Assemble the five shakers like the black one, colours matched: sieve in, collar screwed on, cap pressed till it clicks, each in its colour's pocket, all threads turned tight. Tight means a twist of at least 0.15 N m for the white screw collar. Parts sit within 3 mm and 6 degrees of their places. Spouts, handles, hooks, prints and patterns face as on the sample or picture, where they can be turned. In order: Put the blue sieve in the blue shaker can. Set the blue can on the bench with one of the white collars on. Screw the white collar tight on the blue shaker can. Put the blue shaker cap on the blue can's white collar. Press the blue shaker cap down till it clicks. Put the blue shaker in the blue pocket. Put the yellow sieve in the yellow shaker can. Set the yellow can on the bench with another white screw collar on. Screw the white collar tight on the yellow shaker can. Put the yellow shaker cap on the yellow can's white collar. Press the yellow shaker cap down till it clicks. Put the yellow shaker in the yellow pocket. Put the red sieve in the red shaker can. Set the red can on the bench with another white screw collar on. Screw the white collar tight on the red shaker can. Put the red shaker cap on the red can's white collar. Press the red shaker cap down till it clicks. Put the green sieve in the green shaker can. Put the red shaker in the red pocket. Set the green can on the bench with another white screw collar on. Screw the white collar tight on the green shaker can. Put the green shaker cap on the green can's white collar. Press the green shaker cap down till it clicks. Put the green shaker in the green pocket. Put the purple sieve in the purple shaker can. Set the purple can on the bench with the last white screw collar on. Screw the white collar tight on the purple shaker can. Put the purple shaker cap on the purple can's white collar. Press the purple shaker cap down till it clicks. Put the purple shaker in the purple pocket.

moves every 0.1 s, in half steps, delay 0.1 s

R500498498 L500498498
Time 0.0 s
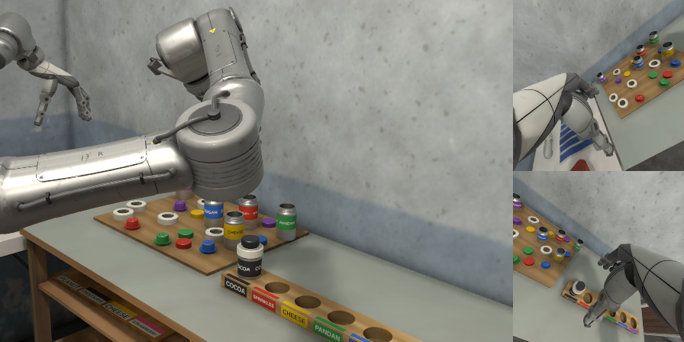C517 R486579533500600500571500571104t509490633i525612635m507613635r489613631e491552433 L384583614500600500429500429103t509510633i525388635m506387635r489387631e289579599

R500494498 L500494498
R498486498e500488504 L498484498e504488502
R498472496e500474502 L498470496e502474500
R498456496e500462504 L498456496e504462502
R498446496e500458506 L498448496e508456502
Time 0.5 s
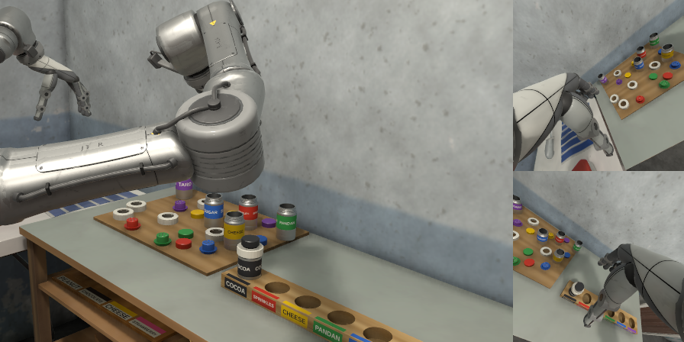C517 R486575533500600500571500571104t509490633i525612635m507613635r489613631e491549433 L384579614500600500429500429103t509510633i525388635m506387635r489387631e289576599

R500444498e500454506 L500444498e508454502
R500450498e500454504 L500448498e506454502
R500454498e500456504 L500454498e504456502
R500456498e500458504 L498456498e504458500
R500454498e500458504 L498452498e504458502
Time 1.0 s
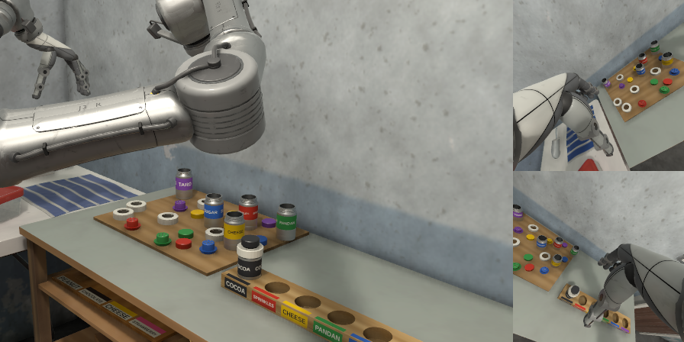C517 R486562533500600500571500571104t509490633i525612635m507613635r489613631e491537434 L384566614500600500429500429103t509510633i525388635m506387635r489387631e290564599

R498454496e500460504 L498454496e506458502
R498456496e500462504 L500456496e506460502
R500460496e500462502 L500460496e504462502
R500462498e500464504 L500460498e504464502
R500462498e500466504 L498462498e504466502
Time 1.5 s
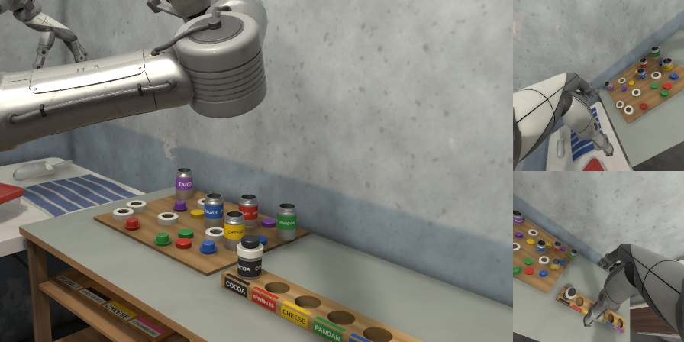C517 R486551533500600500571500571104t509490633i525612635m507613635r489613631e491526434 L384555614500600500429500429103t509510633i525388635m506387635r489387631e290552599

R498464498e500468504 L498462498e506468502
R498468496e500470504 L498466496e504470500
R498476496e502474502 L500474496e502474500
R500488496e502486502
R500496498
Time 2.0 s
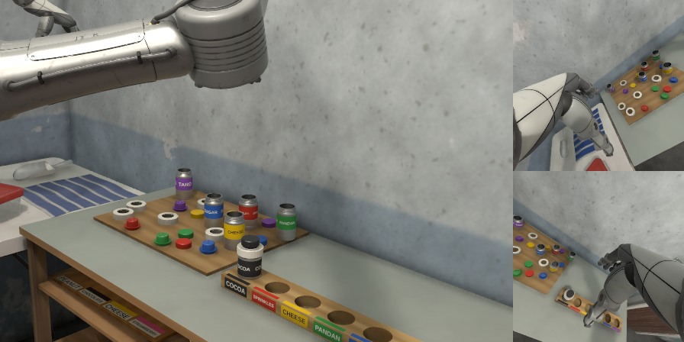C517 R486543533500600500571500571104t509490633i525612635m507613635r489613631e491517433 L384547614500600500429500429103t509510633i525388635m506387635r489387631e290543599

hold
hold
hold
hold
B506505493
B516513482
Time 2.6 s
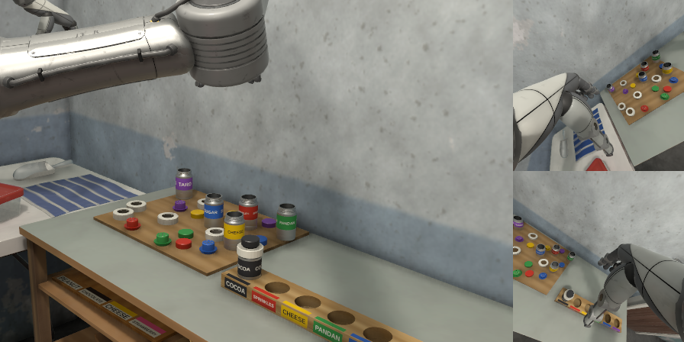C517 R486543533500600500571500571104t509490633i525612635m507613635r489613631e491516433 L384547614500600500429500429103t509510633i525388635m506387635r489387631e289543599

B527522469
B536529459
B544535451
B549538446
B549539445
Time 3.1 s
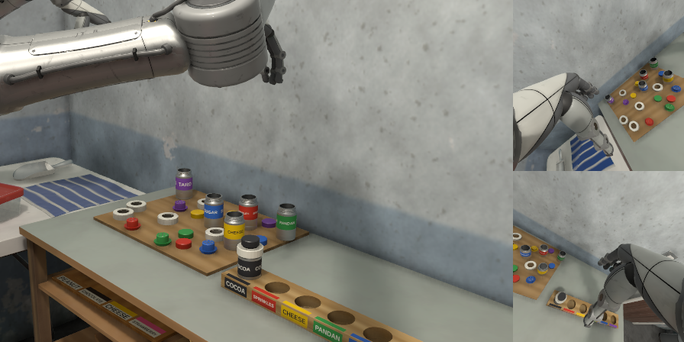C517 R498544534500600500579500562104t509490633i525612635m507613635r489613631e491516435 L406547627500600500422500438103t509510633i525388635m506387635r489387631e310543622

B546537447
B541532453
B534526462
B523518474
B512510486
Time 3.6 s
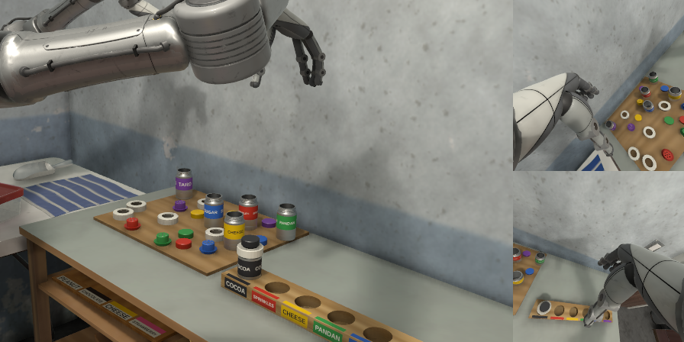C517 R515543534500600500588500547104t509490633i525612635m507613635r489613631e490516436 L441548641500600500412500453103t509510633i525388635m506387635r489387631e346543654

hold
hold
L496496496
hold
hold
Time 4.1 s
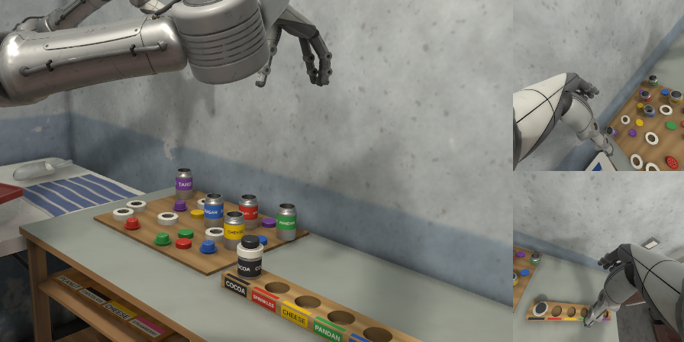C517 R516543532500600500589500545104t509490633i525612635m507613635r489613631e490516437 L445547641500600500411500455103t509510633i525388635m506387635r489387631e351543657

hold
hold
hold
hold
hold
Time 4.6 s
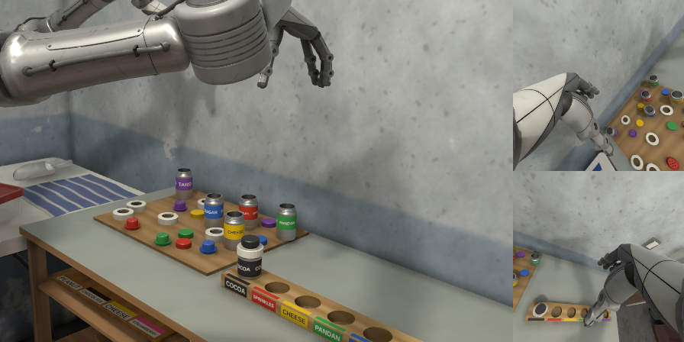C517 R517543533500600500589500545104t509490633i525612635m507613635r489613631e490516437 L446547642500600500411500455103t509510633i525388635m506387635r489387631e351543657

hold
Lr500504501
Lr499525499
Li501500500r499561478
Lr500564450
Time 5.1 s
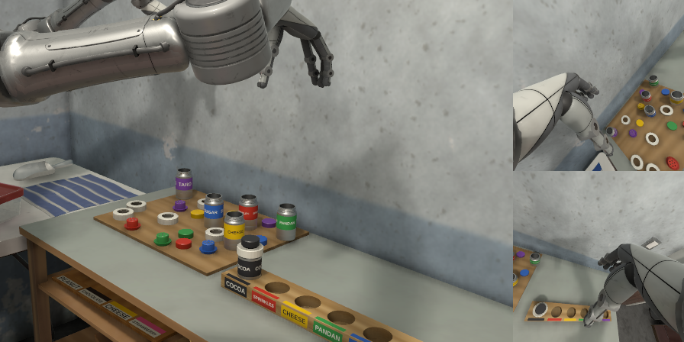C517 R517543533500600500589500545104t509490633i525612635m507613635r489613631e490516437 L446547642500600500411500455103t509510633i525388635m506387635r488394632e351543657

Lr502540444
Lr502511462
Lr501501488
Lr500500496
hold
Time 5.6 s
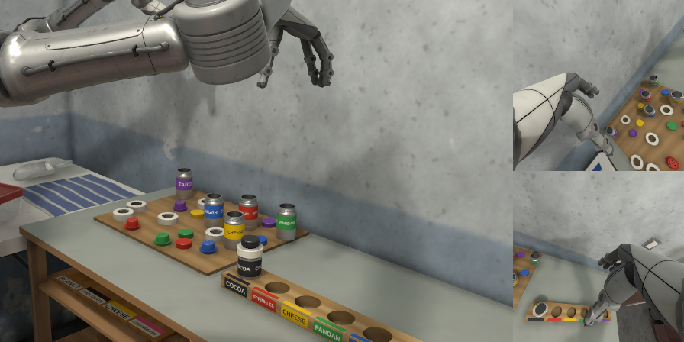C517 R517543533500600500589500545104t509490633i525612635m507613635r489613631e490516437 L446547642500600500411500455103t509510633i526388635m506387635r489457573e351543657

Rr500496501 Lr500499498
Rr499475498
Ri501500500r499439478
Rr500437450
Rr502460445
Rr502489462
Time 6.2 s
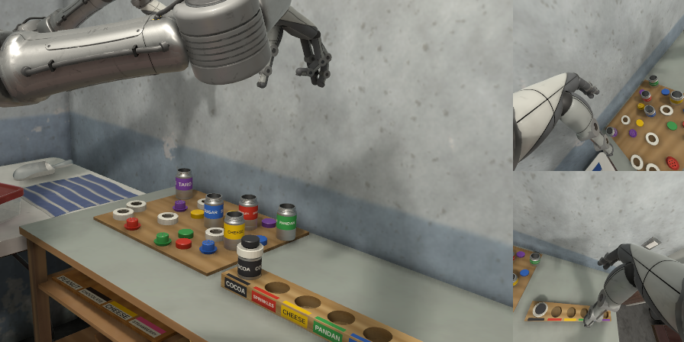C517 R517543533500600500589500545104t509490633i526612635m507613635r488546597e490516437 L446547642500600500411500455103t509510633i526388635m506387635r489457572e351543657

Rr501501487
Rr500500495
Rr500500498
R492504502502500504500
R482516510508500510500
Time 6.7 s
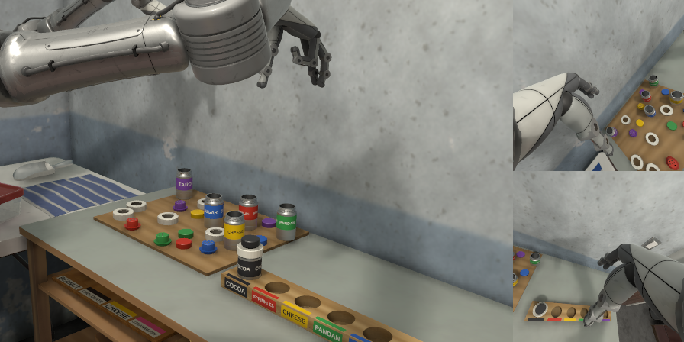C517 R517543533500600500589500545104t509490633i526612635m507613635r489543571e490516437 L446547642500600500411500455103t509510633i526388635m506387635r489457572e351543657

R468532522514500518500
R450548533520502528500e508538506
R433556541525504540500e508548504
R415560545531508552500e508562504
R397562550535512565500e506576500
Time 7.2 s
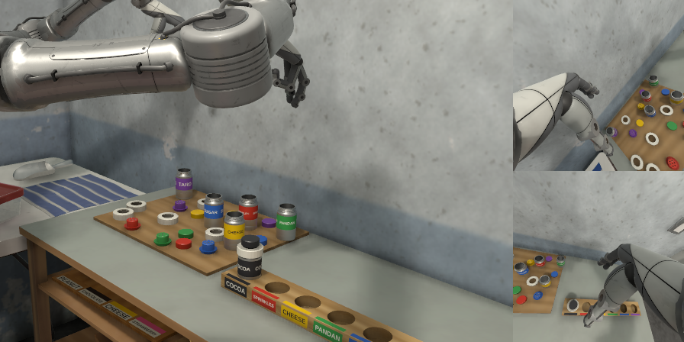C517 R504554542476596516588515544104t509490633i526612635m507613635r489543571e492523437 L446547642500600500411500455103t509510633i526388635m506387635r489457572e351543657

R381556550537518579500e504584500
R373544546535524593500e498602494
R373522542534530608500e492612490
R381504536528536622500e484620488
R396488528520542636500e476626484
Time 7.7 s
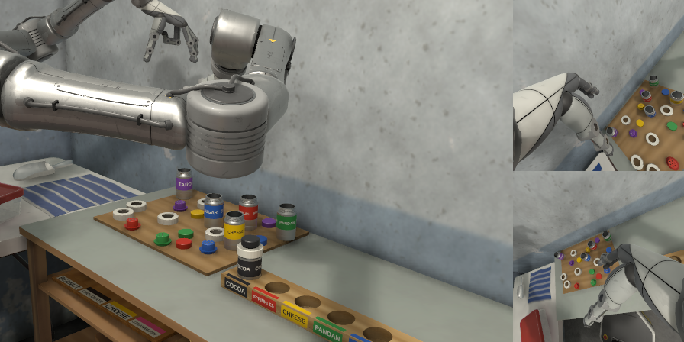C517 R471563556425542551564566539104t509490633i526612635m507613635r489543571e492546436 L446547642500600500411500455103t509510633i526388635m506387635r489457572e351542657

R424470517510546650500e464630479
R460460511502548664500e450638475
R502458504497546674500e440634475
R540468497491542680500e432626477
R568490491487536682500e426618479
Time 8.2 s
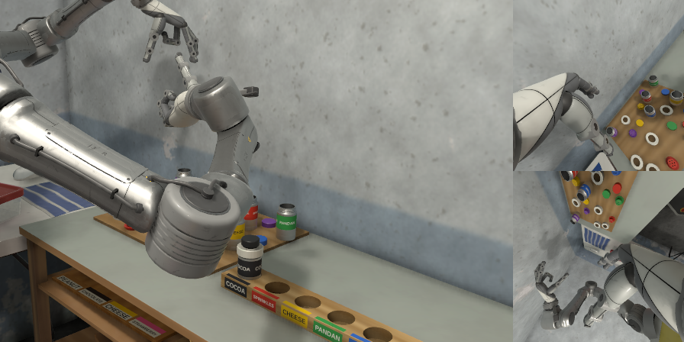C517 R461551562469449580456582535104t509490633i526612635m507613635r489543571e482577431 L446547642500600500411500455103t509510633i526388635m506387635r489457572e351543657

R582520483485530684500e420612479
R584554475485522686500e414604479
R576584467487516686500e406598479
R557610463491512682500
R535626459495512676500
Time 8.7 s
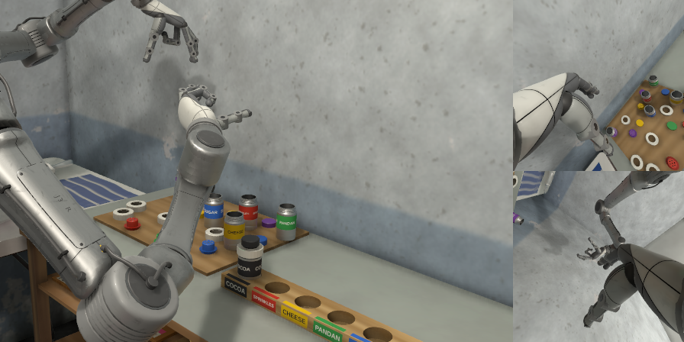C517 R485564557554494584422459547104t509490633i526612635m506613635r489543571e463603424 L446547642500600500411500455103t509510633i526388635m506387635r489457572e351543657

R511636460497510670500
R487636460498510662500
R467630462500510652500
R451616465500510638500
R442602467500508626500
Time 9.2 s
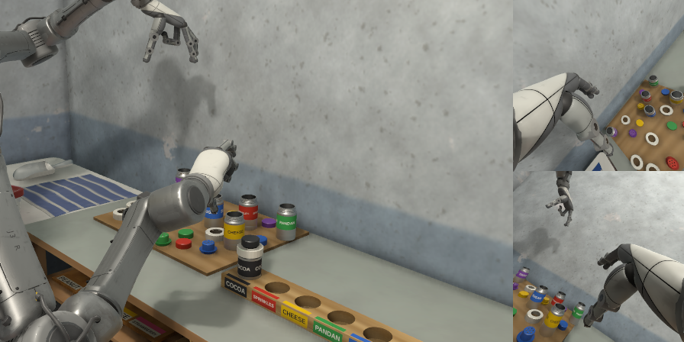C517 R482601547514558581535421550104t509490633i526612635m506613635r489543571e437619418 L446547642500600500411500455103t509510633i526388635m506387635r489457572e351543657

R438586469500508612500
R438570473497508596500
R442554477497506580500
R450542483497506566500
R460530487497504550500
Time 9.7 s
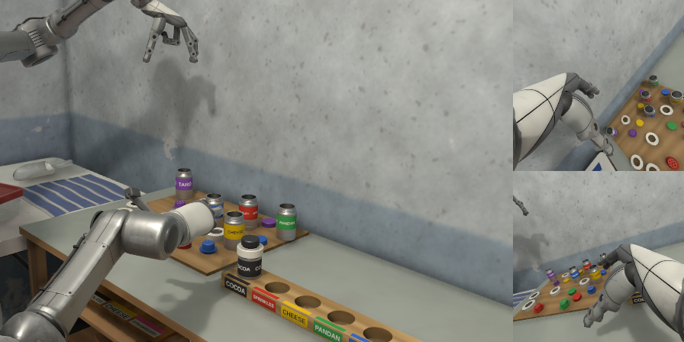C517 R465621540468549581586480546104t509490633i526612635m506613635r489543571e417626415 L446547642500600500411500455103t509510633i526388635m506387635r489457572e351543657

R472520488497502534500
R486510492498500518500
R494502496
hold
hold
hold
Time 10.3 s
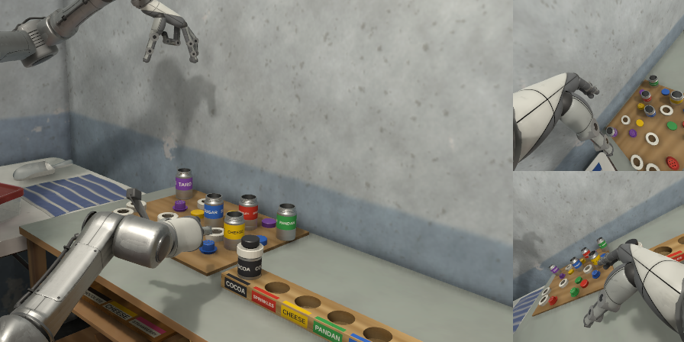C517 R460624539459542581589500545104t509490633i526612635m506613635r489543571e412626414 L446547642500600500411500455103t509510633i526388635m506387635r489457572e352543657

hold
hold
R500496496
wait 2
R498502502502500502500t500502501i500499500 L500502492500498500500t500498501i500501500
R498518522510500504500t501506501i500496501m500496500 L512522472500490500500t501494501i500504501m500504500
R499540544516500508500t501509501i500493500m500493500 L523548450500480500500t501491501i500508501m500507500
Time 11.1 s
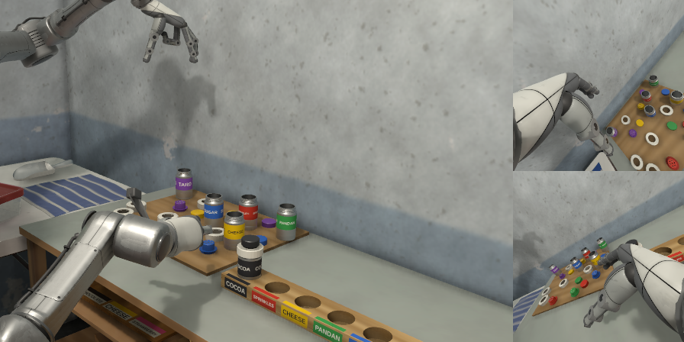C517 R460624539459542581589500545104t509490633i526612635m506613635r489543571e412626414 L446547642500600500411500455103t509510633i526388635m506387635r489457572e352543657

R501562556520500510500t502510500i500490500m500490500 L531572440500476500500t502490500i500510500m500510500e544518493
R501576556522500512500t501507500i500490500m500489500 L531584438500476500500t501493500i500511500m500511500e544522491
R499580546522502512500i500490500m500489500 L529588438502476500500i500509499m500511500e550524489
R498572532520502510500t500502499i500495500m500495500 L529592436500476500500t500498499i500509500m500511500e556530485
R500544516512502506500t500503500i500496500m500495500 L529590438500476500500t501495500i500510500m500511500e558528483
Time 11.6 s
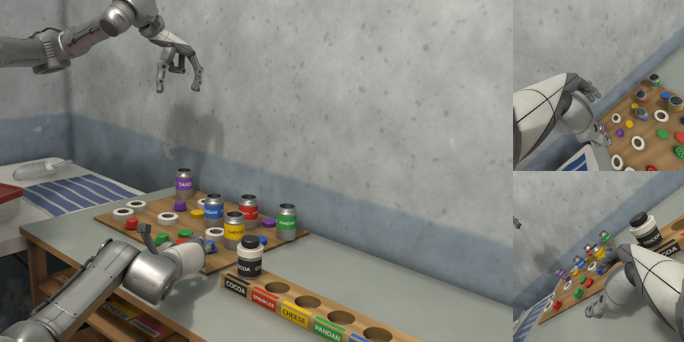C517 R459639552456523587589500546080t511502634i526598636m506599635r489543571e413629422 L453566628500600500422500438080t511498634i526403636m506401635r489457572e363549655

R502516502t501504500i500497500m500496500 L529590438500476500500t501491500i500505500m500505500e560526481
L527592438500474500500t502490500i500504500m500504500e568514477
Rt501503500 L527590438500474498500t500499500e568500477
Rt500500499i500501500 L529590440500476498500t500494500i500506500m500507499r500500498e572492473
Rt500505500i500497500m500497500r500500499 L529590440500476500500t500499500i500501500m500501500r500500499e578494467
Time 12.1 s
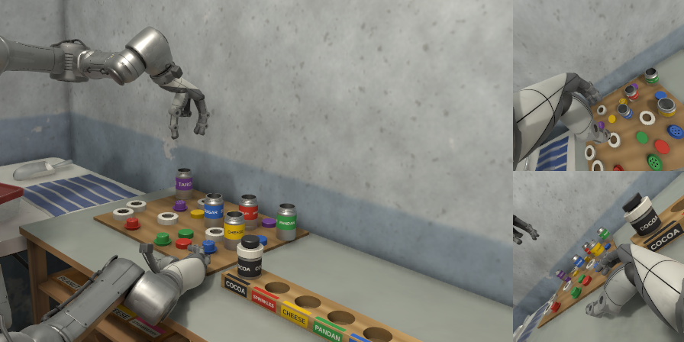C517 R460645555456517588589500545070t511506634i526593636m506593635r489543571e417629422 L461591612500600500438500421061t512489634i526412635m506411635r489457572e379553650

Rt500501500i500499500m501500500r500500501 L529590440500476500500t501497500r499500500e579508459
Rt500503500m500499500r500500501 L529590440500476500500t500499500r500500501e581508453
Rt500501500i500501500m500501500r500500501 L529590440500474500500e579516447
Ri500501500m500501500 L529588440500474498500e571542439
L527590442500476498500e559564435
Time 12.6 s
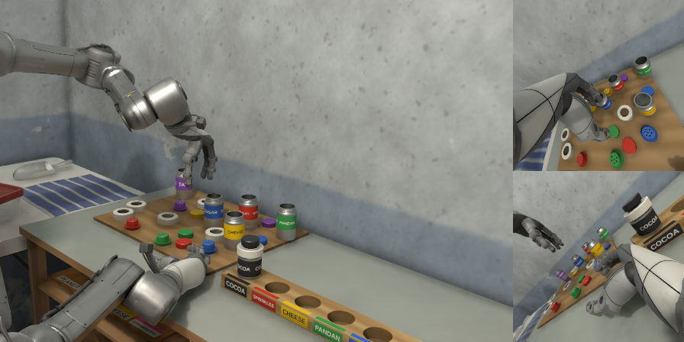C517 R460645555456517588589500545066t512509634i526592636m507592635r489543572e417629422 L469615597499600501458500409057t512487634i526413635m506413635r489457571e400555639

L525590446500476500500e549568433
L521586454498476500500
L515574464500476498500
R498500500 L506546480500486498500
hold
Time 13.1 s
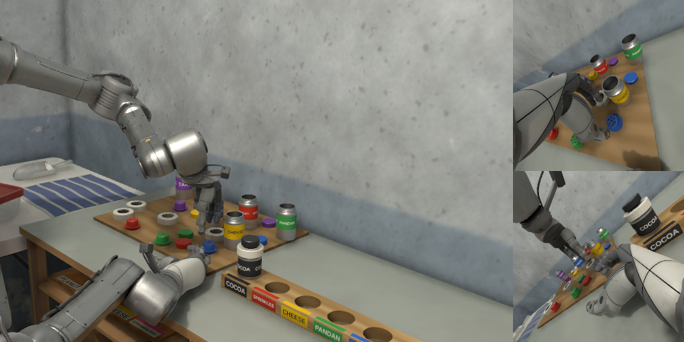C517 R460645554456517588589500545067t512510634i526592636m507593635r489543572e417629422 L476638584500600500479500402057t512486634i526413635m506413635r489457571e412571622

hold
hold
hold
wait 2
R498498502 L498496500
hold
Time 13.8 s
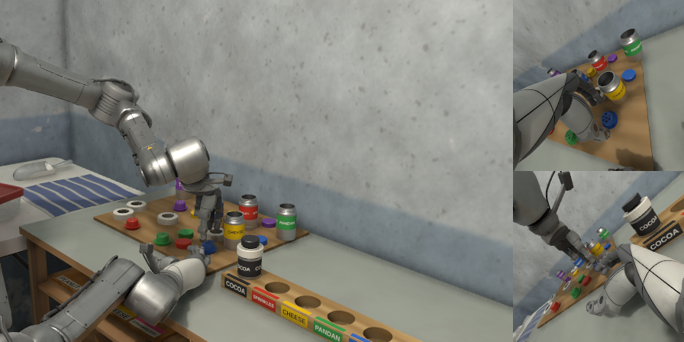C517 R460645555456517588589500545067t512510634i526592636m507593635r489543572e417629422 L477640583500600500481500402057t512486634i526413635m506413635r489457571e412573621

hold
hold
L496520500500498500500t501496500i500504500m500503500
L496540500t501493500i500507500m500507500
L496540500t502490500i500510500m500510500
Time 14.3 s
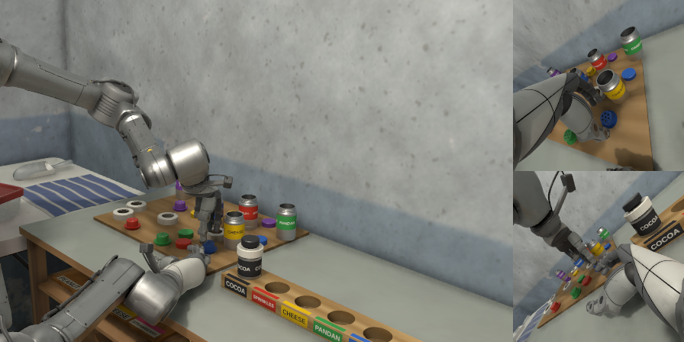C517 R460645555456517588589500545067t512510634i526592636m507593635r489543572e417629422 L476643583500600500481500402054t513485634i526415636m506414635r489457571e412574621

L498526500t502489500i500511500m500511500e502508494
L498512500t502489500i500511500m500511500
Lt502490500i500511500m500511500
Lt502491500i500506500m500505500
Lt500500499i500501500m500501500
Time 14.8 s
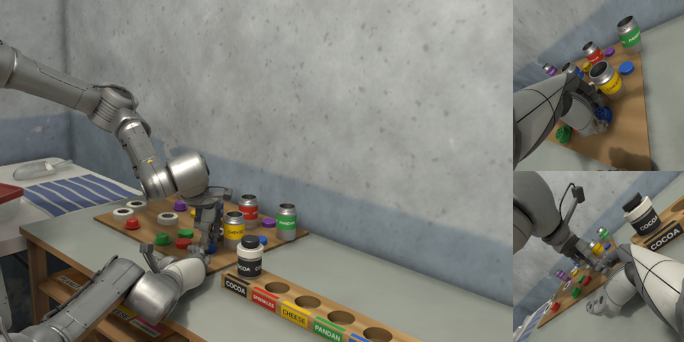C517 R460645555456517588589500545067t512510634i526592636m507593635r489543572e417629422 L476648583500600500482500402024t515471635i526430636m506430636r489457571e412576619

Lt501492497i499504498m500503498r500500499
L498496502500502500500t501485495i498508497m500508496r500500497
L498482514500514500500t502478494i498511497m500510496
L498464528500526500500t502480494r500500497
L497448540500530500500t502480494i499511497r500500497
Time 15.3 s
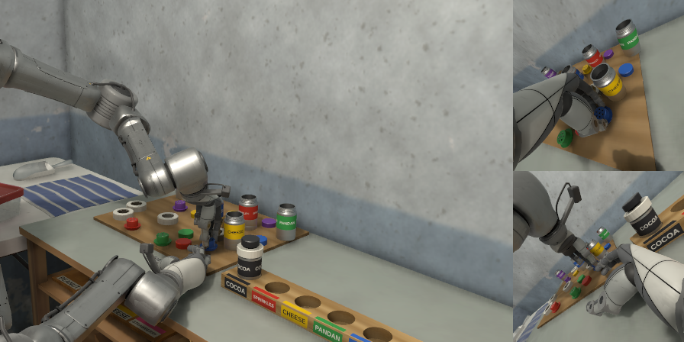C517 R460645555456517588589500545067t512510634i526592636m507593635r489543572e417629422 L476646585500600500475500403022t515469634i525431635m507431635r489456569e411575621

L497436548500532500500t501480494r500500497
L499426556500532500500t501480494m500510496r500500497e465428561
L499420562500532500500t501480494r500499497e455424563
L497418564500532500500t501480494r500499497e447424561
L497418564500532500500t501480494r500499497e443430555
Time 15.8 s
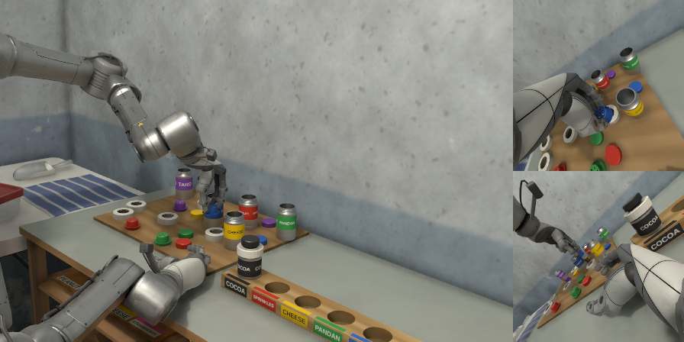C517 R460645555456517588589500545067t512510634i526592636m507593635r489543572e417629422 L476628599500600501448500414022t515469634i526431636m507431635r489456564e402559636

L499416564500530500500t501480494e441430549
L499418564498530500500t501480494r500499498e439432543
L499430570498532500500t501480494e435438539
Re506500500 L497452574500532500500t502480494r500498499e434456533
L497506558500532498500t502480494e446494523
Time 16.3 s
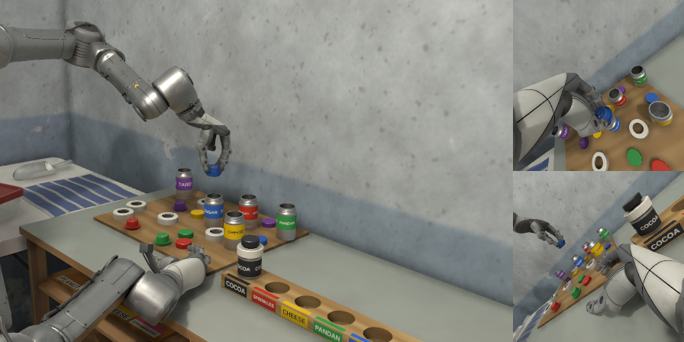C517 R460645555456517588589500545067t512510634i526592636m507593635r489543572e417629422 L476609616500600500426500433022t515469634i526431636m507431635r489454561e386541649

L499562536500532498500t502480494e464528513
L498588516500532500500t502480494e482546504
L498578504500528500500t502480494e492540500
L498548498500518498500t502480494
L498518496t502480494
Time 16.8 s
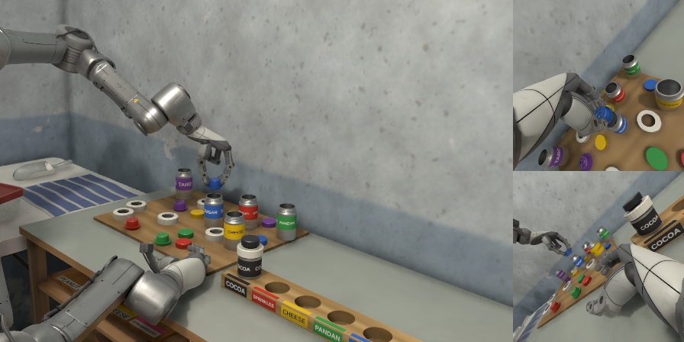C517 R460645555456518588589500545067t512510634i526592636m507593635r489543572e418629422 L476623624499600500410500456022t515469634i526431636m507431635r489453560e377545652

Lt502480494
L498498496500500500500t502480494
Lt502480494
L498500498t502480494
L498508496t502480494
R498498498 L500514496500502500500t502480494
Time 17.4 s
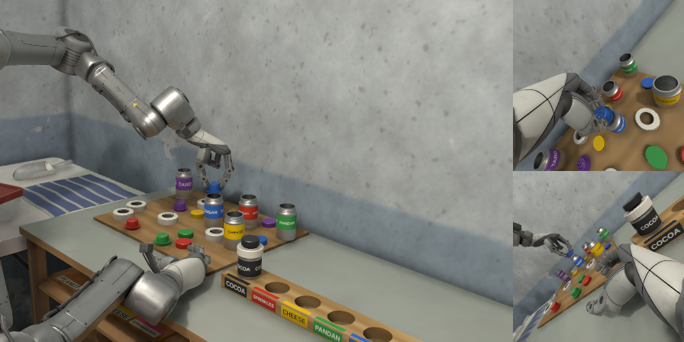C517 R460645555456517588589500545067t512510634i526592636m507593635r489543572e417629422 L476624624500600500410500457022t515469634i526431636m507431635r489453560e377546652

L500514496500514500500t502480494
L498512498500530500500t502480494
L498510500500536500500t502480494
L498506500500536500500t502480494
L498502498500522498500t502480494
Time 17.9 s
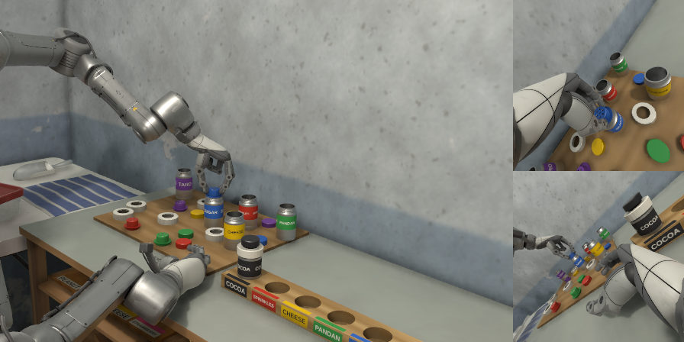C517 R460645555456517588589500545067t512510634i526592636m507593635r489543572e417629422 L476628623500600500404500473022t515469634i526431636m507431635r489453560e375547652

Lt502480494
Lt502480494
Lt502480494
Lt502480494
Lt502480494
Lt501490497i499506498m500505498
L498498498500502502500t500499500i500501500m500501500
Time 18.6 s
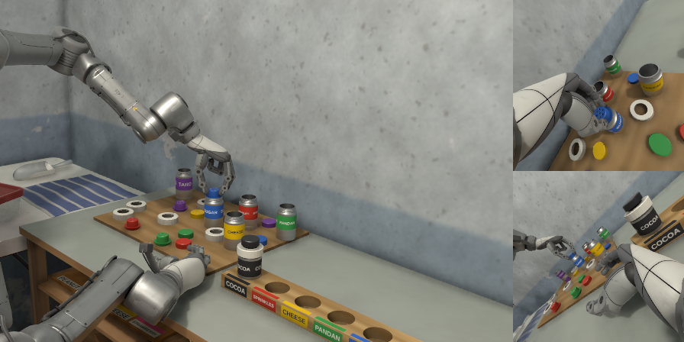C517 R460645555456517588589500545067t512510634i526592636m507593635r489543572e417629422 L476629623501600500401501483022t515469634i526431635m507431635r489453560e374546653

Lt500501500i500499500m500499500
L500496498500500500500
Lt500500499i500499500m500499500
Lt500501500i500499500m500499500
L498490498t499504500i500494500m500495500
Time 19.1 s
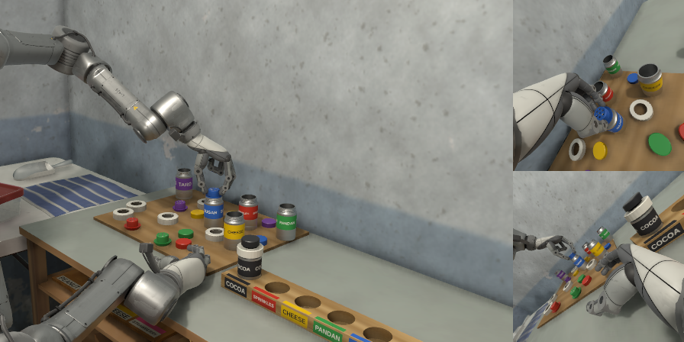C517 R460645555456517588589500545067t512510634i526592636m507593635r489543572e417629422 L476628623500600500401500483026t515471634i527430636m507429635r489453560e374546653

L498476498t499508500i499490500m500491500r500502505
L494458500500492500500t498510500i499488500m500489500
L484446500500478500500t498511500i499489500m500489500r500501506e492468504
L464458505500468500500t498511500i500489500m500489500r500501506
L444486507500466500500t498511500i500489500m500489500r500501505
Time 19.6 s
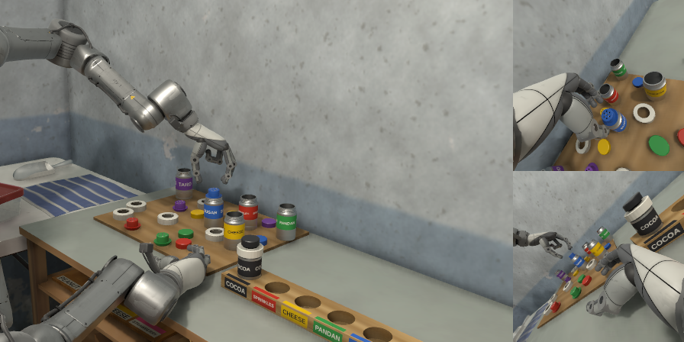C517 R460645555456517588589500545067t512510634i526592636m507593635r489543572e417629422 L474620624501600500404501473051t513483634i526415636m507416635r489455566e373542654

L430516513500464502500t498511500i500489500m500489500r500501504
L430534513500464502500t498510500i500490500m500490500r500501502
L434544511500466500500m500493500
L436548507502466500500
L440552507502464502500e484534500
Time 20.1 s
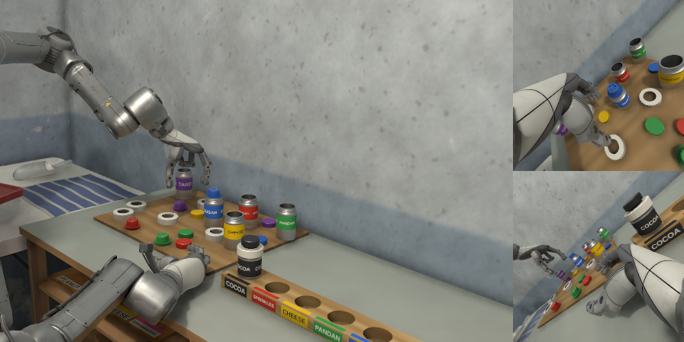C517 R460645555456518588589500545067t512510634i526592636m507593635r489543572e418628422 L457626627501600500417501444081t511498634i526400636m507401635r489457571e363546656

L446554507500464502500e490534498
L458556507500466502500e500540494
L470554504500466500500e510546490
L482542500502472500500
L492518498
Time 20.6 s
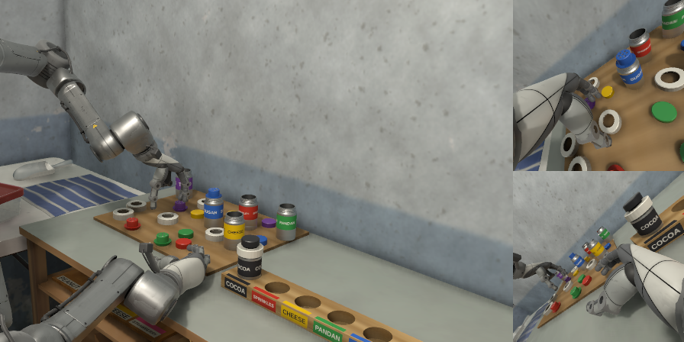C517 R460645555456518588589500545067t512510634i526592636m507593635r489543572e418628422 L446641629501600500439500421082t511499634i526400636m507400635r489457571e360556655

hold
hold
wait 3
L500500498
hold
hold
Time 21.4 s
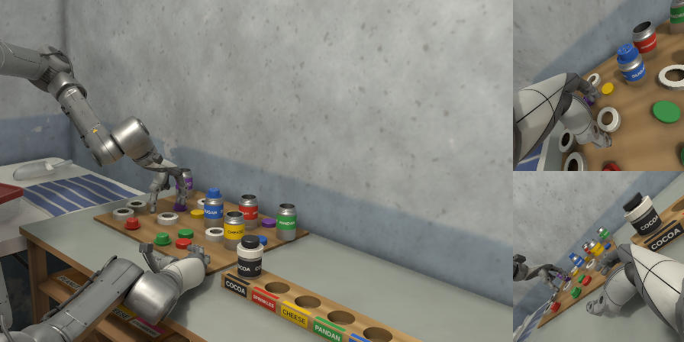C517 R460645555456517588589500545067t512510634i526592636m507593635r489543572e417629422 L445642629500600500441501419082t511499634i526400636m507400635r489457571e361558654

hold
L500520498t500497500i500502500m500504500
L500540498t501494500i500505500m500507500
L500540498t501491500i500509500m500510500
L498524498t502490500i500510500m500511500
L498510496498500500500t502489500i500510500m500511500
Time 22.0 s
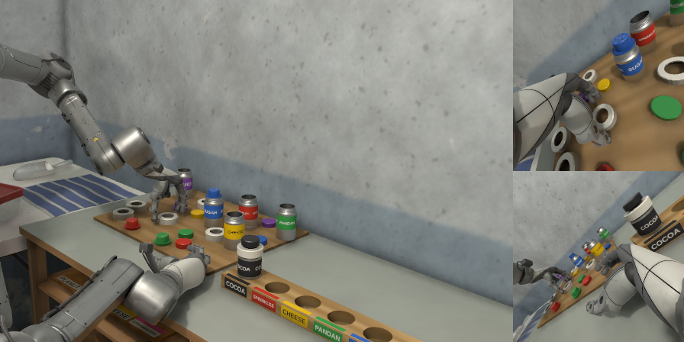C517 R460645555456518588589500545067t512510634i526592636m507593635r489543572e417629422 L446648629500600500441500419071t511493634i526405636m507407635r489457571e362563653

Lt502490500i500510500m500511500
Lt502490500i500511500m500511500
Lt500499500i500511500m500504500
Lt500501500i500505500m500501500
L500496498502498500500t501491499i499503499m499504498r500500499
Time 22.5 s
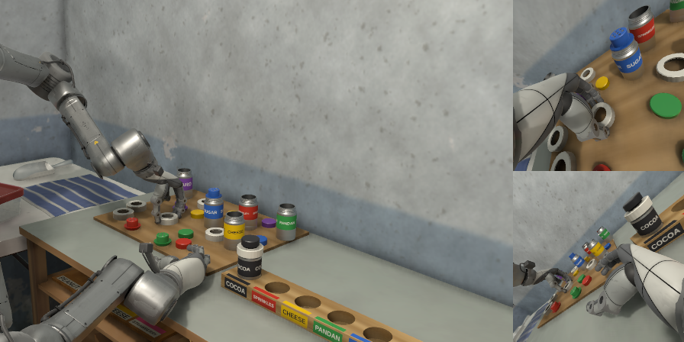C517 R460645555456517588589500545067t512510634i526592636m507593635r489543572e417629422 L446650629500600500441500419049t513484634i526420636m507419636r489457571e362564653

L502478498502494500500t502480497i499504498m499507497r500500497
L506456498500488500500t502475496i499508498m499510497e512478504
L516438496500484500500t502477496m500510497r500500497e524468504
L528428492500484500500t502477496i499512498m500512497r500500497e534470499
L544422489500486500500t502478496r500500497e546468495
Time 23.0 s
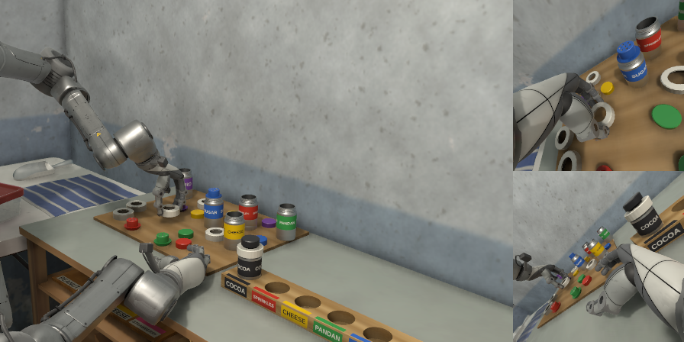C517 R460645555456518588589500545067t512510634i526592636m507593635r489543572e417629422 L447643629500600500448500415047t513482634i526419635m506419635r489457568e364560653

L556420489500486500500t502478496r500500497
L566424487500484502500t502477496r500499497
L572430485502484502500t502477496r500499497
L578438483502486500500t501477496r500499497
L578454483500486500500t501477496
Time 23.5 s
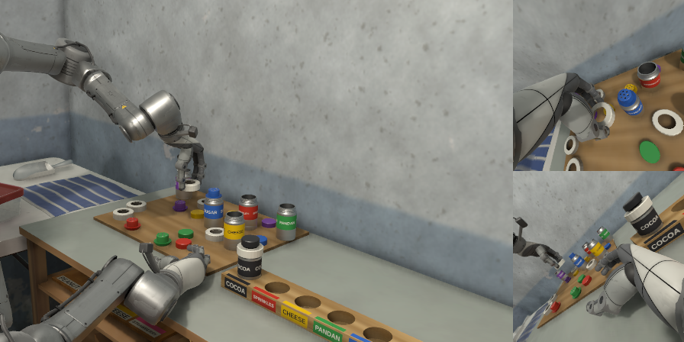C517 R460645555456517588589500545067t512510634i526592636m507593635r489543572e417629422 L462623626500600500460500408046t513483634i526420635m507420635r489456563e379553650

L564494487500484500500t501477496r500499498e566506467
L542530491502486498500t501477495e550524469
L518530496502492498500t501477495r499498499e526522482
L504512498t501477495
Lt501477496
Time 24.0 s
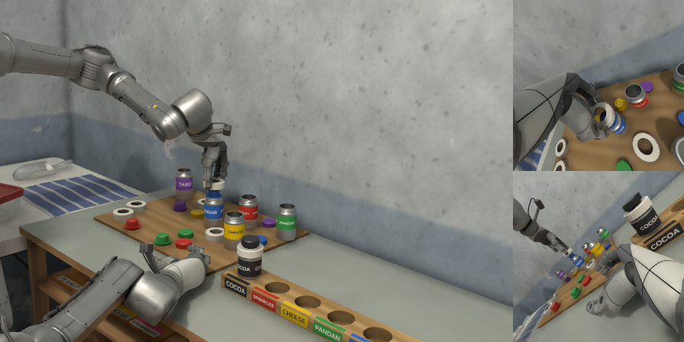C517 R460645555456517588589500545067t512510634i526592636m507593635r489543572e417629422 L477623623500600500471500404046t513483634i526420635m507420635r489454561e393555643

Lt501477496
Lt501477496
Lt501477496
Lt501477496
L496498500t501477496
Lt501477496
Lt501477496
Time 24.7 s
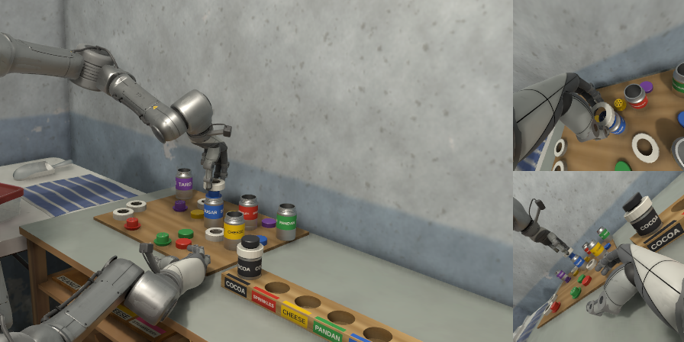C517 R460645555456517588589500545067t512510634i526592636m507593635r489543572e417629422 L477623623500600500471500404046t513483634i526420635m507420635r489453560e393555643

Lt501477496
Lt501477496
L498506500t501477496
L498520500t501477496
L498526500500508500500t501477496
L500524498500522500500t501477496
L500514498500534500500t501477496
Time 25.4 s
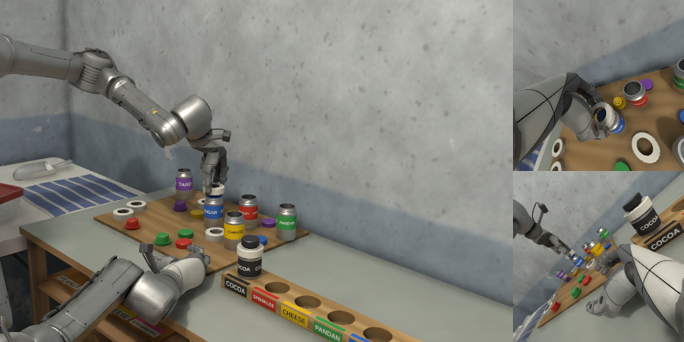C517 R460645555456517588589500545067t512510634i526592636m507593635r489543572e417629422 L476627624500600500469500405046t513483634i526420635m507420635r489453560e393557643

L498508498500538500500t501477496e476492514
L498502500500538498500t501477496e474486516
L498500498500538498500t501477496
L498502498500538500500t501477496
L500506498500538500500t501477496
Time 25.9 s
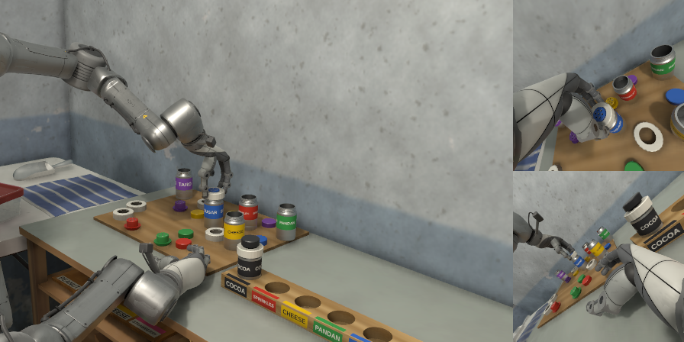C517 R460645555456517588589500545067t512510634i526592636m507593635r489543572e417629422 L477629623500600500440500420046t513483634i526420635m507420635r489453560e386555647

L498506498498530498500t501477496
Lt501477496
L498502498500504500500t501477496
Lt500477496
Lt500477496
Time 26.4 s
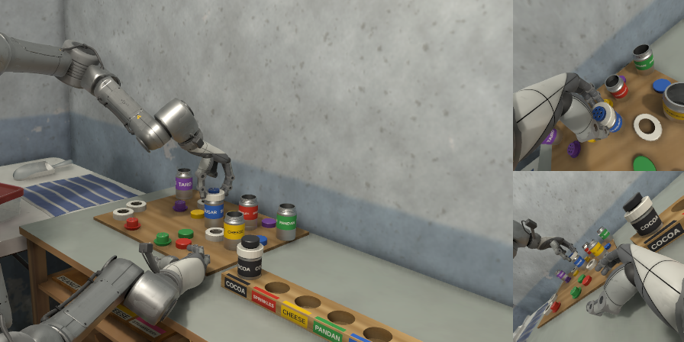C517 R459645555456517588589500545067t512510634i526592636m507593635r489543572e417629422 L477630623500600500425500434046t513483634i526420635m507420635r489453560e382554649

Lt500477496
L498502500500524500500t500477496m500511498
L498502498500566500500t500477496e470472516
L496502498498600500500t500477496
L496504498498612500500t500477496m500511497
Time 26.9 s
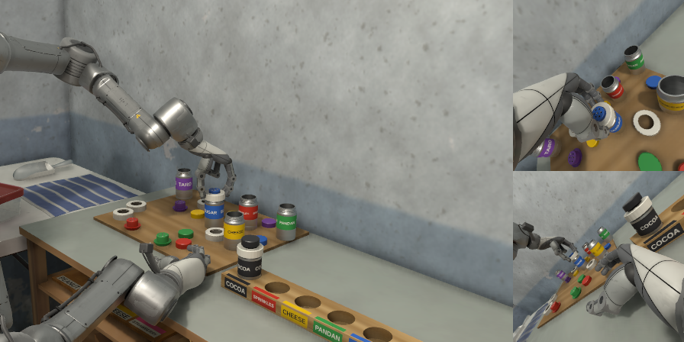C517 R460645555456517588589500545067t512510634i526592636m507593635r489543572e417629422 L477630623499600501412500452046t513483634i526420635m507420636r489453560e379552650

L496502498498594498500t500477496e500436506
Re502500502 L498502500498560498500t500477496
L500502500498536500500t500477496
L500502498500528500500t500477496
L498502496500528500500t500477496i498511498
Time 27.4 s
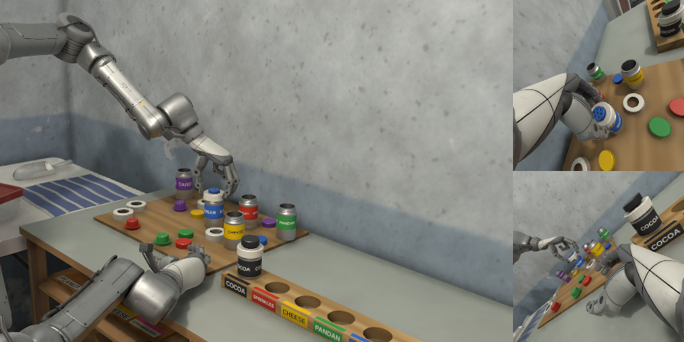C517 R460645555456517588589500545067t512510634i526592636m507593635r489543572e417628422 L477630623500600500402500520046t513483634i526420635m507420635r489453560e379537652

L498502496498528500500t500477496
L498502496498528502500t500477496
L500506492500528500500t500477496
L504500502502528498500t500477496e599418427
L502498504502532500500t500477496e571456445
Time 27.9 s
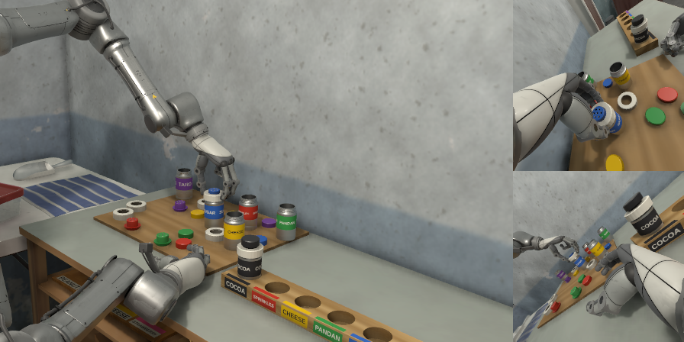C517 R459645555456517588589500545067t512510634i526592636m507593635r489543572e417629422 L477631622501600499411501545046t513483634i526421635m507420635r488453560e392520644

L496500500500538502500t500477496e542498471
L492502498500542502500t500476496e522520490
L492500498500542502500t500476496e518526494
L494500500500538502500t500477496e518526494
L496490498500526502500t500477495e508516498
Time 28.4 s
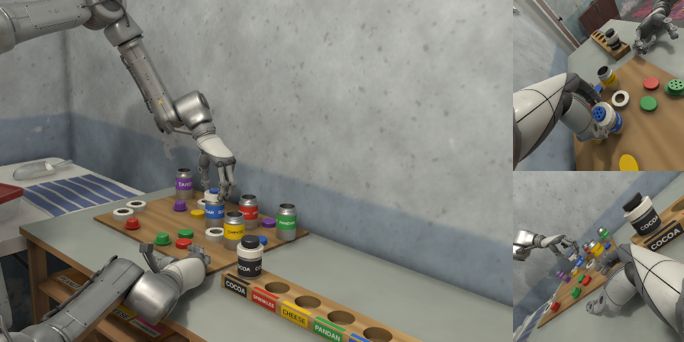C517 R460645555456518588589500545067t512510634i526592636m507593635r489543572e417629422 L477630622501600500431500572046t513483634i526420635m507420635r488453560e402516637

L498476498500508500500t500477495e494500504
L494462488500488500500t500477495e480476508
L488454472498472500500t500477496
L477462450498464500500t500477496
L469474432500464500500t500477496
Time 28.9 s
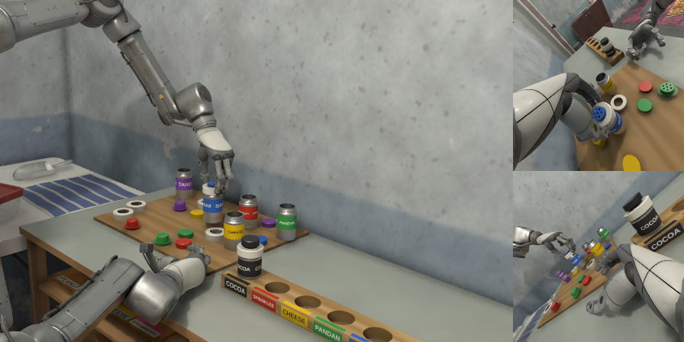C517 R460645555456517588589500545067t512510634i526592636m507593635r489543572e417629422 L475624620500600500432500573046t513483634i526420636m507420635r489453560e398513639

L463488421500464500500t500477496
L463496419500464500500t500477496
L461500419500466500500t500476496
L461500419500466500500t500476496
L461502419500464500500t500476496
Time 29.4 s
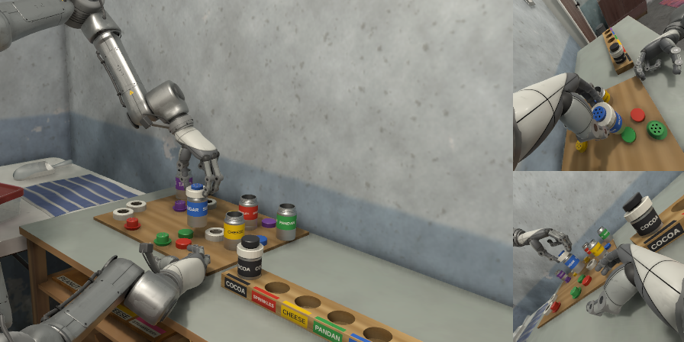C517 R460645555456517588589500545067t512510634i526592636m507593635r489543572e417629422 L467621601499600500412500547046t513483634i526420636m507420635r488453560e385516647

L463504419500464500500t500477495
L465504419500464498500t500477495e522554496
L469504416500464498500t500477495e540550485
L475506414500464500500t499477496
L481508414500466500500t499477496
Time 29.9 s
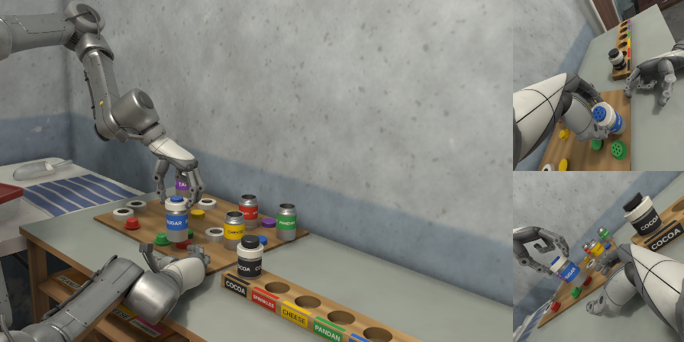C517 R460645555456518588589500545067t512510634i526592636m507593635r489543572e417629422 L457622579500600500401500516046t513483634i526420636m507420635r488453560e387532648

L497508416502466500500t499477496
L513514420502464500500t499476496e595552433
L519524434502464500500t499476496e585552431
L519534452500466500500t499476496e563550441
L512536474500478500500t499477495
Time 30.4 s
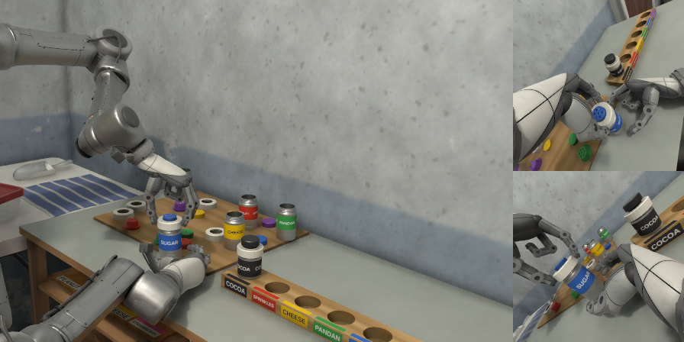C517 R460645555456517588589500545067t512510634i526592636m507593635r489543572e417629422 L458626559500600500401500483046t513483634i526420636m507420635r488453560e407546635

L504530492t499477495
L498518500t499477495
Lt499477495
Lt499477496
Lt499477496
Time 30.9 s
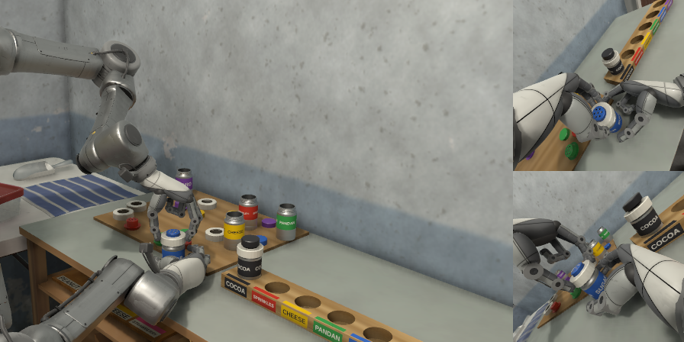C517 R460645555456517588589500545067t512510634i526592636m507593635r489543572e417629422 L460633556500600500404500474046t513483634i526420636m507420635r488453560e412553630

Rt500501500i500499500m500499500 Lt499474494i498513497m500512497
R500498498t501505500i500496500m500495500 Lt501466491i498517496m500516495
R502500498t501508500i500492500m500492500 Lt501464490
Rt502510500i500490500m500489500 Lt501465490m500517495
Rt502511500i500489500m500489500 Lt501465491i498518496
Rt502510500i500489500m500489500 Lt501465491
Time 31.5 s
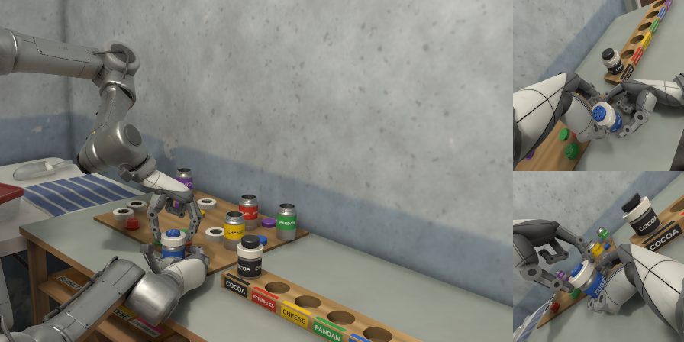C517 R460645554456517588589500545052t513517634i526585636m507585635r489543572e418628422 L460633556500600500404500474046t513482634i526420635m507420635r488453560e412553630

Rt500497500m500500499 L498500500500504500500t501465491
Rt500510498i499495499m500495498r500500498 L498500500500540500500t501465490
Rt502524495i498490497m499489496r500500497 L500500498500584500500t501465490e467448539
R496498500t504536490i498485496m499484495r500500497 L498500500500610500500t501465490
Rt503534490r500500497 L498500500498616500500t501464490e476422526
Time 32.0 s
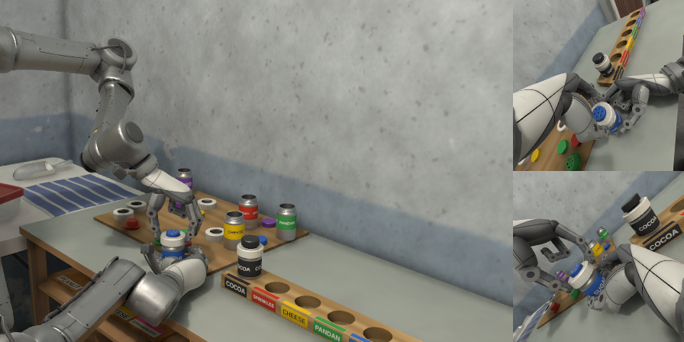C517 R460645554456517588589500545045t513519634i525579636m507580635r489543570e418628422 L460633555500600500400500502046t513483634i526421636m508420635r488453560e408548634

Rt503535490i499482496m500483495r500500497 L498500498498616500500t501465490
Rt503534490r500500497 L498500498498616500500t501465491
Rt503534490r500500497 L500500498498616500500t501465491
Rt503535490m499483495r500501497 L500500498498614500500t501465491
Rt503535490r500501497 L500500498498614500500t501465490e579444403
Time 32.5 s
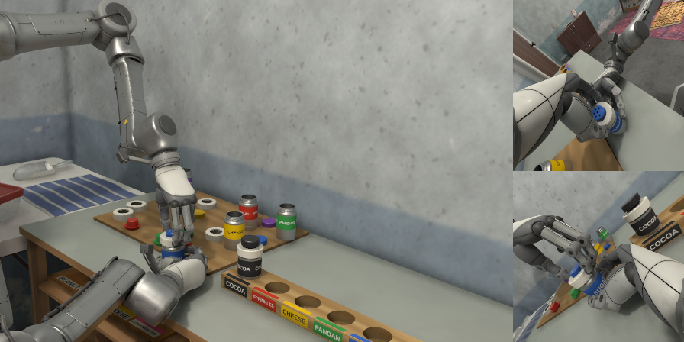C517 R460645554456518588589500545043t514520634i526579635m507580635r489543566e418628422 L459633555501600500451500587046t513483634i526421635m508420635r488453560e411525631

Rt503535490r500501497 L498498498500616502500t501465490m499516495e573476405
Rt503535490r500501497 L496498498500616502500t501465491e561514421
Rt503535490 L496498498500616502500t501464490e545548445
Rt503535490r500501499 L496500500502616502500t501465491e539566451
Rt503535490r500502499 L496500502502616502500t501465491
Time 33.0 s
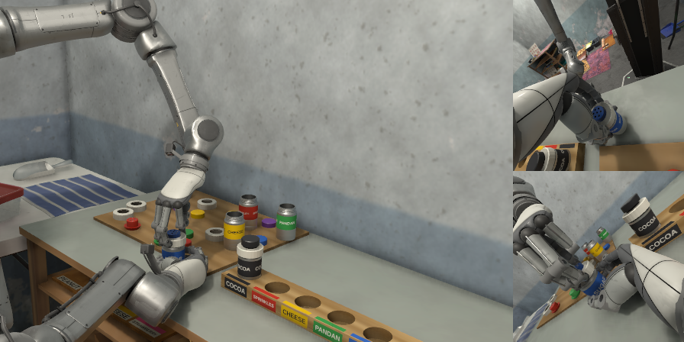C517 R460645554456517588589500545043t513520634i526579635m507579635r489545561e418628422 L459633555501600499550500587046t513483634i526421636m507420636r488453560e427522612

Rt503535490 L498500500502614502500t501464490
Rt503535490 L498500498502614500500t501464490
Rt503535490 L496500500502616500500t501464491
Rt503535490 L496500502502616500500t501464491e525502430
Rt503535490 L496500502502616502500t501464490e515520458
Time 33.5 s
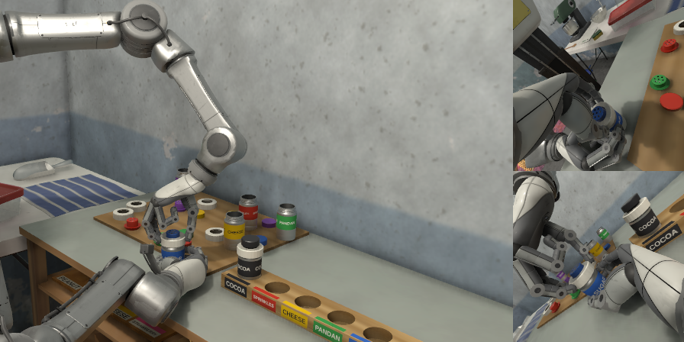C517 R460645554456517588589500545043t513520634i526579635m507579635r489547560e417629422 L459633555501600499600499501046t513483634i526421636m507420636r488453560e437526593

Rt503535490 L498500502502616500500t501464490e510514472
Rt503535490 L500500502502614500500t501464490
Rt503535490 L500500500502614500500t501464490
Rt503535490 L498500500502616500500t501464490e504470472
Rt503535490 L498500500502616500500t501464490
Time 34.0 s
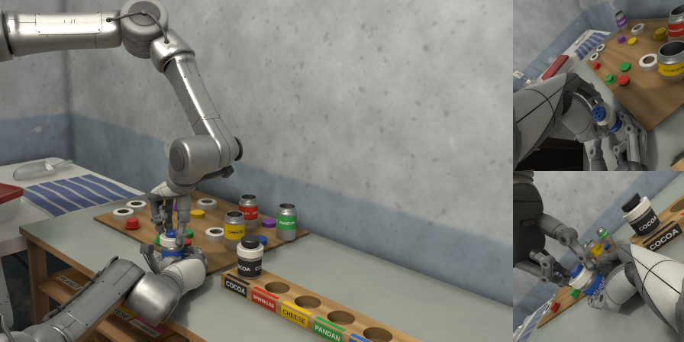C517 R460645554456517588589500545043t513520634i526579635m507579635r489547560e418628422 L459633556500600499552499415046t513483634i526421636m507420636r488453560e439524583

Rt503535489 L500500502500616500500t501464490e494476510
Rt503535489 L500500502500616498500t501464490e492478514
Rt503535489 L500500500500614498500t501464490
Rt503535490 L500500500502614498500t501464490
Rt503535490 L500500500502616498500t501464490
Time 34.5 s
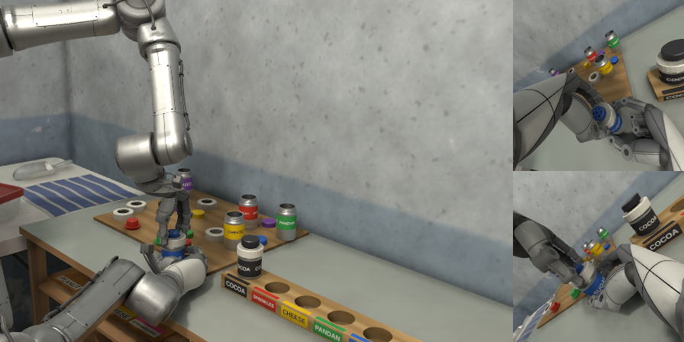C517 R460645554456517588589500545043t514520634i526579635m507579635r489547560e418628422 L459633556500600499453499412046t513483634i526421636m507420636r488453560e438516584

Rt503535490 L498498500500610500500t501465491
Rt503535490 L496498500500574500500t501465491
Rt503535490 Lt501464490
Rt503535490 Lt501464490
Rt503535490 Lt501464490
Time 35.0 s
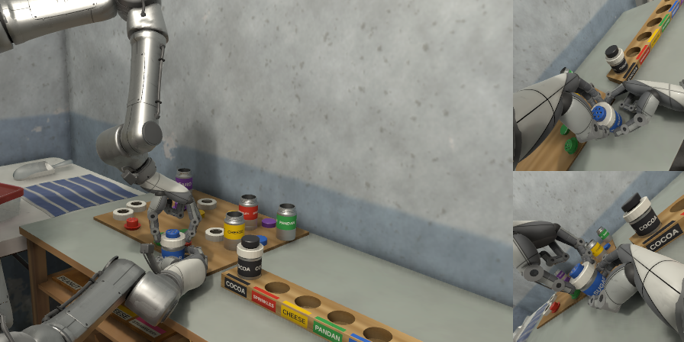C517 R460645555456517588589500545043t514520634i526579636m507580635r489547560e418628422 L459633556500600500406500466046t513483634i526421636m507420636r488453560e435508588

Rt503535490 L498500500t500471493i498514497m500513496
Rt503535490 Lt500489499i499505499m500505499
Rt503535490 L496498500t500501500i500499500m500499500
Rt503535490
Rt503535490 L496498500i500499500
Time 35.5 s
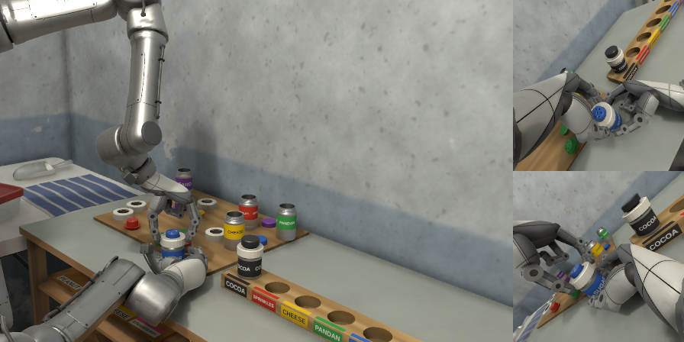C517 R460645554456517588589500545043t514520634i526579636m507580635r489547560e418628422 L459633555500600500406500466049t513484634i526419636m507419636r488453560e435508588

Rt503535490 L496496500500502500500t500501500m500499500
Rt503535490 L496496500500496500500t500502500i500498500m500498500
Rt503535490i497483496 L498498500500460500500t499505500i500494500m500494500r500501503
Rt503535490 L498498500500416500500t499506500i499489500m500490500r501502506e516530476
Rt503535490 L498498500500392500500t499506500i499489500m500490500r501503507
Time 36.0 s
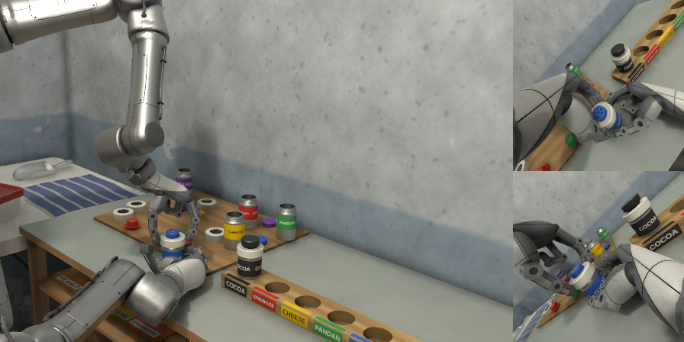C517 R460645554456517588589500545043t514520634i525579636m507580635r489547560e418628422 L459633555500600500414500449057t512488634i526415636m507414636r489454562e435509587

Rt503535490 L498498498500388500500t500503500i500494500m500494500r500502507
Rt503535490 L496500498500388500500r500501505
Rt503535490 L496500500500386500500
Rt503535489 L498500500500386500500
Rt503535489 L498498500500388500500r500500501e502556514
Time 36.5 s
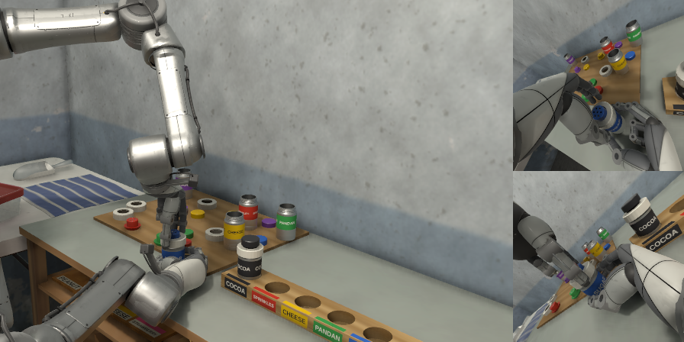C517 R460645554456517588589500545043t514520634i525579636m507580635r489547560e418628422 L459633555500600500499500400069t512492634i526406636m507407636r489457571e439521584

Rt503535490 L498498502500388500500
Rt502535490 L498500502498388500500
Rt502535490 L498500502498390500500
Rt502535489 L498500502500388500500e485542544
Rt502535490 L498500502500388500500
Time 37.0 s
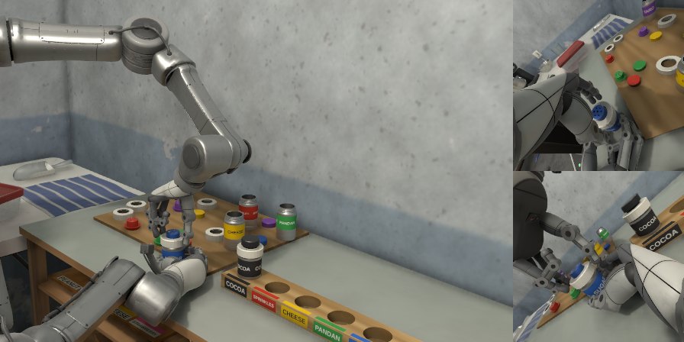C517 R460645554456517588589500545043t514520634i525579636m507580635r489547560e418629422 L459633555500600500585500447069t512492634i526406636m507407636r489457571e438535591

Rt502535490 L498500502498388500500
Rt502535490 L498500502498388498500
Rt502535490 L498498504500388498500
Rt502535490 L496500502500388498500
Rt502535490 L496500502498388498500
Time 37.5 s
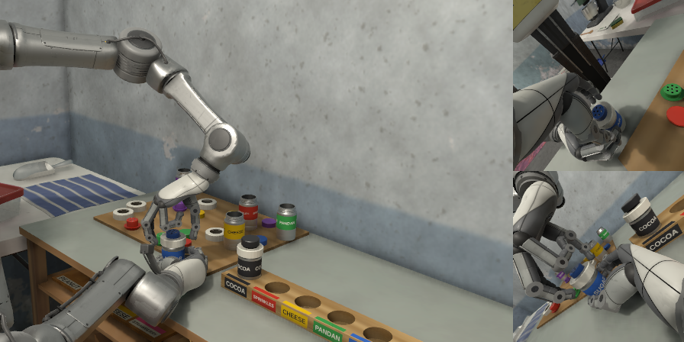C517 R460645554456517588589500545043t514520634i525579636m507580635r489547560e418628422 L459633555500600501590500544069t512492634i526406636m507407636r489457571e430543609

Rt502535490 L496498502498388498500
Rt502535490 L498498502498388498500e433494581
Rt502535490 L498498502498388498500
Rt502535490 L498498500498386498500
Rt501535490 L496498500500386496500
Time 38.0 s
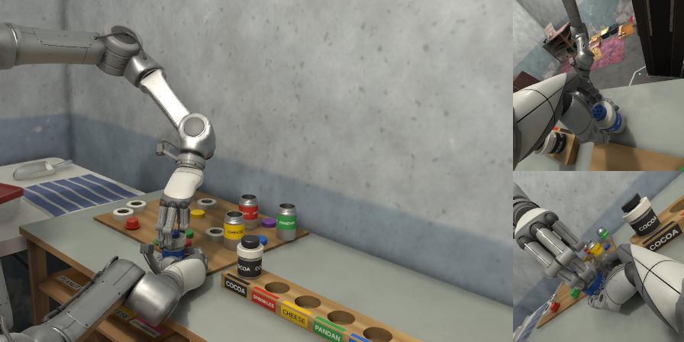C517 R460645554456517588589500545043t514520634i525579636m507580635r489547560e418629422 L459633555499600501509499600069t512492634i526406636m507406636r489457571e414542630

Rt501535490 L496498496500388496500
Rt501535490 L496496492498390498500
Rt501535490 L498494492496390498500e572370397
Rt501535490 L500492496500388496500e563416403
Rt501535490i499483496 L500496506504386496500e541484439
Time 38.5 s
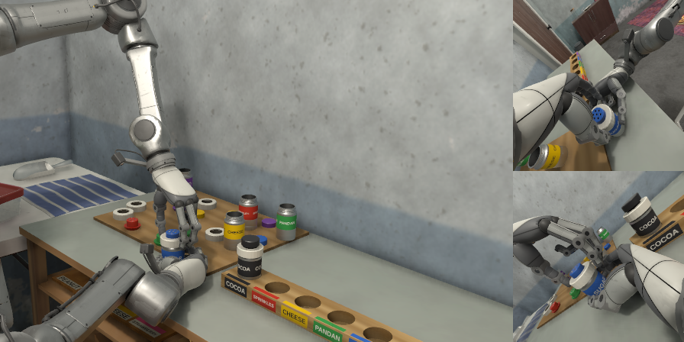C517 R460645554456517588589500545043t514520634i525579636m507580635r489547560e418628422 L460633554499600498420500560069t512492634i526406636m507406636r489457571e418516622

Rt501535490 L494502510506386498500e524540482
Rt501535490 L490502508504392500500e512580508
Rt501535490 L488500506506430500500e506568510
Rt501535490 L492498502506472500500
Rt501535490
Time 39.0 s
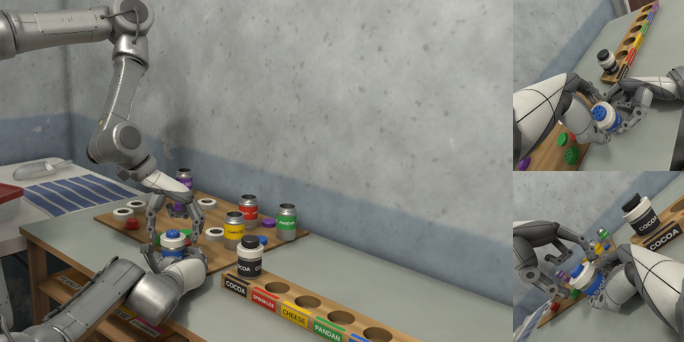C517 R460645555456517588589500545043t514520634i526579636m507580635r489547560e418629422 L459633556499600499402499481069t512492634i526406636m507406636r489457571e424524617

Rt501535490
Rt501535490 L496498500
Rt501535490
Rt501535490 L498500500t501497500i499502499m499503499
Rt501535490 L502500496t501493500i499505499m499507499e498514504
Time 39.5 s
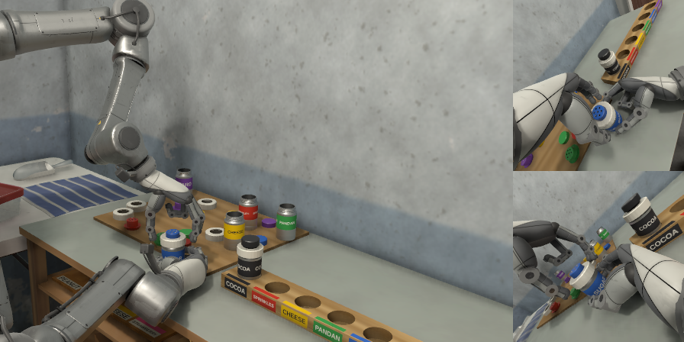C517 R460645554456517588589500545043t514520634i526579636m507580635r489547560e418629422 L459633556500600500402500480069t512492634i526406636m507406636r489457571e424525617

Rt501535490 L504502496t502490500i500508500m500510500e496520508
Rt500535490 Lt502489500i500510500m500511500e496514508
Rt500535490 Lt502489500i500511500m500511500
R498498500t500535490 Lt500502500i500511500m500511500
Rt500535490 L498498500500520498500m500499500
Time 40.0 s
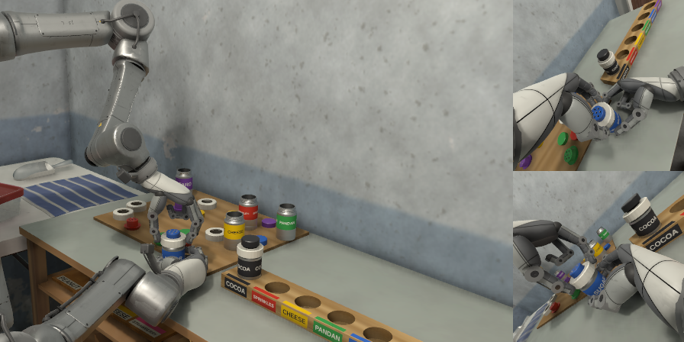C517 R460645554456517588589500545043t514520634i526579636m507580635r489547560e418628422 L460634555499600500402499480049t513484634i526419635m507418636r489457571e424527618

Rt500535490m500484496 L498498498498560498500t501488498i500503499m500504498r500500499e471486534
Rt500535490 L496500498498594500500t503471495i499505498m500508496r500500497
Rt500535490 L494498500500608500500t504461491i498511497m499516495e457474547
Rt500535490m499484495 L496498500498610500500t503464491i498513497r500500497
Rt500535490 L496498500498608500500t503464491i498516497m499519495r500500497
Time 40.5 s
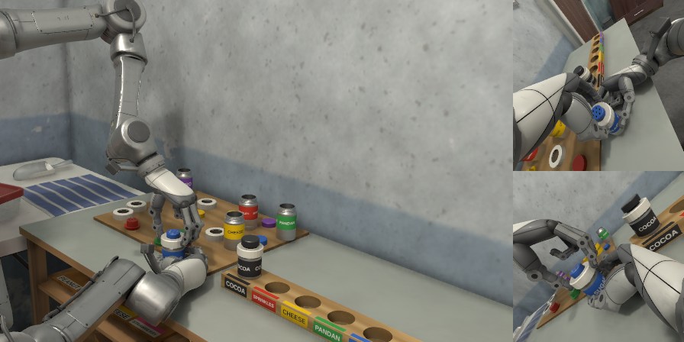C517 R460645554456518588590500545043t514520634i526579636m507580636r489547560e418628422 L460634554500600501411500545046t513482634i526421635m506419635r489457569e417523625

Rt500535490 L496498500498608500500t503465491m500519494r500500497
Rt500535490 L496498500498610500500t503465491r500500497
Rt500535490 L496498500500610502500t503464490r500499497
Rt500535490 L498498500500608502500t503464490m500518494r500499497
Rt500535490 L498498500498608502500t503464490r500499497
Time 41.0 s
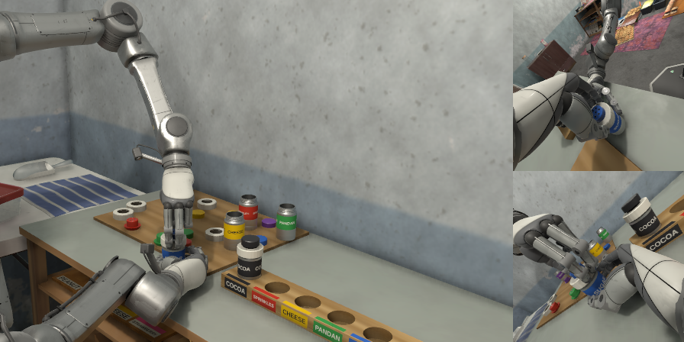C517 R460645554456518588589500545043t514520634i526579635m507580635r489547560e418628422 L459634555500600501487499599046t513483634i526421635m506420635r489456564e414527629

Rt500535490 L498498500498608502500t503464490
Rt500535490 L498498500500608500500t503465490r500499498
Rt500535490 L498498498500610500500t503465490
Rt500535490 L498498498502610500500t503465491r500498499
Rt500535490 L498498498502608502500t503465491
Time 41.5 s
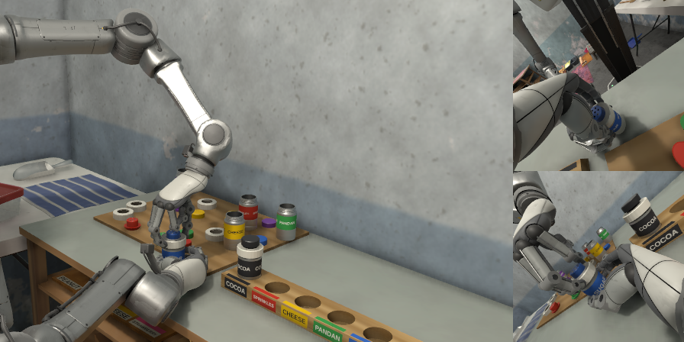C517 R460645554456517588589500545043t514520634i526579635m507580635r489547560e418628422 L459634555501600499575500566046t513482634i526421635m506419636r489455561e426532614

Rt500535490 L498498500502608502500t503465491
Rt500535490 L498498500502608500500t503464490
Rt500535490 L498498500502610500500t503464490
Rt500535489 L498498500502610500500t503464490e525486428
Rt500535489 L498498500502610500500t503464490e515494452
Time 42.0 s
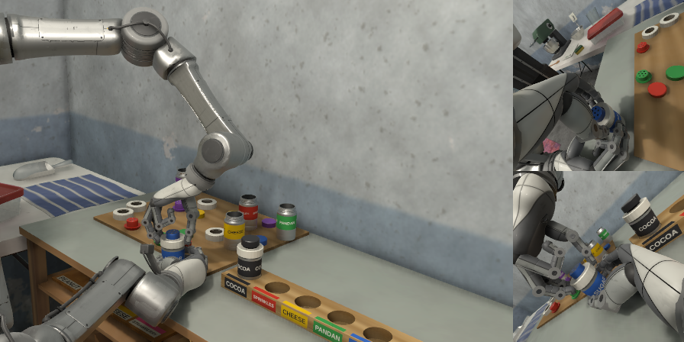C517 R460645554456517588589500545043t513520634i526579635m507580635r489547560e418628422 L459634556500600499597500475046t513482634i526421635m507419636r489453560e437531593

Rt500535489 L500498500502608500500t503464490
Rt500535489 L500498500502608500500t503464490
Rt500535490 L498498498500608500500t503464490
Rt500535490 L498498498500610500500t503464490e502470480
Rt500535490 L498498500500610500500t503465490
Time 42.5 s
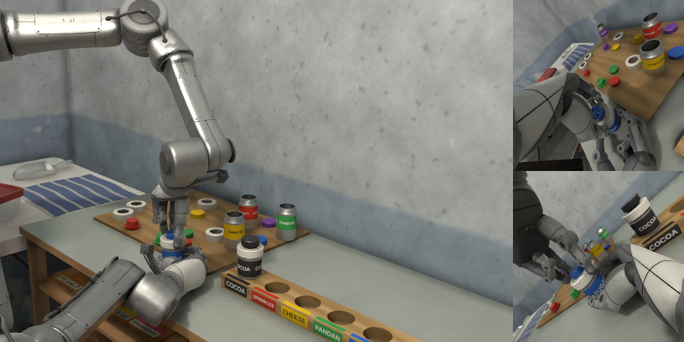C517 R460645554456517588589500545043t514520634i526579635m507579635r489547560e418628422 L459634556500600500533500406046t513482634i526421635m507419636r489453560e439524582

Rt500535490 L498498500500608500500t503465490e494474508
Rt500535490 L498498498500608498500t503464490e490476522
Rt500535490 L500498498500608498500t503465490
Rt500535490 L498498498500608498500t503465491
Rt500535489 L496498498500590500500t503465490
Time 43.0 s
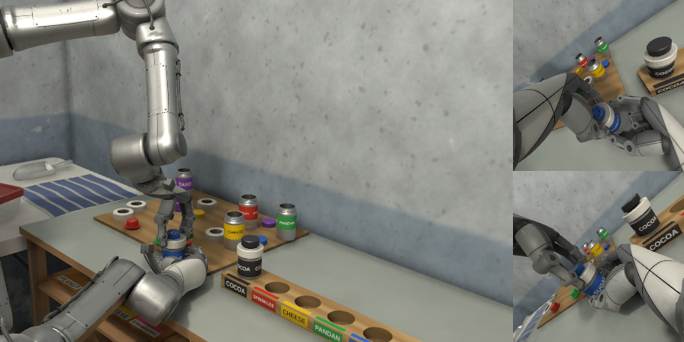C517 R460645554456517588589500545043t514520634i526579636m507579635r489547560e417629422 L460634555500600500441500420046t513482634i526421635m506419636r489453560e438516584

Rt500535490 L496496498500550500500t503465490
Rt500535490 Lt503465490
Rt500535490 Lt502465491
Rt500535489 Lt502465491
Rt500535489 Lt502465491
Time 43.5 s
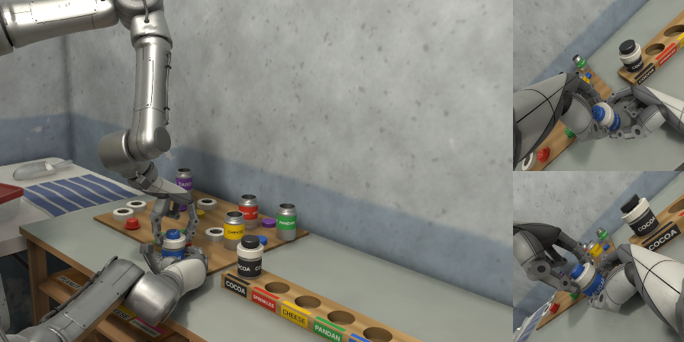C517 R460645554457517589590500544043t513519634i526578635m507579635r489547560e416629422 L460634555500600500419500441046t513482634i525421635m506419636r489453560e436512586

Rt500535489 Lt502465491
Rt500535489 L496496502t502465491
Rt500535489 Lt502465490
Rt500535489 Lt502465490
Rt500535489 Lt502465490
Rt500535489 Lt502465491
Rt500535489 Lt501471493i499513497m501515495
Rt500535489 Lt500489499i500505499m500506499
Rt499535489 L498494500t500501500i500499500m499500500
Rt499535489 Lm500499500
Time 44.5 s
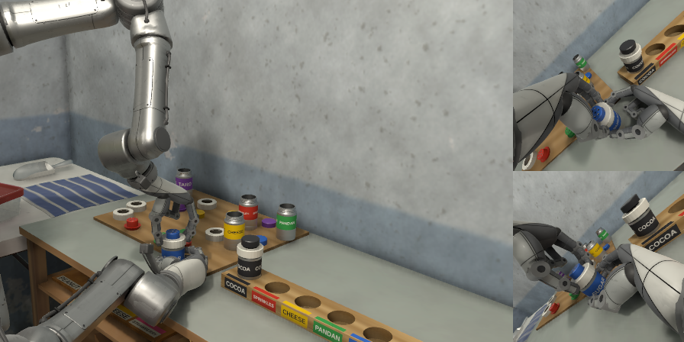C517 R460645554457517589590500544043t513519634i526578635m507579635r489547560e416629422 L460634555500600500419500441047t513483634i525421635m506419636r489453560e436512586

Rt499535489m500485496 Li500499500
Rt499535490 L498496502t500500499i500499500m501499500
Rt499535490 L498494502t500502500i500497500m500498500
Rt499535490 L496480502t499504500i500494500m500494500r500501503
Rt499535490 L496468500500494500500t499506500i500491500m500492499r500502506
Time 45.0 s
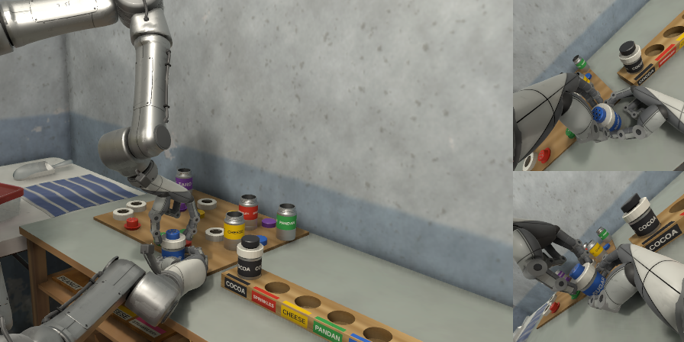C517 R460645554456517588589500545043t514520634i526579635m508579635r489547560e417629422 L460633555500600500419500442053t513486634i525418635m506416636r489453560e436511586

Rt499535490 L498474500500458500500i500492500m501493499r500503507
Rt499535490 L498488500500416500500t500502500r500502507
Rt499535490 L498498500500392500500r500501505e518546480
Rt499535490 L498500500500386500500t500499500
Rt499535490 L496502500500386500500
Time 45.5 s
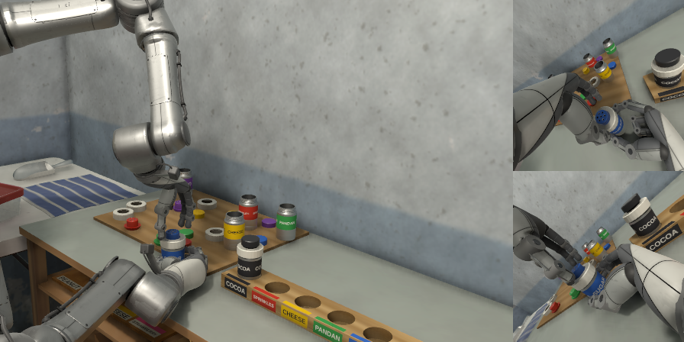C517 R460645554456517588589500545043t514520634i526579635m508579635r489547560e418629422 L460629555500600500466500406066t512491634i525409635m507408635r489456570e437513584

Rt499535490 L496500500500386502500r500500501
Rt499535490 L496500500500386502500
Rt499535490 L498500500500386500500
Rt499535490 L498500502500386500500
Rt499535490 L498500502498386500500
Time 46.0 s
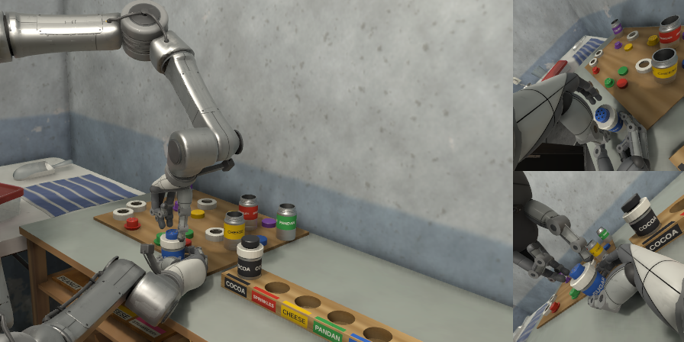C517 R460645554456517588589500545043t514520634i526579635m508579635r489547560e418628422 L460629555500600501564500423065t512490634i525409635m507408635r489456571e438527588

Rt500535490 L498500502498386500500e483542554
Rt500535490 L496500502500386500500
Rt500535490 L496500502500386498500
Rt500535490 L496500504500386498500
Rt500535490 L498500504498386500500
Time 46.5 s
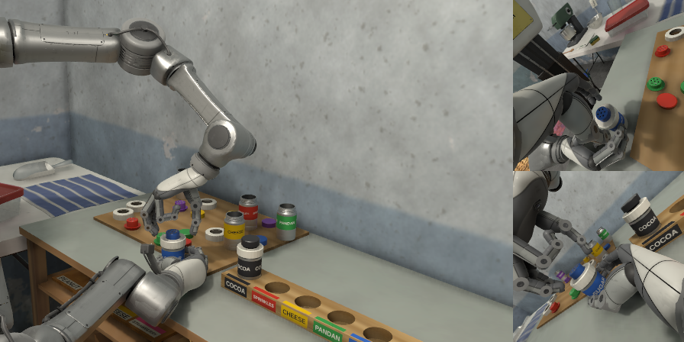C517 R460645554456517588589500545043t514520634i526579635m508579635r489547560e418628422 L460629555500600501599500516065t512490634i525409635m507408635r489456571e433537602

Rt500535490 L498500502498386500500
Rt500535490 L496498502498386498500
Rt500535490 L496498502498386498500e431496587
Rt500535490 L496498502498384498500
Rt500535490 L498496502498388498500
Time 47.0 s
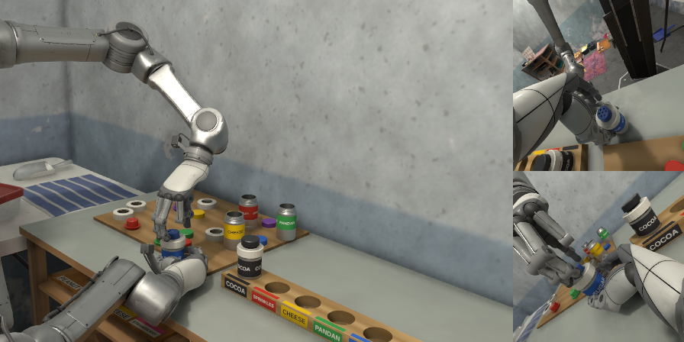C517 R460645554456517588589500545043t514520634i526579635m508579635r489547560e418629422 L460629555499600501536500593065t512490634i525409635m507408635r489456571e418539625

Rt500535490 L516478518498414498500
Rt500535490 L537458535498446498500
Rt500535490 L559462553500462498500
Rt500535490 L571482567500466498500
Rt500535490 L579496573500468498500
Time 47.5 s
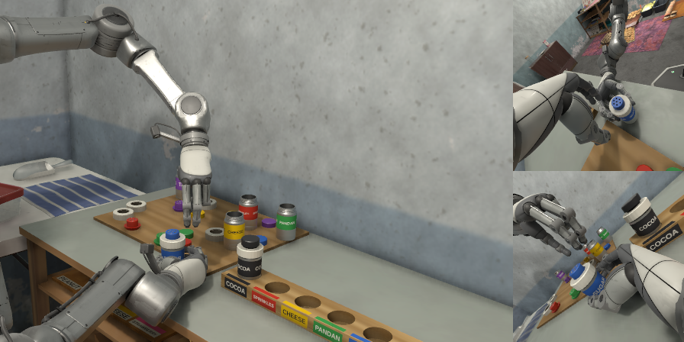C517 R460645554456517588589500545043t514520634i526579635m508579635r489547560e418629422 L469623564499600500476500597065t512490634i525409635m507408635r489456571e408531635

Rt500535490 L579502573500468498500
Rt500535490 L579504573500466498500
Rt500535490 L577504573502466498500
Rt500535490 L577510573502466498500
Rt500535490 L577518571502466498500
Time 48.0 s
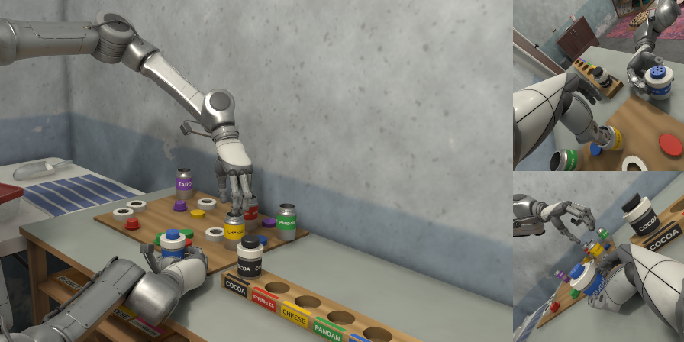C517 R460645555456518588589500545043t514520634i526579635m508579635r489547560e417629422 L491623584499600499448500585065t512490634i525409635m507408635r489456571e408535635

Rt500535490 L569540563502466498500
Rt500535490 L559560553502466498500
Rt500535490 L539576535502468498500
Rt500535490 L520576518502468498500
Rt500535490 L504552504502478498500
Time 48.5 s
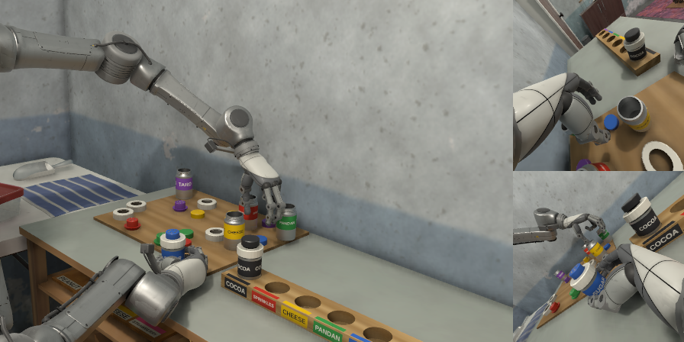C517 R460645555456518588589500545043t514520634i526579635m508579635r489547560e417629422 L506637598499600499424500565065t512490634i525409635m507408635r489456571e413547630

Rt500535490
Rt500535490
Rt500535490
Rt500535490
Rt500535490
Rt500535490 L498500498
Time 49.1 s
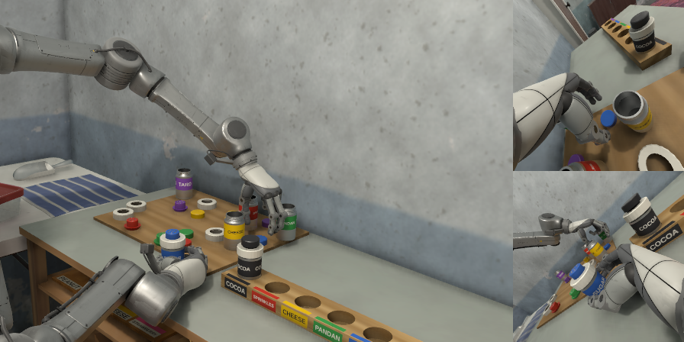C517 R460645554456517588589500545043t514520634i526579635m508579635r489547560e417629422 L506642598500600500420500560065t512490634i525409635m507408635r489456571e413550629

Rt500535490 L500500496
Rt500535490
Rt500535490 L498498498
Rt500535490
Rt500535490
Rt500535490 L498508500t501496500i500503500m500503500
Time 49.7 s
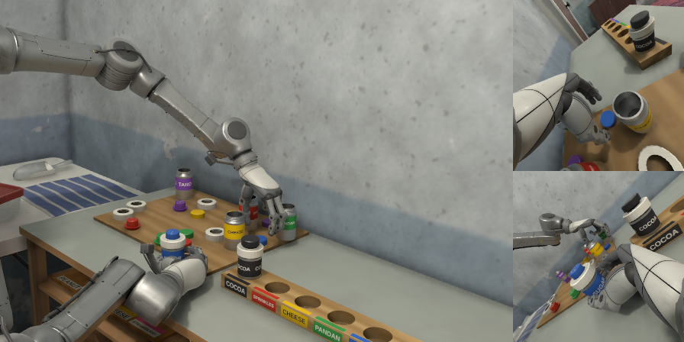C517 R460645554456517588589500545043t514520634i526579635m508579635r489547560e417629422 L506642598500600500420500560065t512490634i525409635m507408635r489456571e413551629

Rt500535490 L498528500t501493500i500506500m500506500
Rt500535490 L496540500t502490500i500510500m500510500
Rt500535490 L498534500t502489500i500511500m500511500
Rt500535490 L498520500t502490500i500511500m500511500
Rt500535490 Lt501491500i500511500m500511500
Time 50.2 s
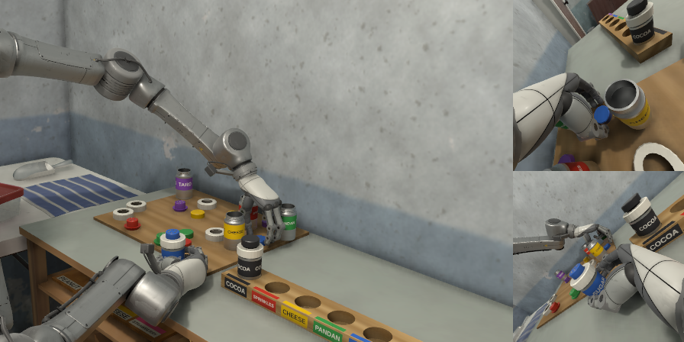C517 R460645555456517588589500545043t514520634i526579635m508579635r489547560e417629422 L506650598500600500420500560043t514479634i525420635m507420635r489456571e414557627

Rt500535490 Lt501492500i500511500m500511500
Rt500535490 Lt500502500i500503500m500502500
Rt501535490 Lt500493499i500502499m500501499r500500499
Rt501535490 Lt501483496i499504498m499503497r500500497
Rt501535490 L498488500500496500500t502477494i499508497m499507496
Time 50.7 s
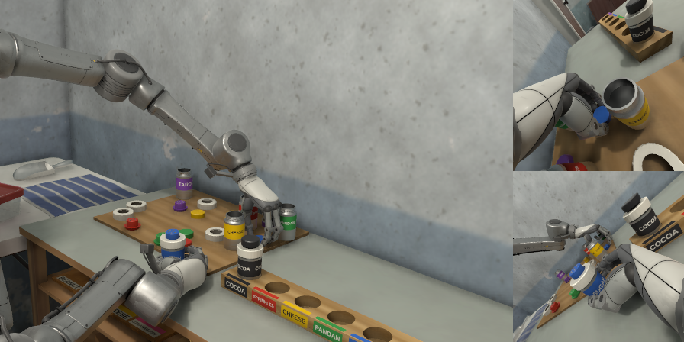C517 R460645554456517588589500545043t514520634i526579635m508579635r489547560e417629422 L506650598500600500420500560034t514476634i526427636m507426635r489456571e414558627

Rt501535490 L498466498500490500500t501480495m500508497r500500497
Rt501535490 L498442498500484500500t501480495i498513497m500512497r500500497
Rt501535490 L498424498502482500500t501481495r500500497
Rt501535490 L494412494500482500500t501480495r500500497
Rt501535490 L484402488500482500500t501480495m500510497r500499497
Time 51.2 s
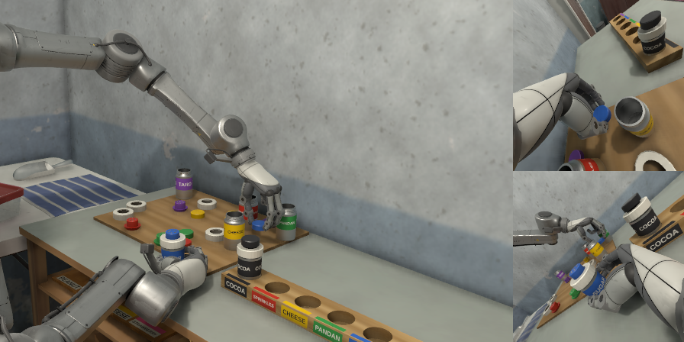C517 R460645554456517588589500545043t514520634i526579635m508579635r489547560e417629422 L506638598500600500414500551031t515474634i526427635m507426635r489456566e414546629

Rt501535490 L470408474500484502500t501479495i499511497r500499497
Rt501535490 L451424455500484502500t501479494r500499497
Rt501535490 L435450441500482502500t501479494
Rt501535490 L425472431500482500500t501479494r500499498
Rt501535490 L421490429500482500500t501479494i498511497
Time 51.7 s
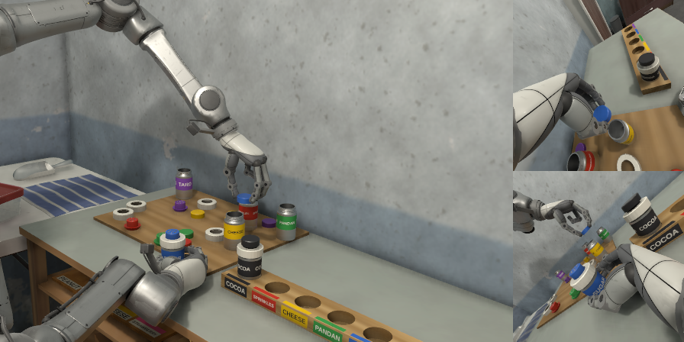C517 R460645554456517588589500545043t514520634i526579635m508579635r489547560e418629422 L495619588500600500407500536031t515474634i526427635m507426635r489455562e413515628

Rt501535490 L421500427500484502500t501479494r500499499e521438450
Rt501535490 L421504429500484502500t501479495r500499499e517464462
Rt501535490 L419506431500482502500t501479495e514480472
Rt501535490 L419506431500482500500t501479494e514498482
Rt501535490m498484495 L421506431500482500500t502479494e512518496
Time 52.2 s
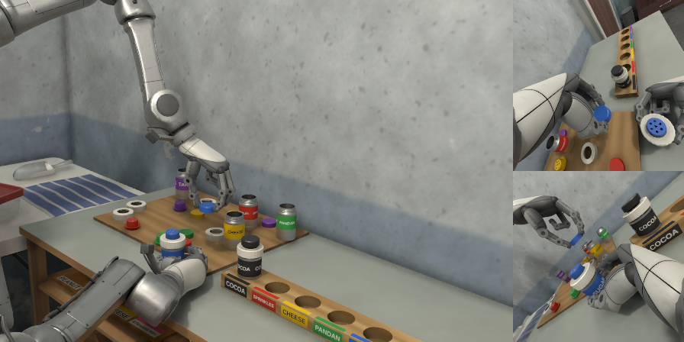C517 R460645554456517588589500545043t514520634i526579635m508579635r489547560e418628422 L475620569500600500402500520031t515474634i526427635m507426635r489454560e417500617

Rt501535490 L425514433500482500500t502479494e514542508
Rt501535490m499484495 L435524443500482502500t502479494e518562508
Rt501535490 L453524461500486500500t502479494e516560508
Rt501535490 L476514480t502479494e508536506
Rt501535490 Lt502479494e502512504
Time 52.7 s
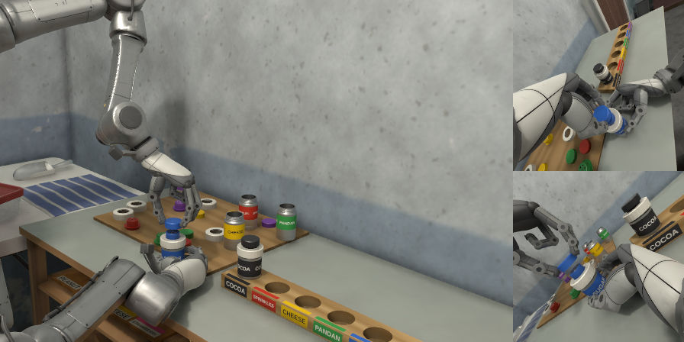C517 R460645554456517588589500545043t514520634i526579635m507579635r489547560e418628422 L459624555500600500400500505031t515474634i526427635m507426635r489454560e420510617

Rt501535490 Lt502479495
Rt501535490 Lt502479495
Rt501535490 Lt502479495
Rt501535490 Lt502479494
Rt501535490 L500498502t502479494
Rt501535490 Lt502479494
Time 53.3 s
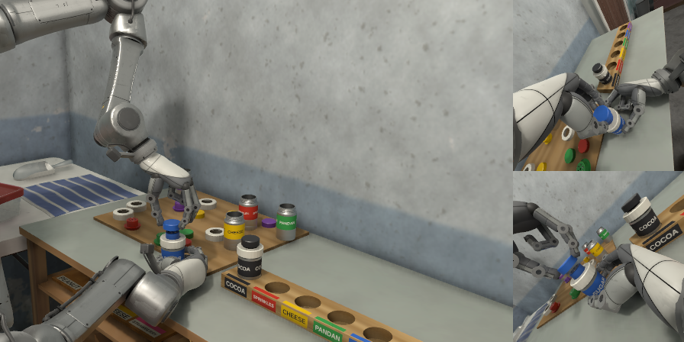C517 R460645554456517588589500545043t514520634i526579635m507579635r489547560e418628422 L459625555500600500400500506031t515474634i526427635m507426635r489454560e421511617

Rt501535490 Lt502479494
Rt501535490 Lt502479494
Rt501535490 Lt502479494
Rt501535490 Lt502479494
Rt501535490 L498504500t502479494e498512506
Rt501535490 L498512500500498500500t502479495m500511496e498526512
Rt501535490 L496514500500486500500t502479495e500540514
Rt501535490 L496512500500472500500t502479494e504548510
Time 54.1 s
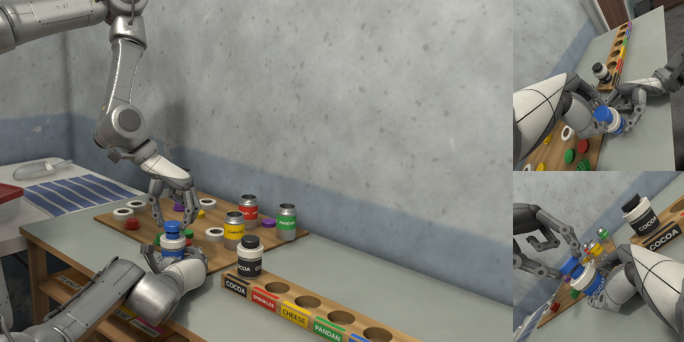C517 R460645554456517588589500545043t514520634i526579635m507579635r489547560e418628422 L459626555500600500400500505031t515474634i526427635m507426635r489454560e420514619

Rt500535490 L496512500502464500500t502479494e508554504
Rt500535490 L498512500502462500500t502479494m499510496e514542494
Rt500535490 L498508498500476500500t502479494
Rt500535490 Lt502479494
Rt500535490 Lt502479494i498511497
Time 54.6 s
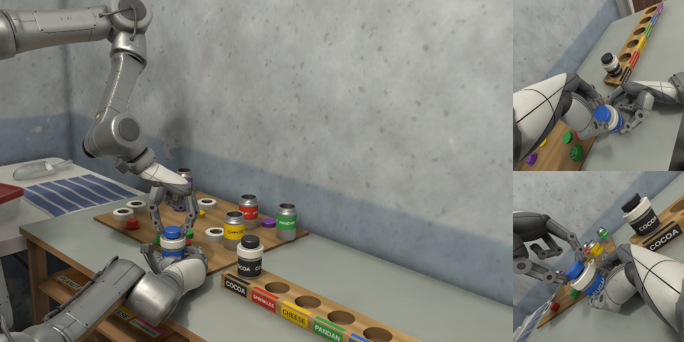C517 R460645554456517588589500545043t514520634i526579635m507579635r489547560e418628422 L459629555500600500402500478031t515474634i526427635m507427635r489454560e422524619

Rt500535490 Lt502479494
Rt500535490 Lt501483496i498509498m500508498
Rt500535490 Lt500493499i499503499m500503499
Rt500535490 L498498500500498500500t500501500i501500500m500499500
Rt500535490 Li501499500
Rt500535490 Lm500499500
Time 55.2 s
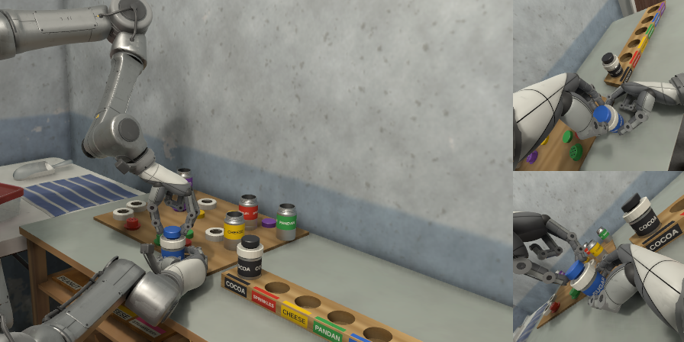C517 R460645554456517588589500545043t514520634i526579635m507579635r489547560e418628422 L459629555500600500403500477034t514476634i526426636m506425635r489454560e422524619

Rt500535490 L498498500t500501500i500499500m500499500
Rt500535490 L498494500t500502500i499497500m500497500
Rt500535490 L498484500t499506500i499492500m500493500r500501503
Rt500535490 L496474498t499506500i499491500m500492500r500502506
Rt500535490 L472478494t499504500i500494500r500503507
Rt500535490 L446494489m500498500r500502507e500506502
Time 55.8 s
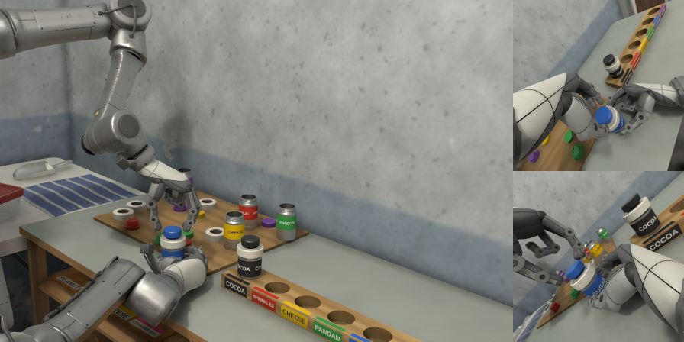C517 R460645554456517588589500545043t514520634i526579635m507579635r489547560e418628422 L459626555500600500403500477046t513481634i526418636m506419635r489455563e422522619

Rt500535490 L450512489r500501505e506520496
Rt500535490 L476522494r500500504
Rt500535490 L490528498
Rt500535490 L490536498
Rt500535490i499483496 L488534498i500502500
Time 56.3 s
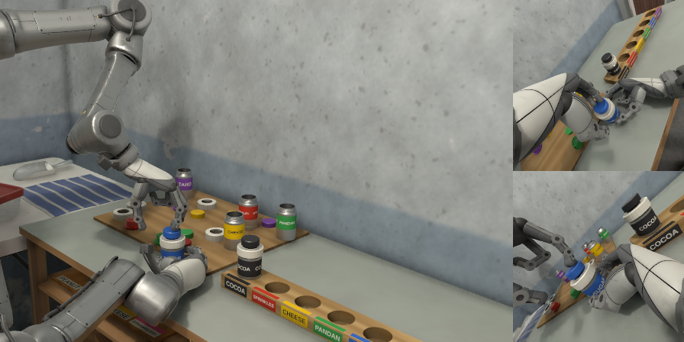C517 R460645554456517588589500545043t514520634i526579635m507579635r489547560e418628422 L452626554503600500403503477051t513483634i526415635m506415634r489457571e422525619

Rt500535490 L490530498
Rt500535490 L494512500i500504501m501503502
Rt500535490 L500490502e496470498
Rt500535490i498484496 L526488506m501504502e496466498
Rt500535490 L552494511e498472496
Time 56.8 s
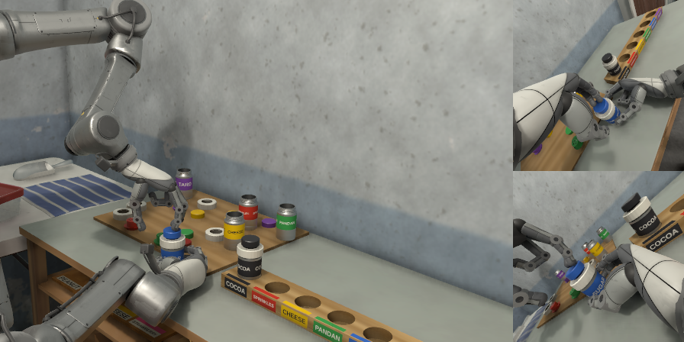C517 R460645554456517588589500545043t513520634i527578635m507579635r489547560e418628422 L451626554502600500403502477051t513483634i526416636m507415636r489457571e422524619

Rt500535490 L542508509i500499499m500500499
Rt500535490 L514522504
Rt500535490 L498520500m500498499
Rt500535490 Li500499500
Rt500535490
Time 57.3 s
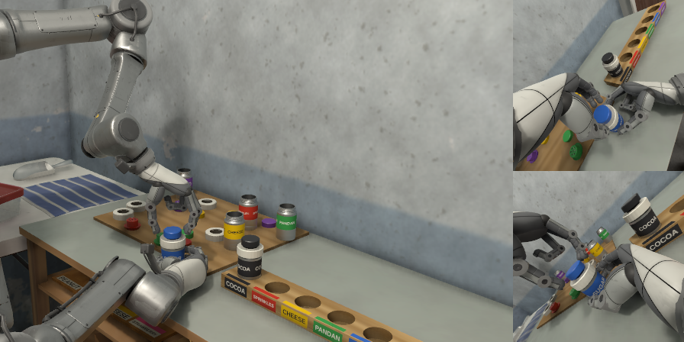C517 R460645554456517588589500545043t513520634i527578635m507579635r489547560e418628422 L459629555500600500403500477049t513483634i525417635m507417635r489457571e422524619

Rt500535490
Rt500535490 Lt500499500i500501500m500501500
Rt500535490 L498500500t501495500i500504500m500505500
Rt500535490 L498502498t501492500i500508500m500508500
Rt501535490 Lt502489500i500510500m500510500
Rt501535490 Lt502489500i500511500m500511500
Rt501535490 Lt500497500i500511500
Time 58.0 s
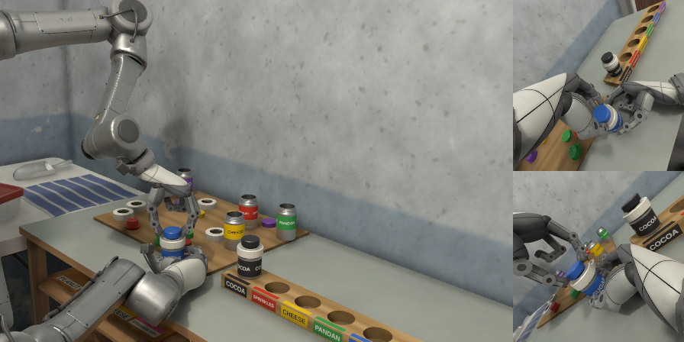C517 R460645554456517588589500545043t513520634i527578635m507579635r489547560e418628422 L459629555500600500403500477036t514475634i525424635m507423635r489457571e423525619

Rt501535490 Lt500495499i500501500m500502499
Rt501535489 L498496500t501485496i499503498m499505497r500500497
Rt501535489 L498494500t502476493i498506497m499508496
Rt501535490 Lt502479494r500500497
Rt501535490 Lt502479494i499512497m500512496r500500497
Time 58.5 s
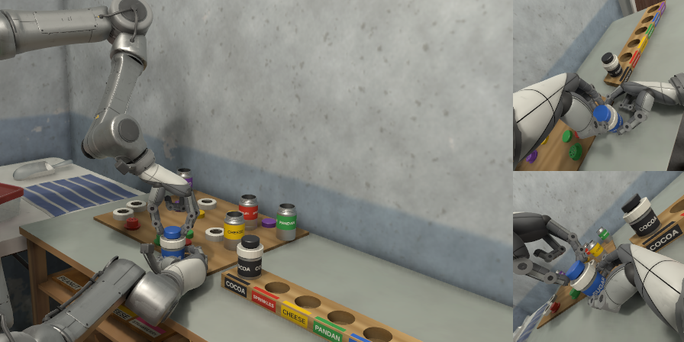C517 R460645554456517588589500545043t514520634i527579635m507579635r489547560e418628422 L459629555500600500403500477032t515473634i526426635m506425635r489457569e423524619

Rt501535490 Lt502479494r500500497
Rt501535490 Lt502479494r500500497
Rt500528493i498487497m499487497 Lt501483496i498509498m500510497
Rt500511498i499495499m500495499 Lt500494499i499503499m500504499r500500501
R498500498t500499500i500501500m501500500 L498498500t500501500i500499500m500499500
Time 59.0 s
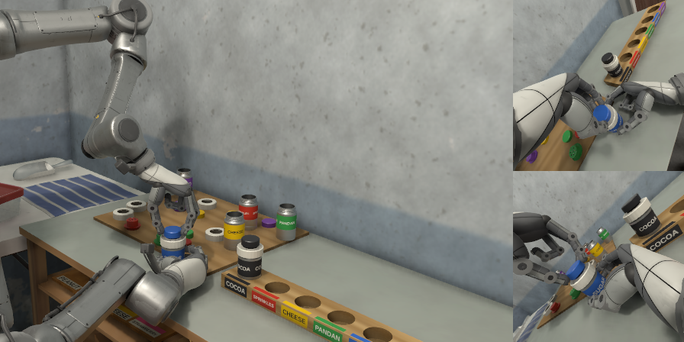C517 R460645554456517588589500545043t514520634i526579635m507580636r489547560e418628422 L459629555500600500403500477031t515473634i526426635m507425636r489457565e423524619

Rm500501500
Ri500501500 Li500499500m500499500
Rt500500499m499501500 L498496500t500500499i500499500m500499500
R500496498500498498500t500498500i500502500m500502500 L498494500t500502500i500497500m500497500
R504490494494492488500t499495500i500506500m500506500r500499503 L498480500t499506500i500494500m500494500r500500502
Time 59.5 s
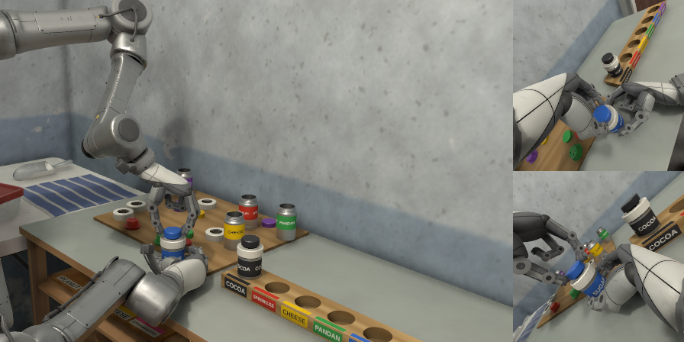C517 R460645554456517588589500545048t513517633i527581635m507582636r489547560e418628422 L459629555500600500403500477036t514476634i526424635m507423636r489456566e423524619

R506484490488484478500t499493500i500509500m500509499r500499505 L498466502t499509500i499491500m500491499r500500503e494464500
R506480488484480474500t499492500i499510500m500510499r500499506 L508462530500498500500t499509500i499491500m500491499r500500504
R506478488482480472500t499492500i499510500m500510500r500499506 L523464562500494500500
R506474490482480470500t499491500i499510500m500510500r500499505 L531474588500492500500r500500502
R504472492482480472500r500498504 L534484602500492500500
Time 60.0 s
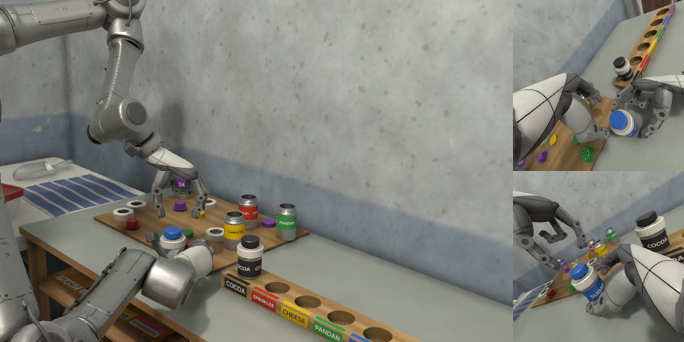C517 R462642551449538578581489558071t511507634i526594636m507595635r489545567e430622417 L462621563500600500403500475057t513486634i525413635m507412635r489457570e418516623

R504470492482478472500i500504500r500498503 L536492605500492500500e439500559
R504468494484478472500 L536494603500494500500
R500468498484480472500 L536496603500492498500
R498466500484480472500 L536494603502492498500
R496466502482480472500 L536494603502492498500e458512533
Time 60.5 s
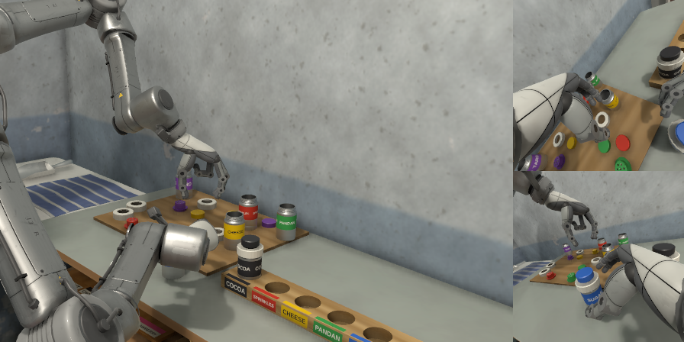C517 R463636549450562560565481574082t511502634i526600636m507600635r489543571e446612415 L472619591500600500405500468057t513486634i525413635m507412635r489457571e403514636

R496468504482480472500 L536494601500492500500e462512529
R494468506482478472500 L536496601500492500500e474508518
R492468508482478472500 L538496601500492498500e484500510
R492468508484480472500 L535508599502492498500
R490470510484480472500 L533522596502492498500
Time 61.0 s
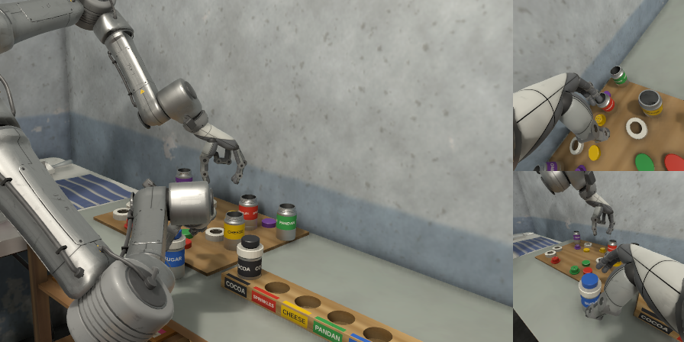C517 R462628550459582539545481587082t511502634i526600636m507600635r489543571e461601419 L482619618499600499408499462057t513486634i525413635m507412635r489457571e395515642

R490472512482480472500 L527550580500492498500
R488474514482478472500 L521576560500492498500
R488478516482478472500 L511588534502492498500e524578496
R486482518482480472500 L504582514502492498500
R486490518482480472500 L498552500
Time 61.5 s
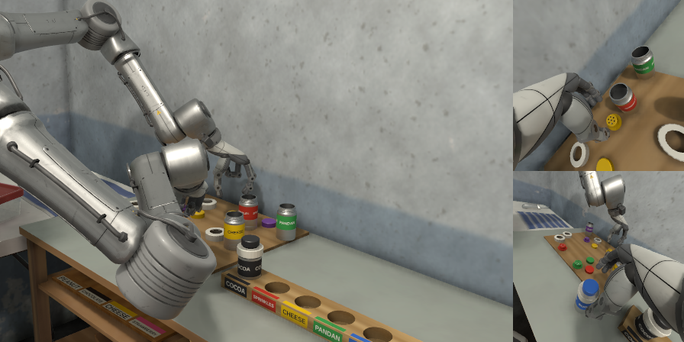C517 R461623553476595519523487596082t511502634i526600636m507600635r489543571e474592430 L488636635500600500410499456057t513486634i525413635m507412635r489457571e397528642

R484498516484480472500 L496520496
R488506512484480472500
R490510508484480474500
R496508502488486482500
hold
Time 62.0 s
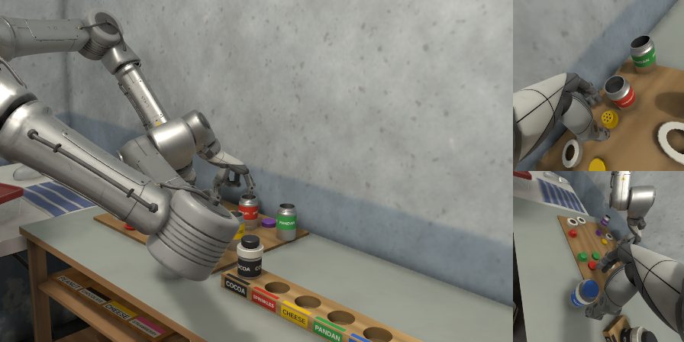C517 R459624556499600501504499600082t511502634i526600636m507600635r489543571e481585444 L488640635500600500411500454057t513486634i525413635m507412635r489457571e398534642

hold
R498498498
hold
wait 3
L498496496
hold
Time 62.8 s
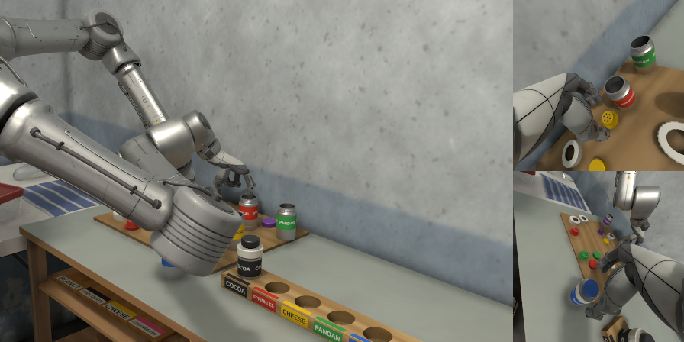C517 R459624556500600500502500600082t511502634i526600636m507600635r489543571e482584445 L488640635500600500411500454057t513486634i525413635m507412635r489457571e398534642

R498498498
L500498500
R498512498t501505500i500498500m500497500 L500508500t501496500i500503500m500503500
R498540498t501508500i500494500m500493500 L500530500t501493500i500507500m500506500
R496554498t502511500i500491500m500490500 L498542498t502490500i500510500m500509500
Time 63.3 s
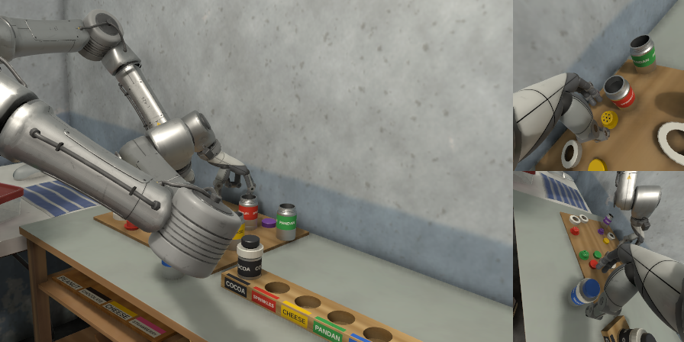C517 R459626555500600500502500600078t511504634i526599636m507599635r489543571e482585445 L488641635500600500411500454054t513485634i525414635m507413635r489457571e398535642

R498542500t502511501i500490500m500489500 L498536498t502489500i500511500m500511500
R498522500t502511501i500489500m500489500 L498518498500500500500t502490500i500511500m500511500
R498508498t502510500i500489500m500489500 L498506498t501491500i500511500m500511500
Rt500497500i500489500m500489500 L498500498t501491500i500505500m500510500
Ri500489500m500501500 Lt501496500i500501500m500505500
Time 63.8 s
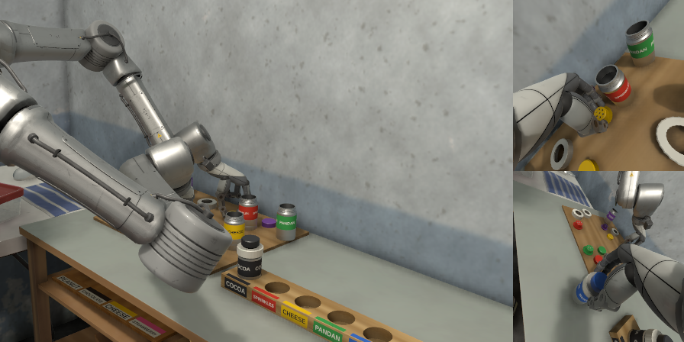C517 R459634556500600500502500600049t513518634i526583636m507583635r489543571e478590444 L488648635500600500411500454025t515471634i526430636m507429635r489457571e399541642

Rt501508499i500499499m500499499 Lt500498499i500503499m500500499
Rt502522497i499500499m499496498r500500497 Lt501490497i499507498m500504498r500500498
Rt503529494i499497498m499490497 L498488498500502500500t502481494i498511497m499508496r500500497
Rt502522496i499491499r500500497 L498466498500506500500t502480494m499509496r500500497
R498492498t502521496i499487498m500488497r500500497e502498502 L498440498500510500500t502479494i498512497m499510497r500500497e500448502
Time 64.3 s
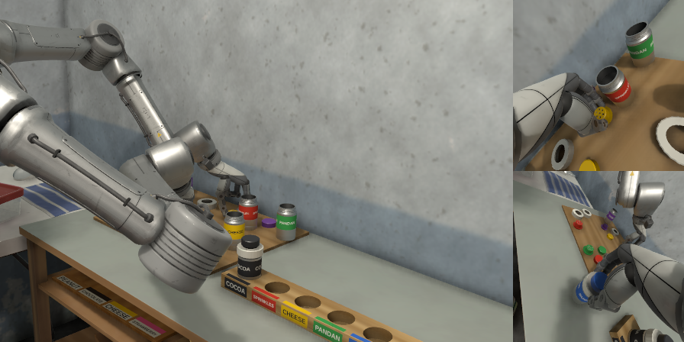C517 R459635556500600500503500600047t514520634i526583635m506583635r489543568e478590444 L488647634500600500411500455022t515469634i525431635m507431635r489457569e398541642

R498480498t501520496m500487497r500500497e506492504 L498420498500510500500t502480494r500500497e498430500
R506464492500504498500t501521496r500500497e512482498 L500408492500510500500t502480494m500509497r500500497e496422498
R520452478500512498500t501521496m500488497r500501497e514474484 L500402478500510500500t501480494r500500497
R539450459500518500500t501521496r500501497 L501410454500512500500t501480494r500499497e494436494
R559464439500520500500t501522496r500501497 L503430428500512502500t501479494r500499497e504458490
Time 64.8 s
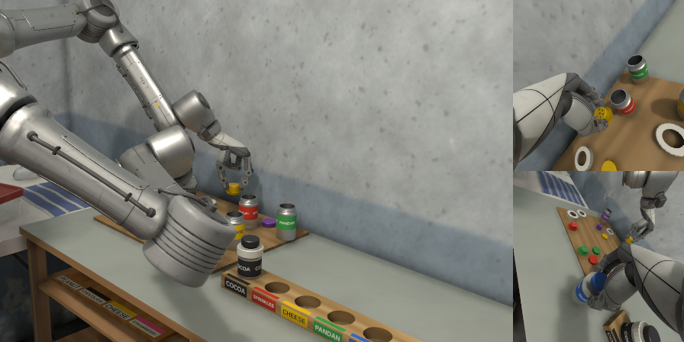C517 R462627553501600500508500600046t513519634i526582635m507582635r489544564e480587443 L489625632501600500407501464022t515469634i525432636m506431635r489456564e396523643

R571480427500520500500t501522496 L505458406500510502500t501479494r500499497e522478482
R579492421500520500500t501522496r500501498 L506484396502510502500t501479494r500499498e536492475
R579496421500520500500t501522495i499489498 L506504392500510500500t501480493e546508471
R577498423500520500500t501522495r500502499 L506512392500512500500t501480493r500498499
R577498423500520500500t501522495 L503520400500512500500t501480494
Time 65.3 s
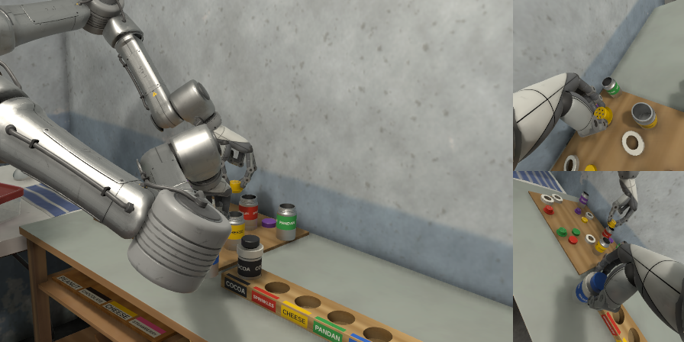C517 R481623534500600500526500597046t513519634i526581635m507581635r489545561e479578423 L490619607500600500404500473022t515469634i525432636m506431635r489455561e401518638

R577498423500520500500t501522495 L503528414498512500500t501480494
R577498423500520498500t501522496 L501528440498508500500t501480494m500509496
R577498425498520498500t501522496 L500516472t501480494
R577496425498520500500t501522496 Lt501480494
R575496425500520500500t501522496 L496498502t501480494
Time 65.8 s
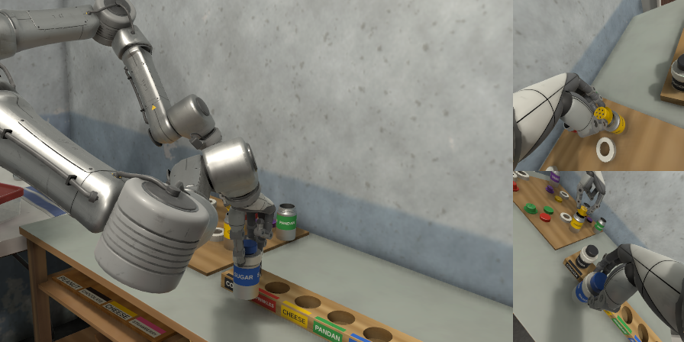C517 R502623514500600500543500590046t513519634i526581635m507581635r489547560e474569405 L491624591500600500402500480022t515470634i525432636m507431635r489453560e409524633

R575496425500522498500t501522495i498489498 Lt501480494
R575498423500522498500t501522495m500489497 L496498500t501480494
R577498425500520500500t501522495 Lt501480494
R579496427498520500500t501522496 Lt501480494
R583496433498520498500t501522496e502476494 Lt501480494
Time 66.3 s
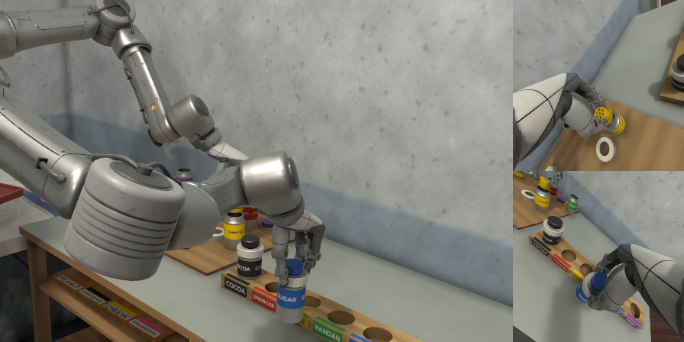C517 R523623493499600501559500581046t513519634i526581635m507581635r489547560e469560395 L491624591500600500402500480022t515470634i525432636m507431635r489453560e409524633

R589494447500520498500t501522496 Lt500480494
R598494467500520498500t501522496 Lt500480494
R602494490498520498500t501522496 Lt500480494
R598494513498520498500t501522495 Lt500480494
R584494529500520498500t501522495 Lt500480494
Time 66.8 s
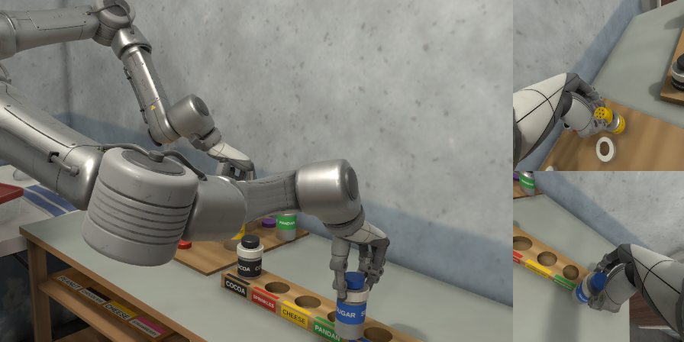C517 R549623484500600500573500569046t513519634i525581635m507581635r489547560e472558398 L491624591500600500402500480022t515470634i525432636m507431635r489453560e408524634

R560494531500516498500t501522496 Lt500480494
R528496518498510498500t501522496 Lt500480494
R504496506t501522496 Lt500480494
Rt501522496 Lt500480494
Rt501522496 Lt500480494
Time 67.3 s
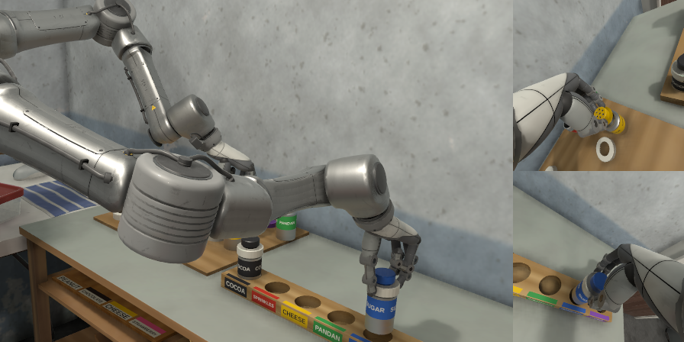C517 R560623488500600500579500561046t513519634i525581635m507581635r489547560e478562408 L491624591500600500402500480022t515470634i525432636m507431635r489453560e409524634

Rt501522496 Lt500480494
Rt501522496 Lt500480494
R496496504t501522496 L498500504t500480494
R496496504t501522496 Lt500480494
Rt501522496 L496500502t500480494
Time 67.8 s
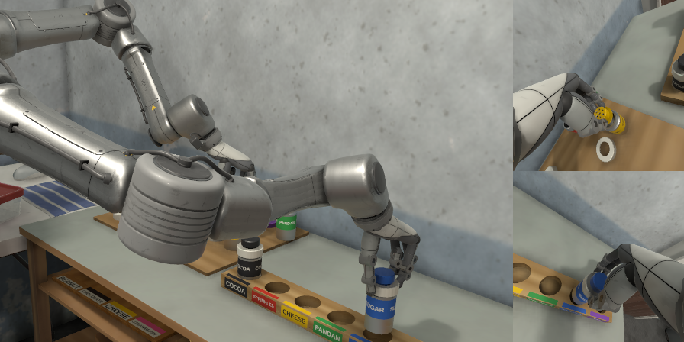C517 R560623488500600500579500561046t513519634i525581635m507581635r489547560e478562408 L491624591500600500402500480022t515470634i525432636m507431635r489453560e408524634

Rt501522496 Lt500480494
Rt501522496 Lt500480494
Rt501522495 Lt500480494
R498504500502498500500t501522495 L498504500t500480494
R500512498502496502500t500522496 L498510500t500480494e508506494
R500514498502496502500t500522496 L496514500500488500500t500480494
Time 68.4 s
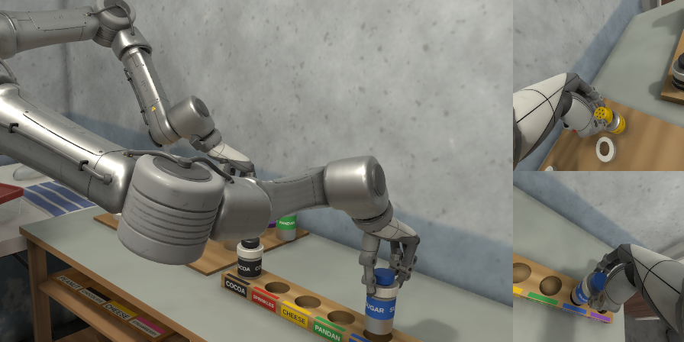C517 R560624488500600501579500562046t513519634i525581635m507581635r489547560e478562409 L491625591500600500402500480022t515470634i525432636m507431635r489453560e408525634

R498510500t500522496 L498510502500472500500t500480494
R496510500t500522496 L496508502500462500500t500480494
R496512500t500522496 L496508500502464500500t499480494
R496508502t500522496 L496506500502476500500t499480494
Rt500522496 Lt499480494
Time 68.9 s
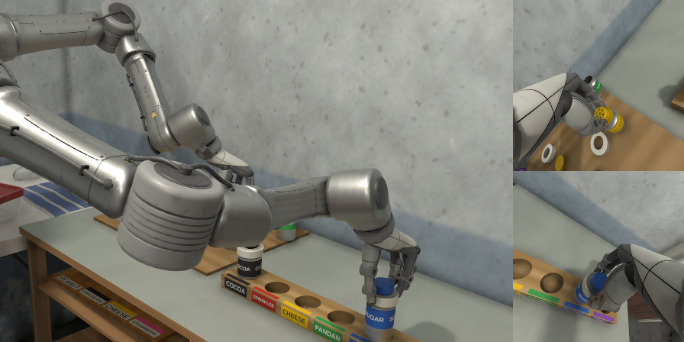C517 R560628488499600501578500563046t513519634i525581635m507581635r489547560e478564409 L491628591500600500410500456022t515470634i525432636m507432635r489453560e412528631

Rt500522495 Lt499479494
Rt500522495 Lt499479494
Rt500522496 Lt499479494
Rt500522496 Lt499479494
R498496500t500522496 Lt499479494
R498496498t500522496 Lt499479494
Rt500522496 Lt499479494
R496496500t500522496 Lt499479494
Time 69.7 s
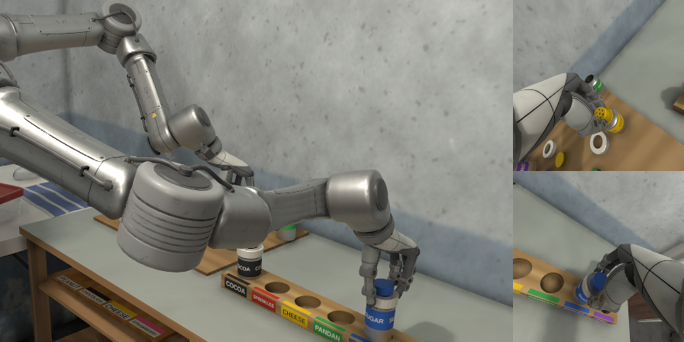C517 R560628488499600501578500563046t513519634i525581635m507581635r489547560e478565409 L491628591500600500411500454022t515470634i525432636m507432635r489453560e413529630

Rt500522496 Lt499479494
Rt500522495 Lt499479494
Rt500522495 Lt499479494
R498500500t500522496 Lt499488497i499506498m500505498
R498512500t500522496 L498498500t500499500i500501500m500501500
R496520502t500522496 Lt500501500i500499500m500499500
R496518502t500522496
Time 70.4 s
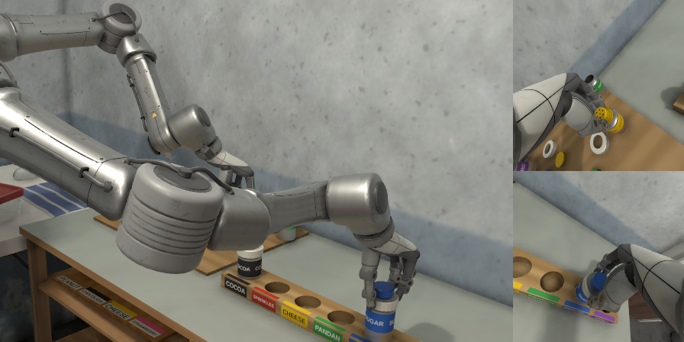C517 R560630488499600501578500563046t513519634i525581635m507581635r489547560e478565409 L491628591500600500411500454024t515471634i526431636m507431635r489453560e413528630

R498510500t500522496 L496498502t500500499i500499500m500499500
R498504500t500522496 Lt500501500i500499500m500499500
Rt500522496 L496490502t499504500i500495500m500495500e502492498
Rt500522495 L498478500t499508500i500489499m500491500r500502505e504482494
Rt500522495 L490478508500502498500t499509500i500488500m500489500e492484506
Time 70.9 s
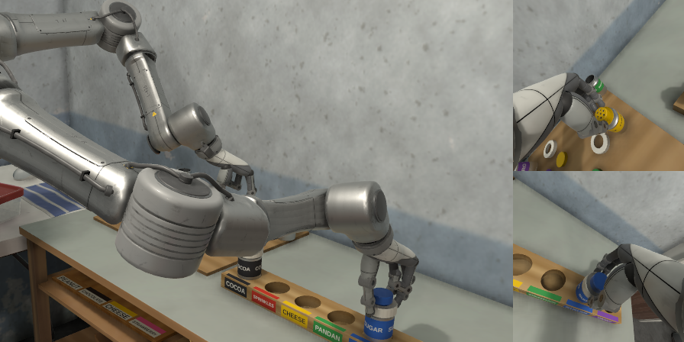C517 R560632488499600501578500563046t513519634i525581635m507581635r489547560e478567410 L491627591500600500411500454030t514474634i526428636m507427635r489453560e413528630

Rt500522495 L472500528500508500500t498510500i500488500m500489500r500501506e472500526
Rt500522496 L459528547500512500500t498510500i500490500m500489500r500501506e459520539
Rt499522496e504500504 L453554553498514500500t498511500i500490500m500489500r500501505e457540543
Rt499522496 L455566549498516500500t498511500i500489500m500489500r500501504e459548537
Rt499522495 L467566539500516500500t498511500i500489500m500489500e468552526
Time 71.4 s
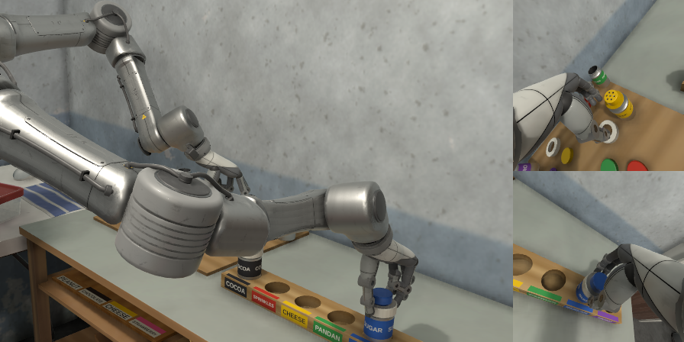C517 R560632488499600501578500563046t513518634i525581635m507581635r489547560e478567410 L483633600500600500407500462064t512490634i526410636m507409635r489456570e405529637

Rt499522495 L476556524500512500500m500492500e482546514
Rt499522495 L486530512t500503500
Rt499522495 L496502504500502498500
Rt499522496
Rt499522496
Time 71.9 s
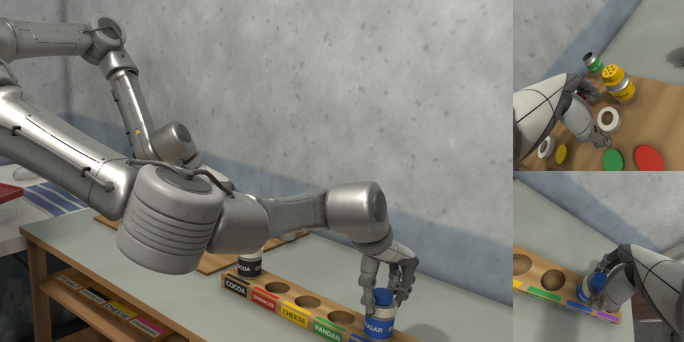C517 R560633488499600501578500563046t513518634i525581635m507581635r489547560e478566410 L479642605500600500405500469082t511498634i526400636m507400635r489456571e400537641

Rt499512498i499494499m500494498 L498508500t500499500i500502500m500503500
R496496500t500501500i500499500m500499500 L498528500t501495500i500506500m500507500
Rt500499500i500501500m500501500 L498540498t501492500i500509500m500510500
R498494500 L498534500t502490500i500511500m500511500
Ri500501500m500501500 L498520500t502490500i500511500m500511500
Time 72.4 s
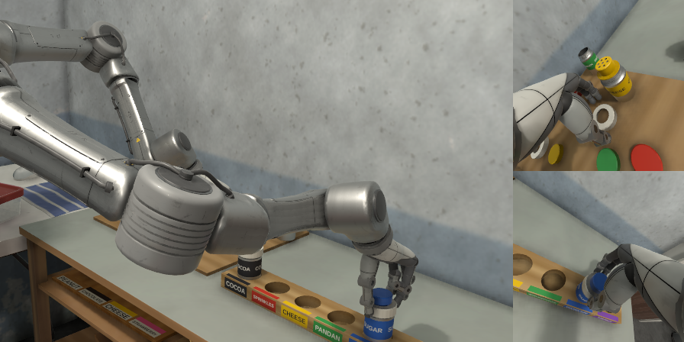C517 R560632488499600501578500563050t513516634i526582635m507582635r489547560e478566410 L480648604500600500405500469068t512492634i526408636m507408635r489456571e400542641

Rt500500499i500501500m500501500 Lt502491500i500511500m500511500
R496488500t499496500i500505500m500505500 Lt502491500i500511500m500511500
R496472500t499492500i500509500m500509500r500498505 Lt502491500i500511500m500511500
R486454508504500502500m500509500 Lt500498499i500501499m500501499
R464444523514502510500t499496500i500505500m500505500r500499506 Lt501488498i499503499m500503498r500500498
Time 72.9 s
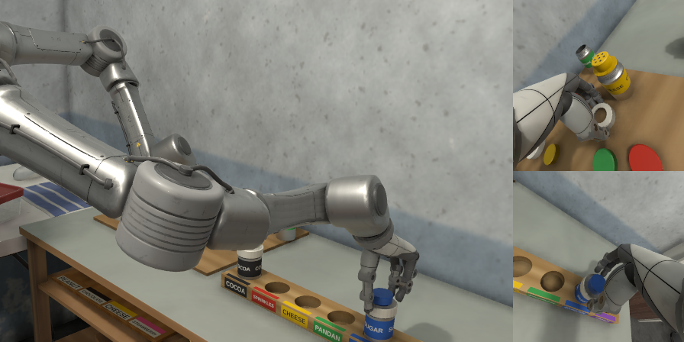C517 R560629488499600502578500563062t512511634i526589635m507589635r489545563e478565409 L480650604500600500405500469048t513486635i526422636m507420636r489456571e400544640

R439446539524504516500t500499500r500499506 L496488500500492500500t502479497i499506498m500507497r500500497
R417464549526504518500r500499505 L498466500500478500500t502477496i499509498m500510497r500500497e512474494
R405482557526504518500r500499504 L498442500500466500500t502477496i499512498m499513497r500500497e520458490
R403492561528504518500 L498422500500460500500t502478496r500500497e518444490
R403494563528504518500 L502406498500460500500t502478496i498512498r500500497e516436488
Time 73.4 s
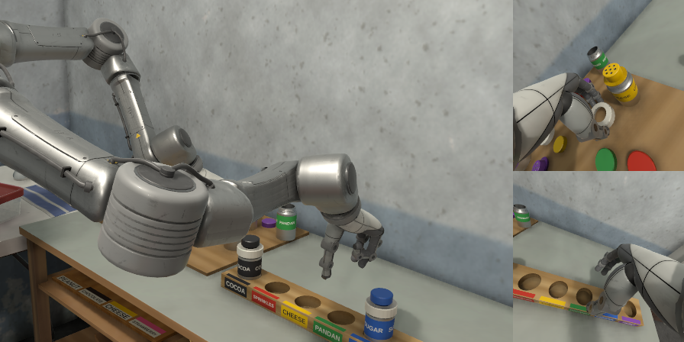C517 R541619500487597522580497560067t512509634i526592635m507592635r489544571e474563403 L479642604500600500412500453047t513483634i526421635m507419635r489456567e402540640

R403496563528504518500 L506398492500460500500t502477496r500500497e522430480
R401502561526504520500 L516406478500460502500t502477496r500499497
R403498561528502520500 L537424457502460502500t502477496r500499497
R403500561528502518500 L549460443502460502500t502477496r500499497
R403500561526504518500 L549500443502460502500t501477496r500499498e581516423
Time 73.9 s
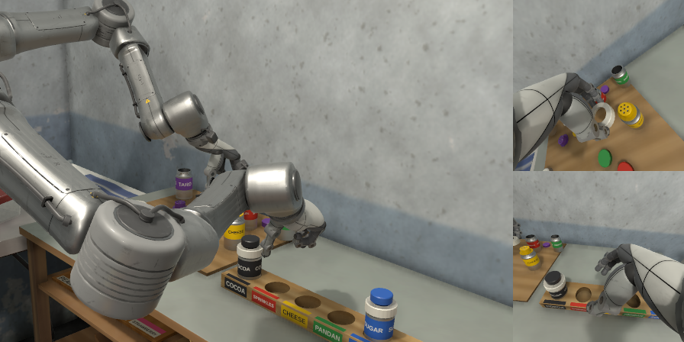C517 R515619517473585546583496556067t512509634i526592635m507592635r489544571e468574400 L485620598500600500434500425047t513483634i526421635m506420636r489455562e409525634

R403498563526504518500 L535520457500468500500t501477496e565526433
R401498563528504518500 L516516480500482498500t501477496r500498499e535520461
R399500564528504518500 Lt501477496e510514490
R399498564526502518500 L496496502t501477496
R401502563526502518500 Lt501477496
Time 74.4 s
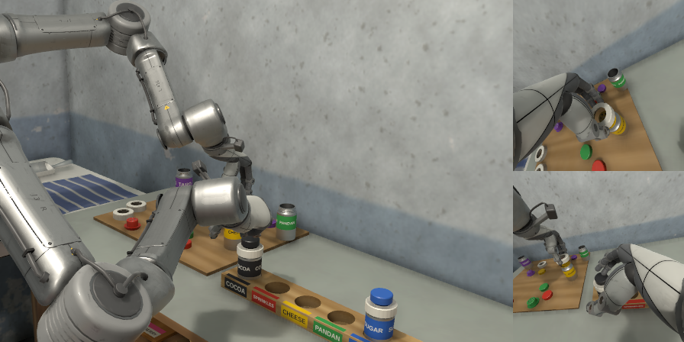C517 R490618534463566565585496552067t512509634i526592635m507592635r489544571e457596405 L492623591500600500450500414047t513483634i526421635m506420636r489453560e420528622

R403504563528504518500 Lt501477496
R405514561528504518500 Lt501477496
R409534559526504516500 Lt501477496
R423562549526504516500 Lt501477496
R445590535526504518500 Lt501477496
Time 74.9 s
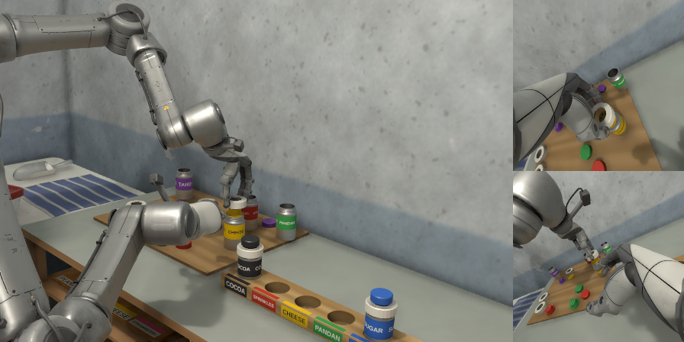C517 R465622551457542580588497548067t512509634i526592635m507592635r489544571e434620417 L492623591500600500449500414047t513483634i526421635m506420636r489453560e421528622

R468604518528504518500 Lt501477496
R486604506528504518500 Lt501477496
R496580498522504514500 Lt501477496
R500540496510502508500 Lt500477496
Lt500477496
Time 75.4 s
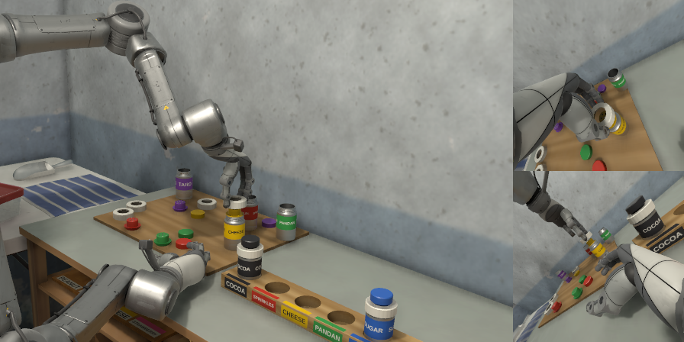C517 R460645555456517588589499545067t512509634i526592635m507592635r489544571e422627420 L492623591500600500449500414047t513483634i526421635m506420636r489453560e421528622

R498498500 Lt500477496
Lt500477496
Lt500477496
R500498500 Lt500477496
L498496498t500477496
R500498498 Lt500477496
Lt500477496
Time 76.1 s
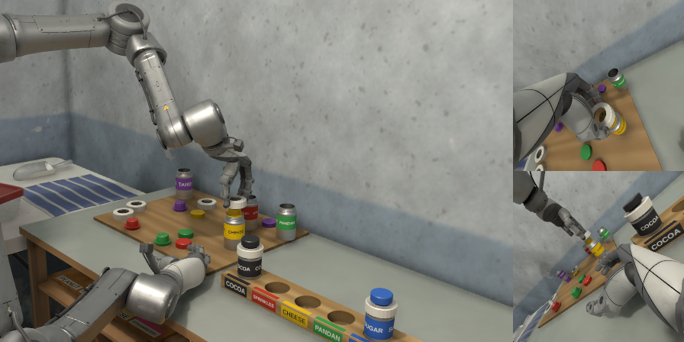C517 R460645555456517588589500545067t512509634i526592635m507592635r489544571e422626420 L492623591500600500449500414047t513483634i526421635m506420636r489453560e421528622

Lt500477496
Lt500477496
L498500500t500477496m501512496
L498512500t500477496
L498526502500502500500t500477496
L498528500500514500500t500477496
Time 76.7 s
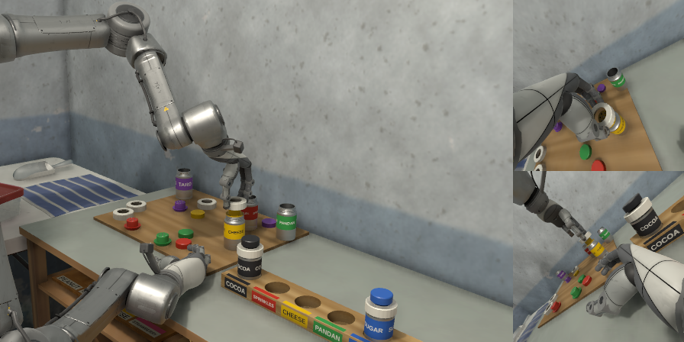C517 R460645554455517588589500545067t512509634i526592635m507592635r489544571e422626420 L492625591500600500449500414047t513483634i526421635m507420635r489453560e421529622

L500522500500530500500t500477496
L498514500500536500500t500477496e486502516
L496506500500538500500t500477496m499512497e484496518
L498500498500538498500t500477496
L498500498500538498500t500477496
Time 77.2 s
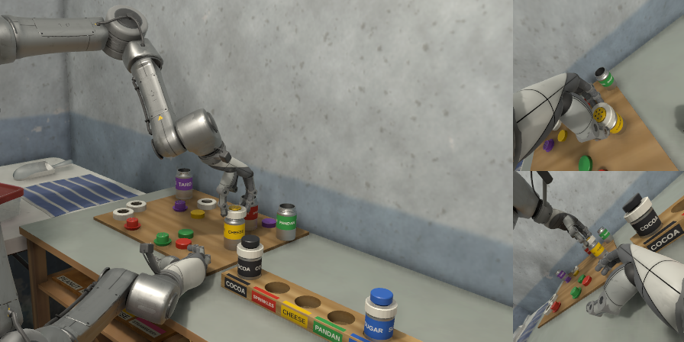C517 R460645555456517588589500545067t512509634i526592635m507592635r489544571e422627420 L492629591500600500428500431047t513484634i526421635m507420635r489453560e418531625

L498506500500538500500t500477496
L498506500498538500500t500477496e482500518
L496504500498524500500t500477496
R498500500 L496502500t500477496
Lt500477496
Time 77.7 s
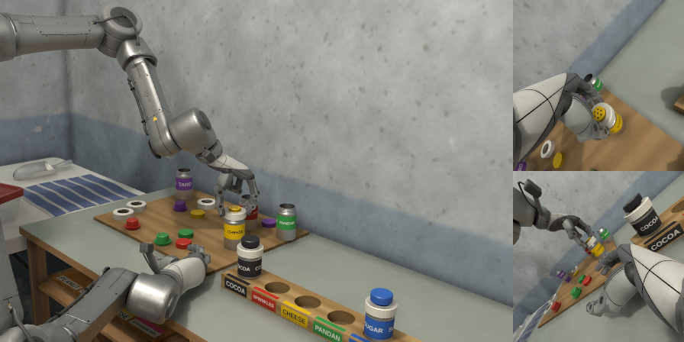C517 R460645555455517588589500545067t512509634i526592635m507592635r489544571e423625420 L492630591500600500411500454047t513483634i526421635m507420635r489453560e414531630

L498502500500500500500t500477496
L498502500500504500500t499477496i499511498
L498502498500540500500t499477496
L498502498498582500500t499477496e468488528
L496502498498608500500t499477496
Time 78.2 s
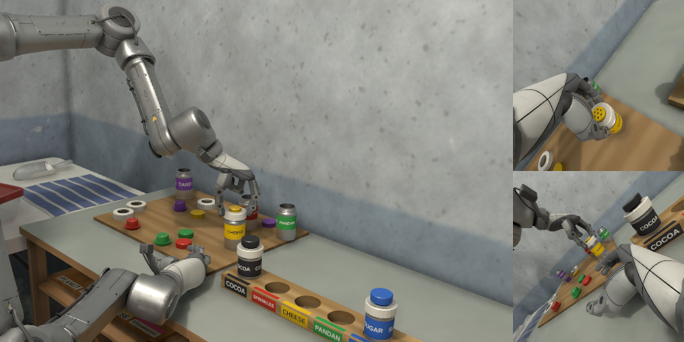C517 R460645555455517588589500545067t512509634i526592635m507592635r489544571e423625420 L492630590500600501404500472047t513484634i526421635m507420635r489453560e412531631

L494502500498614500500t499477496
L496502498498614500500t499477496
L496502498498612500500t499477496
L496500498498612500500t499477496e551490449
L496498500500608500500t499477496
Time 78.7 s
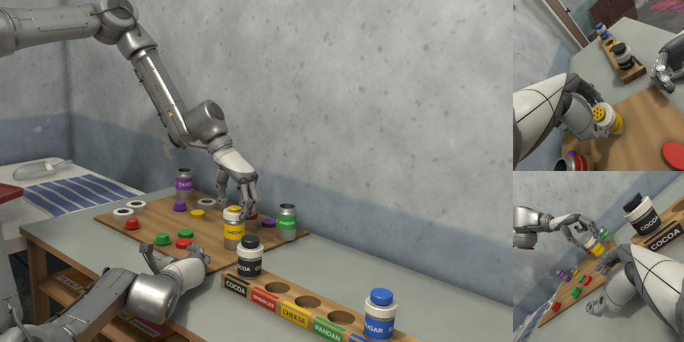C517 R460645555456517588589500545067t512509634i526592635m507592635r489544571e423625420 L491630590501600500426500567047t513484634i526421635m507420635r489453560e411523631

L496490502500572502500t499477496e533516465
L494478500t499477496e512498486
L478470490500492502500t499477496e488474508
L458468477500470500500t499477496e464460529
L435478465500460500500t499477496e451466541
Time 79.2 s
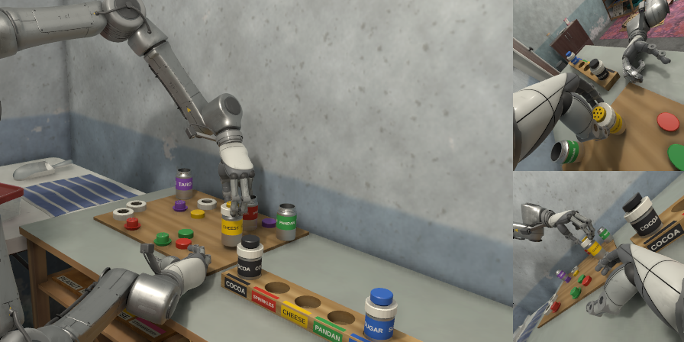C517 R460645555455517588589500545067t512509634i526592635m507592635r489544571e422626420 L488627589500600501454499589047t513484634i526421635m507420636r489453560e416521626

R498498500 L423490459498458500500t499477496e447484545
L417500455498460500500t499477496
L415504453500460500500t499477496
L417506449500460500500t499477496
L423508441500460500500t499477496e470544528
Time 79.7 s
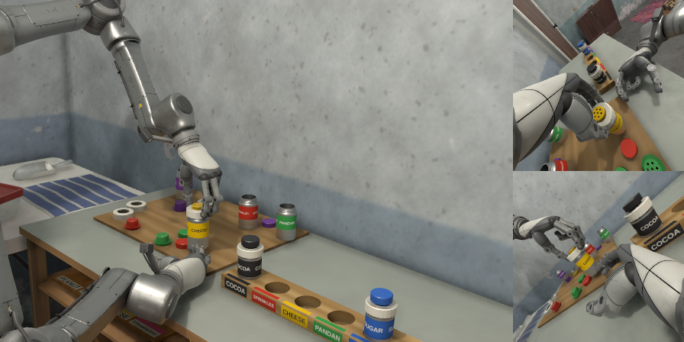C517 R460645555455517588589500545067t512509634i526592635m507592635r489544571e422626420 L468626578500600500425500566047t513484634i526421635m507420636r489453560e401518638

L441510431500460500500t499477496m500512496
L463512421500460500500t499477496
L487514420500460502500t499477496
L505514430500462500500t499477496
L509518456500476500500t499477496
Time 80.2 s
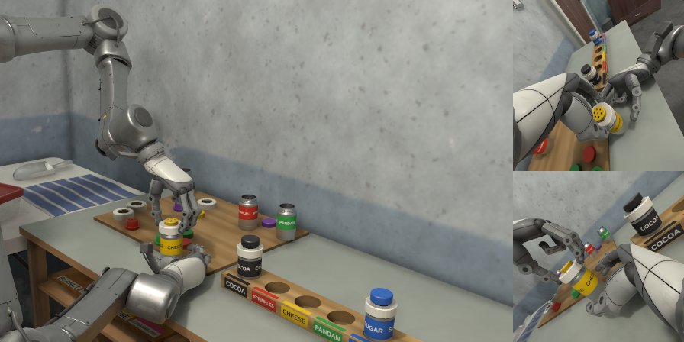C517 R460645555456517588589500545067t512509634i526592635m507592635r489544571e422627420 L458629559499600500406499534047t513484634i526421635m507420635r489453560e403532639

L504522482t500477496
L500516498t500477496
L498506502t500477496
Lt500477496
L498500500t500477496
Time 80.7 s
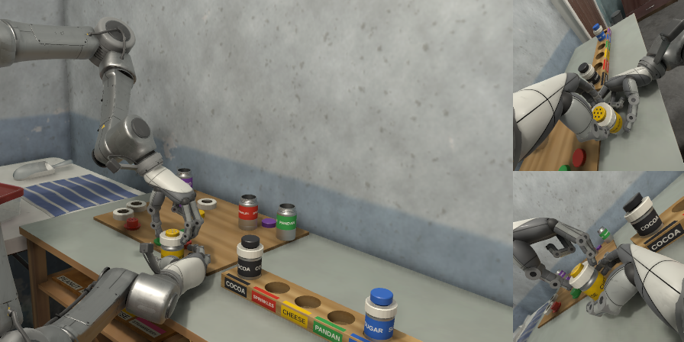C517 R460645555455517588589500545067t512509634i526592635m507592635r489544571e422627420 L459633555500600499404500527047t513484634i526421635m507420635r489453560e408539635

Rt500502500i500499500m500499500 Lt500473494i498512497m499513496
Rt501505500i500495500m500495500 Lt501465491i498516496m499517494
R498500498t501509500i500492500m500492500 Lt501464491i498517496
Rt502511500i500489500m500490500 Lt501464490m500518494
Rt502511500i500489500m500489500 Lt501464490
Rt502510500i500489500m500489500 Lt501464490
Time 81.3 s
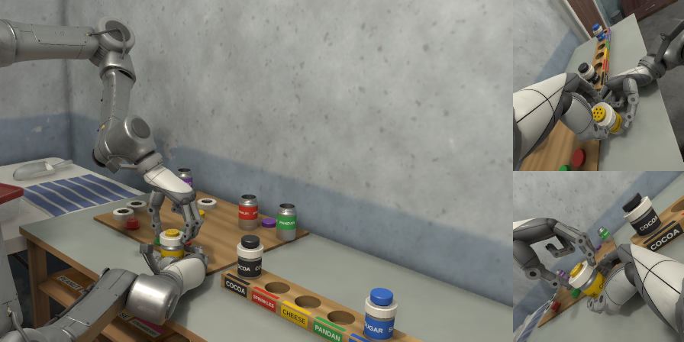C517 R460645554456517588589500545052t513517634i526585635m507585635r489544571e422627420 L459633555500600500404500527046t513483634i526422635m507420635r489453560e408539635

Rt500502500i500498500m500499500 L498500500500504500500t501465491m499518494
Rt501515497i499493498m500494498r500500498 L498500498500540500500t501465491e498472504
Rt502529493i498487497m499489496r500500497 L498500498500582498500t502465491
Rt503534490i498484496m499485495r500500497 L498500498500608500500t502464490
Rt503535490i498481496m499483495r500500497 L498500498500614500500t502464490
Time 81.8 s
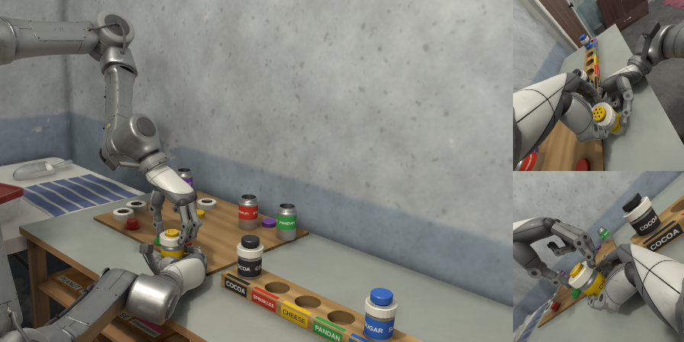C517 R460645554456517588589500545044t514520634i526580635m507581635r489544570e422626420 L459633555500600500415500553046t513483634i526422635m508420635r489453560e407534636

Rt503534490r500500497 L498498498498614500500t502464490
Rt503534490m500483495r500500497 L496498498498612500500t502464491e563456427
Rt503534490r500500497 L496500498500614502500t502464491
Rt503535490r500501497 L496498498500614502500t502464491e565498419
Rt503535490r500501497 L496498498500614502500t502464490e553530435
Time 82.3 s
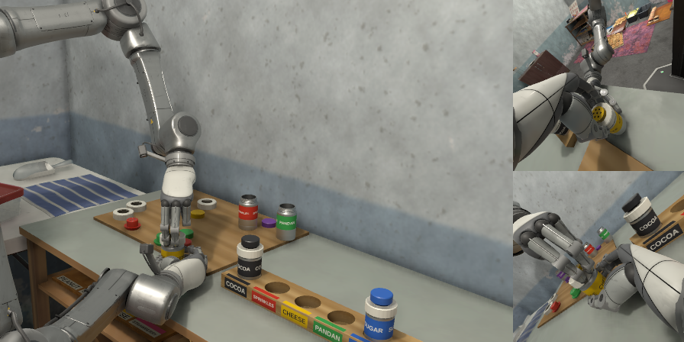C517 R460645554456517588589500545043t514520634i526580635m507580635r489544565e422627420 L459633555501600500501500600046t513484634i527422635m508420635r489453560e420520621

Rt503535490r500501497 L496500500500614502500t502464491e543552447
Rt503535490r500501498 L496500502502614502500t502464491
Rt503535490 L496500502502612502500t502464491
Rt503535490r499502499 L498498500502614500500t502464490e541522421
Rt503535490 L498498500500614500500t502464490
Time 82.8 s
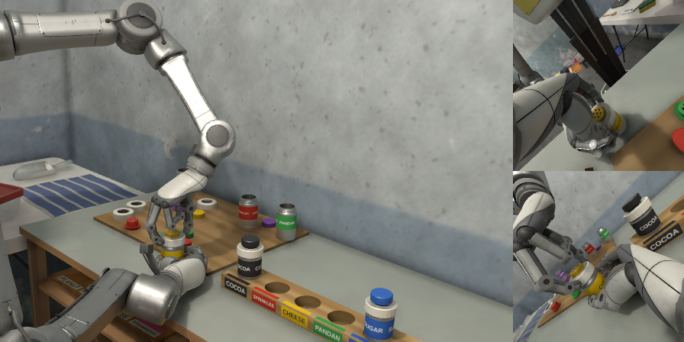C517 R460645554456517588589500545043t514520634i526579635m507580635r489545561e422626420 L458633555500600500586500552046t513483634i527422635m508420635r489453560e432526604

Rt503535490 L498500502502614502500t502464490
Rt503535490 L498500502502612502500t502464490e525502430
Rt503535489 L498498500502614500500t502465491e515506454
Rt503535490 L498500500502614498500t502465491
Rt503535489 L498500502502614500500t502465491e509482460
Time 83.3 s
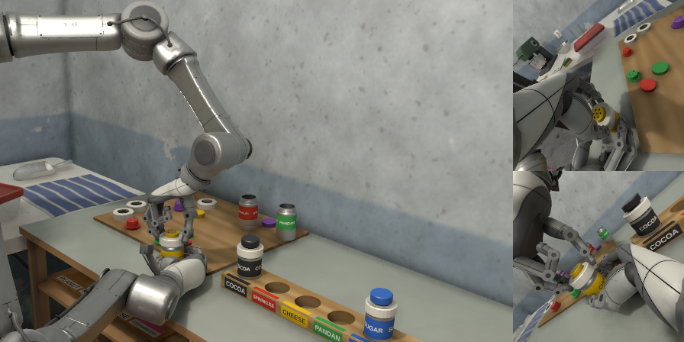C517 R460645554455517588589500545043t514520634i526579635m507580635r488547560e422626420 L458633556500600499589500454046t513483634i527422635m508420635r489453560e438527588

Rt503535489 L498498500502614500500t503464491e504480476
Rt503535489 L500500500502614500500t503464491
Rt503535490 L500500500500614500500t503464491e500468484
Rt503535490 L498498500500612500500t503465491e496472500
Rt503535490 L500498500500612498500t503464491
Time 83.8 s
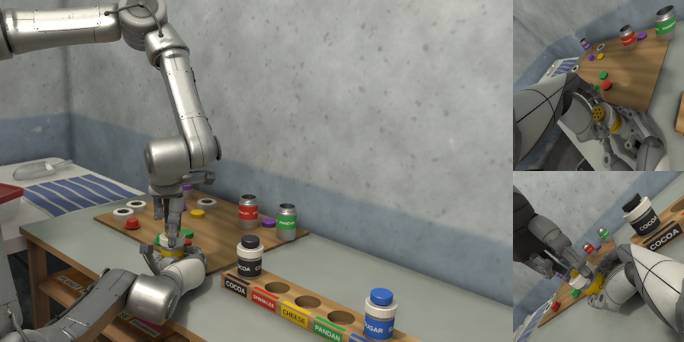C517 R460645554455517588589500545043t514520634i526579636m507580635r488547560e422626420 L459633556499600500507500400046t513483634i527422635m508420635r489453560e439520582

Rt503535490 L500500500500614498500t503464491
Rt503535490 L500498498500614500500t503464491
Rt503535490 L498498498500612500500t503464491
Rt503535490 L498500498500612498500t503464490
Rt503535490 L498498498500612498500t503464490e477474548
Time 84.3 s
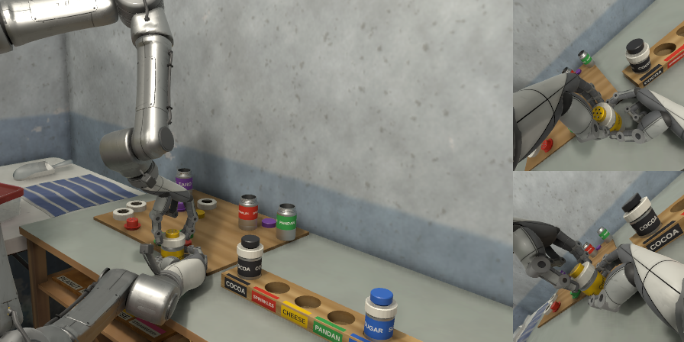C517 R460645554455517588589500545043t514520634i526580636m507580635r488547560e422626420 L459633556499600500419499442046t513483634i527422635m508420635r489453560e436510585

Rt503535490 L496498498500608500500t503464491e463494593
Rt503535490 L496498500500572500500t503464491e467508586
Rt503535490 L496500504498530498500t503464490
Rt503535489 L498498500t503464490
Rt503535489 Lt503464490
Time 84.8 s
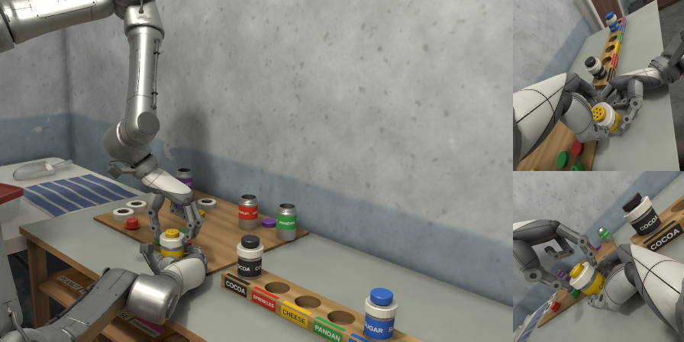C517 R460645555456517588589500545043t514520634i526579636m507580635r488547560e422627420 L459633556500600500401500511046t513483634i527422635m508420635r489453560e430507600

Rt503535489 Lt503464490
Rt503535490 Lt503464491
Rt503535490 Lt503464491
R496498502t503535490 Lt503464491
Rt503535490 Lt504464491
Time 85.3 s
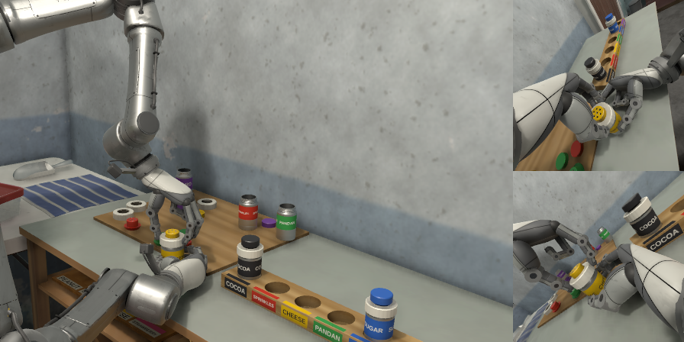C517 R460645554456517588589500545043t514520634i526580636m507580635r488547560e422627420 L459633555500600500401500511046t513483634i527422635m508420635r489453560e430508600

Rt503535490 Lt504464491
Rt503535490 Lt504464491
Rt503535490 L498498500500500500500t504464491
Rt503535490 Lt502480496i498509498m499510497
Rt503535490 L494498502t500498500i500501500m500501500e496506512
Rt503535490 Lt500501500i500499500m500499500e494508518
Rt503535489
Rt503535489 L496496502t500500499i500499500m500499500
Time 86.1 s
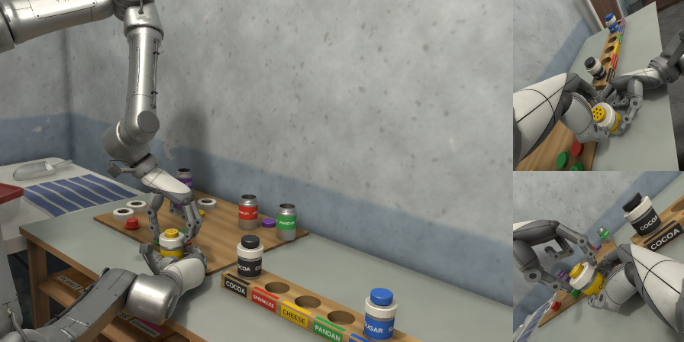C517 R459645555455517588589500545043t514520634i526579636m507580635r488547560e422627420 L459633555500600500401500511049t513485634i527421636m507419635r489453560e429508602

Rt503535489 Lt500501500
Rt503535489 L498496500500480500500t499504500i500496500m500496500
Rt503535490 L498498500500438500500t499505500i499491499m500492499r500502505
Rt503535490 L498498500500404500500t499505500i499486499m500489499r500503507e527540464
Rt503535490 L496500498500390500500i499490500m500492500r500503507
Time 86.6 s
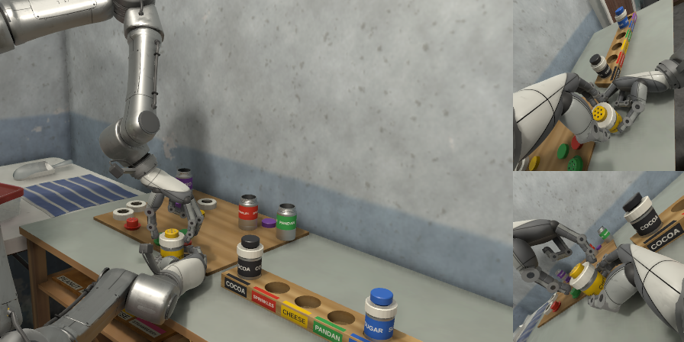C517 R459645555456517588589500545043t514520634i526579636m507580635r488547560e422627420 L459633556500600500400500491057t512489634i527416635m507414635r489453561e430510601

Rt503535489 L498500498502388500500i500496500r500501506
Rt503535489 L496500498502388500500
Rt503535490 L496500500500390500500i500501500m499500500r500500503e518554474
Rt503535490 L496500500500388500500t500499500
Rt503535489 L498500500500388500500
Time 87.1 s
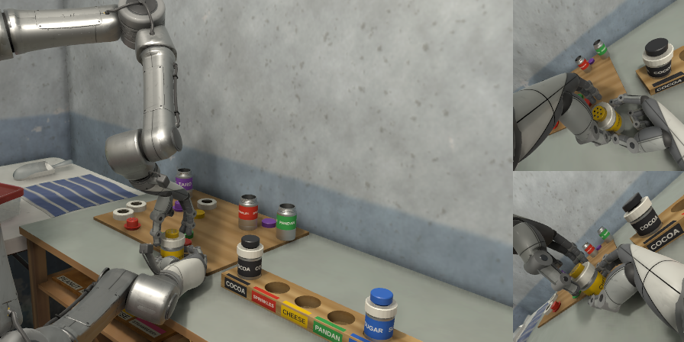C517 R460645554455517588589500545043t514520634i526579636m507580635r488547560e422626420 L459633556500600500453500412069t512492634i526407635m507406635r489456570e436523593

Rt503535489 L498500498500390502500
Rt503535489 L498500500500390502500
Rt503535490 L498500502500390500500
Rt503535490 L498500502500390500500
Rt503535489 L496498500500392500500
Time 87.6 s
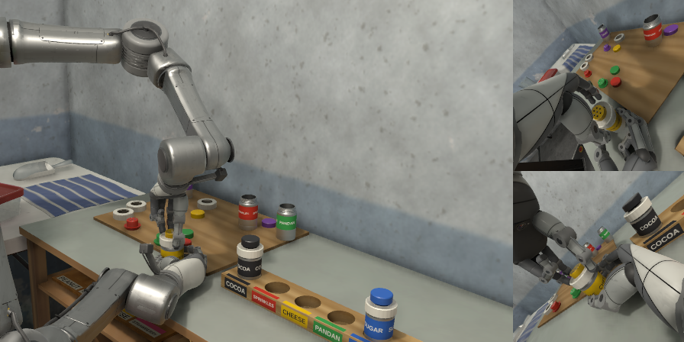C517 R460645554456517588589500545043t514520634i526579636m507580635r488547560e422627420 L459633556500600500551500414068t512491634i526407635m506406635r489456571e437538593

Rt503535489 L496500502500392500500
Rt503535489 L498500502500390498500
Rt503535489 L498500502498390498500
Rt503535489 L498500502498390498500
Rt503535489 L496500502498390498500
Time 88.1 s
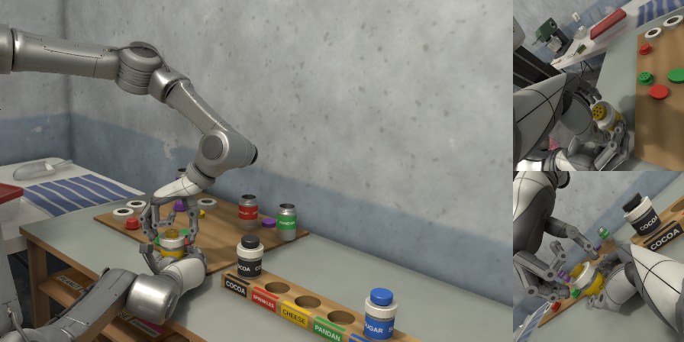C517 R460645554456517588589500545043t514520634i526579636m507580635r488547560e422626420 L459633555500600501600500497068t512491634i526407635m506406635r489456571e431550605

Rt503535489 L496498502500390498500
Rt503535489 L498498502500390498500
Rt503535489 L498500502498390498500
Rt503535489 L498500502498390498500
Rt503535489 L496498500498390498500
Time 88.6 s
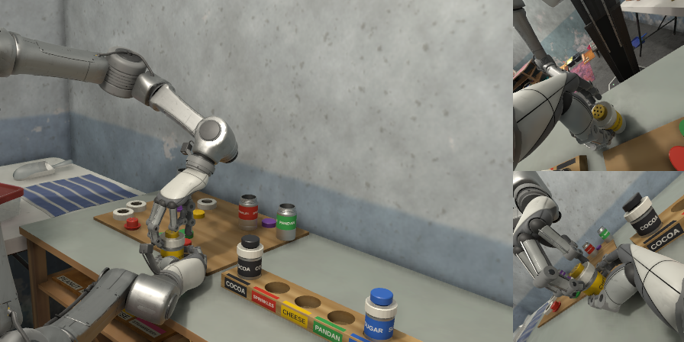C517 R460645555455517588589500545043t514520634i526580636m507580635r488547560e422626420 L459633556499600501556499583068t512491634i526407635m506406635r489456571e416555625

Rt503535489 L496498500500390496500
Rt503535489 L498498500500390496500
Rt503535489 L498496498498402496500e492414518
Rt503535489 L496496494498428496500e524392492
Rt502535489 L496496494500450496500e551378457
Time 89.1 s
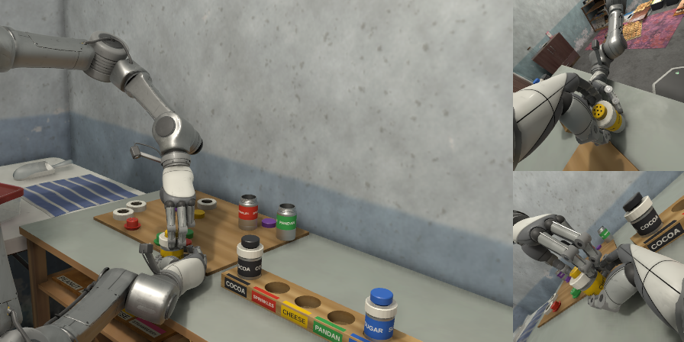C517 R459645555455517588589500545043t514520634i526580636m507580635r488547560e422627420 L459633556498600501463499593068t512491634i526407635m506406635r489456571e404544638

Rt502535489 L496498492500458498500
Rt502535489 L494496494498460500500e598344361
Rt502535489 L496494496498458500500e582380357
Rt502535489 L500494502502450500500e539446421
Rt502535489 L500500506502446498500e510496484
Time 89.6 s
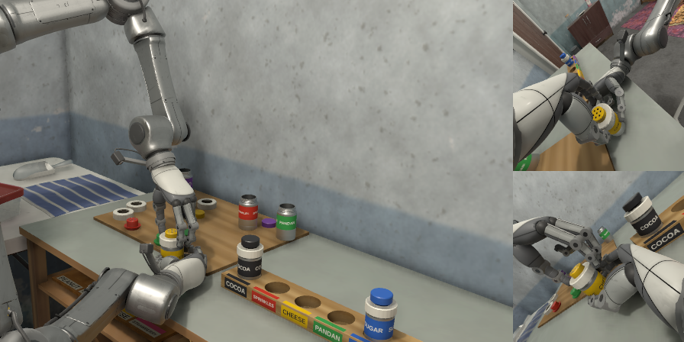C517 R460645554455517588589500545043t514520634i526580636m507580635r488547560e422627420 L459633554499600498428501569068t512491634i526407635m506406635r489456571e423508612

Rt502535489 L496502510502444498500e502514504
Rt502535489 L492504506502452500500e506514498
Rt502535489 L494502500502472500500e506510496
Rt502535489
Rt502535489
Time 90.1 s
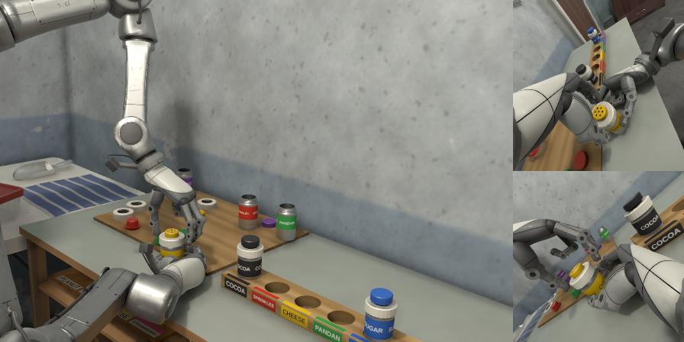C517 R459645555455517588589500545043t514520634i526580636m507580635r488547560e422627420 L459633556500600500406500534068t512491634i526407635m506406635r489456571e425508609

Rt502535489
Rt502535489
Rt502535489
Rt502535489 L496498498
Rt502535489
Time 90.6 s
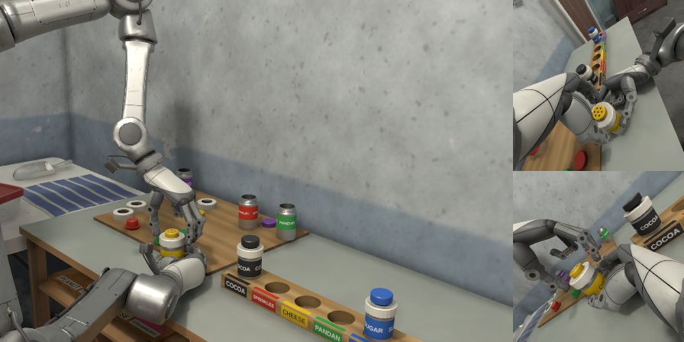C517 R459645555455517588589500545043t514520634i526580636m507580635r488547560e422626420 L459633556500600500406500533068t512491634i526407635m506406635r489456571e425508609

Rt502535489
Rt502535489
Rt502535489
Rt502535489 Lt500499500i500501500m500501500
Rt502535489 L498500498t501496500i500505500m500504500
Rt502535489 L500502496t501492500i500508500m500508500e500510506
Rt502535489 L500502496t502490500i500511500m500510500e498510510
Rt502535489 Lt502489500i500511500m500511500
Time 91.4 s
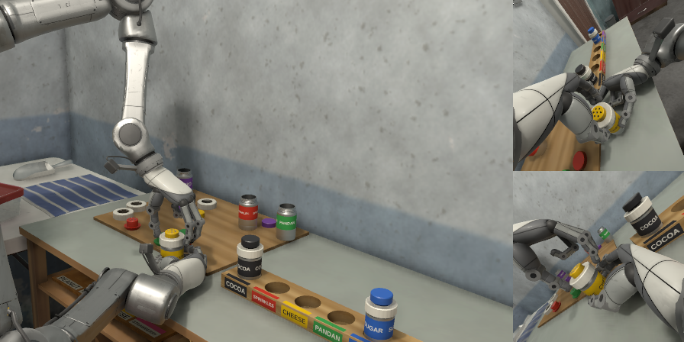C517 R460645555456517588589500545043t514520634i526580636m507580635r488547560e422626420 L459633555500600500406500533058t513486634i526413635m506412635r489456571e425509609

Rt502535489 Lt500502500i500511500m500511500
Rt502535489 Lm500511500
Rt502535489 L498498496498532500500t501490499i499502500m500502499
Rt502535490 L496498492498578500500t503473496i499505499m500504498r500500497
Rt503535489i498483496 L492500496498606500500t504460491i498510497m500510495
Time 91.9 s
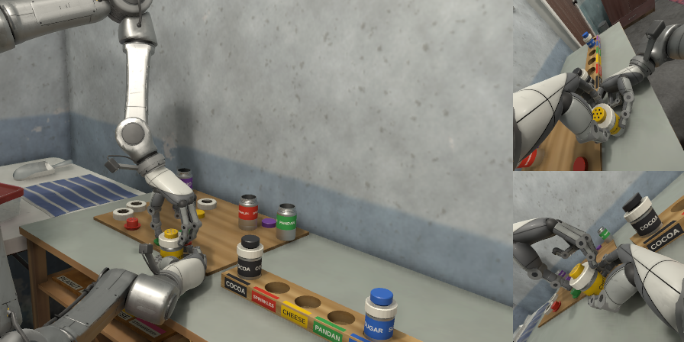C517 R460645554456517588589500545043t514520634i526579636m507580635r488547560e422626420 L459633554500600500412500548049t513486634i526422636m506421636r489456571e424511612

Rt502535490 L494502504500614500500t504463491i499514497m500513495r500500497
Rt503535489 L496502510500614500500t504463490i498517496m500517494r500500497
Rt503535489i498484496 L498500508500614500500t504463490r500500497
Rt503535489 L496500504498614500500t503463490i498517496r500500497
Rt503536489 L498500500498614500500t503464490r500499497
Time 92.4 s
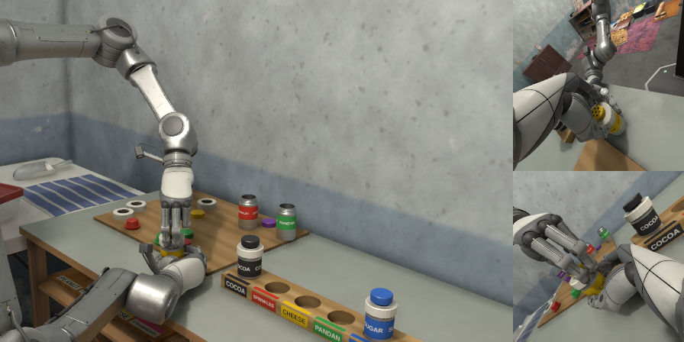C517 R460645555456518588589500545043t514520634i526579635m508580635r488547560e422626420 L458633555500600501495499600046t513483634i526421635m506420635r489456566e410537633

Rt503535490 L498500498498614502500t503464490r500499497
Rt503535490 L498500498500616502500t503464490r500499497
Rt503535489 L498500500502616500500t503464491
Rt503536489 L498498500502614500500t503464491r500499498
Rt503535489 L498498498502614500500t503464490e561486407
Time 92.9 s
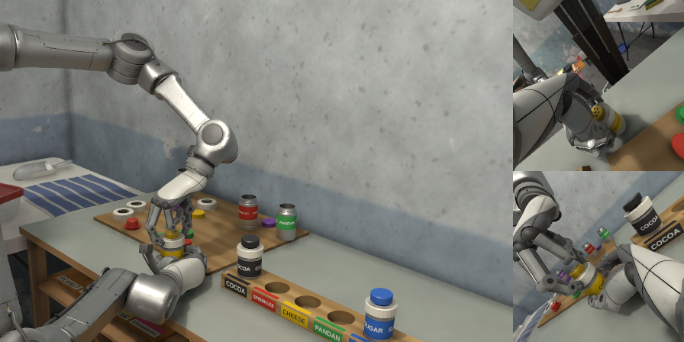C517 R459645555456517588589500545043t514520634i526579635m508580635r488547560e422627420 L458634556500600499583500556046t513483634i526421635m506420635r489455562e423545618

Rt503536489 L498500500502614500500t503463490r500499499
Rt503535490 L498500500502616500500t503463490
Rt503536489 L498498500502616500500t503464490
Rt503535490 L500498500502616500500t503464490e529458430
Rt503535490m498484496 L500500500502614500500t503464490
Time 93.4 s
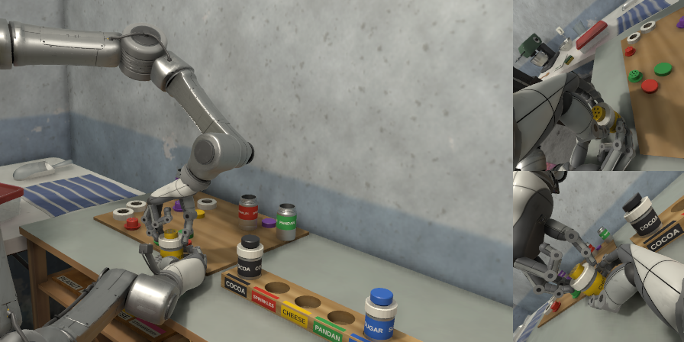C517 R460645554456517588589500545043t514520634i526579635m508580635r488547560e422627420 L458634556500600499591500458046t513483634i526421635m507420635r489454560e435539598

Rt503536490 L500498500500614500500t503464490
Rt503536489 L498498500500614500500t503464490
Rt503536489 L498498500500616500500t503464490
Rt503536489 L500498498500616500500t503464490
Rt503536489 L500498498500614500500t503464490e498444482
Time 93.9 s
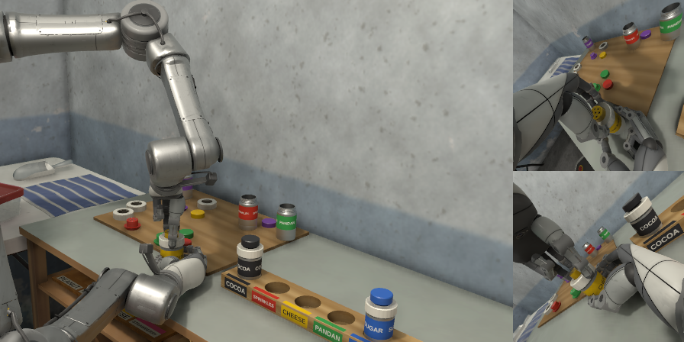C517 R460645554456517588589500545043t514520634i526579635m506579635r488547560e422626420 L459634556500600500510500401046t513483634i526421635m507420635r489454560e439527587

Rt503536489 L498498498500614500500t503464490
Rt503536489 L498498498500616500500t503463490
Rt503536489 L498498500500614500500t503464490
Rt502536489 L498498500498614500500t503463490e482454522
Rt502535490 L496498498498612500500t503463490m500516495
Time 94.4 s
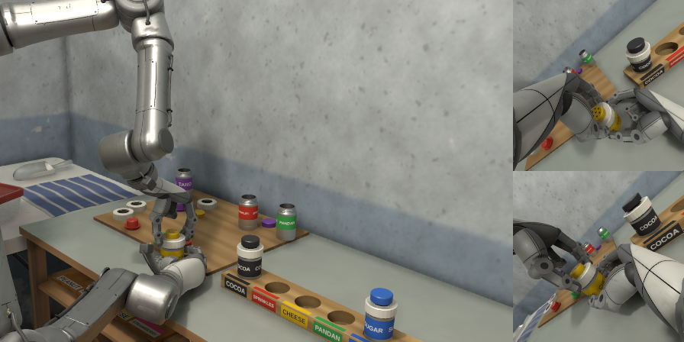C517 R460645554456517588589500545043t514520634i525579635m506580635r488547560e422627420 L459634555500600501420500440046t513483634i526421635m507420635r489454560e437513586

Rt502535490 L494498500500580500500t503463490
Rt502535489 L494498500500536500500t503464490
Rt502536489m500485495 Lt503464490
Rt502536489 Lt503464490
Rt502536489 L498498500t503467492i499516497m500515496
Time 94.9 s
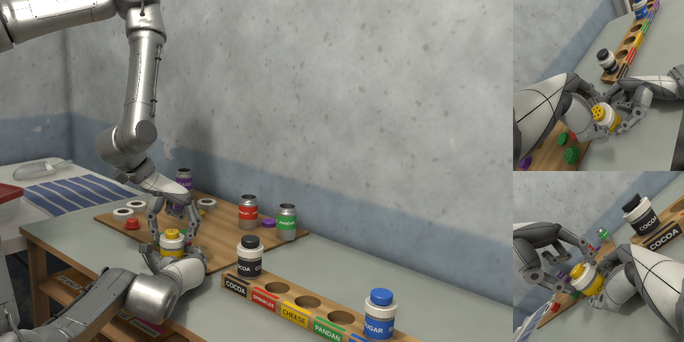C517 R460645554456517588590500544043t513520634i525579635m506579635r488547560e421627421 L459634555500600500402500482046t513483634i525421635m506420635r489454560e434507590

Rt502536490m500486496 Lt501485498i499507499m500507499
Rt502536489 Lt500501500i499500500m500501500
Rt502536489 L498496500i500499500m500499500
Rt502536489
Rt502536489 Lt500499500i500499500m500499500
Rt502536489 L498496502500502500500t500501500i500498500m500498500
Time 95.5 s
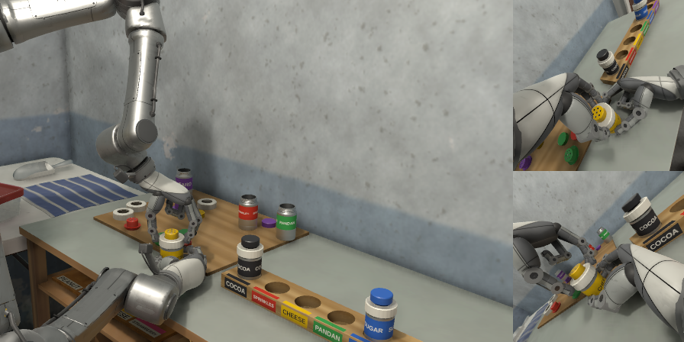C517 R460645554456517588589500545043t514520634i526578635m507579635r488547560e421627420 L459634555500600500402500482050t513485634i525419636m506418636r489454560e434507590

Rt502536489m499485495 L498484502t499504500i500494500m501494500r500501502
Rt502536489 L498470500500500500500t499506500i500492500m501491500r500502505
Rt502536489 L498470500500468500500i500492500m501492500r500503507e500480482
Rt502536489 L498484500500422500500t500502500r500502507e513508466
Rt502536489 L498498500500394500500r500500506e521534464
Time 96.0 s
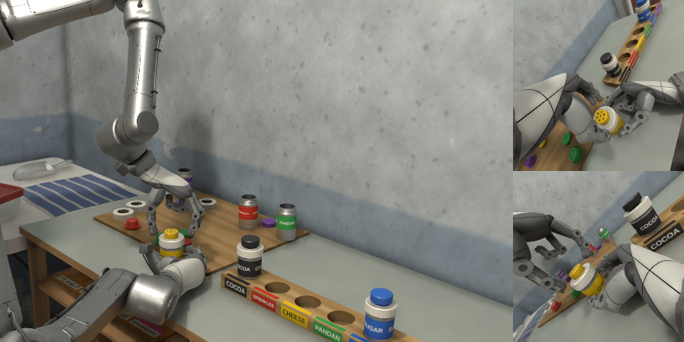C517 R459645555456517588589500545043t514520634i526579635m507579635r488547560e422626420 L459629555500600500403500475064t512491634i525411636m507410636r489456565e433503589

Rt501536489 L498502498500386500500t500499500
Rt501536489 L496500500500386500500
Rt501536489 L496500500500384500500r500500501
Rt501536489 L496500500500384500500
Rt501536489 L496500500500386502500
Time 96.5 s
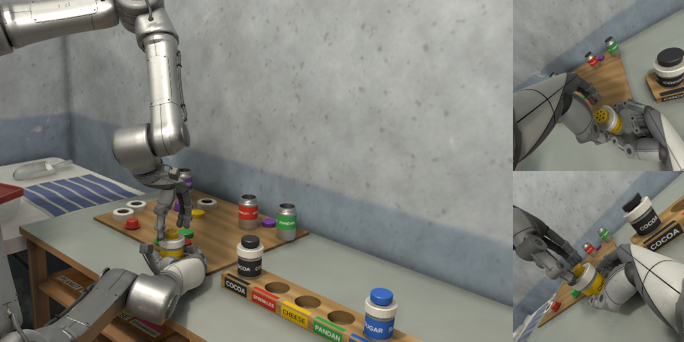C517 R460645554456517588589500545043t514520634i526579635m507579635r488547560e422627420 L459629555501600500469500405065t512490634i525409636m507408636r489456571e437514584

Rt501536489 L496500500500386502500e504554516
Rt501536489 L496500502500386500500
Rt501536489 L498500500500386500500
Rt501536489 L498500500498386500500
Rt501536489 L496500502498386500500
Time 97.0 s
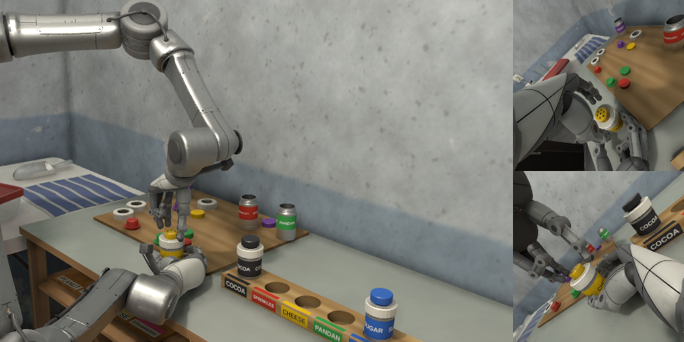C517 R460645554456517588589500545043t514520634i526579635m507579635r488547560e422627420 L459629555500600501566500425065t512490634i525409636m507408636r489456571e438528589

Rt501536489 L496500504500386500500
Rt501536489 L498502504500386500500e471536568
Rt501536489 L498502502498386500500
Rt501536489 L496500502498386498500
Rt501536489 L496498504500386498500
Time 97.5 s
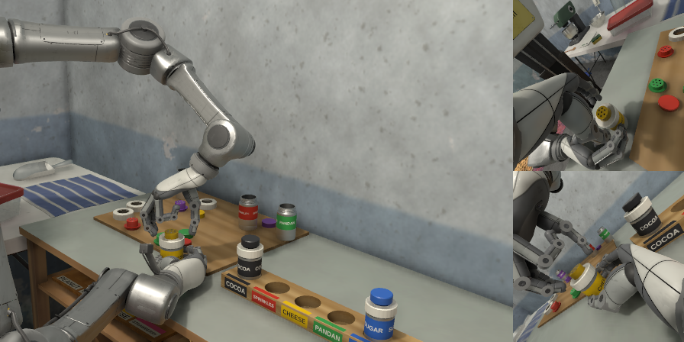C517 R460645554456517588589500545043t514520634i526579635m507579635r488547560e422627420 L459629555500600501598500519065t512490634i525409636m507408636r489456571e432537605

Rt501536489 L496476514498406500500
Rt501536489 L498448530498436500500e449466569
Rt501536489 L501448558498454498500
Rt501536489 L501472584498460498500
Rt501536489 L501500600498460500500
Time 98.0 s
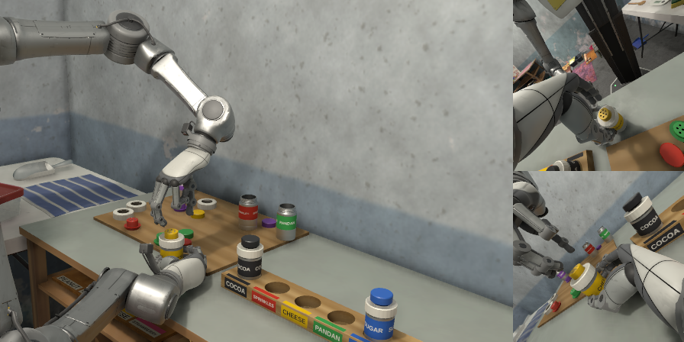C517 R459645554455517588589500545043t514520634i526579635m507579635r488547560e422626420 L460621561500600501560499580065t512490634i525409636m507408636r489456571e418533625

Rt501536489 L504516604500462500500
Rt501536489 L504524602500462500500
Rt501536489 L503524598500460500500
Rt500536489 L503524598502460500500
Rt500536489 L503524598502462500500
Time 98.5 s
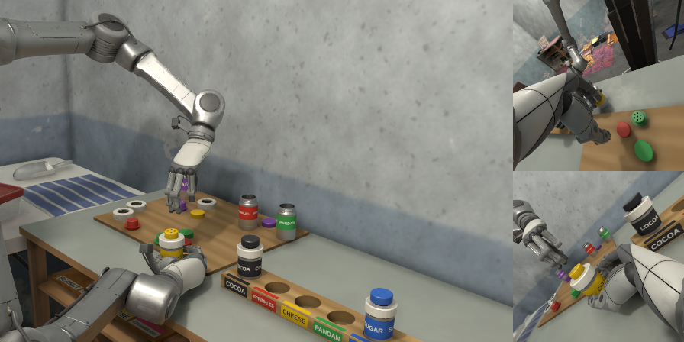C517 R460645555456517588589500545043t514520634i526579635m506579635r488547560e422626420 L461625588500600499527501596065t512490634i525409636m507408636r489456571e402536640

Rt500536489 L503524600502462498500
Rt500536489 L503524600500460498500
Rt500536489 L503524598500460500500
Rt500536489 L503526598502460500500
Rt500536489 L503526598502460498500
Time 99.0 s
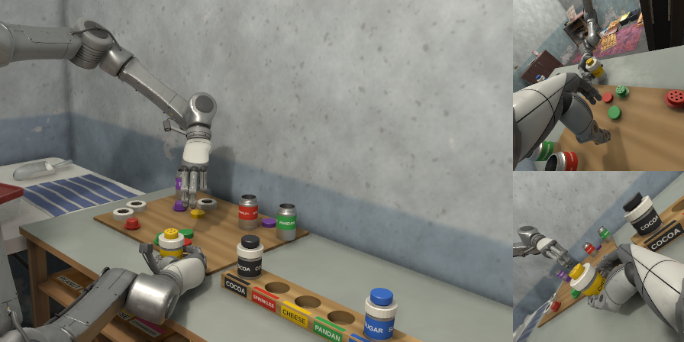C517 R459645555456517588589500545043t514520634i526579635m506579635r488547560e422626420 L462632614499600499491501600065t512490634i525409636m507408636r489456571e390541647

Rt500536489 L503528594502462498500
Rt500536489 L503532584502462500500
Rt500536489 L503538568502462500500e488530502
Rt500536489 L503528540502472498500e494522502
Rt500536489 L500512514e500512500
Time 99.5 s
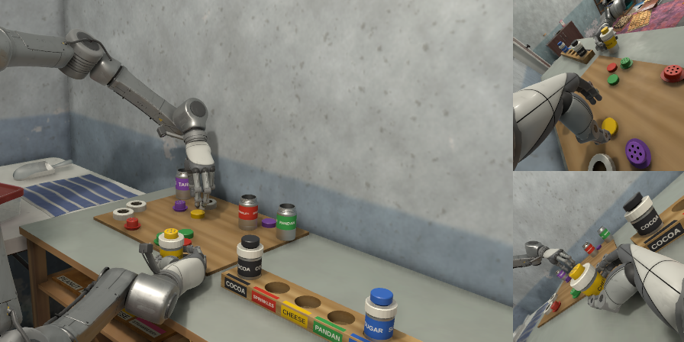C517 R459645555456518588589500545043t514520634i526579635m506579635r488547560e422627420 L463640638499600499457500590065t512490634i525409636m507408636r489456571e383548649

Rt500536489 Le504502498
Rt500536489
Rt500536489 L500498496500500500500m500501500
Rt500536489 L500514496t501496500i500504500m500504500
Rt500536489 L500536496t501493500i500507500m500508500
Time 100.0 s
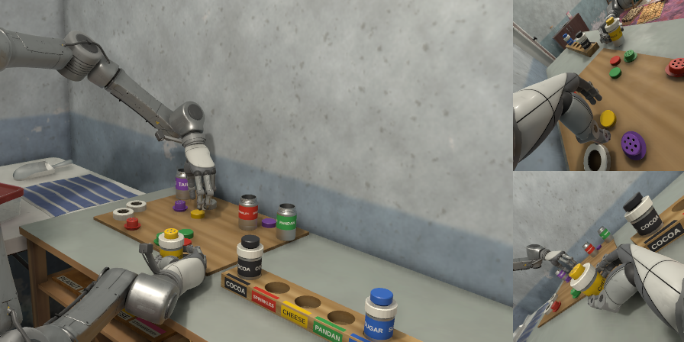C517 R459645555455517588589500545043t514520634i526579635m506579635r488547560e422626420 L464642640500600500452500588065t512490634i525409636m507408636r489456571e382549650

Rt500536489 L500540496t502490500i500510500m500510500
Rt500536489m500485495 L500528498t502489500i500511500m500511500
Rt500536489 L498514498t502490500i500511500m500511500
Rt500536489 Lt502490500i500511500m500511500
Rt500536489 Lt502491500i500511500m500511500
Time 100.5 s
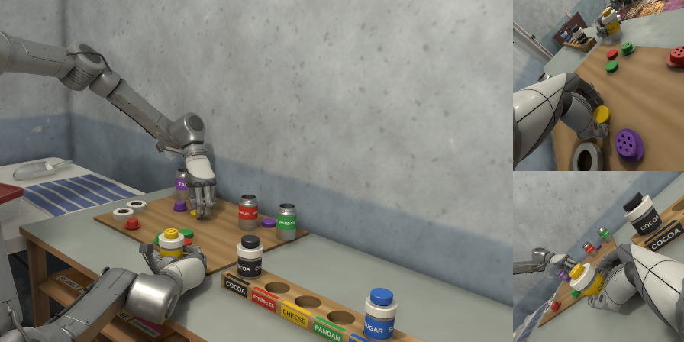C517 R459645555456517588589500545043t514520634i526578635m507579635r488547560e422626420 L464650640500600500452500588038t514477634i525422636m507422636r489456571e384555648

Rt500536489 Lt500499500i500501500m500502499
Rt500536489 Lt501490497i499502498m499504497r500500498
Rt500536489 Lt502481495i499505498m499507496r500500497
Rt500536489 L498484490500490500500t502478494i499508497m499509496r500500497
Rt500536489 L498464480502478500500t502479494i499511497m500512496r500500497
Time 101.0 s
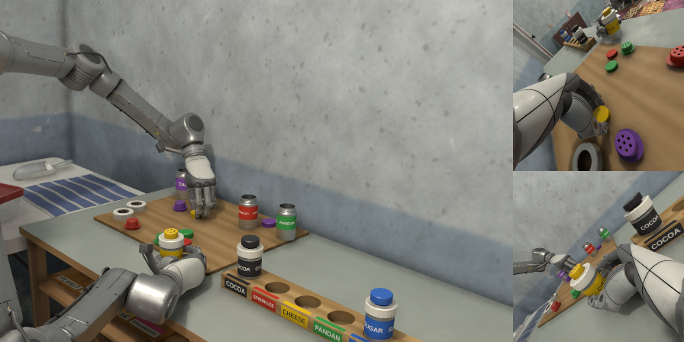C517 R459645555456517588589500545043t514520634i526578635m507579635r488547560e422626420 L464650640500600500452500588032t514475634i525427635m506426635r489456570e384555648

Rt500536489 L495452460502472500500t501480495i499512497r500500497
Rt500536489 L493452436500470500500t501480495r500500497
Rt500536489 L495456416498468500500t501479494r500500497
Rt500536489 L493460402498468500500t501479494i498510497r500499497
Rt500536489 L492466396500470500500t501479494r500499497
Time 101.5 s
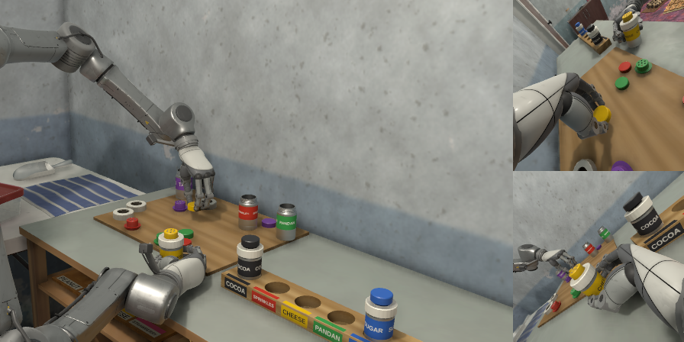C517 R459645555455517588589500545043t514520634i526578635m507579635r488547560e422626420 L463640628500600501432499574031t515474634i526428635m507426635r489456565e377543652

Rt500536489 L492468394500470500500t501479494r500499497
Rt500536489 L492470392500470500500t501479494
Rt500536489 L492470392498470500500t501479494r500499498
Rt500536489 L492470394498470500500t501479494
Rt500536489 L492470394500470500500t501479494r499498499
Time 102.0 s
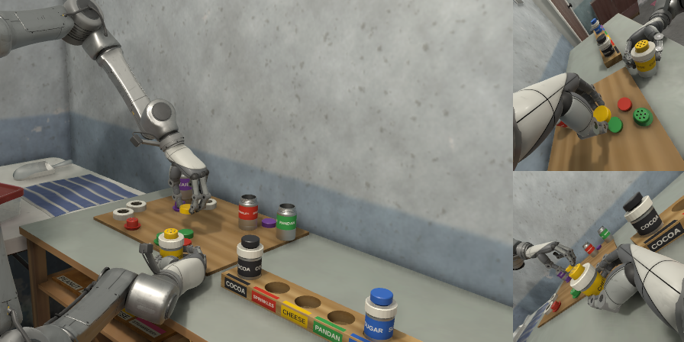C517 R459645555455517588589500545043t514520634i526578635m507579635r488547560e422626420 L461632600500600500415500552031t515474634i526428635m507426635r489455561e386524648

Rt500536489 L492470394500470500500t501479494e589434427
Rt500536489 L492472394500468500500t501479495e575460435
Rt500536489 L492474396502468500500t501479495e563486445
Rt500536489i499485497 L490476398502470500500t501479494e557508453
Rt500536489 L491486406502470498500t501479494e553534461
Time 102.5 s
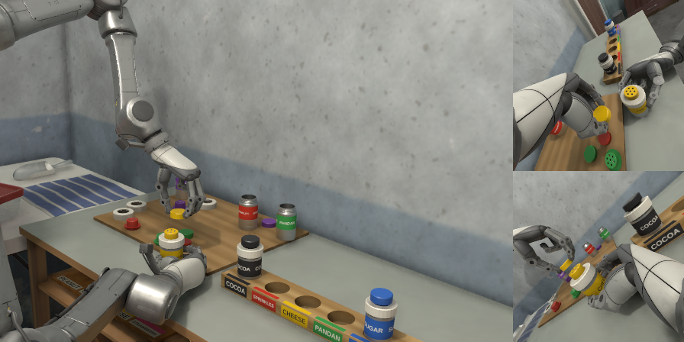C517 R459645555455517588589500545043t514520634i526578635m507579635r488547560e422627420 L460625573500600499403500525031t514474634i526428635m507427635r488453560e407509631

Rt500536489 L491500416500470498500t501478494e550556467
Rt499535489 L493506444500480500500t501479495e534550477
Rt499535489i498484496 L498502476500492500500t501479495e514526492
Rt500535489 L498498496500498498500t501479494
Rt500535489m499484495 Lt501478494
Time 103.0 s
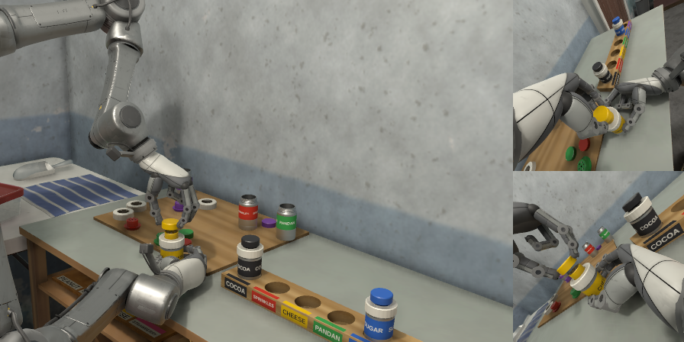C517 R460645555455517588589500545043t514520634i527579635m507579635r488547560e422626420 L458624556499600500400499505031t514474634i526428635m507427635r488453560e417518624

Rt500535490 Lt501478494
Rt500535490 L500498500t501479494
Rt500535490 Lt501479494
Rt500535490 L500498500t501478494
Rt500535490 L502498500t501479495
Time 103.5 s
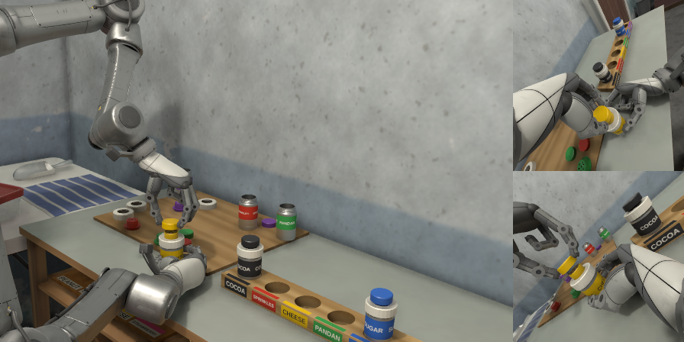C517 R460645555455517588589500545043t514520634i527579635m507579635r488547560e422626420 L458624556500600500400500505031t514474634i526428635m507427635r488453560e417518624

Rt500535490 Lt501479495
Rt500535490 Lt501479494
Rt500535489 Lt501478494
Rt500535490 Lt501478494
Rt500535490 L498500500t501478494
Rt500535490 L496506498t501478494
Rt500535490 L494512496500496500500t501478494
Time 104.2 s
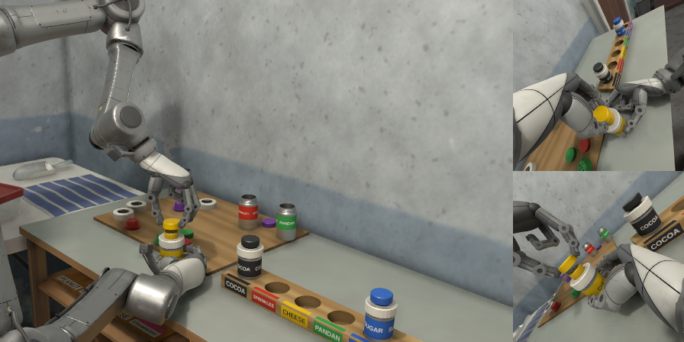C517 R459645555455517588589500545043t514520634i527579635m507579635r488547560e422626420 L459624556500600500400500505031t514474634i526428635m507427635r488453560e417518624

Rt500535490 L496514498500482500500t501478494
Rt500535490 L498514500500468500500t501478494
Rt500535490 L498512500502462500500t501478494e526522472
Rt500535490 L496510498502466500500t500478494e524518474
Rt500535490 L498504498500480498500t500478494e514508484
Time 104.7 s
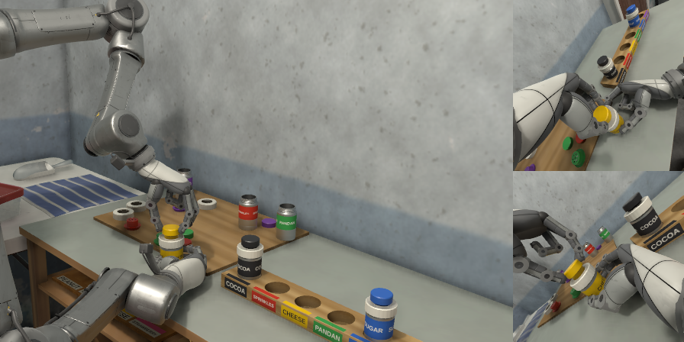C517 R459645555455517588589500545043t514520634i527579635m507579635r488547560e422626420 L458628556499600500401499486031t514474634i526428635m507427635r488453560e420524621

Rt500535490 Lt500478494
R498498500t500535490 Lt500478494
Rt500535489 Lt500478494
Rt500535489 Lt500486497i499506499m500507498
Rt500535490 Lt500497500i500501500m500502500
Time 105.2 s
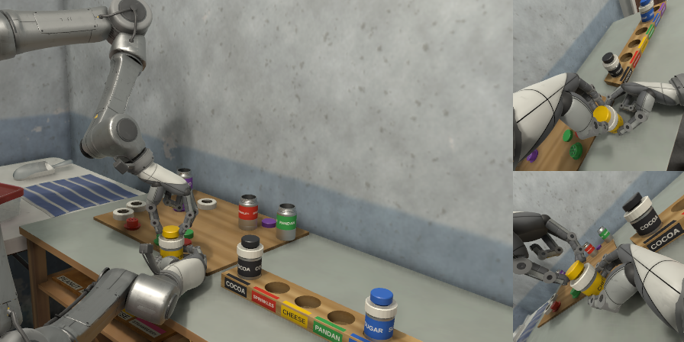C517 R459645555455517588589500545043t514520634i527579635m507579635r488547560e422627420 L458629555500600500403500477031t514474634i526428635m507427635r488453560e422525619

Rt500535490 L498498500t500501500i500499500m500499500
Rt500535490
Rt501535489 L498498500t500500499i500499500m500499500
Rt501535489 Lt500500499i500499500m500499500
Rt501535490 L498492500t500503500i500496500m500496500
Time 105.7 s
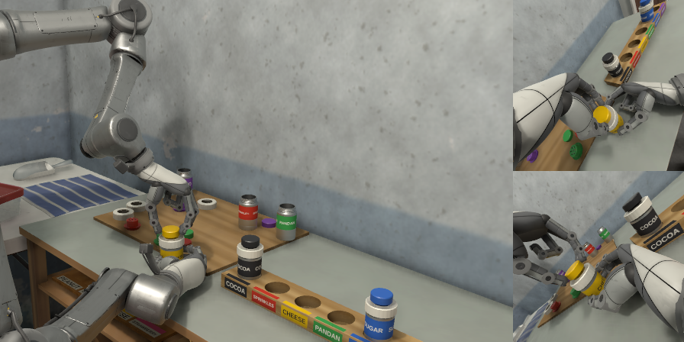C517 R460645555456517588589500545043t514520634i527579635m507579635r488547560e422627420 L458629555500600500403500477035t514477634i526426635m507425635r488453560e422524619

Rt501535490 L500480500t499507500i500492500m500491500r500502504
Rt501535490 L490474498i500492500r500501505
Rt501535489 L462482491t499503500m500495500r500501506
Rt501535489 L444498487r501501506
Rt501535489 L458516491r501501505
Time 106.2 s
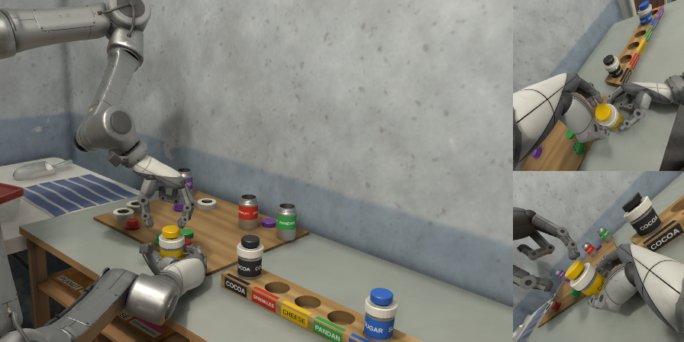C517 R460645554455517588589500545043t514520634i527579635m507579635r488547560e422627420 L454625554500600500403500477050t513483634i526417635m507416636r488454566e421522620

Rt501535490 L482524496i500499500r501502504e508522492
Rt501535489 L492530498r500501503e508522492
Rt501535489 L492534498500500504500m500501501e506526496
Rt501535489 Li500500501
Rt501535489 L492524500
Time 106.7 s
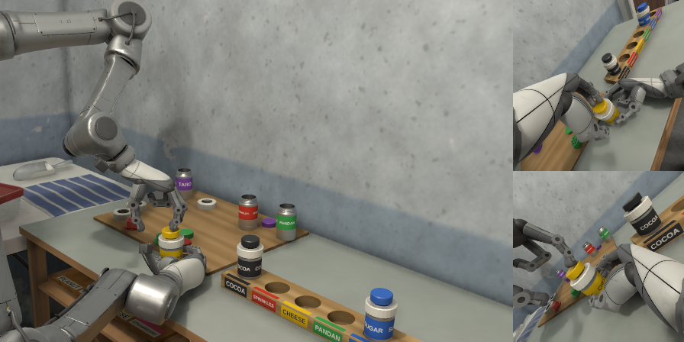C517 R459645554455517588589500545043t514520634i526579635m507580635r488547560e423626420 L451627553504600501403505477051t513483634i525416634m506415634r489456571e422527619

Rt501535489 L496504500m501502502
Rt501535489 L508488502
Rt501535490 L538488507e496466500
Rt501535489 L554498513e498478498
Rt501535489 L532514510e502502496
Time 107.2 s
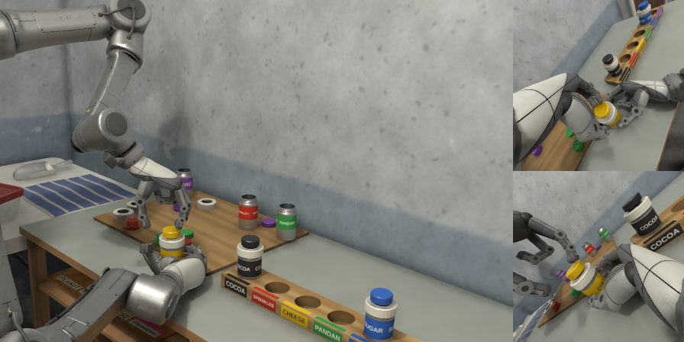C517 R460645555455517588589500545043t514520634i527579635m507580635r488547560e422627420 L456625555501600500403501477050t513483634i526416636m507417636r489456571e422523620

Rt501535489 L506522502
Rt501535489 L496514500m500499499
Rt501535489
Rt501535489
Rt501535489
Rt501535489
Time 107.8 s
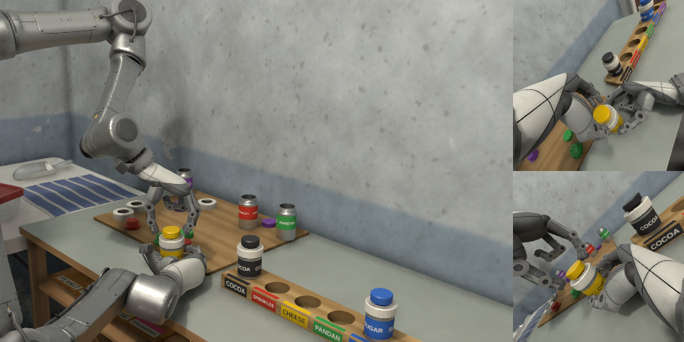C517 R459645555455517588589500545043t514520634i527579635m507580635r488547560e422626420 L458629555500600500403500477050t513483634i526416636m507416635r489456571e422525619

Rt501535489
Rt501535489 L496500500
Rt501535489
Rt501535489
Rt501535489
Rt501535489
Rt501535489 Li500501499
Rt501535489 Lt501496500i500505499m500504500
Rt501535489 L500500500t501493500i500508500m500507500
Rt501535489 Lt502490500i500510500m500510500
Rt501535489 L500500500t502490500i500511500m500511500
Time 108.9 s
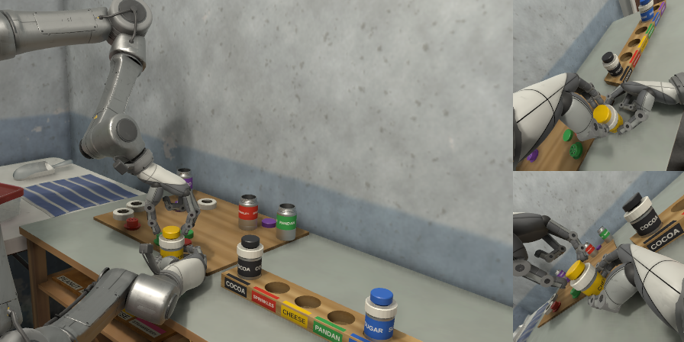C517 R460645555456517588589500545043t514520634i527579635m507580635r488547560e422626420 L458629555500600500403500477040t514478634i526422635m507421635r489456571e422525619

Rt502535489m499484494 Lt501491500i500511500m500511500
Rt502535489 Lt500497499i499501499m500501499
Rt502535489i497484496 L496498498t501487497i499503498m499503498r500500497
Rt502535490 L496496498t502479494i498506497m499506496
Rt502535490 L498494500t502479495i499509498m499508497r500500497
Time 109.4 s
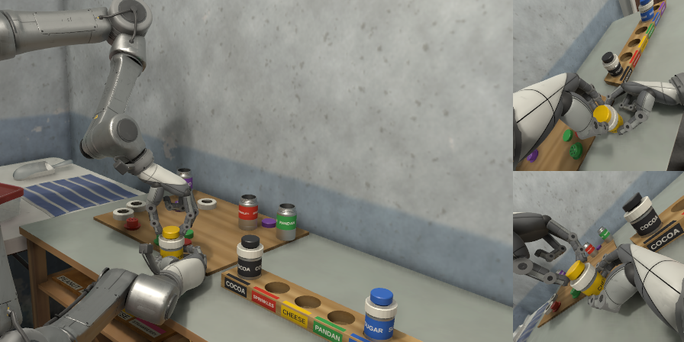C517 R459645555456517588589500545043t514520634i526579635m507580635r488547560e422626420 L458629555500600500403500477032t515474634i526426635m507425635r489456570e422525619

Rt502535490 Lt502480494i499512497m500511496r500500497
Rt502535490 Lt501480495r500500497
Rt502535490 Lt501481495i498512497r500500497
Rt501532491i499485497m499485495 Lt501482496i498511498m500510497r500500497
Rt500515497i499493499m500493498 Lt500492498i499505499m500504499r500500499
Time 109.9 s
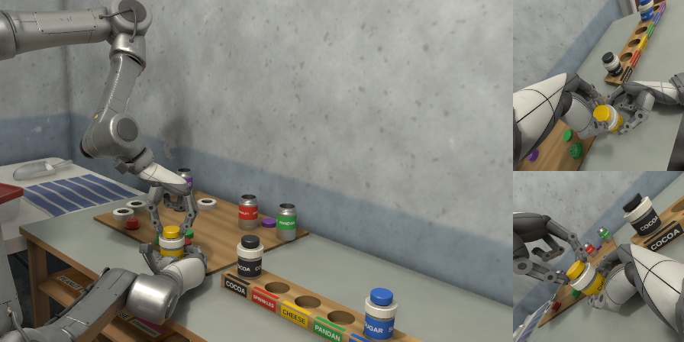C517 R460645554456517588589500545043t514520634i525579635m507579635r488547560e422626420 L458629555500600500403500477031t515473634i526426635m507426635r489456565e422525619

R498500498t500499500i499500500m500500501 L498498500t500499500i500499500m500499500r500500502
Ri500501500m500501500 Lt500500499
Ri500501500 Li500499500m500499500
R500498498t500501500i500501500m500501500 L498496498t500500499i500499500m500499500
Rt500499500i500502500m500502500 L498496500t500501500i500498500m500498500
R502490496498494492500t499495500i500506500m500506500r500499502 L498484500t499505501i500493500m500494500r500500501
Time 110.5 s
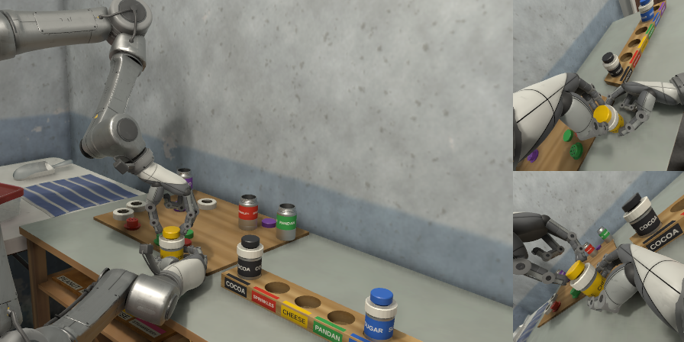C517 R460645554455517588589500545048t513518634i526581636m507581635r488547560e422626420 L458629555500600500403500477035t514475633i526424636m507424635r489456567e422525619

R504480494494484480500t499492500i500508500m500509500r500498505 L496470500t499509501i500491500m500491500r500500502
R508476490492476472500t499492500i500510500m500510500r500499506 L486468520500496500500t498509501i500490500m500491500r500500503e482470514
R510478484492472470500t499492500i500510500m500511500r501499506 L471478550500490500500t499506500r500500503e463476541
R512482478492472470500t499491500i500511500m500511500r501499505 L457494575500486500500e447494559
R514486476492474472500r501498504 L447510585500486500500i499499500m500499500e429528577
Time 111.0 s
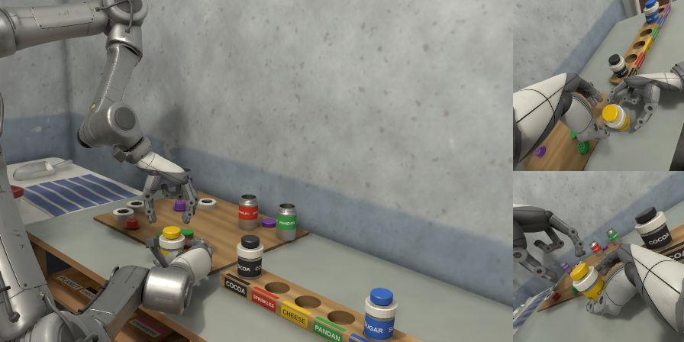C517 R461642552447530580581488558068t512509634i526593636m507593635r489545566e440616415 L456623560500600500403500474055t513485634i526413636m507413636r489456570e418520623

R514488476490474472500m500503500r500499503 L445520589500486500500r500500501e417542581
R514488474490474472500 L445524591500484500500e411540577
R514486474492472472500 L447524589500484500500e403540571
R512482474492472470500 L447522587500486500500e395540564
R510476480490474470500 L447524587500486500500e387538560
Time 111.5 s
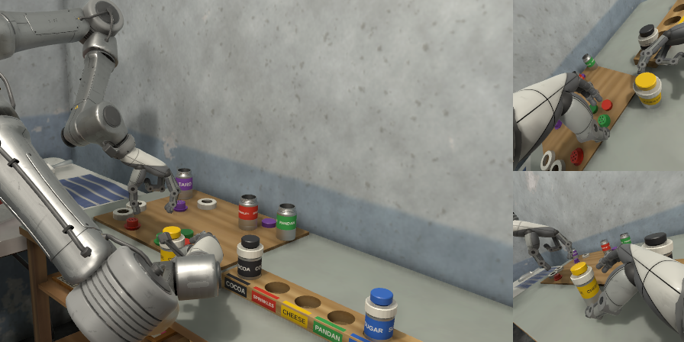C517 R465640544441550563560475576082t511502634i526600636m507600635r489544571e466591413 L443628583500600500408500461057t513486634i525412636m507413635r489456571e396528643

R504468488490474472500 L447522587500486500500e393524546
R498464496490472472500 L447526587500486500500e393524536
R494462502492472472500 L449526587502486500500e394522530
R492462508492474472500 L455532577502484500500e418518521
R490462514492474472500 L463536563500484500500e448512511
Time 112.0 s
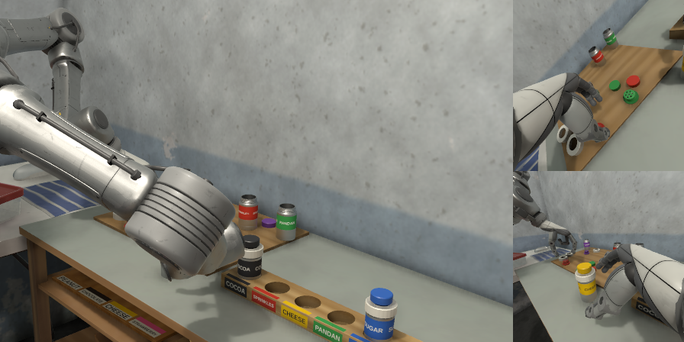C517 R466633541444570544533470589082t511502634i526600636m507600635r489544571e481568418 L429634606500600500413500450057t513486634i525412636m507412635r489456571e367536655

R488466516490472470500 L477530538
R486466518490472470500 L490512514500496500500
R484472520490474472500
R482474524492474472500
R482478526492474472500
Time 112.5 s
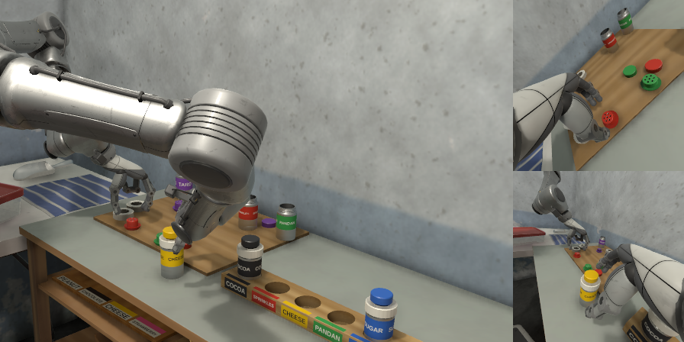C517 R464626545457586526503473596082t511502634i526600636m507600635r489544571e491547432 L424640615500600500417500444057t513486634i525412636m507412635r489456571e359538657

R480482528492474472500
R480486528490474470500
R480490528490474470500
R482494526492474472500
R482500522492474472500
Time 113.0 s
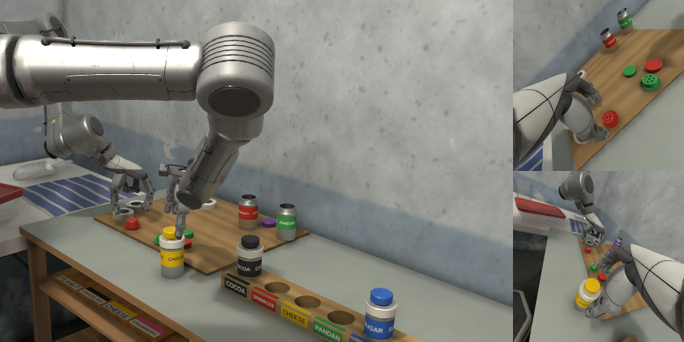C517 R460622552477597510474484595082t511502634i526600636m507600635r489544571e494528453 L424640615500600500417500444057t513486634i525412636m507412635r489456571e359538657

R484506516492474472500
R488512512490476472500
R492508506494482480500
R496502500498492490500
R500500496
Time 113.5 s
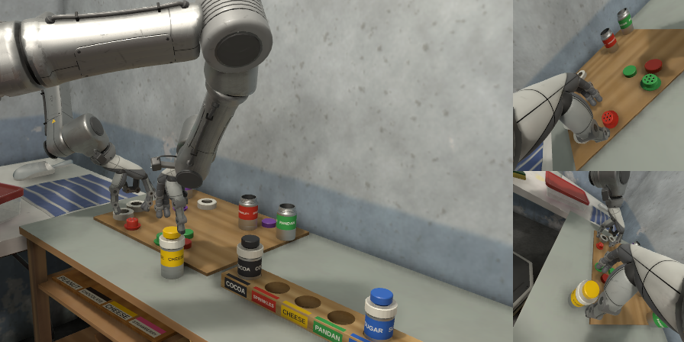C517 R458624556499600500452499588082t511502634i526600636m507600635r489544571e491516472 L424640615500600500417500444057t513486634i525412636m507412635r489456571e359538657

hold
hold
hold
hold
R498498496
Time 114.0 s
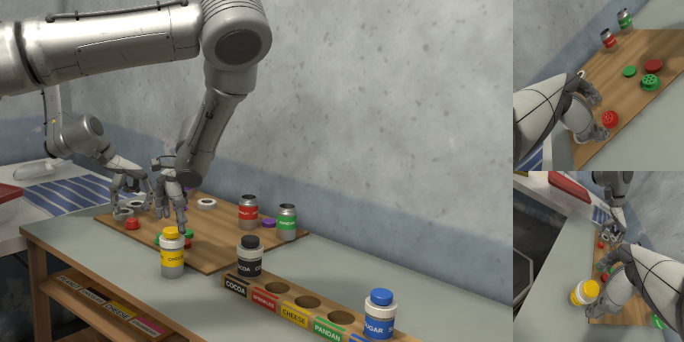C517 R458624556500600500452500588082t511502634i526600636m507600635r489544571e491516473 L424640615500600500417500444057t513486634i525412636m507412635r489456571e359538657

hold
hold
hold
R500528498t500502500i500499500m500498500 L500520498t500497500i500502500m500503500
R500556498t501506500i500495500m500494500 L500540496t501494500i500506500m500506500
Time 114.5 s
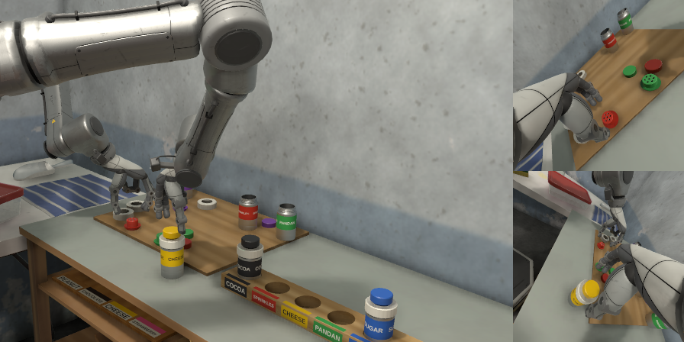C517 R458624556500600500452500588082t511502634i526600636m507600635r489544571e491516473 L424640615500600500417500444057t513486634i525412636m507412635r489456571e359538657

R500554498t501509500i500492500m500491500 L502540496t501491500i500509500m500509500
R500530498t502511500i500490500m500489500 L502526498t502490500i500511500m500511500
R498510496t502511500i500489500m500489500 L498510498t502490500i500511500m500511500e512504498
R498502496t502510500i500489500m500489500 L496502496t502490500i500511500m500511500e512498498
Rt502510500i500489500m500489500 Lt502490500i500506500m500506500e508500498
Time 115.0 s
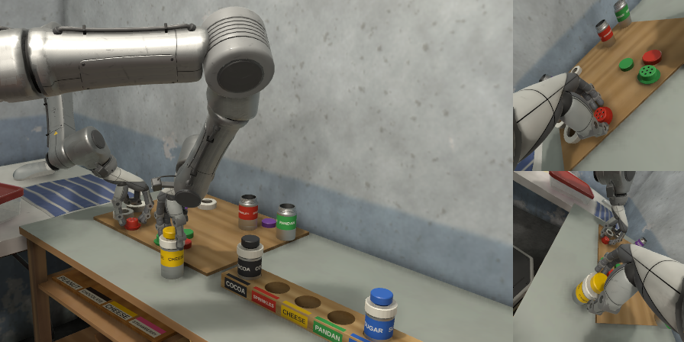C517 R458635556500600500452500588059t513514634i526589636m507588635r489544571e493526473 L424648615500600500417500444033t514474634i525424636m507425636r489456571e361543656

Rt501505500i500489500m500489500 Lt500497500i500506500
Rt500499500i500499500m500499500 Lt500497499i500503499m500503499
Rt500509499i499497499m499497498r500500499 L502496500t501489497i499507498m500507497r500500498
Rt502519497i499495498m499494497r500500497 L510478500500504500500t502480494i499509497m499511496r500500497
R498496498t502524496i499491498m499491497 L522458500500506500500t502478493i499510497m499511496r500500497
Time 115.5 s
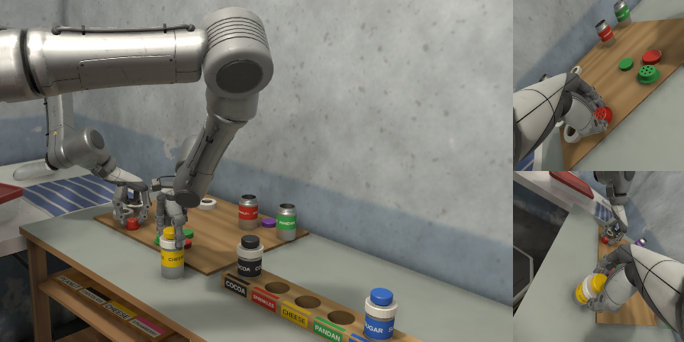C517 R458634556500600500452500588050t513515634i526581636m507582636r489544571e493526473 L424648615500600500417500444024t515471634i526431636m507430636r489456571e362543656

R498486498t502522496m500490497r500500497 L546450501500506500500t502478493i499511497m499512496r500500497
R502474494500502500500t502523496i499488498m500488497r500500497e498490504 L568452505500508500500t502479493r500500497e536460493
R516468480500516500500t502522496r500500497e502474472 L588456509502508500500t502479493m500512495r500500497e550462489
R535470459498530500500t502523496r500500497e505480440 L600462509502508500500t502479493r500500497e560466485
R549474443498536500500t502523495r500501497e507492414 L604466506500506498500t502479493r500499497e562474481
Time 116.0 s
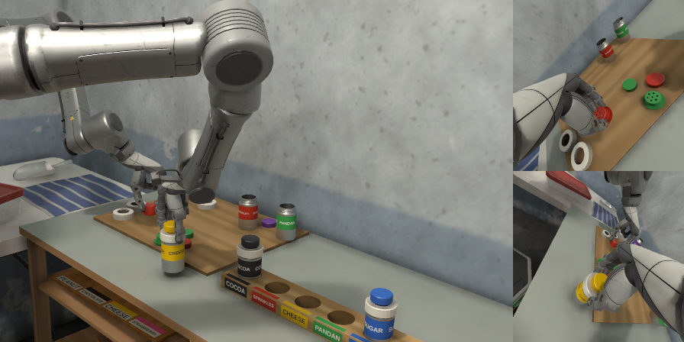C517 R459630555500600501456500590047t513518634i526581635m507581635r489544566e493522471 L438637617500600500414500449021t515469634i526432636m506431636r489456566e367534655

R559480437500538500500t502523495r500501497e505500406 L604466506500506498500t502479493r500499497e564472477
R563488431500540500500t502523495r500501497e499506406 L602468508500508500500t502479493r500499497e566474475
R567492431500540500500t501522496r500501498e495506410 L604468512502508500500t502479494r500499498e564478473
R567492433500538500500t501522496r500501498 L604468512502508498500t502479494r500499498e566480469
R567492433500538500500t501523496r500501499 L602470510500506498500t502479494r500498499e567484465
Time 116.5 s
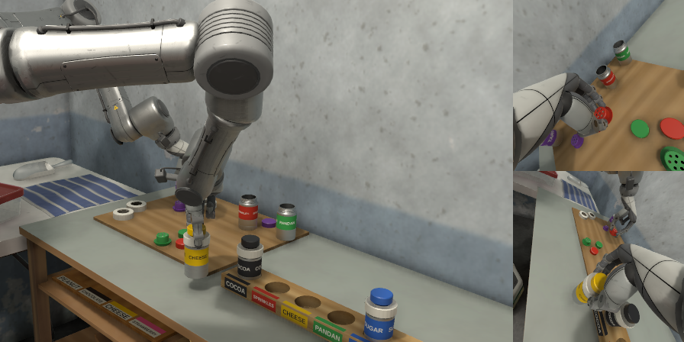C517 R475626539500600500489500599047t513518634i526581635m507581635r489545561e493522446 L466629620499600500411499455021t515469634i526432636m507431636r489455561e384527649

R565492431500538500500t501523495r500501499 L602470510500506498500t502478494e565486463
R565492431500538498500t501523495 L600474511502508498500t502478494e567490459
R565494433500538498500t501523495 L590486509502508498500t502478493
R567492435500538500500t501523496 L574500507500506498500t502478493
R569492437498538500500t501523496 L542504505500504498500t502478493
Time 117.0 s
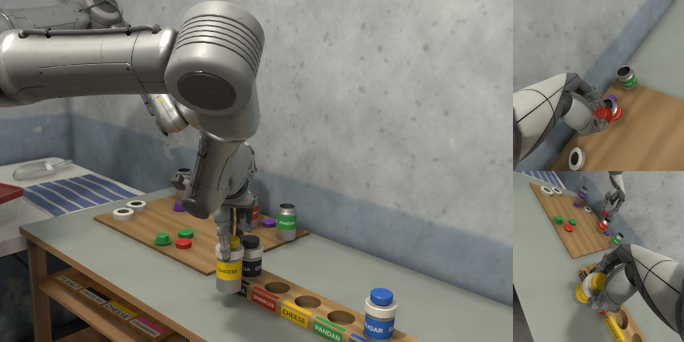C517 R493625521500600501524499597047t513518634i526581635m507581635r489546560e488523425 L493623622499600500408499461021t515470634i526432636m507431636r489453560e400522640

R573488445498538500500t501522496 L512502504t502478493
R577486461500538498500t501523495 Lt502478493
R584486477500540498500t501523495e500494502 Lt502478493
R586486503500540498500t501523495e515492536 Lt502478493i497511496
R582486527500538498500t501523495e523496554 Lt502478493
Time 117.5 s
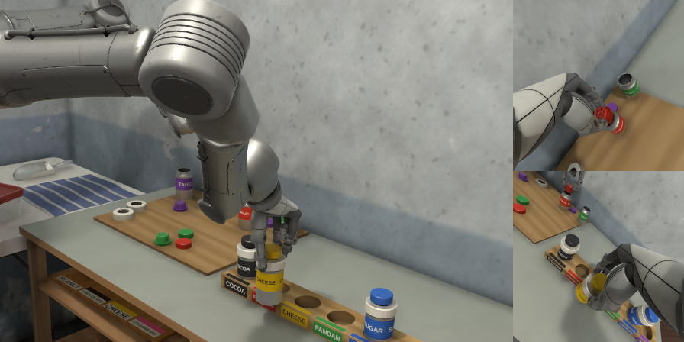C517 R514622509500600500556500583047t513518634i526581635m507581635r489546560e484522416 L499624623500600500407500463021t515470634i526432636m507431636r489453560e404524637

R571496535498538498500t501523495 Lt502478493
R552508529498536498500t501523496 Lt502478494
R526506520500522498500t501523496 Lt502478493
R506502508t501523496 Lt502478493i499511497
Rt501523495 Lt502478493m499511496
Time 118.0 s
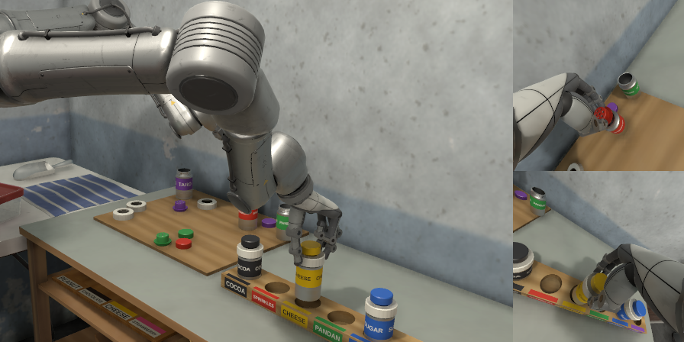C517 R530623515500600500579500562047t513518634i526581635m507581635r489546560e489523427 L499624623500600500407500463022t515470634i525432635m507431635r489453560e404524637

Rt501523495 Lt502478493
Rt501523495 Lt502478493
Rt501523495 Lt502478493
Rt501523495 Lt502478493
R496498502t501523496 L498500500t502478493
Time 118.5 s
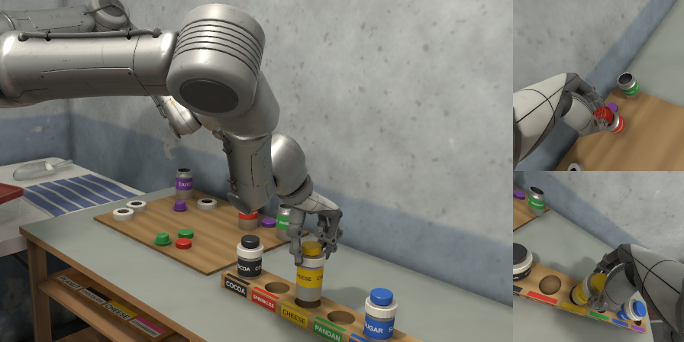C517 R531623515500600500579500562047t513518634i526581635m507581635r489546560e489524427 L499624623500600500407500463021t515469634i526432636m506431636r489453560e404524637

Rt501523496 Lt502478493
Rt501523496 Lt502478493
R498496500t501523495m500489497 Lt502478493
Rt501523495 Lt502478493
R498500500500502500500t501523495 L496502502t502478493
R500510502500502502500t501523495 L496508504t502478493
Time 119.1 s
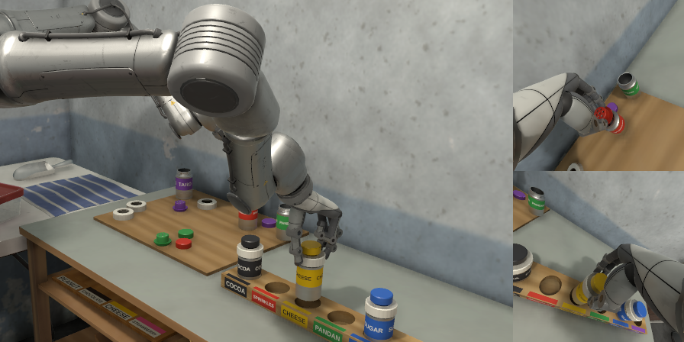C517 R530623515500600500579500562047t513518634i526581635m507581635r489546560e489524427 L499625623500600500407500463021t515469634i526432636m506431636r489453560e404524637

R500514504500502502500t501523495 L496512504500492500500t502478493
R500512502t501523495 L496512500500476500500t502478493
R498512498t501523495 L496512500500466500500t502478493e526514482
R496514498t501523496 L496508498502462500500t502478493
R496510498t500523496 L498504498502470500500t502478493
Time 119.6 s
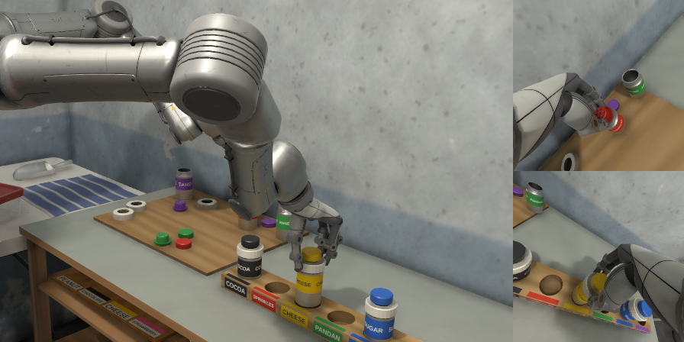C517 R531627516499600500580501561047t513518634i526581635m507581635r489546560e490527428 L499628624500600500415500447021t515469634i526432636m506431636r489453560e406527636

R498502500t500523495 L498502500500484500500t502478493
Rt501523495 Lt502478493
Rt501523495 Lt502478493
Rt501523495 Lt502478493
Rt500523495 Lt502478493
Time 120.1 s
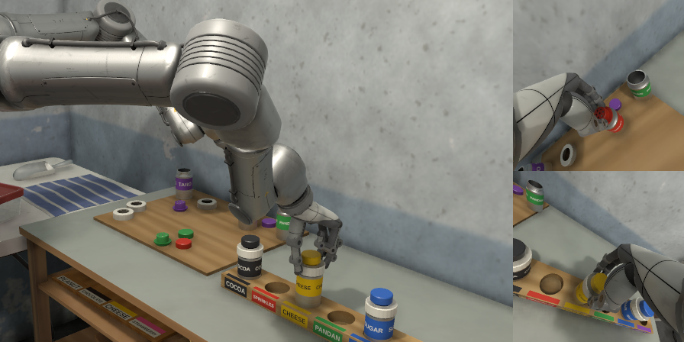C517 R531628516499600500579501561047t513518634i526581635m507581635r489546560e490528428 L499628624500600500421500438021t515469634i526432636m506431636r489453560e408528635

Rt500523495 Lt502478493
R498498498t500523495 L498498498t502478493
Rt500523495 Lt502478493
Rt500523495 Lt502478493
Rt500523495 Lt502478493
Rt500523495 Lt502478493
R498498500t500523495 Lt501483495i498509497m500508497
R498508500t500523495 Lt500494499i499503499m500503499
R496518500t500523495 L496496500t500501500i500499500m500499500
R496520500t500523495
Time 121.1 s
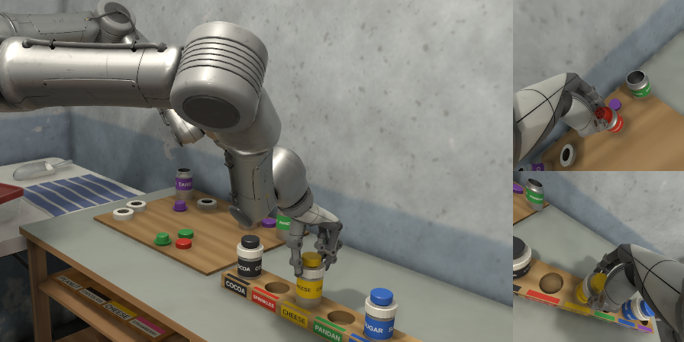C517 R531630515499600500579501561047t513518634i526581635m507581635r489546560e490529428 L499628624500600500421500438023t515470634i526431636m506431636r489453560e408528634

R498514500t500523495 L498496500i500499500m500499500
R498508500t500523495 Lt500500499i500499500m500499500
Rt500523495 L498494500t500502500i500497500m500497500
Rt500522496 L498482500t499506500i500492500m500492500r500501503
Rt500523495 L494472504t499509500i500490500m500491499r500503507
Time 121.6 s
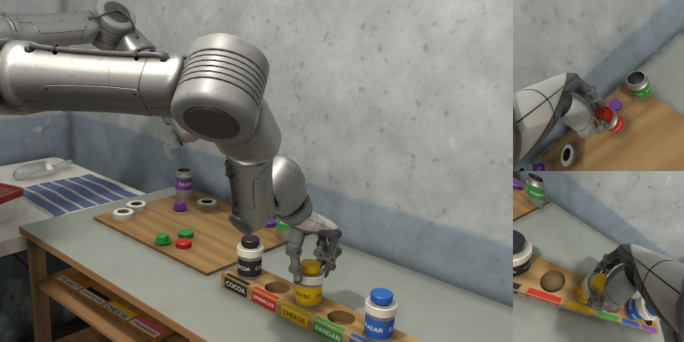C517 R531633516499600500579501561047t513518634i526581635m507581635r489546560e490532429 L499628624500600500421500438028t515473634i526428636m506428636r489453560e408527635

Rt500523495 L474478526t498510500i500489500m500490500r500503507
Rt500523495 L453494555t498510500i500490500m500490500r500502507e462492529
Rt500522496 L437514573t498510500i500490500m500489500e451504537
Rt500523495 L433526577500498500500t498511500i500489500m500489500r500500503e445516539
Rt500523495 L433536579t498511500i500489500m500489500e445524537
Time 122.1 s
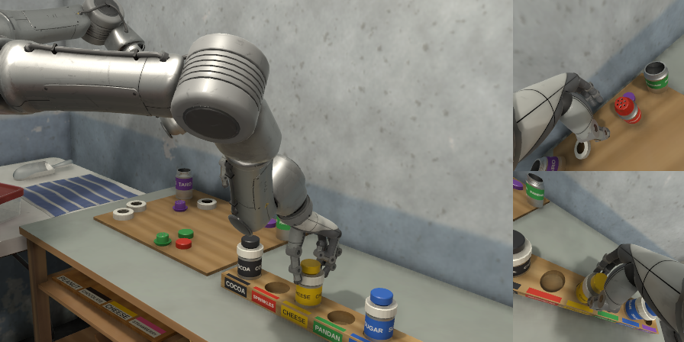C517 R531633516499600500579500561047t513518634i526581635m507581635r489546560e490532429 L489626635500600500421500438060t512487634i526412636m506411636r489456570e399524640

Rt500523495 L435536579t498510500i500490500m500490500r500500501e446526533
Rt500523495 L435538577t499505499e450530529
R498498498t500523496 L435542573e452528525
Rt500523495 L445544563
Rt500523495 L457546549500498500500
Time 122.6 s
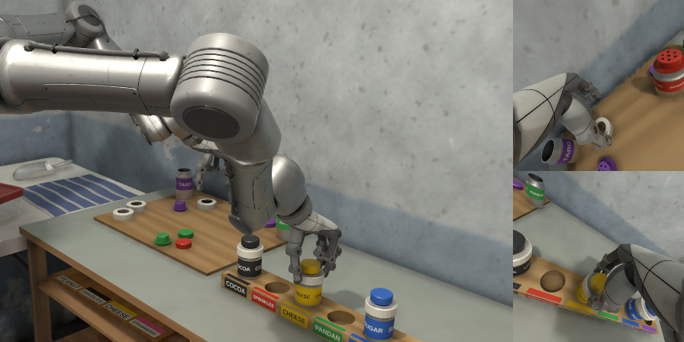C517 R531633516499600500579500561047t513518634i526581635m507581635r489546560e490532428 L473637655500600500422500438081t511498634i526400636m506400636r489456571e384530649

Rt500523495 L476528526
Rt500523495
Rt500523495
Rt500523495
Rt500523495
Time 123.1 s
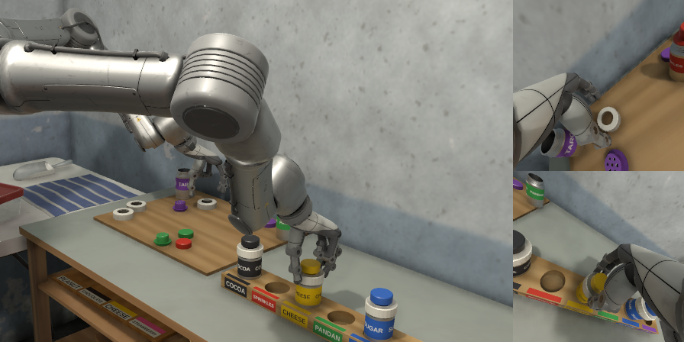C517 R531633516499600500579501561047t513518634i526581635m507581635r489546560e490532428 L469642660500600500422500437081t511498633i526400636m506400636r489456571e380535651

Rt500523495
Rt500523495
Rt500523495
Rt500523495
Rt500523495
Rt500523495
Rt500523495
Rt500512498i499494499m500494499 L500510498t501494501i500501500m500503500
Rt500500501i500499500m500499500 L500532498t501491501i500505500m500506500
R498496500t500499500i500501500m500501500 L498542498t502488501i500508500m500510500
L498534500t502490500i500510500m500511500
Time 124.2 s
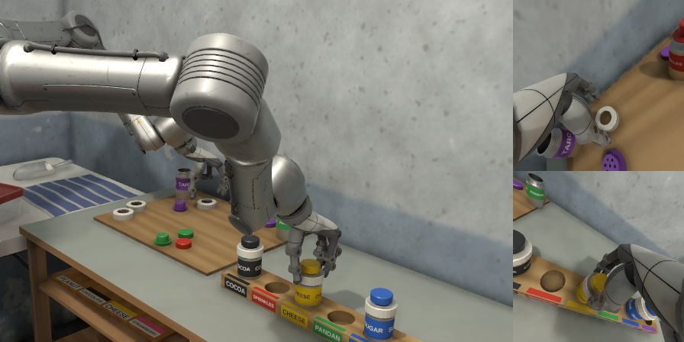C517 R531633516499600500579500561048t513517634i526581635m507581635r489546560e490532428 L469645660500600500422500437075t511493634i526402636m506402636r489456571e380538651

R498496498t500501500i500502500m500501500 L498516500t501491500i500510500m500511500
Rt500500499m500501500 L498504498t501492500i500510500m500511500
R498486498t499496500i500505500m500506500r500500501 Lt501491500i500510500m501511500
R498472498t499492500i500509500m500509500r500498505 Lt500503499i500511499m501501499
R496450500506502504500t499493500i500509500m500509500r500497507e496464496 Lt500498499i499503499m500503499
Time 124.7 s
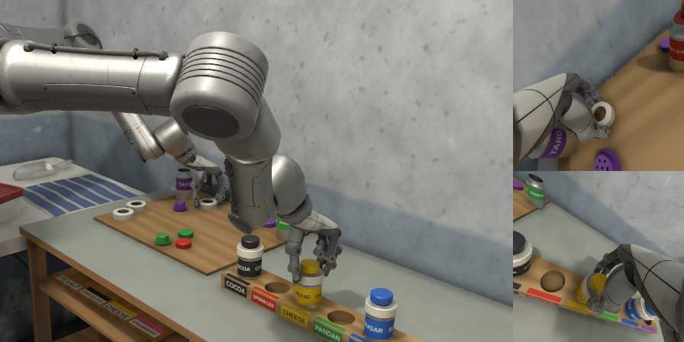C517 R531631516499600500579500561053t513515634i526584635m507584636r489546560e490531428 L469650660500600500422500437049t513482635i526417636m507417636r489456571e381542651

R488428502518504512500t499497500m500505500r500497507e488456476 Lt501487498i499504499m499505498r500500498
R470420512530504518500r500499506e481462460 L502488496500506500500t502476496i499505498m499509497r500500497
R446432523534504519500r500500504e481488456 L508472486500514500500t502476495i499509498m500510497r500500497
R426458533532504522500 L518454474500520498500t502477496i499511498m500512497r500500497
R415486541532504522500 L527446464500522498500t502478496r500500497e522458492
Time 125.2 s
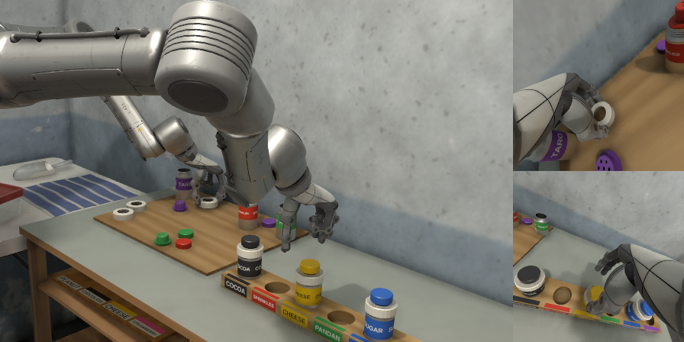C517 R524615519489598518581498558068t512509634i526592635m507593636r489543570e486523420 L470648659500600500419500441047t513481634i526418635m506418635r489456568e381540651

R409506545532504522500r500500501 L537444453500522500500t501479496r500500497e534456485
R409516545534504521500 L545440443500522502500t501478496r500500497e538452481
R409520545534504521500 L547438437500522502500t501478496r500499497e542454477
R409520545534504519500 L549434435500522500500t501478496r500499497e546452473
R407520547534504519500 L549436437500522500500t501478496r500499497e548450469
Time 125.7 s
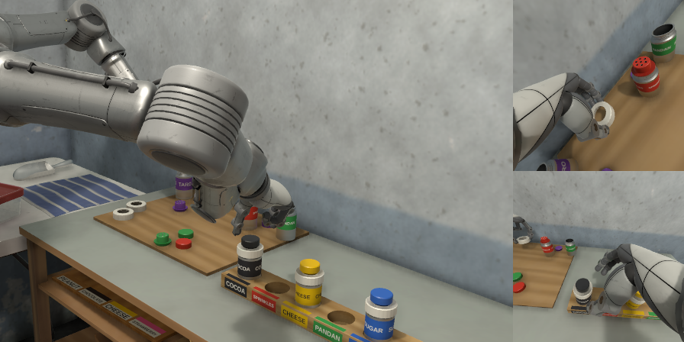C517 R501615532473585546584498554068t512509634i526592635m507593636r489543571e484542412 L480633646500600500409500458047t513481634i526418635m506418635r489456564e387528648

R407520547534504521500 L549438437500522500500t501478496r500499498
R407522547534504521500 L551444435500522500500t501478496e542466469
R405526547534504519500 L553454431500522500500t501478496r500498499
R409534545534504519500 L547480439498522500500t501478496
R415546543534504521500 L535520455500524500500t501478496
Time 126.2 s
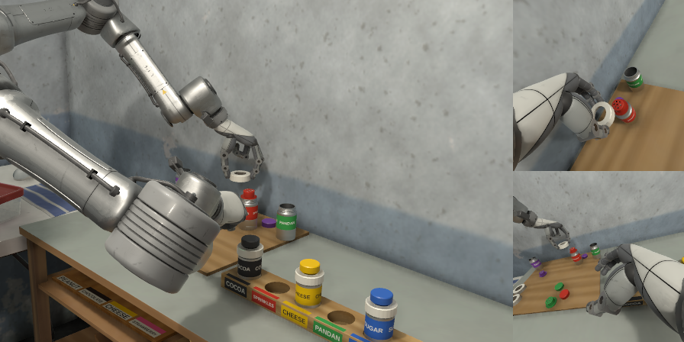C517 R477619545462562568586497551068t512509634i526592635m507593636r489543571e474576411 L494619629500600500403500477047t513482634i526419635m506418635r489454561e398517640

R429566539534506521500 L518538476500518500500t501478496
R444586531534506521500 L504524492t501478496
R462596519534506519500 Lt501478496
R478596506534506519500 L496498498500500498500t501478496
R490572500526504516500 Lt501478496
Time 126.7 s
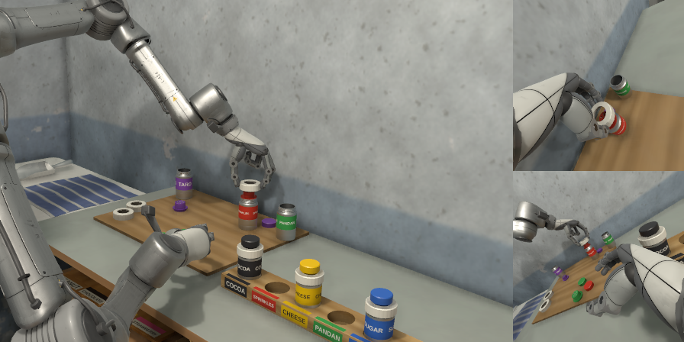C517 R461636555456531584588499547068t512509634i526592635m507593636r489543571e440617416 L499623623499600500401500489047t513482634i526419635m506418635r489453560e403521637

R496536498514504508500 L498500500t501478496
Lt501478496
Lt501478496
R498498500 Lt501478496
L498496498t501478496
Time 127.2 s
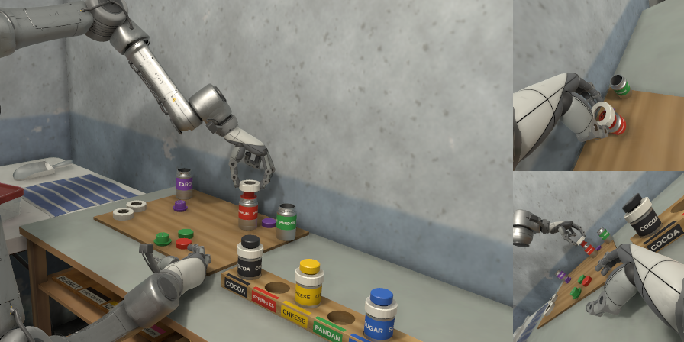C517 R460645555456517588589499545068t512509634i526592635m507593636r489543571e422627422 L499623623500600500401500489047t513482634i526419635m506418635r489453560e403522638

Lt501478496
L498496498t501478496
Lt501478496
Lt501478496
Lt501478496
Lt501478496
L498500500t501478496
L496512500t501478496
L494526500500498500500t501478496
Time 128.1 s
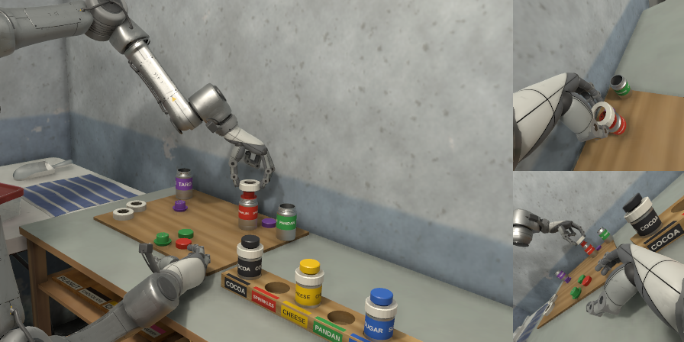C517 R460645555456517588589499545068t512509634i526592635m507593636r489543571e422627422 L499623623500600500401500489047t513482634i526419635m506418635r489453560e403522638

L494528500500484500500t501478496
L496522500500470500500t500478496
L498512498500464500500t500478496e508522496
L498504498500462500500t500478496i498510499e516514490
L498502498500462500500t500478496
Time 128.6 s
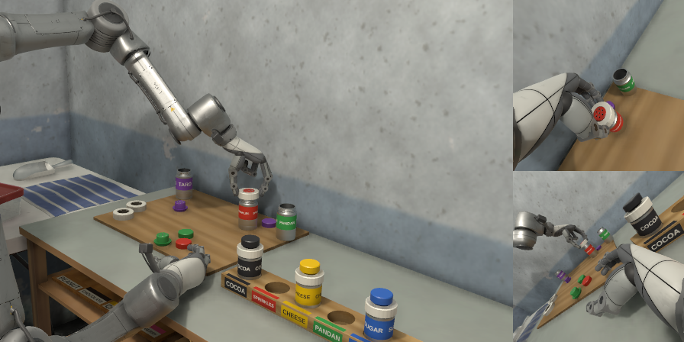C517 R460645555456517588590499545068t512509634i526592635m507593636r489543571e422627422 L499629624500600500405500469047t513482634i526419635m506418635r489453560e403528638

L498502498502462500500t500478496
L498506498502462500500t500478495m501512496e524510482
L498508498502464500500t500478495
L498504500500478500500t500478495
L498502498500492500500t500478496m500512497
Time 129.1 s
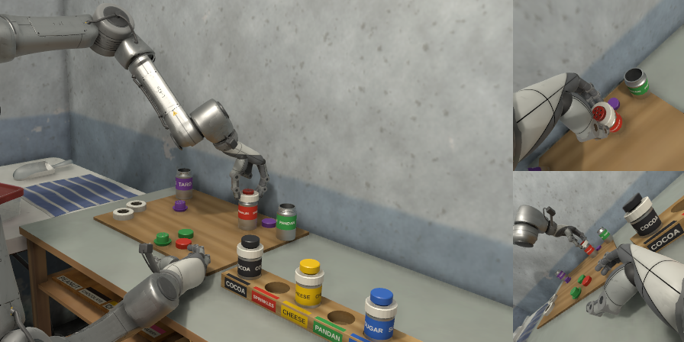C517 R460645555456517588590499545068t512509634i526592635m507593636r489543571e423627421 L499630624500600500421500439047t513482634i526419636m507419635r489453560e407531635

Lt500478496
Lt500478496
L498500498t500478496
L498492498t500478496
L498486500500502500500t500478496
L498486502500514500500t500477496
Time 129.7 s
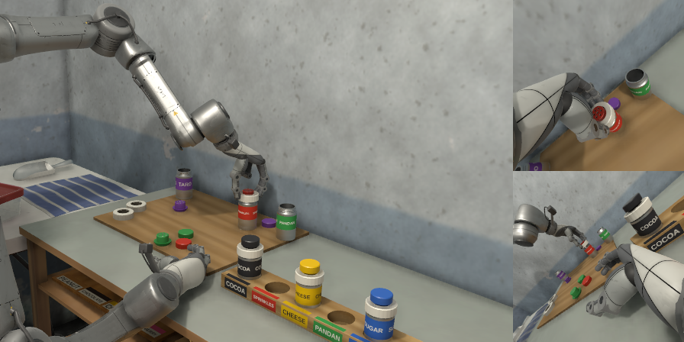C517 R460645555456517588589500545068t512509634i526592635m507593636r489543571e423627422 L499630623500600500421500438047t513482634i526419636m507418635r489453560e408531635

L496494500500524500500t500477496
L496498498500530500500t500478496
L496500498500530500500t500478495e492496506
L498498498500532500500t500478495
L500498496500532500500t500478495
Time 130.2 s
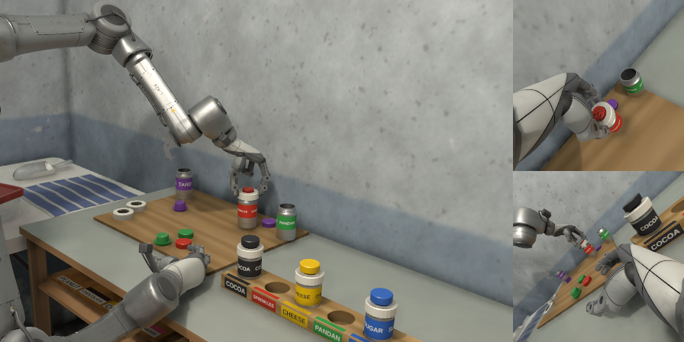C517 R460645555456517588589499545068t512509634i526592635m507593636r489543571e422627421 L498629624500600500411500455047t513482634i526419636m507418635r489453560e405529637

L500498498500530498500t500478495
L500498500500530498500t500478496
L500498502498530500500t500478496
L498498502498528500500t500478496
L498502500500518500500t500478495
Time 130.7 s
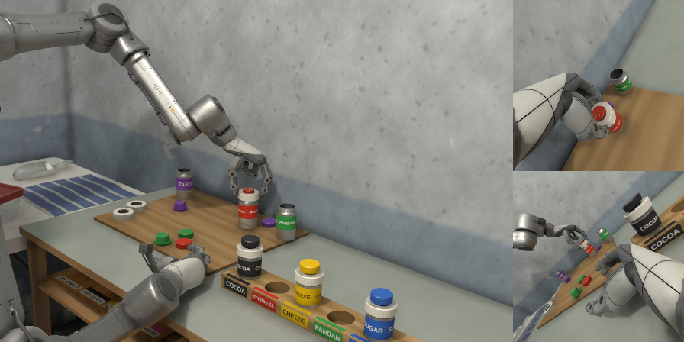C517 R460645555456517588589499545068t512509634i526592635m507593636r489543571e422627422 L499629623500600500402500482047t513482634i526419636m507418635r489453560e403528639

L496508498t500478495
Lt500478495
Lt500478496
Lt500478496
Lt500478496
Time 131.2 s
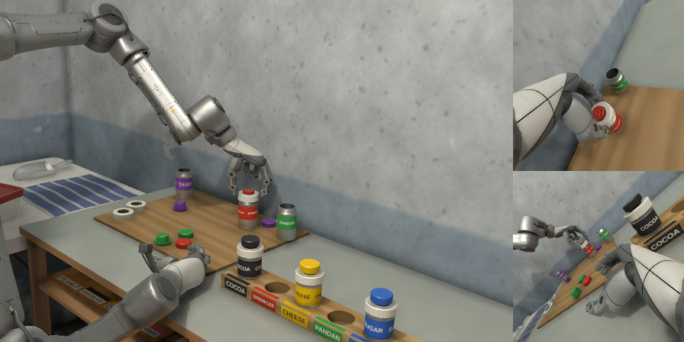C517 R460645555456517588589499545068t512509634i526592635m507593636r489543571e422627422 L499630624500600500401500490047t513482634i526419636m507418635r489453560e403529639

L498502498500506500500t500478496
L498502498500544500500t500478496
L498504498500586500500t500478496
L500502498500610500500t500478496e563480443
L500498496500614500500t500478496e557526451
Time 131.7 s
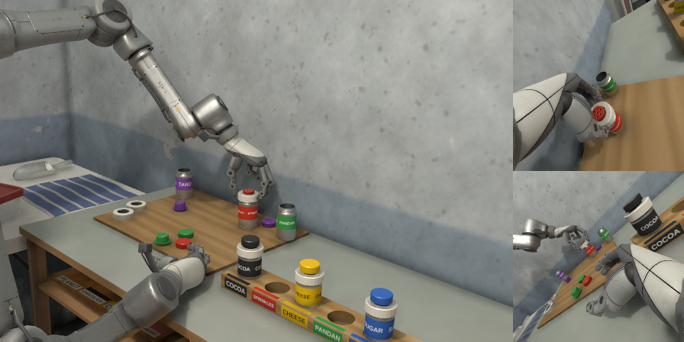C517 R459645555456517588590499545068t512509634i526592635m507593636r489543571e422627422 L499630623501600500405501530047t513482634i526419636m507419635r489453560e406525636

L496498496500610502500t500478496e544578467
L492500502500604502500t500477496e540614467
L490492504500570502500t500477496e532580468
L490478498t500477496m499512496
L486462486500492502500t500478495
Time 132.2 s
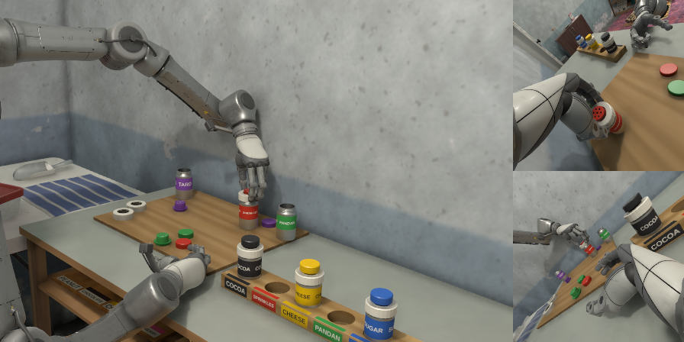C517 R460645555456517588590500545068t512509634i526592635m507593636r489543571e423627421 L499630624501600500456500590047t513482634i526419636m507419635r489453560e417539627

L476452474500472502500t500478495
L459456453500462500500t500477496
L443472435498460500500t500478496
L433486423498460500500t500478496
L431494421500460500500t500477496
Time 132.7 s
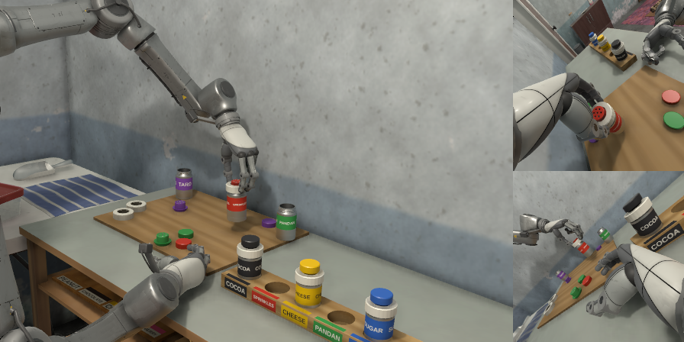C517 R460645555456517588589499545068t512509634i526592635m507593636r489543571e422627421 L489621613500600500433500574047t513482634i526419636m507419635r489453560e407520634

L433498421500460500500t500477496
L431502421498460500500t500477496
L433504421498460500500t500477495
L433504423500460500500t500477495
L433502421500462500500t500477495
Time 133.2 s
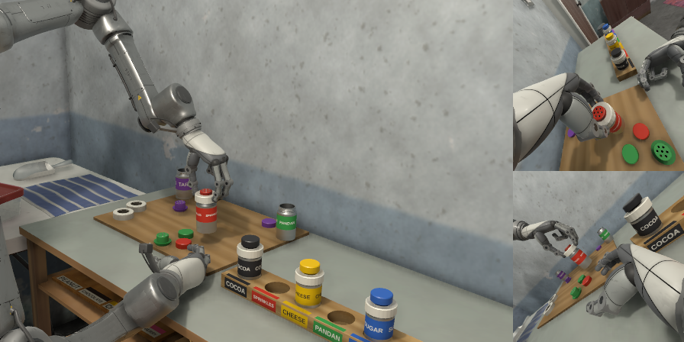C517 R460645555456517588589499545068t512509634i526592635m507593636r489543571e423627422 L472622592500600500411500545047t513482634i526419636m507419635r489453560e395515642

L433502421500462500500t500477496
L439504419500460500500t500478496
L447506415500460500500t500478496e546540477
L467510410500460500500t500477495e575538455
L491514408502460500500t499477495e595546435
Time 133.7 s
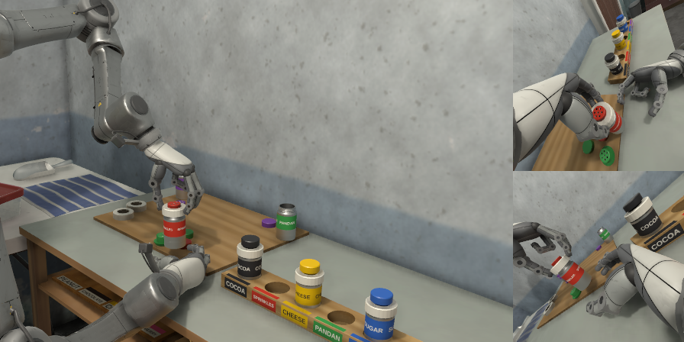C517 R460645555456517588589499545068t512509634i526592635m507593636r489543571e423627422 L456623571500600499400500510047t513482634i526419636m507419635r489453560e396524642

L509524420502460502500t499477495e593552429
L519534438500462502500t499477496e577556431
L515536466500474500500t499477496e549552453
L506532488t499477495i499510498e522538476
L498520500t499477495
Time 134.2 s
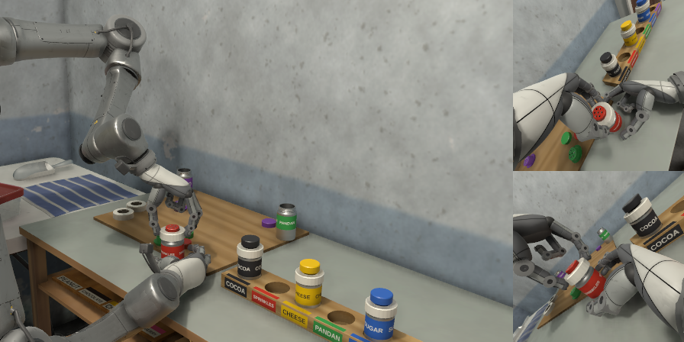C517 R460645555456517588589499545068t512509634i526592635m507593636r489543571e422627422 L459631555499600499402499480047t513482634i526419636m507419635r489453560e416537627

L498506502500500498500t499477495
Lt499478496
Lt499478496
Rt500501500i500499500m500499500 Lt499475494i499511498m500513496
Rt501505500i500495500m500495500 Lt501466491i498515497m500517495
R500498500t501508500i500492500m500492500 Lt501465491i498516497
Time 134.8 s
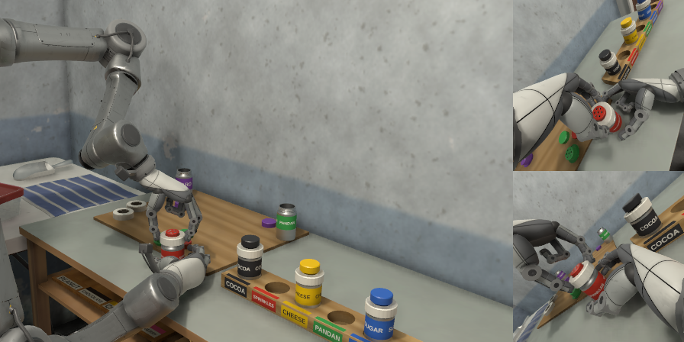C517 R460645555456517588590499545068t512509634i526592635m507593636r489543571e422626422 L459632556500600500402500479047t513482634i526419635m507419635r489453560e417540627

Rt502510500i500490500m500490500 Lt501464490i498517496m500519494
Rt502511500i500489500m500489500 Lt501465490
Rt502510500i500489500m500489500 Lt501465490
Rt500498500i500489500m500489500 L498498498500502500500t501465490
Rt500509499i499496499m499496498r500500499 L498498498500536500500t501465490
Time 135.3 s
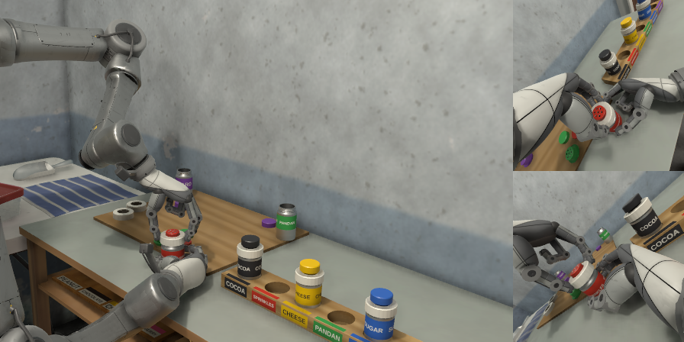C517 R460645555456517588590499545045t513518634i526580636m507580636r489543571e422626422 L459633556500600499402500479046t513481634i527419635m507419635r489453560e417540627

Rt502523495i498491497m499491496r500500497 L500500498500580500500t501465490e467460537
Rt504538490i498488496m499488494 L500500502500604500500t501464490i498516497m499518494
Rt503536490i498486496m500486495r500500497 L498498502500612498500t501465490e468450526
Rt503536490i498483496m499483495r500500497 L498498500498614498500t501465490
Rt503535490i498482496r500500497 L498500500498612500500t501464490
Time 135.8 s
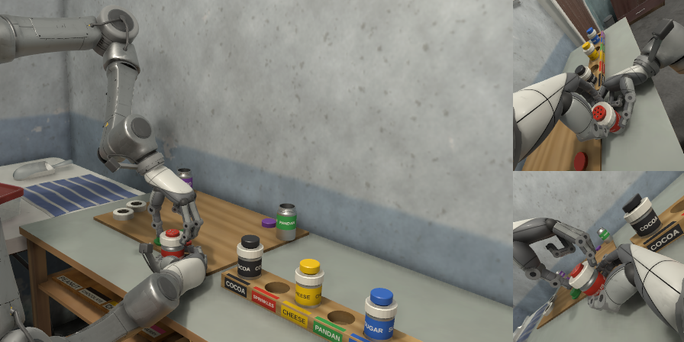C517 R460645555456517588590500544043t514520634i526579635m507579635r489543568e423627421 L459633555500600501410500544046t513482634i527420635m507419635r489453560e410530633

Rt503535490m499483494r500500497 L498500500498612500500t501465490
Rt503535490r500501497 L498498500498614500500t501465490
Rt503535490r500501497 L498498500500612502500t501465490
Rt503535490r500501497 L498498500500612502500t501465490
Rt503536490 L498498500500612502500t501465490
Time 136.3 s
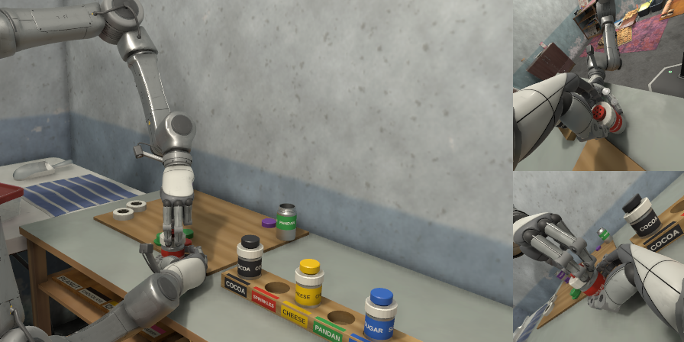C517 R460645555456517588590499544043t513519634i525579635m507578635r489544563e423627422 L459633555501600500490500600046t513482634i527420635m506419635r489453560e417522625

Rt503536490r500501498 L498498500500612500500t501465490m500518494e557526427
Rt503536490m500484495 L498498500500614500500t501465490e553532425
Rt503536490r500502499 L498498500500614502500t501465490
Rt503536490 L498498500502612502500t501465490e547528417
Rt503536490 L498498498502612500500t501465490
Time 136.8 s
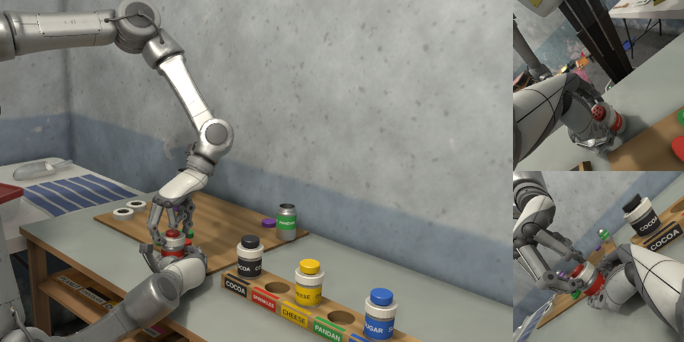C517 R460645555456517588590500545043t513519634i525579635m507578635r489546561e423627421 L459633556501600499580500561046t513482634i527420635m507419635r489453560e430526607

Rt502536490 L498498500502612500500t501465490i497517496
Rt502536490 L498498500502612500500t501464490e529496422
Rt502536489 L498498500502612500500t501465490e519514448
Rt502536490 L498498500502612500500t501465490
Rt502536489 L498500502502612500500t501465490e511484454
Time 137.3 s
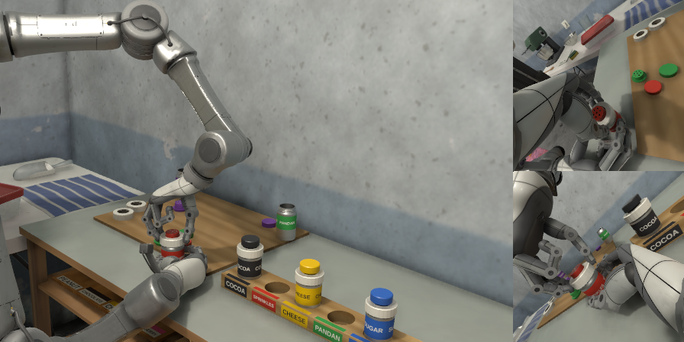C517 R460645554456517588590499545043t513519634i526578635m507579635r489547560e423627422 L459633555500600499594499465046t513482634i526419635m507419635r489453560e438528589

Rt502535490 L498498500502614500500t501464490e507482466
Rt502536490 L498498500502614500500t501465490
Rt502536490 L498498500502612498500t501465490
Rt502536490 L498498500502612500500t501464490e498474494
Rt502536490 L498498500502612500500t501464490e492482520
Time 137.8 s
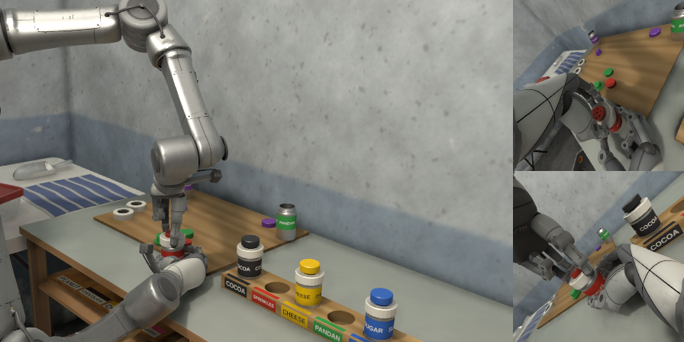C517 R460645555456517588590499545043t513519634i526578635m507579635r489547560e423627422 L459633556500600499520499402046t513482634i526419635m507419635r489453560e439521581

Rt502536490 L498500502500612500500t501464490e489486534
Rt502535490 L498498500500612498500t501465490
Rt502535490 L498498500500612498500t501465490
Rt502535490 L498498498500614498500t501464490
Rt502535490 L498498500500614500500t501464490
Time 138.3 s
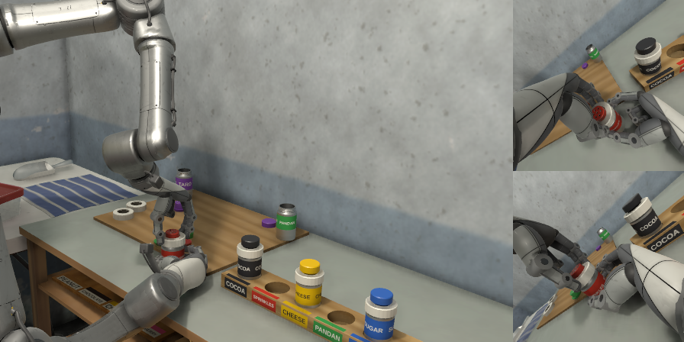C517 R460645555456517588590500545043t513519634i526579635m507579635r489547560e423627422 L459633556500600500428500431046t513482634i526420635m507419635r489453560e436513587

Rt502535490 L498498500500610500500t501465490
Rt502535490 L496498502500576498500t501465490e479484544
Rt502535490 L496498502500532498500t501465490
Rt502535490 Lt501464490
Rt502535490 Lt501464490
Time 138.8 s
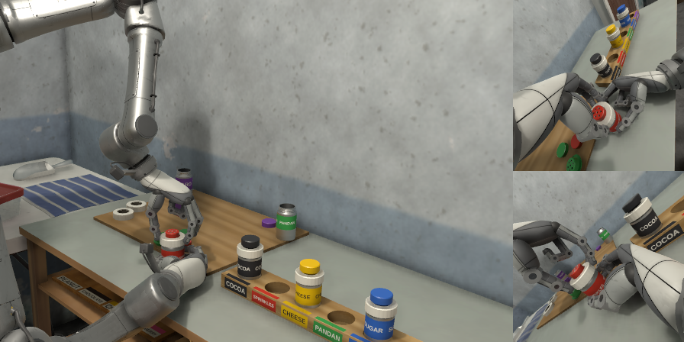C517 R460645555456517588590500545043t513519634i526579635m507579635r489547560e423627422 L459633556500600500400500498046t513482634i526420635m507419635r489453560e432507596

Rt502535490 Lt501465490
Rt502535490 Lt501465490
Rt502535490 L498500502t501465490
Rt502535490 Lt501464490
Rt502535490 L498500502500502500500t501465490
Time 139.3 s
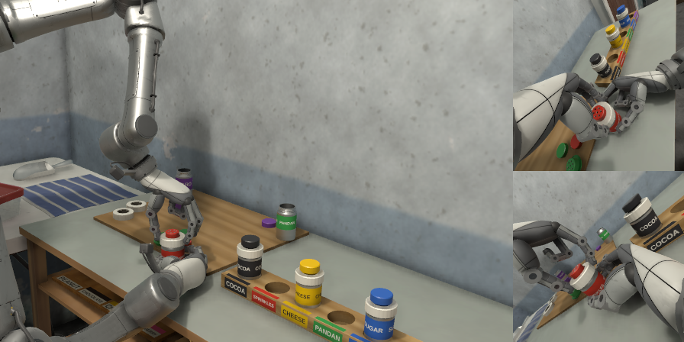C517 R460645555456517588590500545043t513520634i526579635m507579635r489547560e423627422 L459633555500600500400500498046t513482634i526420635m507419635r489453560e432507596

Rt501535490 Lt501465490
Rt501535490 Lt501465490
Rt501535490 Lt501464490
Rt501535490 Lt500478496i498510498m500511497
Rt501535490 Lt500496500i500502500m500502500e496510516
Rt501535490 Lt500501500i500499500m500499500
Rt501535490 L496498502e494512522
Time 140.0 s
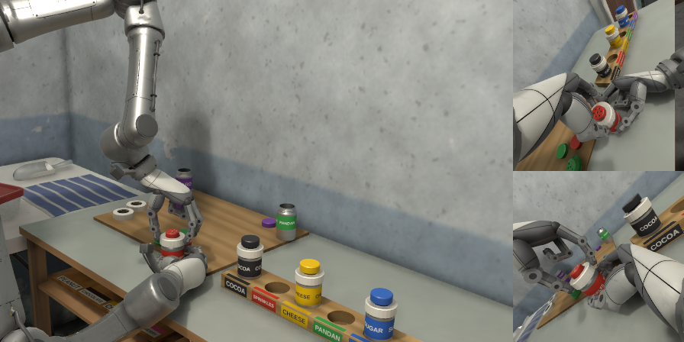C517 R460645555456517588590500545043t513519634i526579635m507579635r489547560e423627422 L459633555500600500400500499047t513483634i526419635m507419635r489453560e431507597

Rt501535490i499483496 Lt500500499i500499500m500499500e494512522
Rt501535490 Li500499500m500499500
Rt501535490 L498498500500482500500t500503500i500496500m500496500
Rt501535489 L500496500500442500500t499506500i499492500m500492500r500502504
Rt501535489 L498498500500406500500t499508500i499490500m500490500r500501505
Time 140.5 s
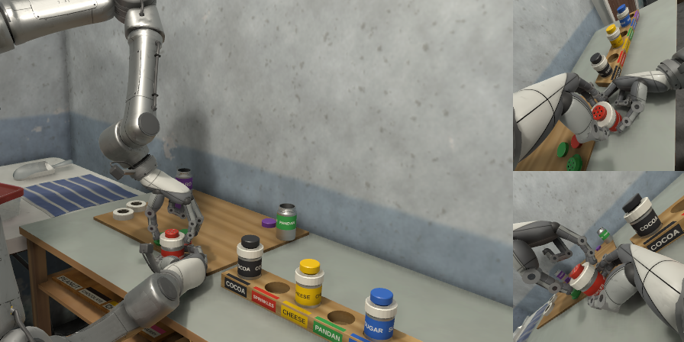C517 R460645555456517588590500545043t513519634i527578635m507579635r489547560e423627422 L459633556500600500400500494052t513485634i527416636m507416635r489453560e431510600

Rt501535489 L498500498500392500500r500501506e527548460
Rt501535490 L498500498500390500500t500502500m500497500r500501506
Rt501535490 L498498498502390500500r500501505
Rt501535490 L496498500502390500500r500502504
Rt501535490 L496500500500388500500
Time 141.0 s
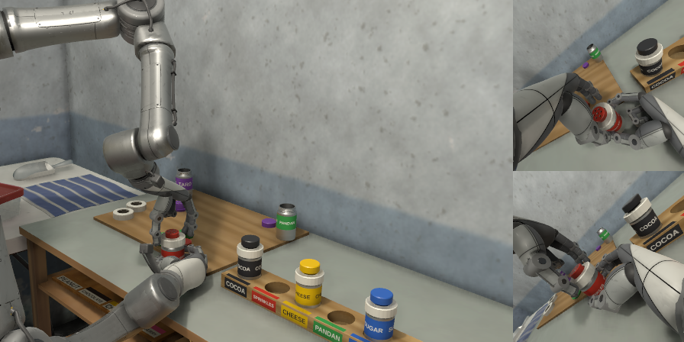C517 R460645555456517588590500545043t514520634i527579635m508579635r489547560e423627422 L459633556500600500444500417069t512492634i526407636m507407635r489455569e436521592

Rt501535490 L496500500500388500500e508548488
Rt501535490 L498500500500390500500r500500501
Rt501535490 L498500500500392500500
Rt501535490 L498498502500392500500
Rt501535490 L498498502500390500500
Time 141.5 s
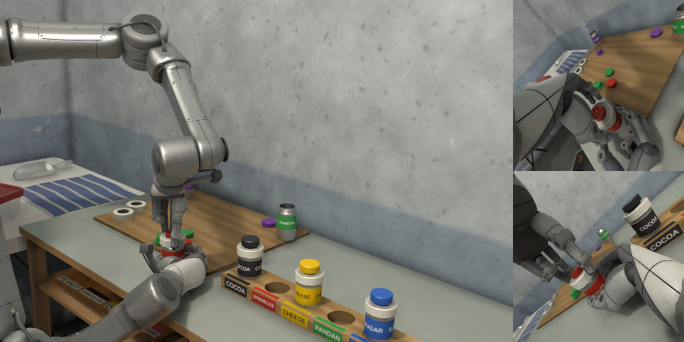C517 R460645555456517588590500545043t514520634i527579635m508579635r489547560e423627422 L459633555500600500541500409068t512491634i526407636m507407635r489457571e438534591

Rt501535490 L498500502498392500500
Rt501535490 L498500502498392500500
Rt501535490 L498500502500392498500e475536550
Rt501535490 L498500500500390498500
Rt501535490 L496500502498390498500
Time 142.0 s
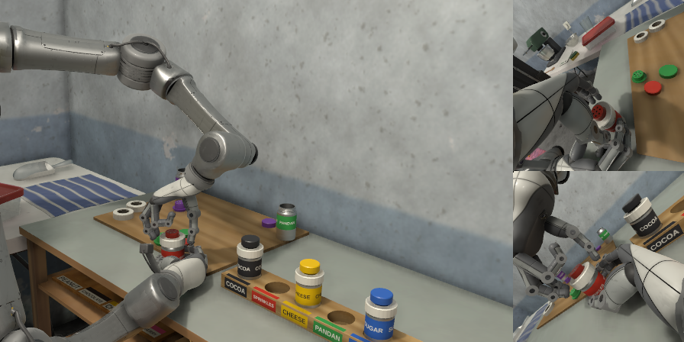C517 R460645555456517588589500545043t514520634i527579635m508579635r489547560e423627422 L459633555500600501599500485068t512491634i526407636m507407635r489457572e433546602

Rt501535490 L496500502498390498500
Rt502535490 L498500502498392498500
Rt502535490 L498498502498392498500
Rt502535490 L496498502498390498500
Rt502535490 L496498502500390498500e427494579
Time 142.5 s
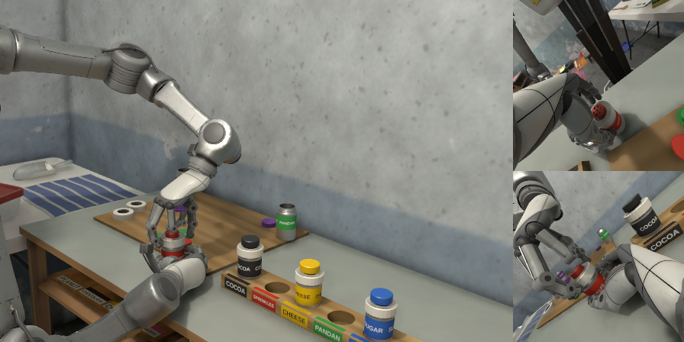C517 R460645555456517588589500545043t514520634i527579635m508579635r489547560e422626422 L459633556499600501566500575068t512491634i526407636m507407635r489457572e419552622

Rt502535490 L496498500500390498500
Rt502535490 L498498498498392496500
Rt502535490 L498498498498398496500
Rt502535490e502500504 L498498498500406496500e508400500
Rt502535490 L496498494500420496500
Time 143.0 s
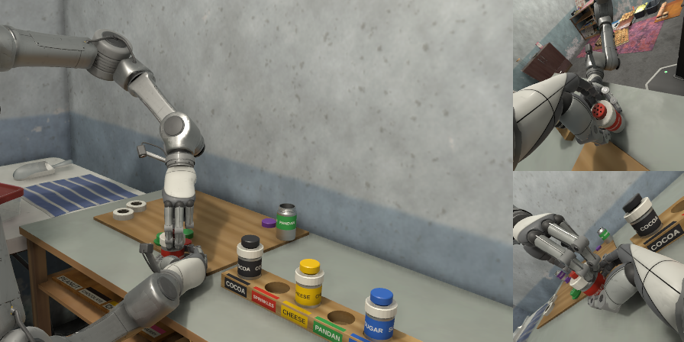C517 R460645555456517588589499545043t514520634i527579635m508579635r489547560e423627422 L459633556499600501474499597068t512491634i526407636m507407635r489457572e405544637

Rt502535490 L496494490498436498500
Rt502535490 L494494492498444500500e588356369
Rt502535490 L498494498500444500500e568402377
Rt502535490i497483496 L500498506502442498500e535460431
Rt502535490 L498500506502440498500e516496474
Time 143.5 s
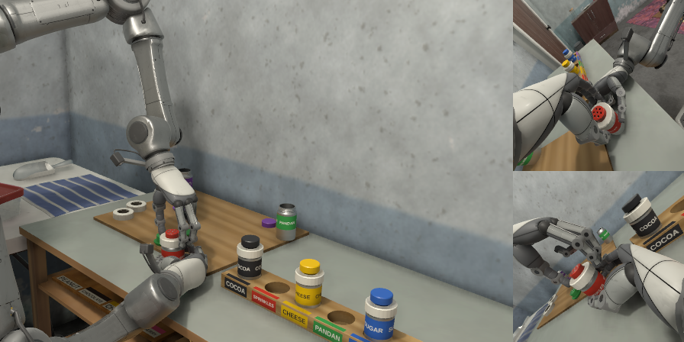C517 R460645554456517588589499545043t514520634i527579635m508579635r489547560e423627422 L459633555499600499423500564068t512491634i526407636m507407635r489457572e423509613

Rt502535490 L494502506502440498500e512510488
Rt502535490 L496500500500428498500e514524490
Rt502535490 L498500494500410498500e514550500
Rt502535490 L492502498502420502500e508558510
Rt502535490 L488502500502458502500e504536508
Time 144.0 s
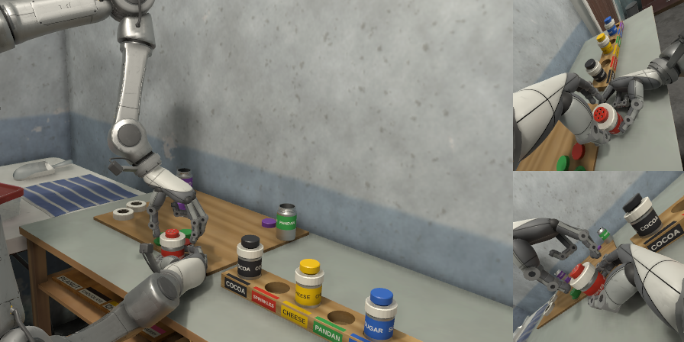C517 R460645555456517588589499545043t514520634i526579635m507579635r489547560e422627422 L460633556501600499400501505068t512491634i526407636m507407635r489457572e427512609

Rt502535490 Le502514502
Rt502535490
Rt502535490 L496500496500500500500
Rt502535490
Rt502535490
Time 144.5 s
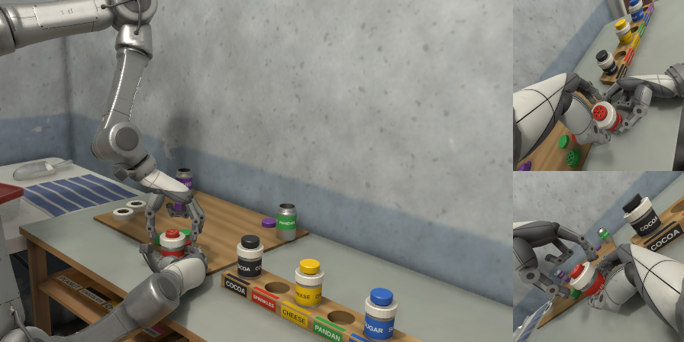C517 R460645555456517588589499545043t514520634i526579635m507579635r489547560e423627422 L459633556500600500401500486068t512491634i526407636m507407635r489457572e427516609

Rt502535490 L500500498t501496500i500503500m500503500e498508506
Rt502535490 L502500498t501492500i500507500m500507500e496514510
Rt502535490 L502500500t502489500i500510500m500510500e494514514
Rt501535490 L500500500t502489500i500511500m500511500
Rt501535490 Lt500501500i500511500m500511500
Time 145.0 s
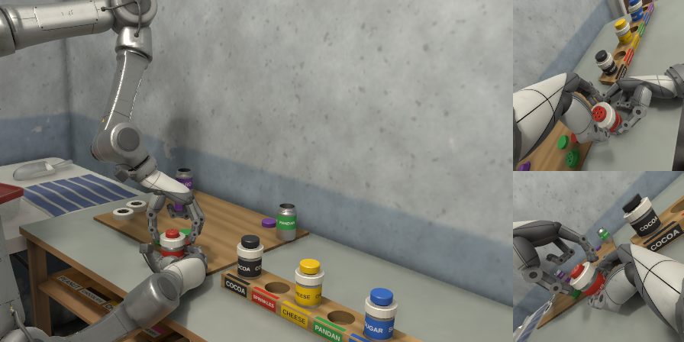C517 R460645555456517588590500545043t514520634i526579635m507579635r489547560e423627422 L460633555500600500401500486056t513485634i526413636m507413635r489457572e427518611

Rt501535490 Li500511500m500511500
Rt501535490 L498498498500524500500t500494499i500502499m500502499e481514534
Rt501535490 L498500496500568500500t502477497i499504499m500504498r500500497
Rt501535490 L496500498498600500500t504464492i498509497m499509496
Rt501535490 L496498500498612500500t504463491i498515496m499514495r500500497e449506563
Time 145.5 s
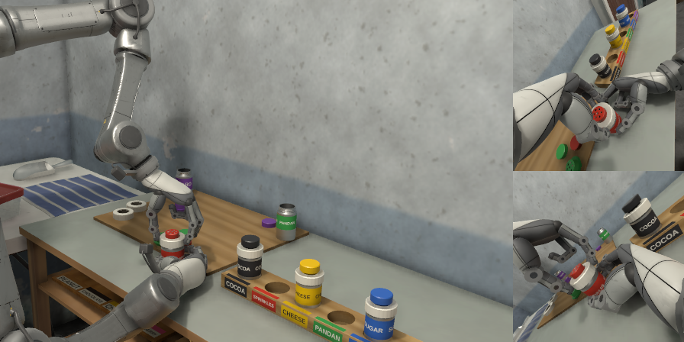C517 R460645554456517588590499545043t514520634i526579635m507579635r489547560e423627422 L460633555500600501400500507048t513485634i526421635m507421635r489457571e423520617

Rt501535490 L496498500498616500500t504464491i499517496m500517495r500500497
Rt501535490 L496498500498616500500t503464491i499518496r500500497
Rt501535490 L494500502498614500500t503464491r500500497
Rt501535490 L494500502498614500500t503463490r500500497
Rt501535490 L494498502498614500500t503463490i498516496r500499497
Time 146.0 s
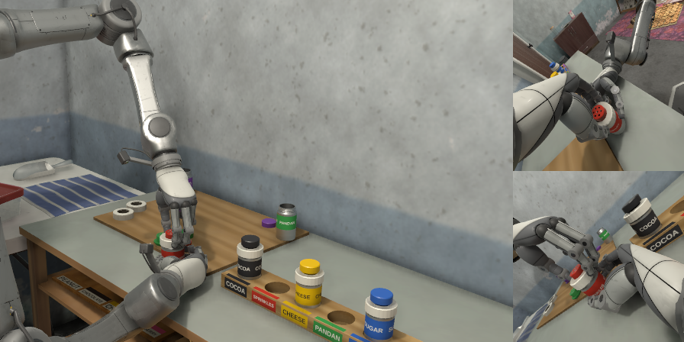C517 R460645554456517588590499544043t514520634i526579635m507579635r489547560e422627421 L459634555500600501454499589045t513483634i526421635m507421635r489456566e413525630

Rt501535490 L496498500500612502500t503463490r500499497
Rt501535490 L496498500500614502500t503464490r500499497
Rt501535490 L496498500500614502500t503464490r500499498
Rt501535490 L496498500500614502500t504464490
Rt501535490 L498498500502614502500t504464490r500498499
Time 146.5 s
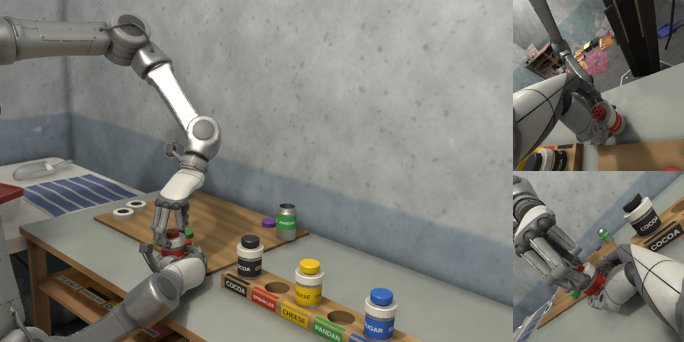C517 R460645555456517588590499545043t514520634i526579635m507579635r489547560e422627422 L458634555501600500551500586045t513483634i526421635m507421635r489455561e422535621

Rt501535490 L498498500502614500500t504464490
Rt501535490 L498498502502614500500t504464490
Rt501535490 L498498502502612502500t504464490i497517496
Rt501535490 L498498502504612502500t504464490m499517494
Rt501535490i499483496 L498498502504614500500t504464490e529470420
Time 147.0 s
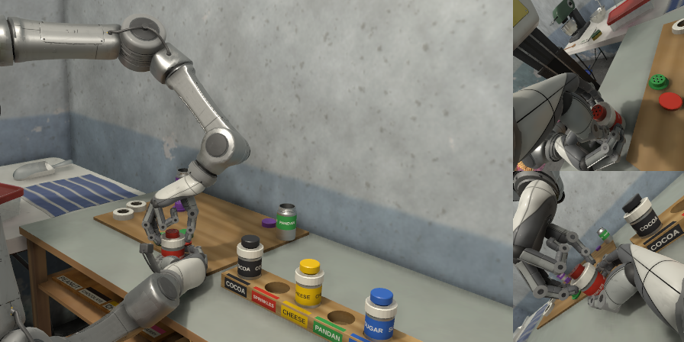C517 R460645555456517588590500545043t514520634i526579635m507579635r489547560e423627422 L458634556500600499600500501045t513482634i526421635m507421636r489453560e435535599

Rt501535490 L498498502502614500500t504464490
Rt501535490 L500498502502614500500t504464490
Rt501535490 L500498504502614500500t504464490e509468456
Rt501535490 L500498504502614500500t503464490e504468472
Rt501535490 L500498502502612500500t503465491
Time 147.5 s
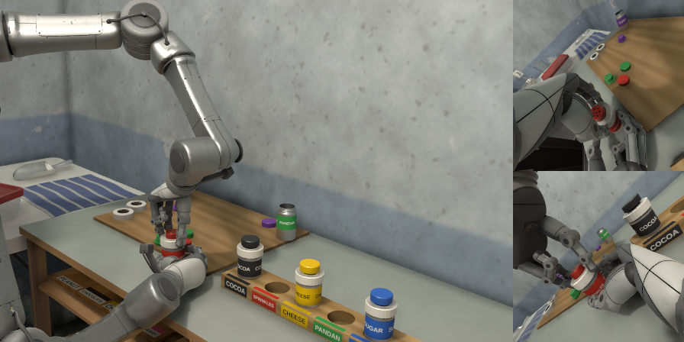C517 R460645555456517588590500545043t514520634i527579635m507579635r489547560e423627422 L459634556500600499553499415045t513482634i525421635m507421635r489453560e439525584

R496498500500498500500t501535490 L500498500502612500500t503465491e498468490
Rt501535490 L500498500502610500500t503464490e492482522
Rt501535490 L502498500500610498500t503464490
Rt501535490 L502498500500610498500t503464490
Rt501534490 L500498498500612498500t503464490
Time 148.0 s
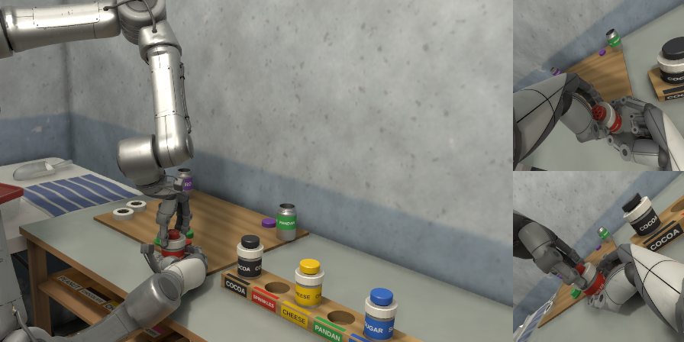C517 R460645555455517588589500545043t514520634i527579636m507579636r489547560e423627422 L459634556499600500455500411045t513483634i525421635m507421635r489453560e438517585

Rt501534490 L500498498500612498500t503464490
Rt501534490 L498498500500586500500t503464490
Rt501535490 L498498502500544500500t503464490i499517496
Rt501535490 Lt503464490
Rt501535490 Lt503464490
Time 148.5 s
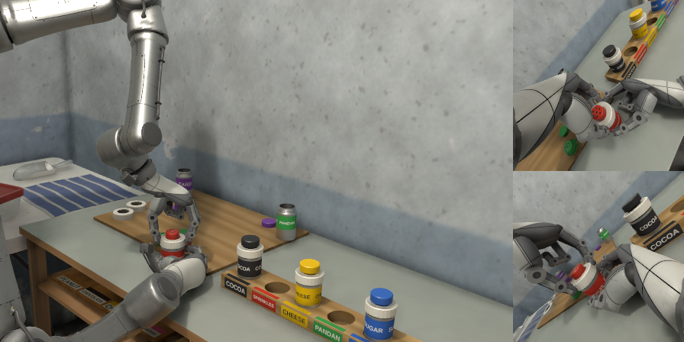C517 R460645555456517588590500544043t513519634i527578635m507578635r489547560e423627422 L459634555499600501405500470045t513482634i525420635m506421635r489453560e435509589

Rt501535490 Lt503464490
Rt501535490 Lt501481497i499509499m500508498
Rt501535490 Lt500499500i499500500m500501500
Rt501535489 L500500502t500501500i500499500m500499500
Rt501536489
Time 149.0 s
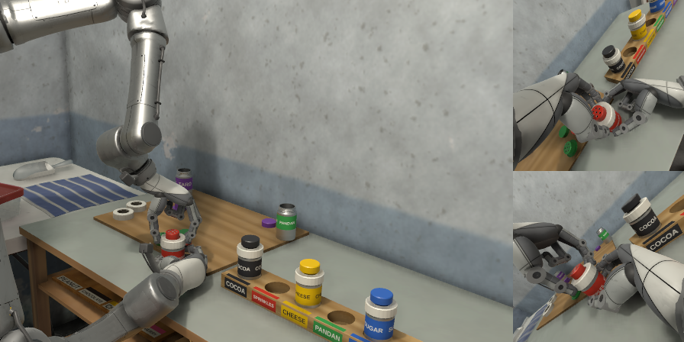C517 R460645555457517588590500544043t513519634i527578635m507578635r489547560e422627422 L459634555500600500405500470047t513483634i525420636m506421635r489453560e435509589

Rt501536490 L498498500t500499500i500499500m500498500
Rt501535490 Lt500499500i500499500
Rt501535490 L498488500t500503500i500495500m500495500
Rt501535490 L498472502t499505500i500492500m501492500r500502505
Rt501535490 L498470502500476500500t499506500i501491500m501490500r500503507
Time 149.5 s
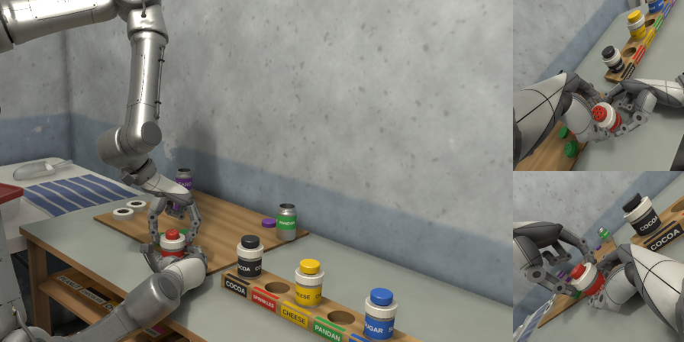C517 R460645555455517588589500545043t513519634i527578635m507579635r489547560e423627422 L460634555500600500404500471052t512487634i525418635m506418635r489453560e434508589

Rt501535490i497483496 L496482500500432500500t500503500r500503507e510508476
Rt501535490 L498496498500398500500r500501506e520534468
Rt501535490 L498500498500386500500t500499500i500499500
Rt501535490 L498500500500384500500t500499500r500500503
Rt501535490m499484496 L496500500500386500500
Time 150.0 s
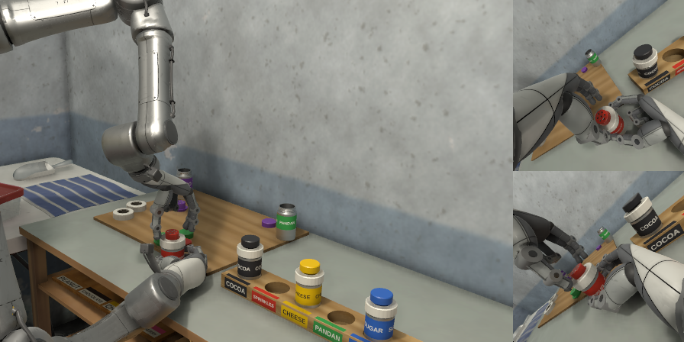C517 R460645555455517588589500545043t513519634i526578635m507579635r489547560e424627421 L460630555500600500440500420066t512491634i526409635m507408635r489456570e436511585

Rt501535490 L496500500500386500500
Rt501535490 L496500500500386500500
Rt501535489m499484495 L496500500500386500500
Rt501535489 L498500500500386500500e498556526
Rt501535489 L498500502498386500500
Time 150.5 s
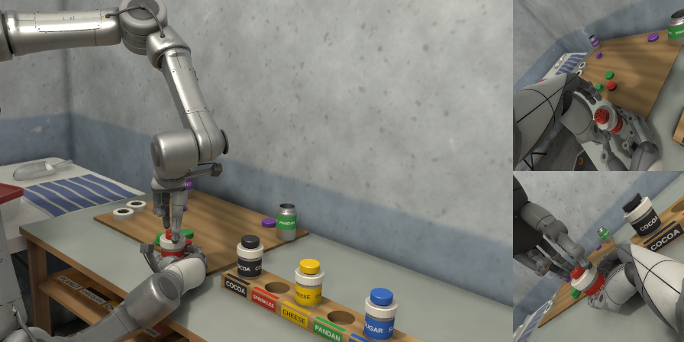C517 R460645555455517588589500545043t513520634i526579635m507579635r489547560e423627421 L460629555500600500539500408066t512490634i526409635m507408635r489457571e438525586

Rt501535489 L498500502498386500500
Rt501535490 L498500502498386500500
Rt501535490 L498500502500386500500e475534560
Rt501535490 L498500502500386498500
Rt501535489 L496500502500388498500
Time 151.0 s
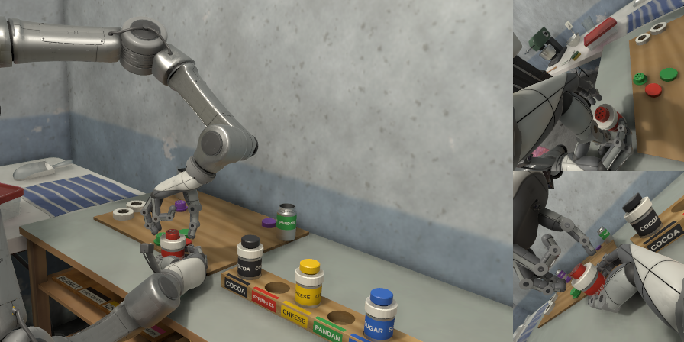C517 R460645555455517588589500545043t514520634i526579636m507579635r489547560e423627421 L460630555500600501599500487066t512490634i526409635m507408635r489457571e435536599

Rt501535489 L496500502498386498500
Rt501535489 L496500504498386498500
Rt501535489 L496500504498386498500
Rt501535490 L496500502498386498500
Rt501535490 L498500500498386498500e433486575
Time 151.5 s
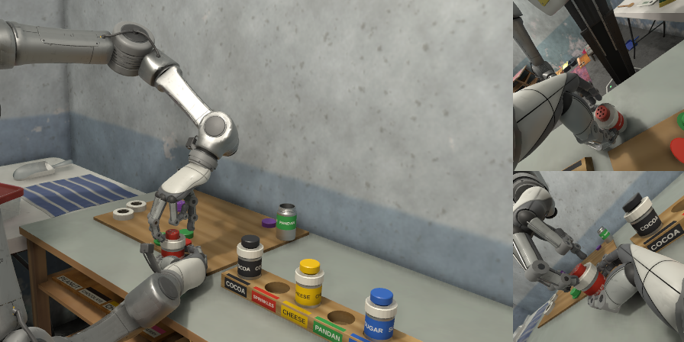C517 R460645555455517588589500545043t514520634i526579636m507579635r489547560e423627421 L460630555500600501562499578066t512490634i526409635m507408635r489457571e422540621

Rt501535490 L498498500498386498500
Rt501535489 L496482510498406498500
Rt501535489 L496452524498440496500
Rt501535489 L499448548498466496500
Rt500535490 L499474574500476498500
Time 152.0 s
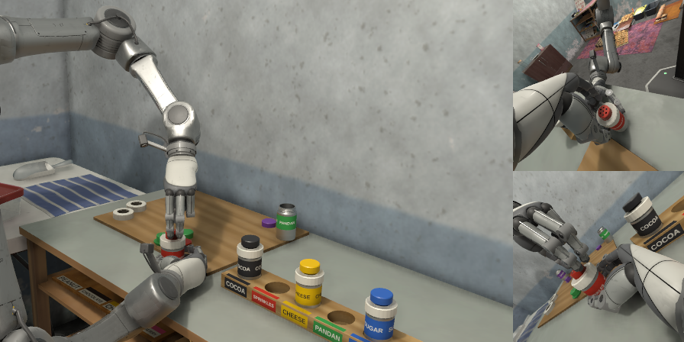C517 R460645555455517588589500545043t514520634i526579636m507579635r489547560e424627421 L460626558499600501481499598066t512490634i526409635m507408635r489457571e408530635

Rt500535490 L499508592500478500500
Rt500535490 L499528596500476500500
Rt500535490 L499544590500476500500
Rt500535489 L499558578500478500500
Rt500535489 L501568560500478500500
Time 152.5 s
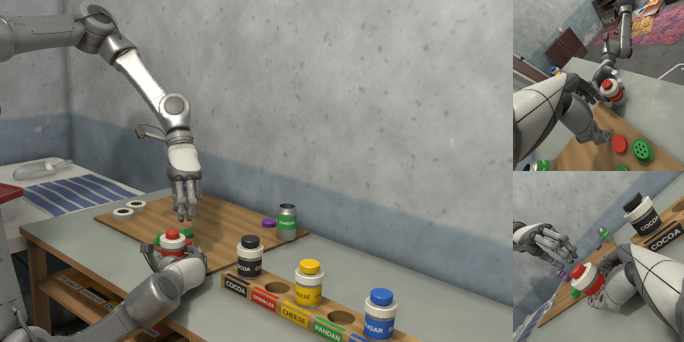C517 R460645555455517588589500545043t514520634i526579636m507579635r489547560e424627421 L460628580500600500459500591066t512490634i526409635m507408635r489457571e393531645

Rt500535489 L501570536502476500500
Rt500535490 L498554516502482498500
Rt500535490 L498526504502490498500
Rt500535490
Rt500535489
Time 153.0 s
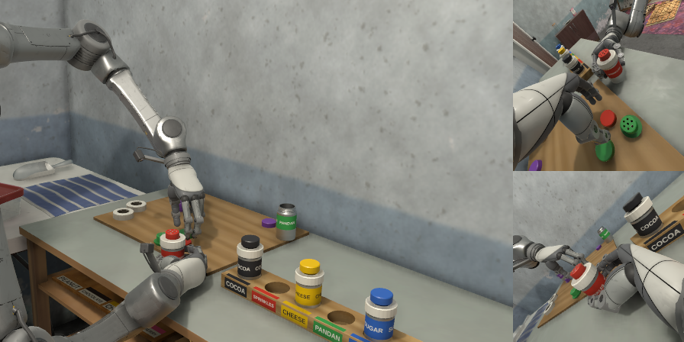C517 R460645555455517588589500545043t514520634i526579636m507579635r489547560e424627421 L460642590500600500444500583066t512490634i526409635m507408635r489457571e389542647

Rt500535489
Rt500535490
Rt500535490
Rt500535490i498482495 L500498496
Rt500535489
Rt500535490
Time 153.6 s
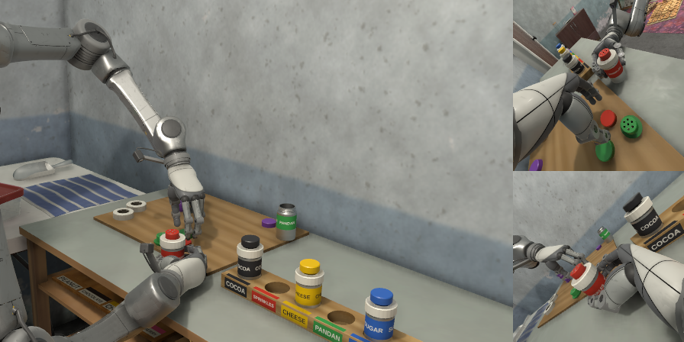C517 R460645555455517588589500545043t514520634i526579635m507579635r489547560e424627421 L461642589500600500444500583066t512490634i526409635m507408635r489457571e389541647

Rt500535490
Rt500535490 L498498498
Rt500535490 L498502498t500498500i500502500m500502500
Rt500535490 L498520498t501495500i500505500m500505500
Rt500535490 L498538498t501492500i500508500m500509500
Rt500535490 L498538500t502490500i500510500m500510500
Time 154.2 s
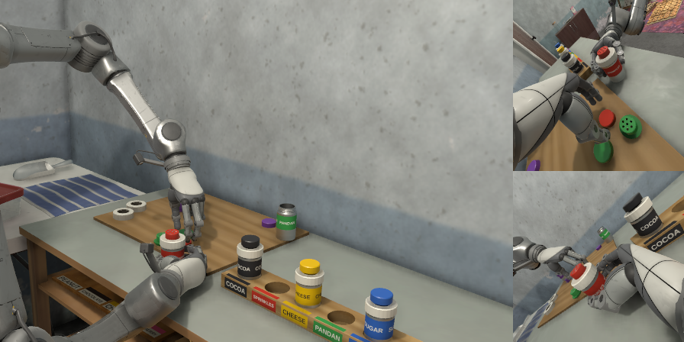C517 R460645555455517588589500545043t514520634i526579635m507579635r489547560e424627421 L460645589500600500444500583059t512487634i526412635m507412635r489457571e390543647

Rt500535490 L500526500t502489500i500511500m500511500
Rt500535490 L498512498t502490500i500511500m500511500
Rt500535490 Lt501491500i500511500m500511500
Rt500535490 Lt501491500i500511500m500511500
Rt500535490 Lt500497499i500501499m500501499
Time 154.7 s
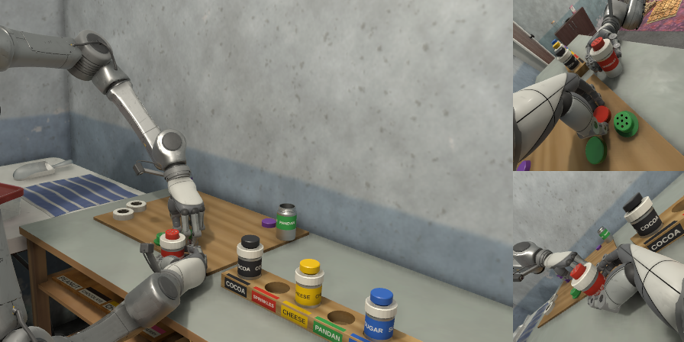C517 R460645555455517588589500545043t514520634i526579635m507579635r489547560e424627421 L460650589500600500444500583033t514476634i526427636m507426636r489457571e390548646

Rt499535490 Lt501487497i499503498m500503497r500500497
Rt499535490 L500496500500498500500t502478494i498506497m500507495
Rt499535490 L500478496500486500500t502479494i498508497m500509496r500500497
Rt499535490 L498458492500470500500t502479494i498511497m499512496r500500497
Rt499535490 L498444480500462500500t502480495r500500497
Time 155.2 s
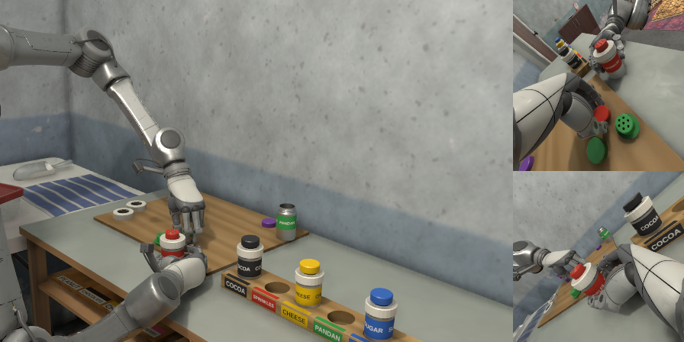C517 R460645555455517588589500545043t513520634i526579635m507579635r489547560e424627421 L461647589500600500439500579031t515474634i525426635m507426635r489457568e390546646

Rt499535490 L497436466500462500500t501480495r500500497
Rt499535490 L497432450500464500500t501480495i499511498r500499497
Rt499535490 L497432436500462500500t501479495r500499497
Rt499535490 L495438426500462500500t501479495r500499497
Rt499535490 L495444420500462500500t501479494
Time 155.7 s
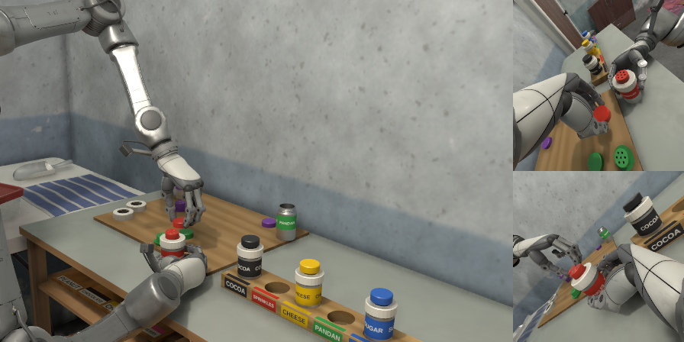C517 R460645555455517588589500545043t513520634i526579635m507579635r489547560e424627421 L460631577500600499415501553031t514474634i526427635m506427635r489456563e401519638

Rt499535490 L495452416502462500500t501478494m500510497r500499498e563436421
Rt499535490 L495462416502462500500t501478494e553470435
Rt499535490 L493488428502462500500t501479494r500499499e547510453
Rt499535490 L493510444502466500500t501479494r499499499e540542473
Rt499535490 L496514468500478500500t501479494
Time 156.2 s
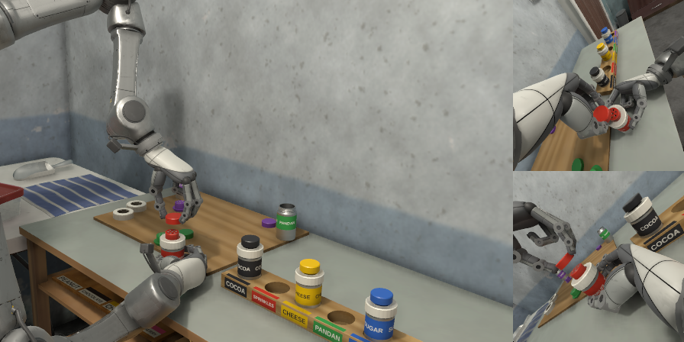C517 R460645555455517588589500545043t514520634i526579635m507579635r489547560e423626422 L459623557500600500402500521031t515474634i526427635m506427635r489454561e416506620

Rt499535490 L498506488t501479494
Rt499535490m500485496 Lt501479494
Rt499535490 Lt501479494
Rt499535490 Lt501479494
Rt499535490 L498506500t501479494
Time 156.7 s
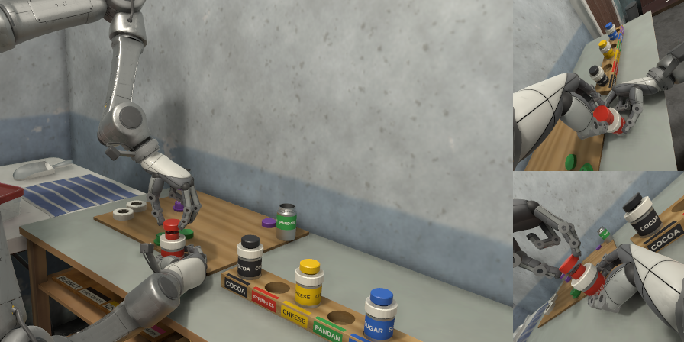C517 R460645555455517588589500545043t514520634i526579635m508579635r489547560e423627421 L459624555500600500401500514031t515474634i526427636m506427635r488454560e420511618

Rt499535490 L498512500500498500500t501479494e500526508
Rt499535490 L498514500500484500500t500479494e502540510
Rt499535490 L498514500500470498500t500479494e504552512
Rt499535490 L498512498500464498500t500479494e508554504
Rt499535490 L498512498500464500500t500479494e512542496
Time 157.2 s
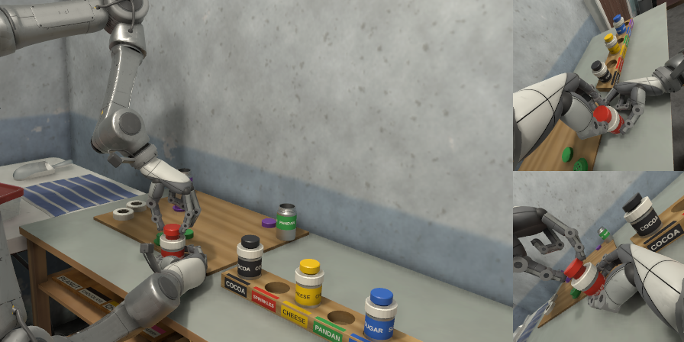C517 R460645555455517588589500545043t514520634i526579635m508579635r489547560e423627421 L459628555500600500400500500031t515474634i526427636m506427635r488454560e420518620

Rt499535490 L498506500500476500500t500479494
Rt499535490 Lt500479494
Rt499535490 Lt500479494
Rt499535490 Lt500479494
Rt499535490 Lt500484496i499508498m501508497
Rt499535490 Lt500495499i500503499m500503499
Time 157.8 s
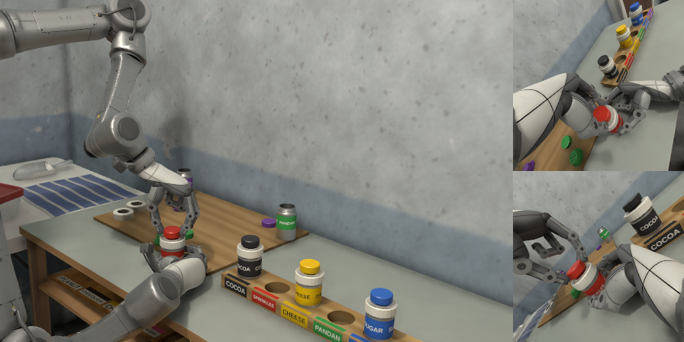C517 R460645555455517588589500545043t514520634i526579635m508579635r489547560e424627421 L459629555500600500401500486031t515474634i526427635m506427635r488454560e422523620

Rt499535490 L498498498t500501500i500499500m499500500
Rt499535490 Lm499499500
Rt499535490 Li500499500m500499500
Rt499535490 L498498500t500500499i500499500m500499500
Rt499535490 L498494500t500502500i500497500m500497500
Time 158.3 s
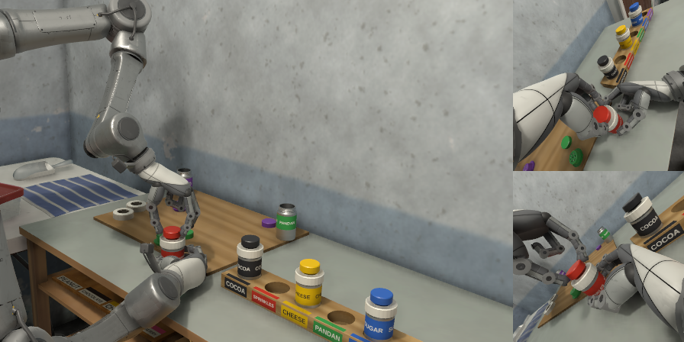C517 R460645555455517588589500545043t514520634i526579635m508579635r489547560e424627421 L459629554500600500401500486035t514476634i526426636m506425635r488454560e422523620

Rt499535490 L500482500t499506500i500492500m500492500r500501503
Rt499535490 L494472498t499507501i500492500m501492500r500501506
Rt500535490 L468480494t499504501r501501506
Rt500535490 L444496493t500501500r501501506e498506504
Rt500535490 L452512495r501501505
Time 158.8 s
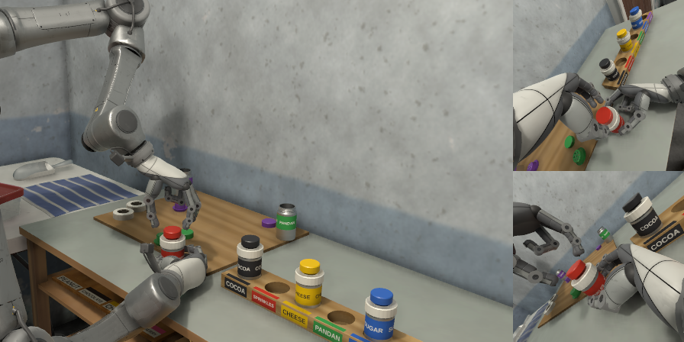C517 R460645555455517588589500545043t514520634i526579635m508579635r489547560e424627421 L457625554500600500401500486050t513483634i526417636m506417636r489455565e421521620

Rt500535490 L476524496r500501504
Rt500535490 L490528498r500501503
Rt500535490 L492534498
Rt500535490 L492534498
Rt500535490 L492528498
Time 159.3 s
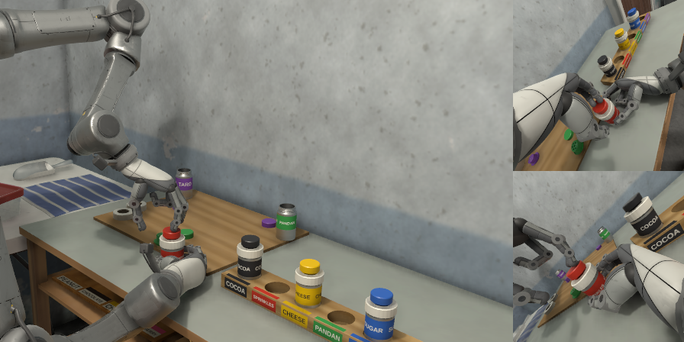C517 R460645555455517588589500545043t514520634i526579635m508579636r489547560e423626422 L451626553504600500401504486050t513482634i526416635m506416634r489457571e421525621

Rt500535490 L494508498m501501502
Rt500535490 L504488500i500501501m502501502e498466496
Rt500535490 L532488504m502502502e500462492
Rt500535490 L554494505m501501501e504472488
Rt500535490 L540510503m499500500e506498492
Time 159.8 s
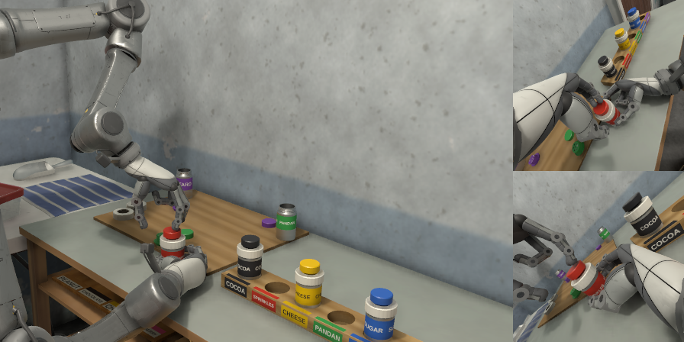C517 R460645555455517588589500545043t514520634i526579635m508579635r489547560e424627421 L454625554501600500401501486049t513482634i526417636m508416636r489457571e421522620

Rt500535490 L512522502m499500499e506518496
Rt500535490 L496518502e502522500
Rt500535490 Le500510500
Rt500535490
Rt500535490
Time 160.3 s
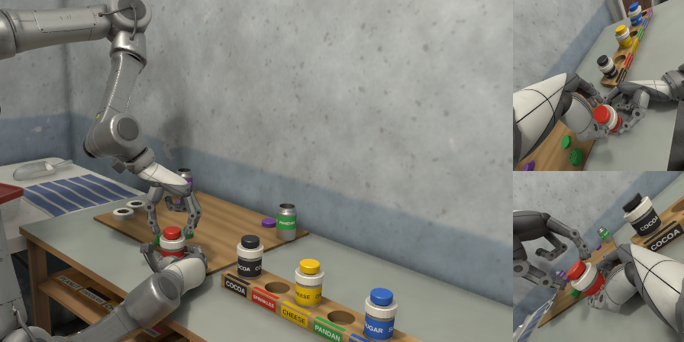C517 R460645555455517588589500545043t514520634i526579635m508579635r489547560e424627421 L459629554500600500401500486049t513482634i526417636m507417635r489457571e422523619

Rt500535490
Rt500535490
Rt500535490 L498500502
Rt500535490
Rt500535490
Rt500535490
Rt500535490
Rt500535490
Rt500535490 L498500500t500497500i500505499m500504500
Rt500535490 Lt501494501i500508500m500507500
Rt500535490 L500502500t501491501i500511500m500510500
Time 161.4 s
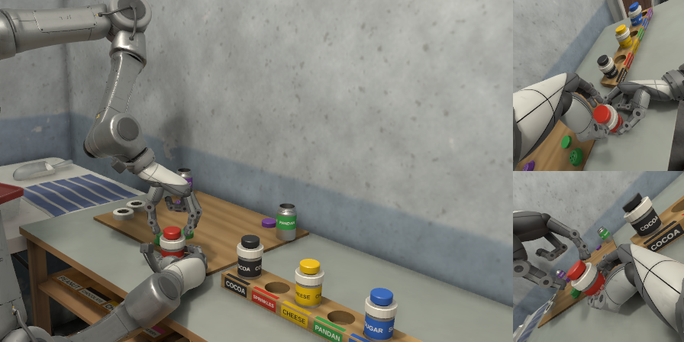C517 R460645555455517588589500545043t514520634i526579635m508579635r489547560e423627421 L459629555500600500401500486048t513482634i526418636m507417635r489457571e422523619

Rt500535490 Lt502489500i500511500m500511500
Rt500535490 Lt502489500i500506500m500511500
Rt500535490 Lt500494498i500503499m500501499
Rt500535490 L498496500t501486496i499506498m500504497r500500497
Rt500535490 L498494500t502478493i498510496m499508495
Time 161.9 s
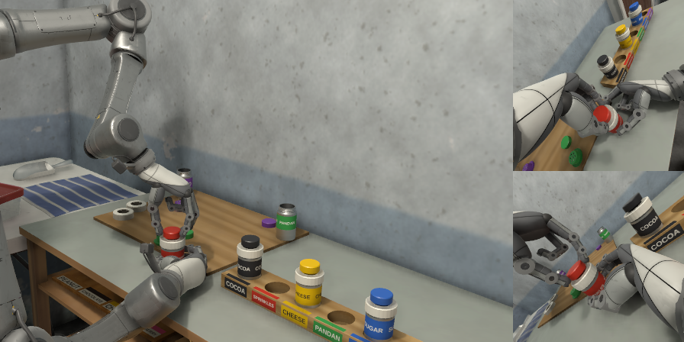C517 R460645555455517588589500545043t514520634i527579635m508579636r489547560e423627421 L459629555500600500401500486033t514476635i526427636m507426636r489457571e422523619

Rt500535490 L498492500t502477494i498511497m499510496r500500497
Rt500535490 Lt502477494i498513497m499511496r500500497
Rt500535489 Lt502478494r500500497
Rt501535490 Lt502478494r500500497
Rt501535490 Lt502478494r500500497
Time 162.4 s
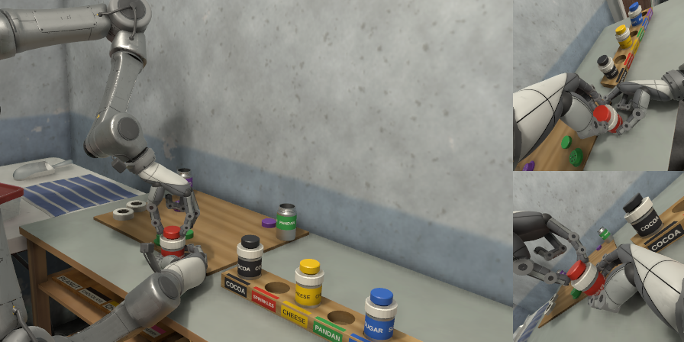C517 R460645555455517588589500545043t514520634i527579635m508579636r489547560e424627421 L459629555500600500401500486031t515474634i526427636m506426635r489457566e422523620

Rt500518497i498491498m499492498 Lt501488497i499506498m500505498r500500499
R498500498t500499500i500499500m500499500 L498498500t500499500i500499500m500499500r500500502
Ri500501500m500501500 Lt500501500
R500500498 Li500499500m500499500
R500500498t500501500i500501500m500501500 L498496500t500500499
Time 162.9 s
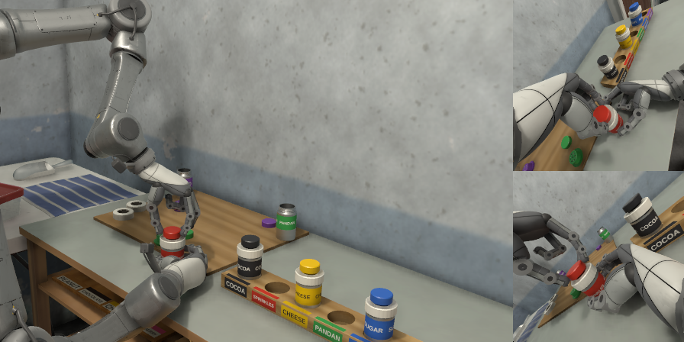C517 R460645555455517588589500545047t513517634i527580636m508580636r489547560e424627421 L459629555500600500401500486034t514476634i526426636m506425635r489457566e422523620

Rt500500499i500501500m500501500 Lt500501500i500499500m500499500
R498492498494498494500t499496500i500505500m500505500 L498488500t499504500i500495500m500496500
R500482498484492484500t499494500i499508500m500508500r500498505 L496472500t499507500i500491500m500492500r500500502
R502476496478488478500t499492500i499510500m499510499r500497507 L490470520500498500500t499509500i499489500m500489500r500500503
R504474494476486474500t499492500i499510500m499510499r500497507 L481488554500494500500r500500504e463482541
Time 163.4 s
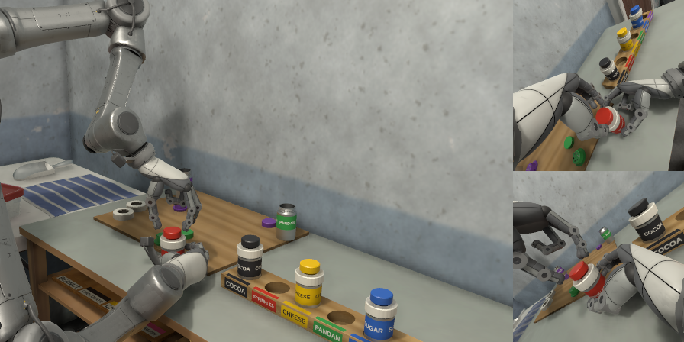C517 R460643554454527585587497548058t512513634i526587636m508587636r489545563e429624419 L459625555500600500401500486046t513481634i526419636m506419635r489457568e421521620

R504478490476486474500t499491500i500510500m499510500r500499506 L473510584500490500500e439518569
R506480486476486474500t499492500i500508500m500509500 L467528598500490500500e419548587
R506480486476486474500t499495500i500505500m500505500r500500503 L466540603500490500500e405568589
R506476488474486474500 L468546602500490500500e405560577
R504472492474486476500 L469550590500488500500e411562563
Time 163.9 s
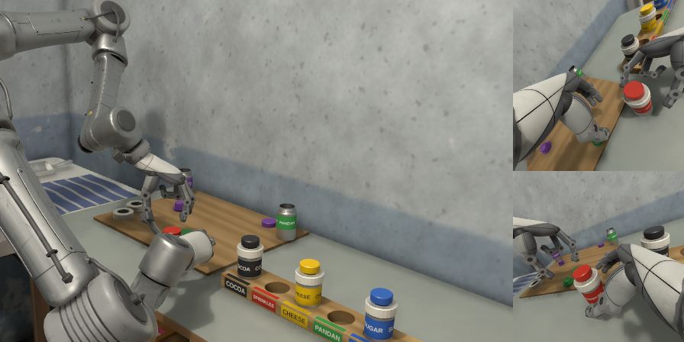C517 R462639550454555570580490560081t511502634i526599636m507600635r489544571e456604414 L452630578500600500402500478057t513486634i525413636m506412635r489457571e404527638

R502468496476486476500e604382532 L473552574500488500500e429558545
R498468500476486474500e597382545 L481542550500492500500
R498468502474486474500e585384555 L492522524
R496466504474486476500
R494468504474486476500 L498498498
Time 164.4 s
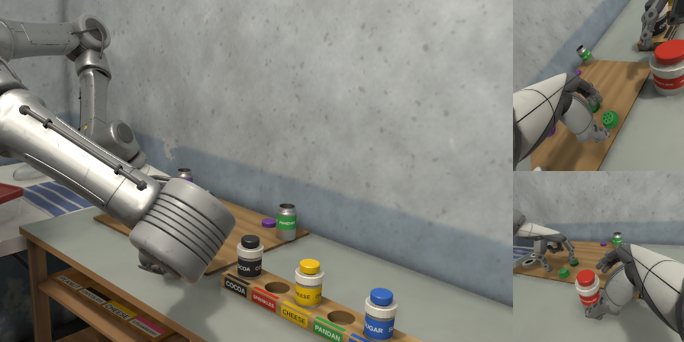C517 R463633549463578550570488571082t511502634i526600636m507600635r489543571e480575422 L448640592500600500404500472057t513486634i525413636m506412635r489457571e388538648

R490470508474484474500
R488472512474484474500
R488474514474486474500
R488478516474486474500e525414594
R488482518474486474500e517418598
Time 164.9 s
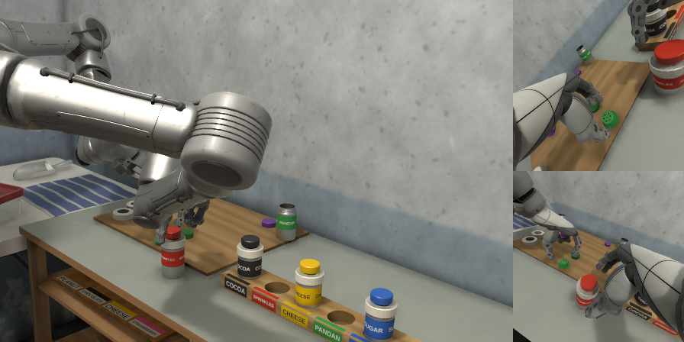C517 R461627551477594526557491581082t511502634i526600636m507600635r489543571e492551440 L447640592500600500404500471057t513486634i525413636m506412635r489457571e388538648

R486486518474486474500e512422602
R486490518474488474500e504428602
R486494518474488474500e496436602
R490492516480490480500e491450580
R492496506490494490500e495476540
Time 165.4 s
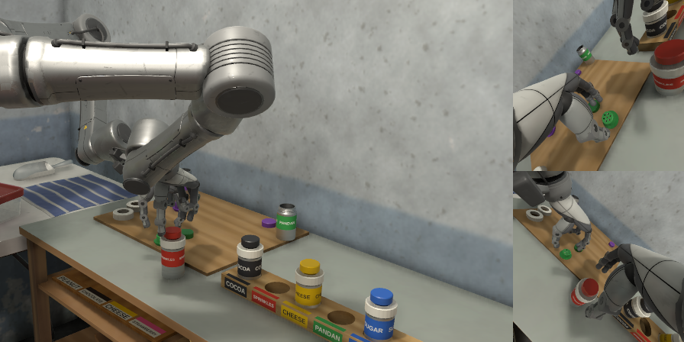C517 R459624555498600502546499589082t511502634i526600636m507600635r489543571e494532466 L448640592500600500404500472057t513486634i525413636m506412635r489457571e388538648

Re498496510
hold
hold
hold
hold
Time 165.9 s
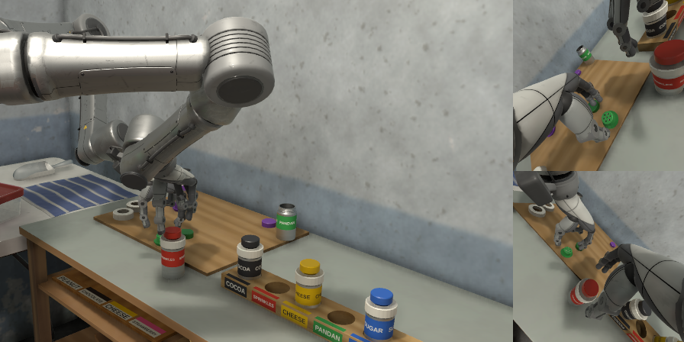C517 R459624555500600500545500589082t511502634i526600636m507600635r489543571e493529471 L447640592500600500404500471057t513486634i525413636m506412635r489457571e388538648

L500498496
L500498496
hold
hold
R498530498t501504500i500498500m500496500 L498522498t501495500i500503500m500504500
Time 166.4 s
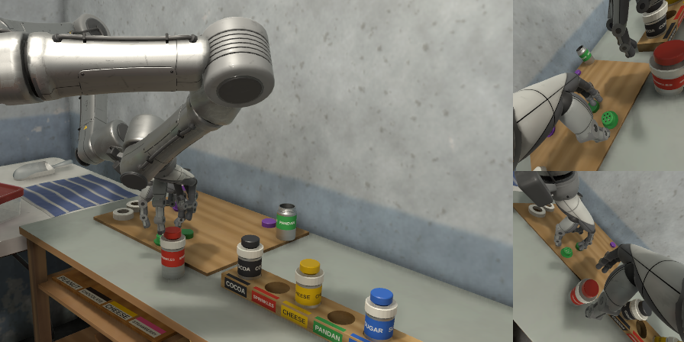C517 R459624555500600500545500589082t511502634i526600636m507600635r489543571e493529471 L448640592500600500404500472057t513486634i525413636m506412635r489457571e388538648

R498556500t501508500i500494500m500493500e502552508 L498542498t501492500i500507499m500507500
R498554500t502510500i500491500m500490500 L500540498t502489500i500510499m500510500
R500530498t502511500i500489500m500489500 L500524500t502489500i500511500m501511500
R498512496t502511500i500489500m500489500 L498510498t502490500i500511500m501511500
Rt502511500i500489500m500489500 Lt502491500i500511500m500511500
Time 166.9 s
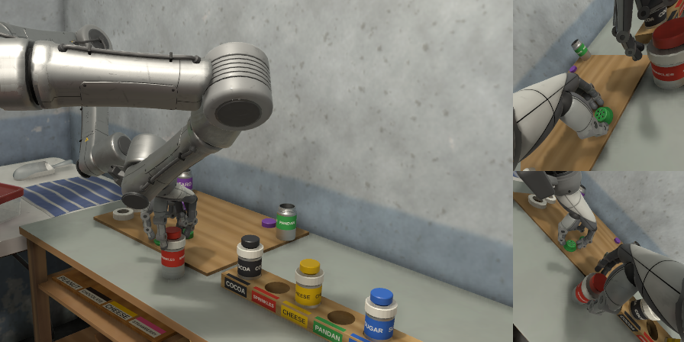C517 R459634556500600500545500589059t512513634i526589636m507588635r489543571e493538472 L448648592500600500404499472033t515474634i525424636m507424636r489457571e389544647

Rt502510501i500489500m500489500 Lt501491500i500505500m500506500
Rt500497500i500493500m500501500 Lt500501500i500501500m500501500
Rt500506499i499497499m500497499r500500499 Lt500492498i500503499m500503498r500500499
Rt501516497i499495499m500495498r500500497 L502496498t501485495i499508497m499508496r500500497
Rt502525495i499493498m499490497 L510478500t502478493i499510497m499510496
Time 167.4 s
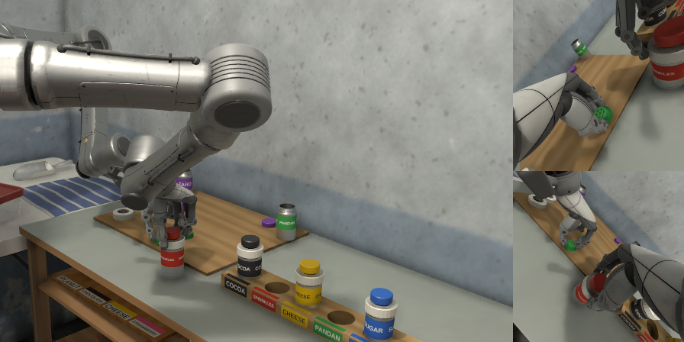C517 R459634555500600500545500589049t513516634i526581636m507582635r489543571e494539471 L448648592500600500404500471024t515470634i526430636m507430636r489457570e389545647

R498496498t502522496i499491498r500500497 L524458504t502480493r500500497e512462496
R498484498t502523496i499488498m500488497r500500497 L546450509t502479494i498511497m500511496r500500497e522450492
R502472496t502522496r500500497 L570452513t502480494i498512497r500500497e528452486
R514458484500504500500t501522496r500500497 L590458517500502500500t501480494r500500497e538456477
R532448468500506500500t502522496r500501497 L600462521t502479494r500499497e544462471
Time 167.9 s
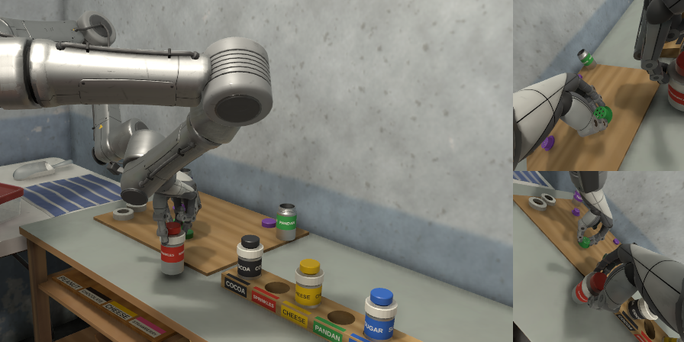C517 R459631555500600500545500589046t513519634i526581636m507581635r489544566e494536471 L460638594500600500404499472022t515469634i526431636m507431635r489456565e392536646

R551454447500506500500t502522496r500501497 L604464522t502479493r500499497e546464469
R567470429500508500500t502523496r500501497 L604466520502502498500t502479493r500499497e547472465
R575482421500508500500t502523496 L604468520t502479493r500499498e547478463
R577490419500508500500t502523495r500501498e491474400 L604470520t502479493e551482459
R579492421500508500500t502523495e487476406 L604468522t501479493r500498499e551480453
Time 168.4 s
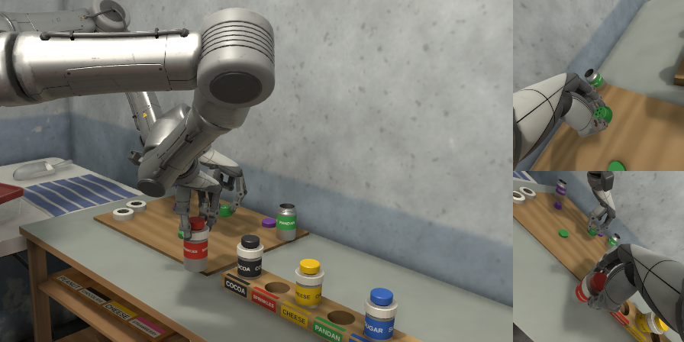C517 R475623539500600500551500586046t513519634i526581636m507581635r489545561e494526451 L487630601499600500404499473022t515469634i526431636m507431635r489455561e404526637

R581492425500508500500t502523495r500502499e483478414 L604468522t501479493e553482447
R587492437500508500500t502523495e481480432 L602472524t501479494e559492441
R593490453500508500500t502523495e485478456 L602474524500502498500t501479494e557506439
R598490485498508498500t502523495 L592488523t501479494e549526447
R598490515498508498500t502523495 L576502519t501479493e543546455
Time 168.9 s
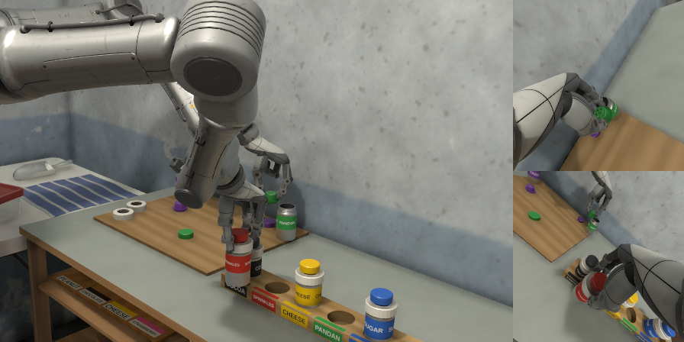C517 R499621523499600500557500582046t513519634i526581636m507581635r489547560e489519431 L515623607499600499403499474022t515469634i526431636m507431635r489453560e418522624

R584500533500508498500t502523495 L542506511502500498500t501479493
R564512533500506498500t502522495 Lt501479493
R534510521500504498500t502522495 L496500502t501479493i498511496
Rt502522496 Lt501479493
R496498500t502523496 Lt501479493
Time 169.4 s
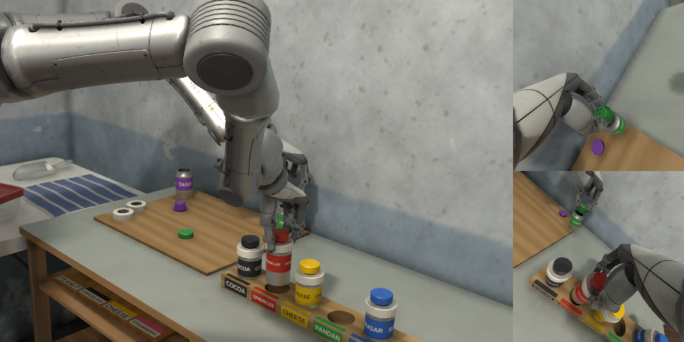C517 R516623529500600500561500579046t513519634i526581636m507581635r489547560e491519438 L524624608500600500403500475022t515469634i526431635m507431635r489453560e423527618

Rt502523496 Lt501479493
Rt502523495 Lt501479494
Rt502523495 Lt501479494
R498498502t502523495 L494500502t501479494
Rt502523495i498488498 L492500502t501479494
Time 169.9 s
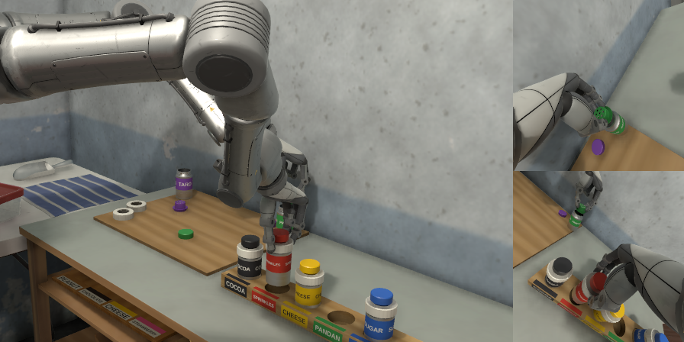C517 R516623529500600500561500579046t513519634i526581636m507581635r489547560e491519438 L524624608500600500403500475022t515469634i526431635m507431635r489453560e423527618

Rt502523495 Lt501479493
R496498500t502523495 Lt501479493
Rt502523495 Lt501479494
Rt502523495 Lt501479494
Rt502523495 Lt501479494
R498502500500502502500t502523495 L496502500t501479494
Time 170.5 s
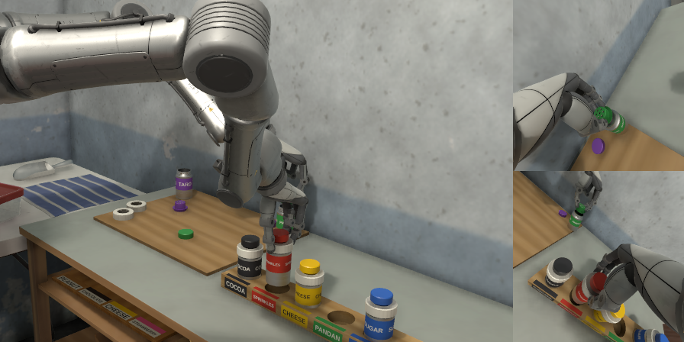C517 R516623529500600500561500579046t513519634i526581636m507581635r489547560e491520438 L523625609500600500403500474022t515469634i526431635m507431635r489453560e423527619

R500508500500508504500t502523495 L496510500t501479493m499510496
R500512500498510504500t502523495 L496514500500492500500t501479493
R498512500t502523495 L498512500500476500500t501479493
R496512500t502523495 L498508500500466500500t501479494
R496512498t502523495 L496508500500462500500t501479494
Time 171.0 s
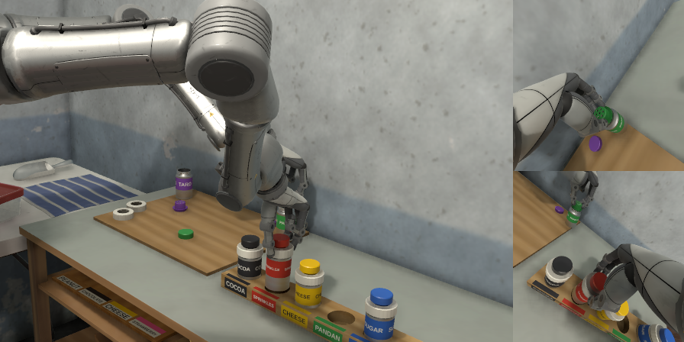C517 R516626529498600499565502576046t513519634i526581636m507581635r489547560e492521439 L523628609500600500407500464022t515469634i525431635m506431635r489453560e424530618

R498510498t502523495 L496506498500470500500t501479494
R498504500t502523495 Lt501479494
Rt502523495 Lt501479493
Rt502523495 Lt501479493
Rt502523495 Lt501479494
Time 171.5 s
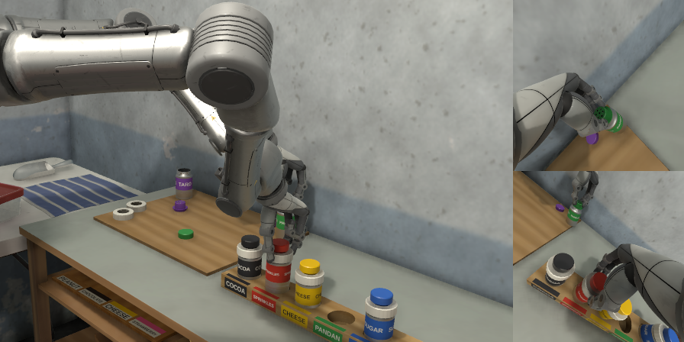C517 R516628529498600499565502576046t513519634i526581636m507581635r489547560e492523439 L523629609500600500414500449022t515469634i525431635m506431635r489453560e425532616

Rt502523495 Lt501479494
Rt502523495 Lt501479494
Rt502523495 Lt500479494
R498496500t502523495 Lt500479493
Rt502523495 Lt500479493
Rt502523495 Lt500479493
Rt502523495 Lt500479494
R496498500t502523495 Lt500484496i499509498m500507498
R496508500t502523495 Lt500495499i500503499m500502499
R498518500500502500500t502523495 L496496500t500501500i500499500m500499500
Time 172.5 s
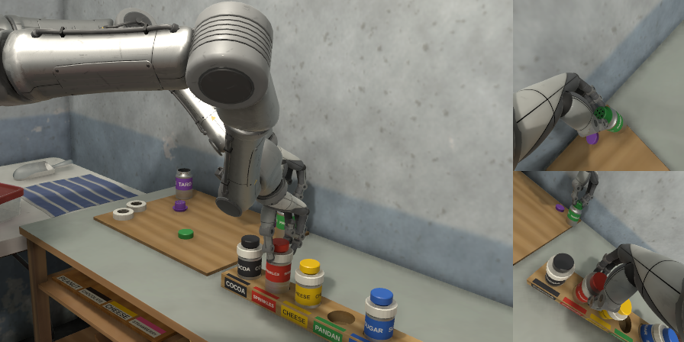C517 R516628529498600499565502576046t513519634i526581636m507581635r489547560e492523439 L523629609500600500414500449022t515470634i526431635m506431635r489453560e426532616

R498522500t502523495
R498516500t502523495 L498496500i500499500m500499500
R496508500t502523495 Lt500500499i500499500m500499500
Rt502523495 L496492500t500502500i500497500m500497500
Rt502522495 L496482500t499507500i499493500m500493500r500501503
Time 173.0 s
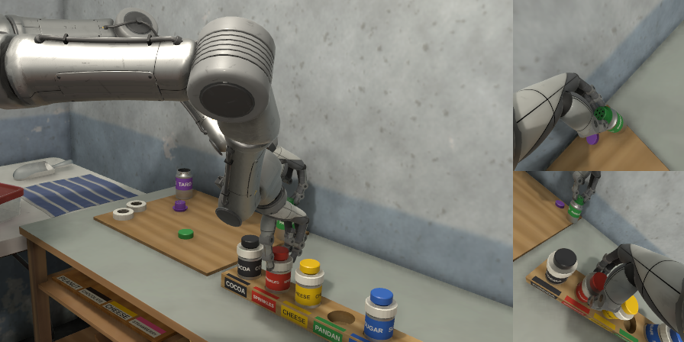C517 R516632529498600499565502576046t513519634i526581636m507581635r489547560e493528440 L523628609500600500414500449026t515471634i526429635m506429636r489453560e426532615

Rt502523495 L490472502t498509500i500490500m500490500r500501506e500478498
R498498500t502523495 L460472509500502500500t498511500i500489500m500489500r500501506
Rt502523495 L424476517500504500500t498510500i500489500m500489500r500501506
Rt502523495 L398494524500506500500t498511500i500489500m500489500r500502505
Rt502523495 L388506528500506500500t498511500i500489500m500489500r500502504
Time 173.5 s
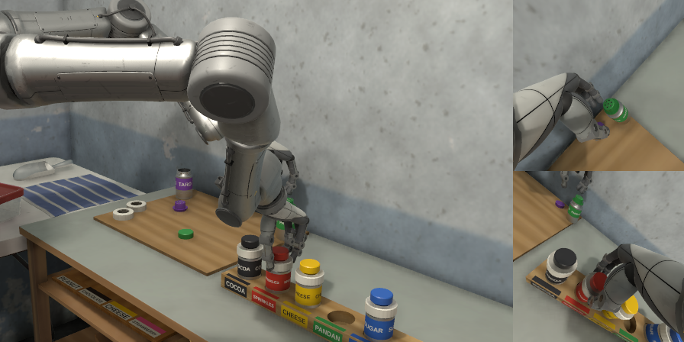C517 R516632529498600500565502576046t513519634i526581636m507581635r489547560e493528439 L513623611500600501413500451054t513485634i526414636m506414636r489455568e420525622

Rt502523495 L386516528498506500500t498511500i500489500m500489500e429496567
Rt502523495 L386518526498508502500t499508500i500491500m500491500
Rt502523495 L386518524498508502500
Rt502523495 L386518526500506502500
Rt502523495 L386520526500506502500e417508551
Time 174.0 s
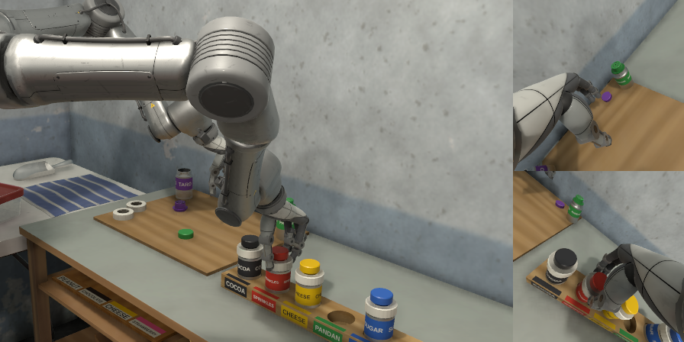C517 R516632529498600499566502576046t513519634i526581636m507581635r489547560e493528439 L485627617501600500410501456081t511498634i526400636m506400636r489457571e400524640

Rt502523495 L386520526498508502500e415508545
Rt502523495 L386518526498508502500e411508541
Rt502523495 L386518526500506502500e411510535
Rt502523495 L388518526500506502500e410510529
Rt502523495 L388518524498506500500e404510525
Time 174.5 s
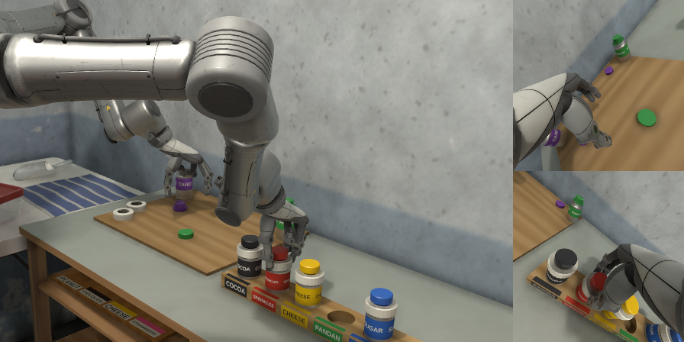C517 R516632529498600499566502576046t513519634i526581636m507581635r489547560e493528440 L456631624500600501408501462082t511498634i526400636m506400636r489457571e376526652

Rt502523495 L390518524498508500500e390518524
Rt502523495 L390518526e386520518
Rt502523495 L390520526500506502500e394510510
Rt502523495 L392522522500508500500e406502501
Rt502523495 L406530519500508500500
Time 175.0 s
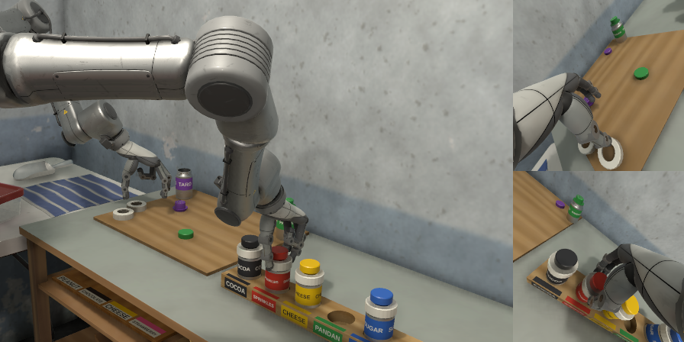C517 R516632529498600499566502576046t513519634i526581636m507581635r489547560e493528440 L427636631500600501406501467082t511498634i526400636m506400636r489457571e347529657

Rt502523495 L426534515498506502500
Rt502523495 L458524509
Rt502523495 L484508502
Rt502523495 L498498498500500500500
Rt502523495
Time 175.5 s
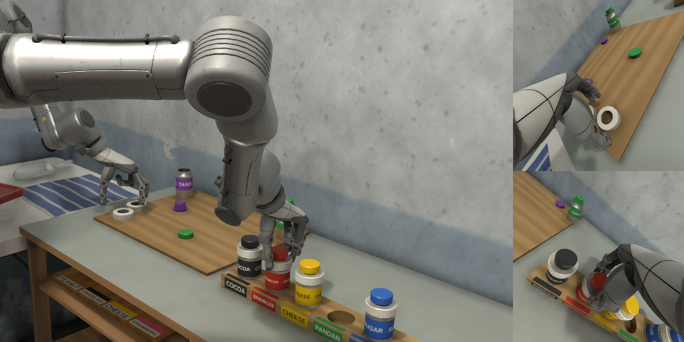C517 R516632529498600499566502575046t513519634i526581636m507581635r489547560e493528440 L414642634500600500404500471082t511498634i526400636m506400636r489457571e334531657

Rt502523495 L500498498
Rt502523495
Rt502523495
Rt502523495 L502498498
R500500496t501523495
Rt501523495 L502496498
Rt501523495
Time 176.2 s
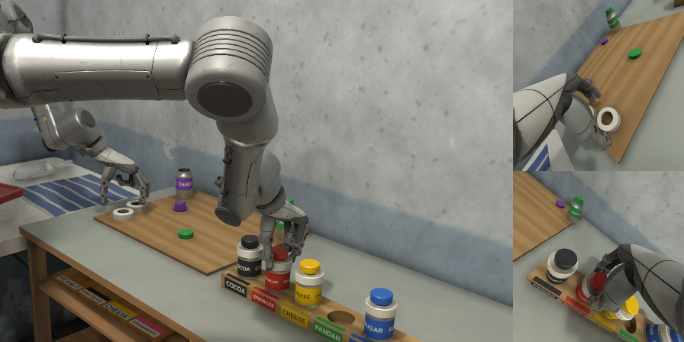C517 R516632529498600499566502576046t513519634i526581636m507581635r489547560e493528440 L415642634500600500404500471082t511498634i526400636m506400636r489457571e334531657

Rt501523495
Rt501523495
Rt501512498i499494499m500494499 L498510498t500498500i500503500m500503500
Rt500501500i500499500m500499500 L498532498t501494500i500506500m500507500
R500498498t500499500i500501500m500501500 L498542498t501491500i500509500m500510500
L498534498t502490500i500510500m500511500
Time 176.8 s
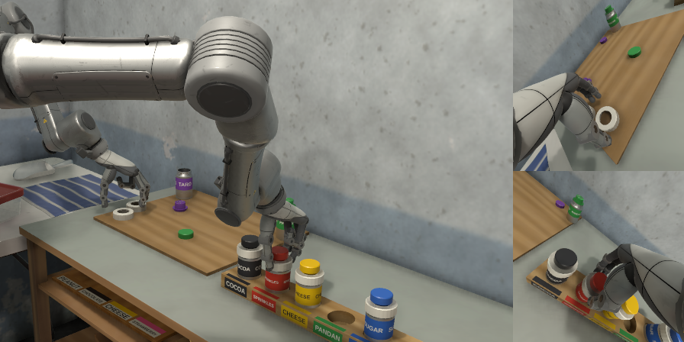C517 R516632529498600499566502576048t513518634i526582636m507581635r489547560e493528440 L415645634500600500404500471077t511496634i526403636m506403636r489457571e335533657

R498496498t500500499i500501500m500501500 L498518498t502490500i500511500m500511500
Rt500499500i500502500m500501500 Lt502490500i500511500m500511500
R498488496t499496500i500506500m500505500e500488506 Lt502490500i500511500m500511500
R498472498t499493500i500508500m500508500r500498505e498474506 L500498498t500499500i500511500m500504500
R496454500508502504500i500508500m500509500e494468488 Lt500498500i500501500m500502499
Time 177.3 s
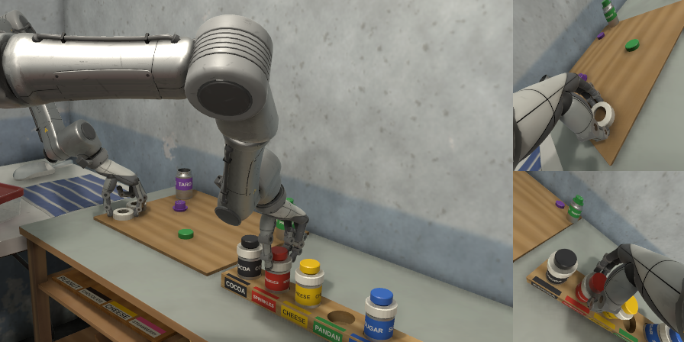C517 R516632529498600499566502576053t513515634i526585636m507584635r489547560e493527440 L415650634500600500404500471049t513484634i526418636m506418636r489457571e337537657

R488440502518506514500r500499506e489478464 Lt501488498i499503499m500505498r500500498
R472442506526508522500r500499506e487496448 L508490496t502477496i499505498m500508497r500500497
R452456515530508524500r500499505e489520446 L524474492t502476496i499509498m500510497r500500497
R436474521532510524500r500499504e491548452 L548464485t502477496i499512498m500513497r500500497
R430490527532510524500 L572462481500502500500t502478496r500500497
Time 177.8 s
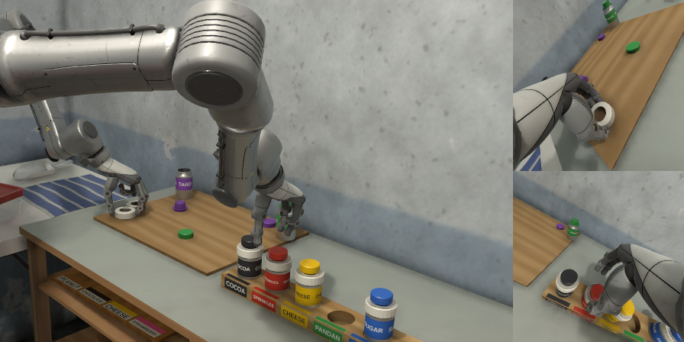C517 R510619532486598516569498572068t512509634i526593636m507593635r489544569e490524430 L417648633500600500404500471047t513482634i526419635m507418636r489457568e338536657

R426504527530508524500 L588466477t502478496r500500497e578486501
R424510529532508524500 L598466477t502477496m500513496r500500497e592482497
R424512529532510524500 L604466474t502477496r500499497e600484491
R422514527532510524500 L604466472502502500500t502477496r500499497e596486487
R422512529532508524500 L604466472t502477496e598482481
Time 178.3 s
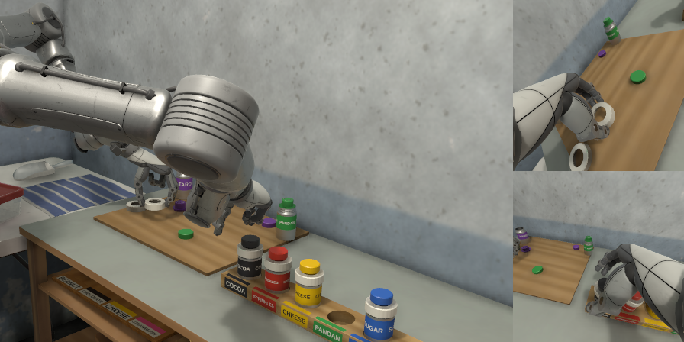C517 R491618541469585543576494565068t512509634i526593636m507593635r489544571e487546420 L440640628500600499404499471047t513483634i526420636m507419636r490456564e358532657

R422514529532508526500 L602468472t502477496r500499498e598482475
R424520529532510526500 L604466474t502477496e594482471
R426528529532510524500 L604466474t502477496r499498499e590482467
R430540527532510524500 L604466474t502477496e589482461
R438556525532510524500 L604468474t502477496e589480455
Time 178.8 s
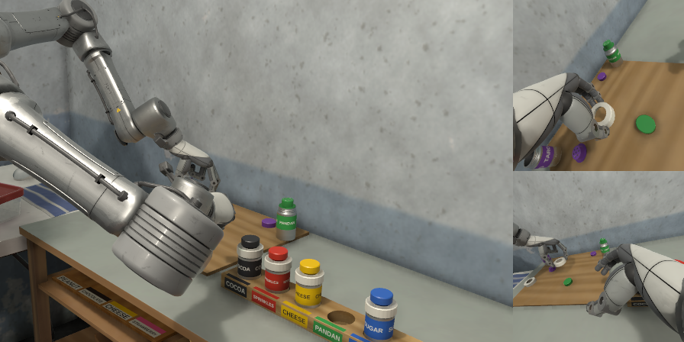C517 R471622549458561567582495557068t512509634i526593636m507593635r489544571e475579415 L468631622499600500404499472047t513483634i526420636m507419636r489455561e382527650

R450570519532510524500 L604468472500502498500t502477496e585478451
R464578511532510524500 L604466472t502477496
R478580504532510524500 L604466474t502477496
R488576502532510524500 L604468474t502477496
R494556500524510518500 L604470476502502498500t502477496
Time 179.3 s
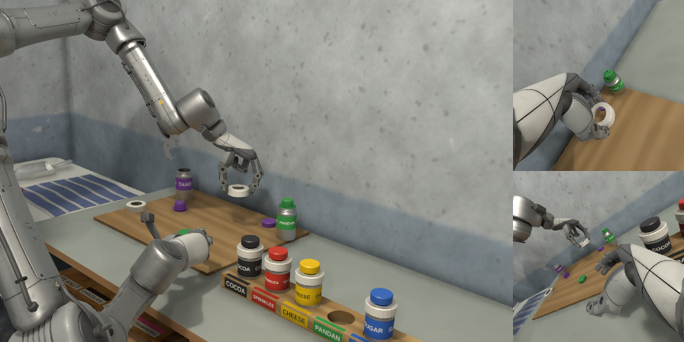C517 R460638554454531583587498549068t512509634i526593636m507593635r489544571e439618417 L495624615499600499404499473047t513483634i526420636m507419636r489454561e404521637

R496528498512506510500 L604476476t503477496
L594492477t503477496e567524433
L578516479t503477496
L548526487t503477496
L520516496t503477496
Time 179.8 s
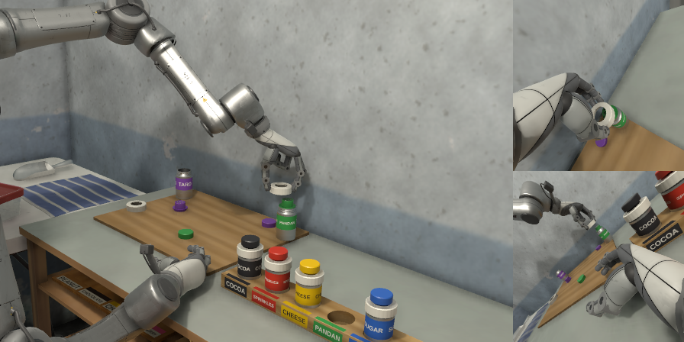C517 R460645554456517588589500545068t512509634i526593636m507593635r489544571e423627421 L521621609499600499403499474047t513483634i526420636m507419636r489453561e422523619

L500504502t503477496
Lt503477496
hold
hold
hold
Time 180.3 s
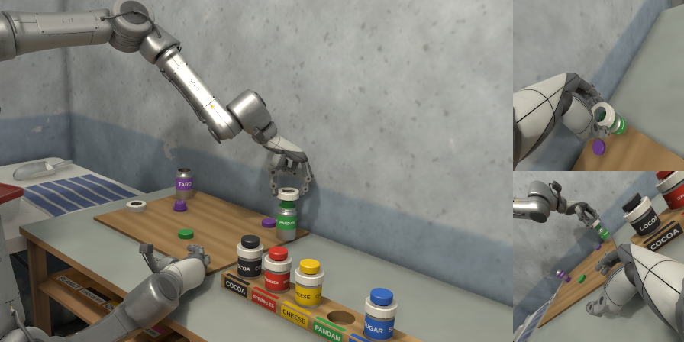C517 R460645554456517588589500545068t512509634i526593636m507593635r489544571e423627421 L524623608500600500403500474047t513483634i526420636m507419636r489453561e424526617

R500498502 L494500502
hold
hold
hold
hold
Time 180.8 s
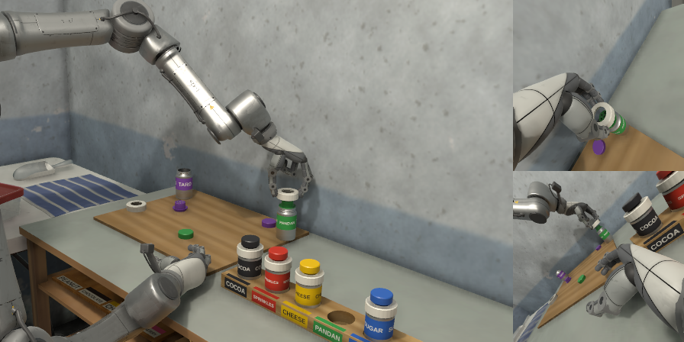C517 R460645555456517588589500545068t512509634i526593636m507593635r489544571e423627422 L524623609500600500403500474047t513483634i526420636m507419636r489453561e424526618

L498512500
L498524500500498500500
L496528500500486500500
L496522500500470500500
L498512500500462498500
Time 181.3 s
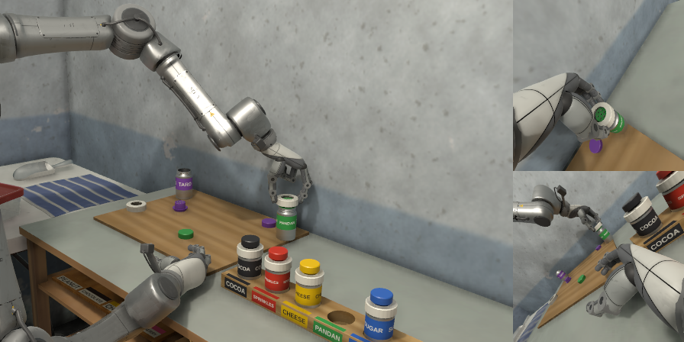C517 R460645555456517588589500545068t512509634i526593636m507593635r489544571e423627422 L524628609500600500405500468047t513483634i526420636m507419636r489453561e424530617

L498504500502462500500e516510476
L496500500502462500500
L498500498500462500500
L496506500500462500500
L496508500500464500500e520514468
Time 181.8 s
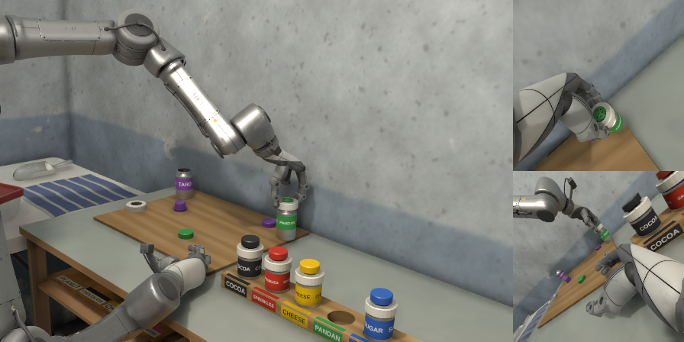C517 R460645555456517588589500545068t512509634i526593636m507593635r489544571e423627422 L524630609500600500422500437047t513483634i526420636m507419636r489453561e427533613

L496504500502478500500
hold
hold
L498502500500500500500
hold
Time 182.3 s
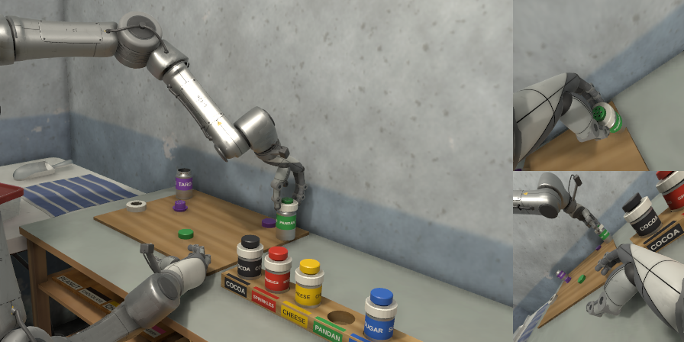C517 R460645555456517588589500545068t512509634i526593636m507593635r489544571e423627422 L523630609500600501432501427047t513483634i526420636m507419636r489453561e430534609

L498500498500508500500
L498500498500546500500
L496502500500586500500
L494502500498602500500e471494544
L492502500498600500500e484490522
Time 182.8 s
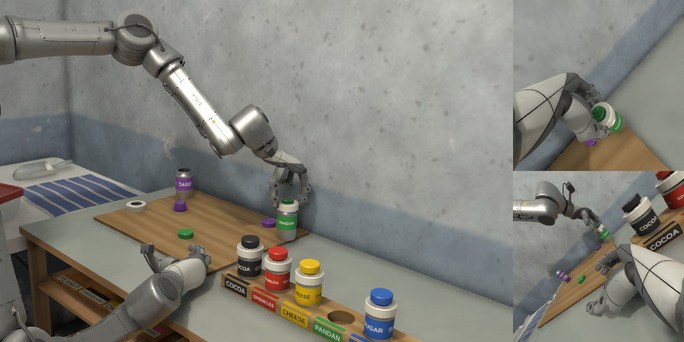C517 R460645555456517588589500545068t512509634i526593636m507593635r489544571e423627422 L524631609500600501409500460047t513483634i526421636m507419636r489453561e426533614

L494502500498582500500e504486494
L500500500500556498500e506498490
L500500500500538498500e494532512
L496500500500532500500
L492500500500532500500
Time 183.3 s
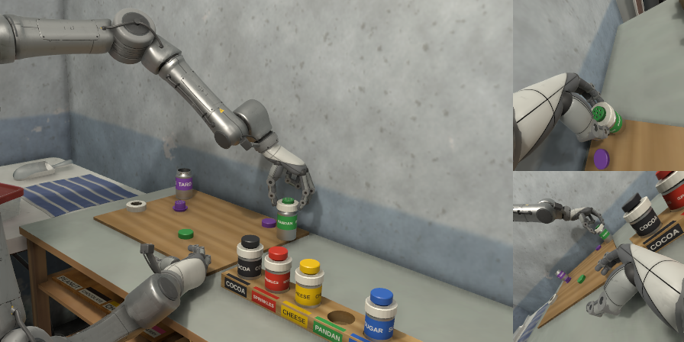C517 R460645555456517588589500545068t512509634i526593636m507593635r489544571e423627422 L524631609500600500401500515047t513483634i526421636m507419635r489453561e424533617

L494502498500534500500e482566518
L494500498500534500500
L494500500500538500500e488578504
L496500500500550500500e502586480
L496500502500556500500
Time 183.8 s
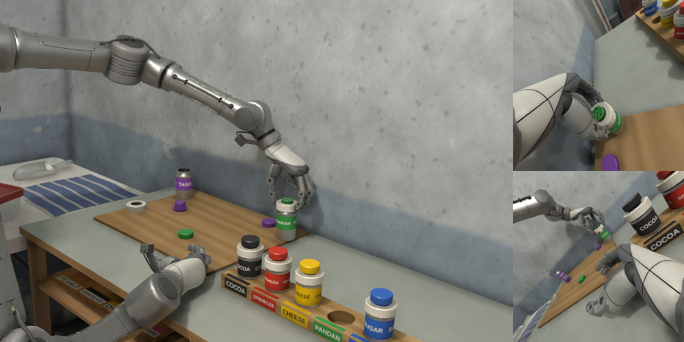C517 R460645555456517588589500545068t512509634i526593636m507593635r489544571e423627422 L524631608500600501411500546047t513483634i526421636m507419635r489453561e420547622

L496500500500558500500
L494492496500540500500
L492478494t505476496m499512497
L486470494502496500500
L470470488502482500500
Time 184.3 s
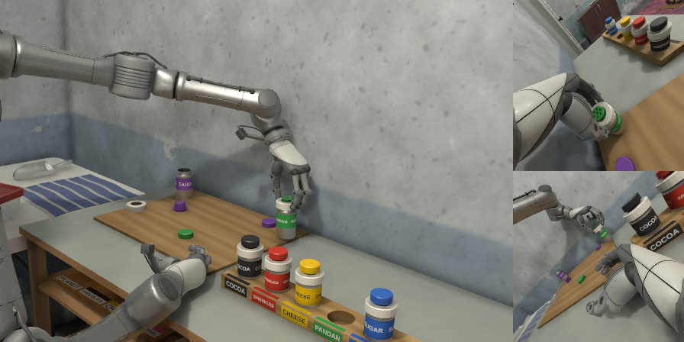C517 R460645555456517588589500545068t512509634i526593636m507593635r489544571e423627422 L523629608500600500431500573047t513483634i526421636m507419636r489453561e425556612

L456476481500474500500
L440482469500468500500e441448577
L423490459500462500500e439428569
L411498451498460500500
L409502447496462500500
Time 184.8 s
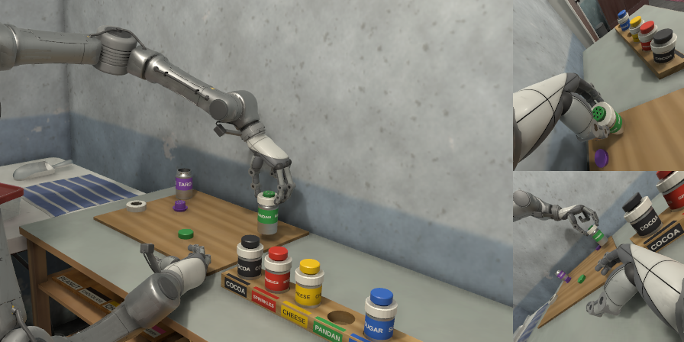C517 R460645555456517588589500545068t512509634i526593636m507593635r489544571e423627422 L509624602500600502414499551047t513483634i526421636m506419636r489453561e410542633

L409506445496464500500
L409506447496462500500
L409502449498460500500
L409500449500458500500
L411502447500458500500
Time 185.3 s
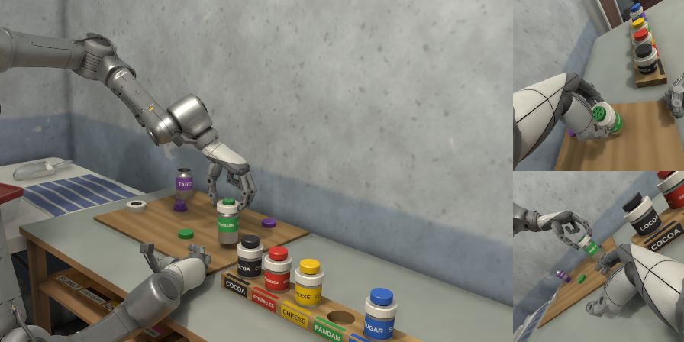C517 R460645555456517588589500545068t512509634i526593636m507593635r489544571e423627422 L485626588500600500402500519047t513483634i526421636m506419636r489453561e394548644

L411502449500458500500e476554502
L413504447500458500500e494548492
L415504443500458502500
L429506433500460502500
L447510419502460502500
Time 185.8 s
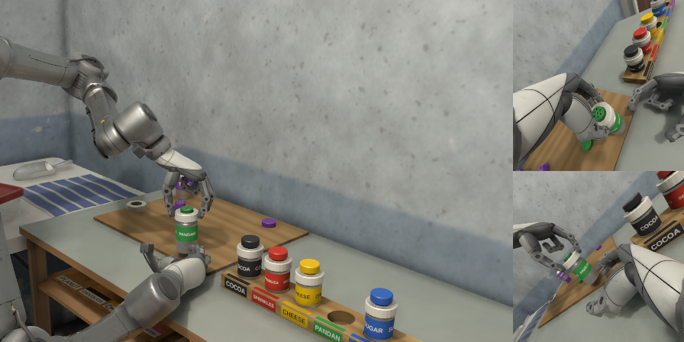C517 R460645555456517588589500545068t512509634i526593636m507593635r489544571e423627422 L463627574501600499402501481047t513483634i526421636m506419636r489453561e388562644

L473514414502458502500e573570425
L501516420502458502500e581562411
L511520442502468502500
L508524472
L500518494
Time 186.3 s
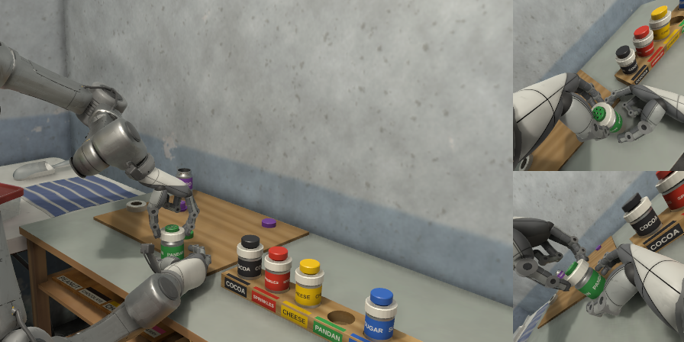C517 R460645555456517588589500545068t512509634i526593636m507593635r489544571e423627422 L459631556501600500413500451047t513483634i526421636m506419636r489453561e403578627

L498508502
hold
Lt505477496m500512497
Rt500502501 Lt505477496
Rt501505501i500497500m500496500 Lt506467491i498516496m500517495
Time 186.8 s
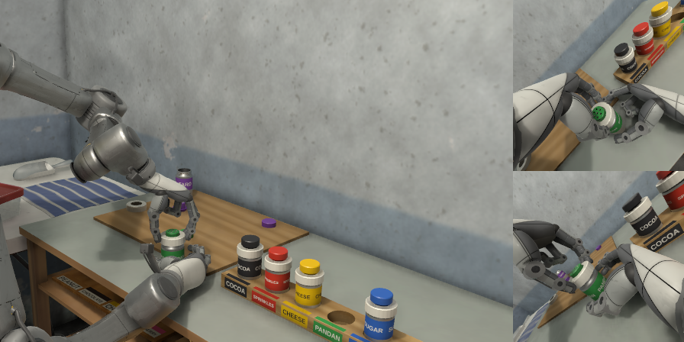C517 R460645555456517588589500545068t512509634i526593636m507593635r489544571e423627422 L459633556500600500413500451047t513483634i526421636m507419636r489453561e403580626

Rt501508500i500493500m500493500 Lt507464491i497517496
Rt502510500i500490500m500490500 Lt507463489i497519495m499519494
Rt502510500i500489500m500489500 Lt507463490
Rt502510500i500489500m500489500
Rt500497500i500489500m500489500
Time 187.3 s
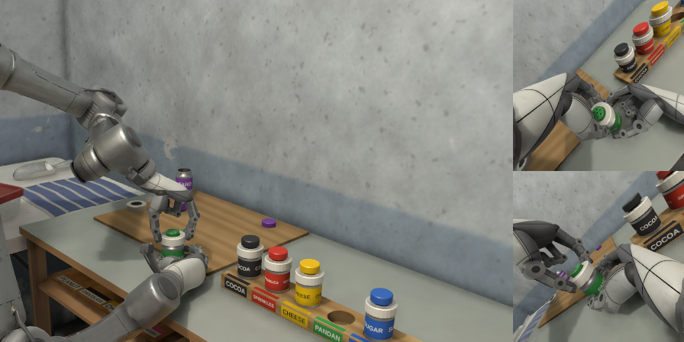C517 R460645555456517588589500545047t513518634i526581636m507582636r489544571e423627422 L459633556500600500413500451046t513482634i525421635m506419636r489453561e403580625

Rt500506499i499496499m499496499
Rt502521496i498491498m499492497r500500497
Rt504535491i498487496m499488494
Rt504536490i498485496m499485494r500500497
Rt504537489i498482495m499482494r500500497
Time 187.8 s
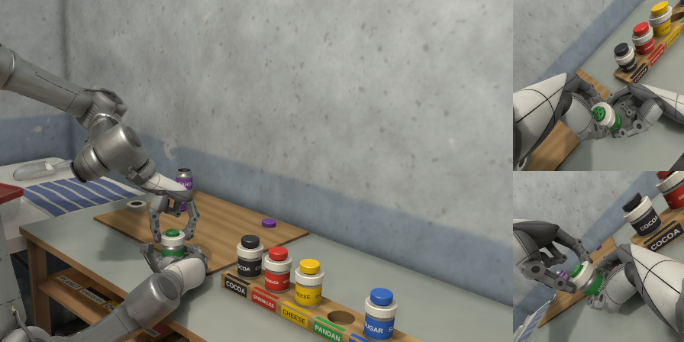C517 R460645555455517588589500545044t513519634i526579636m507579635r489544568e423627422 L459633556500600500413500451046t513482634i525421635m506420636r489453561e403580625

Rt503536490r500500497
Rt503536490r500500497
Rt503536489r500501497
Rt503536489r500501497 L498500500500528500500
Rt503536489r500501497 L498502500500570500500e473446552
Rt503536489r500501497 L496502500500600500500
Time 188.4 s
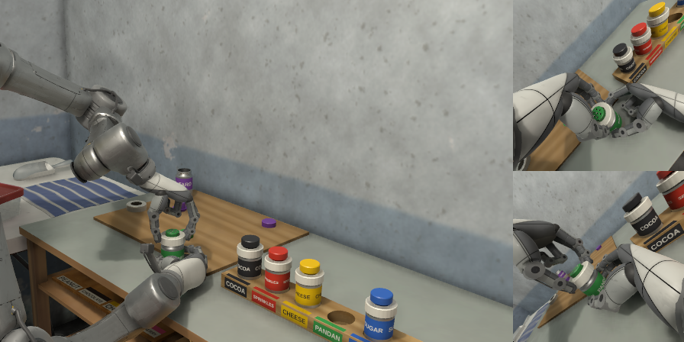C517 R460645555455517588589500545043t513519634i525578635m506579635r489545563e423627422 L459633555500600500410500457046t513482634i525421635m506420636r489453561e403579627

Rt503536489 L496502500500610500500e459412569
Rt503536490r500501499 L496502500498612500500t506463490
Rt503536490 L496502500498612502500t506463490
Rt503536489 L496502500498612502500t506463490e528370508
Rt503536489m500483495 L494502498496612502500t505463490
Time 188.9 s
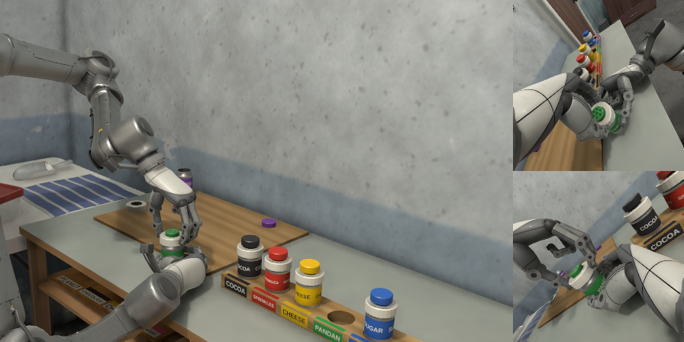C517 R460645555456517588589500545043t513519634i525578635m506579635r489546560e423627422 L459633555500600502413499549046t513482634i525421635m506420636r489453561e396556641

Rt502536489 L496502498496606502500t505463490
Rt502536489 L498502498496594500500t505463490i499518496
Rt502537490m499484495 L502500502500586500500t505463490i499517496m501517495e631340306
Rt502537490i498484497 L504498502500580500500t505462490e592418343
Rt502537489 L500498502502578502500t505462490e553486409
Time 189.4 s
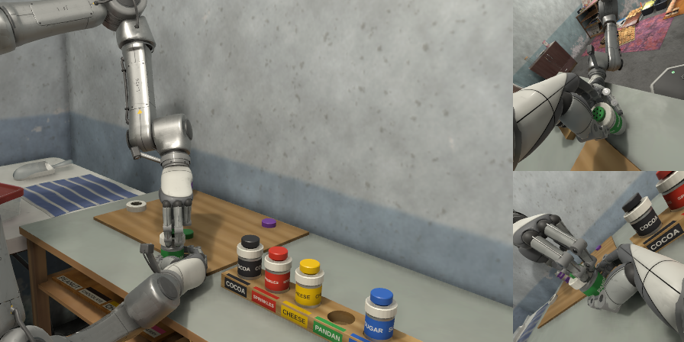C517 R460645555456517588589500545043t513519634i525578635m507578635r489546561e423627422 L458633555501600500485501599046t513483634i526422635m506421635r489453561e422512616

R496500502t502537489i499483496 L494500504502580502500t505463490e535520447
Rt502536489 L494500506500592502500t505463490e535532449
Rt502536489 L496500502500604502500t505463490e535544449
Rt502536489 L496500500502610502500t505462489m499518494e531554458
Rt502536489 L496500502502612502500t505463490e526562468
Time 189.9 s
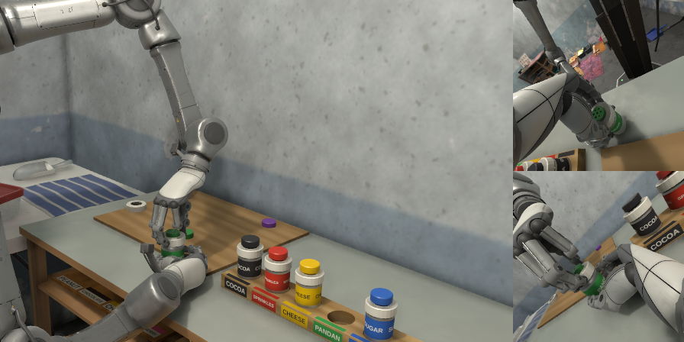C517 R460645555456517588589500545043t513519634i526578635m507579635r489546561e423627422 L458633555501600499560500580046t513483634i526422635m507420636r489453561e432514599

Rt502536489 L498500504502612502500t505463490e522564472
Rt502536489 L500500504502612502500t505463490e520558468
Rt502536490 L500500502504612500500t505463490e517544464
Rt502536490 L498500502502610500500t505463490e515528462
Rt502536490 L498500502502610500500t505463490e513520464
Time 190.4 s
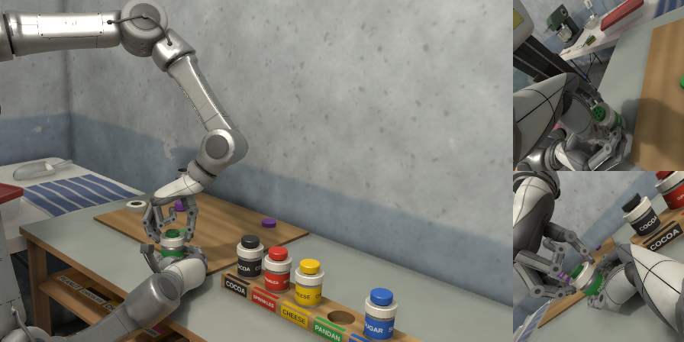C517 R460645554456517588589500545043t513519634i526578635m507579635r489546561e423627422 L458633556500600499600500492046t513483634i526422635m506420636r489453561e437527592

Rt502536489 L500500502502612500500t505463490
Rt502536489 L500500502502612500500t505463490
Rt502536489 L500500500502612500500t505463490e506478470
Rt502537489 L500500500502610500500t505463490
Rt502537489 L500500502502610498500t505463490e500472484
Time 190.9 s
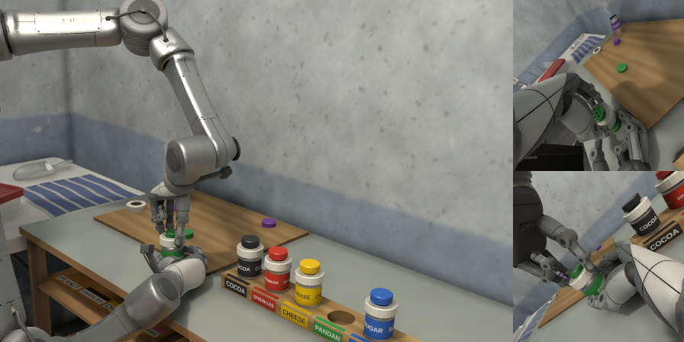C517 R460645554456517588589500545043t513519634i526578635m507579635r489546561e423627422 L459633556500600499547500412046t513483634i526422635m506420636r489453561e439524583

Rt501536489 L498500500502610500500t505463490e496476504
Rt501536489 L498500500502610500500t505463490
Rt501537489 L500500500500610498500t505463490
Rt501536489 L498500500500610498500t505463490
Rt501536489 L498500500500610500500t505463490
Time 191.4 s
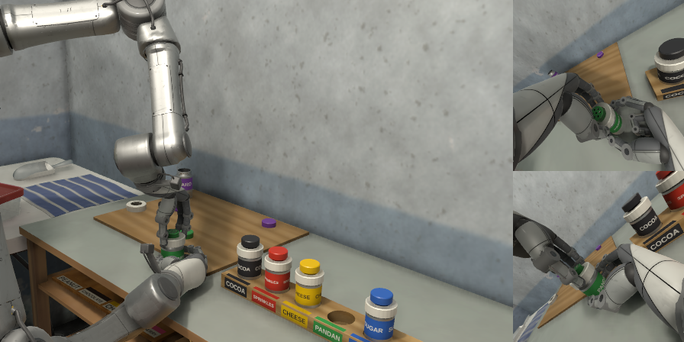C517 R460645555456517588589500545043t513519634i526578635m507579635r489546561e423627422 L459634556500600500451500413046t513483634i526422635m506420636r489453561e438515583

Rt501536489 L498500500500600500500t505463490
Rt501536489m500483494 L496500500500562500500t505463490
Rt501536489 Lt505463490
Rt501536489 Lt505463490
Rt501536489 Lt505463490
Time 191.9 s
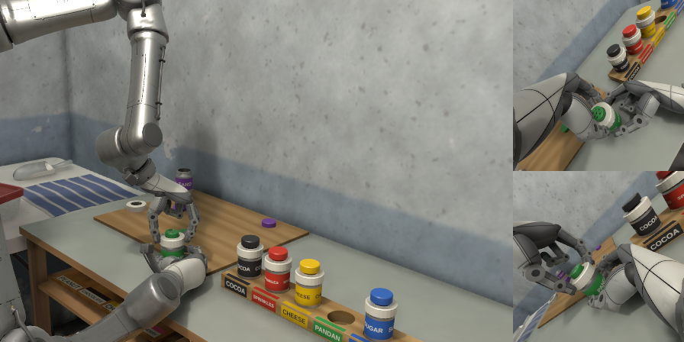C517 R460645555456517588589500545043t513519634i526578635m507579635r489546561e423627422 L459634555500600500407500463046t513483634i526422635m506420636r489453561e435508586

Rt501536489 Lt503473495i498512498m500513497
Rt501536489 L494498502t501492499i499504499m500504499
Rt501536489 Lt500501500i500499500m500499500
Rt501536490 L494498502
Rt501536490i497483496 Lt500501500
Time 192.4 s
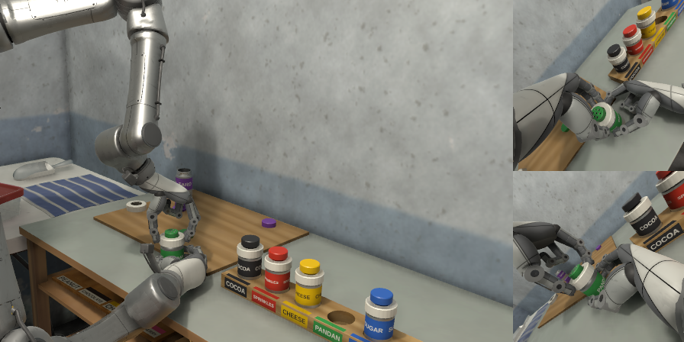C517 R460645555455517588589500545043t513519634i526578635m508579635r489546561e423627422 L459633556500600500407500462048t513484634i526420635m506419636r489453561e435508587

Rt501536490 Li499500500m500500499
Rt501536489 L498498500500490500500t500503500i500498500m500498500
Rt501537489m499484494 L498498500500452500500t499505500i500493500m500493500r500501503
Rt501537489 L498498500500414498500t499506500i500488500m500489500r501502507
Rt501536489 L498498500500394498500t499505500i499488500r501503507
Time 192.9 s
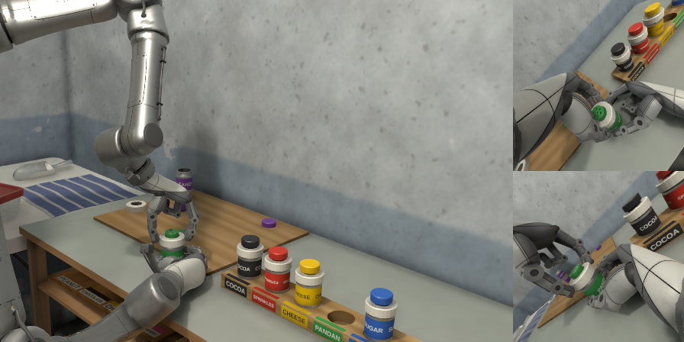C517 R460645555456517588589500545043t513519634i526578635m508579635r489546561e423627422 L459633556500600500414500449055t512487634i526416636m506415636r489454561e436509586

Rt501536489 L498498500500390500500i500494500r500502507e514548486
Rt501536489 L498498500500390500500t500501500i500499500m500499500r500501504
Rt501537489 L498500500500390500500r500500503
Rt501536489 L498500500498392500500i500501500
Rt501536489 L498498500498392500500t500499500
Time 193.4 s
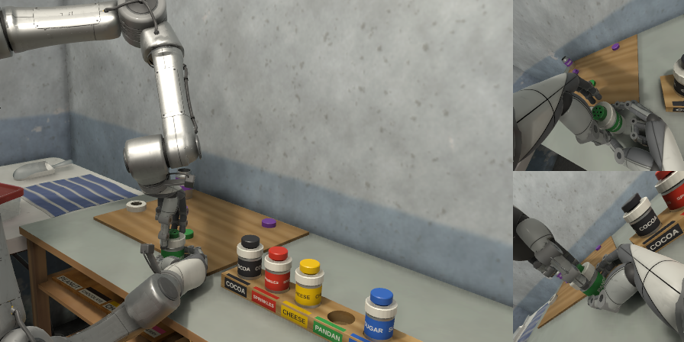C517 R460645554456517588589500545043t513519634i526578636m508579635r489546561e423626422 L459633556500600501494501400069t512492634i526406636m506407636r489457570e439521584

Rt501536489 L498498502500392500500
Rt501536490 L498500502500392500500
Rt501536489 L498500502500392500500
Rt501536489 L498500502498392500500e485540546
Rt501536489 L498498502498392498500
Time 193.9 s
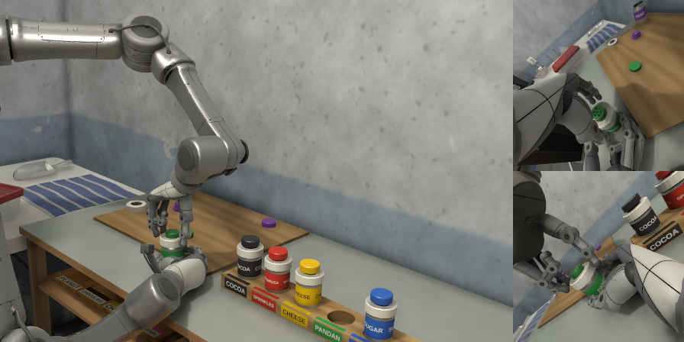C517 R460645554456517588589500545043t513519634i526578636m508579635r489546561e423626422 L459633555500600501580501440068t512491634i526407636m506407636r489457571e438535592

Rt501536490 L498498502500392498500
Rt501536489 L498500502500392500500
Rt501536489 L498500502498392498500
Rt501536489 L498500502498392498500
Rt501536490 L496498502498392498500
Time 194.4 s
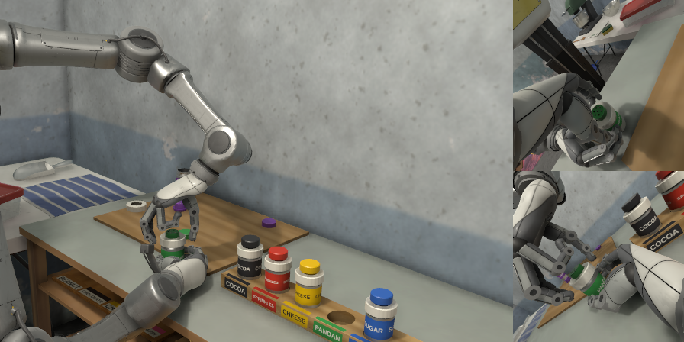C517 R460645554456517588589500545043t513519634i526578636m508579635r489546561e423627421 L459633555500600501594500534068t512491634i526407636m506407636r489457571e430542608

Rt501536489 L496498502498392498500
Rt501536489 L496498502498392498500
Rt501536489 L496498502498390498500
Rt501536489 L496498500500390496500e443468559
Rt501536489 L498498500500392496500
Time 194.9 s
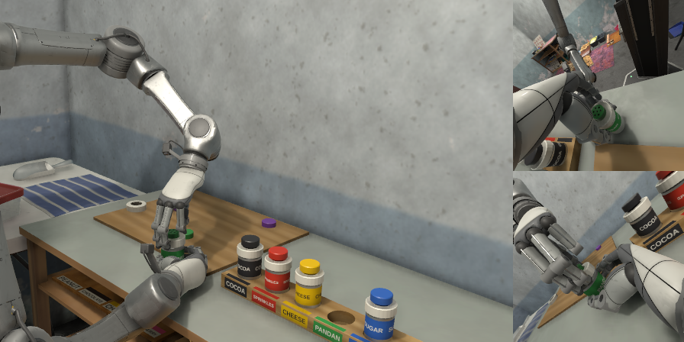C517 R460645555456517588589500545043t513519634i526578636m508579635r489546561e423627421 L459633556499600501523499597068t512491634i526407636m506407636r489457571e414542629

Rt501536490 L498498496500392496500
Rt501536489 L496498494498392498500
Rt501536490i499483496 L496494492498392498500e565370411
Rt501536490 L498492494498392496500e567400401
Rt500536490 L500496502502392496500e547458431
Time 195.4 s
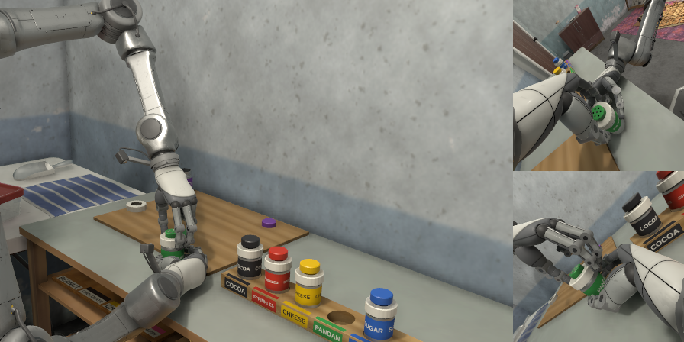C517 R460645555456517588589500545043t513519634i526578636m508579635r489546561e423627421 L459633555498600499432500573068t512491634i526407636m506407636r489457571e416519625

Rt501536489 L498500508504392498500e528520470
Rt501536489 L494502508506392498500e514570504
Rt501536489 L490500506506392500500e512598506
Rt501536490 L488500502506402500500e522584486
Rt501536490 L490498498504440500500
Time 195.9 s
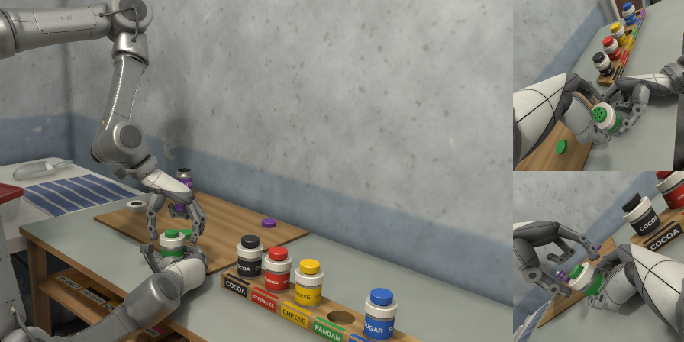C517 R460645555456517588589500545043t513519634i527578636m508579635r489546561e423627421 L459633556499600498402499483068t512491634i526407636m506407636r489457571e423525618

Rt501536490
Rt501536489
Rt501536489
Rt501536489 L498498500502500498500
Rt501536489
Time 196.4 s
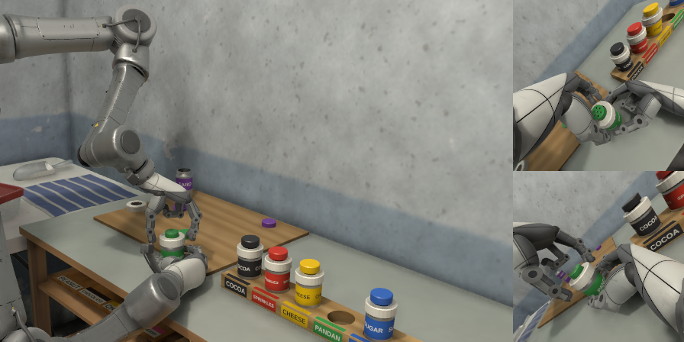C517 R460645555456517588589500545043t513519634i527578636m508579635r489546561e423627421 L458633556499600500410499457068t512491634i526407636m506407636r489457571e425531616

Rt501536489 L500498498t500497500i500503500m500504500
Rt501536490 L502500498t501494500i500507500m500507500
Rt501536490 L502500500t502491500i500509500m500510500
Rt501536489 Lt502489500i500511500m500511500
Rt501536489 Lt502490500i500511500m500511500
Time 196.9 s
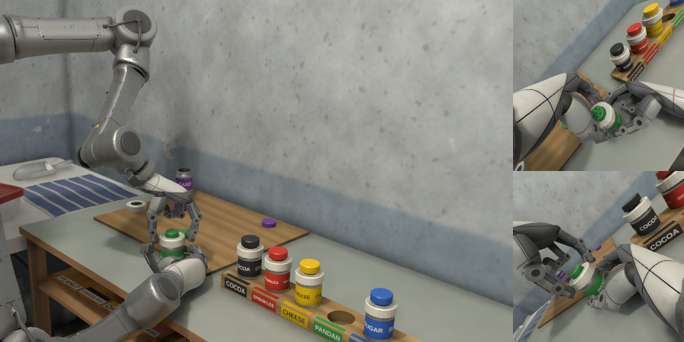C517 R460645555456517588589500545043t513519634i527578636m508579635r489546561e423627421 L459634556500600500410500457057t513486634i526413636m506413636r489457571e426531615

Rt501536489 Lt500503500i500511500m500511500
Rt501536489 L500498498500528500500t500494499i499503499m500504498
Rt501536490 L498500498498572500500t502479496i499507498m500508496r500500497
Rt501536490 L496500498498602500500t504464492i498511497m500511495e441490573
Rt501536489i497483496 L494498500500612500500t503463491i498514497m500515495r500500497
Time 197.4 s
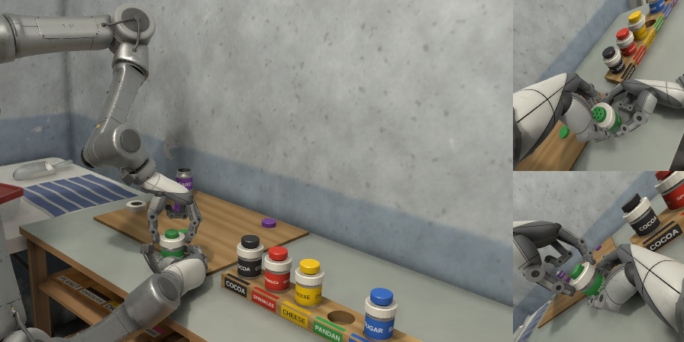C517 R460645554456517588589500545043t513519634i527578636m508579635r489546561e423627421 L460634555500600500402500479048t513485634i526421635m506420635r489457571e423529619

Rt501536489 L496498500500612500500t503463491i498517496m500518495r500500497
Rt501536489 L496498500498612500500t503464491r500500497e464478533
Rt501536490 L496498498498614500500t503464490r500500497
Rt502536490 L496498498498614502500t503463490r500499497
Rt502536490 L496498500498612502500t503463490r500499497
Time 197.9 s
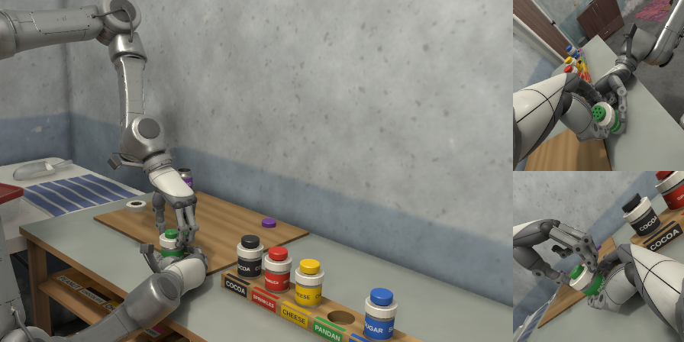C517 R460645554456517588589500545043t513519634i526578636m508579635r489546561e423627421 L459634555501600501430500571046t513483634i526421635m507420635r489456565e413524630

Rt501536490 L494498502498612502500t503464490r500499497e522528482
Rt502536490 L494498500498612502500t503464490
Rt502537489 L496498500500612502500t503464490r500499498
Rt502537489 L496498500500612502500t503464490
Rt502537489 L496498500500612502500t503464490r500499499
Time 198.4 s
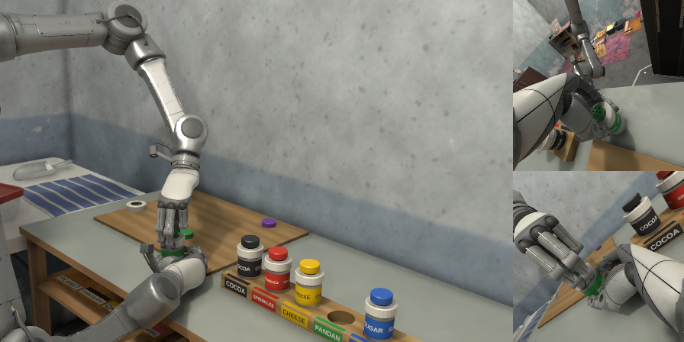C517 R460645555456517588589500545043t513519634i526578636m508579635r489546561e423627421 L458634555501600500523499597046t513483634i526421635m507420636r489455561e419529624

Rt502536489 L496498500500612502500t503464490r500499499
Rt502536489 L498498500502614502500t503464491
Rt502536489 L498498500502614502500t503464491
Rt502536489 L498498500502612502500t503464490e545488401
Rt502536490 L498496502502612502500t503464490m499518494
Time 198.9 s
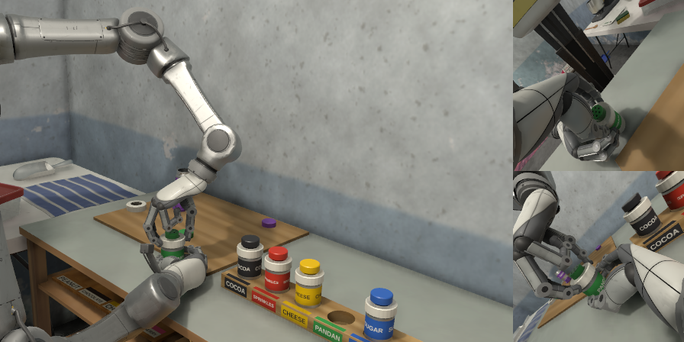C517 R460645555456517588589500545043t513519634i526578636m508579635r489546561e423627421 L458634556501600500595499532046t513483634i526421635m507420636r489454560e433531603

Rt502536490 L496498502502612502500t503464490e525486426
Rt502536490 L498498502502612500500t503464490e515500452
Rt502536490 L498496502502612500500t503464490
Rt502537489 L498498502502612500500t503464490e508490470
Rt502537489 L500498502502614500500t503464490
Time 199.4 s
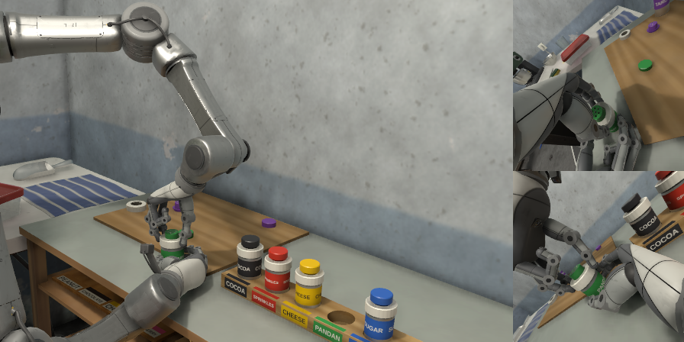C517 R460645554456517588589500545043t513519634i526578636m508579635r489546561e423627422 L458634556501600499578499438046t513483634i526421635m506420636r489454560e439527586

Rt502537489 L500498500502614500500t503464490
Rt502536489 L500498500502612500500t503464490e500468486
Rt502536489 L498498500502610500500t503464490e496478504
Rt502536489 L500498502502610500500t503464491e490482528
Rt502536489 L500498500502612500500t503464490
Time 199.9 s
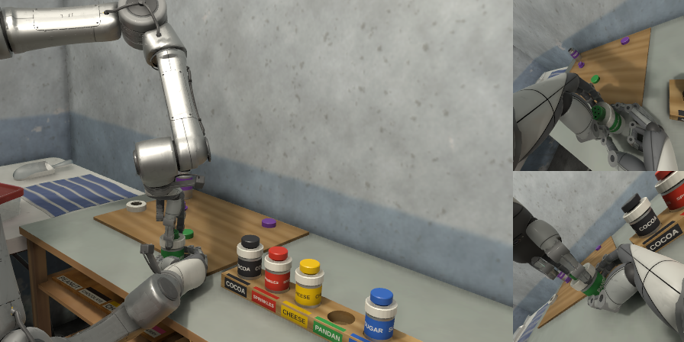C517 R460645554456517588589500545043t513519634i526578636m508579635r489546561e423627422 L459634556500600500488500401046t513483634i526421635m506420636r489454560e439520583

Rt502536489 L500498498500612498500t503464490
Rt502536489 L498496498500582498500t503464490
Rt502536489 L496496500500540500500t503464490
Rt502536489m499484495 Lt503464491
Rt502536490 Lt503465491
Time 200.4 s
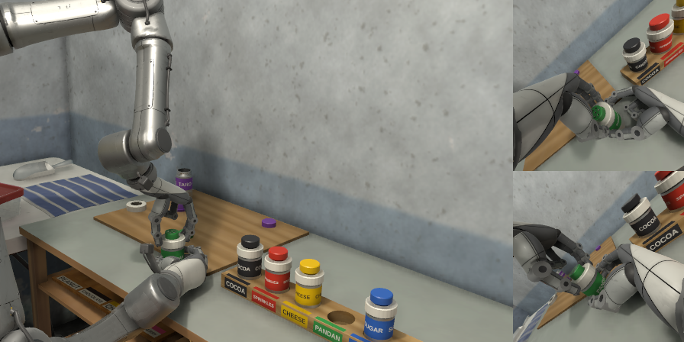C517 R460645554456517588590500544043t513519634i526578635m508578634r489546561e423627422 L459634555500600500422500437046t513483634i525421635m505420636r489454560e436513587

Rt502536490 Lt502465491
Rt502536489m499485496 Lt502465490
Rt502537489 Lt502465490
Rt502537489 L498494500t502465491
Rt502537489 Lt502465491
Rt502537489 Lt502465491
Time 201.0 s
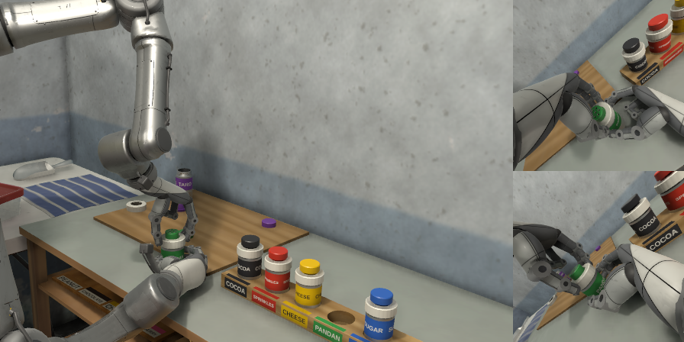C517 R460645554457517588590500544043t513519634i526578635m507578635r489546561e422627422 L459634555500600500422500437046t513483634i525421635m505420636r489454560e436513587

Rt502537489 L498496502t502465491
Rt501537489 Lt502465491
Rt501537489 Lt501475495i499512498m501513496
Rt501537489 L498494500t500492499i500504499m500504499
Rt501537489 Lt500501500i500499500m500499500
Rt501537489 L498494500
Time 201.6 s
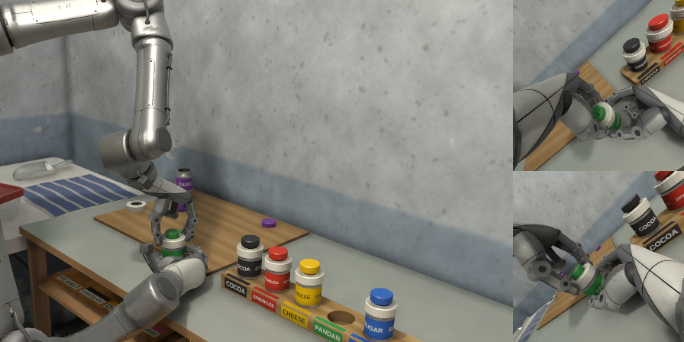C517 R460645554457517588590500544043t513519634i526578635m507578635r489546561e422627422 L459634556500600500422500437047t513483634i525420636m506420636r489454560e436513587

Rt501537489 Li500499500m500499500
Rt501536489m499484495 Lt500500499i500499500m500499500
Rt501536489 L496492502t500502500i500497500m500497500
Rt501536489 L496478502t499504500i500493500m500494500r500501504
Rt501536489 L498468500500490500500t499506500i500491500m501491499r500503506
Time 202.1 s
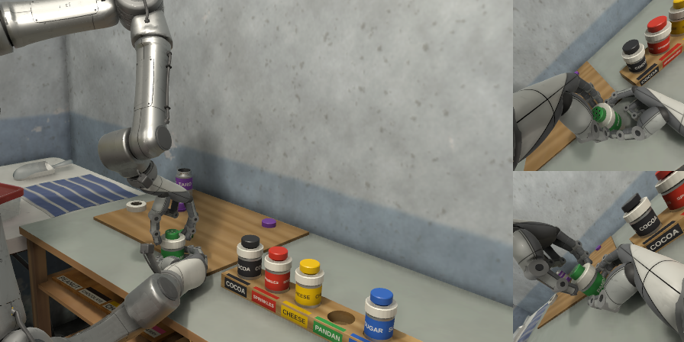C517 R460645554456517588589500545043t513519634i526578636m507579635r489546561e423627422 L459633556500600500421500438052t513486634i525418635m505417636r489454560e436512587

Rt501536489 L498476500500450500500t499504500i500492500r500503507
Rt501536489 L498490500500408500500t500501500r500501506
Rt501536489 L498500500500388500500r500500505
Rt501536489 L498502500500386500500
Rt501536489 L496500500500386500500r500500502
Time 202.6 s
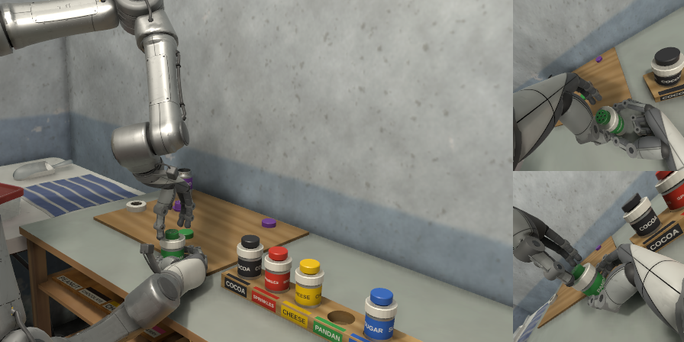C517 R460645554456517588589500545043t513519634i526578636m507579635r489546561e423627422 L460629556500600500465500406066t512491634i525408636m506408635r489456569e437515586

Rt501536489 L496500500500386500500
Rt501536489 L496500500500386500500r500500501
Rt501536489 L498500502500386500500e496550526
Rt501536489 L498500502500386500500
Rt501536489 L498500502498386500500
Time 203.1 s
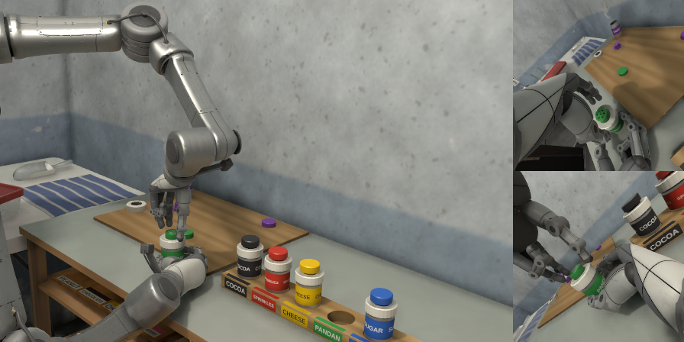C517 R460645554456517588589500545043t513519634i526578636m507579635r489546561e423627421 L459629555500600501563500422066t512490634i525408635m506408635r489456571e438529590

Rt501536489 L496500502498386500500
Rt501536489 L498500504498386498500
Rt501536489 L496500502500386498500
Rt501536489 L496500502498386500500
Rt501536489 L496500502498386500500e449516585
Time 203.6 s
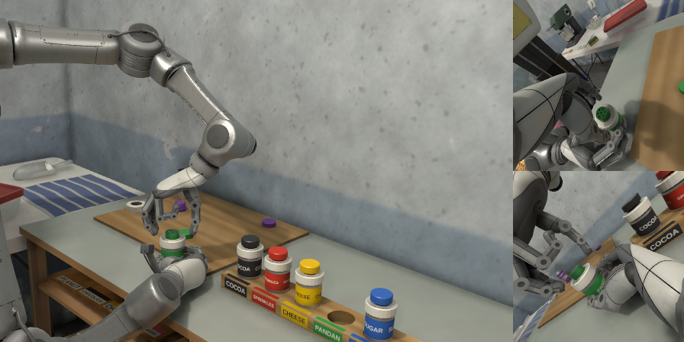C517 R460645554456517588589500545043t513519634i526578636m507579635r489546561e423627421 L460629555500600501599500515066t512490634i525408636m506408635r489456571e432539605

Rt500536489 L498500502498386498500
Rt500536489 L496500502500386498500
Rt500536489 L496492506498392498500
Rt500536489 L496466520498422498500
Rt500536489 L497450540498450498500
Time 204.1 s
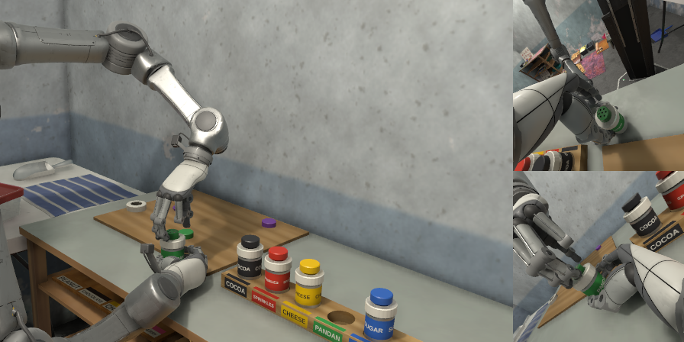C517 R460645555456517588589500545043t513519634i526578636m507579635r489546561e423627421 L460628556499600501539499592066t512490634i525408635m506408635r489456571e416540627

Rt500536489 L499468566498464498500
Rt500536489 L499500586498466498500
Rt500536489 L497524594500466500500
Rt500536489 L497536594500466500500
Rt500536489 L499540590500466500500
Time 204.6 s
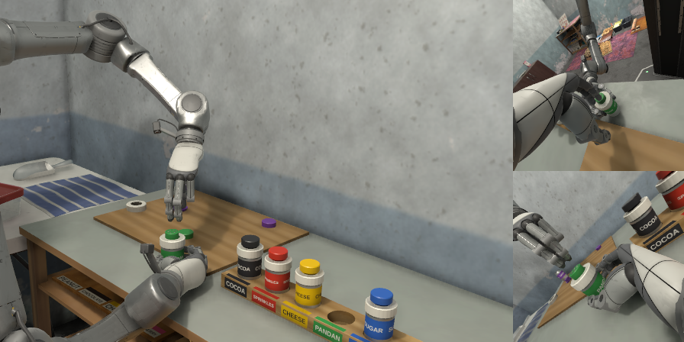C517 R460645555456517588589500545043t513519634i526578636m507579635r489546561e423627421 L460624574500600500501500600066t512490634i525408635m506408635r489456571e400536641

Rt500536489 L499540590500466498500
Rt500536489 L499542588502466498500
Rt500536489 L499544584502466500500
Rt500536489 L499546570500466500500
Rt500536489 L499544552500470498500
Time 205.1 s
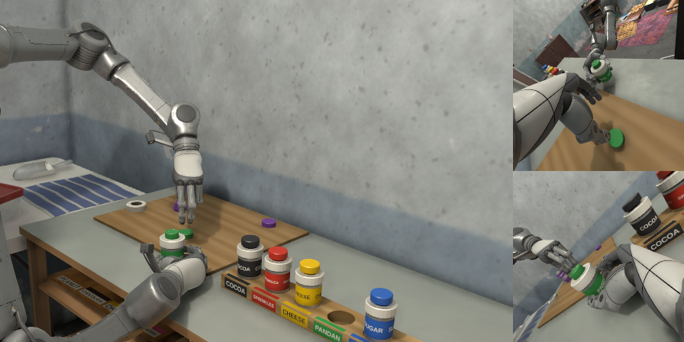C517 R460645555456517588589500545043t513519634i526578636m507579635r489546561e423627421 L460636597500600500470500595066t512490634i525408635m506408635r489456571e387542648

Rt500536489 L498528526502482498500
Rt500536489 L500508506
Rt500536489 L500498498502498500500
Rt500536489
Rt500536489
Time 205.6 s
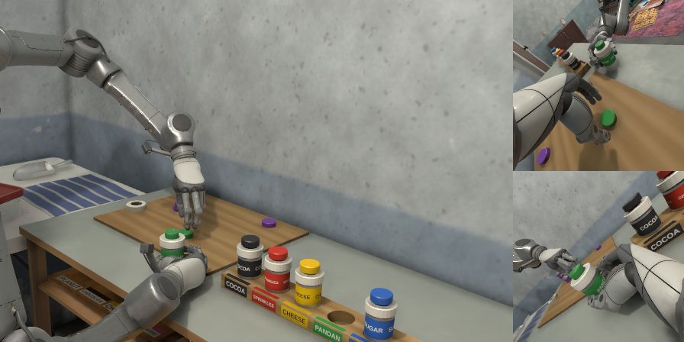C517 R460645555456517588589500545043t513519634i526578636m507579635r489546561e423627421 L460642605500600500456500590066t512490634i525408635m506408635r489456571e383546650

Rt500536489
Rt500536489
Rt500536489 L500498494
Rt499536489
Rt499536489
Rt499536489
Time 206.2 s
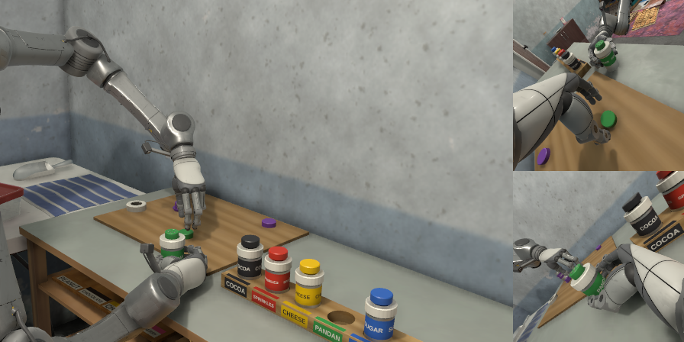C517 R460645555456517588589500545043t513519634i526578636m507579635r489546561e423627421 L460642604500600500456500590066t512490634i525408635m506408635r489456571e383546650

Rt499536489
Rt499536489
Rt499536489 L500512498t501496500i500504500m500504500
Rt499536489 L500534498t501493500i500507500m500507500
Rt499536489 L500542498t502490500i500510500m500510500
Rt499536489 L498534498t502489500i500511500m500511500
Rt499536489m499484496 L498516498t502490500i500511500m500511500
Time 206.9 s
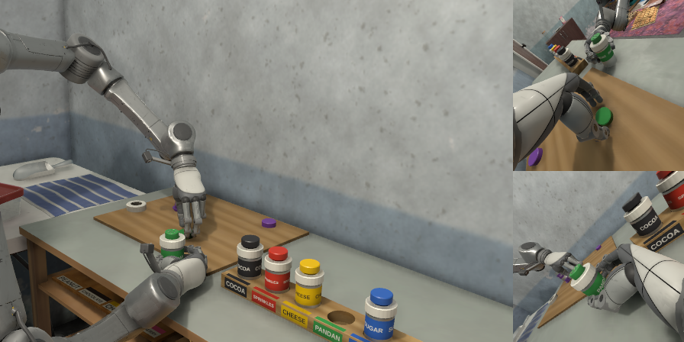C517 R460645555456517588589500545043t513519634i526578636m507579635r489546561e423627421 L460649604500600500456500590049t513482634i525417636m506416635r489456571e384551649

Rt499536489 L498506498t501491500i500511500m501511500
Rt499536489 Lt501491500i500511500m501511500
Rt499536489 Lt500501500i500501500m501500500
Rt499536489 Lt500492498i500502498m499502498r500500498
Rt499536489 Lt502482496i499505498m499505497r500500497
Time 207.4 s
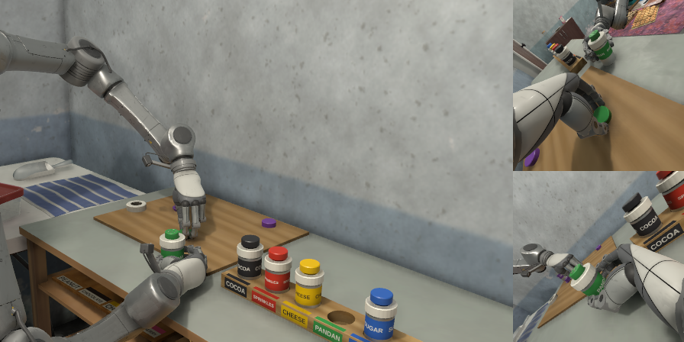C517 R460645555456517588589500545043t513519634i526578636m507579636r489546561e423627421 L460650604500600500456500590034t514477635i526427636m507426636r489456571e384552648

Rt499536489m500484495 L498488492500492500500t502478494i499509497m499508496r500500497
Rt499536489 L498472480500476500500t502480495m500509497r500500497
Rt499536489 L499460466500464500500t502480495i498512498m500511497r500500497
Rt499536489 L497456452500462500500t502480495i498512497r500500497
Rt499536489 L497452438500462500500t502480495r500500497
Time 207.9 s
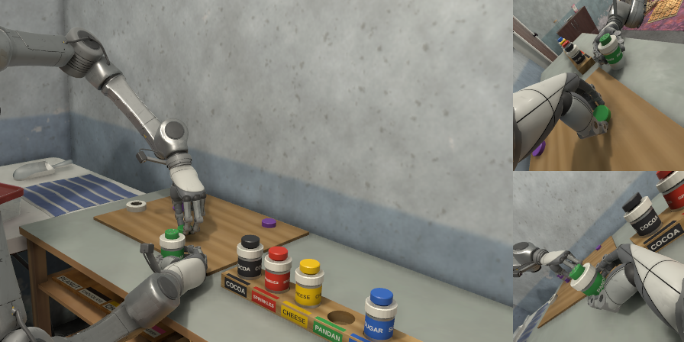C517 R460645555456517588589500545043t513519634i526578636m508579636r489546561e423627421 L460645599500600500441500580031t515474634i526426636m507426635r489456566e384547649

Rt499536489 L497448426500462500500t502479495r500499497
Rt499536489 L497446418500462500500t502479494r500499497
Rt499536489 L497448416500462500500t502479494r500499497
Rt499536489 L497448416500462500500t502479494r500499498
Rt499536489 L497448418500462500500t502479494r500499498e583404409
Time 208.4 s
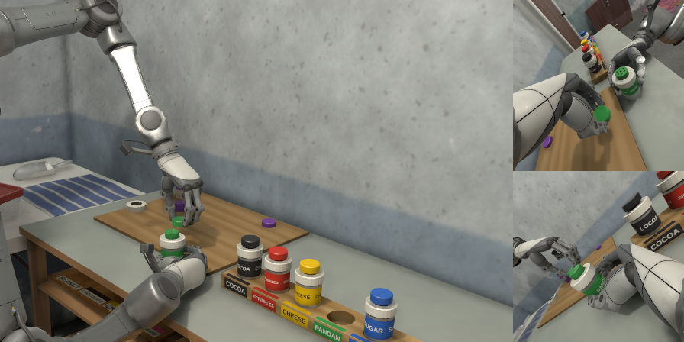C517 R460645555456517588589500545043t513519634i526578636m508579636r489546561e423627421 L460632580500600500417500555031t514474634i526427635m507426635r489455562e399520640

Rt499536489 L495452418500462500500t502479494r500499499e565432419
Rt499536489 L495458416502462500500t502479494r500499499e553462431
Rt499536489 L495478424502462500500t502479494e549494443
Rt499536489 L495504436502464500500t502479494e549526453
Rt499536489 L497514458500474498500t502479494e536536471
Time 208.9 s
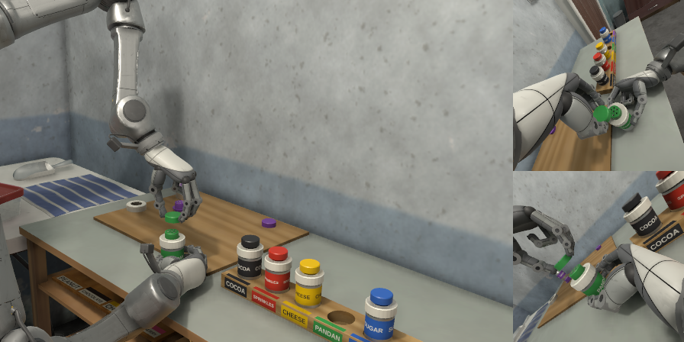C517 R460645554456517588589500545043t513519634i526578636m508579636r489546561e423627422 L459623559499600500403499523031t514474634i526427635m507426635r489454560e416504620

Rt499536489 L498510482500488498500t502479494e516524490
Rt499536489 Lt502479494
Rt499536489 Lt502479494
Rt499536489 Lt502479494
Rt499536489 L500502498t502479494
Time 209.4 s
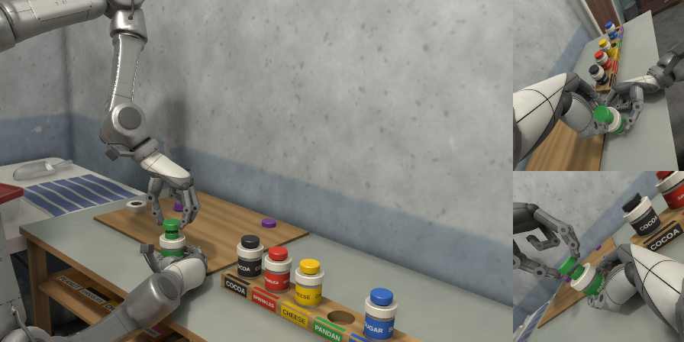C517 R460645555456517588589500545043t513519634i526578636m508579636r489546561e423627421 L459625556500600500401500515031t515474634i526427635m507426635r489454560e420509616

Rt499536489 L500508498t502479494e500520508
Rt499536489 L498512498500490500500t502479494e502534510
Rt499536489 L498514500500474500500t502479494e506544508
Rt499536489 L498514500500464498500t502479494e508550508
Rt499536489 L496512498500462498500t502479495e508554506
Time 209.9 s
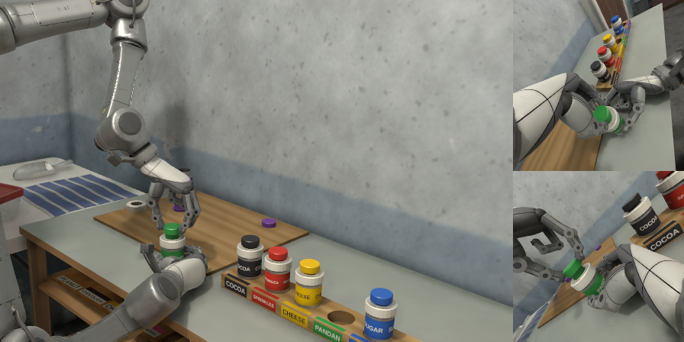C517 R460645555456517588589500545043t513520634i526578636m508579636r489546561e423627422 L459627555500600500400500503031t515474634i526427635m507427635r489454560e421514618

Rt499536489 L496510498500472500500t502478495i499510498e506544502
Rt499536489 L498504500500486500500t502478495e502522502
Rt499536489 Lt502478494
Rt499536489 Lt502479494i498510497
Rt499536489 Lt502480495
Rt499536489 Lt501490498i499505499m500505499
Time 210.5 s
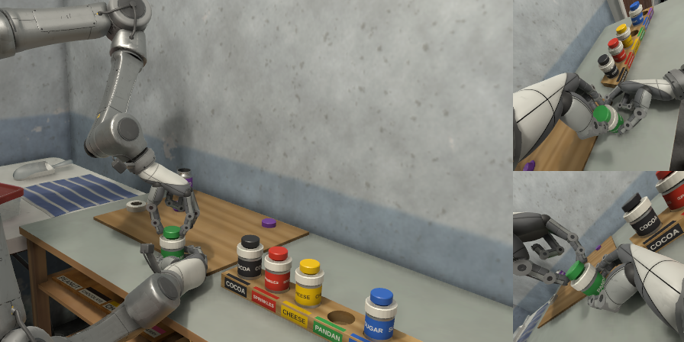C517 R460645555456517588589500545043t513520634i526578636m508579636r489546561e423627422 L459629555500600500401500486031t514475634i526427635m507427635r489454560e422522619

Rt499536489 L498498500t500500501i501500500m500500501
Rt499536489 Lt500501500i500499500m500499500
Rt499536489 Li500499500
Rt499536489 L498498498t500500499i500499500m500499499
Rt499536489 Lt500501500i500498500m500498500
Rt499536489 L498488500t499504500i500494500m500494500r500501501
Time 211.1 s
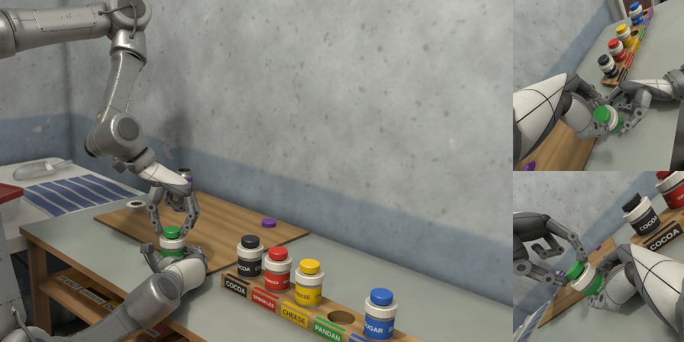C517 R460645555456517588589500545043t513519634i526578636m508579636r489546561e423627422 L459629555500600500401500486035t514477634i526426636m507425635r489454560e422522619

Rt498536489 L500474500t499508500i500491500m500492500r500502505
Rt498536489i499483495 L480474496t499505500r500503507
Rt498536489 L450488493t500502500i499496500r500502507e496498504
Rt498536489 L446506493r500501506
Rt499536489i498483496 L468518494r500500504
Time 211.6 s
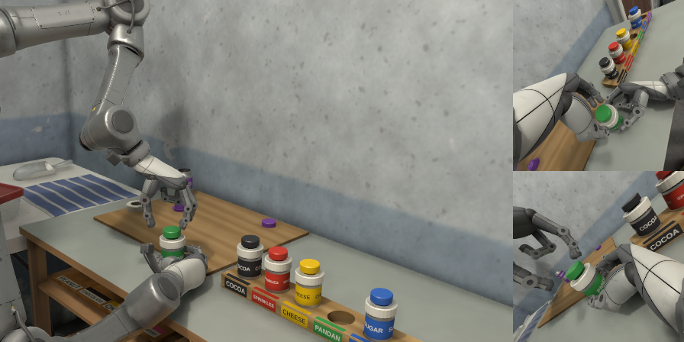C517 R460645554456517588589500545043t513519634i527578635m508579636r489546561e423627421 L454625554500600500401500486050t513483634i526416636m507417635r489457567e421519620

Rt499536489 L488526498
Rt499536489i497484496 L490534500e500542506
Rt499536489m498483494 L490534500r500500501e498538510
Rt499536489 Li501503500
Rt499536489i498483496 L492518500m501503502e498512502
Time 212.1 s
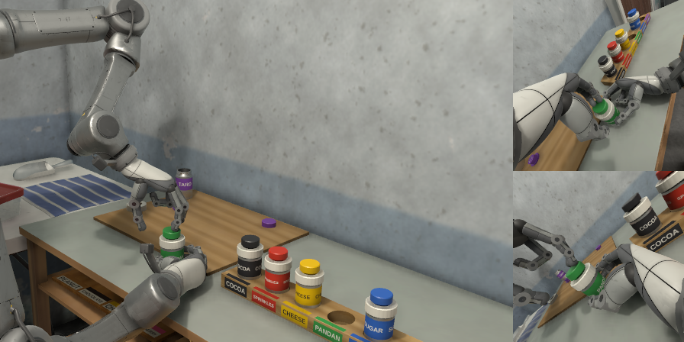C517 R460645554456517588589500545043t513520634i527578635m507579636r489546561e423626422 L451627554504600500401504486052t513482634i525414635m506414634r489457571e420525622

Rt499536490 L496494500m501504502e492492506
Rt499535490 L518486502i501505500
Rt499535490m499484495 L548490505i500502500m501504501
Rt499535490 L550504505i500499500m500500499
Rt499536489 L522520504
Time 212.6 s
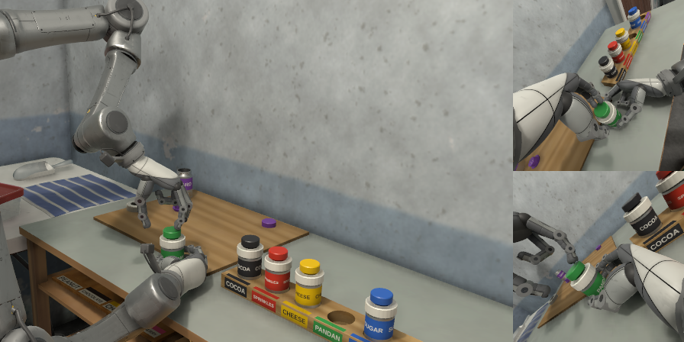C517 R460645555456517588589500545043t513519634i526578635m507579635r489546561e423627422 L456625555501600500401501486048t513482634i526418635m507418636r489457571e419523622

Rt499536489 L500522500
Rt499536489 L496510500m500499500
Rt499536489
Rt499536489
Rt499536489
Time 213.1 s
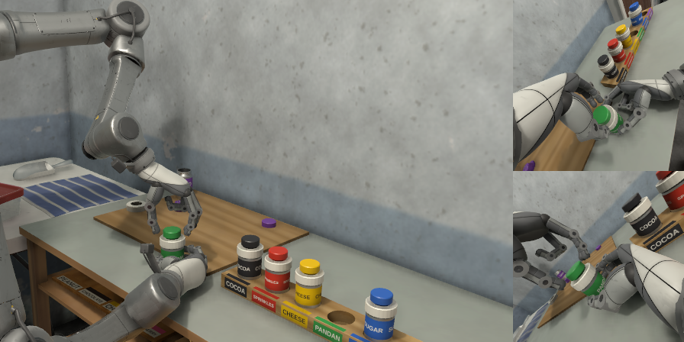C517 R460645555456517588589500545043t513519634i526578635m506579635r489546561e423627422 L459629555500600500401500486049t513482634i526417635m507417635r489457571e420526622

Rt499536489
Rt499536489
Rt498536489 L496500502
Rt498536489m500484495 Le502494496
Rt498536489
Rt498536489
Rt498536489
Rt498536489 Lt500498500i500502500m500502500
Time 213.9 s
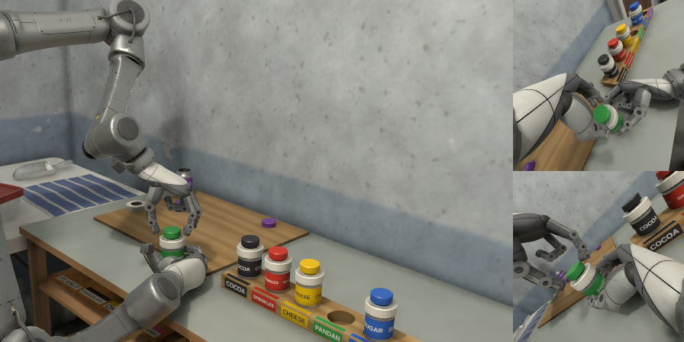C517 R460645555456517588589500545043t513519634i527578635m507579635r489546561e423627422 L458629555500600500401500486049t513482634i526417635m507417635r489457571e420526622

Rt498536489 L498500500t501495500i500505500m500506500
Rt498536489 L500502500t501491500i500509500m500509500
Rt498536489 Lt502489500i500510500m500510500
Rt498536489 Lt502490500i500511500m500511500
Rt498536489 Lt500501500i500505500m500501500
Rt498536489 L498498500t500492498i499502499m499503498r500500499
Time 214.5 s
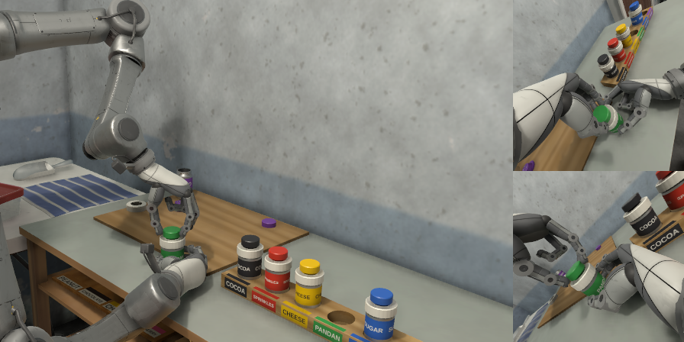C517 R460645555456517588589500545043t513519634i527578635m507579635r489546561e423627422 L459629555500600500401500486033t514476635i527427636m507426636r489457571e420526622

Rt498536489 L496496500t502482495i498504498m499506496r500500497
Rt499536489 L496492500t502477493i498507497m499509496
Rt499536489 Lt501482496i499507498m500508497r500500497
Rt499536489 Lt501482496i499509498m500510497r500500497
Rt499536489 Lt501481495r500500497
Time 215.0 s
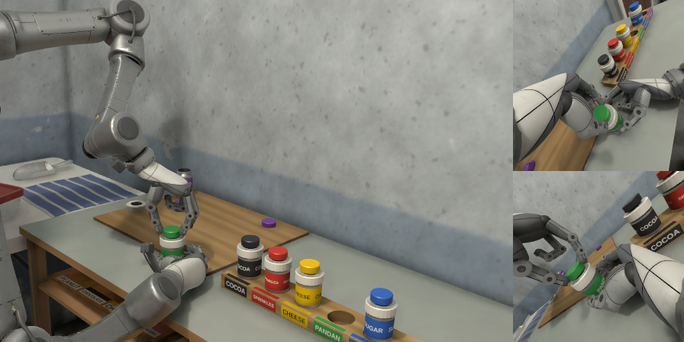C517 R460645555455517588589500545043t513520634i527578635m508579636r489546561e423627422 L458629555500600500401500486031t515474634i526426635m507425635r489457568e420525622

Rt499536489 Lt501481495r500500497
Rt498526494i498488498m499488497 Lt501486497i499506499m500507498
Rt499508499i500496499m500496499 L500498500t500496499i500502499m500502499r500500501
R500500498t500499500i500501500m500501500 Lt500501500i500499500m500499500r500500502
hold
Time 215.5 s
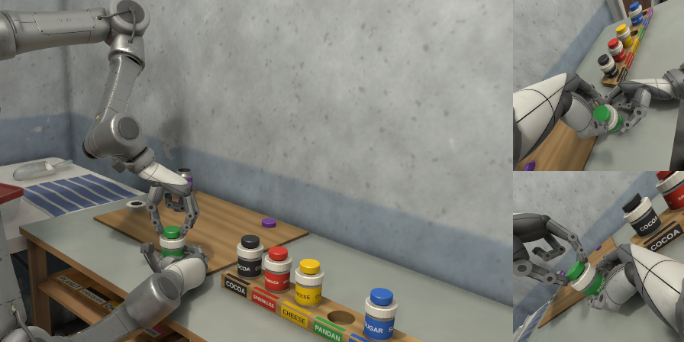C517 R460645555456517588589500545045t513519634i527579636m508580636r489546561e423627422 L459629555500600500401500486033t514475634i526426635m507425636r489457565e420525622

R498500498i500501500 Lt500501500i500499500m500499500
R498500498t500500499m500501500 L496496500i500499500m500499500
R500496496498498496500t500497500i500503500m500503500 L496492500t500503500i500496500m500497500
R502486494494490486500t499495500i499507500m500507500r500499503 L498478500t499506500i500493500m500493500r500500502
R506476490492480476500t499493500i499509500m499508499r500498506 L498468508500498500500t499509500i499491500m500491500r500500503
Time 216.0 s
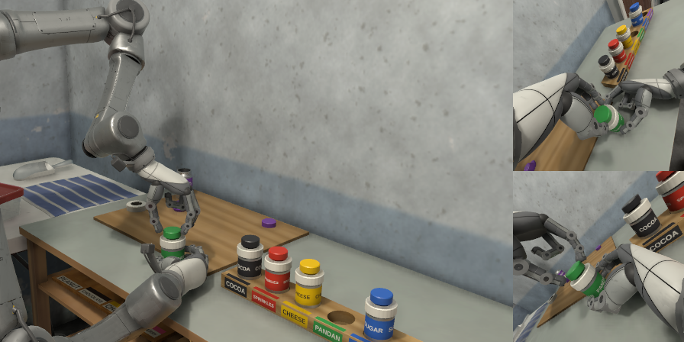C517 R460645554455519587589499546050t513516634i527582636m508583636r489546561e424626421 L458628555500600500401500486039t514477634i526422635m507422636r489457567e420525622

R512474484490476472500t499493500i499510500m499509500r500497507 L495470540500492500500t499508500i499492500m500491500r500500503
R514480480488474470500t499492500i500510500m499510500r500499506 L491480574500486500500r500500503e453474545
R514484476488474470500t499491500i500510500m500511500r500500505 L489494598500484500500e441484553
R514486474488474470500r500500503 L488508606500482500500i500499500e433502561
R514488472488474470500r500500502 L488516608500482500500e421526569
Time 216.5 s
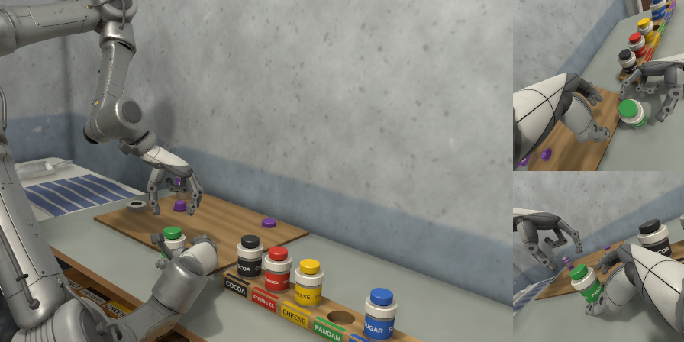C517 R463641548445540573574483565078t511504634i526598636m507598636r489544570e445613415 L457623571500600500403500477057t513486634i525413635m507412636r489457571e411519630

R516486472488474470500m500501500 L488516608500482500500e415532567
R514482474488476472500 L488518608502484500500e413534561
R510472480488476472500 L490516608502482500500
R504466488488474470500 L488516608500482500500
R500462496488474470500 L490516606500482498500
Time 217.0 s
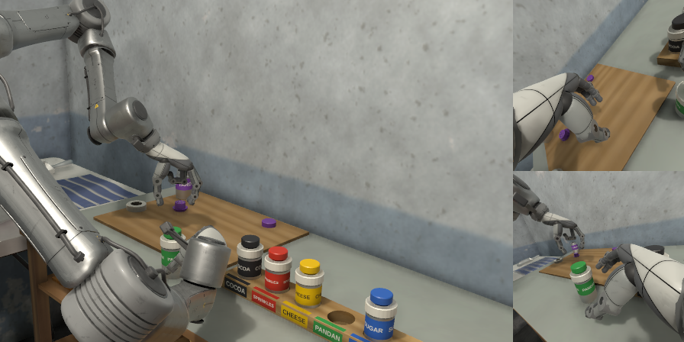C517 R467637541445562555552475581082t511501634i526600636m507600635r489544571e463595411 L455628600500600500408500461058t513486634i525413635m507412636r489457571e389525647

R496460504488474472500 L490518606500482498500
R492458510488474472500 L490516606500482500500e440516523
R490460514488474470500 L488516608502484500500e446512519
R486464518488474470500 L488516606502484500500
R484466522488474472500 L490518606500482498500
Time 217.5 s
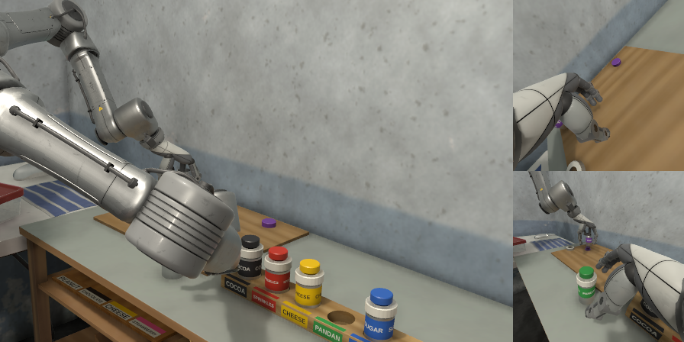C517 R466628543454581535525474593082t511501634i526600636m507600635r489544571e480571418 L452633628500600500415500448058t513486634i525413635m507412636r489457571e372528653

R484470526488476472500e549410573 L490522602500482498500
R482474530488476470500e543410583 L491528588502482500500
R480480530488474470500e535412589 L493532566502484500500
R478484530488474470500e527412596 L497520534
R480488528488476470500 L498504510502496498500
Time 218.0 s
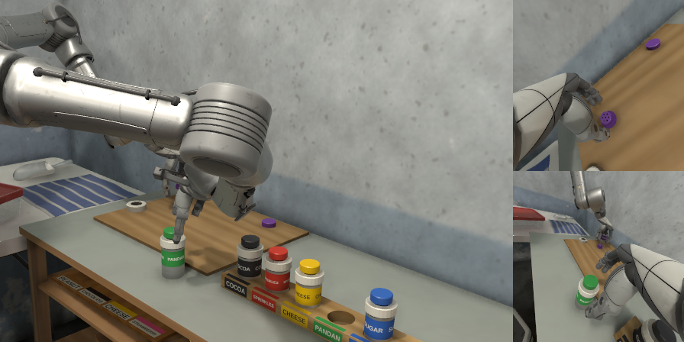C517 R462623549471594517497481598082t511501634i526600636m507600635r489544571e492547437 L450640651500600500424500435058t513486634i525413635m507412636r489457571e366531655

R480492526488476470500 L498496498
R482498524486474470500
R484508518486474470500 L498498496500500500500
R488512512488478474500 L500498498
R494508504494486484500
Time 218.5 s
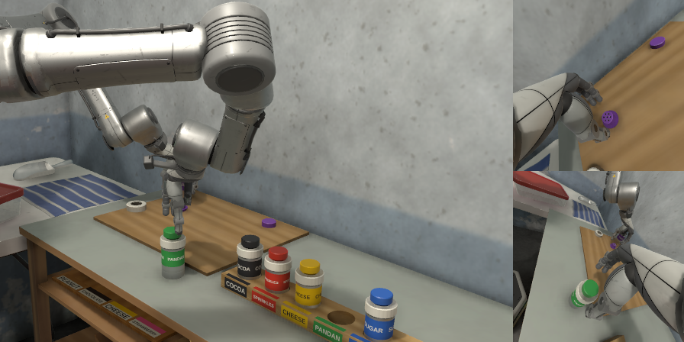C517 R459624555496600502472497596082t511501634i526600636m507600635r489544571e494524464 L450640651500600500424500435058t513486634i525413635m507412636r489457571e365532655

hold
hold
hold
hold
hold
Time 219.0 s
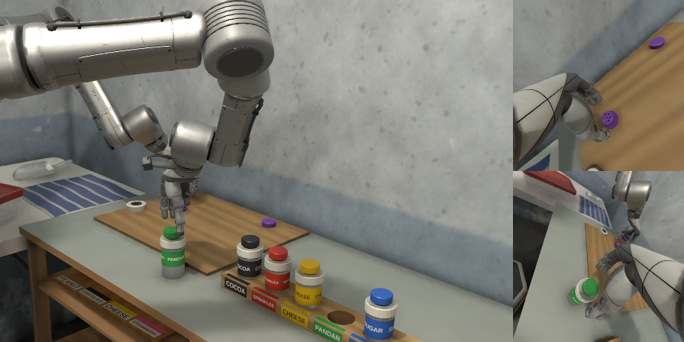C517 R459624555500600500468500595082t511501634i526600636m507600635r489544571e492519470 L450640651500600500424500435058t513486634i525413635m507412636r489457571e366532655

R496498498
R494498496
hold
hold
R498502498t500501500i500501500 L500500496t500499500m500501500
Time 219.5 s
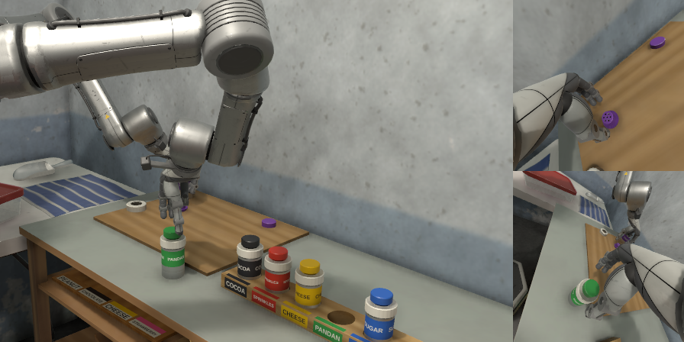C517 R459624555500600500468500595082t511501634i526600636m507600635r489544571e492519471 L450640652500600500424500435058t513486634i525413635m507412636r489457571e366532655

R498528500t501504500i500497500m500496500 L500520496t501496500i500504500m500504500
R498552500t501507500i500494500m500493500 L500540496t501493500i500507500m500508500
R498550498t502510500i500490500m500490500 L500540498t502490500i500510500m500510499e520530498
R498530498t502511500i500489500m500489500 L500526498t502489500i500511500m500511499
R498512496t502511501i500489500m500489500 Lt502490500i500511500m500511500
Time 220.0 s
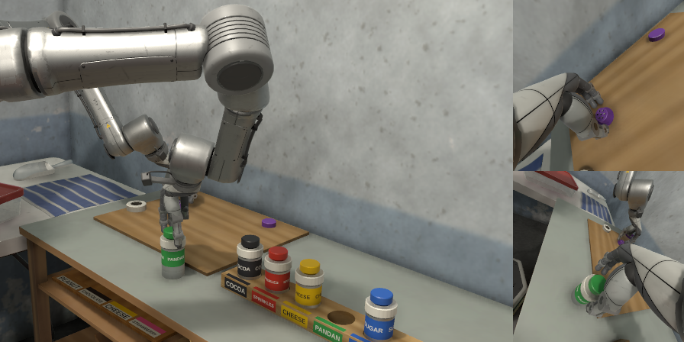C517 R459633556500600500468500595066t512510634i526592636m507592636r489544571e493525473 L451647652500600500424500435041t514478634i525421635m507421635r489457571e368537655

R498502496t502511501i500489500m500489500 Lt502491500i500511500m500511500
Rt502509500i500489500m500489500 L498496498t501491500i500505500m500504500
Rt499496500i500489500m500500499 Lt500502500i500505500m500500499
Rt500504499i499498499m500498499 Lt500493498i499503499m500504498r500500499
Rt501515498i499497499m500495498r500500497 L500494498t501486496i499507498m499509497r500500497
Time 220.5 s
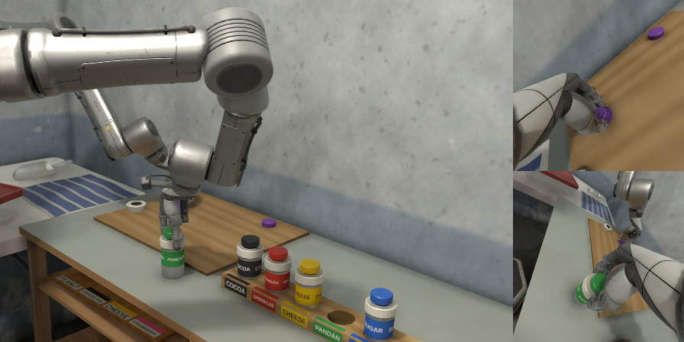C517 R459634556500600500468500595050t513514635i527579636m507582635r489544571e493526474 L451648651500600500424500435025t515472635i526431636m507429635r489457571e368538655

Rt502526495i498495498m500490498 L498476498500498500500t501484496m499508498
R498496498t502524495i499491498r500500497 L498452500500494500500t501484496i499507498m500508498r500500497
R498486498t502524495i499488498m499487497r500500497 L498430504500492500500t501484496i499508498r500500497
R500472494500502500500t502522496r500500497 L498418514500492500500t501484496r500500497e490440498
R512456482500514500500t502522496r500500497 L499414534500494500500t501483495i499508497m499509497r500500497
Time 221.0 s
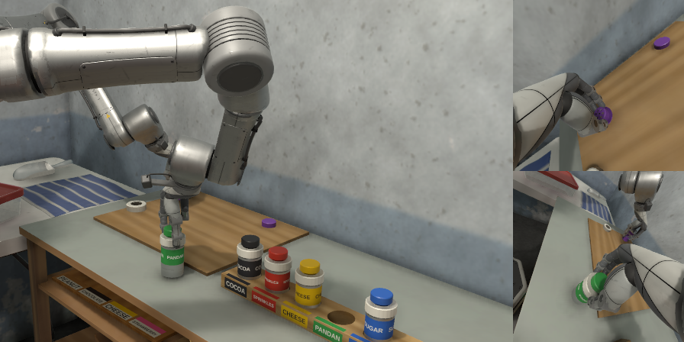C517 R459633556500600500468500595047t513519634i526581636m507582636r489544567e493525474 L450638652500600500427500432023t515470634i526432636m507431635r489457567e366532655

R529448466500528500500t502522496i498488498r500501497 L499418556500494500500t501481494i498509497r500499497
R551456445500534500500t502523496r500501497 L497438578500492502500t502480494m499510496r500499497
R569474429500534500500t502523496r500501497e499458432 L495464592500492502500t502480494r500499497
R579490419500534500500t502523496r500501497e507490408 L499490586502492500500t502479494i499510497m500511496
R583498415500536500500t502523496e505500406 L501506570502494500500t502479494r500499498
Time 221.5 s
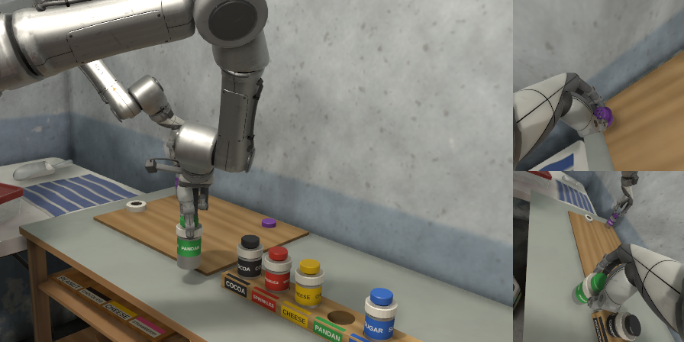C517 R471623544500600500493500600047t513518634i526580636m506581635r489545562e490507468 L450623671500600499432499427022t515470634i525432635m506431635r489456562e360520655

R581500417500534500500t502523496r500501499e501504410 L499510540502496500500t501479494
R579498419500534498500t502523495e497502416 L496502514t501479494r500498499
R577498419498534498500t502524495e493502422 Lt501479494
R577496419498534498500t501524495e489502428 Lt501479494
R579498419500534500500t501523496e487504430 Lt501479494
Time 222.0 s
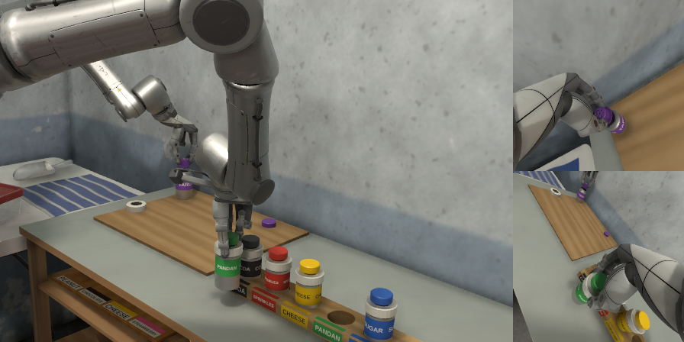C517 R493623522500600500525500597047t513518634i526580636m506581635r489546561e489507444 L450624679500600500433500425022t515470634i526432635m507431636r489453560e360521655

R581498419500536500500t501523496e485506434 Lt501479494
R583498421500536498500t501523496e485506440 Lt501479494
R583496425500534498500t501523495m501488496e487508454 Lt501479493m500511495
R589496435500534498500t501524495 Lt501479493
R597498449498534500500t501524495 Lt501479494
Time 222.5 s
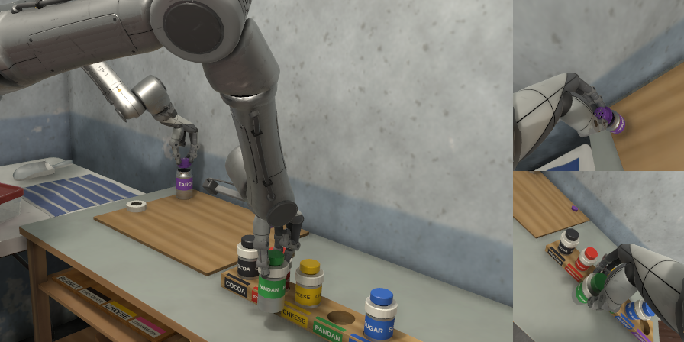C517 R515623502500600501554500584047t513518634i526580636m507581635r489546561e485508426 L450624678500600500433500425022t515470634i526432635m507431635r489453560e360521655

R604496474498534500500t501523496 Lt501479494
R606494500500536498500t501523496 Lt501479494
R596494521500536498500t501523496e523504568 Lt501479494i498510497
R578494531500532498500t501523496e521506570 Lt501479494
R544496523498520498500t501524495e515506550 Lt501479494
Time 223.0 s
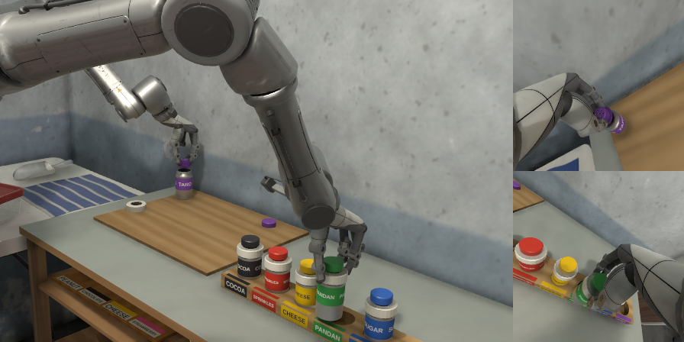C517 R541623500498600501577501563047t513517634i526580636m507581635r489546561e487509431 L450624679500600500433500425022t515470634i526432635m507431635r489453560e360521655

R514496510t501524495e506504524 Lt501479494
Rt501523496m499488497e504504510 Lt501479493
Rt501523496 Lt501479493
R498498500500500498500t501523496 Lt501479494
Rt501524495 Lt501479494
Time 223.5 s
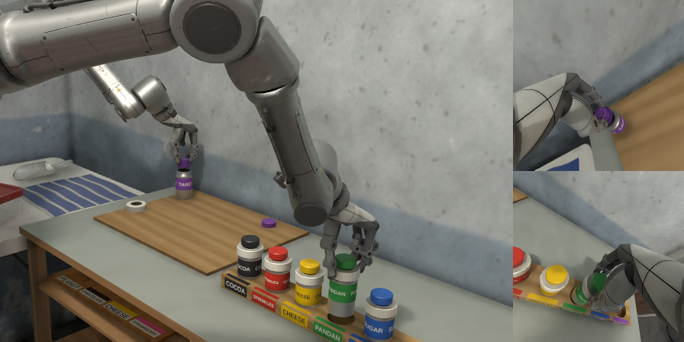C517 R545623502499600500581501559047t513517634i526580636m507581635r489546561e489509436 L450624678500600500433500425022t515470634i526432635m507431635r489453560e360521655

Rt501524495 Lt501479494
Rt501524495 Lt502479494
Rt501523496 Lt502479494
R498498498t501523496 L498498498t502479494
R500504500504500500500t501523496 L498504500t502479494
R500512500t501524495 L498512500500496500500t502479494
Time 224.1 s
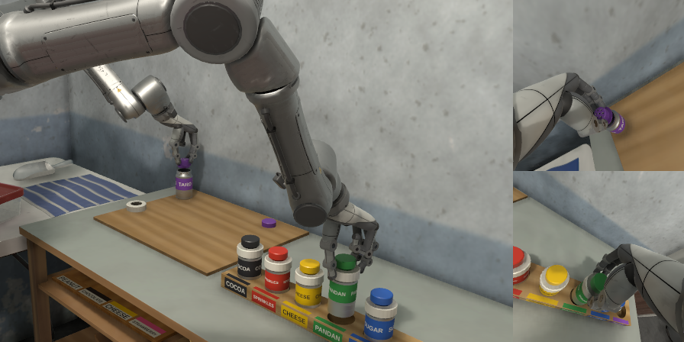C517 R545623502500600500581500559047t513517634i526580636m506581635r489546561e489509437 L450625679500600500433500425022t515470634i526432635m507431635r489453560e360521655

R500514498t501524495 L498514500500484500500t502479494
R500512498502498500500t501523495 L500512498500470500500t502479494
R498512500t501523496 L500508498500464500500t502479494
R498512498t501523496 L498506498500464500500t502479494
R498508498t501523496 L498504498502478500500t502479494
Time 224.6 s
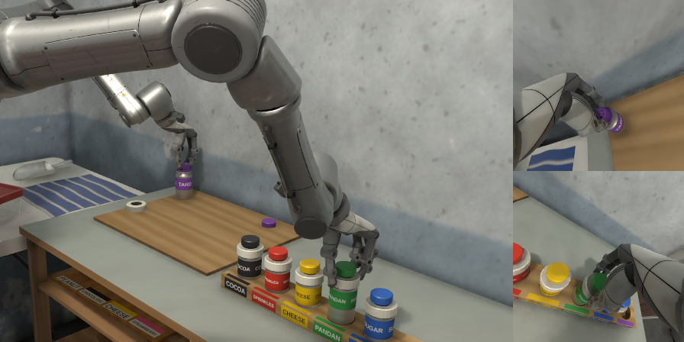C517 R545627502500600502580499559047t513518634i526580636m506581635r489546561e490515434 L450628679500600500451500413022t515470634i526432635m507431635r489453560e364524655

Rt501524495 L498500498502492500500t502479494
Rt501524495 Lt502479493
Rt501523495 Lt502479493
Rt501523496 Lt502479493
Rt501523496 L498498500t502479494
R500496498t501523496 Lt502479494
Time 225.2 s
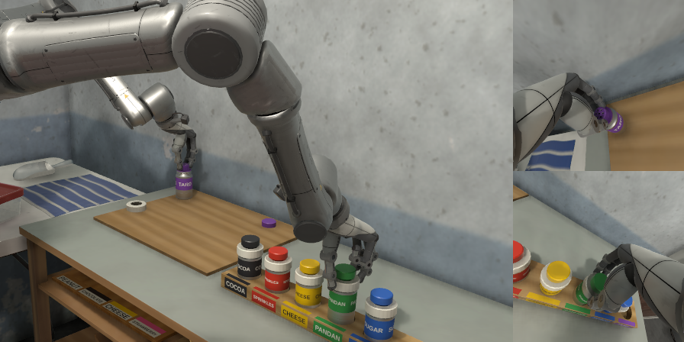C517 R545628502500600502580499559047t513518634i526580636m506581635r489546561e490516434 L450628679500600500457500410022t515470634i526433635m507431635r489453560e366525655

Rt501523495 Lt502479494
Rt501524495 Lt502479494
Rt501524495m500488496 Lt502478494
Rt500523496 Lt502478494
Rt500523496 Lt502478494
R498504500t500523496 Lt501489497i499505498m500505498
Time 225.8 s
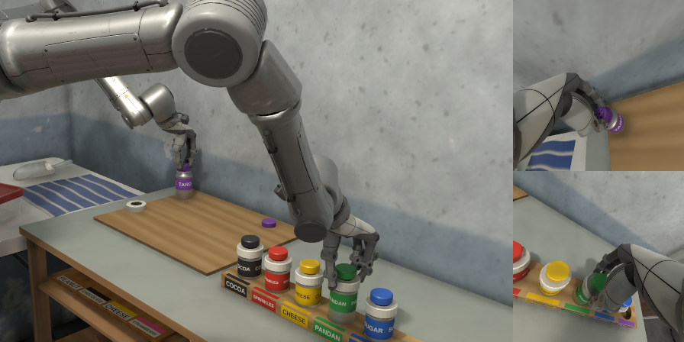C517 R545628502500600502580499559047t513517634i526580636m507581635r489546561e490516434 L450628679500600500457500410022t515470634i526433635m507431635r489453560e366525655

R498514500t500523496 Lt500500499i500501500m500501500
R498520498t500524496 L498496498t500501500i500499500m500499500
R498520498t500524495i498490498
R498512498t500524495 Lt500499500i500499500m500499500
Rt500524495 Lt500501500i500499500m500499500
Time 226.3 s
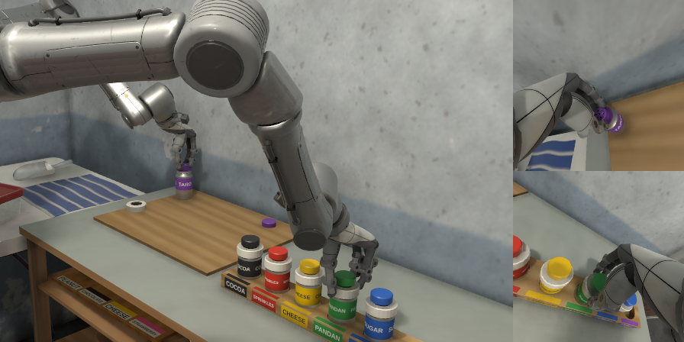C517 R545632502500600502580499559047t513517634i526580636m507581635r489546561e490519434 L450628679500600500457500410026t515473634i526431636m507430635r489453560e366525655

R498498498t500523496 L498488500t499504500i500494500m500495500
Rt500523496 L498476500t499508500i499488500m500490500r500502505
Rt500523496 L490458490500502500500t498510500i499487500m500488500r500503507
Rt500523496 L474442474500508500500t498510500i500488500m500489500r500502508
R498498498t500523496 L453456455500512500500t498510500i500490500m500490500r500501506
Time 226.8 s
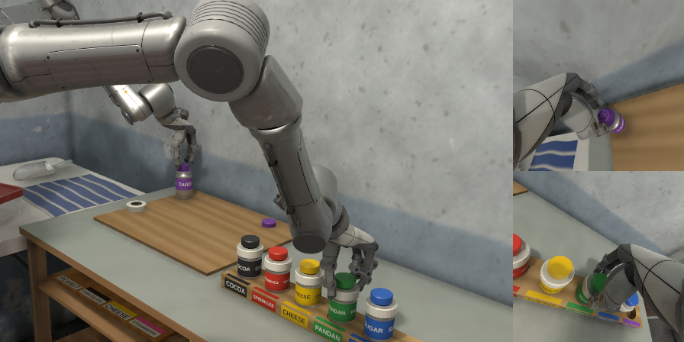C517 R546632502500600502580499559047t513517634i526580636m507581635r489546561e491520434 L449624678500600500456500410043t514479634i526420636m507420635r489455564e363522655

Rt500523496 L435494439500514500500t498510500i500490500m500490500e446492505
Rt500524495 L425532429498514500500t498511500i500489500m500489500r500500502e454508505
Rt500524495 L425550429498514500500t498511500i500489500m500489500r500500501
Rt500523496 L427558431498514502500t499507500r500500501
Rt500523496 L431562433498514502500
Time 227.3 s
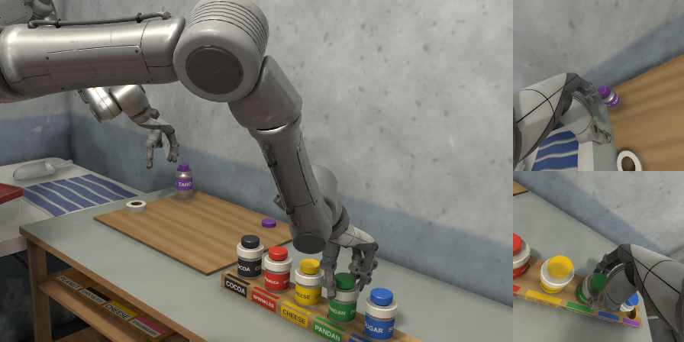C517 R545632502500600502580499559047t513517634i526580636m507581635r489546561e491520434 L434624663501600501446501416075t511495634i526403636m507404635r489456571e349520656

Rt500523496 L439568441498514500500e490538504
Rt500523496 L453572457500512500500
Rt500523495 L472558474498510500500
Rt500524495 L488530488498506500500
Rt500523496
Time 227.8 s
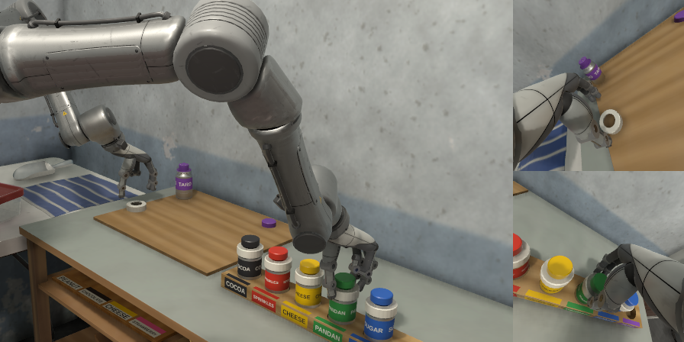C517 R545632502500600502581499559047t513517634i526580636m507581635r489546561e491520434 L421641651500600501437500423083t510499634i526400636m507400635r489456571e345530657

Rt499523496
Rt499523496
Rt499523496
Rt499524495i499490498
Rt499524495
Rt499524495
Rt499523496 L500496498
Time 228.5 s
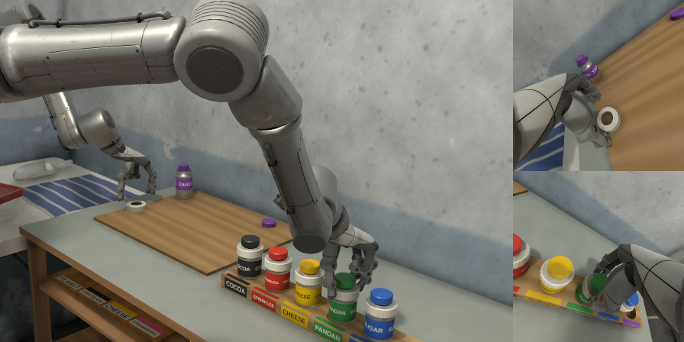C517 R546632502500600502580499559047t513517634i526580636m507581635r489546561e491520434 L420642650500600500436500423083t510499634i526400636m507400635r489456571e345531657

Rt499523496
Rt499523496
Rt499518497i499492499m500491498 L498502498t500501500i500501500m500502500
Rt500506499i500497499m500497499 L498522500t500498500i500504500m500505500
R498496498t500499500i500501500m500501500 L498540500t501494500i500507500m500509500
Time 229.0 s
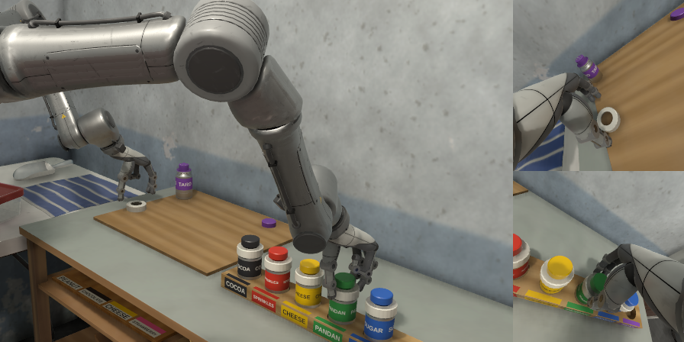C517 R545632502500600502580499559047t513517634i526580636m507581635r489546561e491520434 L420642650500600500436500423082t510499634i526400636m507401635r489456571e345531657

L498540500t501491500i500510500m500510500
Ri500501500m500501500 L500526498t501491500i500511500m500511500
R498496498t500499500i500501500m500501500 Lt501491500i500511500m500511500
R498492498t500498500i500503500m500503500 L498502498t501491500i500511500m500511500
R498478498t499494500i500508500m500506500r500499503 Lt501491500i500511500m500511500
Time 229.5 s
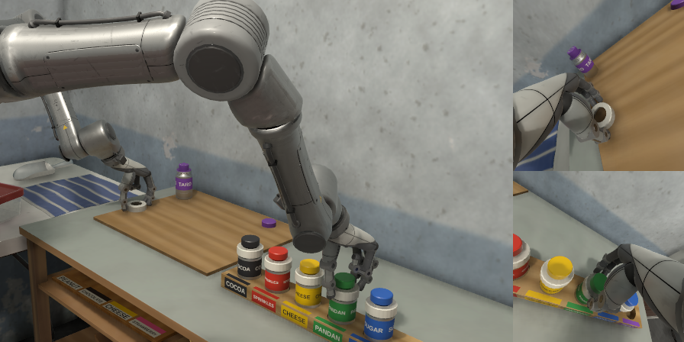C517 R545632502500600502580499559052t513515634i526582636m507583635r489546561e490520434 L421650650500600500436500423055t512487634i526416636m507417635r489456571e348536658

R498462498t499493500i499511500m500509500r500499506 Lt500501500i500511500m500504500
R498440500t499496500i499508500r500499506 Lt500500499i500501499m499501499
R498430500r500499506 L498494500t501490499i499502499m499503499r500500499
R498450500r500499505 L500474500500506500500t502479497i499504498m499507497r500500497
R498480498r500499504 L504452502500510500500t502476496i499509498m500510497
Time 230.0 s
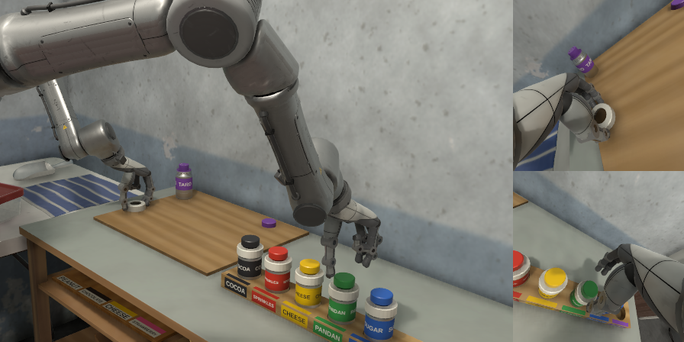C517 R546619502500600502581499559068t512509634i525592636m507592635r489544568e488510434 L420649650500600500436500424048t513486634i526422635m506421635r489456571e347536658

L512432510500514500500t501479497i499510498m500511497r500500497
R500500498 L524420522500514500500t501478497i499513498m500513497r500500497
L539418535500514500500t501478497r500500497
L551424549500514500500t501477496m500513496r500500497
L561436559500514500500t502476496i498511498r500499497
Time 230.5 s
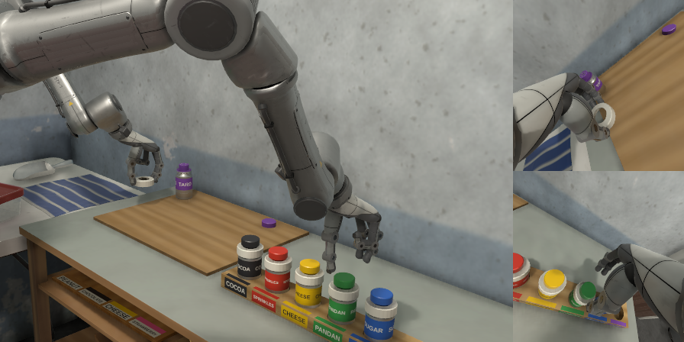C517 R545619502500600502580499559068t512509634i525592636m507592635r489544571e488508434 L427631656500600500427500432046t513485634i526423636m507422636r489456566e341525657

L569448565500514500500t502476496r500499497
L573456569502514498500t502477496r500499497
L571466569502514498500t502477496
L561492557502514498500t502477496r500499498e564500497
L549514543502512500500t502477496
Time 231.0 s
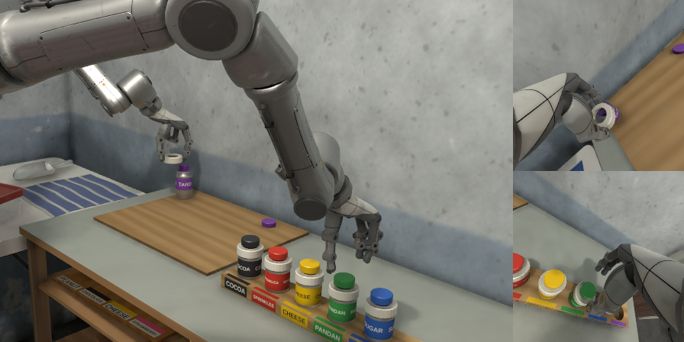C517 R546619502500600502580499559068t512509634i525592636m507592635r489544571e488508434 L445620674500600500418500442046t513485634i526423636m507422635r489455561e349519656

L526516524502508500500t502477496r500498499
L508506508t502477496
Lt502477496
Lt502477496
Lt502477496
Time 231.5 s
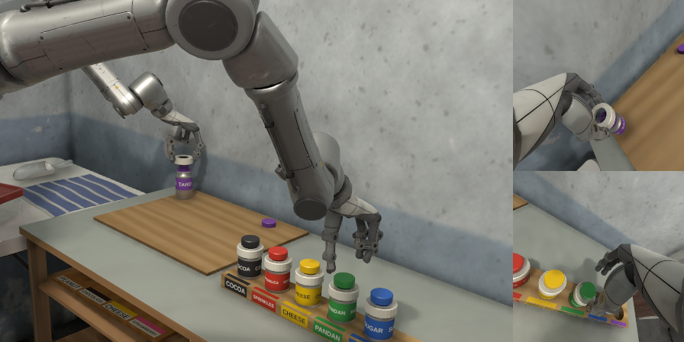C517 R545619502500600502580499559068t512509634i525592636m507592635r489544571e488508434 L450623679500600500416500446046t513485634i526423636m507422635r489453560e357520655

Lt502477496
Lt502477496
R500500498 Lt502477496
Lt502477496
R498498498 Lt502477496
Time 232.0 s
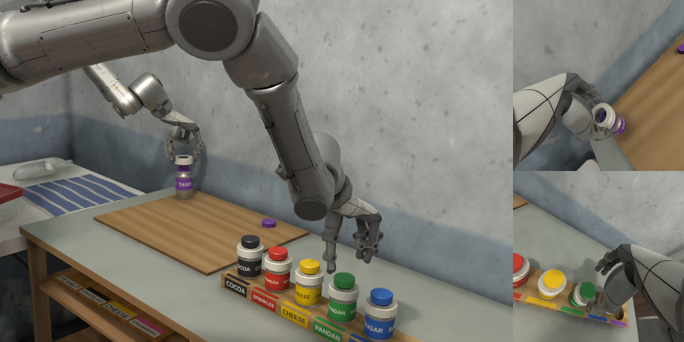C517 R546619502500600502580499559068t512509634i525592636m507592635r489544571e488508434 L450623679500600500416500446046t513485634i526423636m507422635r489453560e357520655

Lt502477496
Lt502477496
R486494506506496504500 L498508498t502477496
R462484521516490512500 L500522500t502477496
R442480529524488518500 L500528500500492500500t502477496
R433484537528486520500 L500524500500476500500t502477496
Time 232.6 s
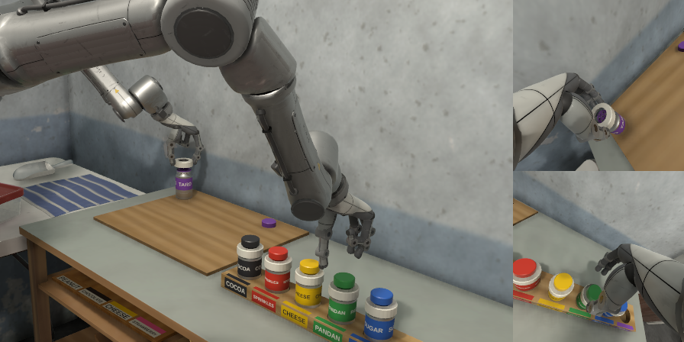C517 R540617505494599509578499563068t512509634i525592636m507592635r489544571e487510430 L451626679500600500416500446046t513485634i526423636m507422635r489453560e357522656

R427492539528486522500 L500516498500466498500t502477496
R425498541528486524500 L498508498500462500500t502477496
R423500543528488524500 L498502500500462500500t502477496
R425502545526490524500 L498504500500462500500t502477496
R423504545524492524500 L496506500500462500500t502476496e530508496
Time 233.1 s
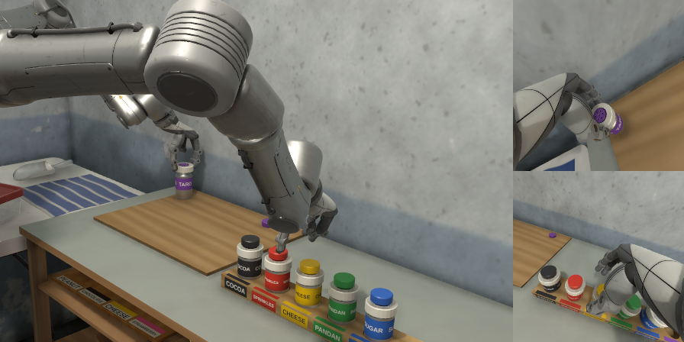C517 R521616517473592530570497571068t512509634i525592636m507593635r489544571e485522418 L451629679501600500437500423046t513485634i526423636m507423635r489453560e360526656

R423504547524492524500 L494510500500462502500t502476496
R423504545524494524500 L496512498500470502500t502476496m499511497
R423504545522496524500 L496512498500484502500t502476496
R423504547522500524500 Lt502476496
R423504549520502524500 Lt501476496
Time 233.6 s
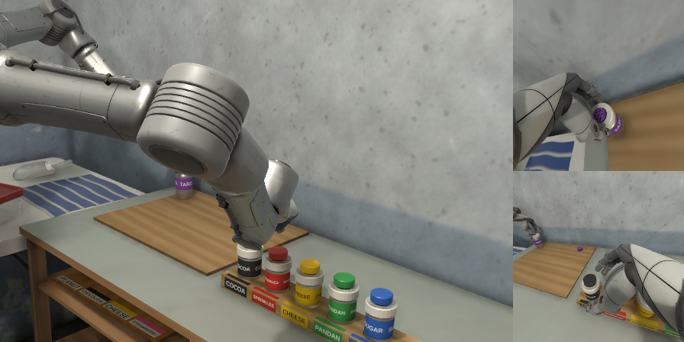C517 R500616530453576545567497574068t512509634i525592636m507593635r489544571e484539413 L451629679501600501457501410046t513485634i526423636m506423635r489453560e365528655

R423504547520504522500 Lt501476496
R423504547520506520500 Lt501476496
R421506545520508520500 Lt501476496
R421508545518510520500 Lt501476496
R423518545518512520500 Lt501476496
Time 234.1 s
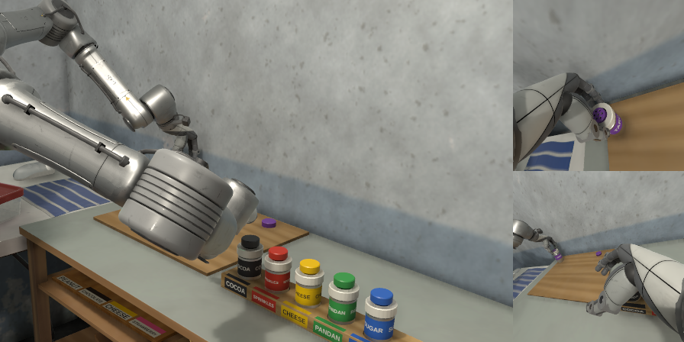C517 R479617542443557560571498570068t512509634i525592636m507593635r489544571e480563412 L451630679501600501457501410046t513485634i526423636m506423635r489453560e366528655

R425528543520514520500e436640511 Lt501476496
R433544537520516518500 Lt501476496
R444560531518518516500 Lt501476496
R456572523520520516500 Lt501476496
R468582514520520516500 Lt501476496
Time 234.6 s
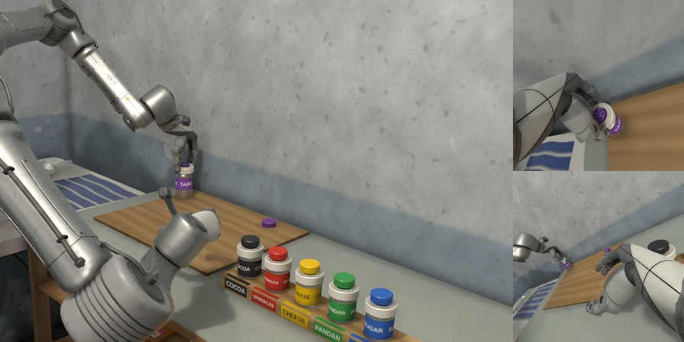C517 R463627553445536575580499560068t512509634i525592636m507593635r489544571e462598414 L451630679501600501457501410046t513485634i526423636m506423635r489453560e366528655

R480584506520520514500 Lt501476496
R490580502520522512500 Lt501476496
R494560500516518510500 Lt501476496
R496530500508510506500 Lt501476496m500510498
Lt501476496
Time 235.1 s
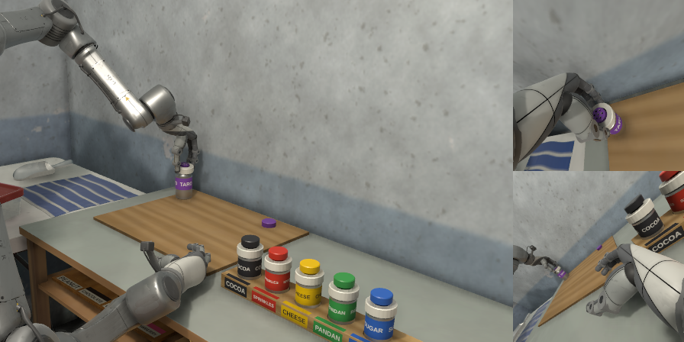C517 R460645555455517588589500546068t512509634i525592636m507593635r489544571e426625420 L451630679501600501457501410046t513485634i526423636m506423635r489453560e366528655

Lt501476496
Lt501476496
Lt501476496
L496504498t501476496
L496496498t500476496
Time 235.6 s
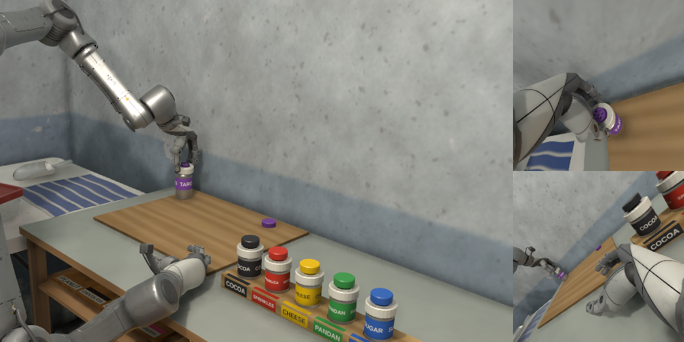C517 R460645555456517588589500545068t512509634i525592636m507593635r489544571e424626421 L451630679500600501457501410046t513485634i526423636m506423635r489453560e366528655

L496492500498508500500t500477496
L496496500498518500500t500476496
L496498498500528500500t500476496
L498498496500530500500t500476496e488498502
L500498494500530500500t500476496i498512497
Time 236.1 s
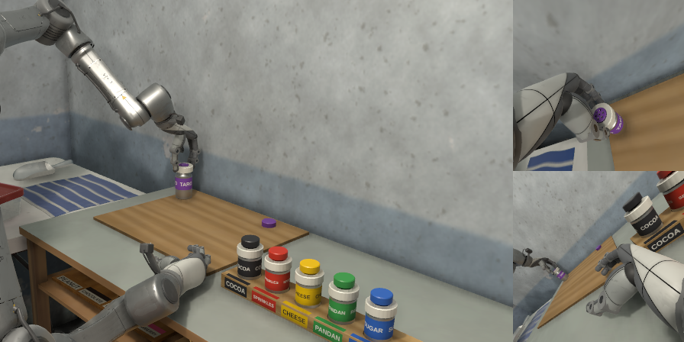C517 R460645555456517588589500545068t512509634i525592636m507593635r489544571e424626421 L450629680500600500445500417046t513485634i526423636m506422636r489453560e363527656

L502498494500532500500t500476496
L500500496500532500500t500476496
L500498498500530500500t500477496
L500498498500530498500t500477496
L502498498500530498500t500477496i499511497
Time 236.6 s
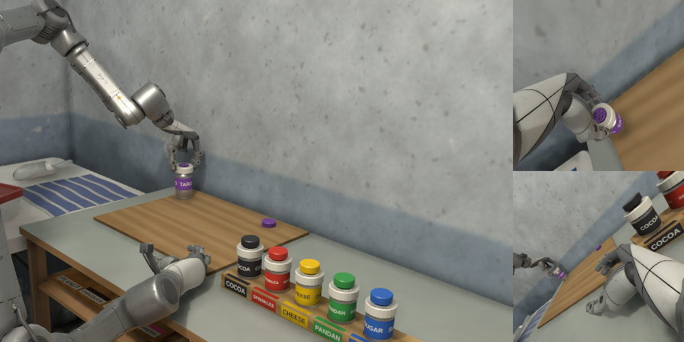C517 R460645555456517588589500545068t512509634i525592636m507593635r489544571e424626421 L451630679500600501424500435046t513485634i525423636m506422636r489453560e359527656

L500502498500524500500t500476496
L498504498t500476496
L498506496t500476496
Lt500476496
Lt500476496
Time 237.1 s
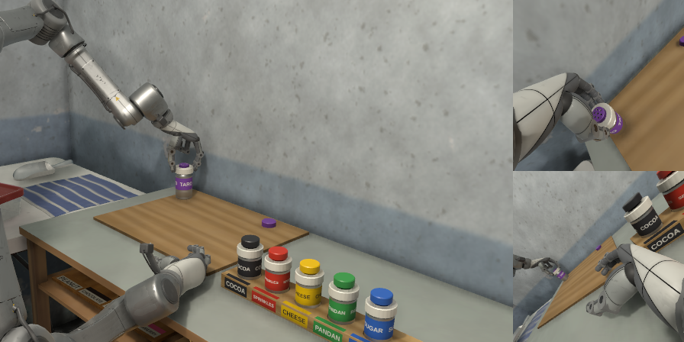C517 R460645555456517588589500545068t512509634i525592636m507593635r489544571e424626421 L451631679500600501416500446046t513485634i526423635m506422636r489453560e358527656

Lt500476496
Lt500476496
L498502496498524500500t499476496m501511496
L500502494498568500500t499477496
L500502494500600500500t499477496
L500500494502612498500t499477496e554504491
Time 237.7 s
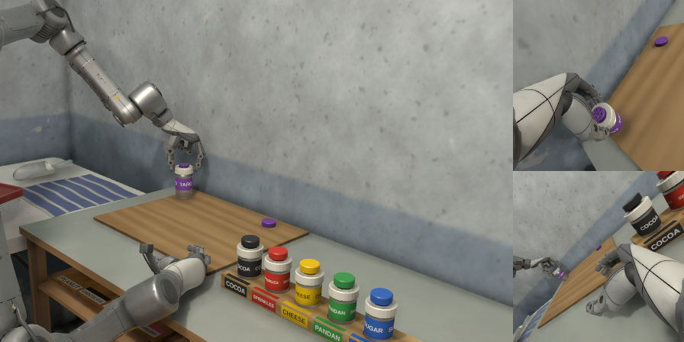C517 R460645555456517588589500545068t512509634i525592636m507593635r489544571e424626421 L451631679500600500403500475046t513485634i526423635m507423635r489453560e359526656

L500500494500614498500t499477496e550548495
Re504500502 L492502494500614502500t499477496m499511497e548580495
L488494496498588502500t500477496e544572493
L490484498498544502500t500477496e520540498
L498472482500504502500t500476496e488494502
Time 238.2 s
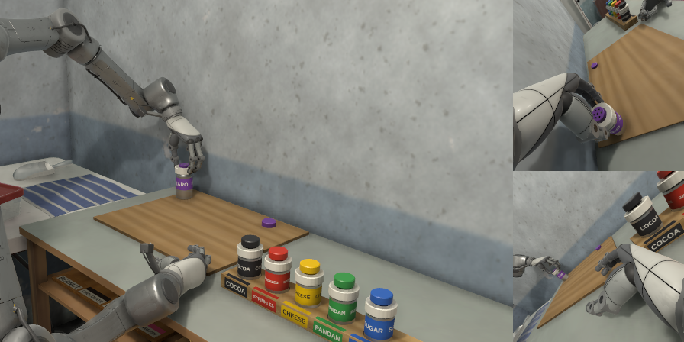C517 R460645555456517588589500545068t512509634i525592636m507593635r489544571e424626421 L450630678501600500420500560046t513485634i526423635m507423635r489453560e370535654

L501466452500480502500t500476496
L505468422500468500500t500477496
L506480398500462498500t500477496
L508490388498462498500t500477496
L508496384498464500500t500476496i498511498
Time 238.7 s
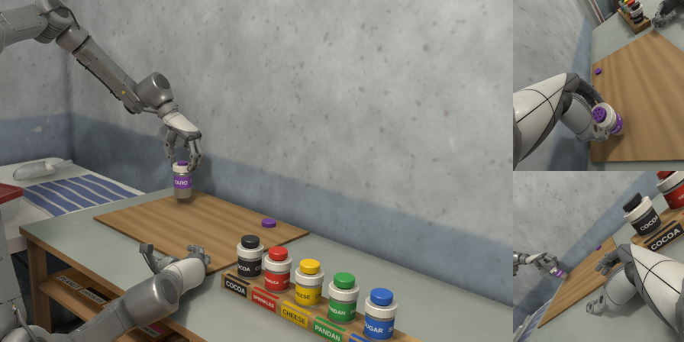C517 R460645555456517588589500545068t512509634i525592636m507593635r489544571e424626421 L451625661500600501409500541046t513485634i526423635m507423635r489453560e362526656

L508498386500464500500t500476496
L508500384500464500500t500476496
L508498384500464500500t500476496
L508498386500464500500t500476496e550478485
L508498386500464498500t500476496e552502487
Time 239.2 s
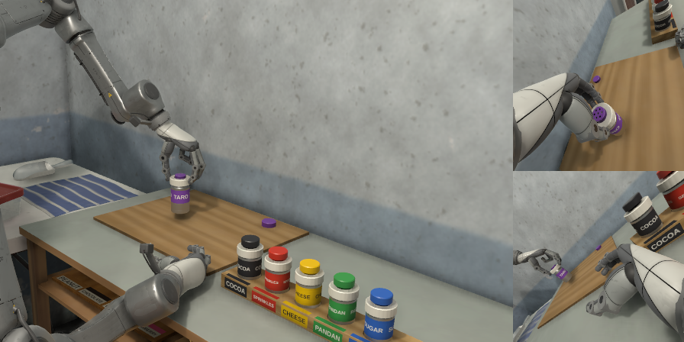C517 R460645555456517588589500545068t512509634i525592636m507593635r489544571e424626421 L454625631500600500400500508046t513485634i526423635m507422635r489453560e366516653

L506500386500464500500t499476496e550526491
L506500388500464500500t499476496e554546491
L504502388502464500500t499476496e572546483
L506500386502464500500t499476496
L508500386502464500500t499476496
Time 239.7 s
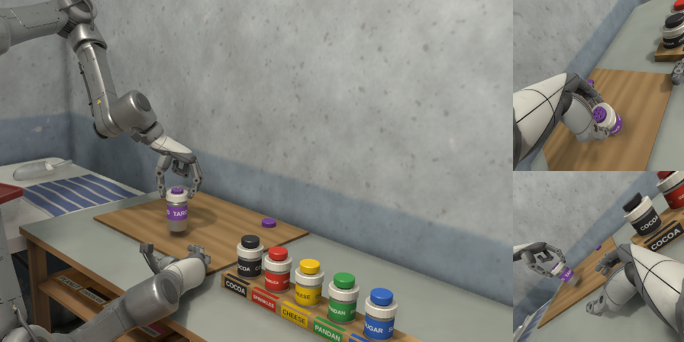C517 R460645555456517588589500545068t512509634i525592636m507593635r489544571e424626421 L456625602500600500403500475046t513485634i526423635m507422635r489453560e380522650

L510500386500462500500t499476496e615532440
L510500386500462500500t499476496e619530426
L508500386502464500500t499476496e617532414
L508502386502464500500t499476496e611536404
L508508394502464500500t499476496e599542401
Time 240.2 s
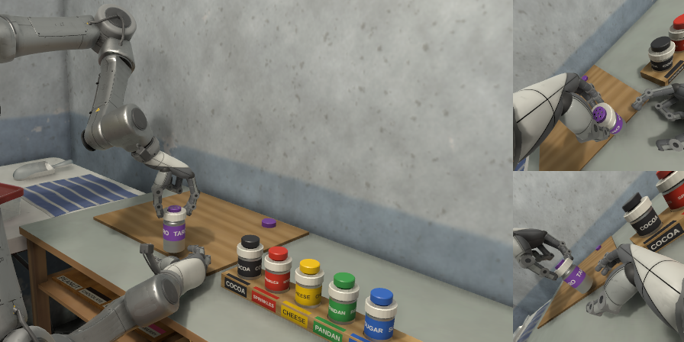C517 R460645555456517588589500545068t512509634i525592636m507593635r489544571e424626421 L458626572500600500417500444046t513485634i526423635m507422635r489453560e409531634

L507520410502464500500t499476496e579548407
L503528438500472500500t499476496
L502528472500486498500t499476496
L500520494t499476496
L498510502t499476496
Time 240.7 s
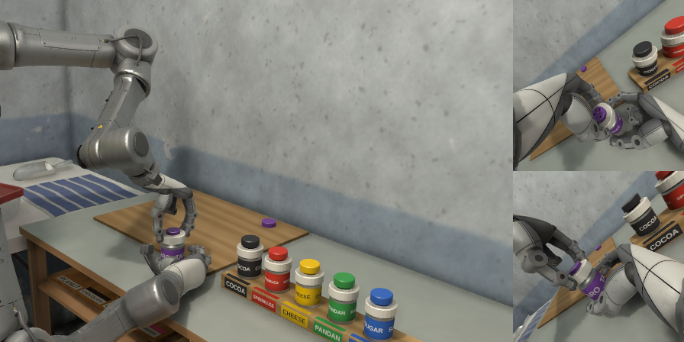C517 R460645554456517588589500545068t512509634i525592636m507593635r489544571e424626421 L460632556500600500432500427046t513485634i526423635m507422635r489453560e426542614

Lt499476496
Lt499476496
Lt499476496
R500500498t500502500i500497500m500497500 Lt500467492i498516496m500516494
R500500496t501506500i500494500m500493500 Lt501464492i498517496m500517494
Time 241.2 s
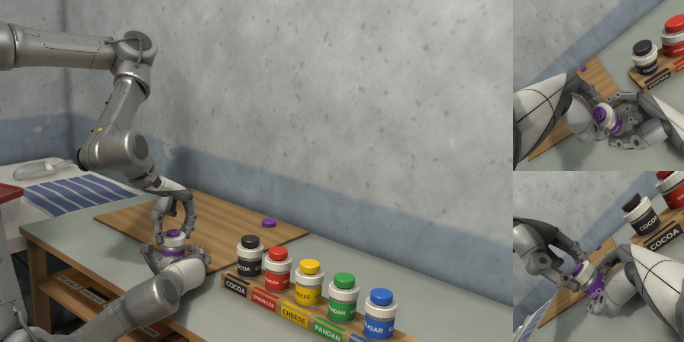C517 R460645555456517588589500545068t512509634i525592636m507593635r489544571e424626421 L460633556501600500432501427046t513485634i526423635m507422635r489453560e426543614

Rt501509500i500491500m500490500 Lt501463491i498519495m500519493
Rt502510500i500490500m500489500 Lt501463491
Rt502510500i500489500m500489500 Lt501463490
Rt502510500i500489500m500489500 Lt501463490
Rt500499500i500498500m500499500 L498500500500524500500t501463491
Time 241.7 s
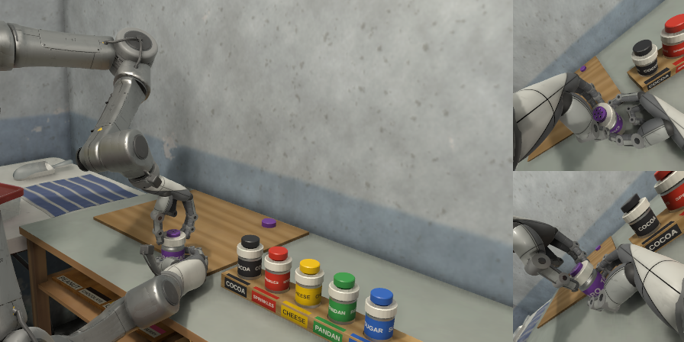C517 R460645554456517588589500545046t513518635i525580636m507580636r489544571e424626420 L460633556501600500432501427045t513485634i527423635m508423635r489453560e426543614

Rt501512498i499494499m500495498r500500499 L500500500500568500500t501463491e477464536
Rt502526494i499489497m500489496r500500497 L500500498500600500500t501463491
Rt503535490i498483495m499484494 L500500498500612500500t501463491e451454565
Rt503533490m499484494r500500497 L500500498498616500500t501463491e447454559
Rt503535490i498480495m499481494r500500497 L500500498498616500500t501463491
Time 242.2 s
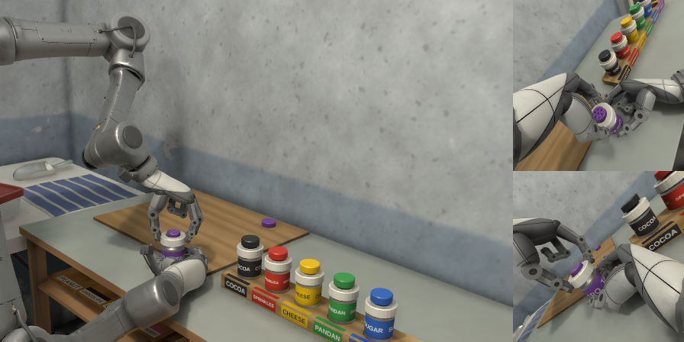C517 R460645554456517588589500545043t514520634i525579635m507580635r489544568e424626421 L460633555500600501401500489045t513485634i527424635m508423635r489453560e420535623

Rt503535490r500500497 L498500496498614500500t502463491m499518494e461464537
Rt503535490r500500497 L496500496498614500500t502463491
Rt503535489r500501497 L496500498498614500500t502462491
Rt503535489r500501497 L496500498498614500500t502463491
Rt503535489r500501497 L496500498498614500500t502463491
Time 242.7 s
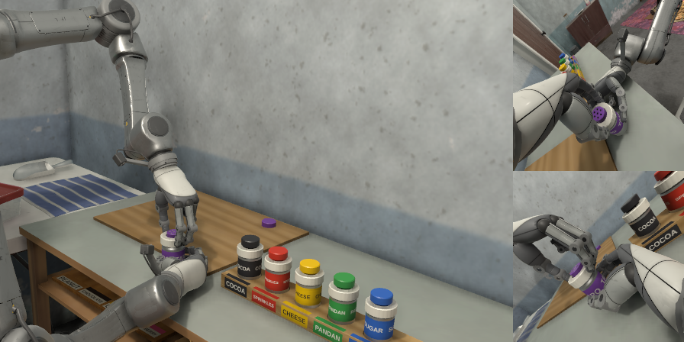C517 R460645554456517588589500545043t514520634i525579635m507579635r489544564e424626421 L460633554500600501439500580045t513485634i527424635m508423635r489453560e412525630

Rt503535490 L496500498500614502500t502463491
Rt503535490r500501498 L496500498500614502500t502463491e549516447
Rt503535490 L496500498500614502500t502463491
Rt503535490r499502499 L494500500500614502500t502463491
Rt503535490 L494500502500616500500t502463491m498518493e563512409
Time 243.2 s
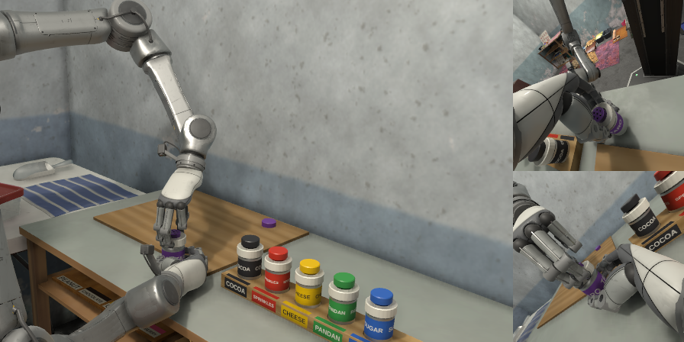C517 R460645554456517588589500545043t513520634i525579635m507579635r489546560e424626421 L459633554500600500536500593045t513485634i527424635m508423636r489453560e422526620

Rt503535490 L496500502500614500500t502463491
Rt503535490 L496500500502614500500t502463491
Rt503535490 L496500502502614500500t503463491
Rt503536490i498482496 L498500502502614500500t503463491e535508417
Rt503536490 L498500504502614500500t503463491e527510430
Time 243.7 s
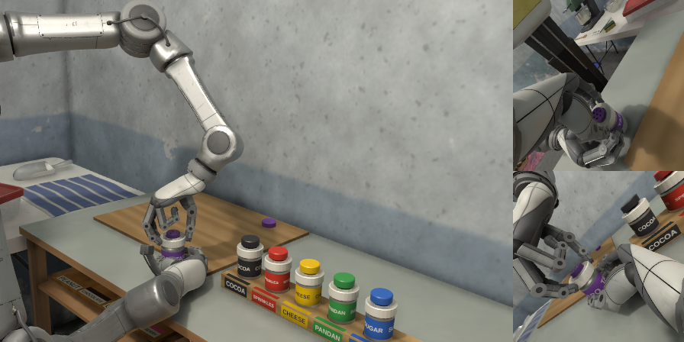C517 R460645554456517588589500545043t513520634i525578635m507579635r488547560e424626420 L458633555500600499599500517045t513485634i526424635m507423635r489453560e435527598

Rt503536490 L498500504502616500500t503463491e519512446
Rt503536489 L498500504502614500500t503463491e513506458
Rt503536489 L500500502502614498500t503463491
Rt503536489 L500500502502614498500t503463491e507480466
Rt503536489 L500498502502614498500t503463491
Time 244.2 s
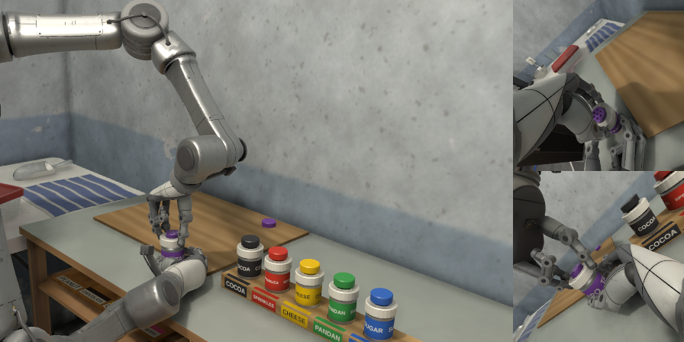C517 R460645554456517588589500545043t513519634i525578636m507579635r488547560e424626420 L458633556500600499566499425045t513485634i526424635m507423635r489453560e439526585

R498498502t503536489 L502498502502614500500t503463491e502470478
Rt503536489 L502500502502614500500t503463491e498478496
Rt503536489 L502500500500614500500t503463491
Rt503536489 L502498500500614500500t503463491
Rt503536489 L502498500500614498500t503463491
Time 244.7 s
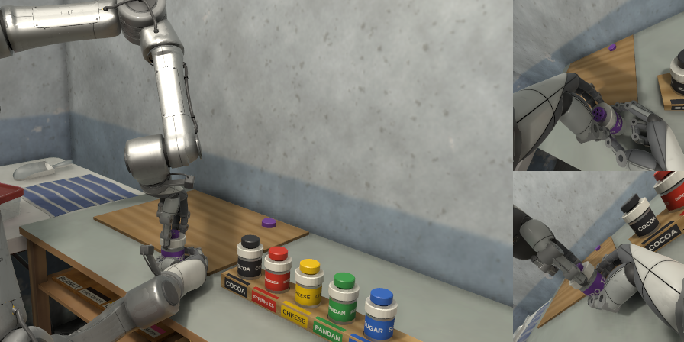C517 R460645554456517588589500545043t513519634i525578636m506579635r488547560e424626421 L459634556500600500470500405045t513485634i526424635m507423635r489453560e439518583

Rt502536490 L502500500500614498500t503463491
Rt502536490i499481495 L498498498500590500500t503463491
Rt502536490 L496498500500546500500t503463491
Rt502536489 Lt503463491
Rt502536489 Lt503463491
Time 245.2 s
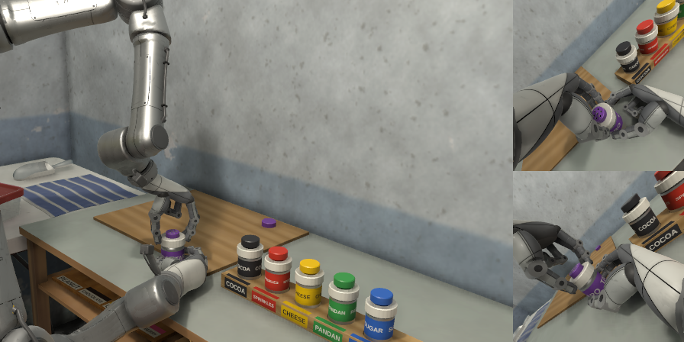C517 R460645554456517588589500545043t513519634i526578636m507579635r488547560e424626421 L460634556500600500415500448045t513485634i526424635m507423635r489453560e436509585

Rt502536489 Lt503463491
Rt502536489 Lt503463491
Rt502536489 Lt503463491
R496496502t502536489 Lt503463491
Rt502536489 Lt503463491
Rt502536489 Lt503463491
Rt502536489 Lt503463491
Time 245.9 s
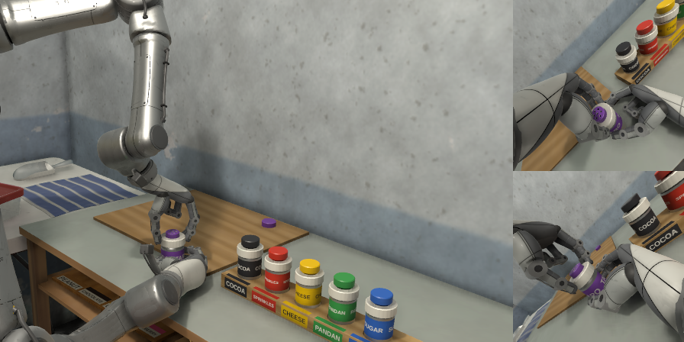C517 R460645554456517588589500545043t513519634i526578636m507579635r488547560e424626421 L460634556500600500415500448045t513485634i526424635m507423635r489453560e436509585

Rt502536489 Lt503463491
Rt502536489 L498500500t502471495i498513497m500514496
Rt502536489 L496500498t500490499i499505499m500505499
Rt502536489 L492498494t500501500i500499500m500499500
Rt502536490
R498498500t502536490i498483496
Rt503536490 L496498500t500501500i499500500m500500499
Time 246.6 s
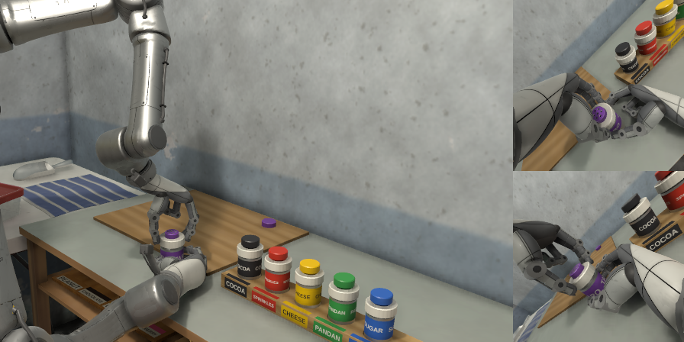C517 R460645554456517588589500545043t513519634i526577635m507578635r488547560e424626421 L459633555500600500415500448049t512487634i526421635m507421636r489453560e436509584

Rt503536490 L496498500500492500500t500503500i500498500m500498500
Rt503537490 L496498500500456500500t499505500i500491500m500492500r500501503
Rt503537489 L496498500500414500500t499505500i500487500m500487500r500503507
Rt503537489 L498498500500392500500t499505500i499487500m500486500r500503507e512560502
Rt503537489 L498498500500388500500t500502500i499493500m500493500r500502507e508572520
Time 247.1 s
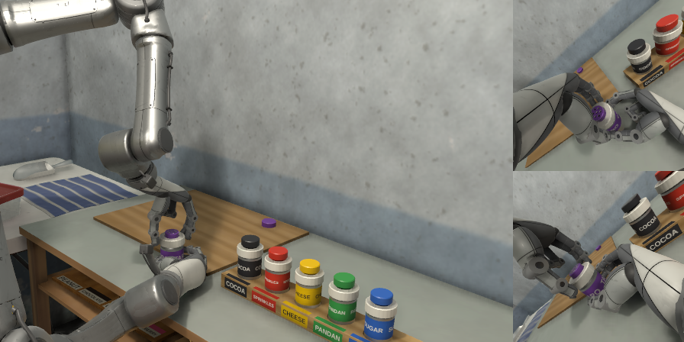C517 R460645554456517588589500545043t513519634i526578635m507578635r488547560e424626421 L459633555500600500435500424062t512491634i526413636m507413636r489454563e437513583

Rt503537489 L498500502500390500500t500499500
Rt503537489 L496500502500388500500m500501500r500500503
Rt503536489 L498500500500388500500i500501500
Rt503536489 L498498500500388500500r500500501
Rt503537489 L498498502498390500500
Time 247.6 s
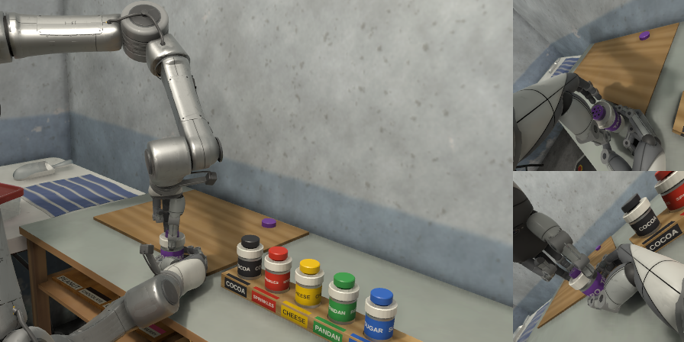C517 R460645554456517588589500545043t513519634i526578635m507578635r488547560e424626421 L459633555500600500530500405069t512492634i525406636m507406636r489456571e439529587

Rt503536490 L498500504498390500500
Rt503536490 L498500502500390500500
Rt503536490 L498500502500390500500
Rt503536490 L498500502500390498500
Rt503536490 L498500504500390498500
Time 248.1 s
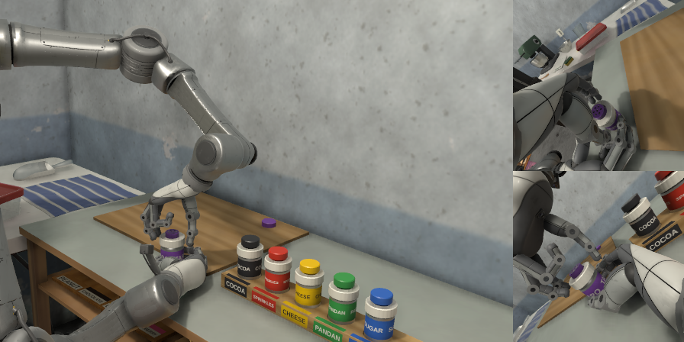C517 R460645554456517588589500545043t513519634i526578636m507578635r488547560e424626421 L459633554499600501597501475069t512492634i525407636m507406636r489456571e435542598

Rt503536490 L496498504498388498500e453520583
Rt503536489 L496498502498388498500
Rt503536489 L496500504498388498500
Rt503536490 L496500502498390498500
Rt503536490 L498498502498388498500
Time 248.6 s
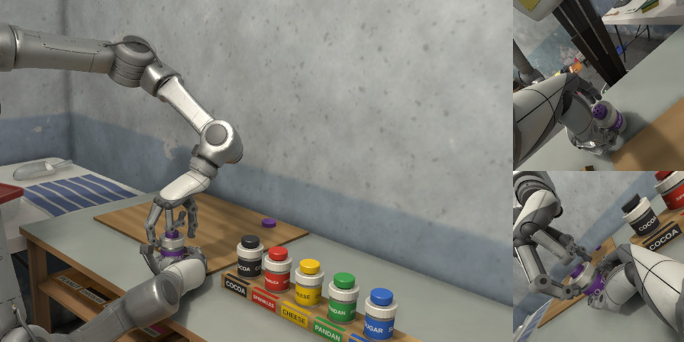C517 R460645554456517588589500545043t513519634i526578636m507578635r488547560e423626421 L459633555499600501573500569069t512492634i525407636m507406636r489456571e423547618

Rt503536490 L498498502500388498500
Rt503536490 L496498502500390498500
Rt503536490 L496498500498390496500e467442537
Rt503536490 L496498496498392496500
Rt503536490 L496496492500394496500
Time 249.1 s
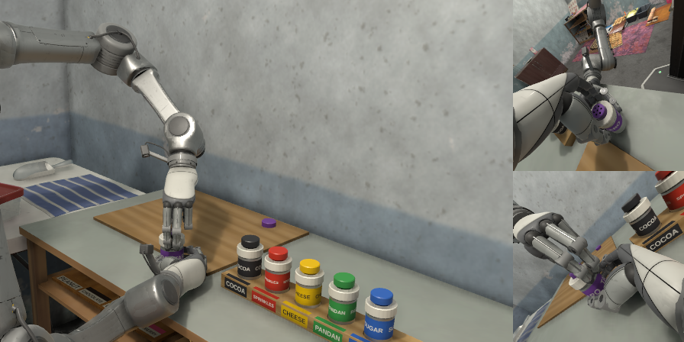C517 R460645554456517588589500545043t513519634i526578636m507578635r488547560e424626421 L459634555499600501480499598069t512492634i525407636m507406636r489456571e409540634

Rt503536490 L496494490498394498500e584342383
Rt503536490 L500490496498390496500e572392383
Rt503536490 L500496508502386498500e543466429
Rt503536490 L496500512506386498500e526526474
Rt503536490 L492504512506388498500e516570504
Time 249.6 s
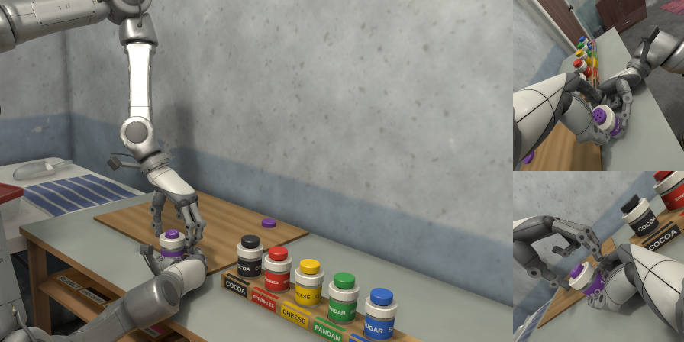C517 R460645554456517588589500545043t513519634i526578636m507578635r488547560e424626421 L460632553499600497407500537069t512492634i525407636m507406636r489456571e423512614

Rt503536490 L490502506506390500500e510608514
Rt503536490 L492500502504390500500e510622506
Rt503536490 L492498500504396500500
Rt503536490 L492496498504430500500
Rt503536490
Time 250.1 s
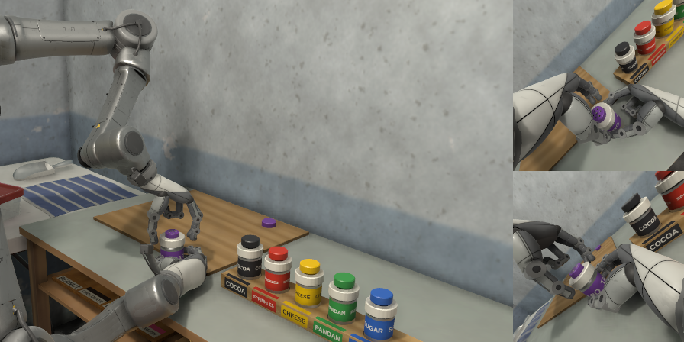C517 R460645554456517588589500545043t513519634i526578636m507578635r488547560e424626421 L459633555499600498419499441069t512492634i525407636m507406636r489456571e427535614

Rt503536490 L496496500504496498500
Rt503536490
Rt503536490
Rt503536490
Rt503536490
Rt503536490
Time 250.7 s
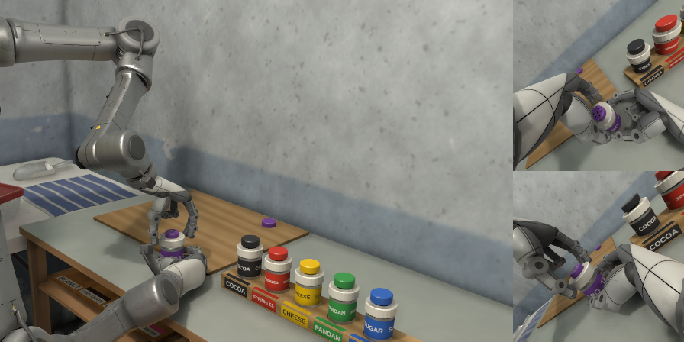C517 R460645554456517588589500545043t513519634i526578636m507578635r488547560e424626421 L459633555500600500427500432069t512492634i525407636m507406636r489456571e428537611

Rt503536490
Rt503536490
Rt503536490
Rt503536490
Rt503536490
Rt503536490 Lt500498500i500502500m500503500
Rt503536490 L500500502t501494500i500506500m500507500
Rt503536490 Lt501491500i500509500m500510500
Rt503536490 Lt502489500i500511500m500511500
Rt503536490 Lt502490500i500511500m500511500
Rt503536490i498482495 Lt500503500i500511500m500511500
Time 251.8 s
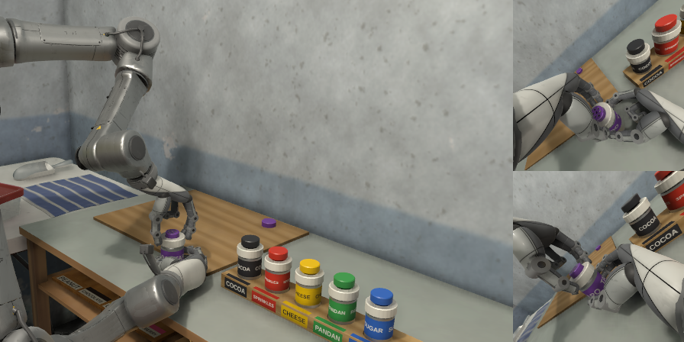C517 R460645554456517588589500545043t513519634i526578636m507578635r488547560e424626421 L459633555500600500427500432050t513484634i525418636m507418636r489456571e428537612

Rt503536490 L498498500500520500500t500497499i500502499m500503499
Rt503536490m500483494 L498500498500564500500t501482497i499506498m500507497r500500498e478474532
Rt503537490 L498500498500598500500t503466493i499510497m499510495r500500497
Rt503537490 L496498500498612500500t504462491i498514497m499515495r500500497e449458565
Rt503537490 L496498500498616500500t504463491i498516497m499517495r500500497
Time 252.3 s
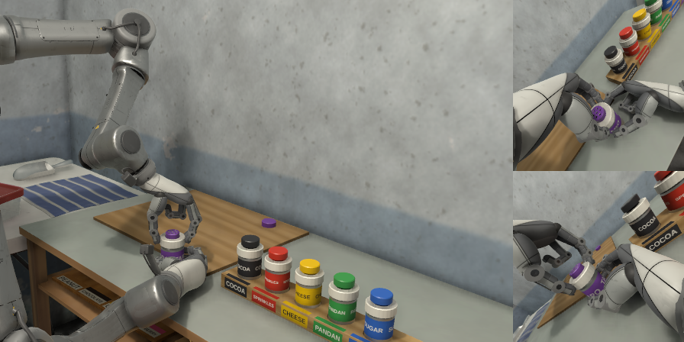C517 R460645554456517588589500545043t513519634i525578635m507578635r488547560e424626420 L460633554500600501403500474047t513484634i526421635m507420635r489456569e424533617

Rt503537490 L496498500498616500500t503464491r500500497e449462555
Rt503537490 L496498500498616500500t503464490i499517496r500500497
Rt503537490 L496498500498616500500t503463490i499516496r500500497
Rt503537489 L496498500498614500500t503464490r500499497
Rt503537489 L496498500498614500500t503464491m500517494r500499497
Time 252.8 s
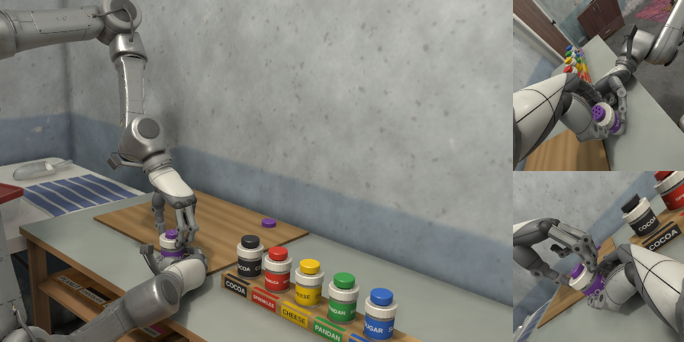C517 R460645554456517588589500545043t513519634i526578635m507578635r488547560e424626420 L459634554500600501429499570046t513483634i526422635m506420635r489456564e414524629

Rt503537489 L498498500498616502500t503464491r500499497
Rt503536490 L498498500498616502500t503464491r500499498
Rt503536490 L498498500498614502500t503464491
Rt503536490 L498498500500614502500t503464490r500498499
Rt503536490 L498498500500616500500t503464490
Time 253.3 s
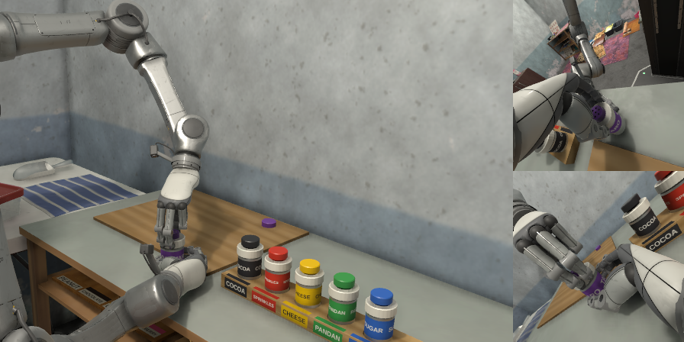C517 R460645554456517588589500545043t513519634i526578635m507578635r488547560e424626420 L458634555500600500524500597046t513483634i526422635m507420635r489455561e419527624

Rt503537490 L498498500500616500500t503464490
Rt503537489 L498498500500614502500t503464491
Rt503537490 L498498500502614502500t503464491
Rt503536490 L498498500502616502500t503464491
Rt503536490 L498498500502616500500t503464491
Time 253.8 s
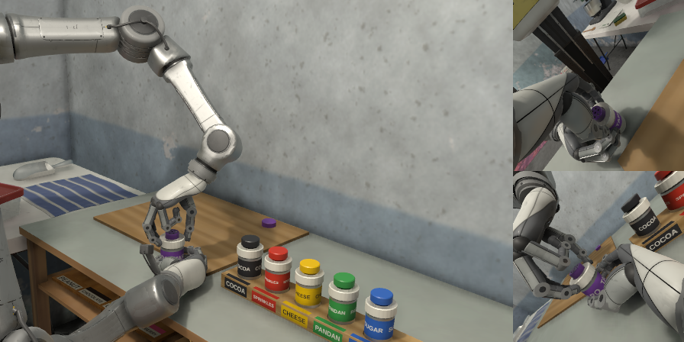C517 R460645554456517588589500545043t513519634i526578635m507578635r488547560e424626420 L458634555501600499596500529046t513483634i526422635m507420636r489453560e432530603

Rt503536490 L498498500502614500500t503464491e529490420
Rt503536490 L498498500502614500500t503464491e517506450
Rt503536490 L500498500502616500500t503464490
Rt504537490i498483496 L502498502502614500500t504464490
Rt504536490 L500498500502616500500t504464491e507462456
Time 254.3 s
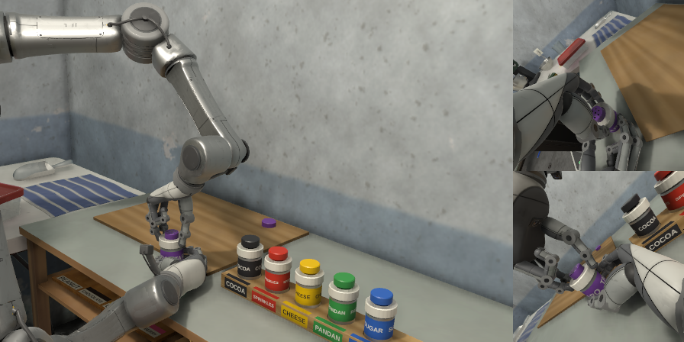C517 R460645554456517588589500545043t513519634i526577635m508578635r488547560e424626420 L458634556500600499574499432046t513483634i526422635m507420636r489453560e439528587

Rt504536490 L500498498502616500500t504464491e502472480
Rt504537490 L500498498502616500500t504464491
Rt504537489 L500498500500614500500t504464491e496476504
Rt504537489 L500498500500614500500t504464491
Rt504537489 L500498498500614498500t504464490
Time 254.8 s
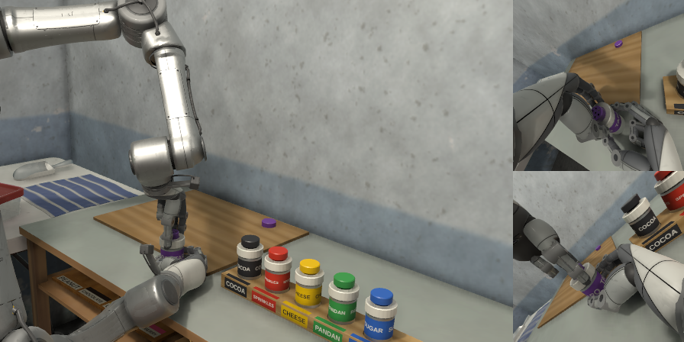C517 R460645554456517588589500545043t513519634i525578635m507578635r488547560e424626421 L459634555499600500479500402046t513483634i526422635m507420635r489453560e439520582

Rt504537489 L498498498500594498500t504464490
Rt504537489 L496496498500550500500t504464491
Rt504536490 Lt504464491i498517496
Rt504537490 Lt504464491
Rt504537489 Lt504464491
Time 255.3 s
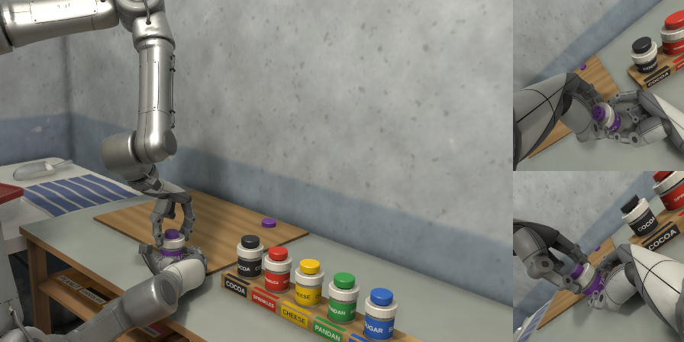C517 R460645554457517589590500544043t513518634i525577635m507577634r488547560e422626421 L459634555500600500433500426046t513483634i525422635m506420635r489453560e438513583

Rt504537489 Lt502480496i499510498m500510497
Rt504537489 L498496500t500498500i500501500m500501500
Rt504537489 Lt500501500i500499500m500499500
Rt504537489 L498496500
Rt504537489 Lt500499500i500499500m500499500
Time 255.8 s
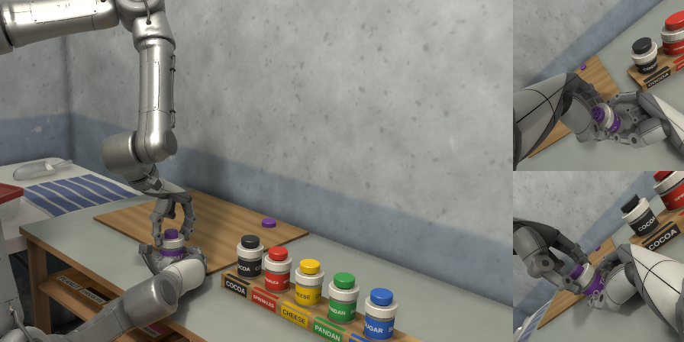C517 R460645554457517588590500544043t513518634i525577635m507577635r488547560e422626421 L459634555500600500433500426050t513486634i525420636m506419636r489453560e438513583

Rt504537489 L498496502t500500499i500499500
Rt504537490 L496488502t500503500i500495500m500496500
Rt504537489 L496472500t499505500i500492500m501492500r500502505
Rt504537489 L498468500500480500500t499506500i500490500m501490500r500503507
Rt504537489 L498480502500436498500t500502500r500503507
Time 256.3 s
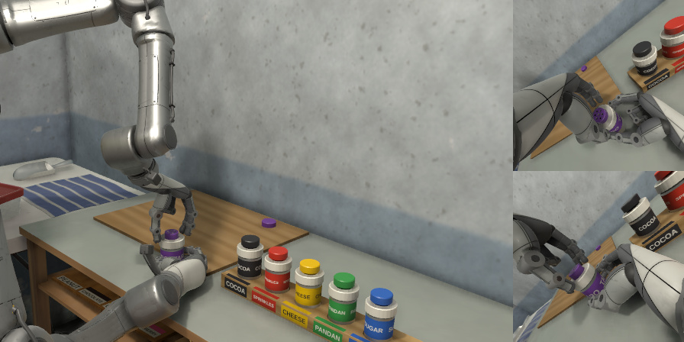C517 R460645554456517588589500545043t513519634i525577635m507578635r488547560e423626421 L459630555500600500433500425060t512490634i525414636m506413636r489454563e437510583

Rt504537489 L498494500500400500500m500497500r500501506
Rt504537489 L498500500500386500500
Rt504537489 L498502500500386500500t500499500r500500503
Rt504537489 L496500500500386500500
Rt504537489 L496500500498386500500
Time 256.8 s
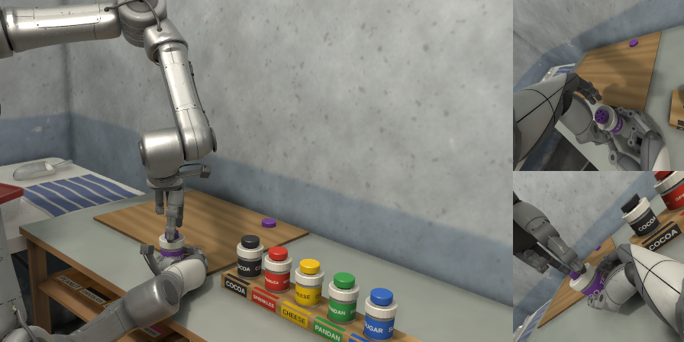C517 R460645554456517588589500545043t513519634i525577635m507578635r488547560e424626421 L459629555500600500518500402066t512491634i525409636m506408636r489456571e439519584

Rt504537489 L498500502498386500500
Rt504537489 L498500502500388500500
Rt504537489 L498500502500388500500e487542546
Rt505537490 L496500502498386500500
Rt505537490 L496500502498386498500
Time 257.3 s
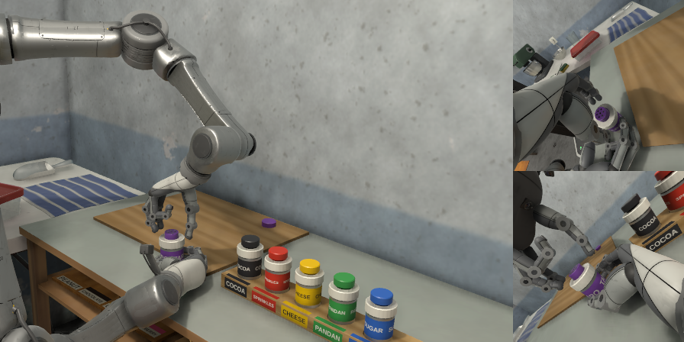C517 R460645554456517588589500545043t513519634i525577635m507578635r488547560e424626421 L459629555500600501594500465066t512490634i525409636m506408636r489456571e437532593

Rt505537489 L496500504498386498500
Rt505537489 L498500502498386500500
Rt505537489 L498500502498386500500
Rt505537490 L496500502500386498500e441506589
Rt505537490 L496498502500386498500
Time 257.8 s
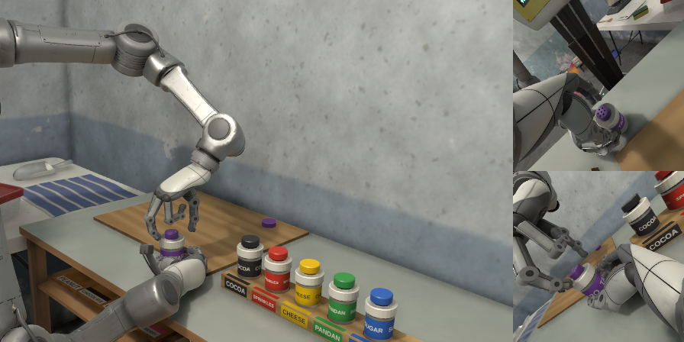C517 R460645554456517588589500545043t513519634i525577635m507578635r488547560e423626421 L460629555499600501577500563066t512490634i525409636m506408636r489456571e427539613

Rt505537489 L496498502498386498500
Rt505537489 L498498500498386496500
Rt505537489 L496498500498386496500
Rt505537490 L504488510498400496500
Rt505537490 L520470532498430498500
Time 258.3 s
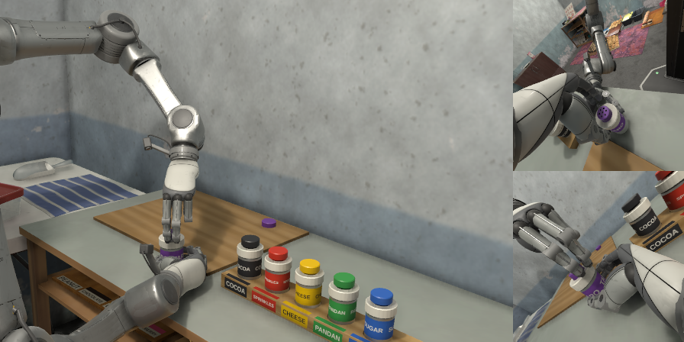C517 R460645554456517588589500545043t513519634i525577635m507578635r488547560e424626420 L459629555499600501485499599066t512490634i525409636m506408636r489456571e411534632

Rt505537490 L537466553498454498500
Rt505537489 L549484571500462498500
Rt505537489 L557502581500462498500
Rt505537489 L559514583500462498500
Rt505537490 L559516583502462498500
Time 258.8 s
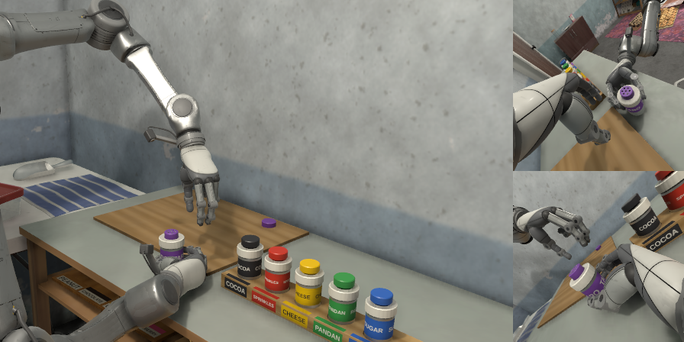C517 R460645554456517588589500545043t513519634i525577635m507578635r488547560e424626421 L472625572500600499445500584066t512490634i525409636m506408636r489456571e404527637

Rt505537490 L557518581502464500500
Rt505537489 L559518581502464500500
Rt505537489 L559518581502462498500
Rt505537489 L559518581502462498500
Rt505537490 L559518583502462498500
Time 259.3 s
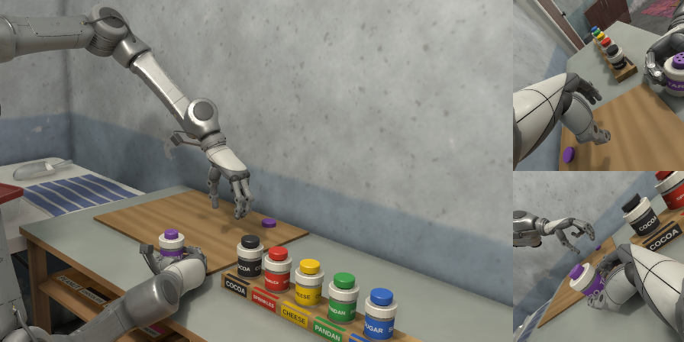C517 R460645554456517588589500545043t513519634i525577635m507578635r488547560e424626420 L488630594499600500420500560066t512490634i525409636m506408636r489456571e403531638

Rt505537490 L559518583502462498500
Rt505537489 L559518581502462498500
Rt505537489 L559518579502464498500
Rt506537489 L559522579502464498500
Rt506537490 L555526573502462498500
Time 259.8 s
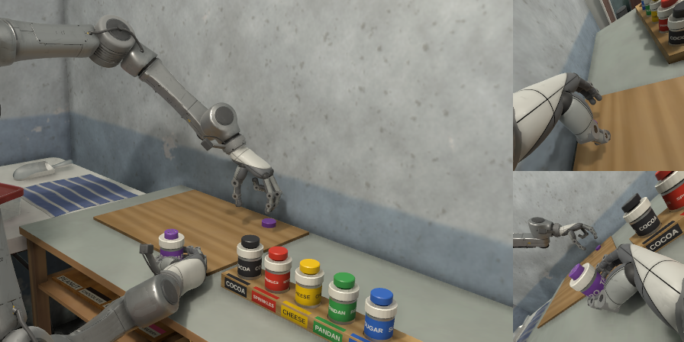C517 R460645554456517588589500545043t513519634i525577635m507578635r488547560e424626420 L504636616499600499404499530066t512490634i525409636m506408636r489456571e408538635

Rt506537490 L547532561502462498500
Rt506537490 L533530542504470498500
Rt506537489 L514516518504484498500
Rt506537489 L502502502
Rt506537489
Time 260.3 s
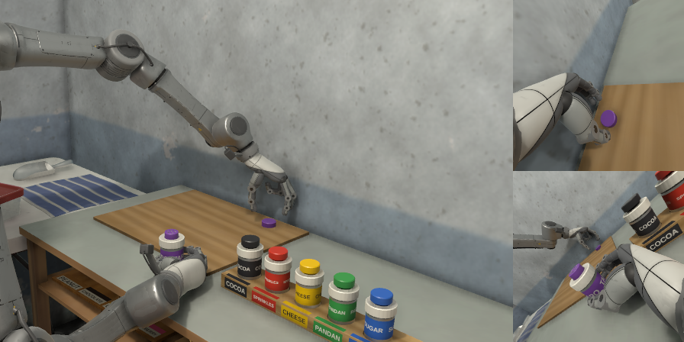C517 R460645554456517588589500545043t513519634i525577635m507578635r488547560e424626420 L513642628500600499400500505066t512490634i525409636m506408636r489456571e414545629

hold
hold
hold
L498498496
hold
hold
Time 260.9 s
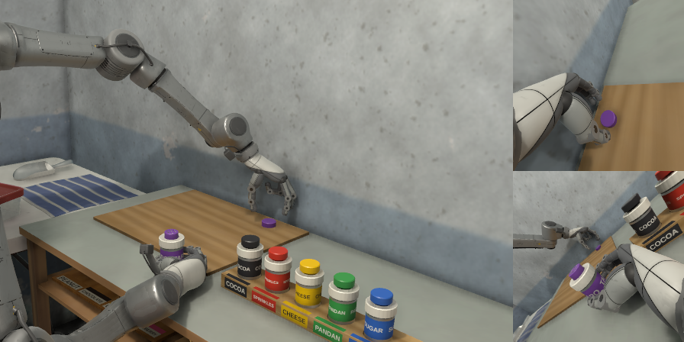C517 R460645554456517588589500545043t513519634i525577635m507578635r488547560e424626420 L513642628500600500400500506066t512490634i525409636m506408636r489456571e414545629

hold
L498520498t501496501i500503500m500503500
L498540500t501493501i500506500m500507500
L498542498t502490500i500509500m500510499
L498524500t502490500i500510500m500511500
L498510498t502490500i500511500m500511500
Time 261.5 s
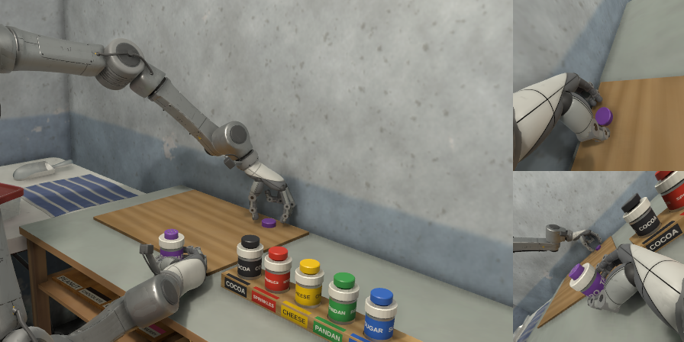C517 R460645554456517588589500545043t513519634i525577635m507578635r488547560e424626420 L513649628500600500400500506053t513484635i525414636m506414636r489456571e414551627

Lt502490500i500511500m500511500
Lt502490500i500511500m501511500
Lt500500499i500505500m500501500
Lt501492498i500503499m500503498r500500499
L496496498t502482495i499505497m499506496r500500497
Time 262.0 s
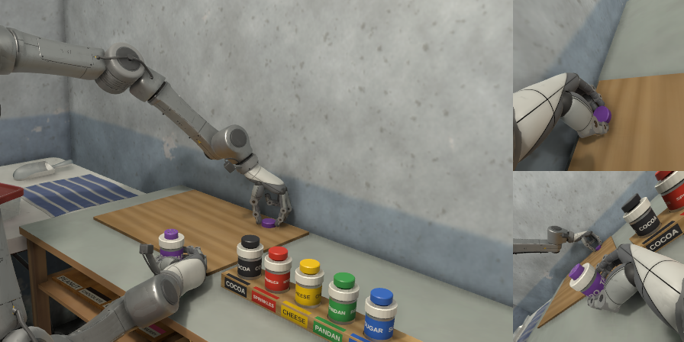C517 R460645554456517588589500545043t513519634i525577635m507578635r488547560e424626420 L513650628500600500400500506033t514476635i526427636m507426637r489456571e414553627

L490476490t502476494i499508497m500510496
L482456478t502478494r500500497
L467446456t502479494i499511497m500511496r500500497
L451452437t502479494r500500497
L441458421t502480494r500500497
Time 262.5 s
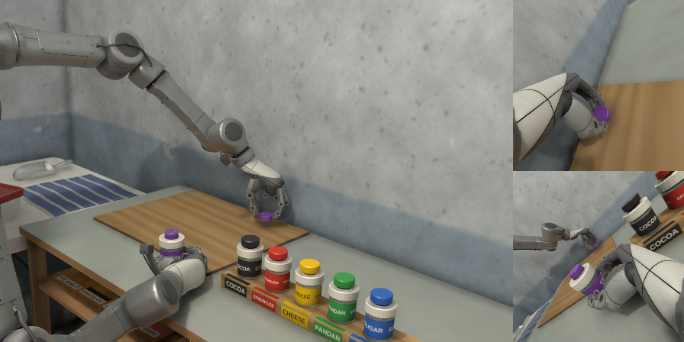C517 R460645554456517588589500545043t513519634i525577635m507578635r488547560e424626420 L509643623501600500400501506031t515473634i526427635m507426635r489456567e414542630

L437466413t502479494r500499497
L433468411t502479495r500499497
L431470409t502479495r500499497e510428476
L431472409t502479495e504444482
L431474409t502479494r500499498e500460488
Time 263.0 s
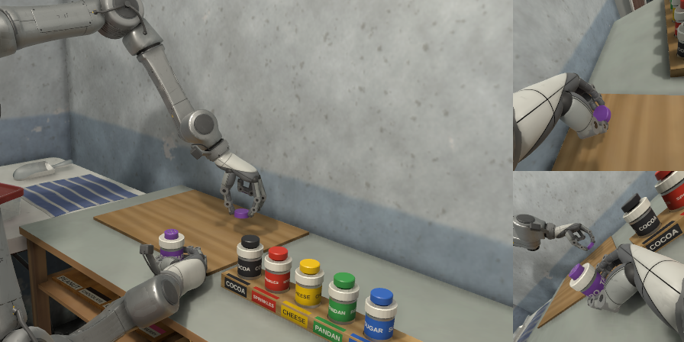C517 R460645554456517588589500545043t513519634i525577635m507578635r488547560e424626420 L493634601501600500400501505031t515473634i526427635m507426635r489455562e415518626

L431474411t502479494e496474496
L431472409t502479494r499498499e494486502
L433472409t502479494e494498506
L433474411t502479494e494512510
L431474411t502479494e496524512
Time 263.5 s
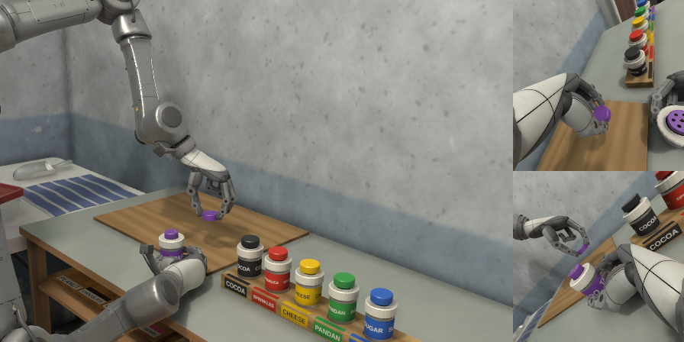C517 R460645554456517588589500545043t513519634i525577635m507578635r488547560e424626421 L476627578501600500400501505031t515473634i526427635m507426635r489453560e413511626

L433478411t502479494e502536510
L439492419t502479494e516538496
L449504433t502479494
L471504460t502479494
L488502486t502479494
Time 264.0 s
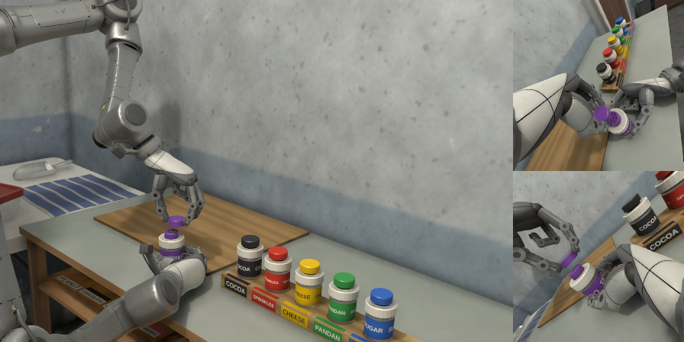C517 R460645554456517588589500545043t513519634i525577635m507578635r488547560e424626421 L460624557501600500400501505031t515473634i526427635m507426635r488453560e416519626

Lt502479494
Lt502479494
Lt502479494
Lt503479494
Lt503479494
Lt503479494
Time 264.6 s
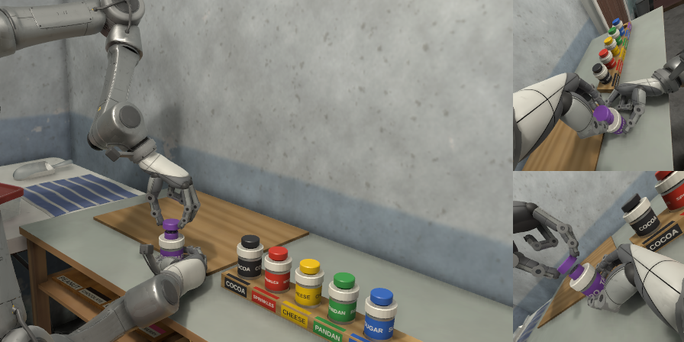C517 R460645554456517588589500545043t513519634i525577635m507578635r488547560e424626421 L458624555500600500400500506031t515473634i526427635m507426635r488453560e417520625

Lt503479494
L498500500t503479494
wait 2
L496504500
L496512498500498500500
L496516500500484500500
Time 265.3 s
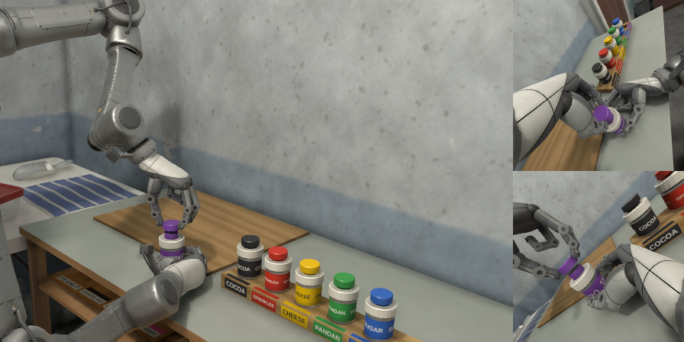C517 R460645554456517588589500545043t513519634i525577635m507578635r488547560e424626421 L458625555500600500400500506031t515473634i526427635m507426635r488453560e417521625

L498514500500470500500e520522480
L498512498500464500500
L498510498502466500500
L496506498502478500500
hold
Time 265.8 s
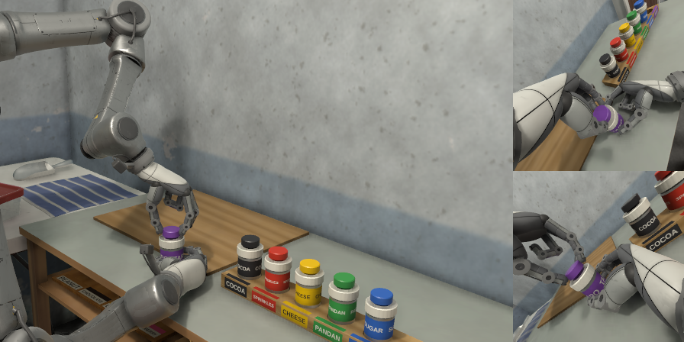C517 R460645554456517588589500545043t513519634i525577635m507578635r488547560e424626420 L458629555500600500402500480031t515473634i527427635m507426635r488453560e421526621

L498500500500498500500
L498500502
Lt502484496i498508498m500508497
Lt501494499i499503499m500503499
L498498500t500501500i500499500m500499500
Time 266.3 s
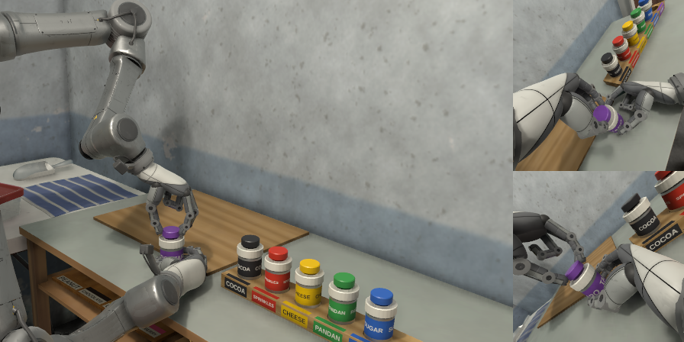C517 R460645554456517588589500545043t513519634i525577635m507578635r488547560e424626421 L458629555500600500402500478031t515474634i526427635m507426635r488453560e422527620

hold
Li500499500m500499500
L498498500t500500499i500499500m500499500
L498494500t500502500i500497500m500497500
L498482500t499506500i500492500m500493500r500501503
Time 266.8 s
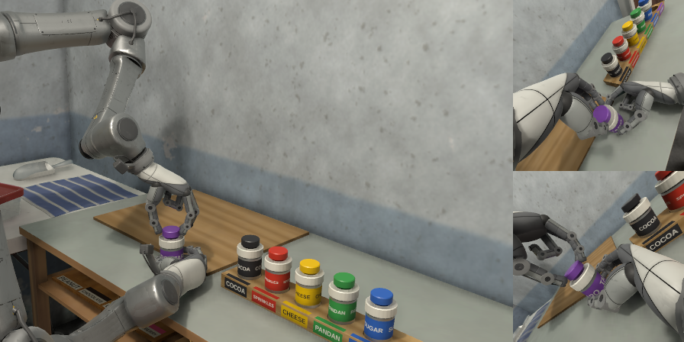C517 R460645554456517588589500545043t513519634i525577635m507578635r488547560e424626421 L458628555500600500402500478035t514476634i526425635m507423635r488453560e421527620

L494474498t499507500m500493500r501503507e496478502
L468480492t499505500r501503507e498486502
L444496487i499498500r500502507e502506500
L454512491r500501505
Rt508537489m498484495 L478522494
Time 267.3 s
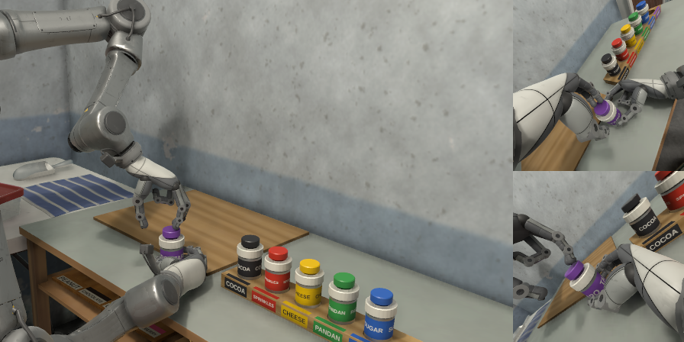C517 R460645554456517588589500545043t513519634i525577635m507578635r488547560e424626421 L451625553500600500402500478050t513483634i526417635m507416635r489456569e421525621

L490528498
L490534498m500502501
Rt508537489 L490534500i500502501
L492528500
L496508500m501504502e500490500
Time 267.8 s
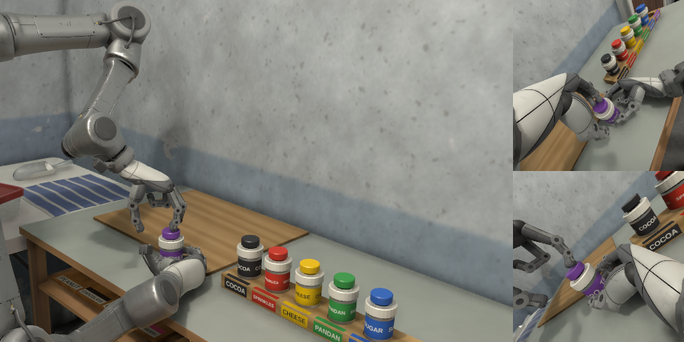C517 R460645554456517588589500545043t513519634i525578636m506578635r488547560e424626421 L450627553505600501403505478052t513483634i525415635m506414634r489457571e422529621

L504488502i501503501e498466498
L530488508m501505501e496466500
L552496513i500501500m500502500e496476502
L538510509i500499500m500499499e500500498
L512522502e504518498
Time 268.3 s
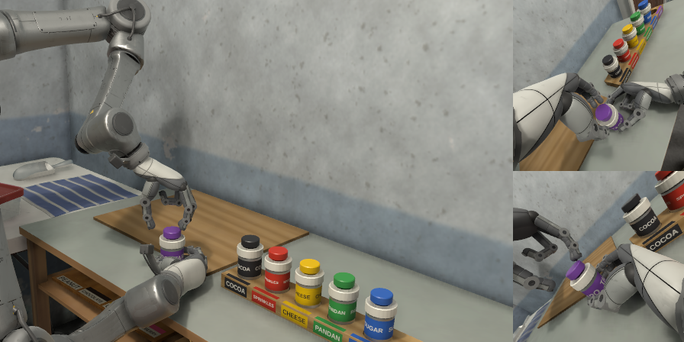C517 R460645554456517588589500545043t513519634i525578636m506578635r488547560e424626421 L458626555500600500402500478049t513483634i526417636m507418636r489457571e421524621

L496518500e502520500
Lm500499500e500504502
hold
hold
L502500498t500498500i500502500m500502500
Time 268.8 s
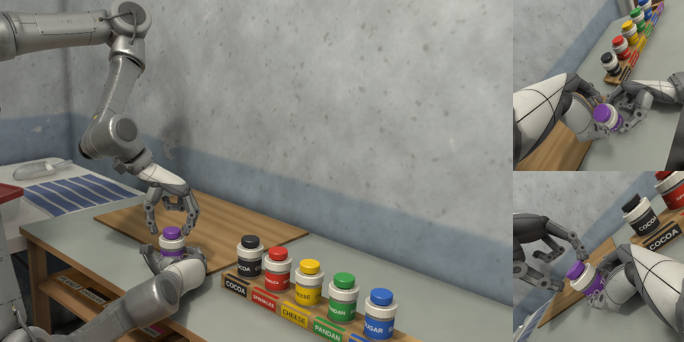C517 R460645554456517588589500545043t513519634i525578636m506578635r488547560e424626421 L458629555500600500402500478050t513483634i526417636m507416635r489457571e422527620

L506502498t501495500i500506500m500505500
Lt501492500i500509500m500508500
Lt502490500i500511500m500510500
Lt502490500i500511499m500511500
Lt500502500i500506499
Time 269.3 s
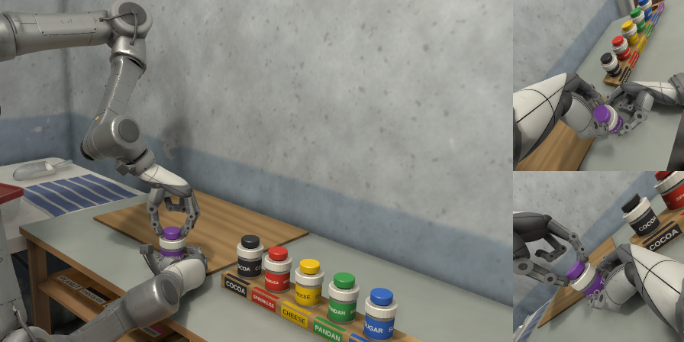C517 R460645554456517588589500545043t513519634i525578636m506578635r488547560e424626421 L459629555500600500402500478034t514476634i526426636m507425635r489457571e422527620

L498496500t500494499i499504499m500502499
L498492500t501484496i498506498m499504497r500500497
Lt502475494i498508498m499507496
Lt502478494i499509497r500500497
Lt502478494i499512497m500511496r500500497
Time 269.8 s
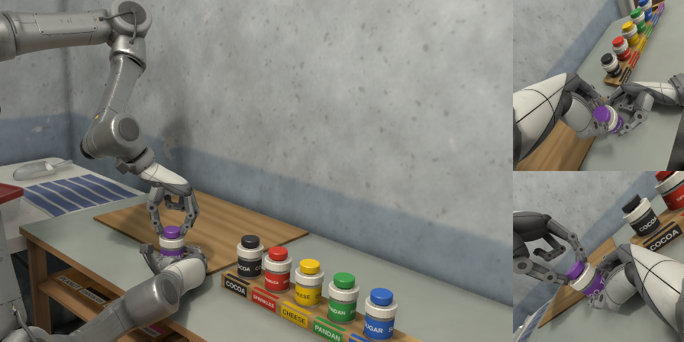C517 R460645554456517588589500545043t513519634i525578636m506578635r488547560e424626421 L459629555500600500402500478031t515474634i526427636m506426635r489457568e422526620

Lt502479494r500500497
Rt505528493i499487497m500487496 Lt501484496i498509498m500509497
R498500498t502510499i500495499m500496499 L498498500t500494499i499503499m500503499r500500501
Rt500499500i500501500m500501500 Lt500501500i500499500m500499500r500500502
hold
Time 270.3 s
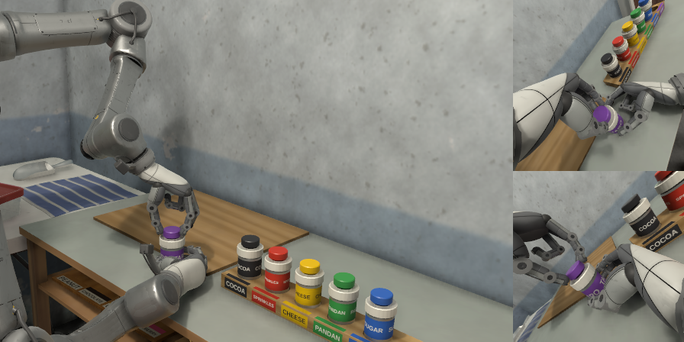C517 R460645554456517588589500545044t513518634i526579636m506579635r488547560e424626420 L459629555500600500402500478032t514475634i526427636m507426635r489457566e422526620

Ri500501500 Li500499500m500499500r500500501
R500498498t500500499m500501500 Lt500500499i500499500m500499500
R500496498498500498500t500498500i500503500m500503500 L498494500t500502500i500497500m499497500
R500488498490496490500t499495500i500507500m500507500r500499503 L498480500t499506500i500492500m500493500r500500501
R500478498480490480500t499494500i500509500m500509500r501497507 L496464504t498509500i499489500m500490500r500500503
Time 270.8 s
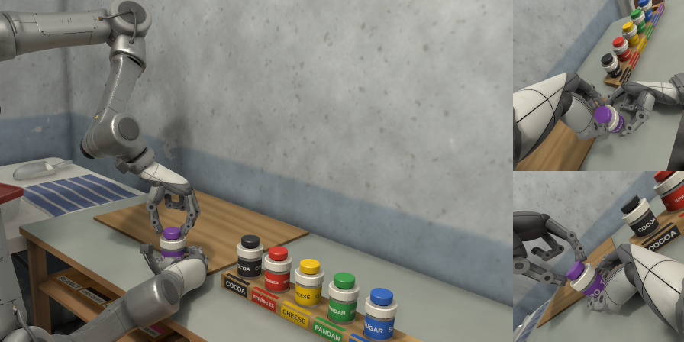C517 R460645554456519588589500545050t513515634i526582636m506582636r488547560e424626420 L459628555500600500402500478037t514477634i526424636m506423635r489457568e422526620

R502474496476488476500t499494500i500510500m501510500r501497507 L486456528t498510500i499489500m500490500e472456524
R504474492474488476500t499493500i500510500m501510500r500498507 L477456554t499506500m500493500e449454549
R506478488474488476500t499492500i500510500m501511500 L469464578r500500501e429458565
R506480484474488476500t499493500i500508500r500500503 L465472591r500500501e415468571
R506478486474488476500 L463478595e407472569
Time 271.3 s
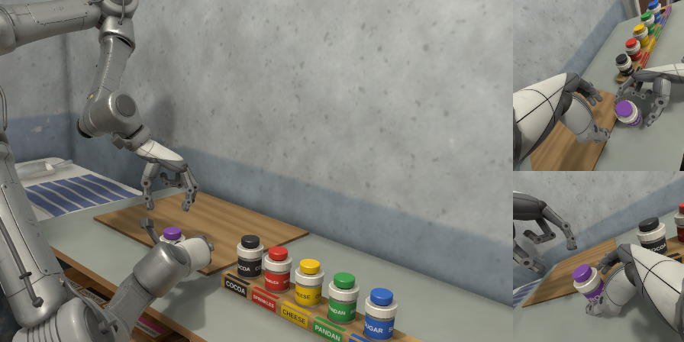C517 R462641551454547576583493555076t511505634i526597636m507598636r489544570e445612414 L454618567500600500402500478059t512487634i525412636m506411636r489457571e412516629

R504474490474488474500e604404506 L463480593
R502470494474486476500r500500501e602400520 L465480593e387496568
R498466498474486476500e594400531 L465480595
R496466504474488476500e585406541 L463484595e377504554
R494468506474488476500 L463488591e383506542
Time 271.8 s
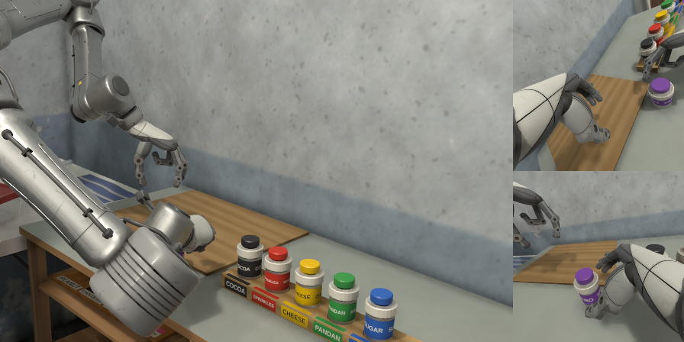C517 R463635548460572557575490565082t511502634i526600636m507600636r489544571e470589416 L446613592500600500402500478060t512487634i525412636m506411636r489457571e384512647

R492468506474488476500 L467498582
R492468508474488476500 L475508566
R492472510472488476500 L485508536e458514511
R492474512472488476500 L494504512e484510506
R490476514474488476500
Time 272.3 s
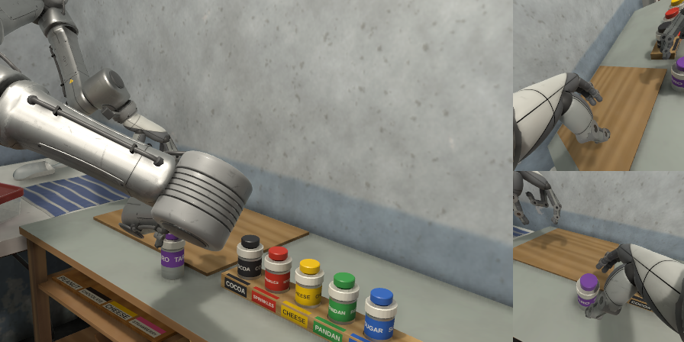C517 R462628550473590534566491575082t511502634i526600636m507600636r489544571e486568430 L439613608500600500402500478060t512487634i525412636m506411636r489457571e360514654

R488480516474488476500
R484486518474488476500e525440594
R486488518474488476500
R486490518474488476500
R486494516474488476500
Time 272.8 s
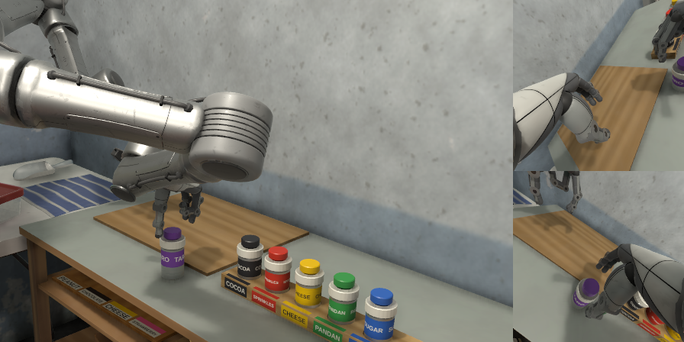C517 R460625554492599510556496583082t511502634i526600636m507600636r489544571e493552452 L439614608500600500402500478060t512487634i525412636m506411636r489457571e360515654

R490496510484492484500
hold
hold
hold
hold
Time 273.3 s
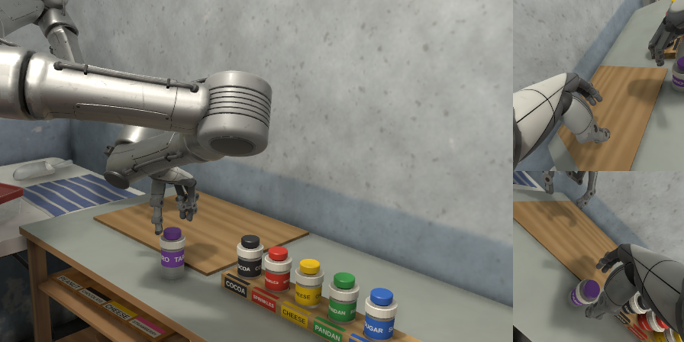C517 R459624555500600500552500585082t511502634i526600636m507600636r489544571e494547463 L439614608500600500402500478060t512487634i525412636m506411636r489457571e360515654

hold
R500498498
hold
hold
hold
R500530496t500502500i500498500m500497500
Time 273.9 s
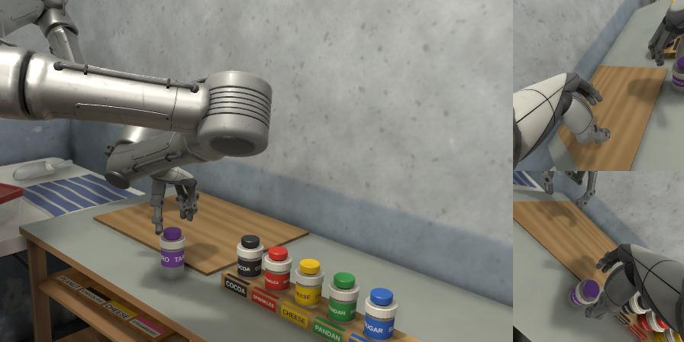C517 R459624555500600500552500585082t511502634i526600636m507600636r489544571e494547463 L439614608500600500402500478060t512487634i525412636m506411636r489457571e360515654

R500556496t501506500i500495500m500493500e494544500
R500554496t501509500i500492500m500490500e494538502
R500530496t502511500i500490500m500489500
R498512498t502510500i500490500m500489500
Rt502510500i500490500m500489500
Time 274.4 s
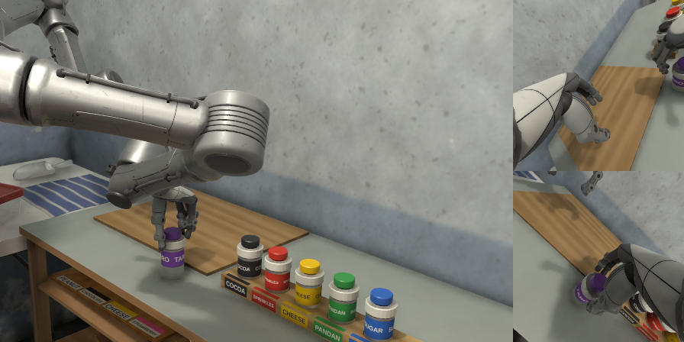C517 R459634555500600500552500585062t512512634i526591636m507589636r489544571e493554463 L439614608500600500402500478060t512487634i525412636m506411636r489457571e360515654

Rt502509500i500490500m500489500
Rt502509500i500489500
Rt500497500m500500499
Rt500507499i500497499m499496498r500500499
Rt501517497i499494498m499492497r500500497
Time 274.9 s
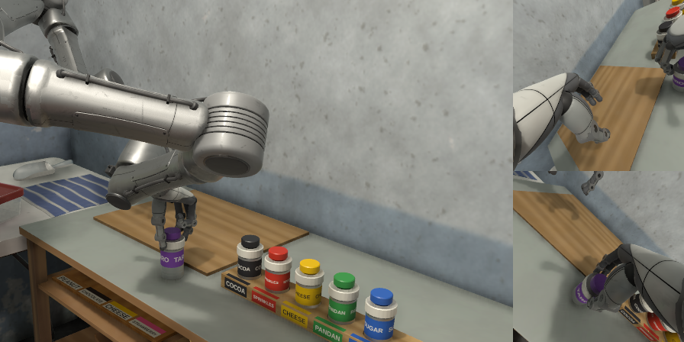C517 R459634555500600500552500585049t513515634i526580636m507581636r489544571e493554463 L439614608500600500402500478060t512487634i525412636m506411636r489457571e360515654

R500496496t502525495i499493498m499490497
R500486498t502523496i499491498m500490497r500500497
R502472496t502523496i499488498m500488497r500500497
R514456484500498500500t502523496r500500497
R532448468500496500500t502523496r500500497
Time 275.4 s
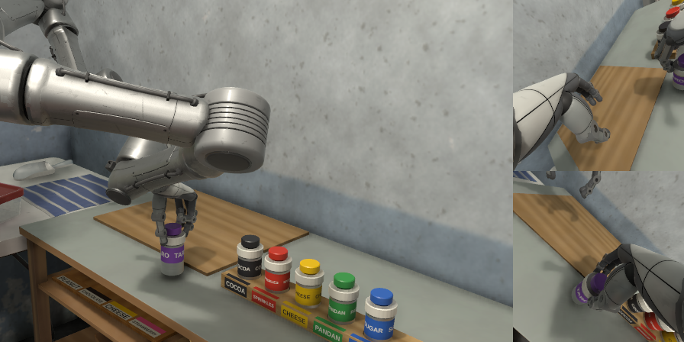C517 R459631555500600500552500585046t513518634i526581636m507580635r489544567e493553463 L439614608500600500402500478060t512487634i525412636m506411636r489457571e360515654

R551458445500496500500t502523496r500501497e507440422
R569472429500496500500t502523496i498489498r500501497e499448408
R577484423500496500500t502523496r500501497e493456400
R579492423500494500500t502523496r500501497e487460400
R579496423500494500500t502523496e481462406
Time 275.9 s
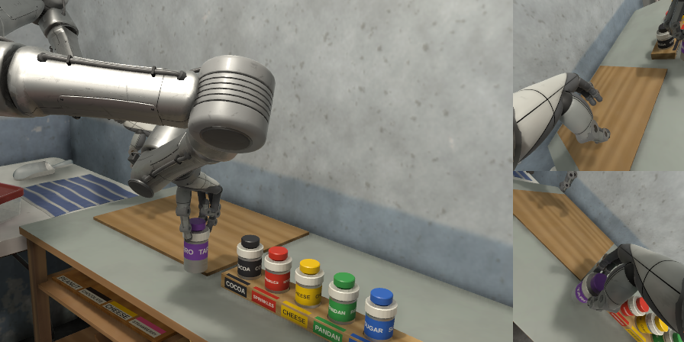C517 R475623539500600500549500587046t513518634i526580636m507580635r489545562e494540443 L439614608500600500402500478060t512487634i525412636m506411636r489457571e360515654

R577496423500496500500t502523496r500501499e477462416
R577496423500496500500t502523496r500501499
R577496423500496500500t502523496
R577496423500496500500t502523496
R577496423500496500500t502523496
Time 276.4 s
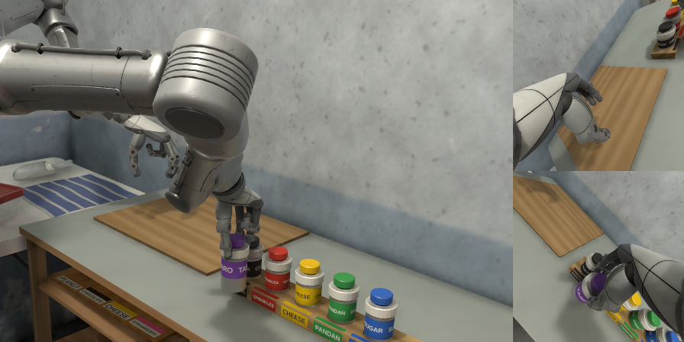C517 R496623519500600500544500590046t513518634i526580636m507580635r489546560e487530420 L439613608500600500402500478060t512487634i525412636m506411636r489457571e360515654

R579496423498496500500t502523496
R577496423498496500500t502523496
R577494425500496498500t502523496
R577496425500496498500t502523496
R577496425498496500500t501523496
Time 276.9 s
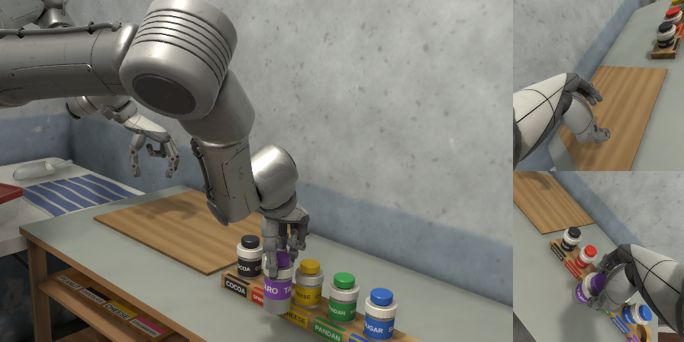C517 R517622499500600500541499591046t513518634i526580636m507580635r489546560e481521410 L439614608500600500402500478060t512487634i525412636m506411636r489457571e360515654

R577496425498496500500t501523496
R577494425498496498500t501523496e511456542
R577494425500496498500t501523495e513476538
R579494425500496500500t501523495e514506524
R581494429498496500500t501523496e516524518
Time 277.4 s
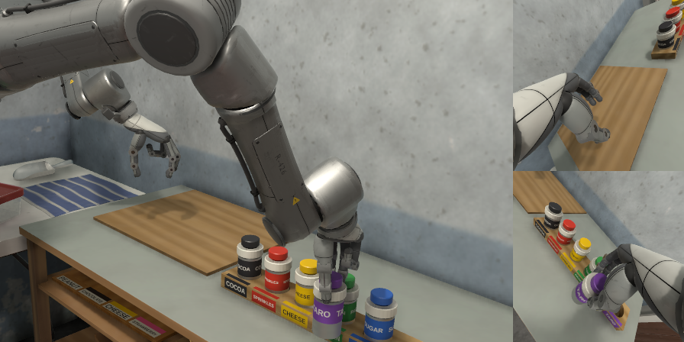C517 R538622479500600501537499593046t513518634i526580636m507580635r489546560e481510415 L440614608500600500402500478060t512487634i525412636m506411636r489457571e360515654

R585496439498496500500t501523496e522538524
R593494459500496500500t501523496e526554532
R600490489500496500500t501523496e535572547
R598492517498496498500t501523495e539588561
R582502533498496498500t501523495e535598567
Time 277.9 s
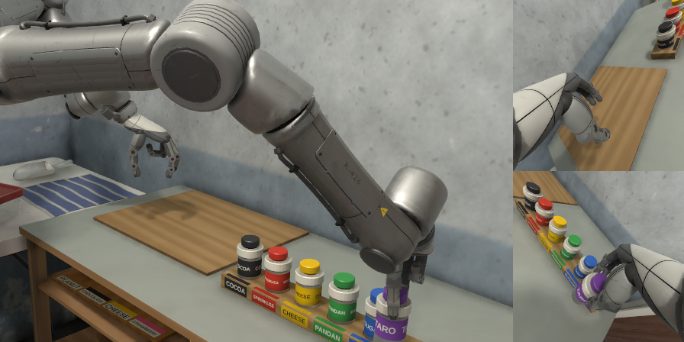C517 R563620469499600500533500594046t513518634i526580636m507580635r489546560e487521422 L440613608500600500402500478060t512487634i525412636m506411636r489457571e360515654

R562514531500496498500t501523495e525602566 Le504498500
R534510517t501523496
R510500506t501523496
Rt501523496
R496494500t501523496
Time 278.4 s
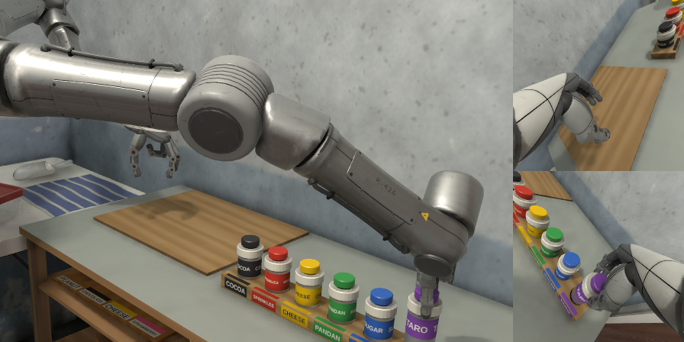C517 R574623474499600500530500595046t513518634i526580636m507580635r489546560e492538433 L440614608500600500402500478060t512487634i525412636m506411636r489457571e360515654

Rt501523496
Rt501523495
Rt501523495
R496496502t501523495
Rt501523496
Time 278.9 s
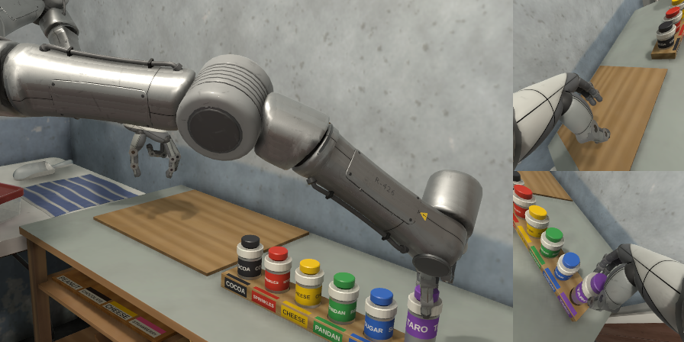C517 R574623474500600500531500595046t513518634i526580636m507580635r489546560e492538433 L440614608500600500402500478060t512487634i525412636m506411636r489457571e360515654

Rt501523496
Rt501523496
Rt501523496
R496500500t501523495
R496508500500502498500t501523495
R496512500500504498500t501523495
R496510500t501523496e500526500
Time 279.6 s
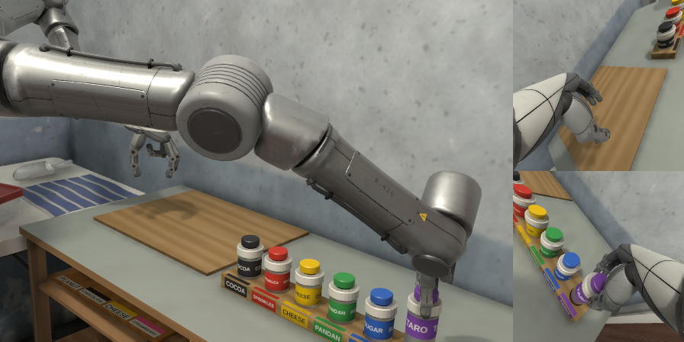C517 R574624475500600500531500595046t513518634i526580636m507580635r489546560e492539433 L440613608500600500402500478060t512487634i525412636m506411636r489457571e360515654

R496510500t500523496
R496514498t500523496
R496510500t500523496
Rt500523495
Rt500523495m501488497
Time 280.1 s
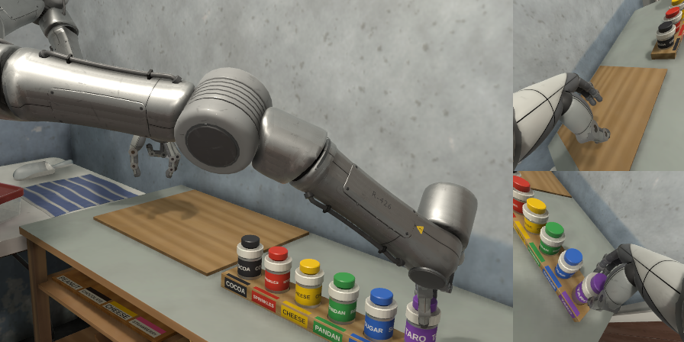C517 R574628475501600500532500595046t513518634i526580636m507580635r489546560e491543433 L440613608500600500402500478060t512487634i525412636m506411636r489457571e360515654

R496496500t500523495
Rt500523496
Rt500523496
Rt500523496
R496494498t500523496m499488497
Rt501523496
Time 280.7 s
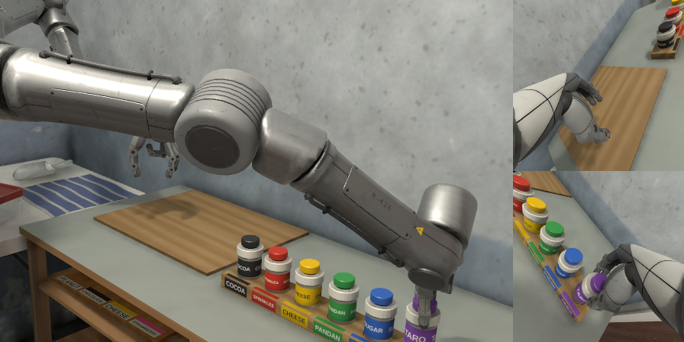C517 R574628475501600500532500595046t513518634i526580636m508580635r489546560e491543433 L440613608500600500402500478060t512487634i525412636m506411636r489457571e360515654

Rt501523496
Rt501523496
Rt501523496
R496498500t501523496
R494508500t501523496
R494518500500502500500t501523496e498532504
R496520500t501523496e498534508
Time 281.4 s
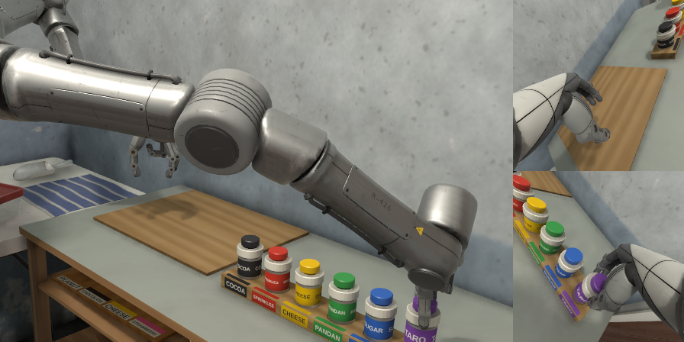C517 R574629474501600500532500595046t513518634i526580636m507580636r489546560e491543433 L440613608500600500402500478060t512487634i525412636m506411636r489457571e360515654

R496516498t501523496e498532508
R496506500t501523496
Rt501523495
Rt501523496
Rt501523496
Rt500518497i498491499m500491498
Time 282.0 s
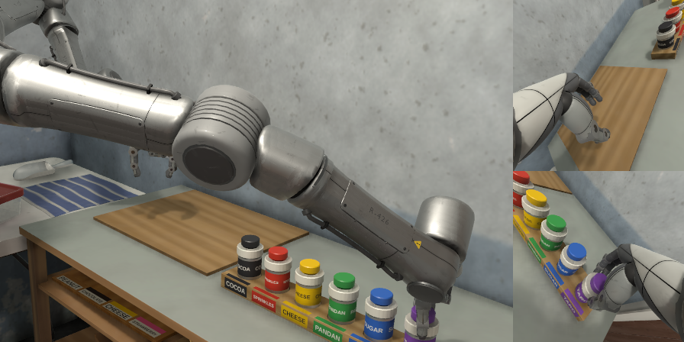C517 R574632474501600500533500594046t513518634i526580636m507580636r489546560e491548432 L440613608500600500402500478060t512487634i525412636m506411636r489457571e360515654

Rt500506499i499497499m500497499
R496494500t500499500i500501500m500501500
hold
Ri500501500m500501500
Rt500499500i500501500m500501500
R496492500t500498500i500503500m500503500
R496478500t499494500i500507500m500507500r500499503
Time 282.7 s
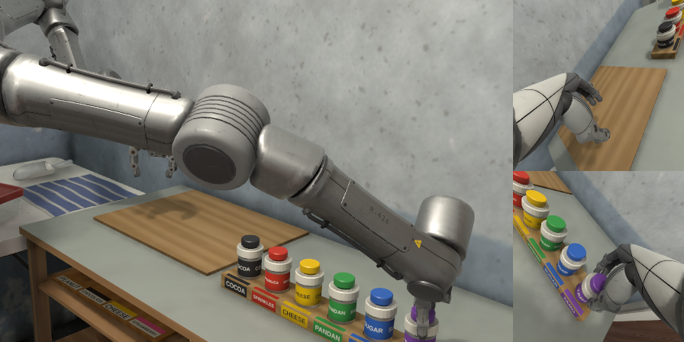C517 R574632474501600500533500594051t513515634i526582636m507582636r489546560e491547432 L440613608500600500402500478060t512487634i525412636m506411636r489457571e360515654

R496462500t499493500i500509500m500510500r500499506
R490442492t499495500i500508500r500499507
R484428486t500498500r500499506
R476420478r500499505
R472422474r500499504
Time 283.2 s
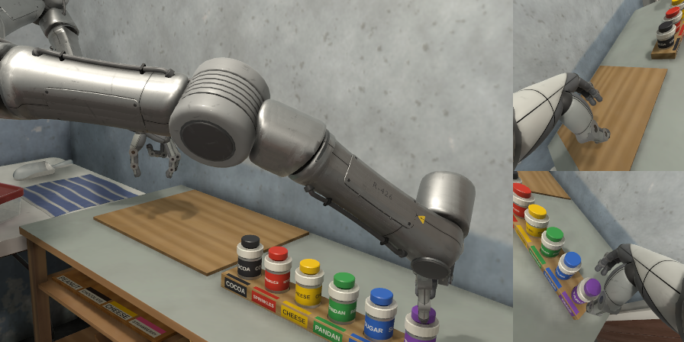C517 R573621473501600500533500594068t512508634i526593636m507592636r489545567e490537427 L440614608500600500402500478060t512487634i525412636m506411636r489457571e360515654

R472434472t500501500e483460460
R474454474r500499501
R484476484
hold
R496498502500500502500
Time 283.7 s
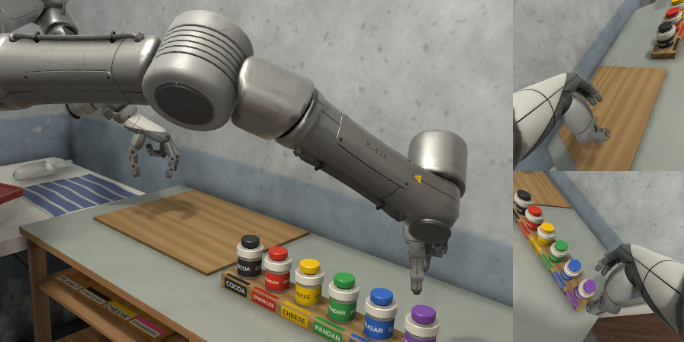C517 R567607467501600500533500594068t512509634i526593636m507593636r489543571e485525417 L439613608500600500402500478060t512487634i525412636m506411636r489457571e360515654

hold
R496498500
hold
hold
hold
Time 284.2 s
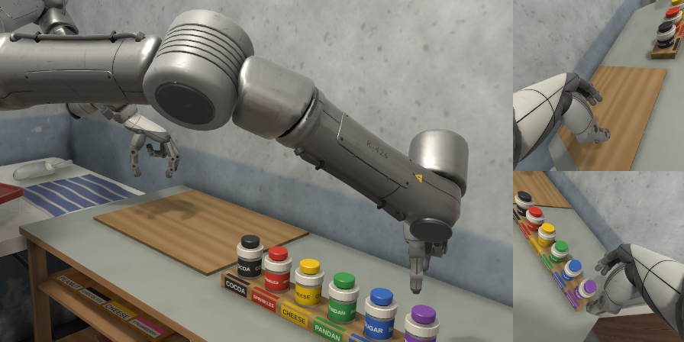C517 R567607467500600500533500594067t512509634i526593636m507593636r489543571e485525417 L440613608500600500402500478060t512487634i525412636m506411636r489457571e360515654

hold
hold
hold
hold
hold
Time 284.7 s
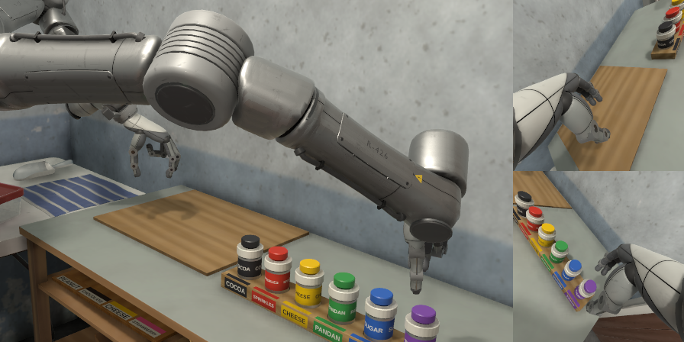C517 R567607467500600500533500594067t512509634i526593636m507593636r489543571e485525417 L440613608500600500402500478060t512487634i525412636m506411636r489457571e360515654

hold
hold
hold
hold
hold
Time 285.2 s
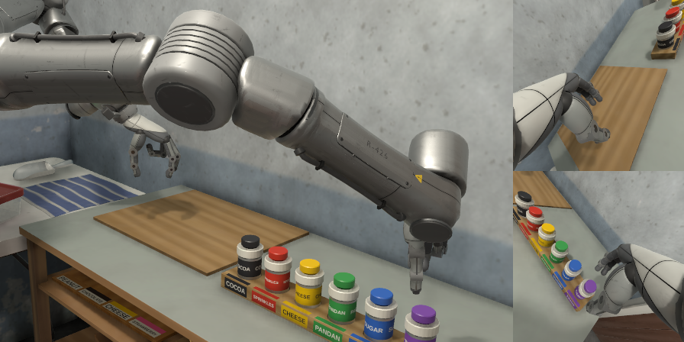C517 R567607467500600500533500594067t512509634i526593636m507593636r489543571e485525417 L440613608500600500402500478060t512487634i525412636m506411636r489457571e360515654

done
